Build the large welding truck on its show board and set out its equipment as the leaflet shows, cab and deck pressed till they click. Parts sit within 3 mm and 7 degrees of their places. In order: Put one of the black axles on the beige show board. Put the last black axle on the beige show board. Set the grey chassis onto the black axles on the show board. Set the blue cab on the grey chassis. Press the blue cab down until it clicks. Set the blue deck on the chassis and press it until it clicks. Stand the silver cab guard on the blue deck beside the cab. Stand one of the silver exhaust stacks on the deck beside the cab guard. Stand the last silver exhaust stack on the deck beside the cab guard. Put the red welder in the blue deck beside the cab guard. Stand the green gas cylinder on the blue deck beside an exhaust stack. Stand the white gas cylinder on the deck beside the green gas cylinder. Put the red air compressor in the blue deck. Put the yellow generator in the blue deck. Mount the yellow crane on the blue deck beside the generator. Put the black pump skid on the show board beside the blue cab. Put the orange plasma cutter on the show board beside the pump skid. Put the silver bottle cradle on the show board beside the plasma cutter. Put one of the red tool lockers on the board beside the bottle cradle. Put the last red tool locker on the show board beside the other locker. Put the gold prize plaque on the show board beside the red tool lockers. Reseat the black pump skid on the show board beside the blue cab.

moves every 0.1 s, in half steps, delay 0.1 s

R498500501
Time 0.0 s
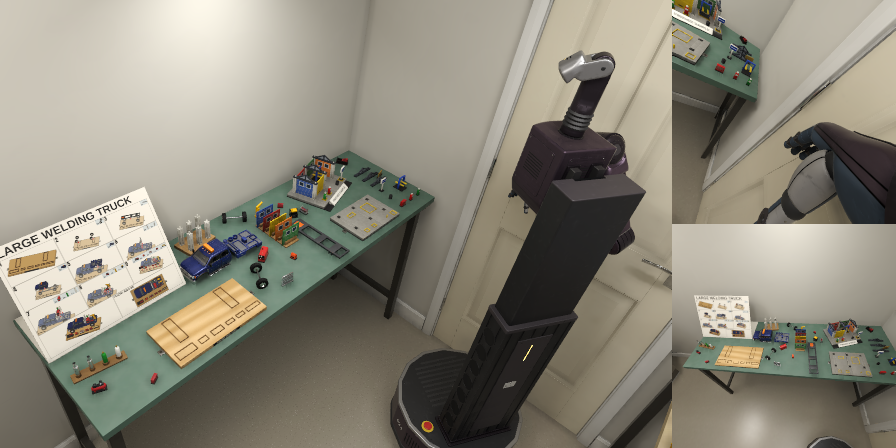C539 R702756622500600500470500595081t513490603i518589604m503590605r489590602l476588586e750731550

E491501
E469502
E437505
E403507
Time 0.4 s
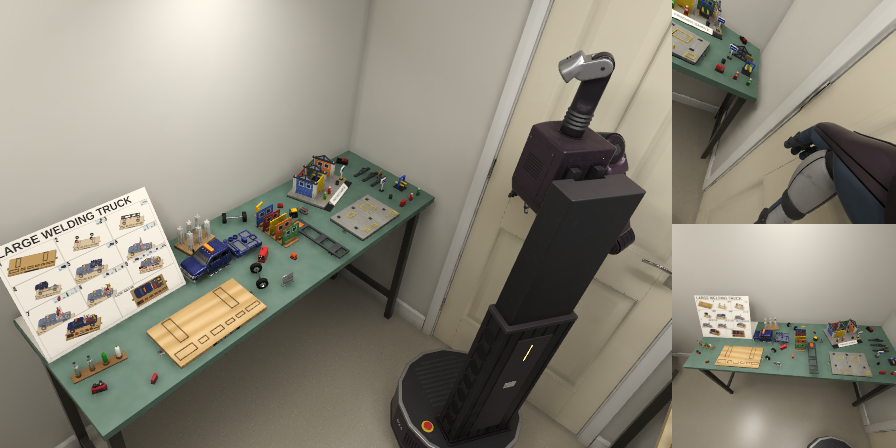C539 R702756622500600500470500595081t513490603i518589604m503590605r489590602l476588586e751731550

E376509
E359510
E356511
R497500500 E365510
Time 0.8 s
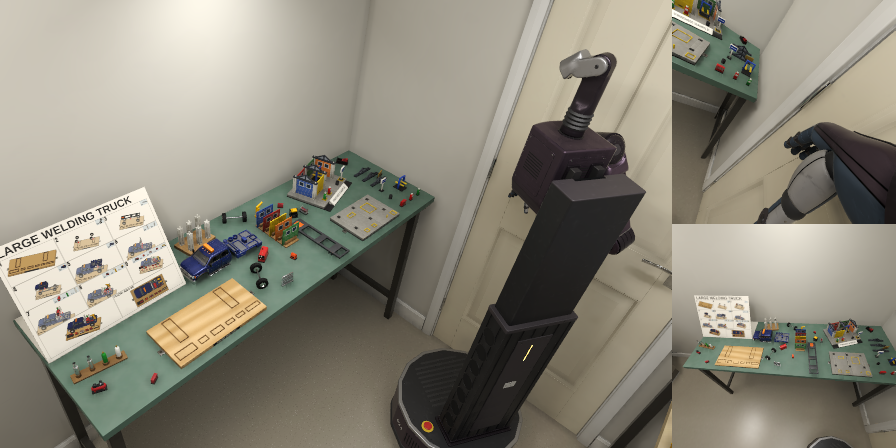C539 R702756622500600500470500595081t513490603i518589604m503590605r489590602l476588586e751731550

E387509
E419506
hold
hold
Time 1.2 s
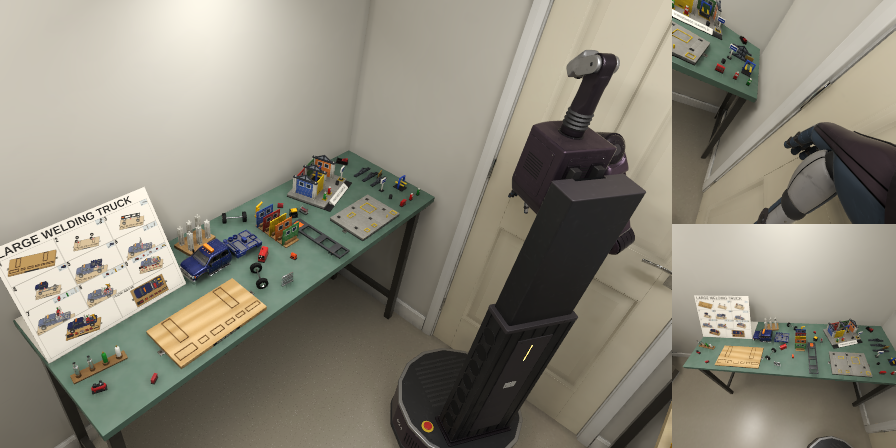C539 R702756622500600500470500595081t513490603i518589604m503590605r489590602l476588586e750731550

hold
hold
hold
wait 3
B501505503
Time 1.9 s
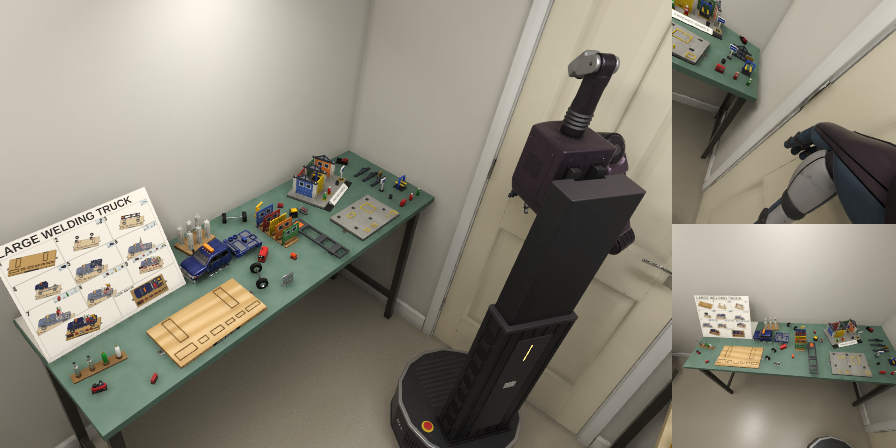C539 R702756622500600500470500595081t513490603i518589604m503590605r489590602l476588586e750731550

B503511508
B505518514
B506524518
B507531522
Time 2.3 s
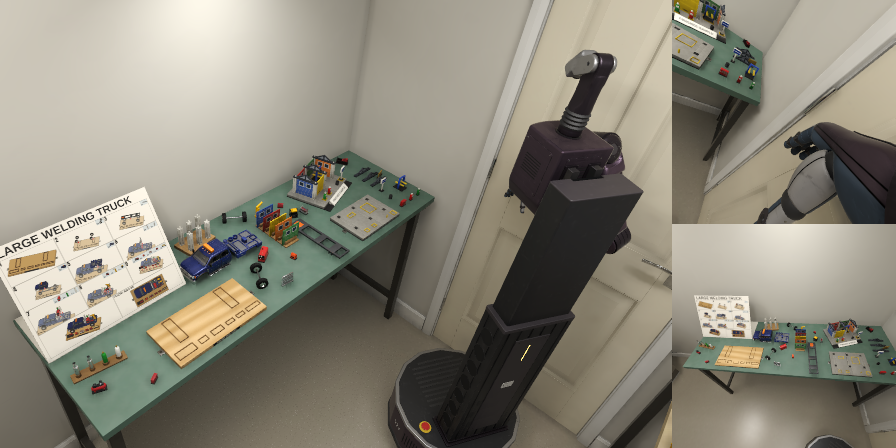C539 R694756622500600500467500595081t513490603i518589604m503590605r489590602l476588586e742731552

B508537526
B510543531
B511547535
B511552539
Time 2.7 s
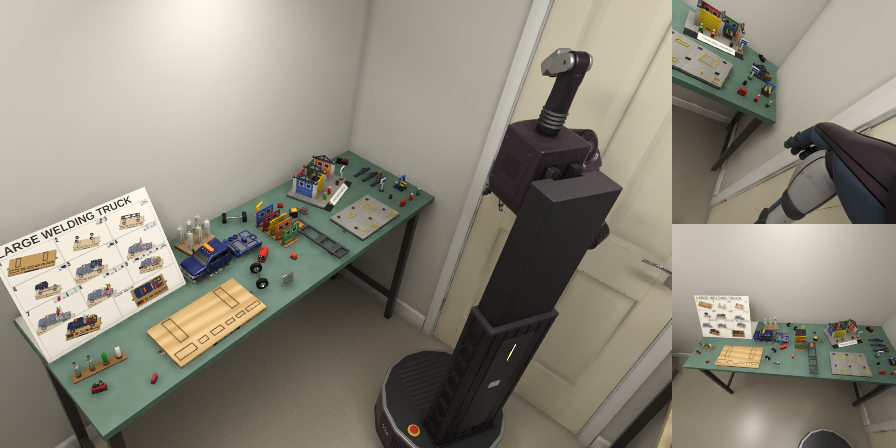C539 R670756621500600500460500591081t513490603i518589604m503590605r489590602l476588586e723731556

B512557542
B513561544
B514564546
B514567549
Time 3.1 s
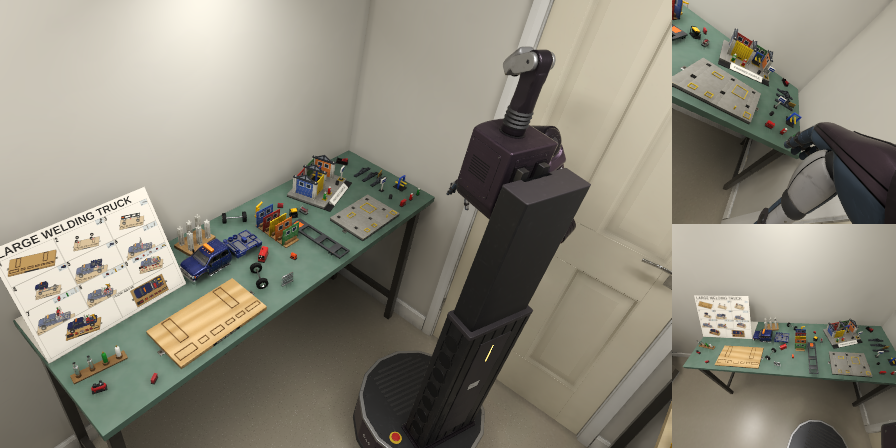C539 R634756616500600500448500586081t513490603i518589604m503590605r489590602l476588586e694731558

B514568551
B514571552
B515572553
B515572553
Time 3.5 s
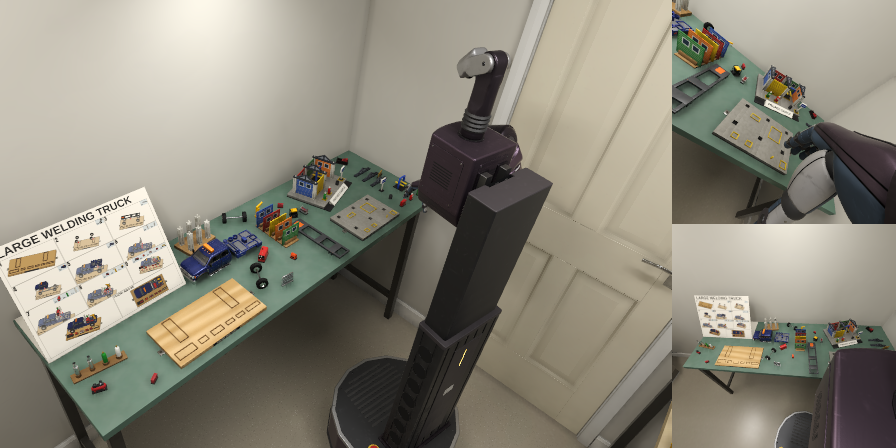C539 R593756604500600500436500577081t513490603i518589604m503590605r489590602l476588586e660731555

B515572553
B515572552
B515569550
B514568550
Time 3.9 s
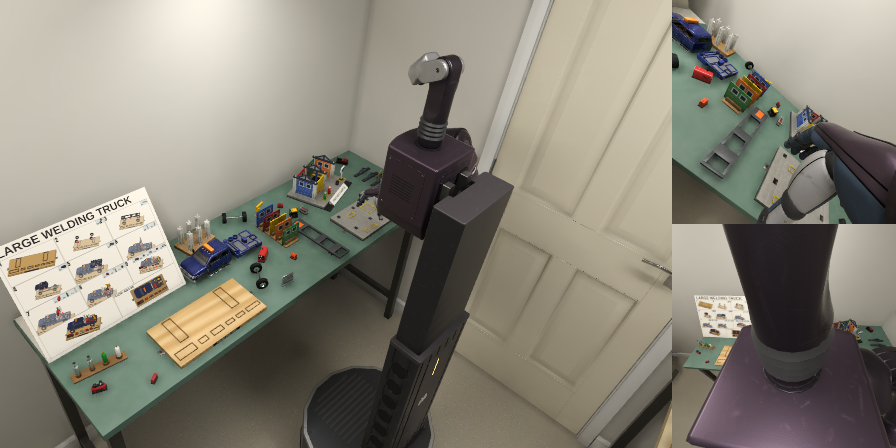C539 R552756585500600500425500566081t513490603i518589604m503590605r489590602l476588586e627731548

B513566548
B513562546
B513558543
B512554540
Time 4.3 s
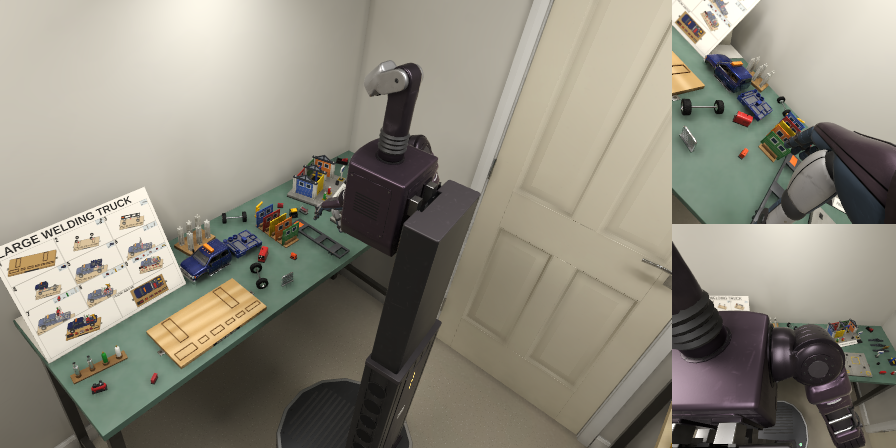C539 R518756562500600500416500554081t513490603i518589604m503590605r489590602l476588586e599731537

B511549535
B510544532
B509538528
B507532524
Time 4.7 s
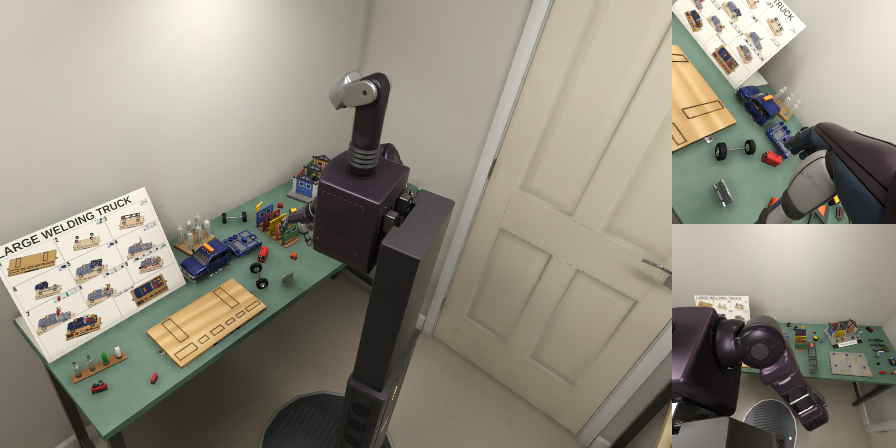C539 R496756543500600500411500545081t513490603i518589604m503590605r489590602l476588586e580731526

B506526519
B505520515
B504513510
B502507505
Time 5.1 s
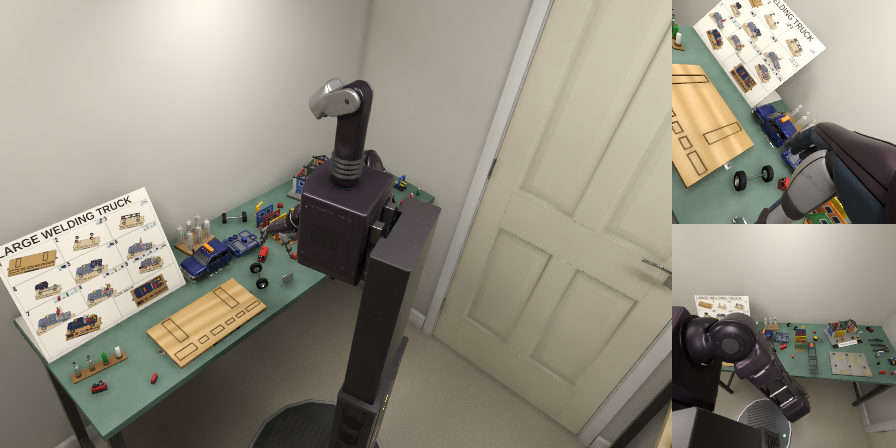C539 R485756532500600500409500540081t513490603i518589604m503590605r489590602l476588586e571731521

hold
hold
hold
hold
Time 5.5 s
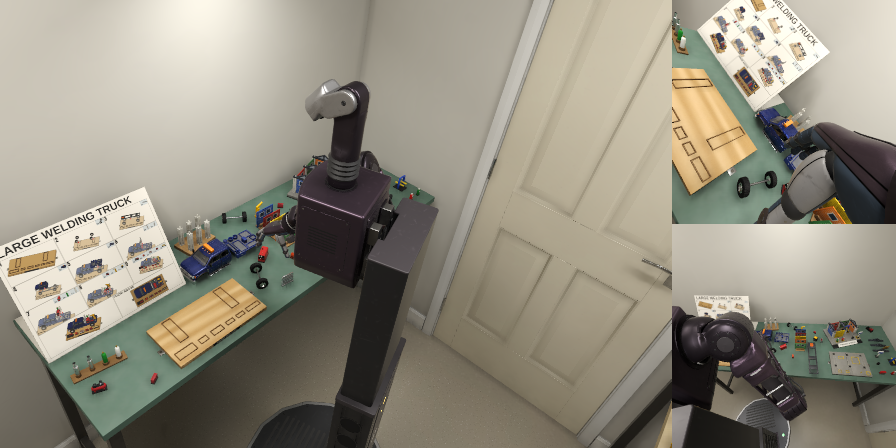C539 R484756531500600500408500540081t513490603i518589604m503590605r489590602l476588586e570731521

hold
hold
R493498497500498500500
R484494494499494503500
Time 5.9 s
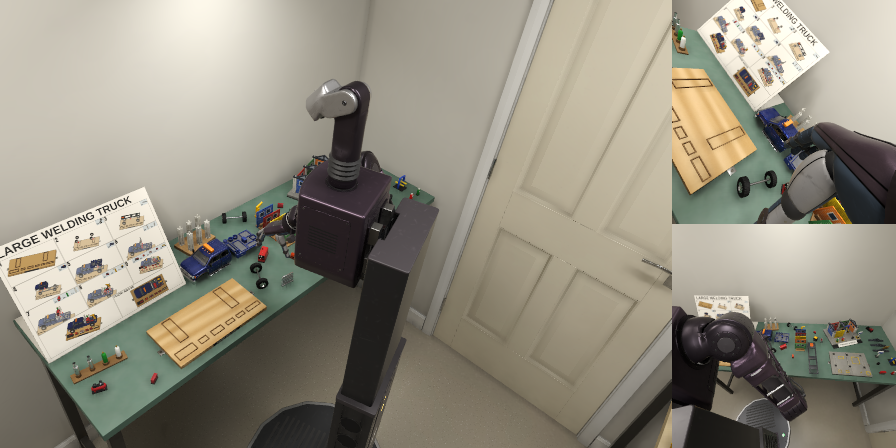C539 R484756531500600500408500540081t513490603i518589604m503590605r489590602l476588586e570731521

R471488486500486507500e484502523
R457482478499480510500e475502534
R446474473499474513500e463502546
R437468467500466514500e453502556
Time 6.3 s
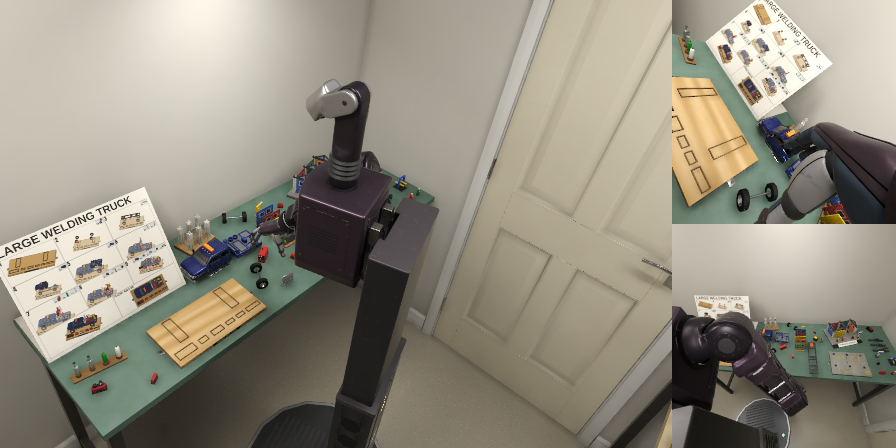C539 R478753528495600499405495531081t513490603i518589604m503590605r489590602l476588586e565732526

R436464461501460516500e445498566
R435460457503456515500e438492573
R438456455504452514500e434482580
R446454455506448513500e430470585
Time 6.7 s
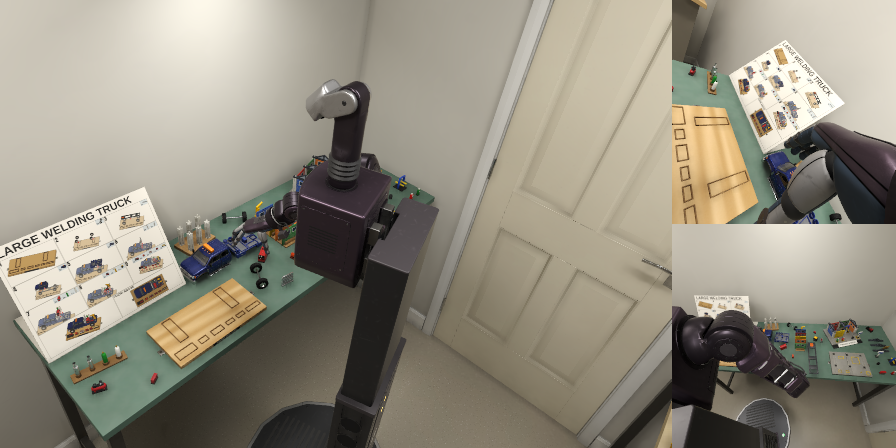C539 R466746521486599498401486504081t513490603i518589604m503590605r489590602l476588586e553731540

R454456461508448509500e429458591
R466460467511448505500e431444594
R476466478514450503500e435430594
R486470490516454499500e443418591
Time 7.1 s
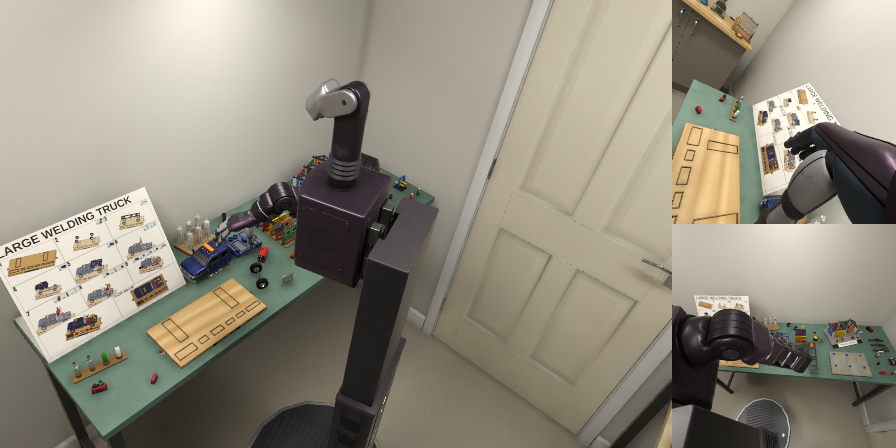C539 R458738514481598499407482469081t513490603i518589604m503590605r489590602l476588586e539721557

R496474505516460494500e451408585
R503476522517466489500e462398580
R511478538516474487500e478388572
R516476552514482486500e495388561
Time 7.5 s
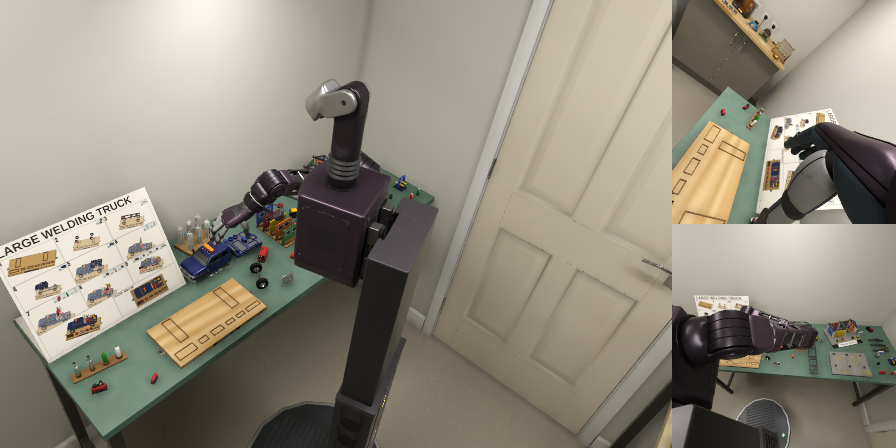C539 R457733517485599506417490445081t513490603i518589604m503590605r489590602l476588586e531702572

R518474560512490485500e509392549
R522472565509496484500e517398537
R526468567507504486500e532404529
R526464567504510488500e541412521
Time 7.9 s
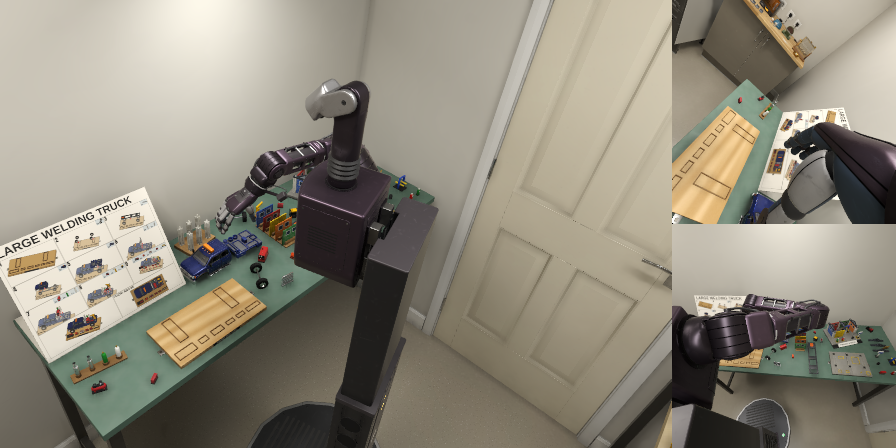C539 R461728529494599513421503439081t513490603i518589604m503590605r489590602l476588586e534682580

R524462561499514491500e548422514
R525464555496516493500e552438506
R525464548492516496500e553450501
R521466542492516498500e554464498
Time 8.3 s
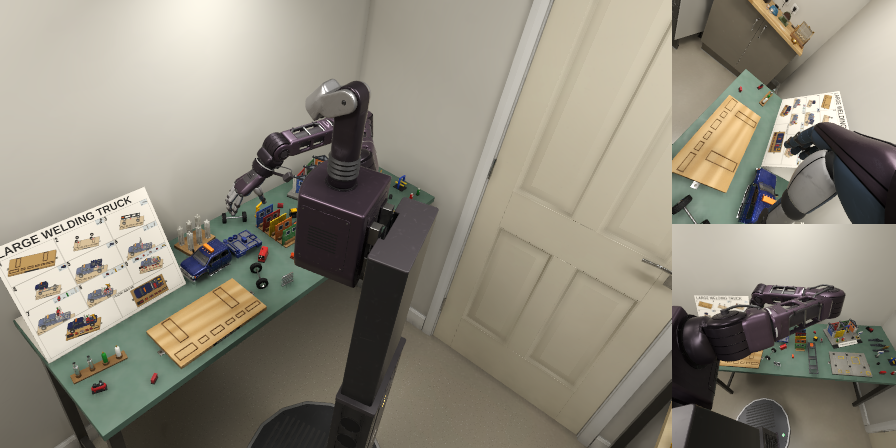C539 R466722541501599512416507447081t513490603i518589604m503590605r489590602l476588586e544670582

R518468534490518499500e548472497
R515474526488516501500e543480496
R513478520489514502500e538488492
R510482515492510503500e532494493
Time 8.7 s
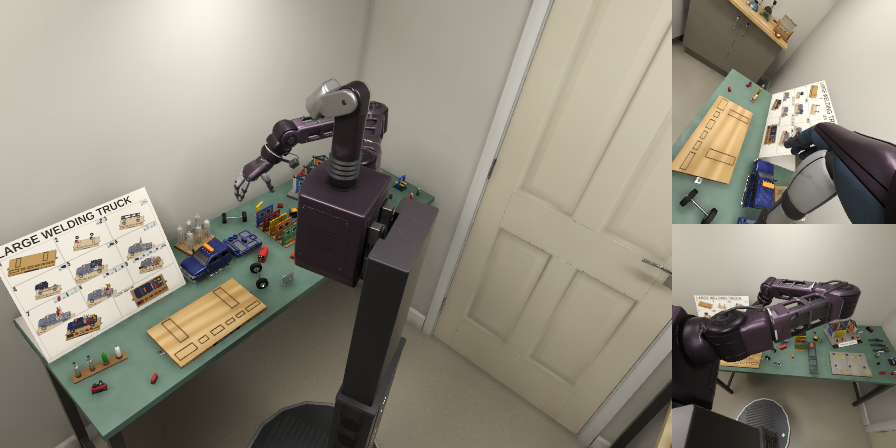C539 R470716548502600504410503456081t513490603i518589604m503590605r489590602l476588586e552665581

R507486510494508502500e526496495
R503492505496506501500e515496497
R501496502
hold
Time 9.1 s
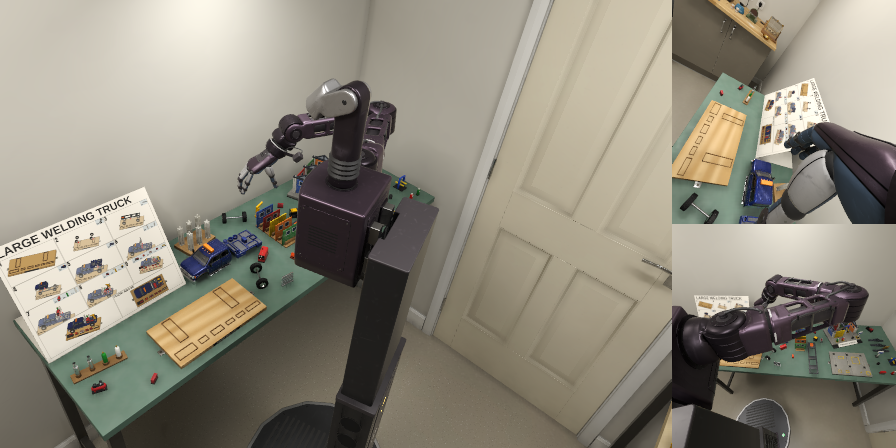C539 R472713550500600500408500461081t513490603i518589604m503590605r489590602l476588586e555665580

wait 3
R498500497
R497500495
hold
R499498496
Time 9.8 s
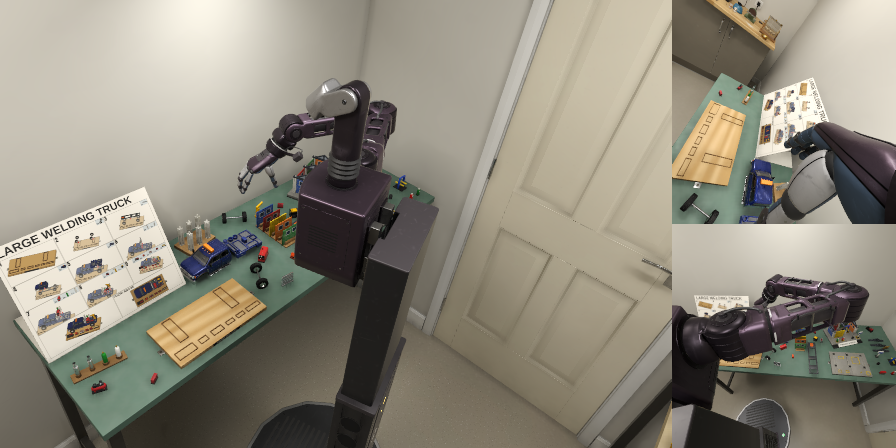C539 R471713550500600500408500461081t513490603i518589604m503590605r489590602l476588586e555665580

hold
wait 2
Rr500498500
Ri501500500m501500500r500479500l501492504
Ri502500500r501454487l503466504
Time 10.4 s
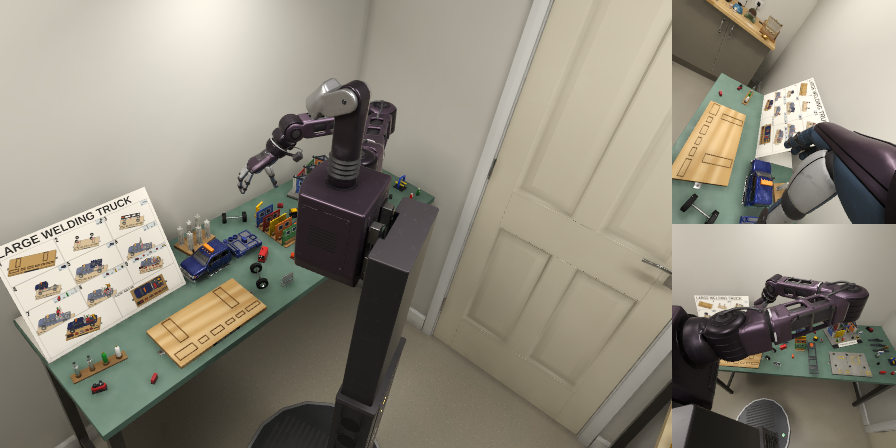C539 R471713550500600500408500461081t513490603i518589604m504590605r489583603l477586587e555665580

Rm502500500r502451465l506448486
Rr502468455l505457464
Rr501491470l503480464
Rr500499487l500497478
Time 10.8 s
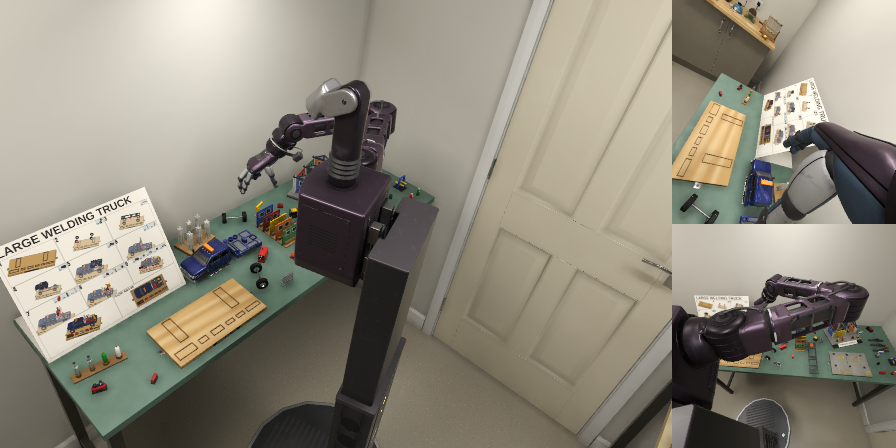C539 R471713550500600500408500461081t513490603i520589604m505590605r492534560l482532559e555665580

Rr500500496
R499502498r500500498l500501497
R499506498r500500499e504504499
R499514498l501500499e504514499
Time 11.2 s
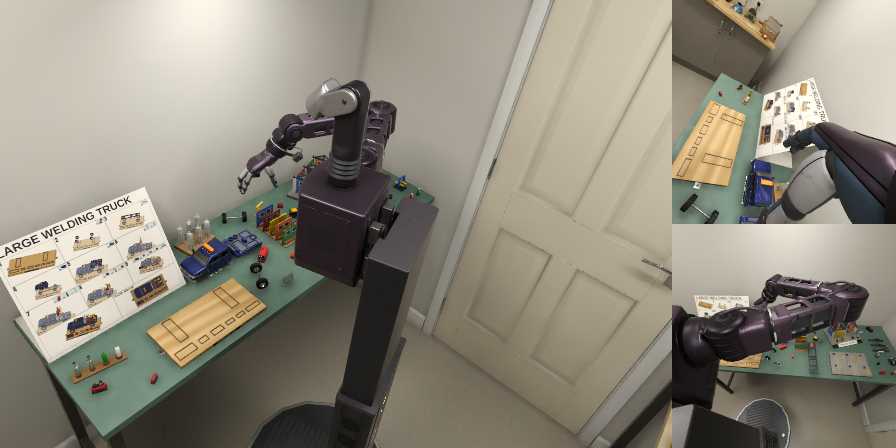C539 R471714550500600500408500461081t513489603i520589604m505590605r491534556l482533551e555665580

R501524497e504526499
R501536497e504534499
R498544497e502538499
R498548497e502538499
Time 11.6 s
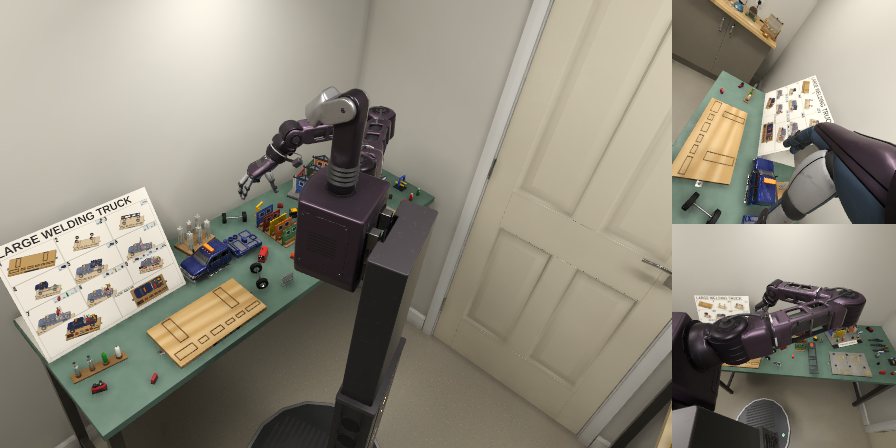C539 R472720550500600500408500461081t513489603i520589604m505590605r491534556l482532550e555671580

R498542497e502536499
R499534498e504534499
R499532498e504534499
R499532498e504534499
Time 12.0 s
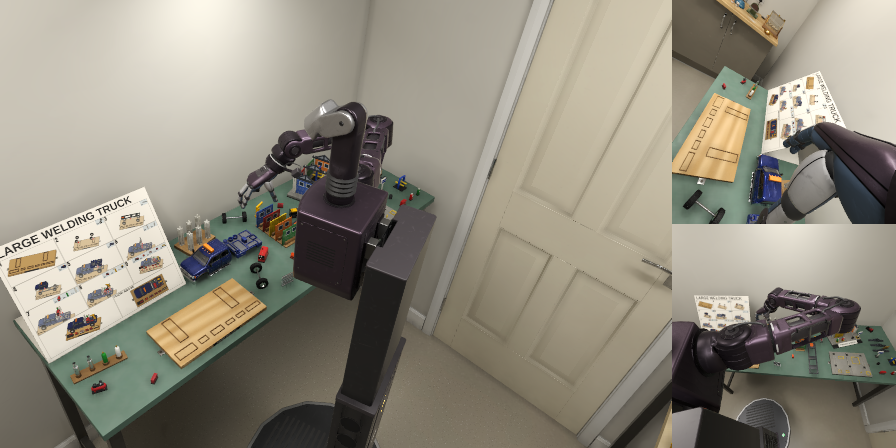C539 R471728550500600500408500461081t513489603i520589604m505590605r491534556l482532550e555678580

R501534497e504534499
R499532496e503534501
R499536496e503534501
R498532497e503534501
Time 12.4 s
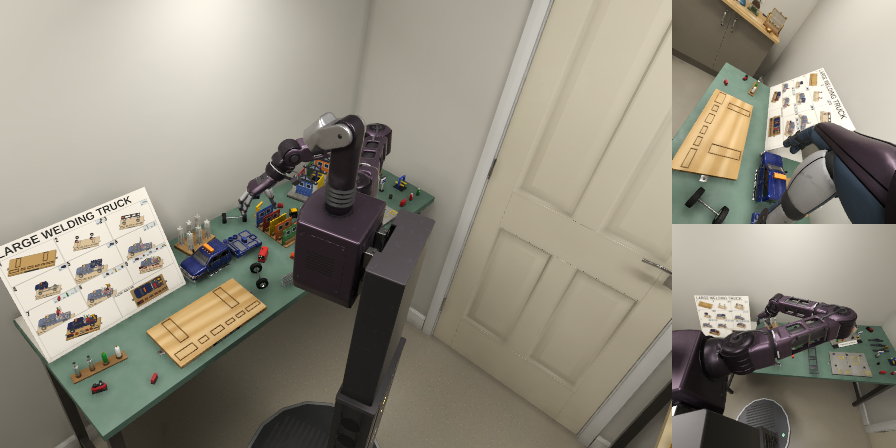C539 R471735550500600500408500461081t513489603i520589604m505590605r491534556l482532550e555684580

R499534498e504534499
R499532498e504534499
R499534498e504534499
R499532498e503534501
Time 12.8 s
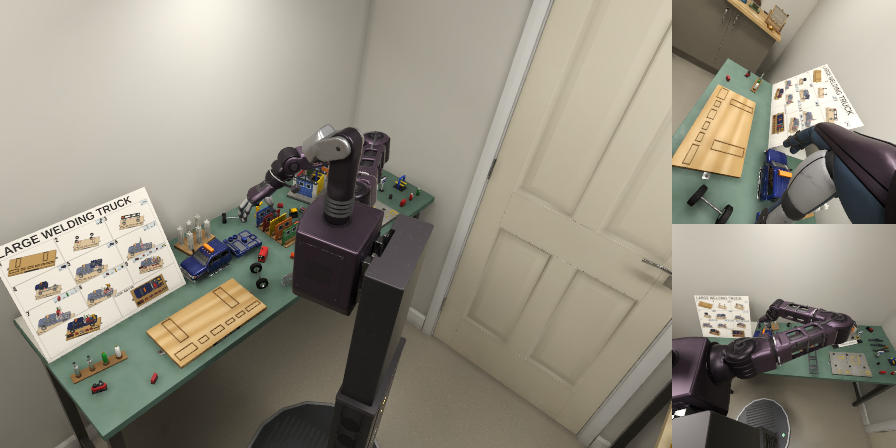C539 R471741550500600500408500461081t513489603i520589604m505590605r491534556l482532550e555691580

R499534498e504534499
R499534498e504534499
R501534497e503534501
R501532497e503534501
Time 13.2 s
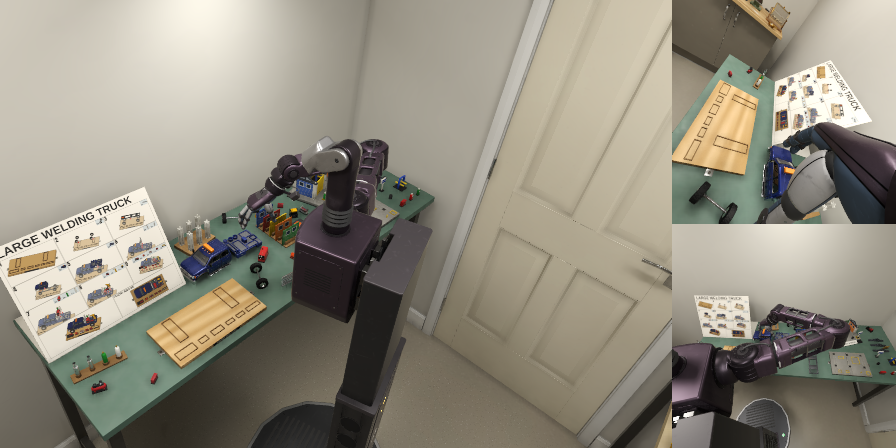C539 R471748550500600500408500461081t513489603i520589604m505590605r491534556l482532550e555698580

R499534496e503534501
R498534497e502534499
R499532498e503534501
R499534498e504534499
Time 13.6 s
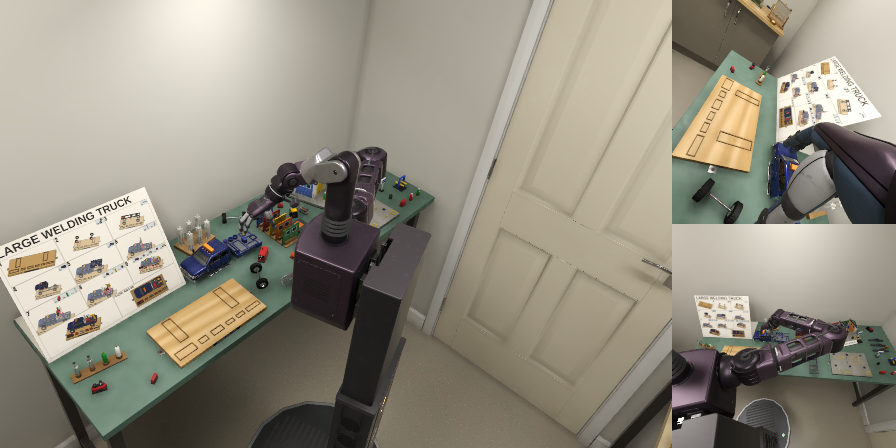C539 R471755550500600500408500461081t513489603i520589604m505590605r491534556l482532550e555705580

R499534498e504534499
R499534498e502534499
R499534498e503534501
R499534498e503534501
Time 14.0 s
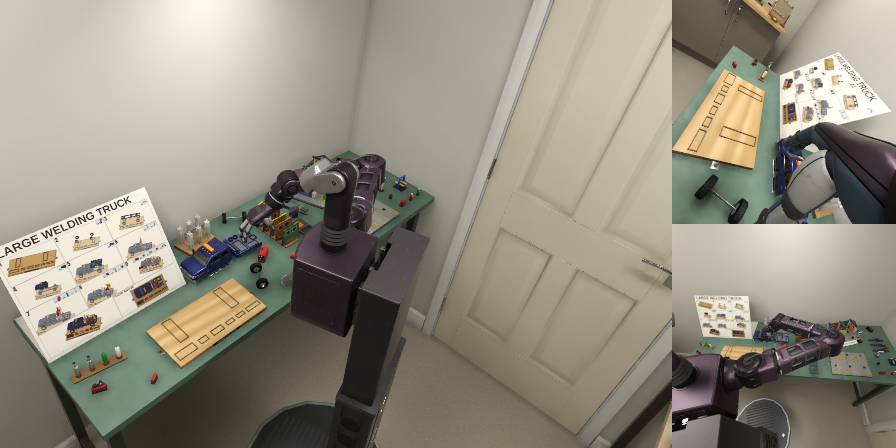C539 R471761550500600500408500461081t513489603i520589604m505590605r491534556l482532550e555711580

R499532498e503534501
R501534497e503534501
R499534496e503534501
R498534497e503534501
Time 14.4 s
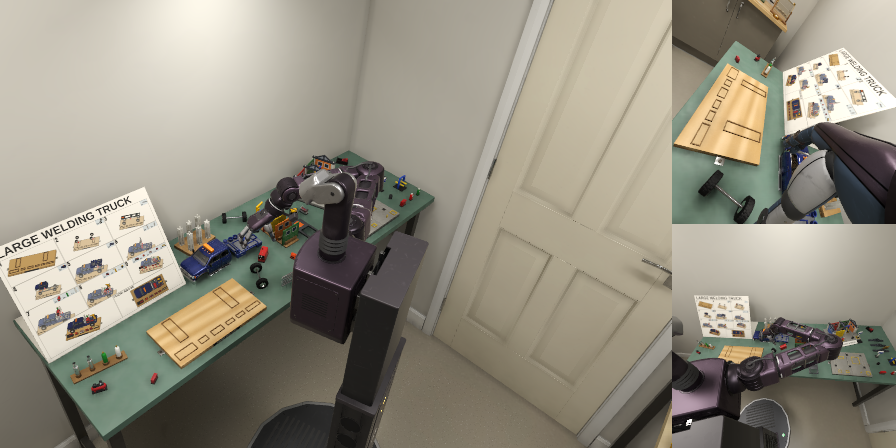C539 R471768550500600500408500461081t513489603i520589604m505590605r491534556l482532550e555718580

R499532498e502534499
R499532498e504534499
R501526497e504534499
R499516498e504524499
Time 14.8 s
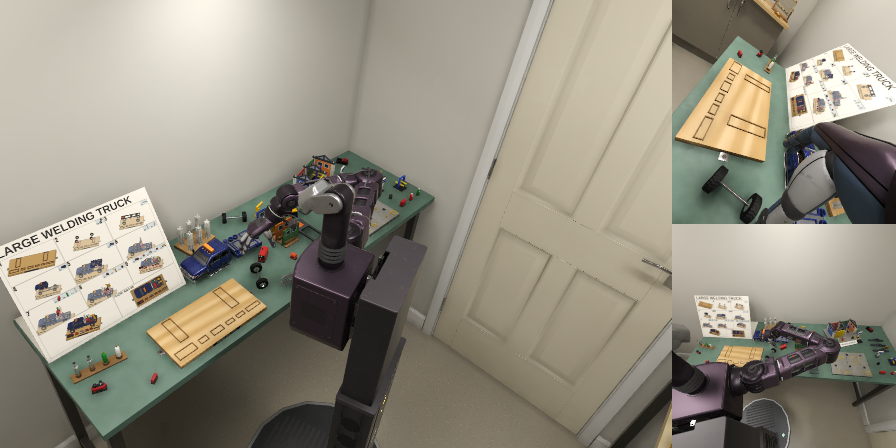C539 R471774550500600500408500461081t513489603i520589604m505590605r491534556l482532550e555725580

R499504498e504512499
hold
R501500497500500500500
hold
hold
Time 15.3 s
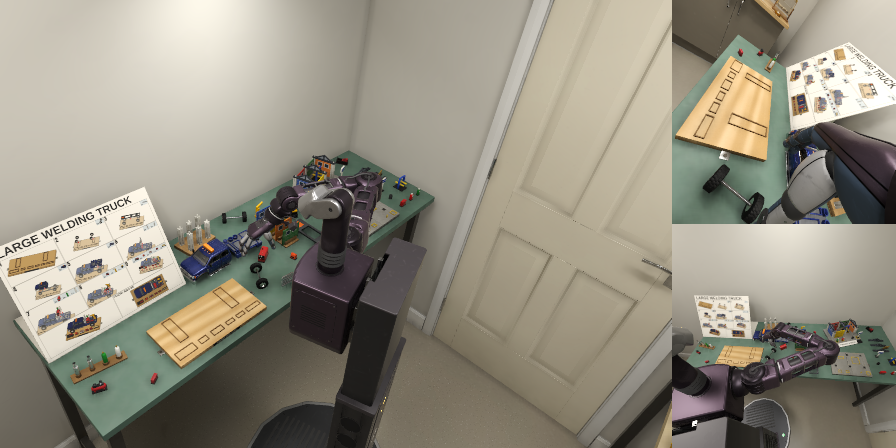C539 R471775550500600500408500461081t513489603i520589604m505590605r491534556l482532550e555726580

R501522497t500510501i500487501m500489500
R501544497t500512501i500485501m500488500
R499566498t500514501i500487500m500488500
R499576498t500512500i500489500m500488500
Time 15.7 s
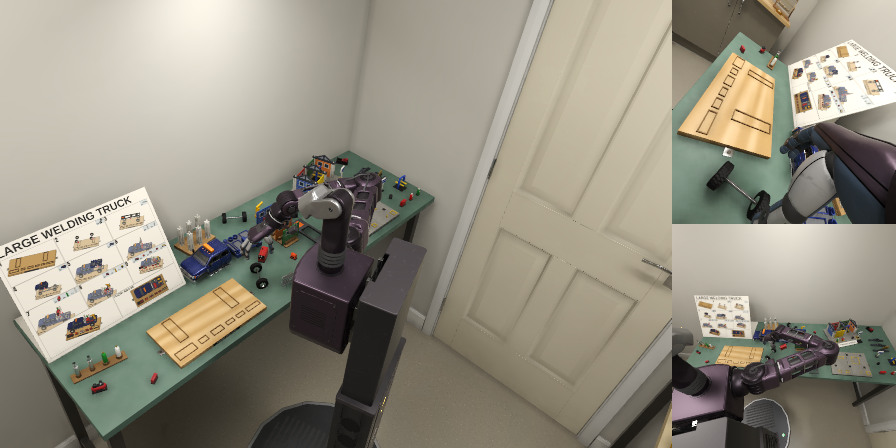C539 R472782550500600500408500461062t513501605i520574605m505578605r491534556l482532550e554727580

R501570497t500512500i500488500m500488500
R501552497501500502500t500512500i500488500m500488500
R499528498t500511500i500488500m500488500
Rt500510500i500489500m500488500
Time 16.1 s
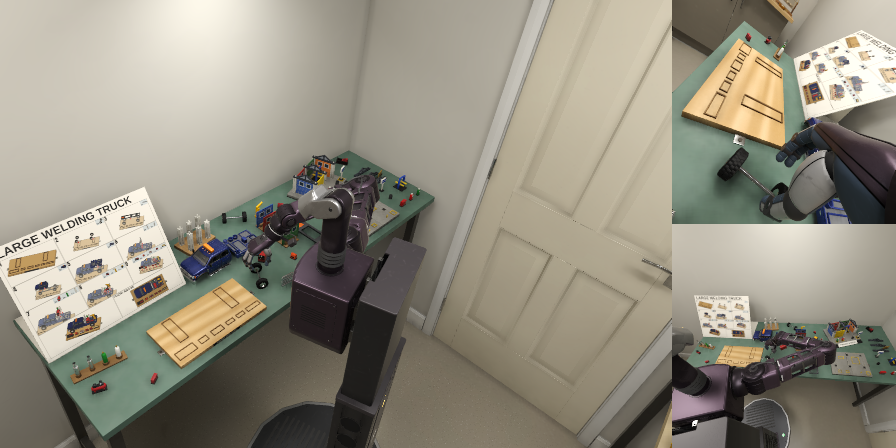C539 R472793550500600500408500461033t513516605i520560606m505563605r491534556l482532550e552730581

Rt500510500i500494500m500489500
Rt500504500i500496500m500494500
Rt500504500m500497500
Rt500505499i500496499m500497499
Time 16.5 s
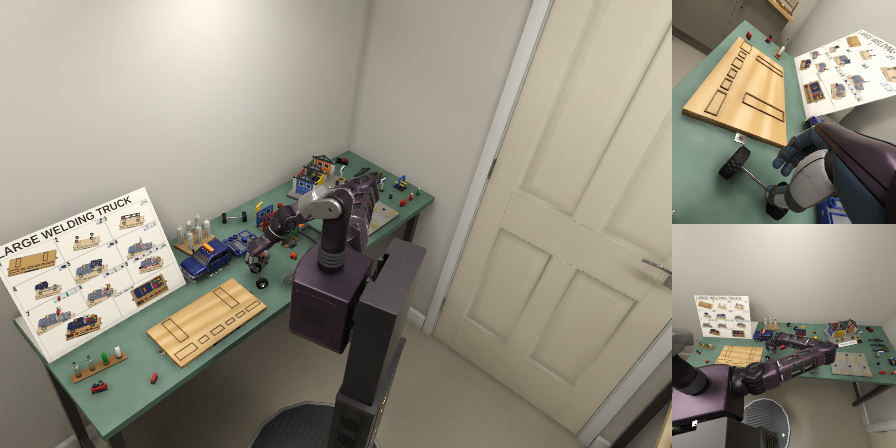C539 R471793550500600500408500461017t513523605i520553606m505553606r491534556l482532550e552730581

Rt500503500i500499500m500499500
hold
Rm500501500
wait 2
R503518493
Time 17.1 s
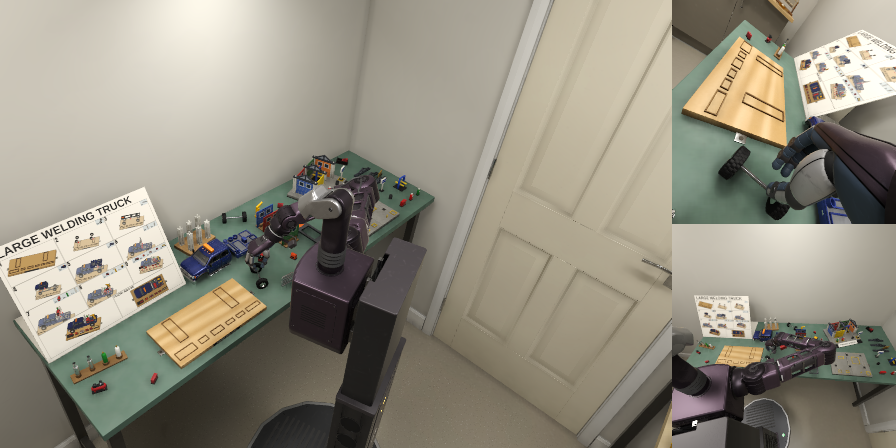C539 R471793550500600500408500461013t513526605i520552606m505552605r491534556l482532550e552730581

R504534488499500498500
R506544487
R502538492
R501526494
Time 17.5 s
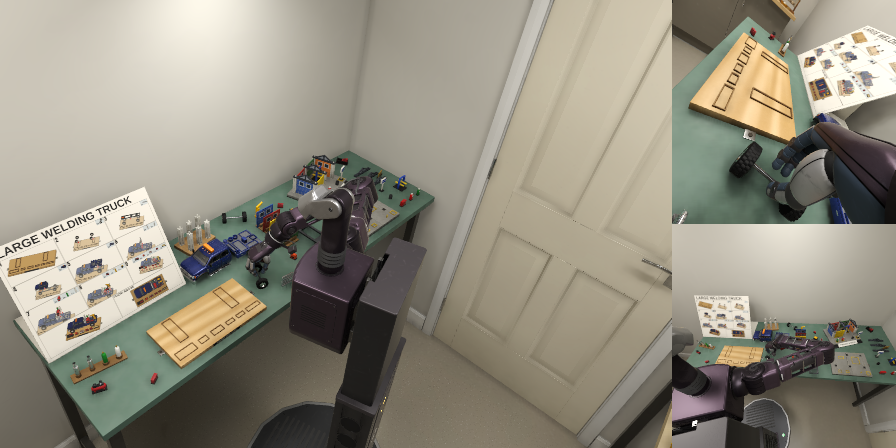C539 R472800548500600500408500461013t513526605i520552606m505552605r491534556l482532550e551732581

R501510497
hold
Rt500506500i500494500m500495500
hold
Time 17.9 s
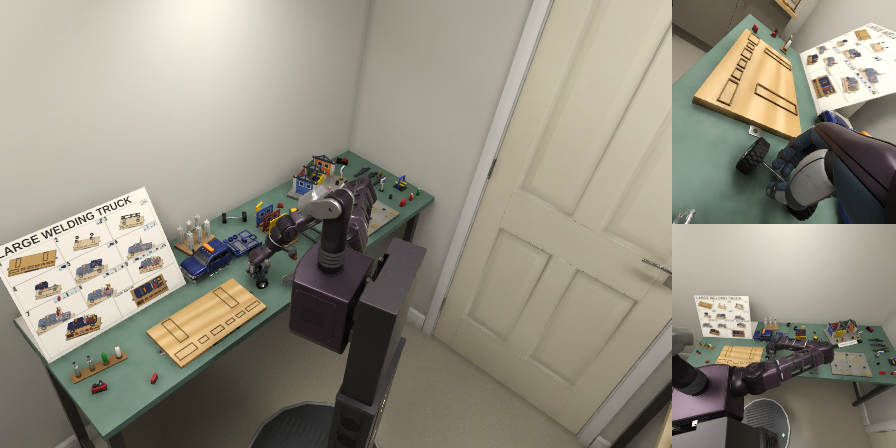C539 R473801548500600500408500461011t513527605i520551606m505551605r491534556l482532550e550732581

Rt500506500i500493500m500495500
Rt500506499i500494499m500495500
Rt500501499i500498499m500495500
Rt500504499i499496499m500499500
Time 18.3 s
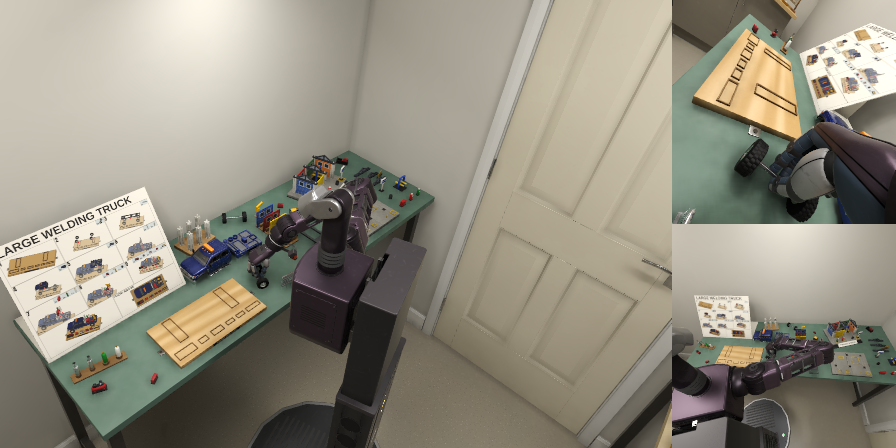C539 R472801548500600500408500461002t513531605i520545606m506546606r491534556l482532550e550732581

Rt501509497i499495498m499498498r500500499l500501499
Rt501514495i499493498m499497497r500500497l500500498
Rt501515495m499495497
Rt502514495i498493497m500494497r500500498l501500498
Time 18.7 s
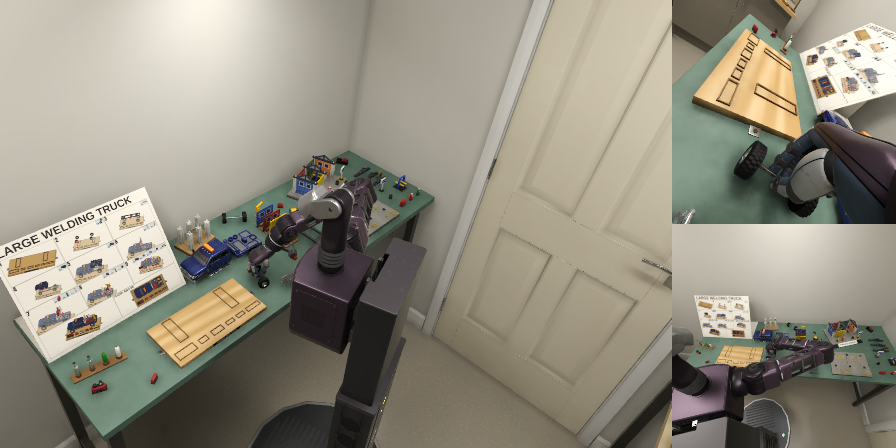C539 R472801548500600500408500461000t512533604i521545606m505547605r491534553l482533549e550732581

Rr500500498l501500498
Rr500500498
Rr500500498l500500498
hold
R498490497r500500498l500500498
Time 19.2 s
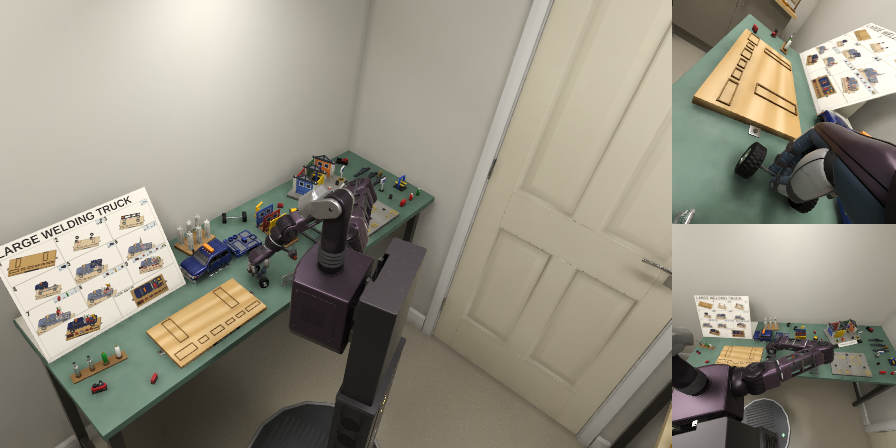C539 R472801548500600500408500461000t512533604i521544605m506546605r492534551l482533546e550732581

R494474492
R480462477500496500500
R459460453500492500500r500501498l500501499
R438464429500488500500
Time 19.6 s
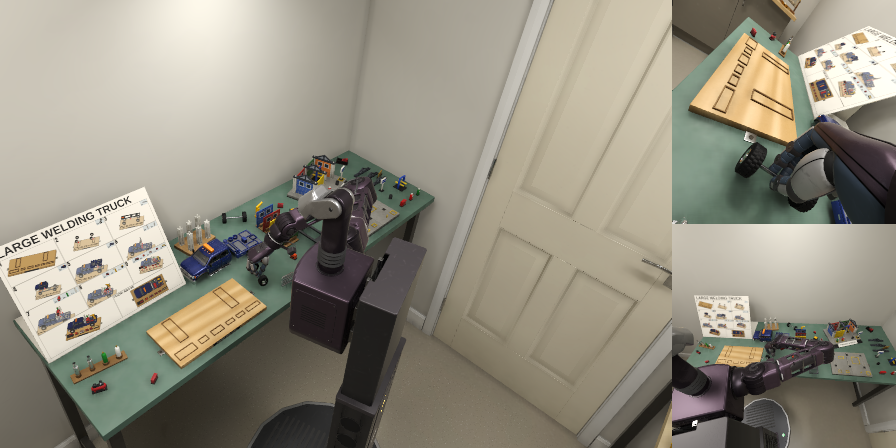C539 R470796545500600500409500460000t512533604i521544605m506546605r492534549l482533545e547732581

R426470415500486500500e396514507
R420474409500486500500e379510499
R419480407500486500500t503513496r500501499l500501499
R418484406500486500500
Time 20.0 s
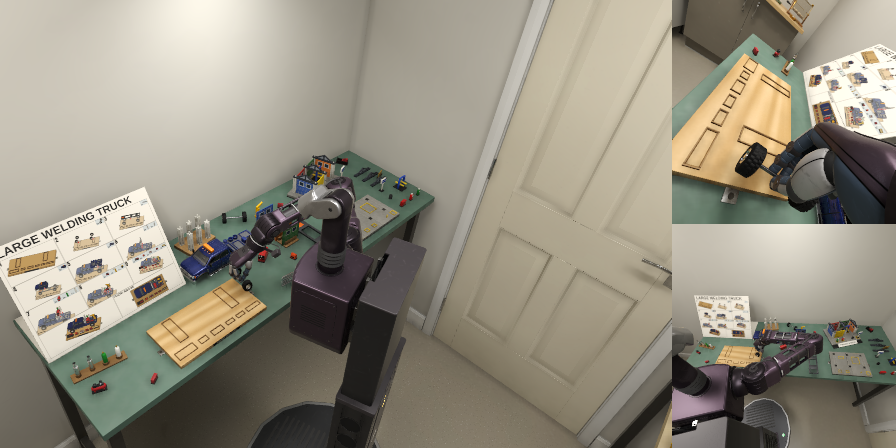C539 R456791529500600500413500451000t512533604i521544605m506546605r492535548l482534544e524735581

R419490407501488502500
R419494407501488502500
R419498405500486500500
R419502405500486500500
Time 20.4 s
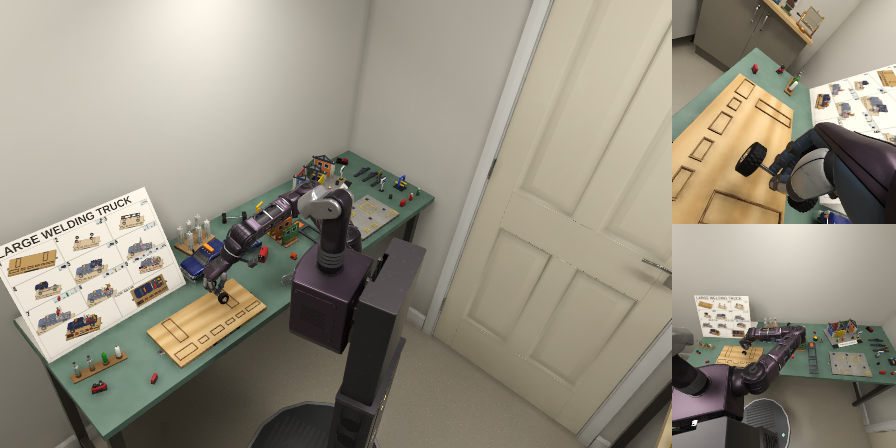C539 R440789512501600500417501444000t513533605i521544605m506546605r492535547l482535543e500738573

R419504405499484503500e397506432
R424506409499486503500
R431510419501486502500
R448516436500490500500
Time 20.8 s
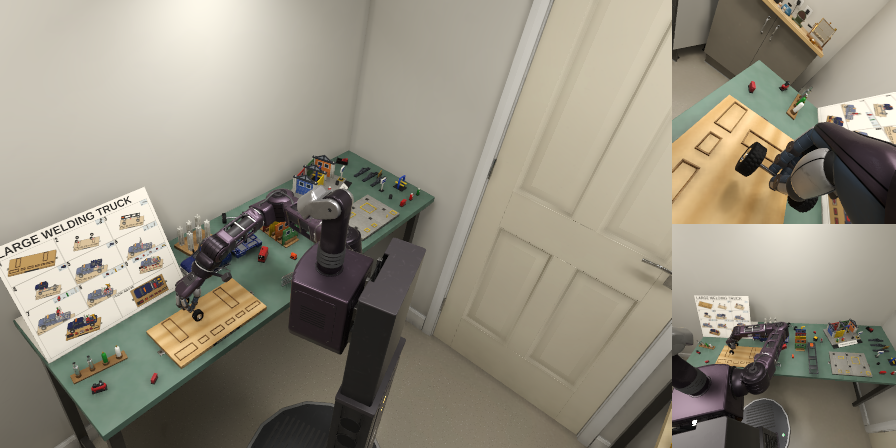C539 R425790494501600500423501436000t513533605i521544606m506546605r492535547l482535543e481740559

R465522458498494501500
R483522478
R494514492501498502500
hold
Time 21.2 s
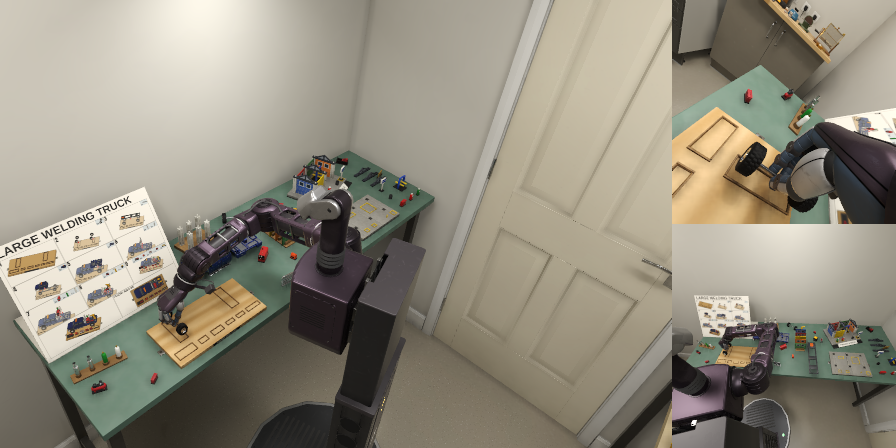C539 R418794486501600500426500433000t513533605i521544606m506546605r492535547l482535543e477742553

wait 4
R502498499
hold
hold
hold
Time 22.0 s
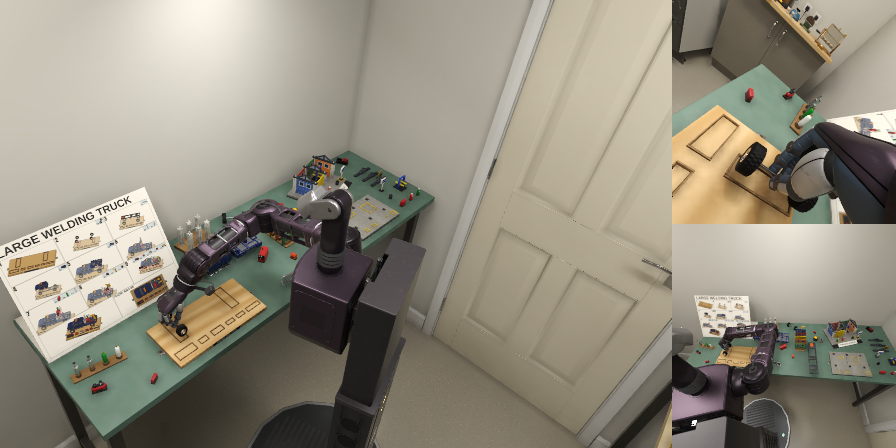C539 R418794486500600500426500432000t513533605i521544605m506546605r492535547l482535543e477742554

R502504499500504500500
R502510499500508500500t503513495m499493496r500501500
R502514499500508500500
R501514497
R501512497
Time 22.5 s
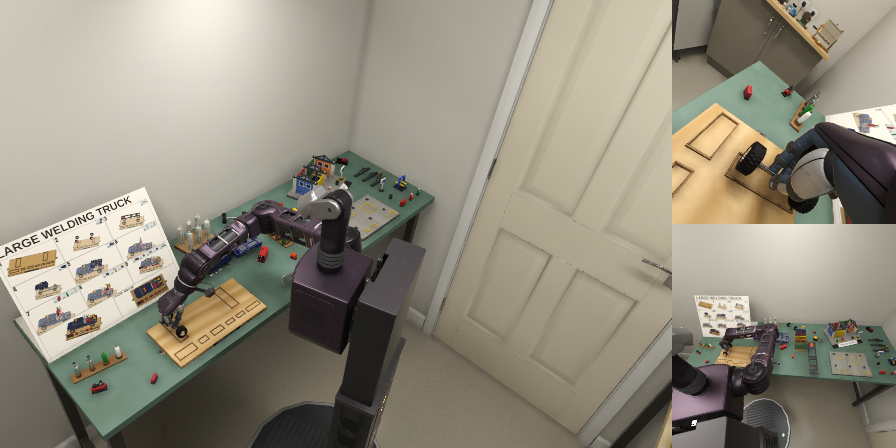C539 R418796487500600500424500435000t513533605i521544606m505546605r492536547l482535543e477744553

R501510497
hold
hold
hold
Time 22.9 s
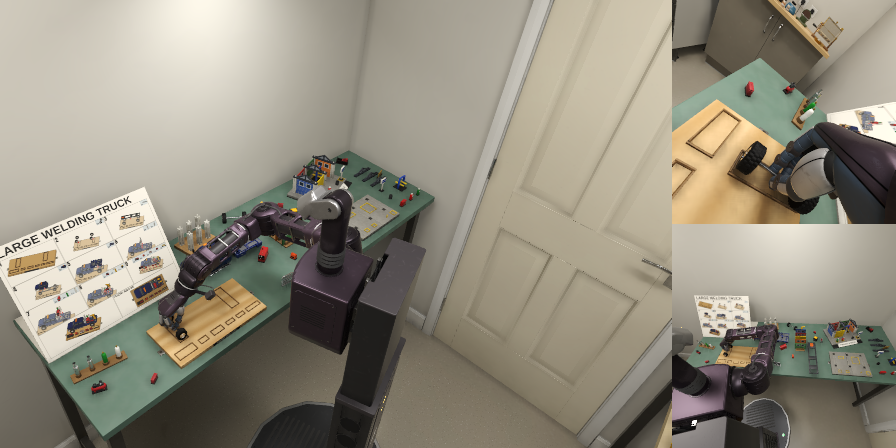C539 R418798487500600500424500436000t513533605i521544606m505546604r492536547l482535543e477745553

Rt502510496i498494498m500496498
Rt501503499i499498499m500499499
Rt500499500i500501500m500501500
Rt500497500i500503500m500503500
Rt500495500i500505500m500505500
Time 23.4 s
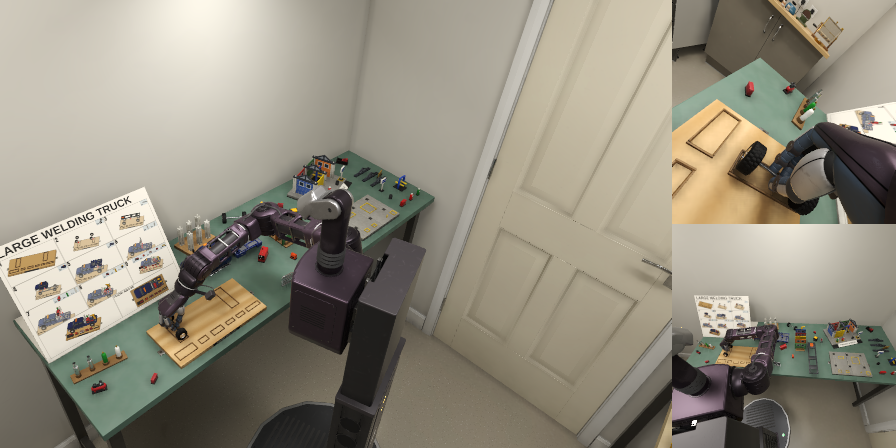C539 R418798487500600500424500436003t513531605i521546606m505547605r492536547l482535543e477745553

Rt500494499i500507499m500506500r500498502l500500502
Rt500496500i500505500m500503501r500499502l500499503
Rt500499500r500498506l501498505
hold
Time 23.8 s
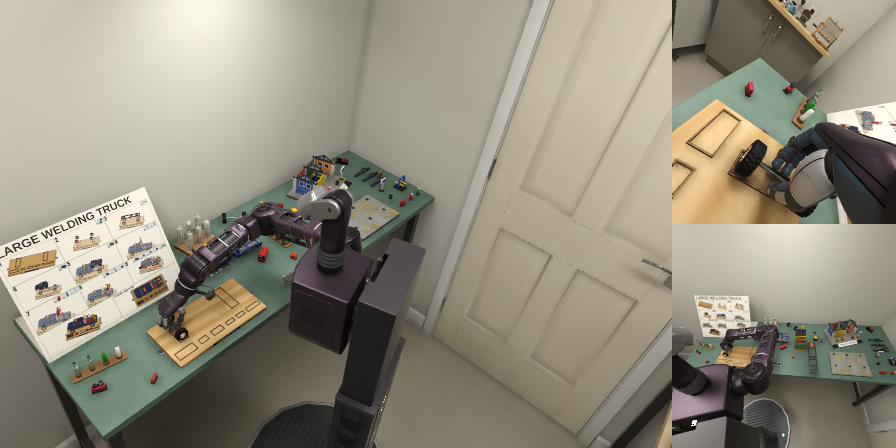C539 R418798487500600500424500436014t513526605i521552605m505552605r492535550l482533546e477745553

Rr500500503l500500502
Ri499499500r500500502l500500501
Rl500500502
Rr500500502
hold
R502490499
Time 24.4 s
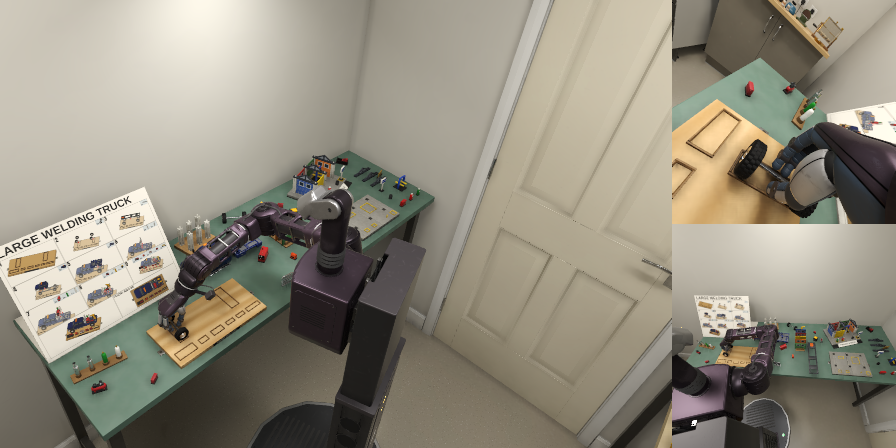C539 R418798487500600500424500436012t513527605i520552606m505552605r492534555l482533550e477745553

R502472499500502500500
R504452509500506500500
R506436527500514500500
R510436551500522500500
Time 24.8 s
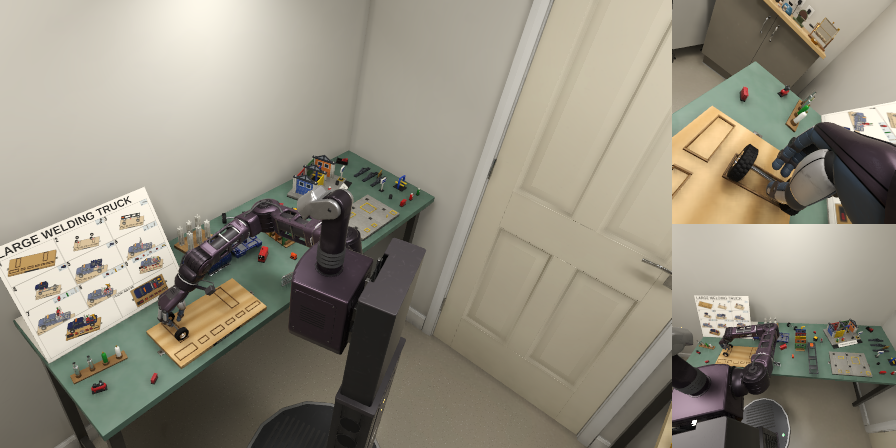C539 R419790489500600500421500439012t513527605i520552606m505552605r492534555l482533550e479741556

R514450572500532500500e539466548
R519466586500538500500
R518472592500540500500
R519474593500540500500
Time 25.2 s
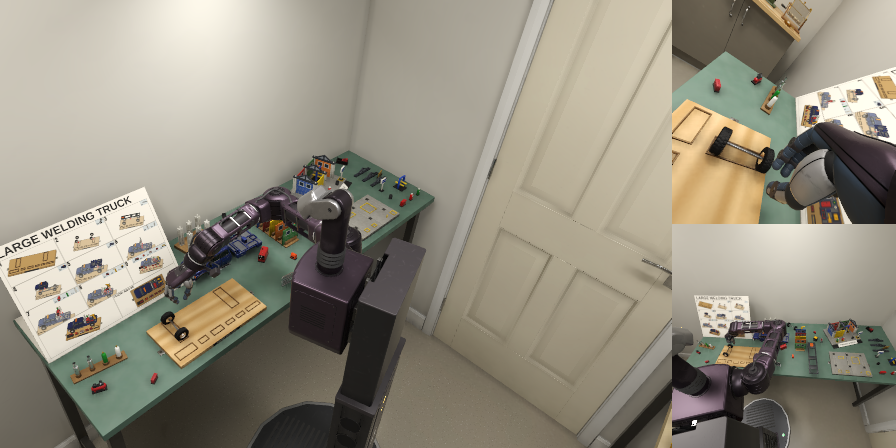C539 R422782505500600499409500459012t513527605i520552606m505552605r492534555l482533550e488736566

R518474592500540500500
R518476592502542499500
R517478590502542499500
R518482592502542499500e551482529
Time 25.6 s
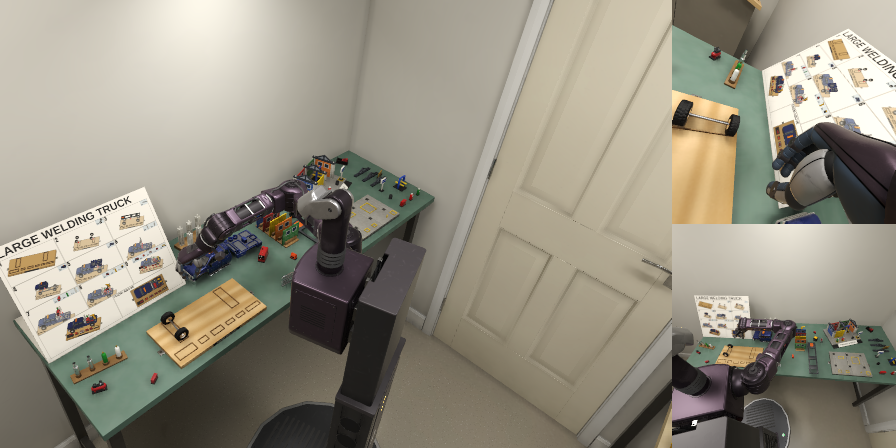C539 R425777523500600499401500486012t513527605i520552606m505552605r492534555l482533550e498733573

R518484592500540500500
R518488592500540500500
R518492592500540500500
R516494593502540499500
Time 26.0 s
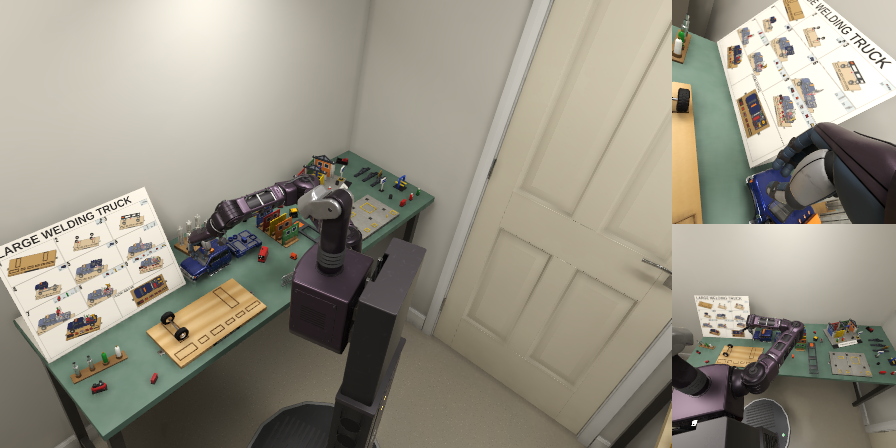C539 R428775542500600499401500513012t513527605i520552606m505552605r492534555l482533550e508731578

R519496593502540499500
R518500592502542499500
R519502593500542500500e533494509
R518504592501540502500e529494507
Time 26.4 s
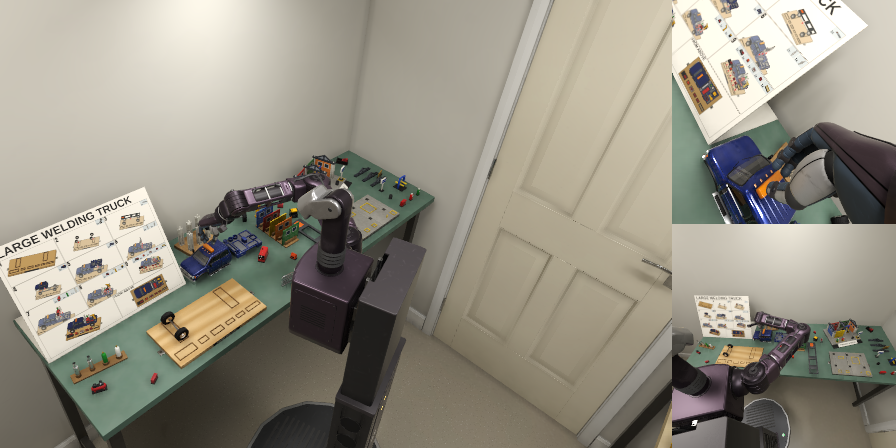C539 R432775560500600499408500540012t513527605i520552606m505552605r492534555l482533550e515731580

R517506594501540502500e529496507
R517510594502542499500
R518514596502542499500
R517516594502542499500
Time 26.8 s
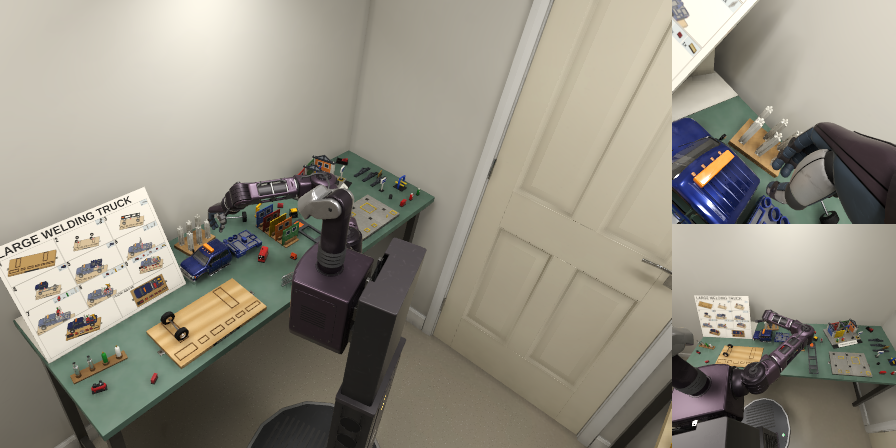C539 R435777579500600499423500564012t513527605i520552606m505552605r492534555l482533550e520731581

R517520594500540500500
R516522595500542500500
R516526595503542501500
R516528595503540501500
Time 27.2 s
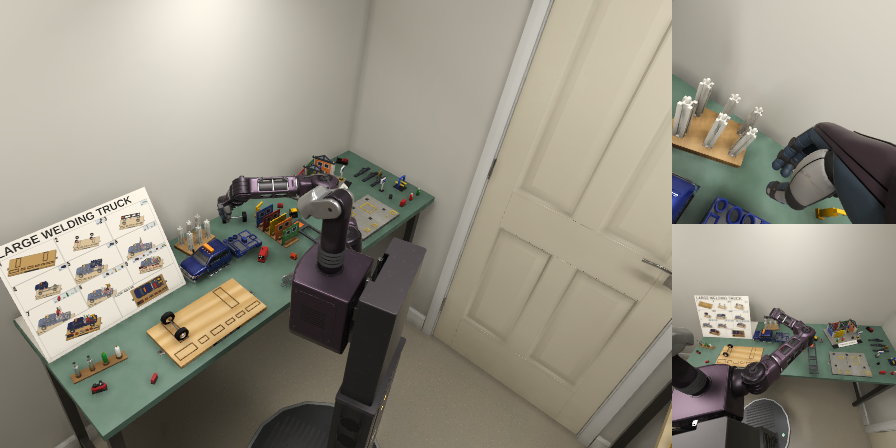C539 R438781599500600499444501583012t513527605i520552606m505552605r492534555l482533550e520733581

R516530595503540501500e482506495
R514530589500538500500
R513530580502536499500
R511532563502528499500
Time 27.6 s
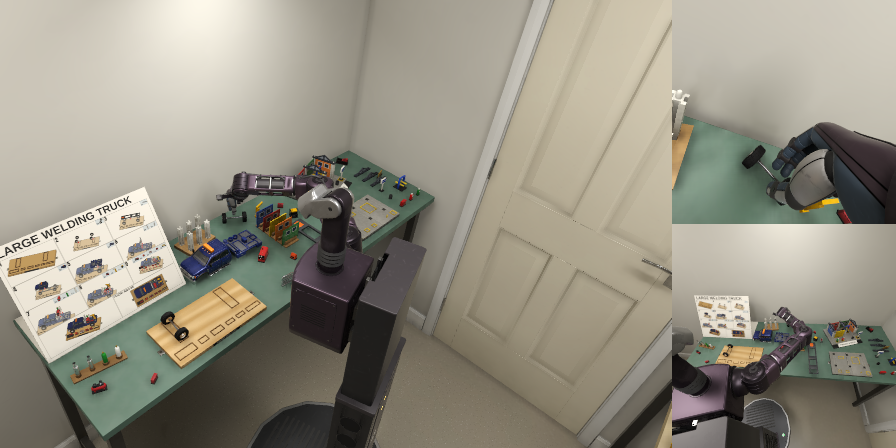C539 R441788617500600499467501594012t513527605i520552606m505552605r492534555l482533550e515734579

R506532542503518501500
R503526519
hold
hold
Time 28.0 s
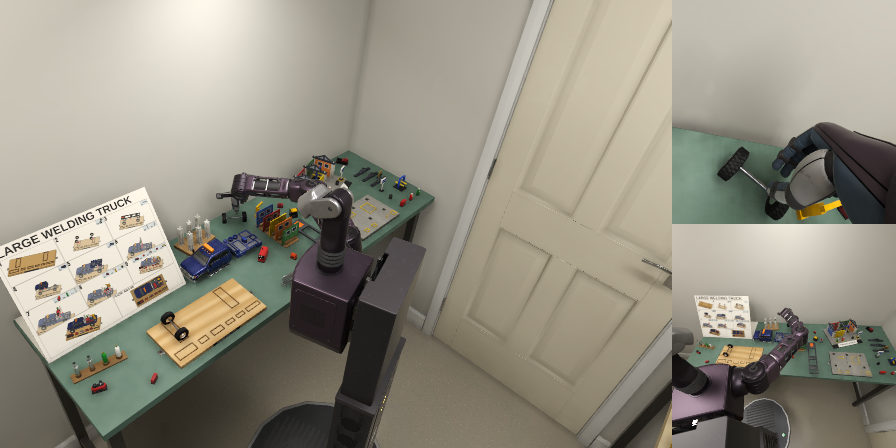C539 R442793623500600500475500597012t513527605i520552606m505552605r492534555l482533550e512737578

R501498497500502500500
hold
hold
R496514493
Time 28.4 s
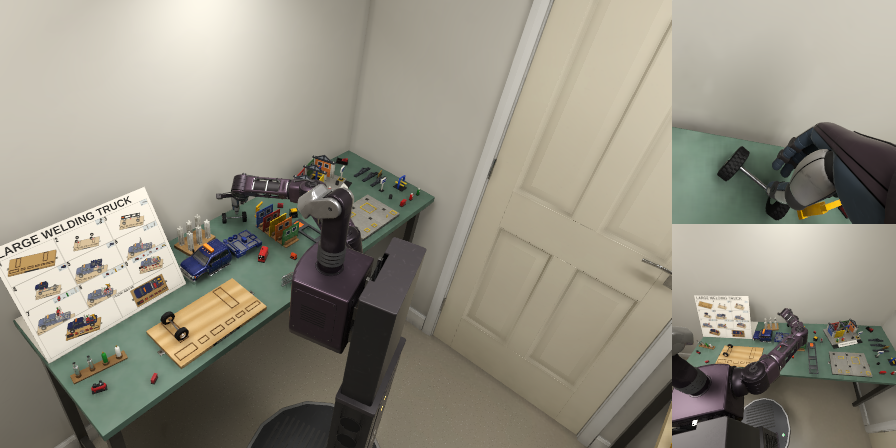C539 R442793623500600500475500597012t513527605i520552606m505552605r492534555l482533550e512737578

R490532492500498500500
R490542492
R494538494
R498522497
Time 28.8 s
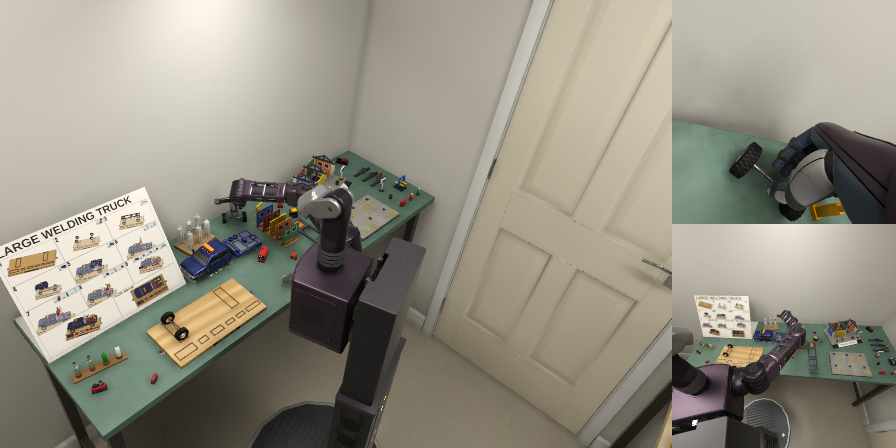C539 R440800622500600499475501597012t513527605i520552606m505552605r492534555l482533550e509741577

R499508496
hold
Rt500505500i500494500m500495500
hold
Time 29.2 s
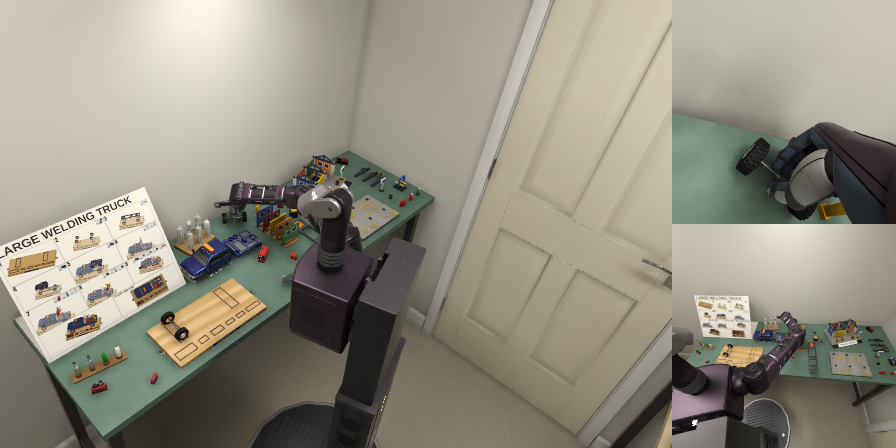C539 R440801622500600500475500597010t513528605i520550606m505551606r492534555l482533550e509741576

Rt500505500i500494500m500494500
Rt500505500i500494500m500494500
Rt500502499i500498499m500499499
Rt500507497i499496498m500498498r500500499l500500499
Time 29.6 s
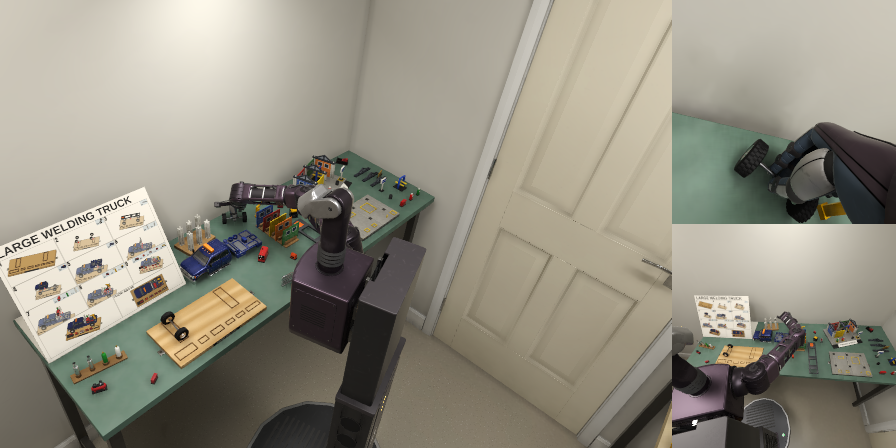C539 R440801622500600500475500597002t513530605i520545606m506546606r492534555l482533550e509741576

Rt501512495i499495497m499497497r500500497l500500498
Rt501513495m499495497l501500498
Rt501511496i499494498m499494497l501500498
Ri498494498r500500498l501501498
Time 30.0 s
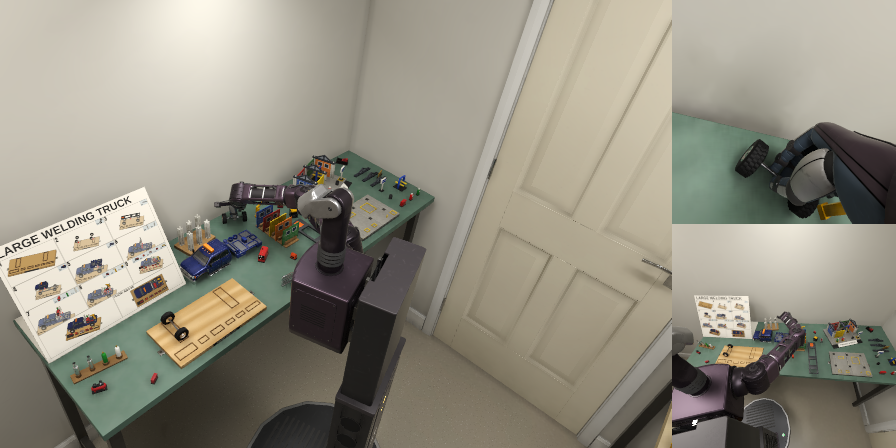C539 R440801622500600500475500597000t513533604i521545605m505546605r492534553l483533548e509741576

Rr500500498
Rr500500498l500500498
hold
Rm500495498r499500498l500500498
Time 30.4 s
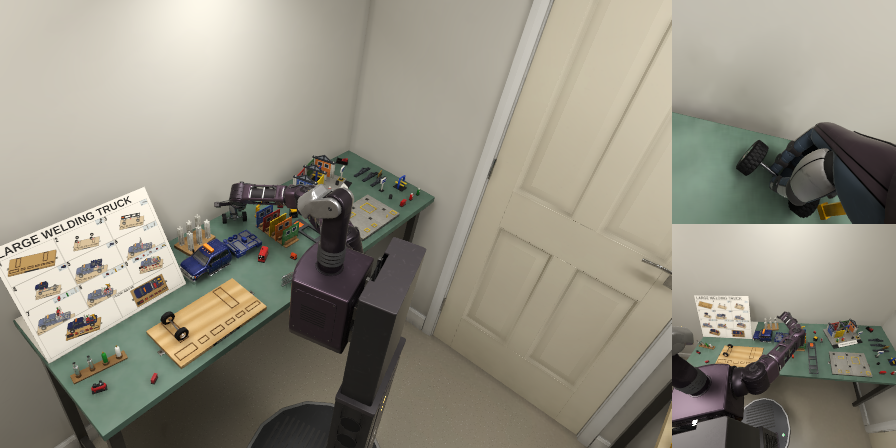C539 R440801622500600500475500597000t513533604i520545605m505546605r492534550l482533546e509741576

R501488497503498501500
R501470494503496501500r500500498l500501498
R503454483500490500500
R506450465500478500500
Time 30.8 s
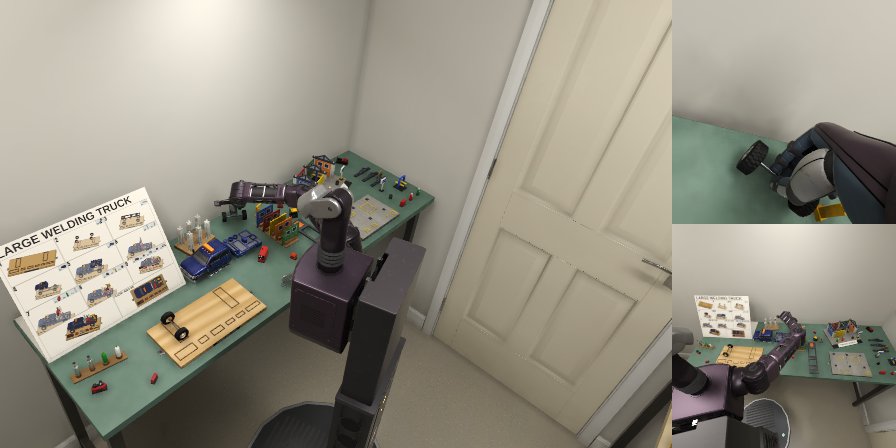C539 R440797621500600500472500596000t513533604i520545605m505546605r492534548l482534544e511739577

R509448448500468500500t502510497r500501499l500501499
R509450438500462500500e553472518
R509450434500458500500e549470515
R509450434498458501500
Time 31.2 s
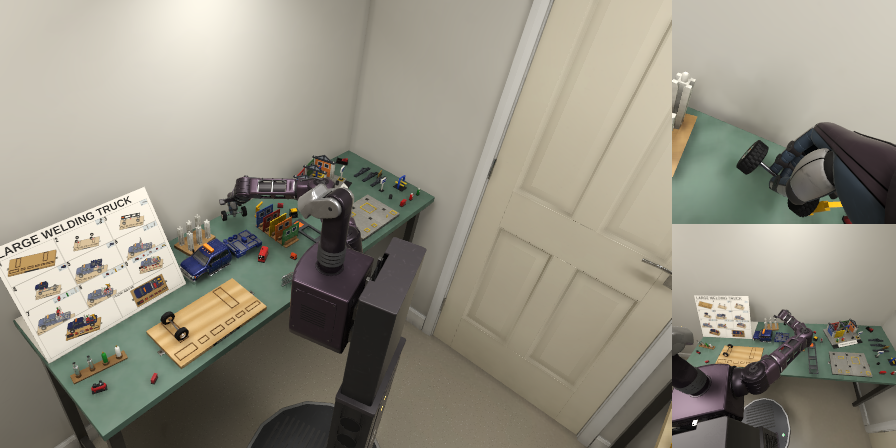C539 R441787610500600501450499587000t513533604i520545605m505545605r492535547l482535543e521734581

R509452434497458499500r499501499
R507452435499458498500
R508454432500456500500
R507458431500456500500
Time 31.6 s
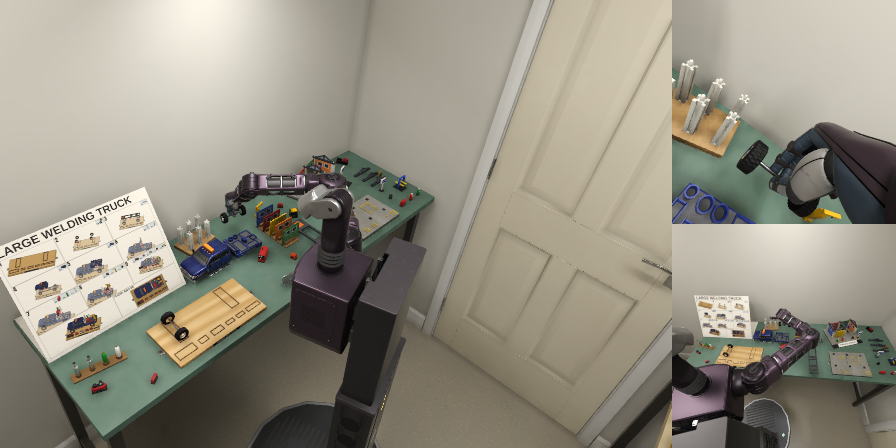C539 R443778598500600501428499569000t513533604i520545605m505545605r491536547l482535543e528730582

R508462430498458501500
R507468428497458499500
R506474426499458498500
R506478426500458500500
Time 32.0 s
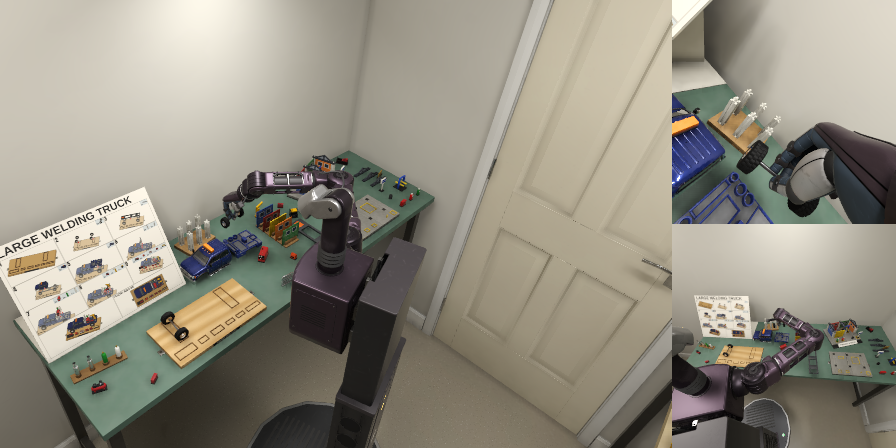C539 R444772584500600500411500546000t513533604i520545605m505545605r491536547l482535543e533729583

R507482423500458500500
R505486422500458500500
R504492420499460498500
R504496420497458499500
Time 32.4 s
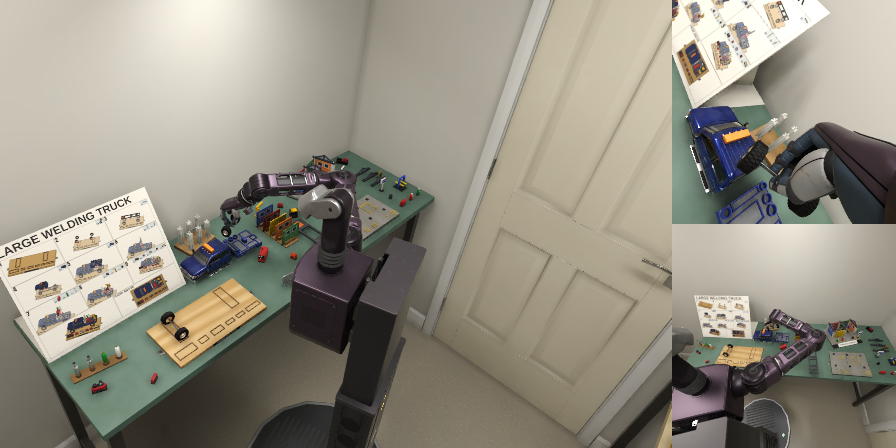C539 R445769570500600501402500520000t513533604i520545605m505545605r491536547l482535543e534728583

R506502419497458499500e496494501
R507506421500458500500
R507512423500458500500
R506518426500458500500
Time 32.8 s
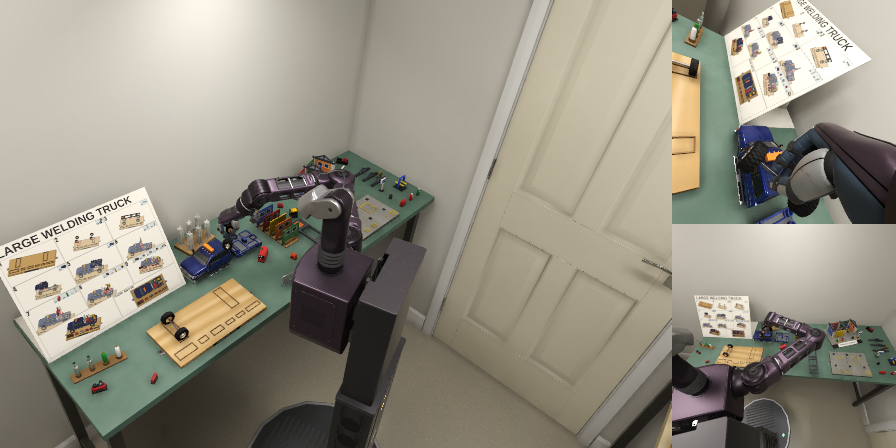C539 R447771554500600500400500491000t513533604i520545605m505545605r491536547l482535543e532728583

R504526427500458500500
R504532430500458500500
R504538430499458498500
R505544432498458501500
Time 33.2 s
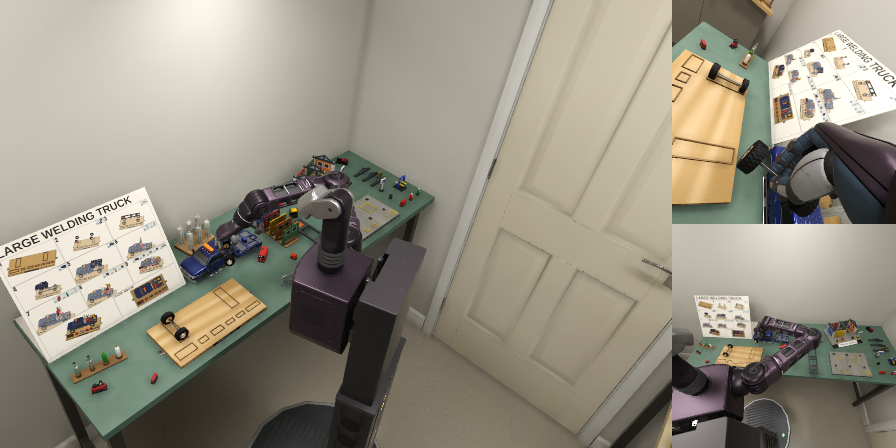C539 R448777541500600500407500463000t513533604i520545605m505545605r491536547l482535543e527731582

R506548433498460501500
R506550433500460500500
R505548436500462500500
R504548442500464500500
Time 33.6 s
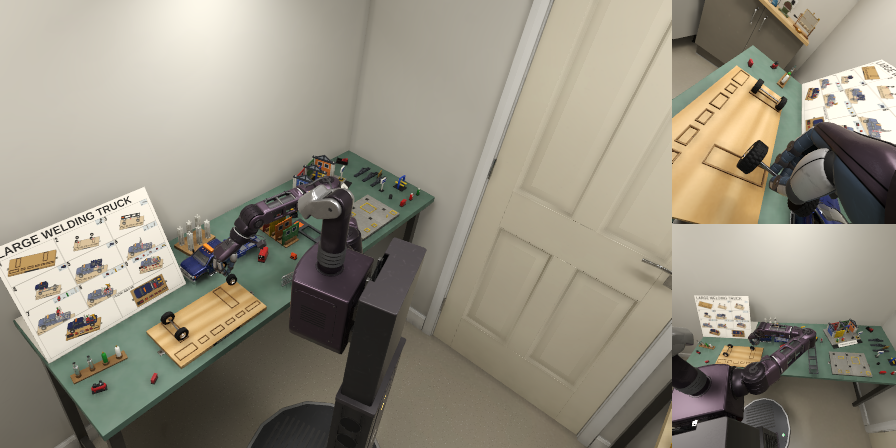C539 R449786528500600500420500440000t513533604i520545605m505545605r491536547l482535543e521736581

R503546455500470500500
R503542469500480500500
R503532483
hold
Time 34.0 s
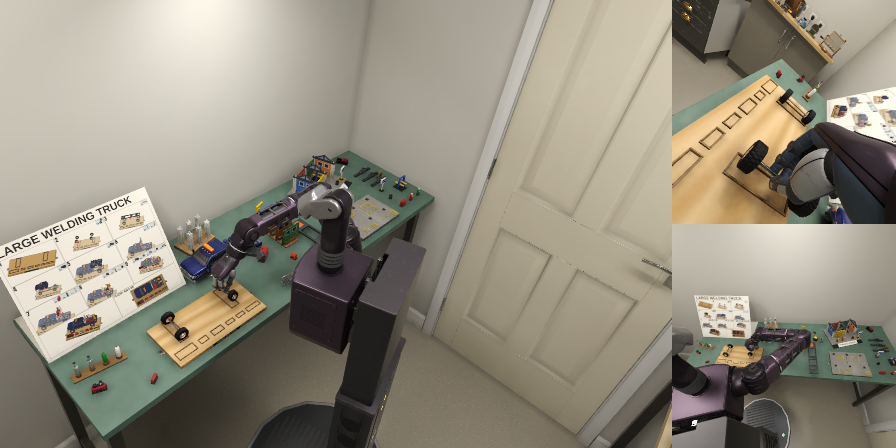C539 R449795522500600500430500428000t513533604i520545605m505545605r491536547l482535543e517740579

R501504497500500500500
hold
hold
R499504498502496499500
R498510497502494499500
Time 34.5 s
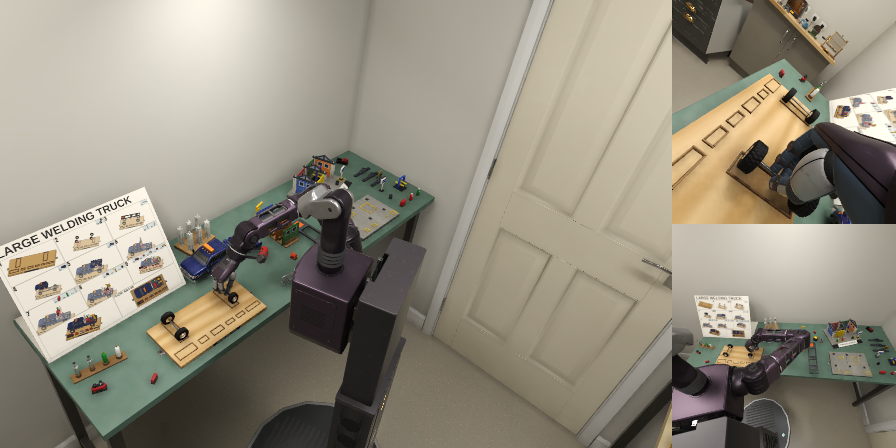C539 R449796522500600500431500428000t513533604i520545605m505545605r491536547l482535543e516740579

R498514497
R501512497
R502508499
Rt500510496i498493497m500496498
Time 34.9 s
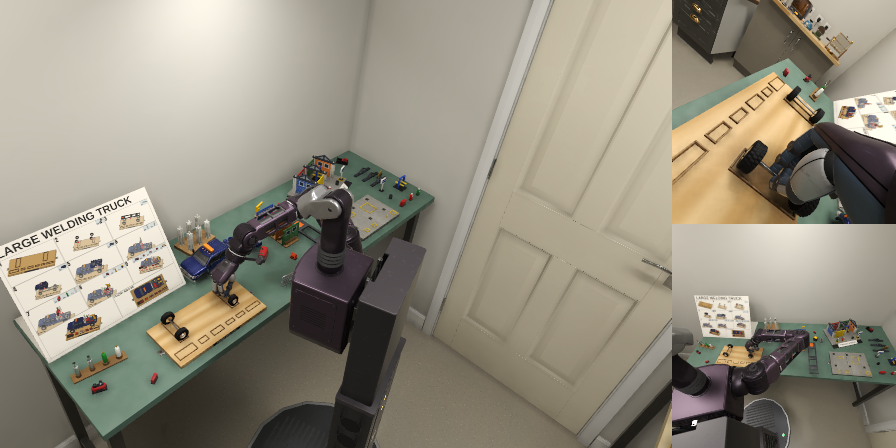C539 R449798522500600500432500426000t513533604i520545605m505545605r491536547l482535543e516741578

hold
hold
Rt501505498i500497499m500498499
Rt501500500i501500500m499500500
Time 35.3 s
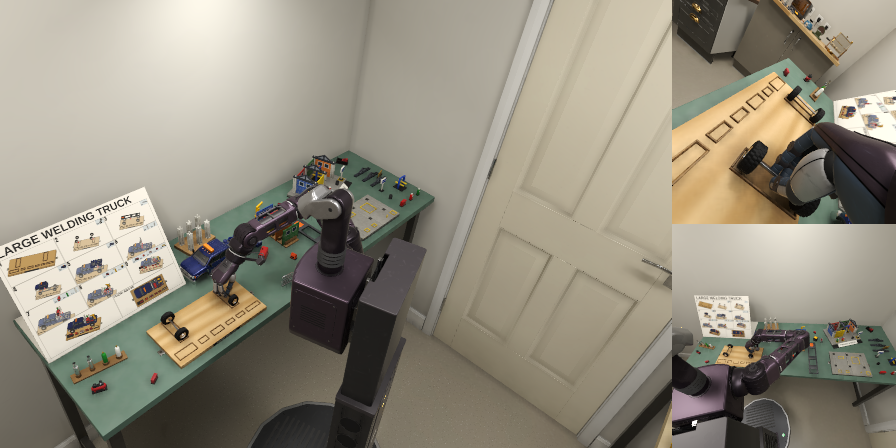C539 R449798522500600500432500426000t513532604i519545605m505545605r491536547l482535543e516741578

Rt500498500i500503500m500502500
Rt500496500i500504500m500505500
Rt500496500i500505500m500505500
Rt500498500i500505500r500500501l500500501
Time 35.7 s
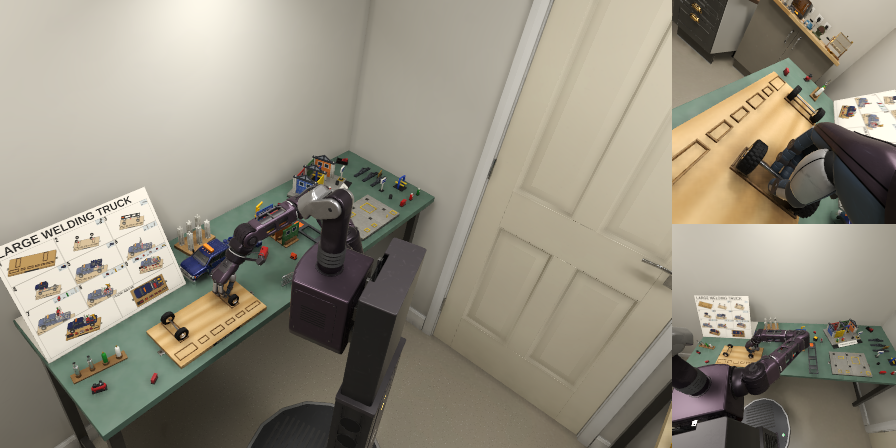C539 R449798522500600500432500427008t513529604i520549605m505550605r491536547l482535543e516742578

Rt500499500i500503500r500500503l500499503
Rt500499500m500501500r501497504
Rr500499505l501498504
Rr500500503l500500503
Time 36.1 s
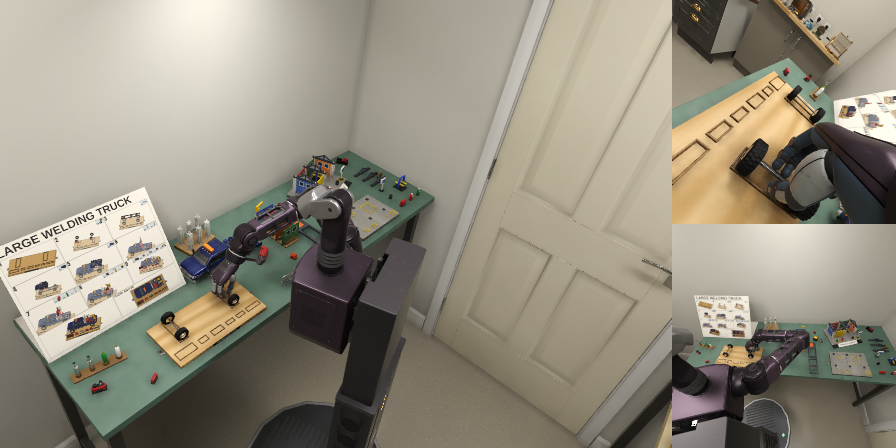C539 R449798522500600500432500426011t513527604i520552605m505551605r492534551l482534546e516742578

Rr500500502
Rr500500502l500500501
Rl500500501
R501496497r500500502
R503482501500502500500e502484503
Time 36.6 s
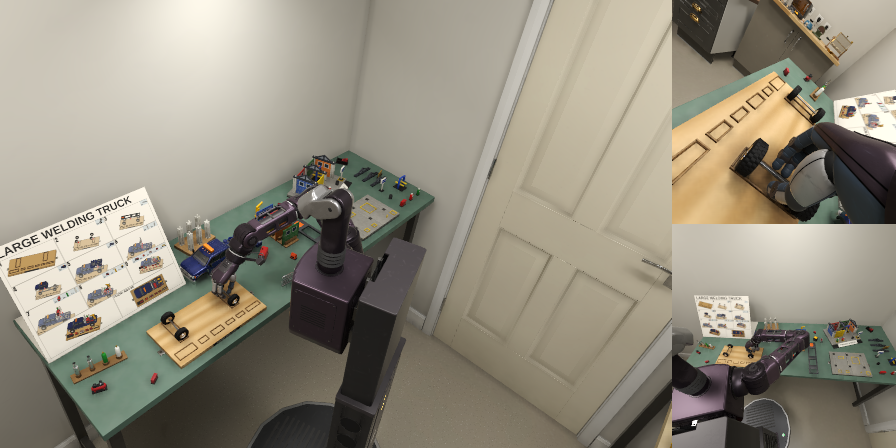C539 R449798522500600500432500426012t513527604i520552605m505552605r492534554l481534549e516741578

R510466508500506500500t500493500i500507500m500507500l501500501
R528458527500514500500t500489500i500511500m500511500r500500501l501499501
R547462548500524500500i500509500
R563474566500534500500
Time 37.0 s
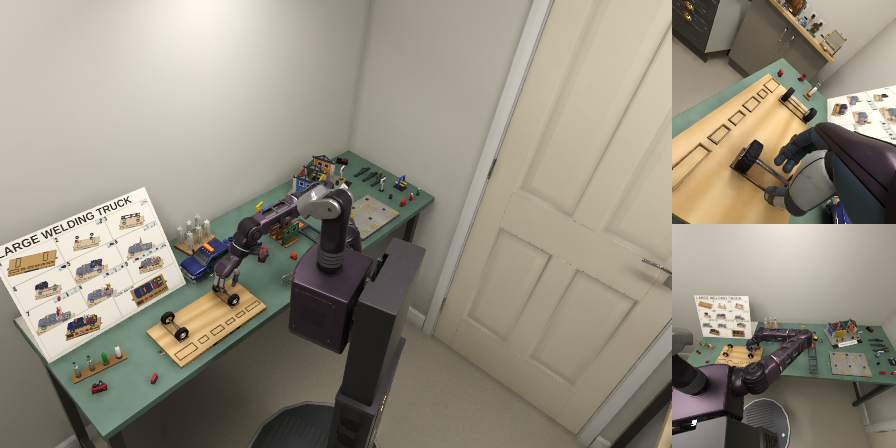C539 R454791527500600500426500433030t513518604i520561605m505561605r492534555l482533550e524737581

R571486573500540500500
R574494575500542500500
R574496575500542500500
R574496575500540500500
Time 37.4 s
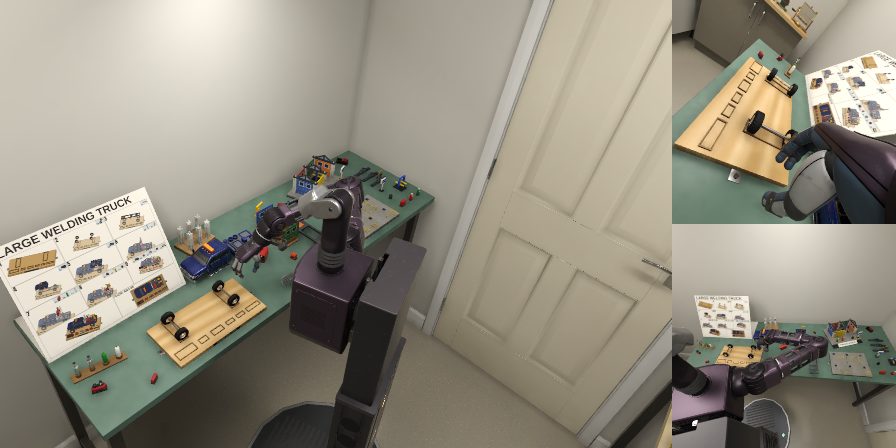C539 R468789542500600500410500456033t513516604i520562605m505562605r492534556l482533550e547732582

R572498575500540500500
R572500575500540500500
R572500575500542500500
R573502574502542499500
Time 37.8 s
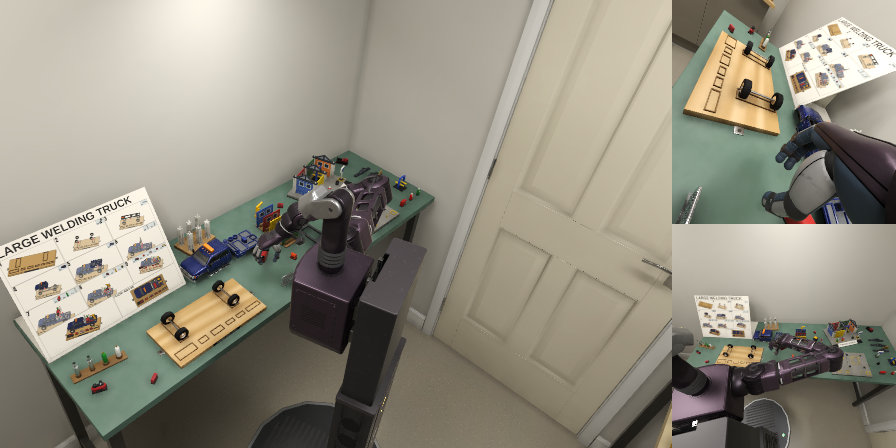C539 R482789557499600499402499482033t513516604i520562605m505562605r492534556l482533550e567724576

R572502572502540499500e578472458
R572504572500540500500e571478455
R571504573501542502500
R571506573500542500500
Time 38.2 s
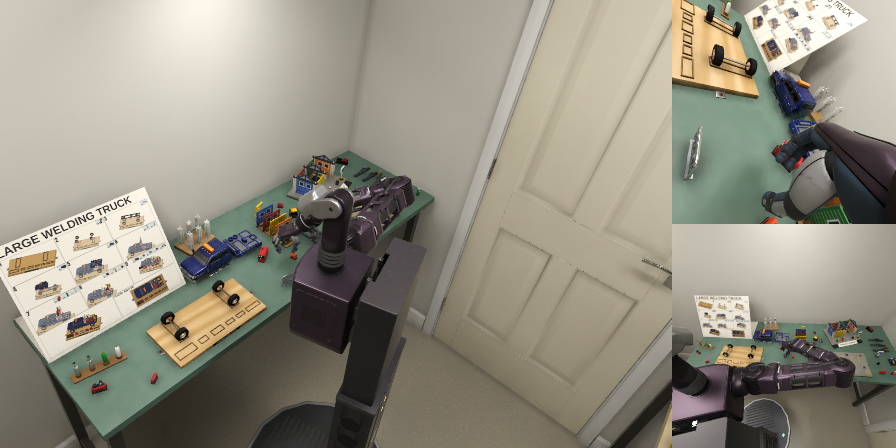C539 R497790572499600500400499510033t513516604i520562605m505562605r492534556l482533550e581719567

R568508573502542499500
R567508575502540499500
R567510575502540499500
R567512578500542500500e527496475
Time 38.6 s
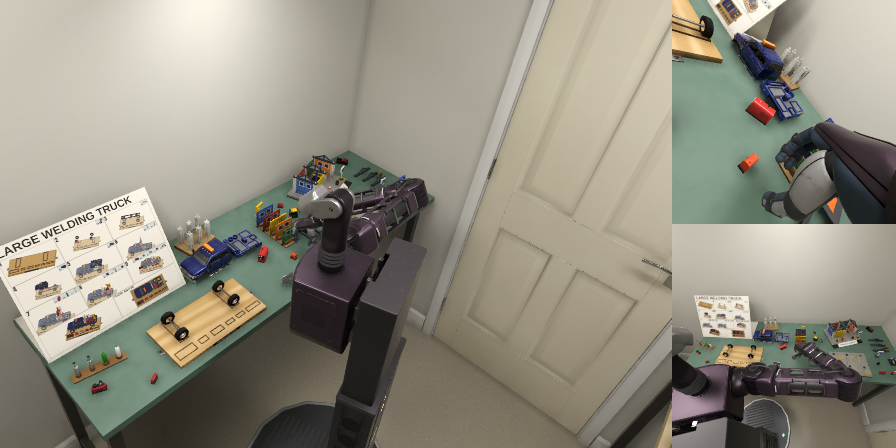C539 R510791587499600500407499536033t513516604i520562605m505562605r492534556l482533550e588716561

R564514578500542500500e519506482
R556518573500538500500e512510489
R549522566502532499500
R533526545502522499500
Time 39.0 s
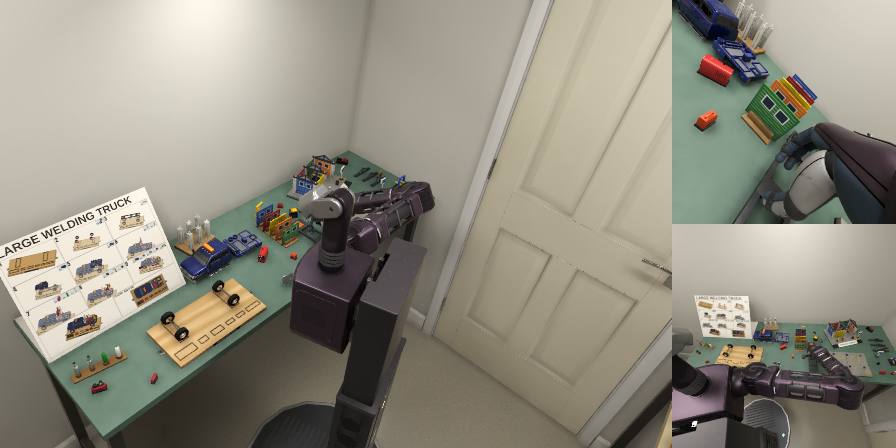C539 R522795601499600500419499559033t513516604i520562605m505562605r492534556l482533550e591717559

R519526525502514499500
R507518510
hold
R499500498
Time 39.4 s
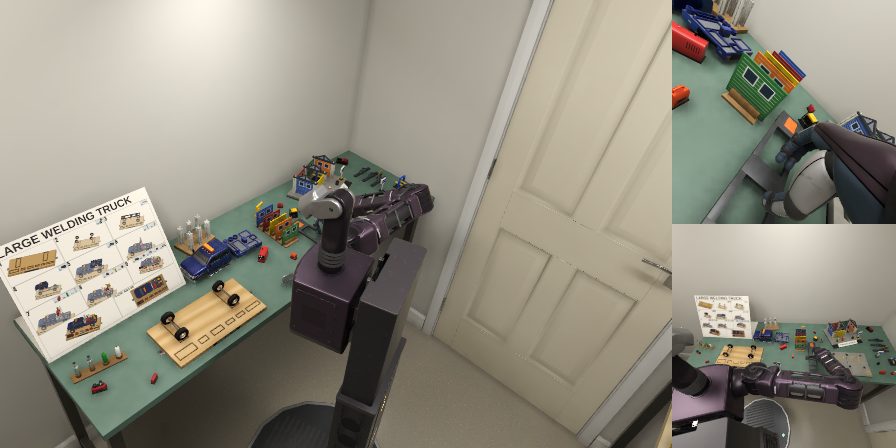C539 R525798605499600501423498564033t513516604i520562605m505562605r492534556l482533550e590719559

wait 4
R496500498
hold
hold
R497500499
hold
hold
R494508494500502500500
R489518491
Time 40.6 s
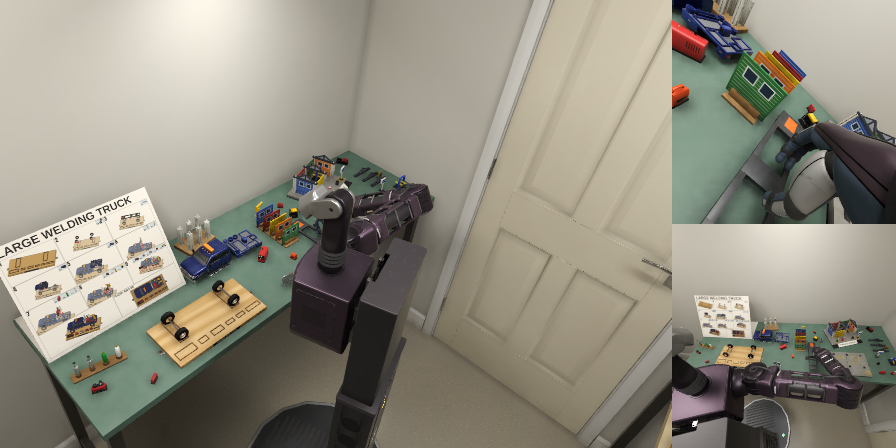C539 R524799605499600501423498564033t513516604i520562605m505562605r492534556l482533550e590719559

R489522491
R493522493
hold
hold
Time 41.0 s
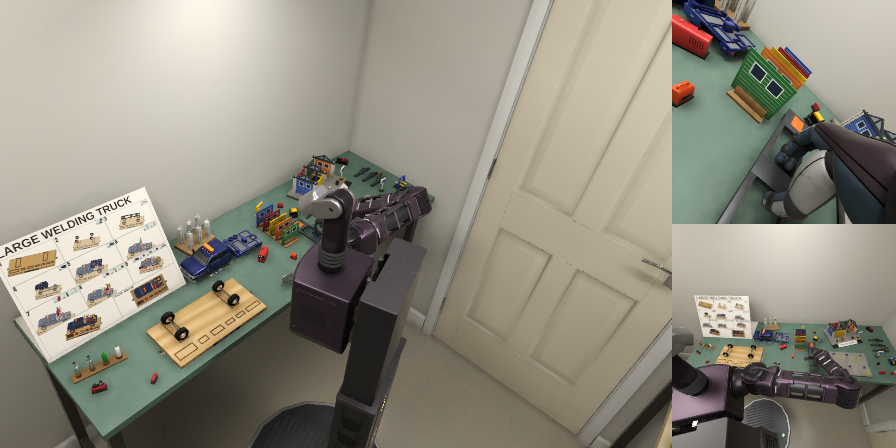C539 R523803603499600501424498565033t513516604i520562605m505562605r492534556l482533550e590723560

R497500499
Rt500505500i500495500m500496500
hold
Ri500495500m500496500
Rt500503500i500495500m500496500
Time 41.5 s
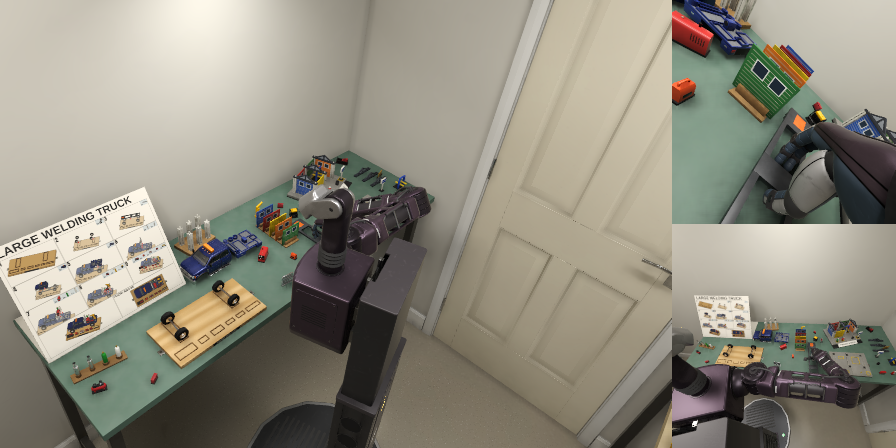C539 R523803604499600501424498565026t513520604i520558605m505559605r492534556l482533550e590723560

Rt500503500i500495500m500496500
Rt500498500i500500499m500496500
Rt499500500i500498500m501500500
Rt500509498i499495499m500498499r500500499
Rt501518496i499491498m500495498r500500497l500500498
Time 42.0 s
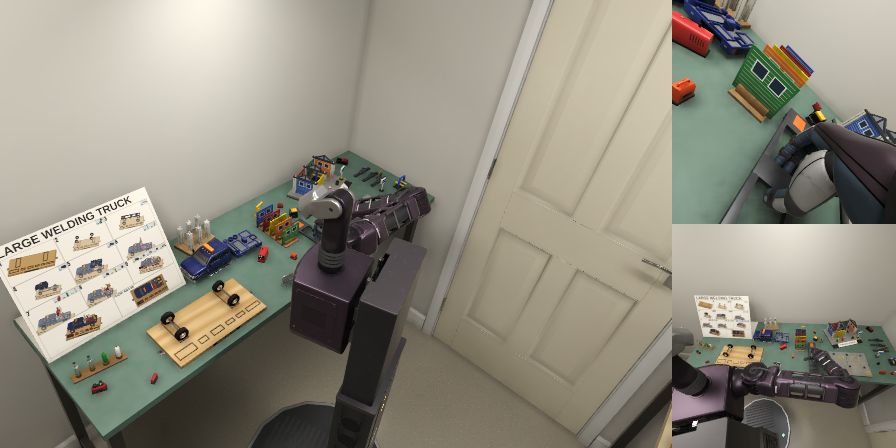C539 R523803604499600501424498565023t512520604i520555606m505556605r492534555l482533550e590723560

Rt502522493i499489496m499491496
Rt502520494l501500498
Rt502520493i498488496m500490496r500500498l501501498
Rr500500498
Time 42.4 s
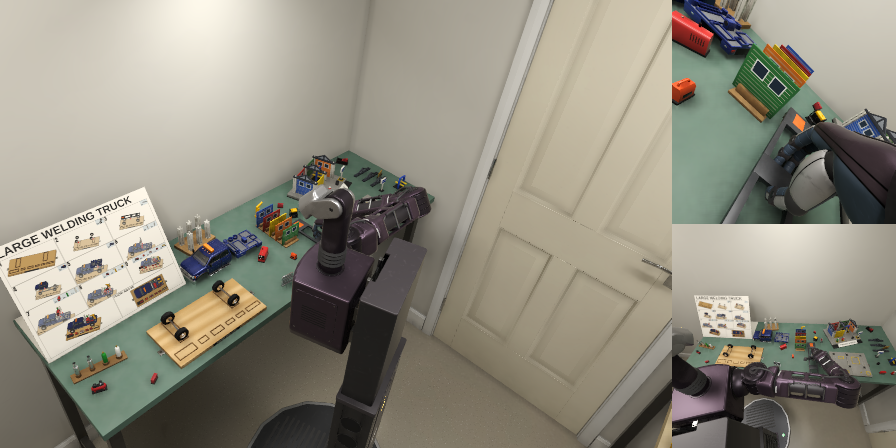C539 R523803604499600501424498565020t512522604i520554605m506555605r492534551l483534546e590723560

Rm500491497r500500498l500500498
hold
Rr500500498l500500498
R499490498
R499472498
R499454498r500501498l500501499
R498440497
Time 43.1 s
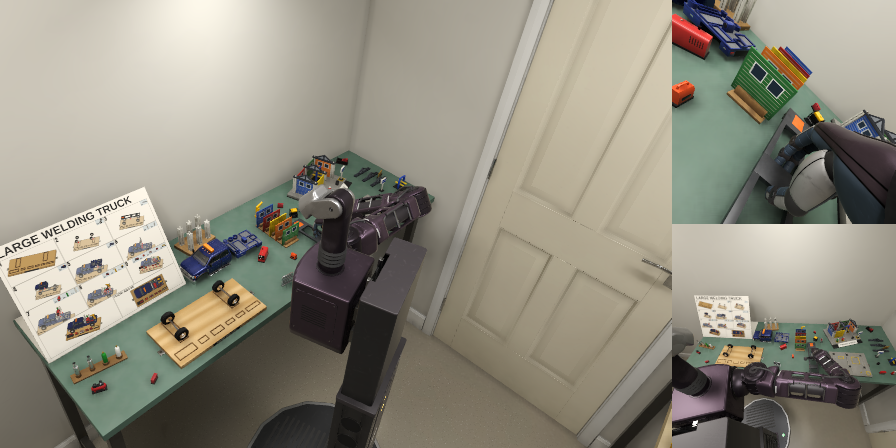C539 R523800604499600501424498565020t512522604i520555605m506555605r492534549l482534544e590720559

R498432497e512470482
R499428498e512474482
R492430496500498500500
R481430486501494502500
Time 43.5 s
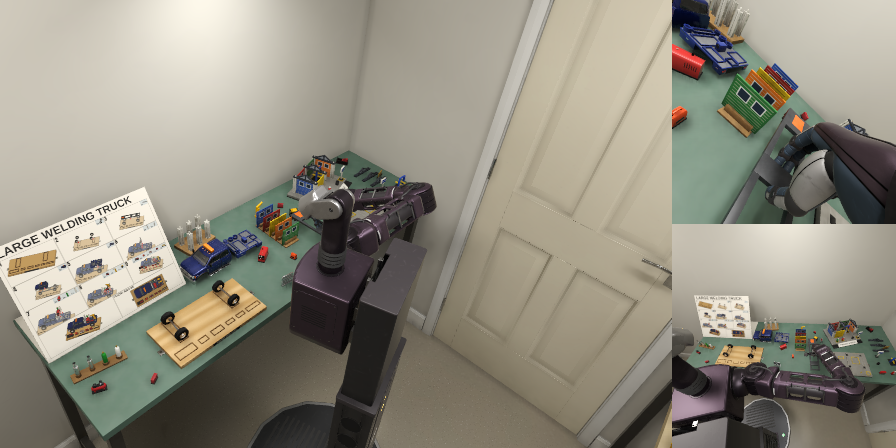C539 R523787604499600501424499565020t512522604i520555605m506555605r492535548l482535543e593714556

R461440471500488500500
R436452454500480500500
R415470441500474500500
R404482439500470500500
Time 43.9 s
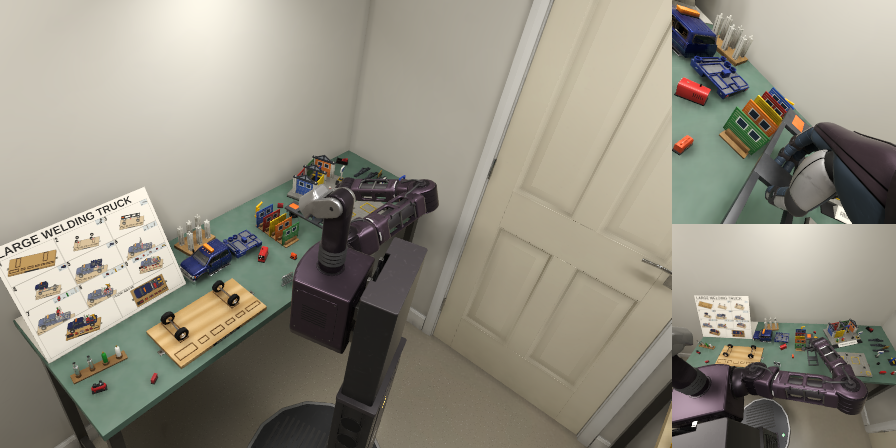C539 R514776597499600501418498557020t512522604i520555605m506555605r492535548l482535543e591712557

R401490439500468500500e453524548
R401496439498470501500e450530551
R408498439498472501500
R416500443501474502500t503520494m499490496r500501499l500501499
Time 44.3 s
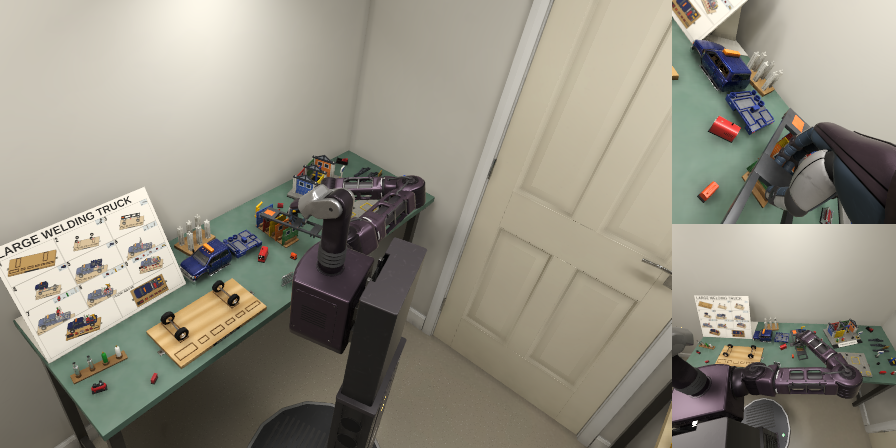C539 R496775586499600501408498539020t512522604i520555605m506555605r492535548l482535543e581717567

R433502453500476500500
R451502466500482500500
R471500478
R485498488501496502500
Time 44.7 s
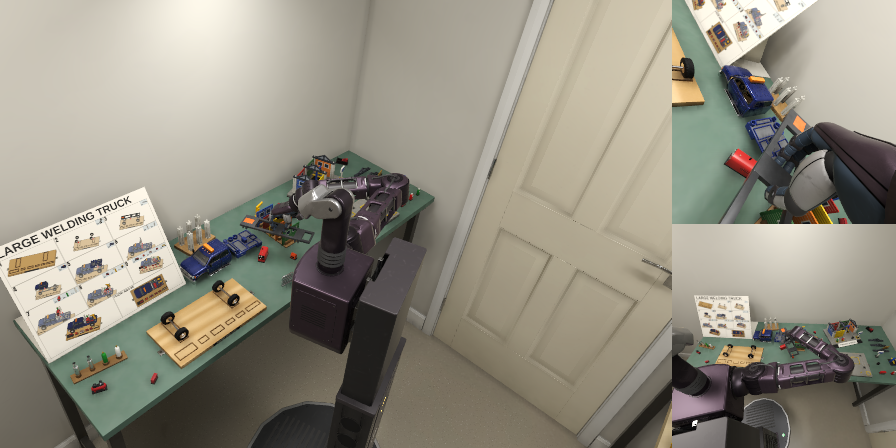C539 R484775577499600500403499525020t513522604i520555605m505555605r492535547l482536543e573721573

R497498495
hold
hold
hold
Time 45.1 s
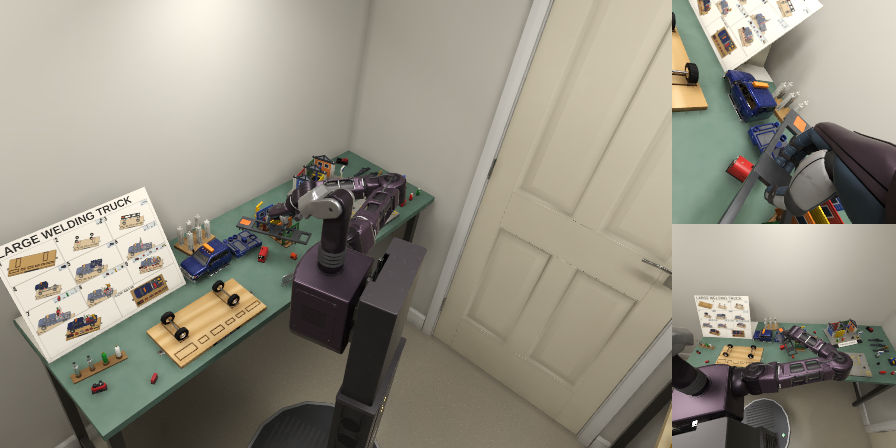C539 R483775577498600501403498524020t513522604i520555605m505555605r492535547l482536543e573721573

hold
B497498504
B488493517
B476486534
B465479550
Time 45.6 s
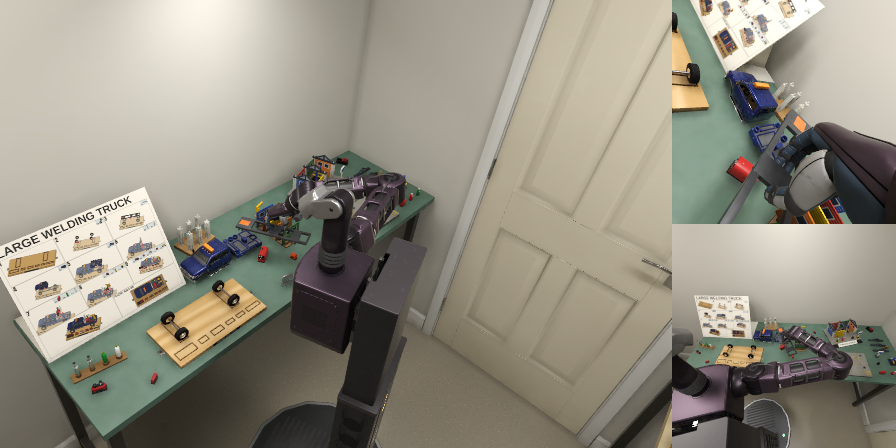C539 R482775575498600501402498521020t513522604i520555605m505555605r492535547l482536543e573721575

B458475560
B455473565
B456473564
B461476556
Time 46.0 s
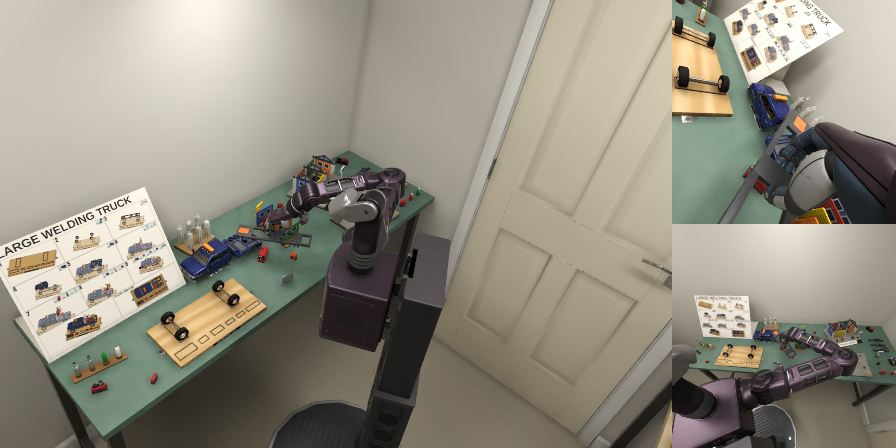C539 R484775568498600500400498503020t513522604i520555605m505555605r492535547l482536543e572721584

R495500498 B469481544
B481489527
hold
hold
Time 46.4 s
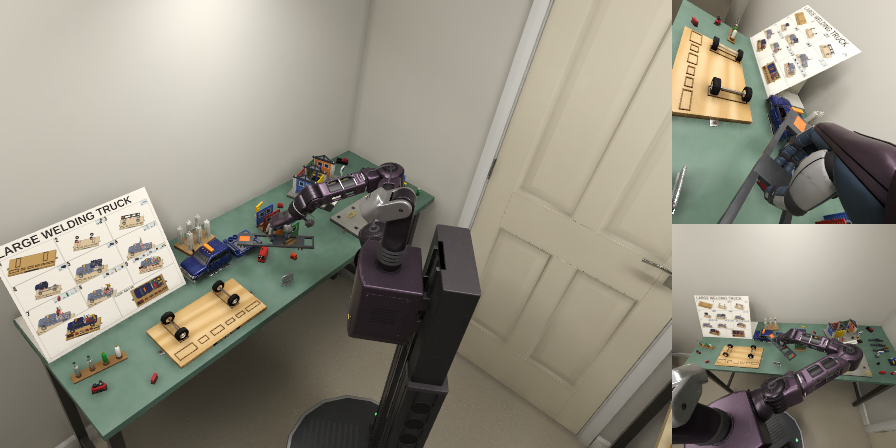C539 R486775564498600500400498492020t513522604i520555605m505555605r492535547l482536543e571721588

hold
hold
hold
hold
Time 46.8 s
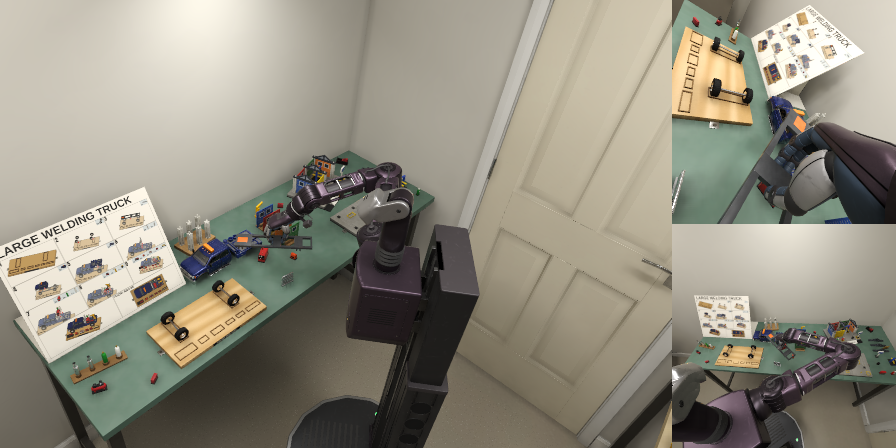C539 R485775563498600500400498492020t513522604i520555605m505555605r492535547l482536543e572721588

Rt501520494m500492497r499501500
hold
hold
hold
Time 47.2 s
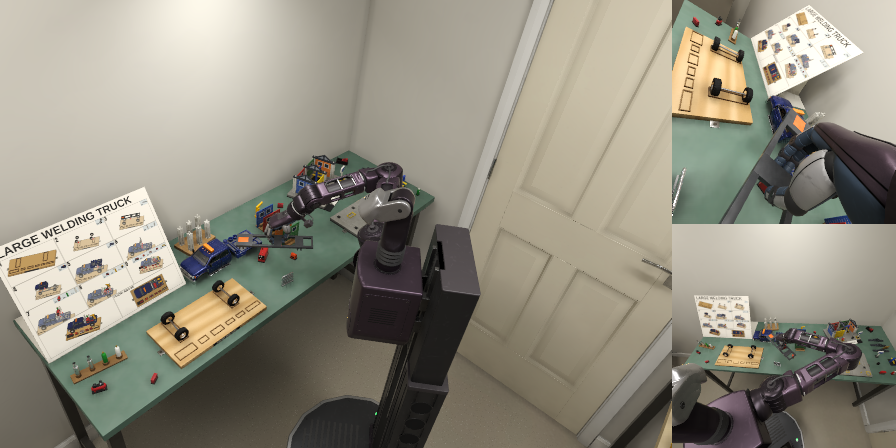C539 R485775563498600500400498492020t512522604i520554605m505555605r491536547l482536543e572721588

R487500483500494500500
R474502466500488500500
R456504444500478500500
R441506429500472500500
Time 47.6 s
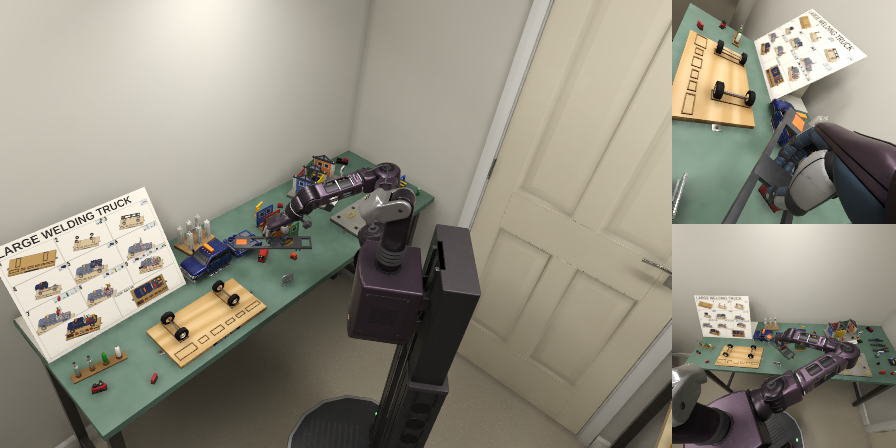C539 R482775559498600500401498487020t512522604i520554605m505555605r491536547l482536543e565723589

R429508416500468500500
R423508409500466500500
R420510406500464500500
R420510406500464500500
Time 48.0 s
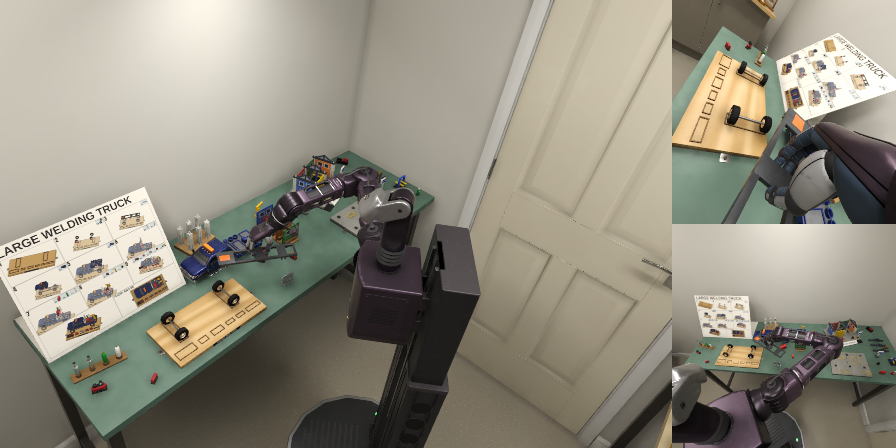C539 R469777543499600499406498466020t512522604i520554605m505555605r491536547l482536543e544730588

R421510407501464502500
R422512409501464502500e391524457
R422512409501464502500e393520448
R422512411500466500500e399518442
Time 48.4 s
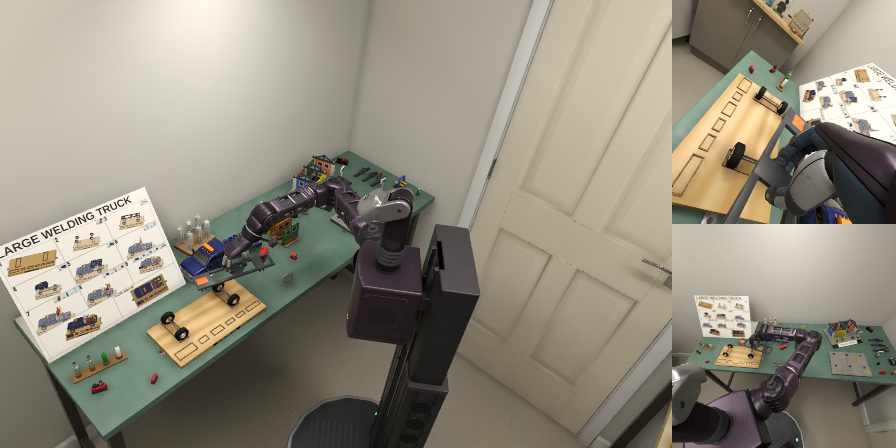C539 R453780526499600499417499444020t512522604i520554605m505555605r491536547l482536543e522736580

R428516418498468501500e411520439
R439520429499472502500t503521493
R458524451501480502500
R478524471501490502500
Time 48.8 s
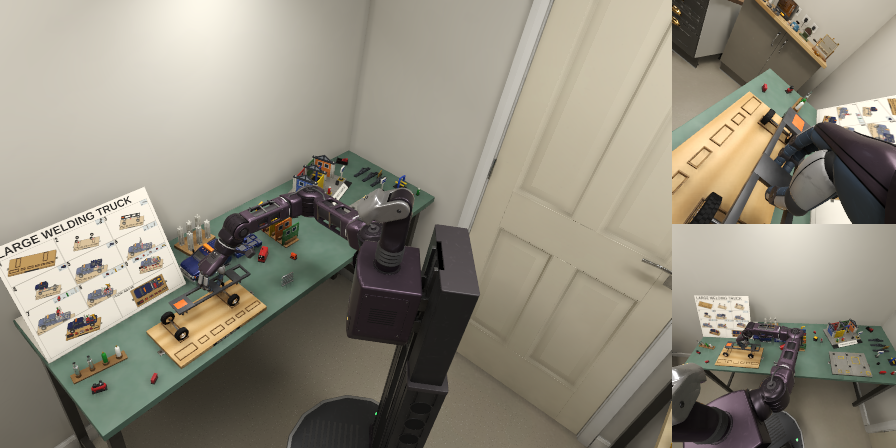C539 R439783511499600499431498428020t512522604i520554605m505555605r491536547l482536543e507740569

R491516488
R498506494
R501498498500500500500
hold
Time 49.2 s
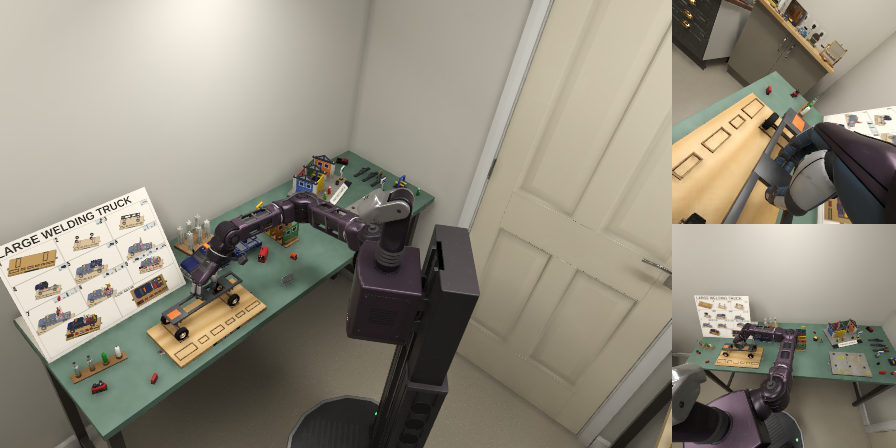C539 R437786508499600499433498426020t512522604i520554605m505555605r491536547l482536543e505741567

hold
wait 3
R504498499
hold
hold
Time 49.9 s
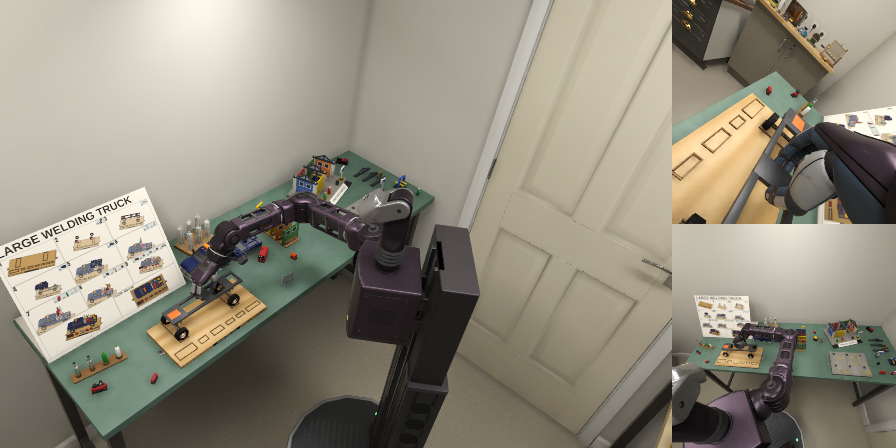C539 R437786509499600499433498426020t512522604i520554605m505555605r491536547l482536543e505741567

hold
hold
R501500498497500497500
R502502499494500493500
R502504499491500490500
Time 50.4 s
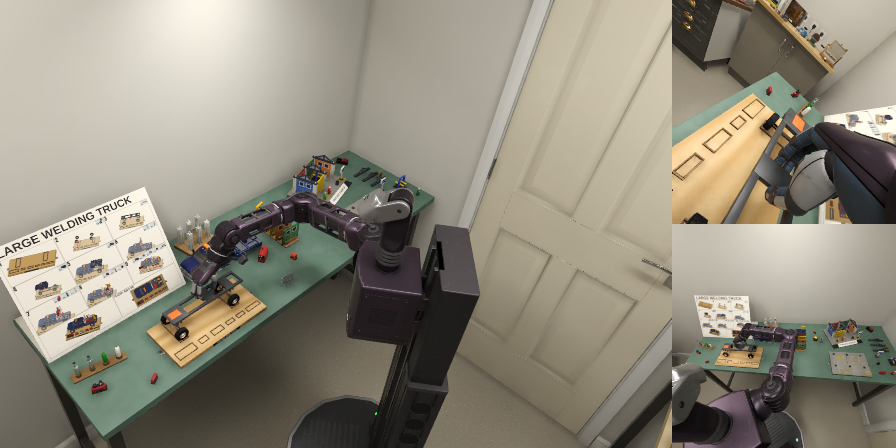C539 R438786509501600497433498426020t512522604i520554605m505555605r491536547l482536543e505741567

R500506500489500489500
R499506498491500490500
R501506498492500492500t504520493m499491496
R502506499494500493500
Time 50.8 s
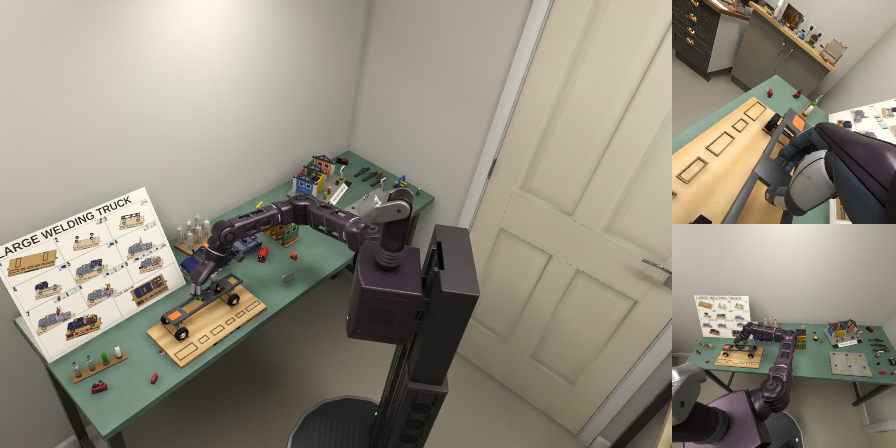C539 R437788508508599490433498426020t513522604i520554605m505555605r491536547l482536543e505743566

R500506500494502493500
R500506500
R499506498
R498502501500500500500
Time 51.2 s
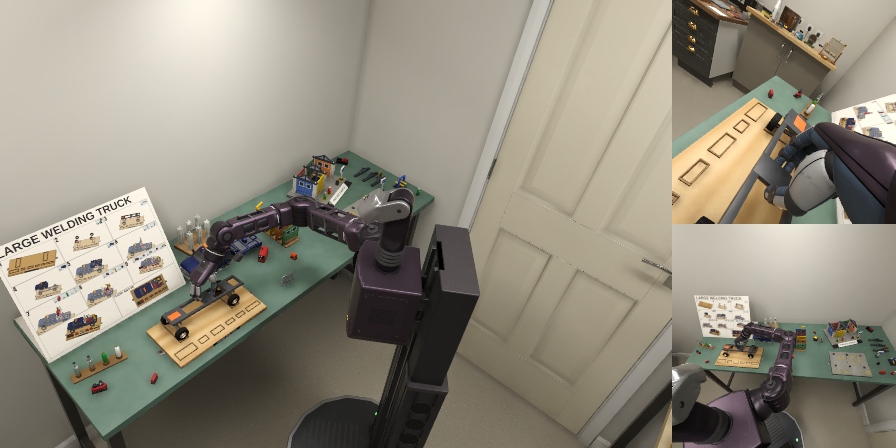C539 R437789509511599488432498427020t513522604i520554605m505555605r491536547l482536543e504744565

R497500503
R499498502503500503500
R501500498506500507500
R505502496509500510500
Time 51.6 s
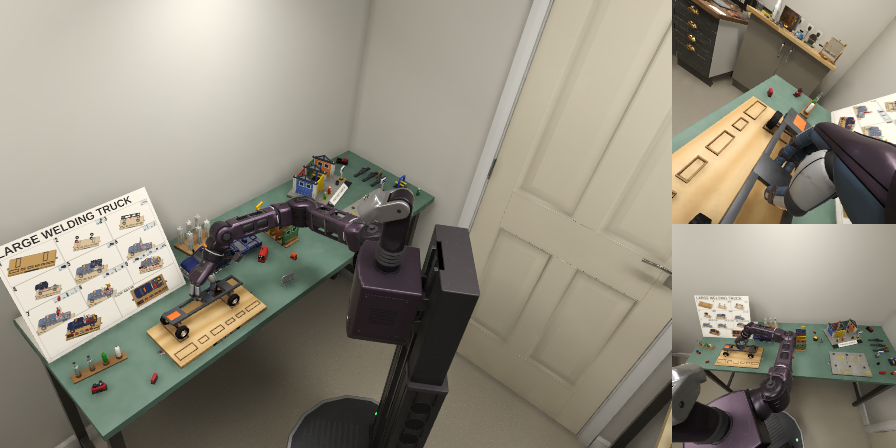C539 R437790509509599489432498426020t513522604i520554605m505555605r491536547l482536543e504744565

R507504494512500513500
R505506495512500513500t502520494i499488496m500492497
R505508495511500511500
R505510496
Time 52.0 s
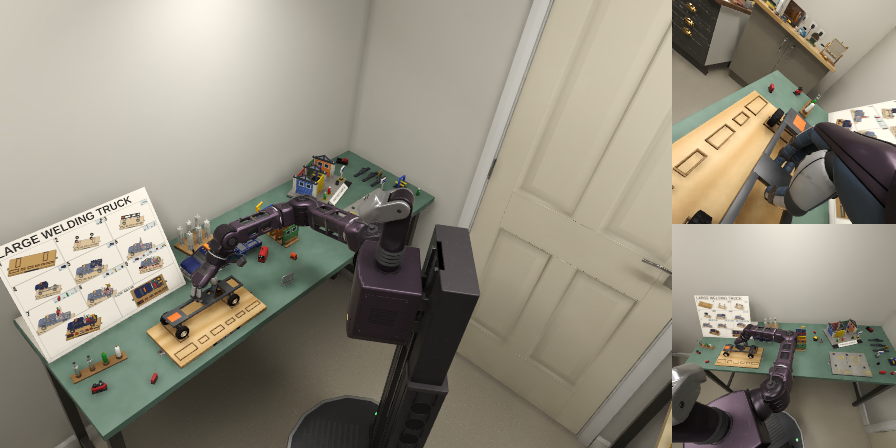C539 R437791509501600497433498426020t513522604i520554605m505555605r491536547l482536543e505744566

R505512496503500503500
R503510495
R500508492
R498506492
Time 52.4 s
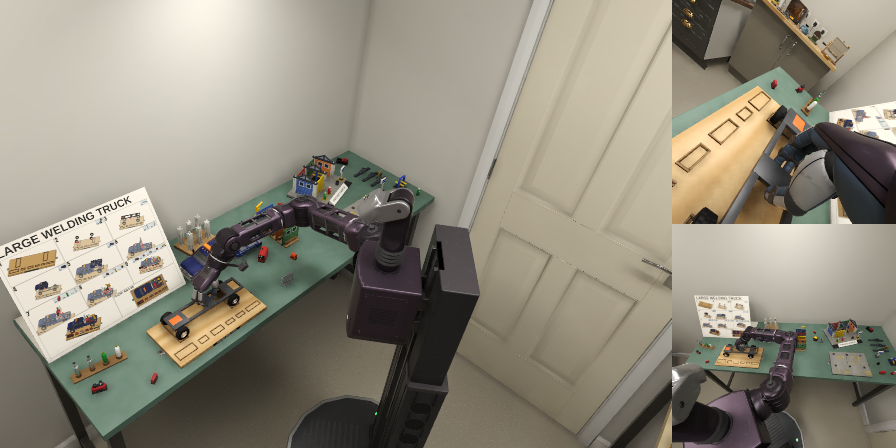C539 R437793508500600498433498426020t513522604i520554605m505555605r491536547l482536543e506745566

R502502499
R508500506
R508498506
R501500498
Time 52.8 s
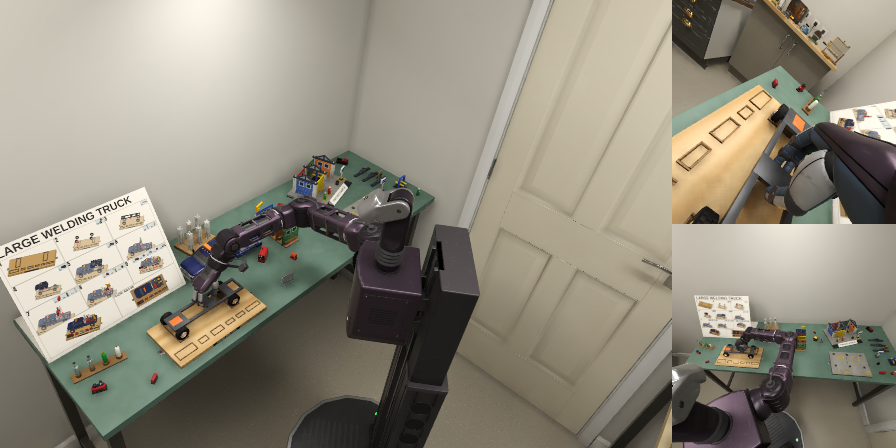C539 R438794509500600498433498426020t513522604i520554605m505555605r491536547l482536543e506745567

R498502492
R498504494
R501506498
R502506499
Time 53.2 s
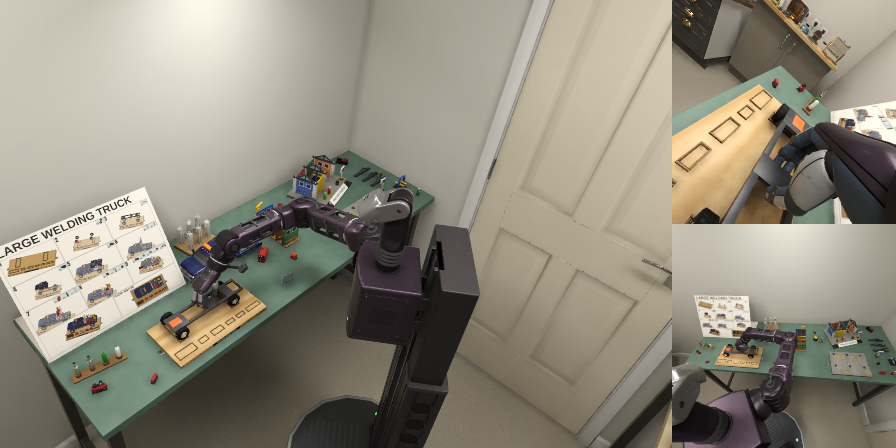C539 R438795508500600498433498426020t513522604i520554605m505555605r491536547l482536543e506745566

R502506499
hold
hold
hold
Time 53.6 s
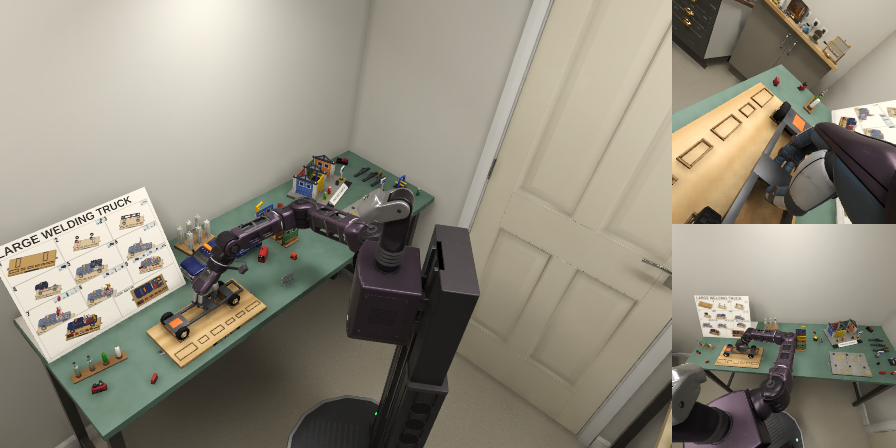C539 R438796509500600498433498426020t513522604i520554605m505555605r491536547l482536543e506746566

hold
Rt501513497i499493498m500495499
Rt500502500i500499500m500499500
Rt500498500i500502500m500502500
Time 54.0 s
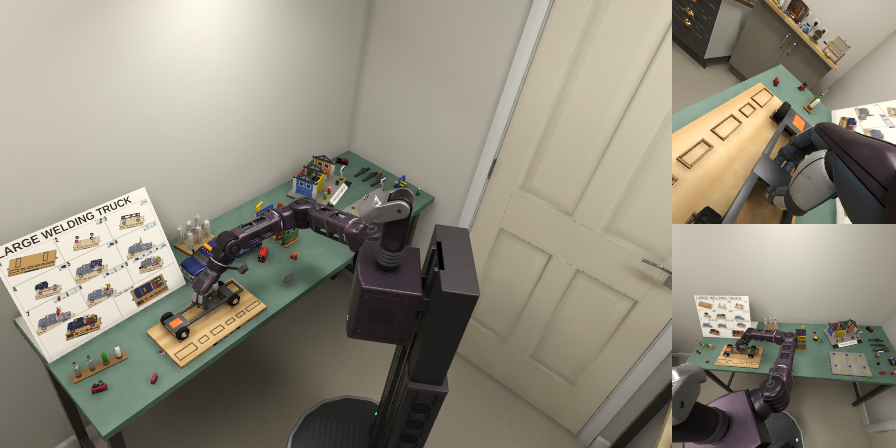C539 R438796509500600498433498426021t513521605i521555605m505555605r491536547l482536543e506746566

Rt500497500i500504500m500504500
hold
hold
Ri500502500r500500502l500499501
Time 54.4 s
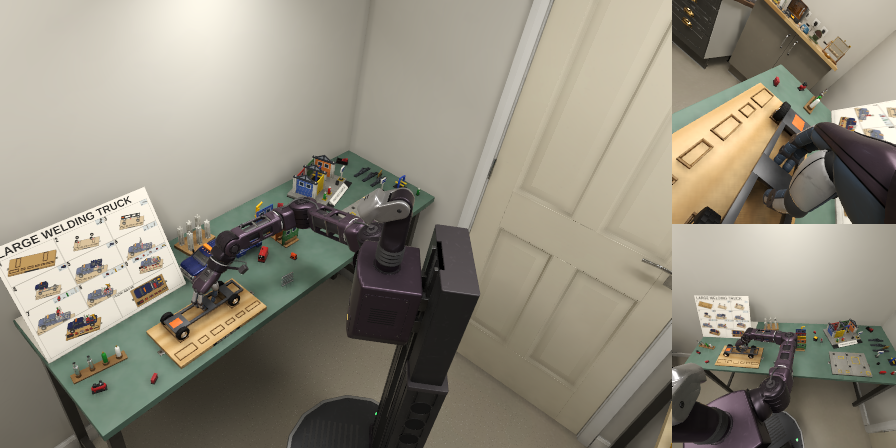C539 R438796509500600498433498426028t513518605i521559605m505559605r491536547l482536543e506746566

Rr500500503l501498503
Rt500501500r501497504l501498505
Rr500498505l500499503
Ri499500500r500500503
Rr500501503l500500501
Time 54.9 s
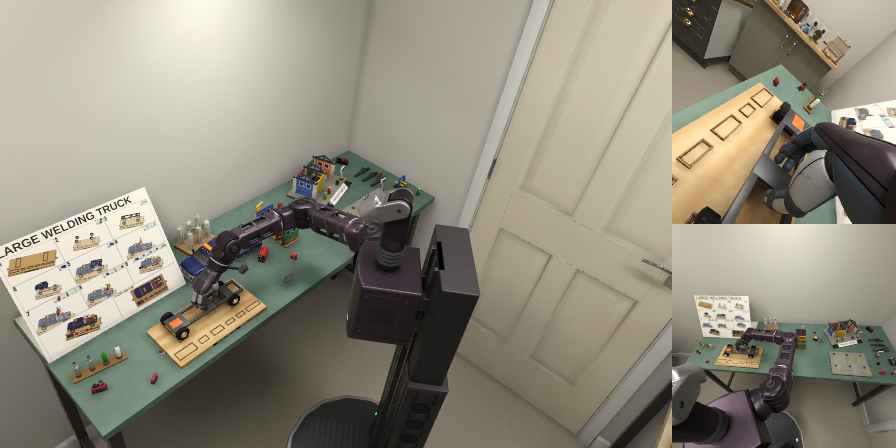C539 R438796509500600498433498426028t513519605i520560605m505559605r492534552l482533547e506746566

Rr500500502
R501498498r500499502l500500501
R502484499l500500501
R501466504t500503500i500496500m500497500l501499502e500478508
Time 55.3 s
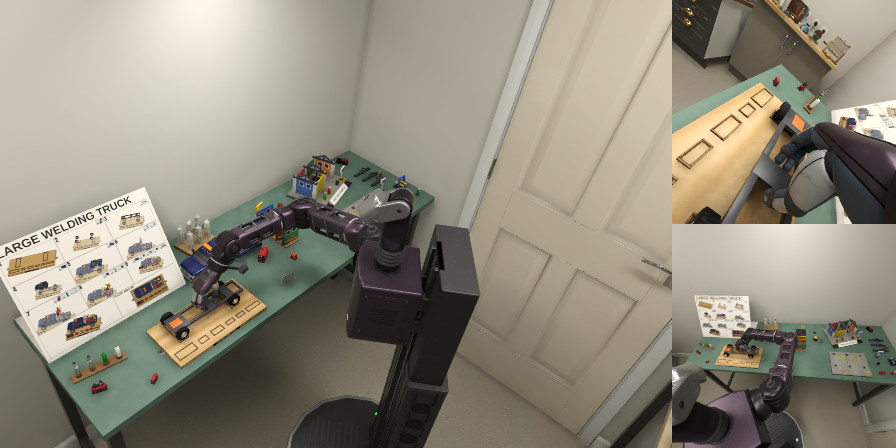C539 R438795509500600498433498426028t513519605i520560605m505559605r492534555l482533548e506745566

R495450528t500505499i500498499m500498499
R490442555t500502500i500498500m500498500
R485446583501500502500t500506499i500497499m500497499
R483454598t500500501i500499500m500499500
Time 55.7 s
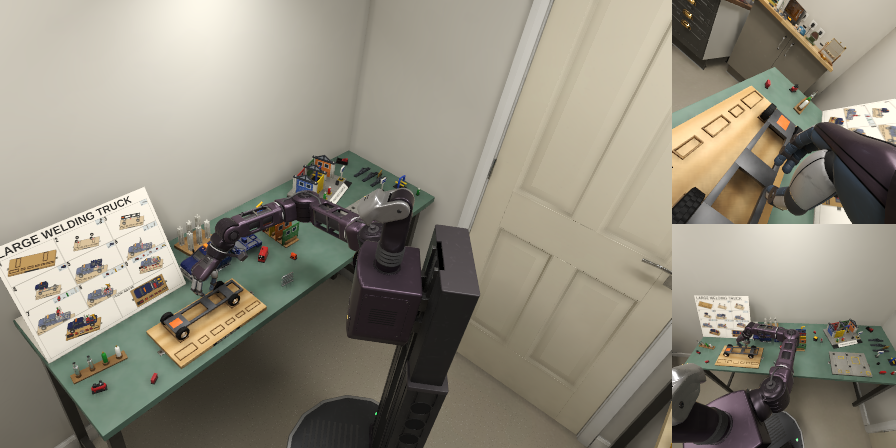C539 R436785518499600498433498426020t513523604i520557605m505556605r492534555l482532550e508740570

R480464611t500505499i500498500m500498499
R479470613500498500500t500498501i500501501m500501501
R479476613t500498500
R480482615
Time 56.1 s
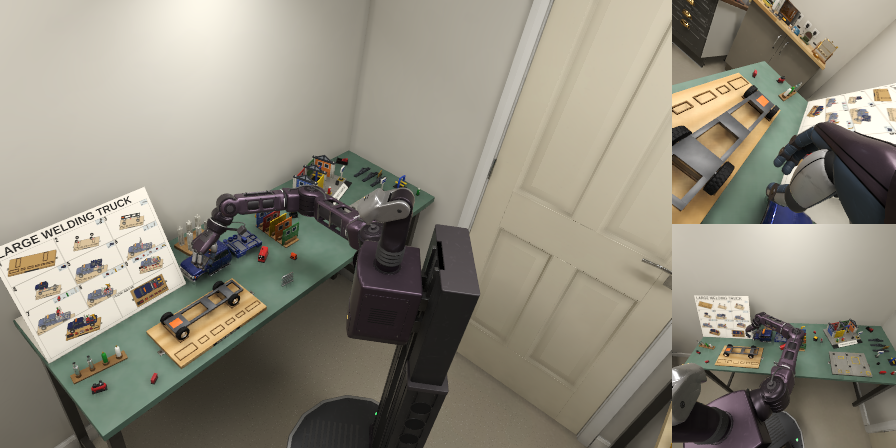C539 R431779540499600497433497426020t513524605i520556606m505556605r492534555l482532550e511738572

R482490609501500502500
R483498596e482488486
R487508568
R493518541
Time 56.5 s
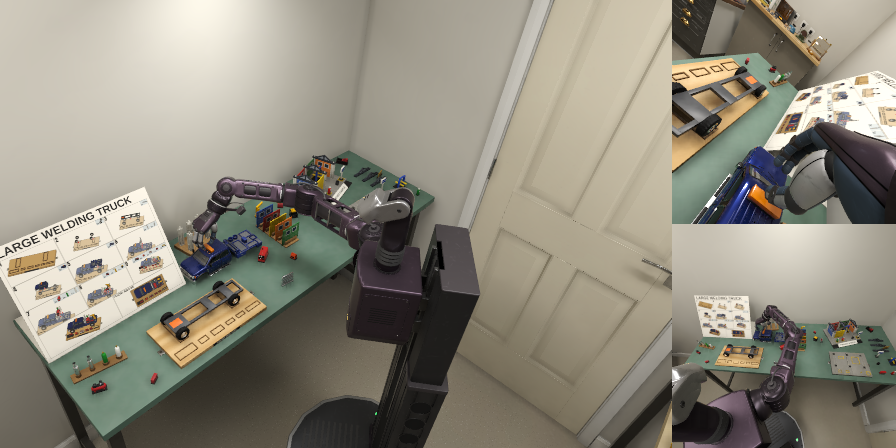C539 R428779559498600497433496425021t513523604i520557606m505556606r492534555l482532550e507736570

R498518517
hold
R502500499
hold
hold
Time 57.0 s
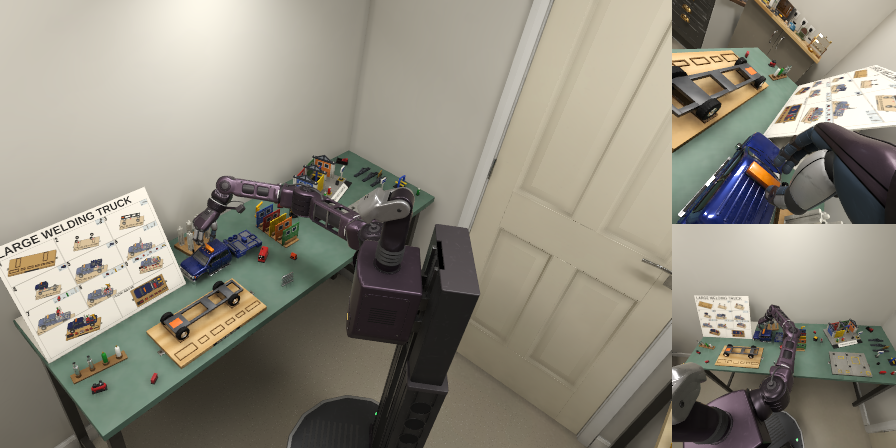C539 R427781562498600497433497425021t513523604i520557606m505556606r492534555l482532550e506737569

R507506494
R512514491502498501500
R512520491
R507520494
R503512495
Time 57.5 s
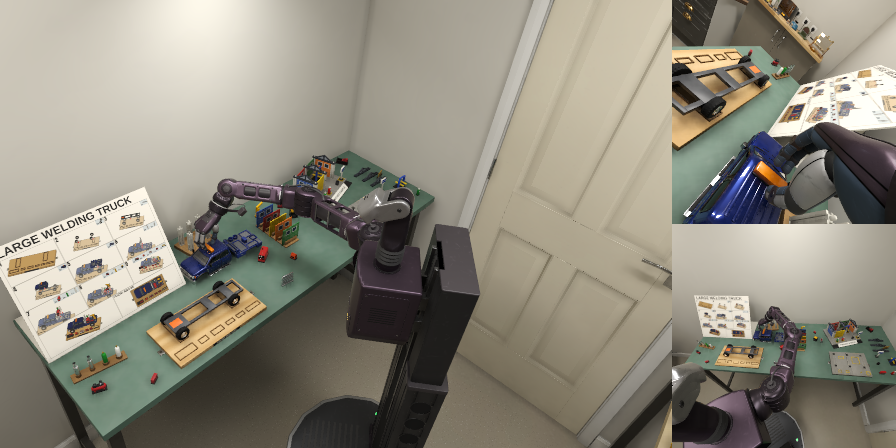C539 R429784561498600498434497425021t513523604i520557606m505556606r492534555l482532550e508739570

hold
hold
Rt500505500i500494500m500494500
hold
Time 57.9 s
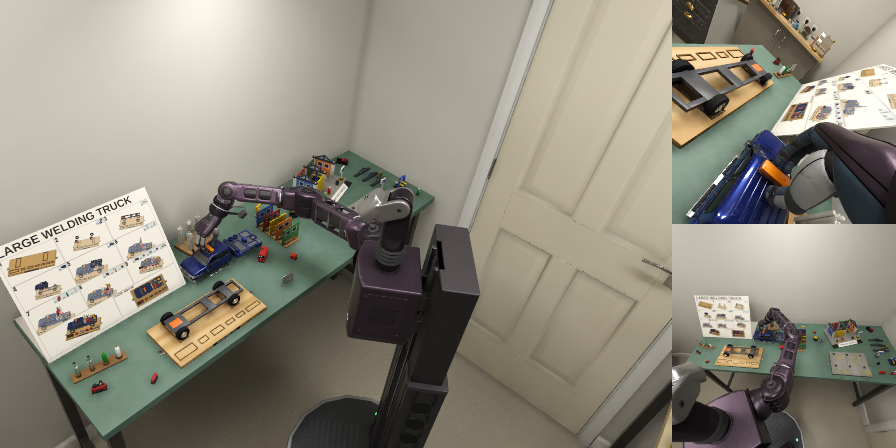C539 R429786561497600498434497425019t513523604i520555606m505555606r492534555l482532550e508739570

Rt500505500i500494500m500494500
Rt500504500i500493499m500498499
Rt500502500i500493499m500500499
Rt500506498i500496498m500496498
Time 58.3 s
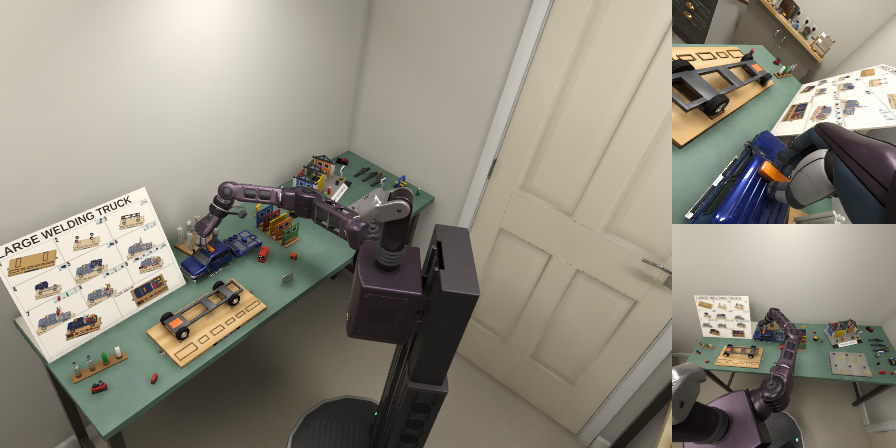C539 R429785561497600498434497425011t513527605i520549606m505551605r492534555l482532550e508739570

Rt501513495i499494497m499493497r500500498l500501499
Rt502519493i498492497m499491497l500500498
Ri498492497r500500497
R501498498l501500498
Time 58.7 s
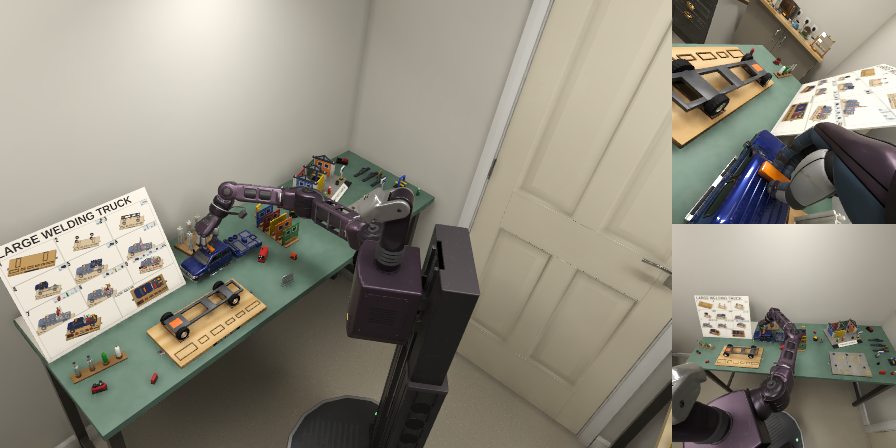C539 R429786561498600498434497425008t513528604i520549605m505549605r492534553l482533548e508739570

Rr500500498l501501498
Rr500500498
Rr500500498l500500498
hold
R501488498r500500498l500500498
R501470498
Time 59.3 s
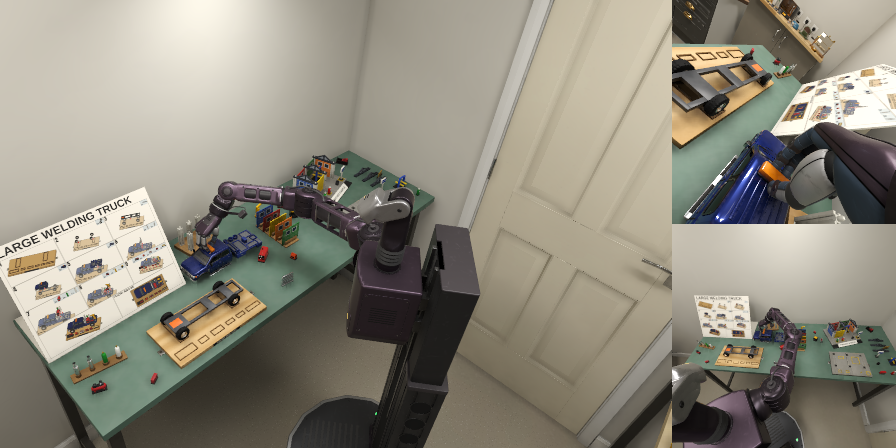C539 R429785561498600498434497425008t513528604i520549605m505549605r492533550l482533545e508739570

R502448499
R502430499m500492496r500501499l500501499
R504420499
R501418498
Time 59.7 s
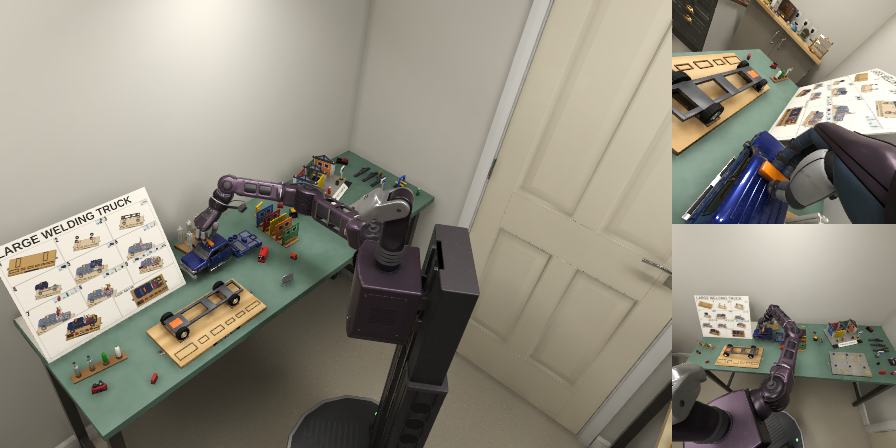C539 R429776561497600498434497425008t513528604i520549605m505549605r492534549l482534543e509734571

R501420498
R501422496r500501499l500501499e494456500
R505422495
R509418494500502500500
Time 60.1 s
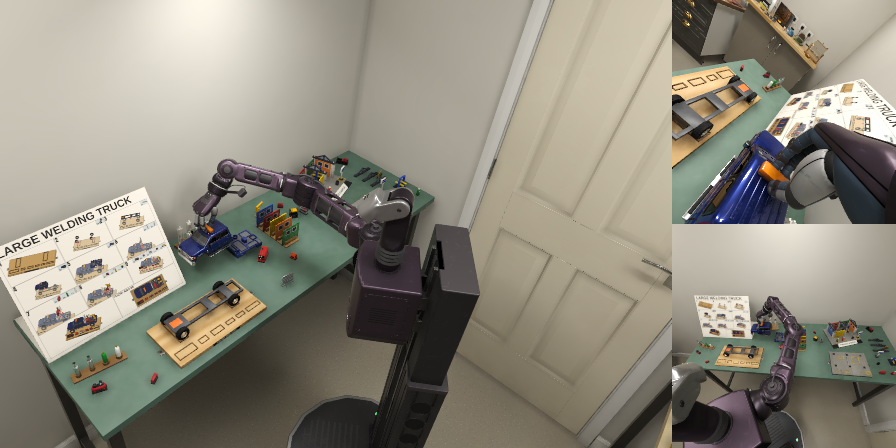C539 R429761561498600498434497425008t513528604i520549605m505549605r492535548l482535543e508726572

R519426480500506500500
R541440460500512500500r499501499e551450534
R562464440500518500500e578460549
R581494426498522499500
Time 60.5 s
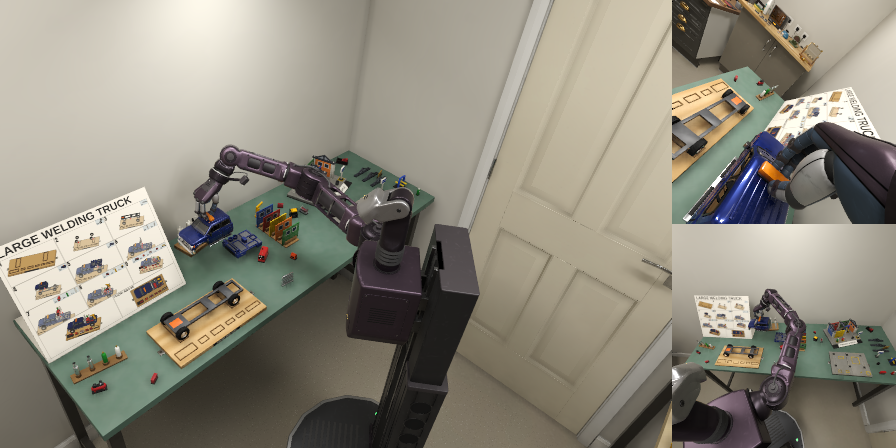C539 R433748556497600499430498428008t513528604i520549605m505549605r492536547l482535542e516718577

R587516416498526501500
R589526414498528501500
R593528417498530501500
R597528422498532501500
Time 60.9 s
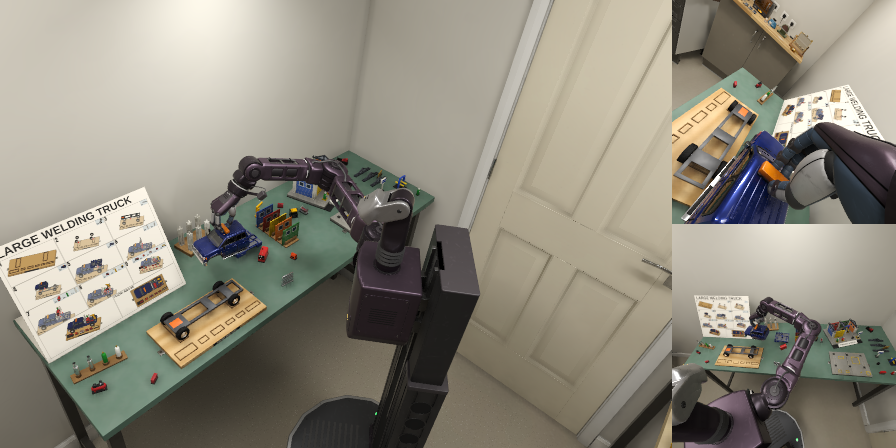C539 R450751541497600499419497442008t513528604i520549605m505549605r491536547l482535542e530720584

R588528428498534501500
R567530432498532499500
R519532431499516498500
R464530427499494498500
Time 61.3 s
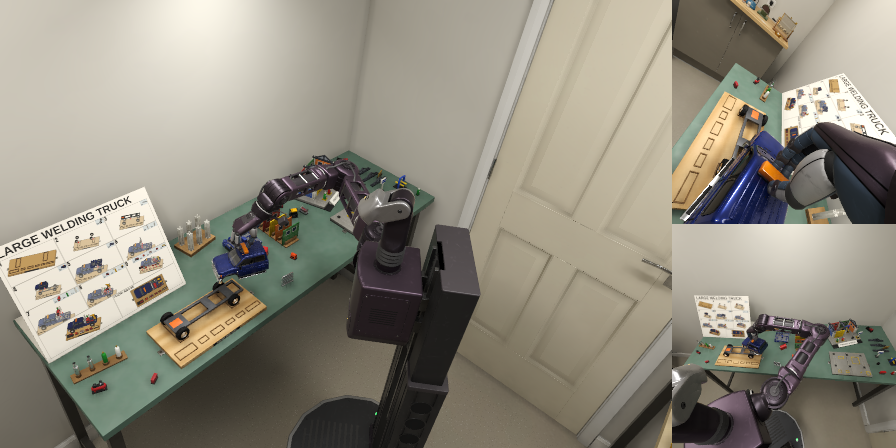C539 R465757528496600499408496460008t513528604i520549605m505549605r491536547l482535542e532721585

R423526422499476498500
R405522424500466500500
R402520427500462500500
R400518430498462501500
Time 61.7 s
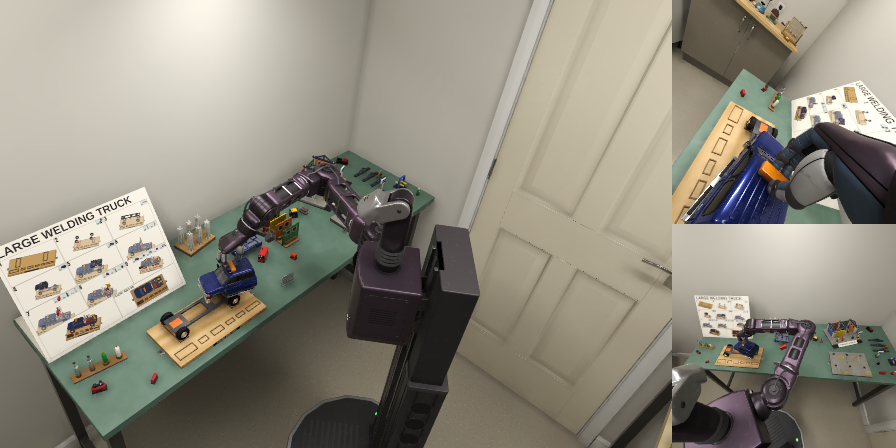C539 R450762513497600499416497446008t513528604i520549605m505549605r491536547l482535542e513723575

R405516433499464502500e416508427
R413520439499468502500m499491495
R433522452501476502500
R456524468501484502500
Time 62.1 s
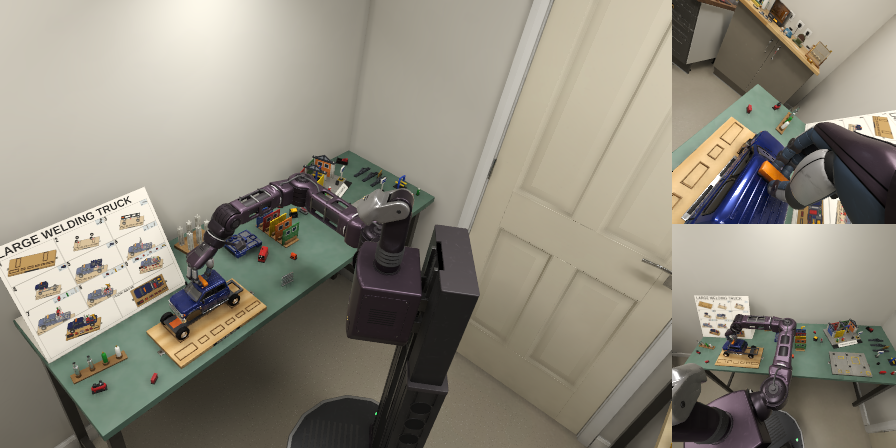C539 R433767501498600498430497429008t513528604i520549605m505549605r491536547l482535542e498725561

R479520483499490502500
R492510494499496502500
hold
hold
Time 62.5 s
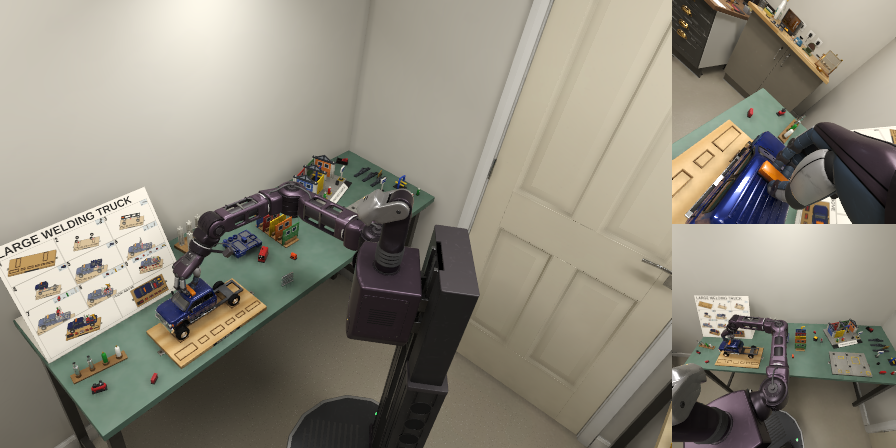C539 R428770498498600498435497425008t513528604i520549605m505549605r491536547l482535542e496727559

hold
R503510497501498504500
R503522497500496506500
R504526499
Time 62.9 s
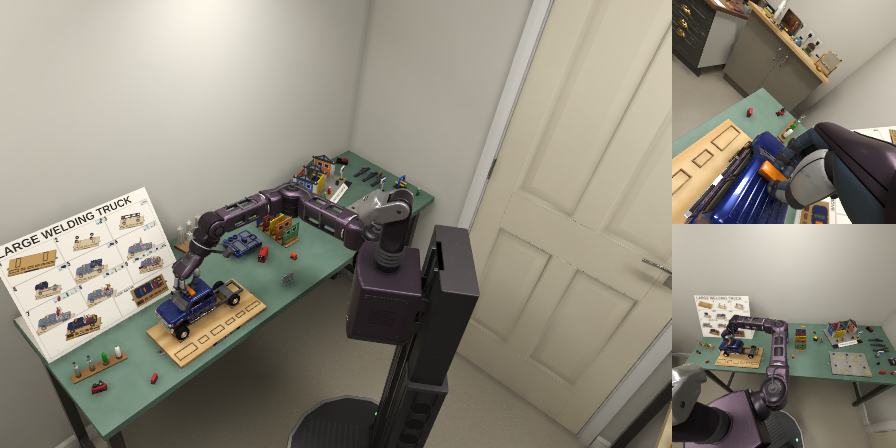C539 R428772498496600498435496424008t513528604i520549605m505549605r491536547l482535542e496729559

R502520499
R501514498
R501510498
R501510498
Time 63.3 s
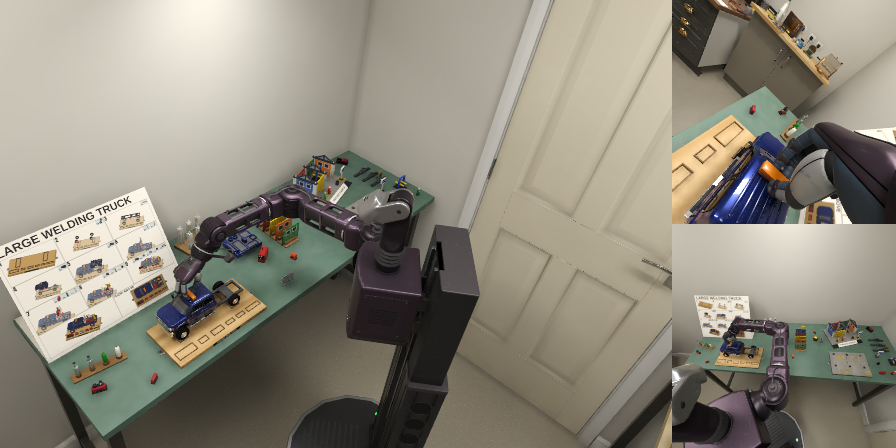C539 R428775498494600497436494423008t513528604i520549605m505548604r491536547l482535542e496731559

hold
hold
hold
R502504501
R503504503
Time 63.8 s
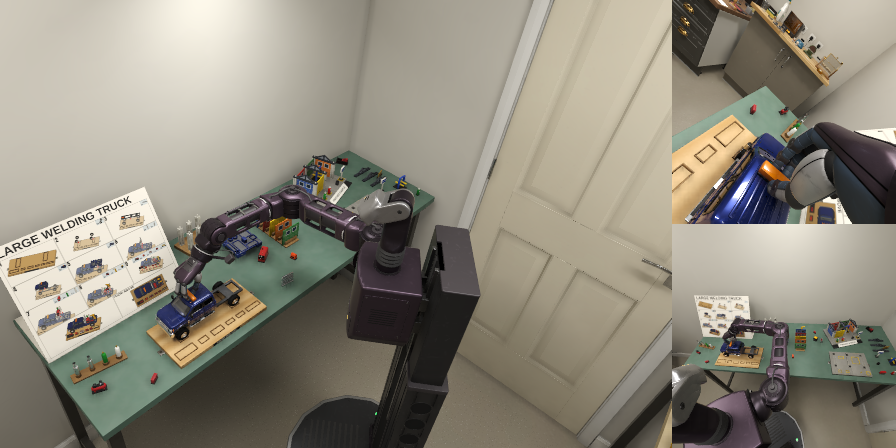C539 R428776498494600497436494423008t513528604i520549605m505549604r491536547l482535542e496731559

R501502504
R499502502
R498502499
R499504496
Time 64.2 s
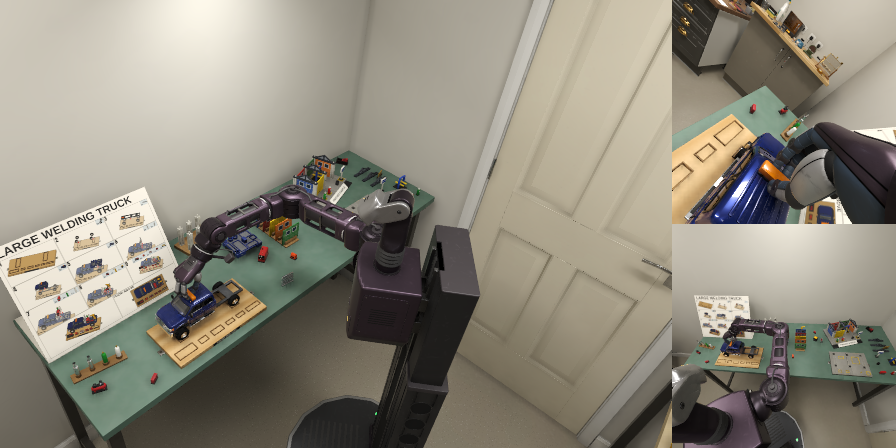C539 R428776498494600497436494423008t513529604i520549605m505549604r491536547l482535542e496731559

R500504494
R500502494
R502502493
R505502495
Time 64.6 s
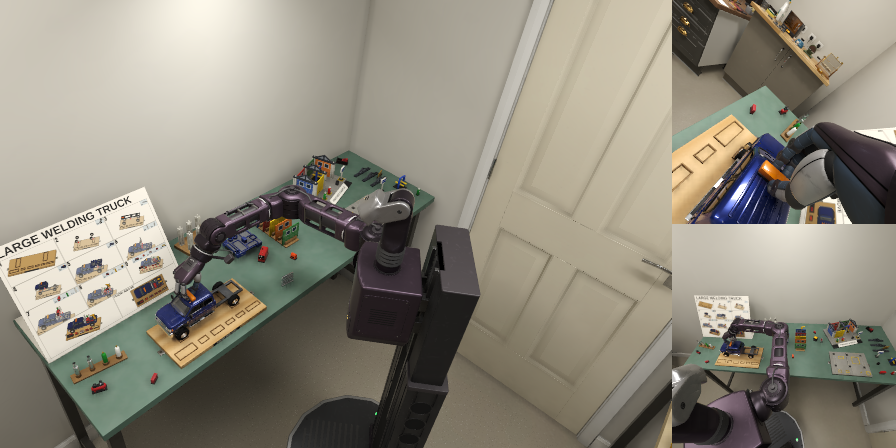C539 R428776498495600497436495423008t513528604i520549605m505549604r491536547l482535542e496731559

R506502498t500517494m500492497
R504502501
R502502501
R498504501
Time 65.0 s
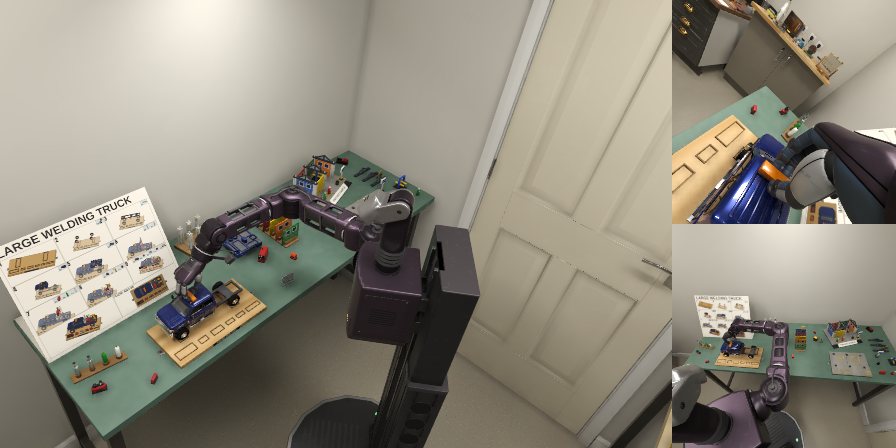C539 R429776498494600497436494423008t513529604i520549605m505549605r491536547l482535542e496731559

hold
R500504500
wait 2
R502498499
R502494499
R500490500
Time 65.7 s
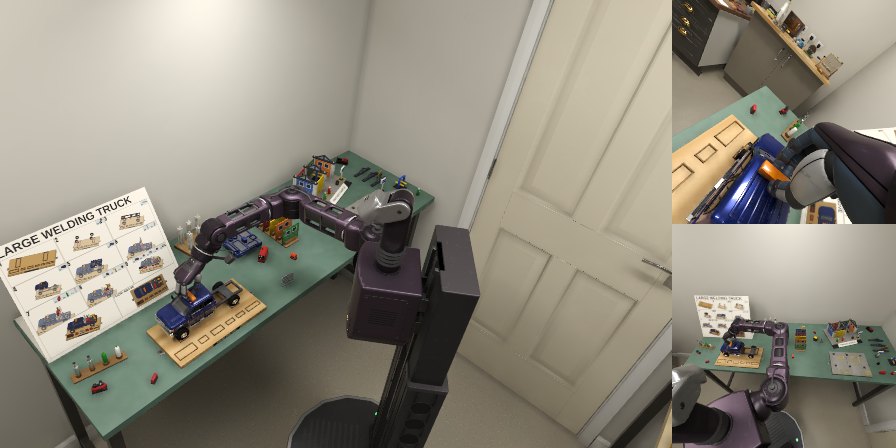C539 R428776498495600498436495424008t513529604i520549605m505549605r491536547l482535542e496731559

R501486498
hold
hold
hold
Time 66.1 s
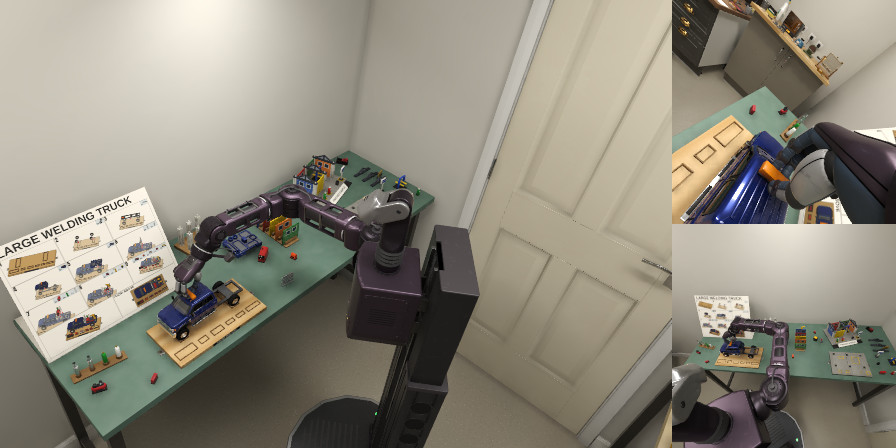C539 R428774498495600497436495424008t512529604i520549605m505549605r491536547l482535542e496730559

R501496498
hold
R502496499501500502500
R504496501499502504500m500490495
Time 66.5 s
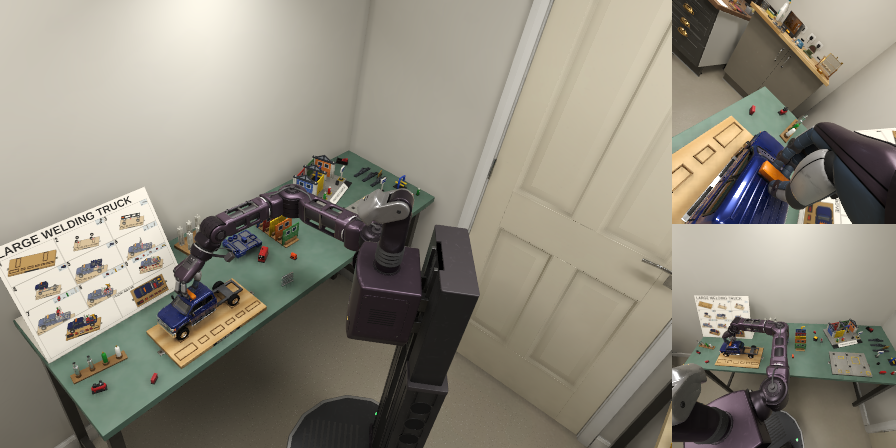C539 R428774498495600497436495423008t512529604i520549605m505549605r491536547l482535542e496730559

R506496500500504506500
hold
R504498499
R502502499
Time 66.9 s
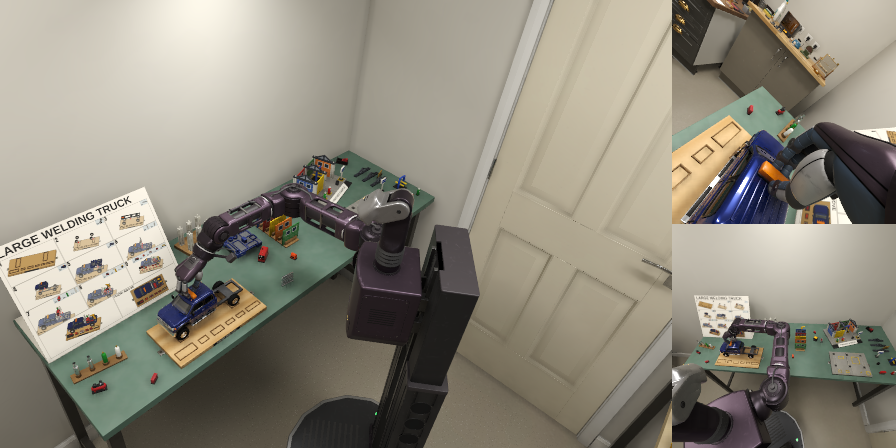C539 R429774498492600497435493425008t512529604i520549605m506549605r491536547l482535542e497730561

R502504499
hold
hold
Rt502517493m499491495
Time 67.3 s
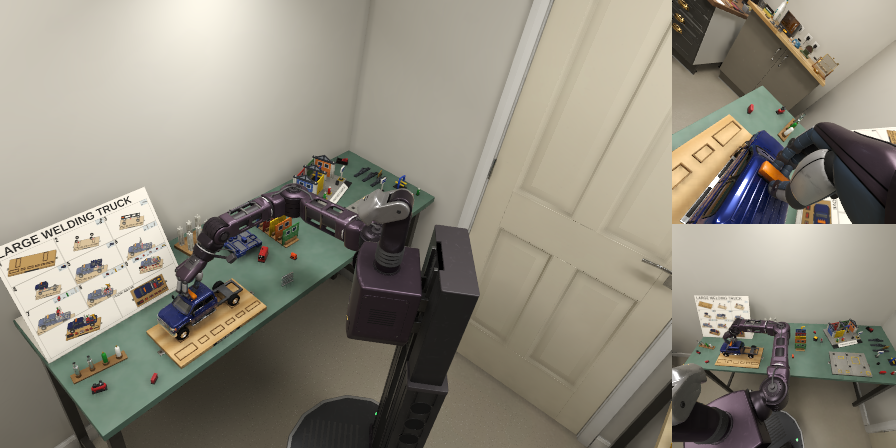C539 R429775498492600497435493425008t512529604i520549605m506549605r491536547l482535542e497730561

R501500498
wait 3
R501502498
R501504498
R502506499
R502508499
R502510499
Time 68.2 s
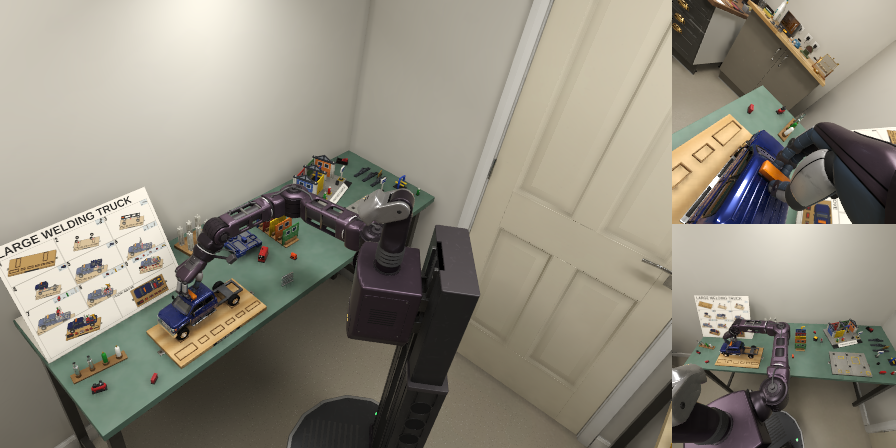C539 R429775498492600497435492425008t512529604i520549605m506549605r491536547l482535542e497731561

R501512498t503516494
R501512498
R502514499
R502516499e502502501
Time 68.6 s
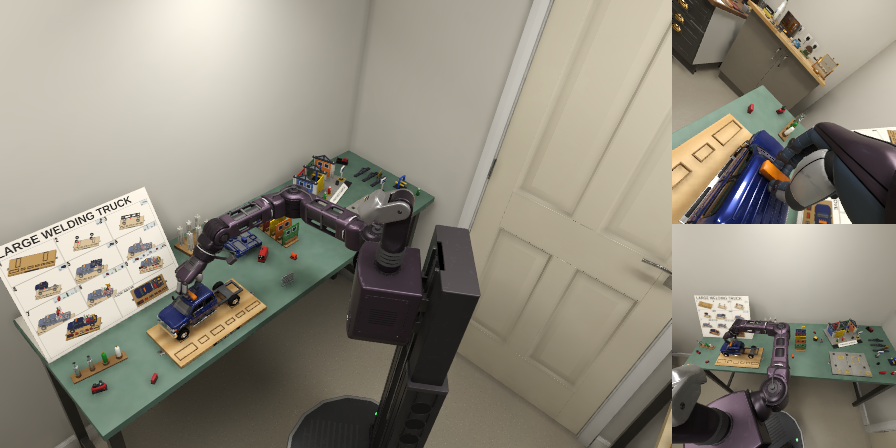C539 R429776498491600497435492425008t513529604i520549605m506549604r491536547l482535542e497731560

R502516499e502502501
R502518499e502502501
R502520499
R502520499
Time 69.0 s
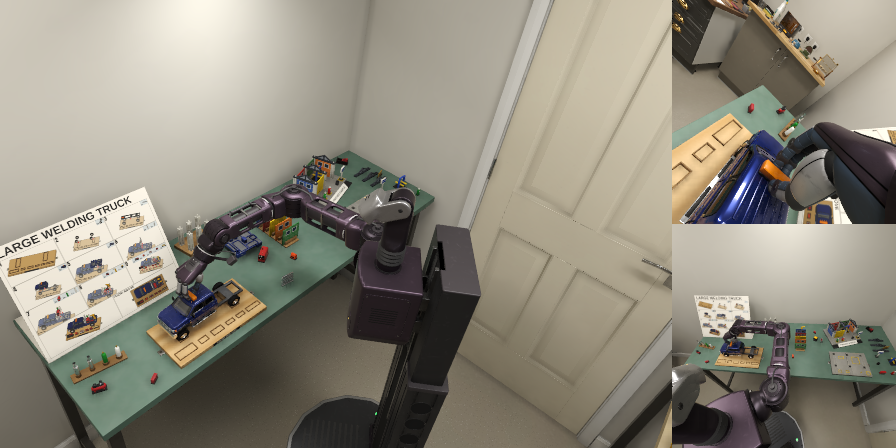C539 R429776498491600497435492425008t513529604i520549605m506550604r491536547l482535542e497731560

R502522499
R502524499
R502526501
R502528501t502515495i498491497m498491497
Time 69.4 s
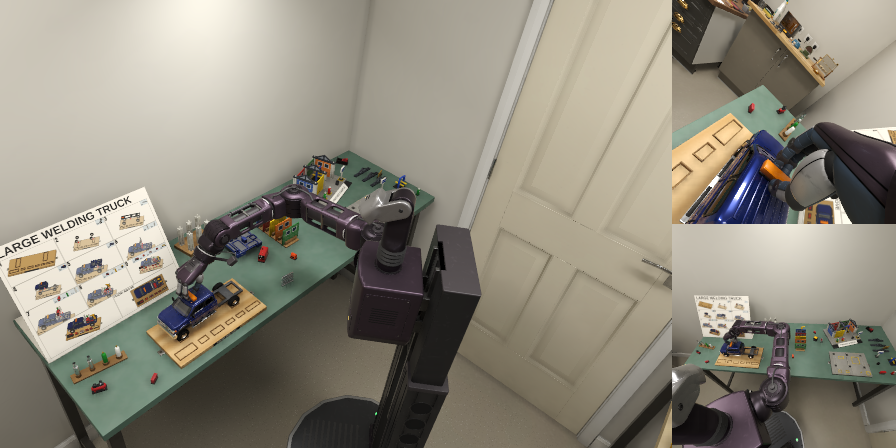C539 R429777498491600497435492425008t513530603i520550605m506550604r491536547l482535542e497731560

R501530502
R500532500
R500534500
R501536502
R501538502
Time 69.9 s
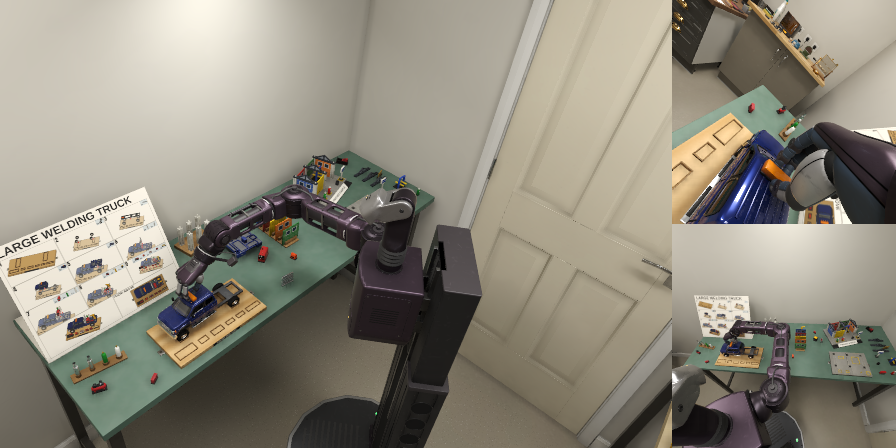C539 R429777498490599497435491425008t512530603i520550605m505551605r491536547l482535542e497731560

R501540502
R494502500500500500500
hold
hold
hold
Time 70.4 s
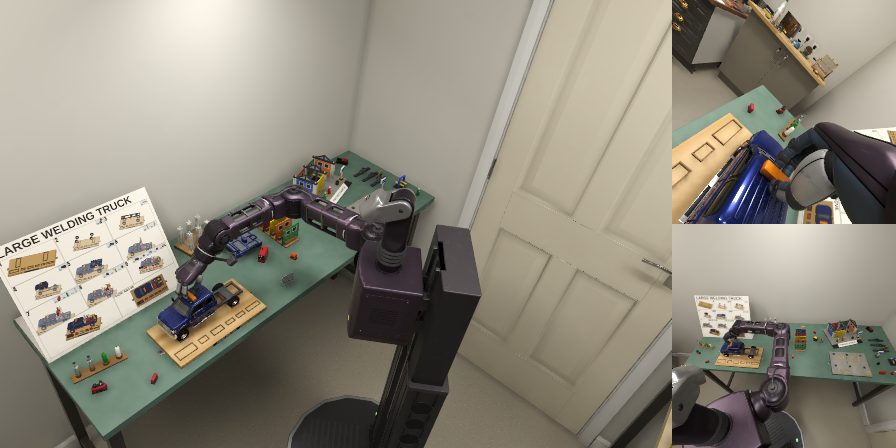C539 R428777498490599497435491425008t512529603i519550605m505550605r491536547l482535542e497731560

hold
R503506497
hold
R502508499
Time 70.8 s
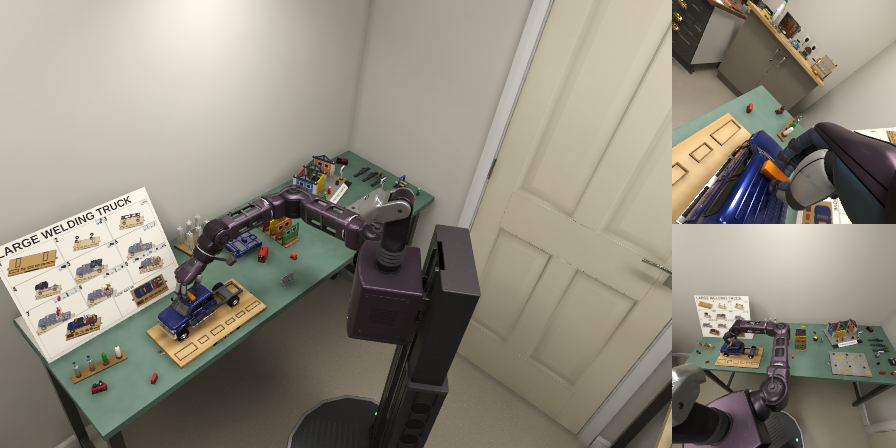C539 R428776498490599497435491425008t512529603i519550605m505550605r491536547l482535542e497731560

R502510499
R502512499
R502514499
R502516499
hold
R501518498
hold
R502520499
R502522499
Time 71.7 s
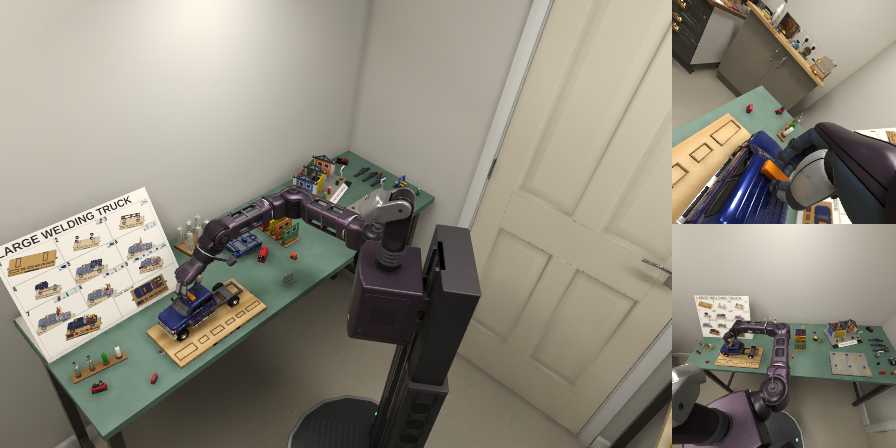C539 R428777498489599496435490425008t512530603i519550605m505550605r491536547l482535542e497732560

hold
R500524500
hold
R500526500
R502528499
hold
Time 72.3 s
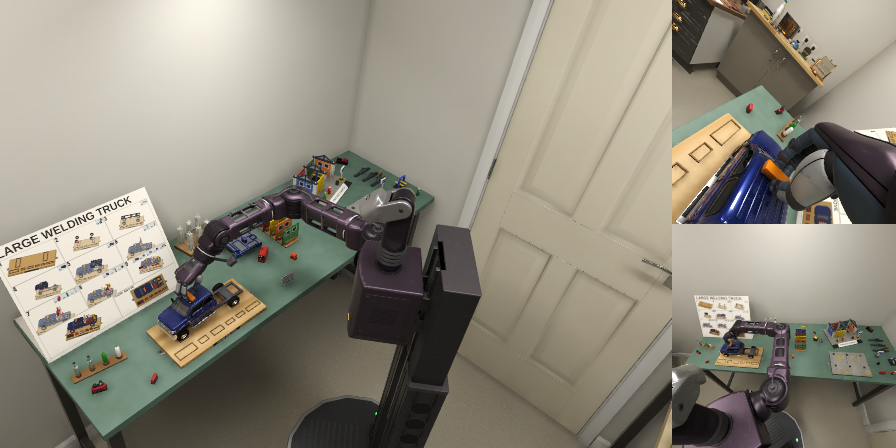C539 R428777498489599496435490425008t512530603i519550606m505550606r491536547l482535542e497732560

R502530499
R500532500
hold
R500534500
hold
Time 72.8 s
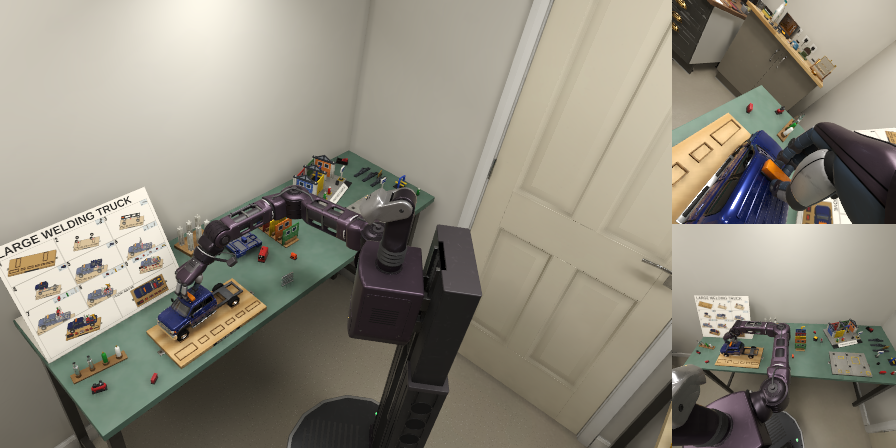C539 R428777498489599496435490425008t511530603i520550606m505551606r491536547l482535542e497732560

R500536500
R500538500
hold
R502540499
R502542499
hold
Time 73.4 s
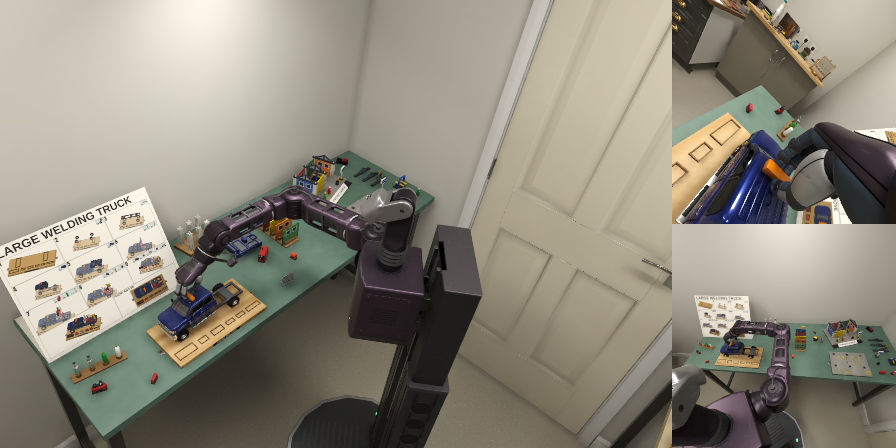C539 R428777498488599496435490425008t511531603i520551606m505551606r491536547l482535542e497732560

R500544500
hold
hold
hold
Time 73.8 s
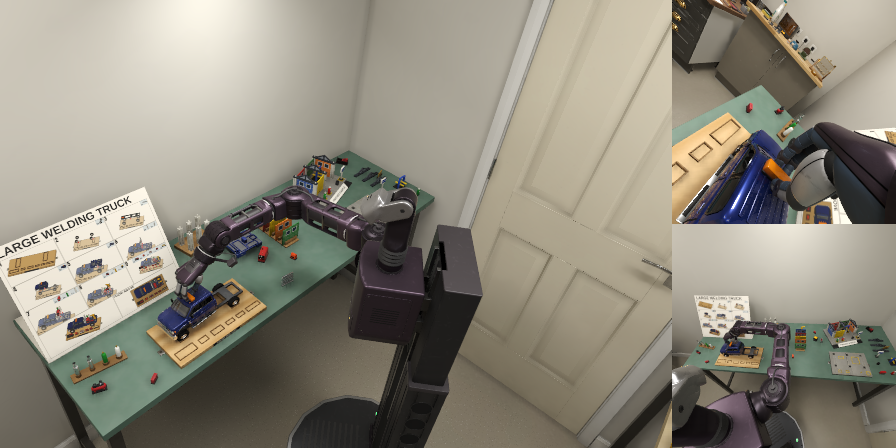C539 R428777498488599496435490425008t511531603i520551606m504552606r491536547l482535542e497732560

R502546499
R502548499
R501548498
R505550495
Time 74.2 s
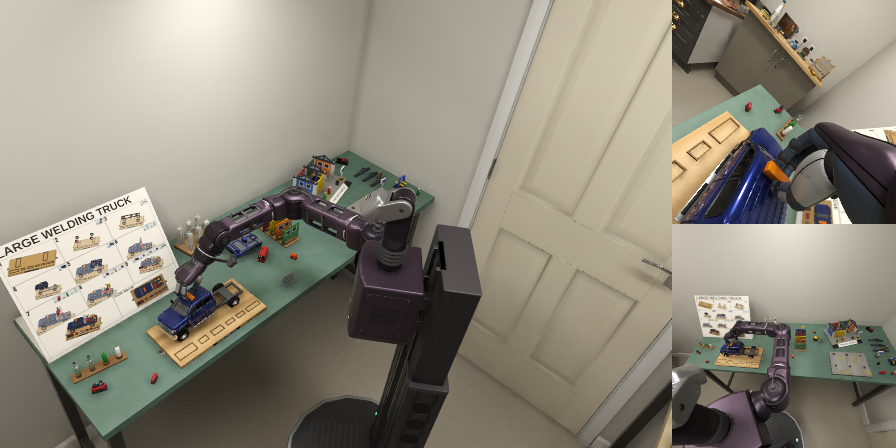C539 R427778499488599495435489425007t510530603i519550605m504550606r491536547l482535542e497733560

R507552494
R507554494
R505558496
R505560496
R505564495
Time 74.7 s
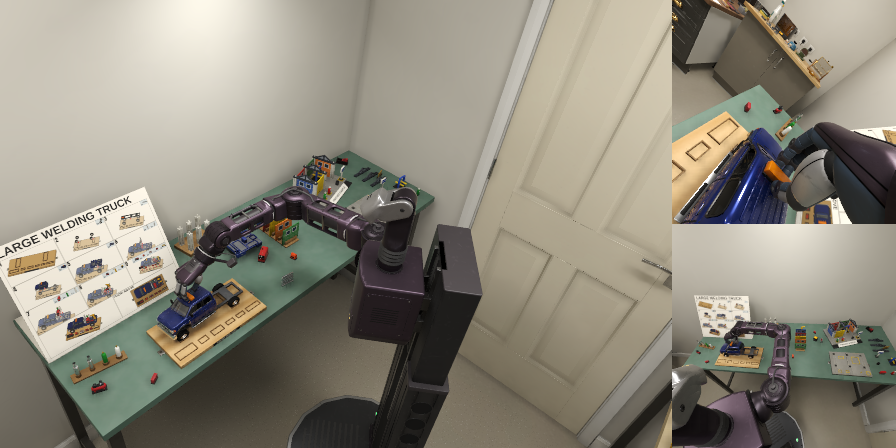C539 R427778499487599495435488425007t510530603i519550605m504551606r491536547l482535542e497733560

R505566495
R491504498500500500500
hold
R493504498500500500500
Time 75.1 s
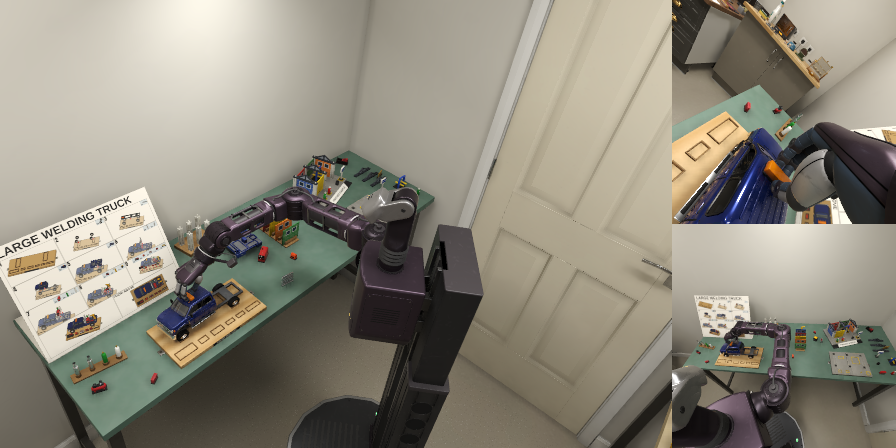C539 R427778499487599495434488426008t511529603i519549605m504550606r491536547l482535542e498733560

hold
hold
hold
hold
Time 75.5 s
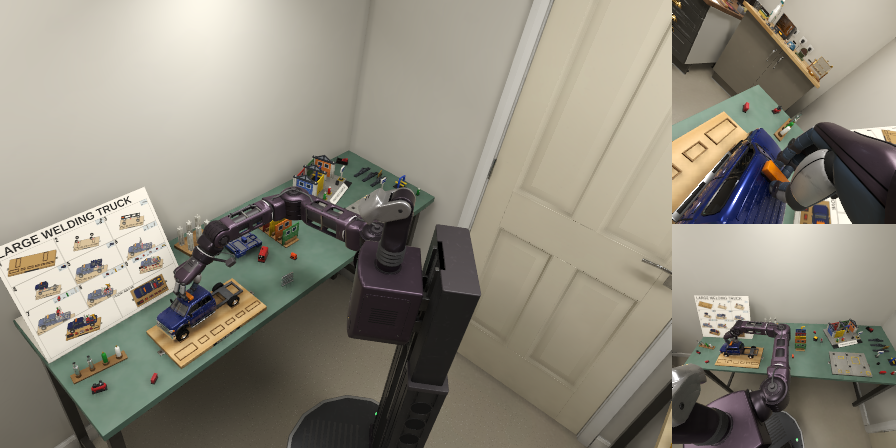C539 R426777499487599495434488426008t511529604i519549605m505550606r491536547l482535542e497733560

hold
Rt502516494i499492497m500492496
hold
hold
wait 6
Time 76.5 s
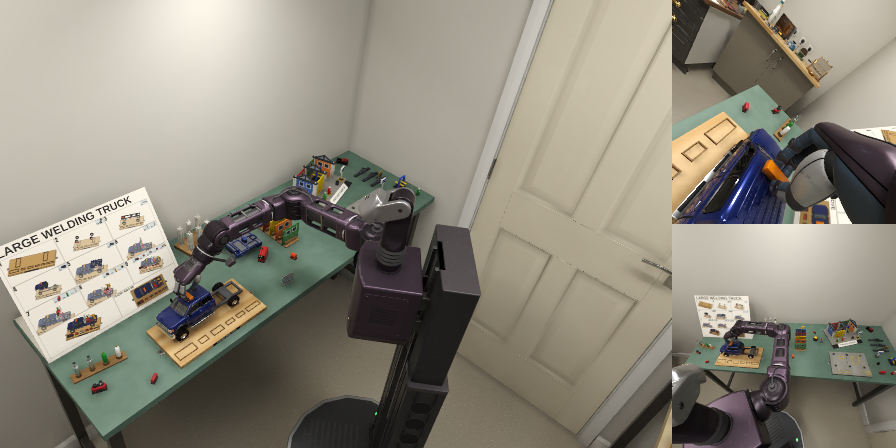C539 R426777499487599495434488426008t512529603i520549605m505550606r491536547l482535542e498733560

hold
hold
hold
hold
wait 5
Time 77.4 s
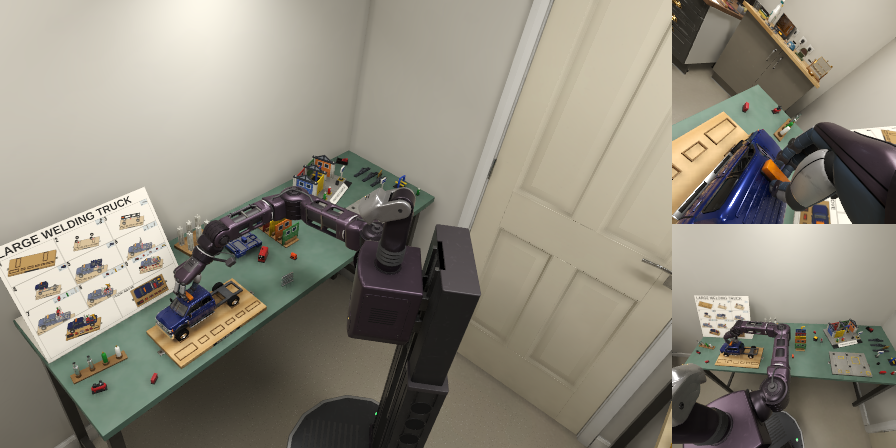C539 R427777498487599495434488425008t512529603i520550605m505550605r491536547l482535542e498733560

R499506498
R501504498501500502500
R501502498501500504500
R501500498
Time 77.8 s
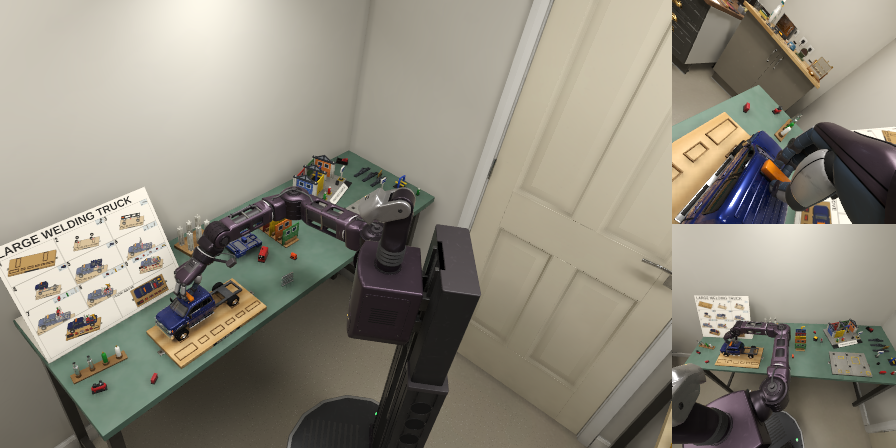C539 R427777498486599495435487425008t512529603i520550605m505550605r491536547l482535542e498733561

R501498498503500503500
R503498497
R503496497501500504500
R503494497
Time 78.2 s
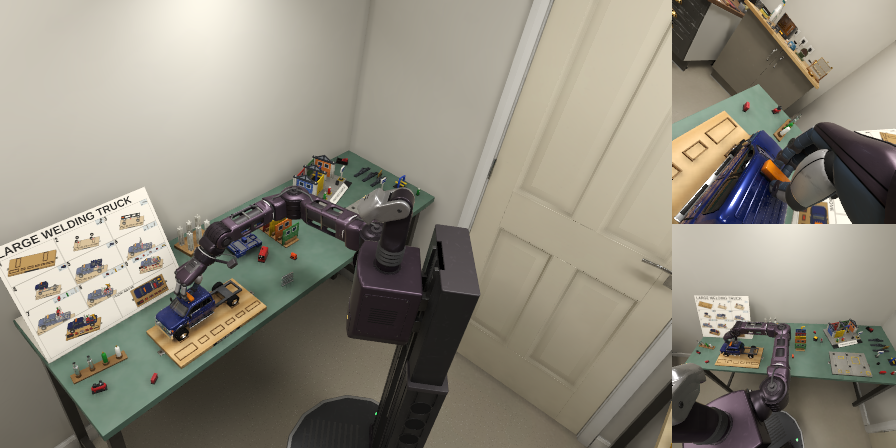C539 R427777498484599497435487425008t512529603i520550605m505550606r491536547l482535542e498733561

R505494496501500504500
R505494496t501516495i498491497m500492497
hold
hold
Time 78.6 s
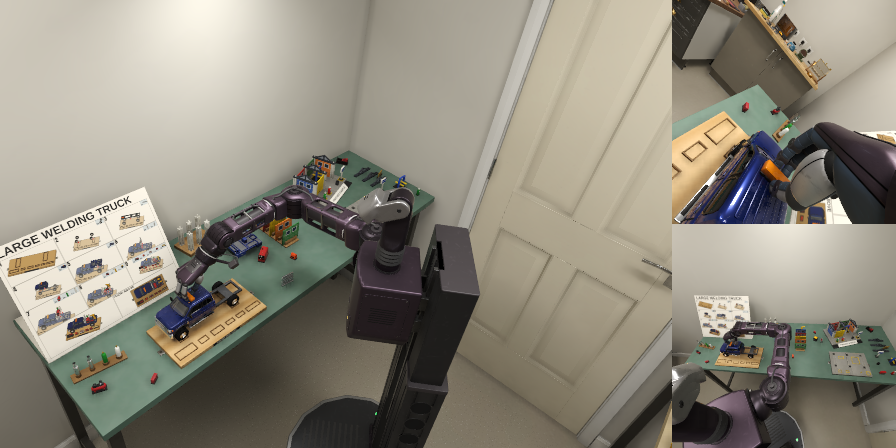C539 R428776498483598497435486425008t511530604i520550606m506550606r491536547l482535542e499732562

hold
R501494498
R501492498
R501490498
R501490498
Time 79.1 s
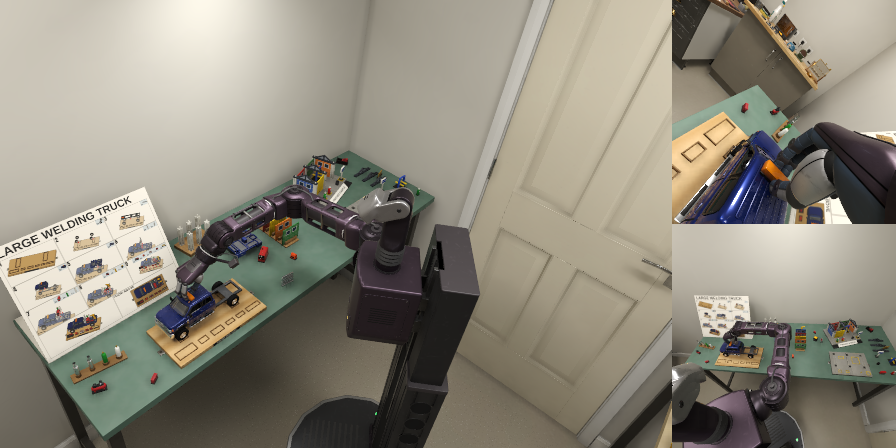C539 R427776498483598497435486425008t511530604i519550606m506550606r491536547l482535542e499732562

R503492497501498502500
hold
hold
hold
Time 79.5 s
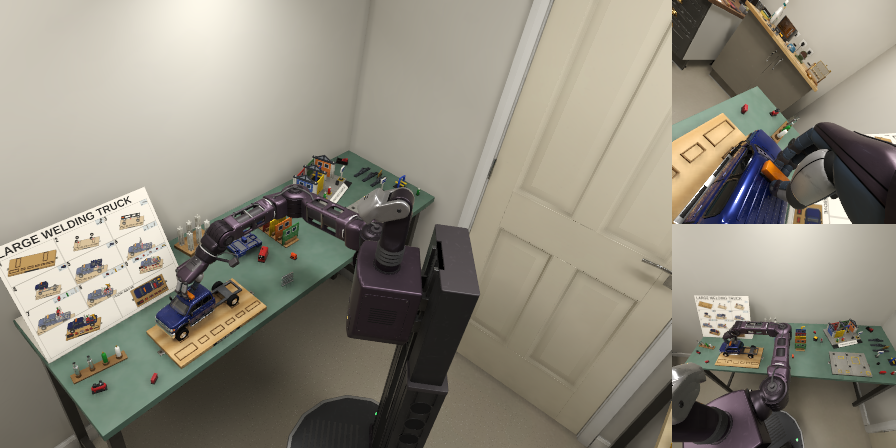C539 R428775498482598497436486425008t511530604i519550606m506551606r491536547l482535542e499732562

R501494498500502500500
R501488498
R503488497501504502500
R505490496502506501500
R505492496502506501500
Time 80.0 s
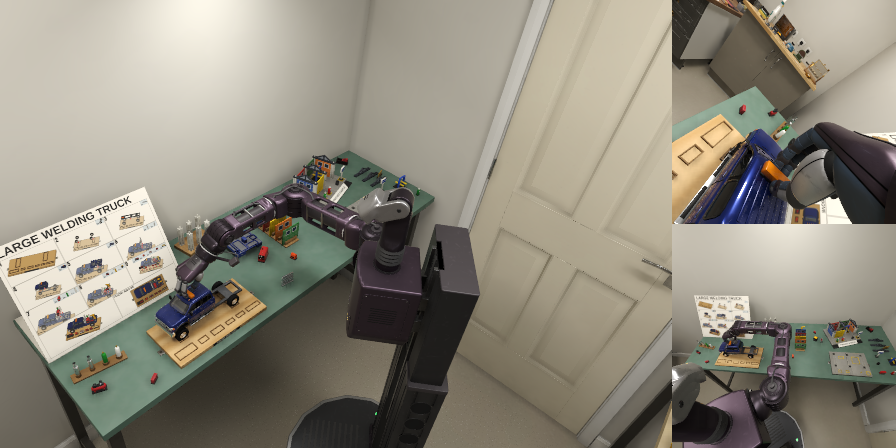C539 R428773498482598498434486426008t511530604i519550606m506551606r491536547l482535542e499731562

R503492495501506502500
hold
hold
hold
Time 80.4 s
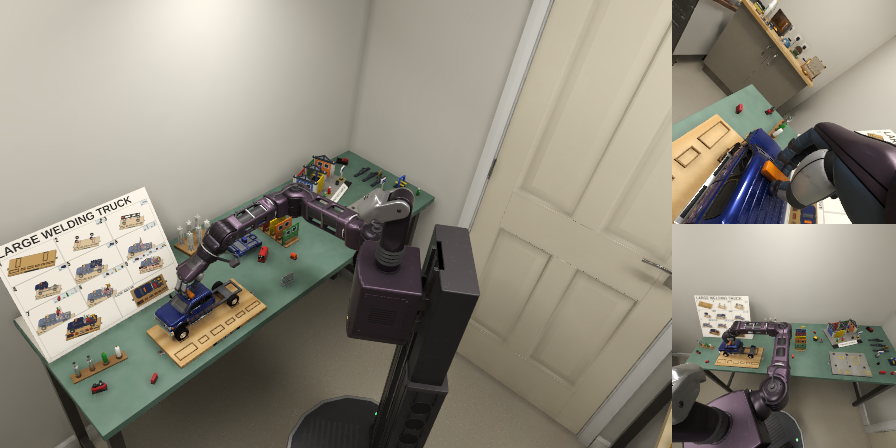C539 R428773497481598499432486428008t511530604i519550606m506551606r491536547l482535542e499731562

R503502497502500501500
R503506497504502501500
R503508497t502516494m499491496
R503508497
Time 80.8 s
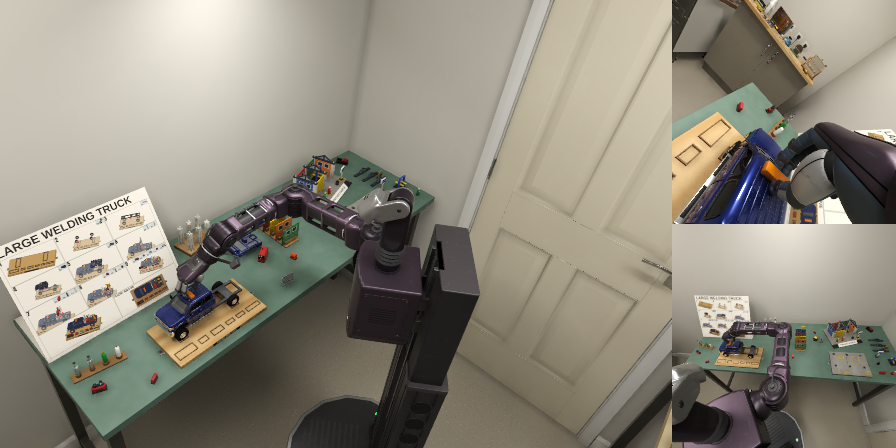C539 R428774497481598501431487429008t511530604i519550606m506551606r491536547l482535542e498731562

R503508497
R501508498
R501506498
R501508498
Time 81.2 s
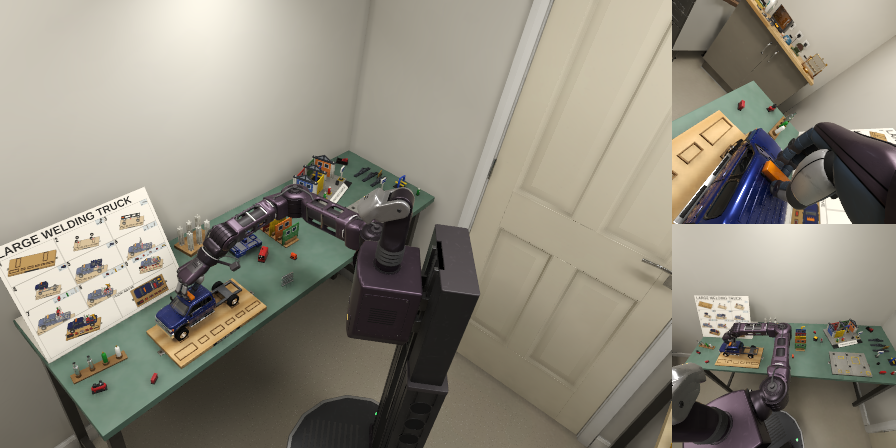C539 R428775497480598501431487429008t510530604i519550606m505551606r491536547l482535542e498732562

hold
hold
R504506499
Rt504516494
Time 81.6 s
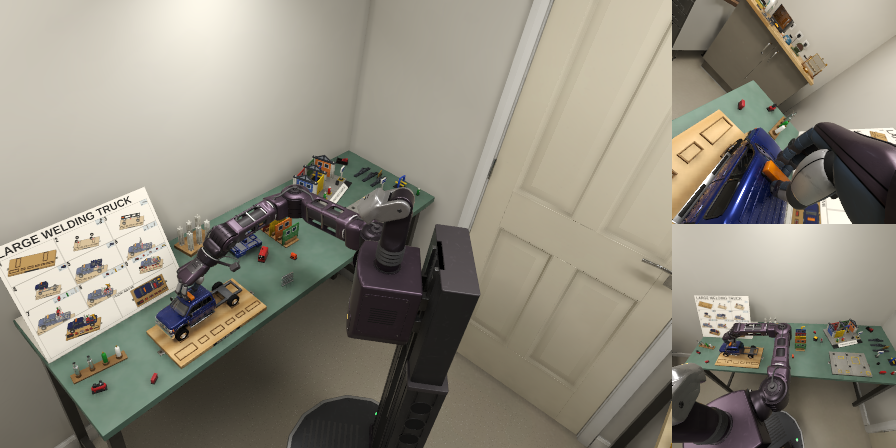C539 R428776497480598501431487429008t510530604i519550606m505551606r491536547l482535542e498732562

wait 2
R501500498
R501498498t503512496i499493498m500493497
Rt501504499i500498499m500498499
R503498497t500499500i500501500m500501500
Rt500497500i500503500m500503500
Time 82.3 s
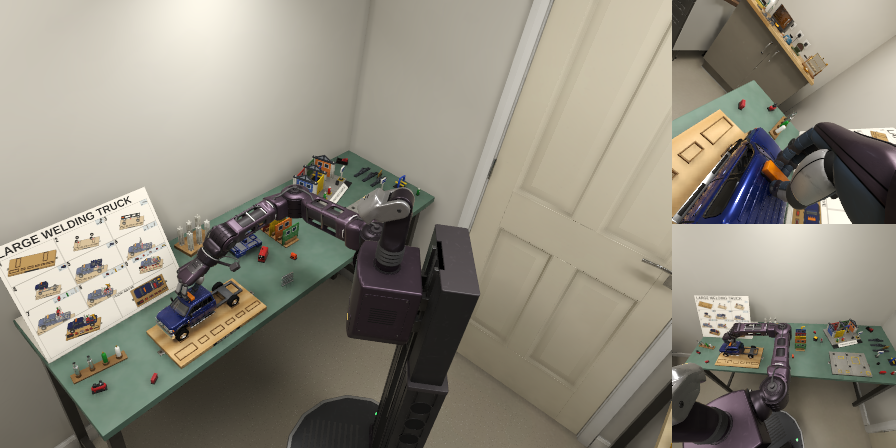C539 R428776497481598501431487428009t511529604i520550606m506551606r491536547l482535542e498732562

Rt500495500i500505500m500505500
Rt501493500i500507499m500506499r500499503l500499503
Rt501495500i500505499m500504499
Rt501497500i500502500r500498506l501498505
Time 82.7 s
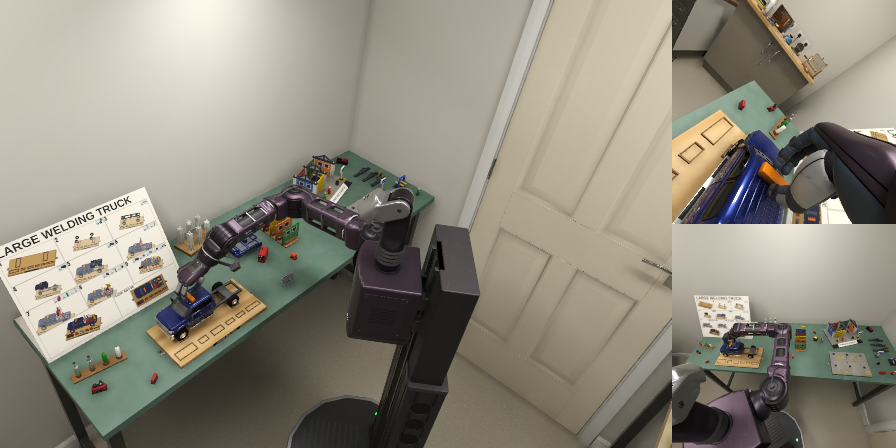C539 R428776497481598501431487428021t511523604i520556605m505557606r491535548l482535544e499732562

Rt501499500r500500504l500499502
Rm500499500r500500503l501498503
Rr500500502
hold
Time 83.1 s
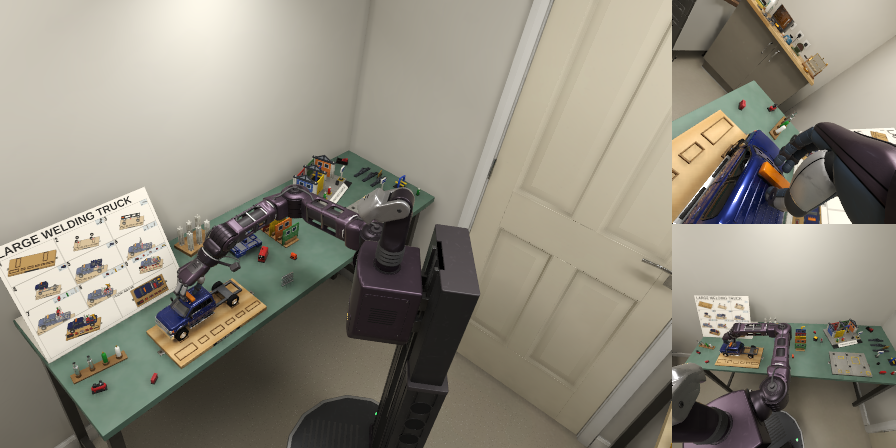C539 R428776497481598501431487428023t512521604i520557605m505557605r491534554l482532549e499732562

Rr500500502l500500501
hold
R501498498501500498500r500500501
R499498498501500496500l500501501
R499498498500498494500
R499498498500498494500e495488495
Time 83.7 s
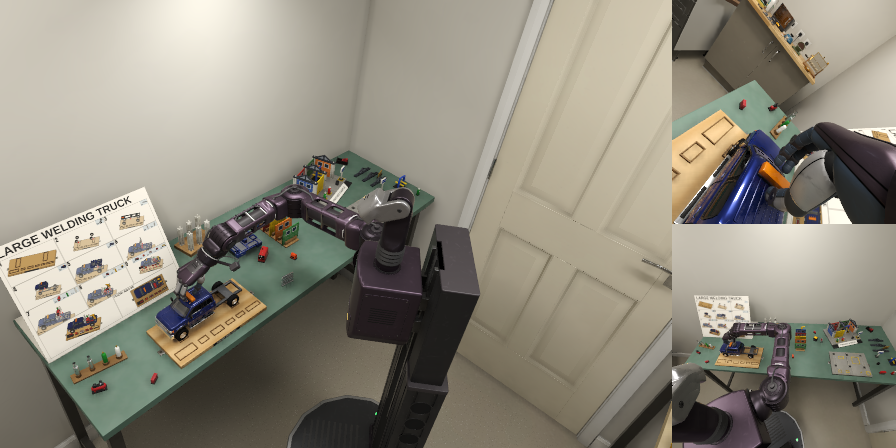C539 R428776497483598501431489428023t512521604i520557605m505557605r491534555l482532550e498732561

R499498498500498494500
R499498498500498492500
R499500498500498492500
R499498498500498492500
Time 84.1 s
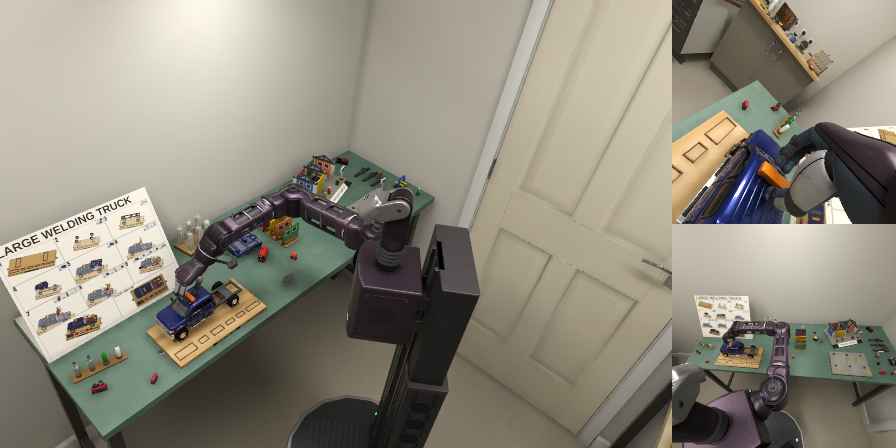C539 R428776497488599501432492427023t512521604i520557605m505557605r491534555l482533550e497730560

R499498498500498494500
R501498498500498494500
R501500498500498494500
R501500498500498492500
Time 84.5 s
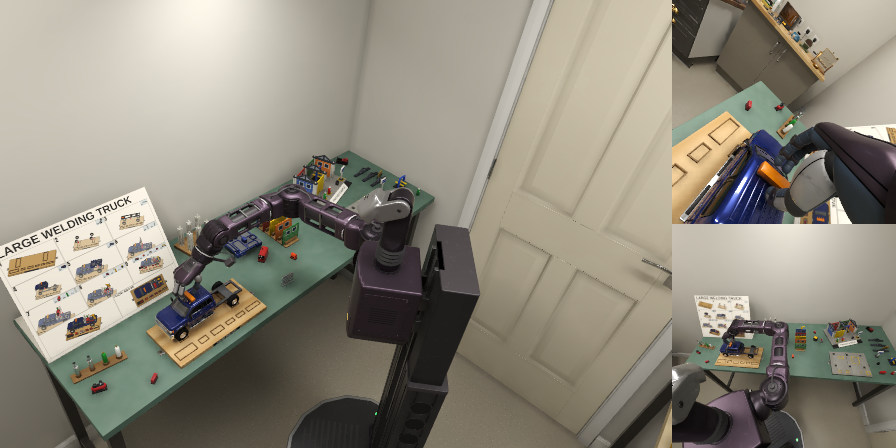C539 R428776498493600500432495426023t512521604i520557605m505557605r491534555l482533550e496730559

R499498498500498492500
R499498498500498492500
R499500498500498494500
R499502498501498496500
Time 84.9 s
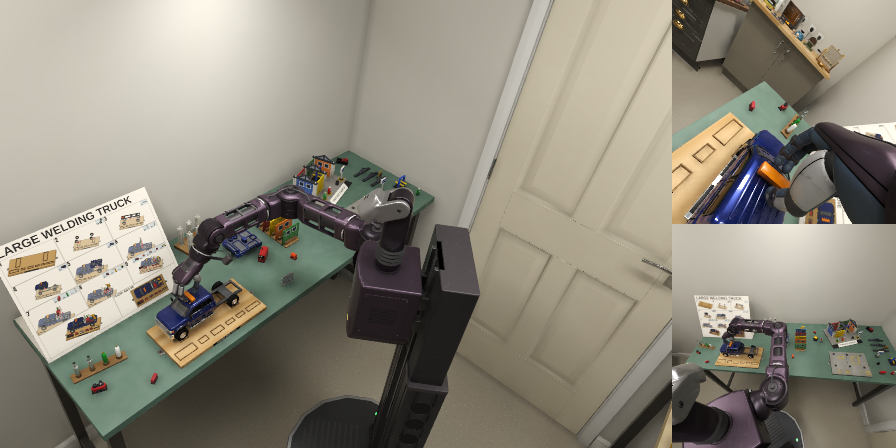C539 R428776498498600500433499425023t512521604i520557605m505557605r491534555l482533550e494730557

R501504498
R501502498
hold
Rt501504501i500495500m500494500
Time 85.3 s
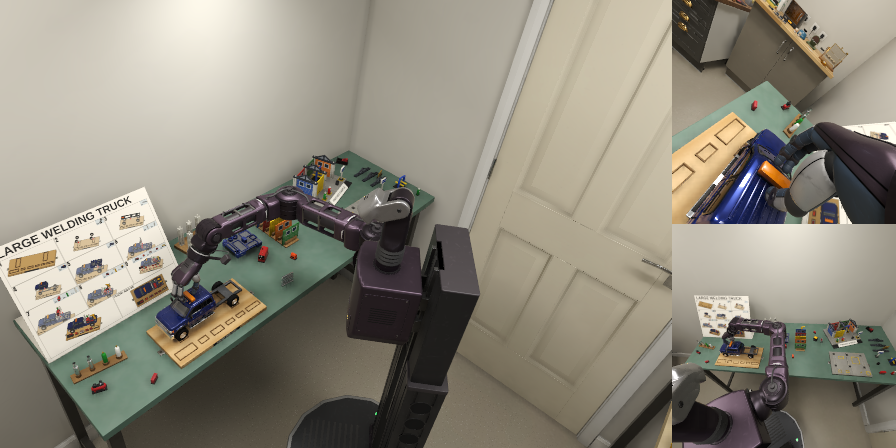C539 R427776497499600501434500425023t512521604i520557605m505557605r491534555l482533550e494730556

hold
Rt500504501i500494500m500494500
Rt500505500i500494500m500494500
Rt500506500i500494500m500494500
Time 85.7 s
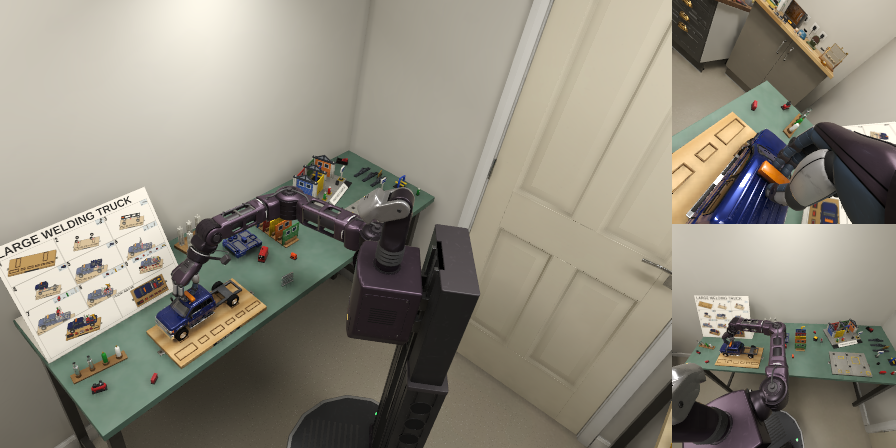C539 R427776497499600501434500425012t513526605i520551606m506550606r491534555l482533550e494730556

Ri500494499m500499499
Rt500506498i500497499m499497498
R502500499499500498500t501514495i499495498m499494497r500500498l501500498
Rt502520492i498492496m499491495
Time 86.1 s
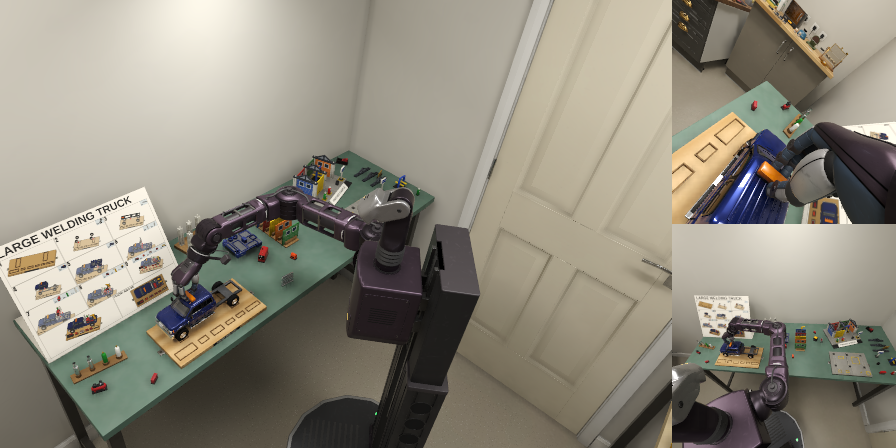C539 R427776498500600500434500425009t513527605i520549606m505549606r491534555l482533550e494730556

R501498498500500500500i498491496m500490495r500500497
Rl501500498
Rr500500498
Rm499491496r500500498l500500498
hold
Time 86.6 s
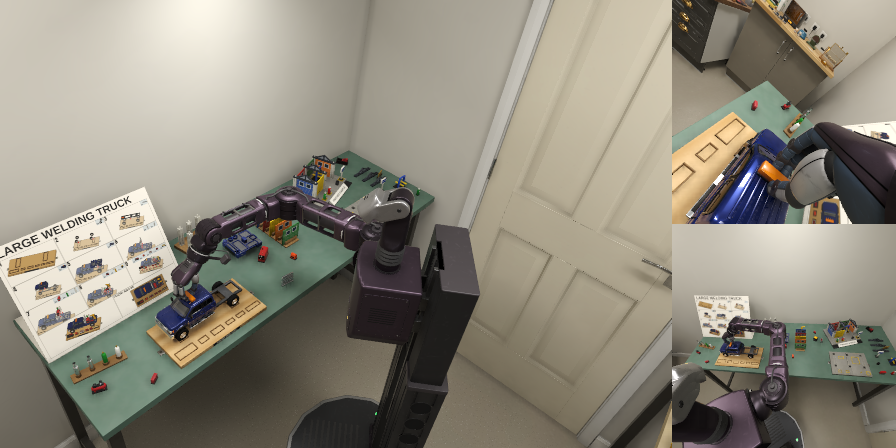C539 R427776498500600500434500425008t513528605i520549605m506549605r492534551l482533546e494730556

Rr500500498l500500498
hold
R501500498r500500498l500501498
R501502498
R503504497
Rr500501499l500501499
R501506498
R501508498
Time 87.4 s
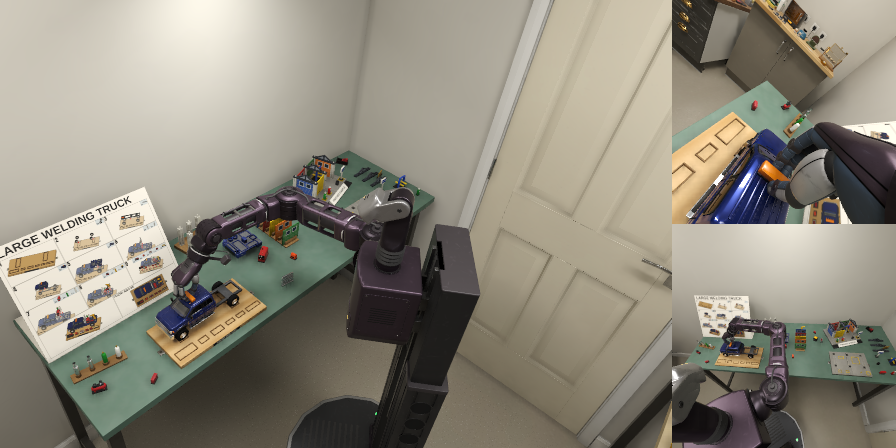C539 R427777497500600500434500425008t513528605i520548605m506549605r492535548l482535543e494730556

R501510498
R502510499r500501499
R502512499
R502512499
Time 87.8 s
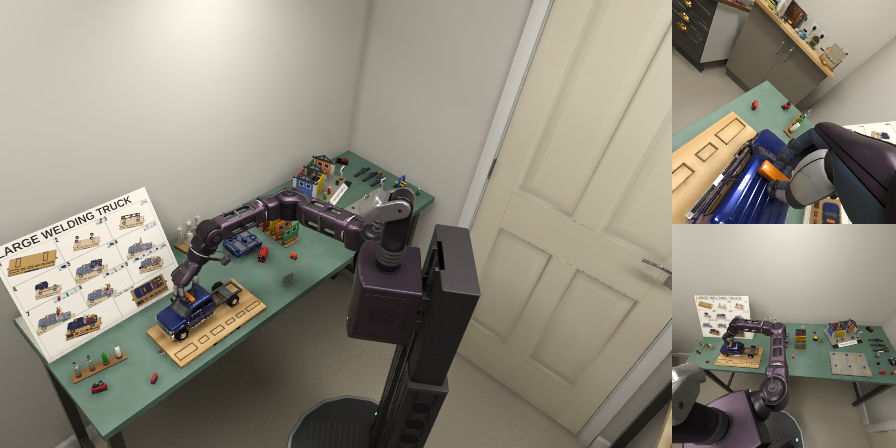C539 R427777497499600500434500425008t513528605i520548605m506548605r492535547l482535543e494731556

R502514499
R502514499
R502516499
R502516499
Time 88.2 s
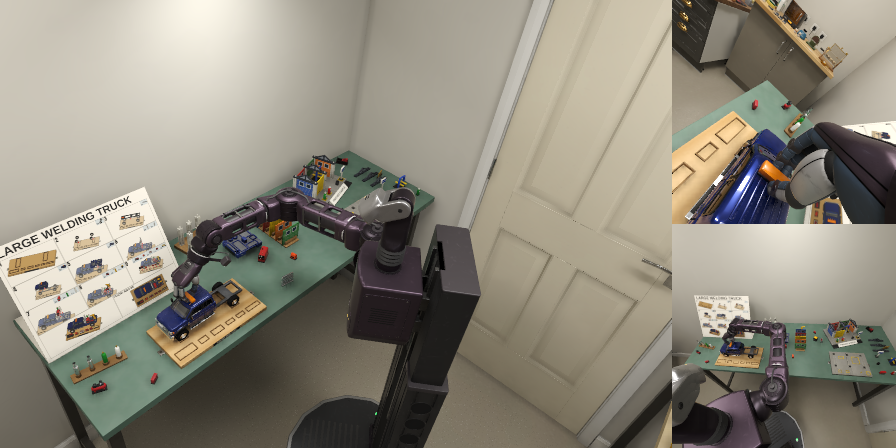C539 R427778497499600500434499425008t513528604i520548605m506548605r492536547l482535543e494731556

R502518499
R502520499
R502520499
R502522499
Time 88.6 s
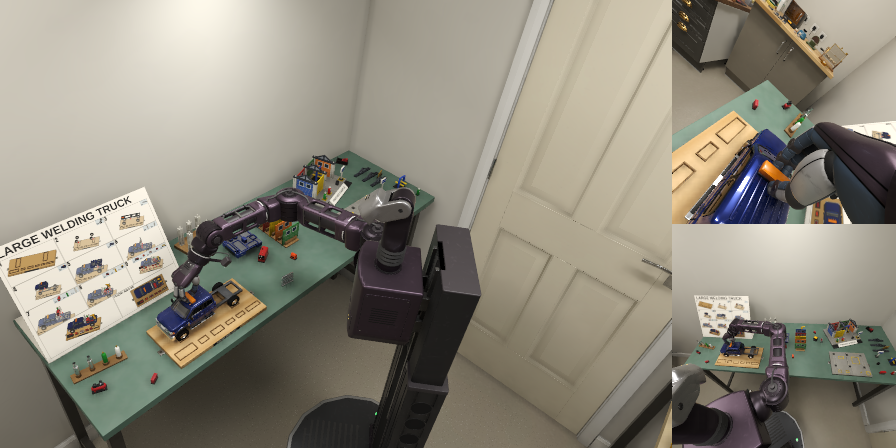C539 R428778497499600500434499425008t513528604i520548605m506548605r492536547l482535543e494732556

R502524499
R500526500
R500528500
R500528500
R500532500
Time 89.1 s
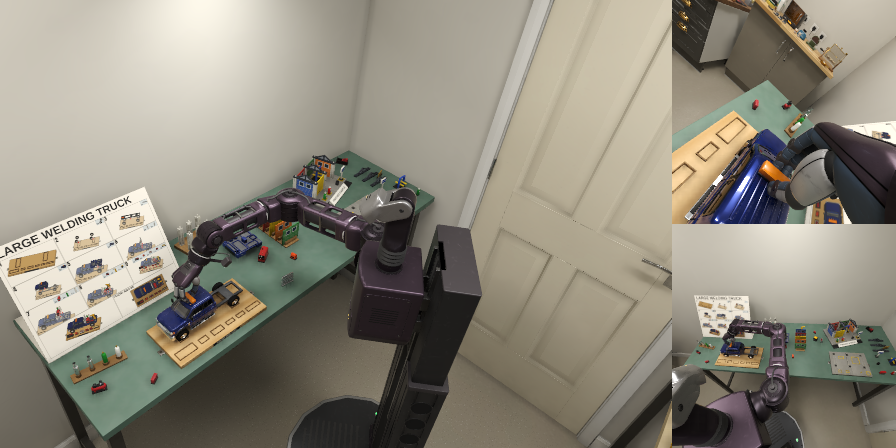C539 R428778497499600500434499425007t512528604i520548605m506548605r492536547l482535543e494732556

R500536500
R500540500
R500544500
R500546500
R493504498500500500500
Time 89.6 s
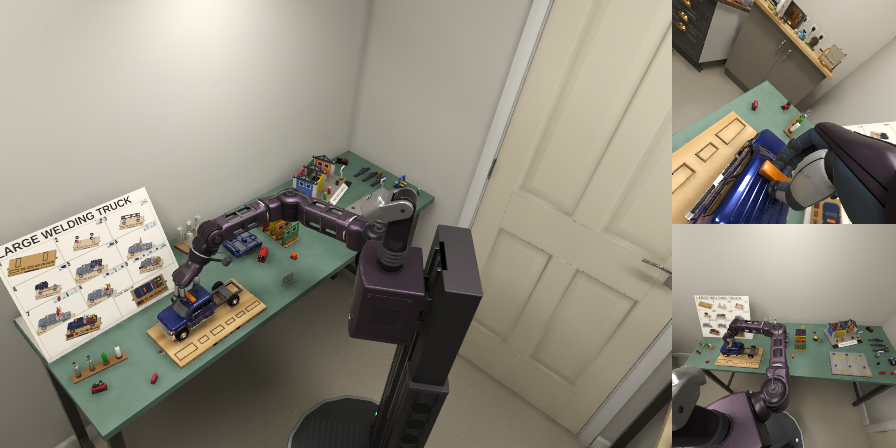C539 R428778497498600500434499425007t512528604i520548605m506548605r492536547l482535543e494732556

hold
R493506498
R498508501500500500500
hold
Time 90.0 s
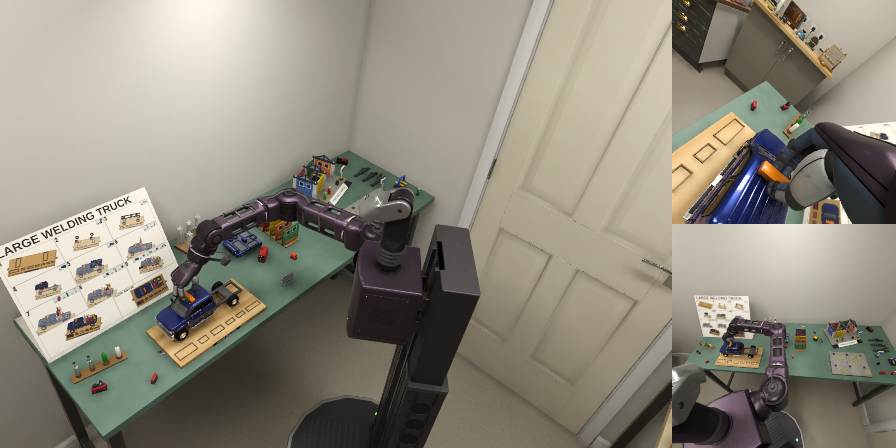C539 R427777497499600500434499425008t513527604i520547605m506547605r492536547l482535543e494732556

hold
R498500499
hold
R499502498
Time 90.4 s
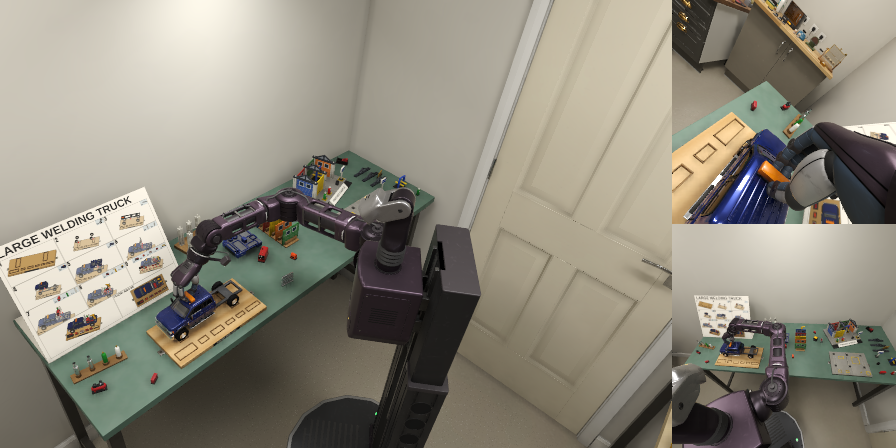C539 R427777497499600500434499425008t513527604i520547605m506548605r492536547l482535543e494731556

hold
hold
R499500498
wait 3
Rt500513496i499495499m499495498
Rt500503500i500499500m500499500
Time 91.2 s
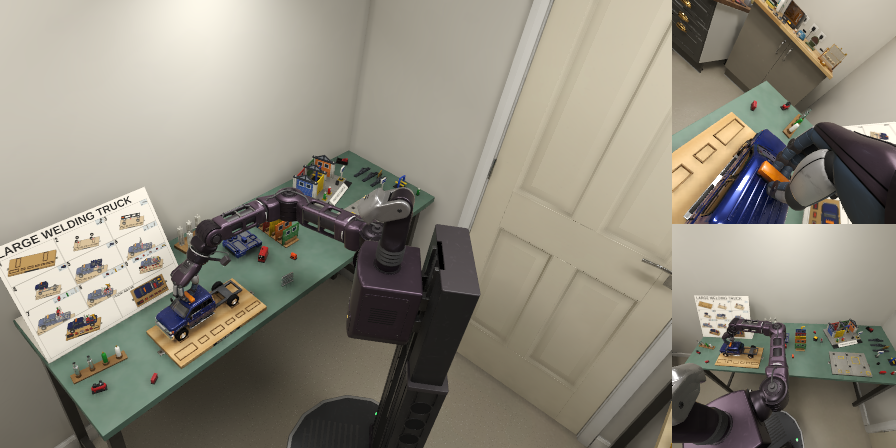C539 R427777497499600500434499425008t513527604i520548605m506548605r492536547l482535543e494731556

Rt500498500i500501500m500501500
Rt500497500i500504500m500504500
hold
Ri500502500m500502500
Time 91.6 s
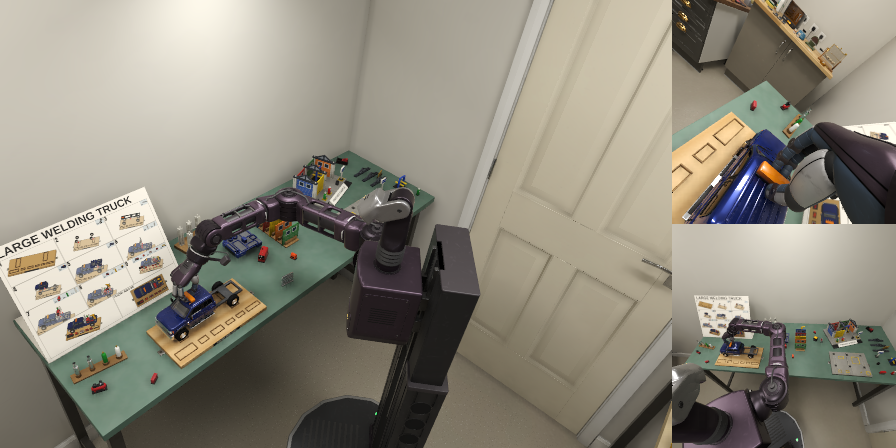C539 R427777497499600500434499425015t513523605i520551605m506551605r492536547l482535543e494731556

hold
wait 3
R504484505t500500499
R505472517t500498499i500502500m500502500
R513468546t500499500i500503500m500504500r500500501l500500501
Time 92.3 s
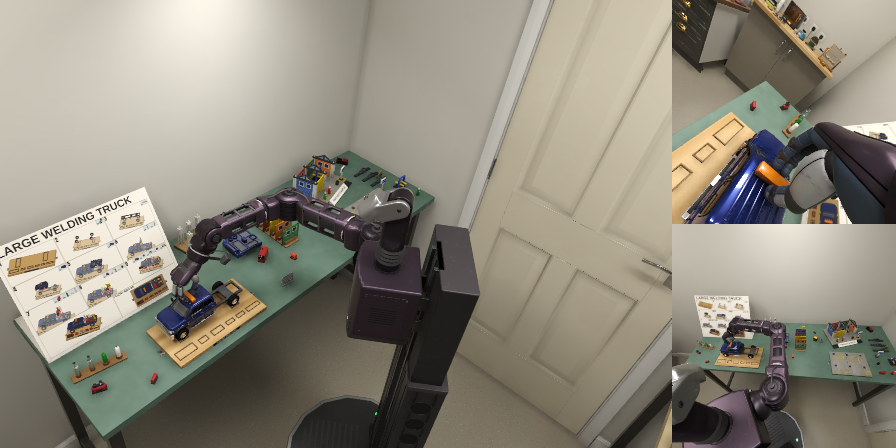C539 R427775499499600500434499425016t513523604i520552605m506552605r492536547l482535543e495730557

R523478577t500500501i500503500r500498503l501498502
R530492604500502500500t500501500i500502500r500499505l500499504
R535506613498502501500m499501500r500499503l500499503
R535516615t500501500i500501500r500500502e566504561
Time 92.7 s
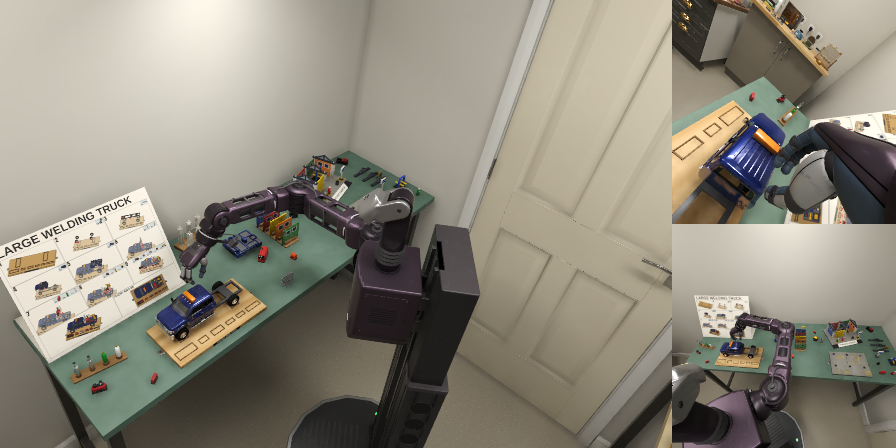C539 R432773517498600499433498426020t513523604i520555605m506555605r492534551l482533546e504730568

R537520614r500500502l500500501
R535524615l500500501
R537526614r500500502l500500501
R538528616500502500500r500500502l500500501
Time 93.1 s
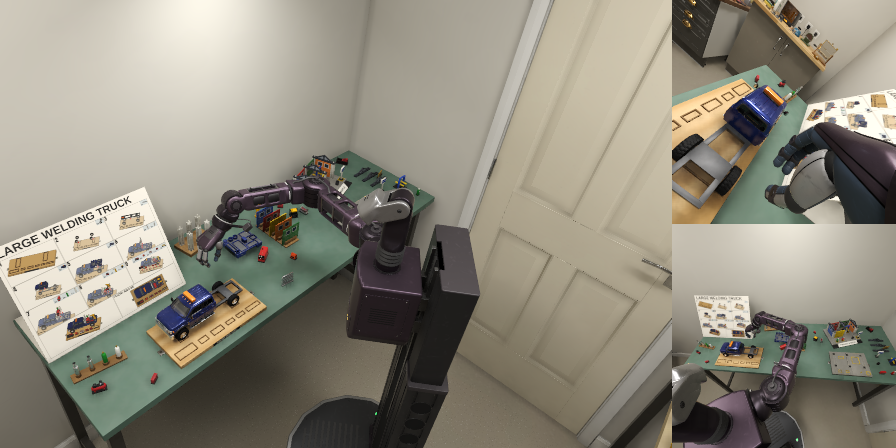C539 R439777539498600499433498426020t513523605i520555605m505556605r492534553l482533548e517732577

R537526614r500500502l501500503
R535528615
R535528615500500500500l500500501
R535528615e532502512
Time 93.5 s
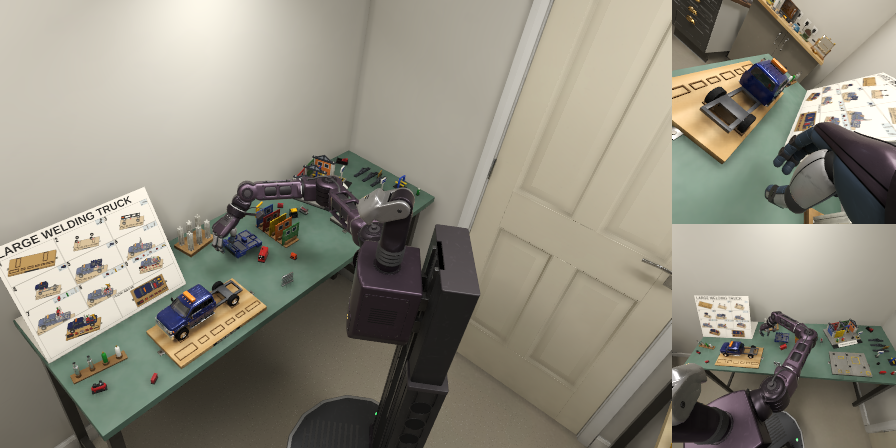C539 R445783563498600498432497426020t513523605i520555605m505556605r492534555l482533550e526734582

R535528613500502500500
R533528605500502500500
R528530590
R519530563l501500500
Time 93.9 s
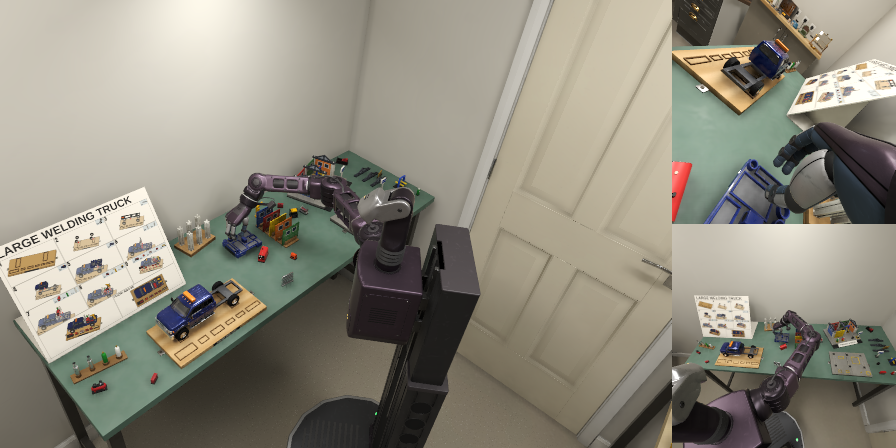C539 R452789583498600497432496427020t513523605i520555605m505556605r492534555l482533550e528736583

R511530534
R506520513
hold
hold
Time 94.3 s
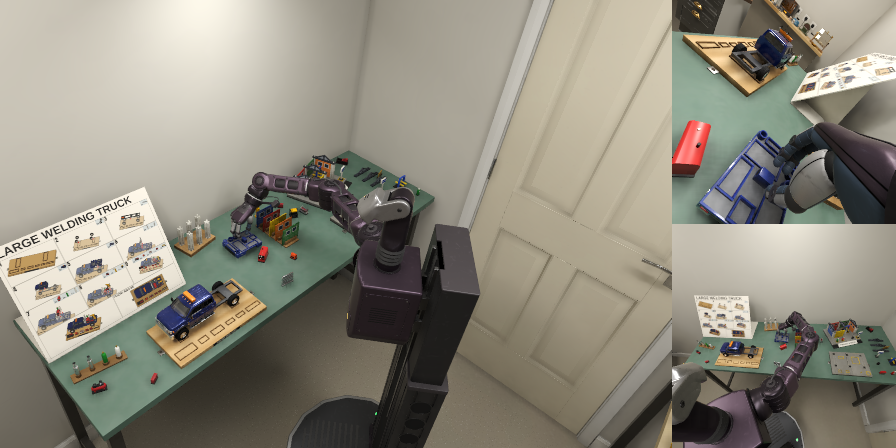C539 R453793588498600498432497427020t513523605i520555605m505556605r492534555l482533550e527738582

hold
R506506492500502500500
R509512487
R509516487
R506516492
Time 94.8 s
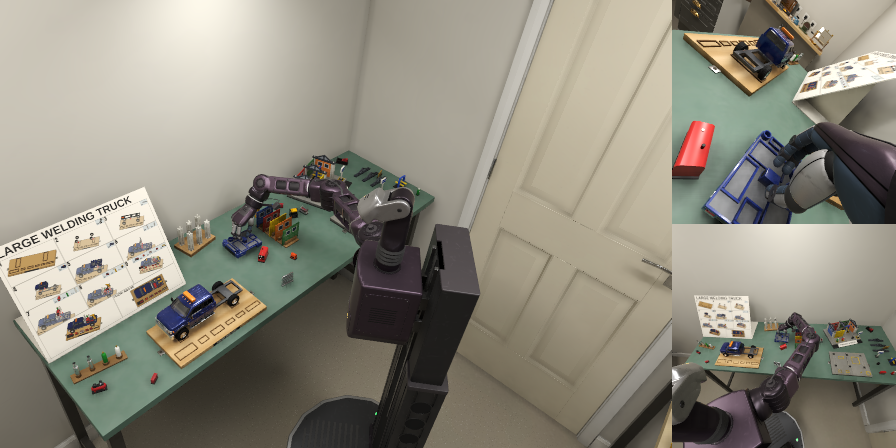C539 R454795587498600498431497428020t513523605i520555605m505556605r492534555l482533550e529738583

R503512495
hold
hold
Rt500505500i500495500m500495500
hold
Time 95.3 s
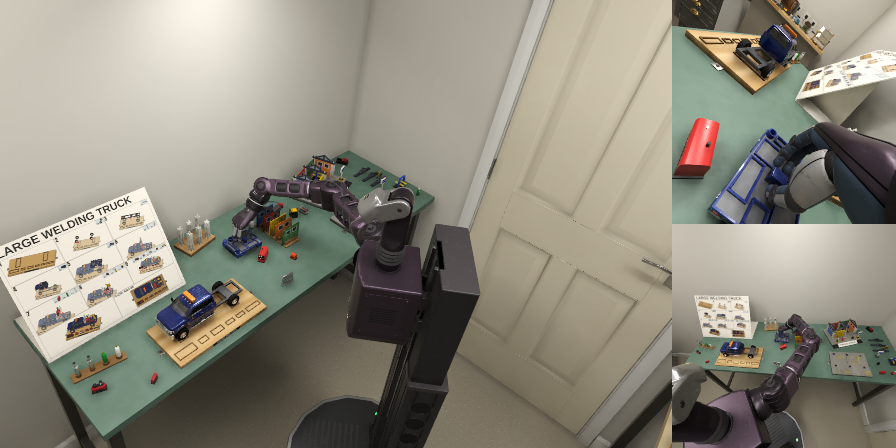C539 R454797587498600498431497427019t513523605i520555605m505555605r492534555l482533550e529739583

Rt500505500i500495500m500495500
Rt500505500i500495500m500495500
Rt500501500i500495500m500495500
Rt500504499i500498499m500498499
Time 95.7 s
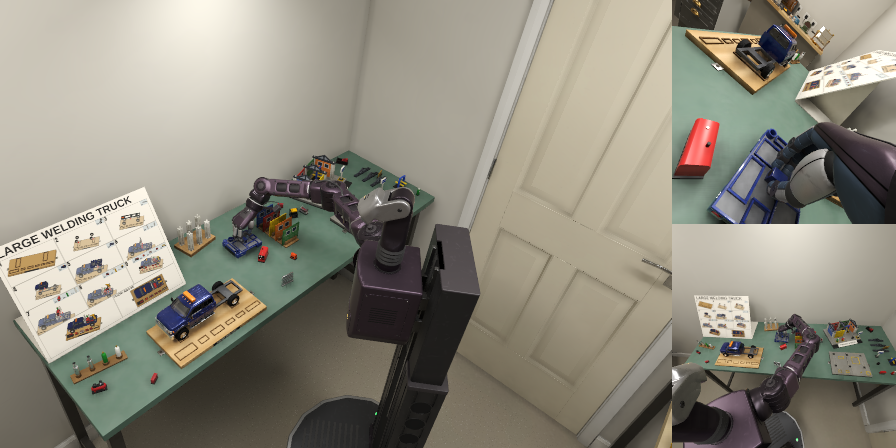C539 R454797587498600498431497427009t513528605i520550606m505550606r492534555l482533550e529739583

Rt501512496i499496498m500496497r500500499l500500499
Rt502519493i498494497m500494496r500500497l500500498
Rt502519492i498492497m500493496
Ri498491497m499492496l500500498
Rt501518493m499491496r500500498l500500498
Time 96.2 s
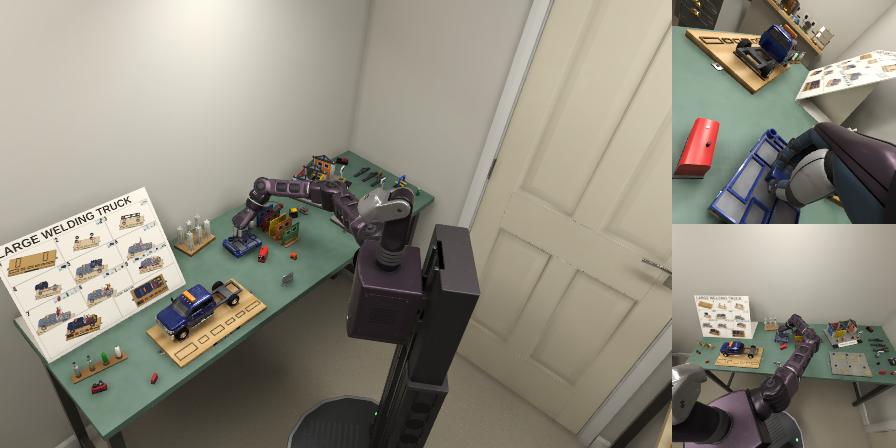C539 R454797587498600498431497427007t513530604i520549605m506549605r492534553l482533548e529739583

Rr500500498
Rr500500498l500500498
hold
R501488498r500500498l500501498
R501472498
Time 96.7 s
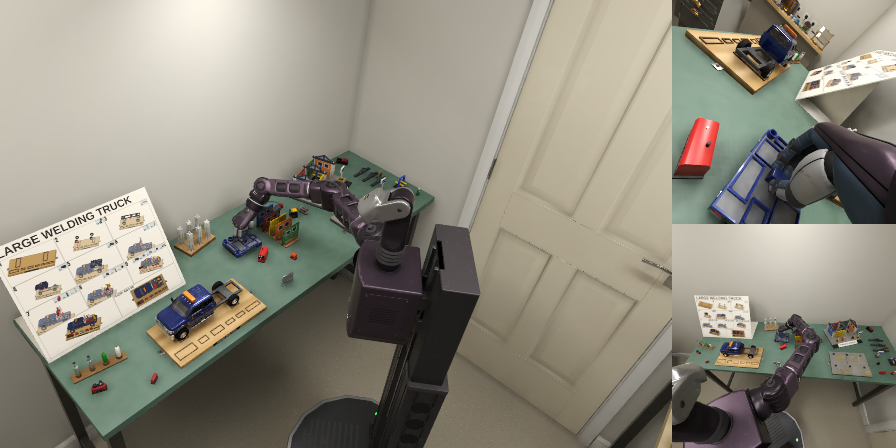C539 R454797587498600498431497427007t513529604i519549605m505549605r492534550l482533545e529739583

R500454485
R499442465r499501498l500501499
R498440438500498500500
R496446416
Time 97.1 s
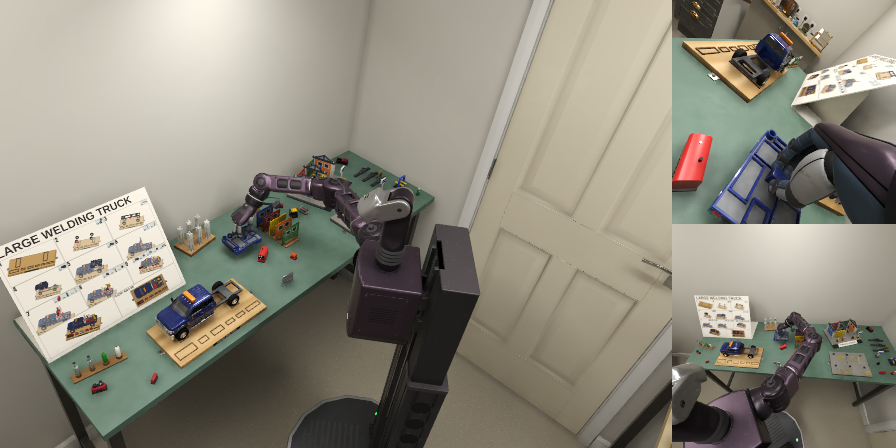C539 R454788583498600498431497427007t513530604i519549605m505549605r492534548l482535544e532735585

R494452400e508480506
R492456392500498500500e501482502
R493458390r500501499l500500499e494484500
R493460390498496501500e484488496
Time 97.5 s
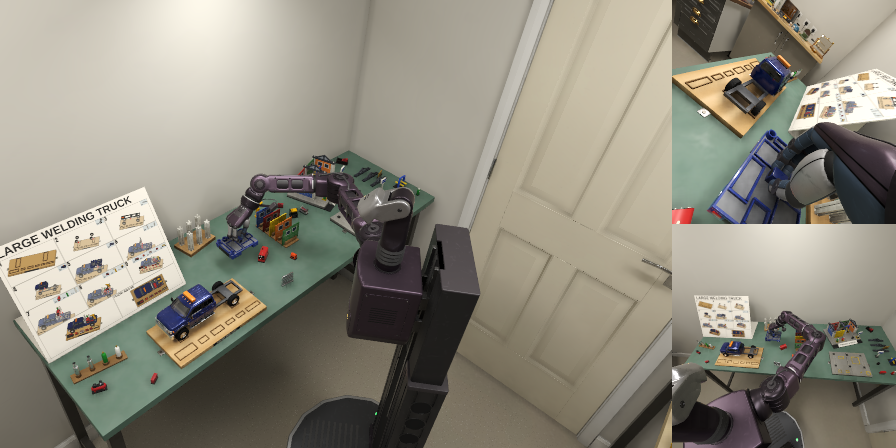C539 R452779564498600498432497426007t513530604i519549605m505549605r491535547l482535543e533731585

R493460390
R492460388
R492460388500498500500
R492460388
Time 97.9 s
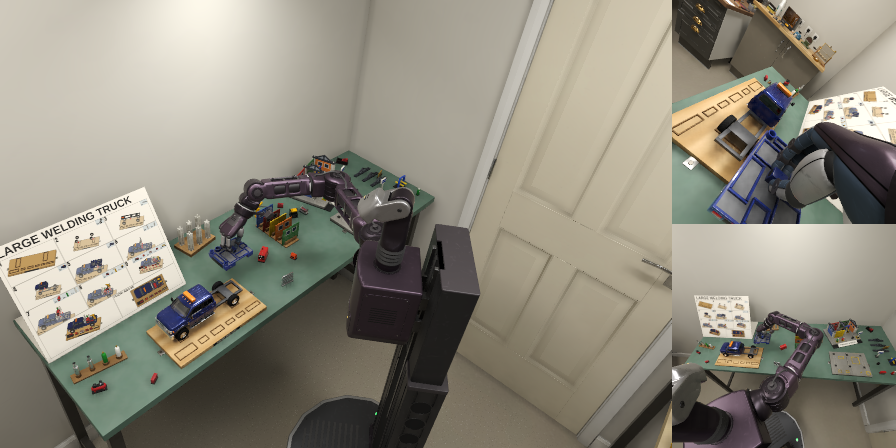C539 R451772543498600498433497425007t513530604i519549605m505549605r491536547l481535542e527730583

R493470396500498500500
R493488406
R496508431500498500500e471500485
R500524461
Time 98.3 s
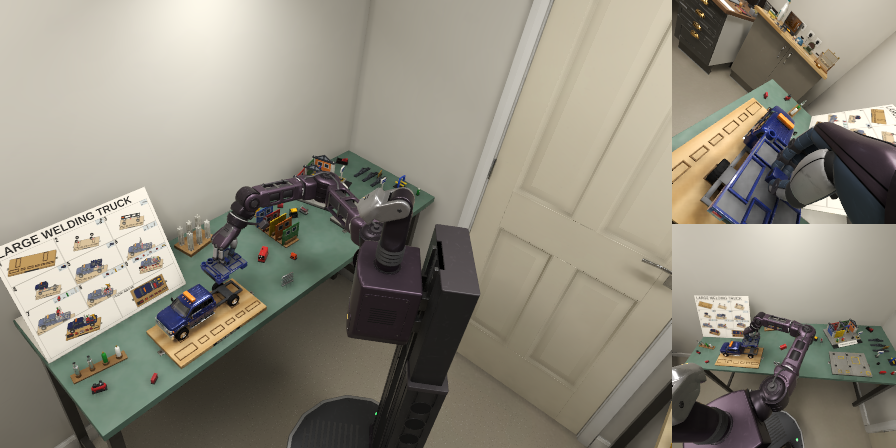C539 R449768523498600498434497425007t513530604i519549605m505549605r491536547l481535542e518729579

R502524485
R503514495
hold
hold
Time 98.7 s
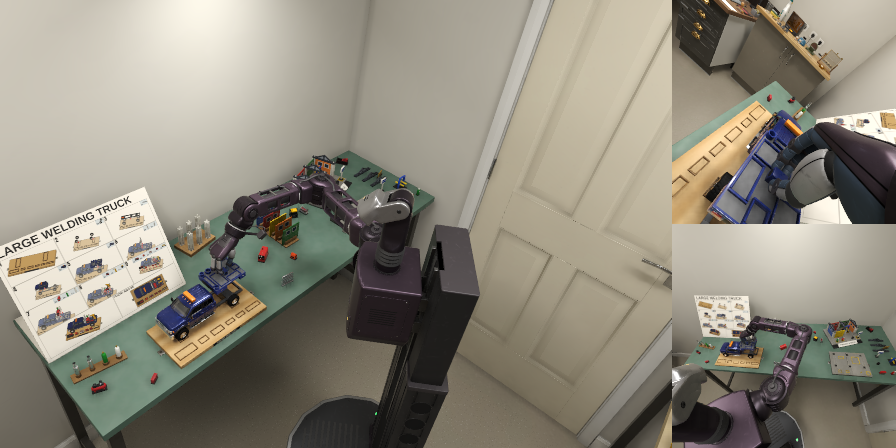C539 R449771520498600498435497424007t513530604i519549605m505549605r491536547l481535542e518730578

hold
R501514498497500503500t502517494r500501500
R500528500493500506500
R502540499
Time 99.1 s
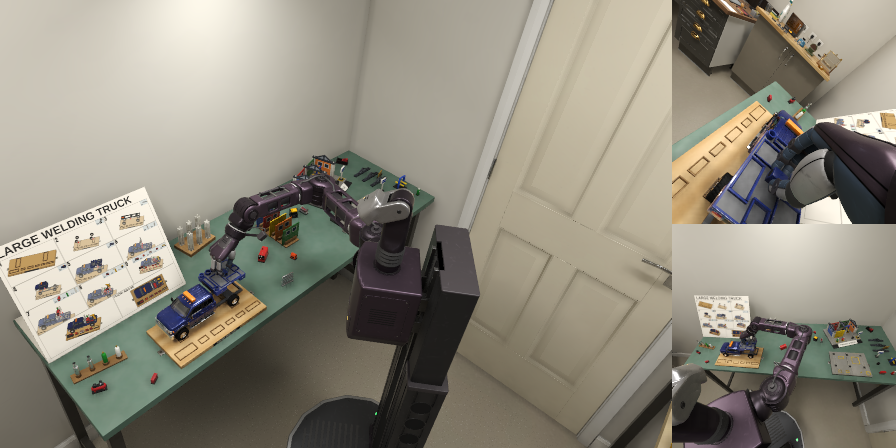C539 R449774520497600496435495424007t513530604i519549605m505549605r491536547l481535542e519732579

R502542499
R501544498
R501542498
R501538498
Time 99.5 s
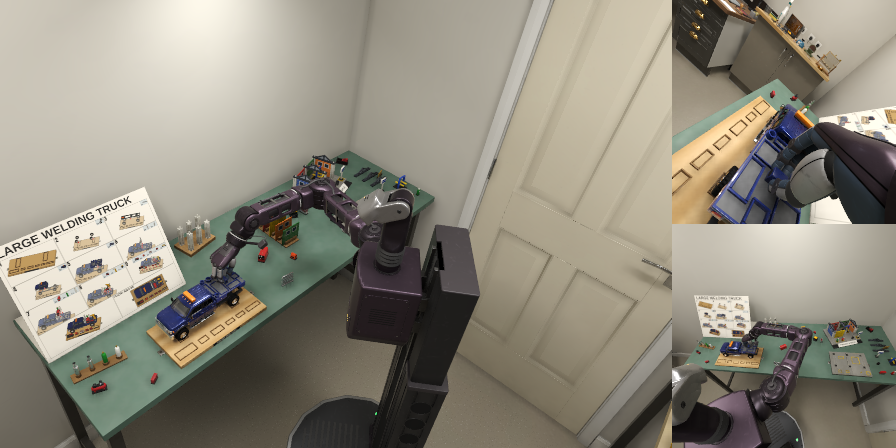C539 R449783520496600495435493424007t513530604i519549605m505549605r491536547l481535542e519735579

R501530498
R501520498
R501514498
hold
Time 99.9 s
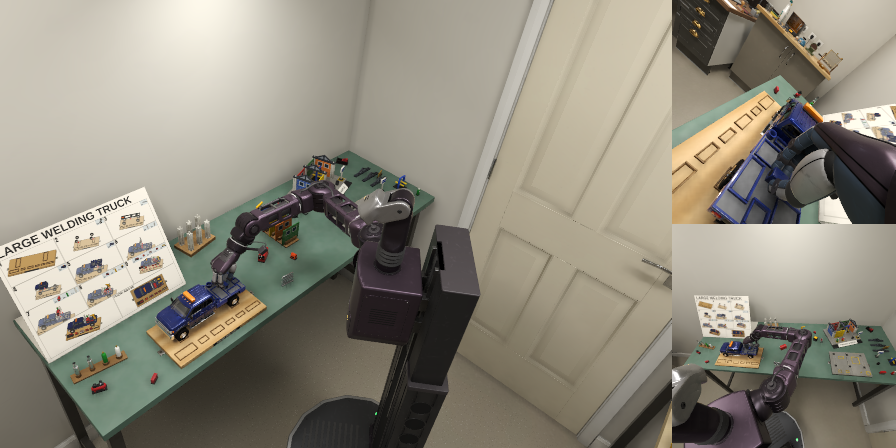C539 R449787520496600495435493424007t513529604i519549605m505549605r491536547l481535542e519737578

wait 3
R501502498
R501504498
R499506498
R499508498
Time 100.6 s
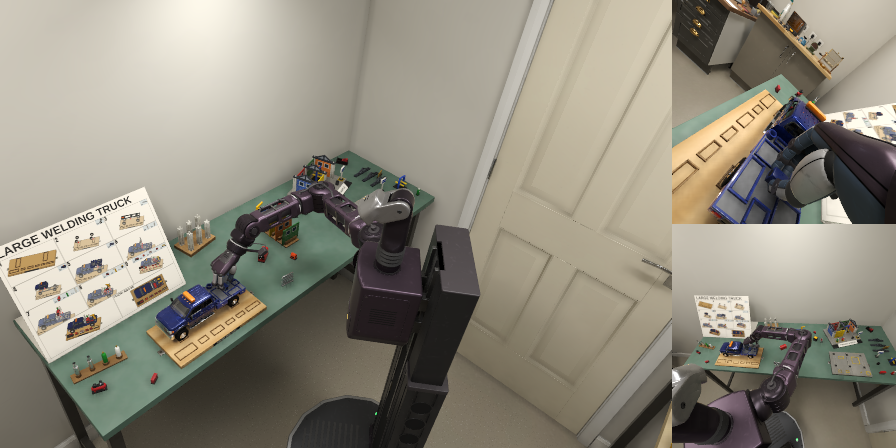C539 R449788520496600495435493424007t513529604i519549605m505549605r491536547l481535542e519738578

R499510498
R499510498
R499512498
R499512498
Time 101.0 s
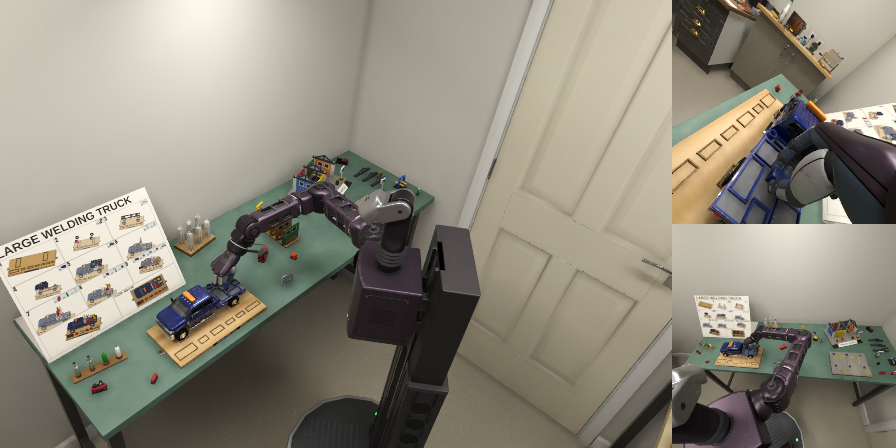C539 R449789520495600495435493424007t513529604i519549605m505549605r491536547l481535542e519738578

R499514498
R499514498
R499516496
R499516496
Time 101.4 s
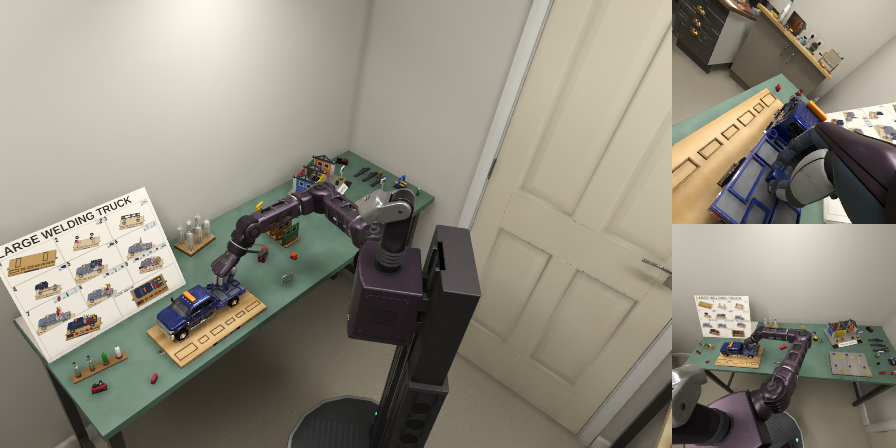C539 R449789521495600495435493424007t513529604i519548605m505548605r491536547l481535542e519738578

R499518496i499492497m499493497
R499520498
R499520498
R499522498
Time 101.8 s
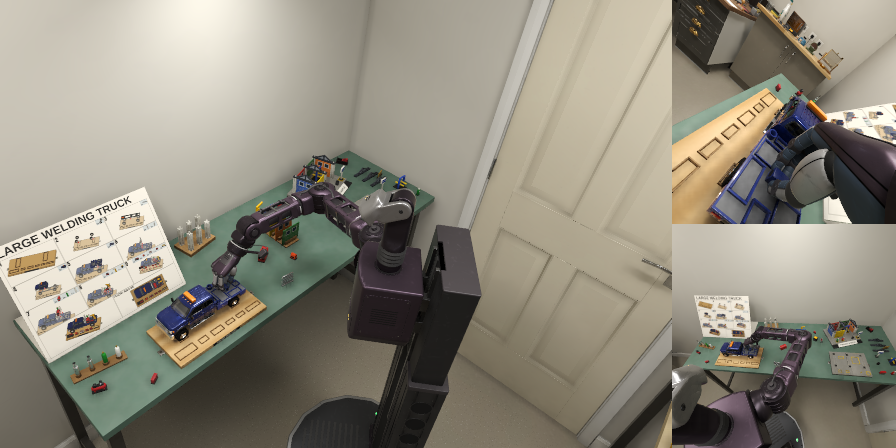C539 R449789520495600495435492425007t513528605i519548605m504548604r491536547l481535542e519739578

R499524498
R499526498t502519493
R499526498
R499528498
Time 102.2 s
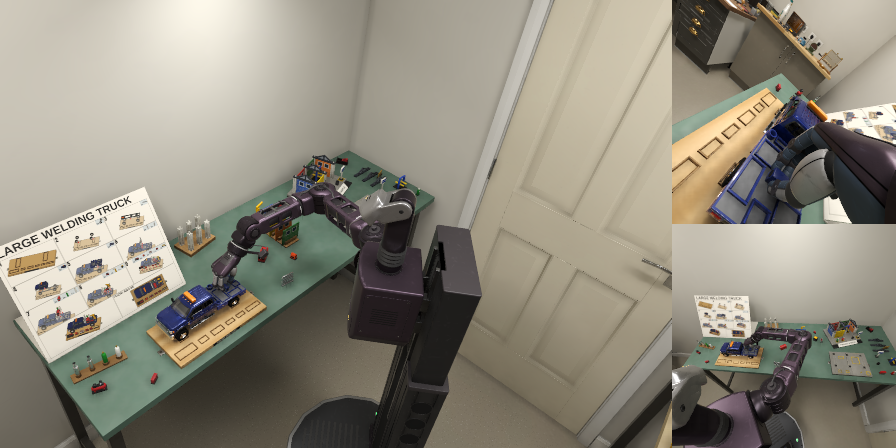C539 R449790520494600494435492425007t513528605i519547604m504547604r491536547l481535542e519739578

R499532498
R499536498
R499538498
R500542500
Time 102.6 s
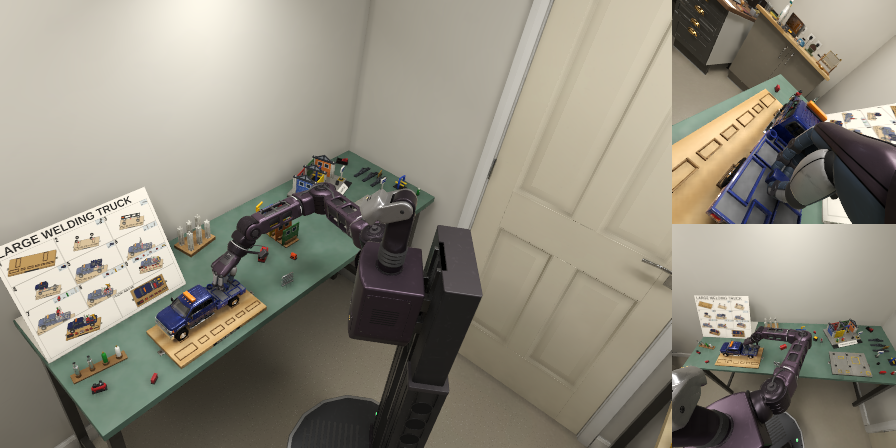C539 R449789520493600494435491425007t512527605i519547604m504547604r491536547l481535542e519739578

R502544499
R494504500500500500500
hold
hold
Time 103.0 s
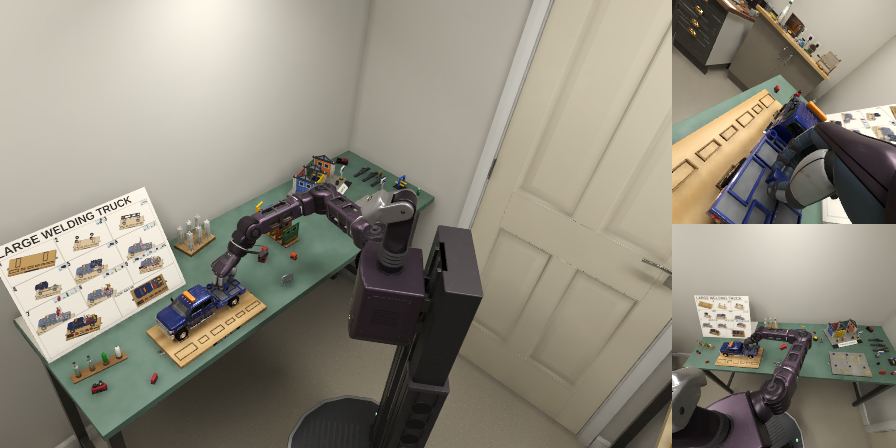C539 R449789520494600494435491425007t513527605i519547604m504547604r491536547l481535542e519739578

hold
hold
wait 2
R498508499
hold
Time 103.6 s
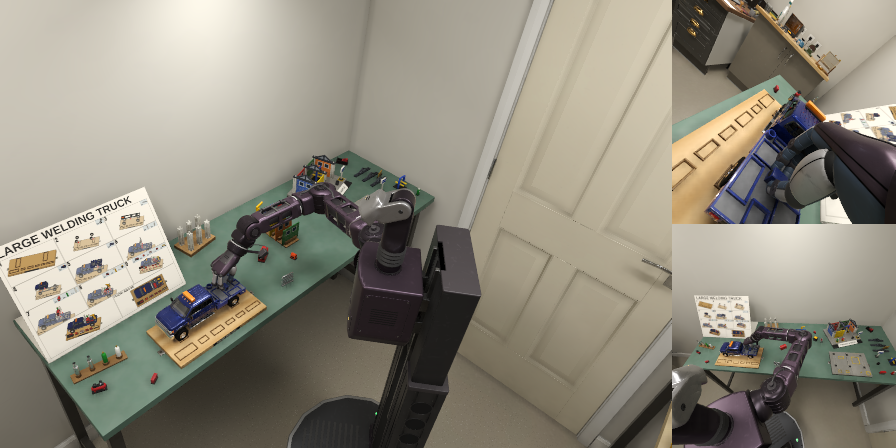C539 R449789520493600494435491425007t514528605i519547605m504547604r491536547l481535542e519739578

Rt500515495i499495498m500495498
Rt500505498i500498499m500498499
Rt500499500i500501500m500501500
Rt500497500i500503500m500503500
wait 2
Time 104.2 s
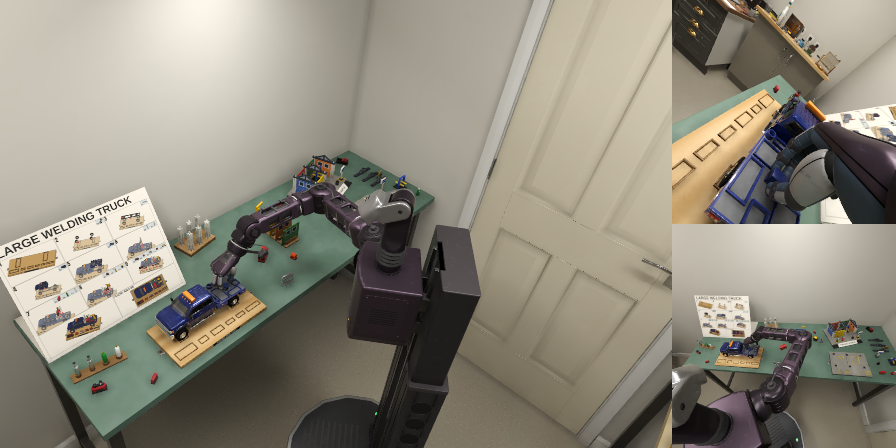C539 R449789520493600494435491425010t514525605i519548604m504549604r491536547l481535542e519739578

hold
Ri500503501
Rt499498500m500501500
Ri500504501
Rt499497501
Ri501504502
R499498498i501505502
R499482498t499497501i500499500
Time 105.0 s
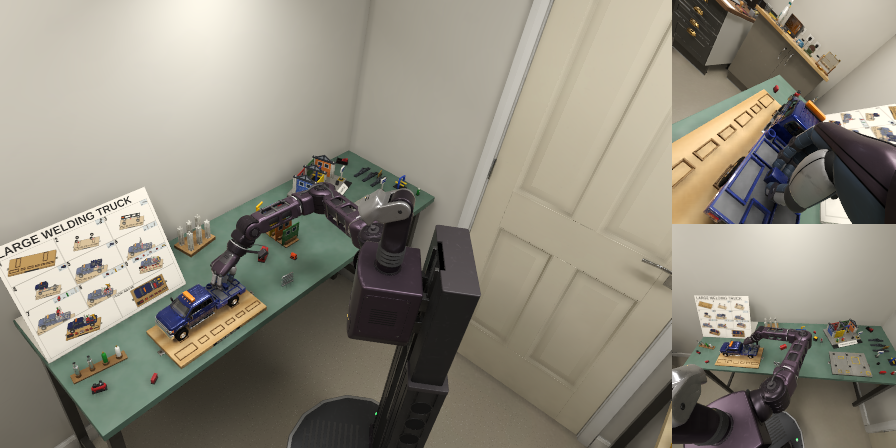C539 R448789520493600494435491425014t514525604i520552605m504550604r491536547l481535542e519739578

R499460498
R501438498t500501500i500499500m500501501r500500501l500500501
R501436498t500502499i500501500m500502501r500498505l501498504
R501448498t499503499m501502501r500499504l500499503
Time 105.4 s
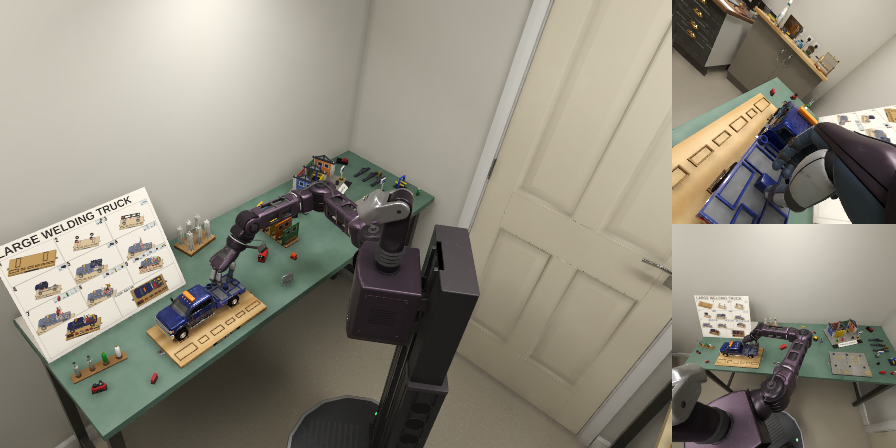C539 R448781520493600494435491425015t513523605i520551605m504551605r491536547l481535543e520735579

R501466498i500501500r500498505l501499505
R502482499r500499504
Rr500499504l501499503
Rr500500502
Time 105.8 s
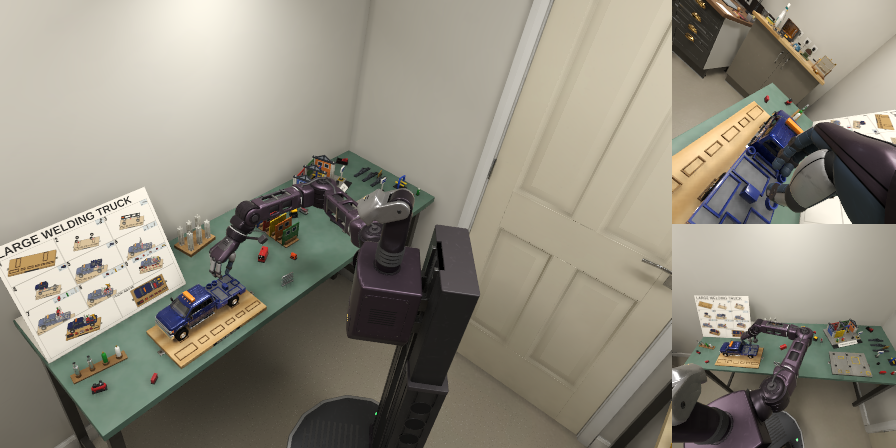C539 R448775520493600494435491425014t512525604i520552605m505553605r492534554l482533548e520734579

Rr500500501l500500501
Rl500500501
hold
R501502498
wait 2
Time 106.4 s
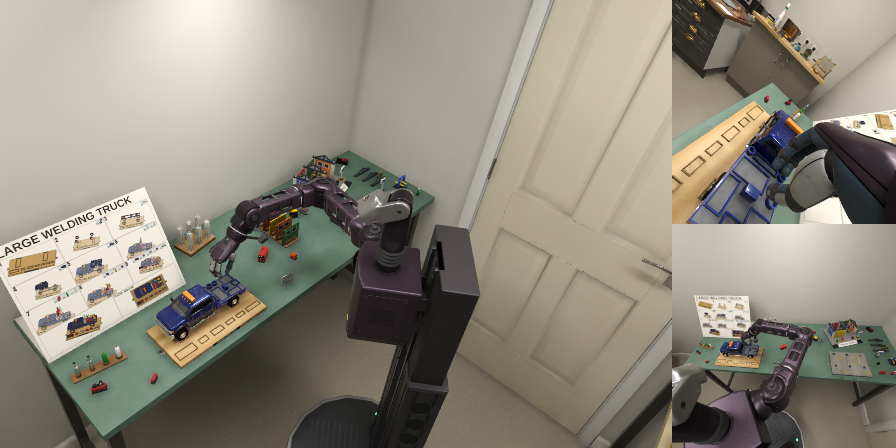C539 R448775521493600494435491425014t512525604i520552605m505553605r492534555l482533550e520734579

hold
Ri500501500
Rt500497501i500506501m500498498
Rt500486502i499518502m499488488
Rt500474501i498528501m499483472
Rt501470498i495529498m499489467
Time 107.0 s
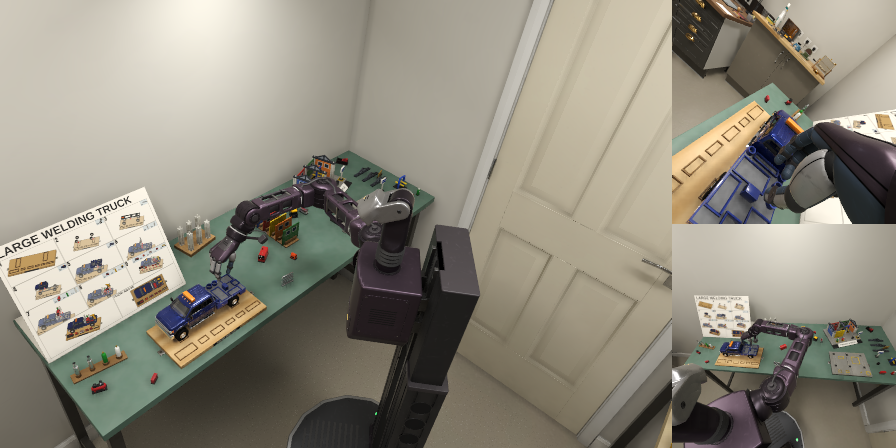C539 R448775520493600494435491425030t512512606i519570608m504540591r492534555l482533550e520734579

Rt501477497i495519496m501497472
Ri495508497
Rt500495499m501500494
Rm500500498
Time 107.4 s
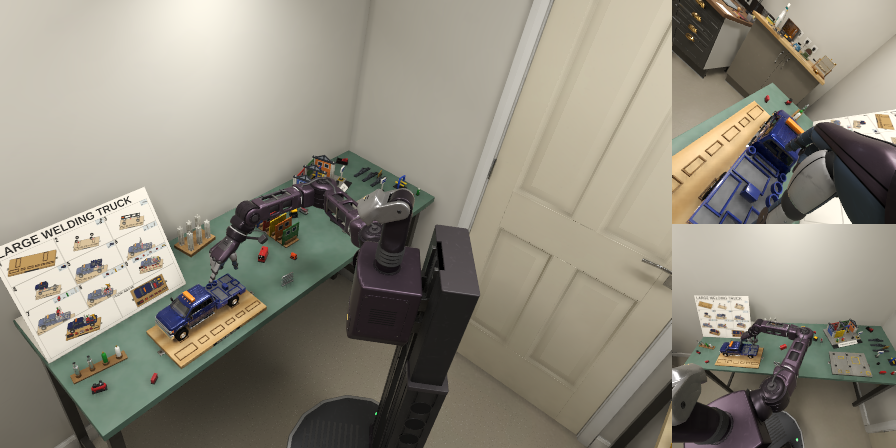C539 R448775520493600494435491425059t513490603i513587605m505537563r492534555l482533550e520734579

R502500499t500505501i500495501
R514502507501502498500t500512501i500488501
R531508514t500515501i500489500
R553512527501504498500i500493499
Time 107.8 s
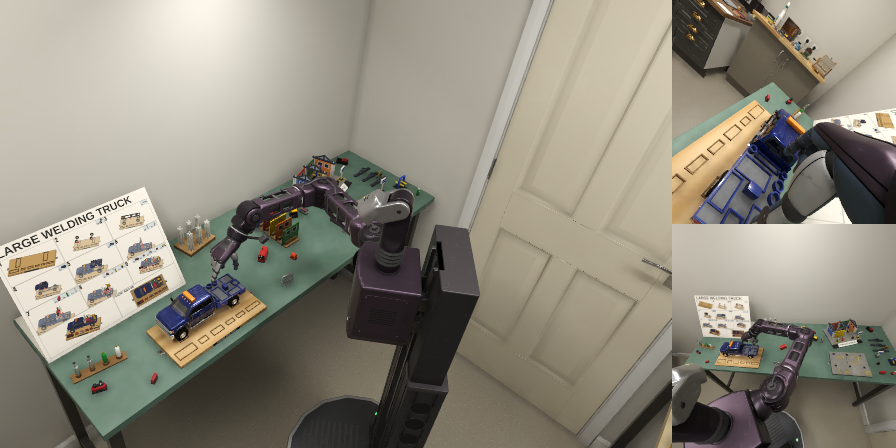C539 R451776522494600494434492425043t513501605i513575606m505537563r492534555l482533550e522734580

R570516537501506498500t500504500i500500499
R585520545503508497500t500503500i500498500
R592522548503508497500t500509500i500491500m500500498r500500499l500500499
R597524550503508495500t500503500i500496500m500500499r500500501l501500500
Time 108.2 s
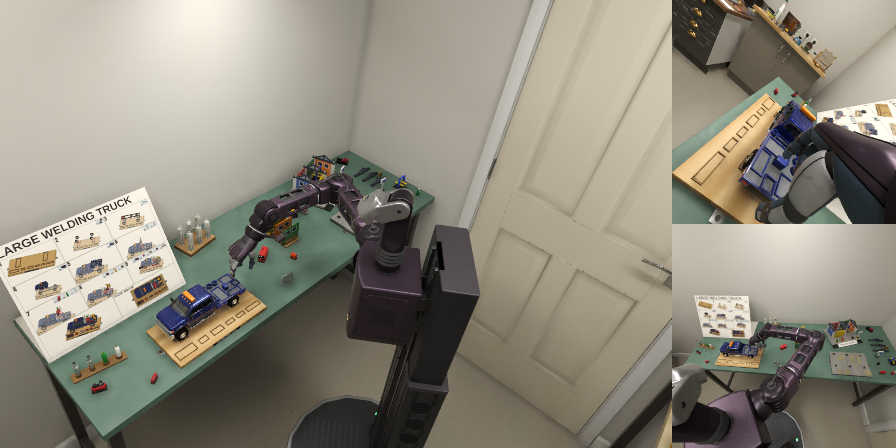C539 R466780531495600496431494428034t513508605i513571606m505537562r492534555l482533550e538732587

R595524551503508495500t500498500i500502500l500500501
R595524551503508495500m500500501r500500501l500500501
R593526551503506495500
R583526546503506495500t499499500
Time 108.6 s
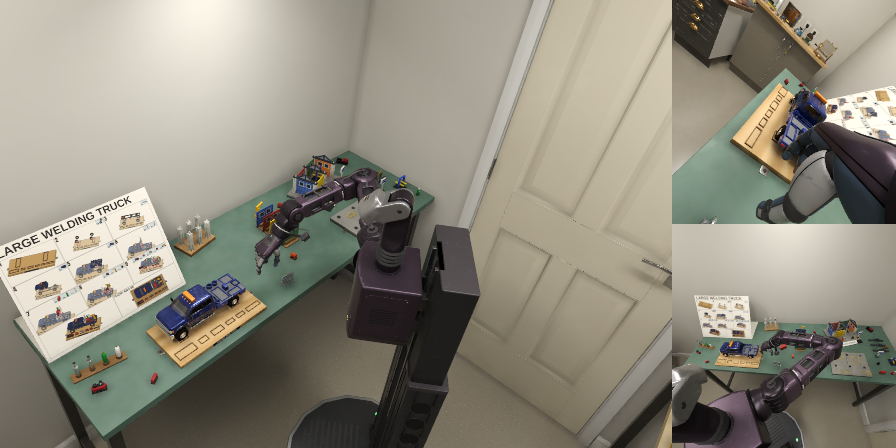C539 R485784541498600498427497432036t513506605i513572606m505537562r492534556l482533551e558727590

R568528537503506497500
R546530525
R526530512501502498500
R509520504
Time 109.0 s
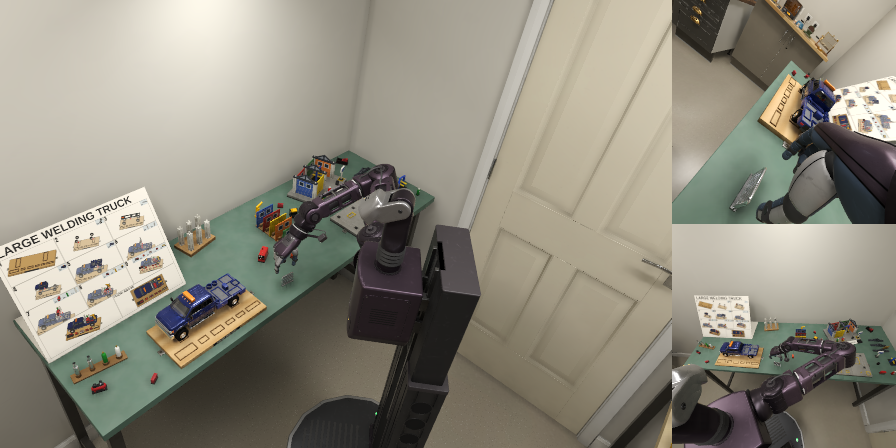C539 R495790547499600499425499434036t512506605i513573606m505537562r492534556l482533551e568723589

hold
hold
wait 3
R497498497
hold
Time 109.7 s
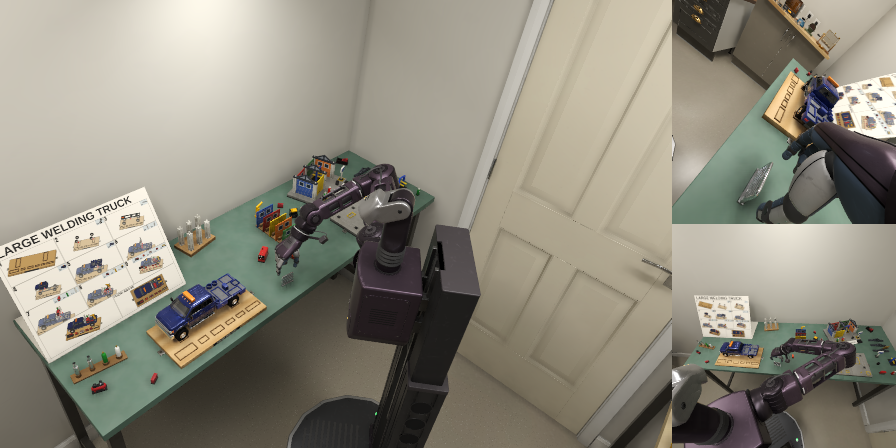C539 R495791547500600499425499434036t512506605i513573606m505537562r492534556l482533551e568723589

hold
hold
R505510495
R510520491
R510526491
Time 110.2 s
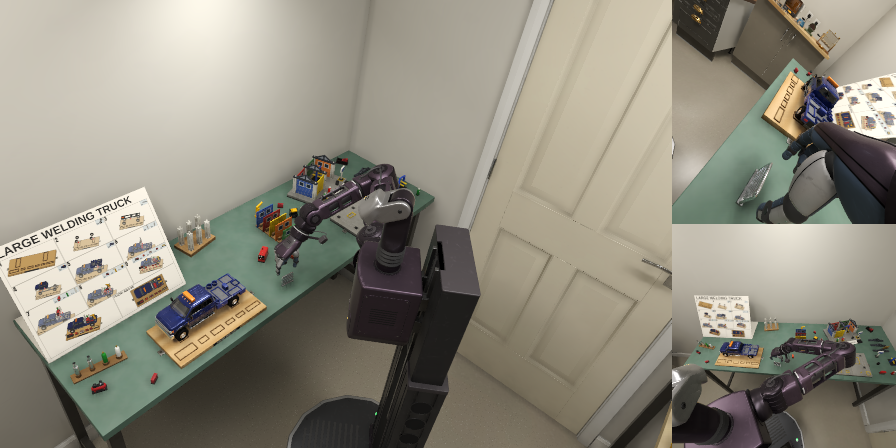C539 R496792547500600499425499434036t512506605i513573606m505537562r492534556l482533551e567723589

R506526492
R501516496501500502500
hold
hold
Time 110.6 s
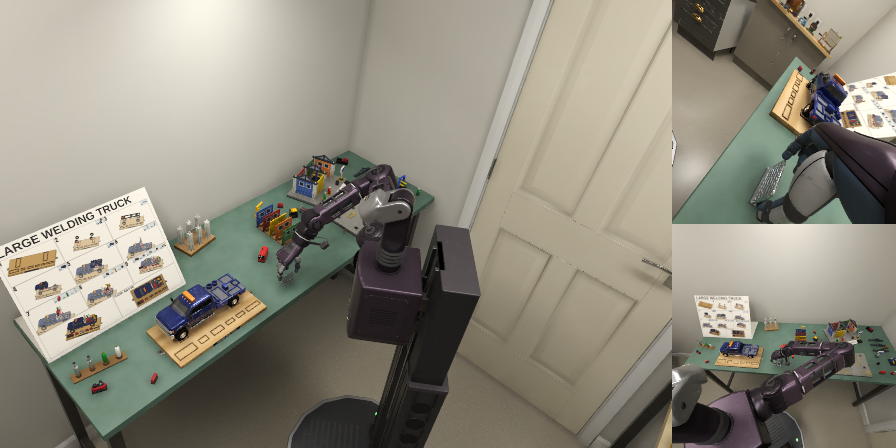C539 R497796546499600499425499434036t512506605i513573606m505537562r492534556l482533551e567724589

Rt500504500i500496500
hold
Ri500496500
Rt500503500i500496500
Rt500503500i500495500
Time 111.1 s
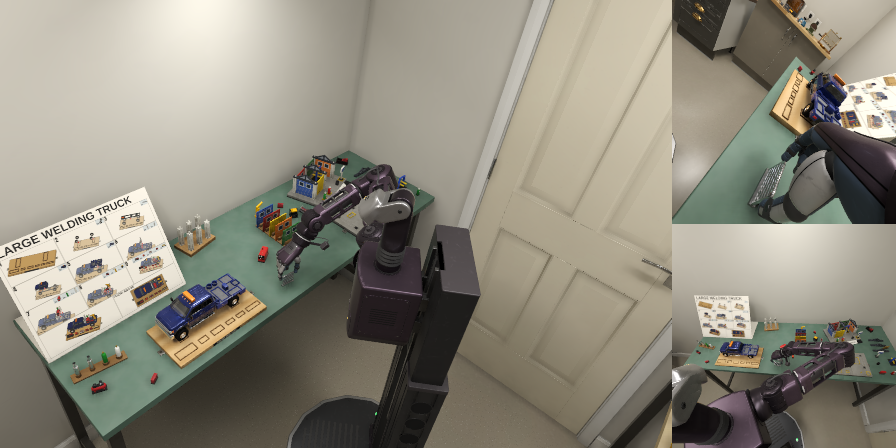C539 R497796546499600499425499434030t512509605i513568606m505537562r492534556l482533551e567724589

Rt500499500i500499500
Rt500504500i500496500m500500499r500500498l500500499
Rt500506499i500495499m500500497l501500498
Rt500507499i500494499r500500497
Rt501507499i501494499m500500497l501500498
Rm500500497r500500498l500500498
Rr500500498l500500498
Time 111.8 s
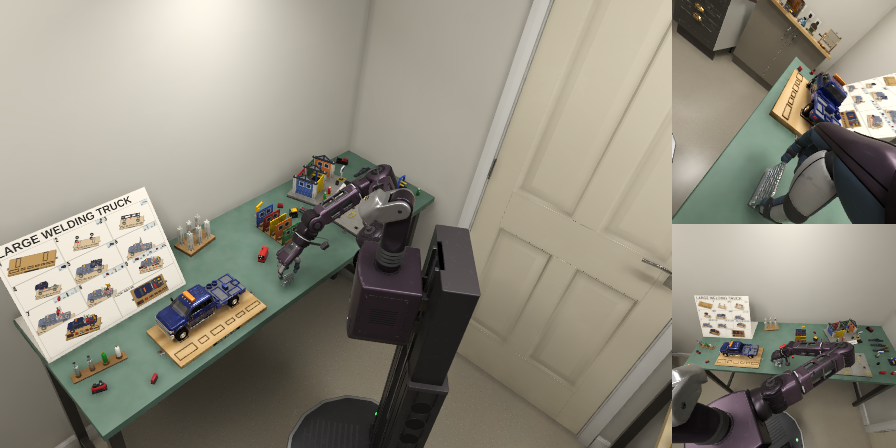C539 R497796546499600499425499434029t513510604i513567605m505537559r492534553l483533548e567724589

Rt500506500m500500498r500500498
hold
R499490498r500501498l500501499
R496474501
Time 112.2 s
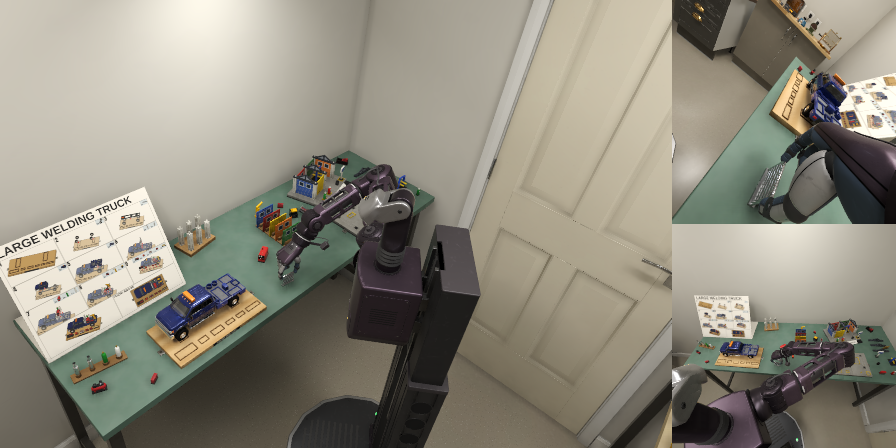C539 R497796546499600499425499434029t513510605i513567605m505537556r492534551l482533546e567724589

R483456515500508500500
R464446537500520500500e513498501
R447440556500530500500e502504499
R437438565500536500500
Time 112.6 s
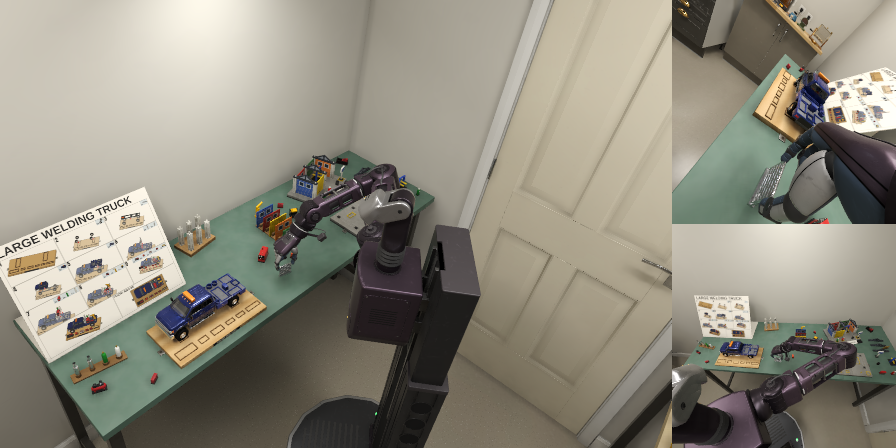C539 R491786553499600499418499443029t513510605i513567605m505537556r492535550l482534546e569723589

R432438570500538500500
R431436573500538500500
R429436573500538500500
R429436573500540500500
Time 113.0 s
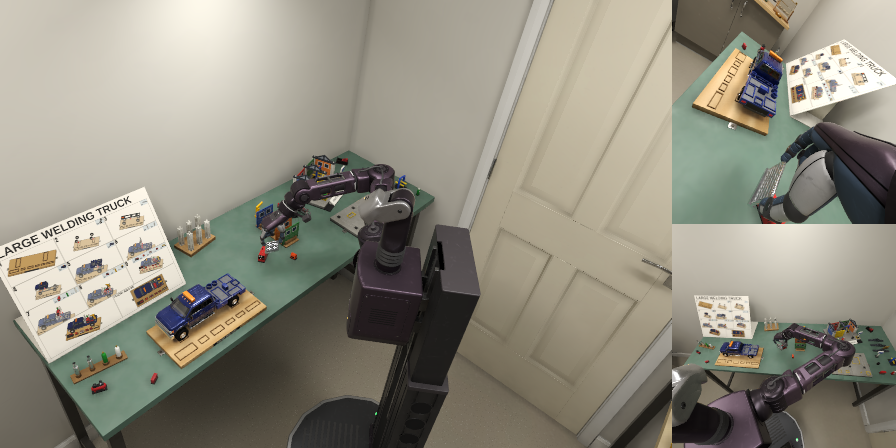C539 R477774567499600499406499466029t513510605i513567605m505537556r492535550l482534546e564724589

R432440570500538500500
R438446562501534502500
R450456551501528502500
R464468537502522501500
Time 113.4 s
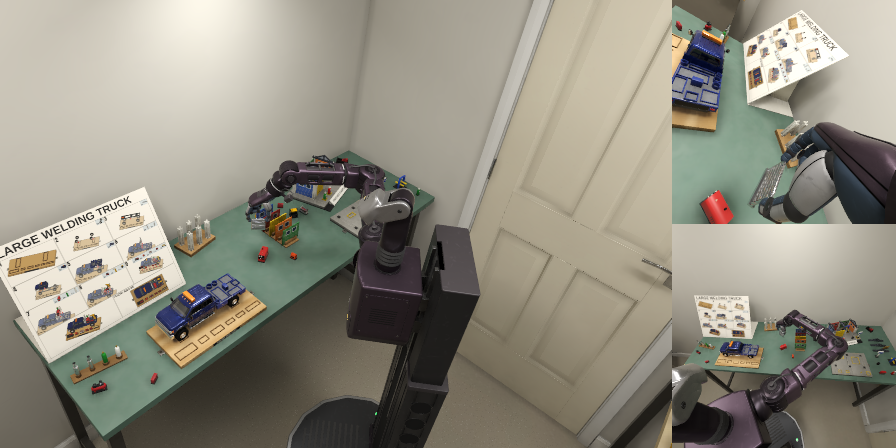C539 R465763580499600498401498488029t513510605i513567605m505537556r492535550l482534546e555725590

R479480522502514499500
R490488509
hold
hold
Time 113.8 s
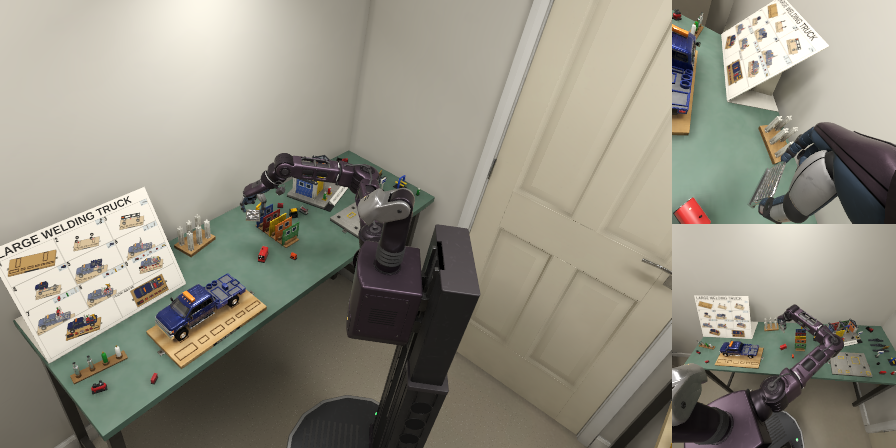C539 R462761583499600499400499495029t513510605i513567605m505537556r492535550l482534546e552725589

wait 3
R501500498
hold
R501500498
hold
hold
B500501499
B502506497
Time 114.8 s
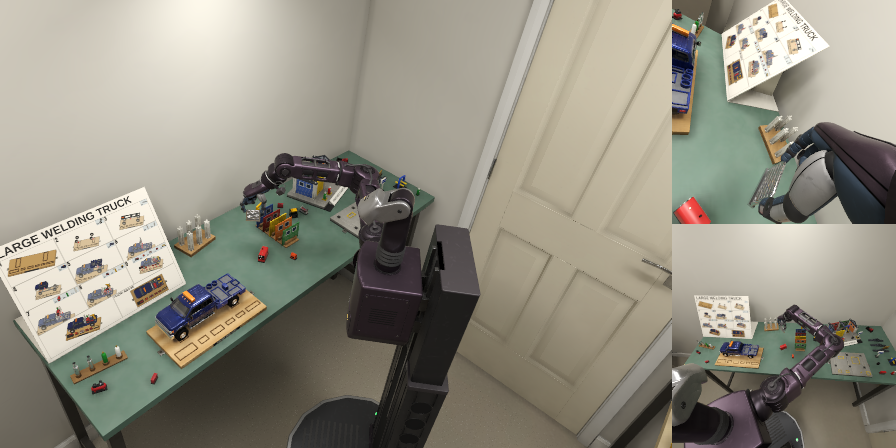C539 R463761583499600499400499494029t513510605i513567605m505537556r492535550l482534546e552725589

B504512493
B506519489
B509526486
B511532483
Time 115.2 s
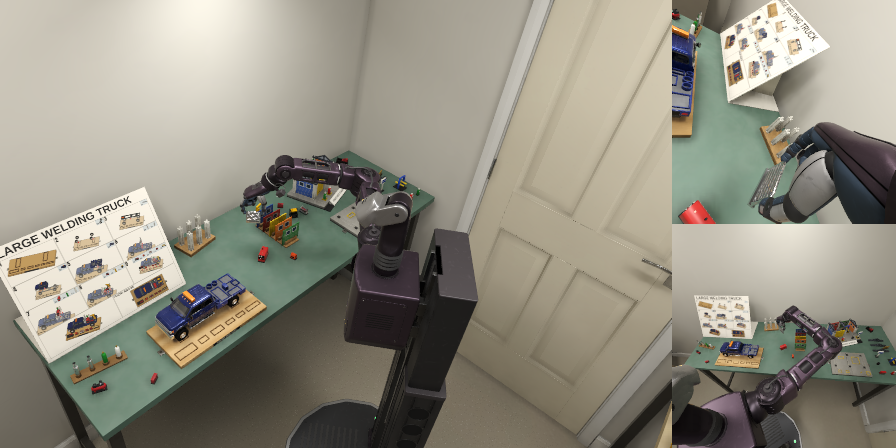C539 R463761579499600499400499497029t513510605i513567605m505537556r492535550l482534546e552725583

B513537479
B514542476
B516548473
B518552471
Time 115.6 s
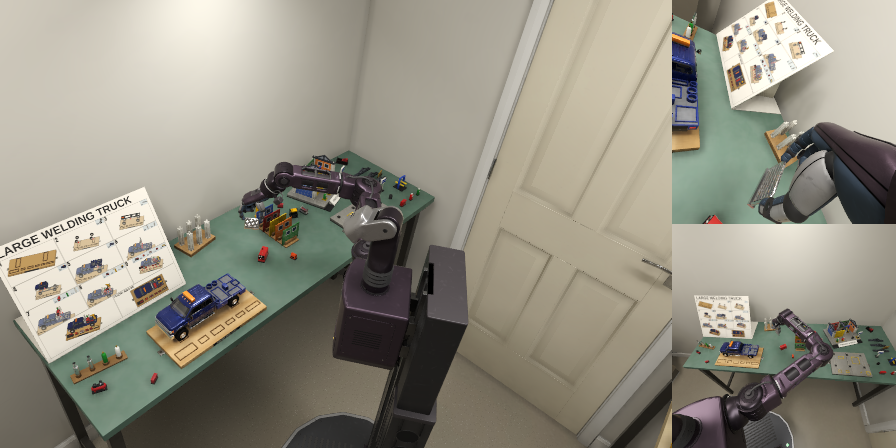C539 R463761569499600499400499504029t513510605i513567605m505537556r492535550l482534546e552725566

B520556469
B521559467
B522562465
B524565463
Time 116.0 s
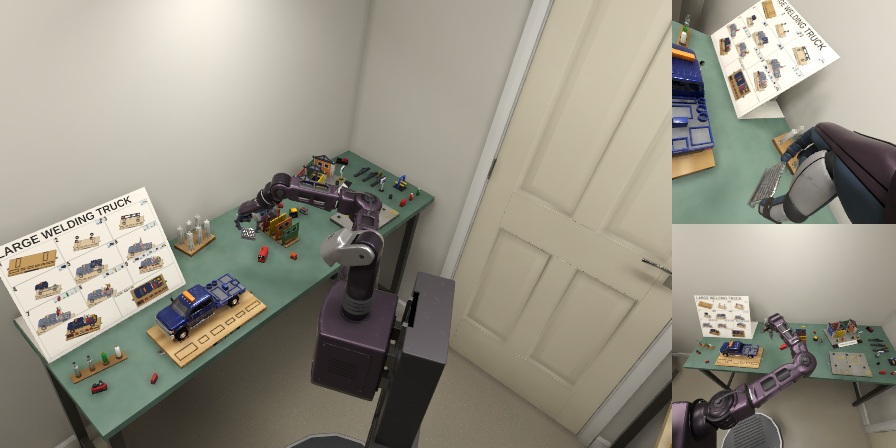C539 R461761555499600499401499514029t513510605i513567605m505537556r492535550l482534546e550725544

B524567462
B525569461
B525570461
B525569461
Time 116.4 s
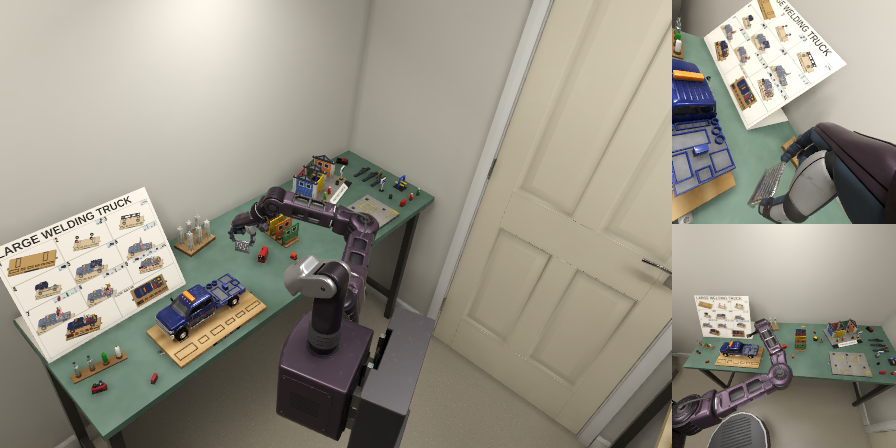C539 R458761539499600500403499526029t513510605i513567605m505537556r492535550l482534546e545725518

B525568461
B525568461
B524566463
B522564464
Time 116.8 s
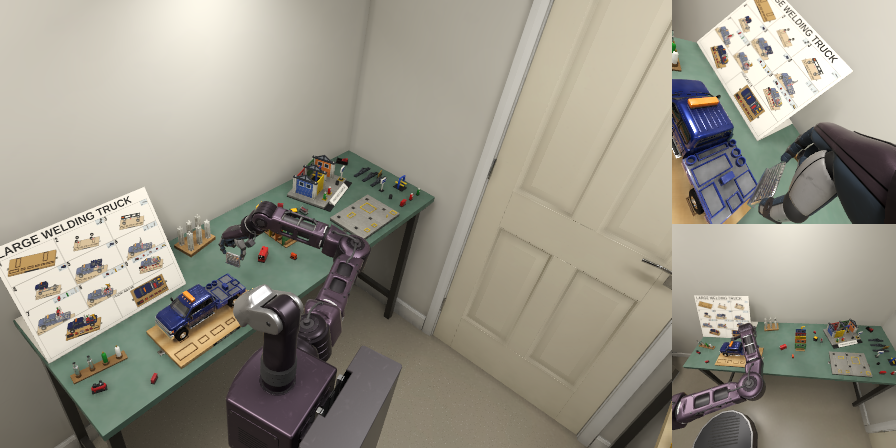C539 R453761524499600500407499536029t513510605i513567605m505537556r492535550l482534546e537725493

B521562465
B520557468
B519554470
B517549472
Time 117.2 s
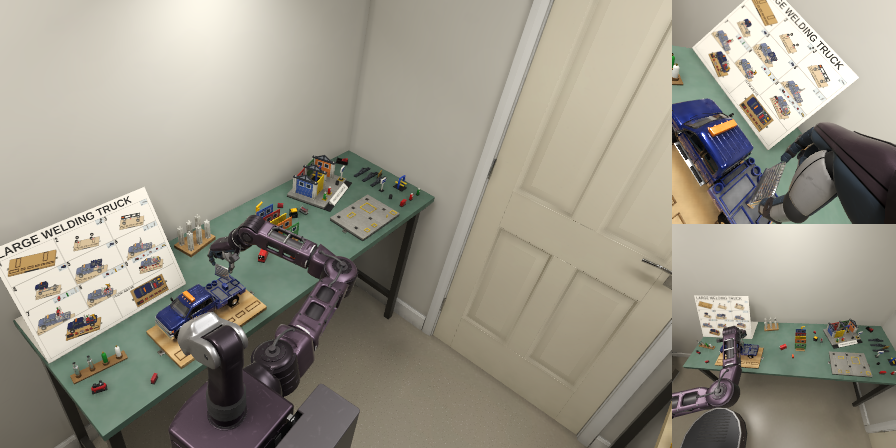C539 R447761511499600500411499545029t513510605i513567605m505537556r492535550l482534546e528725472

B516545475
B514539478
B511533481
B509527484
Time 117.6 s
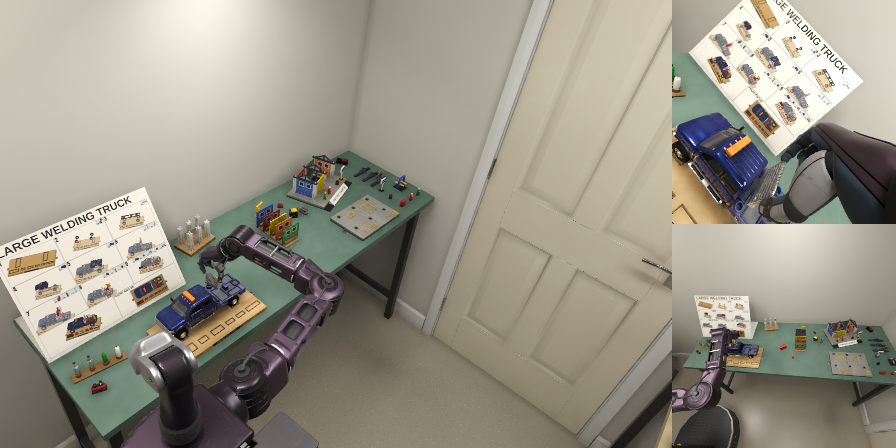C539 R443761503499600500414499551029t513510605i513567605m505537556r492535550l482534546e521725458

B507522488
B505516492
B503509496
hold
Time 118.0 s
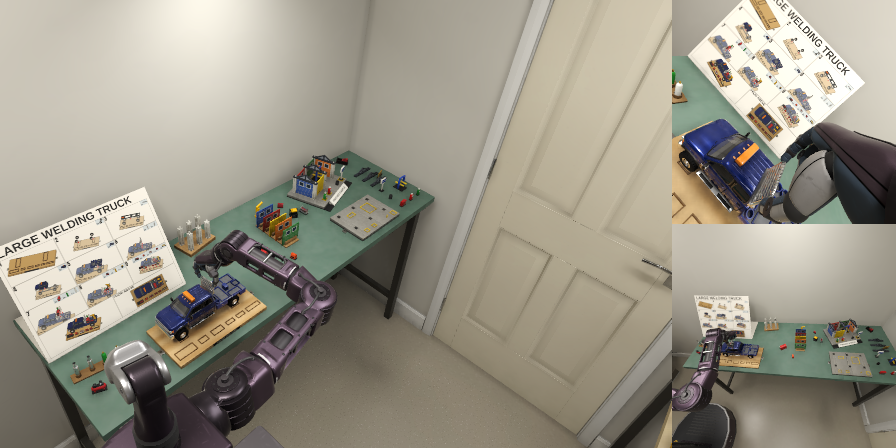C539 R440761499499600500416499554029t513510605i513567605m505537556r492535550l482534546e517725453

hold
hold
hold
hold
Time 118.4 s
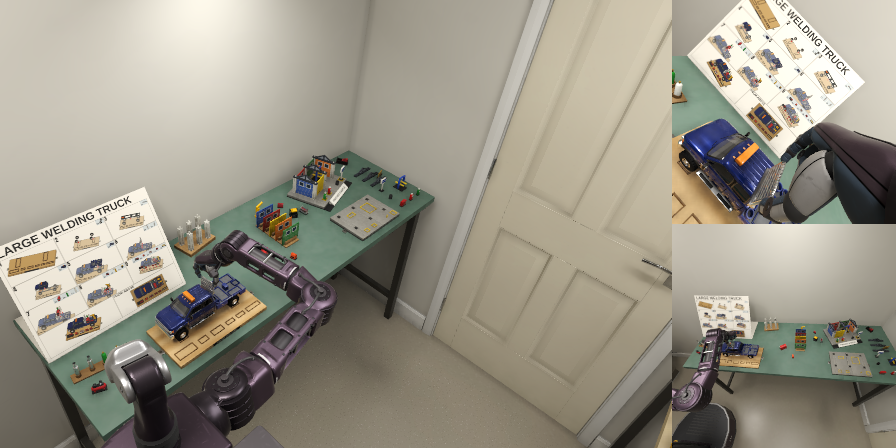C539 R441761500498600500416499554029t513510605i513567605m505537556r492535550l482534546e517725453

R497498510500504500500
R497498526500510500500
R496498543500516500500
R492500551500520500500
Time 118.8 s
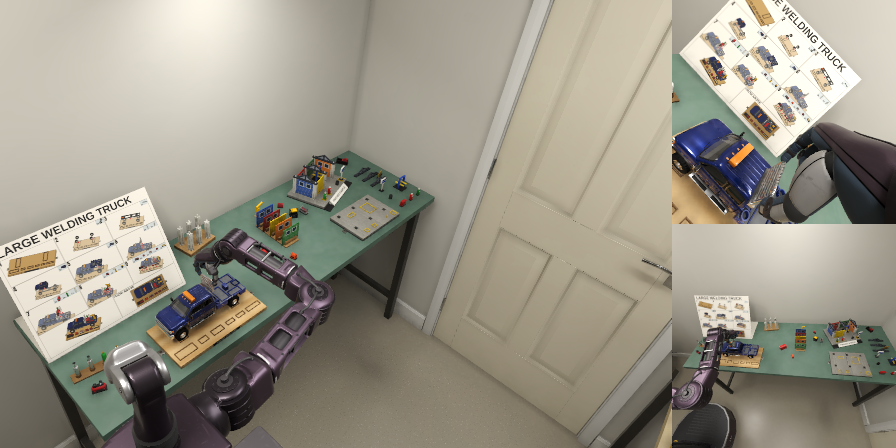C539 R440761504498600500419499558029t513510605i513567605m505537556r492535550l482534546e515726454

R492516545503518500500
R493532531503512500500
R499536514
R500530503500502500500
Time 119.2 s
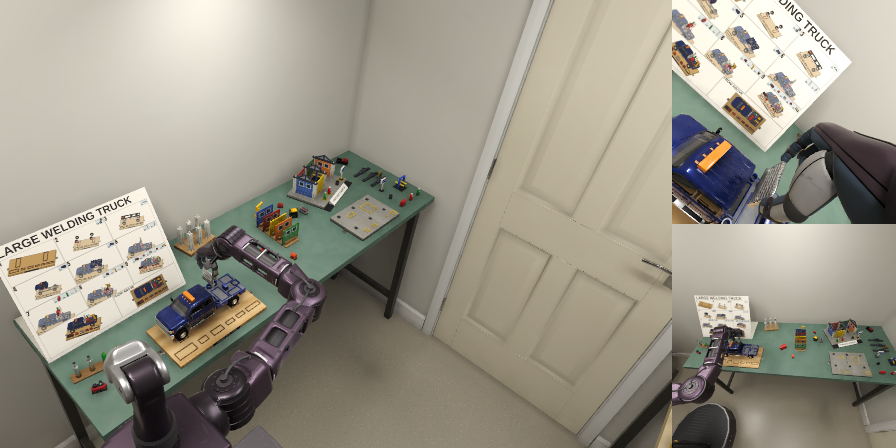C539 R439766511499600501424499565029t513510605i513567605m505537556r492535550l482534546e511728456

R500516497
R500506497
hold
hold
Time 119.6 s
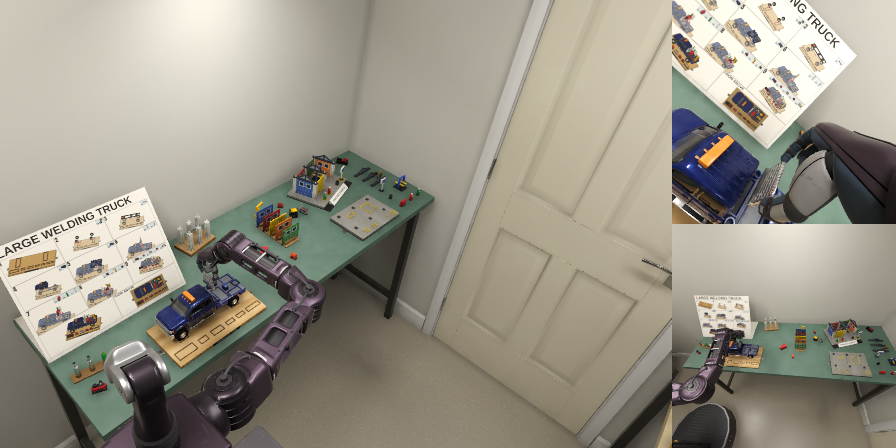C539 R439768511499600500424499566029t513510605i513567605m505537556r492535550l482534546e511728456

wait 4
R500512497502502501500
R501528498
R501542498
R500544497
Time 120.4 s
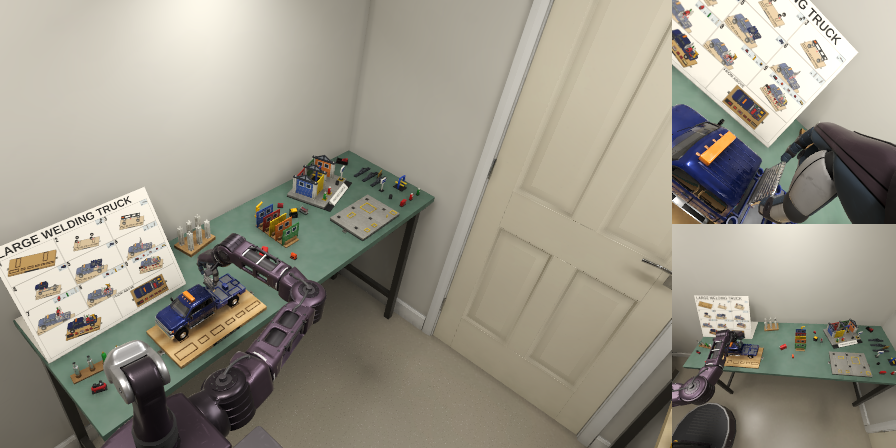C539 R440772511498600501425498566029t513510605i513567605m505537556r492535550l482534546e511729456

R500540497
R500532497
R498524499
R498516499
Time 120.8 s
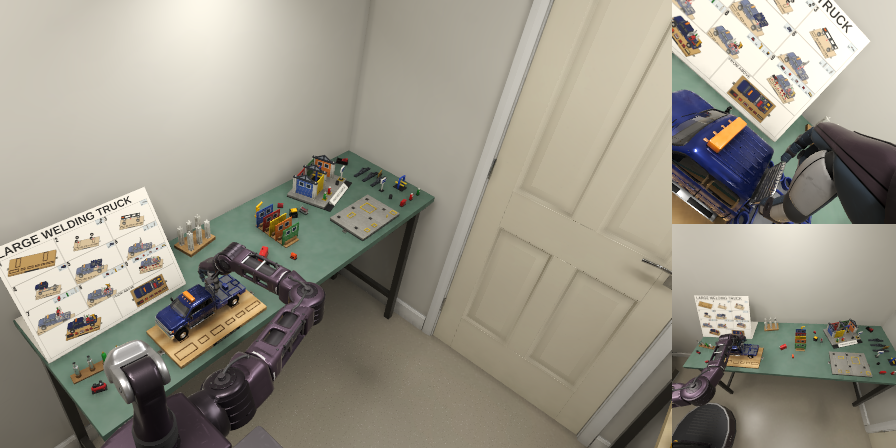C539 R440779511498600501425498566029t513510605i513567605m505537556r492535550l482534546e511730456

hold
R500502497
hold
Rt501507499i500494500m500500499l500500499
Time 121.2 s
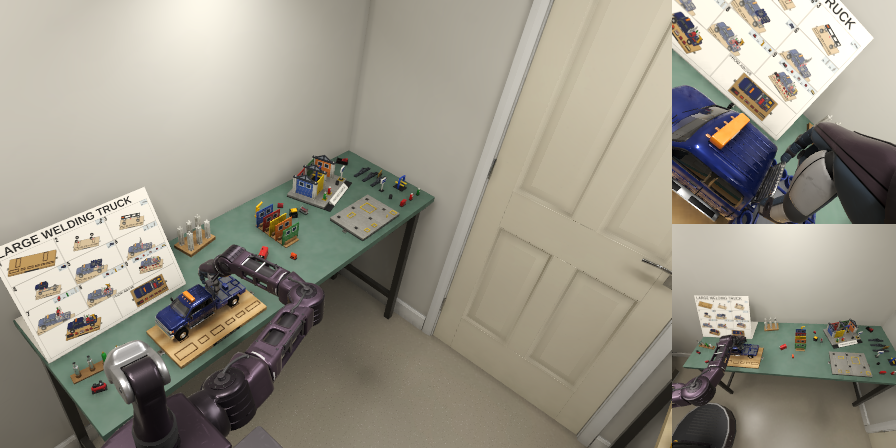C539 R440781511498600501425498566029t513510605i513567605m505537556r492535550l482534546e511731456

hold
Rt501503500i500497500
Rt499499500i500499499m500500501l500500501
Rt499497500i500502499m500500501
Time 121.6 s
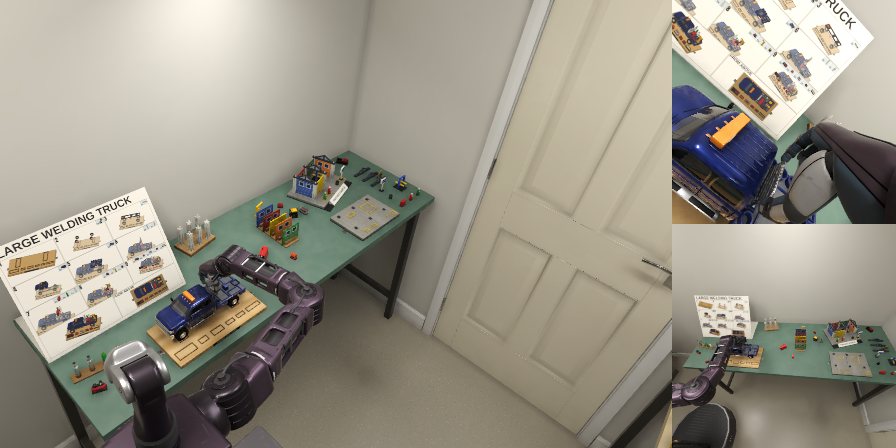C539 R440781511498600501425498566030t513509604i513567605m505537556r492535549l482534545e511731456

Rt500496500i501503500
Rt500497500
Rt500499500i500503500m500500502r500500502l500500501
Ri499502500m500500504r500500503
Rm500500504l500500502
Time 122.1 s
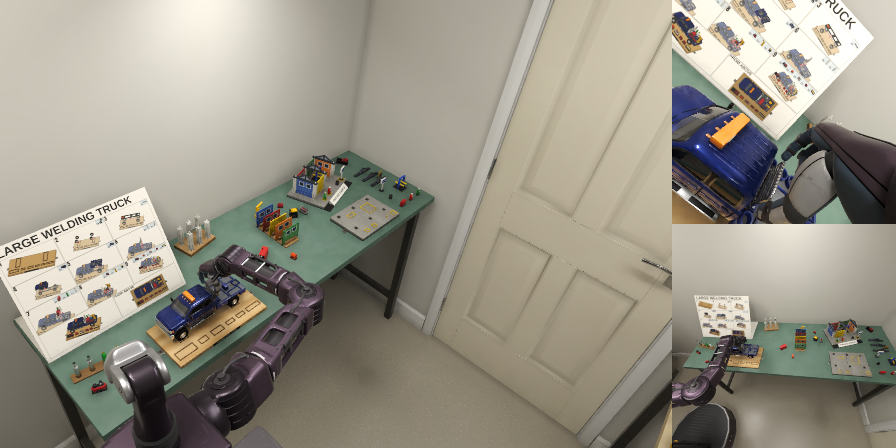C539 R440781511498600501425498566035t513506604i513571605m505537557r492534551l482534546e511731456

Rm500500503r500500503
Rm500500502
Rl500500501
Rm500500501r500499502l501499502
hold
R497496497
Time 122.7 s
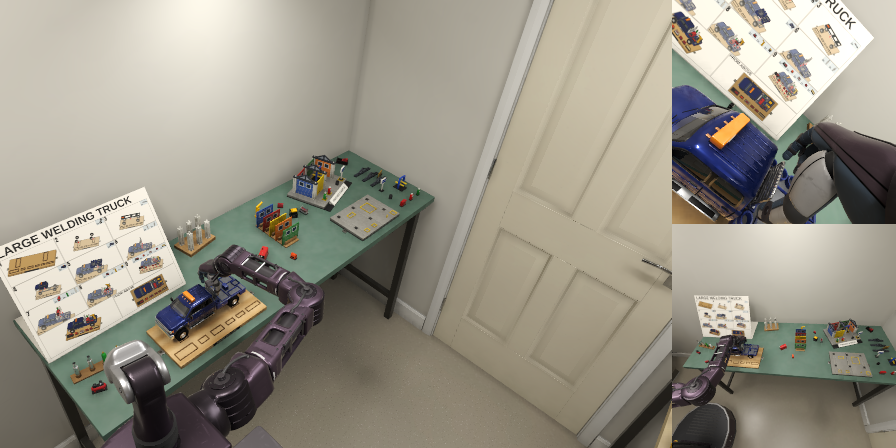C539 R440781511498600501425498566035t513506604i512572605m505537562r492534555l482533549e511731456

R495482496
R489464491t500506500i500493500
R469454475500496500500t500512500i500487500
R446454459502492501500t500512500i500487500
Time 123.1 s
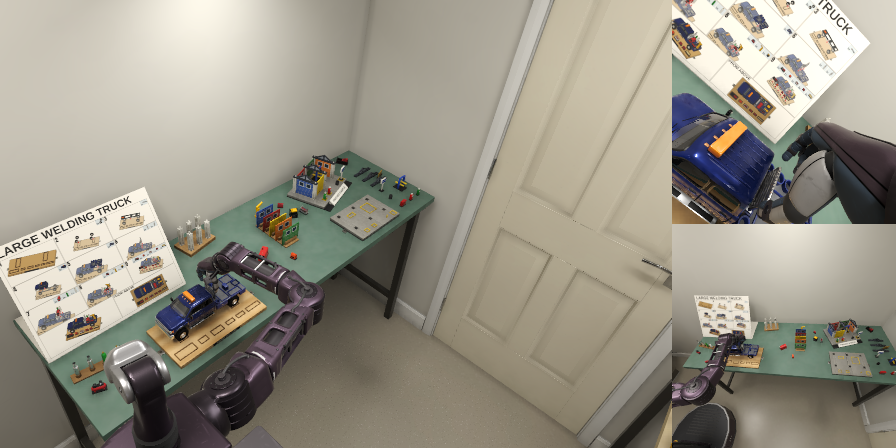C539 R437775510498600501425498566027t513512604i512566605m505537562r492533556l482533550e511730456

R425464444502488501500t500510500i500490500
R414474435502486501500t500508500i500496500
R407486427502486501500t500503500i500497500e454502519
R407494424502486501500i500499500
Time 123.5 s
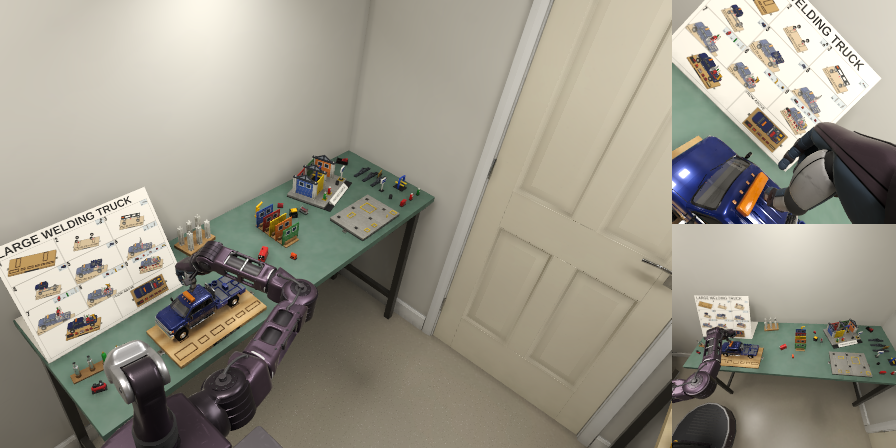C539 R421770498497600502419496559012t513522605i513557605m505537562r492533556l482533550e504730459

R408502423502488501500t500503499i500494499m500500499r500500499
R412510421502488501500t500499500i500500501m500500501r500501500
R413516419502488501500t500504499i500496499m500500499r500500499
R416520419500488503500t500499500i500501500m500500501r499500500
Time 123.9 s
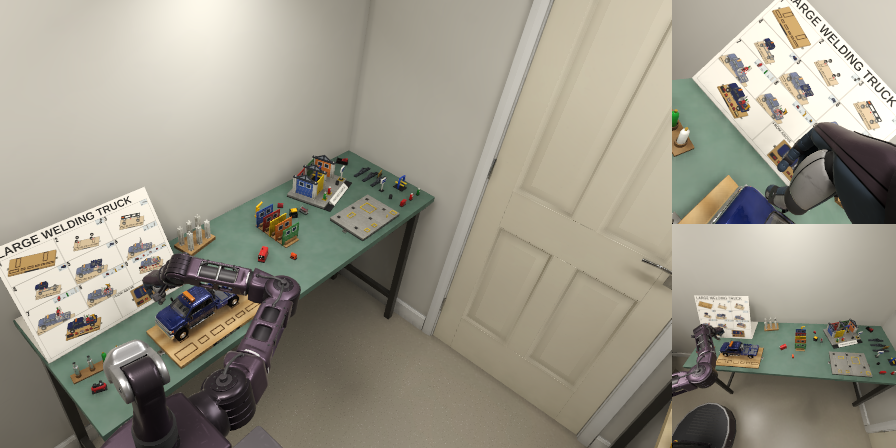C539 R404771483496600503415495552010t513523604i513555605m505537562r492534555l482533550e493733462

R416522419500488503500t500501500
R416522419502488501500t500499501r500500501e428518506
R416524419502488501500e421516503
R418524418502488501500
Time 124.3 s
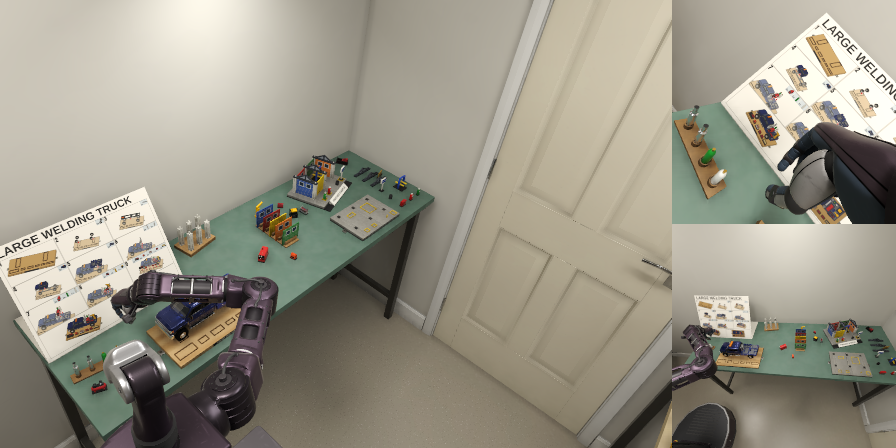C539 R388776468495600503411494545010t513523605i513555605m505537563r492534556l482533550e478737463

R418524418500488503500
R421526420500490503500
R427528428499490502500
R438528437502492501500
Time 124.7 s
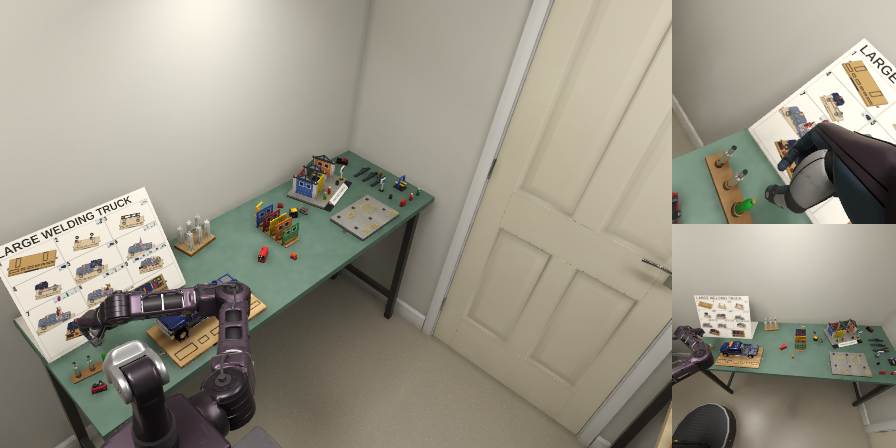C539 R372781453494600503408493538010t513523605i513555605m505537563r492534556l482533550e462742461

R457528455502494501500
R476528473
R490518490
hold
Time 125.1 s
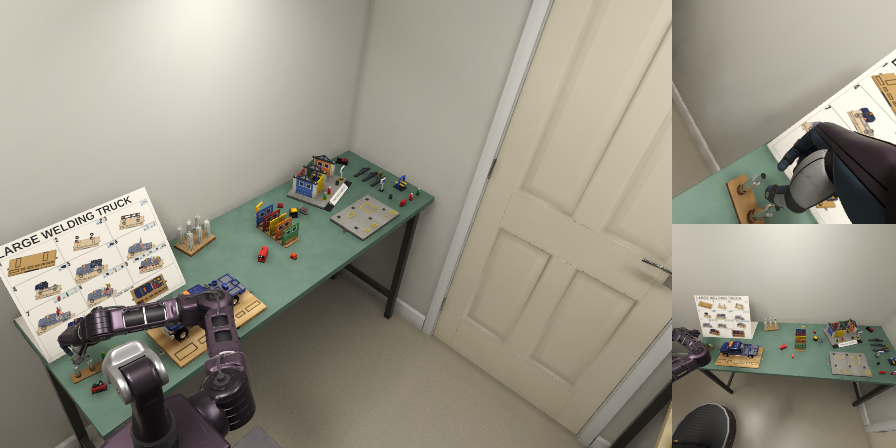C539 R366786447493600503407493536010t513523605i513555605m505537563r492534556l482533550e455746458

R501500498
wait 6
R499518492500498500500
R496534486498498499500e494512495
R494544488e491516492
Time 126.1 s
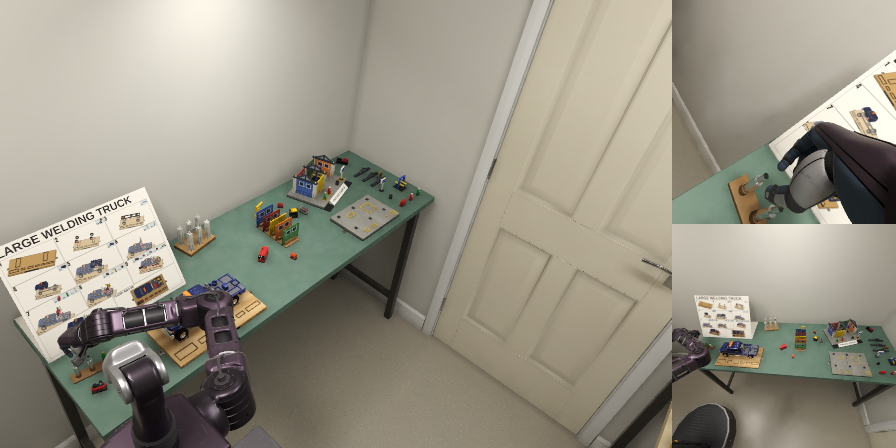C539 R366789446493600503407493535010t513523605i513555605m505537563r492534556l482533550e455747458

R493538492
R497524495
hold
hold
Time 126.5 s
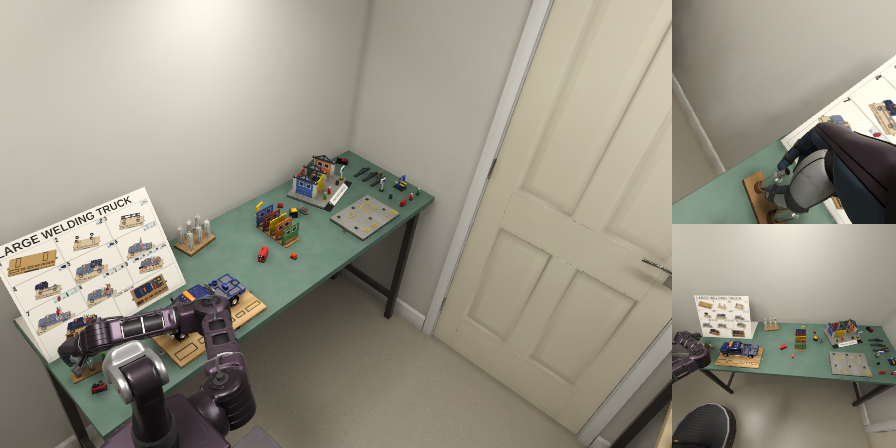C539 R365795445494600502407493535010t513523605i513555605m505537563r492534556l482533550e454749457

R501500498t500506499i500496500
hold
Rt500506500i500496500
R500498497i501496500
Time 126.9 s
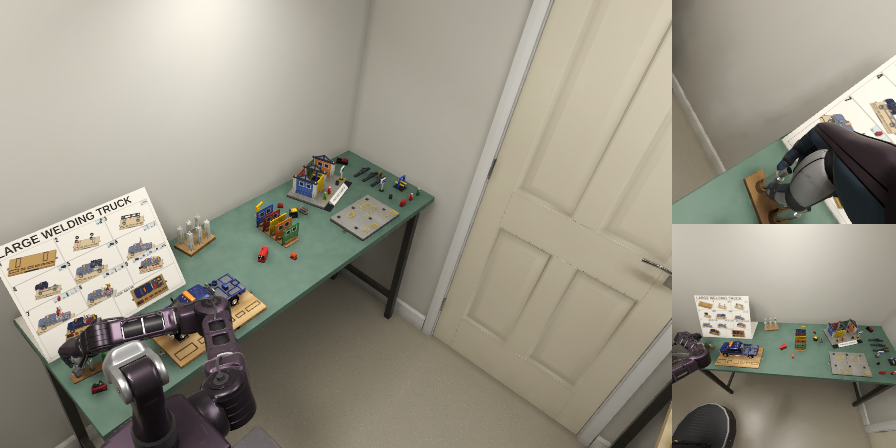C539 R365795445494600502407493535004t513528604i513552605m505537563r492534556l482533550e454749457

Rt500503500i501495500
Rt500502499i500497499m500500499r500500499
Rt501505498i501495498m500500497r500500498l500500498
Rt501506498r500500497
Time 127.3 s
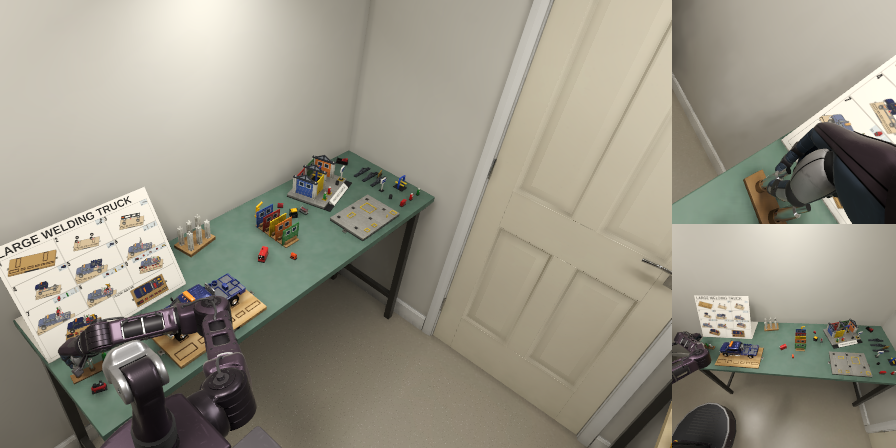C539 R365795445494600502407493535002t513528605i513550605m505537562r492534555l482533550e454749457

Rt501508498i501494498m500500497
Rm500500497r500500498l501500498
Rr500500498
Rt501506498m500500497r500500498l500501498
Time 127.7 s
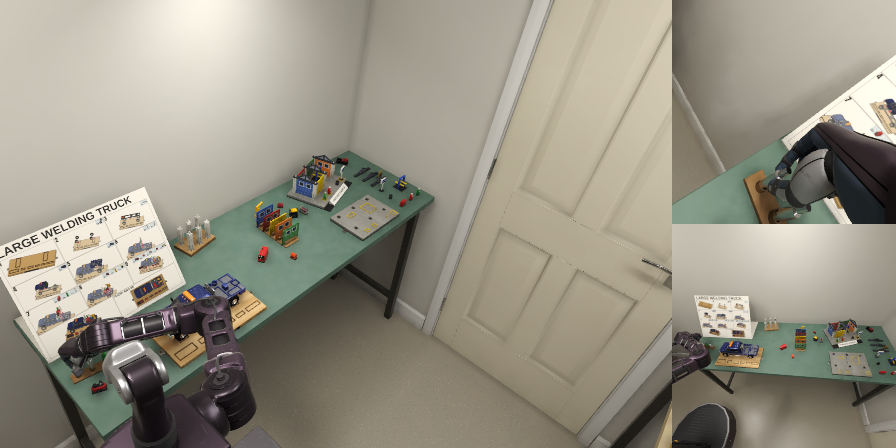C539 R365795445494600502407493535001t513530604i514550605m505537558r492533552l482533547e454749457

R500490497
R500472497
R499450507500498500500r500501499l500501499
R500430523500494500500
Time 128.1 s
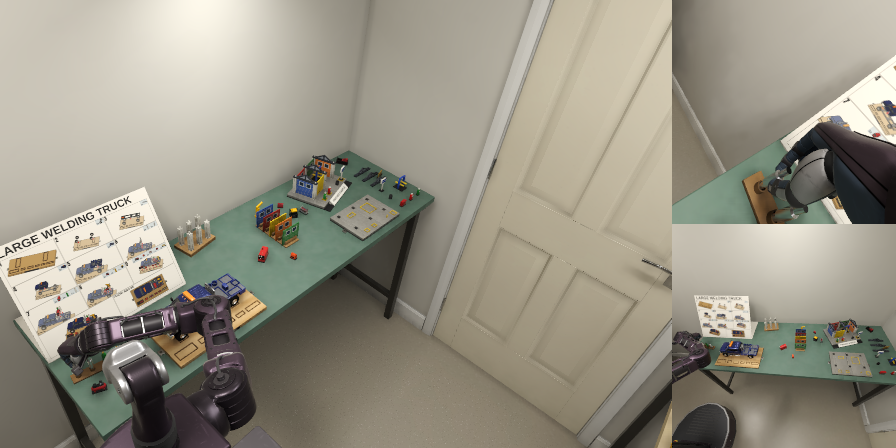C539 R365792445494600502407493535001t513529604i513550605m505537556r492534551l482534546e454747458

R511426547500492500500
R531436569500490500500
R552450586500492500500
R566462593500492500500e575466519
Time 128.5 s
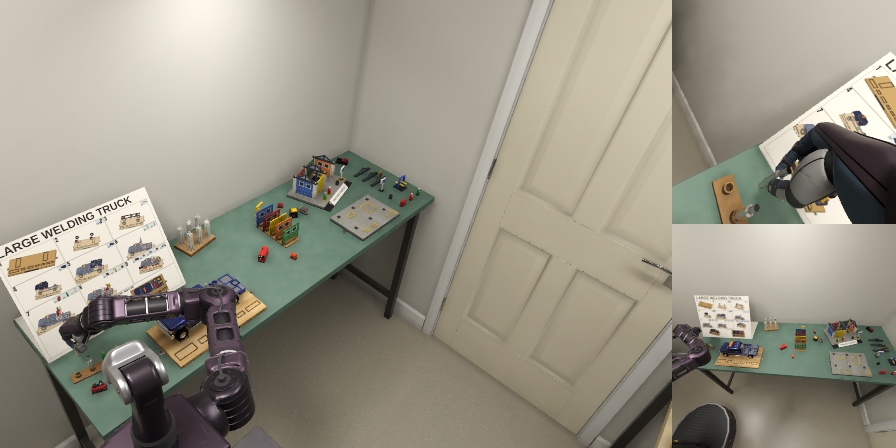C539 R368779456494600502405493530001t513529604i513550605m505537556r492534550l482534545e462740461

R571468594500492500500
R574472593500492500500
R574472593500492500500
R574472593501494498500
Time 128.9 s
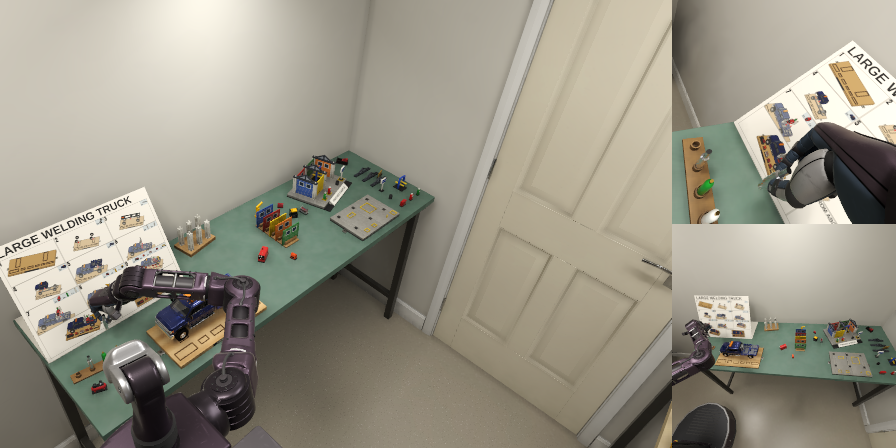C539 R382773474493600501403493525001t513529604i513550605m505537556r492534550l482534545e476735463

R574472593501494498500
R578474591501492498500
R584480584500490500500
R593486573502488501500
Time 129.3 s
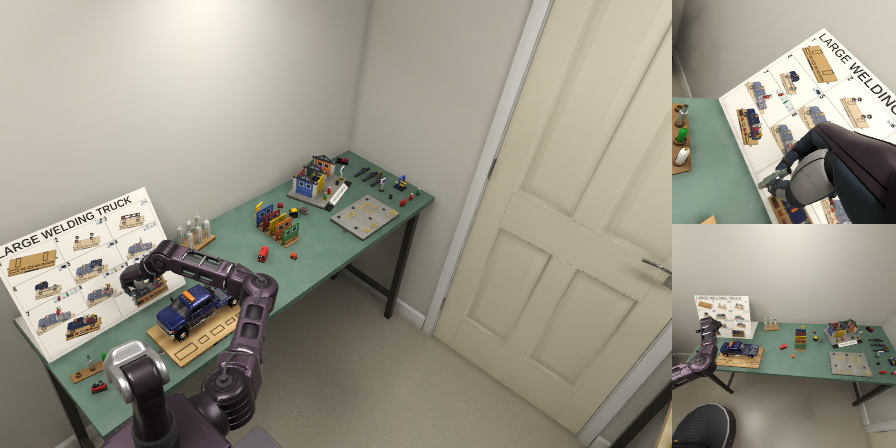C539 R397768493494600501402494520001t513529604i513550605m505537556r492534550l482534545e485733463

R601490566502488501500
R605490564501488498500
R605490564501488498500e528488497
R603490563500488500500e520484498
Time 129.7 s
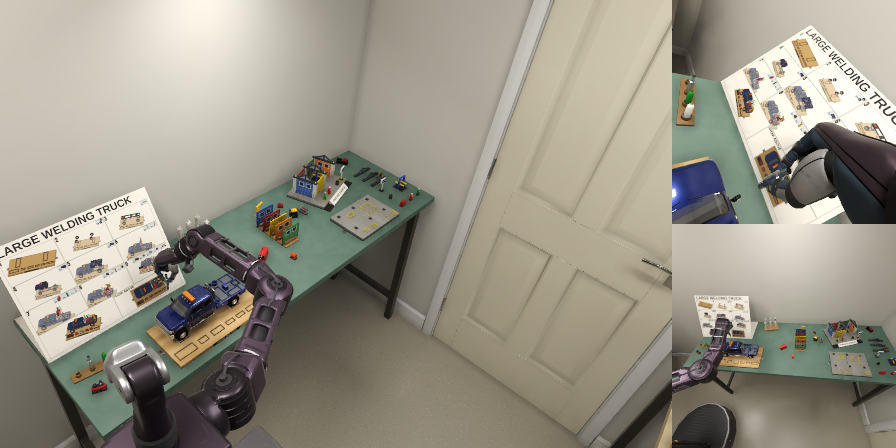C539 R417767507493600500401493513001t513529604i513550605m505537556r492534550l482534545e493732462

R590506555500490500500e510494498
R562534538501492498500
R535554521
R512554507501498498500
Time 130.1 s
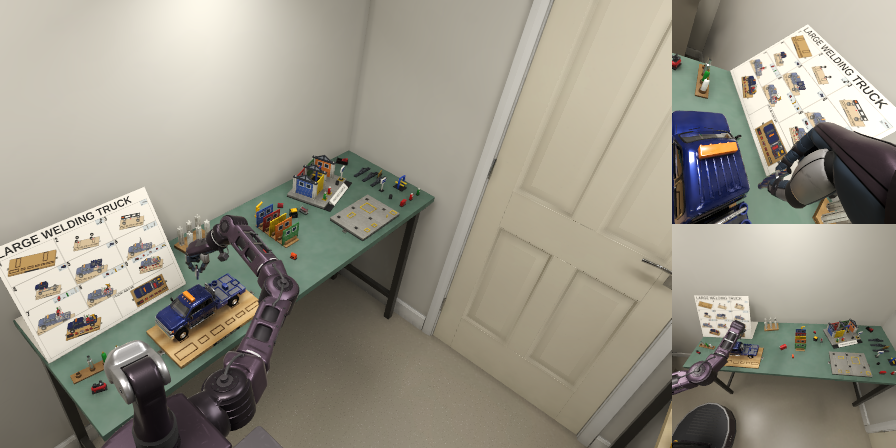C539 R432770517493600500400493506001t513529604i513550605m505537556r492534550l482534545e494733462

R503536500
R500516497
hold
hold
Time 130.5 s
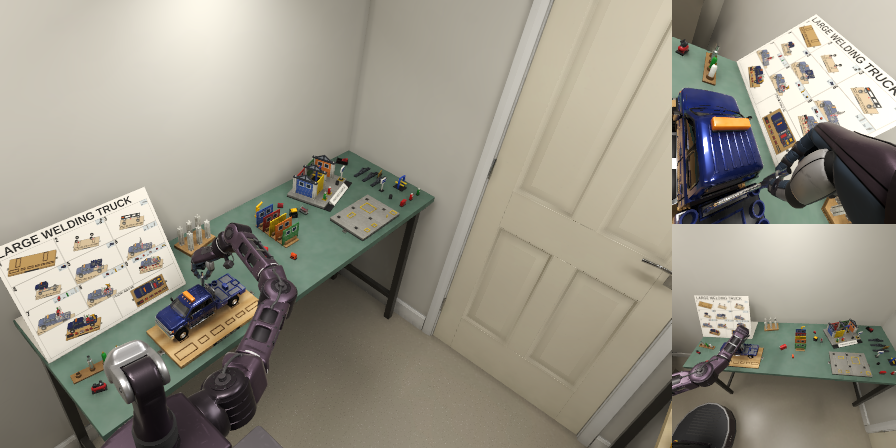C539 R433777517493600500400493506001t513529604i513550605m505537556r492534550l482534545e493734462

hold
hold
hold
R498498496
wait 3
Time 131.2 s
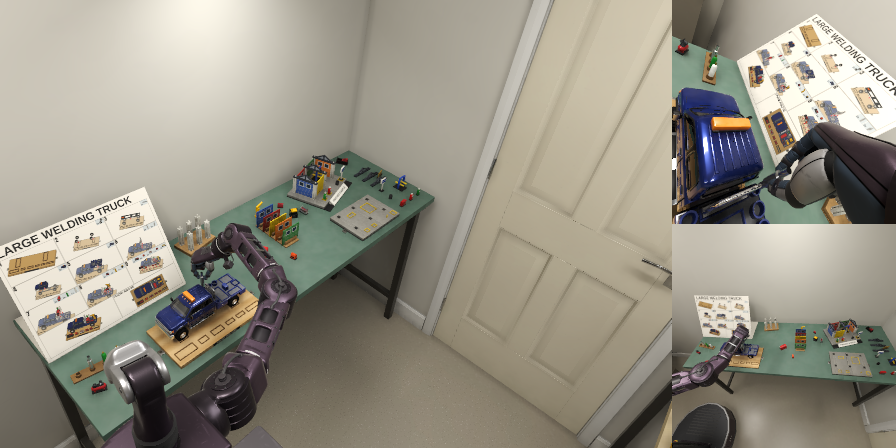C539 R433776517493600500400493506001t513529604i513550605m505537556r492534550l482534545e493734462

R501504498499500502500
R501510498
hold
hold
hold
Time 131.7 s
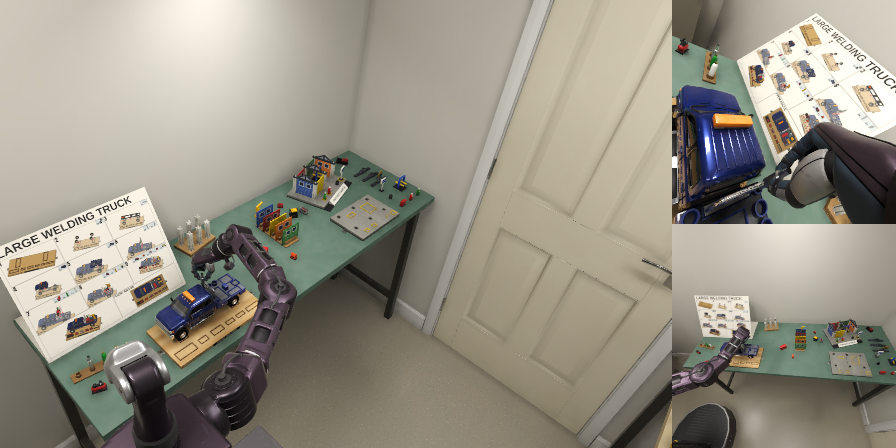C539 R433778517493600500400493506001t513529604i513550605m505537556r492534550l482534545e493735462

R500500497
hold
R497502497501500498500t502507499r500501499
hold
R498502496
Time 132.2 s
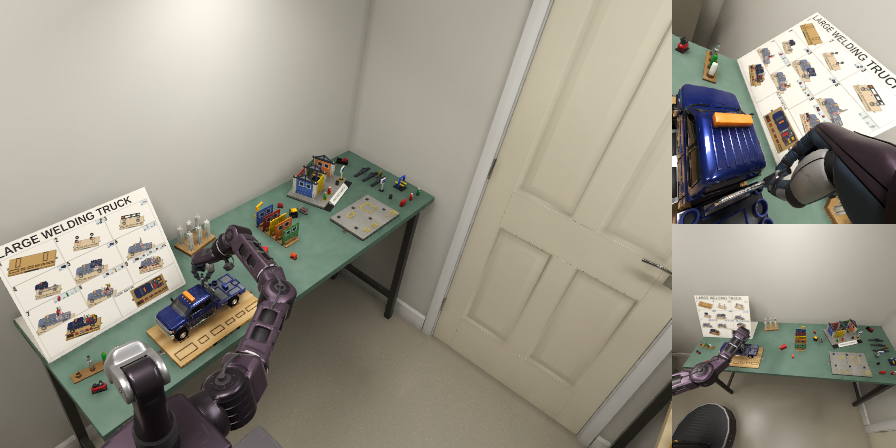C539 R433779517493600500400493506001t514529605i513550605m505537556r492535549l482535545e493735462

R500502497
R500504497
R500504497
R500504497
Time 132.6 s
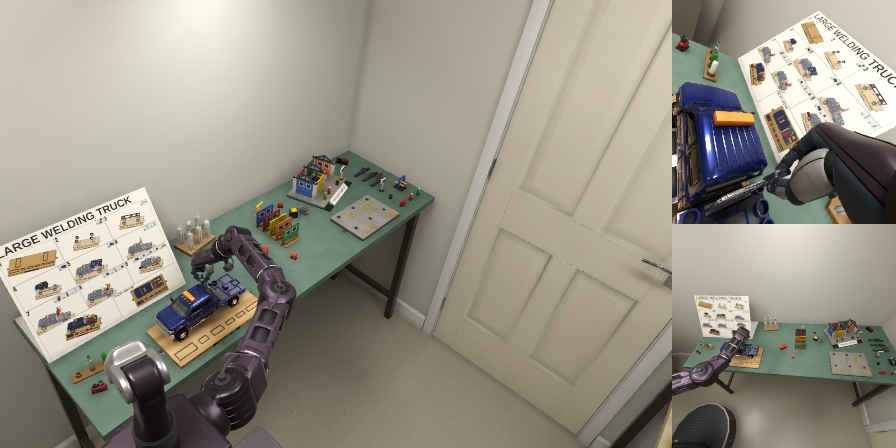C539 R433779517493600500400493506001t514530605i513550605m505537556r492535549l482535545e493736462

R500498497
hold
hold
hold
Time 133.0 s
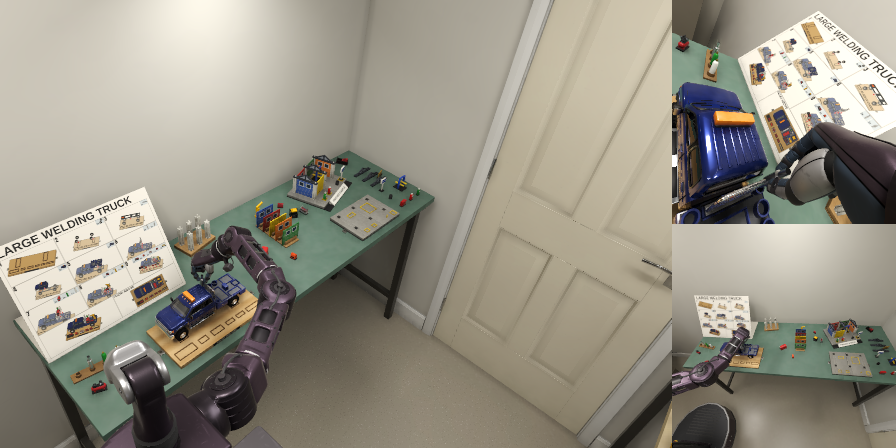C539 R433779517493600500400493506001t514530605i513550605m505537556r492535549l482535545e493736462

hold
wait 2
R500496497
R501492498
Rt500507497i500495499
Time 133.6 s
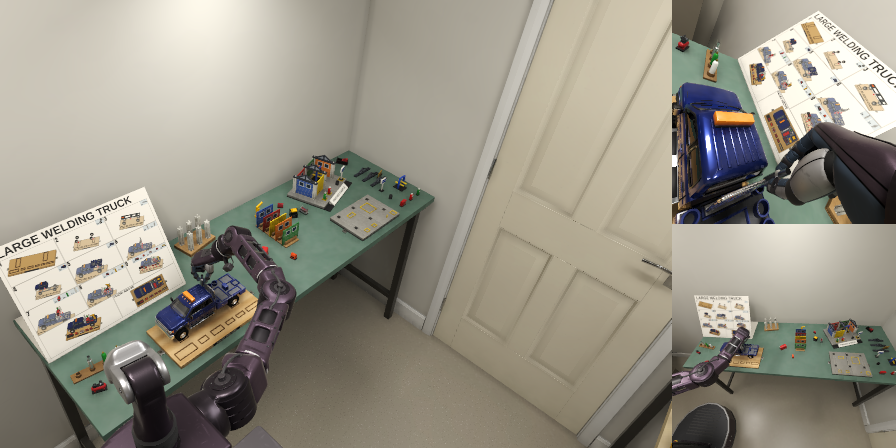C539 R433779517493600500400493506001t514530605i513550605m505537556r492535549l482535545e493735462

R503494500
hold
R501498498t500506498i501493498
R500502497
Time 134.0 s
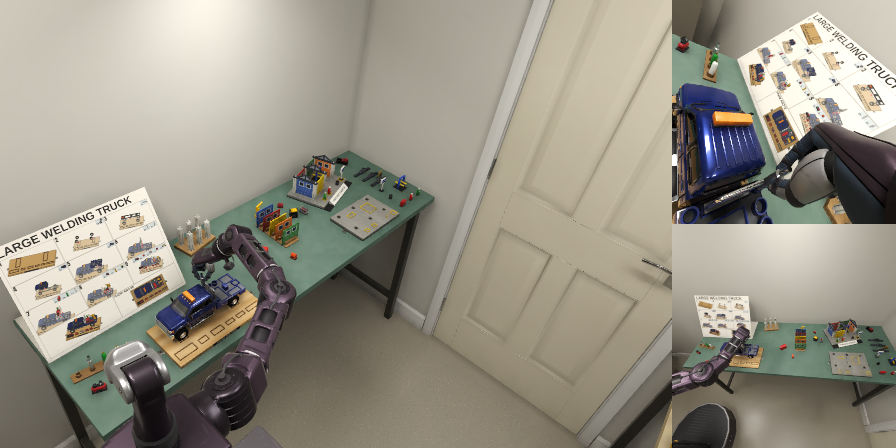C539 R433778518493600500400493506001t513530604i513551606m505537556r492535549l482535545e493735462

R500504497
R500504497
R500504497
hold
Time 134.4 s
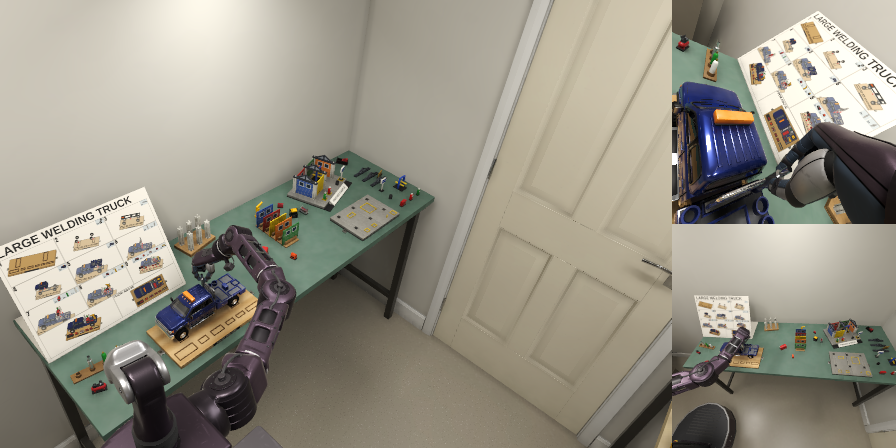C539 R433779518493600500400493506001t513530604i513551606m505537556r492535549l482535545e493736462

R500504497
R500506497
R500498497
hold
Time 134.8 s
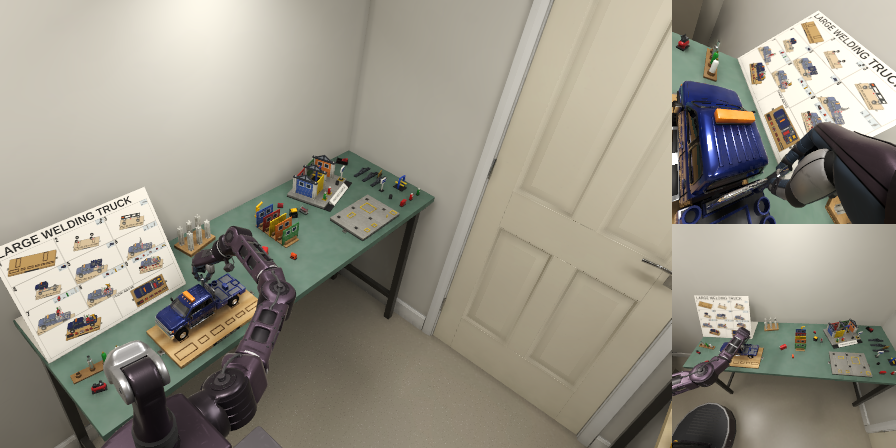C539 R433780518493600500400493506001t513531604i513551606m505537556r492535549l482535545e493736462

hold
hold
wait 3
R500494497
R500492497
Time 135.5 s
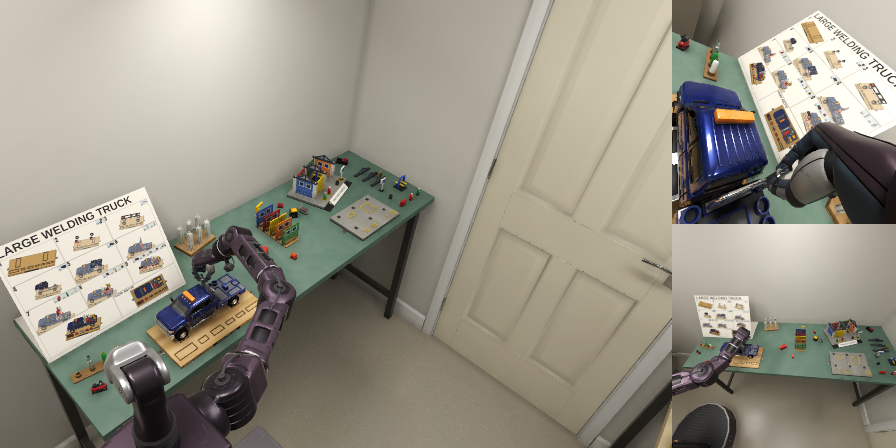C539 R433779518493600500400493506001t513530604i513551606m505537556r492535549l482535545e493736462

R501492496
R504494495499502502500
hold
hold
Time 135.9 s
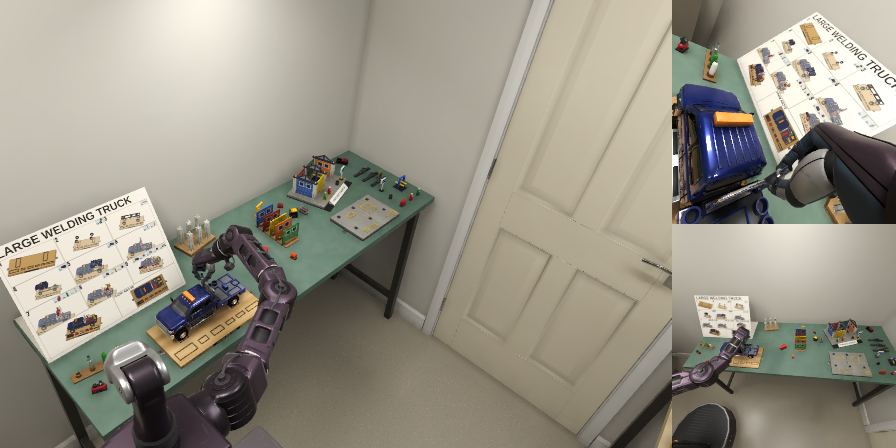C539 R434778517493600499400493507001t513530604i513551606m505537556r492535549l482535545e494735462

R498500496
R498502496
R500504497
R500504497
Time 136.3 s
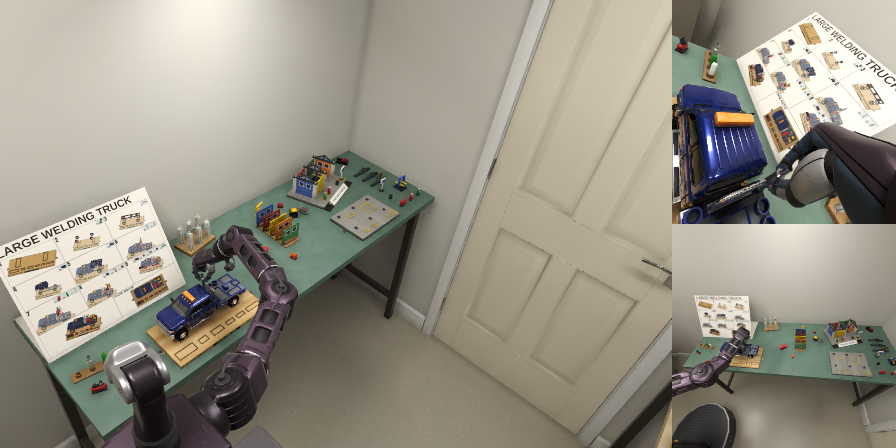C539 R434779517493600499400493507001t513530604i513551606m505537556r492535549l482535545e494736462

hold
R500502497
R500504497
R500506497
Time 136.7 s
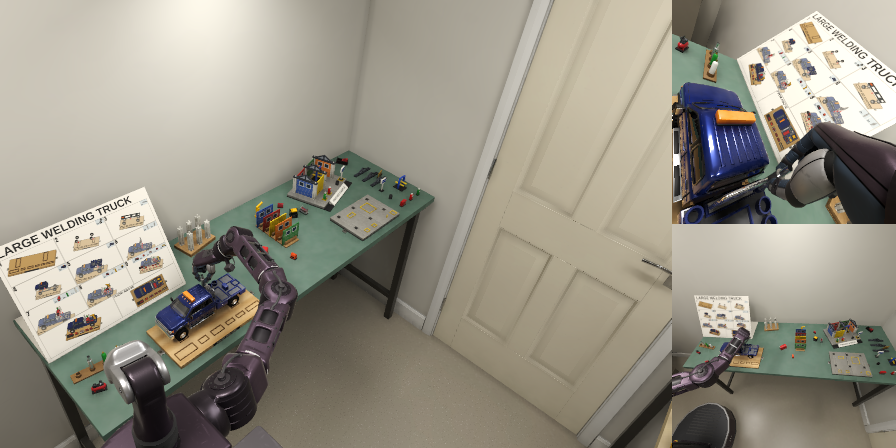C539 R434780517493600499400493507001t513531604i513551606m505537556r492535549l482535545e494736461

R500506497
R500498497t500505499
hold
hold
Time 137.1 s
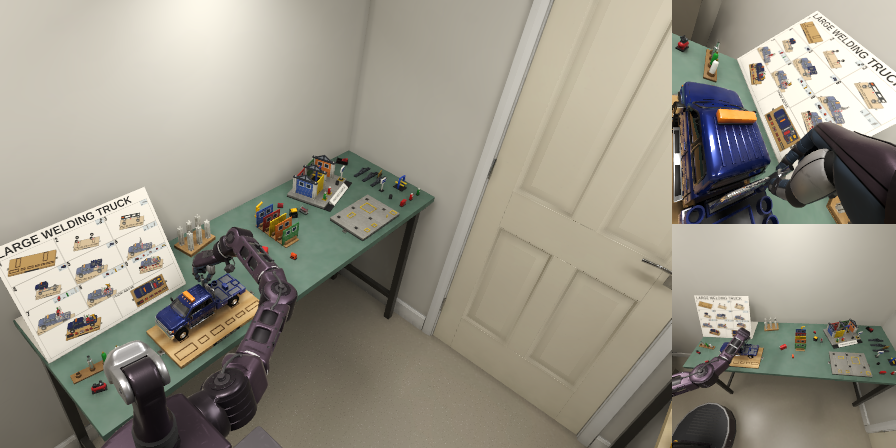C539 R434780517493600499400493507001t513530604i513550606m505537556r492535549l482535545e494736461

hold
hold
hold
R500496497
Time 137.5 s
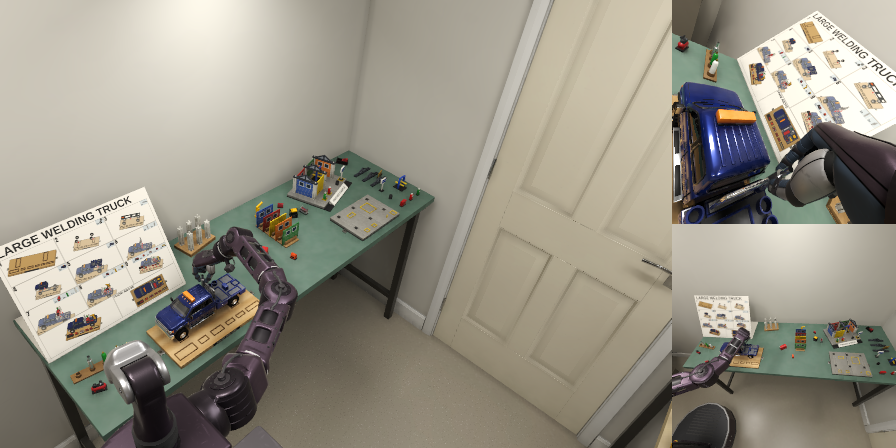C539 R434780517493600499400493507001t513530604i513550606m505537556r492535549l482535545e494736461

R500492497
R500490497
R498490496502498501500
hold
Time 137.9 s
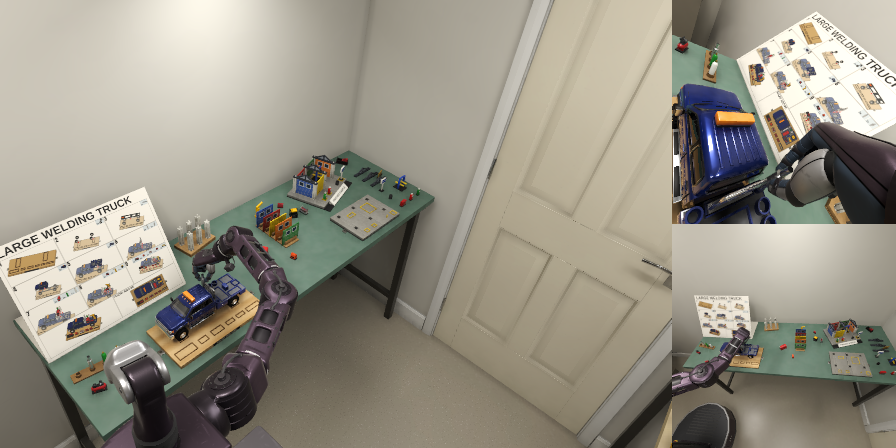C539 R434778517492600500400493506001t513530605i513550606m505537556r492535549l482535545e494736461

hold
hold
R500502497
hold
R500504497
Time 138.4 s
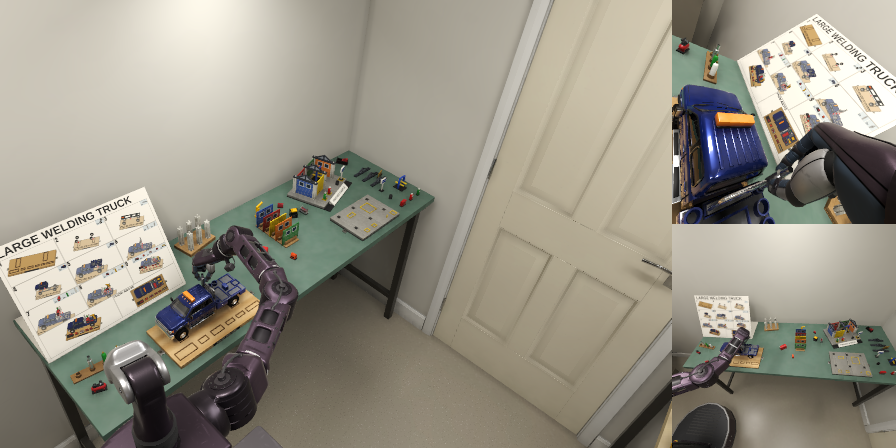C539 R434779517492600500400492506001t513530605i513550606m505537556r492535549l482535545e494736461

R500504497
R500504497
R500504497
R500504497
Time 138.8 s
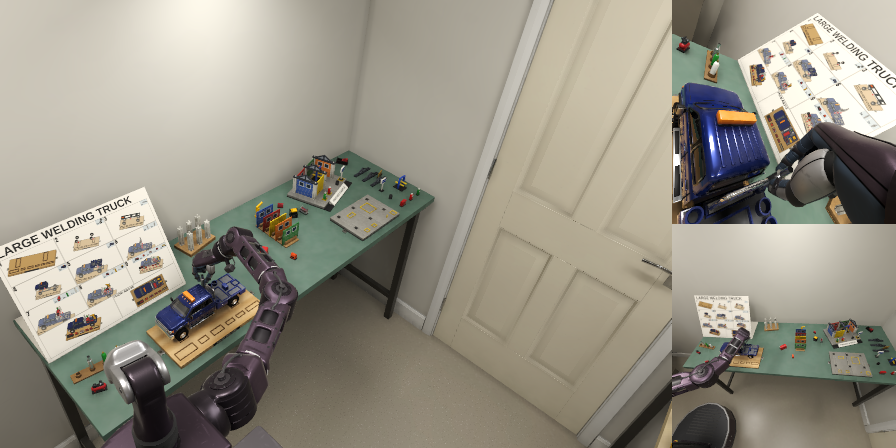C539 R434780517492600500400492506001t513530605i513550606m505537556r492535549l482535545e494736461

R500506497
R500506497
R500504497
R500502497
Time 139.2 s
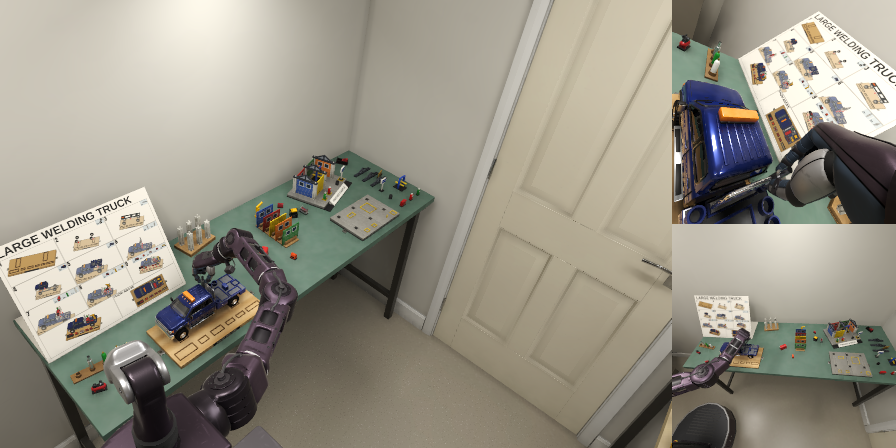C539 R434781517492600500400492506001t512530605i513550606m505537556r492535549l482535545e494737461

R500502497
hold
hold
hold
Rt501503499i501496499
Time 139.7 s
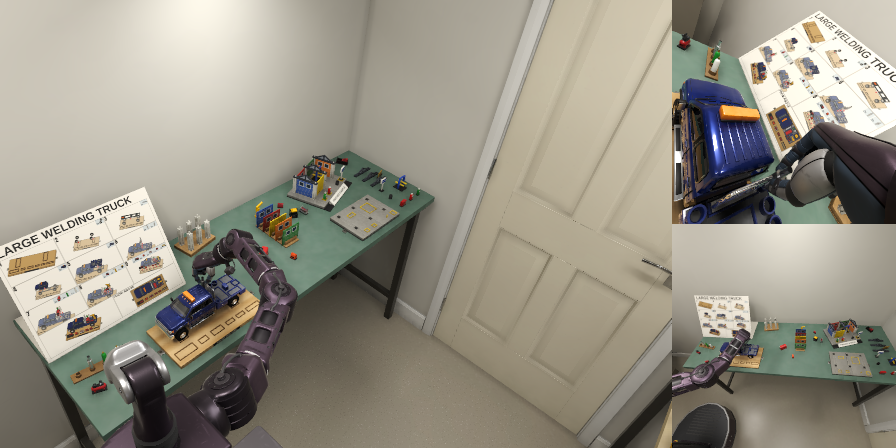C539 R433781517492600500400492506001t512530605i513550606m505537556r492535549l482535545e494737461

Rt500499500i500499500
Rt500498500i500502500
Rt500497500i499504500
hold
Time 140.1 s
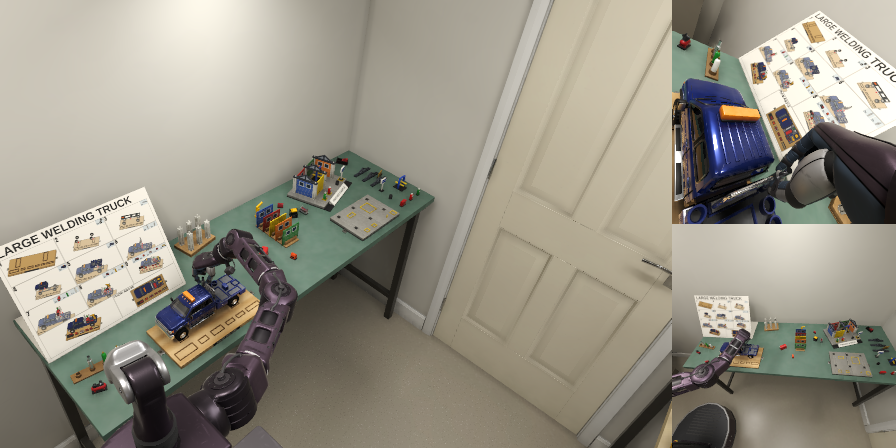C539 R434781517492600500400492506004t512527605i513552606m505537556r492535549l482535545e494737461

Rt500498500m500500501r500500501l500500501
Rm500500502r500498502l500499502
Ri500499500r500498503l500499503
Rm500500502r500498503l500499503
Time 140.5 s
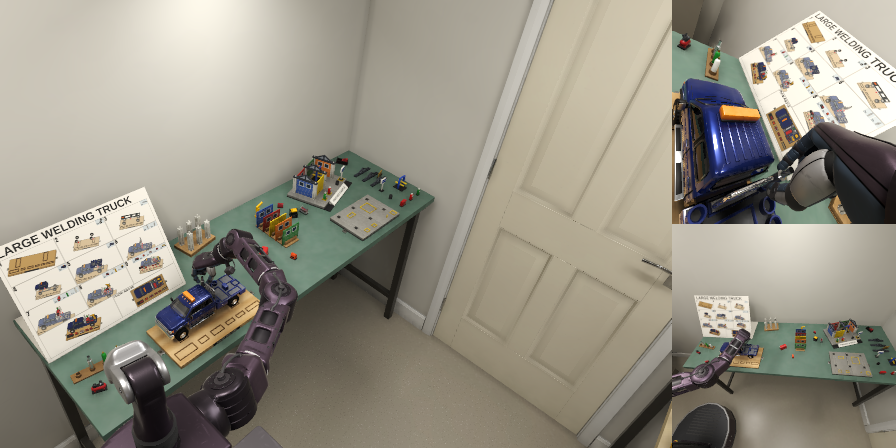C539 R434781517492600500400492506007t512526605i513554606m505537557r492534551l482534547e494737461

Rm500500502r500500502l501499502
Rr500500502l501499502
Rm500500502l500500501
Rm500500502r500500501l500500501
R500494497r500500501
R498480496m500500502
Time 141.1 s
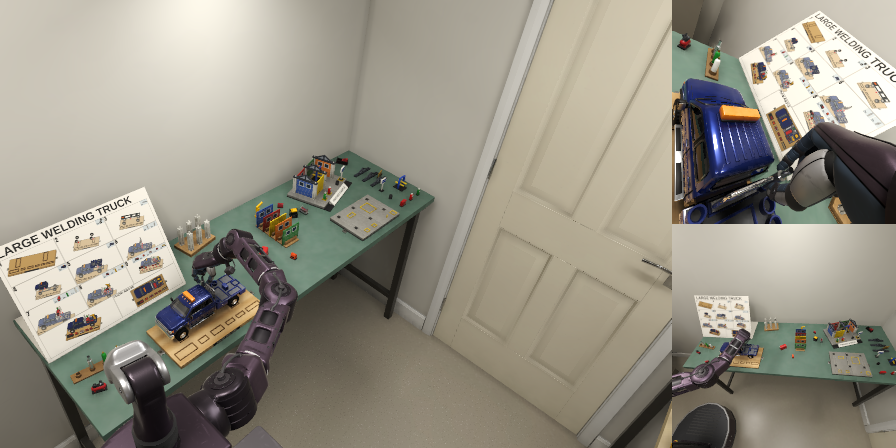C539 R434781517492600500400492506007t512526605i513553606m505537560r492533554l482533550e494737461

R495460493500502500500t500498500i500502500r500501501
R479446478497508500500
R463442460494516501500
R442458438492524501500
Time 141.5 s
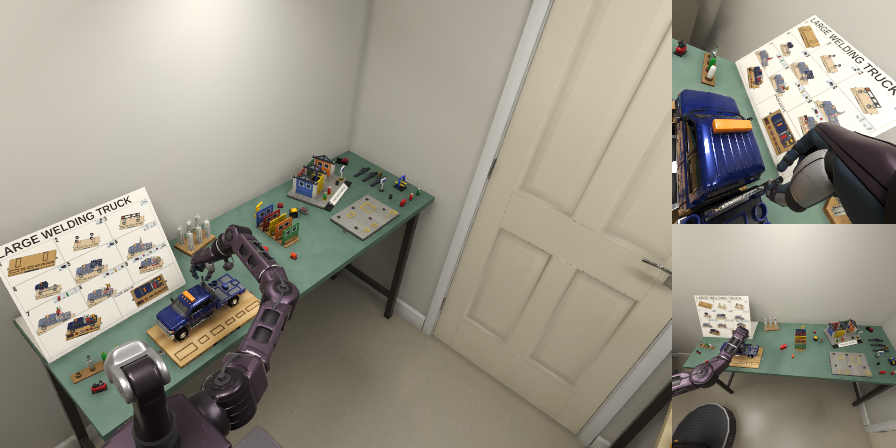C539 R431774515492600499401492509009t512524605i513555606m505537562r492534555l482533550e496734461

R429476422492530501500
R420494414490532502500
R417502412489534504500
R417512412489534504500e490500502
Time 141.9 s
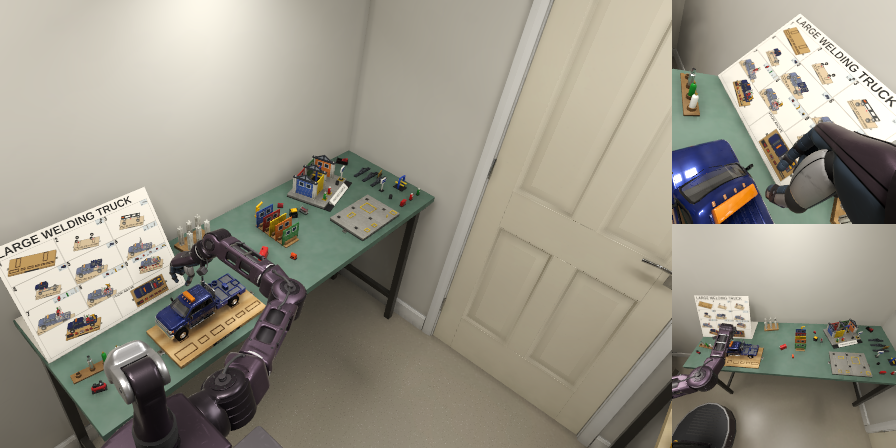C539 R418770500491599495404493529009t512524605i513555606m505537562r492534555l482533550e499733460

R418518410491532505500e477502507
R420522412491532505500
R420524412491532505500
R421526413491532505500
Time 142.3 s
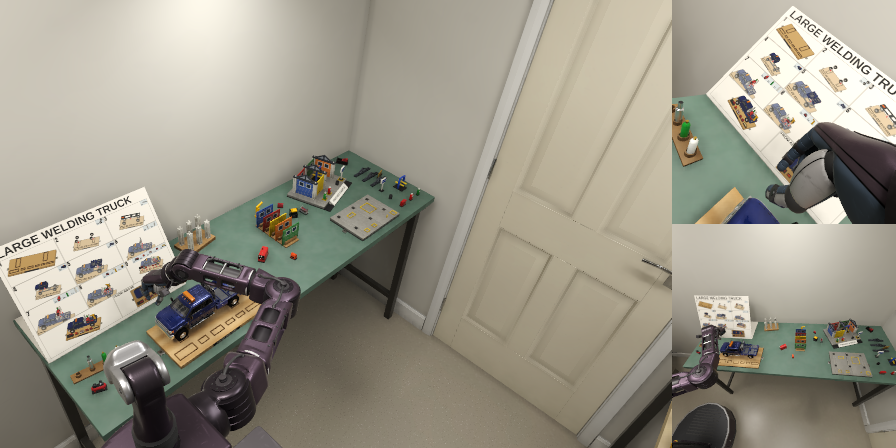C539 R402774483487599492413493549009t512524605i513555606m505537562r492534555l482533550e492735462

R423526411492532507500
R424526410492532507500
R427526410492532507500
R435526419492530507500
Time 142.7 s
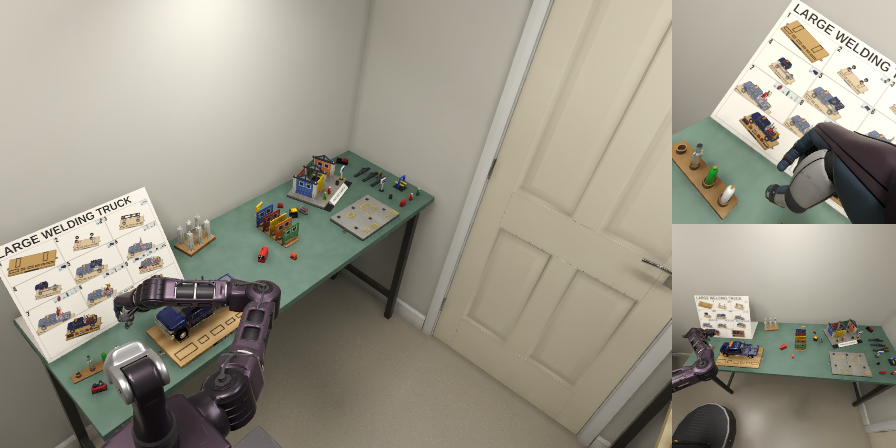C539 R386779466481598490426493566009t512524605i513555606m505537562r492534555l482533550e478742462

R444528429494526508500
R461530450496518505500e450530488
R477530468497510503500e469520490
R491520485e488508496
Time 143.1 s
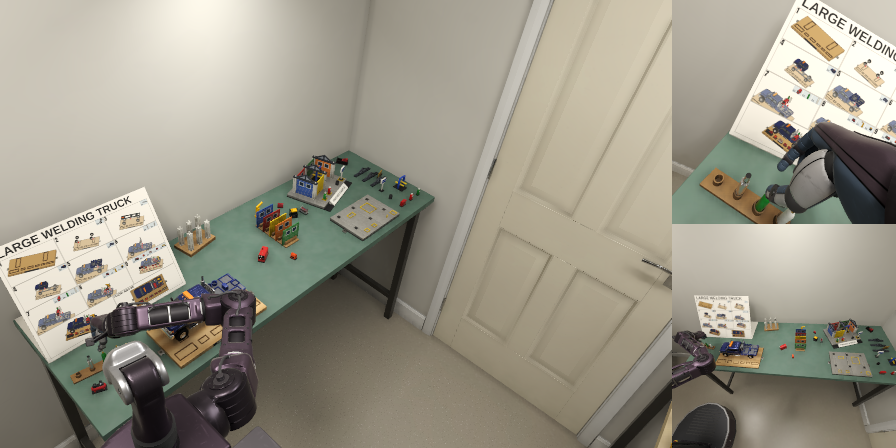C539 R376785454476596489437493577009t512524605i513555606m505537562r492534555l482533550e467748460

R498508493500502500500
hold
hold
R495508496
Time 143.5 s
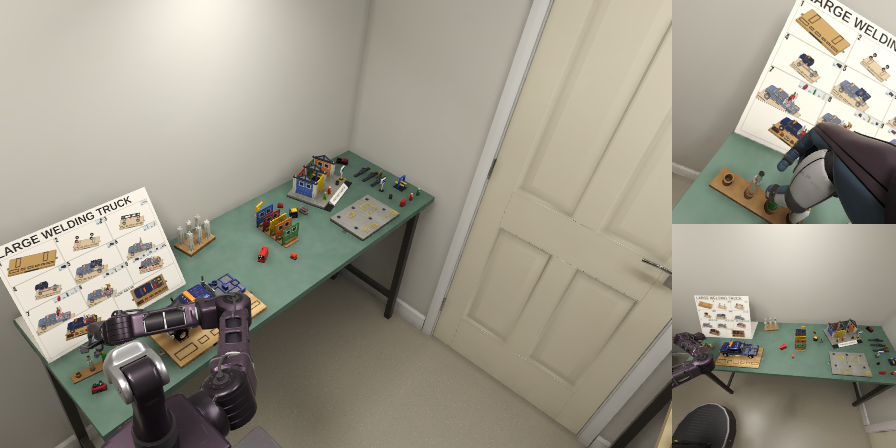C539 R376787453476596489438493578009t512524605i513555606m505537562r492534555l482533550e466748460

R491520492
R485530490
R482534488
R485532490
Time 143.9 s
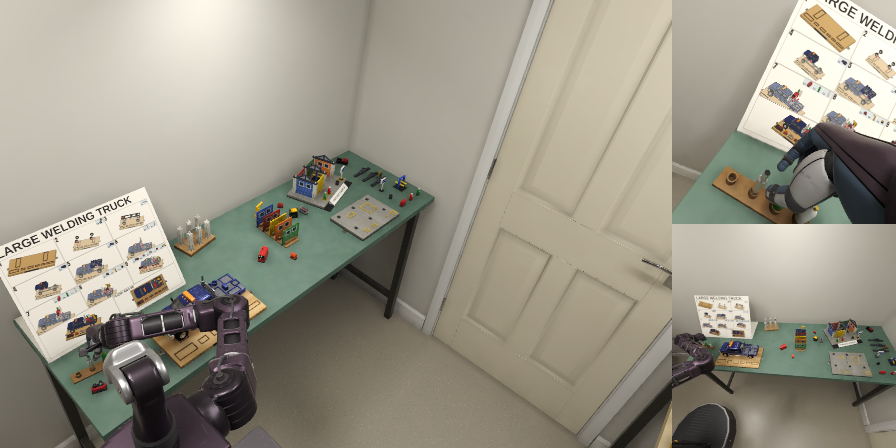C539 R374791452476596489438493578009t512524605i513555606m505537562r492534555l482533550e464751459

R491526492
hold
hold
hold
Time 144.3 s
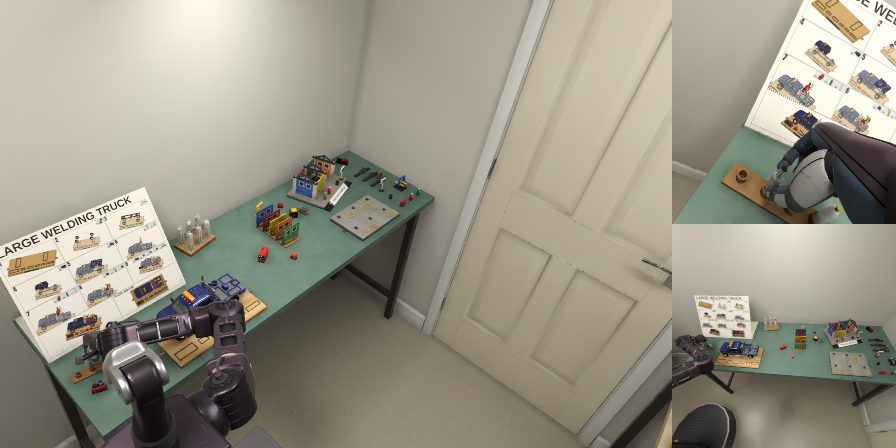C539 R372795451476596489438493578009t512524605i513555606m505537562r492534555l482533550e463753458

Rt500506500i500493500
hold
Rt500506500i501493500
R500500497i501494500
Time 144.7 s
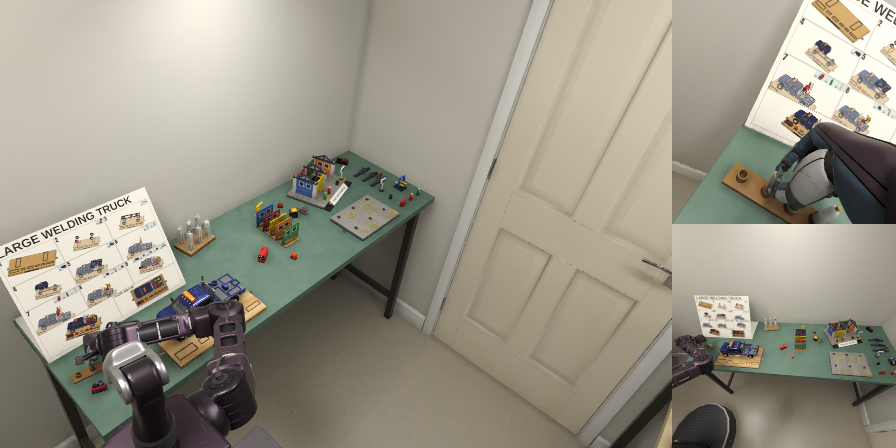C539 R372795451476596489438493578003t512528605i513550606m505537562r492534555l482533550e463753458

Rt501505499i501493498r500500499
Rt501507498i501492497m500500497r500500497l500500498
Rt501507497
hold
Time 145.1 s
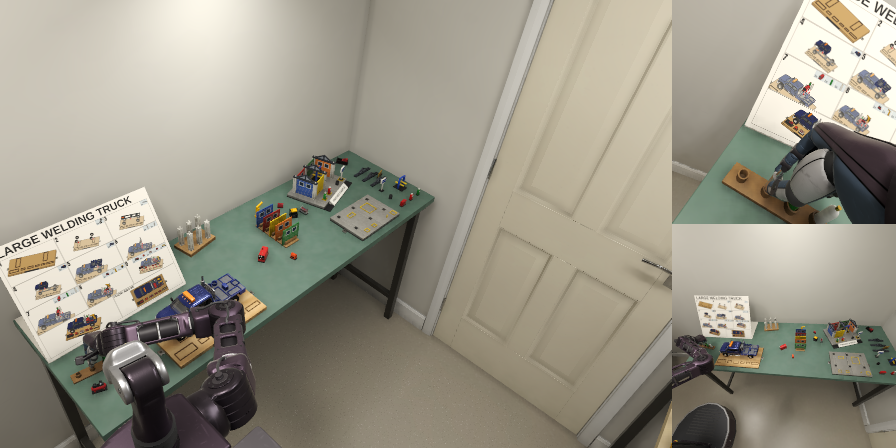C539 R372795451476596489438493578002t513528605i513548606m505537560r492534553l482533548e463753458

Rm500500497r499500498l501500498
Rr499500498
hold
hold
R501480498m500500499r500501499l500501499
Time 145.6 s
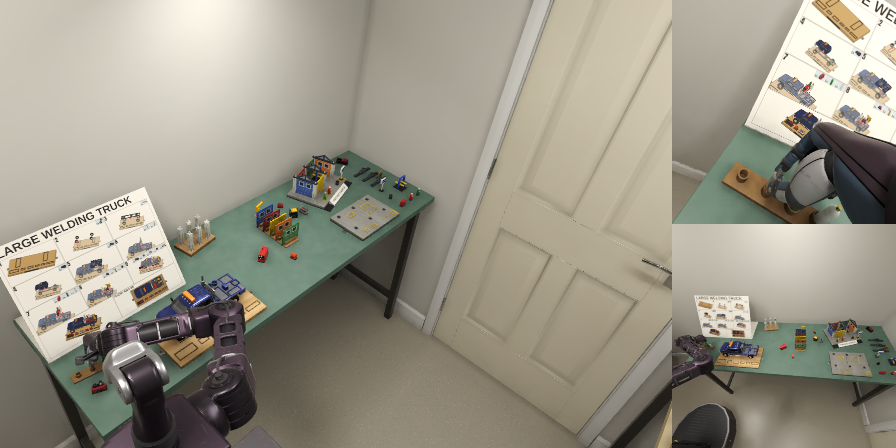C539 R372795451476596489438493578002t512528604i513548606m506537557r491534551l483533546e463753458

R501460498
R500440500
R503432503500502500500e500460513
R523432519500508500500e519440521
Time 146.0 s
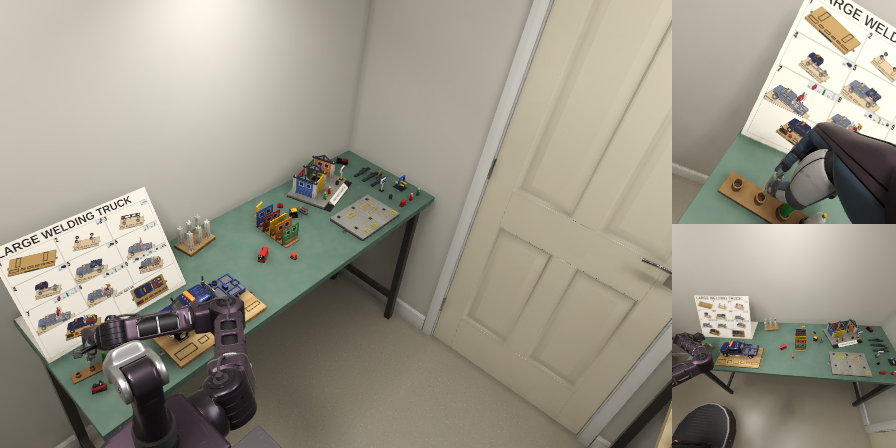C539 R372786451476596489438493579002t512528604i513548606m506537556r492535550l482534546e462748459

R548442542500514500500e544424525
R574454558500520500500e570440521
R589460565500524500500e585460513
R596466565498528499500e589472505
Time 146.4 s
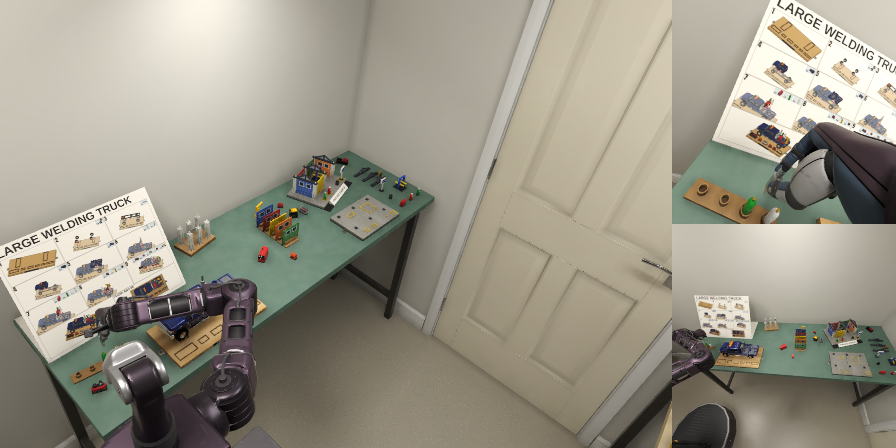C539 R385776462474596492449493585002t512528604i513548606m506537556r492535550l482534546e474737463

R596468565498528499500
R595468564498528499500
R596466565498526499500
R598468564498526499500
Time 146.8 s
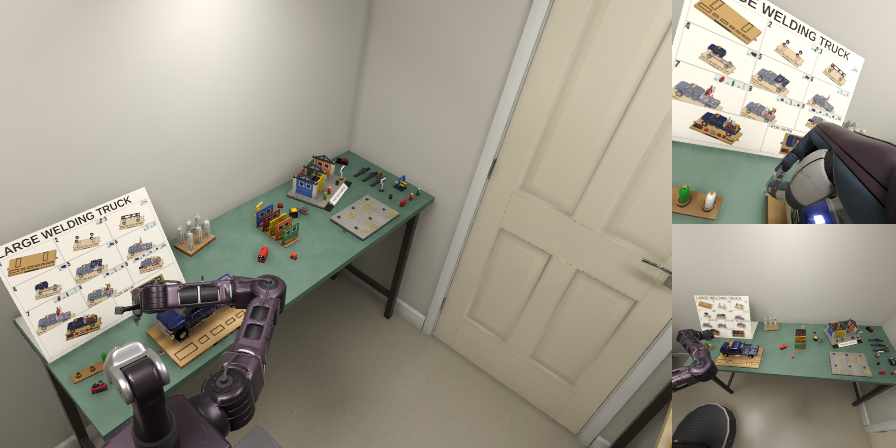C539 R404770475473596496465494594002t512528604i513548606m506537556r492535550l482534546e491733462

R598468564500528500500
R598468564500528500500
R596468565498528499500
R595476567498526499500
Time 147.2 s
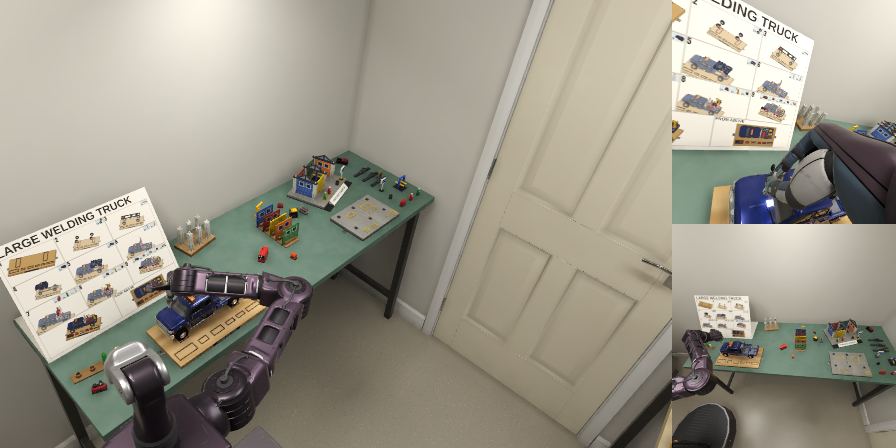C539 R423764488473596500483495598002t512528604i513548606m506537556r492535550l482534546e507729458

R595490567500528500500
R595508567500528500500
R590528563500528500500
R567550547500520500500
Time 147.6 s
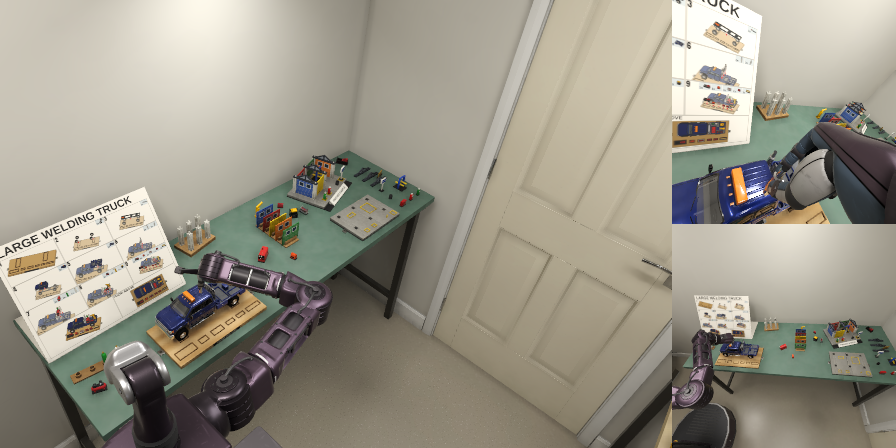C539 R441765502473596504502496600002t512528604i513548606m506537556r492535550l482534546e517727453

R541566528501512498500
R517564511
R506550502
R500528497500502500500
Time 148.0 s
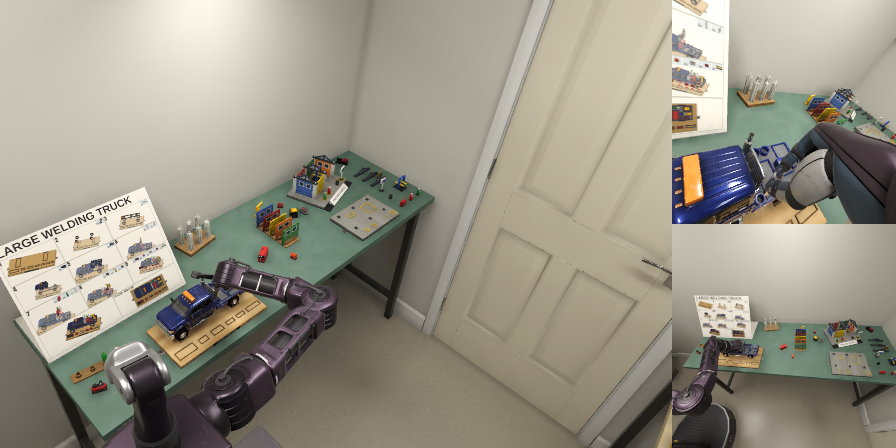C539 R447776506474596506507496600002t512528604i513548606m506537556r492535550l482534546e519728451

hold
R497500497500500500500
hold
hold
R498500499
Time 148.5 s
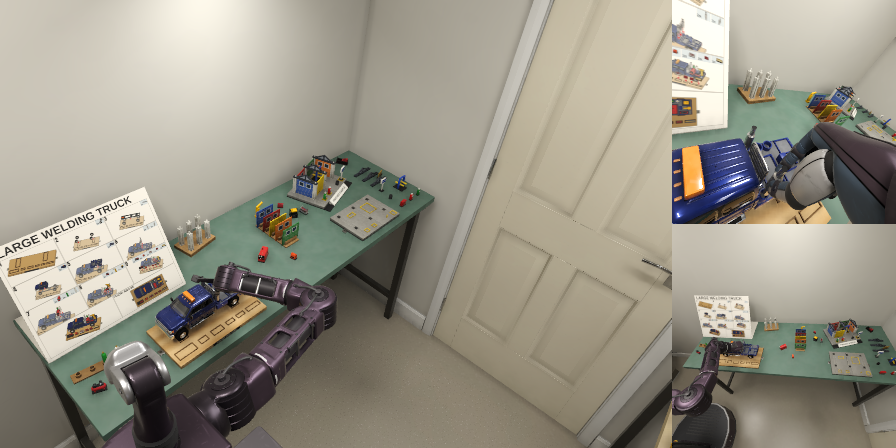C539 R447778506474596506507496600002t512528604i513548606m506537556r492535550l482534546e519728452

R497502497
R497504497
R497506497
hold
R498504499
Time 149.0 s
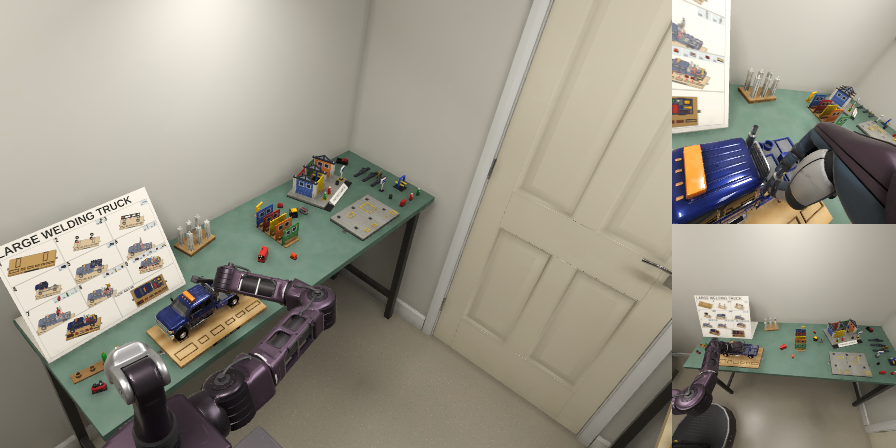C539 R447779506474596506507496600002t512528604i513548606m506537556r492535550l482534546e518728452

R498504499
R500504497
R500504497
R500506497
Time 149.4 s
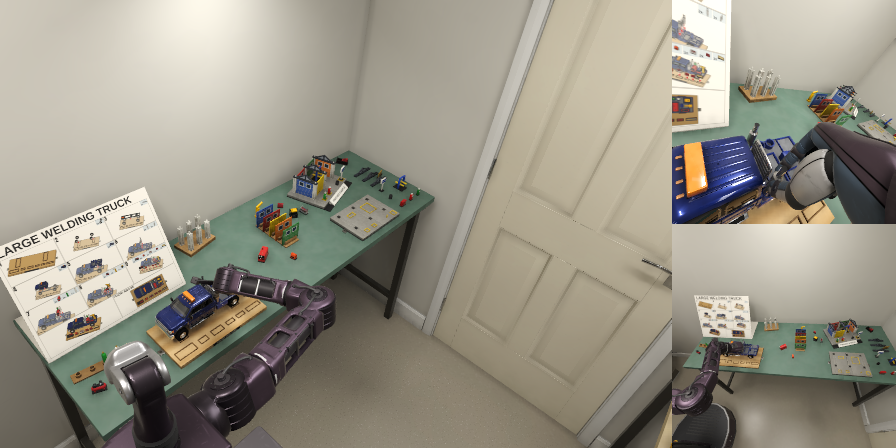C539 R447780506474596506507496600002t512528604i513548606m506537556r492535550l482534546e518729452

R498506499
R498506499
R498506499
hold
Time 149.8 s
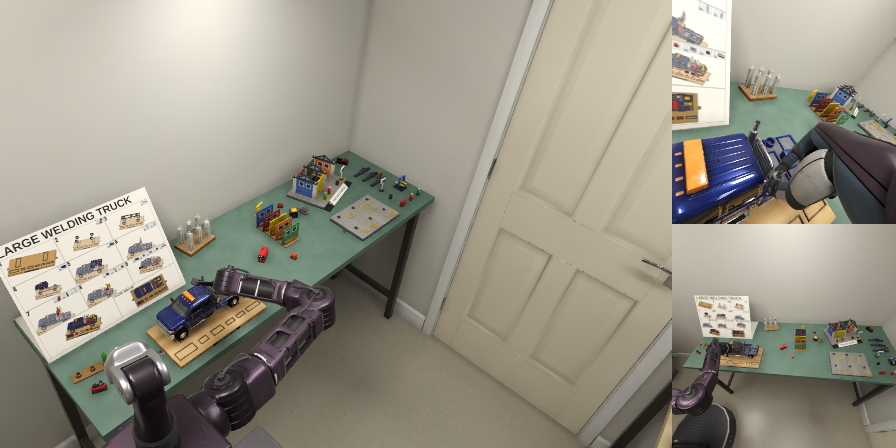C539 R447781506474596506507496600002t512528604i513548606m506537556r492535550l482534546e518729452

R498502499
hold
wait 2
Rt502506499r500500499l500500499
hold
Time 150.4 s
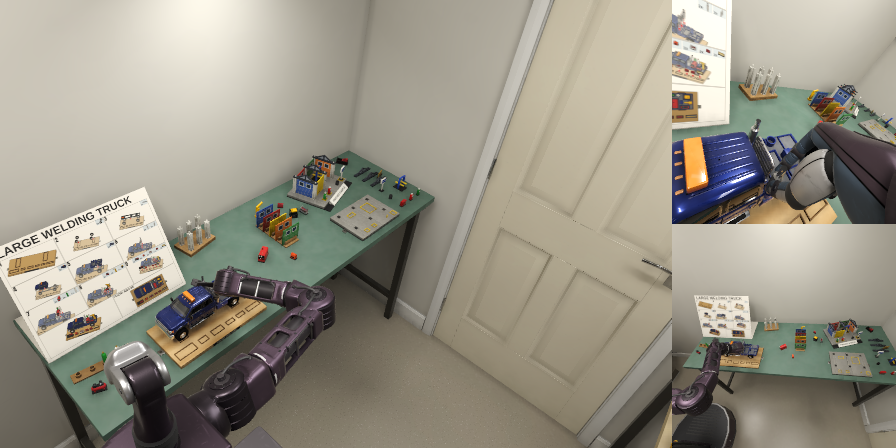C539 R447781506474596506507496600002t512528604i513548606m506537556r492535550l482534546e518729452

hold
hold
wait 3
Rt501504499i501496499
Rt500501500i500499500
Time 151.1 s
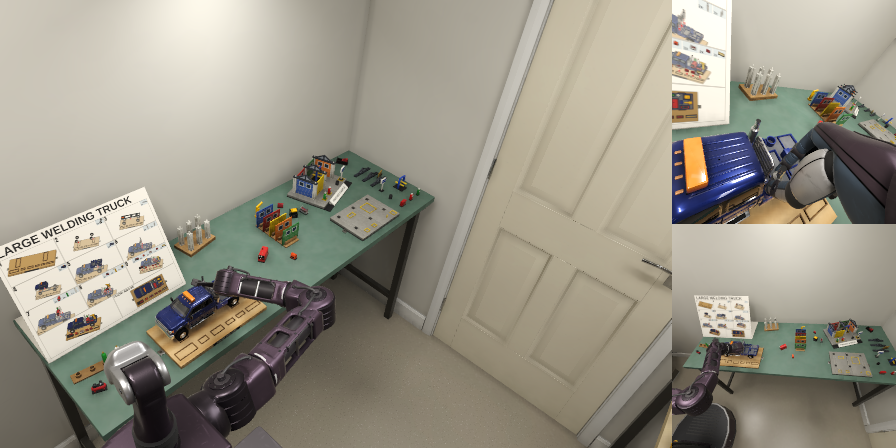C539 R447781506474596506507496600002t513528605i513548606m506537556r492535549l482534545e518729452

Rt500499500i500501500
Rt500496500i499503500
Rt500496500i499503500
hold
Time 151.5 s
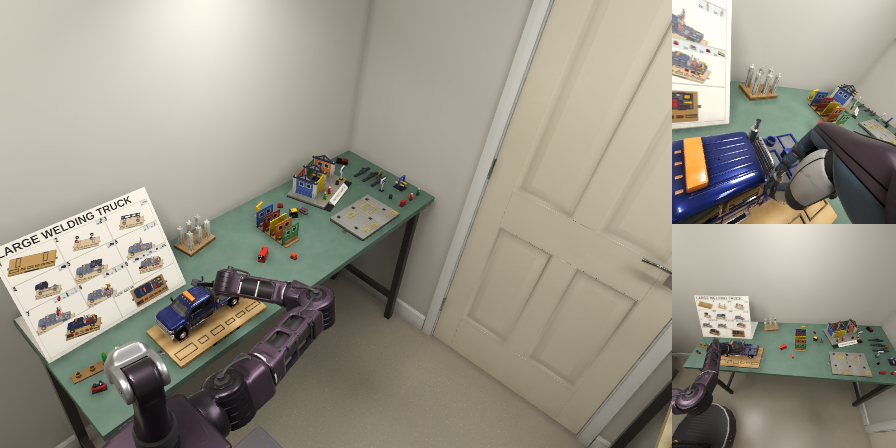C539 R447782506474596506507496600007t513525605i513551606m506537556r492535549l482534545e518729452

Rt500501500i500503500m500500502r500500502l500500501
Ri500502499m500499503r500499504l500499503
Rm500499503
Rm500499503r500500504l501499503
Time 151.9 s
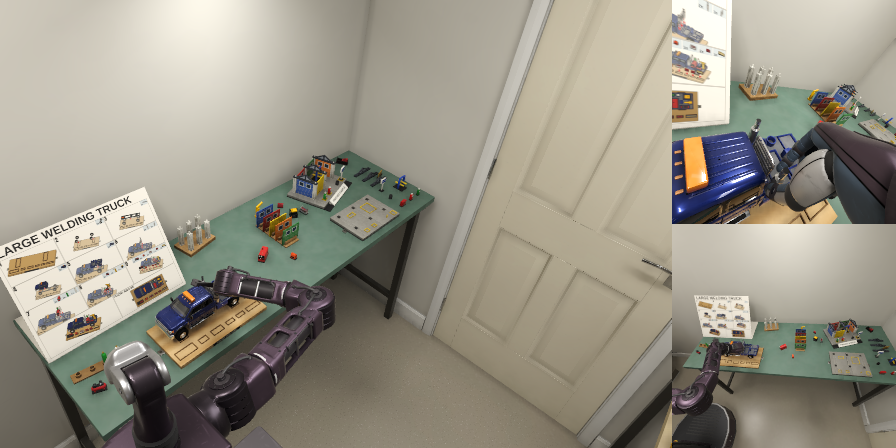C539 R447782506474596506507496600007t513525605i513553605m506536559r492534553l482533547e518729452

Rm500500502r500500502
Rm500500502r500500502
Rl500500501
Rm500501501
hold
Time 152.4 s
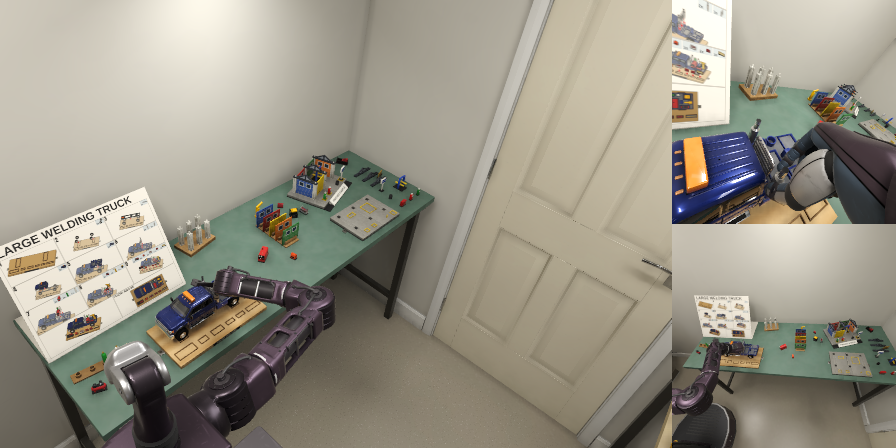C539 R447782506474596506507496600007t513525605i513554605m506537562r492534555l482532550e518729452

Ri500499500
R498488499
R498470499t500499500i500501500
R499452504t500487500i500513500
R498440512498500499500t500480500i500520500
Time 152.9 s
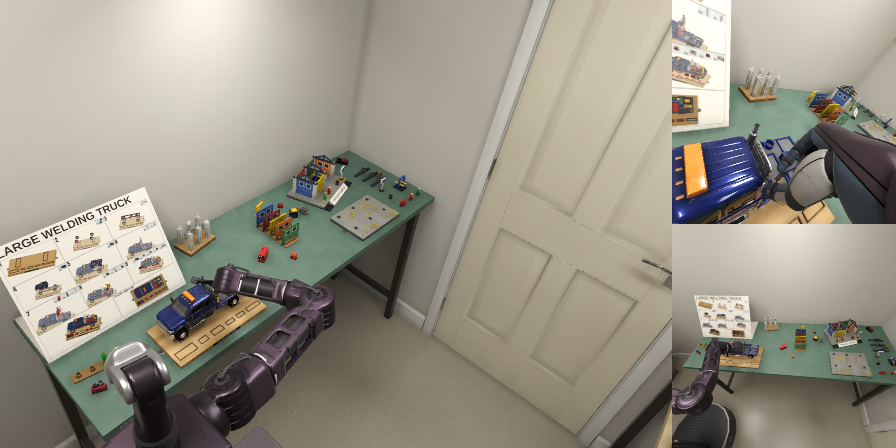C539 R446777506474596506507496600011t513522605i513556605m506537562r492534555l482532550e518728452

R496454540498502493500
R492482573497504487500
R489514599495508481500
R488530606496510476500
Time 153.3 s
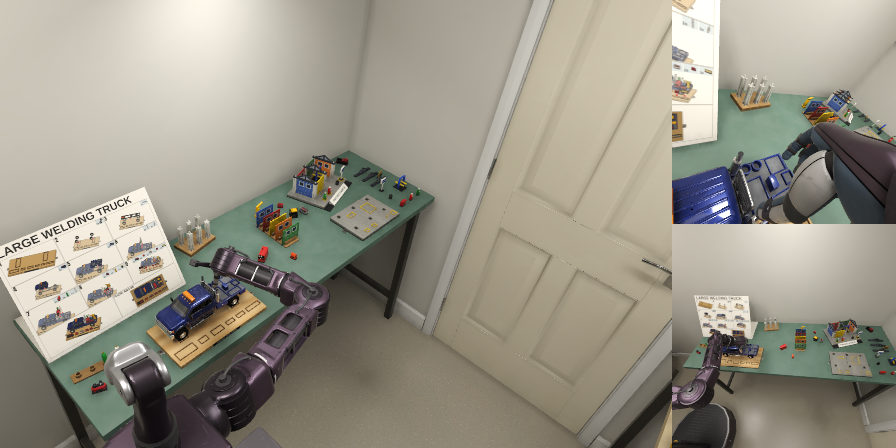C539 R446772518481598504510498600036t513506605i513573605m506537562r492534555l482532550e510730456

R487536598496510473500
R489538586496508476500
R490532566497506482500
R493524546499504486500
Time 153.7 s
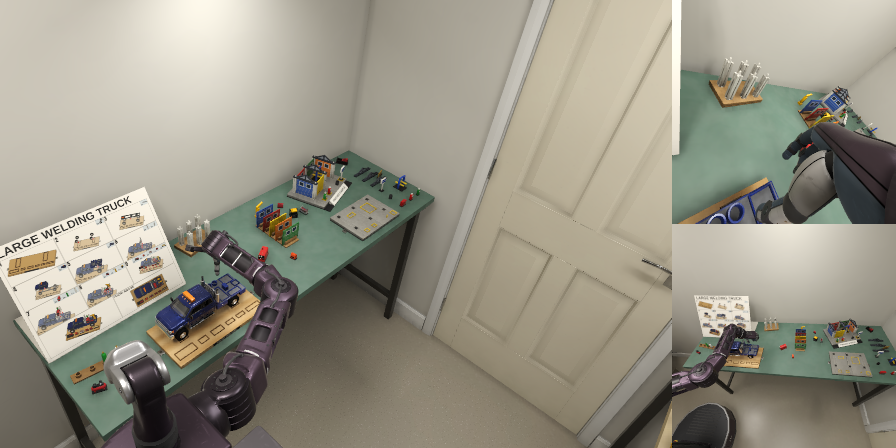C539 R444779536496600500515500599037t513505605i513573605m506537562r492534555l482532550e490734462

R497514526
R500506510
R502500501
hold
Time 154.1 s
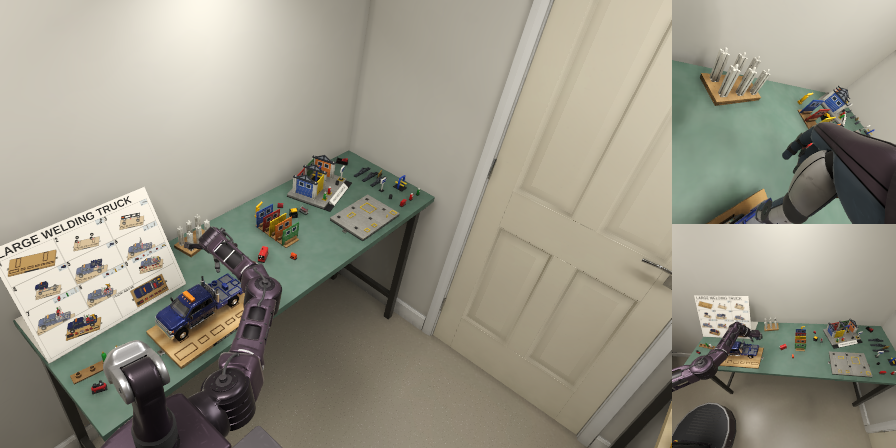C539 R444782540499600500515500599037t513505605i513573605m506537562r492534555l482532550e484735463

R500498497501502498500
hold
hold
hold
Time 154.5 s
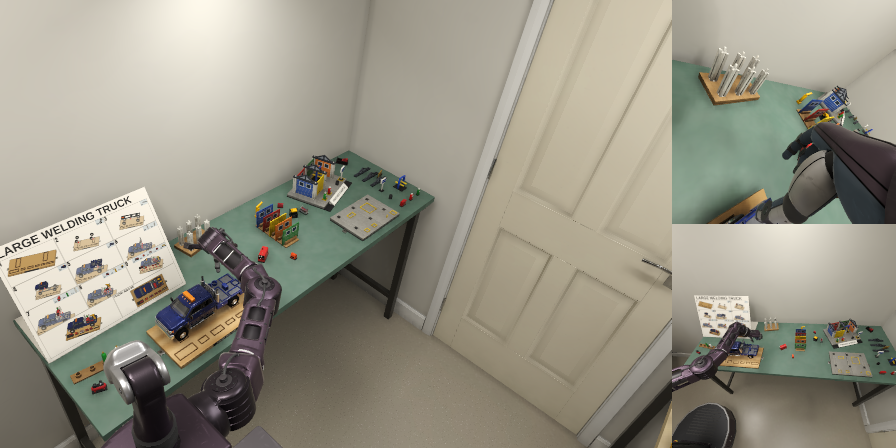C539 R444782540500600501516499599037t513505605i513573605m506537562r492534555l482532550e484735463

hold
R500496497
hold
R501496498
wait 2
R500498497
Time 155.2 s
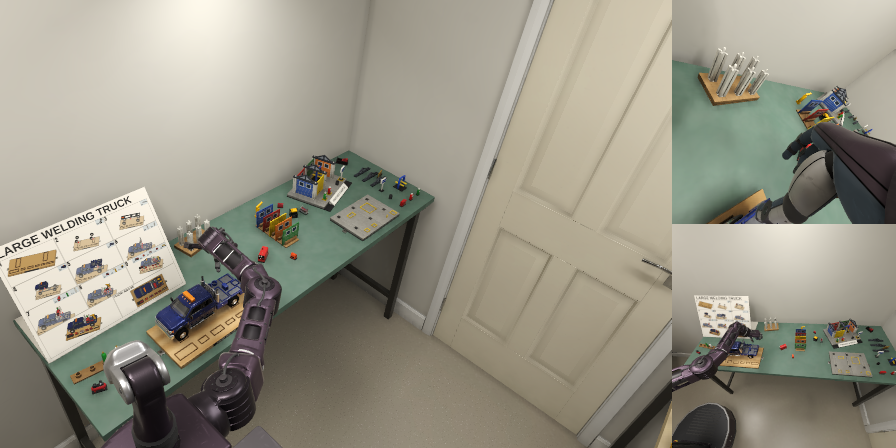C539 R444781540500600501516499599037t513505605i513573605m506537562r492534555l482532550e484735463

B500499500
B500493500
B500482500
B501470499
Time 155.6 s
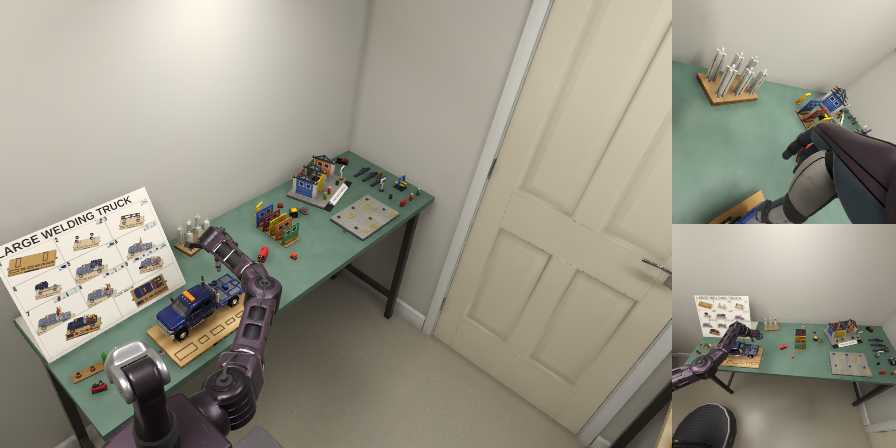C539 R445781541500600501516499599037t513505605i513573605m506537562r492534555l482532550e486735466

B501460499
B501452499
B500448499
B501447499
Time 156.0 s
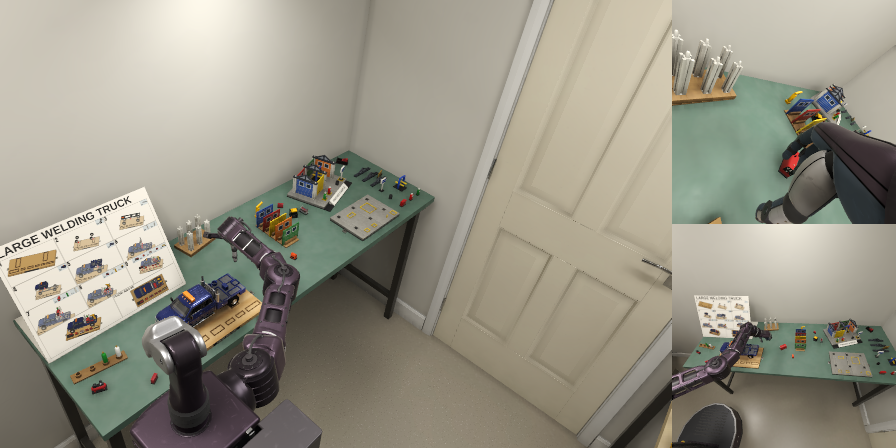C539 R459781557500600501517499599037t513505605i513573605m506537562r492534555l482532550e499735480

B501450499
B501455499
B500464499
B500473500
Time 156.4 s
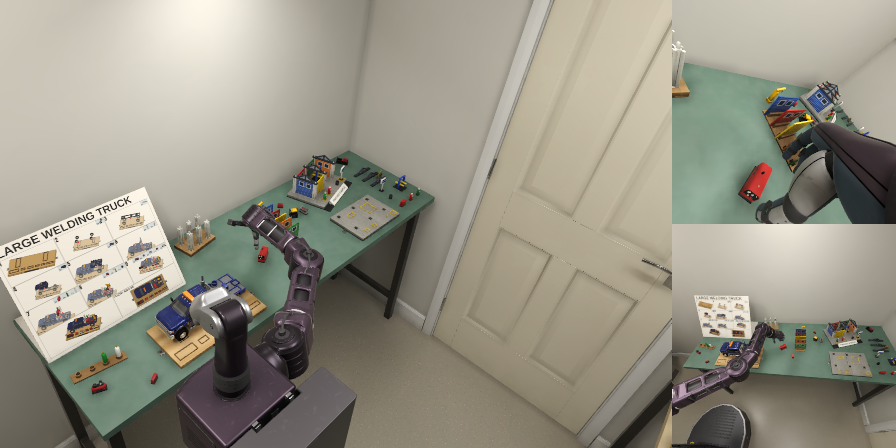C539 R472782573500600500517500599037t513505605i513573605m506537562r492534555l482532550e512735495

B500485500
hold
hold
hold
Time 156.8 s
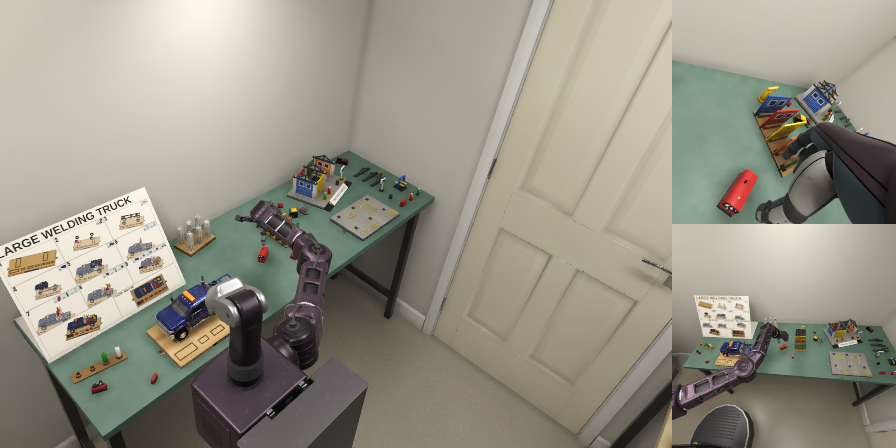C539 R474781575500600501517499599037t513505605i513573605m506537562r492534555l482532550e514735498

hold
hold
hold
hold
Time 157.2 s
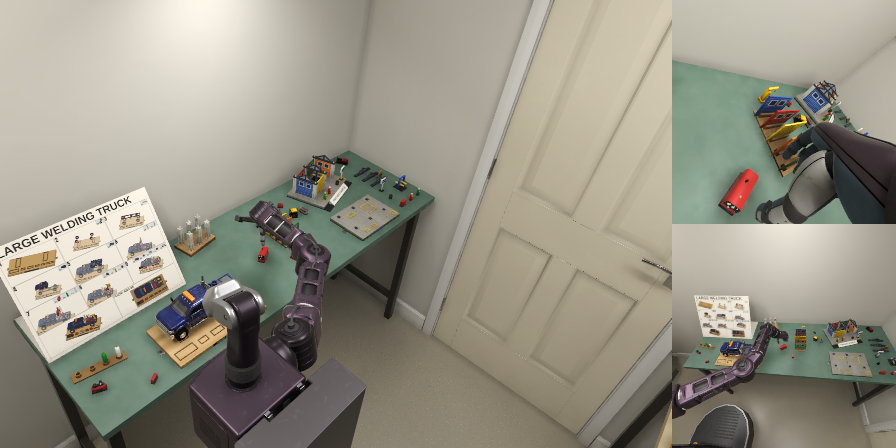C539 R475781575500600501517499599037t513505605i513573605m506537562r492534555l482532550e514735498

hold
R500512497
R500526497
R498540496
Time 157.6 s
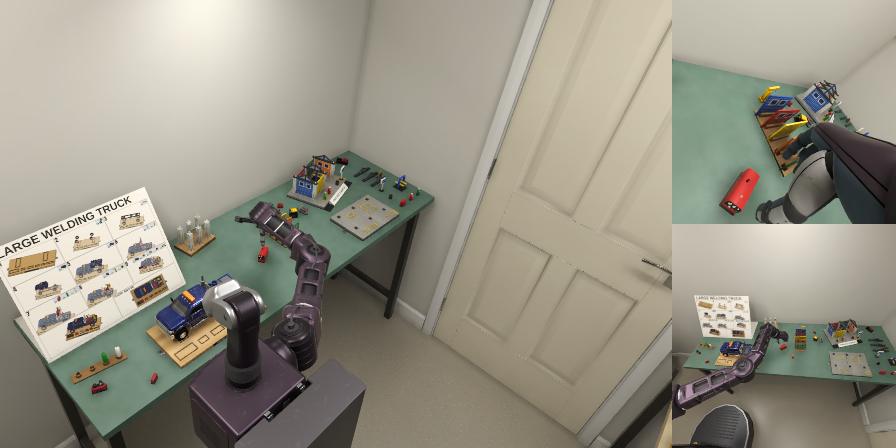C539 R475784575500600501517499599037t513505605i513573605m506537562r492534555l482532550e514736498

R498544496
R500542497
R500532497
R500516497
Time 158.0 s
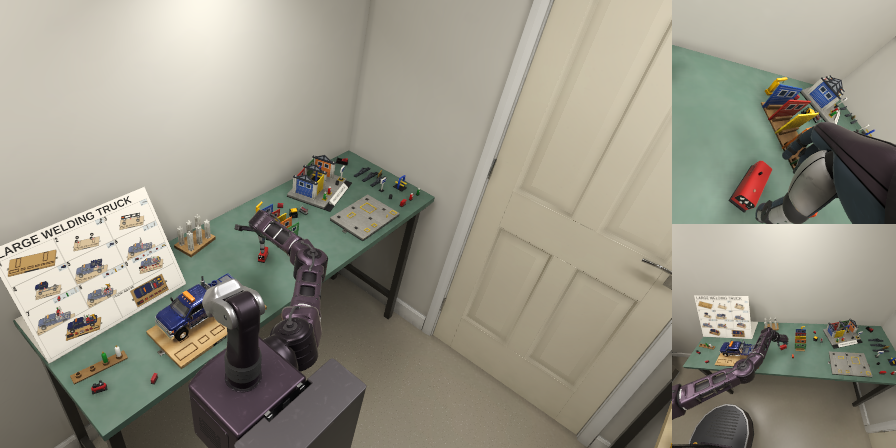C539 R474792575500600501517499599037t513505605i513573605m506537562r492534555l482532550e513740498

hold
hold
hold
R494514498
R490532500503498500500
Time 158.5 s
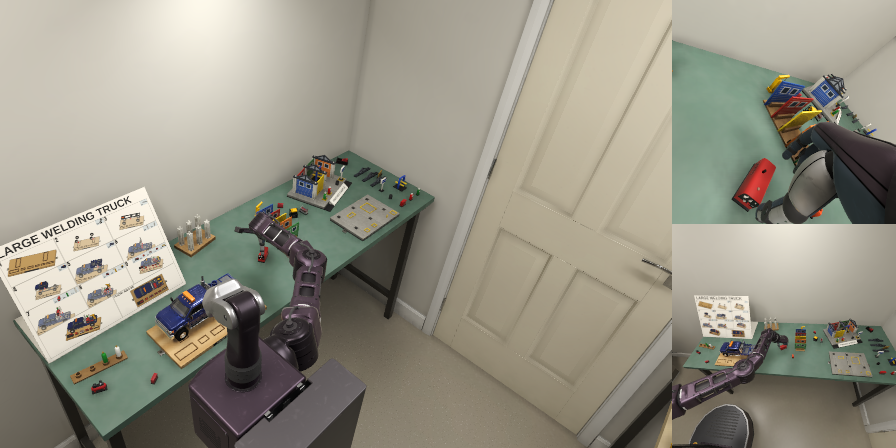C539 R474793575500600501517499599037t513505605i513573605m506537562r492534555l482532550e512740498

R488542498
R493538499
R497522497500500500500
hold
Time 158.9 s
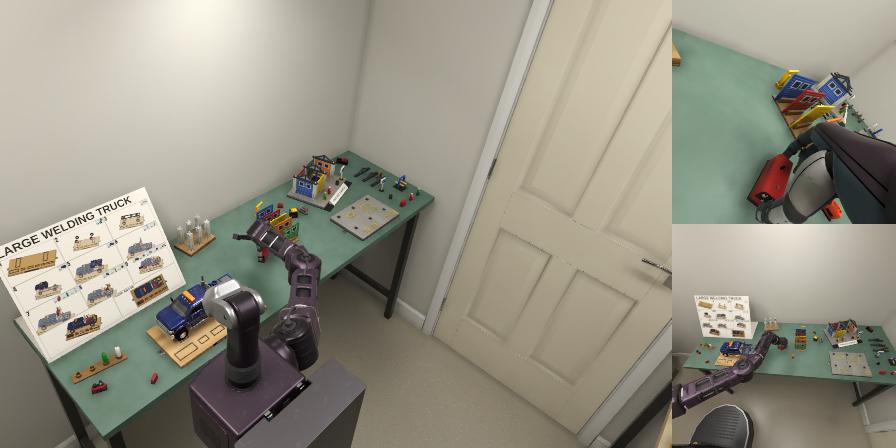C539 R472801575500600501516499599037t513505605i513573605m506537562r492534555l482532550e509744497

hold
Rt500504500i500495500
hold
Ri500495500
Rt500503500i500495500
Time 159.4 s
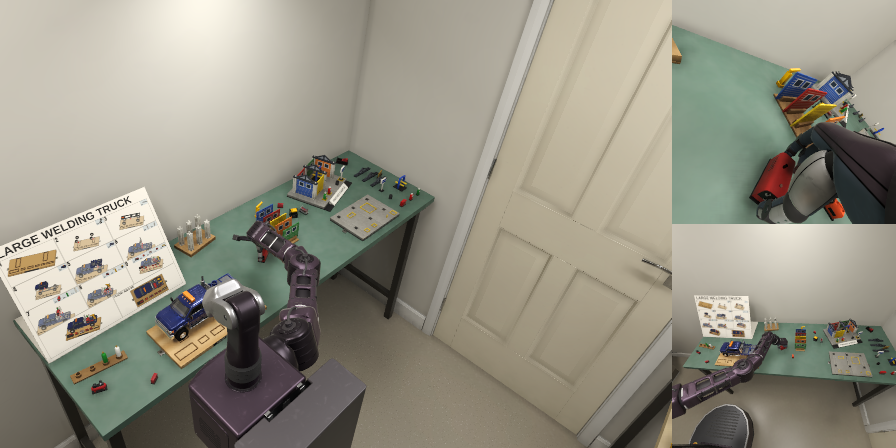C539 R472801575500600501516499599032t513508605i513569605m506537562r492534555l482532550e509744497

Rt500503500i500495500
Rt500499500i500499500
Rt500505500i500496500r500500499
Rt500508499i500493499m500500497r500500497l501500498
hold
Rt500508499i501492499
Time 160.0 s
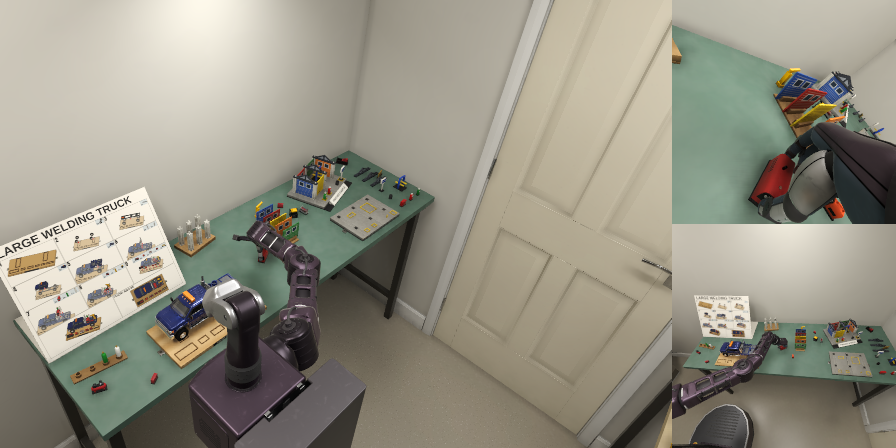C539 R472801575500600501516499599029t513510605i512566605m506537560r492534553l483532548e509744497

Rm500500497r500500498l500500498
Rr500500498
Rm500500497r500500498l500500498
hold
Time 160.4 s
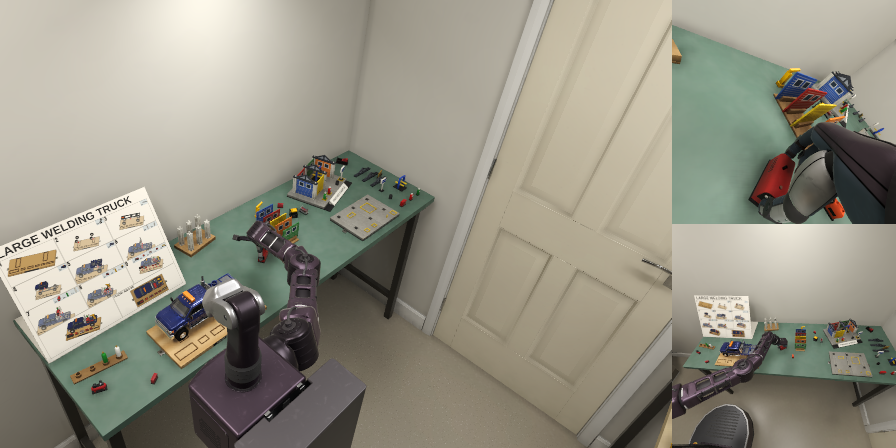C539 R472801575500600501516499599029t513510604i513566605m506537556r492534551l482532546e509744497

R499488494m500500498r500501498l501501499
R498470490500498500500
R490454474500490500500
R479448450500476500500r500501499l500501499
R469448427500466500500
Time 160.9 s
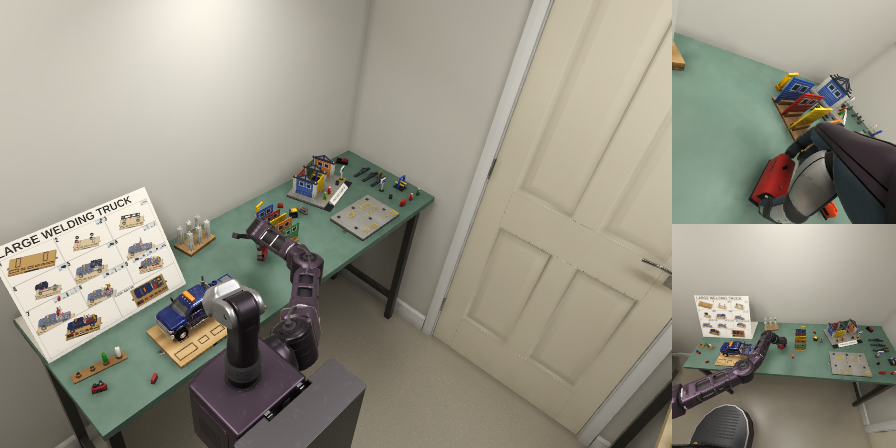C539 R471795572500600501512499599029t513510604i513566605m506537555r492534549l483533545e515741497

R465450413500460500500e566472494
R461450407499458502500e562472490
R460452406499456502500e550472492
R460452406499456502500e540480491
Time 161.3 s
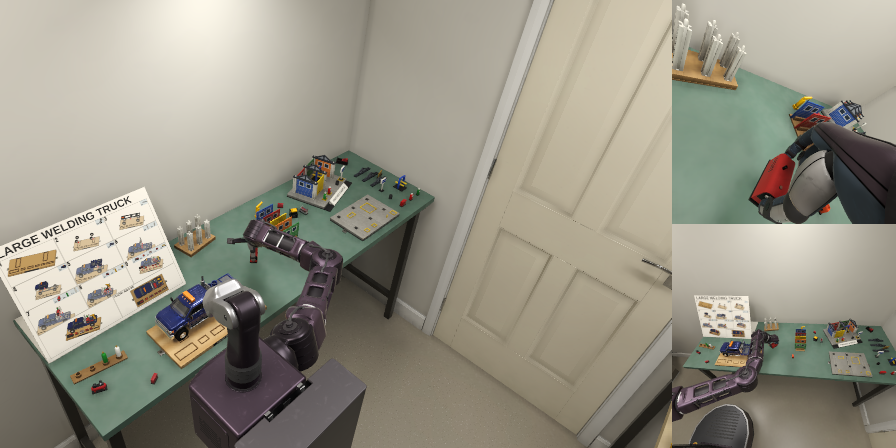C539 R464786556499600502485498599029t513510604i513566605m506537555r492535549l482534544e527736496

R461452407498456499500e532482492
R460450406498456499500
R460450406497456500500
R457452407499456502500
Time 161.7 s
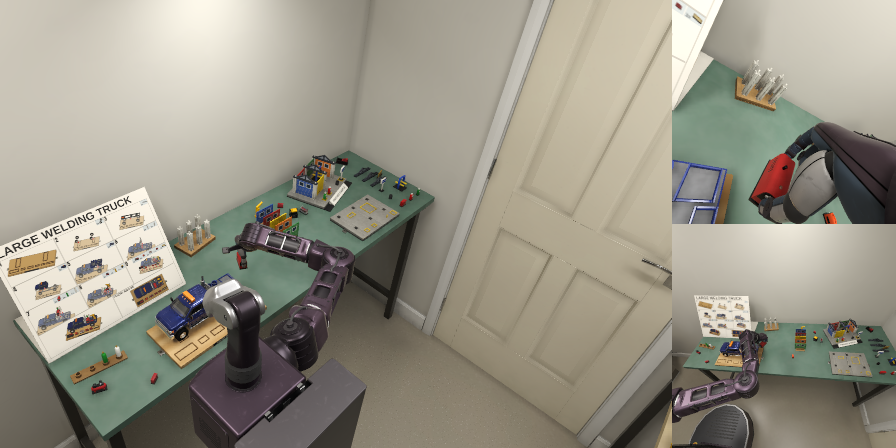C539 R457777539499600502458498591029t513510604i513566605m506537555r492535549l482534544e532733494

R459452408499456502500
R460460409500456500500
R464474417498460499500
R472498436498470499500
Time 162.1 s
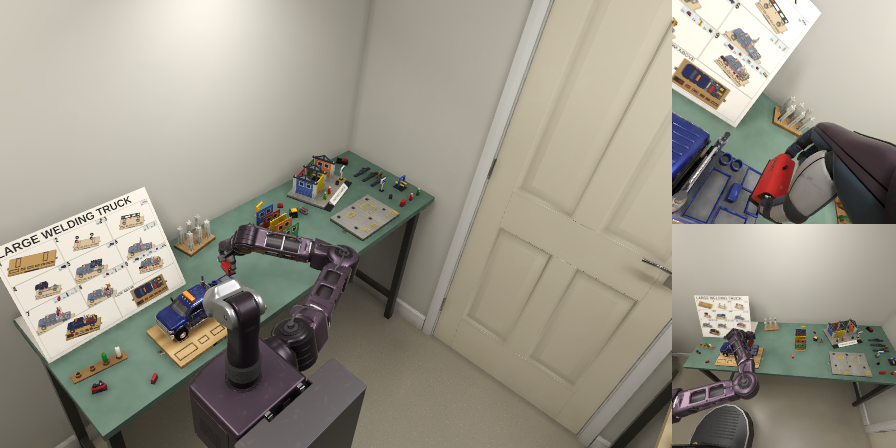C539 R449768521499600502434498575029t513510604i513566605m506537555r492535549l482534544e532731494

R483520461497482500500
R491528482499492502500
hold
R500504497
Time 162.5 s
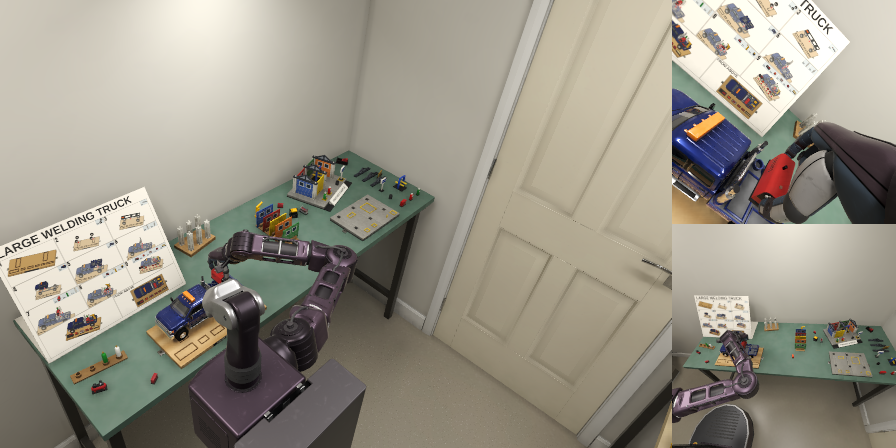C539 R446771515498600501426498567029t513510604i513566605m506537555r492535549l482534544e532732495

hold
hold
R498516499
R498534499
R497546497
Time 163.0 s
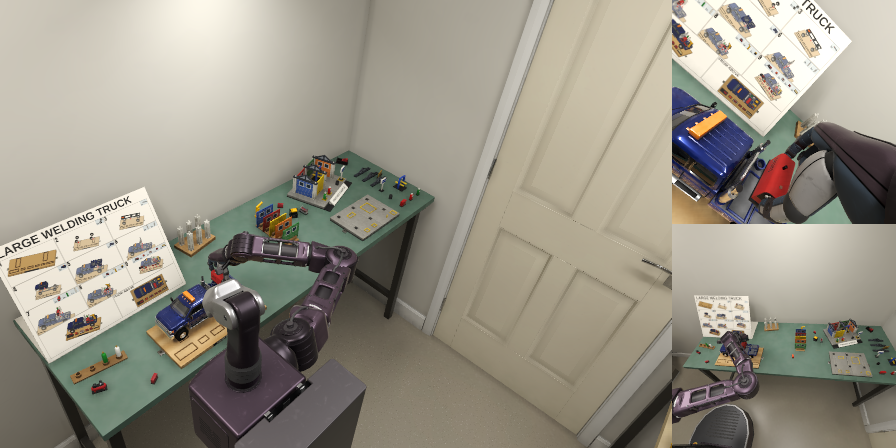C539 R446774515498600500426498567029t513510604i513566605m506537555r492535549l482534544e532733494

R500548497
R500542497
R500538497
R500528497
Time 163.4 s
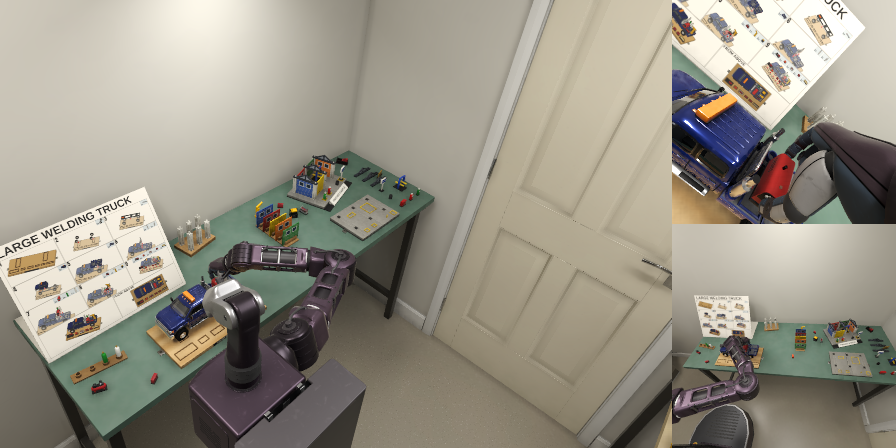C539 R446782515498600500426498567029t513510604i513566605m506537555r492535549l482534544e532736494

R498518499
R498508499t501508499i500492499r499501499
hold
hold
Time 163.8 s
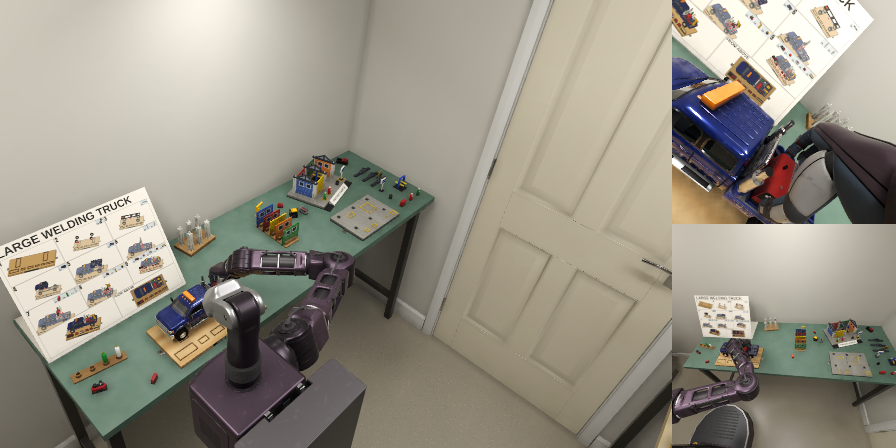C539 R446786515498600500426498567029t513510604i512566605m506537555r491536548l482534544e532737494

Rt501504500i501496500
Rt500500501i501500500
Rt500498500i500502500r501500500
Rt500497500i500504500
hold
Rt500499500i500503500m500500501r500499501l500500501
Rm500500504r499500503l500498502
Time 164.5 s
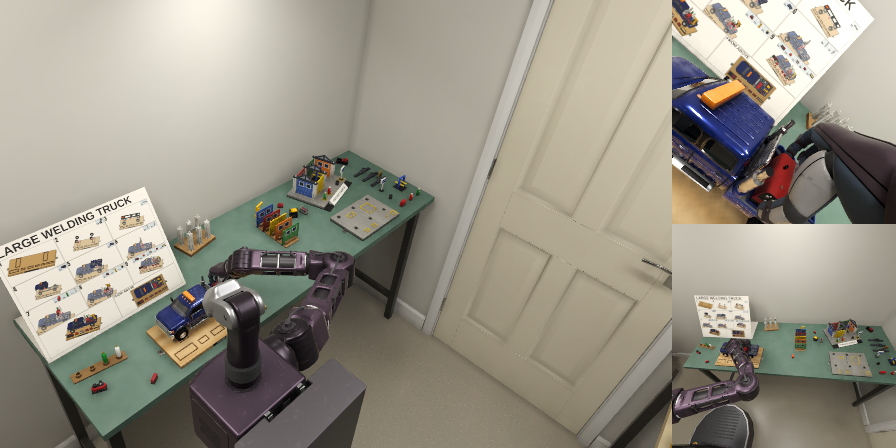C539 R446786515498600500426498567034t513506604i513570605m506537555r492536549l482534544e532737494

Rt500501500m500500505r500499505l501498503
Rm500500505r500499504l500498503
Rm500500504l500500501
Rr500499502l500500501
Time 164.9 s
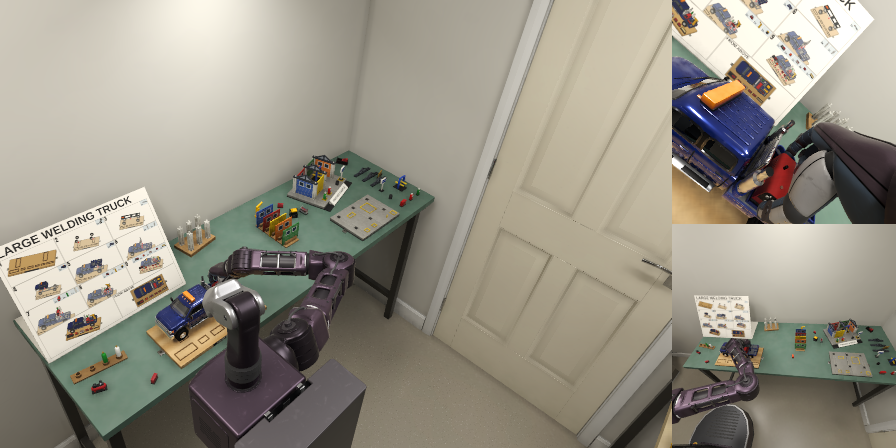C539 R446786515498600500426498567034t513507604i513571605m506537561r492534553l482532547e532737494

Rl500500501
hold
R500496497r500500501l500500501
R500480497
R498462496e502484501
R493442492500498500500l500501501e497478503
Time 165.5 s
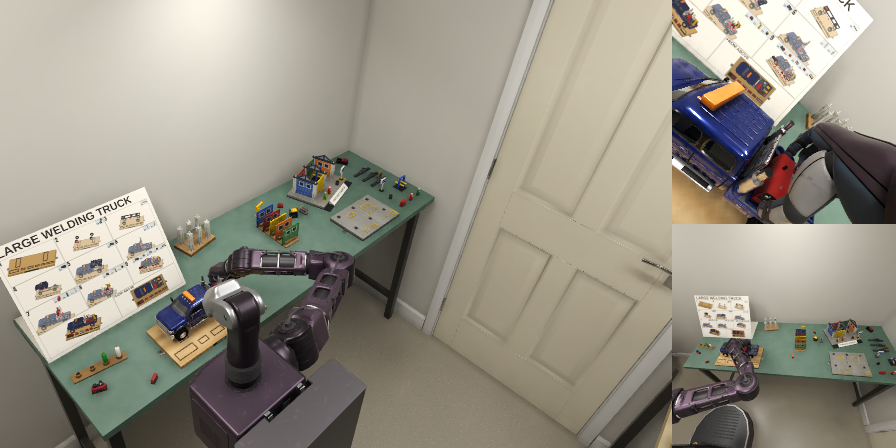C539 R446784515498600500426498567034t513507604i513571605m506537562r492534555l482532549e532736494

R483432483500494500500t500506500i500494500e489476507
R462434467500486500500t500512500i500488500
R442446451502478501500t500512500i500488500
R425466437502472501500t500511500i500490500
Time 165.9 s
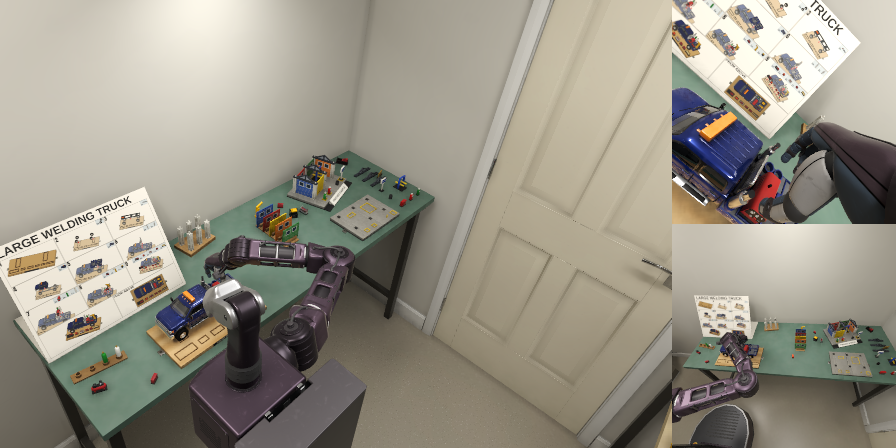C539 R441772511498600500422498562022t513515605i513562605m506537562r492534555l482533550e527733496

R414484428502470501500t500503500i500495500
R409496425502466501500t500503500i500497500
R409504425502466501500i500497499
R410512423502466501500t501507498i501493498m500500498r500500498l500500499
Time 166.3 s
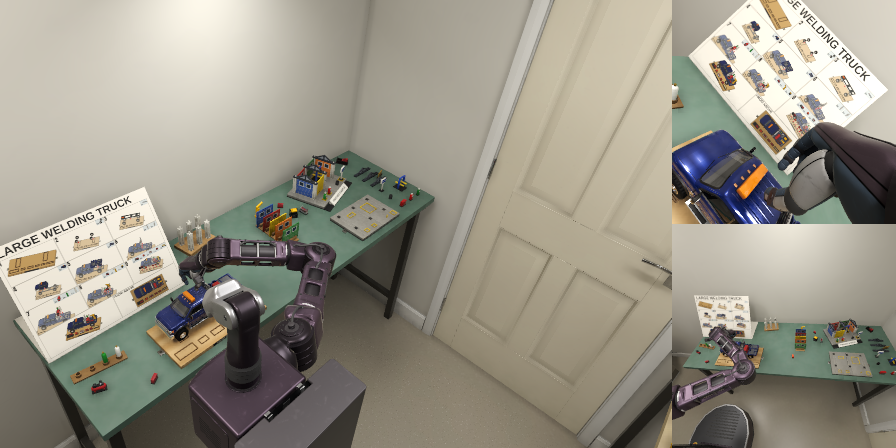C539 R425769497497600501410497544012t513521605i513555605m506537562r492534555l482533550e511735499

R412518424500466503500t500502500i500498500m499500500r499500500l501500500
R412524424500466503500t500505499i500496499m499500499r500500499l500500499e418514493
R414528426500466503500t499497501i499504501m500500501r500500501l500500501
R414532426500466503500t500498501m500500501
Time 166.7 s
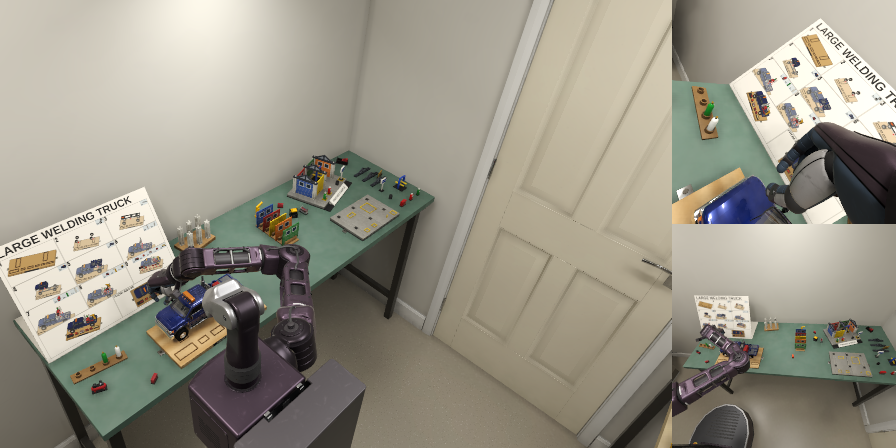C539 R407773483496600501403496523005t513526604i513551604m505537561r492534555l482533549e494738497

R416536425500466503500
R416538425502466504500
R420538428502468504500
R427538434500472503500
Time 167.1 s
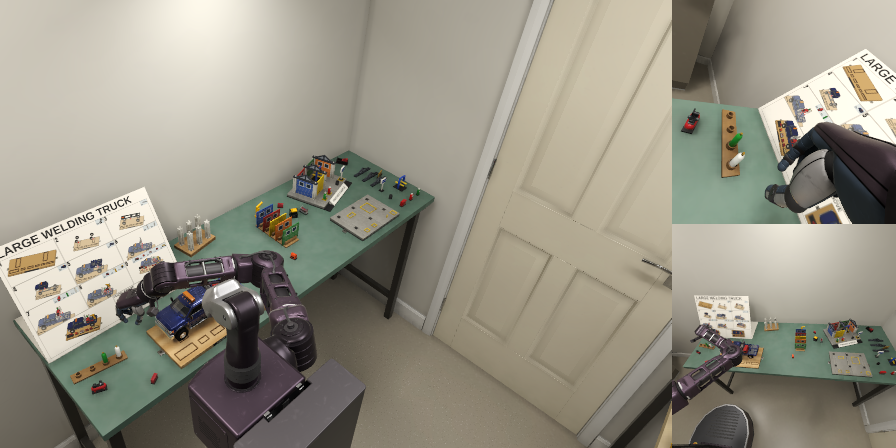C539 R391780469494600500400494500010t513523605i513555605m505537562r492534555l482533550e477743491

R437538444500476503500
R457534461500484503500
R475530477500490503500
R490520490
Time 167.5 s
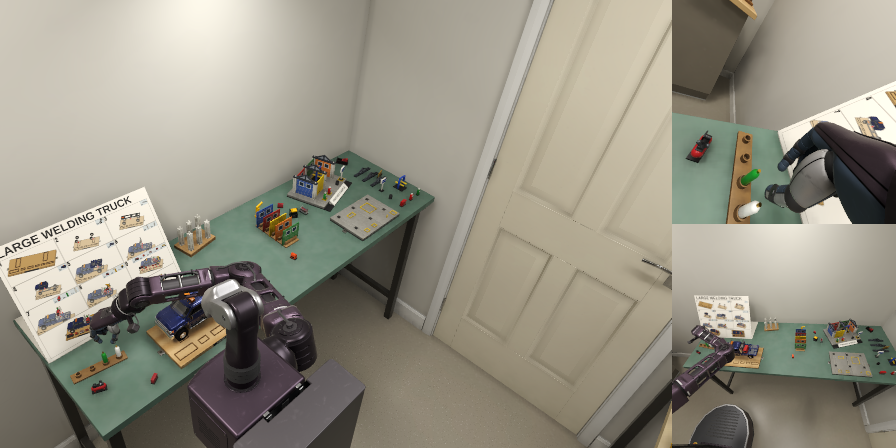C539 R380787459493600499401493485010t513523605i513555605m505537562r492534555l482533550e468747486

hold
hold
hold
R502512491
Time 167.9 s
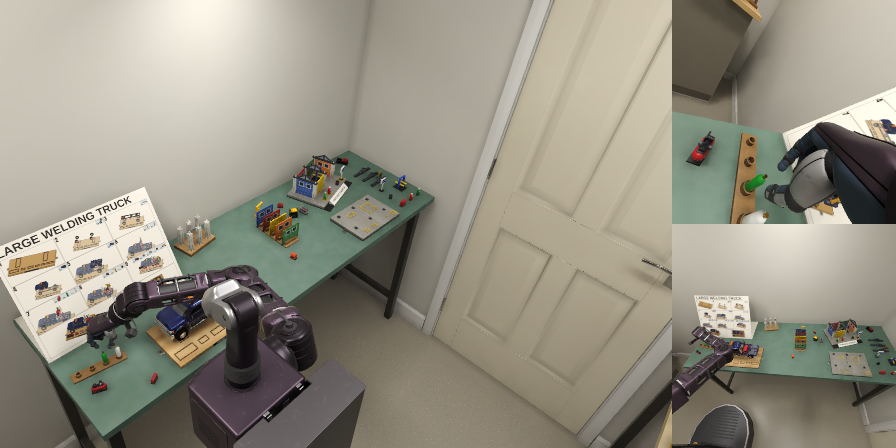C539 R379789459493600499402492484010t513523605i513555605m505537562r492534555l482533550e468748485

R501526486e500508497
R501536486
R500532490
R501520493
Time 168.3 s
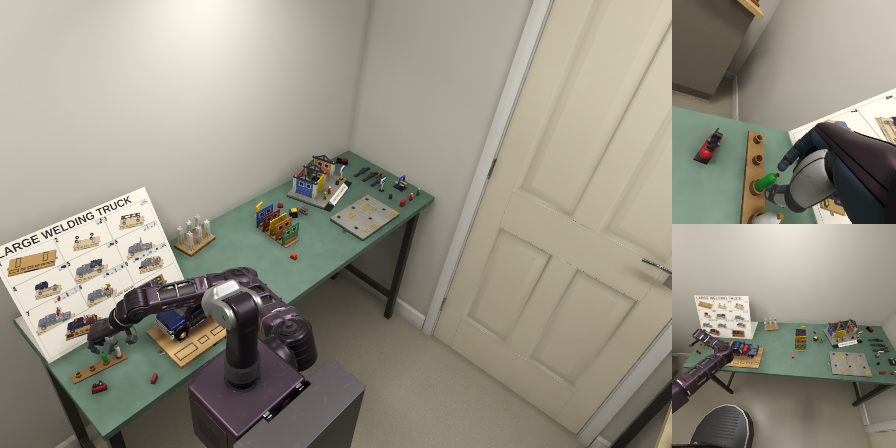C539 R379795457493600499402493484010t513523605i513555605m505537562r492534555l482533550e468750484

hold
hold
Rt500507499i501496500
hold
Rt500506500i501496500
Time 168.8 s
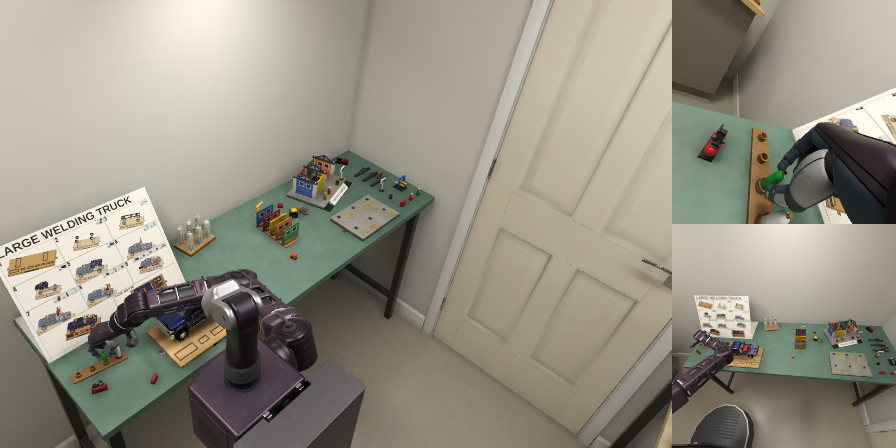C539 R379796456493600499402492484006t513526605i513553605m505537562r492534555l482533550e468751484

Rt500504500i500496500
Rt500500499i500499500
Rt500505498i500494498m500500498r500500499l500500499
Rm500500497r500500497l501500498
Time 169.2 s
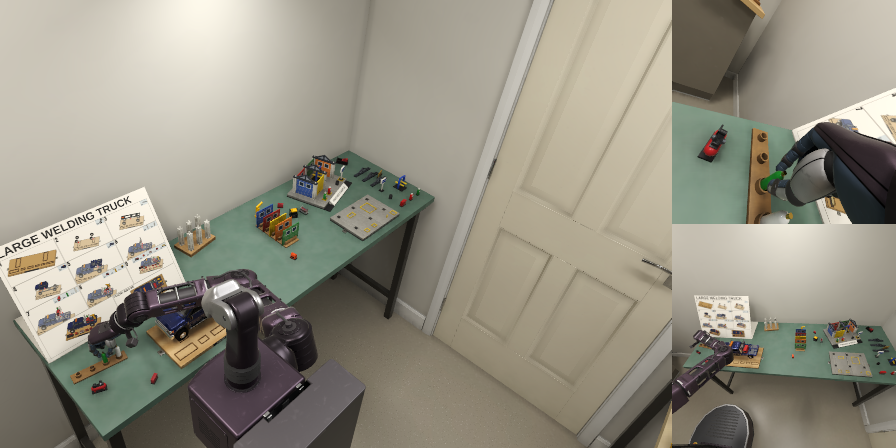C539 R379796456492600499402492484002t513529604i513551606m505537562r492534555l482533550e468751484

Rt501506498
Rm500500497l501500498
R500500497r500500498l500500498
Rm500500497r500500498l500500498
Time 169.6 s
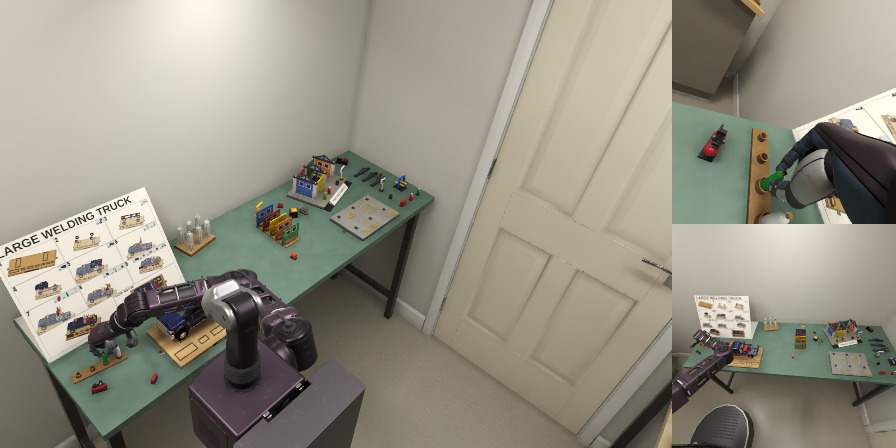C539 R379796456493600499402492484001t513530604i513550605m505537559r492534553l483533548e468751484

hold
hold
R500482497t500505499m500500499r500501499l500501499
R500462497
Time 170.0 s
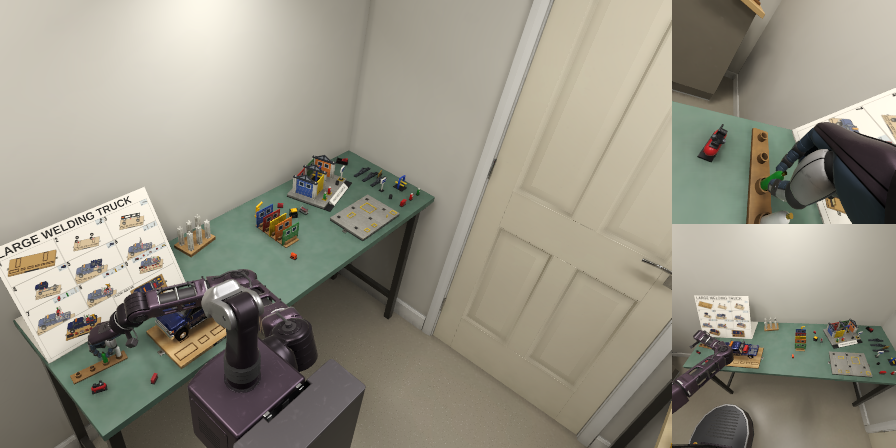C539 R379795456493600499402492484001t513530604i513550605m505537556r492534551l482533546e468751484

R501442498
R506432502
R519430521500504500500
R539434544500508500500
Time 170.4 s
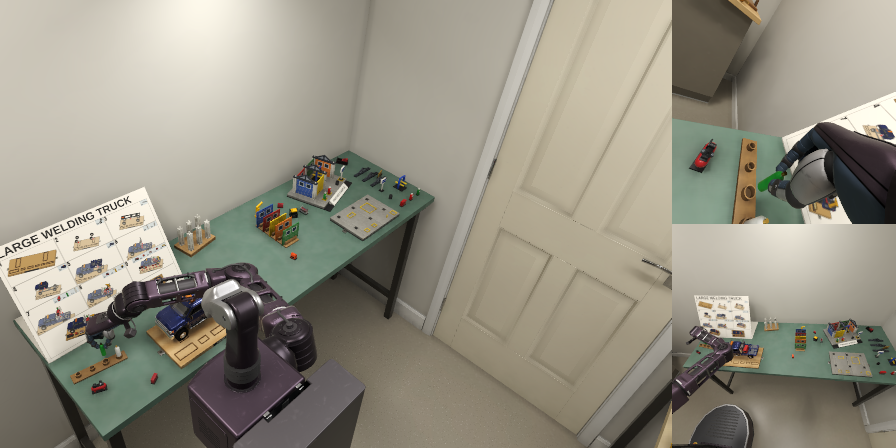C539 R380783458492600499401492485001t512530604i513550605m505537556r492534550l482534545e469745487

R558444565500512500500
R568450578500514500500
R575458583501514498500e584470536
R575462583501514498500e587470532
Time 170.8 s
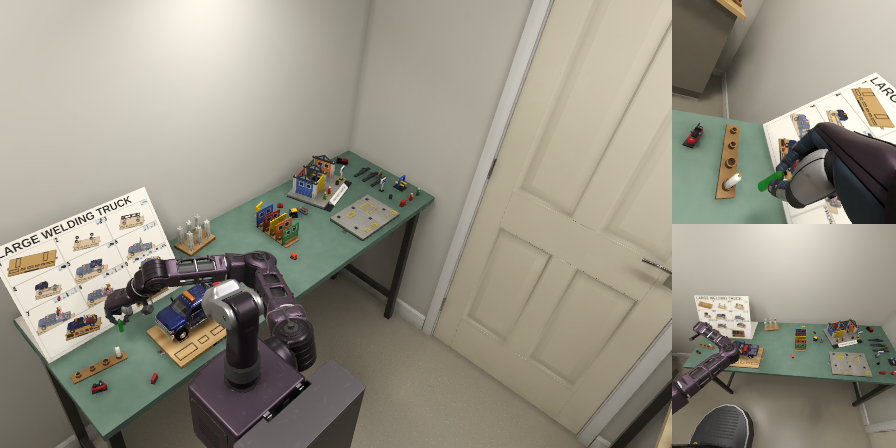C539 R393773473492600500401492494001t512530604i513550605m505537556r492534550l482534545e483739494

R575462583501516498500
R576464584498516499500
R578464585498516499500
R578466585498516499500
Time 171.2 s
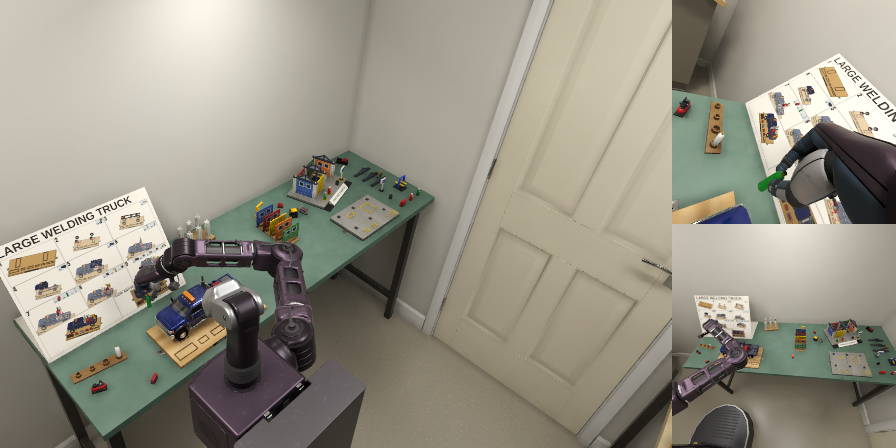C539 R407766490492600500400492504001t512530604i513550605m505537556r492534550l482534545e499735498

R578472585501516498500
R579480584501516498500
R583490585501516498500
R585498583500514500500e576488492
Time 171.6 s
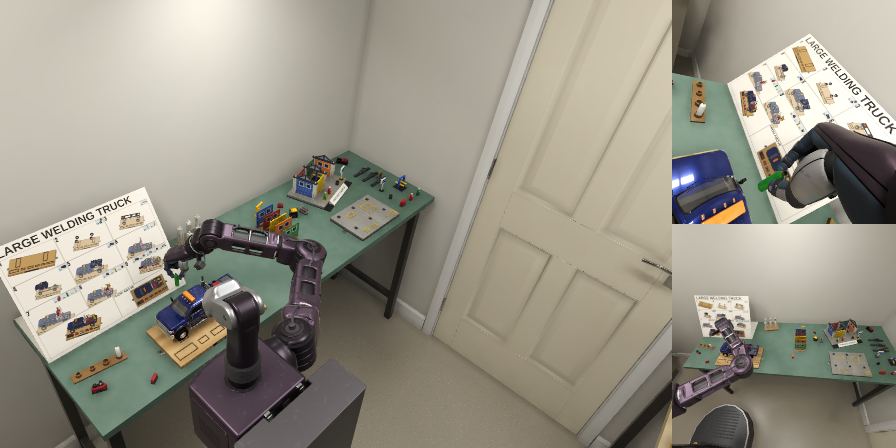C539 R423762507493600501401493515001t512530604i513550605m505537556r492534550l482534545e514732498

R581510578500514500500
R573526569501512498500
R546552542501508498500
R519572518
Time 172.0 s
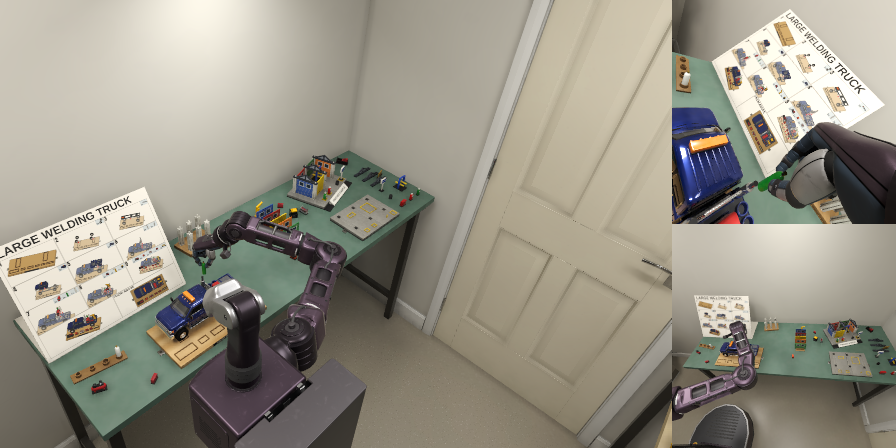C539 R437767520493600502403493522001t512530604i513550605m505537556r492534550l482534545e526732496

R502570501
R498552499
R498528496
hold
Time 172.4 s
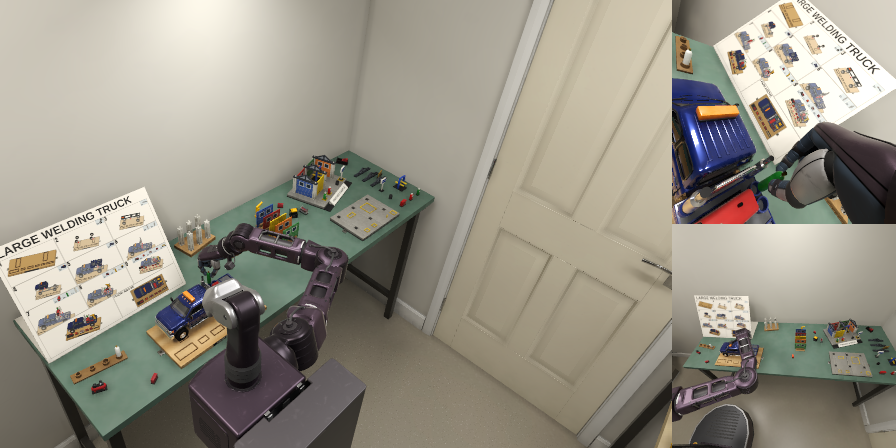C539 R437778521493600502403493523001t512530604i513550605m505537556r492534550l482534545e526736496

hold
hold
R498500499498502499500
R498502499497502500500
R497502497
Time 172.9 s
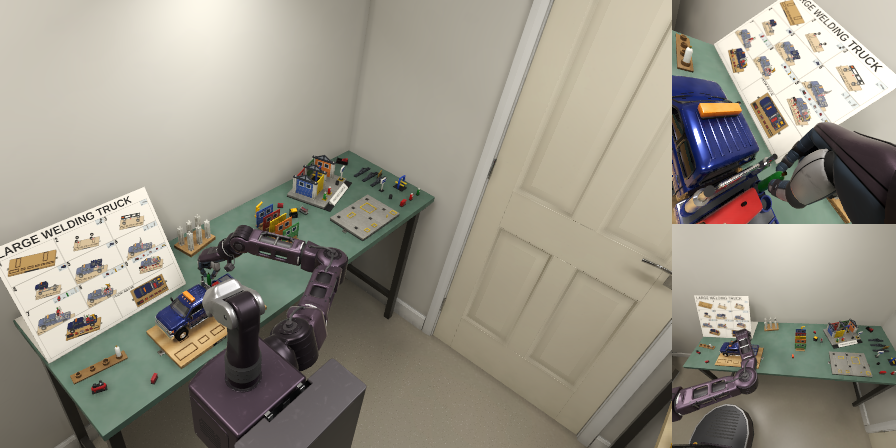C539 R437779521494600501403494524001t512530604i513550605m505537556r492534550l482534545e526736496

hold
R500500497
R500502497
R501504498
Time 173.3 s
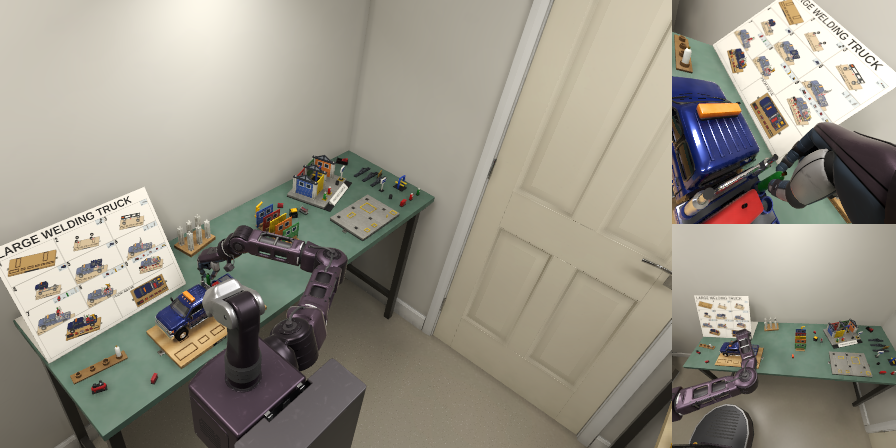C539 R437779521493600501403493524001t512530604i513550605m505537556r492534550l482534545e526736496

R500504497
R500504497
R500504497
R500504497
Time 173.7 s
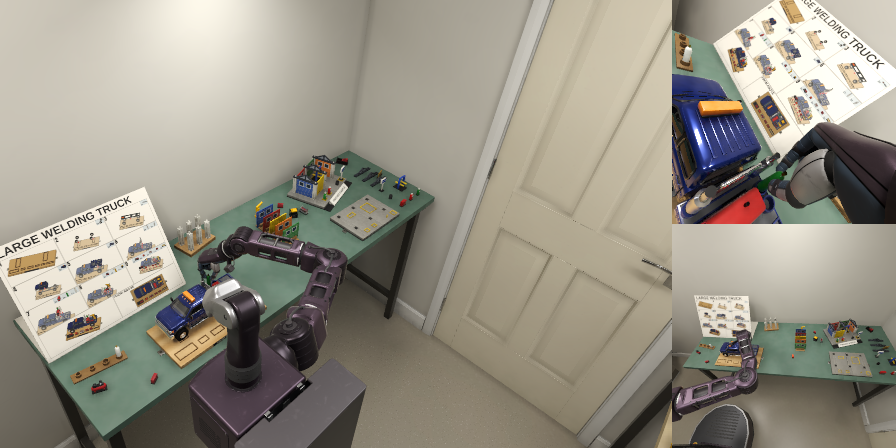C539 R437780521493600500403493524001t512530604i513550605m505537556r492534550l482534545e526736496

R500506497
R498506499
R498506499
R500504497
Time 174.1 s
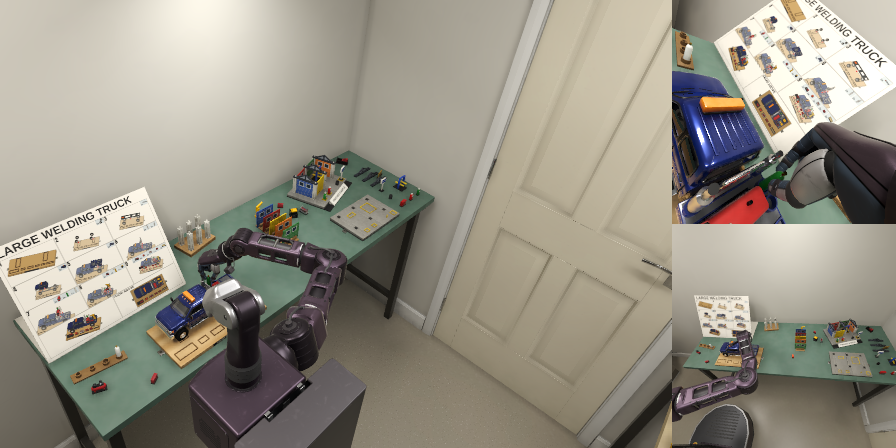C539 R437781521493600500403493524001t512530604i513550605m505537556r492534550l482534545e526737496

R500504497
hold
hold
hold
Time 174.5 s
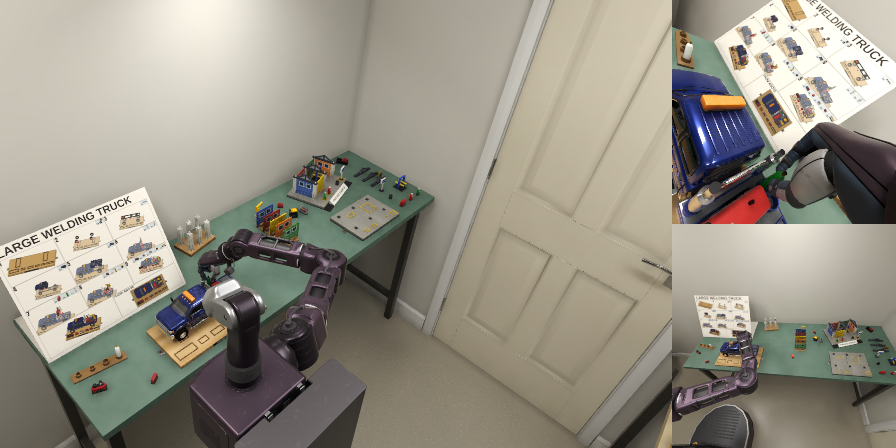C539 R437782521493600501403493524001t512530604i513550605m505537556r492534550l482534545e526737496

hold
hold
R500502497
hold
R500498497
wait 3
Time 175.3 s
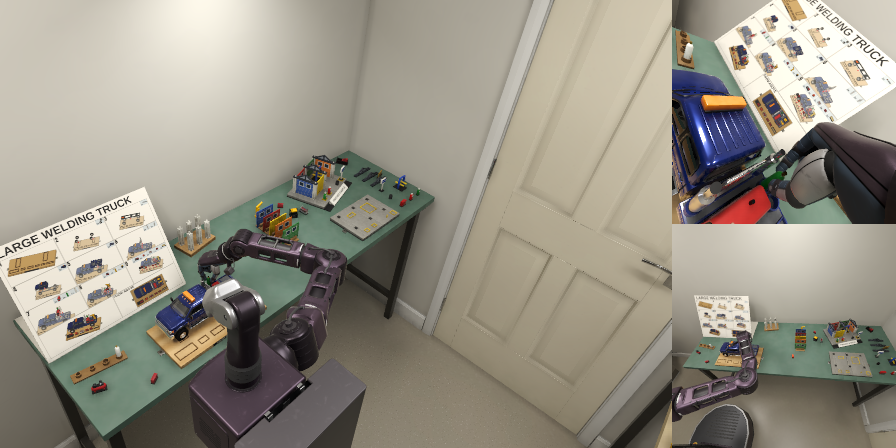C539 R437782521493600500403493524001t512530604i513550605m505537556r492534550l482534545e526737496

hold
hold
Rt501505499
Rt500502500i500498500
Rt500499500i500501500
Rt500498500i500502500
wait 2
Rt500499500i500499500m500500501r500500501l500500501
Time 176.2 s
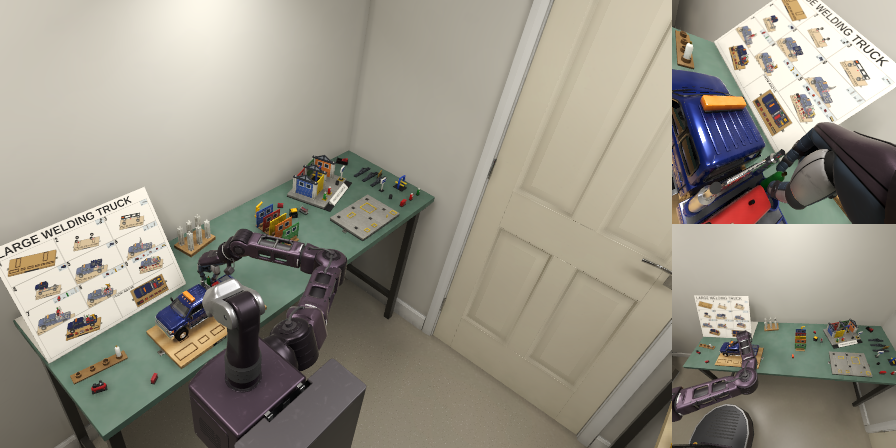C539 R437782521493600501403493524004t512528604i513552605m505537556r492534550l482534545e526737496

Ri499500500m500500502r500500502
Rm500501503r500499504l500500501
Ri500501500m500501503l500500501
R498486496m500500502l500500501
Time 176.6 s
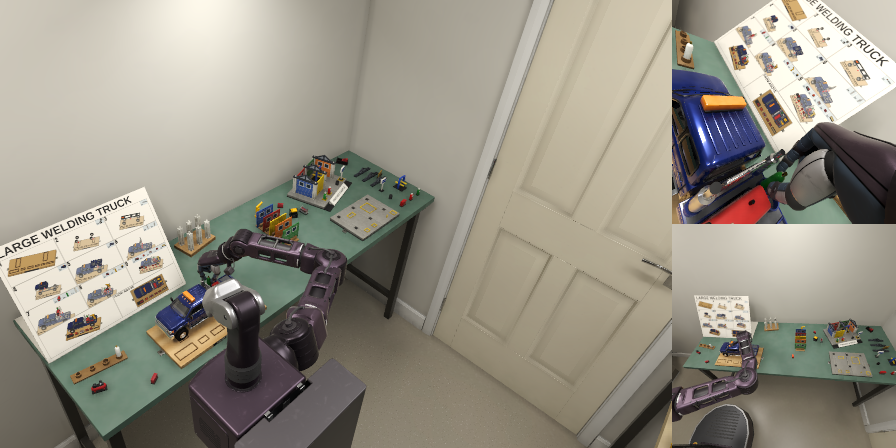C539 R437782521493600500403493524005t512527604i513552605m505537558r492534553l482534547e526737496

R497466495t501497500i500502500m500500502r500500501l500500501
R484446482500492500500i500503500r500500501l500499503
R468440464500482500500m500500502
R445450441500472500500
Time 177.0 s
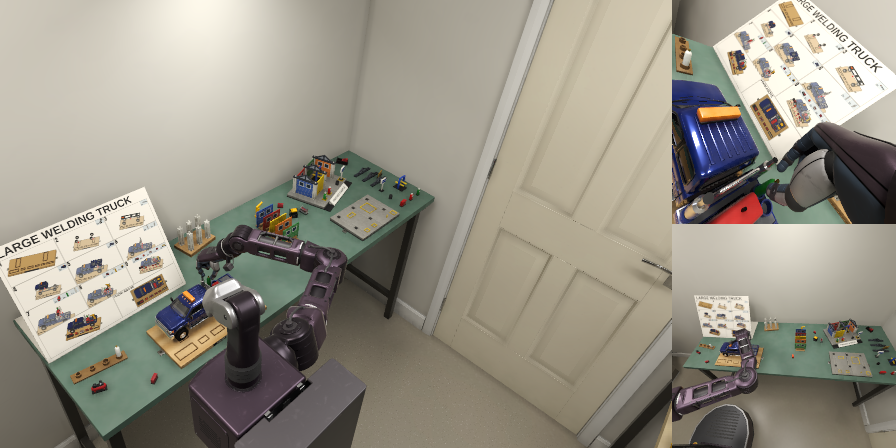C539 R435775519493600500402493521009t513525604i513554605m505538560r492533555l482533549e524735497

R427468421500464500500t500499500
R419486409500460500500m500499501
R416498407500458500500
R417508408500458500500e416510502
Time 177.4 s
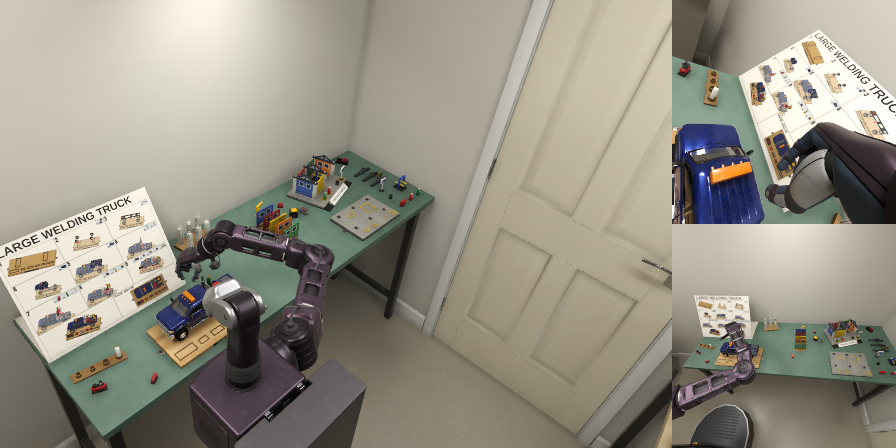C539 R421770504493600499400493497010t513524604i513555605m505537562r492533555l482533550e510737498

R417518408500456500500
R419528409502458501500
R419536409502458501500
R419540412502460501500
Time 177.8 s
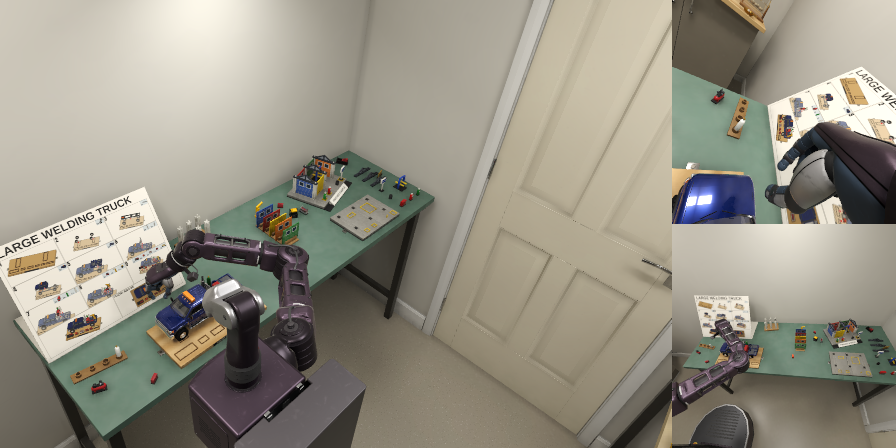C539 R405774486494600497405493468010t513523604i513555605m505537563r492533555l482533550e493740497

R419544412499460502500
R427544418499464502500
R435544427502468501500e420520462
R454542445502476501500
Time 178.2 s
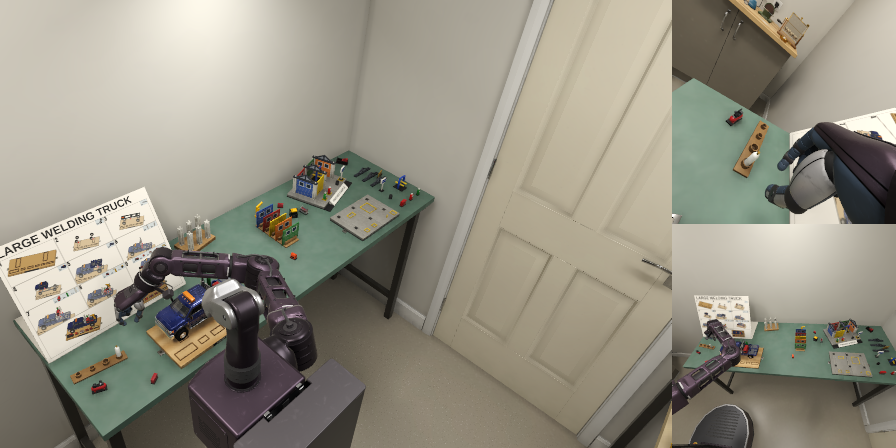C539 R390782470495600495417493445010t513523604i513555605m505537563r492533555l482533550e475746490

R471538466502484501500
R488526483
R495512493
hold
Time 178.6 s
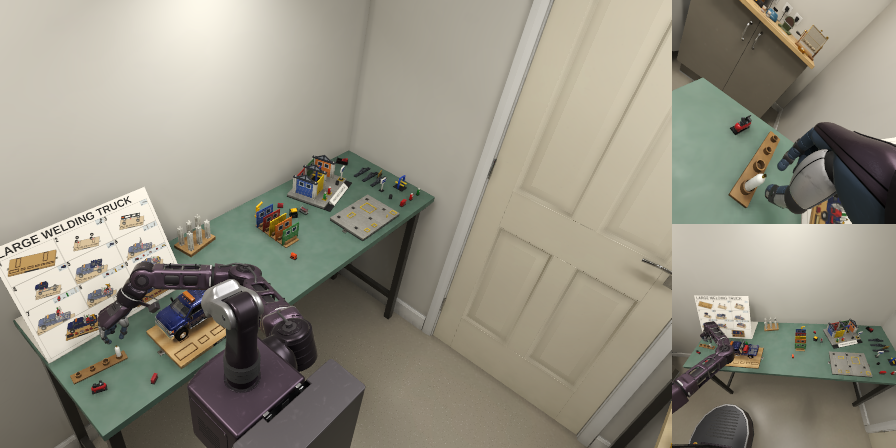C539 R385789464495600496423493437010t513523604i513555605m505537563r492533555l482533550e470748486

R500500497500500500500
hold
R502502494
R506514489
R508528486
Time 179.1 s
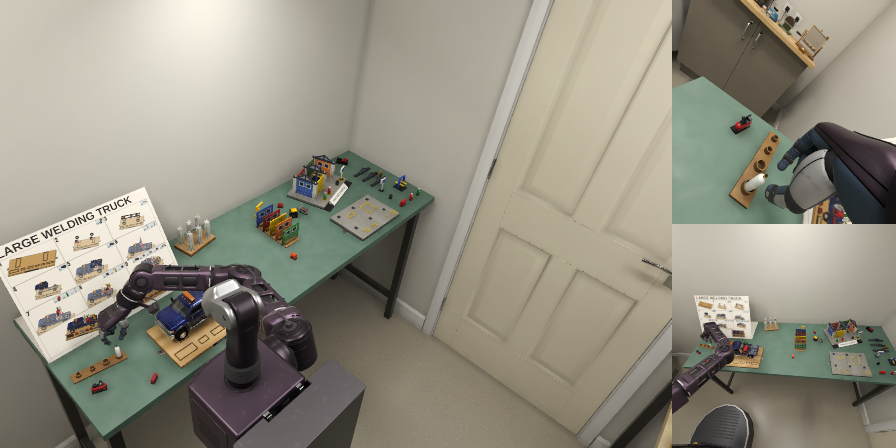C539 R385790464495600495423493437010t513523604i513555605m505537563r492533555l482533550e470749486

R506534487
R502528491
R501518496
R500506497500498500500
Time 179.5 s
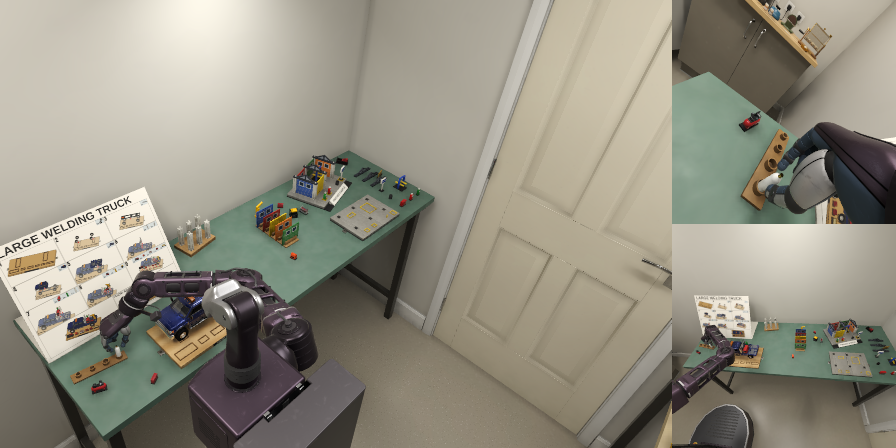C539 R386795462495600495423493437010t513523604i513555605m505537563r492533555l482533550e470752485

hold
Rt500505500i500496500
hold
Ri500495500
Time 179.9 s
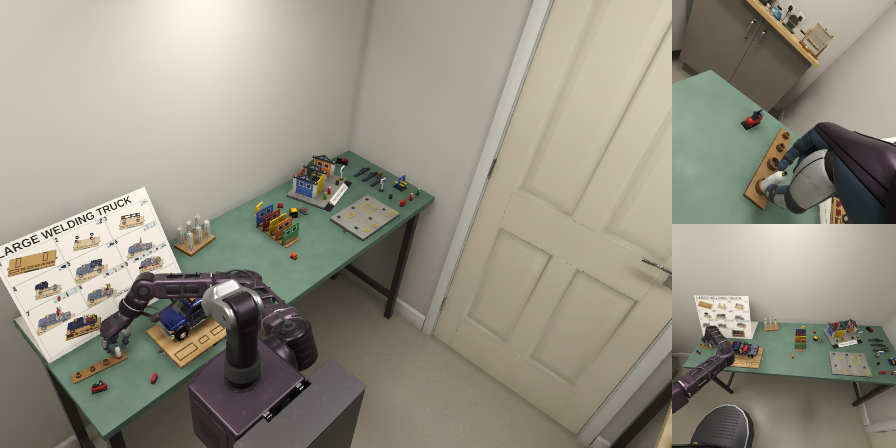C539 R386796462495600495423493436007t513526604i513554605m505537562r492533555l482533550e470752485

Rt500504500i501495500
Rt500504500i501495500
Rt500501499i500498499
Rt500505498i500494498m500500498r499501499l501500499
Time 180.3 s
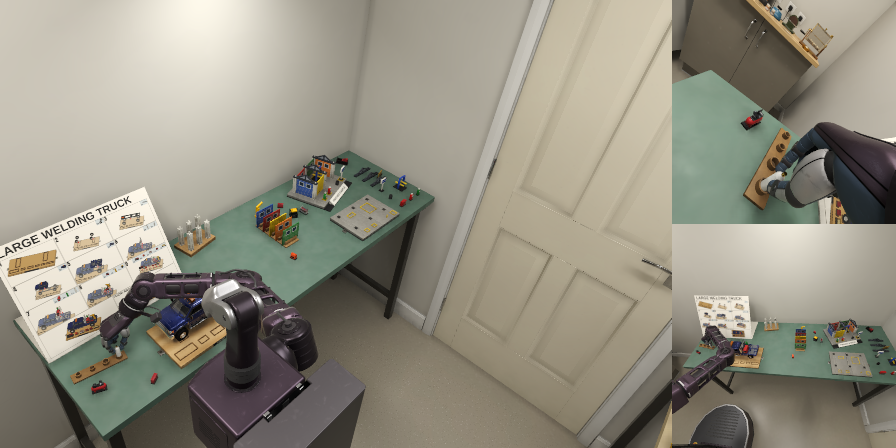C539 R386796462495600495423493436002t513529605i514550606m505536562r492533555l482533550e470752485

Rt500506498m500500497r500500498l501500498
Rr500500497
Rm500500497l500500498
Rr500500498l500500498
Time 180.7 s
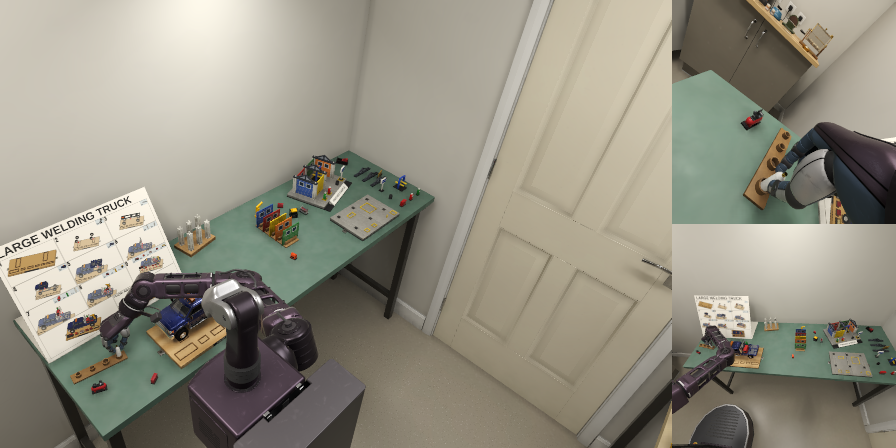C539 R386796462495600495423493436001t513529604i513549605m505537559r492534552l482533548e470752485

Ri501494498m500500497r500501498l500500498
hold
hold
R500486497
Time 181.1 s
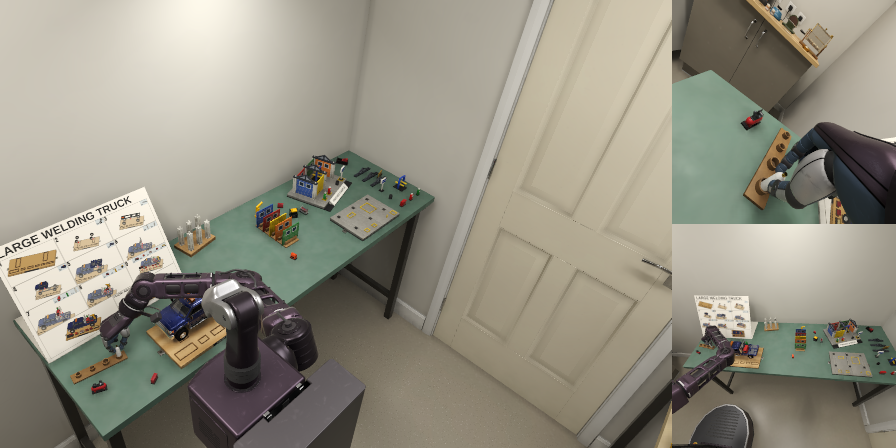C539 R386796462495600495423493436002t513529604i513549605m506537557r492534551l482533546e470752485

R501468498
R511450509500508500500
R526440526500516500500
R544434548500528500500
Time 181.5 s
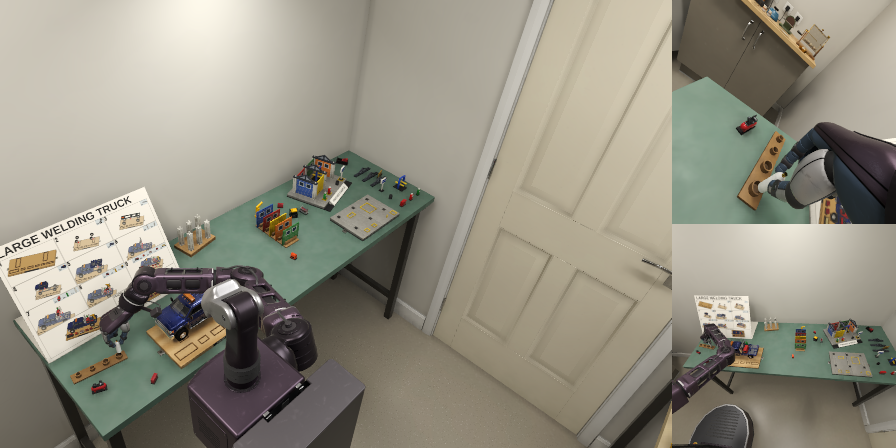C539 R388788464495600495420493440002t513529604i513549605m506537556r492534550l482533546e473748488

R557432563500534500500e576456543
R566432571500540500500
R568432572500540500500t502506498i501495498m500500499r499501499l500501499
R570436576500542500500
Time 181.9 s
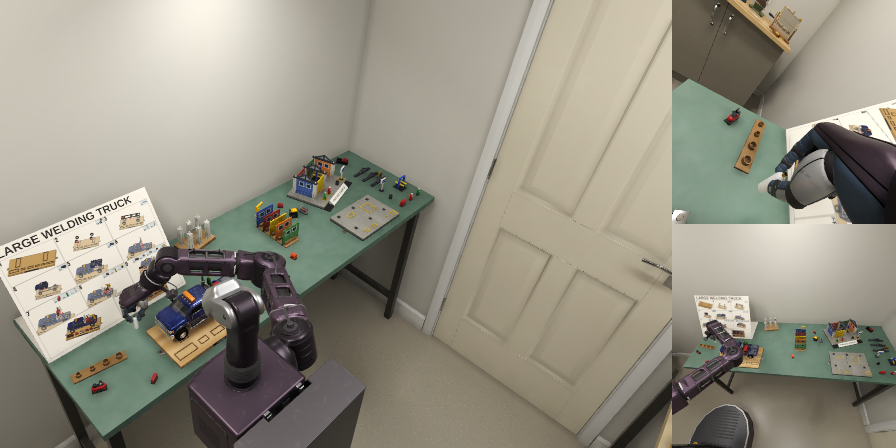C539 R400775478493600497408493462002t513529604i513549605m506537556r492535550l482533546e489740496

R570442579501540498500
R571444580501540498500
R573446579500540500500
R571448580500542500500
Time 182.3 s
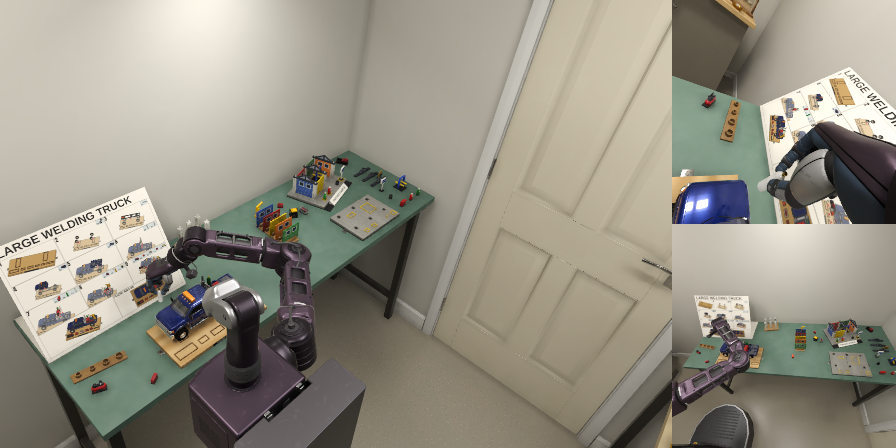C539 R414764494493600499401493489001t514529604i514549605m506537556r491535550l482534545e505735499

R571454580500542500500
R573478579501540498500
R574510580501540498500e570488492
R574534580500540500500
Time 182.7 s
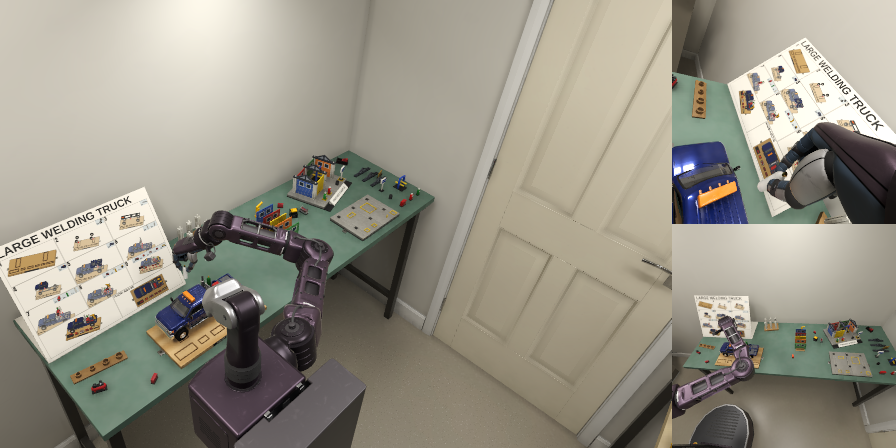C539 R428759510493600501402493516001t514529604i514549605m506537556r491535550l482534545e518731498

R574544580500542500500
R560558563500534500500
R539572541501522498500
R516570518t500506499
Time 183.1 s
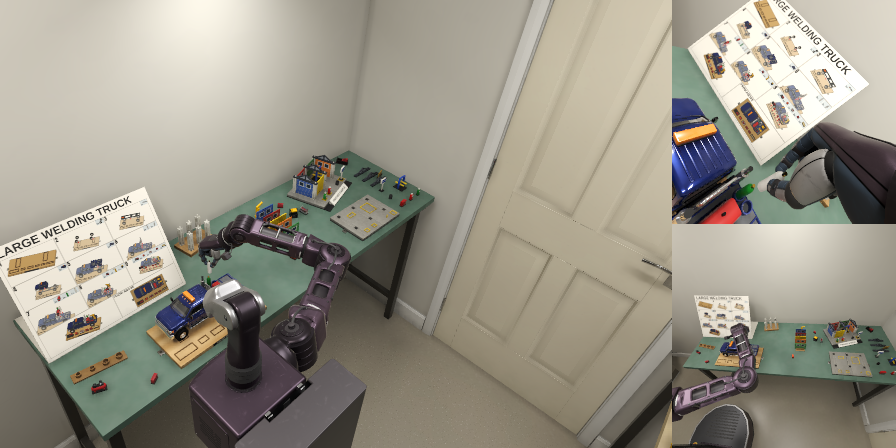C539 R440770523493600502408493538001t514529604i514549605m506537556r491535550l482534545e528733496

R506556505
R501534498
R500514497
hold
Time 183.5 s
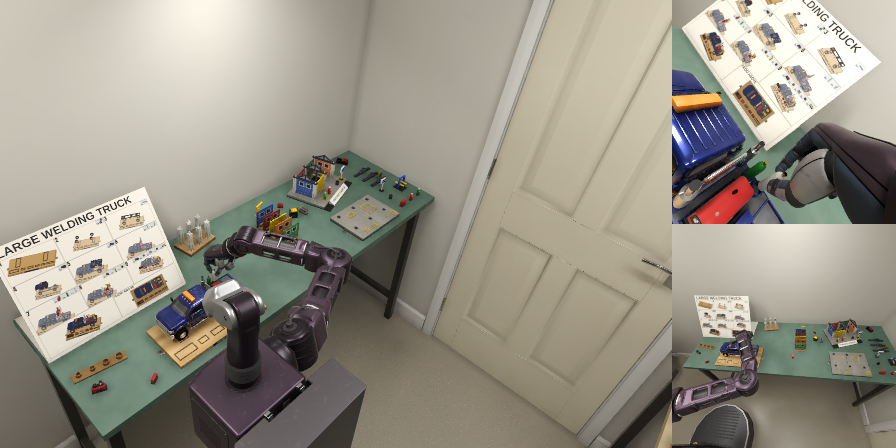C539 R441778524494600503408493539001t513529605i514549605m506537556r491535550l482534545e529735495

hold
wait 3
R498502499498500499500
R497504497497500497500
hold
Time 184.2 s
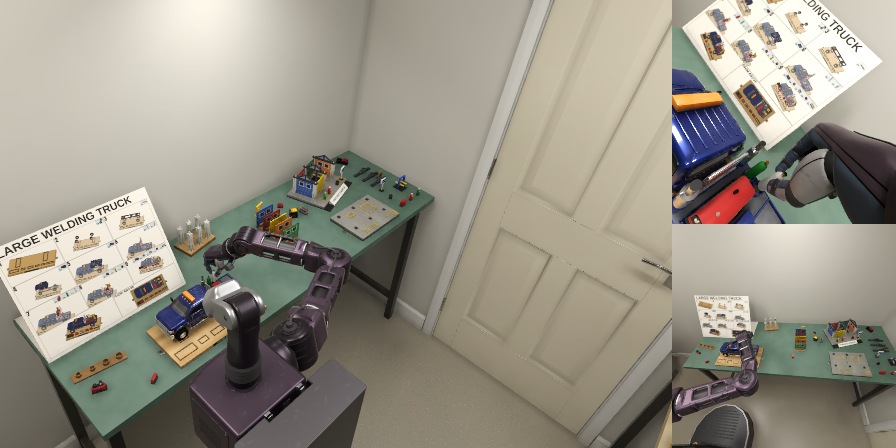C539 R440779524494600502408494539001t513529605i513549605m506537556r491535550l482534545e528735495

hold
R501500498
R501502498
R500504497
R498504499
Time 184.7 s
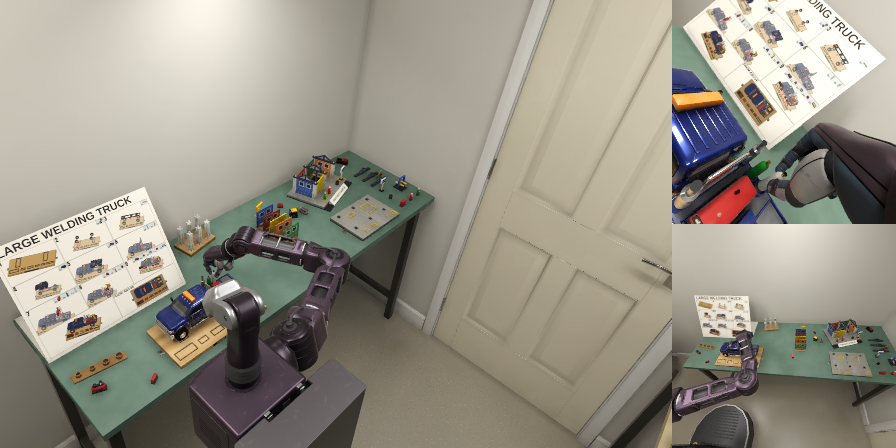C539 R440779524495600501408495539001t513529605i513549605m506537556r491535550l482534545e528736495

R498504499
R500504497
R500506497
R500506497
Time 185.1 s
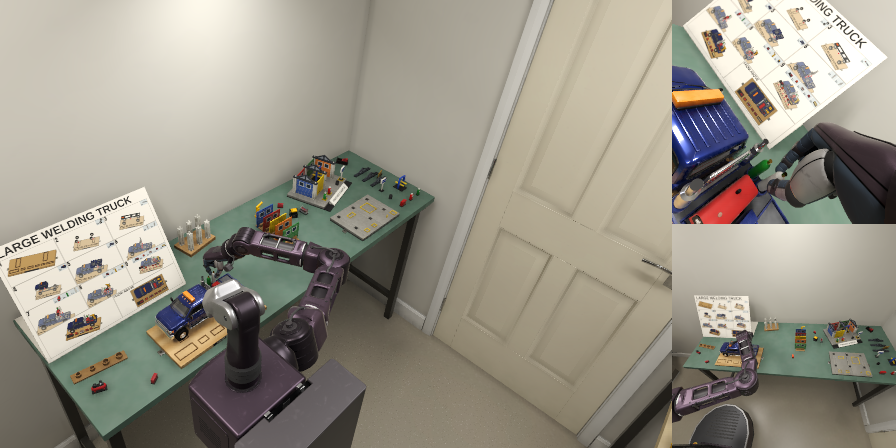C539 R440780524495600501408494539001t513529605i513549605m506537556r491535550l482534545e528736495

R500506497
R500506497
hold
R500504497
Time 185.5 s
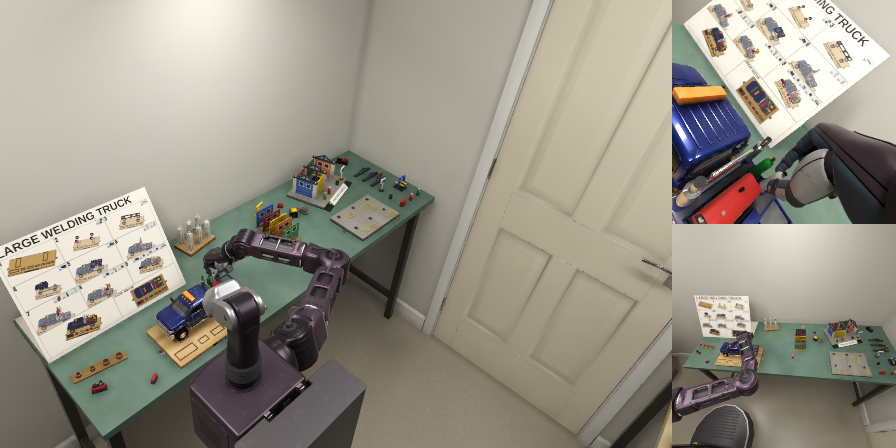C539 R440782524495600501408495539001t513529605i513549605m506537556r491535550l482534545e528736495

hold
hold
Rt500506498i501495499
Rt500503499i500498499
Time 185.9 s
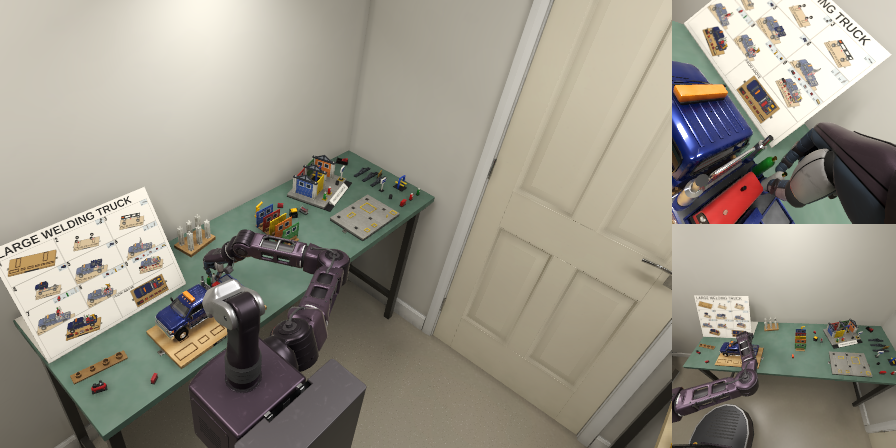C539 R440782524495600501408494539001t513529605i514549605m506537556r491535550l482534545e528736495

Rt500499500i500501500
Rt500497500i499502500
Rt500497500i500502500
Ri500502500
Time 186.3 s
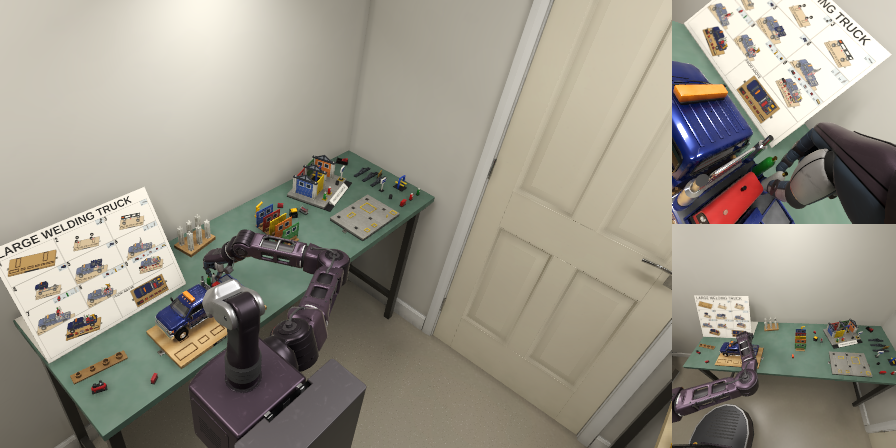C539 R440782524495600501408495539004t513527604i513551605m506537556r491535550l482534545e528737495

Rt500498500i500501500m500500502r500500502l500500501
Rr500499504l500499502
Ri500501500l501499503
Rm500500502r500499503
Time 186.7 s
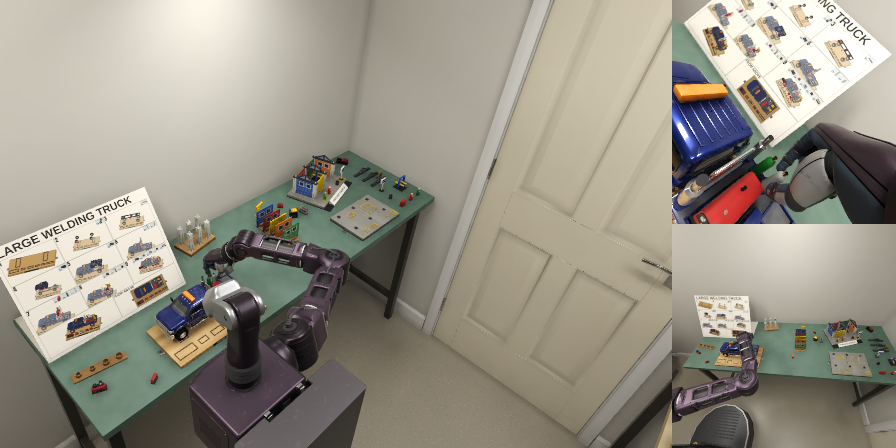C539 R440782524495600501408495539007t513525604i513553605m506537557r491534552l482533547e528737495

Rr500500502l501499502
Rm500500502l500500501
R498492499m500500502r500500501l500500501
R500474497l500500501
R496454489500496500500t500497500i500503500m500500502
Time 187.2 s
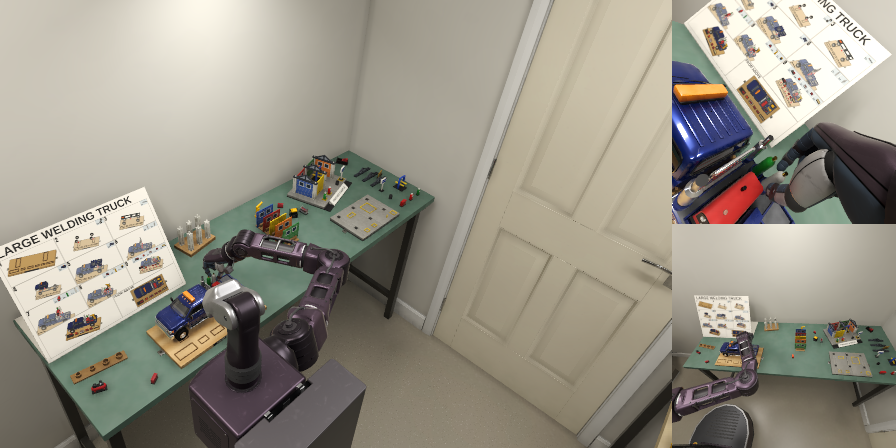C539 R440781524495600501408494539007t513525604i513554605m506536560r491534555l482533549e528736495

R490438471501488498500
R480434451501476498500i499502500m500500502
R473448432500466500500
R467464420500460500500
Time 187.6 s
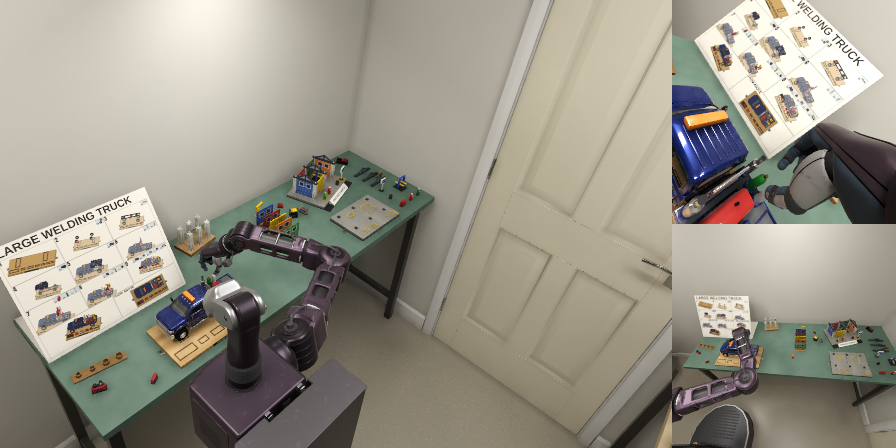C539 R438770518495600501404495529011t513522604i513556605m506536562r491534555l482532550e526733496

R465476413500458500500e477490507
R465484410498458499500e471492507
R463490409498458499500e464502507
R460500409500456500500e459512506
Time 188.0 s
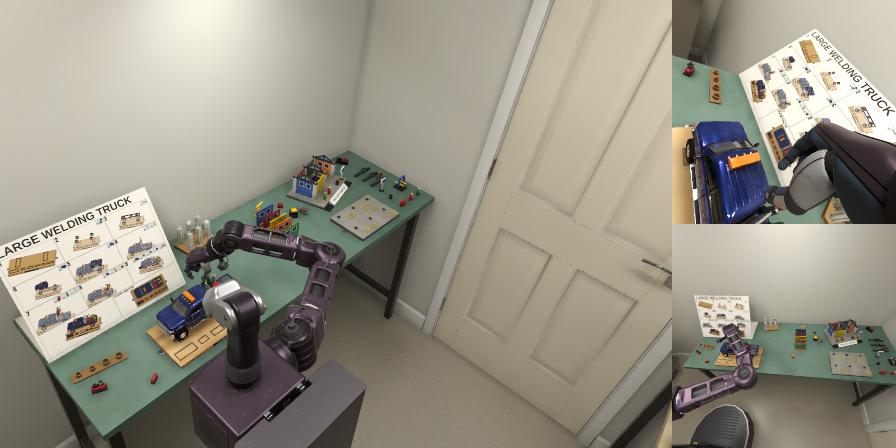C539 R431766502495600500400495501011t513522604i512556605m506536562r491534555l482532550e521733498

R462514410500456500500e455516505
R462526410500458500500e453520504
R465534410500458500500e452520502
R463536412500458500500
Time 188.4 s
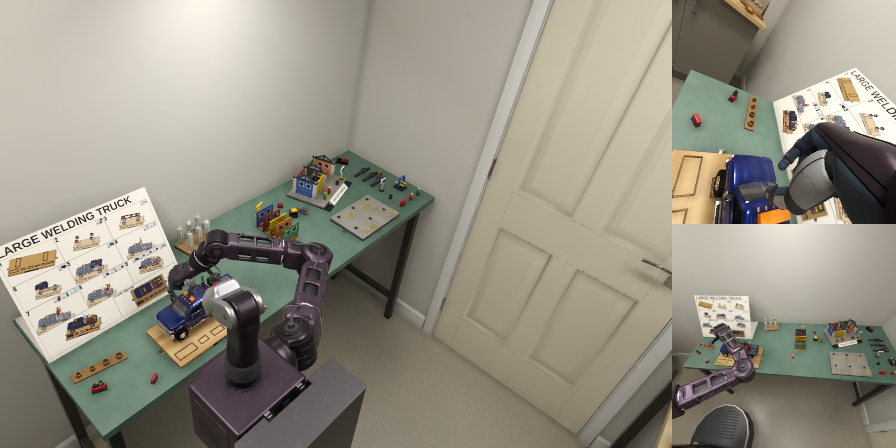C539 R424769484496600499404495473011t513522604i512556605m506536562r491534555l482532550e511736498

R466540411500456500500
R466542414500458500500
R470542419500460500500
R473536432500466500500
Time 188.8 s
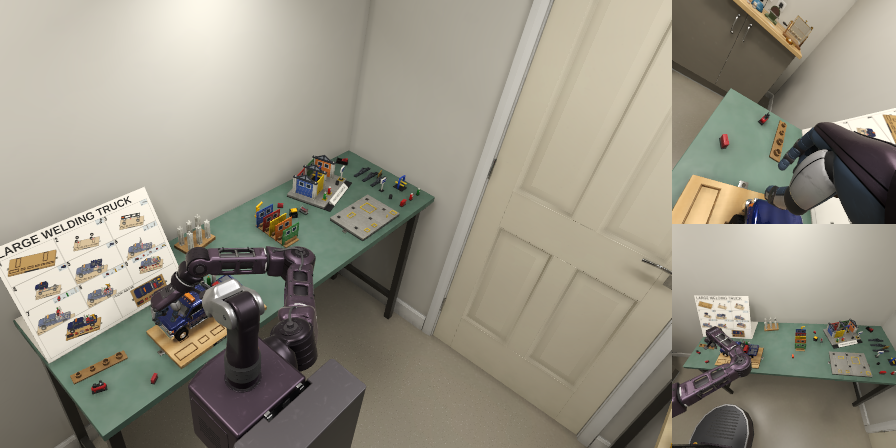C539 R417777468496600498416496446011t513522604i512556605m506536562r491534555l482532550e500741497

R480526448500474500500
R486516463500484500500
R493508479500492500500
hold
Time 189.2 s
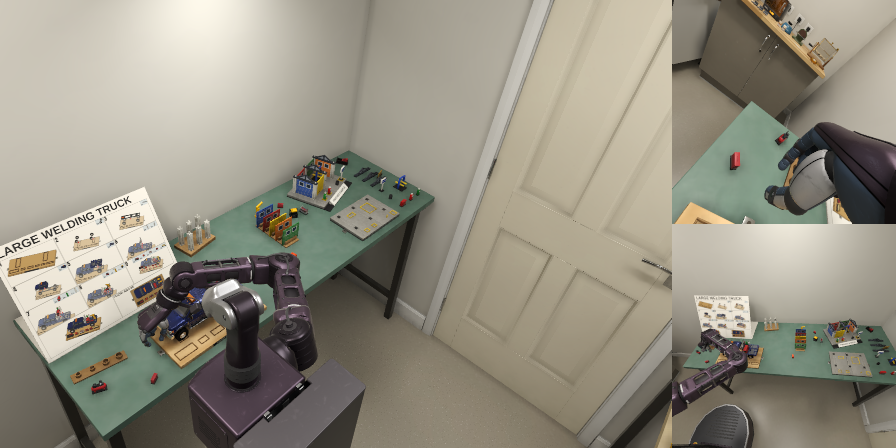C539 R413782458497600497425496434011t513522604i512556605m506536562r491534555l482532550e493744496

hold
hold
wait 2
B500499503
B501495511
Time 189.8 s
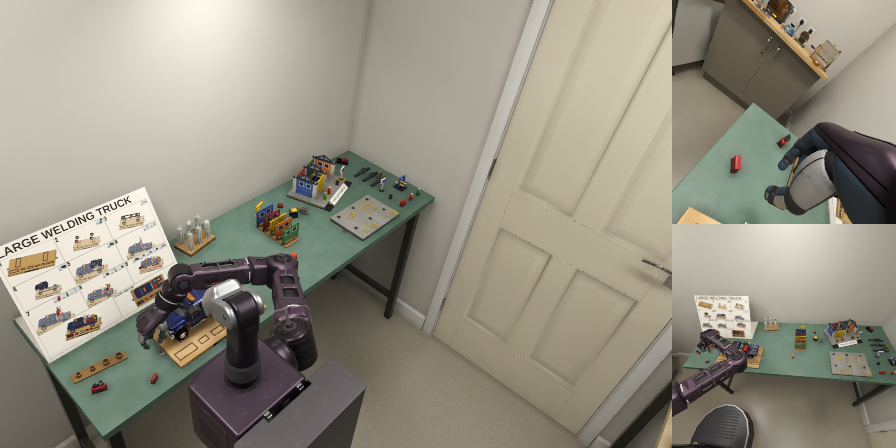C539 R413782458497600497426496433011t513522604i512556605m506536562r491534555l482532550e493744496

B502491522
B503486532
B504482541
B506479550
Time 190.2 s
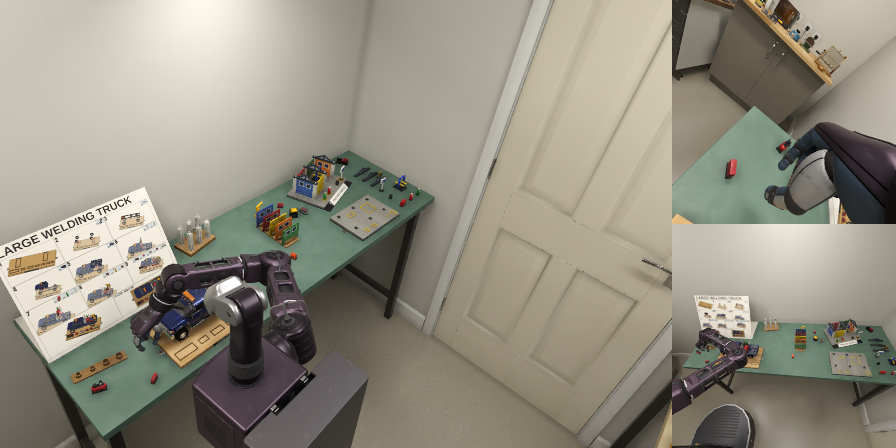C539 R409782456497600497432496427011t513522604i512556605m506536562r491534555l482532550e486744500

B507476559
B507473565
B508470570
B509468576
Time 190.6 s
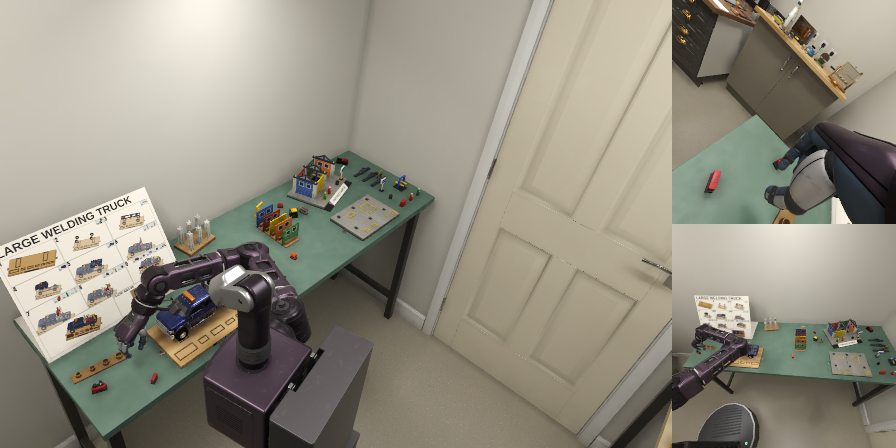C539 R401782449498600496447496415011t513522604i512556605m506536562r491534555l482532550e468744508

B509467579
B509466581
B510466582
B510467581
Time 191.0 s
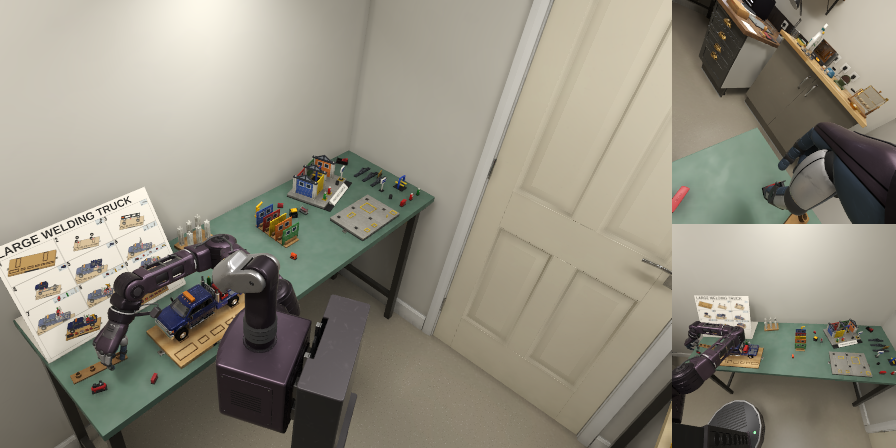C539 R393782439499600496469496405011t513522604i512556605m506536562r491534555l482532550e444744512

B509468579
B508469574
B508470570
B507473563
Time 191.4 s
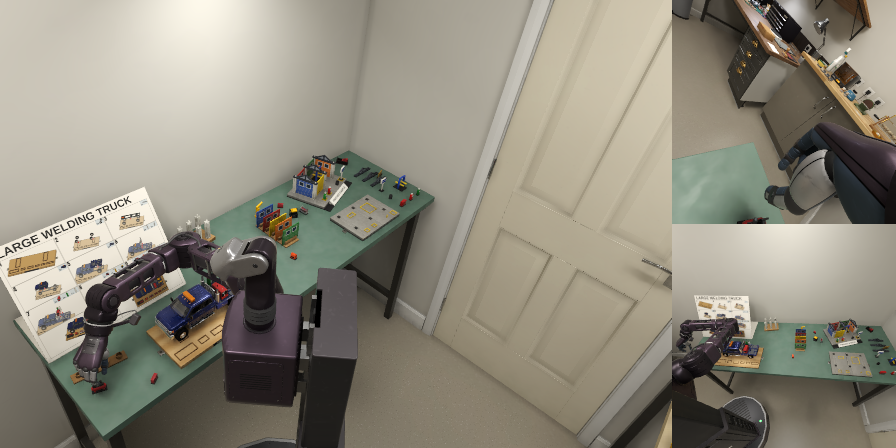C539 R388782428500600496491496400011t513522604i512556605m506536562r491534555l482532550e421744510

B506476557
B505480549
B505484540
B503487530
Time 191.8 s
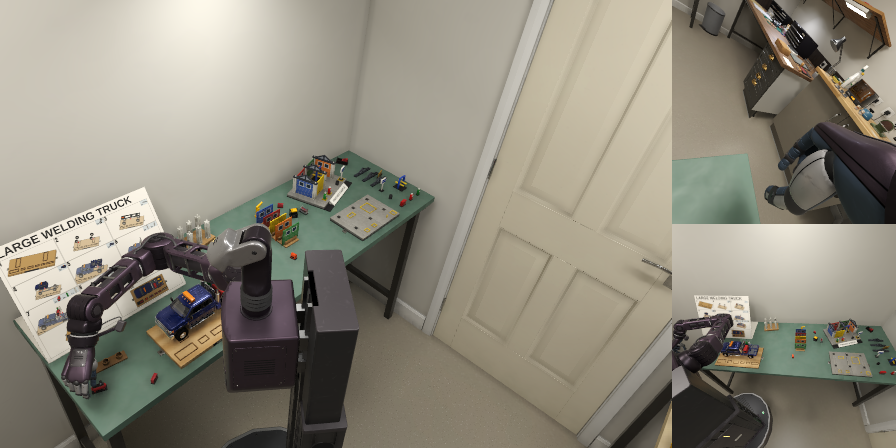C539 R386782420500600496506496400011t513522604i512556605m506536562r491534555l482532550e406744506

B502491520
B501496510
hold
hold
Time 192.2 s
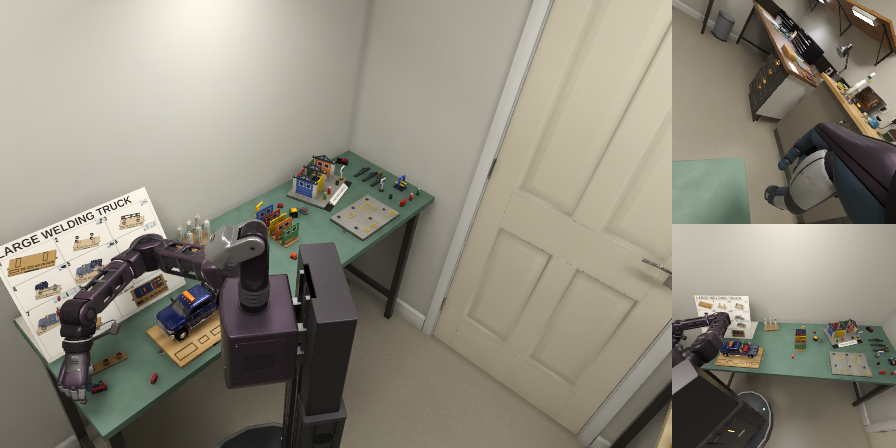C539 R385782418500600496510496401011t513522604i512556605m506536562r491534555l482532550e402744505

hold
hold
R498504510500494500500
R495508520500488500500
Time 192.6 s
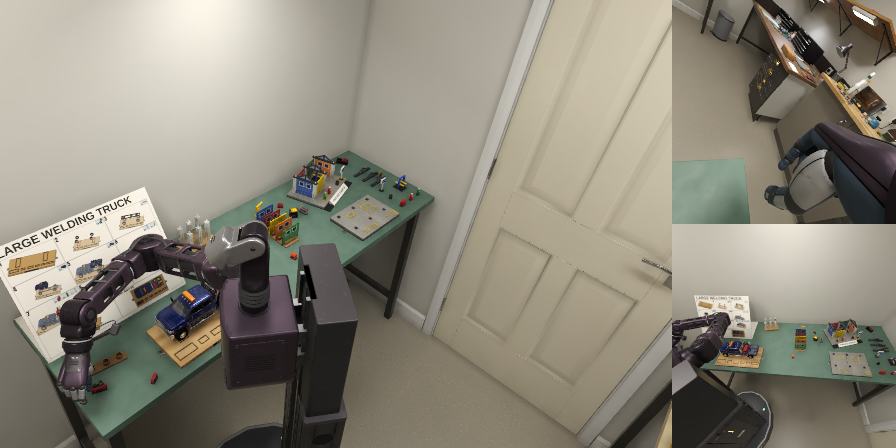C539 R385782419500600496511496401011t513522604i512556605m506536562r491534555l482532550e403745505

R493514532500482500500
R488520542502476500500
R484526553502470500500
R482528557502466500500
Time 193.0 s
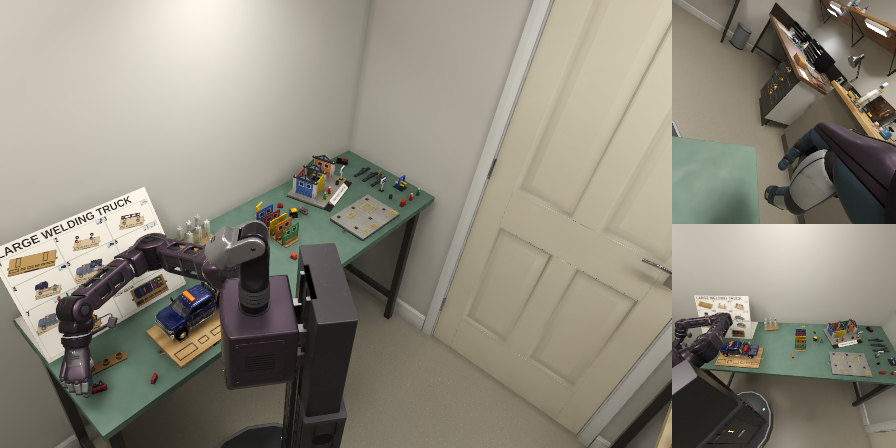C539 R383786427501600496526496403011t513522604i512556605m506536562r491534555l482532550e405746508

R484528553500468500500
R486528545502474500500
R493530530502482502500
R497528514
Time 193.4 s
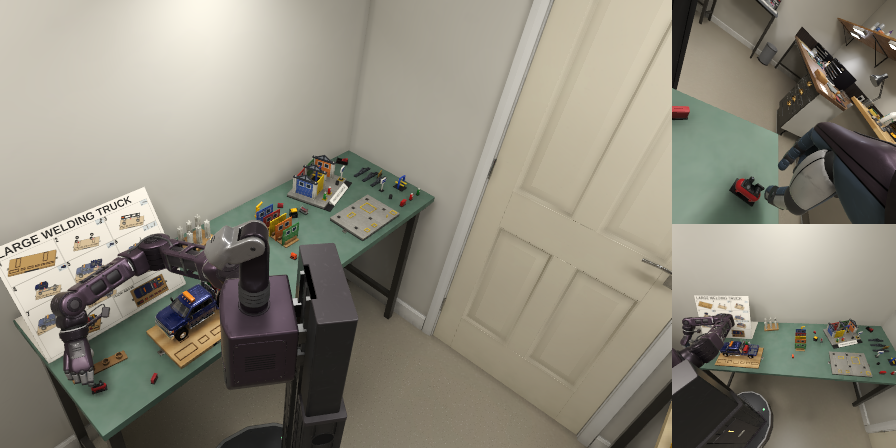C539 R379792436502600497543496410011t513522604i512556605m506536562r491534555l482532550e406748509

R500520504
hold
hold
hold
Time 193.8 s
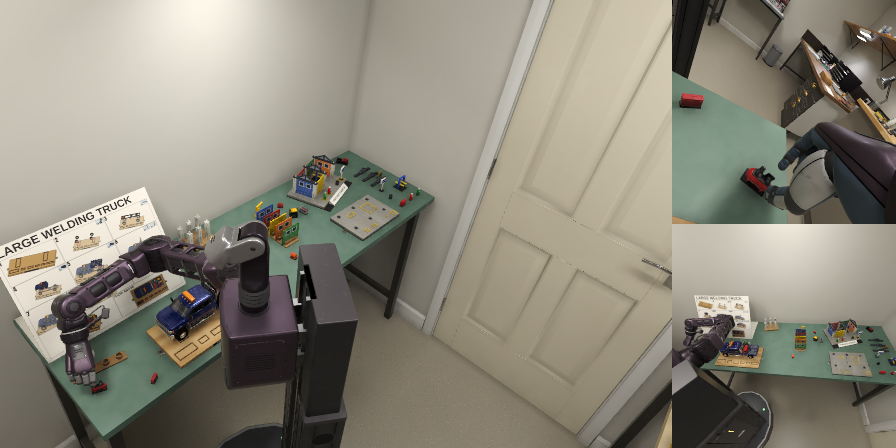C539 R379795437501600497544497410011t513522604i512556605m506536562r491534555l482532550e406749509

R508514498
R514532499500498500500
R514542501
R510538500
R506524498
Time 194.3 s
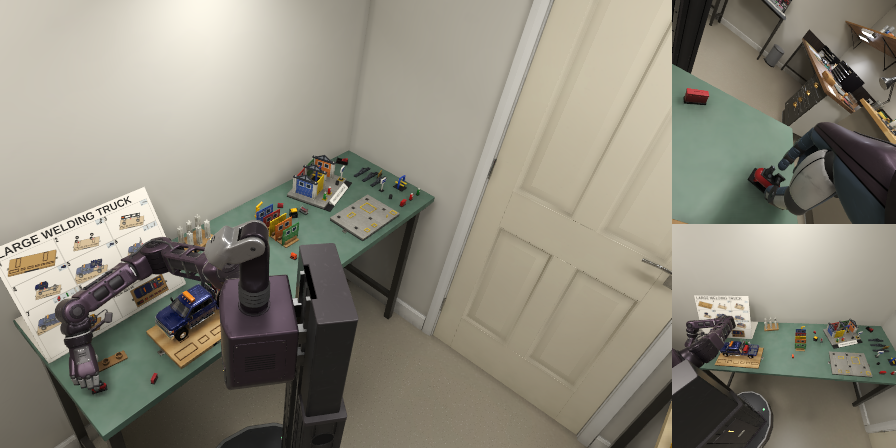C539 R381800437501600497545497411011t513522604i512556605m506536562r491534555l482532550e408752509

hold
R502500498
Rt500505500i501495500
hold
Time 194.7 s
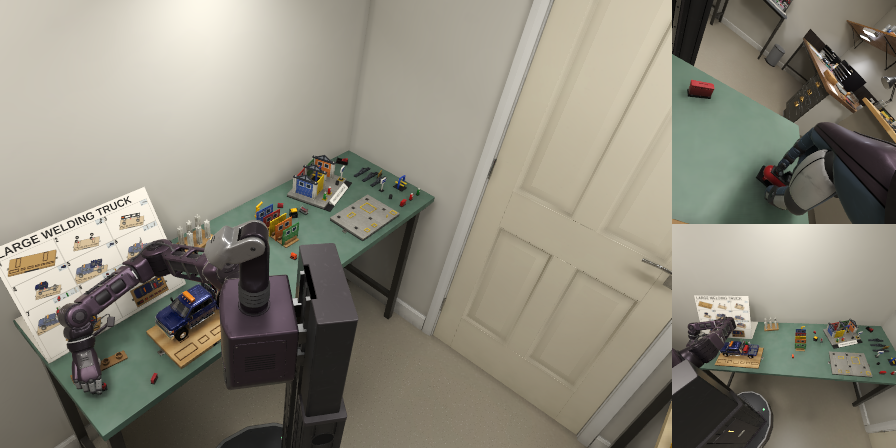C539 R381803437501600497545497411011t513522604i512556605m506536562r491534555l482532550e408753509

Rt500505500i501495500
Rt500504500i500495500
Rt500504500i500495500
Rt500503499i500497499
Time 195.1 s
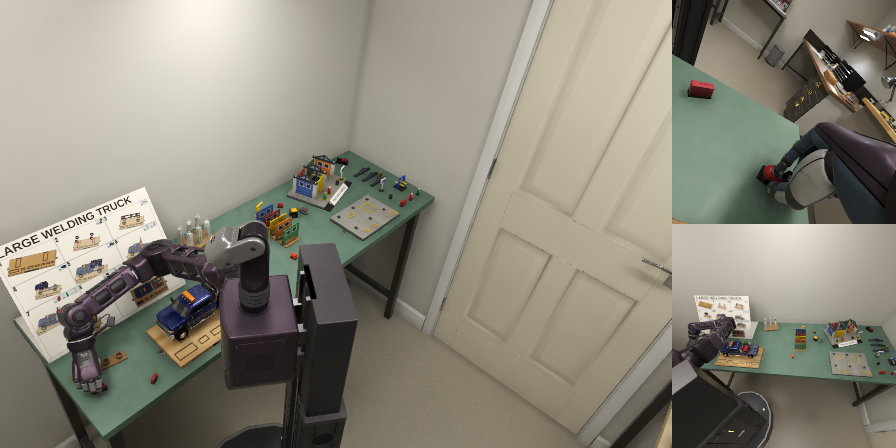C539 R381803437501600497545497411004t513527605i513551606m506536563r491534555l482532550e408753509

Rt500508497i501493497m500500498r500500498l500501499
Rt501509497i502492497m500500497l501500498
Rt501510497i502490497r500500497l501500498
Rm500500497l501500498
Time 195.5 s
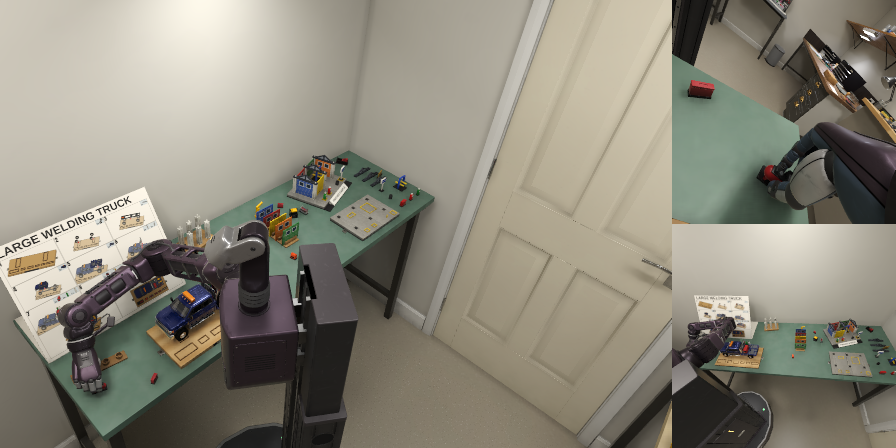C539 R381803437501600497545497411003t513528604i514550605m506537560r491534553l482533548e408753509

Rr500500498l501500498
Ri501491497m500500497r500500498l500500498
hold
Rm500500497r500500498l500500498
R502490500
R500472502502504500500m500500498r500501498l500501498e496478508
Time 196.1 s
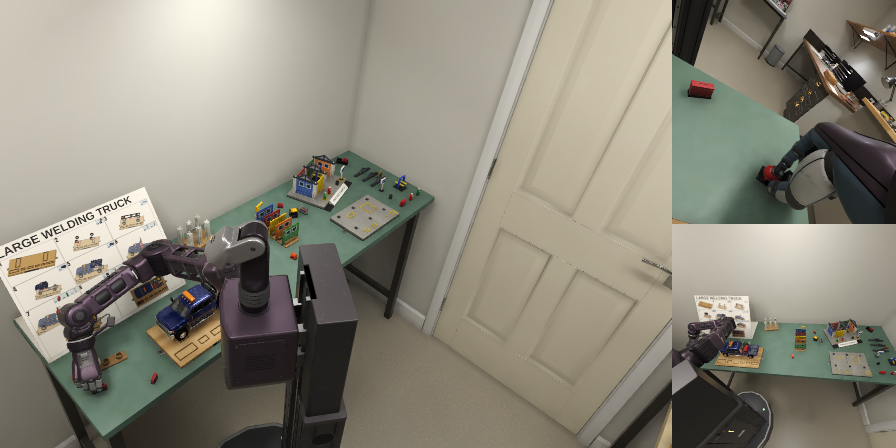C539 R381803437501600497545497411003t513528604i514550605m506537556r492534550l482533545e408753509

R498460510500512500500
R495460520500522500500m500501498r500501498
R493464532500532500500
R488466538500538500500
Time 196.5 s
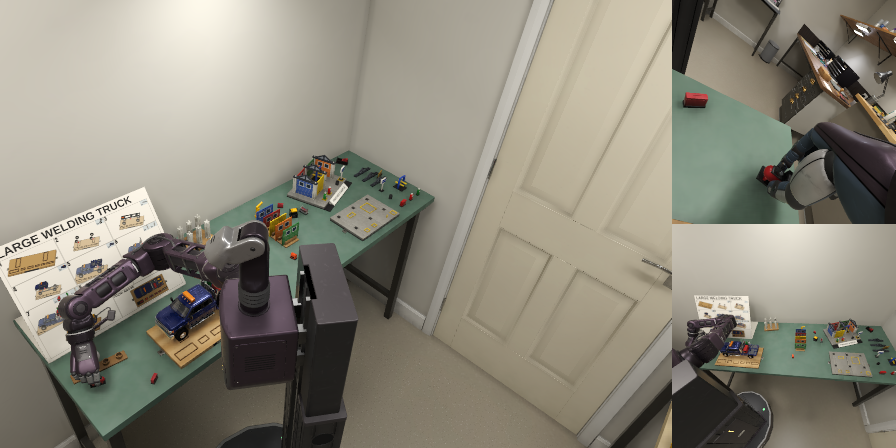C539 R380796440501600497536497407003t513528604i514550605m506537553r492535548l482534543e410748515

R488468540500540500500
R488470540500540498500
R488470540500542500500
R488468540500542500500
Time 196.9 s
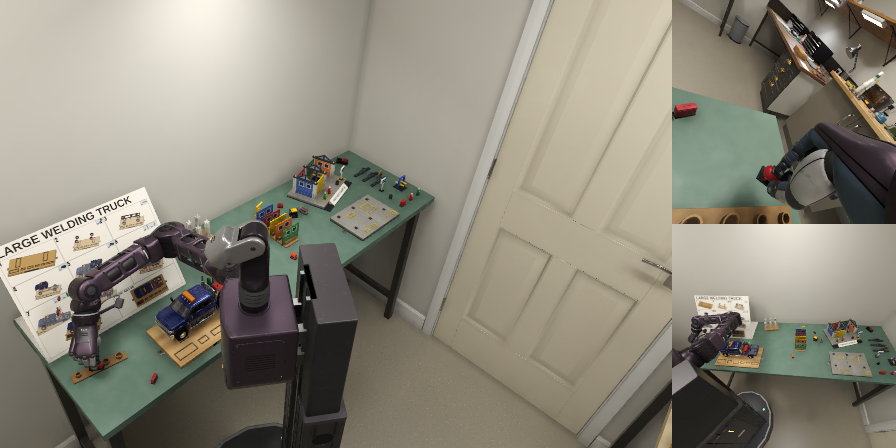C539 R378790448501600497509497400003t513528604i514550605m506538553r492535547l482534543e415743524

R490468540500542500500
R488468542500542500500
R488470540500542500500
R488470540500542500500
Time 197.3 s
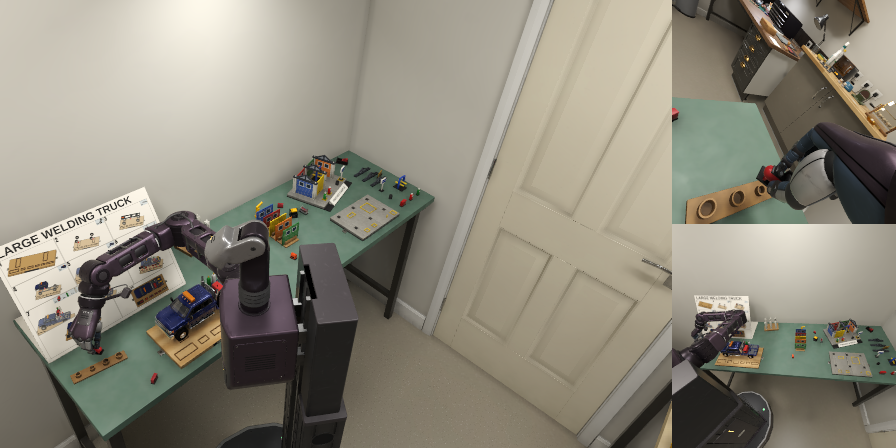C539 R375784456500600497480497402003t513528604i514550605m506538553r492535547l482534543e422739531

R488470540500542500500
R488468540500542500500
R488468540500540500500
R488470540500542500500
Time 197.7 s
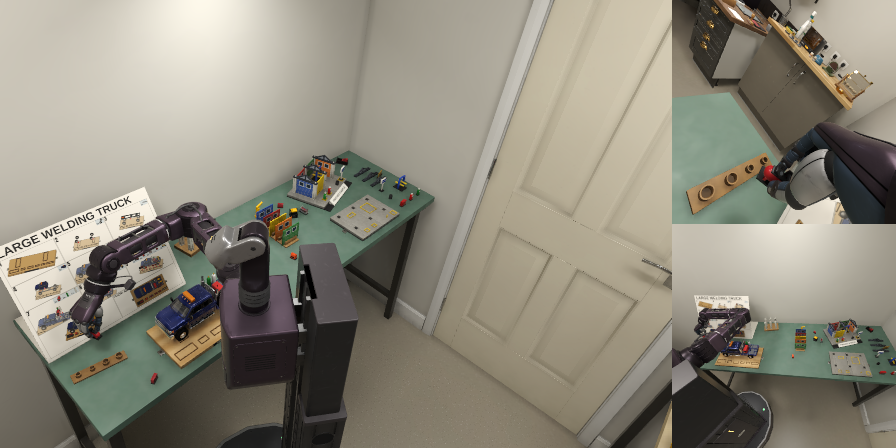C539 R373778464499600497454497411003t513528604i514550605m506538553r492535547l482534543e428735536

R488470540500542500500
R488470540502542500500
R488470540502540500500
R486470539500540500500
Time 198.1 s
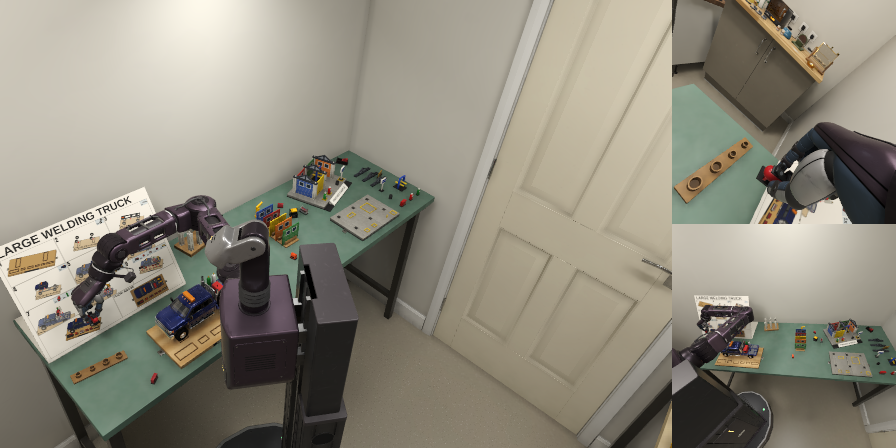C539 R370772472498600498431497428003t513528604i514550605m506538553r492535547l482534543e432731539

R486470539500542500500
R486470539500542500500
R488472538500540500500
R491474534500536500500
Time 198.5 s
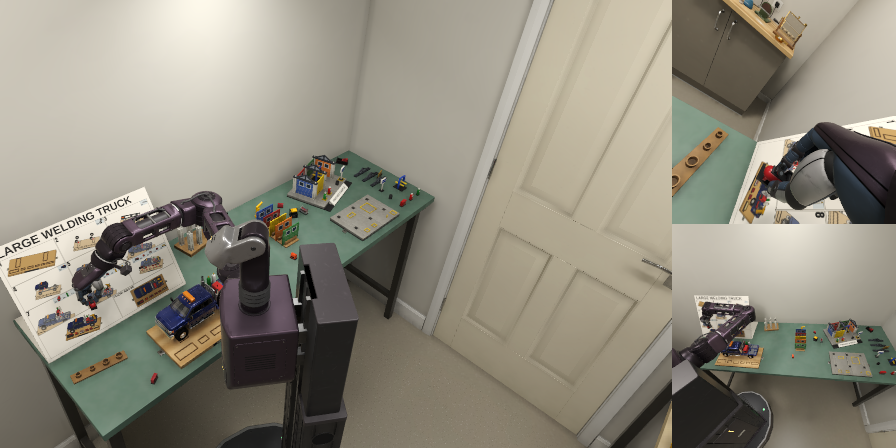C539 R367766480498600498413497450003t513528604i514550605m506538553r492535547l482534543e435729541

R493478528502530500500
R495482520502522500500
R496490510500514500500t502509497r500501499l500501500
R498494504
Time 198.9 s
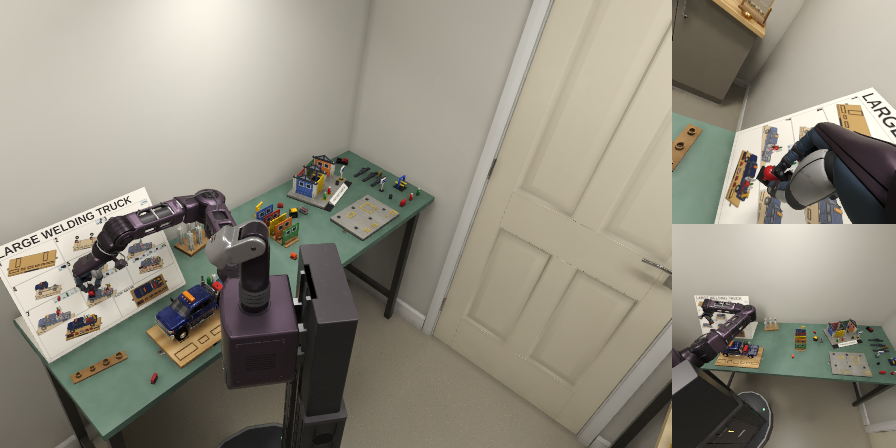C539 R366762486498600498406497467003t513528604i514550605m506538553r492535547l482534543e436728541

R500498500
hold
hold
B500500499
B497503493
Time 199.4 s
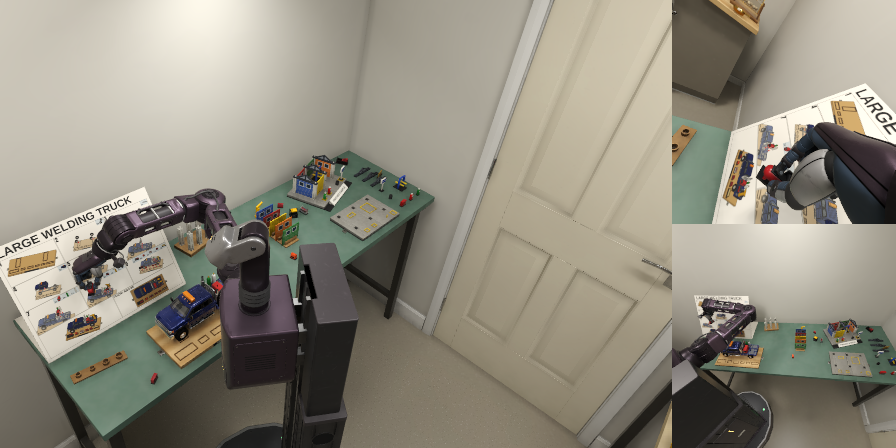C539 R366762486497600498405497469003t513528604i514550605m506538553r492536547l482535543e436728541

B493509482
B487516468
B482523456
B478528445
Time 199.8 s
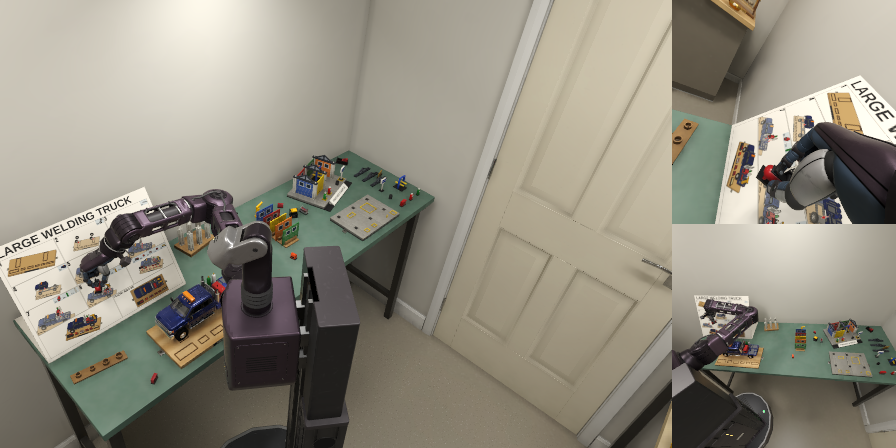C539 R373762491498600498403497475003t513528604i514550605m506538553r492536547l482535543e452728541

B475533436
B473536429
B472538426
B472539424
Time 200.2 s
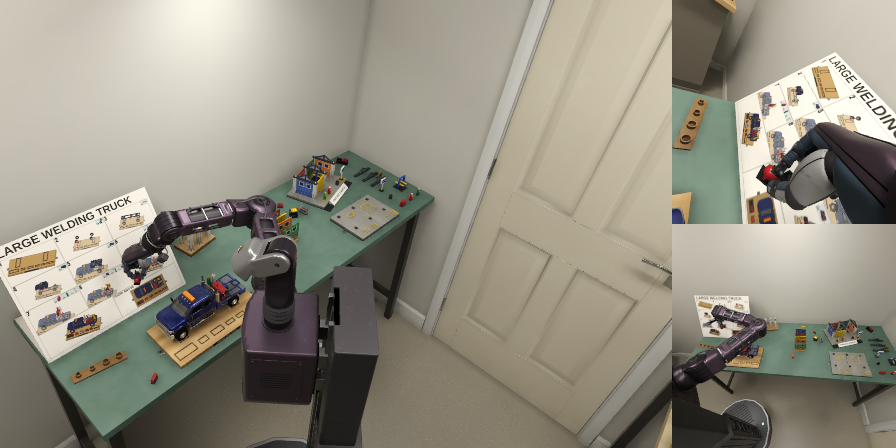C539 R400762501497600499400497494003t513528604i514550605m506538553r492536547l482535543e488728535

B472539424
B473537428
B474534433
B477530441
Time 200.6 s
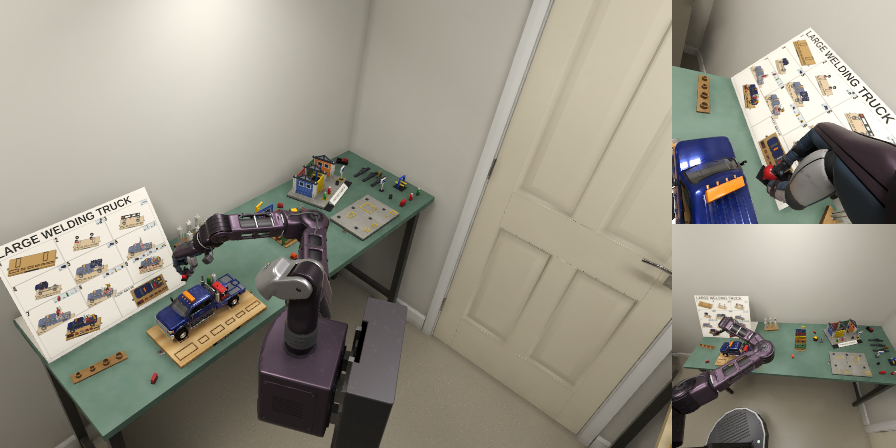C539 R432762507497600499401497517003t513528604i514550605m506538553r492536547l482535543e524728520

B481525451
B486519462
B491512476
B495505489
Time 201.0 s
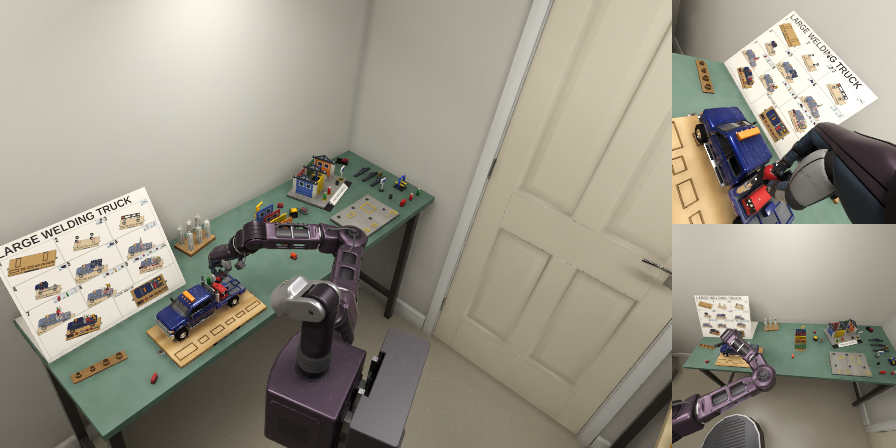C539 R452762506497600500405497530003t513528604i514550605m506538553r492536547l482535543e542728509

hold
hold
hold
hold
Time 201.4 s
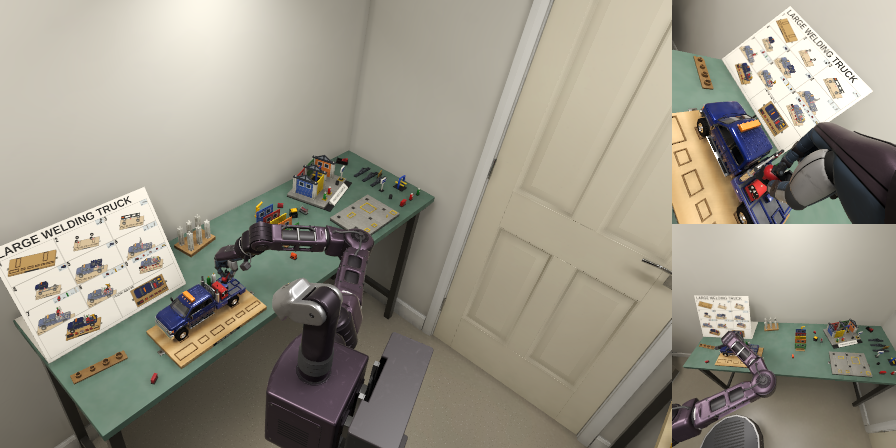C539 R453762507497600500405497531003t513528604i514550605m506538553r492536547l482535543e543728509

hold
hold
hold
R502504503500506500500
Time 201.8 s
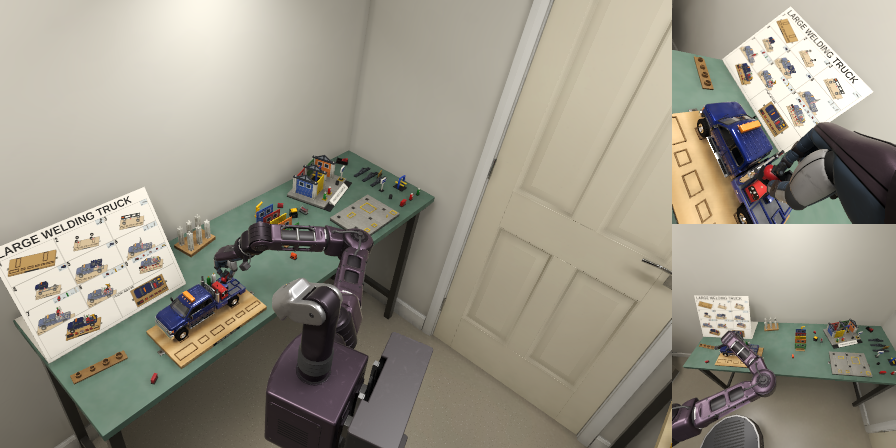C539 R453762506497600500405497531003t513528604i514550605m506538553r492536547l482535543e543728509

R504508509500512500500
R506516516500520500500
R506522523502526499500
R508526526503530501500
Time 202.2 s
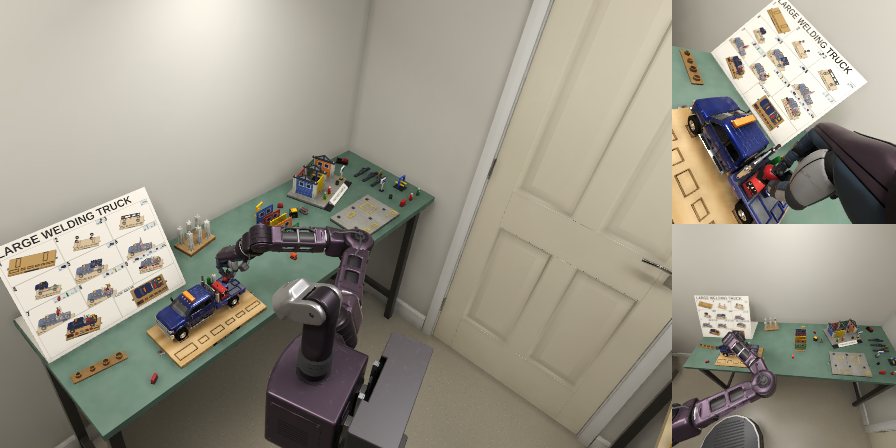C539 R454765510497600500409497542003t513528604i514550605m506538553r492536547l482535543e543729509

R508530530503534501500
R510532532501536502500
R510536532500536500500
R508548526500530500500
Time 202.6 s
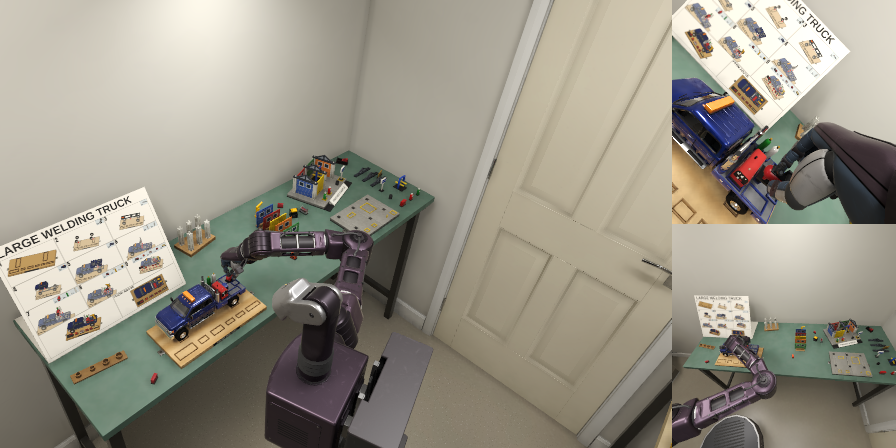C539 R456771516497600502421496562003t513528604i514550605m506538553r492536547l482535543e543730509

R505556518502522499500
R503552508502512499500
R501538502
R501522497
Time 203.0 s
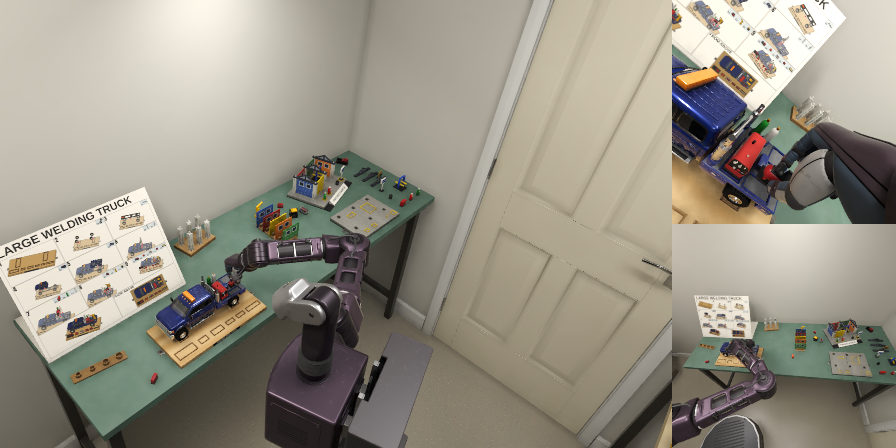C539 R457781519498600502428497569003t513528604i514550605m506538553r492536547l482535543e542732509

hold
R499500498
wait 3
Rt500508498i501490497
R499498498
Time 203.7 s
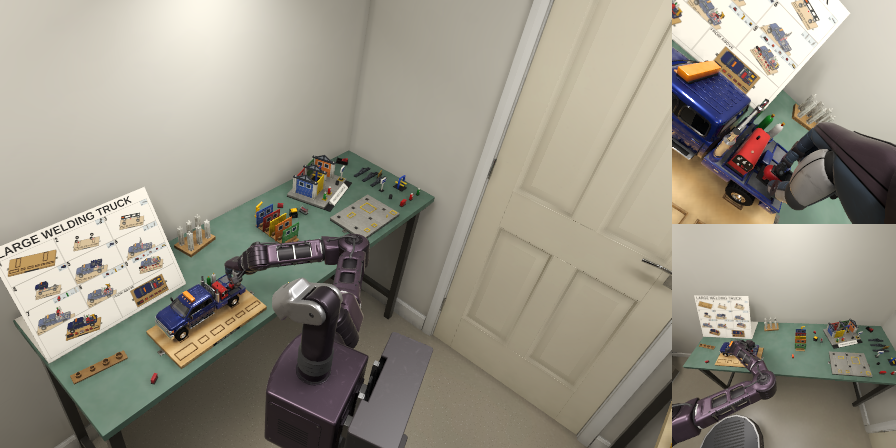C539 R457782519497600502428496569003t513528604i514550605m506538553r492536547l482535543e542733509

hold
hold
hold
R501510497499500503500
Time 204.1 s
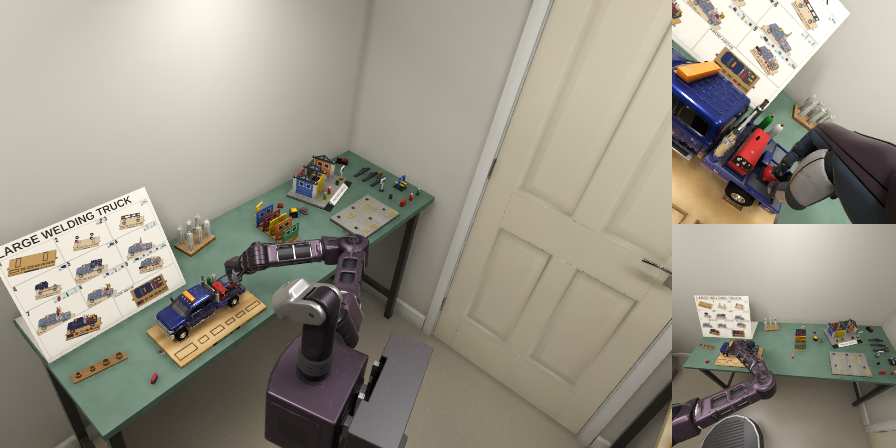C539 R456782519497600502428496569004t513527604i513549605m506538553r492536547l482535543e542733509

R501520497
R502522499499500503500
R499518498
R499512498
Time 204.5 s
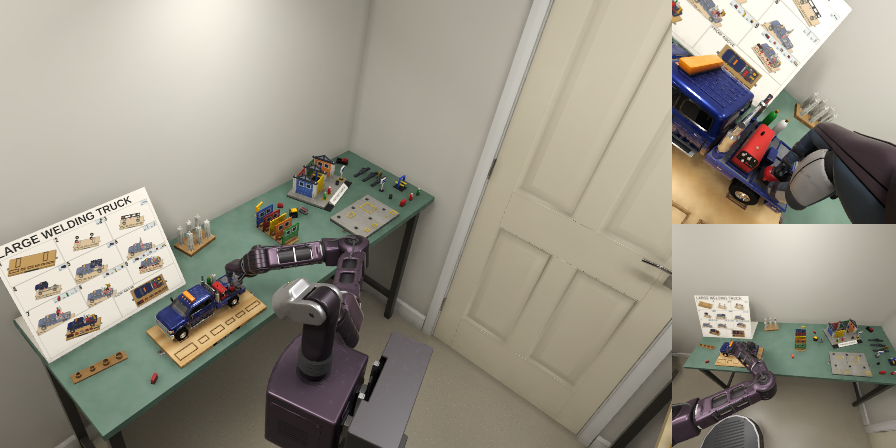C539 R456786519496600502428495569004t513527604i513549605m506538553r492536547l482535543e542733509

R499510498
hold
R501502497
hold
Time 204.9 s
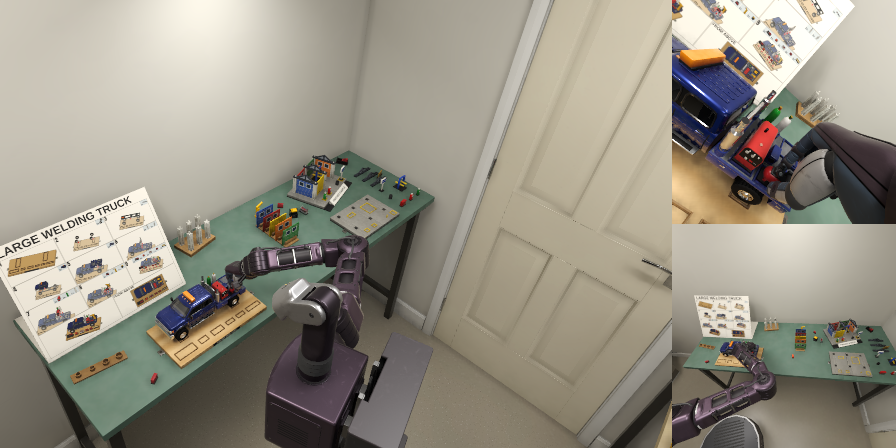C539 R456787519496600502428495569004t513527604i513549605m506538553r492536547l482535543e542734509

Rt501510497i501492497
hold
Rt501505499i501496499
Rt500499500i500499500
Rt500497500i500502500
Rt500496500i500503500
R499500498
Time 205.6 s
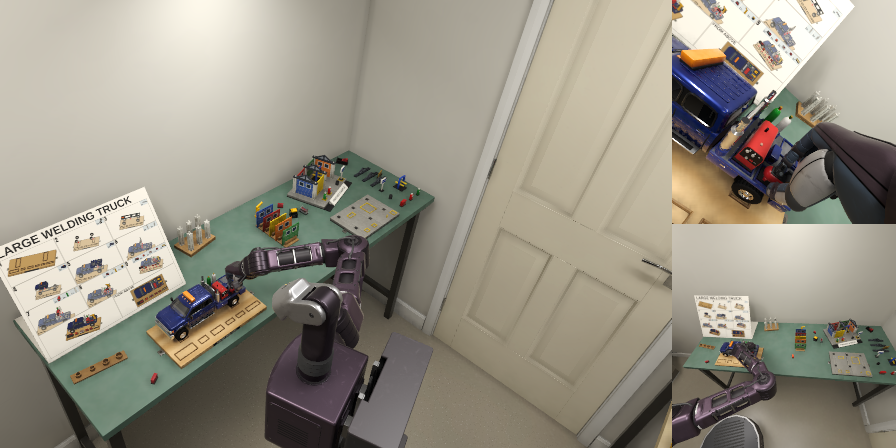C539 R456787519496600502428496569007t512525604i513551606m506538553r492536547l482535543e542734509

Rt500499500i499503500m500500501r500499501l500500501
Rt500501500m500500502r500498503l500499503
Rm500499506r500499505l500499502
Rm500499503r500499503l501499504
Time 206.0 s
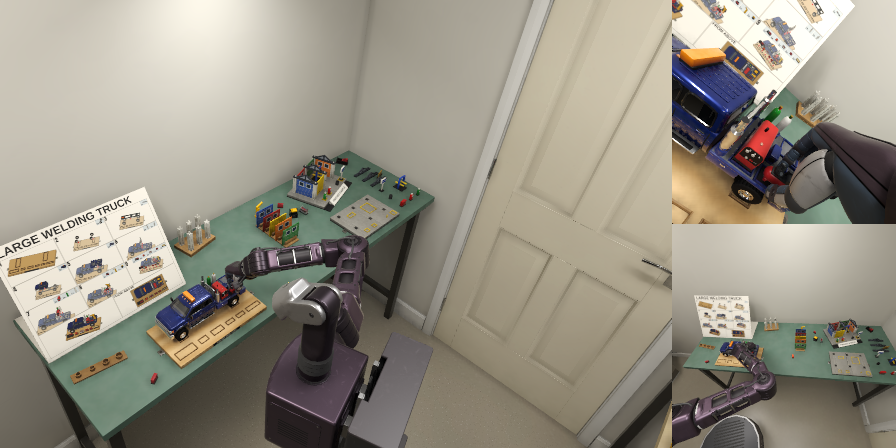C539 R456787519496600502428496569009t513524604i513554606m506537555r492534550l481534545e542734509

Rm499499505r500500502
Rm499500504r500500502
R499496498m500500504l500500501
R499484498m500500502r500500502l500500501
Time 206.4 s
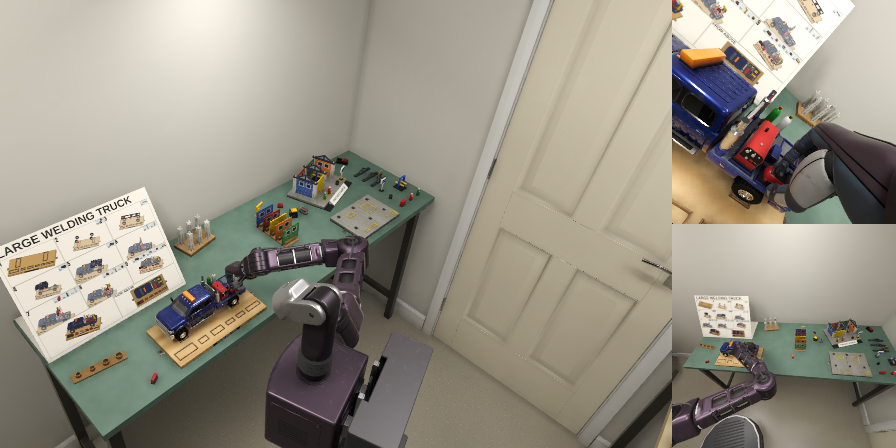C539 R456787519496600502428496569008t513525604i512555606m505536561r492534553l482533548e542734509

R500468500t500494500i500505500m500500502r500500502l500500501
R499446503498500501500t500492500i500507500l500500501
R496436508497502502500r500500502
R484446530489504509500
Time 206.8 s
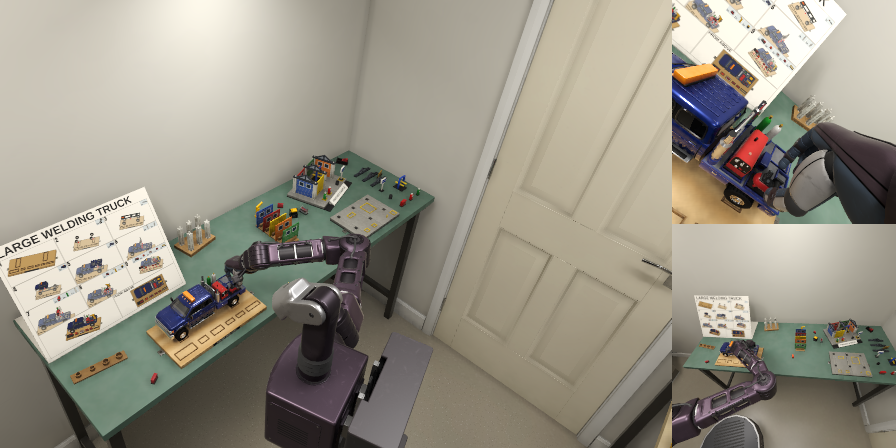C539 R456778520495600501428496570018t512518605i513561606m505536563r492534555l482533549e543732509

R474468551482506517500l500499501
R470490559479508519500
R472502552483508518500
R478508536487506513500
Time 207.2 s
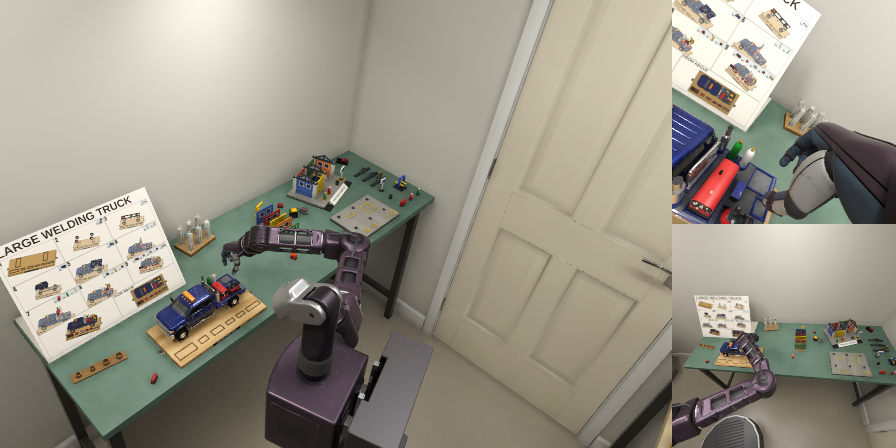C539 R450775530484598489432497573020t512517604i513562606m505536563r492534556l482532550e541732509

R487508523492504510500
R493506512
hold
hold
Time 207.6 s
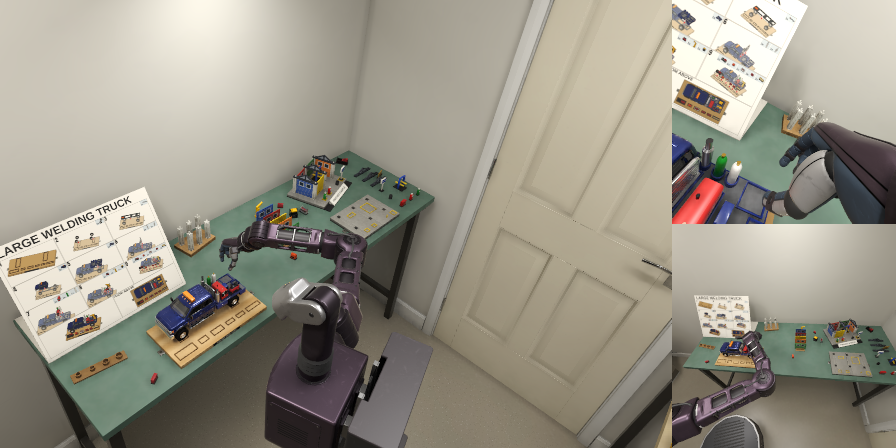C539 R448776533479597486434497575020t512517604i513562606m505536563r492534556l482532550e540733509

R501498497500500500500
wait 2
B501498499
B504491494
B509481487
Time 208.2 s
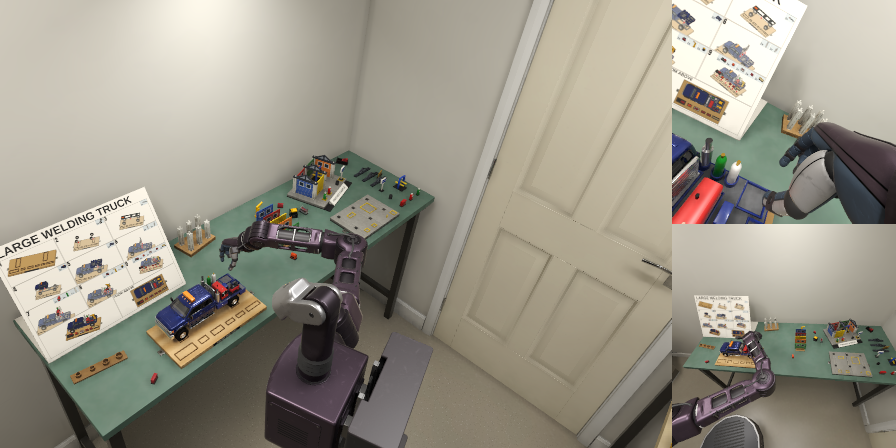C539 R449776534479597486434497575020t512517604i513562606m505536563r492534556l482532550e541733511

B513470481
B517461476
B520454471
B522449467
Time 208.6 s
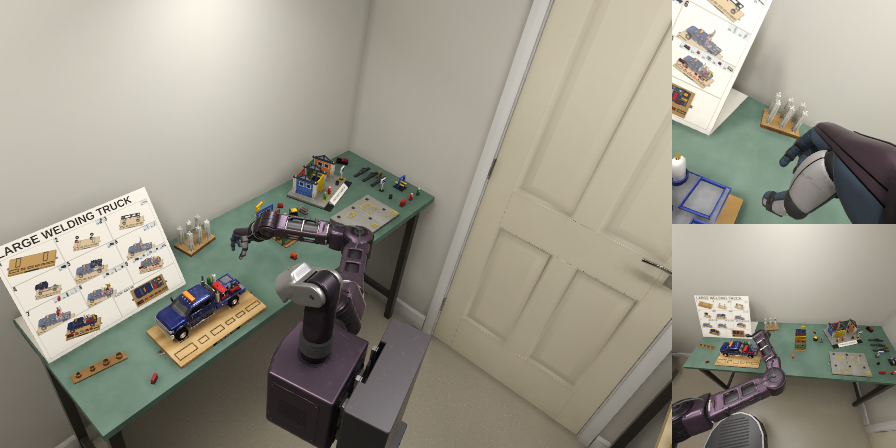C539 R458776553478597487439497579020t512517604i513562606m505536563r492534556l482532550e549733526

B524445464
B525443462
B524443462
B523444464
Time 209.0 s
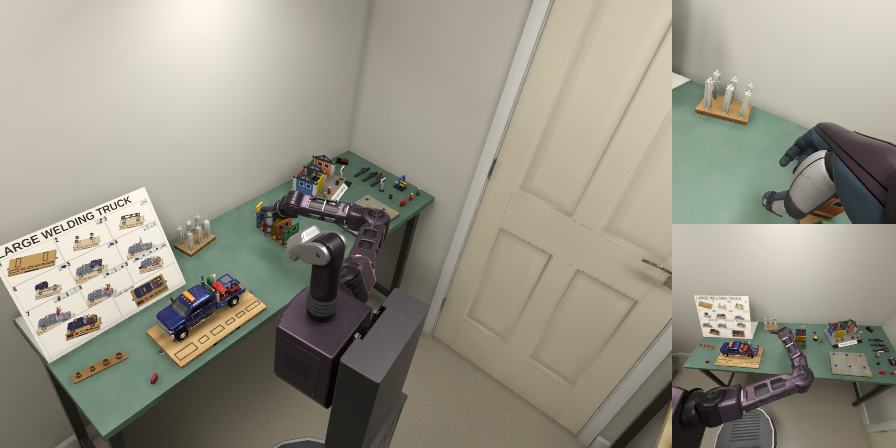C539 R477776586477597489447497585020t512517604i513562606m505536563r492534556l482532550e565733549

B522448467
B520454470
B517461474
B514470480
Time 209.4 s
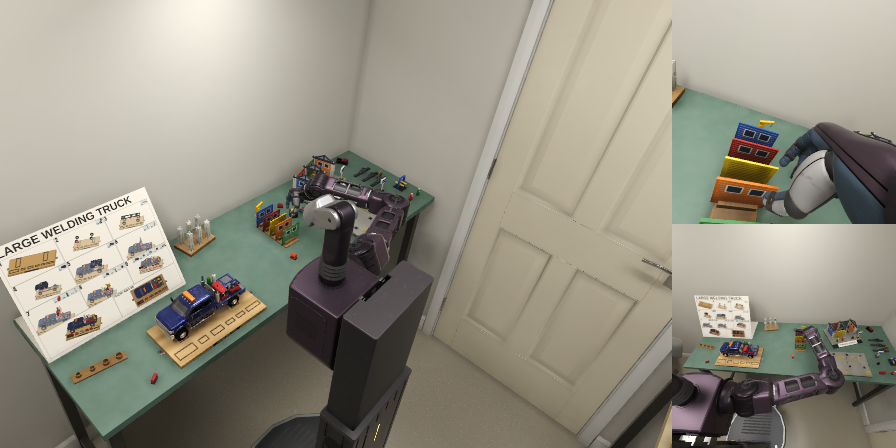C539 R497777614476597492456497590020t512517604i513562606m505536563r492534556l482532550e580733567

R498496493 B510479486
B505490493
hold
hold
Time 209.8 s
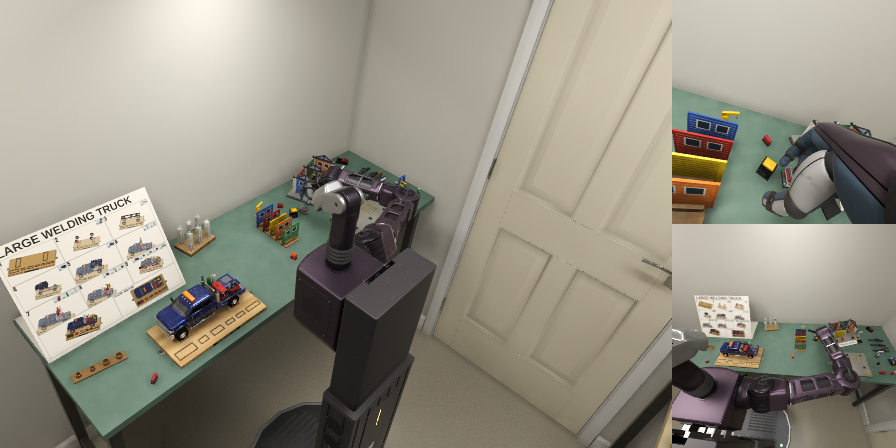C539 R505777623476597492459497591020t512517604i513562606m505536563r492534556l482532550e585733572

hold
hold
R500502503
R497510513498502506500
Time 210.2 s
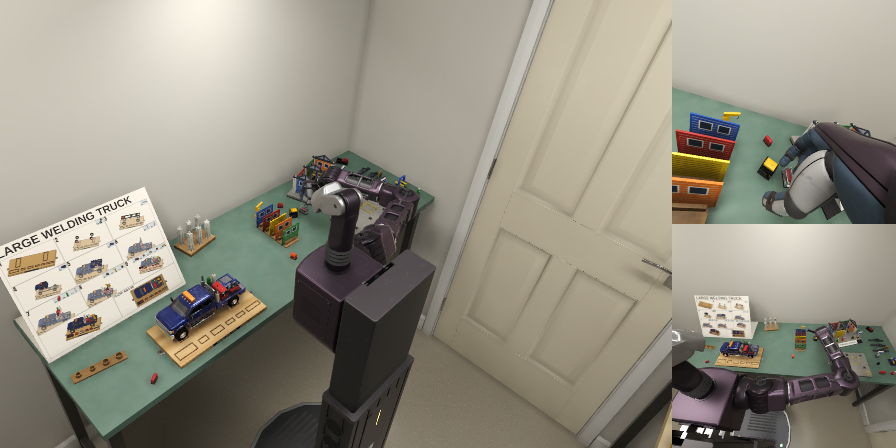C539 R504776622476597493459497591020t512517604i513562606m505536563r492534556l482532550e585733572

R493522528494504511500
R493540551491506518500
R492554565488508524500
R492560571487510528500
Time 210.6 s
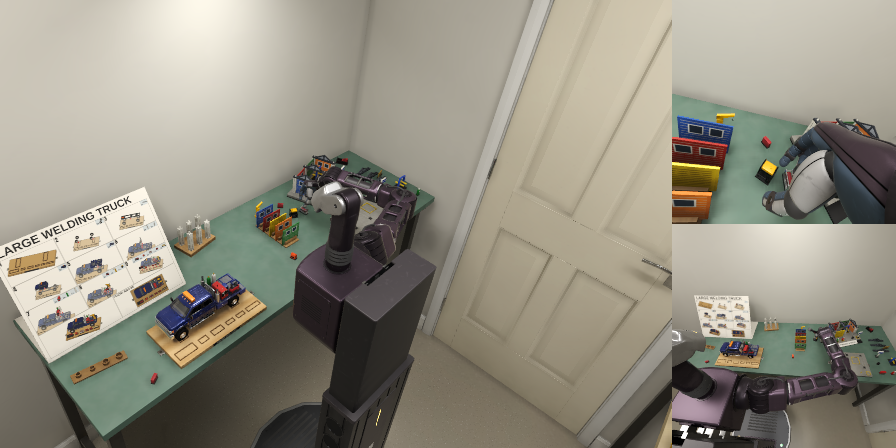C539 R503782629467594489462498592020t512517604i513562606m505536563r492534556l482532550e580737574

R493560563490508525500
R493552543493506518500
R495540522498504509500
R498522506
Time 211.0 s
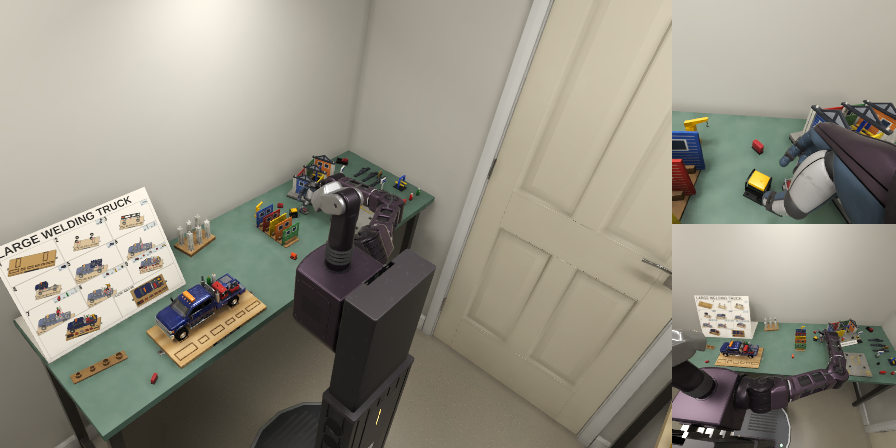C539 R501793640453587484466499594020t512517604i513562606m505536563r492534556l482532550e573744575

hold
hold
R500498497500500500500
hold
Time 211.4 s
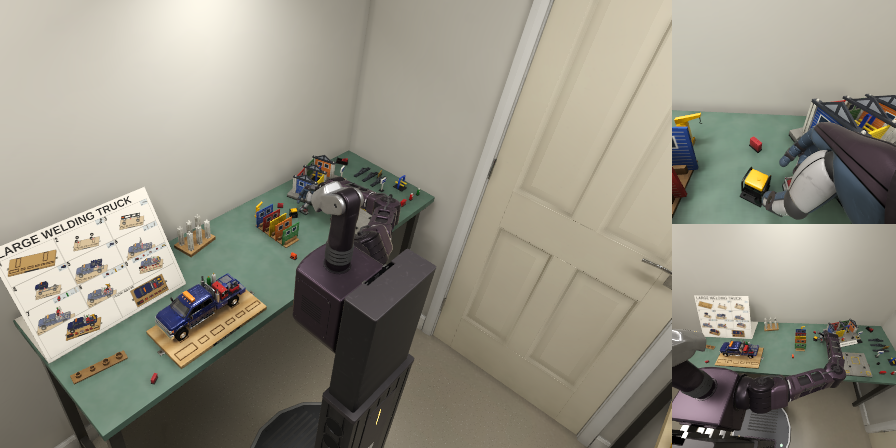C539 R501795641453587485467499594020t512517604i513562606m505536563r492534556l482532550e572745575

hold
R485508490
R473518483
R468526482
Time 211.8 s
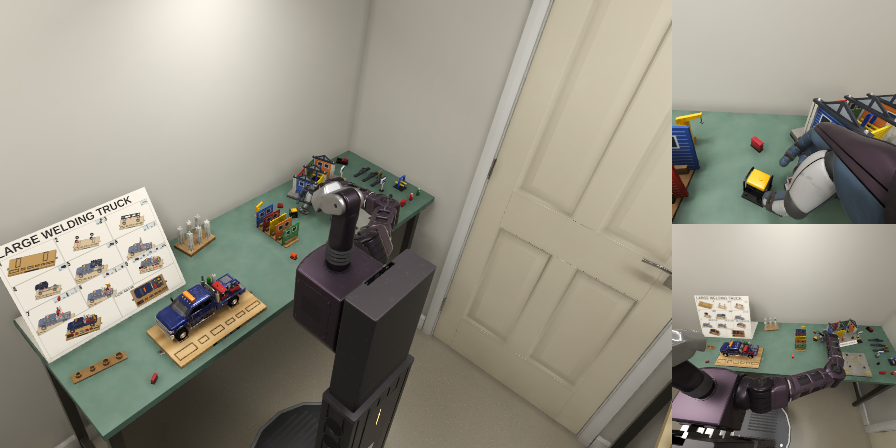C539 R499796640453587485467499594020t512517604i513562606m505536563r492534556l482532550e571746575

R477526487500502503500
R486518492
R495506496500500500500
hold
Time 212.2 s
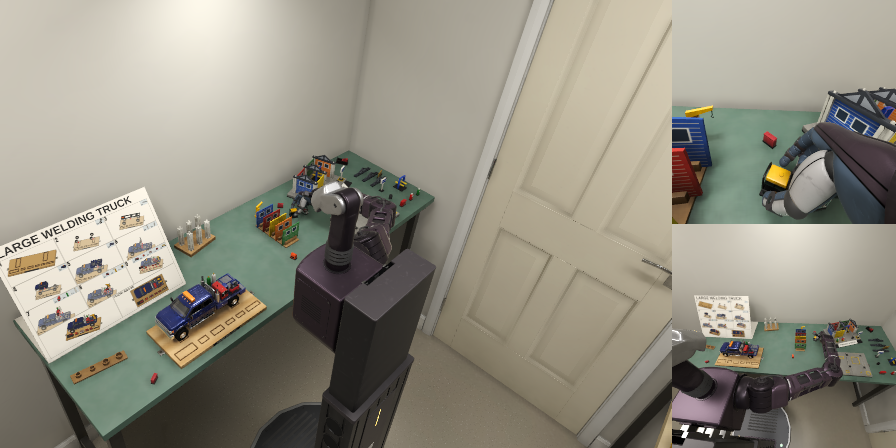C539 R496800638452586485467498594020t512517604i513562606m505536563r492534556l482532550e569748575

Rt500505500i500494500
hold
Rt500505500i500493500
Rt500504500i500493500
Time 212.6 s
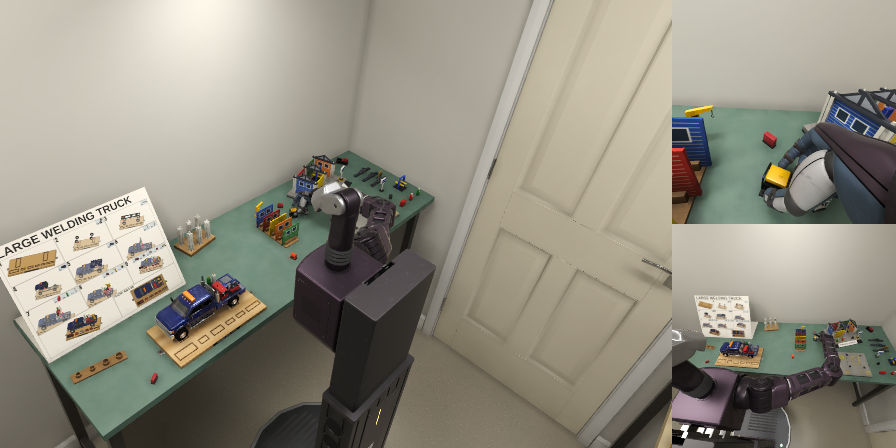C539 R496800638452586484467499594013t513521605i513557606m505536563r492534556l482532550e569748575

Rt500501500i500496499
Rt500506499i501493498m500500498r500500498l501501498
Rt501507498m500500497
Rt501509498i501493498r500500497l501500498
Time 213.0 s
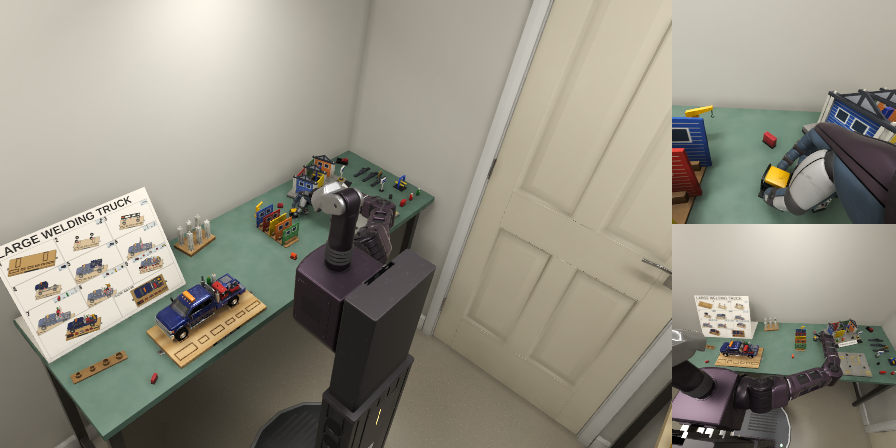C539 R496800638452586485467499594012t512521605i513554606m505536561r492534554l482533549e569747575

Rm500500497l500500498
Rm500500497r500500498l500500498
Rr500500498l500500498
hold
Rm500501498r500501498l500501499
hold
R499498494
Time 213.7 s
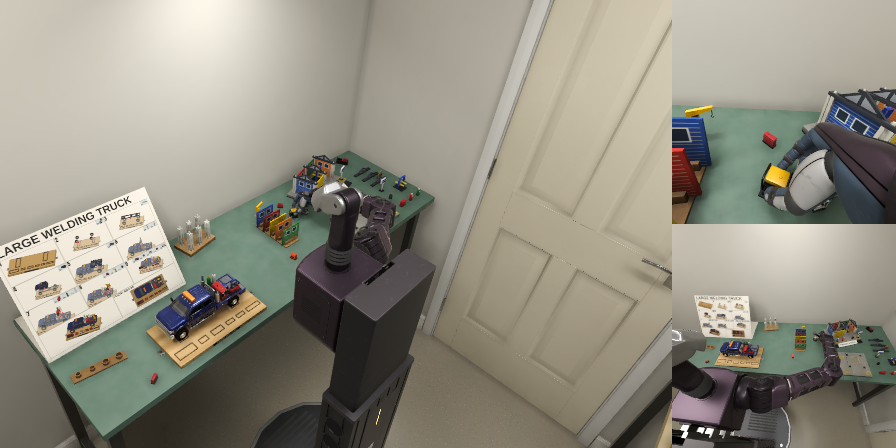C539 R496800638452586485467499594012t513521605i513554606m505537556r492534550l482534546e569748575

hold
hold
hold
R501480498
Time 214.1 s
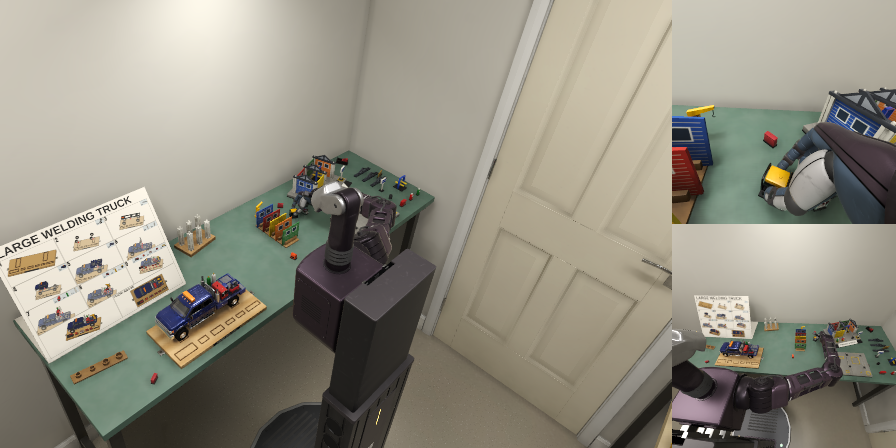C539 R496800638452586485467499594012t513521605i513554606m505537556r492535550l482534545e569747575

R500458497
R500438497
R496430492
R490424477500498500500
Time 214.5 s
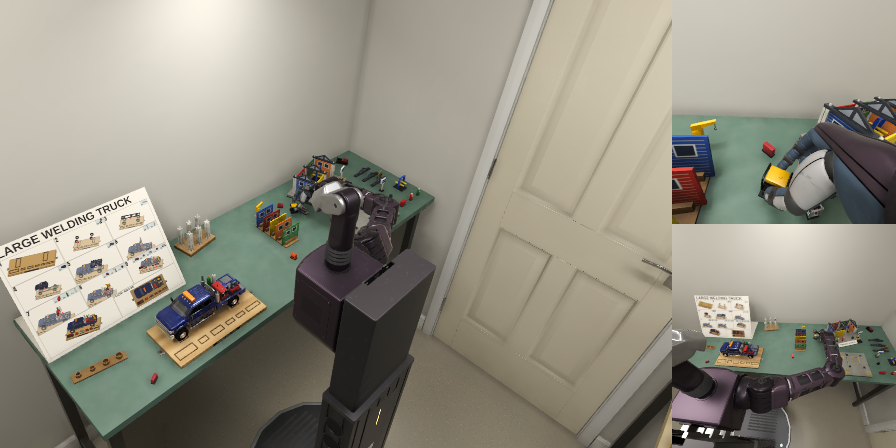C539 R496790638452586485467499594012t513521605i513554606m505537556r492535550l482534545e572743575

R481426457500494500500
R471434431500490500500
R462444413500488500500
R456458398500486500500e517478498
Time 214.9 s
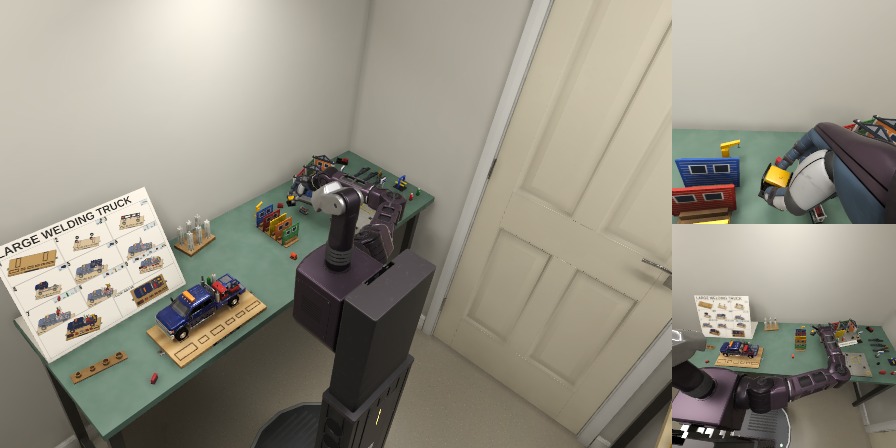C539 R491777626453587482462498593012t513521605i513554606m505537556r492535550l482534545e577739575

R454468394499486502500
R451478392499484502500
R449484390500484500500
R450490390500484500500
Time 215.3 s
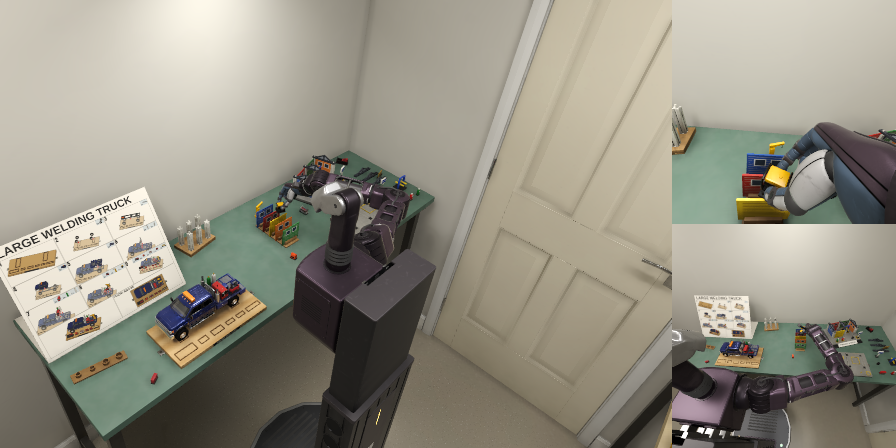C539 R482772606455586478453498588012t513521605i513554606m505537556r492535550l482534545e577737575

R448494389498486499500
R448494389497486500500
R448494389499484502500
R448494389499484502500
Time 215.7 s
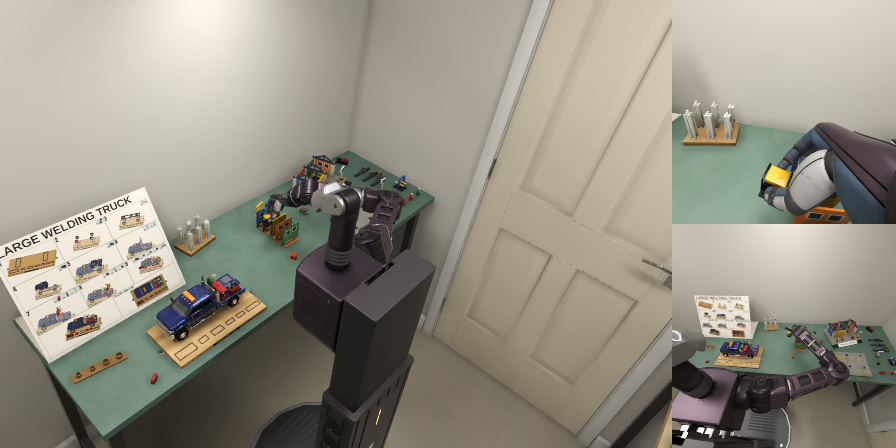C539 R472771584457586473445499584012t513521605i513554606m505537556r492535550l482534545e571740576

R448496392500484500500e444518509
R448496392500486500500e437518508
R449496390500486500500
R449496390500486500500
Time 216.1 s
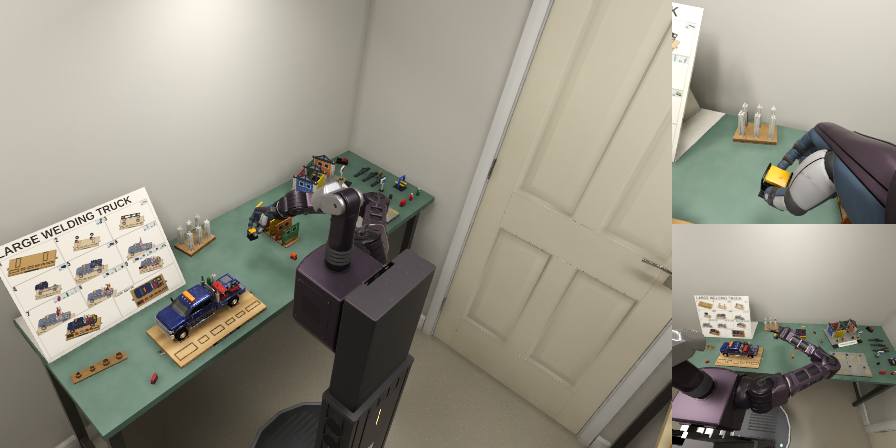C539 R462771563460586469437498578012t513521605i513554606m505537556r492535550l482534545e559744578

R449496390498484499500
R451498392498484499500e411510496
R454502391500484500500e411490496
R459514403500486500500e423488494
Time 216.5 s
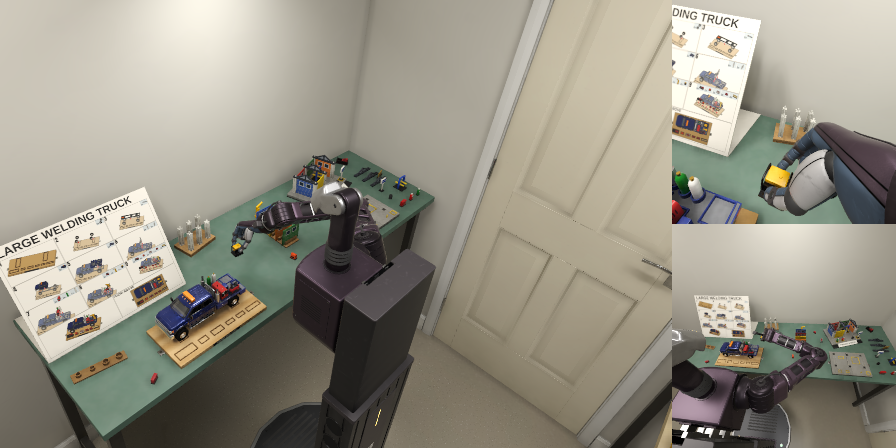C539 R453770542464586465430499571012t513521605i513554606m505537556r492535550l482534545e542747577

R467528420500488500500e438504488
R480538451e464518487
R492538475e488522490
R499526492
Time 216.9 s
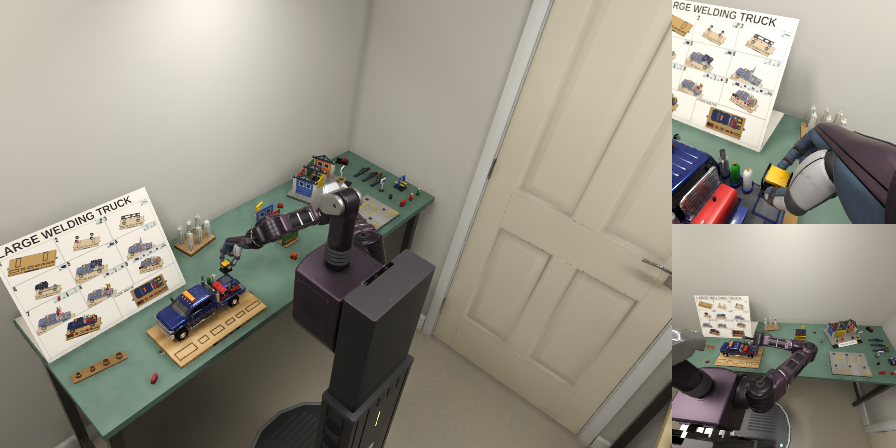C539 R448777531466586463426499567012t513521605i513554606m505537556r492535550l482534545e533749575

hold
hold
hold
R500512497
R500526497
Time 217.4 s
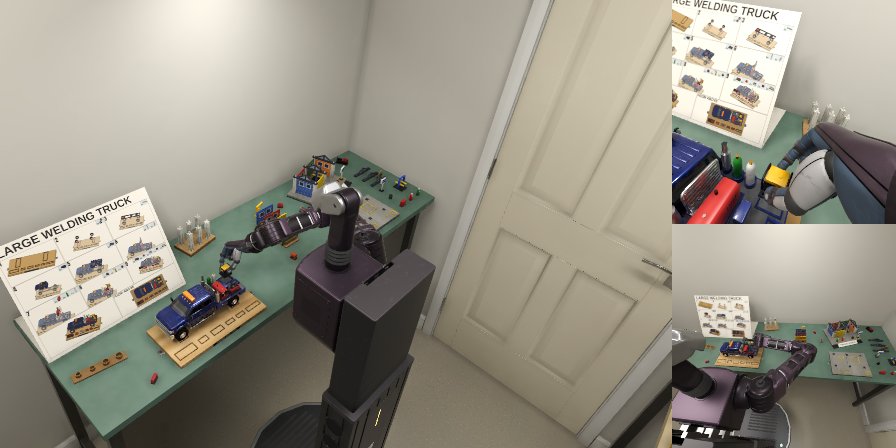C539 R448778531465586463426499567012t513521605i513554606m505537556r492535550l482534545e533750574

R500530497
R498524499502500501500
R501518498
R501512498
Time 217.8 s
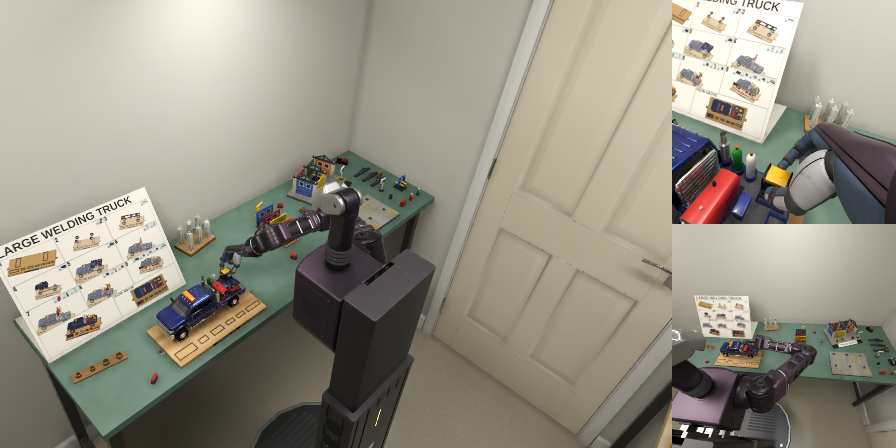C539 R448784531465586463426499567012t513521605i513554606m505537556r492535550l482534545e534753573

hold
R498502499
hold
hold
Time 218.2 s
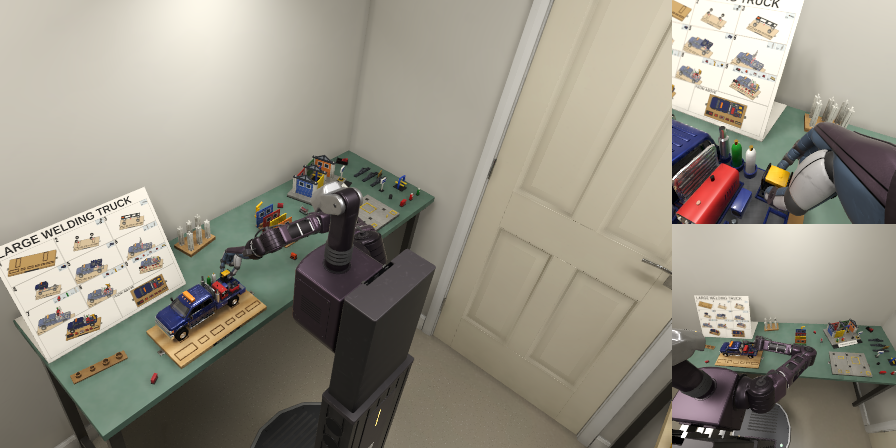C539 R448785531465586463426499567012t513521605i513554605m505537556r492535550l482534545e534754573

hold
hold
Rt499508498
R500502497
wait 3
Rt500504499i501496499
Rt500499500i500499500
Rt500498500i500502500
Rt500496500i500504500
hold
Rt500499500i500503500m500500501r500500501l500500501
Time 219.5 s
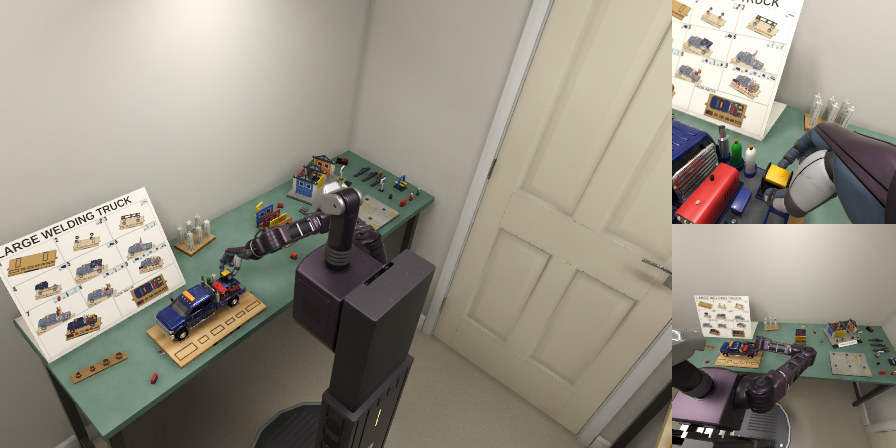C539 R448785531465586463426499567016t512518604i513558606m505537556r492535550l482534545e534754573

Rt500501500m500499504r500500502l500499502
Rm500500504r500500503
Rm500500504l500499503
hold
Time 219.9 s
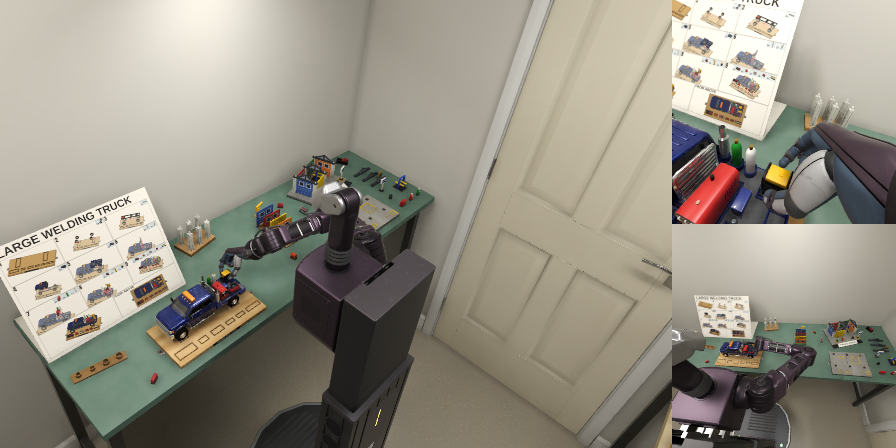C539 R448785531465586463426499567017t513519604i513560606m506537559r492535552l482533547e534754573

Rr499500502
Rm500500501l500500501
Rm500500501
R501496498m500500501
R501482498r500499501
R500464500t500504500i500495500
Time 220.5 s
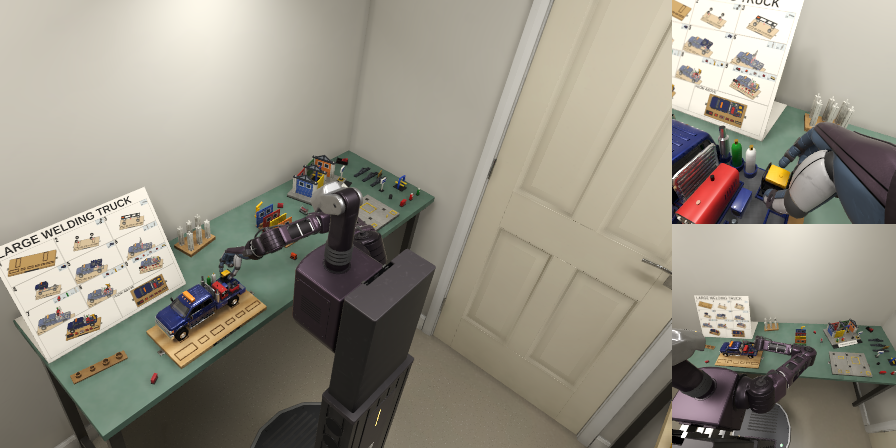C539 R448784531465586463426498567017t513519604i513560606m506537562r491534555l482533550e534753573

R499448507501500498500i500494499
R501442521504498495500i500496500
R506458553509498492500t500503499i500495499e519448521
R511482586514496488500t500499500i499500500
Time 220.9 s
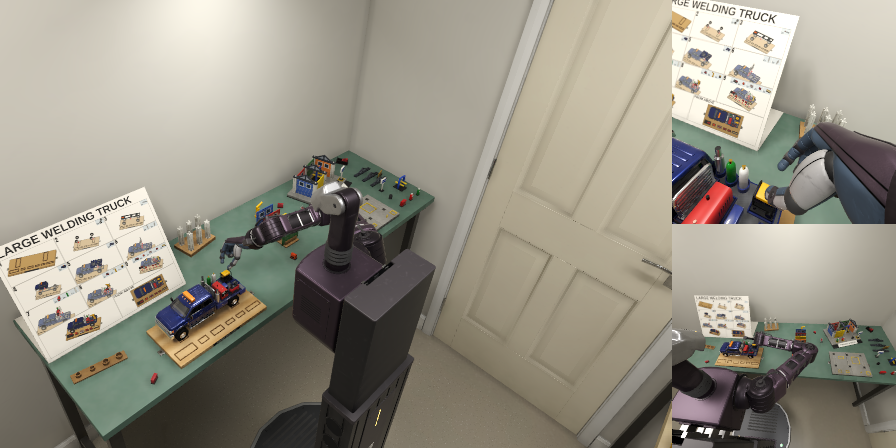C539 R449774536468588465425499567010t513523604i513554605m506537562r491534555l482533550e535746576

R513498605517496485500t500500501i500501500
R515502609518496484500
R512504610521498483500t500501500
R511504608524498483500
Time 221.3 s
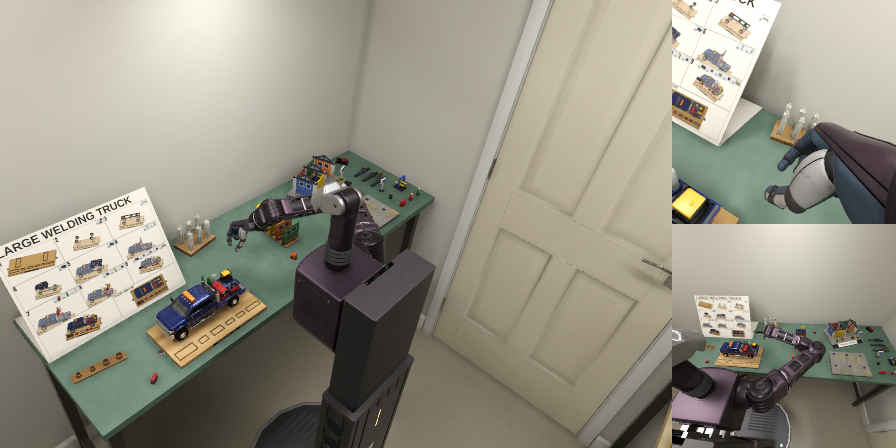C539 R452775558478594476424499565011t513523605i513555605m506537562r491534555l482533550e543739579

R511504608525496482500
R512506610523496480500e509474505
R511506608523496480500
R509506610525498482500
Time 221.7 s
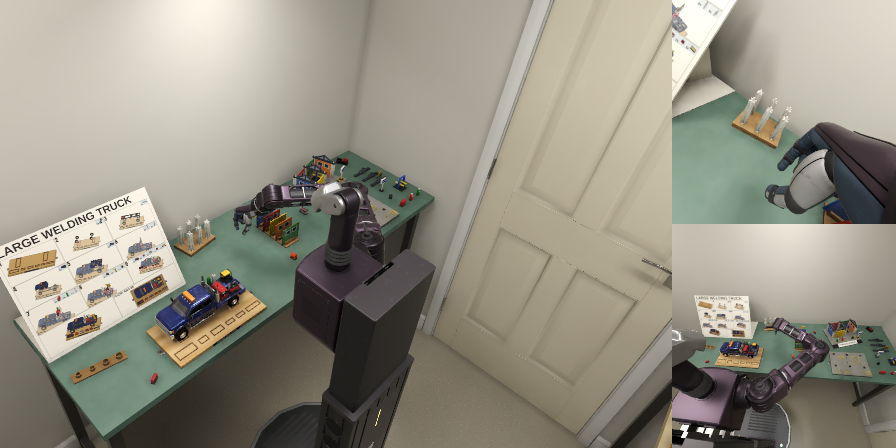C539 R454776580490599490422498562010t513523604i513555605m506537562r491534555l482533550e544735580

R511506608527498483500
R511506608525498484500
R511508608524496483500
R512508607524496483500
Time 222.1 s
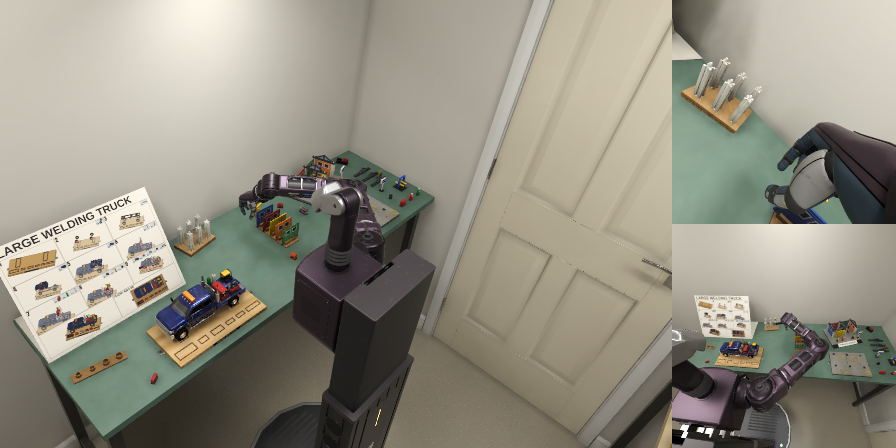C539 R456778602502600506420498560010t513523604i513555605m506537562r491534555l482533550e542733580

R513514605523496485500
R513520602520498488500e475502496
R515526594516498490500e470502496
R511526578513498493500
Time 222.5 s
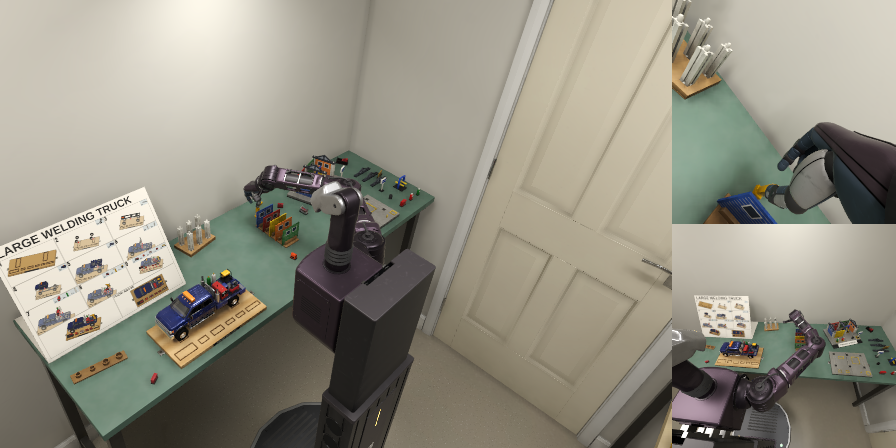C539 R459782623511598519419498558010t513523604i513555605m506537562r491534555l482533550e537733579

R507528552509498495500
R503530525
R501520506
R500508497502500501500
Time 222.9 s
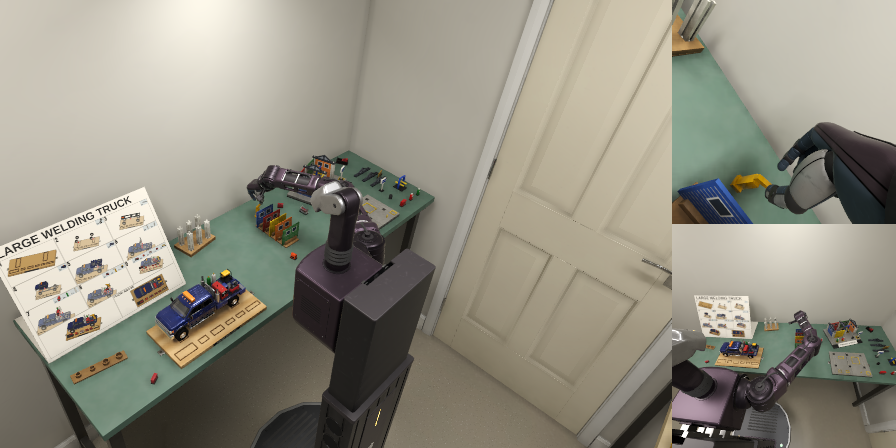C539 R461787631513597522418498558010t513523604i513555605m506537562r491534555l482533550e533736578

hold
hold
hold
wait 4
R500516497
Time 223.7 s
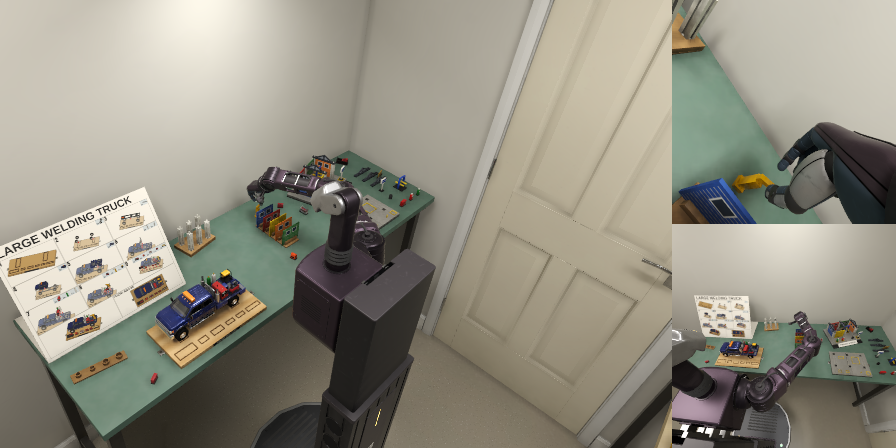C539 R460787631513597523418497558010t513523604i513555605m506537562r491534555l482533550e534736578

R500534497
R500544497
R502540501502500501500
R502524501
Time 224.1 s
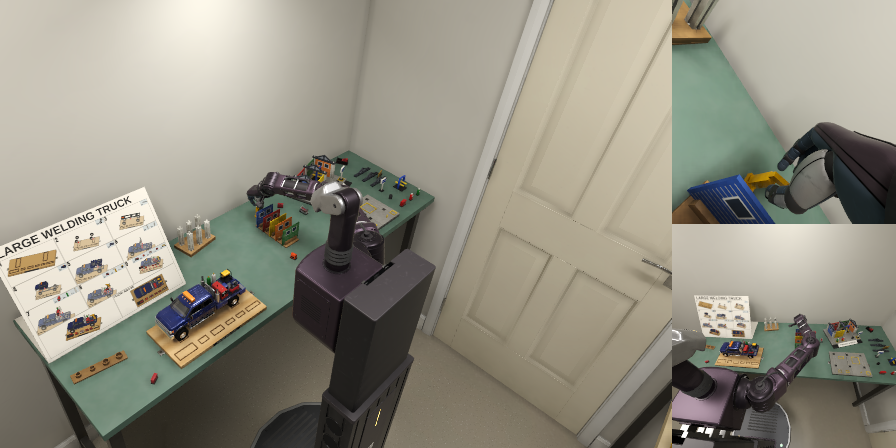C539 R460795631513597523418497558010t513523604i513555605m506537562r491534555l482533550e533740577

hold
hold
Rt500505500i500495500
hold
Ri500495500
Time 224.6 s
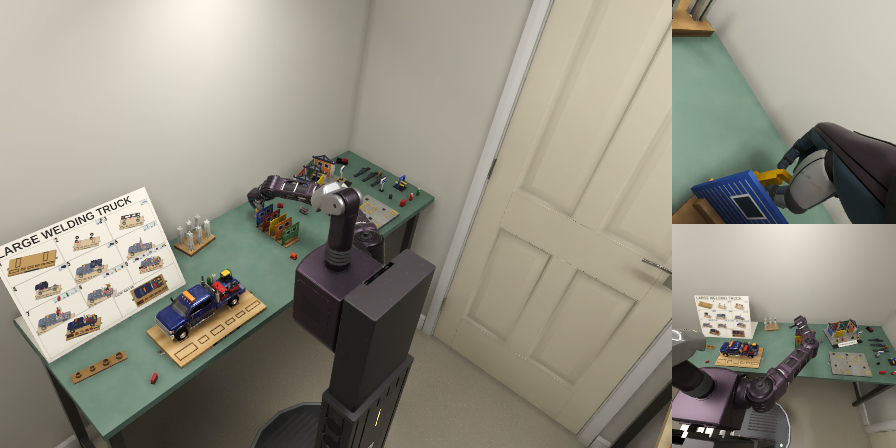C539 R461796631512596523418496558007t513526604i513553605m506537562r491534555l482533550e532740577

Rt500504500i501495500
Rt500504500i501495500
Rt500503499i501496499
Rt501505498i501494498m500500498r500500498l501500498
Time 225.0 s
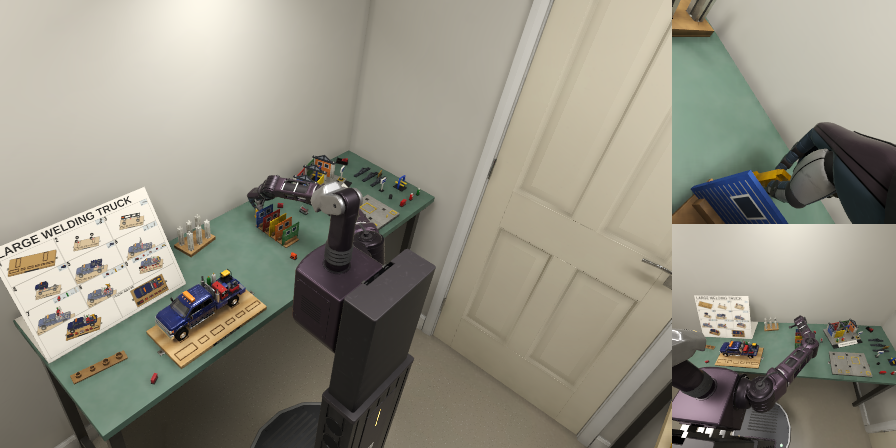C539 R460796631512596523418496558003t513528605i513550606m506537562r491534555l482533550e532740577

Rm500500497
Rt501508498i501493498r500500497
Rm500500497l500500498
Rt500508498r500500498
hold
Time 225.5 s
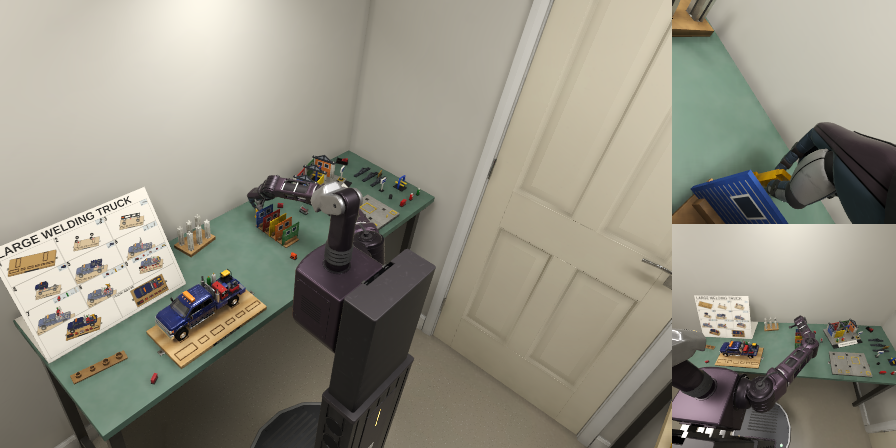C539 R461796631512596523418496558002t513529604i514549606m506537558r491533552l482533547e532740577

R500488497m500500498r500501498l500501499
R500468497
R503446497500498500500
R505428494500492500500
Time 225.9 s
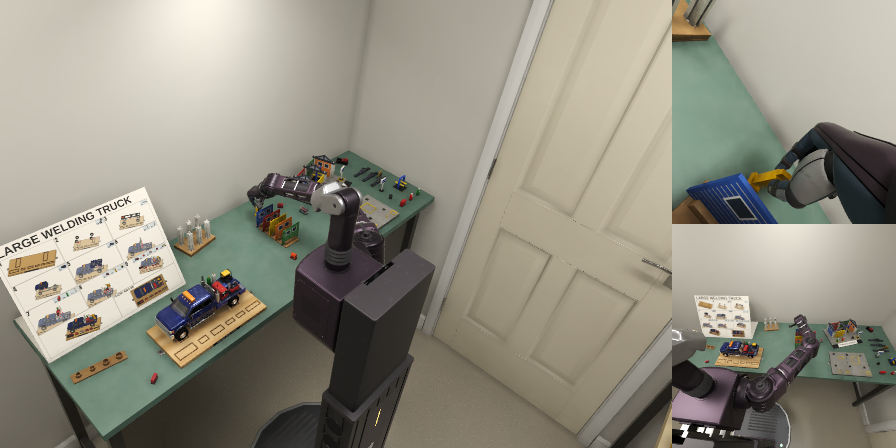C539 R460791631512596523418496557002t513529604i514549606m506537556r491534550l482534546e533738577

R512416489500484500500
R517412483500472500500
R525416479500464500500e550462512
R530428473500460500500e558466508
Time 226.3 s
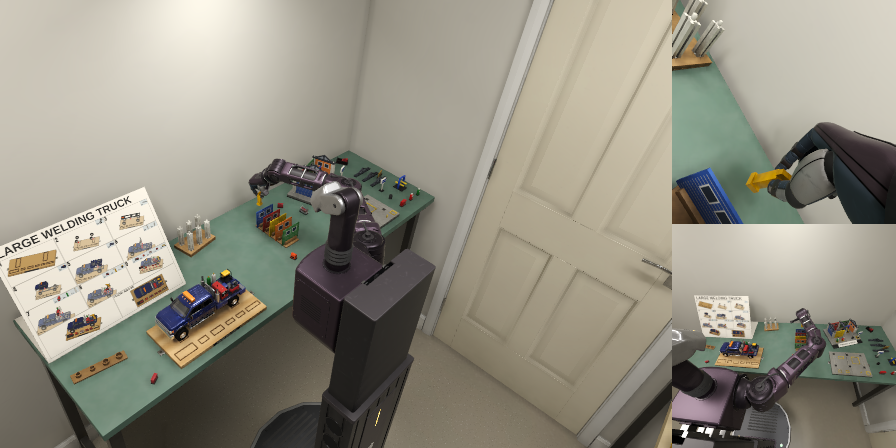C539 R463775629508596525410496543002t513529604i514549606m506537556r491534550l482534546e541731580

R536442465500458500500
R544456458498456499500
R549468452498456499500t502507498i501492497r500501499l501500499
R554480446500456500500
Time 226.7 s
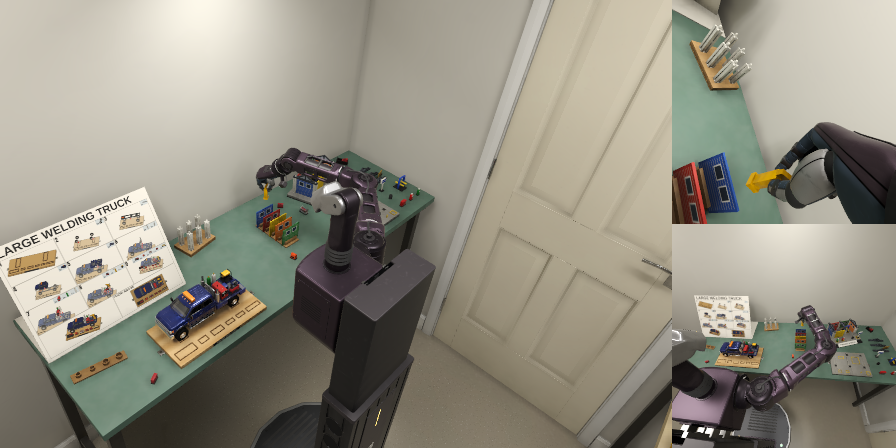C539 R471765622501596527401497515002t513529604i514549606m506537556r491535550l482534545e554728580

R558490441500458500500
R561496436500458500500
R561500436498458499500
R563502435498456499500
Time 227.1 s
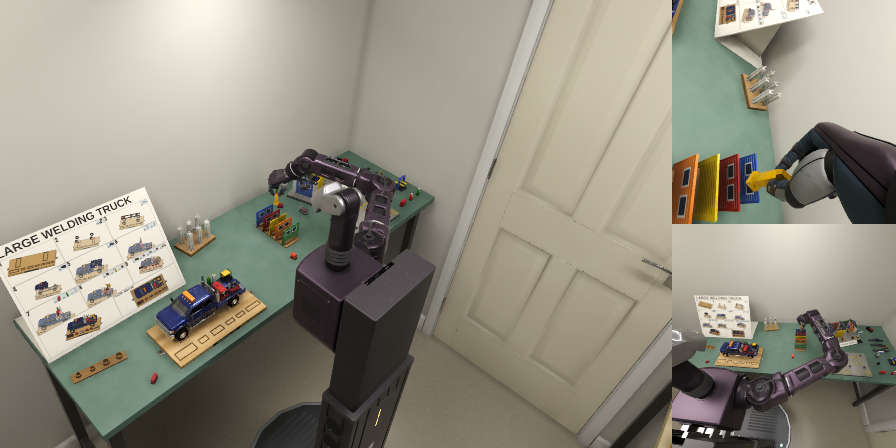C539 R482764610493596526401496487002t514529605i514549605m506537556r492535550l482534545e569728578

R563504435498456499500
R563506435498456499500
R561508434497458500500
R561512434497458500500
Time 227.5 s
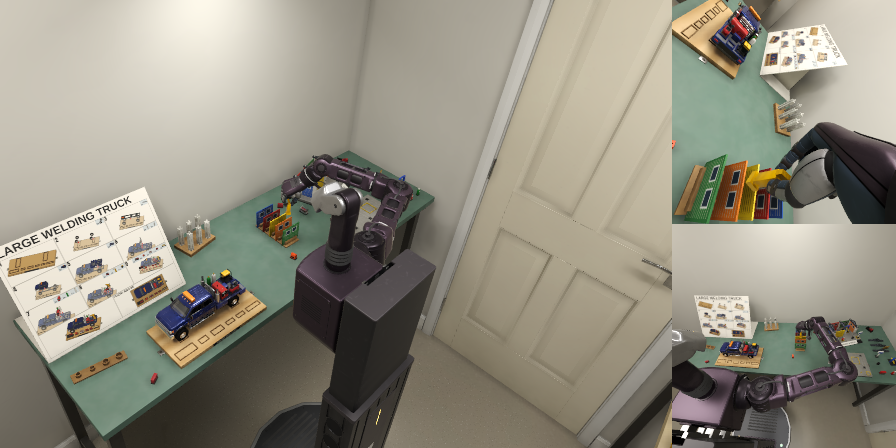C539 R494765598486596523409496459002t514529605i514549605m506537556r492535550l482534545e581728574

R561516434498458499500
R559520432498456499500
R561524431498456499500
R559526429498456499500
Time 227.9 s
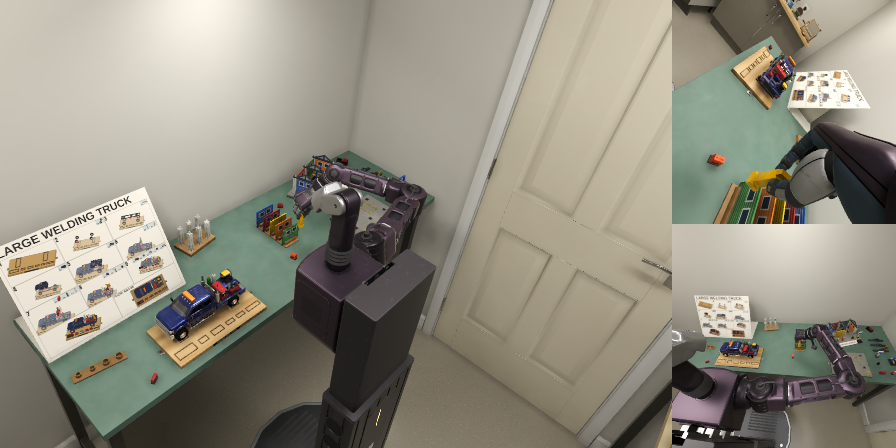C539 R506768585480596518424496435002t514529605i514549605m506537556r492535550l482534545e591727569

R557526433498460499500
R553526437498462499500
R543522450498468499500
R531516461498476499500
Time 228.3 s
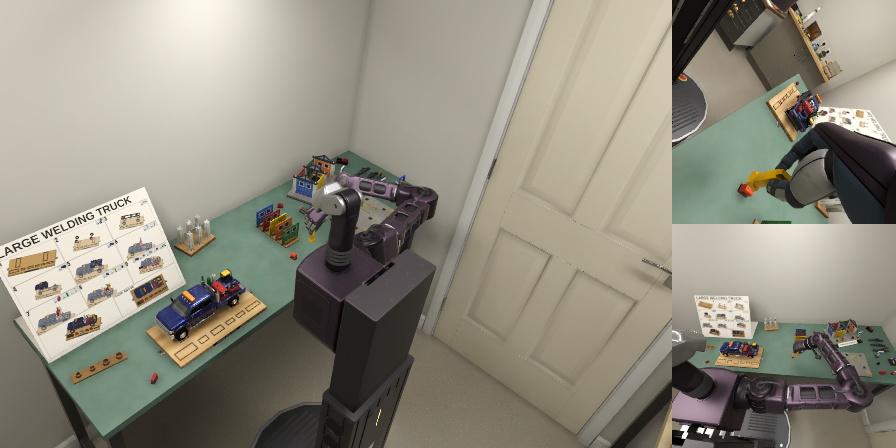C539 R516773573476596512443496418002t514529605i514549605m506537556r492535550l482534545e598725564

R517510475498486499500
R507504488500494500500
hold
hold
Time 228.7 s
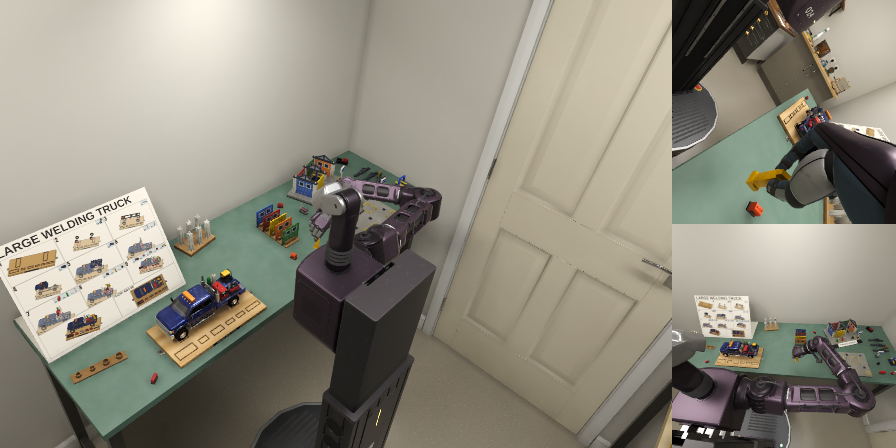C539 R519774570475596511448496414002t514529605i514549605m506537556r492535550l482534545e600725563

hold
hold
hold
R497500500
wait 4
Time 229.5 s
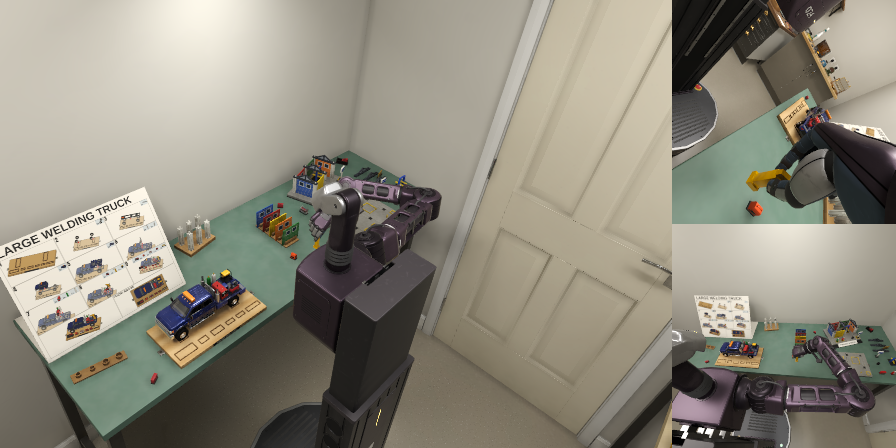C539 R518774570475596511448496414002t514529605i514549605m506537556r492535550l482534545e599725563

B500498505
B500495514
B501490525
B501486535
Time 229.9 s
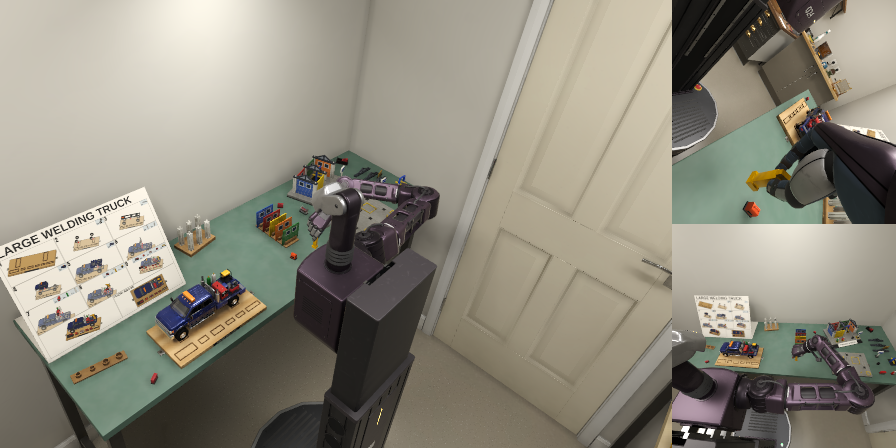C539 R516774571475596510452496413002t514529605i514549605m506537556r492535550l482534545e597725567

B502482545
B502479554
B503476561
B503474567
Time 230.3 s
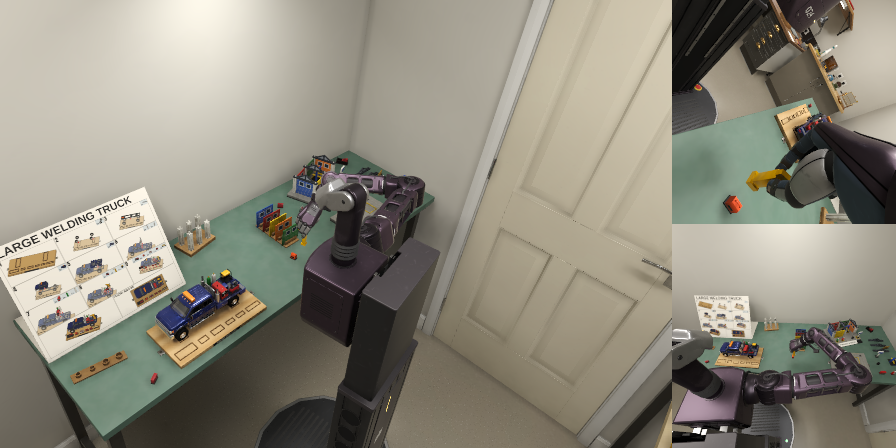C539 R504774574474596506466496406002t514529605i514549605m506537556r492535550l482534545e585725582

B504472572
B504470576
B504469580
B504469581
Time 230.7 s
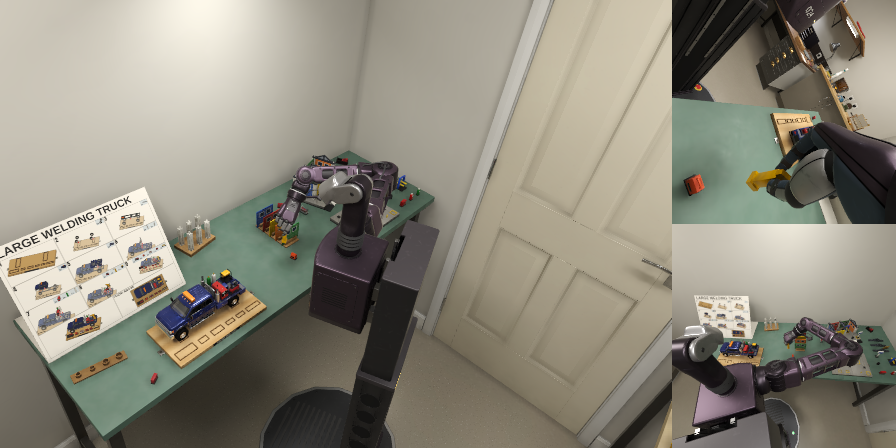C539 R486774574473596500488496401002t514529605i514549605m506537556r492535550l482534545e563725601

B504469581
B504469580
B504470577
Rt500507498i501493498 B504471573
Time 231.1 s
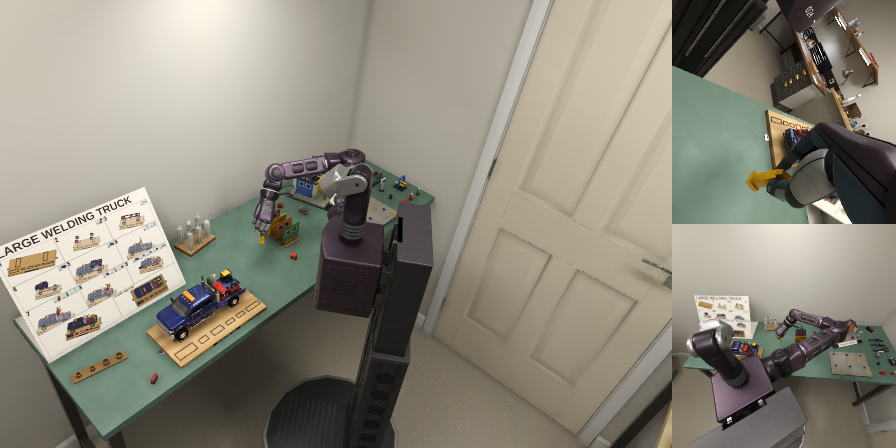C539 R467774570474596493512496401002t514529605i514549605m506537556r492535550l482534545e536725614

B503473568
B503476561
B502479555
B502482546
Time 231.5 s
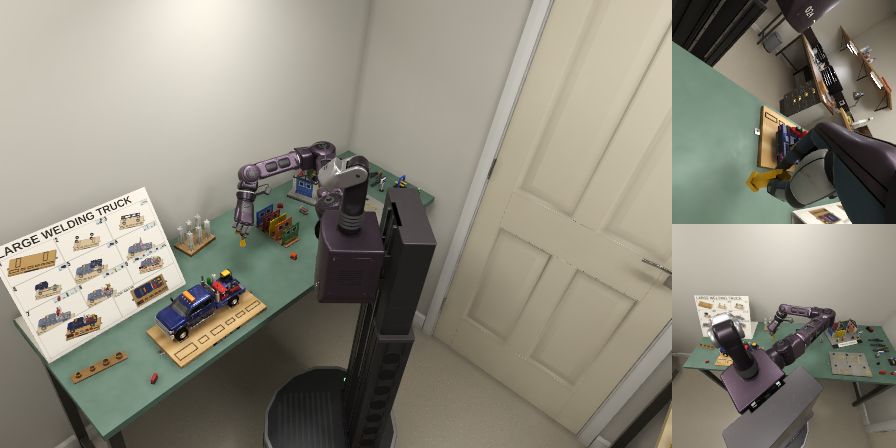C539 R454774564476596488530496405002t513529604i513549606m506537556r492535550l482534545e513725620

B501486536
B501490526
B500494516
hold
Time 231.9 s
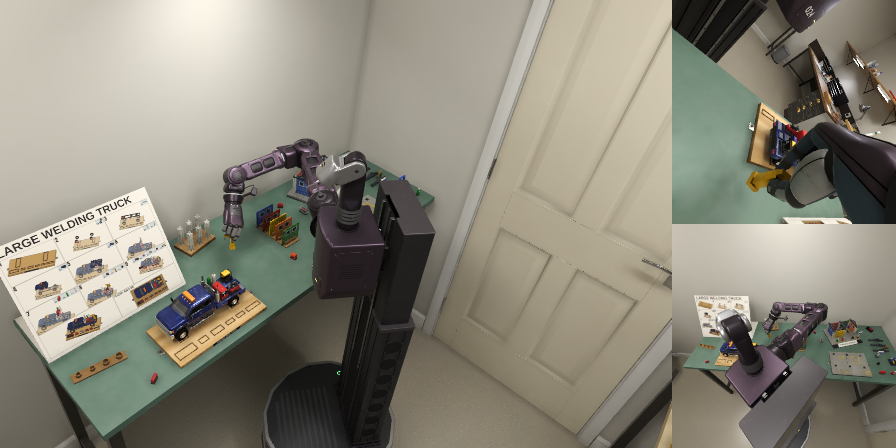C539 R448774561477596486538496408002t513529604i513549606m506537556r492535550l482534545e502725621

hold
R502498496 B500500500
R505492484500494500500
R507486470500488500500
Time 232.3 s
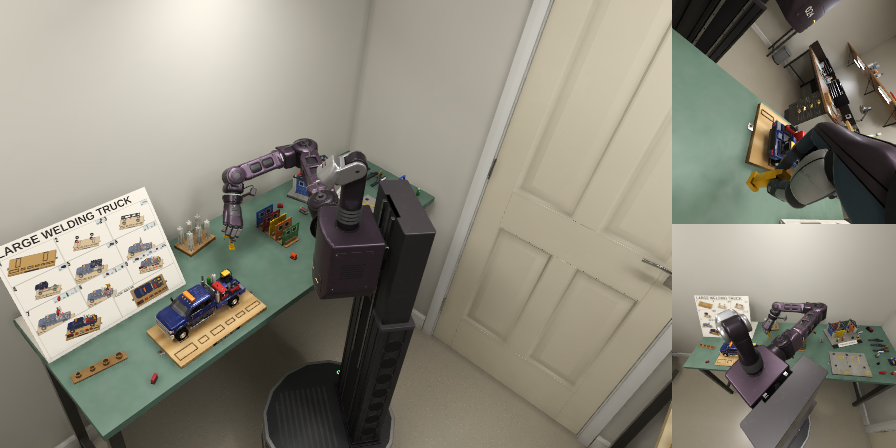C539 R448774560477596486539496408002t513529604i513549606m506537556r492535550l482534545e501725621

R512476450500480500500
R515470435500474500500
R519464421500470500500
R521464413500466500500
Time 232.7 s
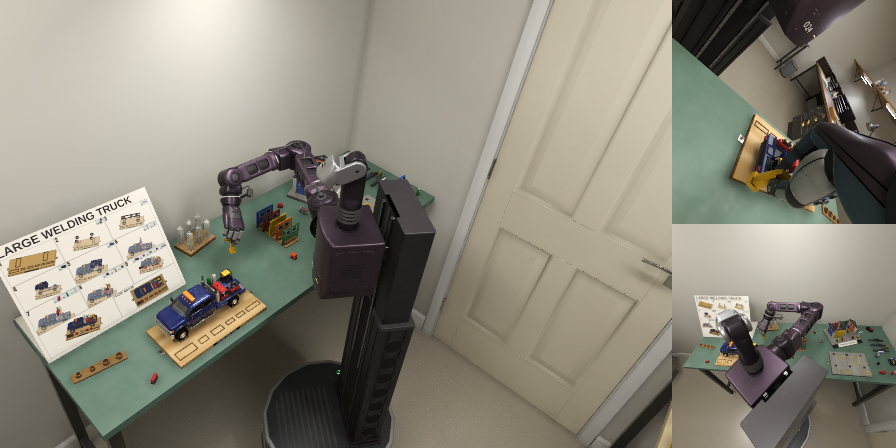C539 R451768548479596483553496416002t513529604i513549606m506537556r492535550l482534545e493727619

R524476409500464500500
R522496411500464500500
R519520425500470500500
R514540445500478500500
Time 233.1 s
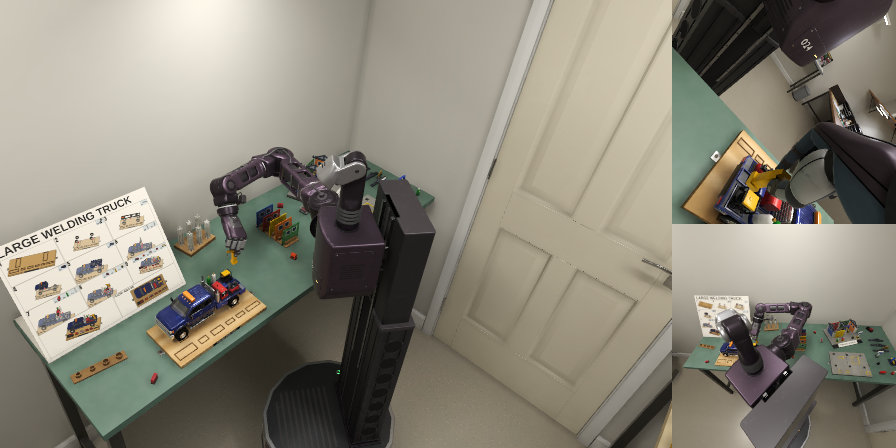C539 R455767532484596479571497430002t513529604i513549606m506537556r492535550l482534545e478732611

R509544468
R505536486
R502520496
R502508500500500500500
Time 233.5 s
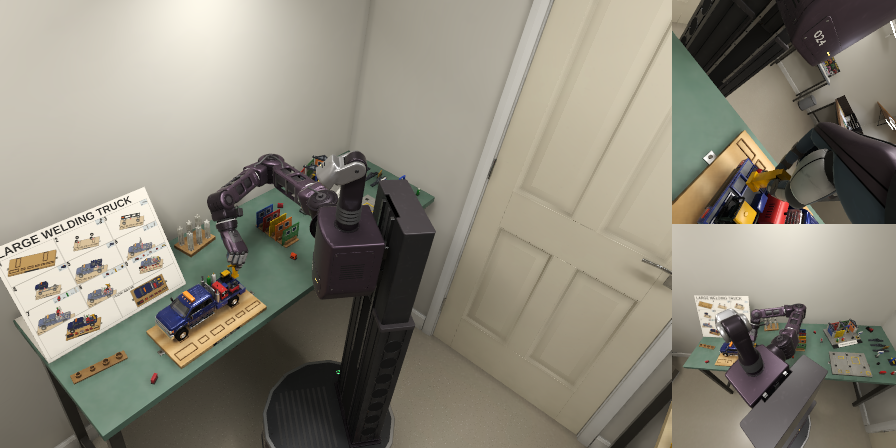C539 R456774528485596478575496434002t513529604i513549606m506537556r492535550l482534545e475735608

hold
hold
hold
R500512498500498500500
R500524496e498502498
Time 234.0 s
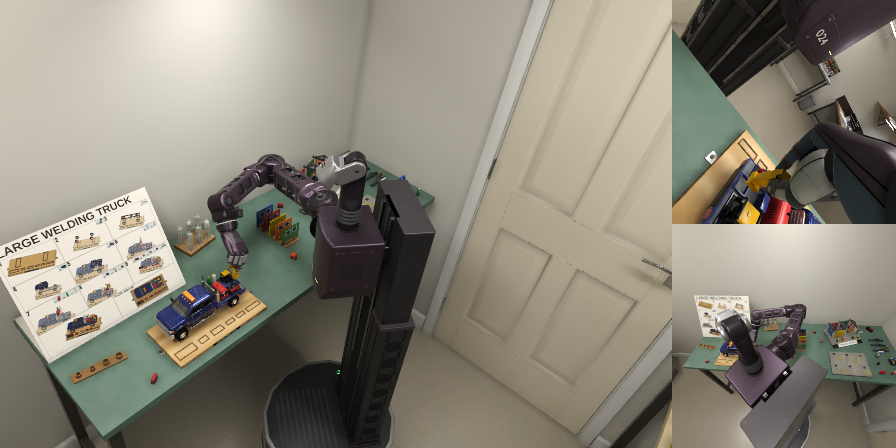C539 R456775528485596478575496434002t513529604i513549606m506537556r492535550l482534545e475735608

R500528496500498502500
R500522498
R502518498
R500512498
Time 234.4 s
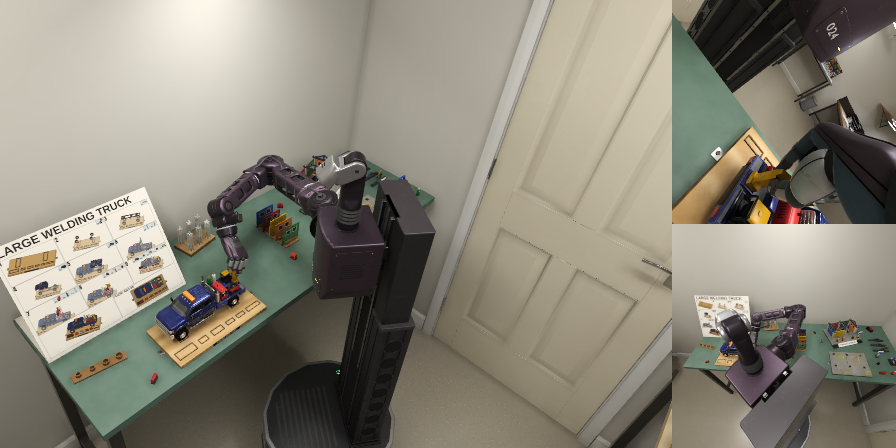C539 R456780528485596477576497435002t513529604i513549606m506537556r492535550l482534545e475736608

R500506498
hold
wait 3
R502502500
hold
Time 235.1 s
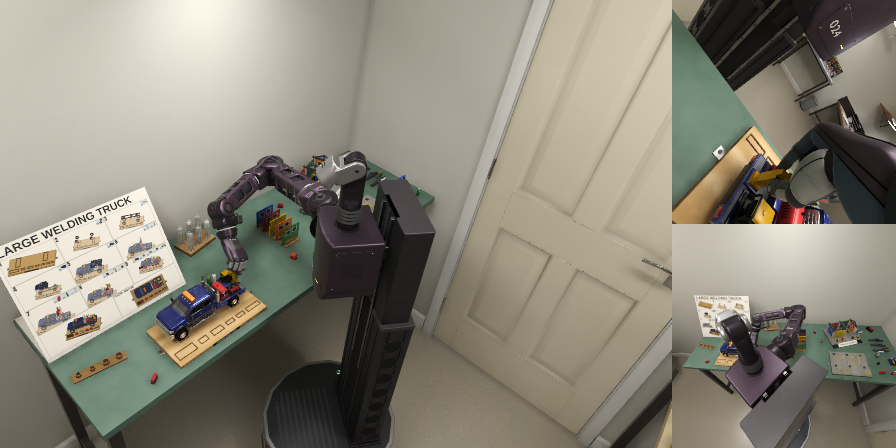C539 R456781528484596477576497435002t513529604i513549606m506537556r492535550l482534545e475736608

hold
hold
Rt501505499i501494499
Rt500502500i500498500
Rt500499500i500501500
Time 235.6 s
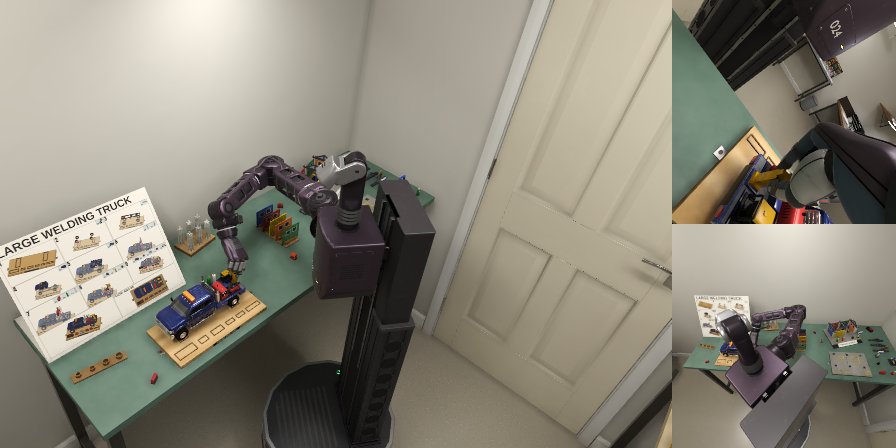C539 R456781528484596477575497434002t513528605i513549606m506537556r492535550l482534545e475736608

Rt500497500i500503500
Ri500503499
hold
Rm500500502r500500502l500500501
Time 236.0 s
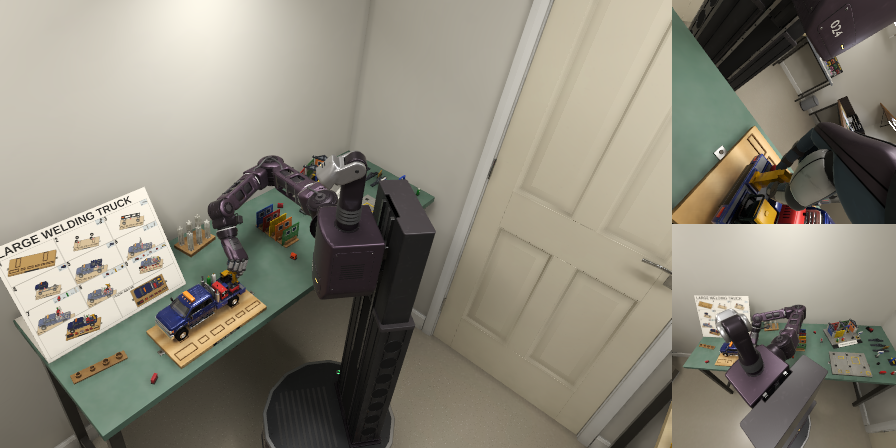C539 R456781528484596477575497435006t513526605i513552605m506537556r492535550l482534545e475736608

Rm500499504r500498503l500500502
Rm500500504l500500503
Rm500500504r500499503
Rm500500502
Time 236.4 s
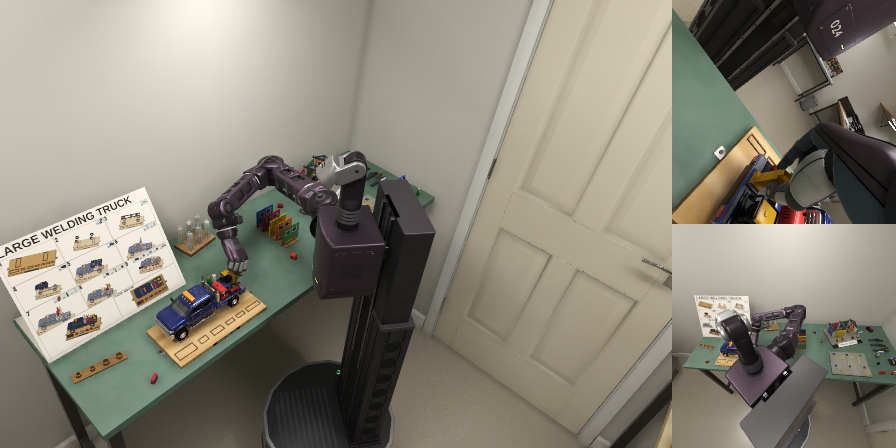C539 R456781528484596477576497435007t513526605i513553605m506537561r492533553l482534548e475736608

Rm500500502l500500501
Rr500500502l500500501
hold
R502488498
R502472498l500499501
R502454492t500488500i499512500
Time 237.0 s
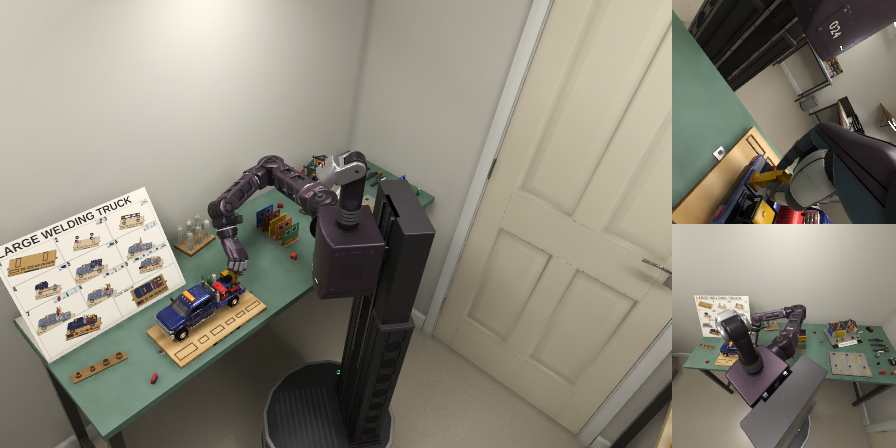C539 R456779528484596478576497435007t513525605i513553605m506537562r492533555l482534549e475736608

R501440482500502500500t500477500i499523500
R500446456500506498500
R497466422500510500500
R498484394500514500500e432500437
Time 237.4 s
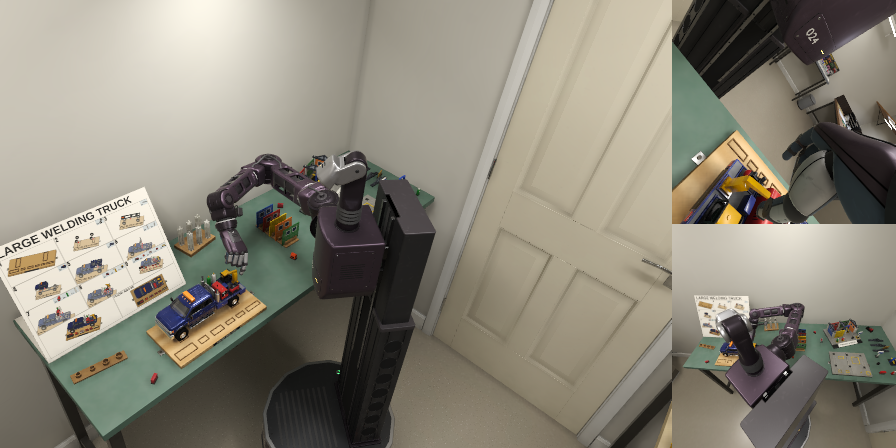C539 R456769520484596478573497432039t513504605i512575605m506537562r492533556l482533550e469734603

R499492382500516500500
R499492380500518500500
R499492380498518500500
R499492382498518500500
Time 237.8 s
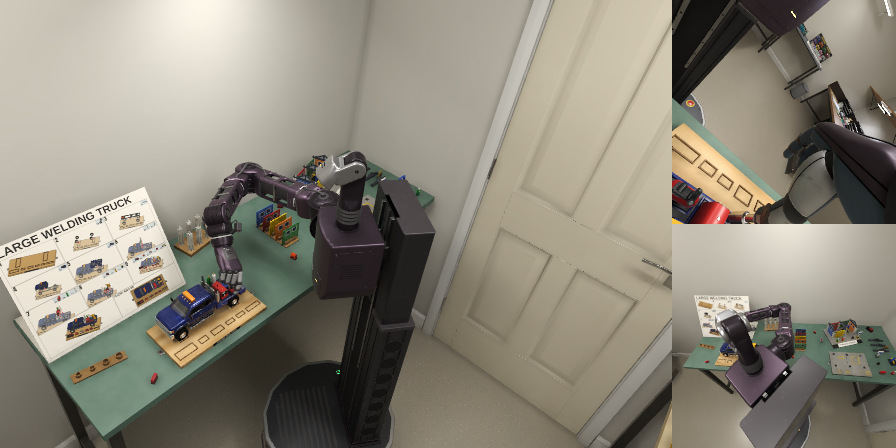C539 R455768498482596481565497424041t513502605i512576605m506537562r492533556l482533550e455734587

R499492380498518500500
R498494386500518502500
R500494396500516502500e468488409
R501494418498512502500e479488427
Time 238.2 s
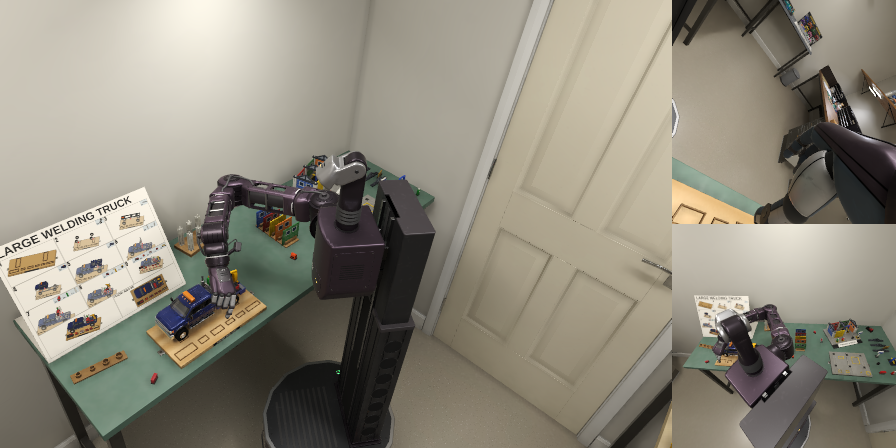C539 R455766476480596483556497417041t513502605i512576605m506537562r492533556l482533550e447733567

R500496440498510502500
R499498462
hold
hold
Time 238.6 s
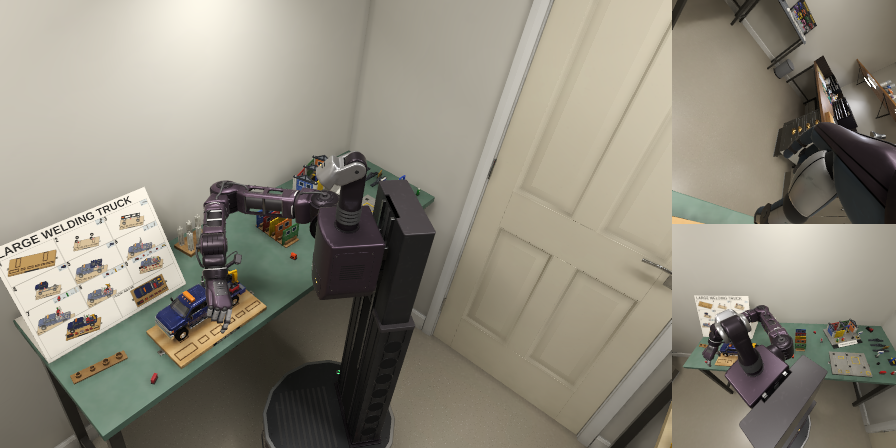C539 R455766468479596483552497415041t513502605i512576605m506537562r492533556l482533550e445732559

hold
B500500499
B498497493
B494492482
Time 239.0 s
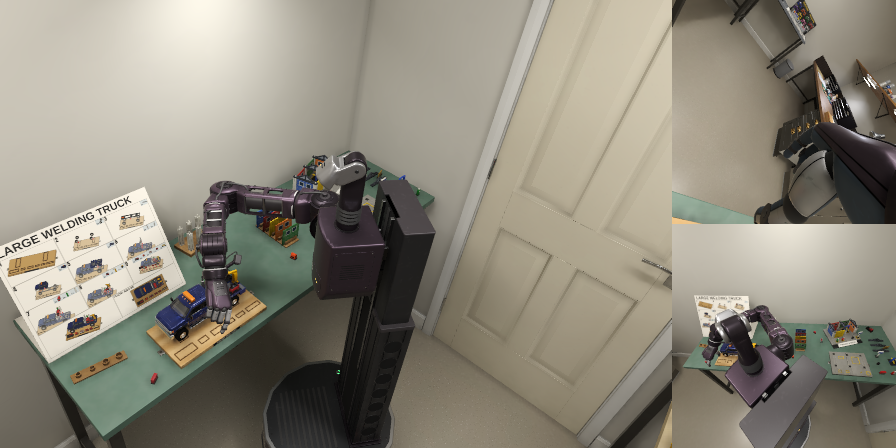C539 R454766468478596483552497415041t513502605i512576605m506537562r492533556l482533550e445732560

B490486468
B486481455
B482477444
B479474436
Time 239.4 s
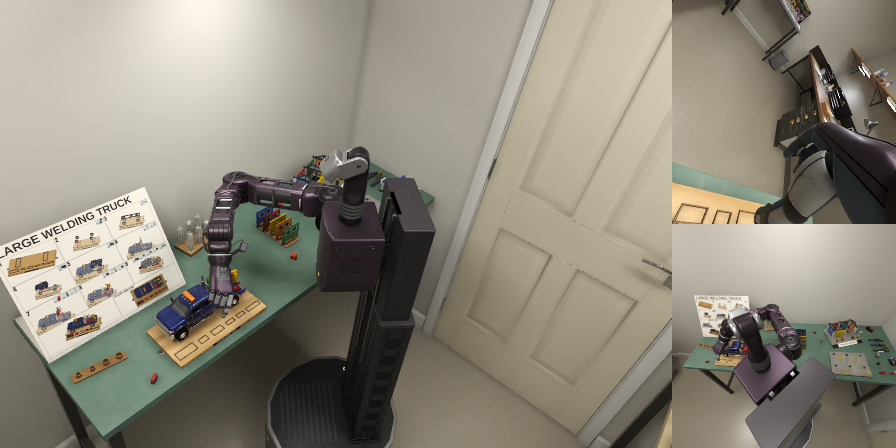C539 R454766489476596486541497409041t513502605i512576605m506537562r492533556l482533550e456732581

B477471429
B476470426
B475469424
B476469425
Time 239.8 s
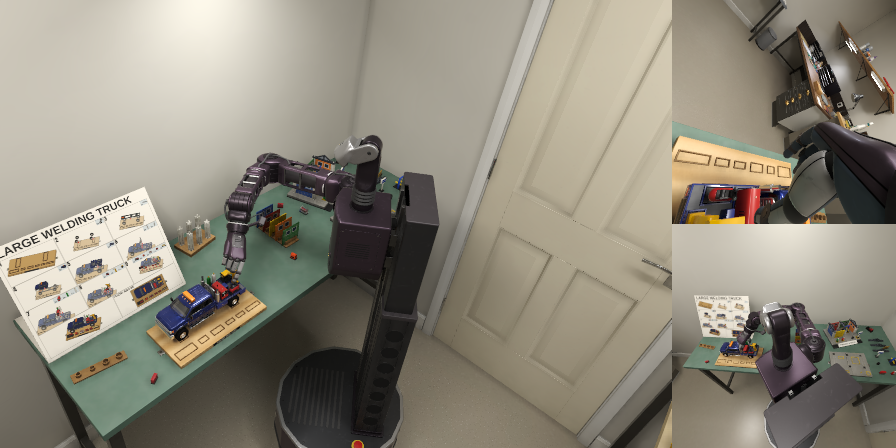C539 R459766524474596491520497402041t513502605i512576605m506537562r492533556l482533550e482732613

B477471429
B479473434
B481476442
B485481453
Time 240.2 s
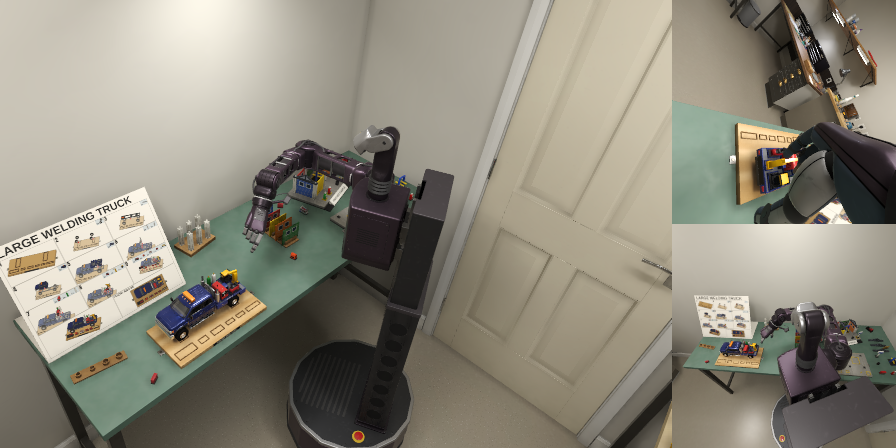C539 R471766554473596496500496400041t513502605i512576605m506537562r492533556l482533550e510732637

B489485464
B493491478
B497496490
B500496492
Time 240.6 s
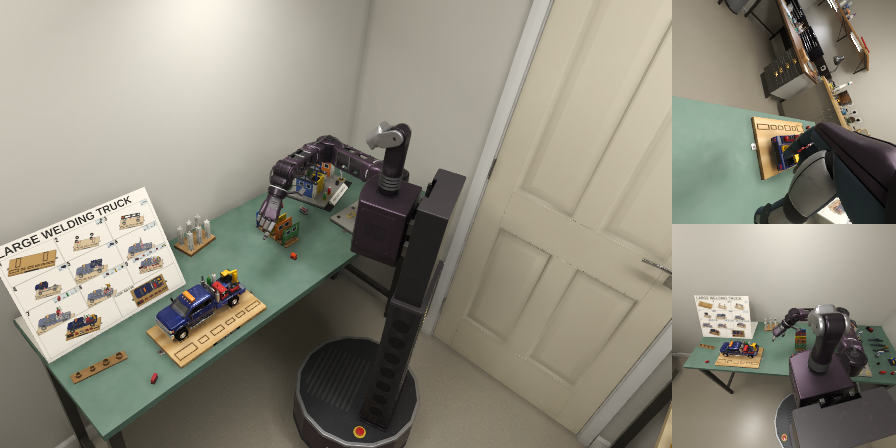C539 R477766565472596499493496400041t513502605i512576605m506537562r492533556l482533550e522732644

B501491482
B500483468
B499476455
R507498502 B499471445
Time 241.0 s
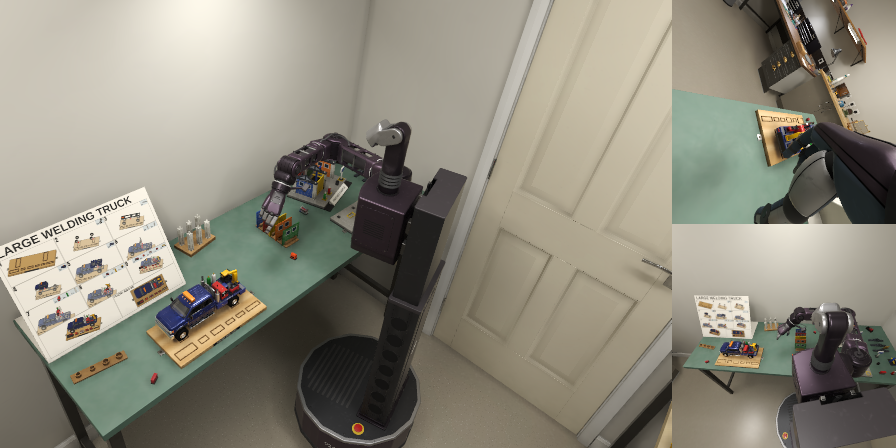C539 R481766579473596501484497401041t513502605i512576605m506537562r492533556l482533550e533732655

B499466436
B499463429
B498461426
B498461424
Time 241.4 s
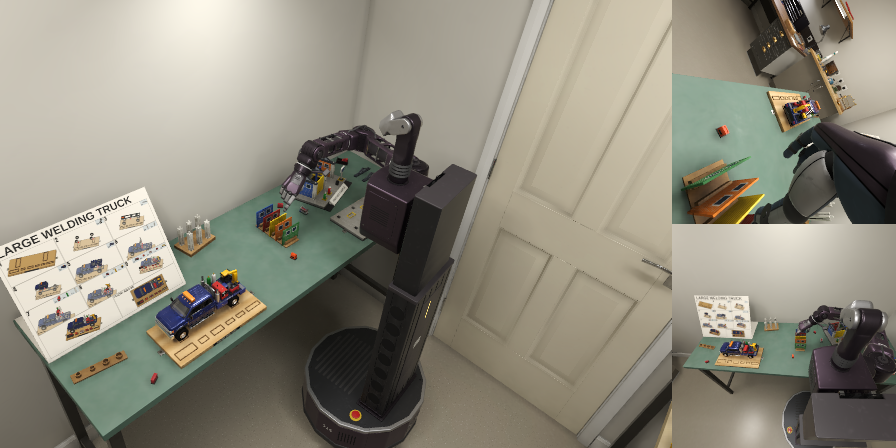C539 R497766612473596507464497407041t513502605i512576605m506537562r492533556l482533550e564732675

B498461425
B498463428
B498466434
B499470443
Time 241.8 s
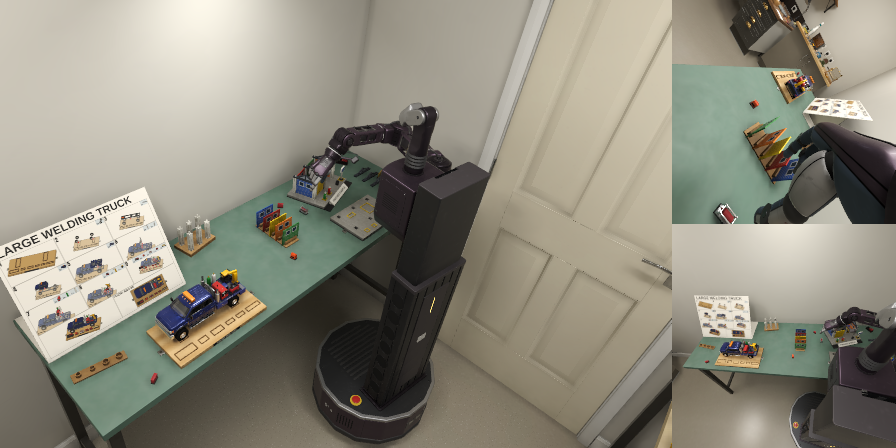C539 R521766642475596512445496416041t513502605i512576605m506537562r492533556l482533550e599732689

B500475453
B500482465
B500489478
B500495491
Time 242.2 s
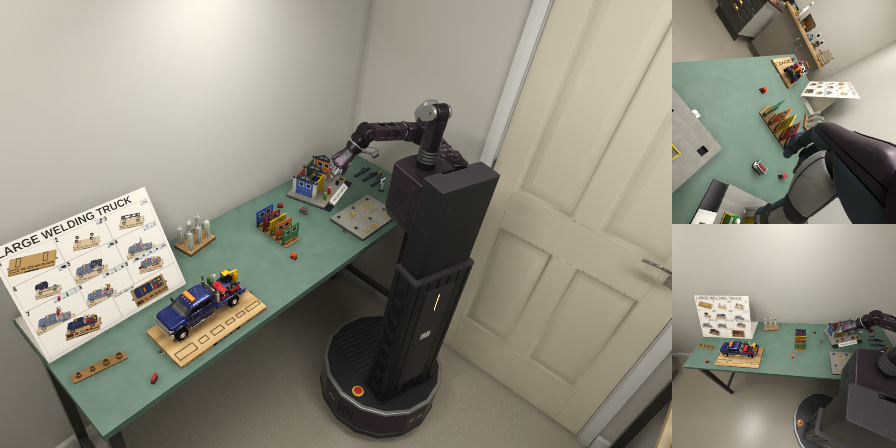C539 R536766655477596515436496423041t513502605i512576605m506537562r492533556l482533550e619732693

hold
hold
hold
hold
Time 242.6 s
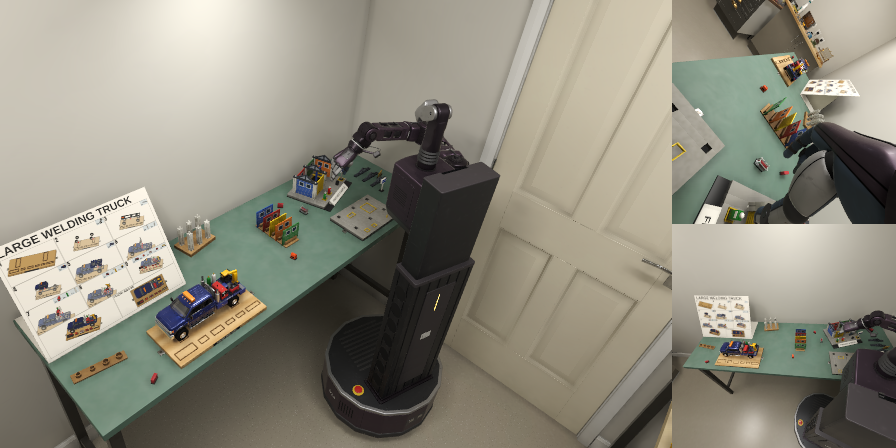C539 R536766655477596515436497423041t513502605i512576605m506537562r492533556l482533550e619732693

R499480502
R495464509500502500500
R485458535500510500500
R478468564500520500500
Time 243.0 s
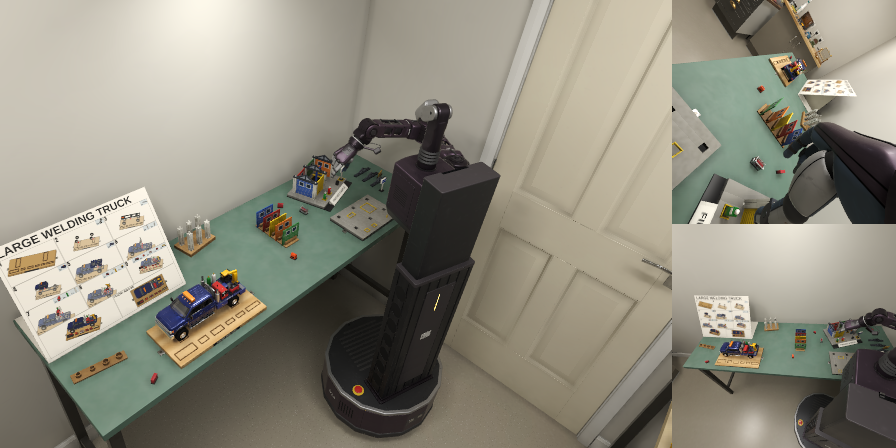C539 R535761658477596515434496425041t513502605i512576605m506537562r492533556l482533550e619729693

R477486594501528498500
R482504609501534498500
R489516613501538498500
R495522614502540501500e518500503
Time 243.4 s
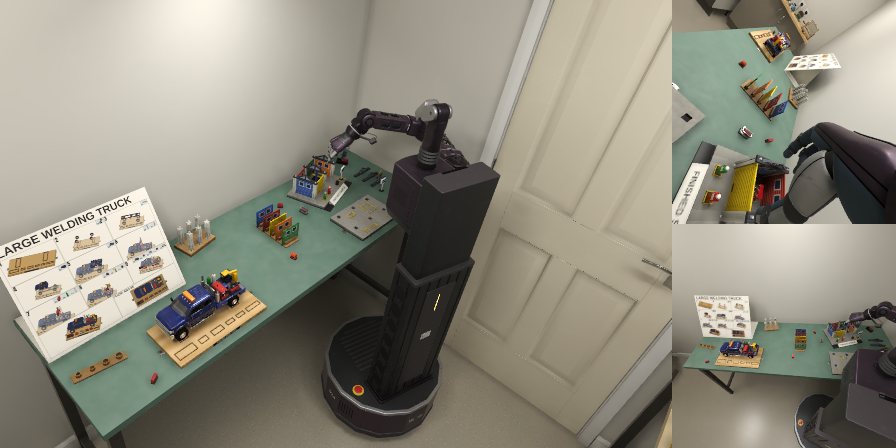C539 R531760678482596519420497440041t513502605i512576605m506537562r492533556l482533550e621729693

R499526615503540499500
R502528614503540499500
R504532613501542498500
R509534612501542498500
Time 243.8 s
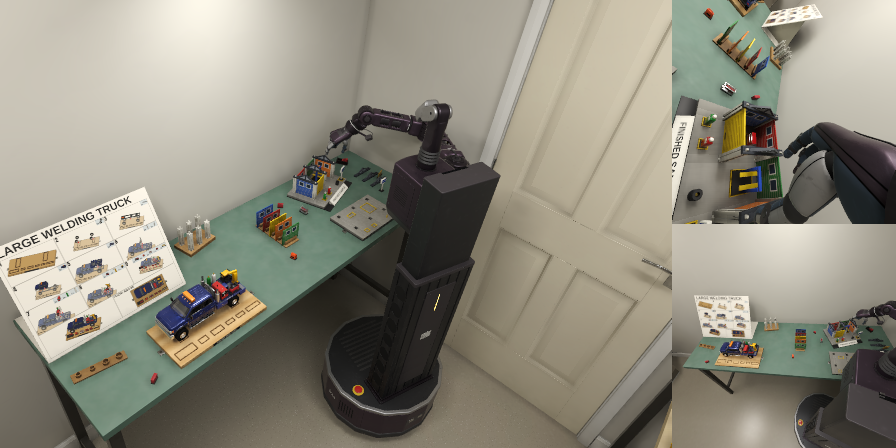C539 R532766701489597524407498464041t513502605i512576605m506537562r492533556l482533550e623730694

R516536611503542499500
R521540608502540501500
R527544604502540501500
R532548602501540498500
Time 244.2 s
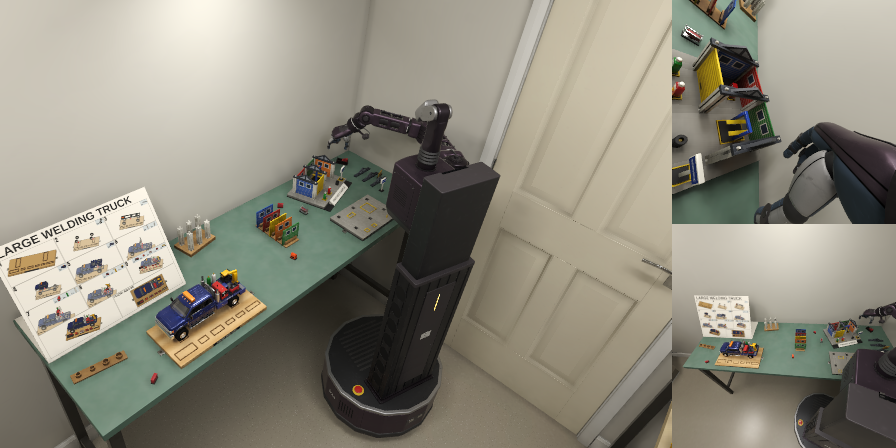C539 R536773723496597525400498491041t513502605i512576605m506537562r492533556l482533550e623734693

R535556599501538498500
R534560592503536499500
R527570570503530499500e483524494
R518572548502522501500
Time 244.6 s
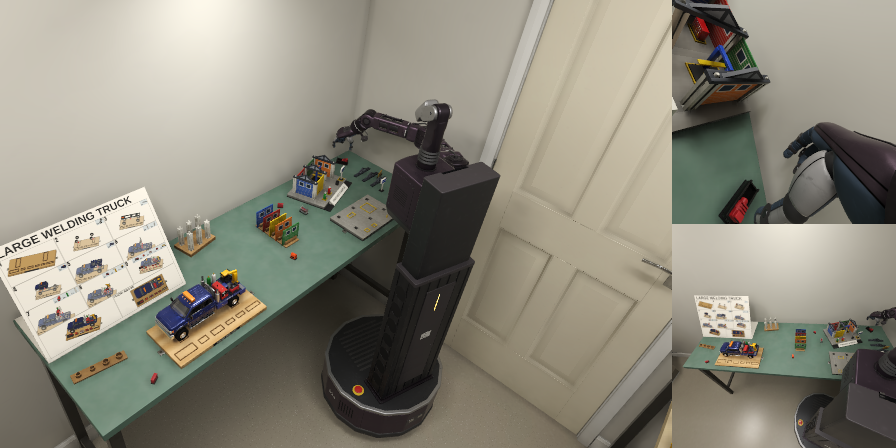C539 R543785741503597526401499515041t513502605i512576605m506537562r492533556l482533550e620738692

R508564524
R503550510
R500526500
hold
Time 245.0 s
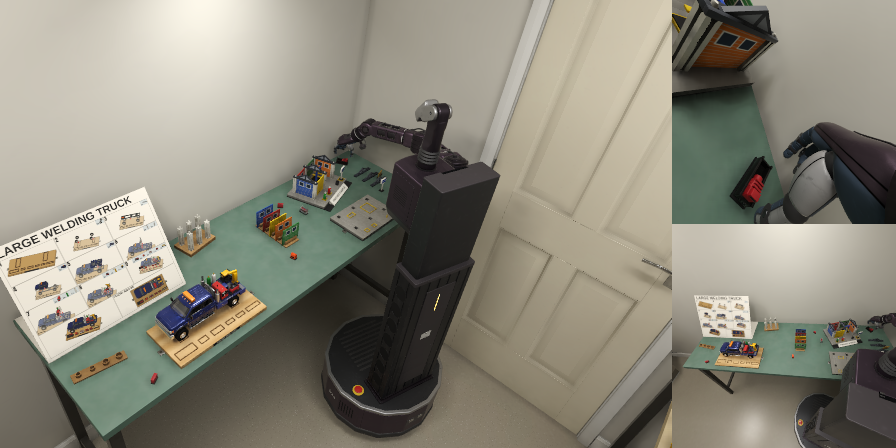C539 R544796745504597526402499519041t513502605i512576605m506537562r492533556l482533550e618743691

R500500496501500498500
hold
hold
R498512493
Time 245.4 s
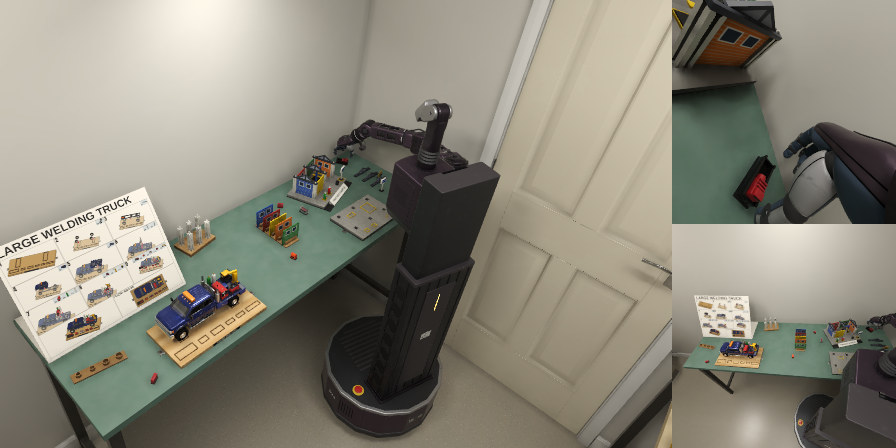C539 R544796744505597526402499519041t513502605i512576605m506537562r492533556l482533550e618743691

R497528490500498500500
R498536493
R501530498
R500518500
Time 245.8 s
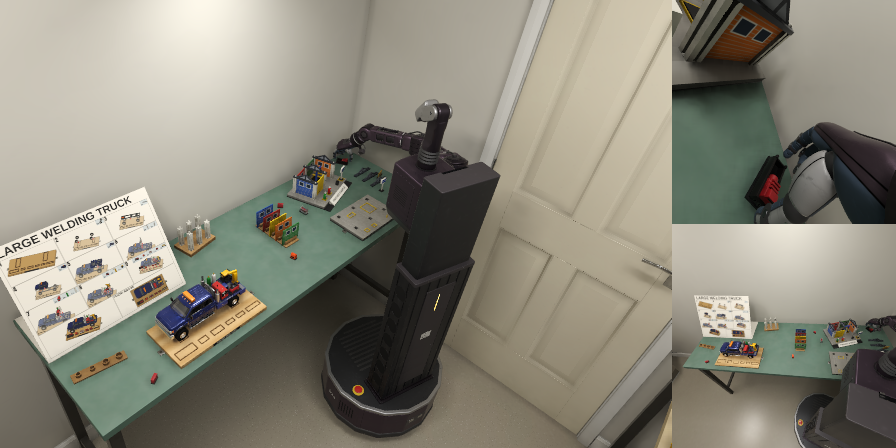C539 R544802744504597526402500519041t513502605i512576605m506537562r492533556l482533550e617746690

hold
R499500497
Rt500504500i500495500
hold
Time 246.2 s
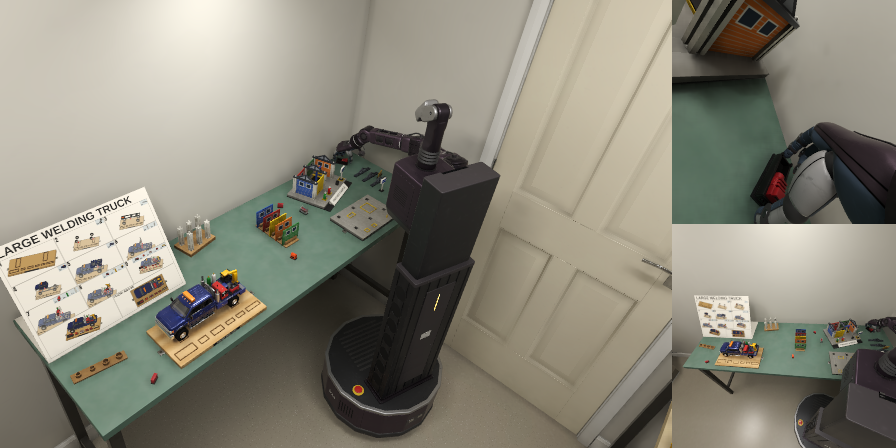C539 R544803744504597526402499519040t513503605i512575605m506537562r492533556l482533550e616747690

Rt500504500i500495500
Rt500503500i500495500
Rt500503500i500495500
Rt500499500i501500500
Rt500503500i500496500
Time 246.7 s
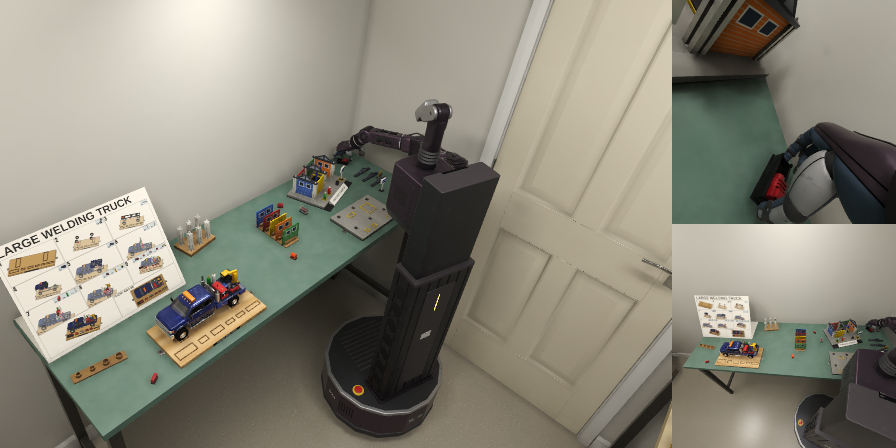C539 R544803744504597526402499519034t513506605i512569605m506537562r492533556l482533550e616747690

Rt501509500i501492500m500500497r500500498l501500498
hold
Rt501510499i501491499r500500497
Rm500500497l501500498
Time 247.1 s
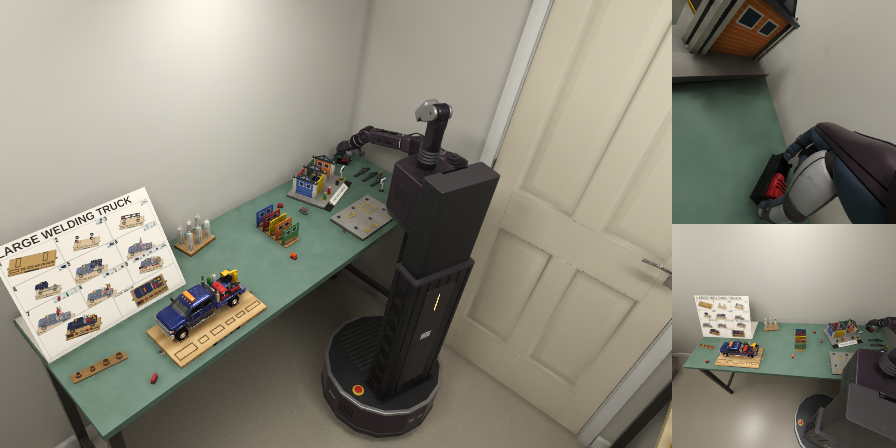C539 R544803744504597526402499519032t513508605i513568606m506537559r492533553l482533548e616747690

Rt500509499r500500498
Rm500500497r500500498l500500498
hold
Rm500500497r500500498l500500498
hold
R500496496m500500498r500500498l500501498
hold
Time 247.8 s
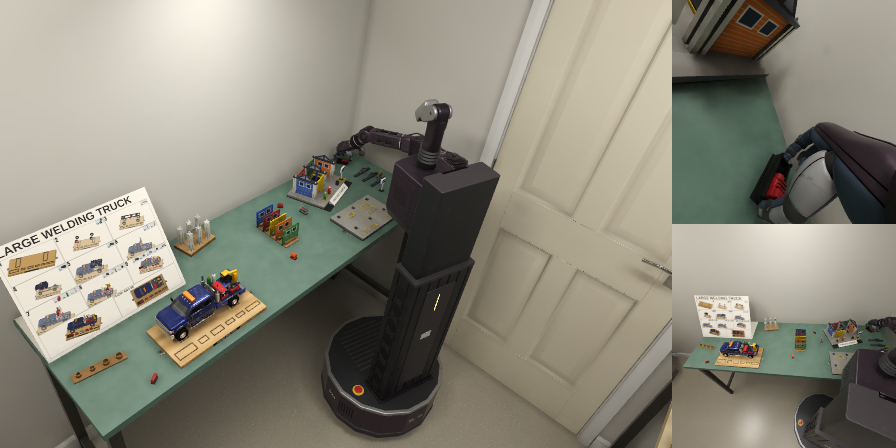C539 R544803744504597526402499519032t513508604i513568605m506537554r492533550l482533544e616747690

Rm500501499r500501498
hold
hold
R499480497
R498462493
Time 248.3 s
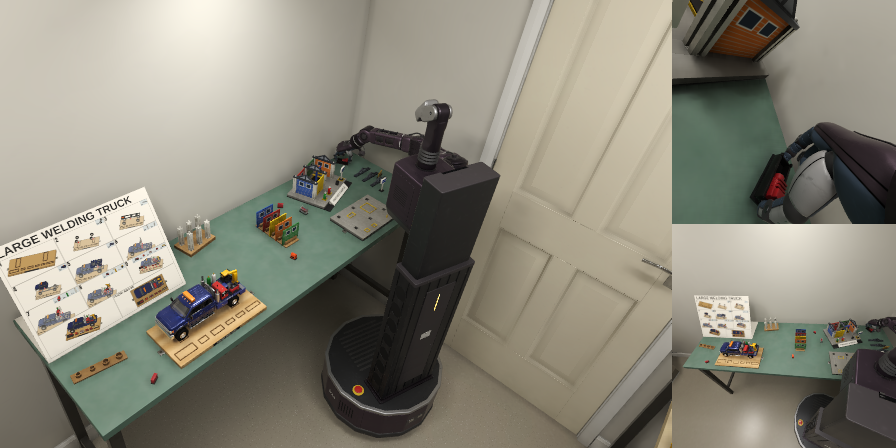C539 R544802744504597526402500519033t513508604i513568605m506538553r492534548l482534543e617746690

R493440478500504500500r500501499l500501499
R489428462500506500500
R484414447500508500500e527448514
R483410438500510500500
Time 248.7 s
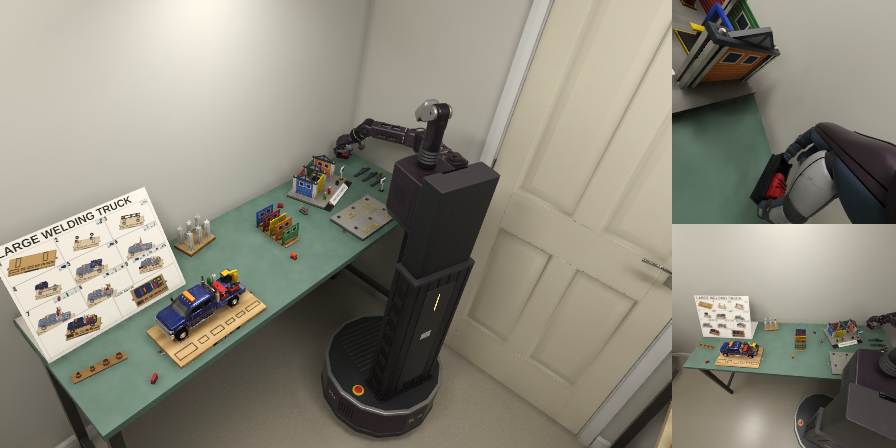C539 R542789738505597526402499522033t513508604i513568605m506538553r492535547l482535542e622739692

R482406435500512500500t501509500r499501500
R482408435500512500500
R483414442500510500500
R485426449498508499500
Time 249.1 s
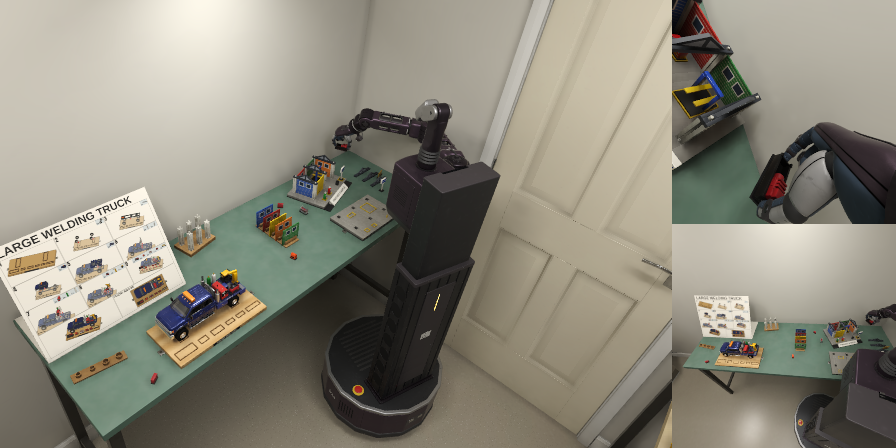C539 R539771726507596526404499529033t513507605i513568605m506538553r491535547l482535542e623730694

R488444459498506499500
R490462470
R496480483500502500500
hold
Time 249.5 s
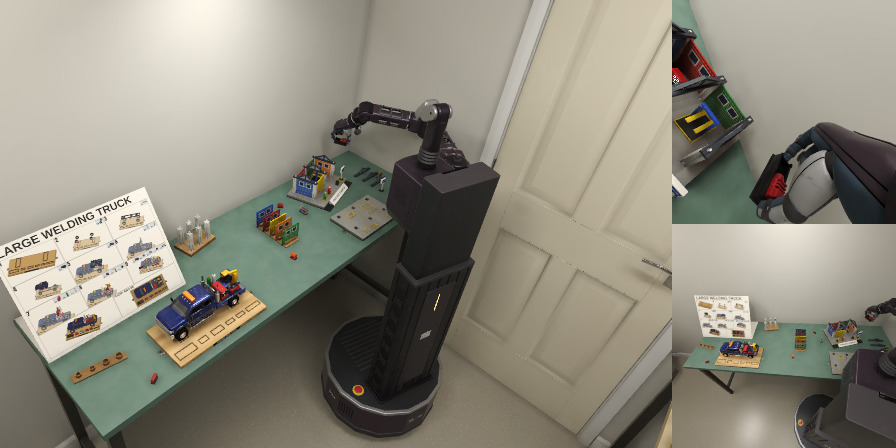C539 R537763720508597525405499532033t513507605i513568605m506538553r491535547l482535542e622726694

hold
R499498497
hold
B500501502
B500503507
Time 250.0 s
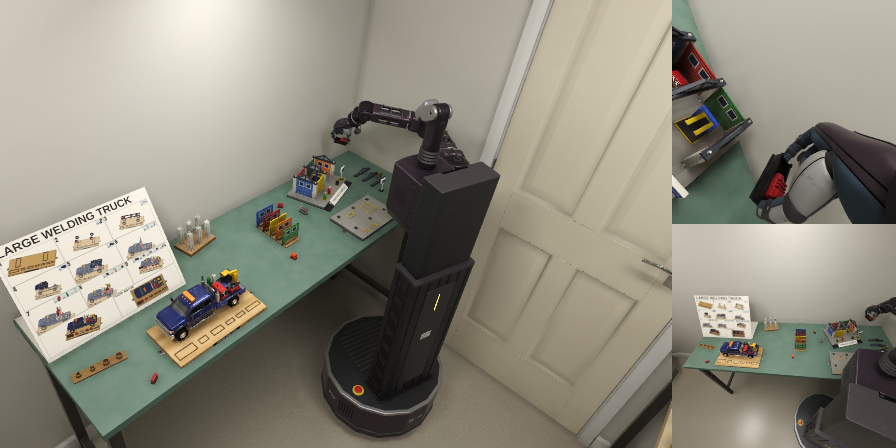C539 R537763720508597525405499532033t513507605i513568605m506538553r491535547l482535542e622726694

B499506515
B498510524
B498513533
B498516540
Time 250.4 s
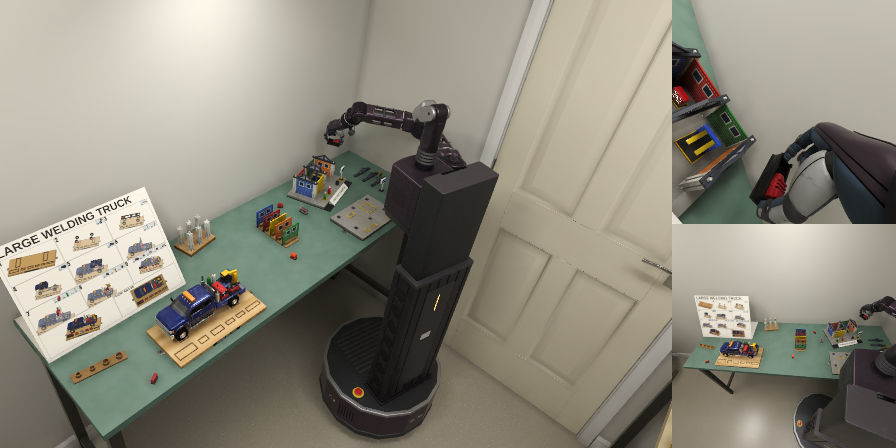C539 R525763712506597525403499526033t513507605i513568605m506538553r491535547l482535542e611726692

B497519547
B496522554
B496524560
B496527565
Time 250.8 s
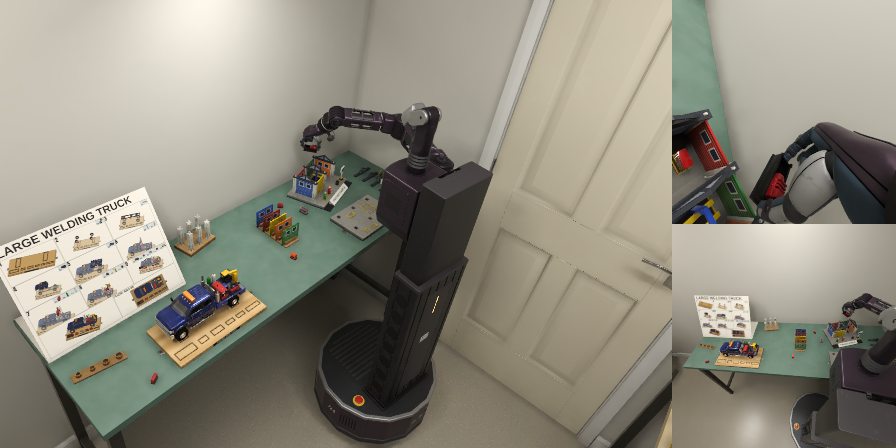C539 R498763692502597526401499510033t513507605i513568605m506538553r491535547l482535542e587726685

B495529570
B494530575
B494531578
B494533582
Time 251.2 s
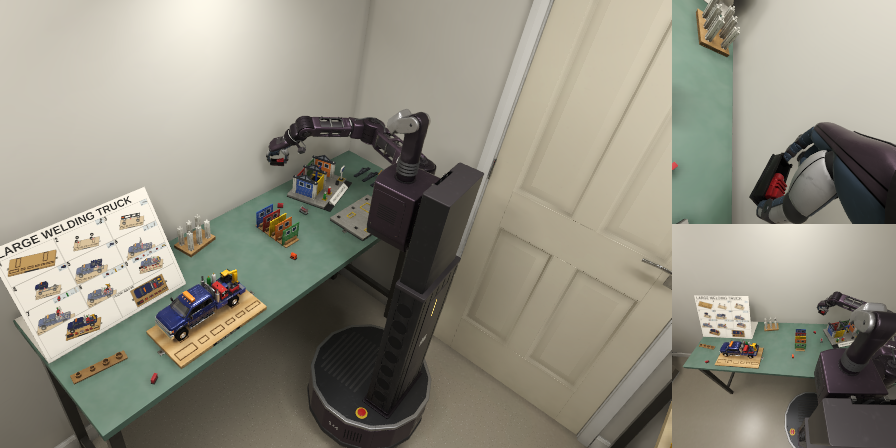C539 R467763657496597526401499488033t513507605i513568605m506538553r491535547l482535542e555726670

B494533583
B494533583
B493534584
B493534584
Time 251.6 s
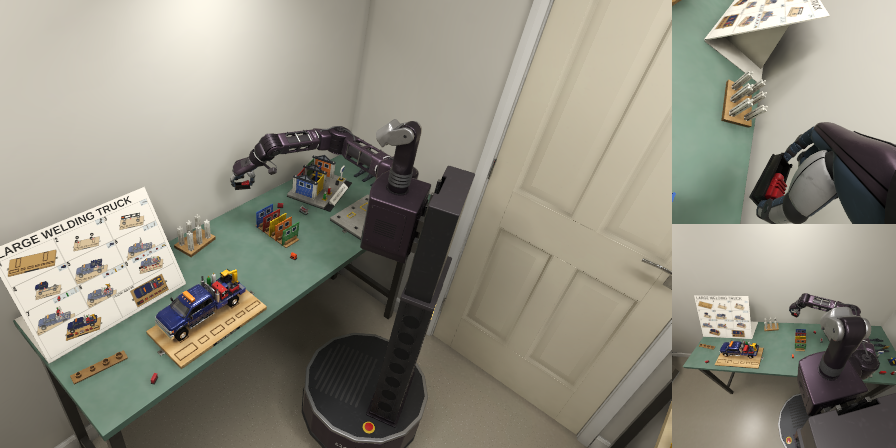C539 R442763610490597524407499464033t513507605i513568605m506538553r491535547l482535542e524726644

B494533582
B494531578
B494530575
B495529571
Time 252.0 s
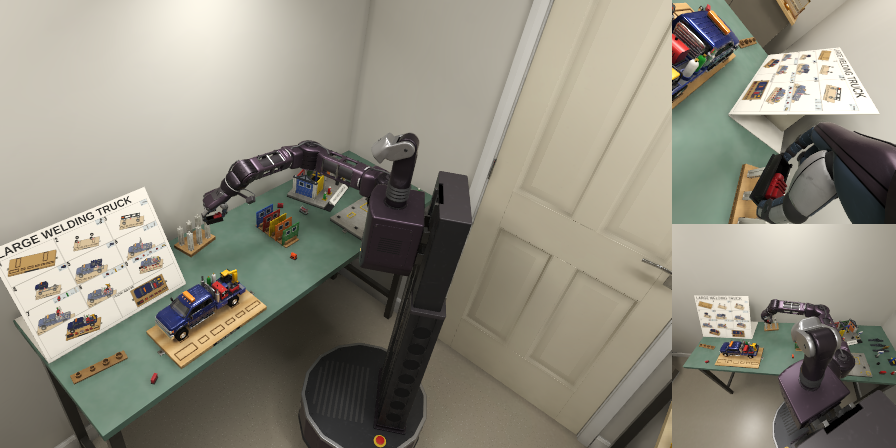C539 R430763560485597521418499443033t513507605i513568605m506538553r491535547l482535542e502726613

B496527568
B496525562
B496523556
B497520549
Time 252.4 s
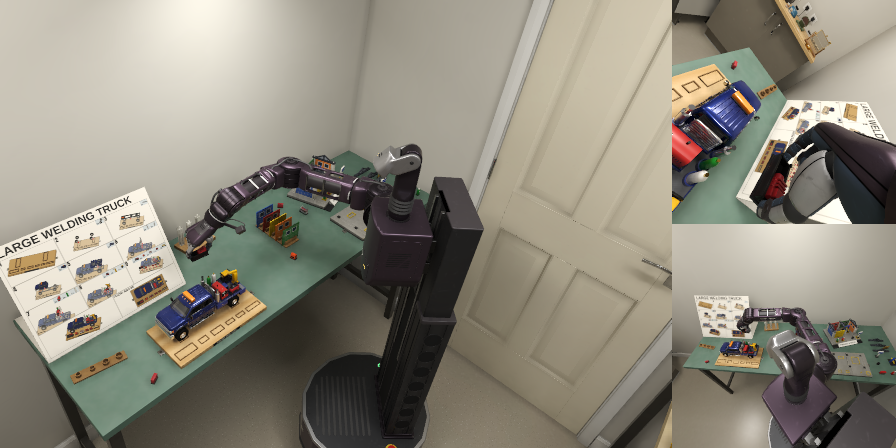C539 R429763520481597518430499428033t513507605i513568605m506538553r491535547l482535542e490726585

B497517543
B498514535
B498510526
B499507519
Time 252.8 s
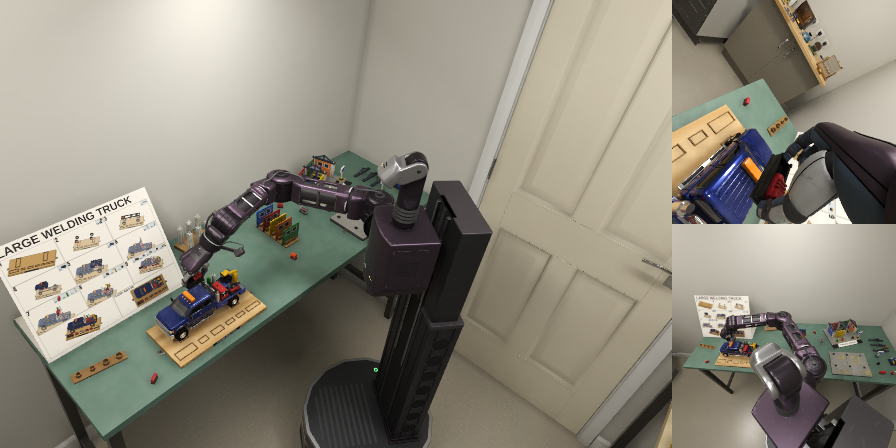C539 R432763497479597516438499421033t513507605i513568605m506538553r491535547l482535542e485726569

B500504511
hold
hold
hold
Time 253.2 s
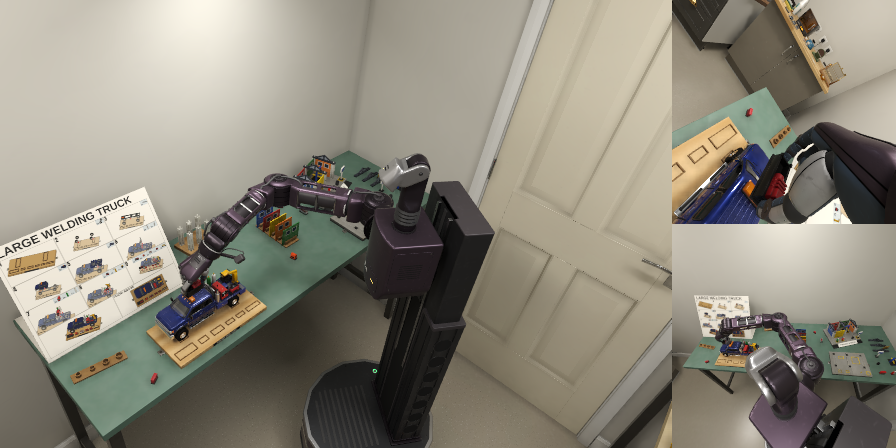C539 R432763493479597515440499420033t513507605i513568605m506538553r491535547l482535542e484726566

hold
hold
R501504480
R500510462500502500500
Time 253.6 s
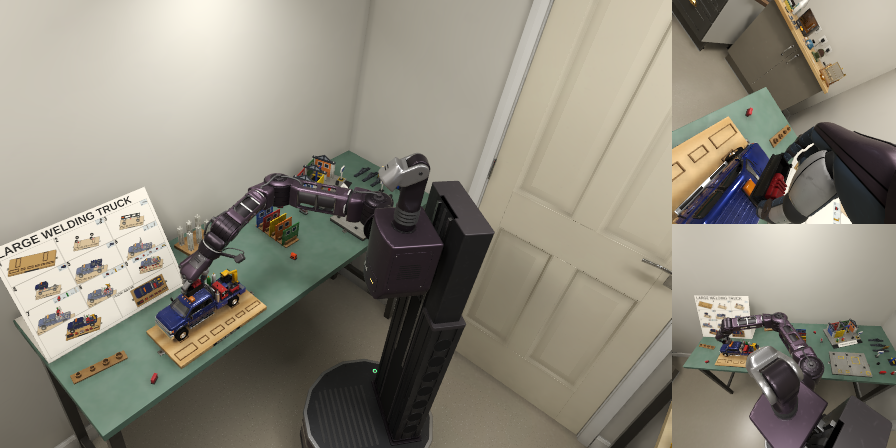C539 R432763493479597515440499420033t513507605i513568605m506538553r491535547l482535542e484726565

R499520436500506500500
R496528418500508500500
R496536404500508500500
R496548402502508500500
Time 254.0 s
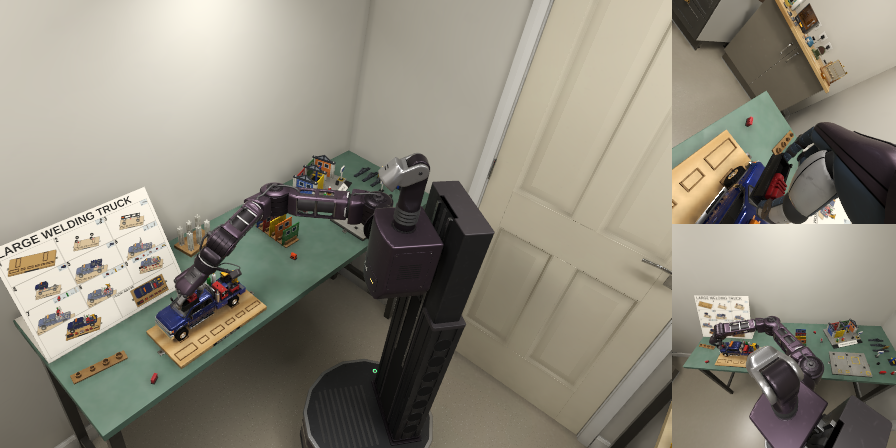C539 R431768478480597516436500423033t513507605i513568605m506538553r491535547l482535542e483728550

R499572428502506502500
R500594458500504502500e508546448
R501600484e509548478
R502590496
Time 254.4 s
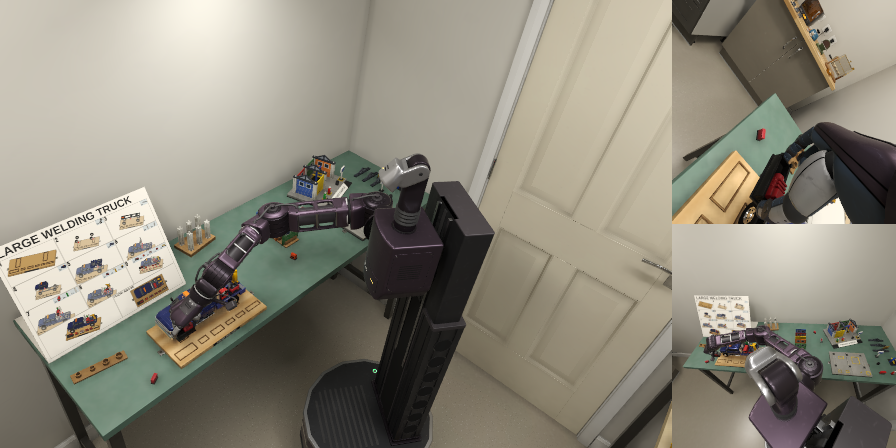C539 R431784468481597517434500425033t513507605i513568605m506538553r491535547l482535542e484736538

R504570500
R502548500
R502524500
hold
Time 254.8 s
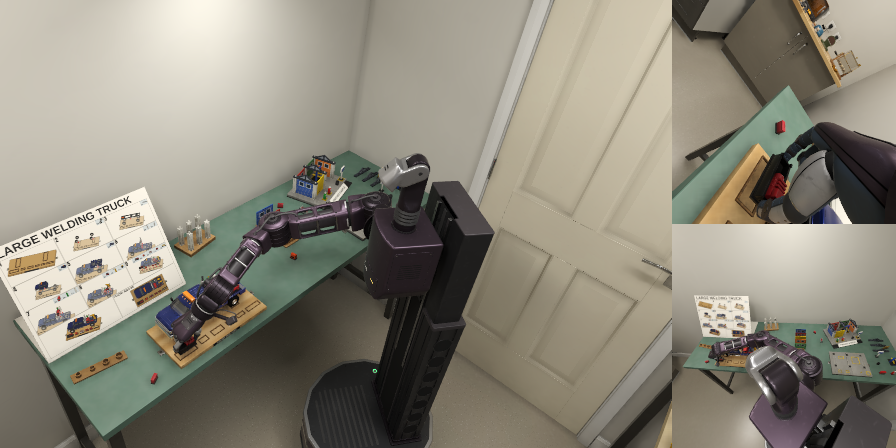C539 R431795468480597517434500425033t513507605i513568605m506538553r491535547l482535542e486742537

R502500498
hold
hold
R502510500504500500500
R502518500506500500500
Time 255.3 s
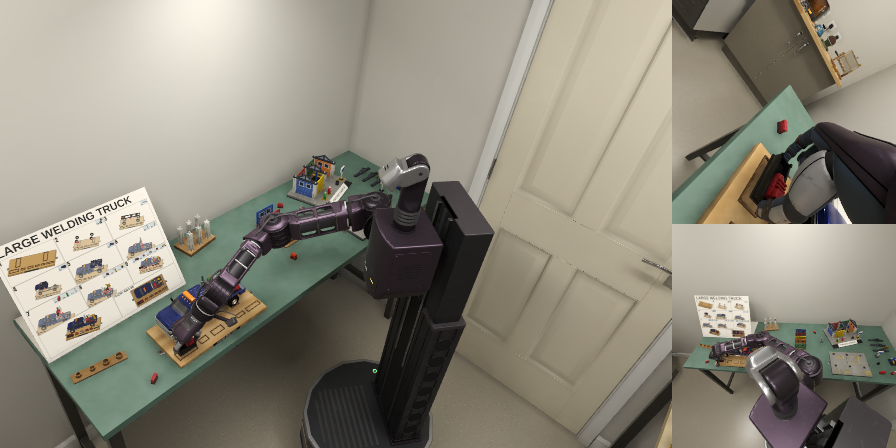C539 R431796468480596517434500425033t513507605i513568605m506538553r491535547l482535542e486742537

R502522500
R502514498
R500508500
hold
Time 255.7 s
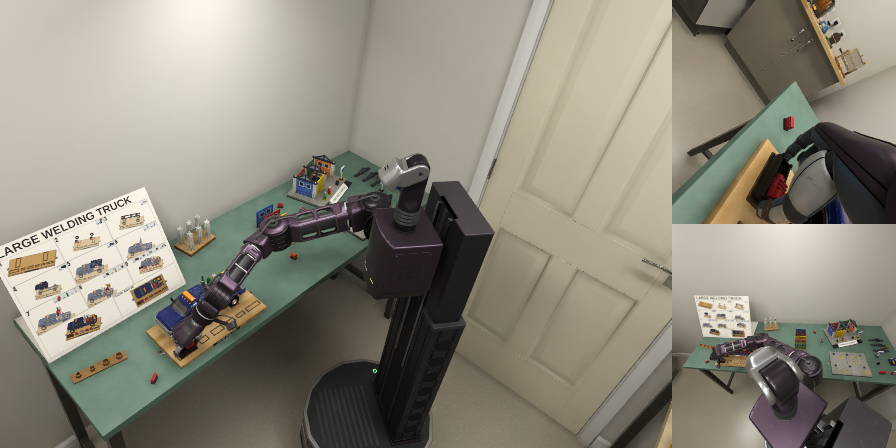C539 R431799468480596519434501425033t513507605i513568605m506538553r491535547l482535542e486744535

hold
hold
Rt500505500i500496500
Rt501500500i501500500
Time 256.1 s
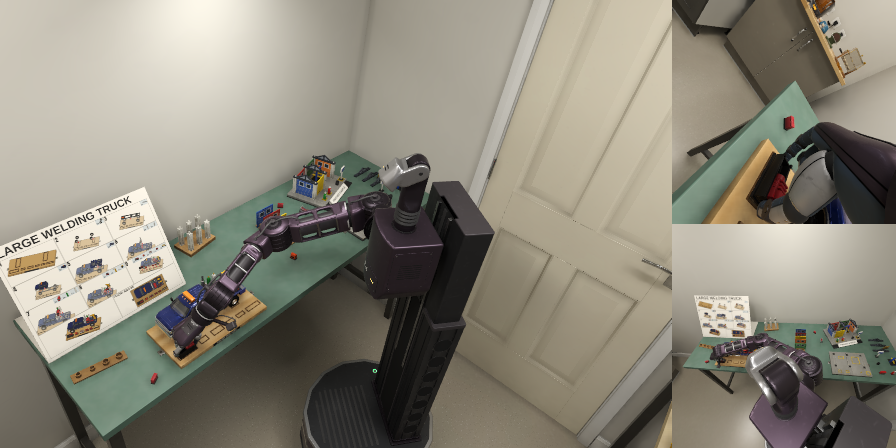C539 R431799468480596519434501425034t513507605i513569605m506538553r491535547l482535542e486744535

Rt500498500i500502500
Rt500496500i500503500
hold
Rt500499500i500503500
Rt500501500m500499504r500498502l500500502
Ri500502500m500500505r500499505l501498503
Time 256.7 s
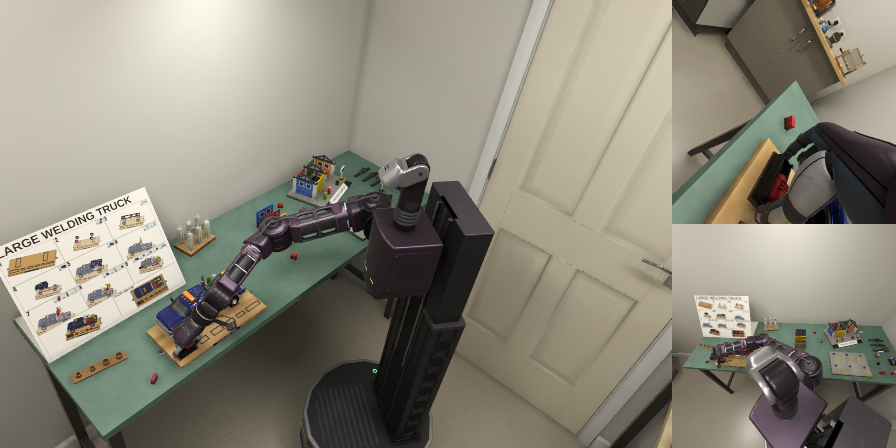C539 R431799468480596519434502425038t513504605i513573605m506537554r491535547l482535543e486744535

R502498498m500500505r500499504l501498505
Rm500500505l500499503
Rr500500502
R502496500m499499503l500500501
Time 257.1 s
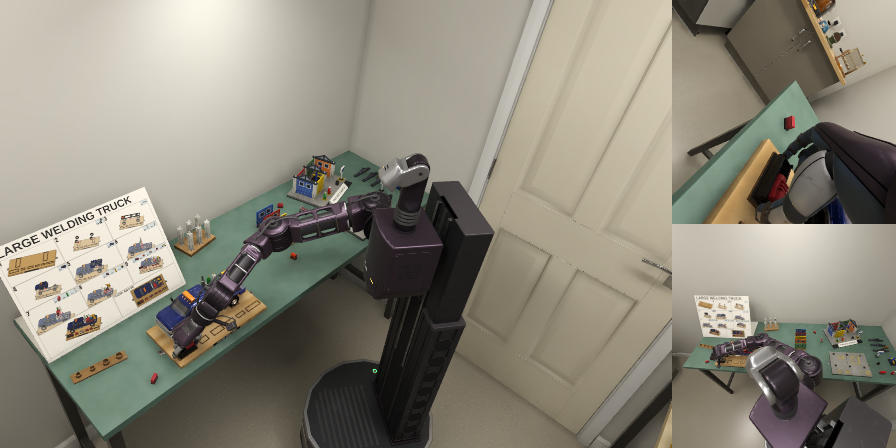C539 R431799468480596519434502425038t513505605i513574605m506537561r491534552l482533547e487744535

R504480500r500500502l500500501
R506462502500498500500t500505500i500494500m500500501r500500503l501500503
R517444513500490500500t500511500i500488500
R533440527500482500500t500511500i500488500
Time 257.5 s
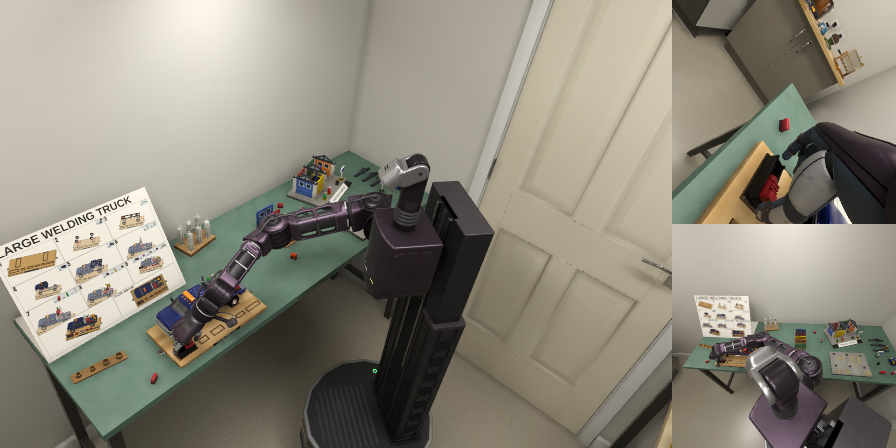C539 R432793469480596519436502423030t513509605i513568605m505537562r491534555l482533550e485741538

R550448542500472500500t500509500i500495500
R564466553500466500500t500502500i500497500e494478600
R571480559500460500500t500503500e501482606
R573488563500460498500t500502499i501495499
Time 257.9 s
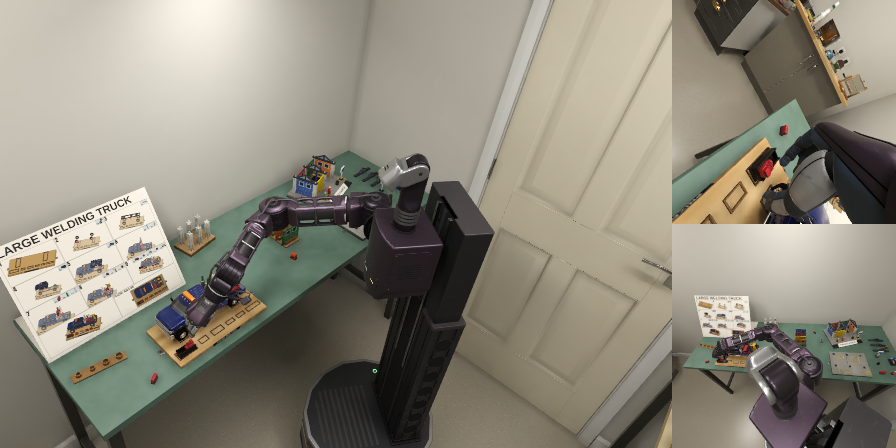C539 R442786478475596514453501411019t513517605i513561605m505537562r491534555l482533550e484737557

R571492563500460498500t499500500i500499500
R571496563500460498500t500501500
R571502563500458498500
R571506565500458498500t500501500
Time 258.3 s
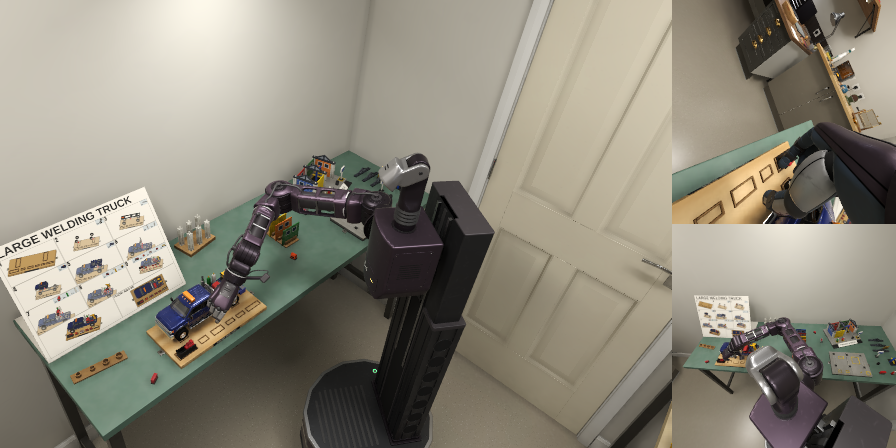C539 R456784491473596506479501402017t513518605i513560605m506537562r491534555l482533550e487736575

R569508565500458498500
R569510567498460498500
R567512565498460498500
R567514567500458498500
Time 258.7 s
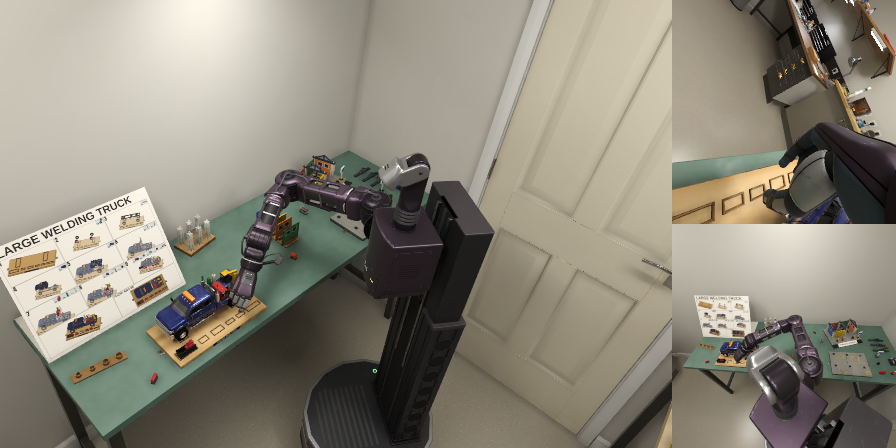C539 R468786503473596498506500400017t513519605i513560605m506537562r491534555l482533550e494735591

R565516565500458498500e543492564
R565516565500458498500
R563516565500460498500
R561518565500460498500
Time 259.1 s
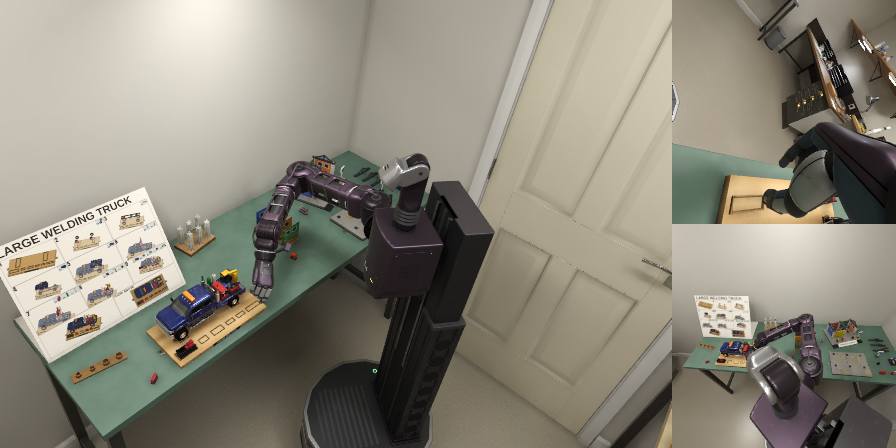C539 R481789516474596491533500405017t513519605i513560605m506537562r491534555l482533550e503735603

R559520565500458498500
R559520563500458498500
R559520563500458498500
R557518563500460498500
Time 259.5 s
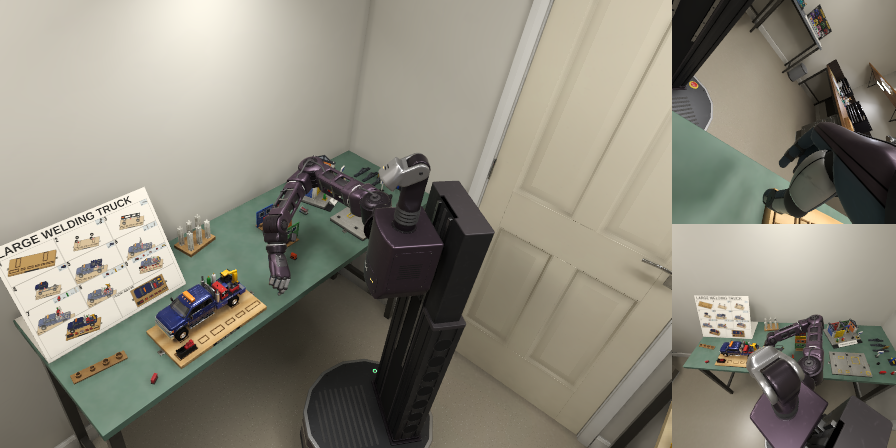C539 R492793529478596484558499418017t513519605i513560605m506537562r491534555l482533550e513735611

R552518556500464498500
R546516548500468498500
R534512536500476498500
R523508525500482500500
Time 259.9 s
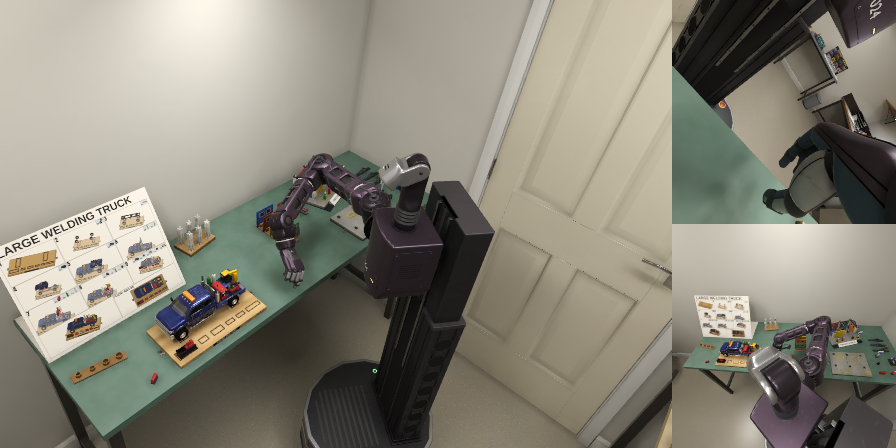C539 R501796539483596479574498432017t513519605i513560605m506537562r491534555l482533550e520735616

R511504513
R506502504502496500500
R502500498
hold
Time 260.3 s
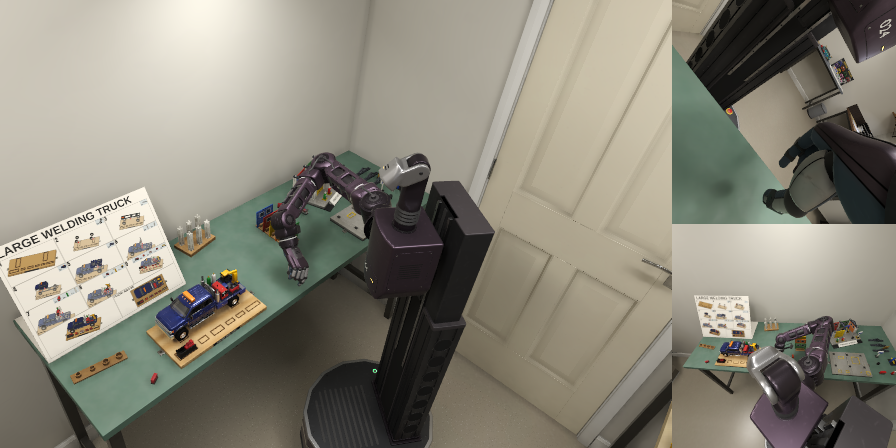C539 R503796540484596479577498436017t513519605i513560605m506537562r491534555l482533550e521735617

hold
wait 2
R498500500
hold
hold
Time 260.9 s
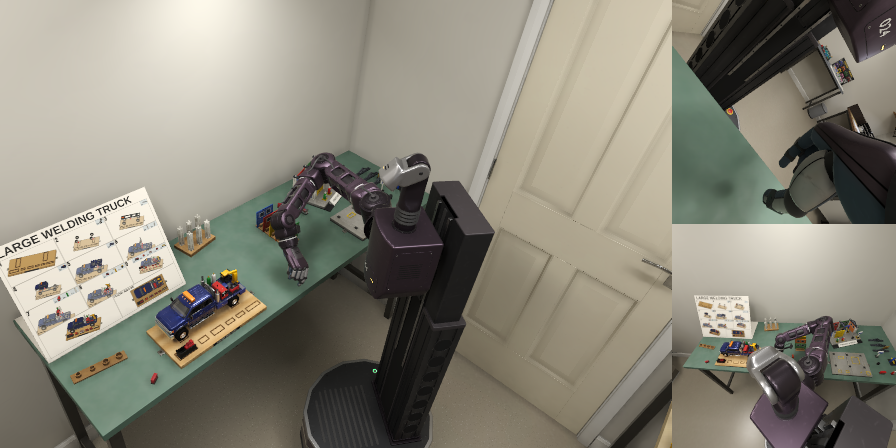C539 R502796540484596479577498436017t513519605i513560605m506537562r491534555l482533550e521735617

R500500498
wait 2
B500497500
B501487500
B503473500
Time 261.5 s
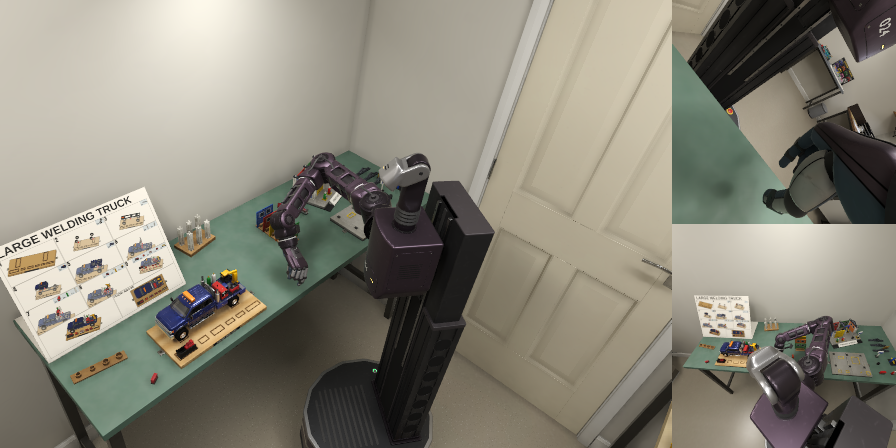C539 R502796542484597479577499436017t513519605i513560605m506537562r491534555l482533550e520735619

B504460500
B504453500
B504451500
B504455500
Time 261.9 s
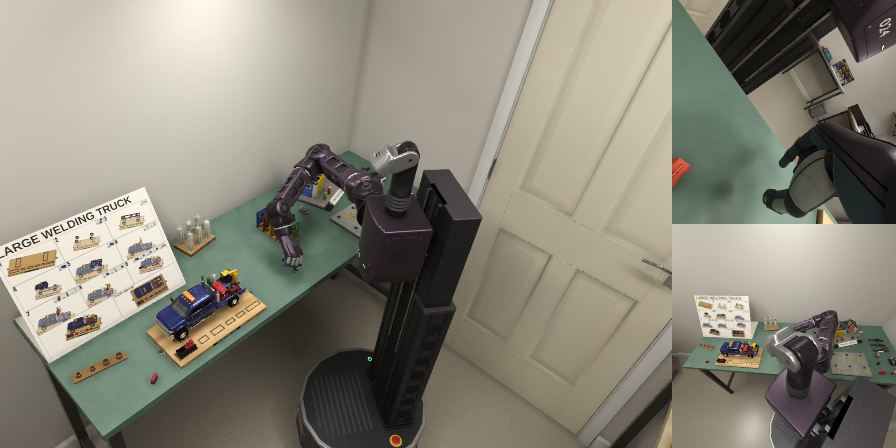C539 R496797561484596479576498436017t513519605i513560605m506537562r491534555l482533550e514735637

B504463500
B503474501
B501488500
hold
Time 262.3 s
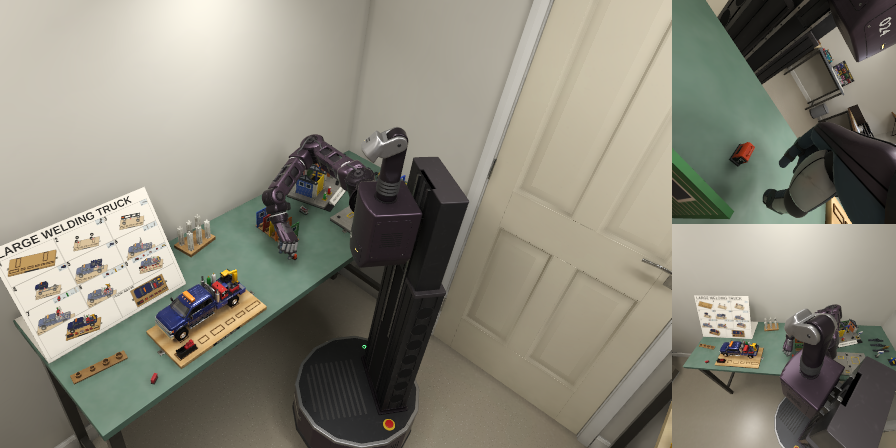C539 R492797572484596479577498436017t513519605i513560605m506537562r491534555l482533550e510735648

hold
hold
hold
hold
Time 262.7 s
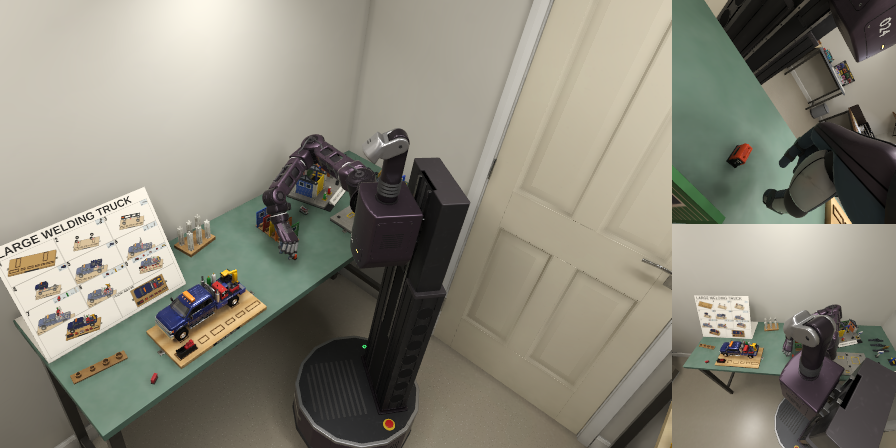C539 R492796571484596479577499436017t513519605i513560605m506537562r491534555l482533550e511735648

hold
hold
R510492504500494500500
R519486515500488500500
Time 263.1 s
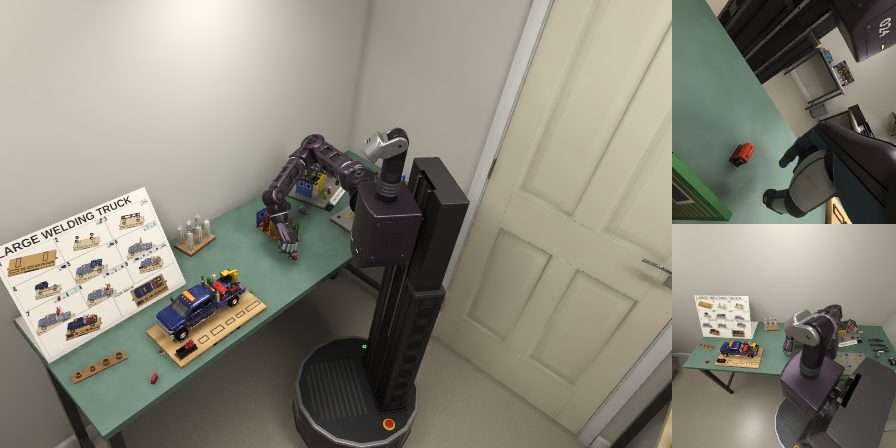C539 R493796572484596479577498436017t513519605i513560605m506537562r491534555l482533550e511735648

R531482527500482500500
R535486532500478498500
R527502525500484498500
R515518513
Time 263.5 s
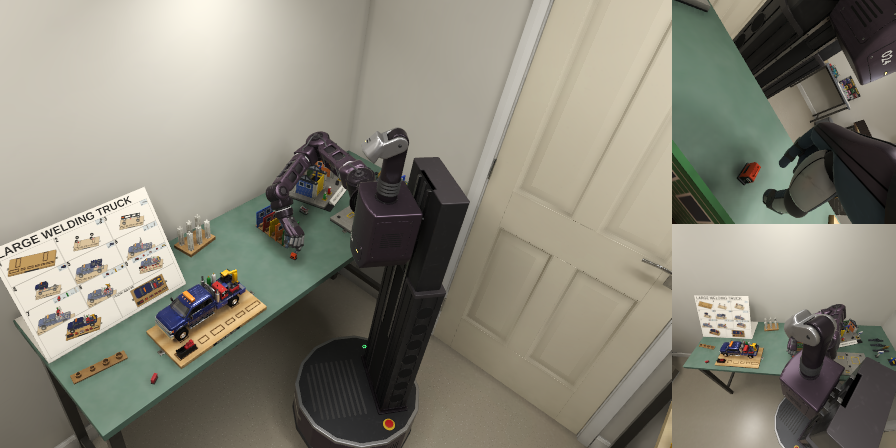C539 R499794577488596477584498446017t513519605i513560605m506537562r491534555l482533550e515733651

R506518504502496500500
R502510500
hold
hold
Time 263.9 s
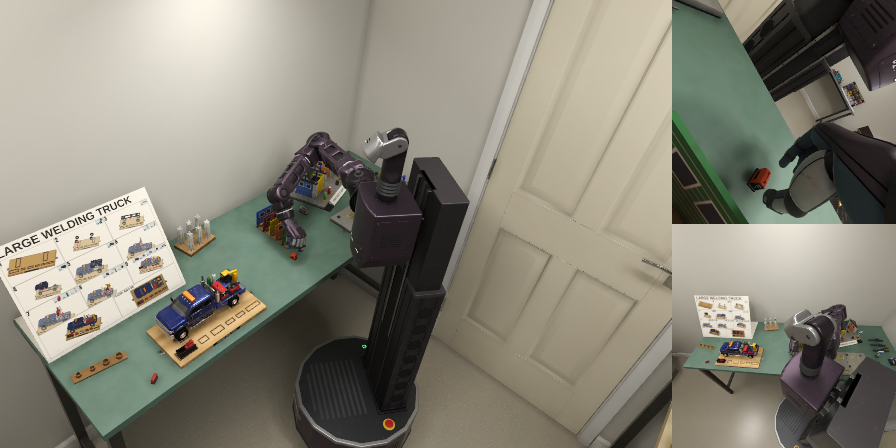C539 R499797578488597477585498448017t513519605i513560605m506537562r491534555l482533550e515733651

hold
R502512500500502500500
R504524502
R504530500
R502526496
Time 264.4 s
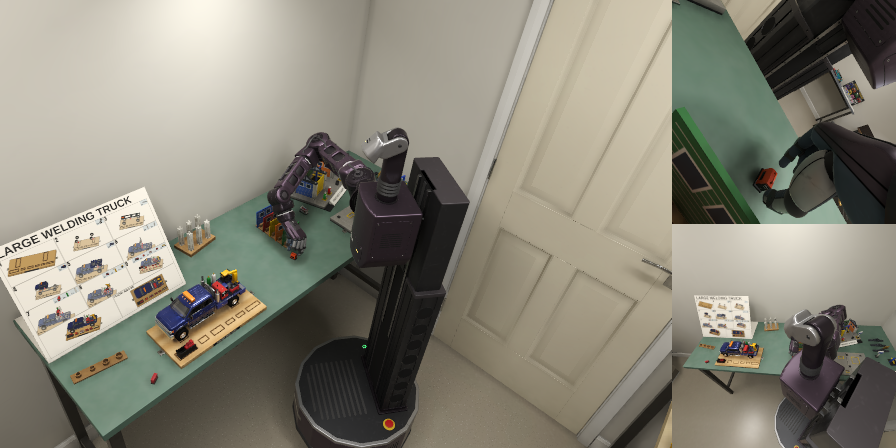C539 R500800578488597477585498447017t513519605i513560605m506537562r491534555l482533550e515734650

R500516496
hold
hold
Rt500505500i500495500
hold
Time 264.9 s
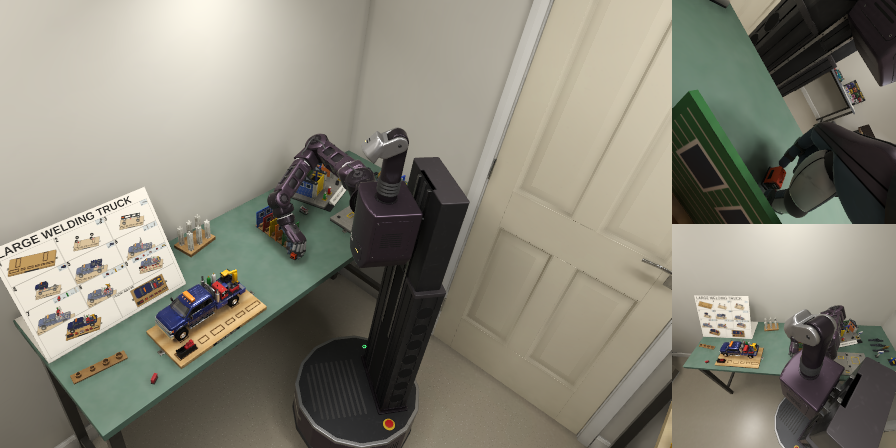C539 R500802578488597477585498447017t513519605i513560605m506537562r491534555l482533550e515735650

Rt500505500i500495500
Rt500504500i500495500
Rt500504500i500495500
Rt500502500
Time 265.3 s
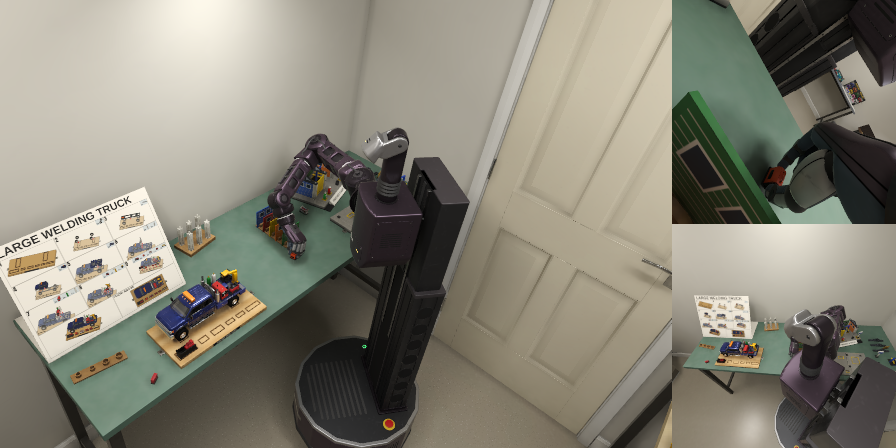C539 R500802578488597477585498447008t513524605i513554606m506537562r491534555l482533550e515735650

Rt500504499i501495499
Rt501509497i502491497m500500497r500500497l500500498
hold
Rt500511497i501490497
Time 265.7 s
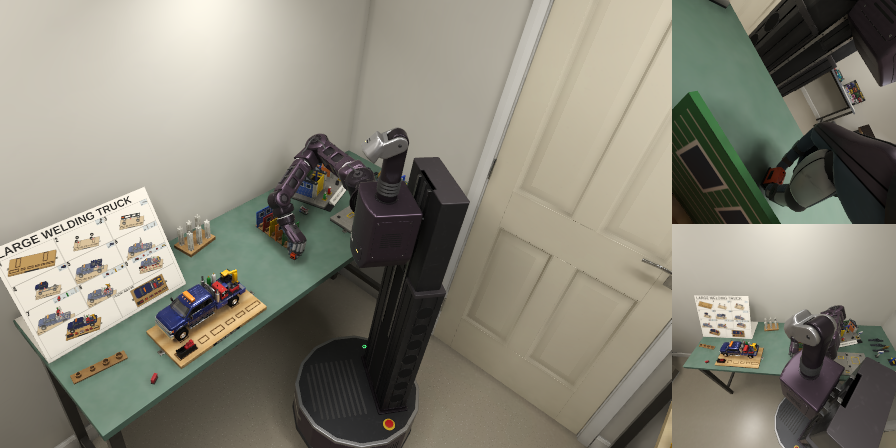C539 R500802578488597477585498447007t513525604i513552606m506537561r491534554l482533549e515735650

Rm500500497r500500498l501500498
Rr500500498
Rt501510498m500500497r500500498l501500498
hold
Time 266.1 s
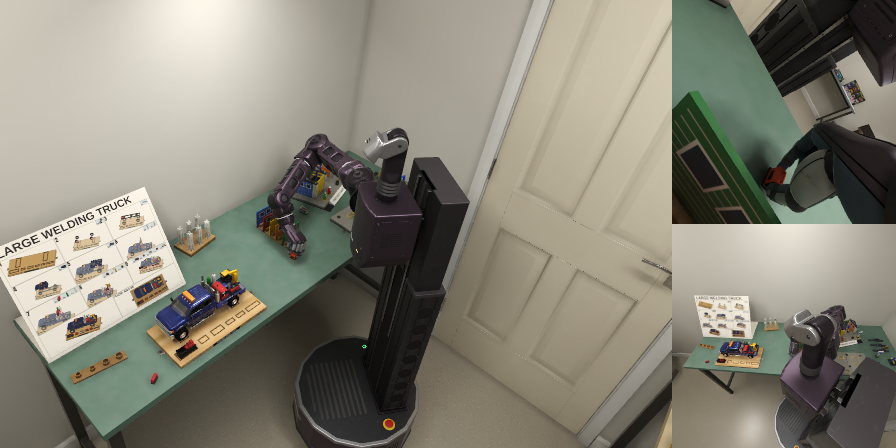C539 R500802578488597477585498447006t512526604i513553606m506537557r492534551l483533547e515735650

R500490496m500500497r500500498l500500498
R498472492500504500500
R489458475500512500500
R478454451498524500500m500501498r500501498l500501498
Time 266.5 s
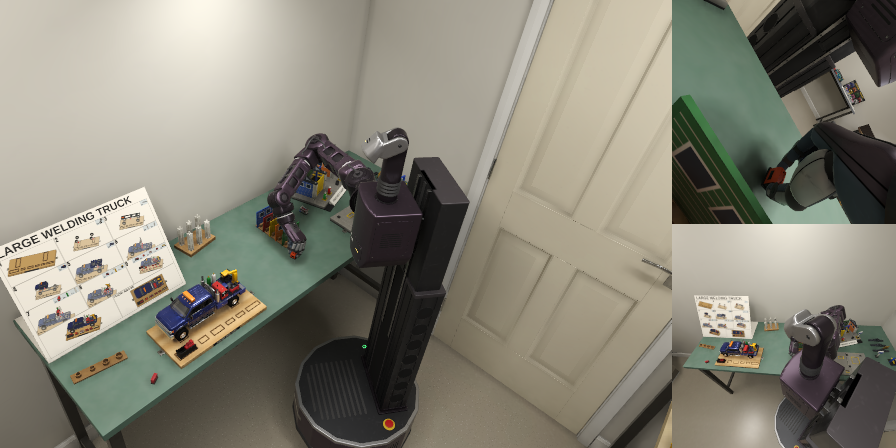C539 R499799577488597477584498446007t512526605i513553606m506537554r492534550l482533545e515734650

R467456428500532500500
R462456416500538500500
R458456410500542500500e445498466
R458458410498544500500e444496459
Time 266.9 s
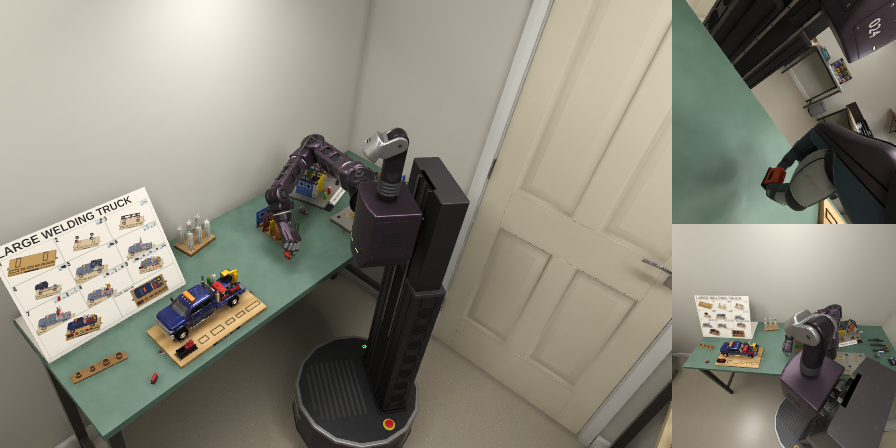C539 R493790564483597481570498429007t512526605i513553606m506538553r492535548l482534543e506735645

R458460410498544500500t502510497r500501499l500501500e440494451
R458462410498544500500
R458466412500544500500
R458470412500544500500
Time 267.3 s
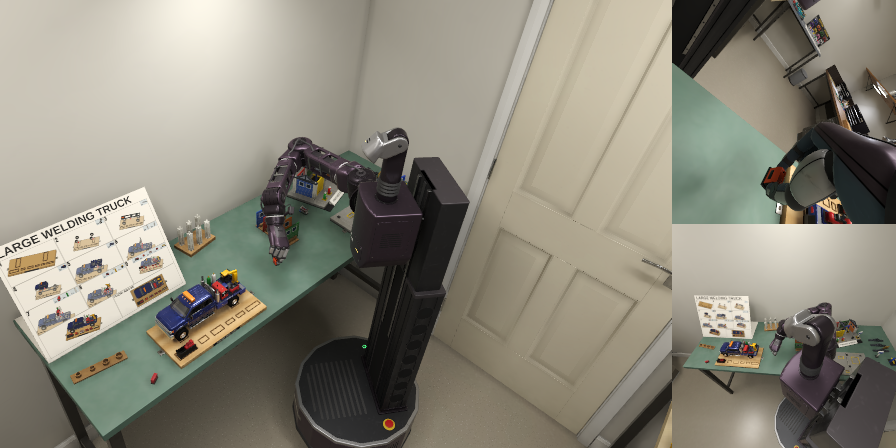C539 R484783547478597486547498412007t513526605i513553606m506538553r492535547l482535543e494733634

R456474412500544500500
R454478412498544502500
R454484412500544502500
R454490414500544502500
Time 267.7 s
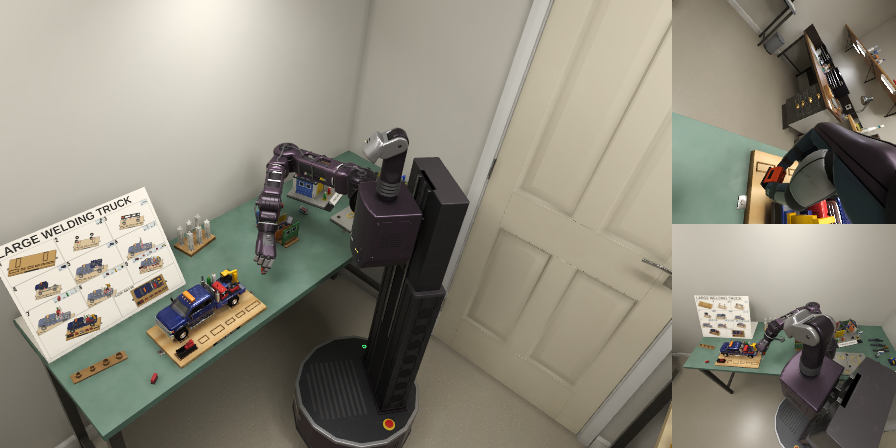C539 R475778530475597493519498402007t513526605i513553606m506538553r492535547l482535543e483733619

R454494416500544500500
R452498416500544500500
R448504416500544502500
R446510415500544502500e476508401
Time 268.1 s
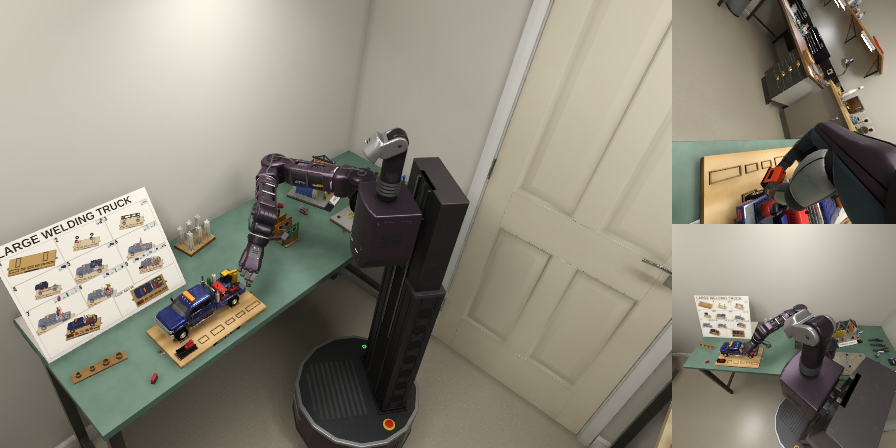C539 R466777514475597500491498400007t513526605i513553606m506538553r492535547l482535543e476735601

R444516415500544502500
R444520417500544502500
R442526417500544500500
R438532419500544500500
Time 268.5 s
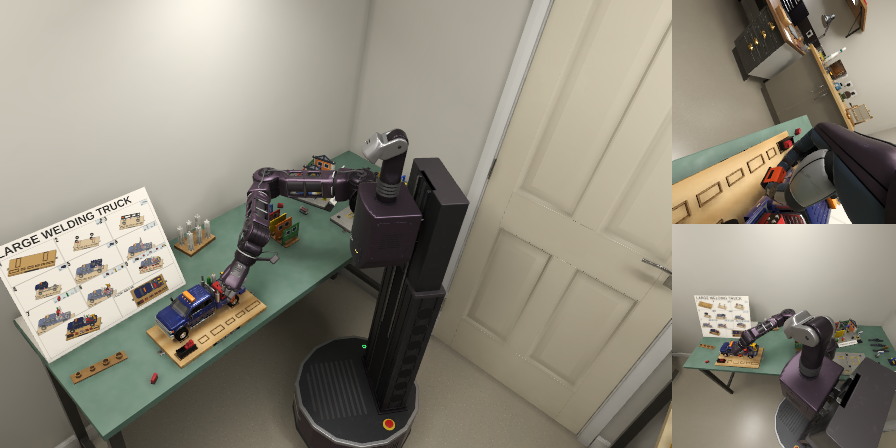C539 R455780498476597507462498407007t513526605i513553606m506538553r492535547l482535543e474738581

R439536423502542502500
R445538429502538502500t500510497r500501500
R458538444500530502500
R472538465500520502500
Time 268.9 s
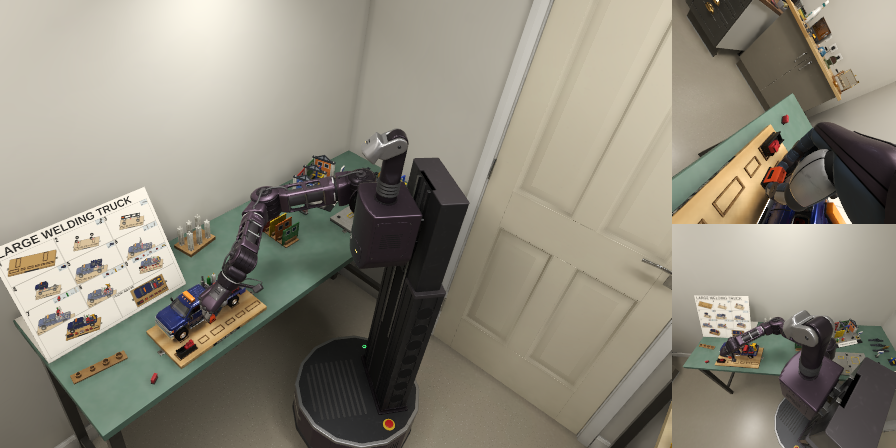C539 R444787483479597514439498421007t513526605i513553606m506538553r492536547l482535543e477742561

R485530483500512502500
R494518496
hold
hold
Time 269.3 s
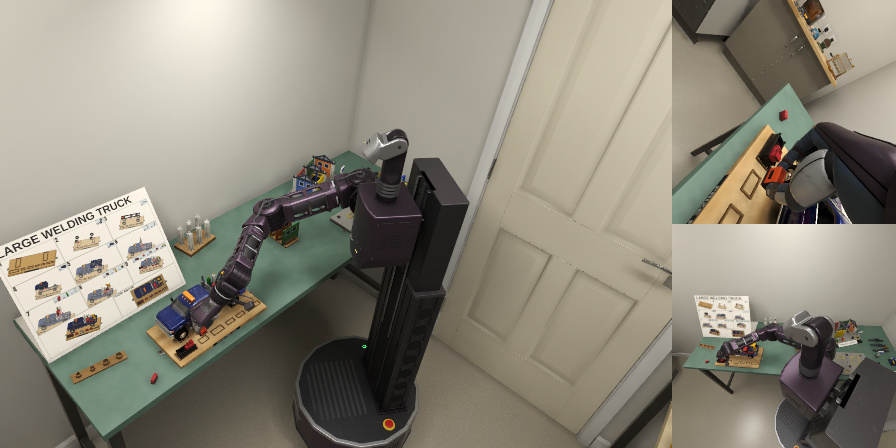C539 R441791479479597515434497425007t513526605i513553606m506538553r492536547l482535543e479744556

hold
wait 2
R504498502
hold
hold
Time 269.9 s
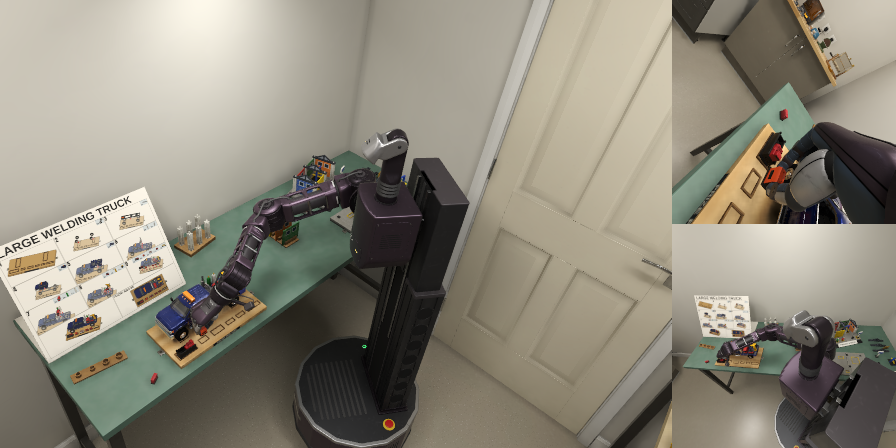C539 R441791480479597515434497425007t513526605i513553606m506538553r492536547l482535543e479744557

hold
R502514498
R502528498502500498500
R502536498
R502530500
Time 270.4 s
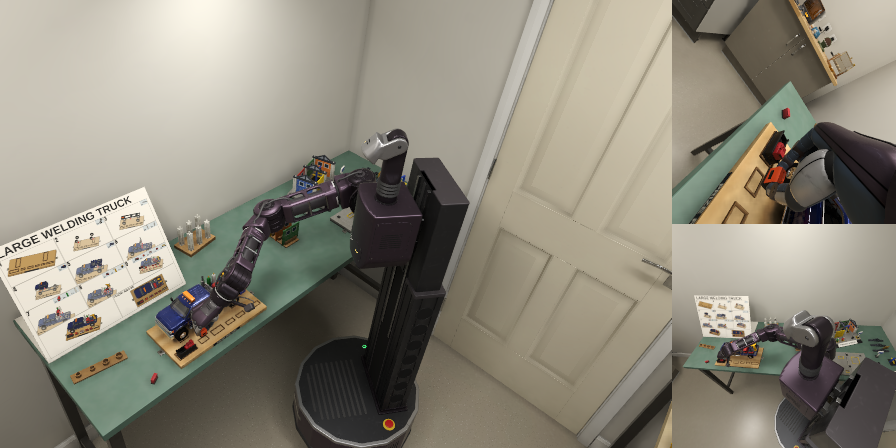C539 R441795480480597516433498425007t513526605i513553606m506538553r492536547l482535543e480746556

R504522500
R502514500e502500500
hold
hold
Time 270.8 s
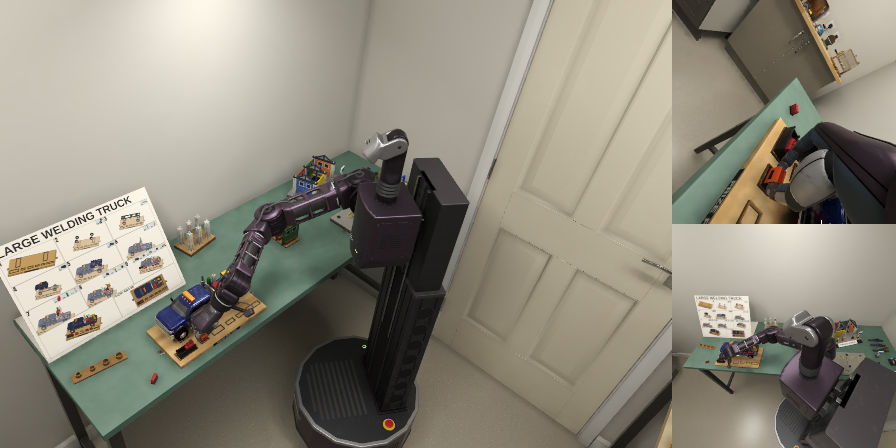C539 R441799480480597516434499425007t513526604i513553606m506538553r492536547l482535543e480747556

hold
Rt500507498i501492498
Rt500502499i500497499
Rt500499500i500501500
Rt500497500i500503500
Rt500496500i500505500
hold
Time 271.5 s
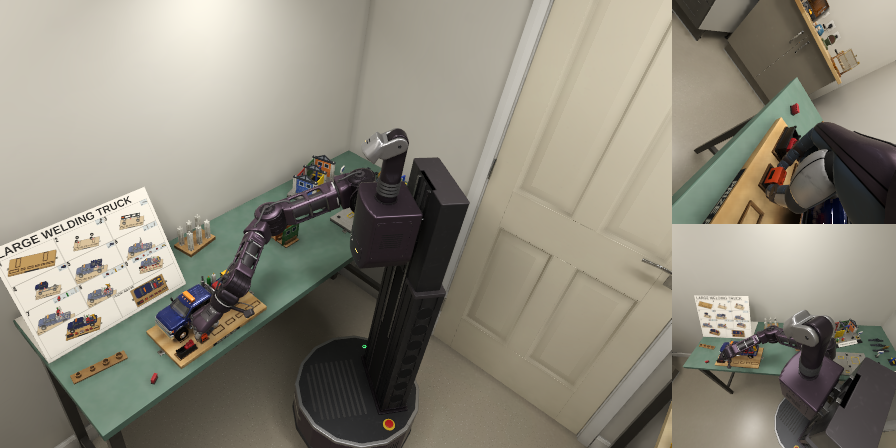C539 R441799480480597516434499425011t512523604i513555606m506538553r492536547l482535543e480747556

Rm500499503r500500501l500500501
Rm500500505r500498505l500500503
Rm500500505r500499503l500499503
Ri500499500m500500505r500497504l501498505
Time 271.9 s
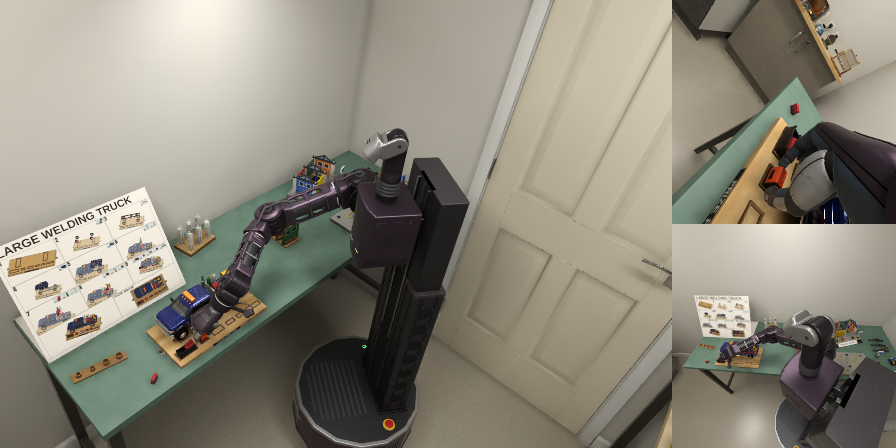C539 R441799480480597516434499425014t512521604i513559606m506537556r492535550l482535545e480747556

Rm500500502r500498503l501498503
Rm499500502
Rm499500502r500500502l500500502
hold
R502490500
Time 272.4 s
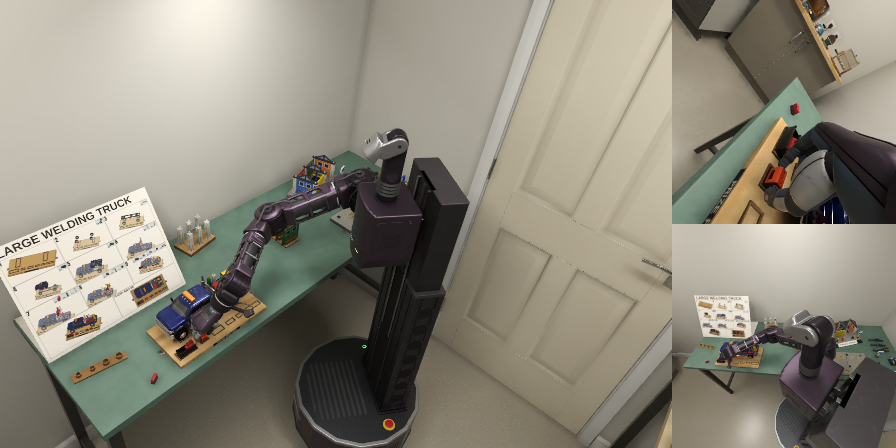C539 R441799480480597516434499425014t512521604i513558606m505537560r492533554l482533549e480747556

R502472500m500500501r500501501
R502448502
R500430504m500500501
R493418514t501491500i500509499
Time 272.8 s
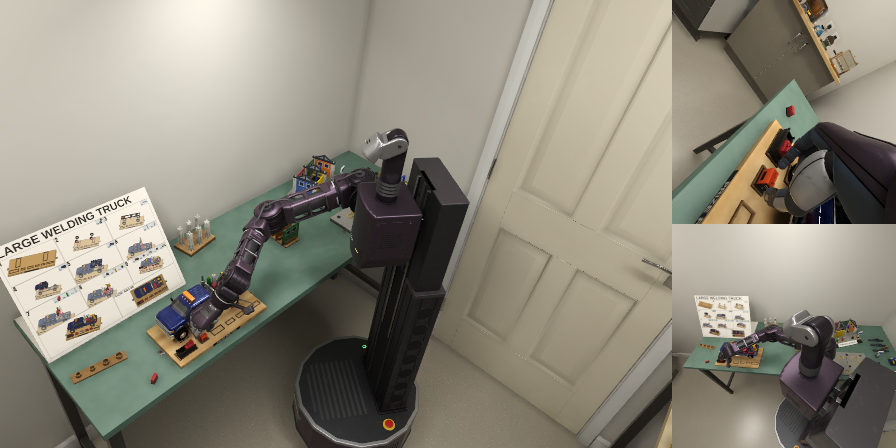C539 R441793480480597516434499425014t512521604i513558606m505537561r492534555l482533550e479743557

R483412527500502500500
R474414547500504500500t500493500i500507500
R463420564500506500500e480450553
R454434580500506500500
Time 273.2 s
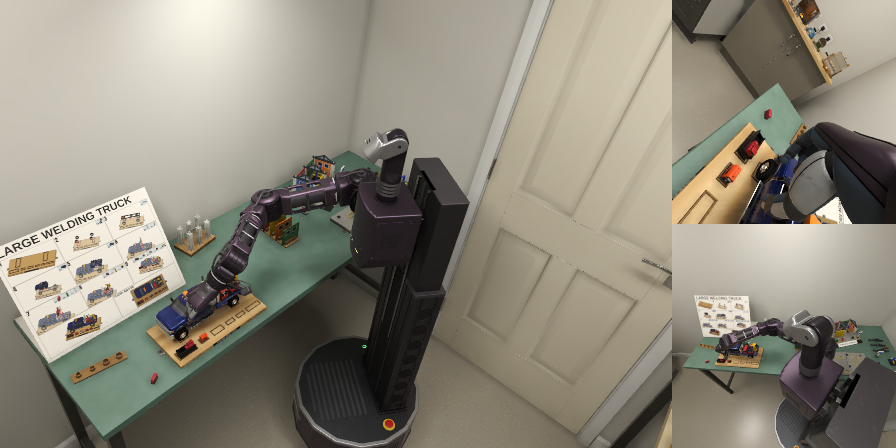C539 R437776486480597516432498426027t513512604i513566605m505537562r492534555l482533550e475734564

R448454592500508500500
R446482598500508500500
R447508602500510500500
R456526596502508500500
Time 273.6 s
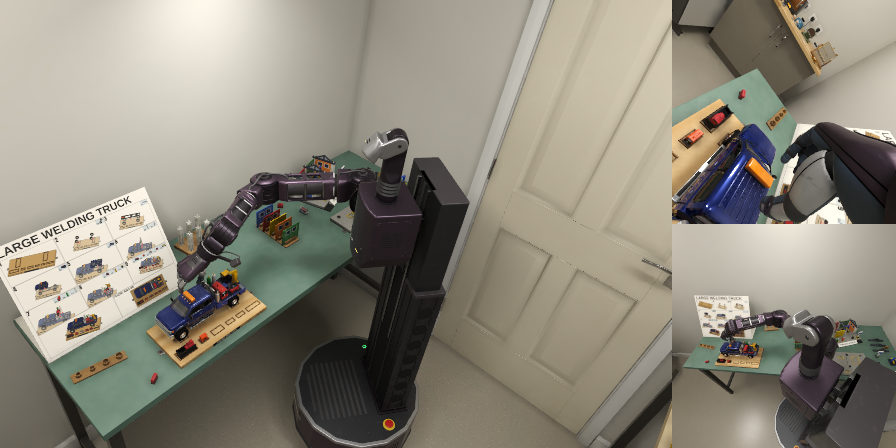C539 R426769504481597517429498430027t513512604i513567606m505537562r492534555l482533550e473732579

R464536588502508500500
R473532569
R482526551500504500500
R491516530
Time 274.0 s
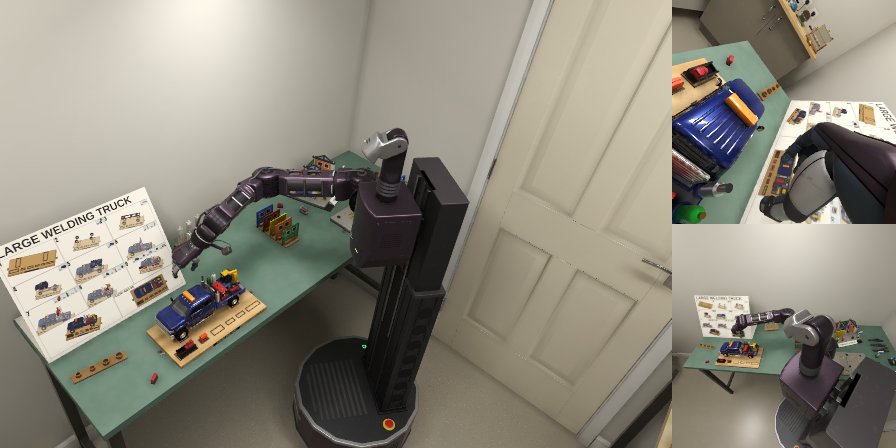C539 R419775521482597518426499433027t513512604i513567606m505537562r492534555l482533550e474735590

R497508512
hold
hold
hold
hold
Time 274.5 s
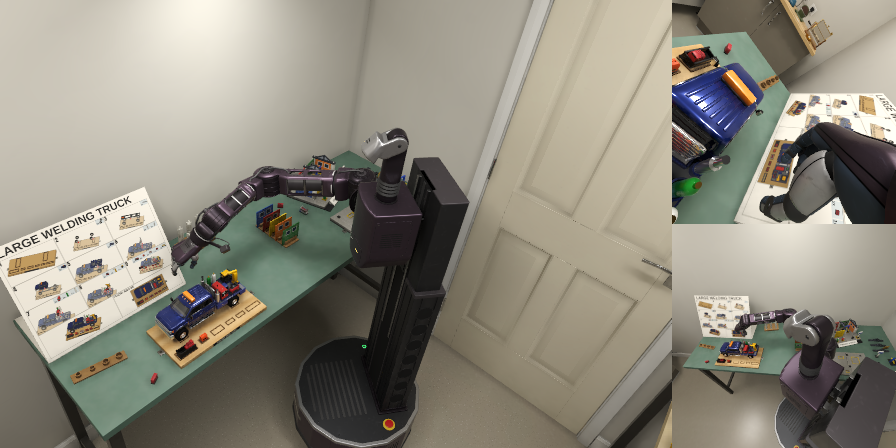C539 R418777523482597518425499434027t513512604i513567606m505537562r492534555l482533550e474736591

hold
hold
R502498496
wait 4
B500502496
B500506489
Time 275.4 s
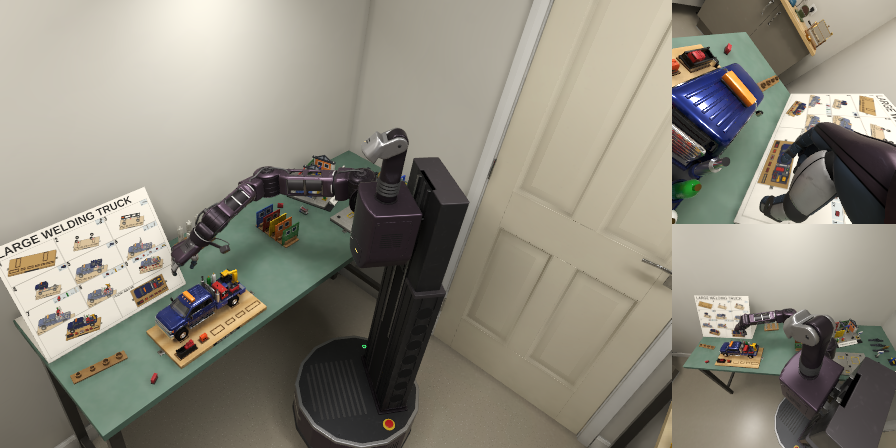C539 R418777523482597518425499434027t513512604i513567606m505537562r492534555l482533550e474736591

B500510480
B500514471
B500518463
B500521456
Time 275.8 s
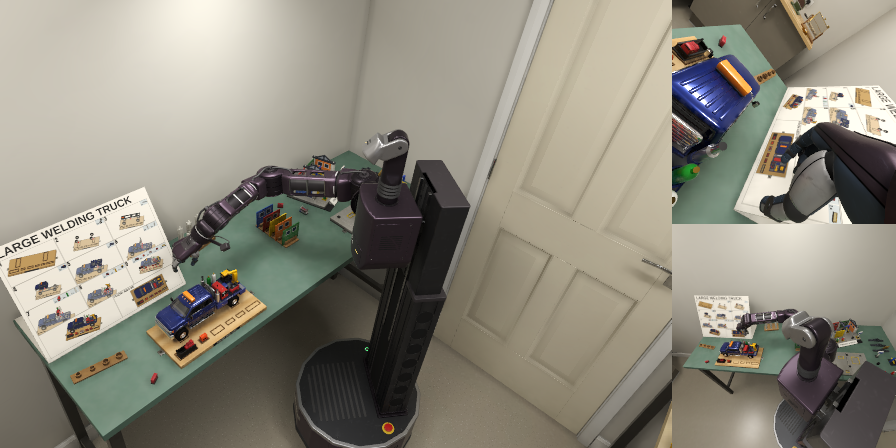C539 R418777529483597519421499439027t513512604i513567606m505537562r492534555l482533550e479736593

B500524449
B500528442
B500531436
B501533432
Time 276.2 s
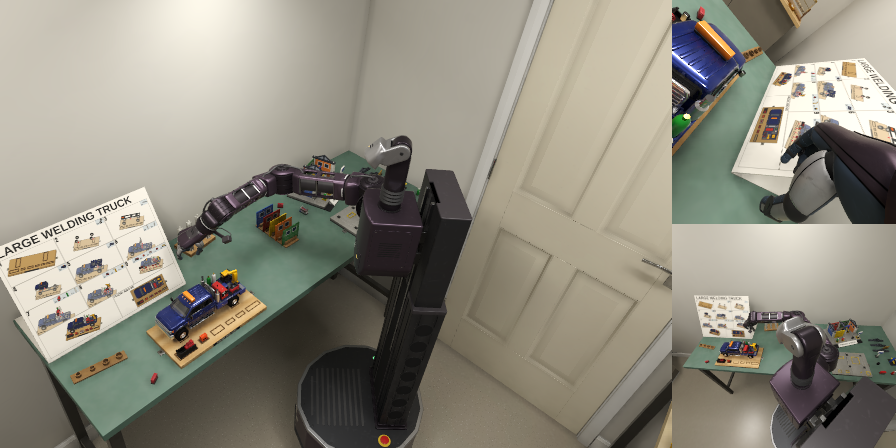C539 R419777544487597522412498452027t513512604i513567606m505537562r492534555l482533550e491736597

B501535427
B501537423
B501538421
B502540418
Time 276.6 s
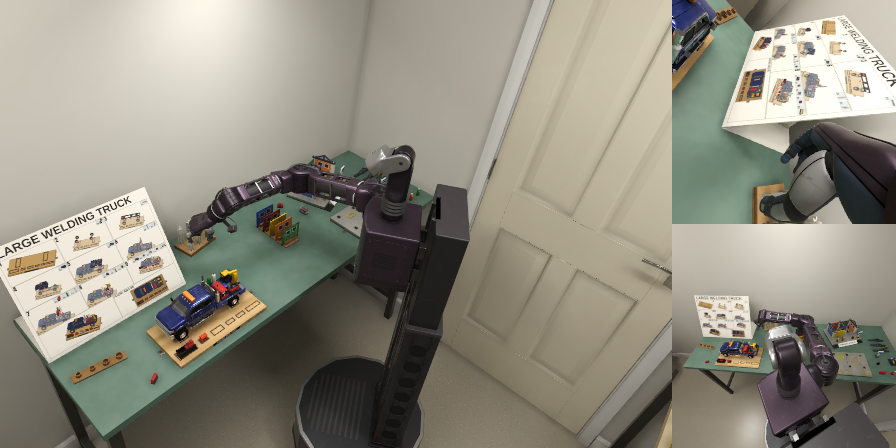C539 R425777564492597524404499473027t513512604i513567606m505537562r492534555l482533550e507736600

B502540417
B502541415
R501498497 B501540417
B501540417
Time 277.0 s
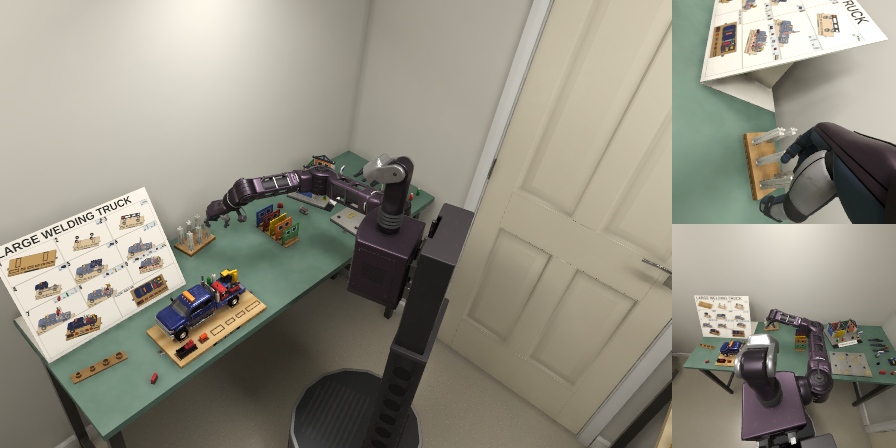C539 R436777583498597525400499498027t513512604i513567606m505537562r492534555l482533550e525736598

B501538420
B502537423
B502535427
B501533431
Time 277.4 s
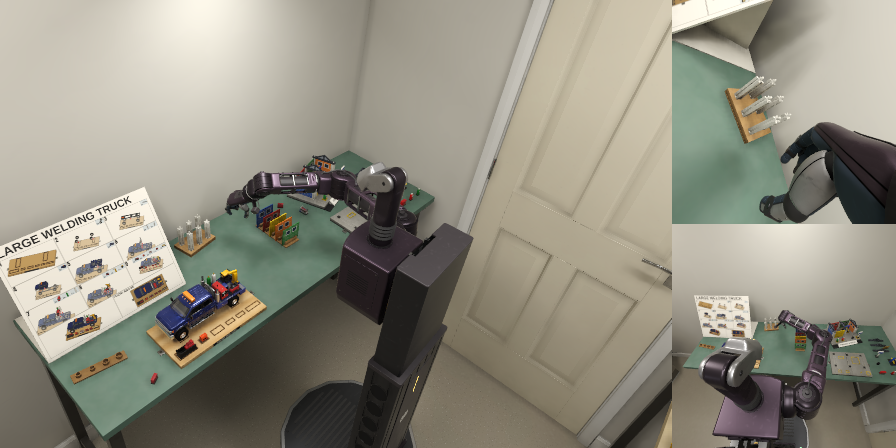C539 R451777599504597525402498521027t513512604i513567606m505537562r492534555l482533550e541736593

B500530437
B500528442
B500525448
B500521456
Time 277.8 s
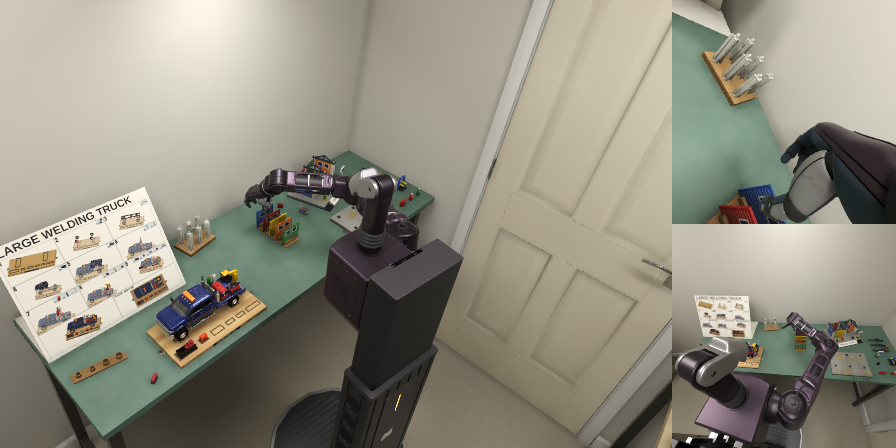C539 R466777609509597524408498539027t513512604i513567606m505537562r492534555l482533550e552736587

B500518463
B500514471
B500510480
B500506488
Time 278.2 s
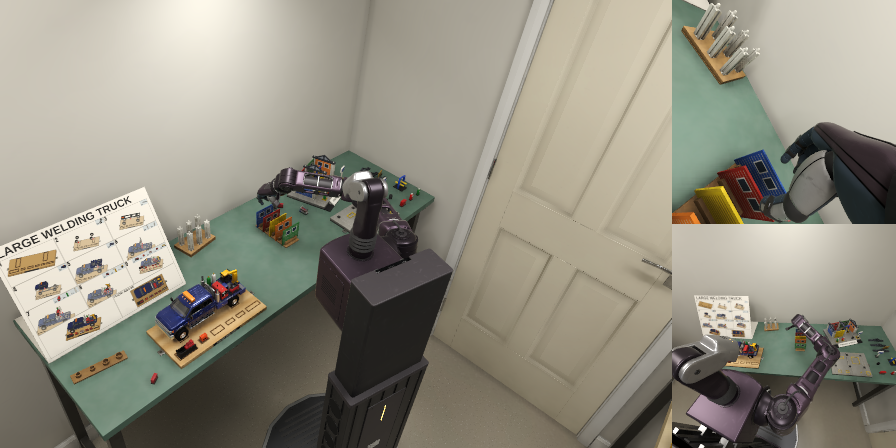C539 R474777613511597523412499548027t513512604i513567606m505537562r492534555l482533550e557736583

hold
hold
hold
hold
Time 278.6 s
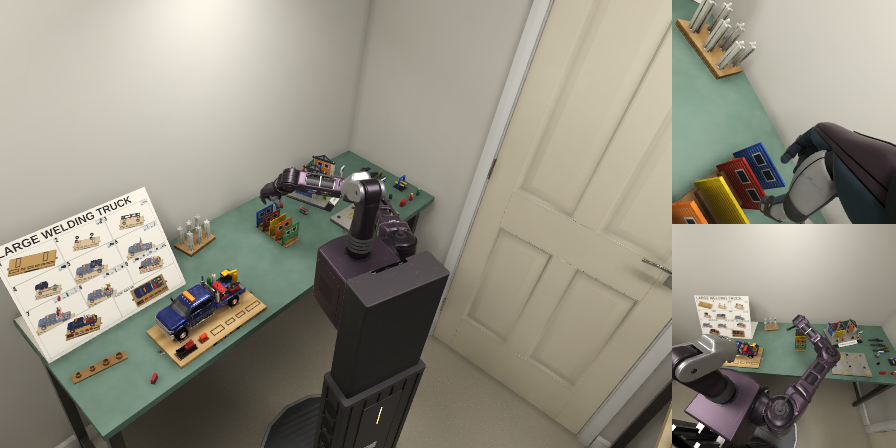C539 R475777613511597523413499549027t513512604i513567606m505537562r492534555l482533550e557736582

hold
R512500509500502500500
R527502525
R546508546500504500500
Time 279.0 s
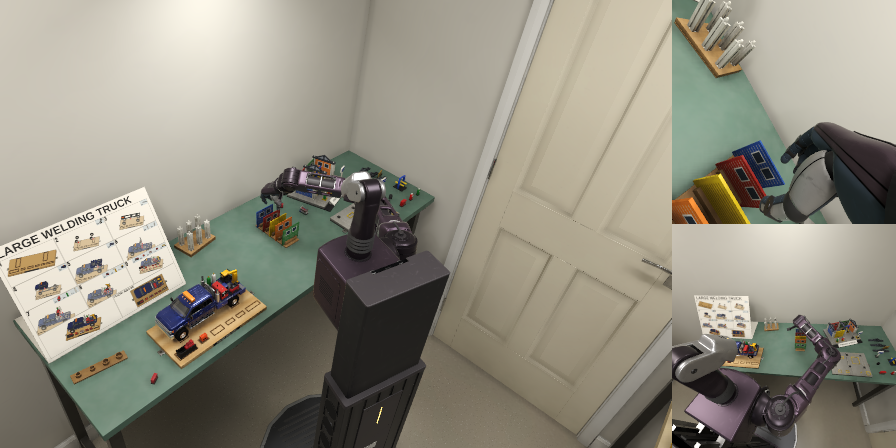C539 R477777616512597523413499550027t513512604i513567606m505537562r492534555l482533550e559736583

R560514560500506500500
R568524572500508500500
R573534576500510500500
R571546575501510498500
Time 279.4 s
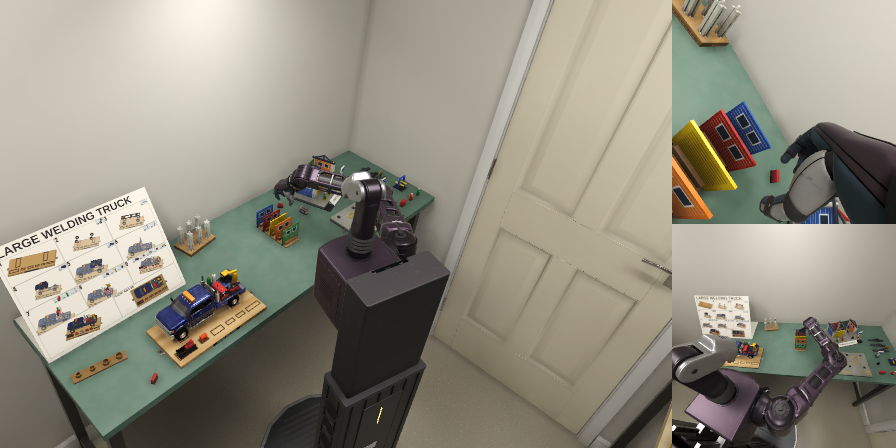C539 R490782629513597522416499554027t513512604i513567606m505537562r492534555l482533550e567739583

R570550573503508499500
R563552563503506499500e520516497
R554550554502506501500
R536544534500506500500
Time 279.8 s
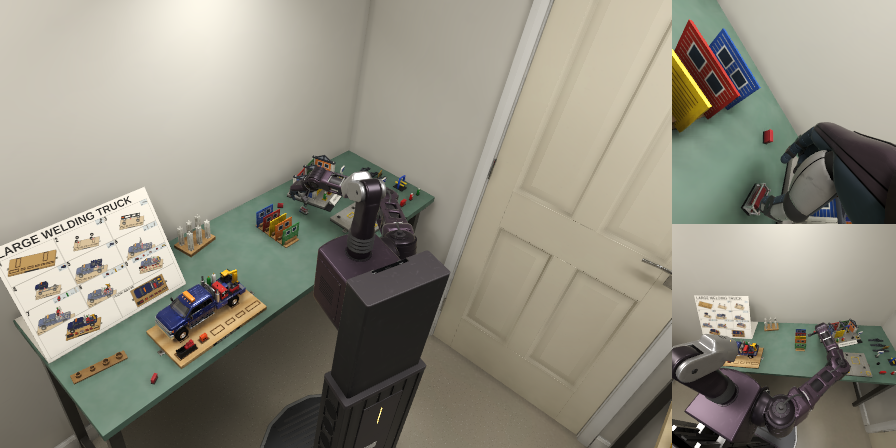C539 R502792642514597522419499558027t513512604i513567606m505537562r492534555l482533550e571742583

R519536518
R505520504
hold
hold
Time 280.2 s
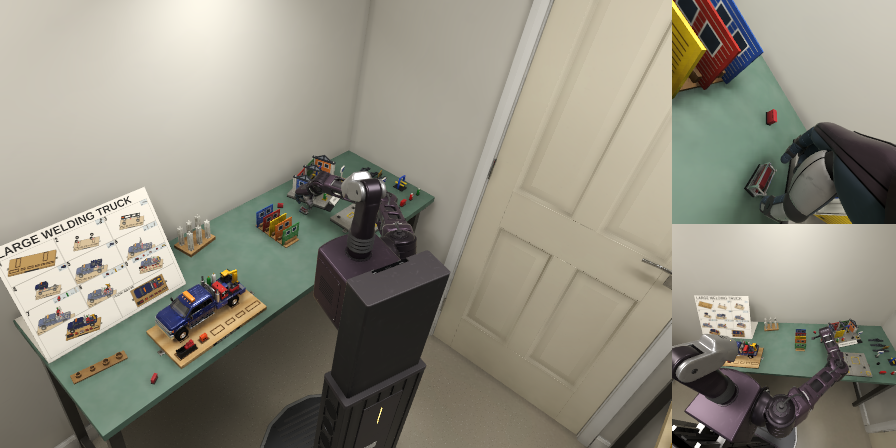C539 R505797645514597521420499560027t513512604i513567606m505537562r492534555l482533550e570744582

hold
R500508496
R498520495
R498526495
R499524497
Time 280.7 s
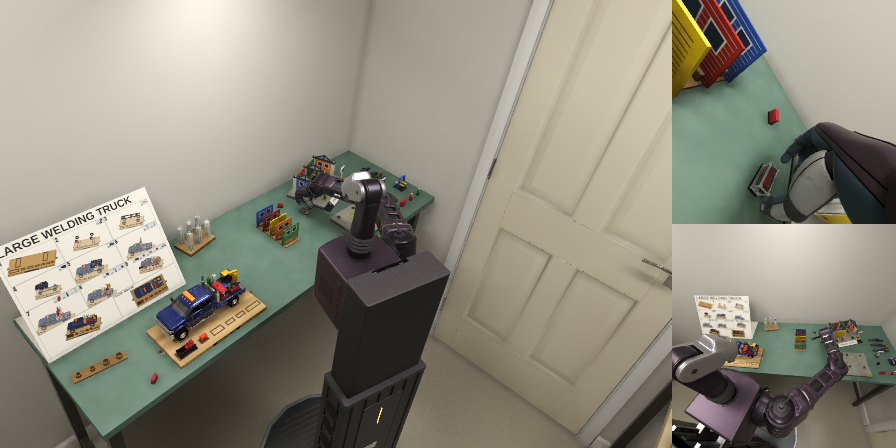C539 R505800645514597521420499559027t513512604i513567606m505537562r492534555l482533550e570746582

R501514498502498501500
hold
hold
Rt500506500i500495500
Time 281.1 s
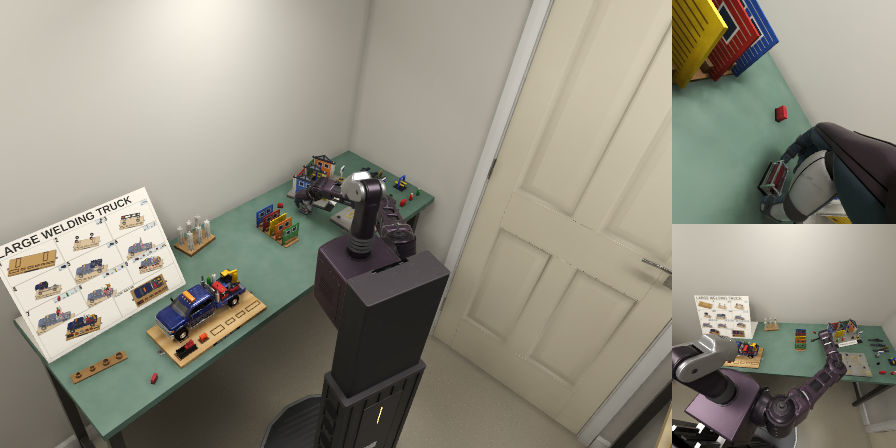C539 R505802645514597522419498559027t513512604i513567606m505537562r492534555l482533550e570747581

hold
Ri500494500
Rt500504500i500494500
Rt500504500i500494500
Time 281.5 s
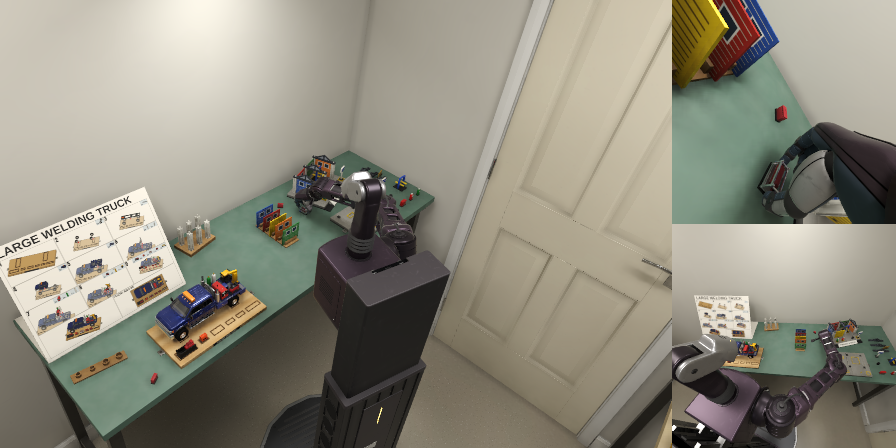C539 R505802645514597522419498559019t513517605i513561606m505537562r492534555l482533550e570747581

Rt500501499i500497499
Rt501506499i501493498m500500499r500500499l500500499
Rt501509498i501491498m500500497r500500497l500500498
Rl501500498
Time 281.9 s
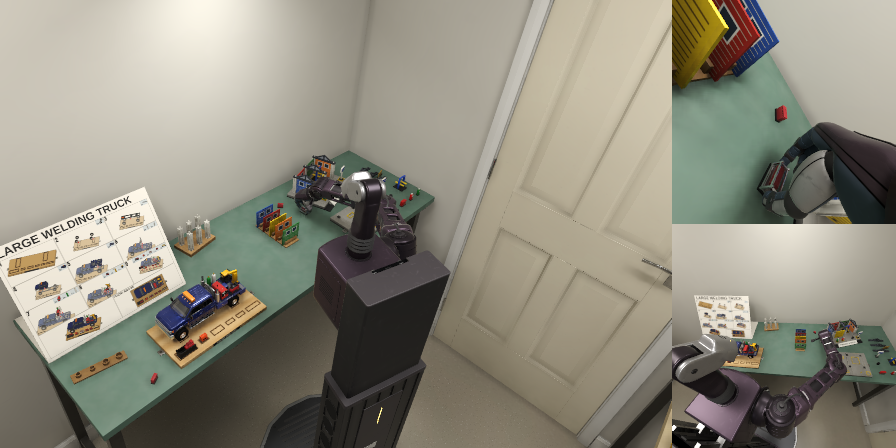C539 R505802645514597522419498559018t513517604i513559605m505537561r492534555l482533550e570747581

Rt501510498m500500497l501500498
Rm500500497r500500498l501500498
Ri501491498r500500498l500500498
Rt500509499m500500497r500500498l500500498
hold
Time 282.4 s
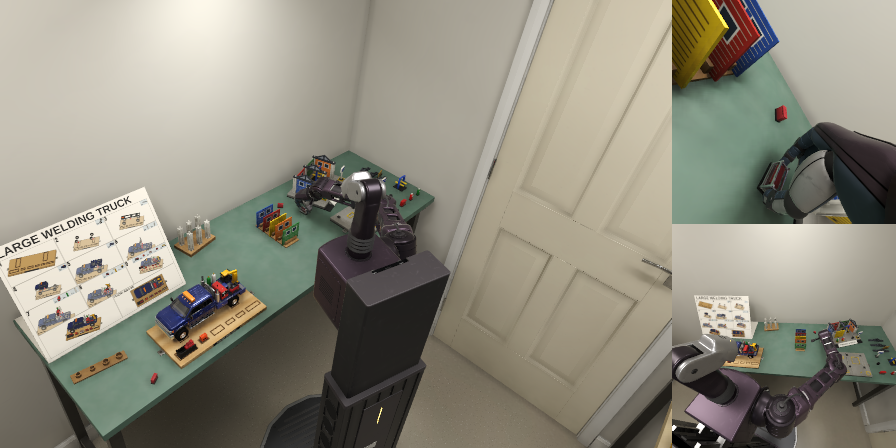C539 R505802645514597522419498559017t513518604i513559605m505537557r492534551l483533546e570747581

R501490496m500500498r499500498l500500498
R506474491500498500500m500500498r499500498
R522462476500492500500
R549464453500482500500
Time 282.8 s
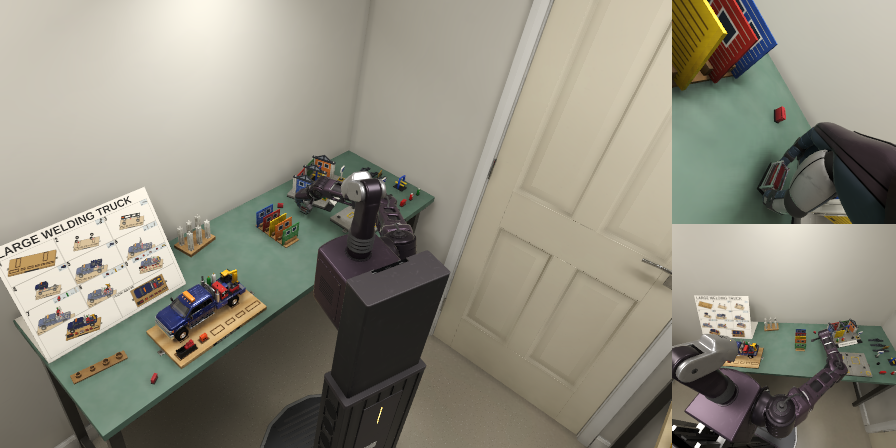C539 R506800644514597522419498558017t512518605i513559605m505537554r492534549l482533544e573745582

R572472432500472500500t501509498m500501499r500501499l500501499e619480493
R586480418500466500500e630478482
R589482410498464499500
R592484409498464499500
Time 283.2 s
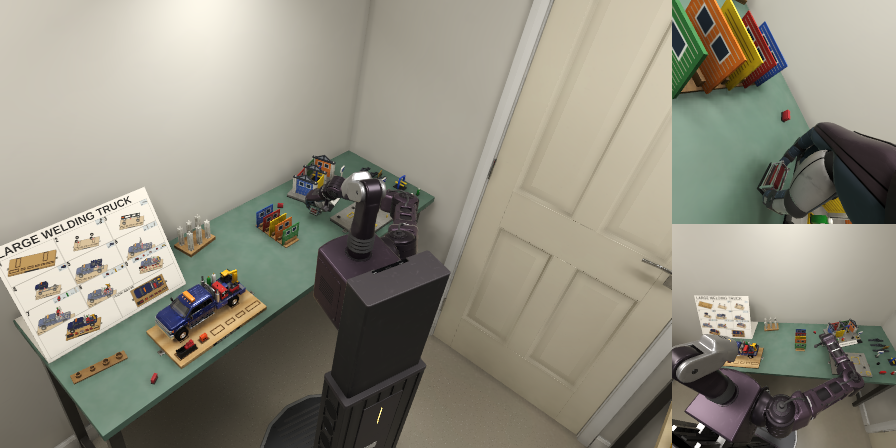C539 R519794631509596525409498542018t513518604i513559605m505538553r492534548l482534544e597742579

R592484409498464499500
R592484409498464499500
R592482409498464499500
R592484409498464499500
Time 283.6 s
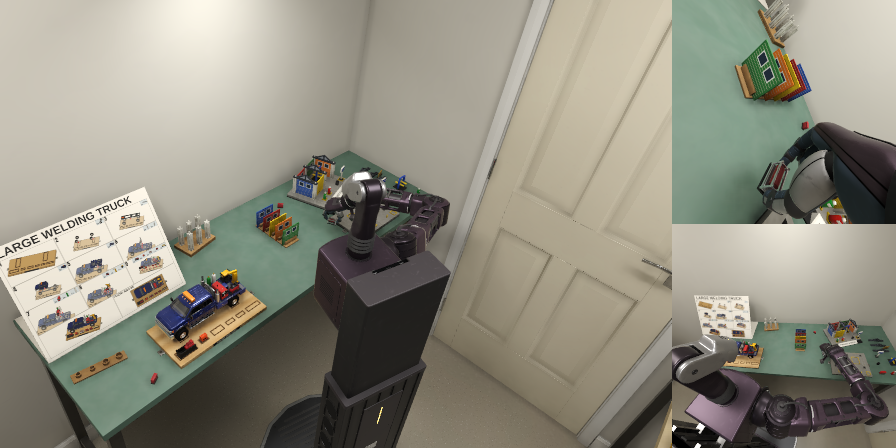C539 R537791614504596527402498520018t513518604i513559605m505538553r492534548l482534543e619736569

R587486414498464499500
R581486420498466499500
R567488434498472499500
R547492452497480501500r500501499l500501499
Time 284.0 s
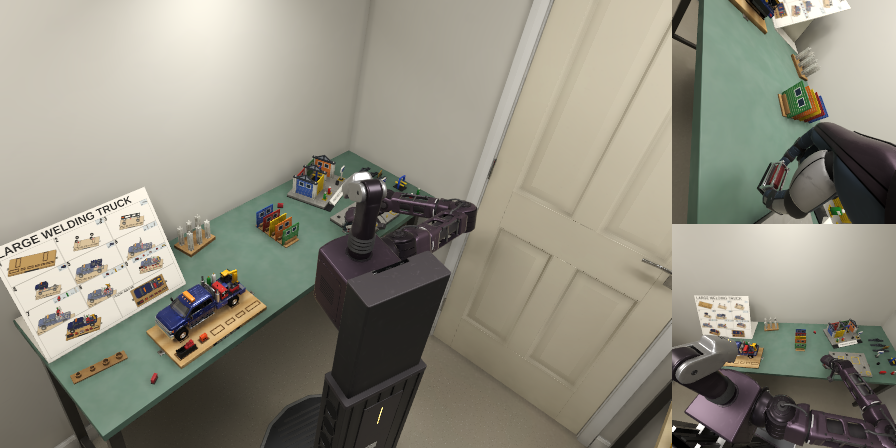C539 R553788599498596527400499497018t513518604i513559605m505538553r492534548l482534543e633729556

R527496470497488501500
R512498485
hold
hold
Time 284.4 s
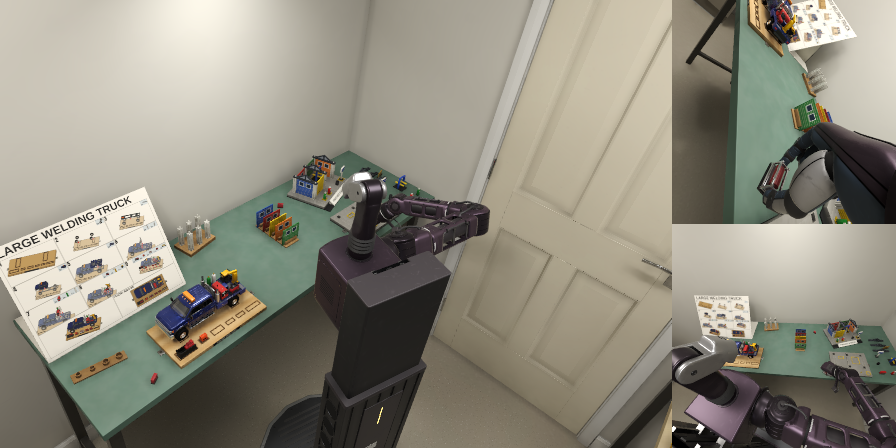C539 R559787593495597526401498490018t513518604i513559605m505538553r492535547l481535543e636727552

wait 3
R497500501
hold
R497500501
hold
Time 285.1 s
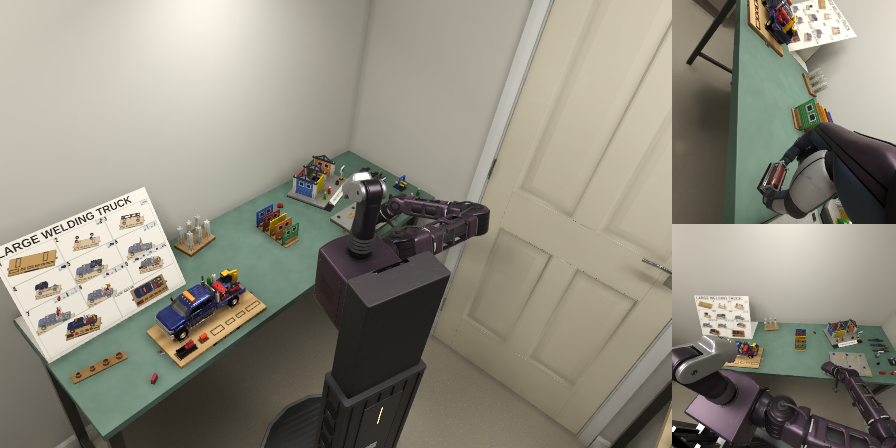C539 R558788594495597525401498490018t513518604i513559605m505538553r492535547l481535543e636727552

R498500499
hold
B499502502
B496508508
B492517516
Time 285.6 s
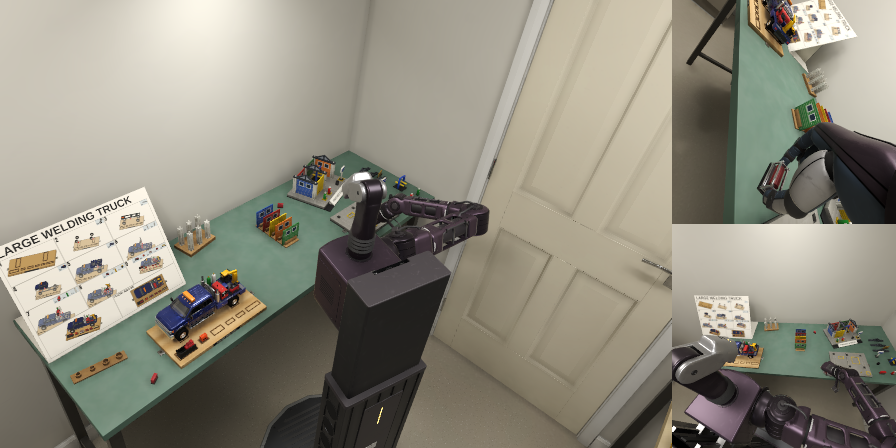C539 R557788593495597525401498489018t513518604i513559605m505538553r492535547l481535543e635727552

B488526525
B484535532
B480542540
B477549546
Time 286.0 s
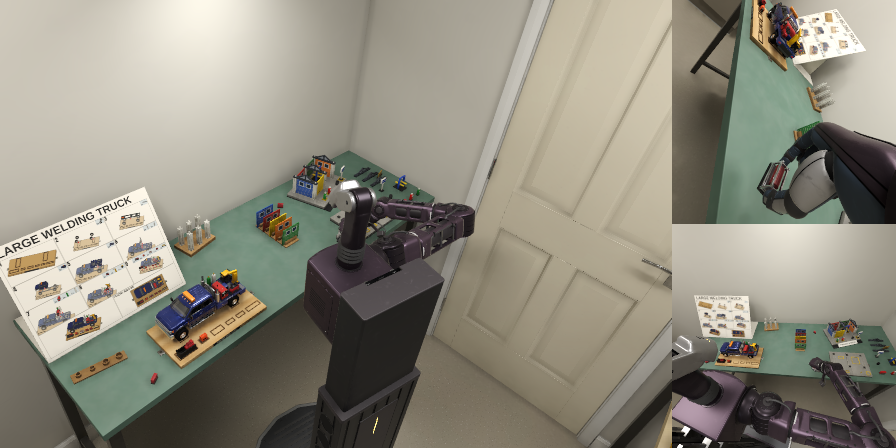C539 R537788580493597525402498480018t513518604i513559605m505538553r492535547l481535543e618727547

B474554551
B472557555
B469560559
B469562560
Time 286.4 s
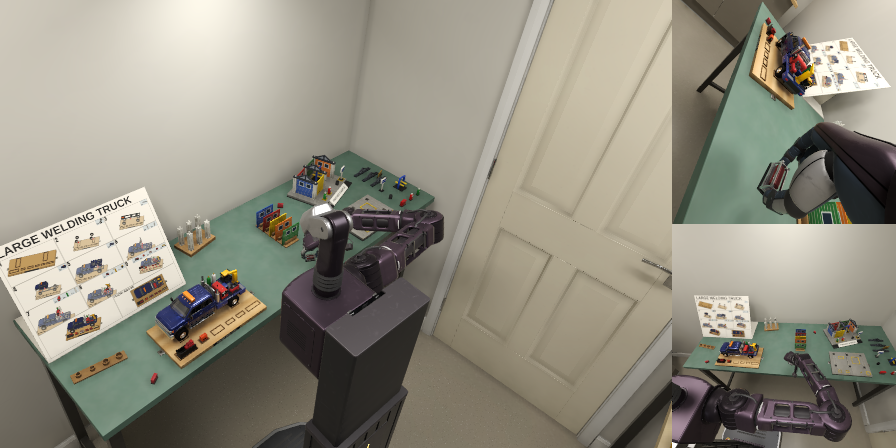C539 R506788554489597523407498464018t513518604i513559605m505538553r492535547l481535543e592727534

B469563560
B470561558
B471558556
B472555553
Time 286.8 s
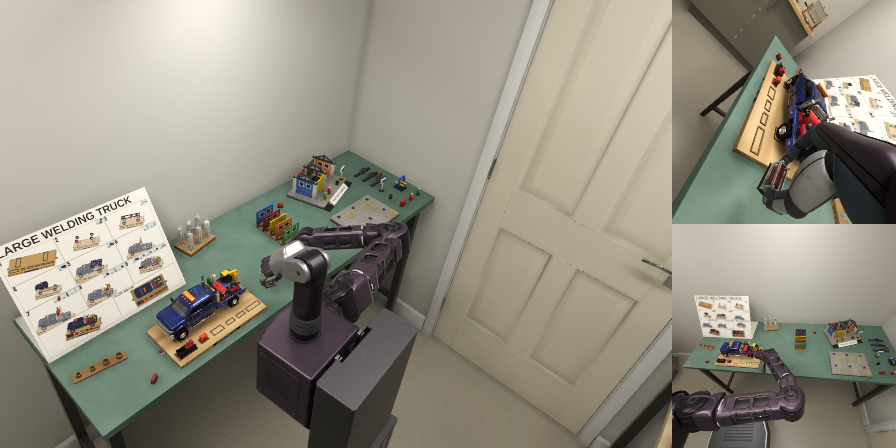C539 R477788519485597521414498448018t513518604i513559605m505538553r492535547l481535543e565727515

B475550548
B478545543
B483537536
B486529528
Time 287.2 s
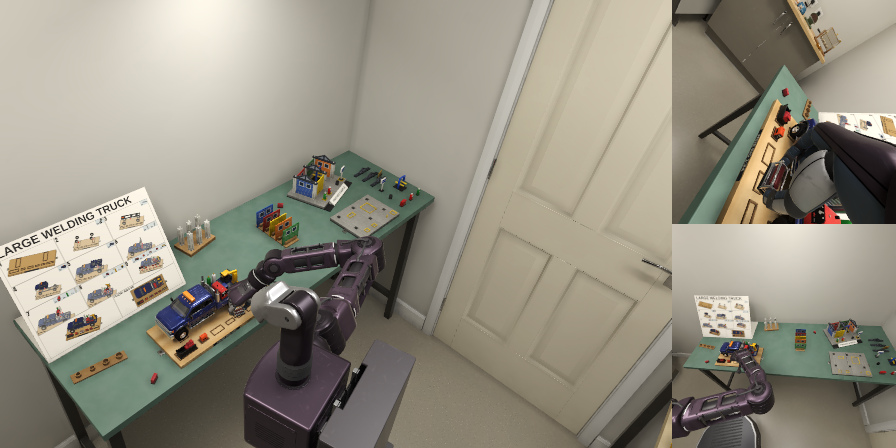C539 R460787491482597519422498438018t513518604i513559605m505538553r492535547l481535543e548727498

B490521520
B495512511
hold
hold
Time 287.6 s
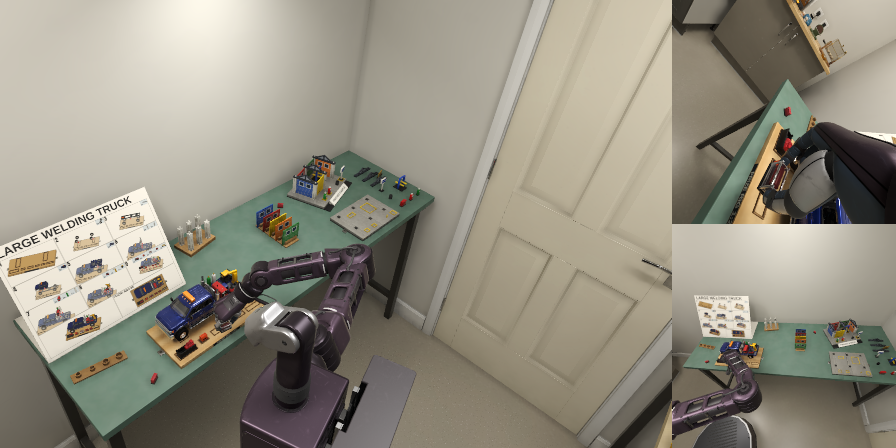C539 R456787482482597518424498435018t513518604i513559605m505538553r492535547l481535543e543727492

hold
hold
hold
hold
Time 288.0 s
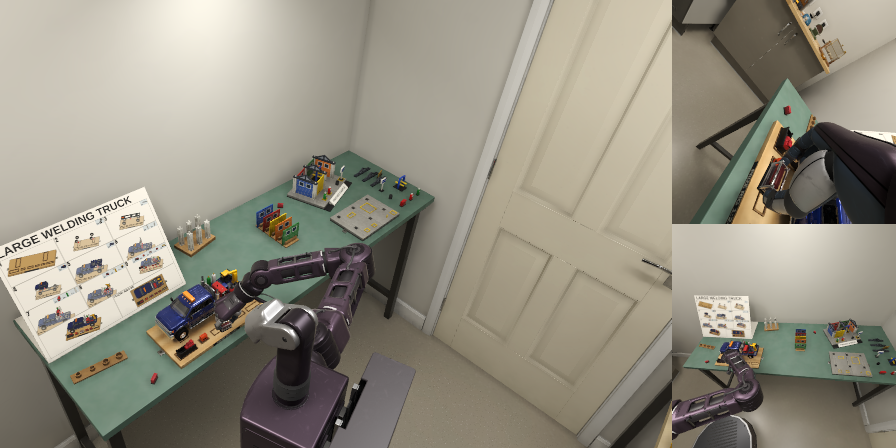C539 R456788482482597518424498435018t513518604i513559605m505538553r492535547l481535543e544727493

hold
hold
R492500506500496500500
R483500514500490500500
R472500526500484500500
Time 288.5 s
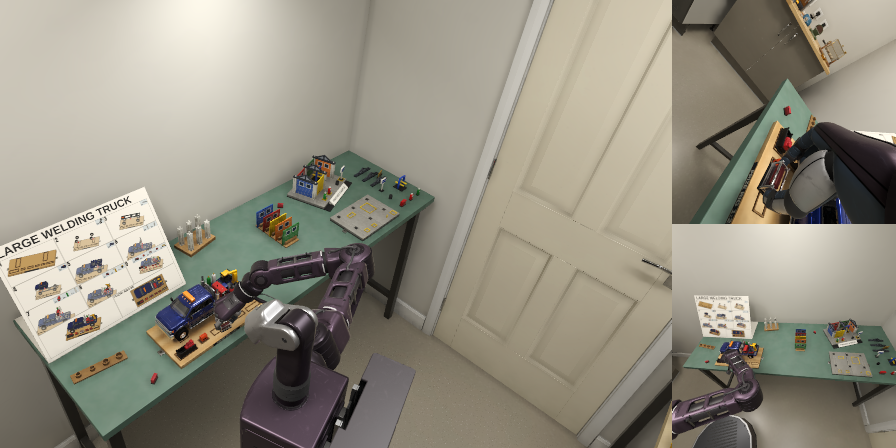C539 R455788483481597518425498433018t513518604i513559605m505538553r492535547l481535543e542728493

R465502530500480500500
R469516525500484500500
R479534516500488500500
R490538507
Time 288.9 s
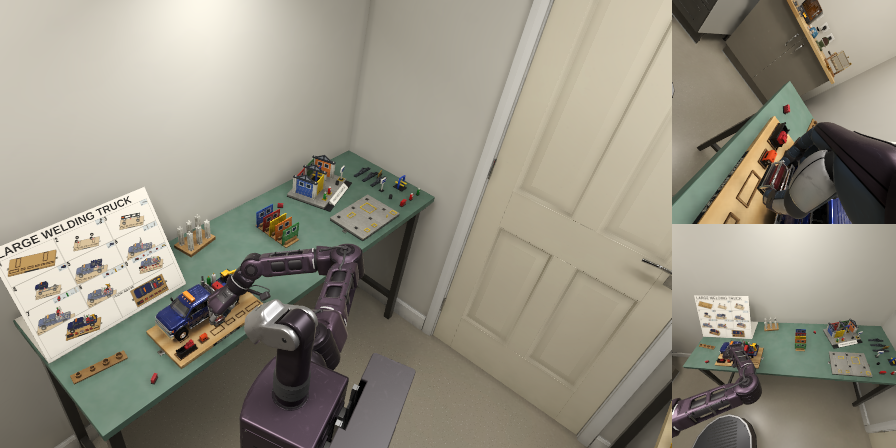C539 R449790488480597515434498425018t513518604i513559605m505538553r492535547l481535543e535731495

R497530502
R501518497
hold
hold
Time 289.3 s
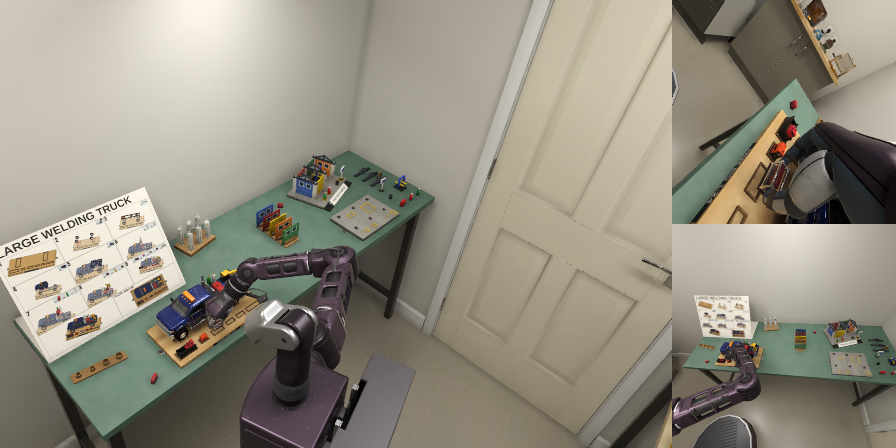C539 R449795489479597515435498424018t513518604i513559605m505538553r492535547l481535543e534733495

hold
R500508500502502499500
R500518500
R499520498
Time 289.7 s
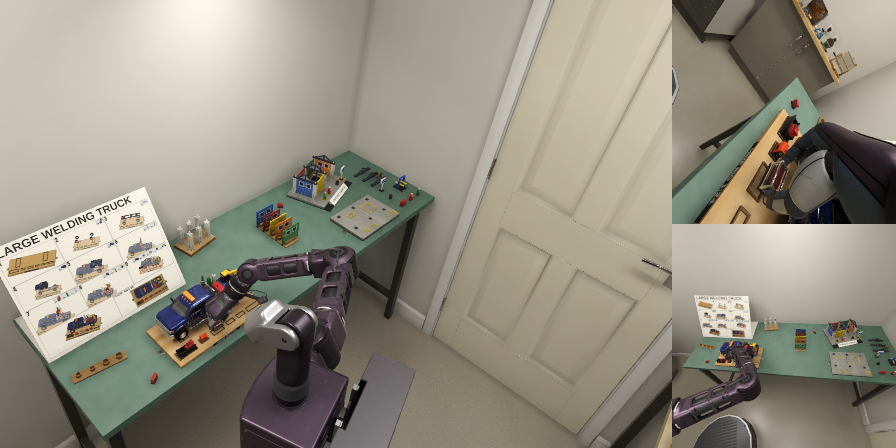C539 R449797489480597516434498425018t513518604i513559605m505538553r492535547l481535543e533733495

R499514498
R499506498
hold
hold
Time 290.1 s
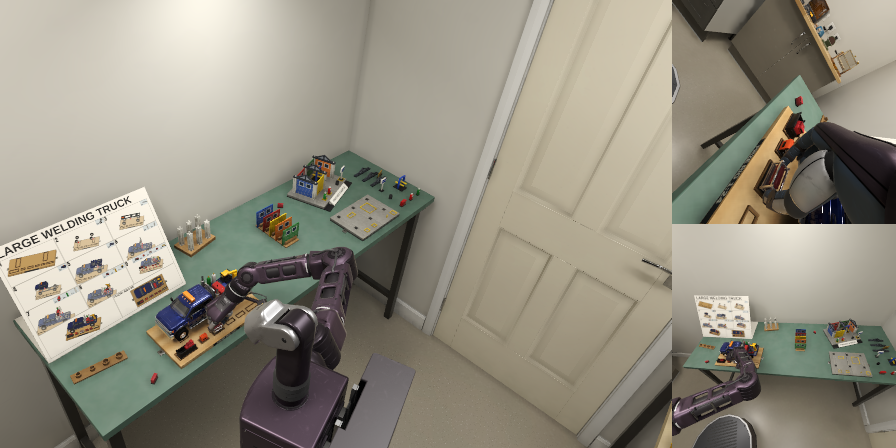C539 R449799489480597516434498425018t513518604i513559605m505538553r492535547l481535543e533734495

Rt501507499i501494499r500501500
Rt500502500i500498500
Rt500499500i500501500r500499500
Rt500497500i500503500r500499500
Rt500497500i500503500
hold
Ri500502500m500499503r500500501l500499503
Rm500498506r500499505
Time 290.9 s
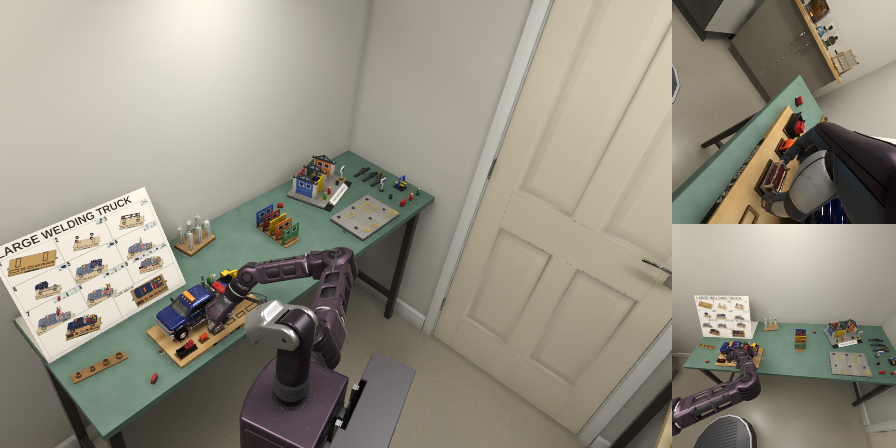C539 R449799489480597516434499425023t512515605i513563606m505538553r492535547l481535543e533734495

Rm500498506r500499504l501498505
Rm500500505l500500503
Rm500501504r500500504l500500502
Rl500500501
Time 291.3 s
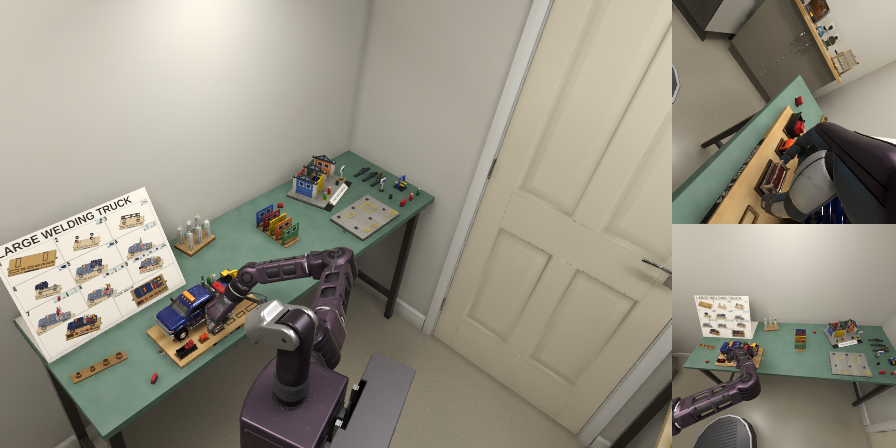C539 R449799489480597516434499425023t512514605i513564606m505536560r492534551l482534547e533734495

Rm500500502r500500503l500500501
Rr500500502l501499502
R499490498
R499470498
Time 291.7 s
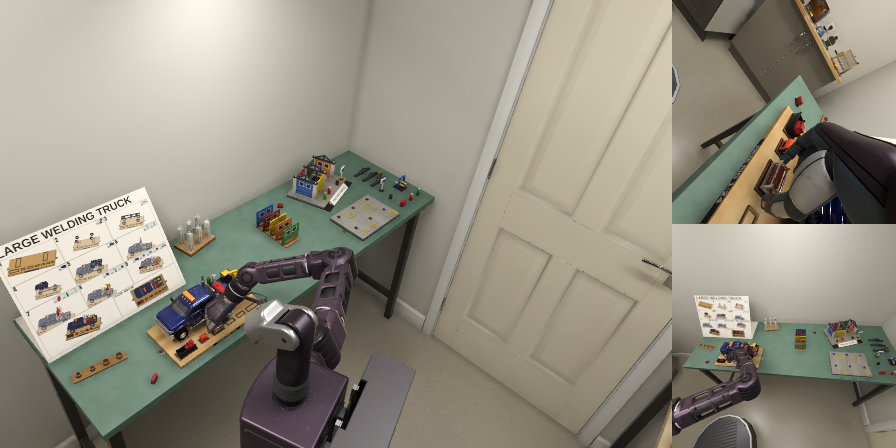C539 R449798489480597516434499425023t512514605i513564606m505537562r492534555l482533550e533734495

R497450492500504500500t500505500i500495500
R494438484499508498500
R483442468496518498500t500505500i500494500
R472458451494530494500t500505500i500494500
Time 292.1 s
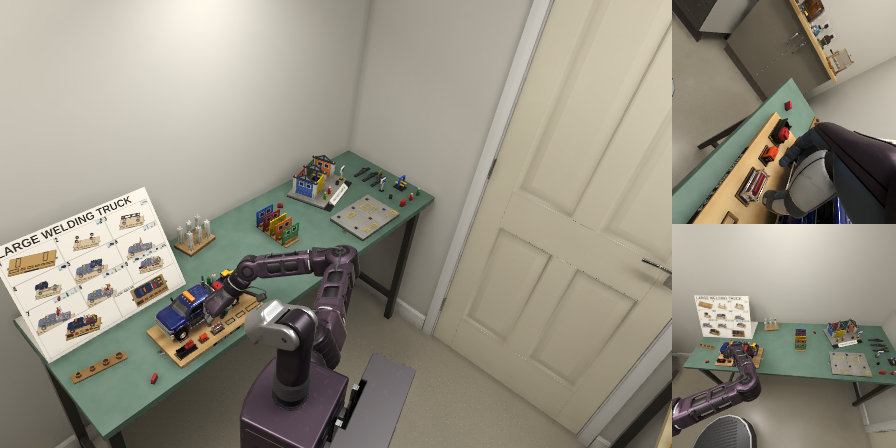C539 R447788487481597516430498429017t513519605i513560606m505536562r492534556l482533550e534731495

R463474438492538496500t500504500i500494500
R456484433492540496500t500504500
R451492437491542497500t500505499i500495499m500500499r500500499
R446500440489542495500t500502500i499500500m501500500r499500500
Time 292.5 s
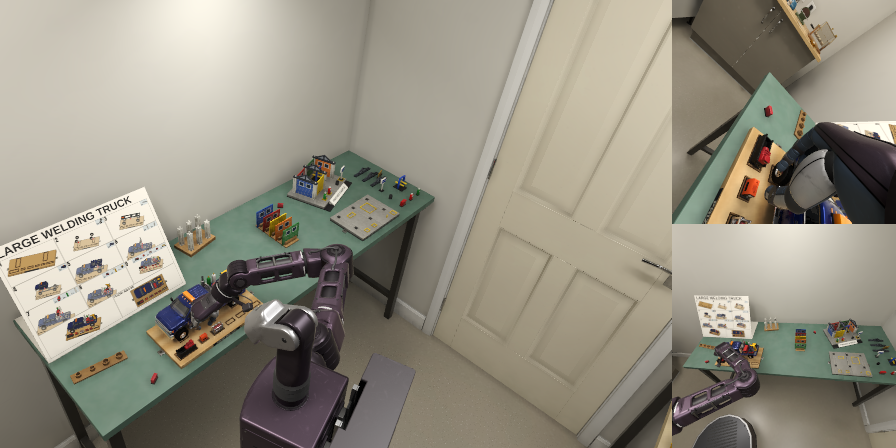C539 R440784475489598515414498449008t513524604i513553605m505536562r492534555l482533550e528733496

R442506445489542498500m500500501e429522502
R440510446489542498500m500500501e425522499
R445514446489542498500
R448518443489542498500r501500500
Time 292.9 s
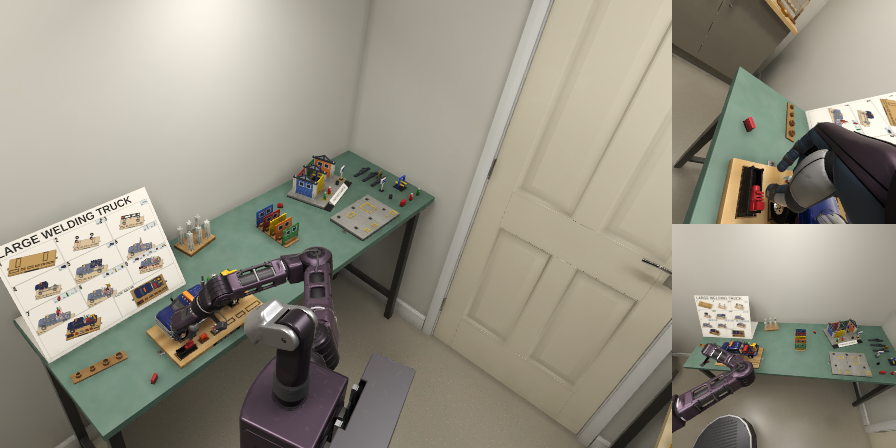C539 R429786464495599510403497475008t513524605i513554606m505536563r491534556l482533550e513738496

R451524444490542499500
R452526443489542502500
R455526446489540502500
R460524450489538502500
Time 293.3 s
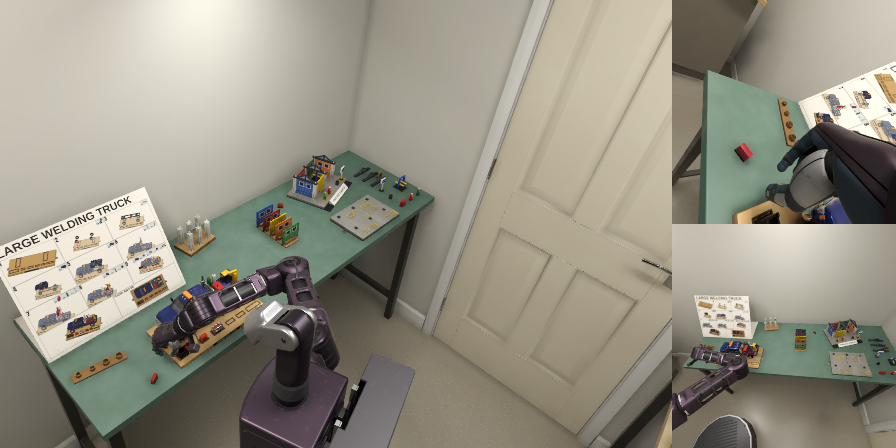C539 R419791454496600504400496503008t513524605i513554606m505536563r492534556l482533550e499746492

R469526461491530501500
R481532474496518501500
R491530487498508501500
R498516494
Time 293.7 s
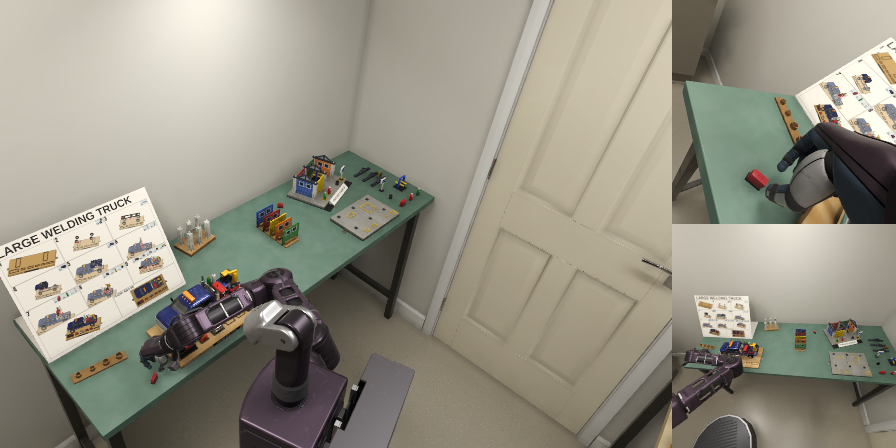C539 R415797448496600500402496517008t513524605i513554606m505536563r492534556l482533550e492752488

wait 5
R502498499
hold
hold
hold
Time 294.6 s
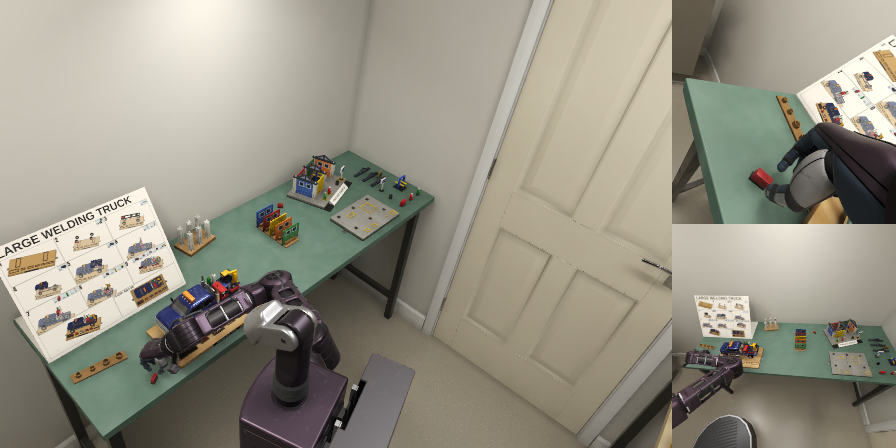C539 R415797448496600500402496517008t513524605i513554606m505536563r492534556l482533550e492753488

R499508491
R497518485
R497524485502498499500
R498522489
R501514494
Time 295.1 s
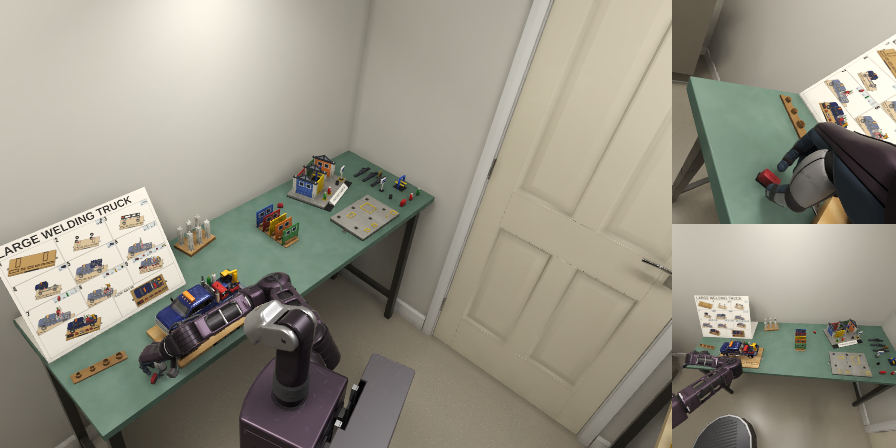C539 R414801446496600501401496517008t513524605i513554606m505536563r492534556l482533550e491755486

hold
hold
Rt500506500i501493500
hold
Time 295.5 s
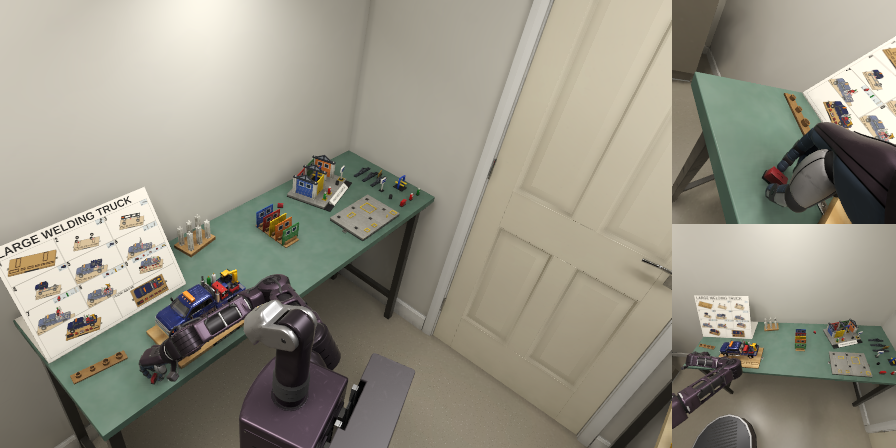C539 R415802446497600501401496517007t513525605i513553606m505536563r492534556l482533550e491755486

Rt500506500i501493500
Rt500505500i501493500
Rt500503499i501495499m500500499
Rt501507497i502491496m500500498r500500498l500500499
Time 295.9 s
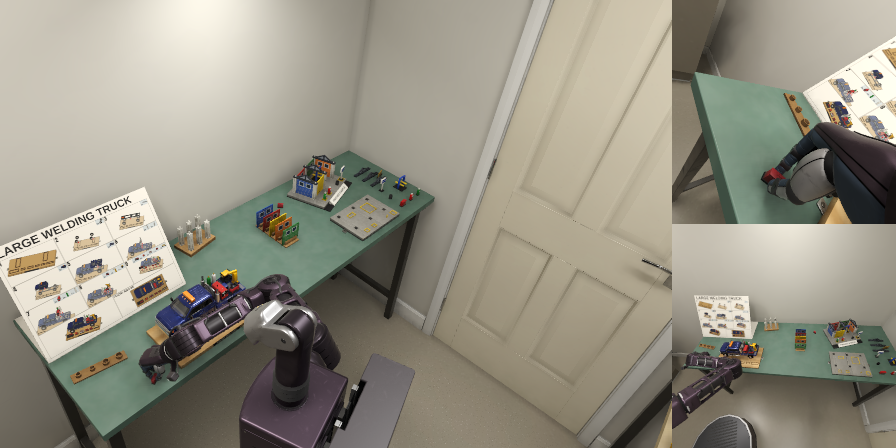C539 R415802446496600501401496517000t513529605i514547606m505536563r492534556l482533550e491755486

Rt501511496i501491496m500500497l500500498
R499500498m500500497r500500497l501500498
Rt501513496i501489496m500500497l501500498
Rm500500497r500500498l501500498
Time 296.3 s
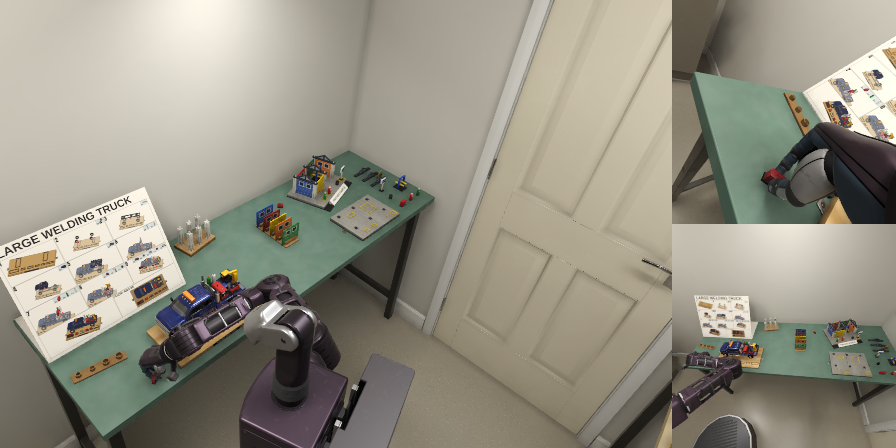C539 R414802446497600501401496517000t512530604i513547606m505537559r492534553l483533548e491755486

hold
Rt502511497i502488496m500500497r500500498l500500498
R502490499
R504472502500502500500m500500498r499500498l500500498
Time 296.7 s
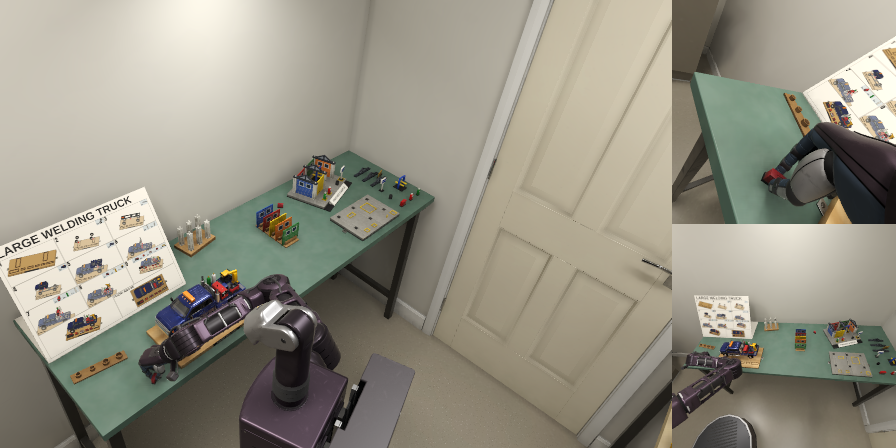C539 R414802446497600501401496517000t512530605i513547606m505537556r492533551l483533545e491755486

R516458516500506500500m500500498r499500498e516474516
R534452540500512500500e538462528
R551450562500520500500
R561450574500524500500m500501499r500501499l500501499
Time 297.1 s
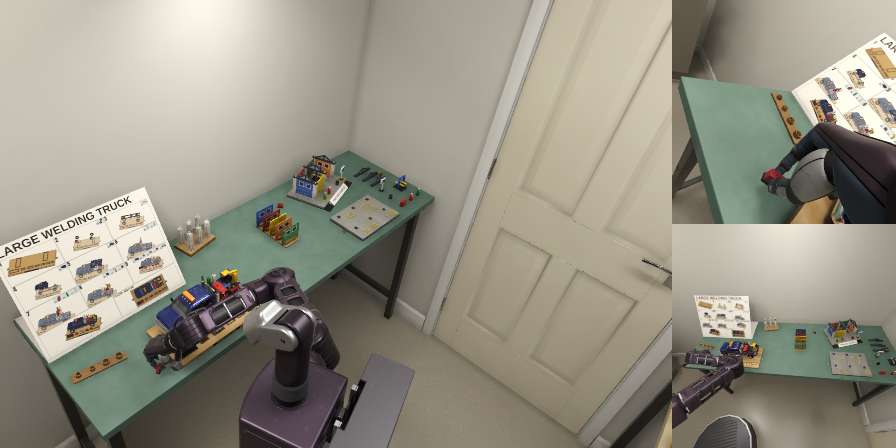C539 R420793453496600501403496524000t512530605i513547606m505537554r492533549l482533544e497749491

R568454580500526500500
R571458582500528500500
R575464584500530500500
R577470583500530500500
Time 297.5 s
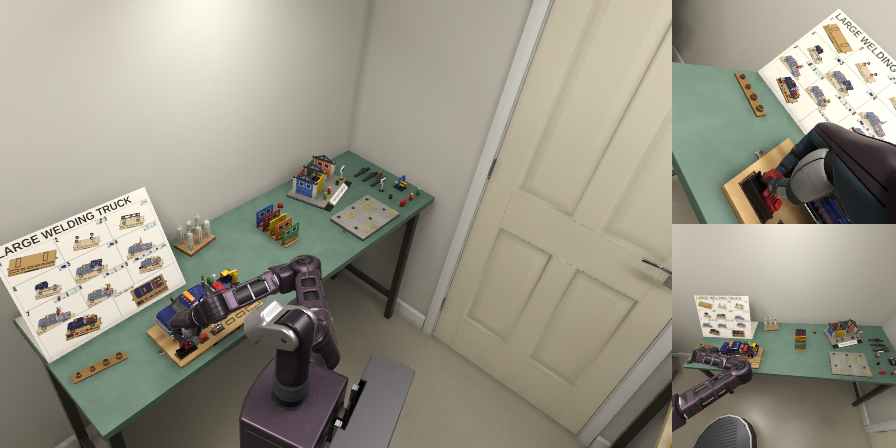C539 R434785470496600501409496542000t512530605i513547606m505538553r492534548l482534543e515741496

R578478585502530499500r500501499l500501499
R576482589502532499500
R571494589502530499500
R569510589500528500500
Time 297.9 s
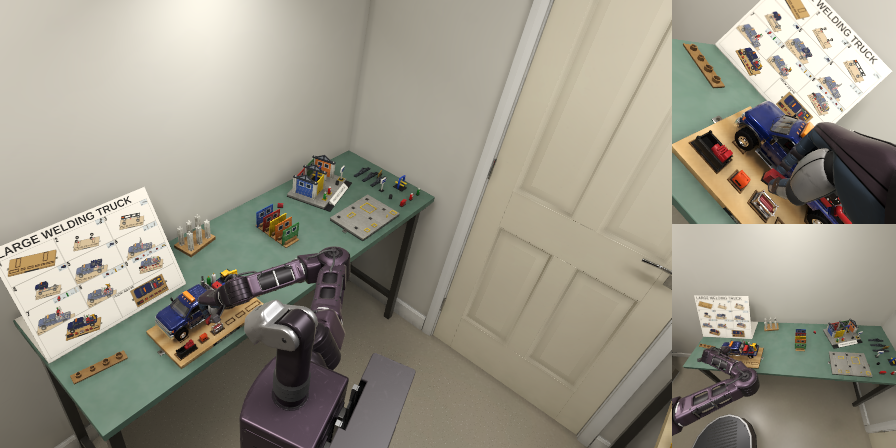C539 R448781487496600503420496560000t512530605i513547606m505538553r492535547l482535543e533733495

R556536573500522500500
R537560548502516499500
R514568522502508499500r500501500
R504560507
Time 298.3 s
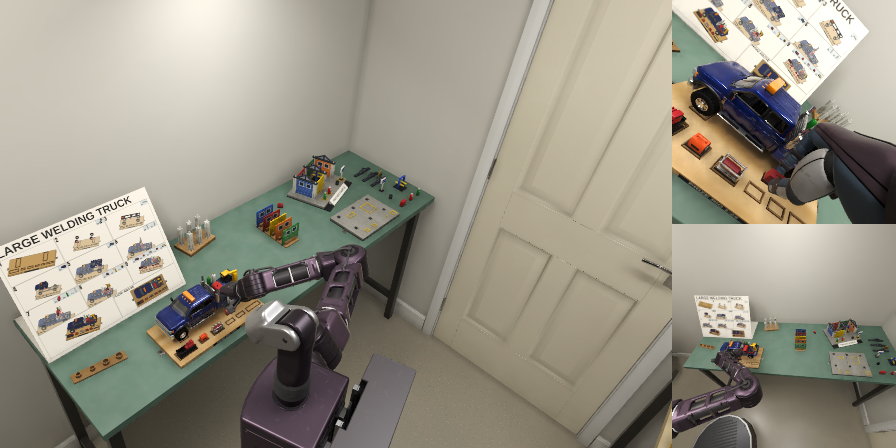C539 R457791498497600503427496568000t512530605i513547606m505538553r492535547l482535543e539731494

R500538500
R501518497500500500500
hold
hold
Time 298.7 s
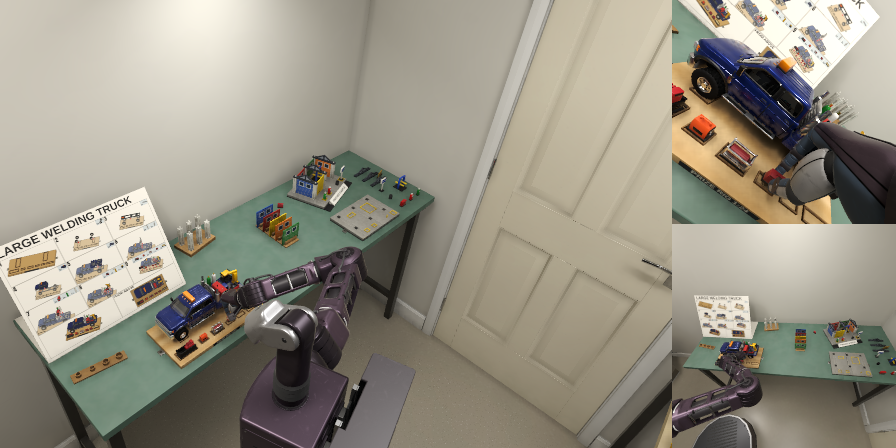C539 R457796498497600503427496568000t512530605i513547606m505538553r492536547l482535543e539732494

hold
R496506498
R496512498
R496514498498502501500
R499510498
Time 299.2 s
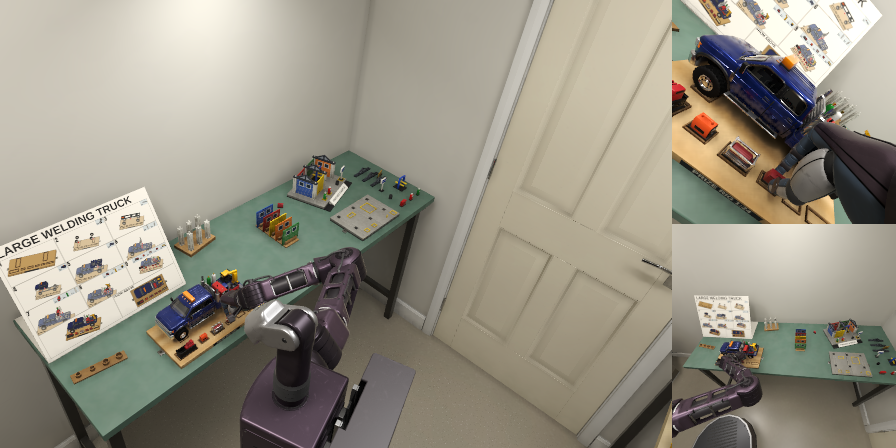C539 R456798498497600503427496569000t512530605i513547606m505538553r492536547l482535543e538733494

R499506498501500502500
hold
hold
hold
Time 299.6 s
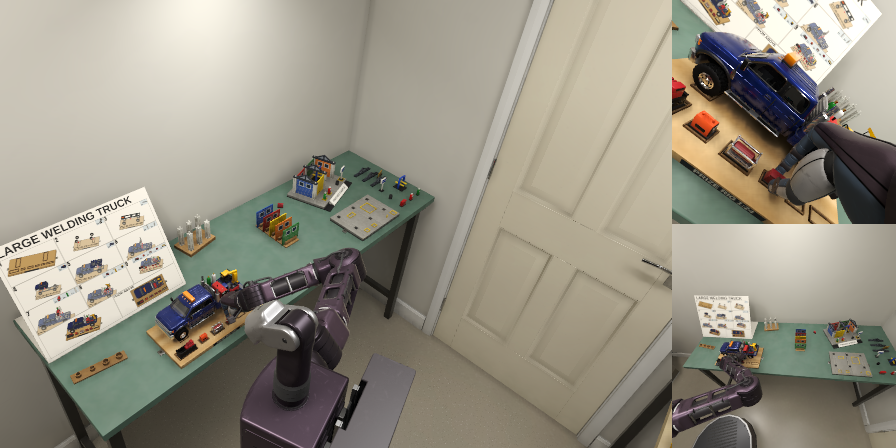C539 R456799498496600503427495569001t512529605i513547606m505538553r492536547l482535543e538733494

Rt502506498i501494498
Rt501500500i500499500
Rt500498500i500502500
Rt500496500i500504500
Rt500495500i499506499m500500502r500500501l500500501
Rt500497500m500501503r500499504l500499504
Rt500500499i499502500m500499505r500499503l500499503
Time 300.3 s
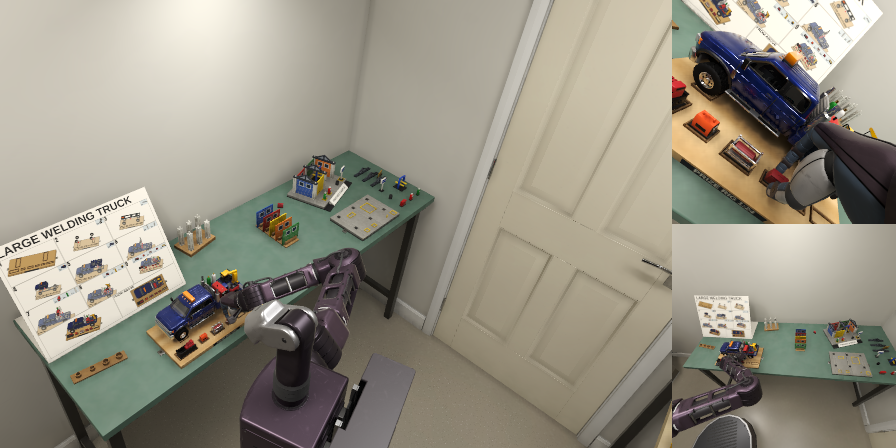C539 R456799498496600503427495569008t512525605i513552605m506538555r492535549l482534544e538733494

Rm500499503r500499505l501498503
Rt500502500i500499500m500498504r500499504l501499504
Rm500500504r500499504
Rm500500504
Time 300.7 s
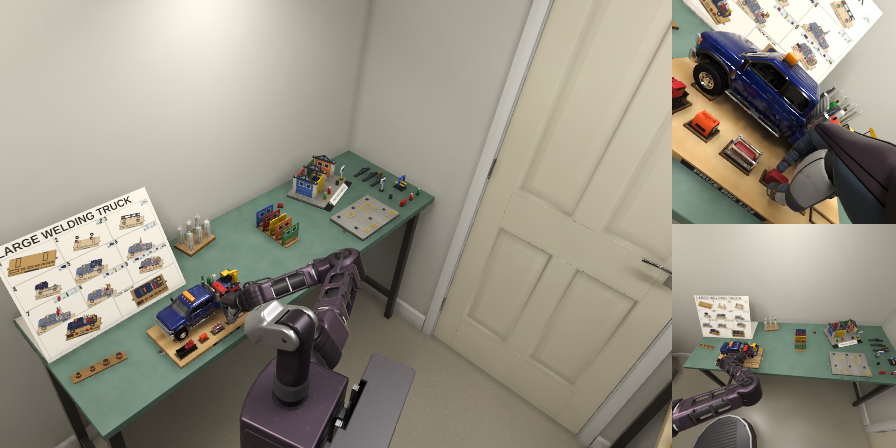C539 R456799498496600503427495569005t512527605i513552606m506536560r492534554l482533549e538733494

Rl500500501
hold
R500496500
R502480499
R501460497
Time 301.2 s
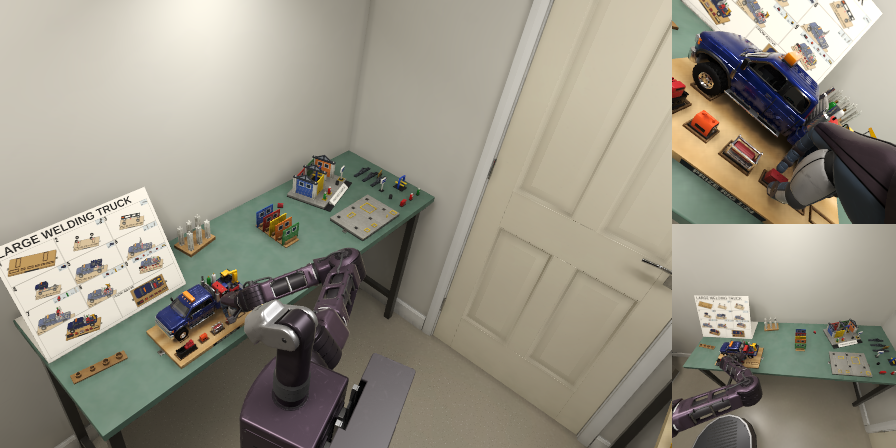C539 R456798498496600503428495569005t512527605i513552606m506537562r492534555l482533550e538733494

R499440498
R498430497
R499426498
R499426498
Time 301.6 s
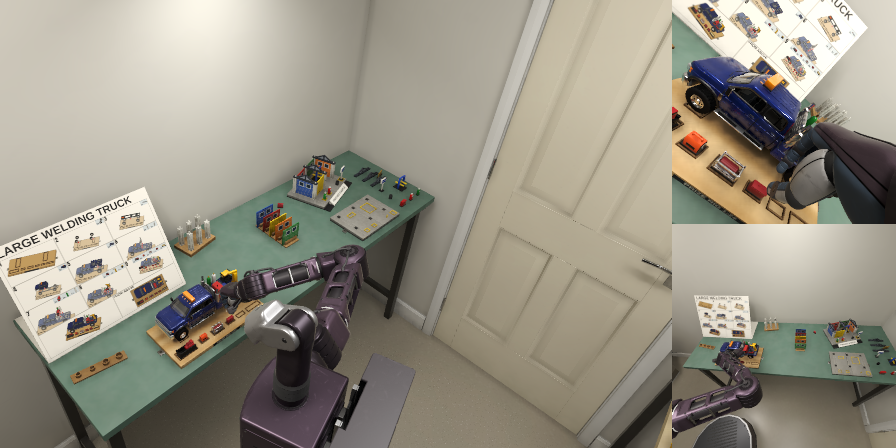C539 R456785498496600503428495569005t512527605i513552606m506537562r492534555l482533550e541729494

R499424498
R497428502500502500500t500498500i500502500
R483440525499508498500
R467456555499516498500t500498500
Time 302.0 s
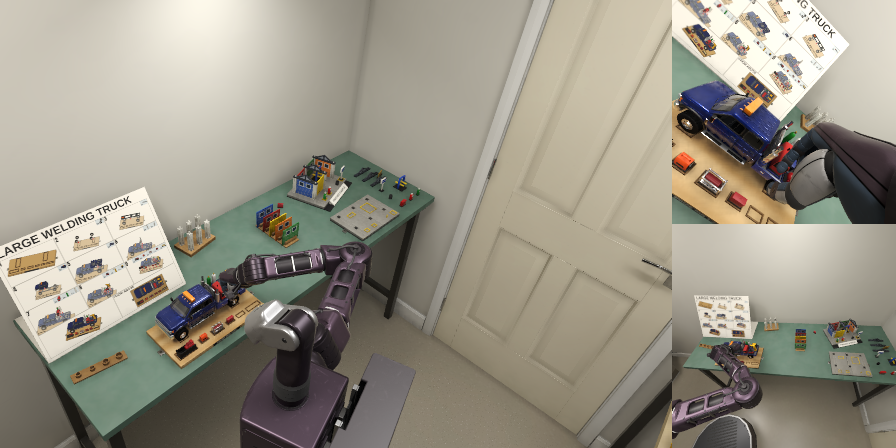C539 R455772500496600503429495570007t512526605i513553606m506537562r492534555l482533550e541727494

R452476583500524500500e443518516
R444492600500528500500e431520515
R441500606502530499500
R443504605502528499500
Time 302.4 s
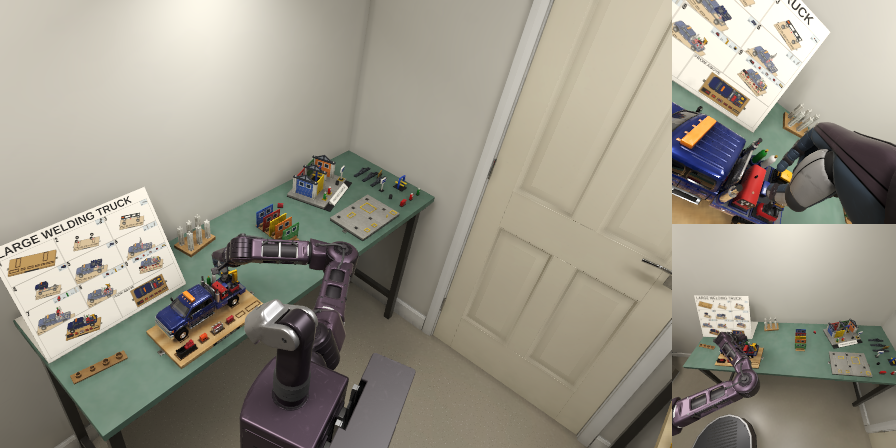C539 R445769518497600502442497581008t512525605i513554606m506537562r492534555l482533550e528731496

R449512596502528499500
R455516585503526501500
R464518562503522501500
R476514543503516501500
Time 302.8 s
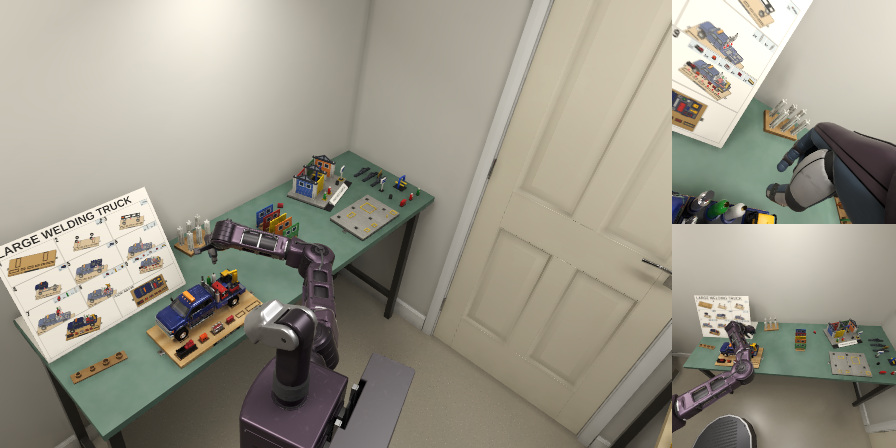C539 R436771535499600502456497590008t512525605i513554606m506537562r492534555l482533550e514735496

R488508522
hold
R500500500
hold
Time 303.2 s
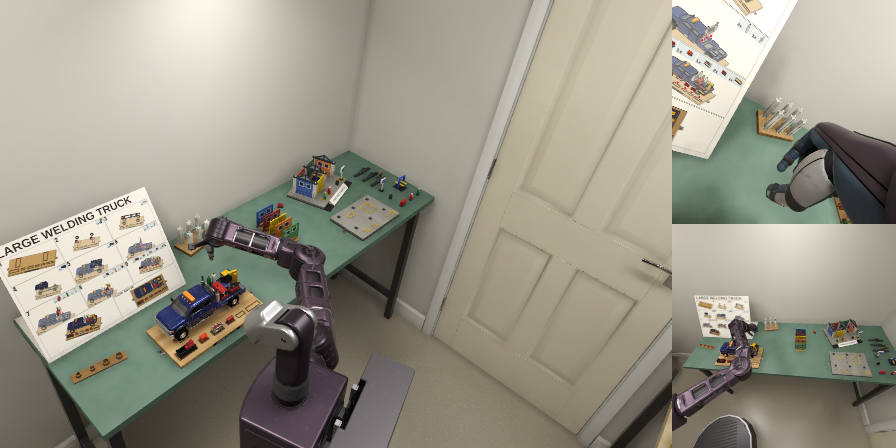C539 R435773538499600503460497591008t512525605i513554606m506537562r492534555l482533550e511736496

hold
B502498499
B506491494
B512482488
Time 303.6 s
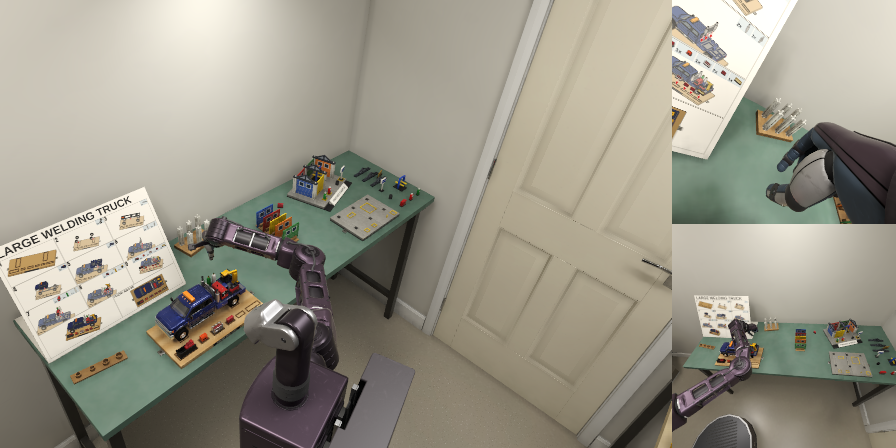C539 R435772540499600504460496592008t512525605i513554606m506537562r492534555l482533550e511736498

B518472483
B523463478
B527456473
B531451469
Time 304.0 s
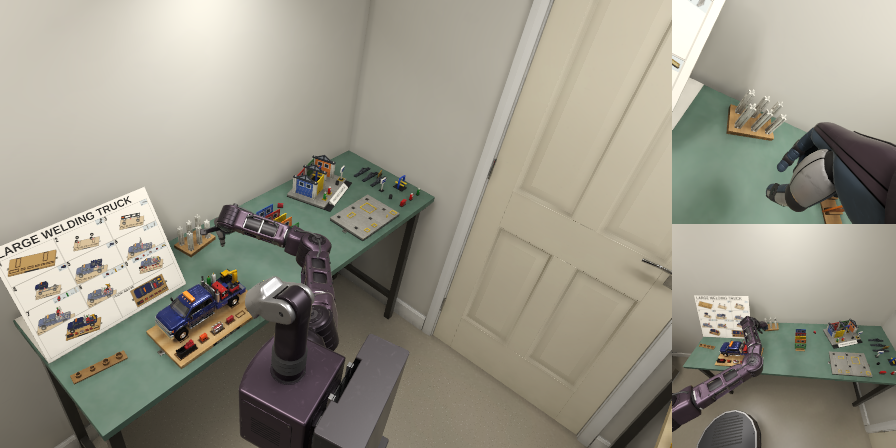C539 R444773562499600504466496594008t512525605i513554606m506537562r492534555l482533550e516736515

B533447466
B535443464
B535443464
B535443464
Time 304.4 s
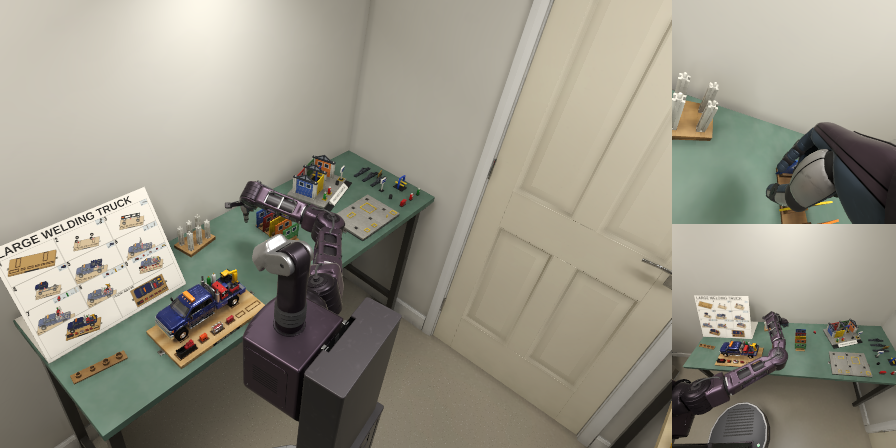C539 R460773597499600504476496597008t512525605i513554606m506537562r492534555l482533550e527736543

B533447467
B531451469
B526458473
B522465478
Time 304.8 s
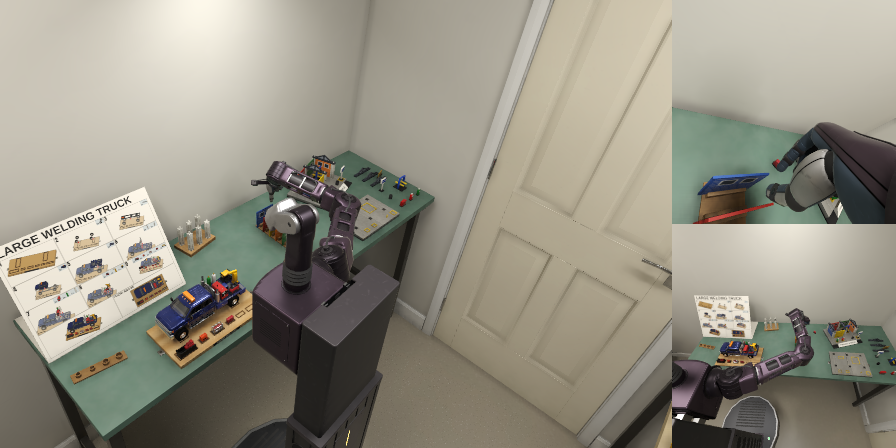C539 R478773627500600503485497599008t512525605i513554606m506537562r492534555l482533550e540736566

B517473483
B512482488
B505492495
hold
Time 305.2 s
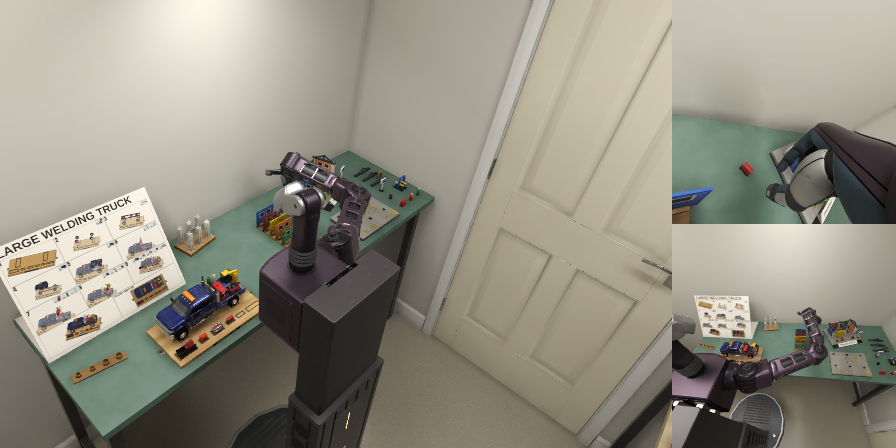C539 R486773638500600503489497599008t512525605i513554606m506537562r492534555l482533550e545736575

hold
hold
hold
R498518512500502500500
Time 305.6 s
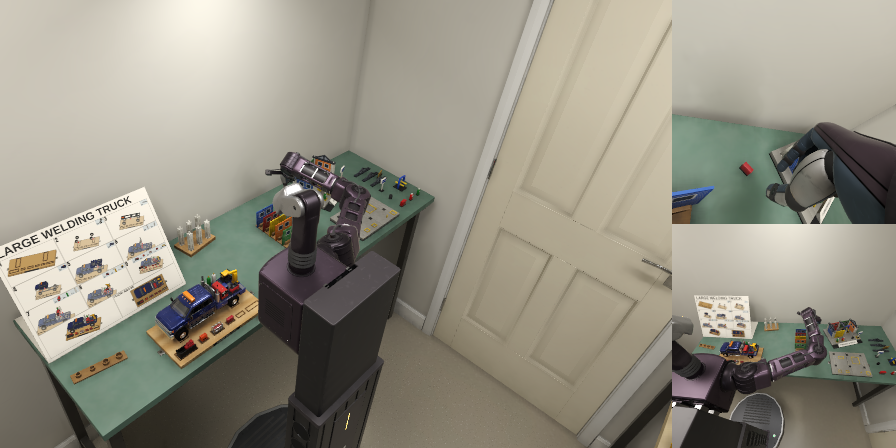C539 R485773637500600504489496599008t512525605i513554606m506537562r492534555l482533550e545736574

R496534520500506500500
R492558535500510500500
R491576546500512500500
R491586549500512500500
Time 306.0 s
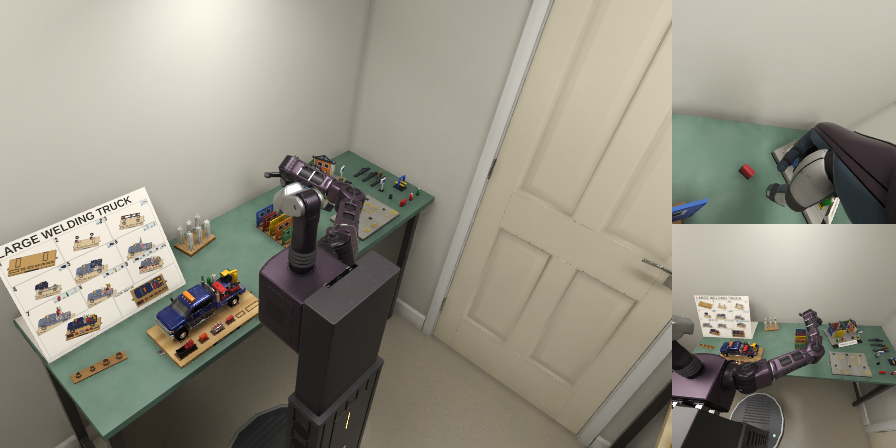C539 R484783644500600503494497600008t512525605i513554606m506537562r492534555l482533550e538740575

R492584545503512500500
R495568529
R497548513503504500500
R500524503
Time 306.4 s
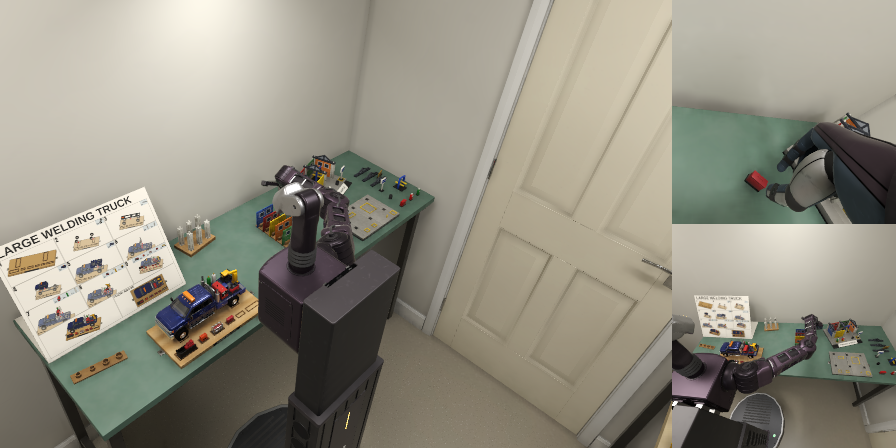C539 R483797650500600504500496600008t512525605i513554606m506537562r492534555l482533550e528745574

R500508500
R500500497
R500498497500500500500
hold
hold
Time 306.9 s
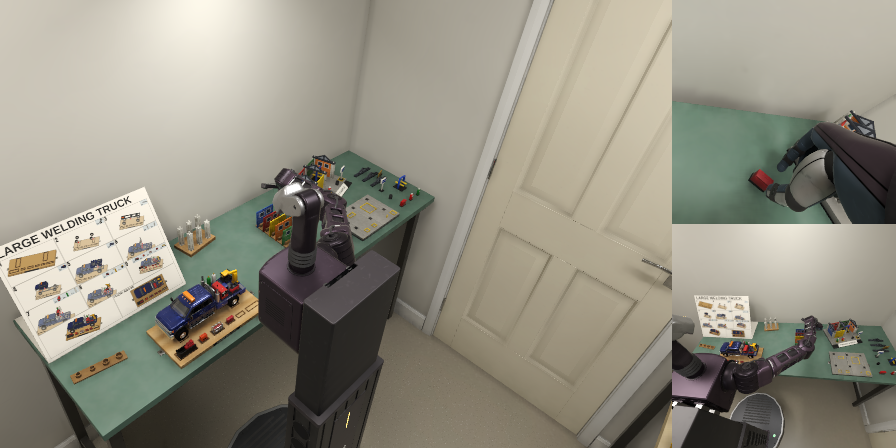C539 R483798651500600504500496600008t512525605i513554606m506537562r492534555l482533550e527746574

R494506495
R487514494
R487520494
R493518497
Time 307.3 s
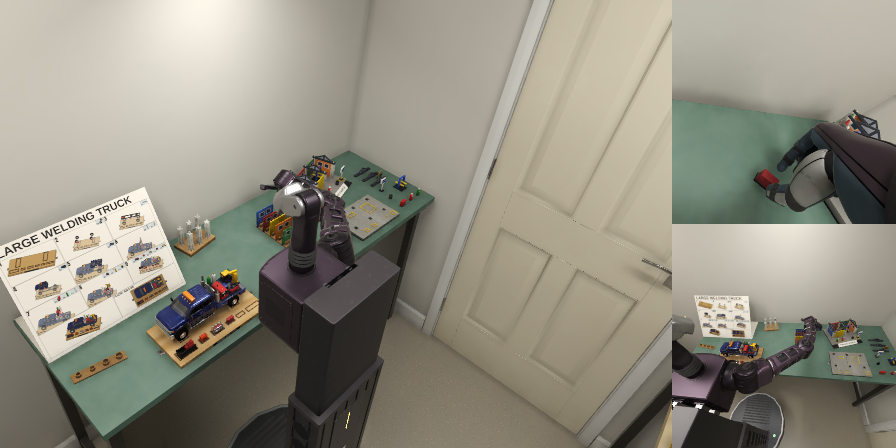C539 R481801650500600504500496600008t512525605i513554606m506537562r492534555l482533550e525747574

R500512497
hold
hold
R500496497t500506500i500494500
hold
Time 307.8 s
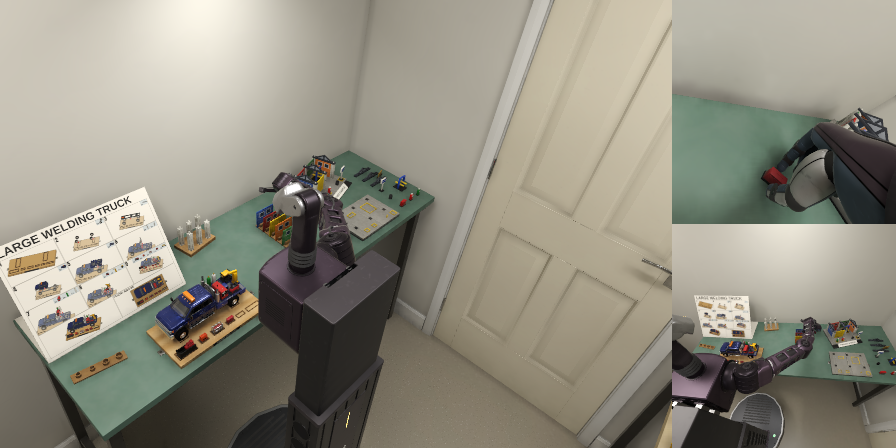C539 R481802650500600504500496600008t512525605i513554606m506537562r492534555l482533550e525748573

Rt501506500i501493500
Rt500506500i501493500
Rt501503499i501496499
Rt501508497i501492497m500500499r500500499l500500499
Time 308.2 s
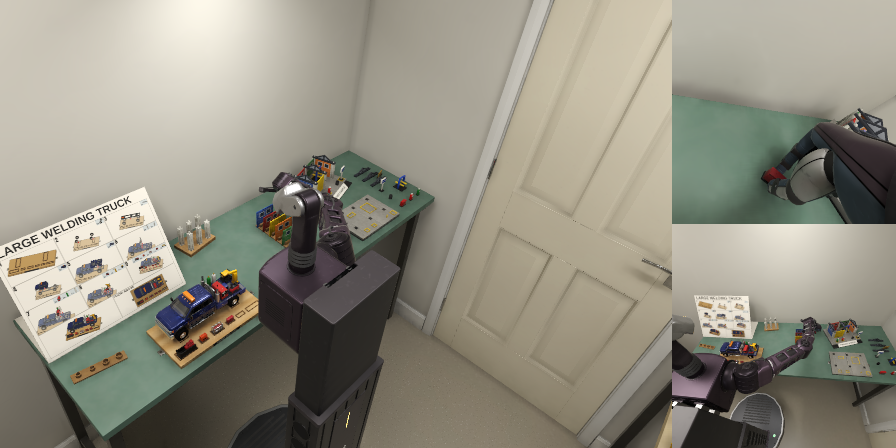C539 R481802650500600504500496600000t512530606i513548607m506537562r492534555l482533550e525748573

Rt501510496i502490496m500500497r500500497l500500498
Rl501500498
Rt501511496i502489496m500500497l501501498
Rt501511497m500500497r500500498l501501498
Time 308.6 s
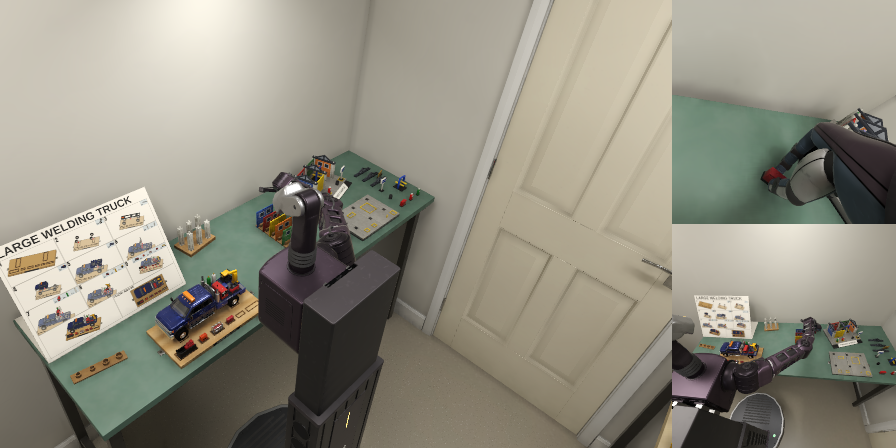C539 R481802650500600504500496600000t512531605i514547606m506537560r492534553l482533548e525748573

Rr500500498l500500498
Rm500500497r500500498l500500498
hold
Rm500500498r500500498l500500498
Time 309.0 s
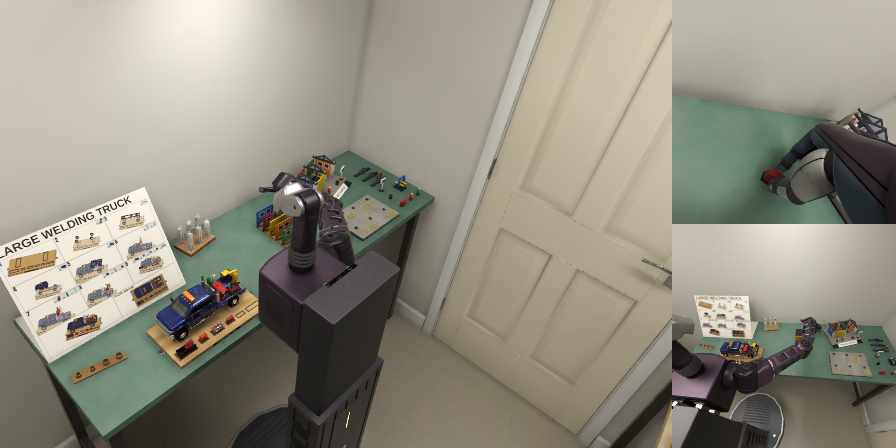C539 R481802650500600504500496600000t512531605i514547606m506537556r492534550l482533545e525748573

Rm500500498l500501498
R499496494
Rm500501498r500501499
R500498497
hold
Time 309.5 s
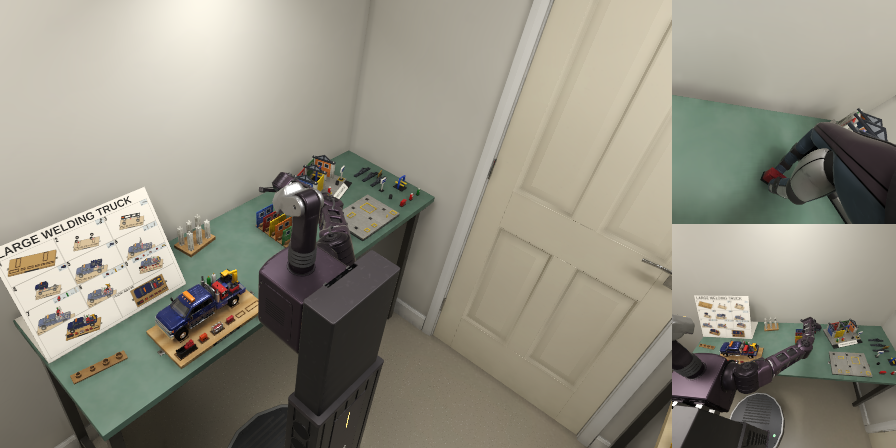C539 R481802650500600504500496600000t512531605i514547606m506537553r492534548l482534543e525748573

R500498497
R501488496t502511496r499501499l500501499
R503470493500498500500
R516460480500494500500
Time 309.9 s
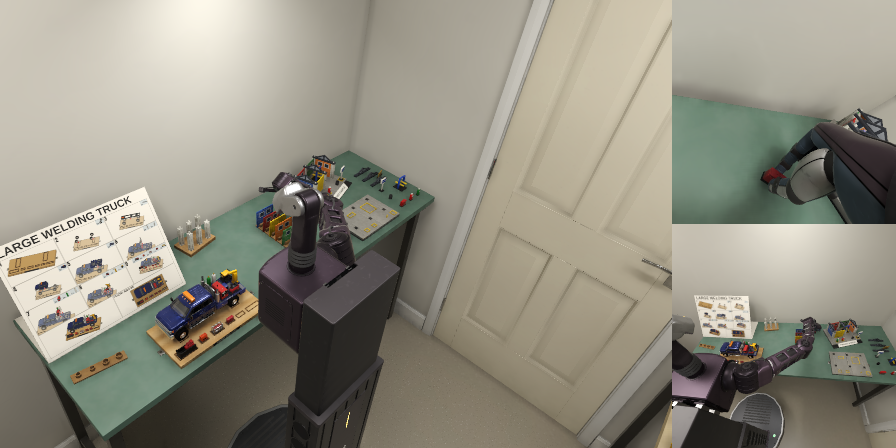C539 R481801650500600504500496600000t512531605i514547606m506538553r492535548l482535543e526747574

R536460455500490500500e594476501
R557466430500484500500
R570468413500480500500
R573470407500478500500
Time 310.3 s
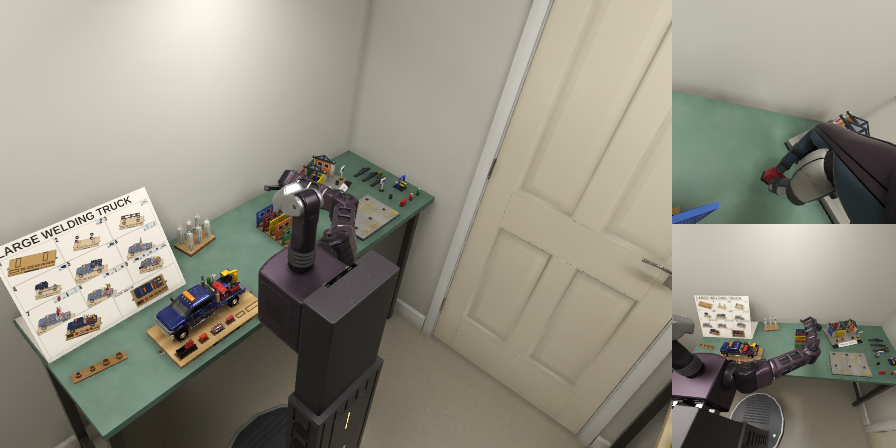C539 R489794641500600504492496600000t512531605i514547606m506538553r491535547l482535542e548742573

R571472403497478500500
R566476399497476500500
R561480395497474500500
R554484392498472499500
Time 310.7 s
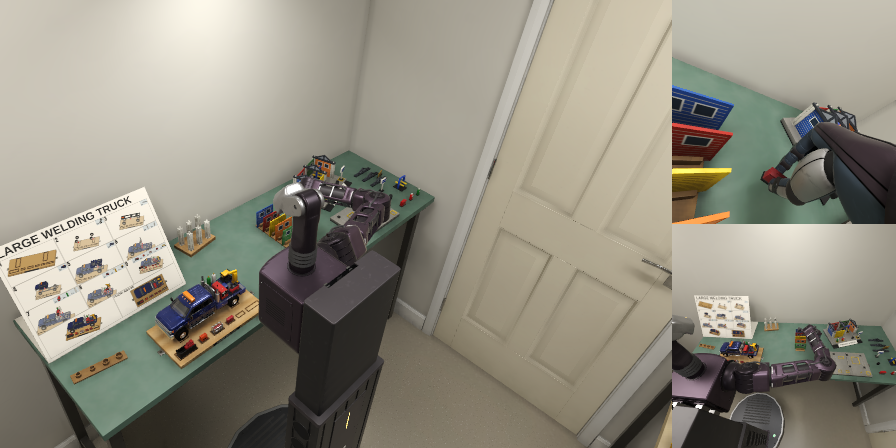C539 R502789622499600505477495597000t512531605i514547606m506538553r491535547l482535542e570732565

R545488387497472500500
R530494390497472500500
R515500399497474500500
R504502416499478502500t503510497r500501500
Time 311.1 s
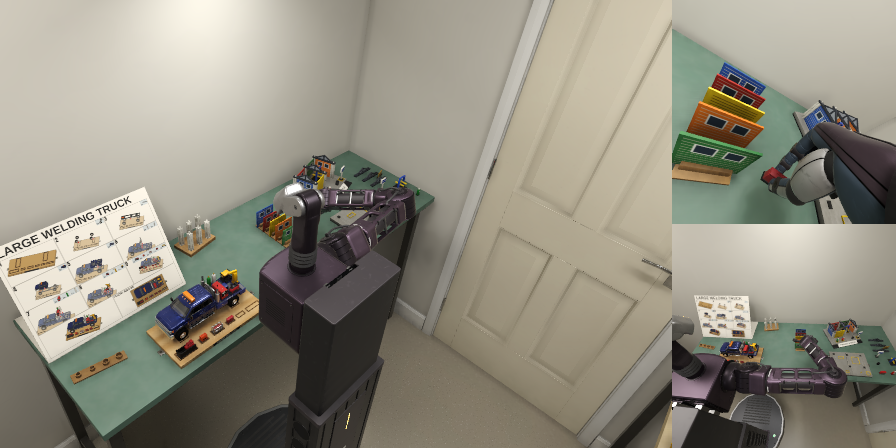C539 R510787602498600504460496591000t512531605i514547606m506538553r491535547l482535542e581720556

R500502436500482500500
R499502460498488499500
R498502480
hold
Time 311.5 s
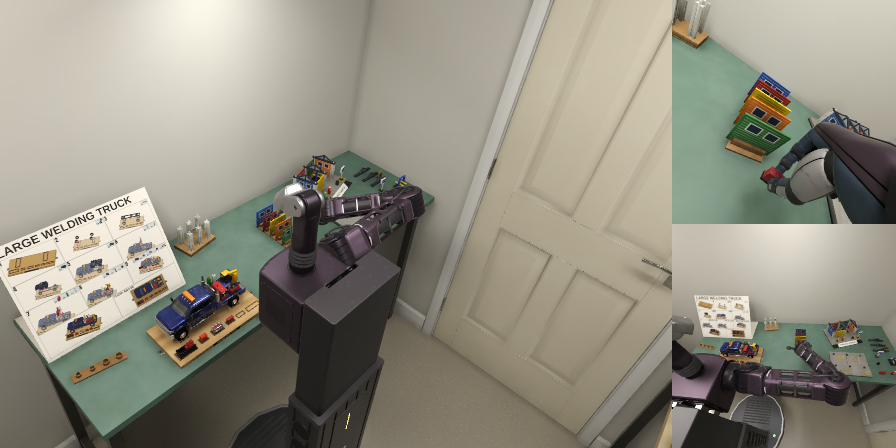C539 R510787591498600504450496587000t514531605i514547606m506538553r491536547l482535542e584718554

hold
R498498499
B499501500
B497505503
B491513509
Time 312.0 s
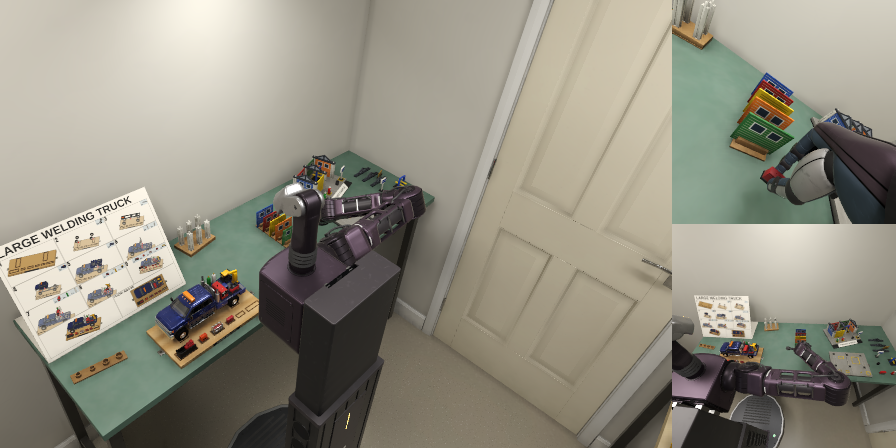C539 R510787590498600503450497587000t514531605i514547606m506538553r491536547l482535542e583717553

B485523515
B478532521
B473540526
B468545530
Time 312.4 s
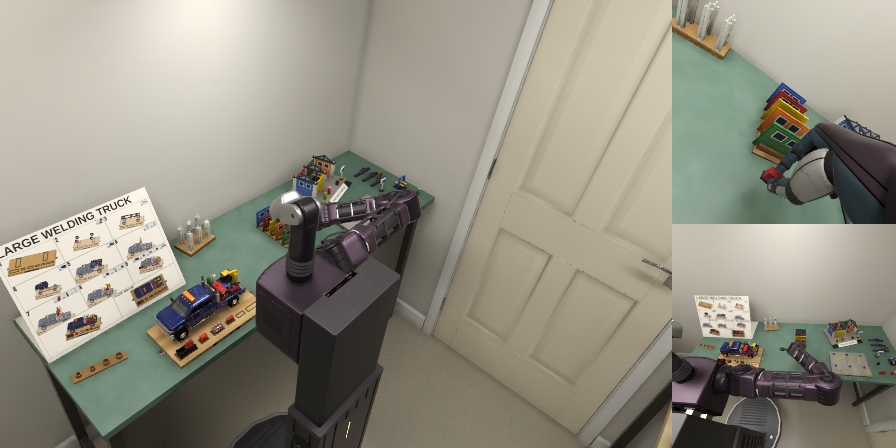C539 R502787577498600503446497584000t514531605i514547606m506538553r491536547l482535542e576718541

B465550533
B463553536
B462554537
B462553536
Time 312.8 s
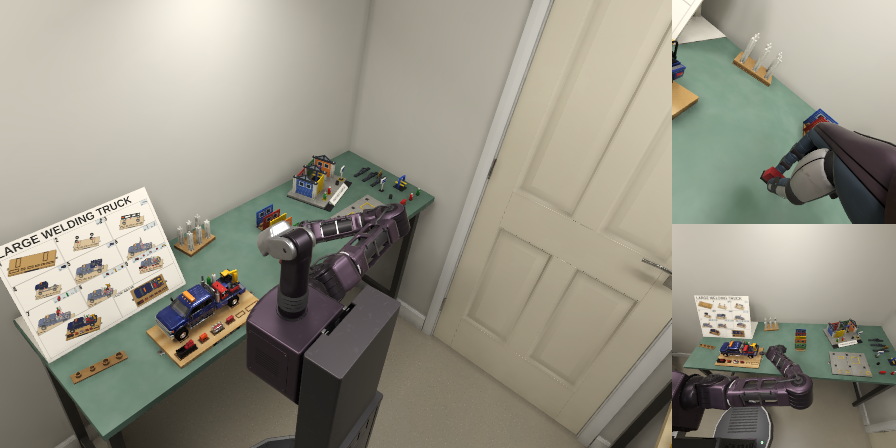C539 R488787548498600503437496578000t514531605i514547606m506538553r491536547l482535542e564717520

B463552535
B466548532
B469544529
B474537525
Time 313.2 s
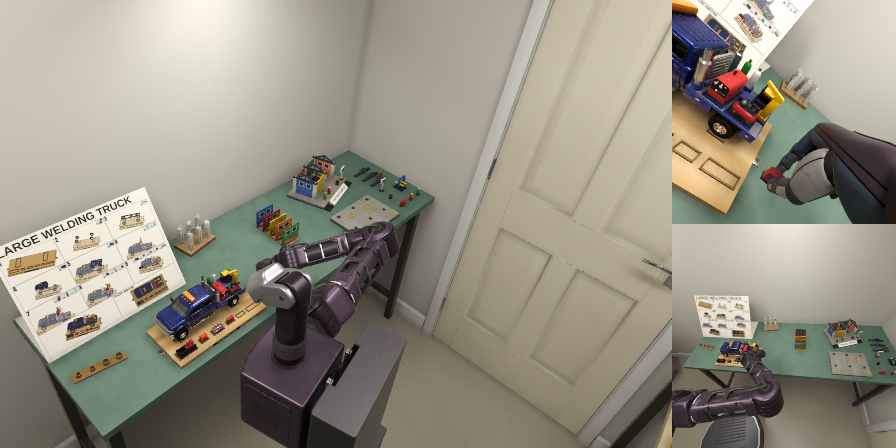C539 R477787518497600502430496571000t514531605i514547606m506538553r491536547l482535542e556717499

B480529519
B486520514
B493511507
Rt500511497
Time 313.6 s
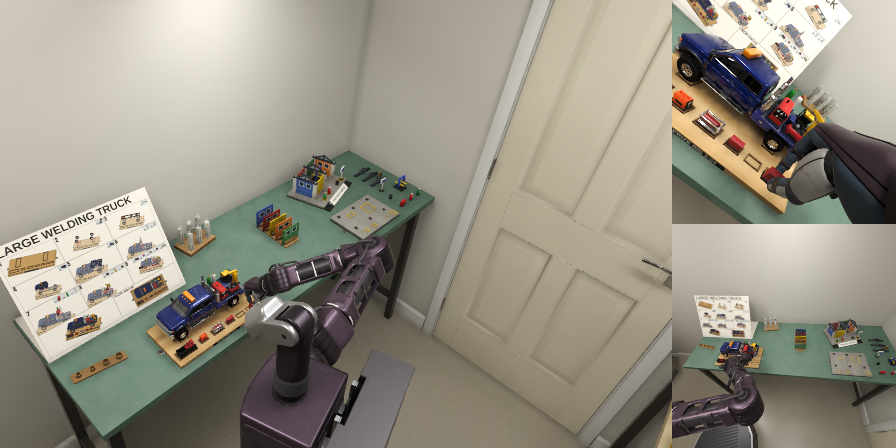C539 R472787502497600502426496567000t514531605i514547606m506538553r491536547l482535542e553717489

hold
hold
hold
hold
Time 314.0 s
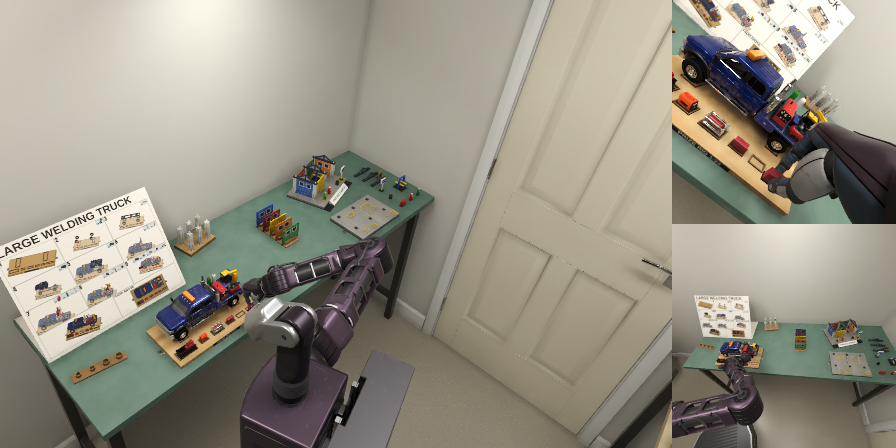C539 R472787502497600502426497567000t513531605i514547606m506538553r491536547l482535542e553717489

R482498502500502500500
R464502511500504500500
R453514516500504500500
R455528515503504501500
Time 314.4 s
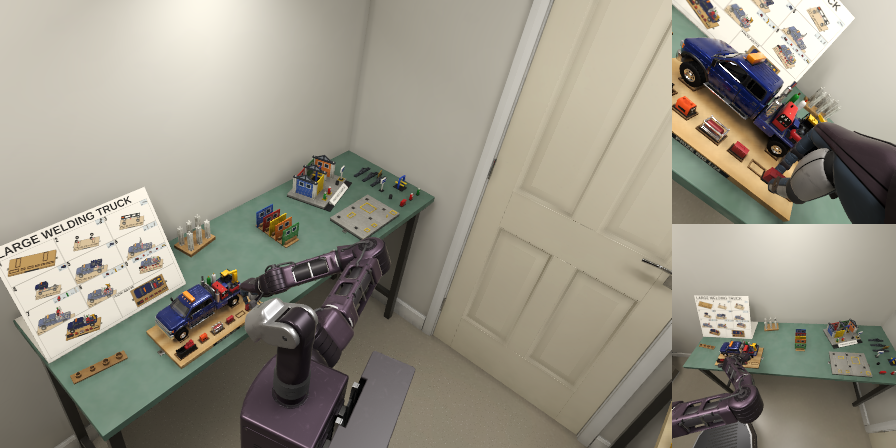C539 R468788503497600502427497569000t513531605i514547606m506538553r491536547l482535542e549722492

R472536509
R488536503t502511496
R499522498500500500500
hold
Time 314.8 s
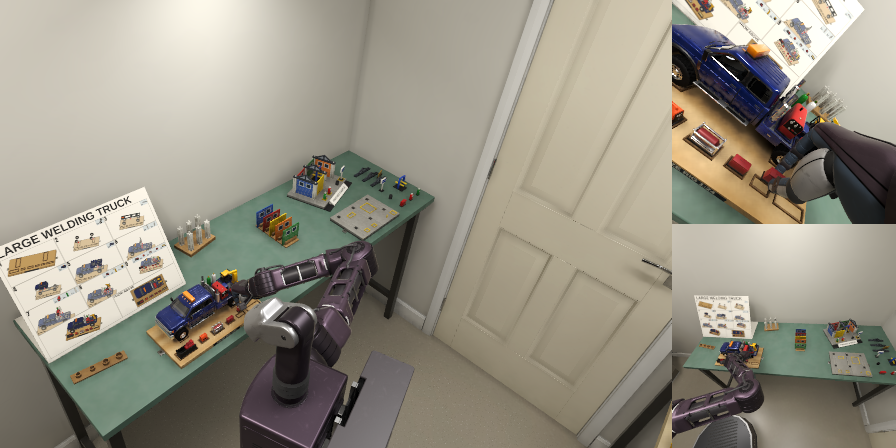C539 R463794505497600503428496570000t513531605i514547606m506538553r491536547l482535542e544726493

hold
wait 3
R498500501
hold
hold
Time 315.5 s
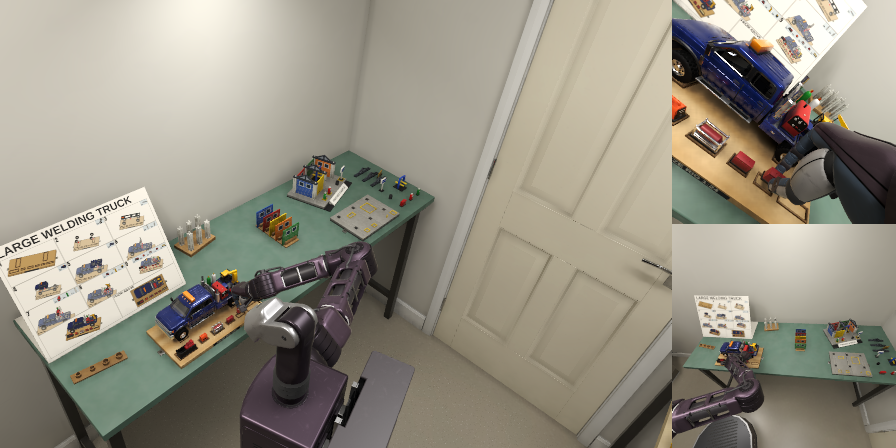C539 R463795505497600503428496569000t513531605i514547606m506538553r491536547l482535542e544726493

hold
R498510501
R498520501500502500500
R500524500
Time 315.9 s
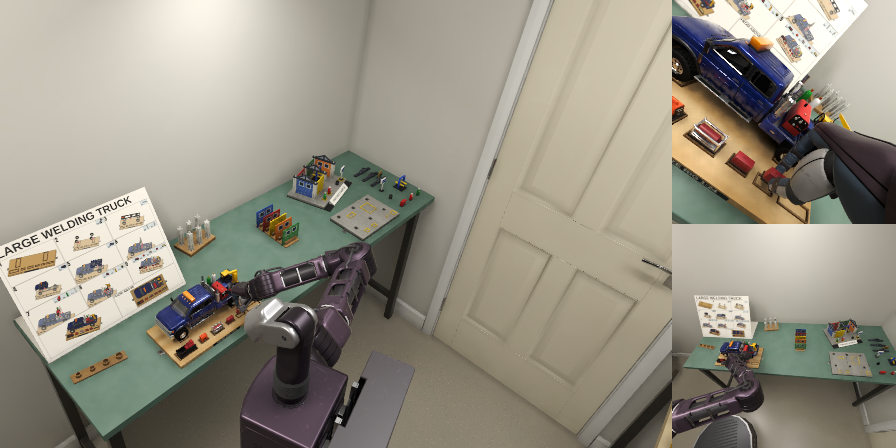C539 R463797506497600503428496570000t513531605i514547606m506538553r491536547l482535542e544727494

R499518498
hold
hold
hold
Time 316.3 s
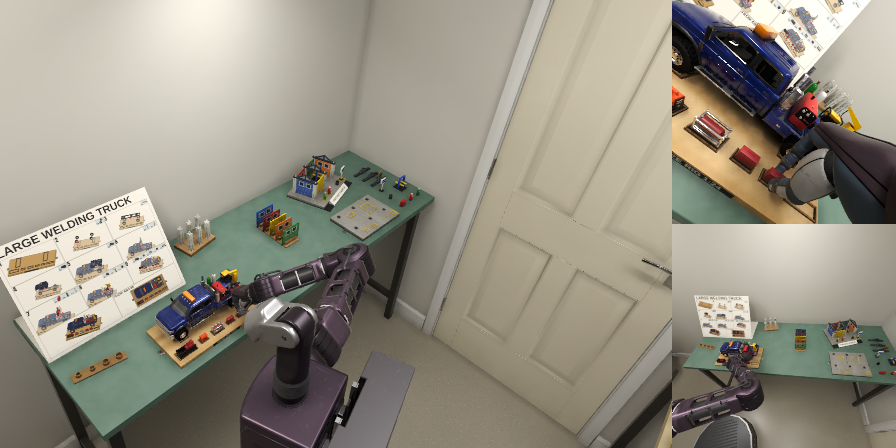C539 R463799506497600503429496570000t513531605i514547606m506538553r491536547l482535542e543728494

Rt501505498i500495498
Rt500499500i500499500
Rt500498500i500502500
Rt500496500i500504500
Ri500504500
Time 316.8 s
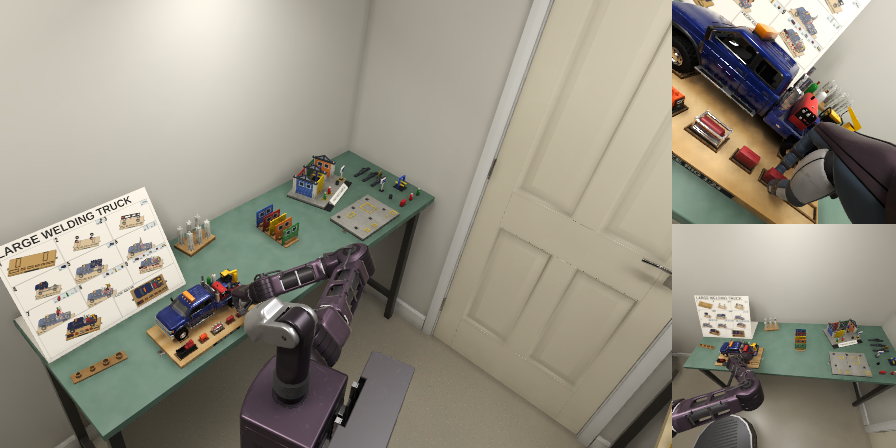C539 R463799506497600503429496570002t513528605i514549606m506538553r491536547l482535542e543728494

hold
Rm500500503r500499504l500499501
Rt500501500m500498506r500499503l500498504
Ri499500499m500499504r500498506l501497504
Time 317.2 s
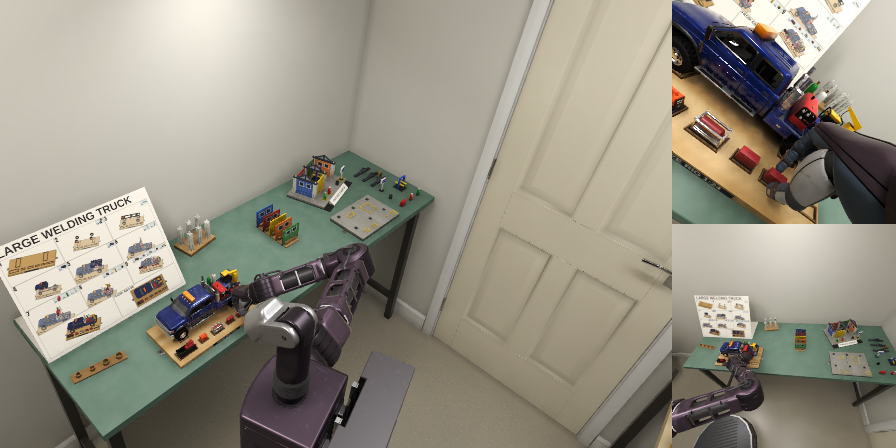C539 R463799506497600503429496570006t513526605i514552606m506538554r492535549l482535543e543728494

Rm500498504r500499504l501499505
Rm500499503r500499504
hold
Rm500500502l500500502
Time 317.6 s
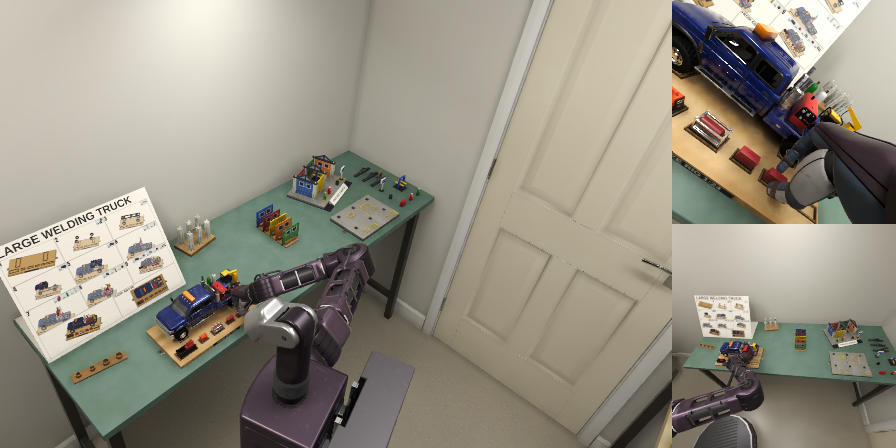C539 R463799506497600503429496570004t513527605i513552605m506535560r492534555l482533549e543728494

R499496498r500500501
R501480497m499501501
R501462497
R499442498m500501501
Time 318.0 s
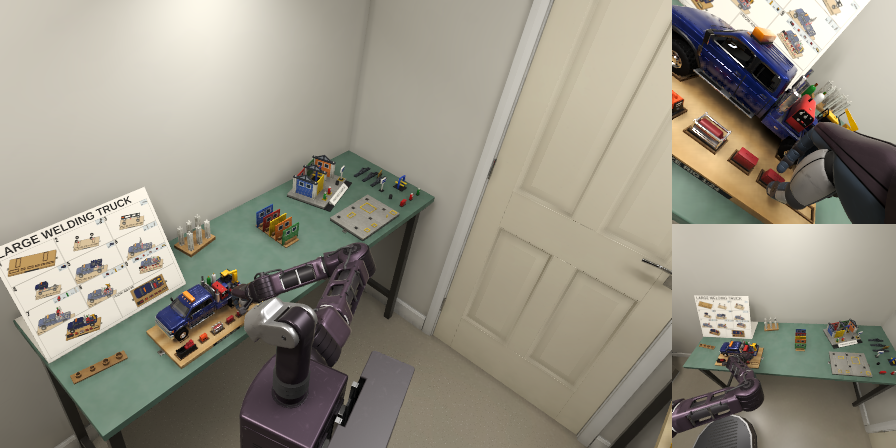C539 R463796506497600503429496570005t513527605i513552605m505536561r492534556l482533550e544727494

R500432500t500494500i500506500
R509426506499504498500t500482500i500518500
R523428516501510497500t500482500
R544448533502522496500
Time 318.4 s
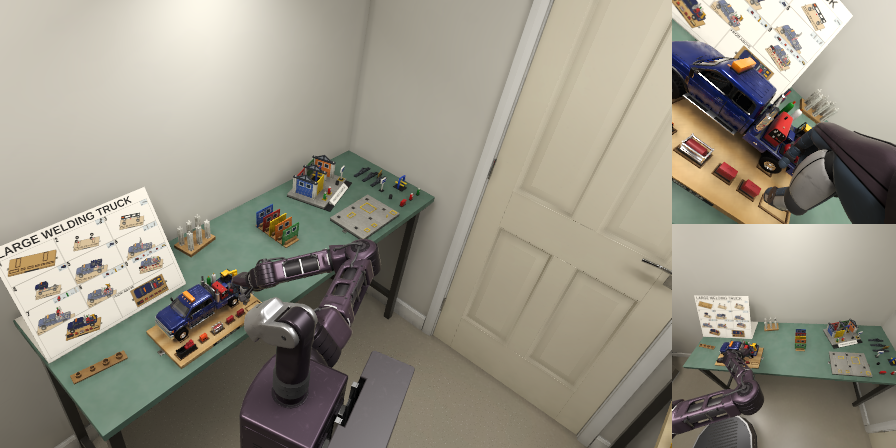C539 R465782508498600503431497572026t513513605i513567605m506536562r492534556l482533550e548722492

R565474548504532495500
R578498561504538492500
R583510565504538492500
R585516566503540491500
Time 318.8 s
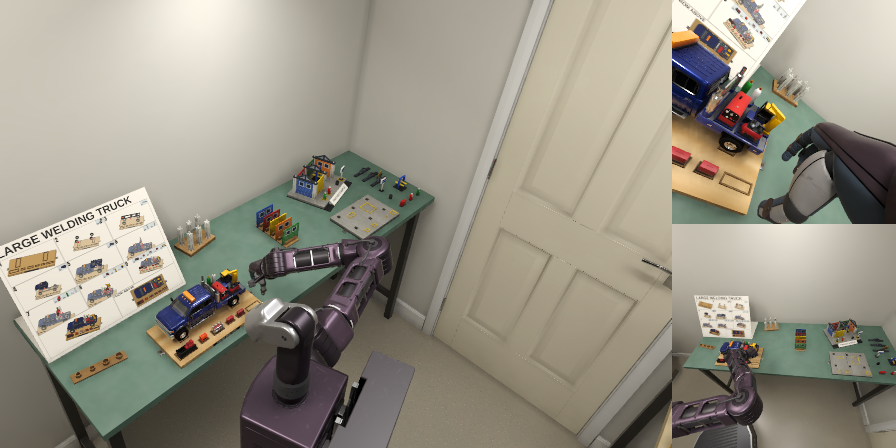C539 R479780519503600505449497586033t512508605i513570605m506536562r492534556l482533550e555715488

R583516565503540491500e518490488
R582516566503540491500
R582516566503540491500
R585518566501540490500
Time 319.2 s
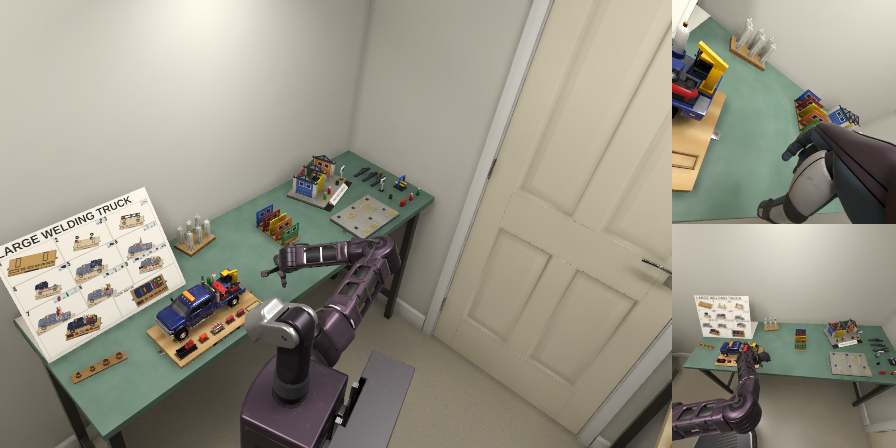C539 R496783532510599505474498596033t512508605i513570605m506536562r492534556l482533550e557713486

R585518566501540490500
R583516567501540490500
R581516564501540490500
R575516559502536492500
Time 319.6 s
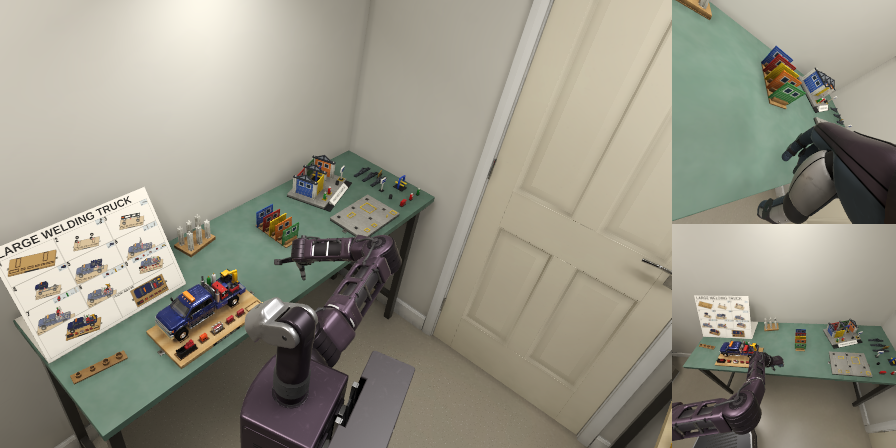C539 R513787545517599501501499600033t512508605i513570605m506536562r492534556l482533550e557714487

R565514551500532493500
R550510539500524493500
R535506527499518496500
R519502514
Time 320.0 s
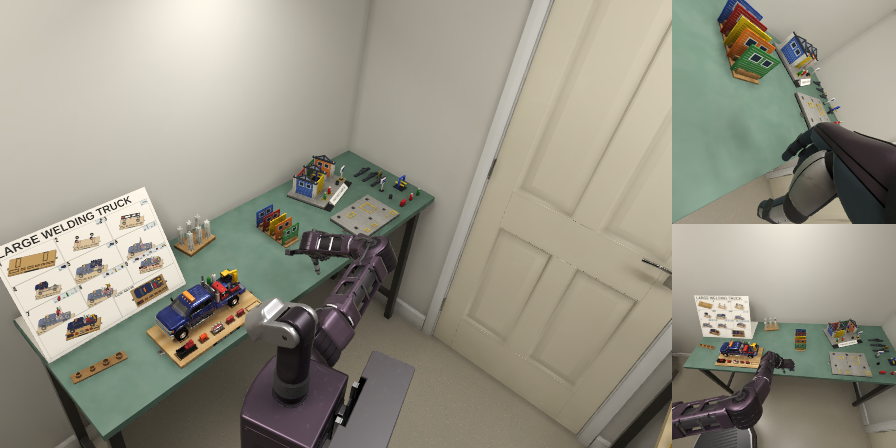C539 R524789554521598497518499598033t512508605i513570605m506536562r492534556l482533550e554716488

hold
hold
hold
hold
R499500498 B500497500
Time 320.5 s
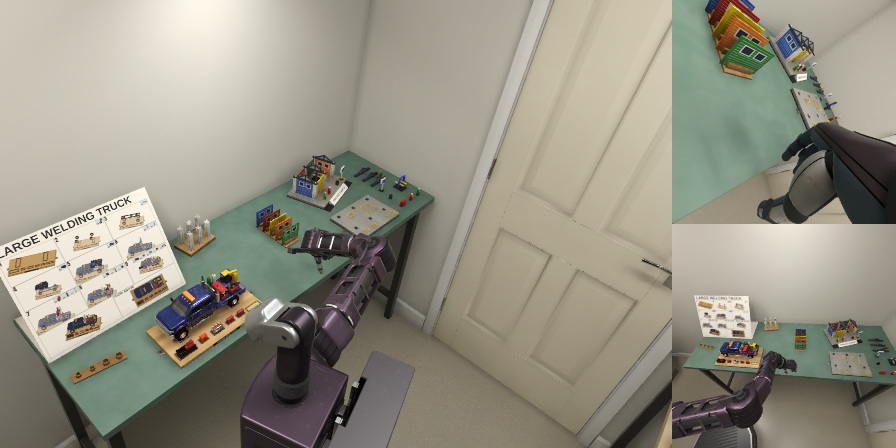C539 R525789554521598497520499598033t512508605i513570605m506536562r492534556l482533550e554716488

B501493500
B502488500
B502483500
B502479500
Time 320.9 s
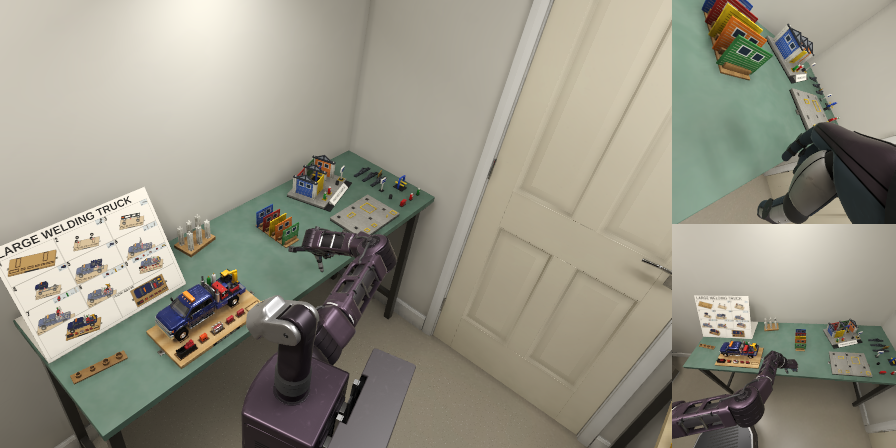C539 R526789558521598497520499598033t512508605i513570605m506536562r492534556l482533550e555716493

B502474500
B503470499
B504465499
B504461500
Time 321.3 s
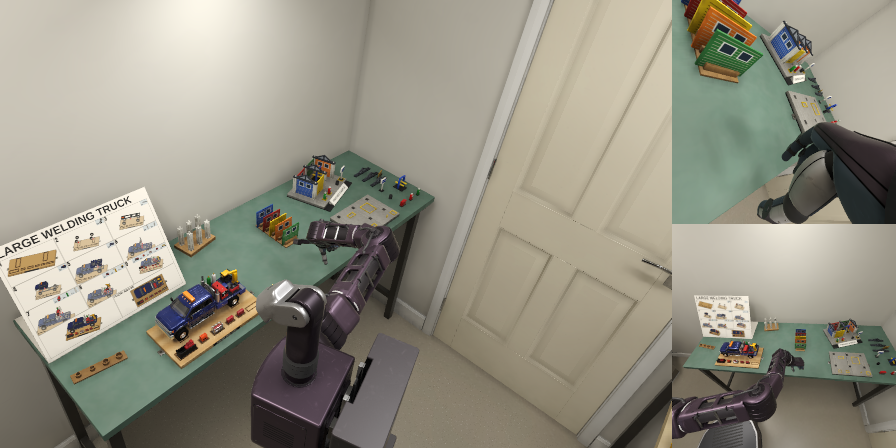C539 R530789569521598497520499598033t512508605i513570605m506536562r492534556l482533550e559716505

B505458500
B505455500
B505451499
B505448500
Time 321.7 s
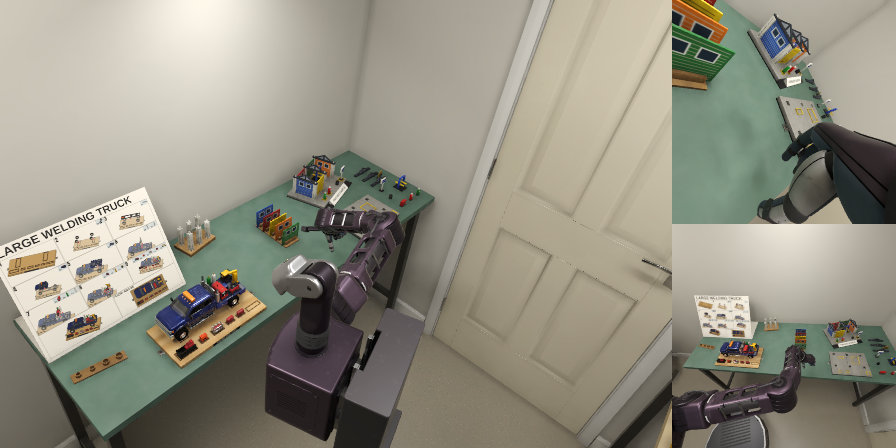C539 R535789587521598497520499598033t512508605i513570605m506536562r492534556l482533550e565716524

B506446500
B506443499
B506441499
B506440500
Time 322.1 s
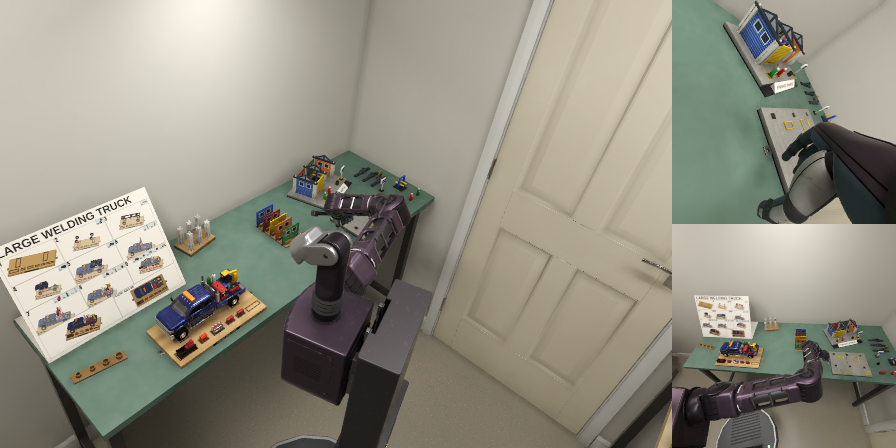C539 R543789610521598497520499598033t512508605i513570605m506536562r492534556l482533550e573716547

B507439500
B507438499
B506438499
B506438499
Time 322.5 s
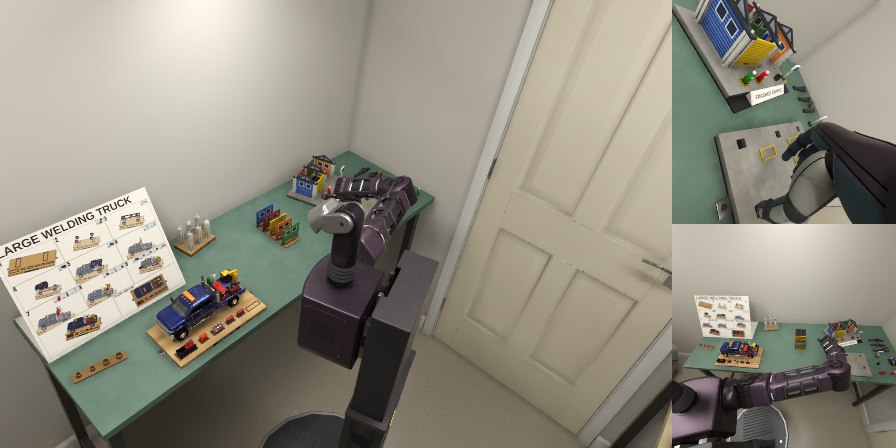C539 R551789635521598497520499598033t512508605i513570605m506536562r492534556l482533550e581716572

B506439500
B507440500
B507441500
B506443499
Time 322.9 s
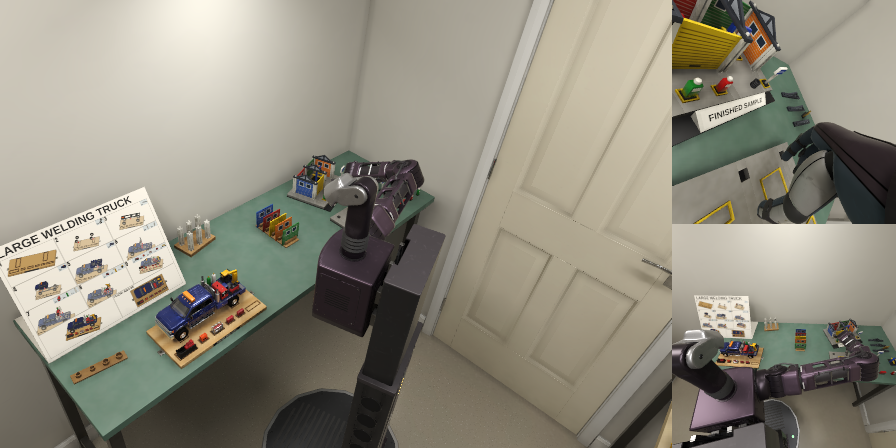C539 R559789660521598497520499598033t512508605i513570605m506536562r492534556l482533550e589716597

B505445499
B505447499
B506450500
B505452500
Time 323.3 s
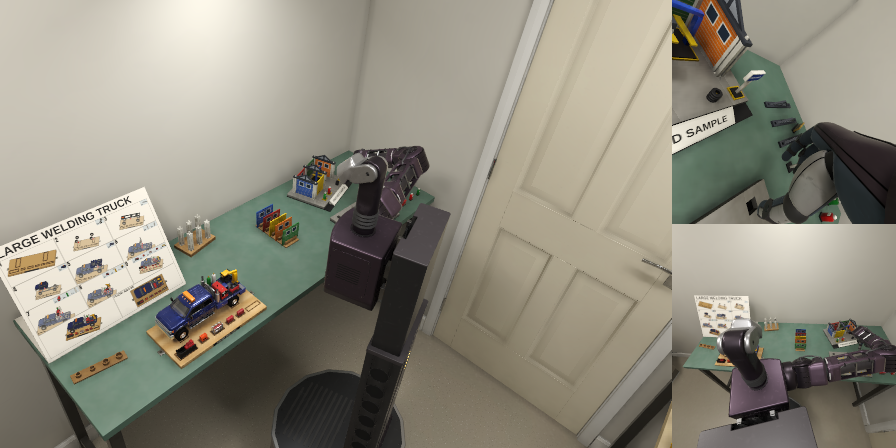C539 R567789683521598497520499598033t512508605i513570605m506536562r492534556l482533550e596716619

B505456500
B504460500
B504464499
B503467499
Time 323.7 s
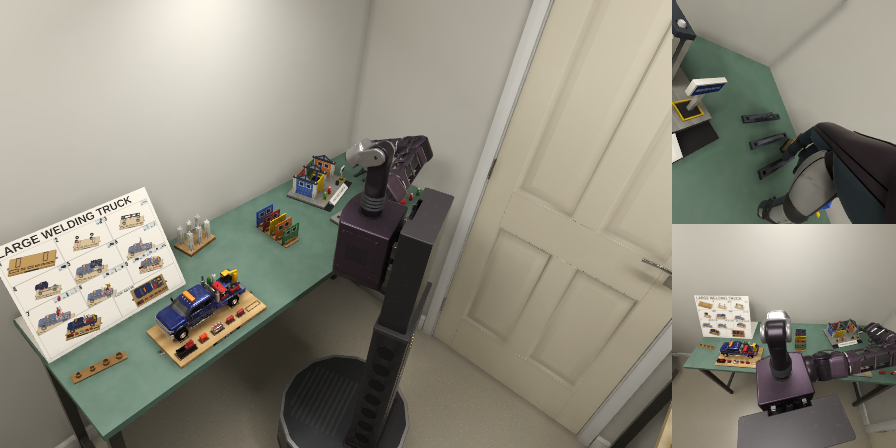C539 R572789700521598497520499598033t512508605i513570605m506536562r492534556l482533550e602716636

B503472500
B503477500
B502482500
B501486500
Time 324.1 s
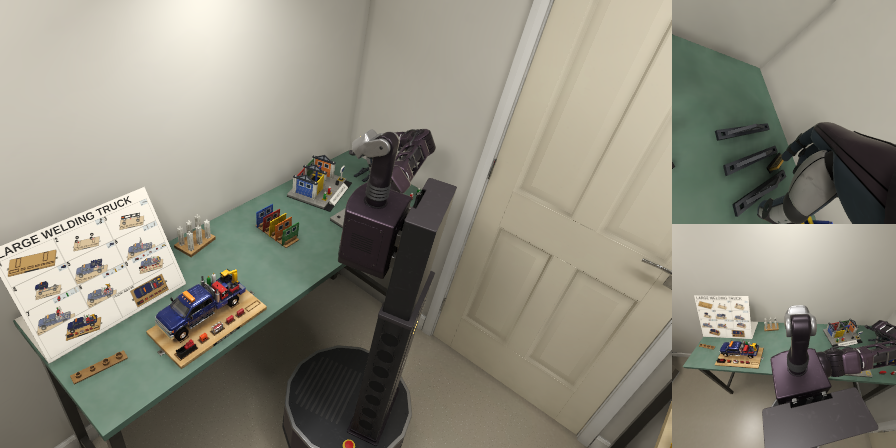C539 R576790712521598497521499598033t512508605i513570605m506536562r492534556l482533550e605716646

B501491500
B501496500
hold
hold
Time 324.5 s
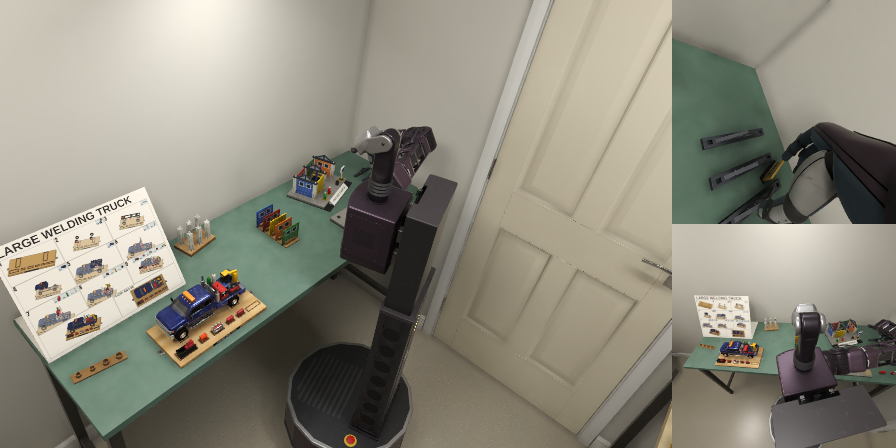C539 R577789715521598497521499598033t512508605i513570605m506536562r492534556l482533550e606716648

hold
hold
E499500
E486500
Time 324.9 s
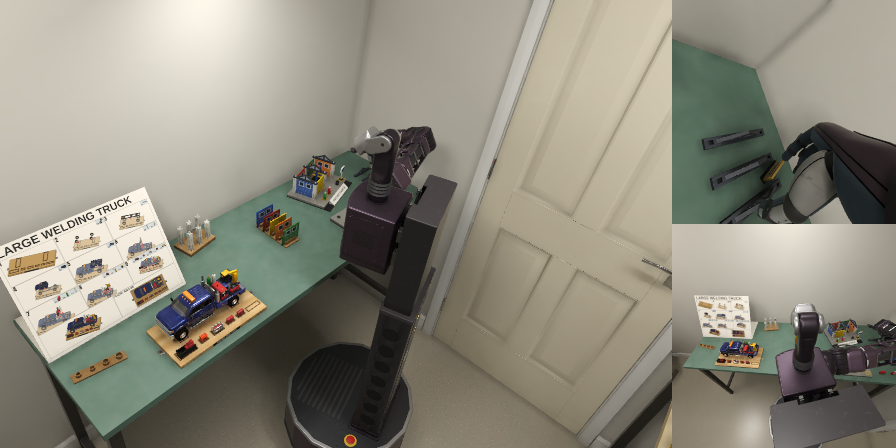C539 R577789714521598497521499598033t512508605i513570605m506536562r492534556l482533550e606716648

E458500
E426500
E401500
E394500
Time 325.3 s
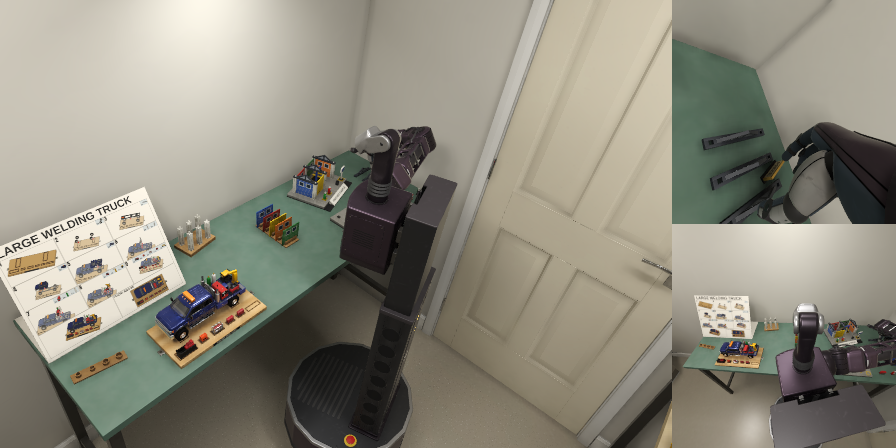C539 R577789714521598497520499598033t512508605i513570605m506536562r492534556l482533550e606716648

E408500
E439500
hold
hold
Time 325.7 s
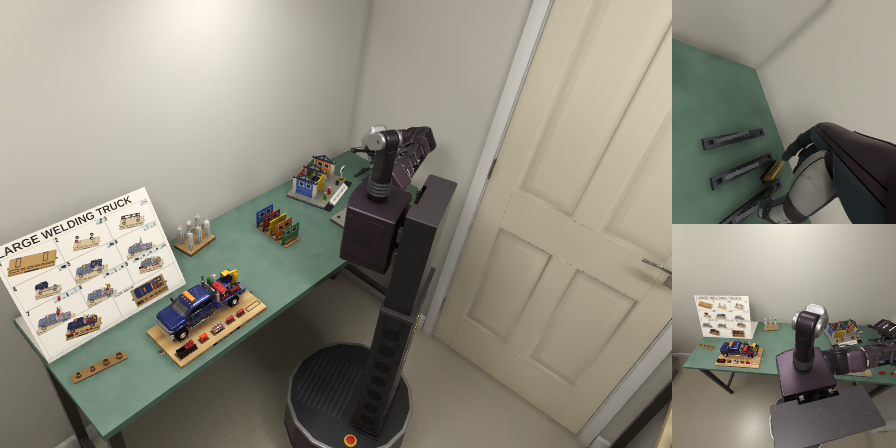C539 R577789714521598497521499598033t512508605i513570605m506536562r492534556l482533550e606716648

hold
hold
hold
hold
R508498508501506498500
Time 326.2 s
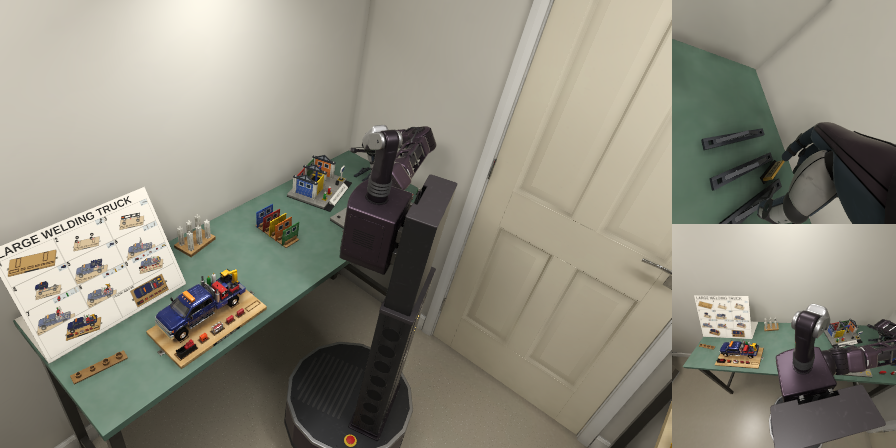C539 R577789714521598497521499598033t512508605i513570605m506536562r492534556l482533550e606716648

R519498517499512497500
R531500530498520495500
R538502538498524495500
R537514537499524493500
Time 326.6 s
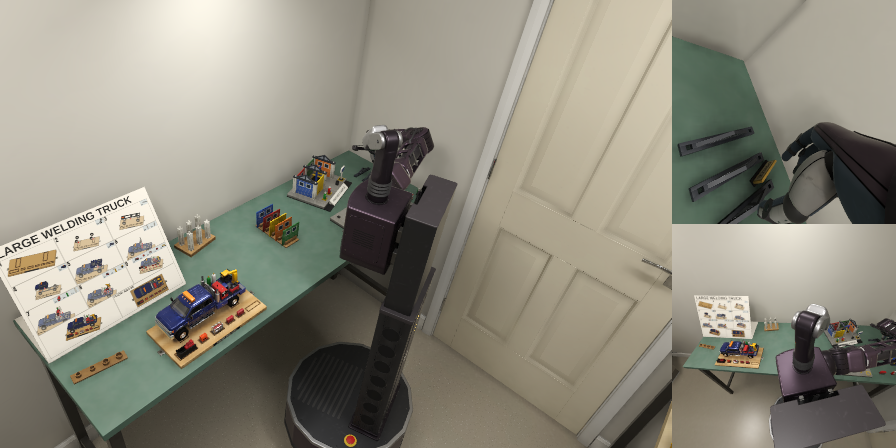C539 R583789720523597493532499595033t512508605i513570605m506536562r492534556l482533550e603719650

R531528530500520496500
R519536517
R508534506501504498500
R500520500
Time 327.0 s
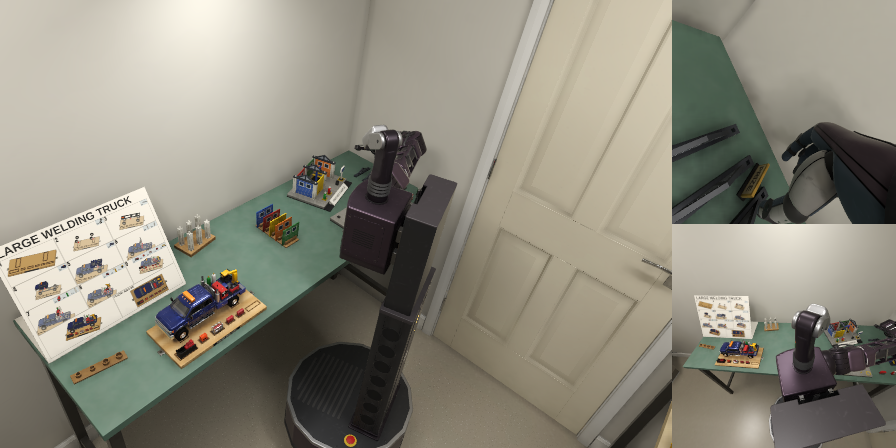C539 R587796724524597490540499592033t512508605i513570605m506536562r492534556l482533550e599724652

hold
hold
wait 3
R500498496
hold
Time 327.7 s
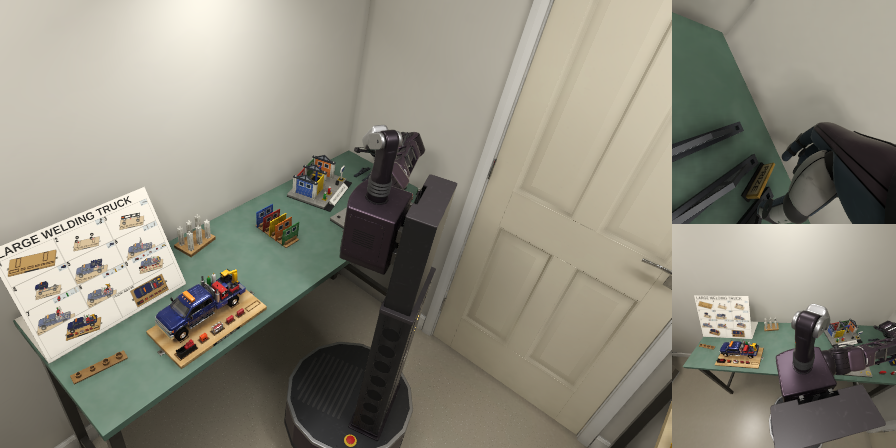C539 R587797724524597490540499592033t512508605i513570605m506536562r492534556l482533550e598725652

R499498497
hold
hold
R496510500
R493522501
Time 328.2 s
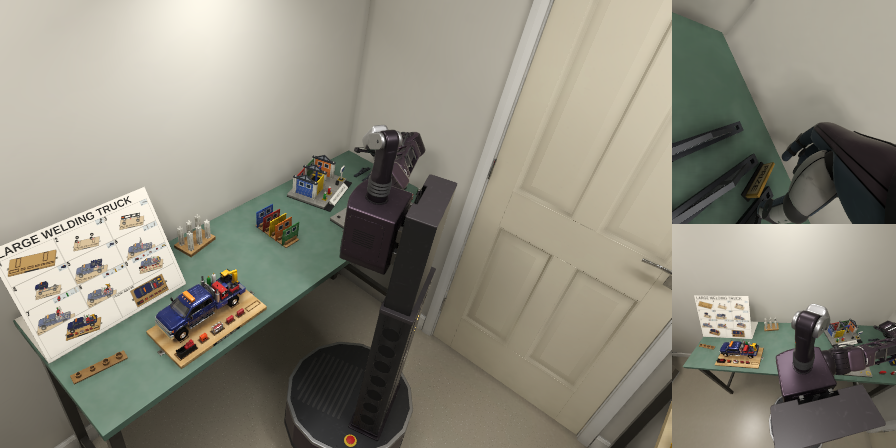C539 R587797724524597491540499592033t512508605i513570605m506536562r492534556l482533550e598725653

R496528500
R498524499
R501514498
hold
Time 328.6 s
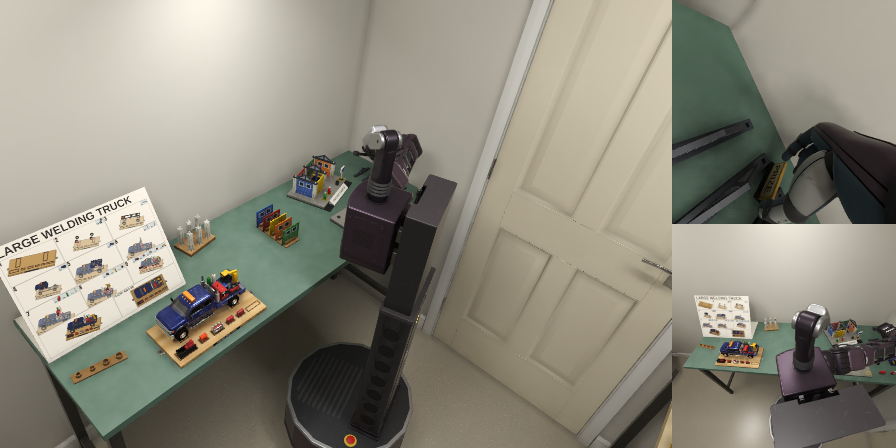C539 R587802724524597490540499592033t512508605i513570605m506536562r492534556l482533550e596728653

hold
R499498497t500505500i500494500
hold
Rt500505500i500495500
Rt500500499
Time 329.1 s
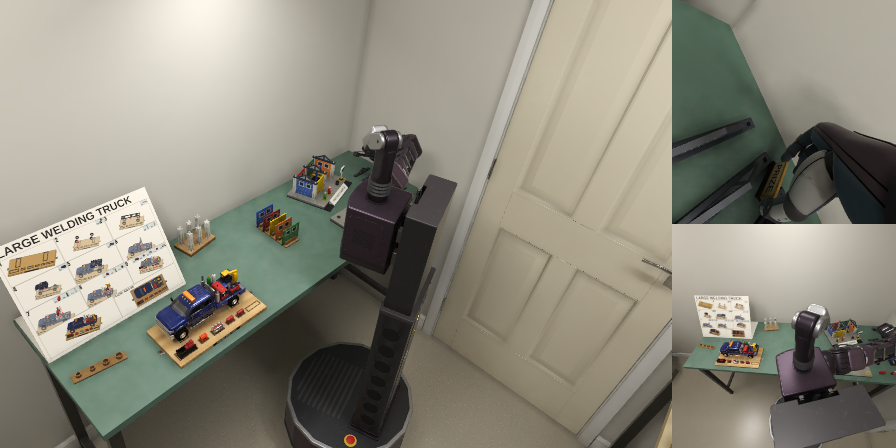C539 R587802724524597490540499592027t513511605i513566605m506536562r492534556l482533550e596728653

Rt500504500i500496500r500500499
Rt500506499i500494499m500500498r500500497l500500498
Rt500507499m500500497
Ri501494499
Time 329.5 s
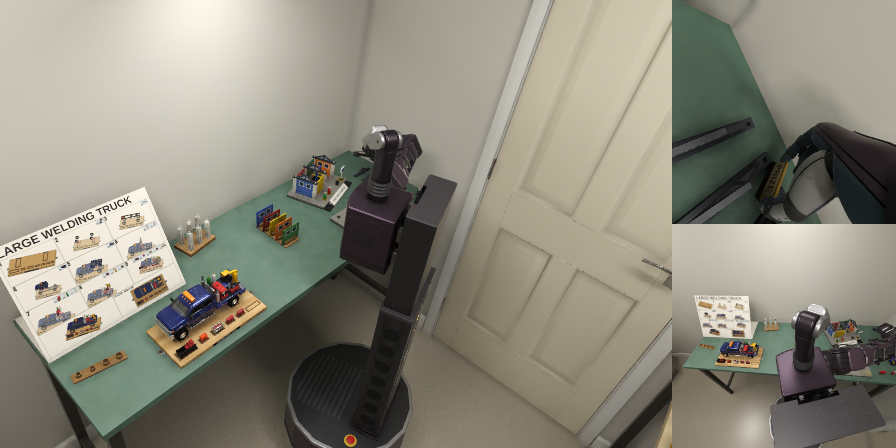C539 R587802724524597490540499592026t512512604i512565605m506536561r492534554l482533549e596728653

Rm500500497r500500498l501500498
Rr500500498
Rm500500497l501500498
hold
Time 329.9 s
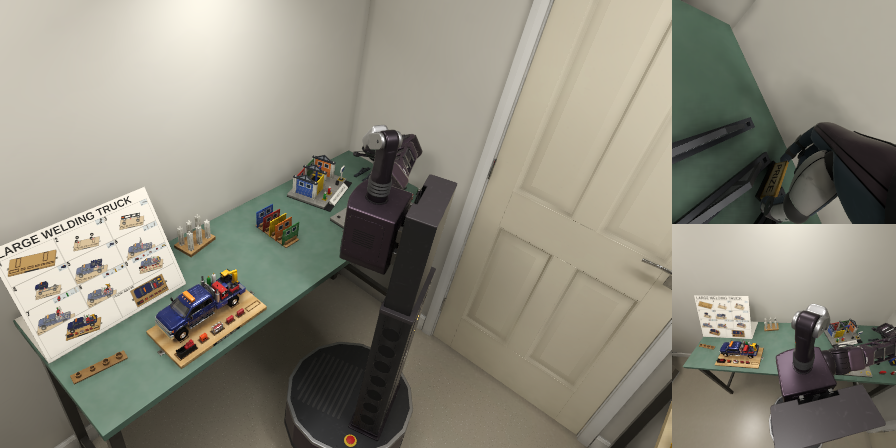C539 R587802724524597491540499592026t512512604i513565605m506537557r492533551l483533546e596728653

R499488497
R499468497t501506500m500501499r500501499l500501499
R493446495500498500500
R486432488500492500500
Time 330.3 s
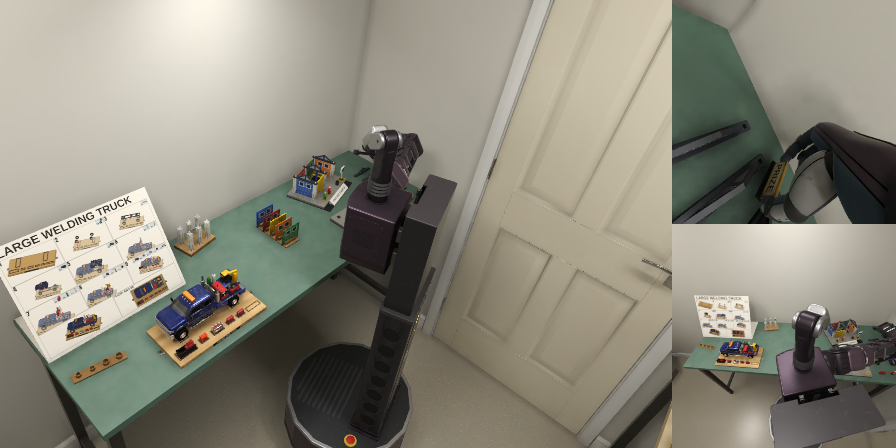C539 R586797724524597491540499592026t513512604i513565605m506537555r492534550l482534545e598725653

R471432477500482500500
R454440466500470500500
R442452458500462500500
R437462454498458499500
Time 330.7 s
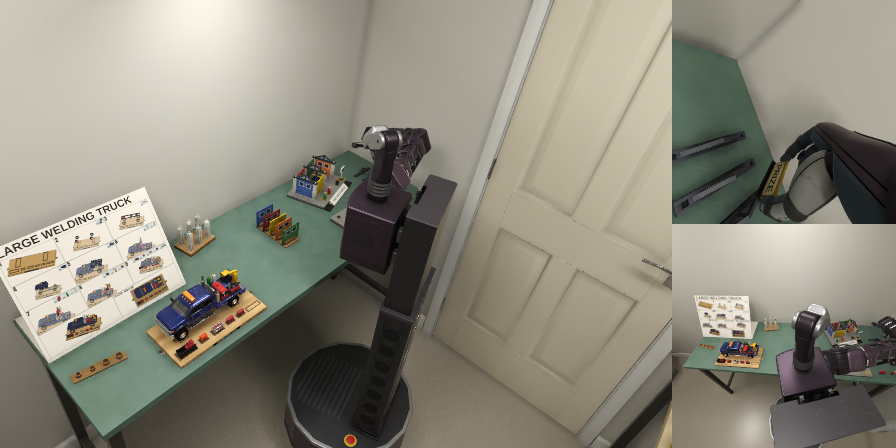C539 R579785719526597495523498597026t513512604i513565605m506537555r492534550l482534545e604718649

R433466453497458501500
R433466453499458502500
R433466453499458502500
R434466451500458500500
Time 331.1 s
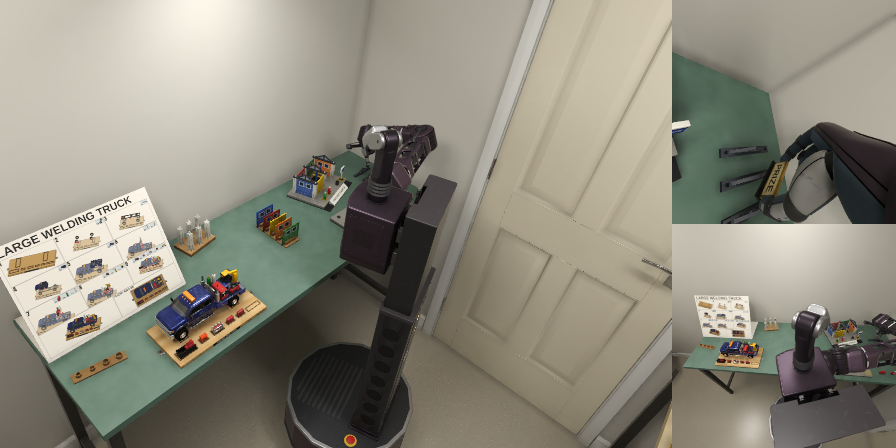C539 R566779710526597502495499600026t513512604i513565605m506537555r492534550l482534545e607713647

R432468450500456500500
R431466452500456500500e509496493
R432468454500456500500e506500496
R432468454498458499500e503502499
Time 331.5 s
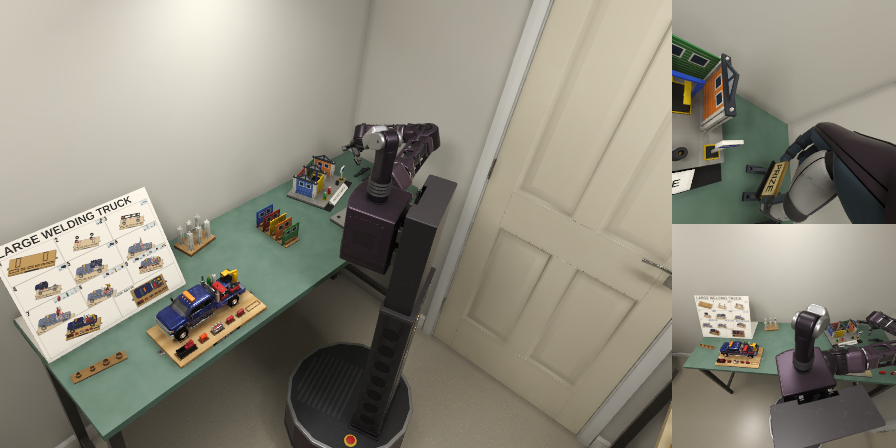C539 R553772701524596510466499594026t513512604i513565605m506537555r492534550l482534545e609711645

R433470453497458501500e499504502
R431472452499458502500
R431474452499456502500
R432476454500456500500
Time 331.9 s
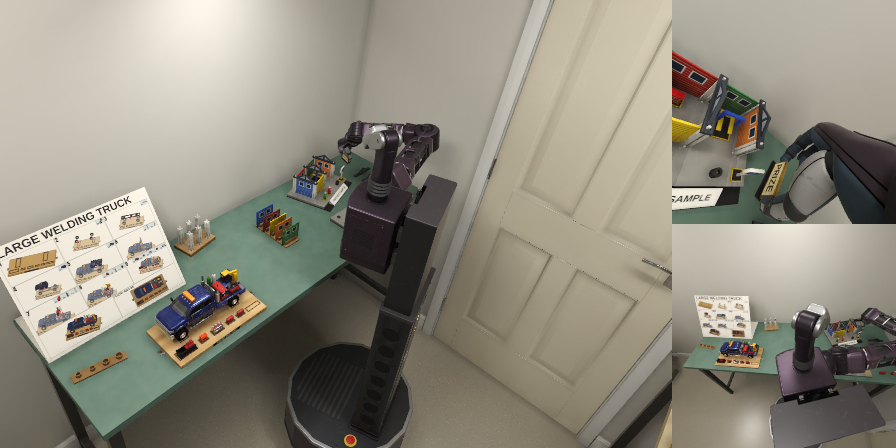C539 R540767692520597516440499580026t513512604i513565605m506537555r492534550l482534545e608712646

R436478456500458500500
R441482460500462500500
R451486467500470500500
R462488476500478500500
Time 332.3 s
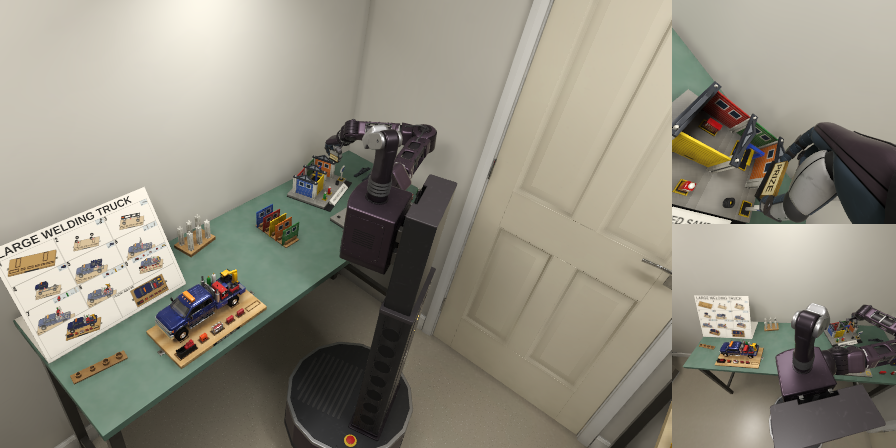C539 R528763685516596521422499562026t513512604i513565605m506537555r492534550l482534545e606714648

R476492484500486500500
hold
R497500497499498502500
hold
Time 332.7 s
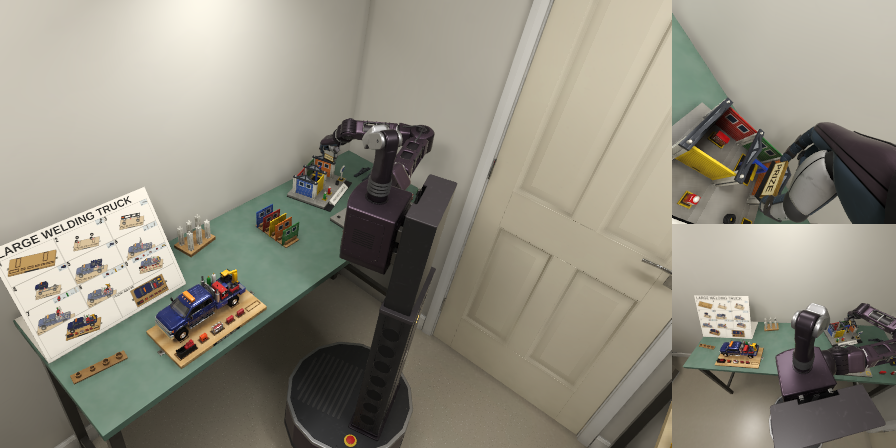C539 R525762683514597522418499557026t513512604i513565605m506537555r492534550l482534545e605715649

hold
hold
R499498497 B498502505
B495505514
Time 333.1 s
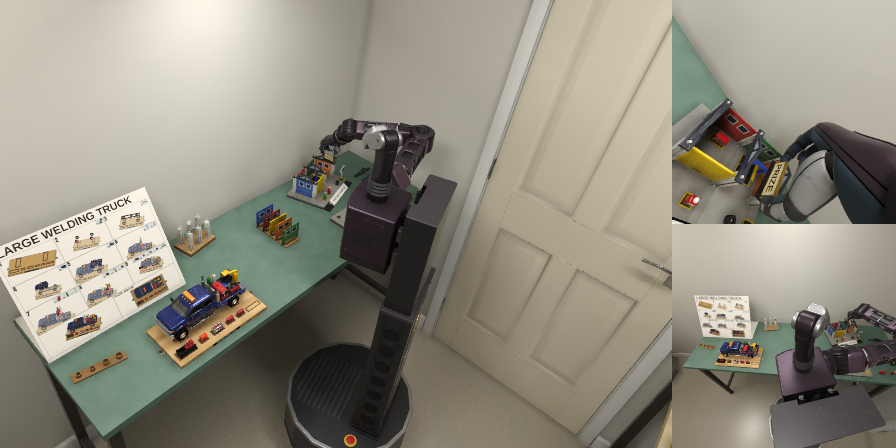C539 R525762683513597522418499557026t513512604i513565605m506537555r492534550l482534545e605715648

B491509525
B487513535
B484516544
B481518552
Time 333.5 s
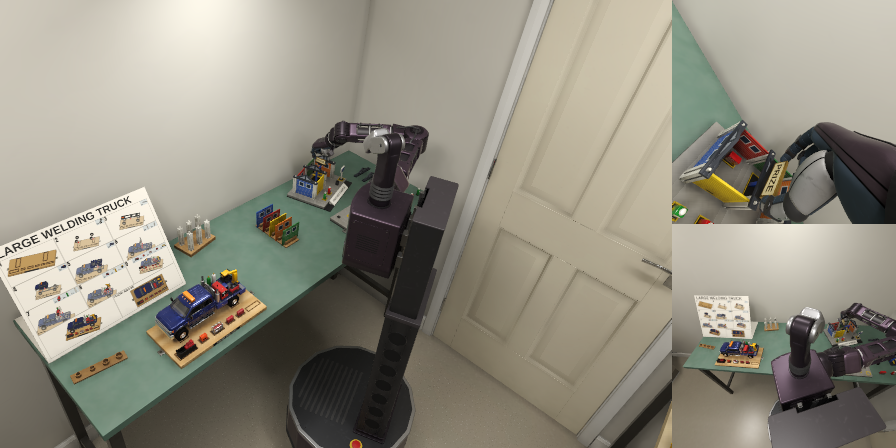C539 R513762671511597523413499549026t513512604i513565605m506537555r492534550l482534545e596715645

B477521559
B475523566
B473525571
B471526577
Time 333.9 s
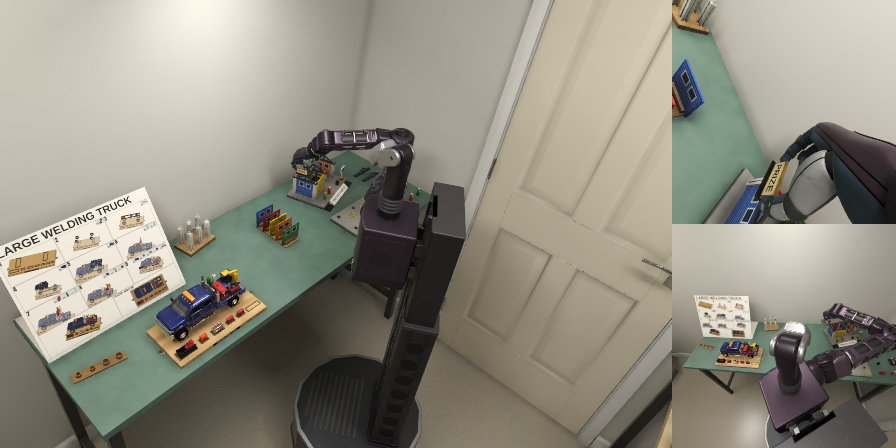C539 R495762645507597525405499531026t513512604i513565605m506537555r492534550l482534545e581715635

B470527579
B469527581
B469528581
B469528580
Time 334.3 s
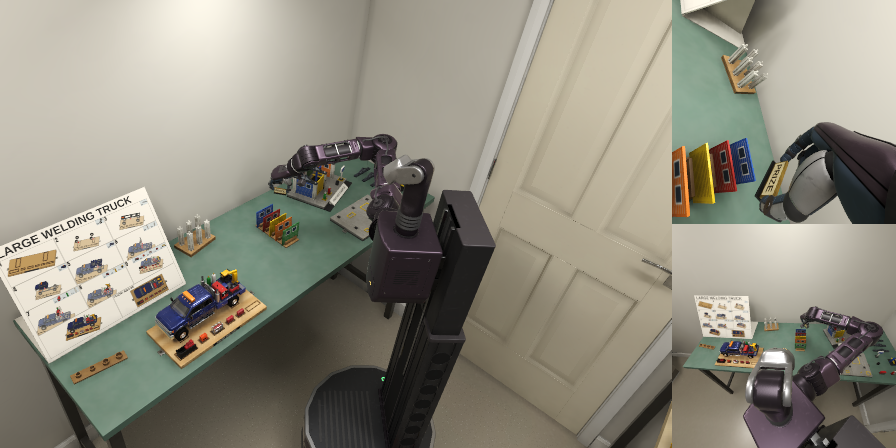C539 R479762609501597526400499507026t513512604i513565605m506537555r492534550l482534545e565715620

B470527578
B472525574
B474523570
B476522564
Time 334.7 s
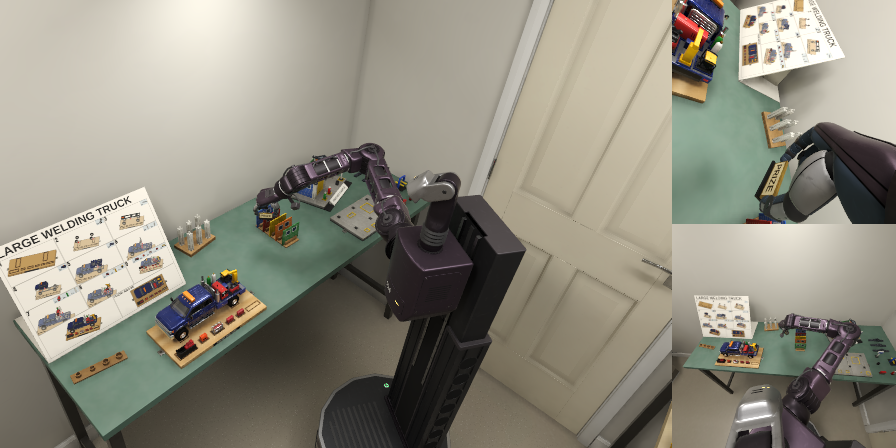C539 R473762573495597525401499485026t513512604i513565605m506537555r492534550l482534545e554715602

B478520557
B482517549
B485515541
B489511531
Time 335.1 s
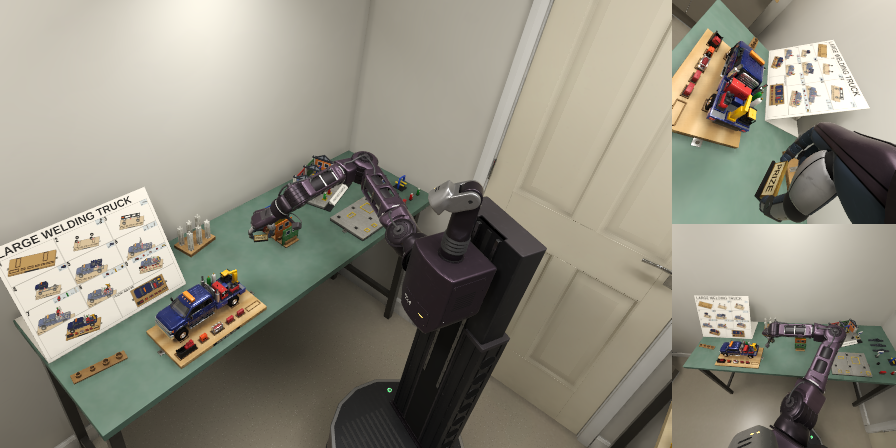C539 R473762547491597524405499470026t513512604i513565605m506537555r492534550l482534545e549715589

B492507520
B496504510
hold
hold
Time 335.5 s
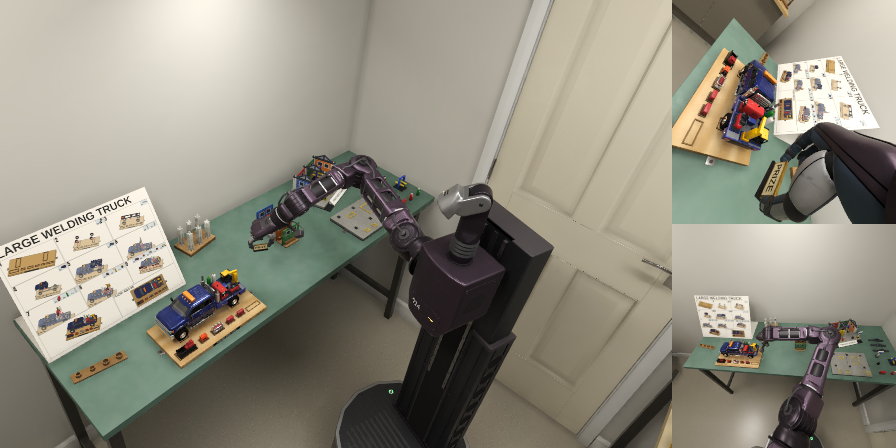C539 R474762541490597524406499466026t513512604i513565605m506537555r492534550l482534545e548715586

hold
hold
hold
R503510487500494500500
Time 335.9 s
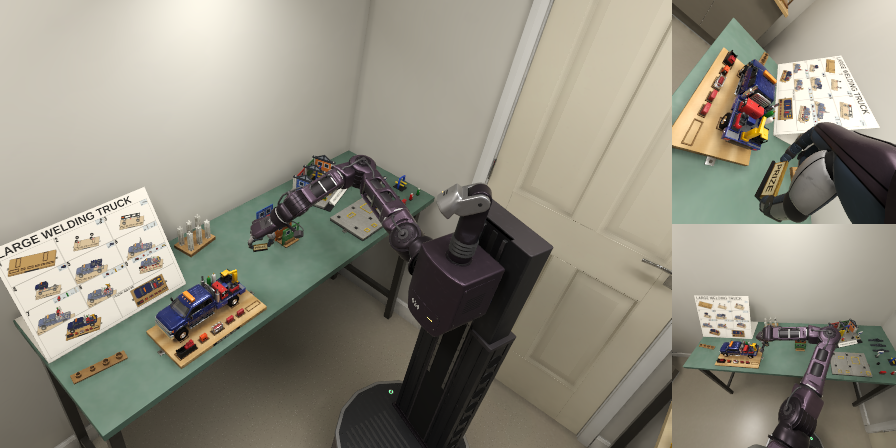C539 R474762541490597524406499466026t513512604i513565605m506537555r492534550l482534545e548715586

R502522475500488500500
R503538458500480500500
R502548446500474500500
R501562434500468500500
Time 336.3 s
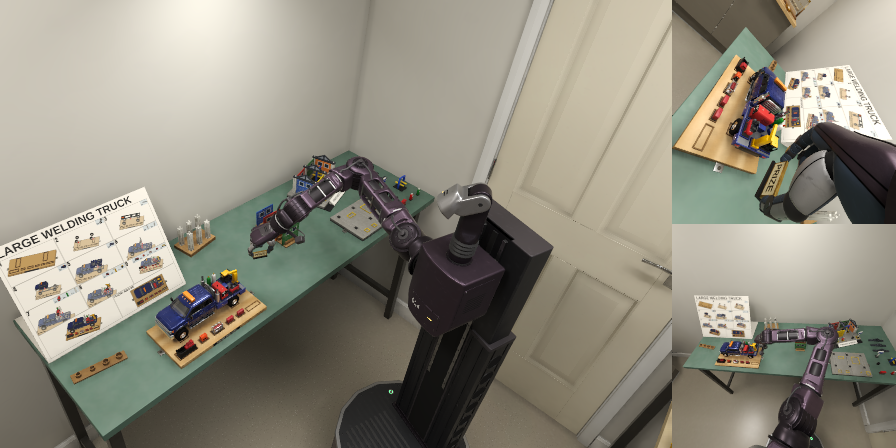C539 R474769535488597522410499456026t513512604i513565605m506537555r492534550l482534545e545718585

R501570430500464500500
R498576429500462500500
R495574433500464502500
R493570442500468502500
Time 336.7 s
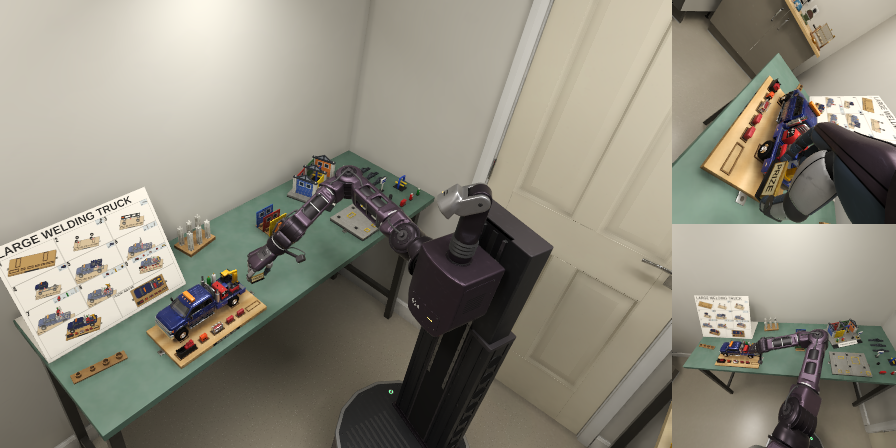C539 R473783521482597519424499435026t513512604i513565605m506537555r492534550l482534545e538726581

R494564454500474500500
R495550470500482500500
R498538484
R501522494
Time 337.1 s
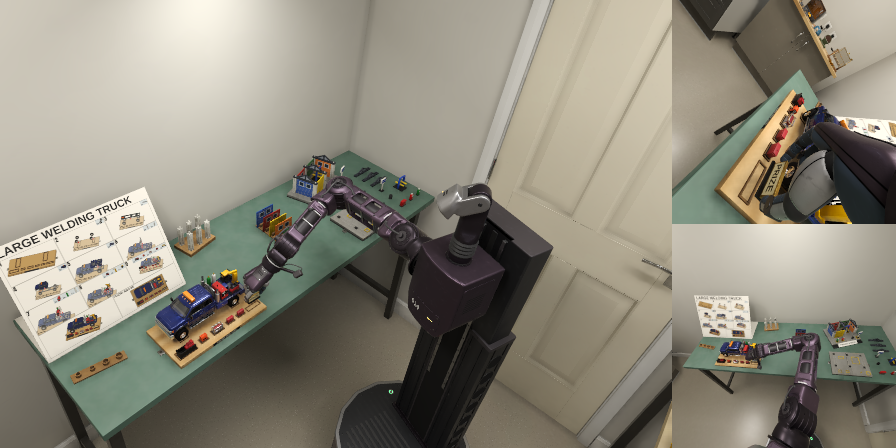C539 R472794515480597517433499426026t513512604i513565605m506537555r492534550l482534545e534732577

hold
hold
hold
R500508500
R500518500500498498500
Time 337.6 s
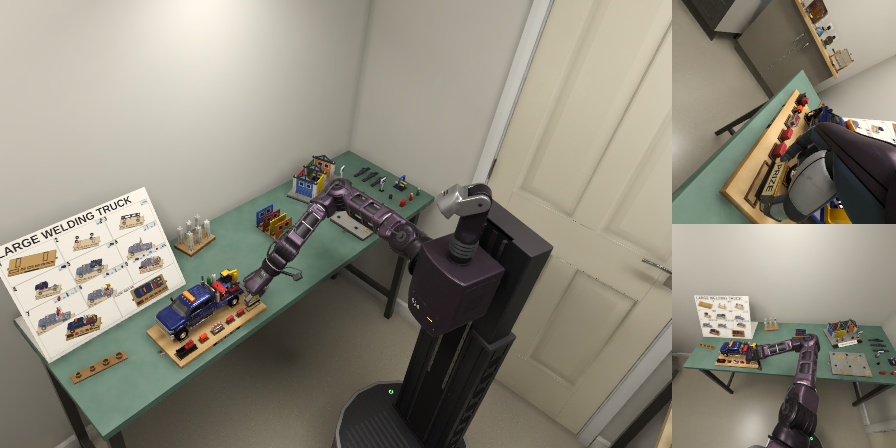C539 R472795515480597517433499426026t513512604i513565605m506537555r492534550l482534545e533733577

R500520500
R502514500
hold
R502502500
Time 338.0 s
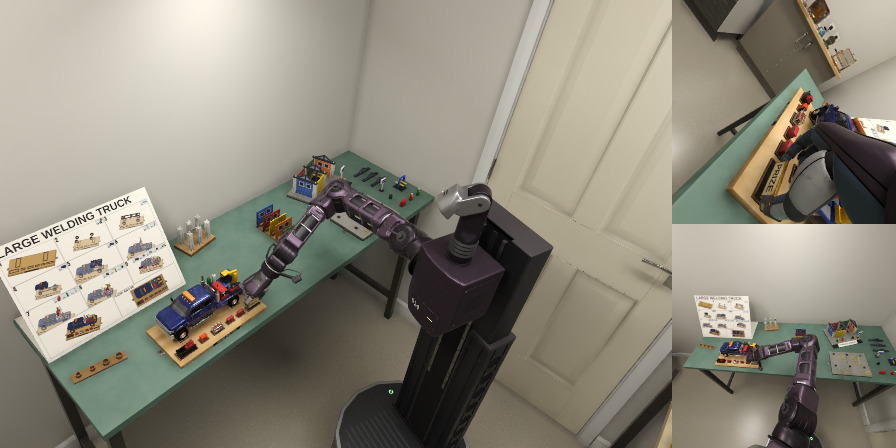C539 R472798515481597516434499425026t513512604i513565605m506537555r492534550l482534545e533734576

hold
hold
R502500500
R504498501
R502498502
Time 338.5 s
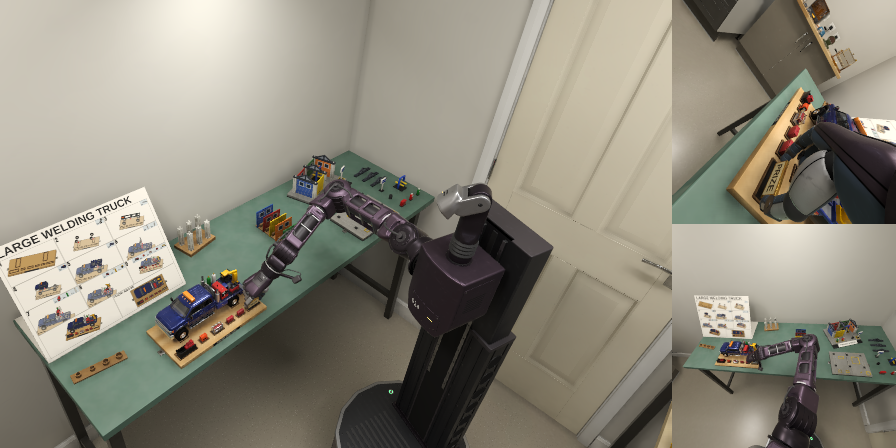C539 R472798515481597516434499425026t513513604i513565605m506537555r492534550l482534545e533734577

R498498502
R498500498
R497500497
R499500494
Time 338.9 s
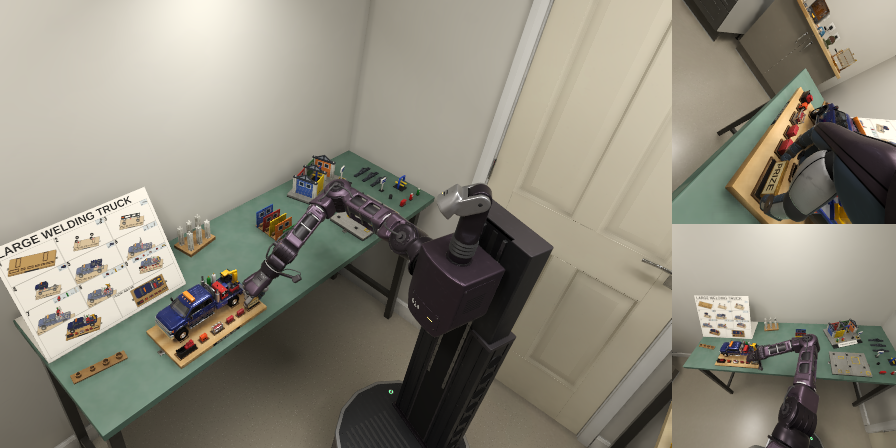C539 R472798515481597516434499425026t513513605i513566605m506537555r492534550l482534545e533734576

R501498494
R505498493
R507498494
R506498499
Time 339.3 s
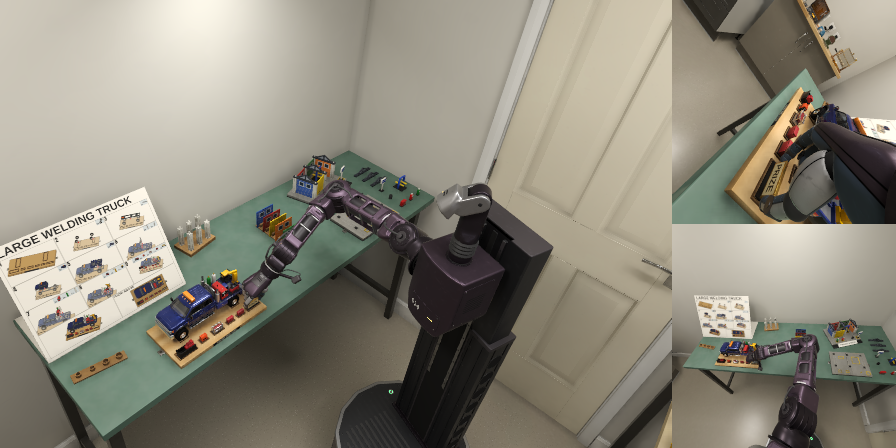C539 R472798515481597516434499425026t513512605i513565605m506537555r492534550l482534545e533734576

R505500503
hold
R500502500
hold
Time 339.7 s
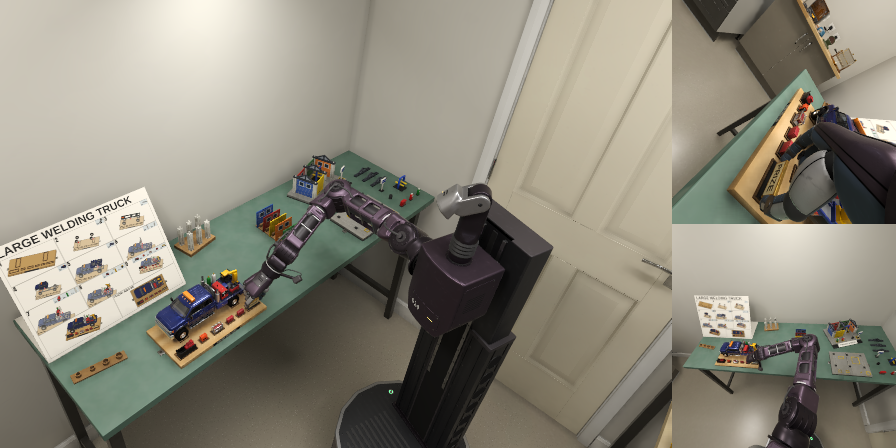C539 R472798515480597516434499425026t513513605i513565605m506537555r492534550l482534545e533734577

hold
R500500500
hold
hold
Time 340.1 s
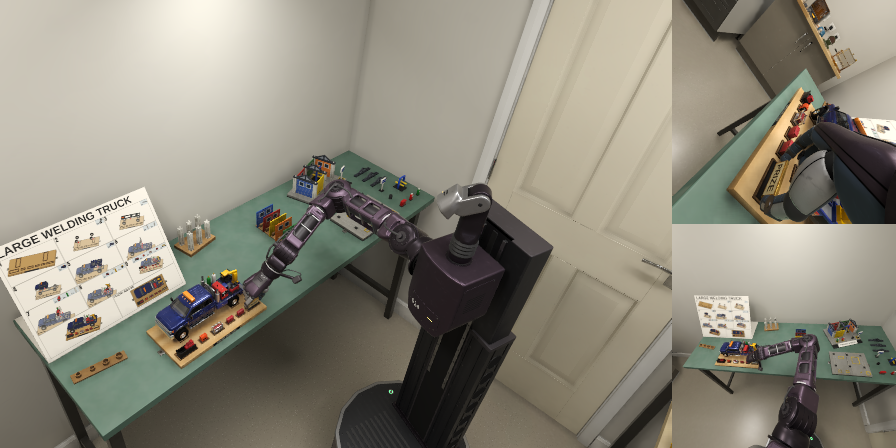C539 R472798515481597516434499425026t513513605i513565605m506537555r492534550l482534545e533734576

R502494498
R502490498
R502486500
R502486500
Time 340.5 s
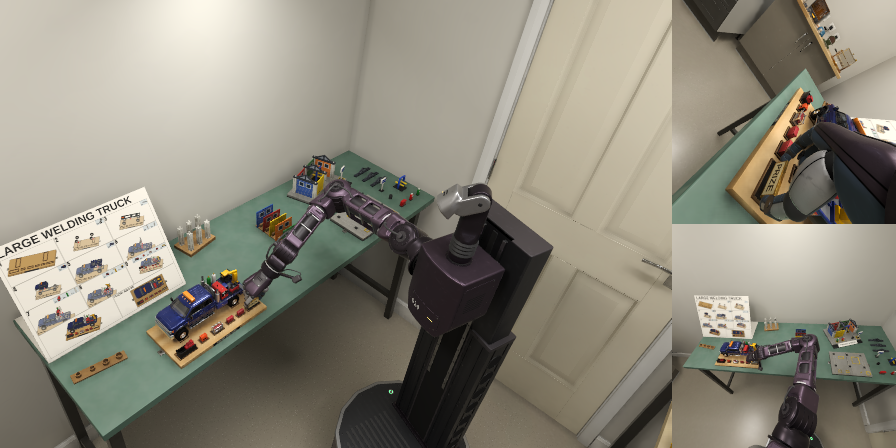C539 R472797515481597516434499425026t513513605i513565605m506537555r492534550l482534545e533734577

hold
hold
hold
R500502498498500498500
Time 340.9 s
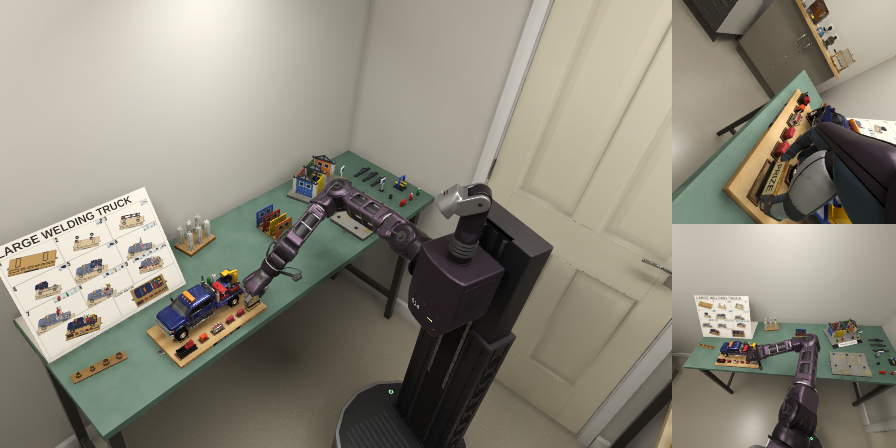C539 R472796515481597516434499425026t513513605i513565605m506537555r492534550l482534545e533733577

R500504498495500495500
R500508500494500493500
R500510500495500495500
R502510498
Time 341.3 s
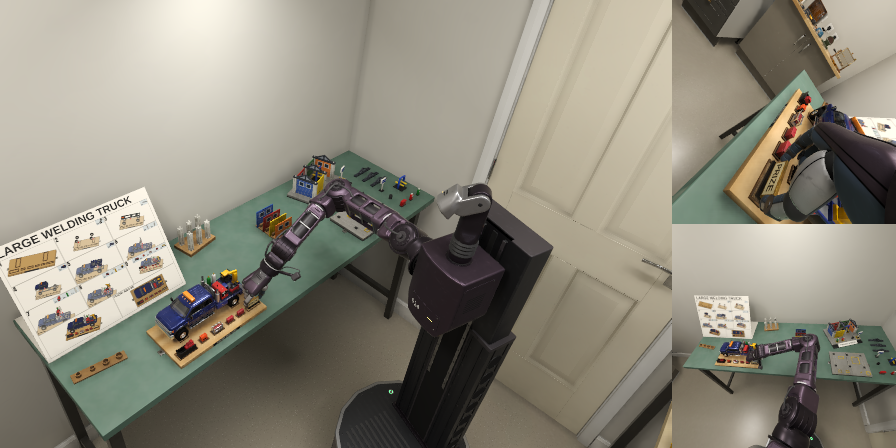C539 R472797515484598513434499425026t513513605i513565605m506537555r492534550l482534545e533733577

R502510498
hold
hold
hold
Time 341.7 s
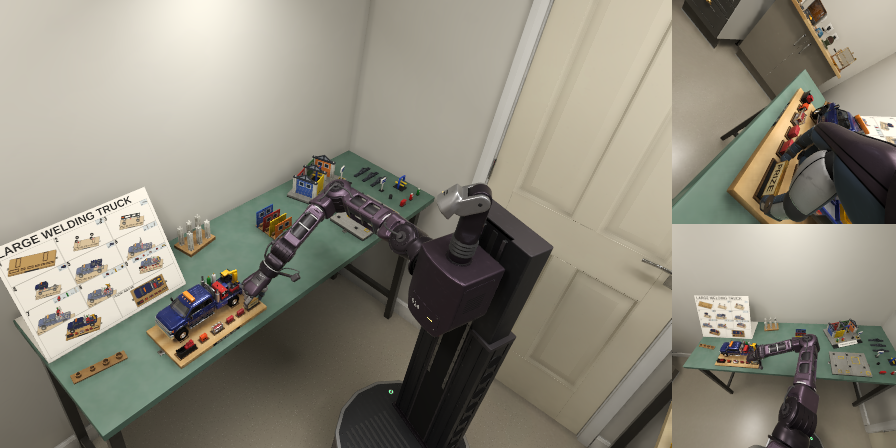C539 R472799515484598512434499425026t513513605i513565605m506537555r492534550l482534545e533734577

hold
hold
R502502500
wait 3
Rt500503500i500496500
Rt501500500i500499500
Rt500498500i500502500
Rt500497500i500503500
Rt500497500
hold
Rm500499503r500500502l500500501
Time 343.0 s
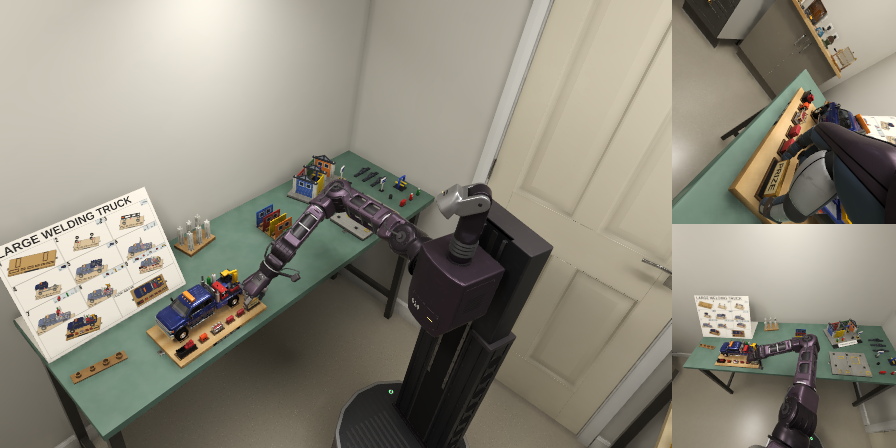C539 R472799515484598512434499425031t513509605i513569605m506537555r492534550l482534545e533734577

Rm500499504r500500503
Rm500500505l500500501
Rm500500504r500500503l500500501
Rl500500501
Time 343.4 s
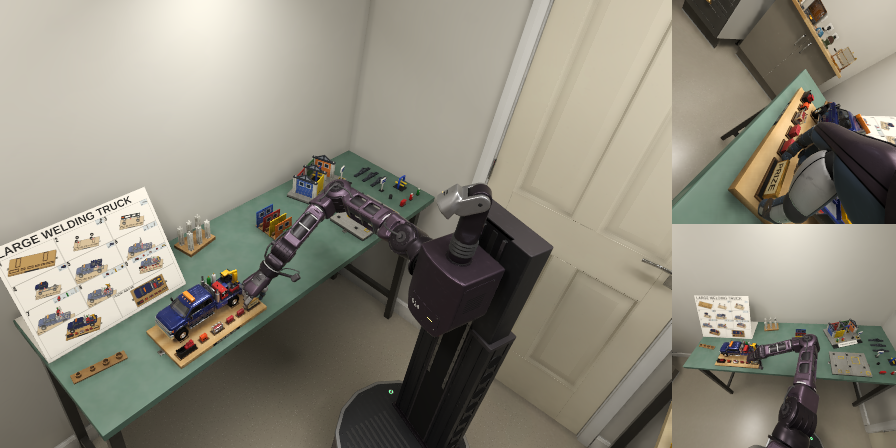C539 R472799515484598512434499425031t513509605i513569605m506537561r492534554l482534547e533734577

Rl500500501
Rr500500501l500500501
R502496498m500500501l500500501
R502482498l500499503
R503462497
R510438491500500498500l500500501
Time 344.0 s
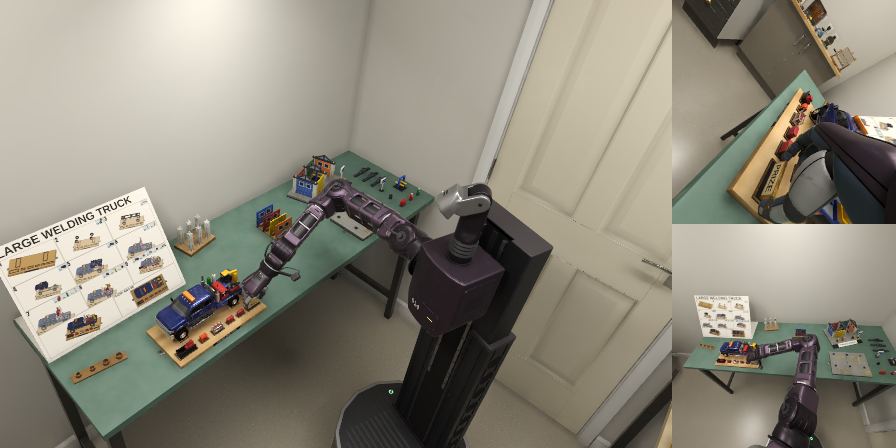C539 R472796515484598512434499425031t513509605i513569605m506536563r492534555l482533550e534733577

R520424481497500495500
R538420467494500491500
R553422453491500488500l501500500
R563424443489500486500
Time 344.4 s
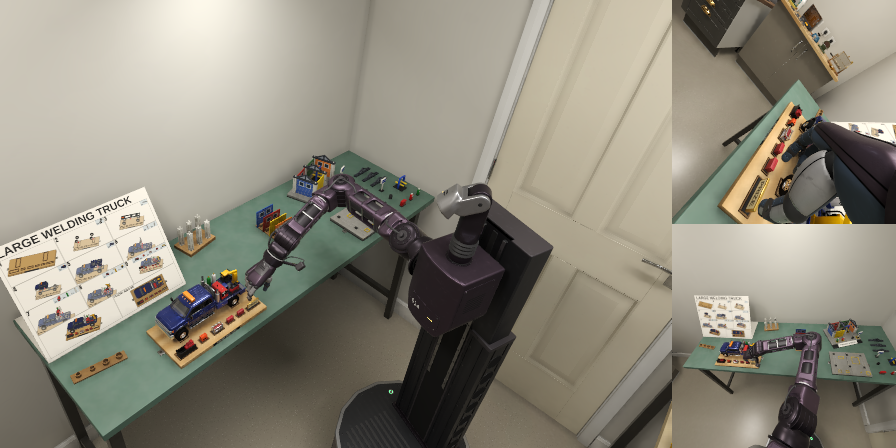C539 R478781509489599509433499425031t513509605i513569605m506536563r492534555l482533550e535729578

R564428440489500486500
R561436445491500488500
R555444453493500489500
R543456462494500491500
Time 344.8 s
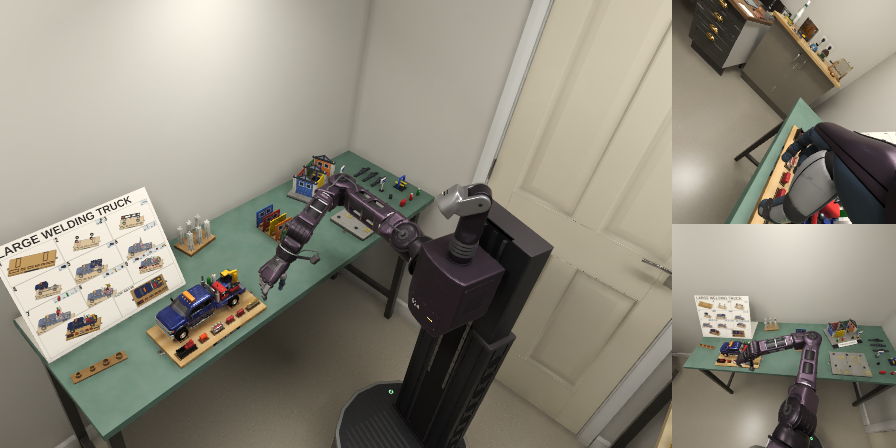C539 R490768499497600503433500425031t513509605i513569605m506536563r492534555l483533550e533729577

R528468471
R515484484497500497500
hold
hold
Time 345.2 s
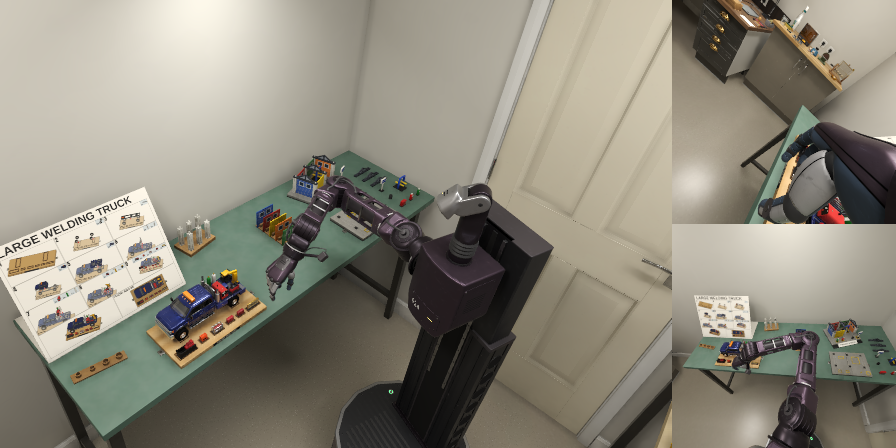C539 R494764495500600500433500425031t513509605i513569605m506536563r492534555l483533550e531729576

hold
R486506491502500502500t500495500i500506500
R467512481505500505500t500494500i500507500
R442522470508500508500e460530458
R424528462509500512500t500497500
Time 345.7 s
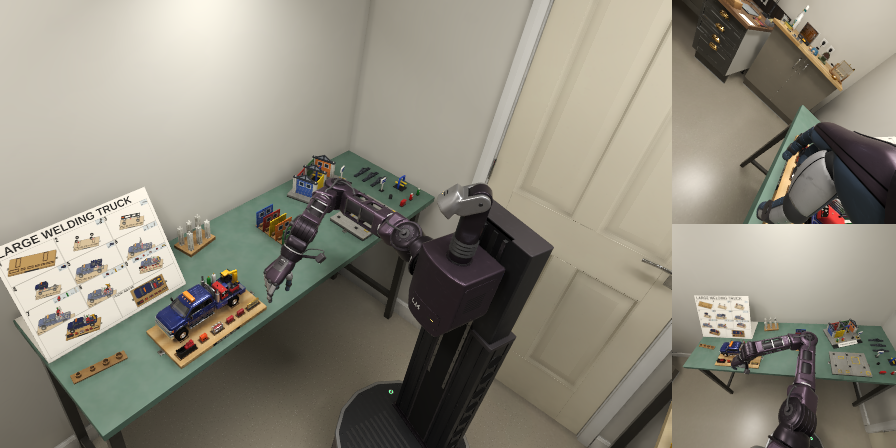C539 R490766493498600502433500425038t513504605i513575605m506536563r492534555l483533550e527733571

R410534457511500514500
R403538452513500513500
R399538451514500515500
R397540452512500516500
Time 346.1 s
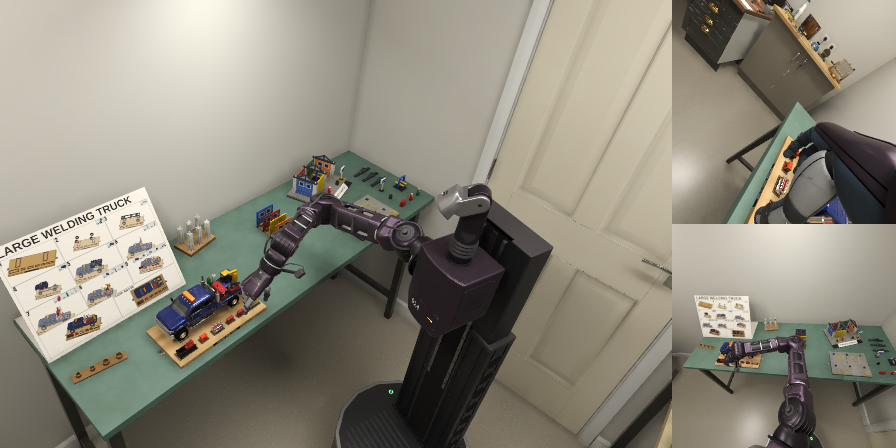C539 R472773486491599510433501425041t513502605i513576605m506536563r492534555l483533550e517741557

R399540451512498518500
R401538453512500518500
R399538451514500517500
R401538453514500515500
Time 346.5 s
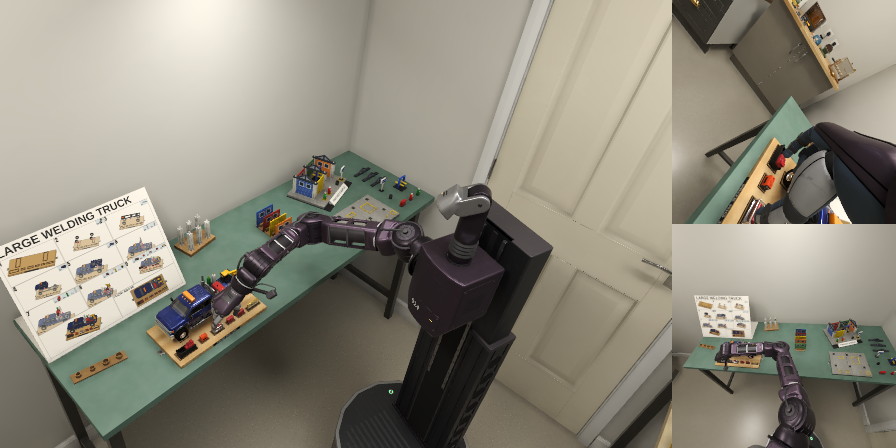C539 R452780477481597518434501425041t513502605i513576605m506536563r492534555l483533550e511746539

R410540457512500516500
R424538464509500514500
R447536475507500511500
R470532486504500507500
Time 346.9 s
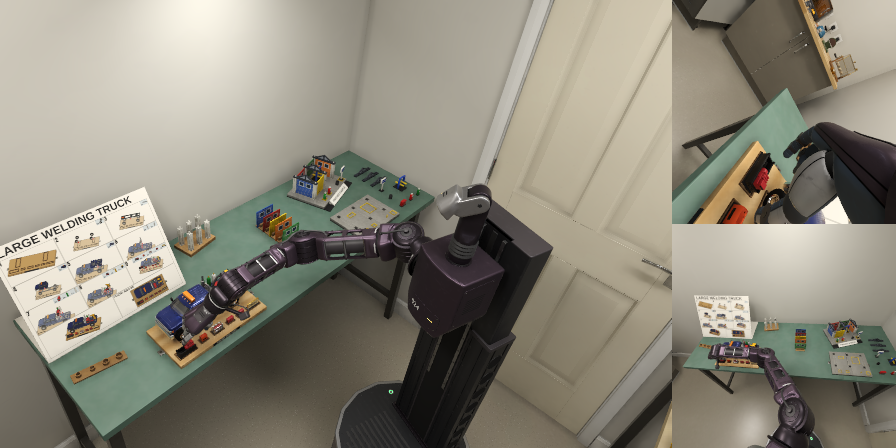C539 R435788469473593525434501425041t513502605i513576605m506536563r492534555l483533550e508748522

R488520494
hold
hold
hold
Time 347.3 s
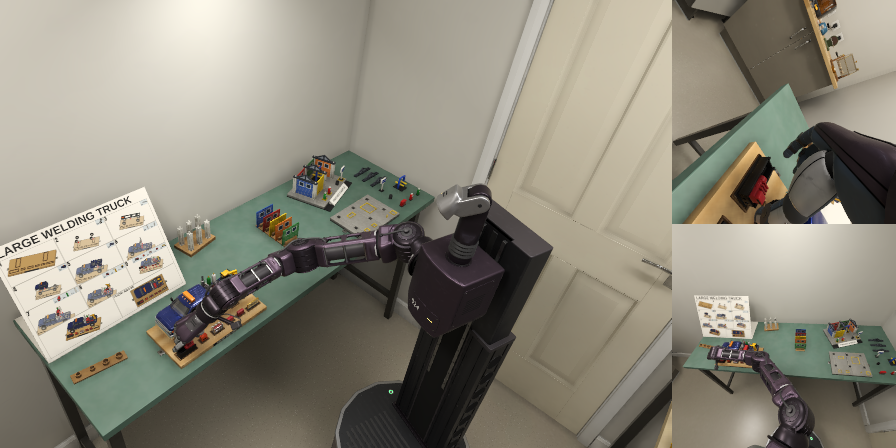C539 R432792468471592526434501425041t513502605i513576605m506536563r492534555l483533550e508749520

R502498500
R502500500
R500510502498498498500
R500524502494496499500
R498534502
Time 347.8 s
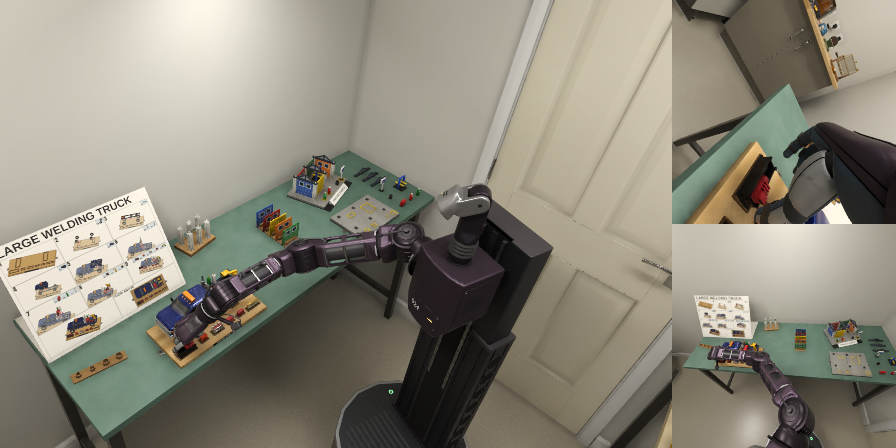C539 R432794468472593524435500424041t513502605i513576605m506536563r492534555l483533550e508750520

R497534505498498500500
R498524502
hold
hold
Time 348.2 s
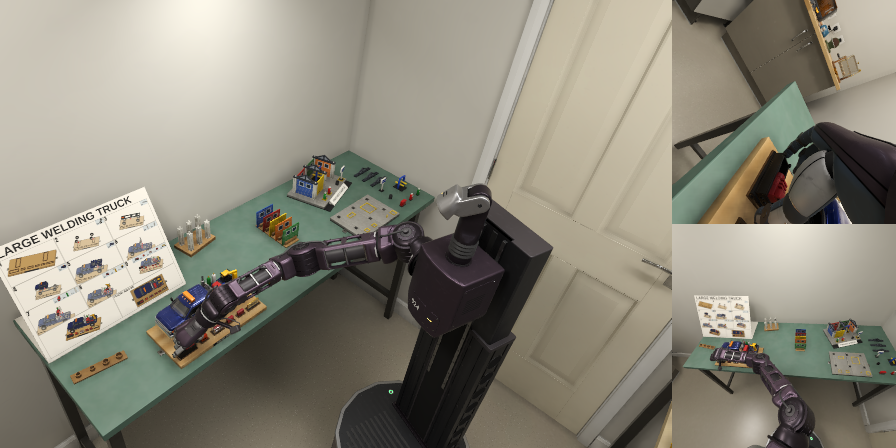C539 R431799468471593523435499424041t513502605i513576605m506536563r492534555l483533550e509752519

Rt500504500i500494500
hold
Rt500504500i500494500
Rt500503500i500494500
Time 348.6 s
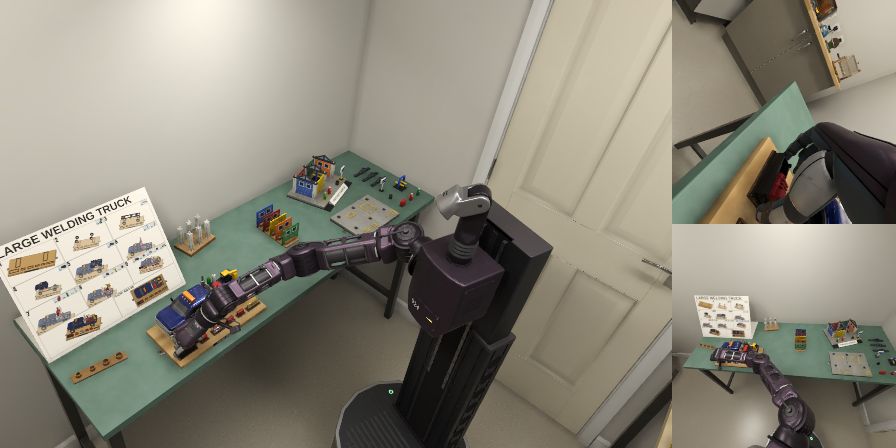C539 R431799468471593523435499424034t513506605i513570605m506536563r492534555l483533550e509752519

Rt500503500i500499500
Rt500503500
Rt500502500i500496500
Rt501506500i501490500m500500498r500500498l500500499
Rt501507500i501489500m500500497l500500498
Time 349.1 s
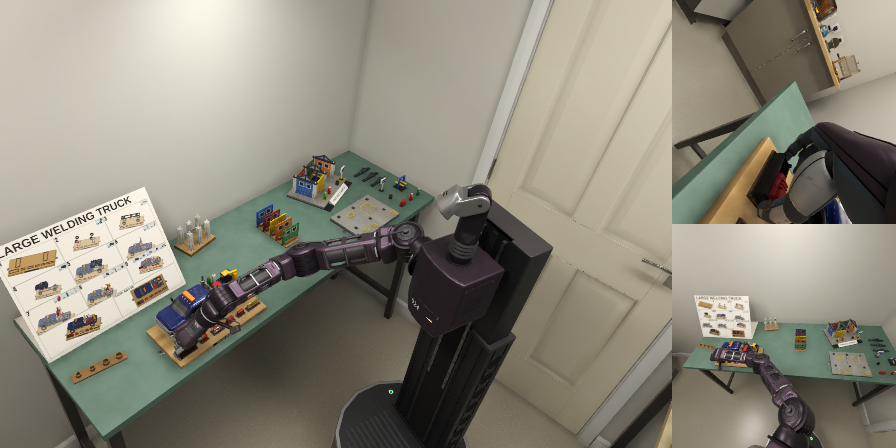C539 R431799468471593523435499424032t513508605i513569605m506537561r492534554l482533549e509752519

Rt501509499i501489499r500500497
Rm500500497l500500498
Rm500500497r500500498l500500498
Rt500508500r500500498
Rm500500497r500500498l500500498
hold
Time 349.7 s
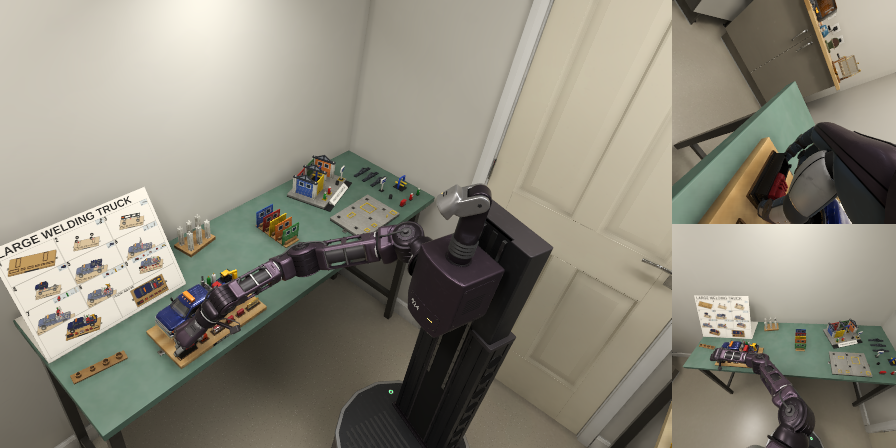C539 R431799468471593523435499424032t513508605i513568605m506537557r492534551l482533546e509752519

R504494501m500500497r500500498l500501498
R504482501
R502466500
R500452490505500503500m500501499r499501499l500501499e493472497
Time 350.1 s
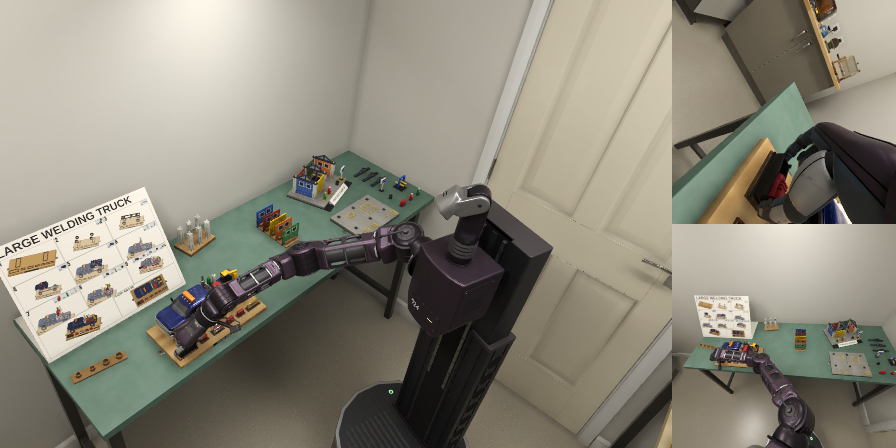C539 R431796469471593523435499424032t513508605i513568605m506537554r492534549l482534544e509751520

R498452482508500508500
R502480489513500513500
R507514503516502515500t501509499r500501499l500500499
R509532510513500511500
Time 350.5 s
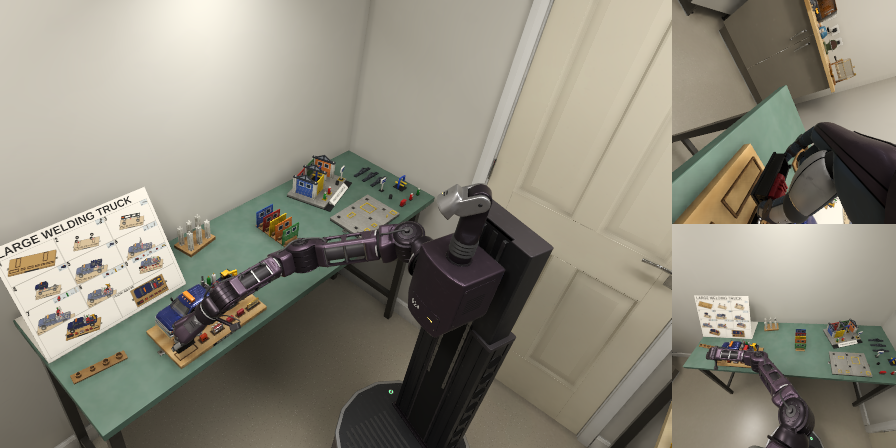C539 R431792467465589530435500424032t513508605i513568605m506538553r491535548l482535543e508749519

R506532507508500506500
R503520503503500503500
hold
hold
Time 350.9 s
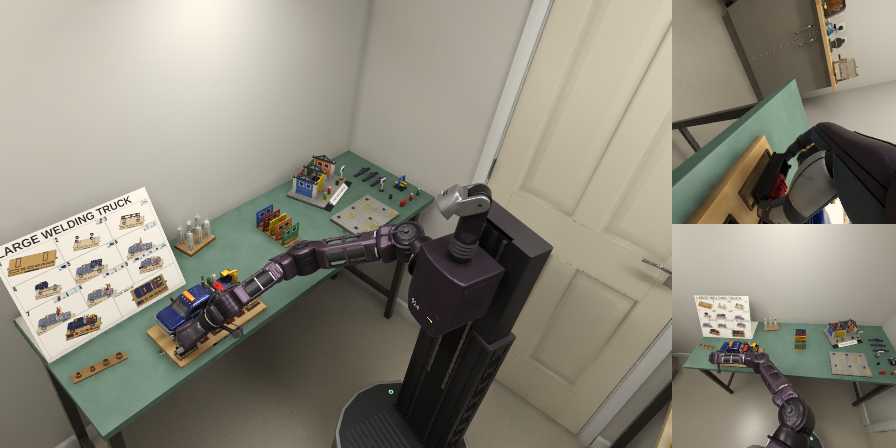C539 R431797468462586533435500424032t513508604i513568605m506538553r492535547l482535543e509751519

R504498499
hold
R502502500
R502510498
R502514498
R503512497
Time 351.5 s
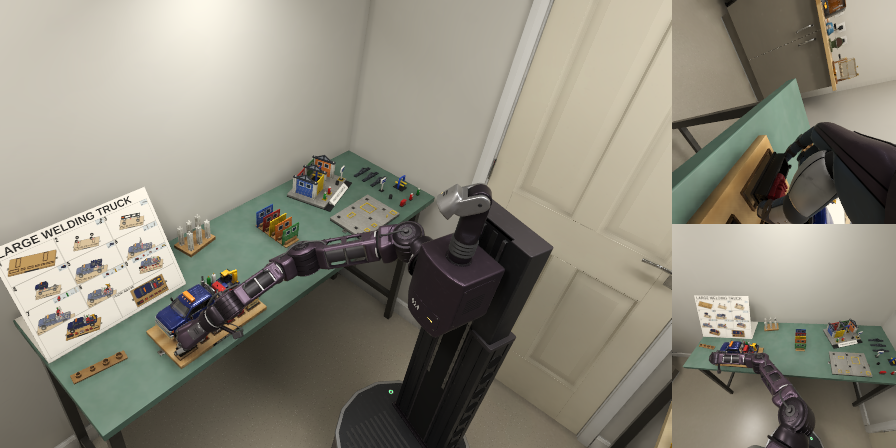C539 R431798468462587533435501424032t513508604i513568605m506538553r492535547l482535543e509752518

R502508500
hold
hold
hold
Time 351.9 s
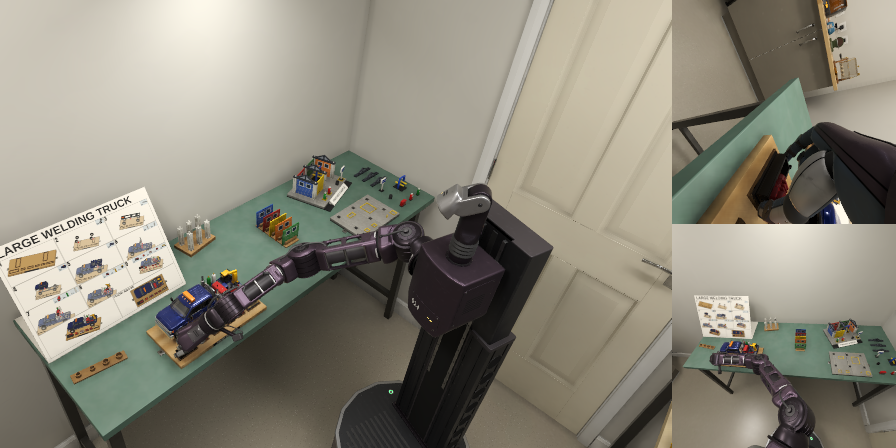C539 R431800468462586533435500424033t512507604i512568605m506538553r492535547l482535543e509752518

Rt500504500i500495500
Rt501500500i501500500
Rt500498500i500502500
Rt500496500i500504500
R504498499
Rt500499500i500503500m500500501r500500501l500500501
Rm500499505r500499504
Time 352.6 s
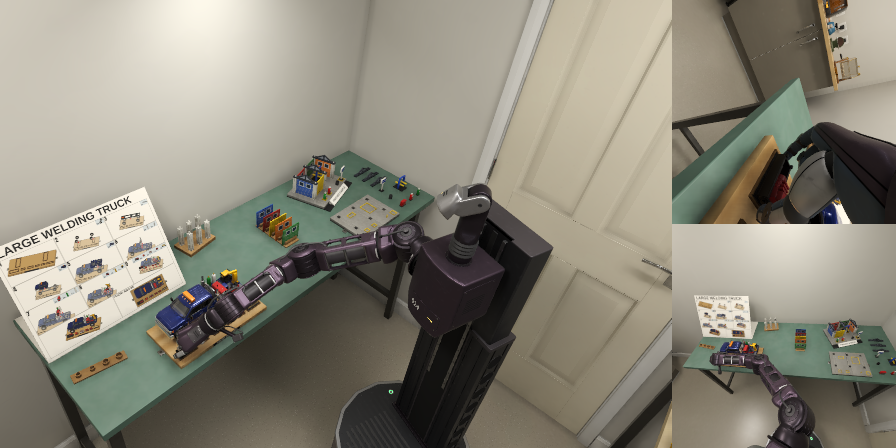C539 R431800468462587533435500424038t512504604i512572605m506538553r492535547l482535543e509752518

Rt501501500m500499506r500499503l501498504
Rm500499506r500499505l500499503
Rm500500504l501499504
Rm500500503r500500504l500499503
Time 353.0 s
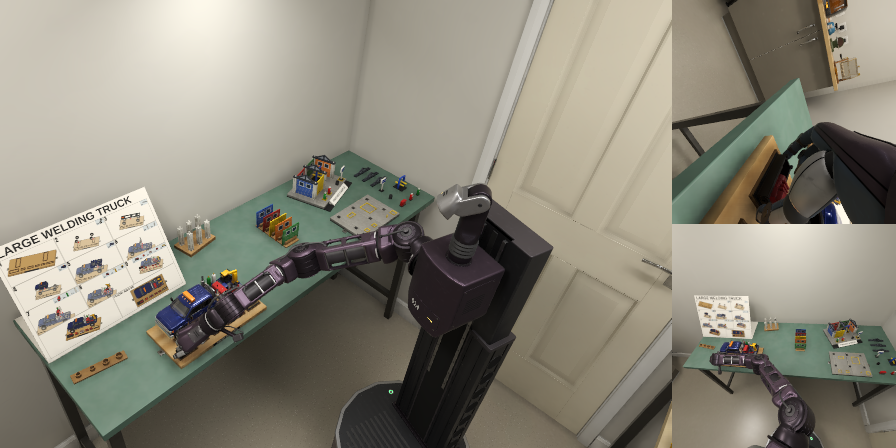C539 R431800468462587533435500424037t512505604i512573605m506536560r492534552l482534546e509752518

Rr500500502l501499503
Rr500500502
Rl500500501
hold
hold
R502496500
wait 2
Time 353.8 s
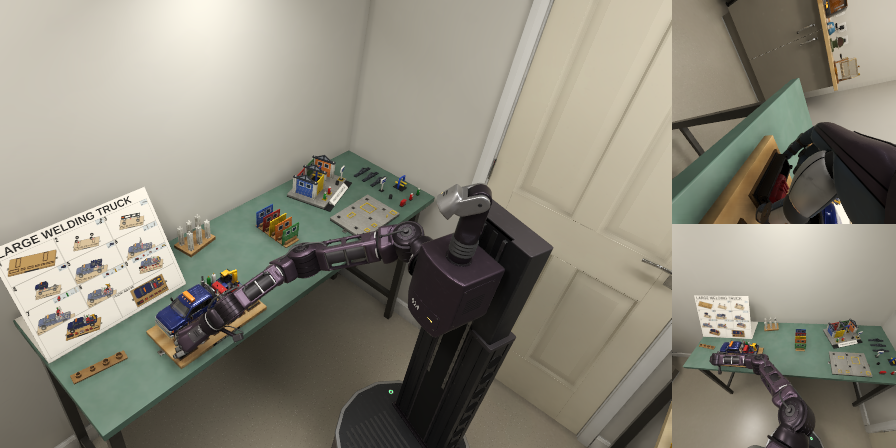C539 R431800468462586533435500424037t513505604i512573605m506536562r492534556l482533550e509752518

hold
R504480501
R504458501
R502438500
R502430500t500506500i500494500
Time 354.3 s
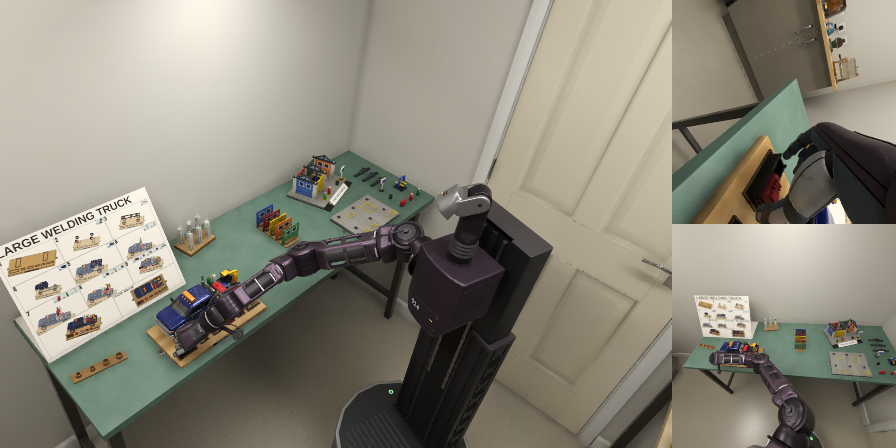C539 R431795468462586533435500424037t513505604i512573605m506536562r492534556l482533550e508750520

R503422503t500512500i500488500
R503416514498502498500t500512500i500488500
R501416539492502494500t500511500i500490500
R500422564487500489500t500507500
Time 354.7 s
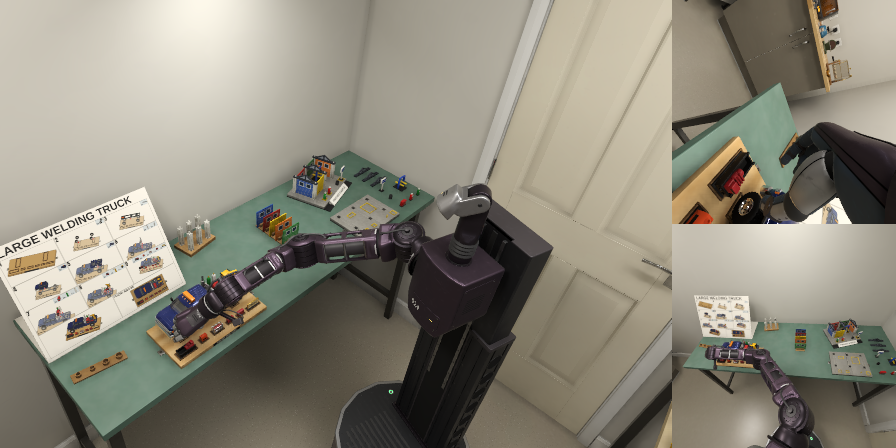C539 R431780470463587532435500424021t513516604i512562605m506536562r492534556l482533550e507744524

R498436591482500484500t500502500
R495452604480500482500i500499500
R489472605482500484500t500503499i501494499r500500499
R486490591484500485500t500502500i500499500r500500499
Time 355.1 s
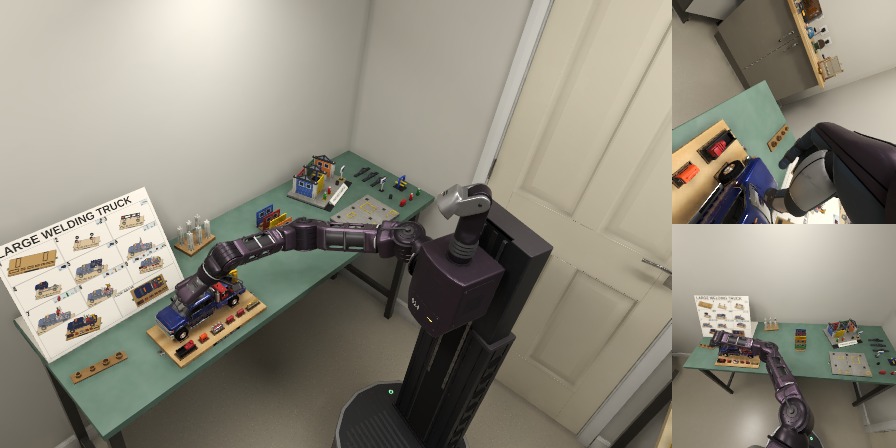C539 R430769487472594521434498425015t513520604i512558605m506536562r492534556l482533550e508739537

R489510562490500490500t500504499i500496499
R493522532495500495500t500498500i500502500r500500501e507502515
R499518513t500499500r500500501e502498508
Rt500499501e501498504
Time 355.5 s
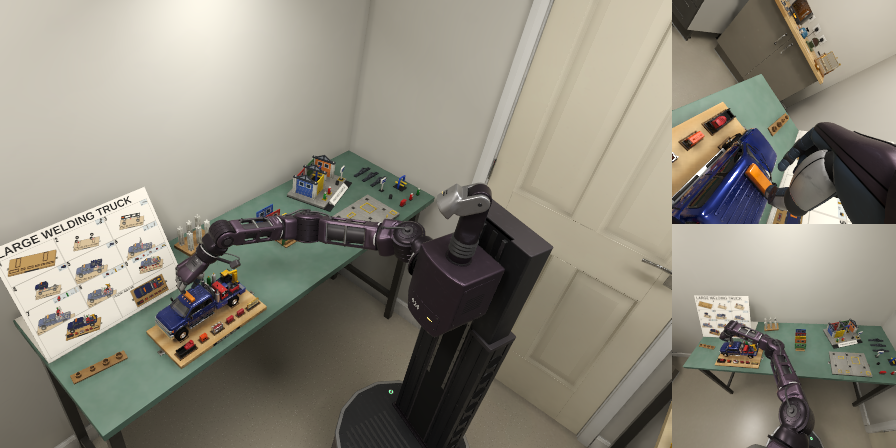C539 R428771498478596515434497424012t513522604i513555605m506536562r492534555l482533550e509739541

hold
hold
R502498500
R503504497
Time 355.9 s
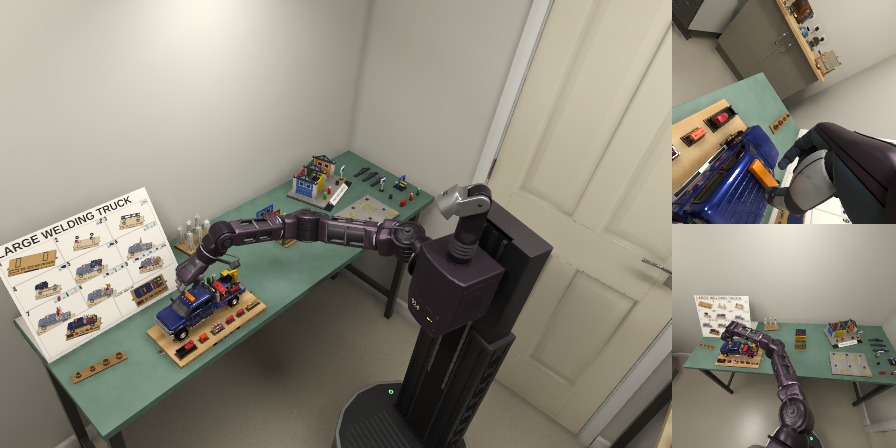C539 R428772498478596515434497425013t513521605i513557605m506536562r492534556l482533550e509739541

R507516494498500500500
R506524492
R503526497
R502518498
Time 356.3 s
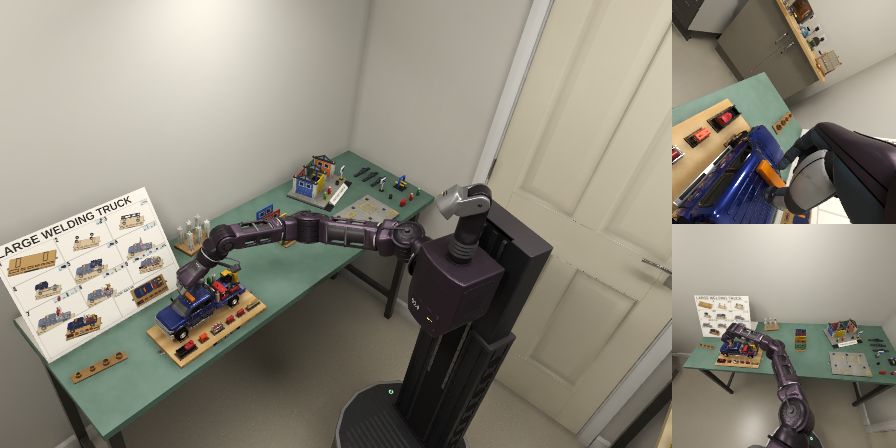C539 R428776498478596515434496425012t513521605i513557605m506536562r492534556l482533550e510741541

hold
R502500500
hold
Rt500506500i500497501
hold
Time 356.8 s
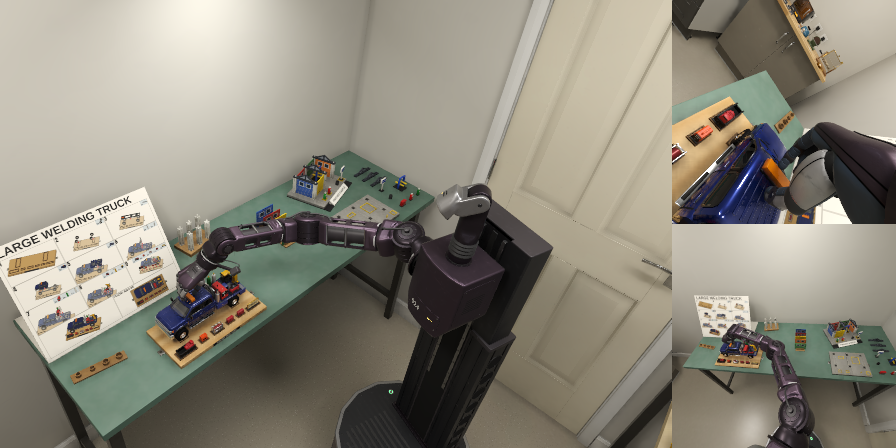C539 R428777498478596515434496425011t513523605i513557605m506536562r492534556l482533550e510741541

Rt500506500i500496500
Rt500505500i500493500
Rt500505500
Rt500501500i501494500
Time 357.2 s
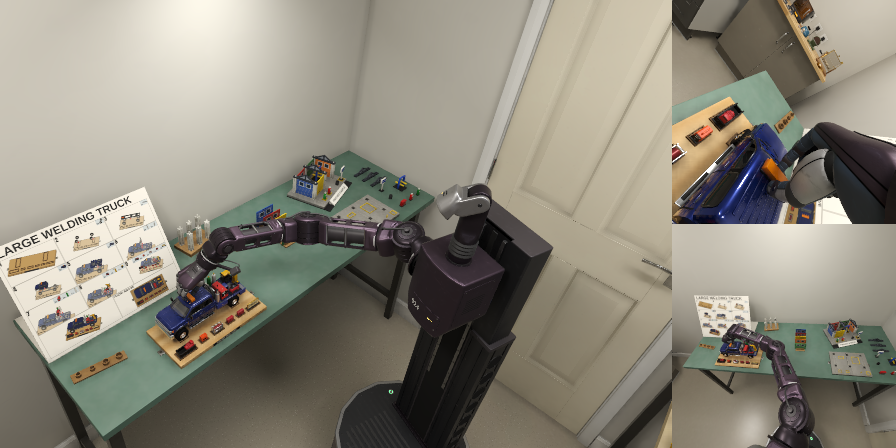C539 R428777498478596515434496425003t513528605i513551606m506536562r492534556l482533550e510741541

Rt500505498i501495498r500500499
Rt501509496i502491496m500500498r500500498l500501498
Rt501512496i502489496m500500497r500500497l501500498
Rl501500498
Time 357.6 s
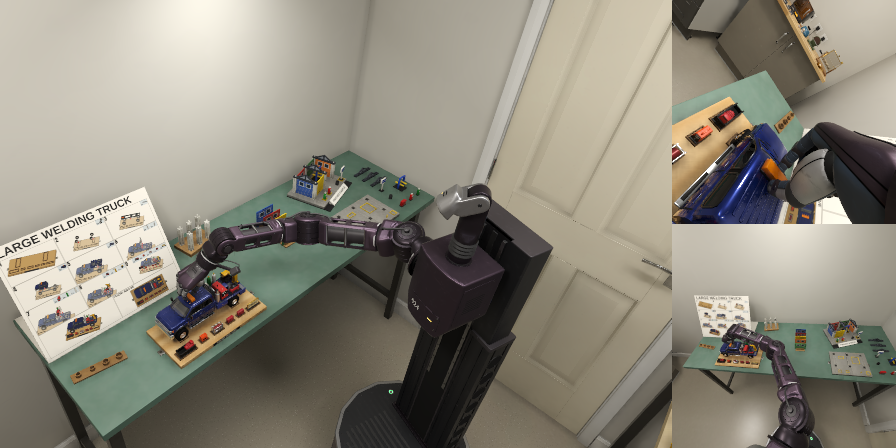C539 R428777498478596515434496425001t513529604i514550606m506536560r492534554l482533548e510741541

R504498499i501489496m500500497r500500498l501500498
Rr500500498
Rm500500497r500500498l500500498
hold
Rm500500497r500500498l500500498
hold
R504498499
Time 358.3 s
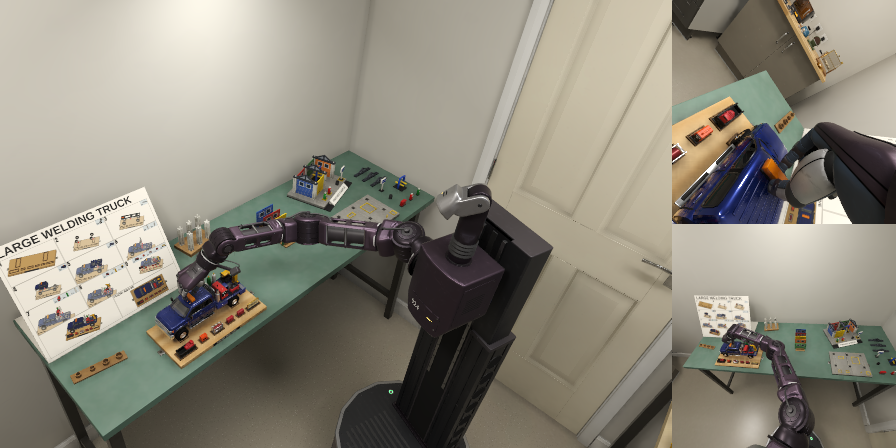C539 R428777498478596515434496425001t513529604i513550605m506537555r492534550l482533544e510741541

R506498501m500501498r500501498l500501499
hold
hold
R504498499500498500500
R504498499t501507498i501491498r500501499
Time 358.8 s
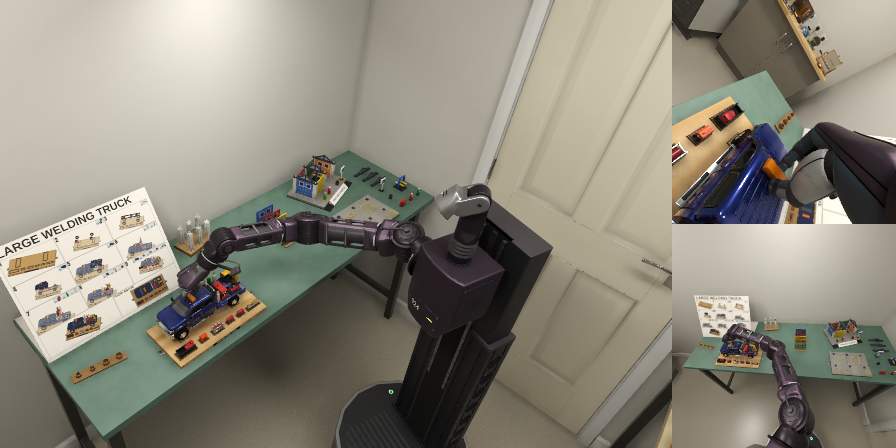C539 R428777498478596515434496425002t512530604i513551606m506538553r492535548l482534544e510741542

Rt500503499i500497499r500500499
Rt500499500i500501500r500499500
Rt500496500i500503499r500499501
Rt500495500i500504499
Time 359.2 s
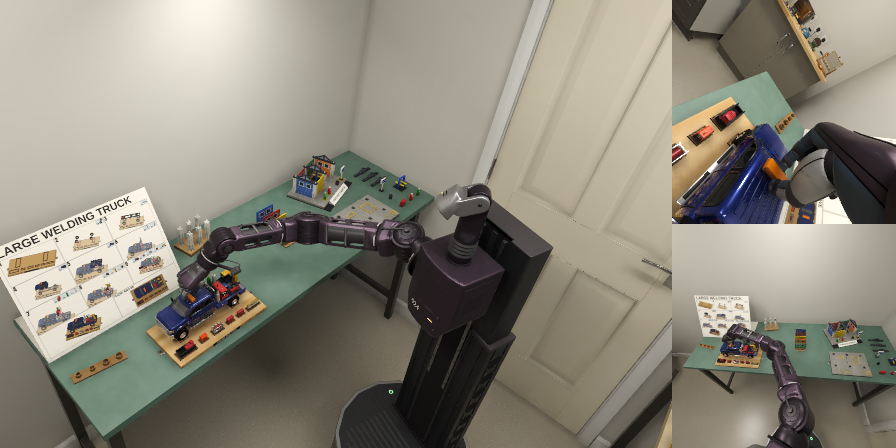C539 R428777498478596514435496424004t512529604i513553606m506538553r492534548l482534543e510741542

Rt500493500i500506499m500499504r500500502l500499502
Ri500504500m500499503r500501504l500499504
Rm500500505r500500504
Rm499500505
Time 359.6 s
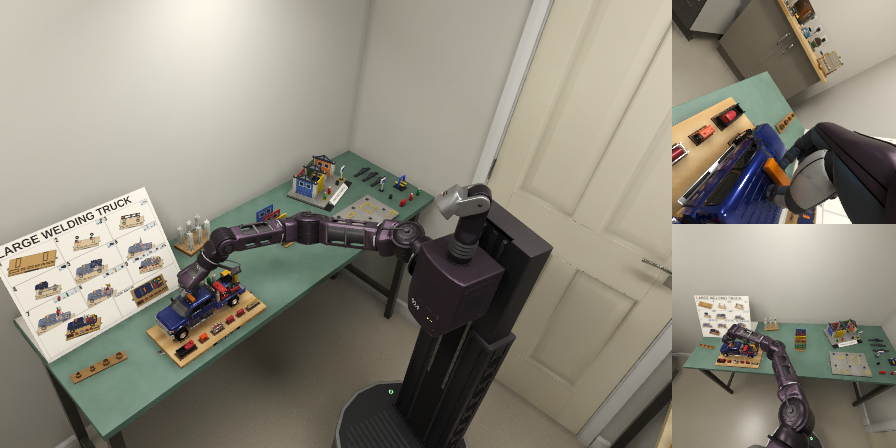C539 R429777498478597514435496424012t512522604i513558605m506537556r492535551l482533546e510741542

Ri500499500m499500505l500500501
Rm500499503r499500502l500500501
Rm500500502l500500501
Rr500500502l500500501
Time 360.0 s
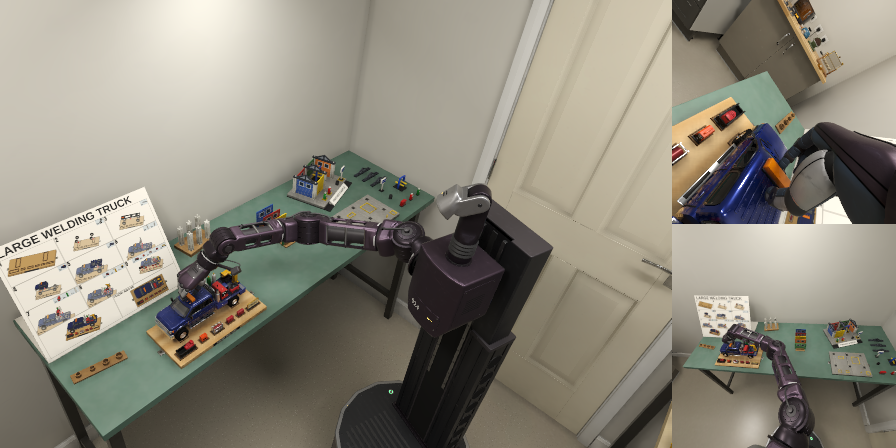C539 R429777498478596514435496424013t512522604i513558605m505536562r491534554l482533549e510741542

Rl500500501
R504488499l501500501
R505472497r500500501
R516458488497500497500
R535452472491500490500l500500501
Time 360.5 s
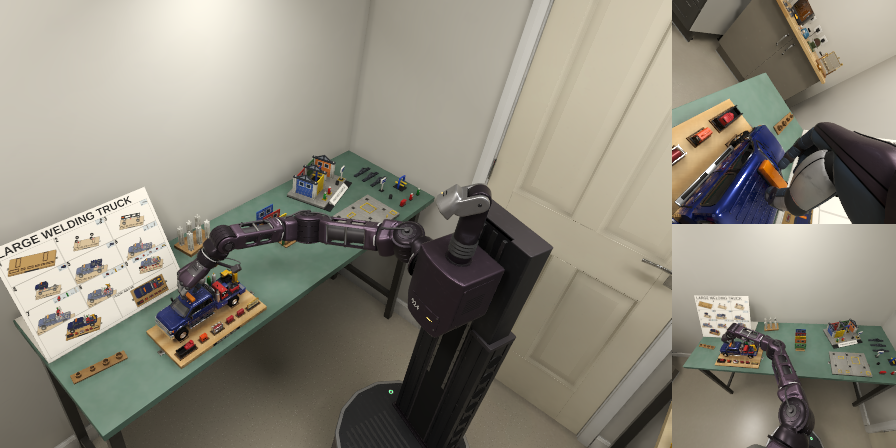C539 R429773497479597514435496424013t512522604i513558605m505536562r492534555l482533549e510740542

R555456453488500482500
R570466439487500478500
R575478434487500478500
R572484438487500480500
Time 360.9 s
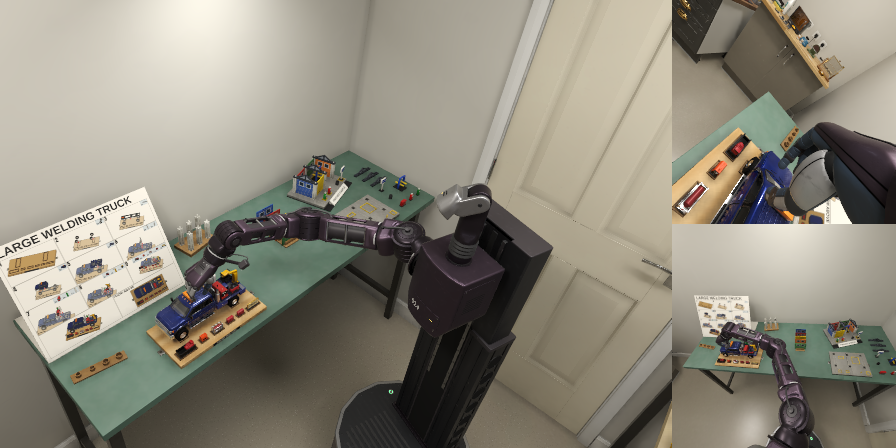C539 R442766486491599506435498424013t512522604i513558605m505536562r492534556l482533550e510739543

R558486450490500484500
R543488464493500487500
R527492475494500493500
hold
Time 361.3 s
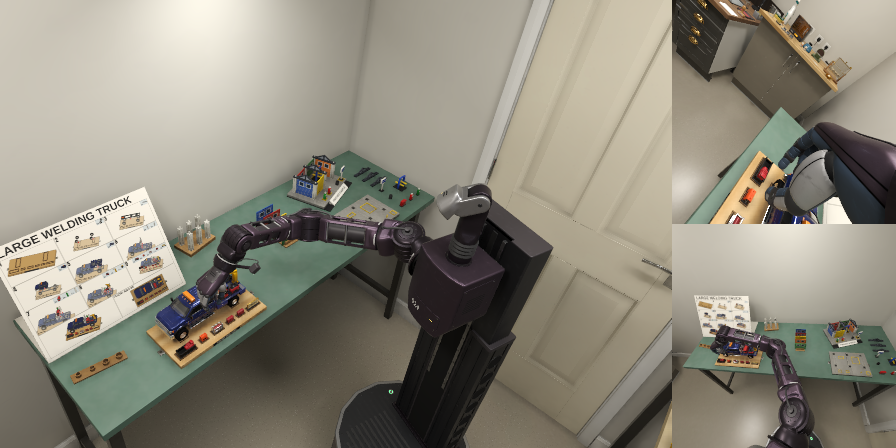C539 R451764478500600500434500425013t512522604i513558605m505536562r492534556l482533550e510739542

hold
hold
hold
hold
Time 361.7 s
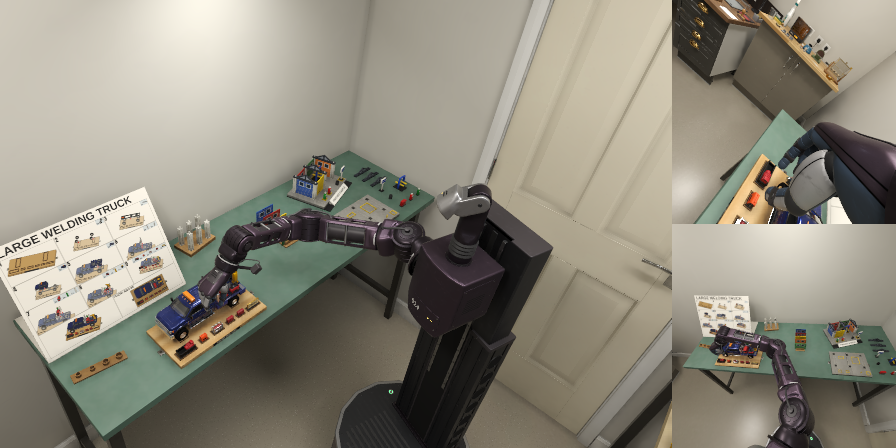C539 R451764478500600500434500425013t512522604i513558605m505536562r492534556l482533550e510739542

hold
hold
hold
hold
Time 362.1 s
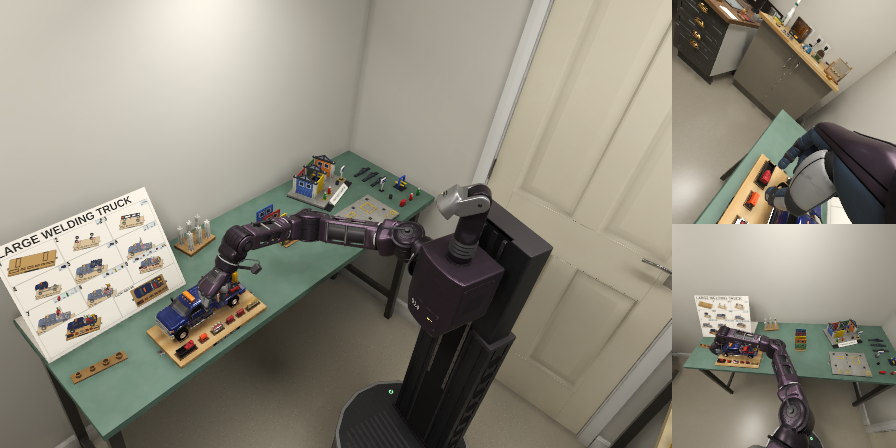C539 R451764478500600500434500425013t512522604i513558605m505536562r492534556l482533550e510739542

done
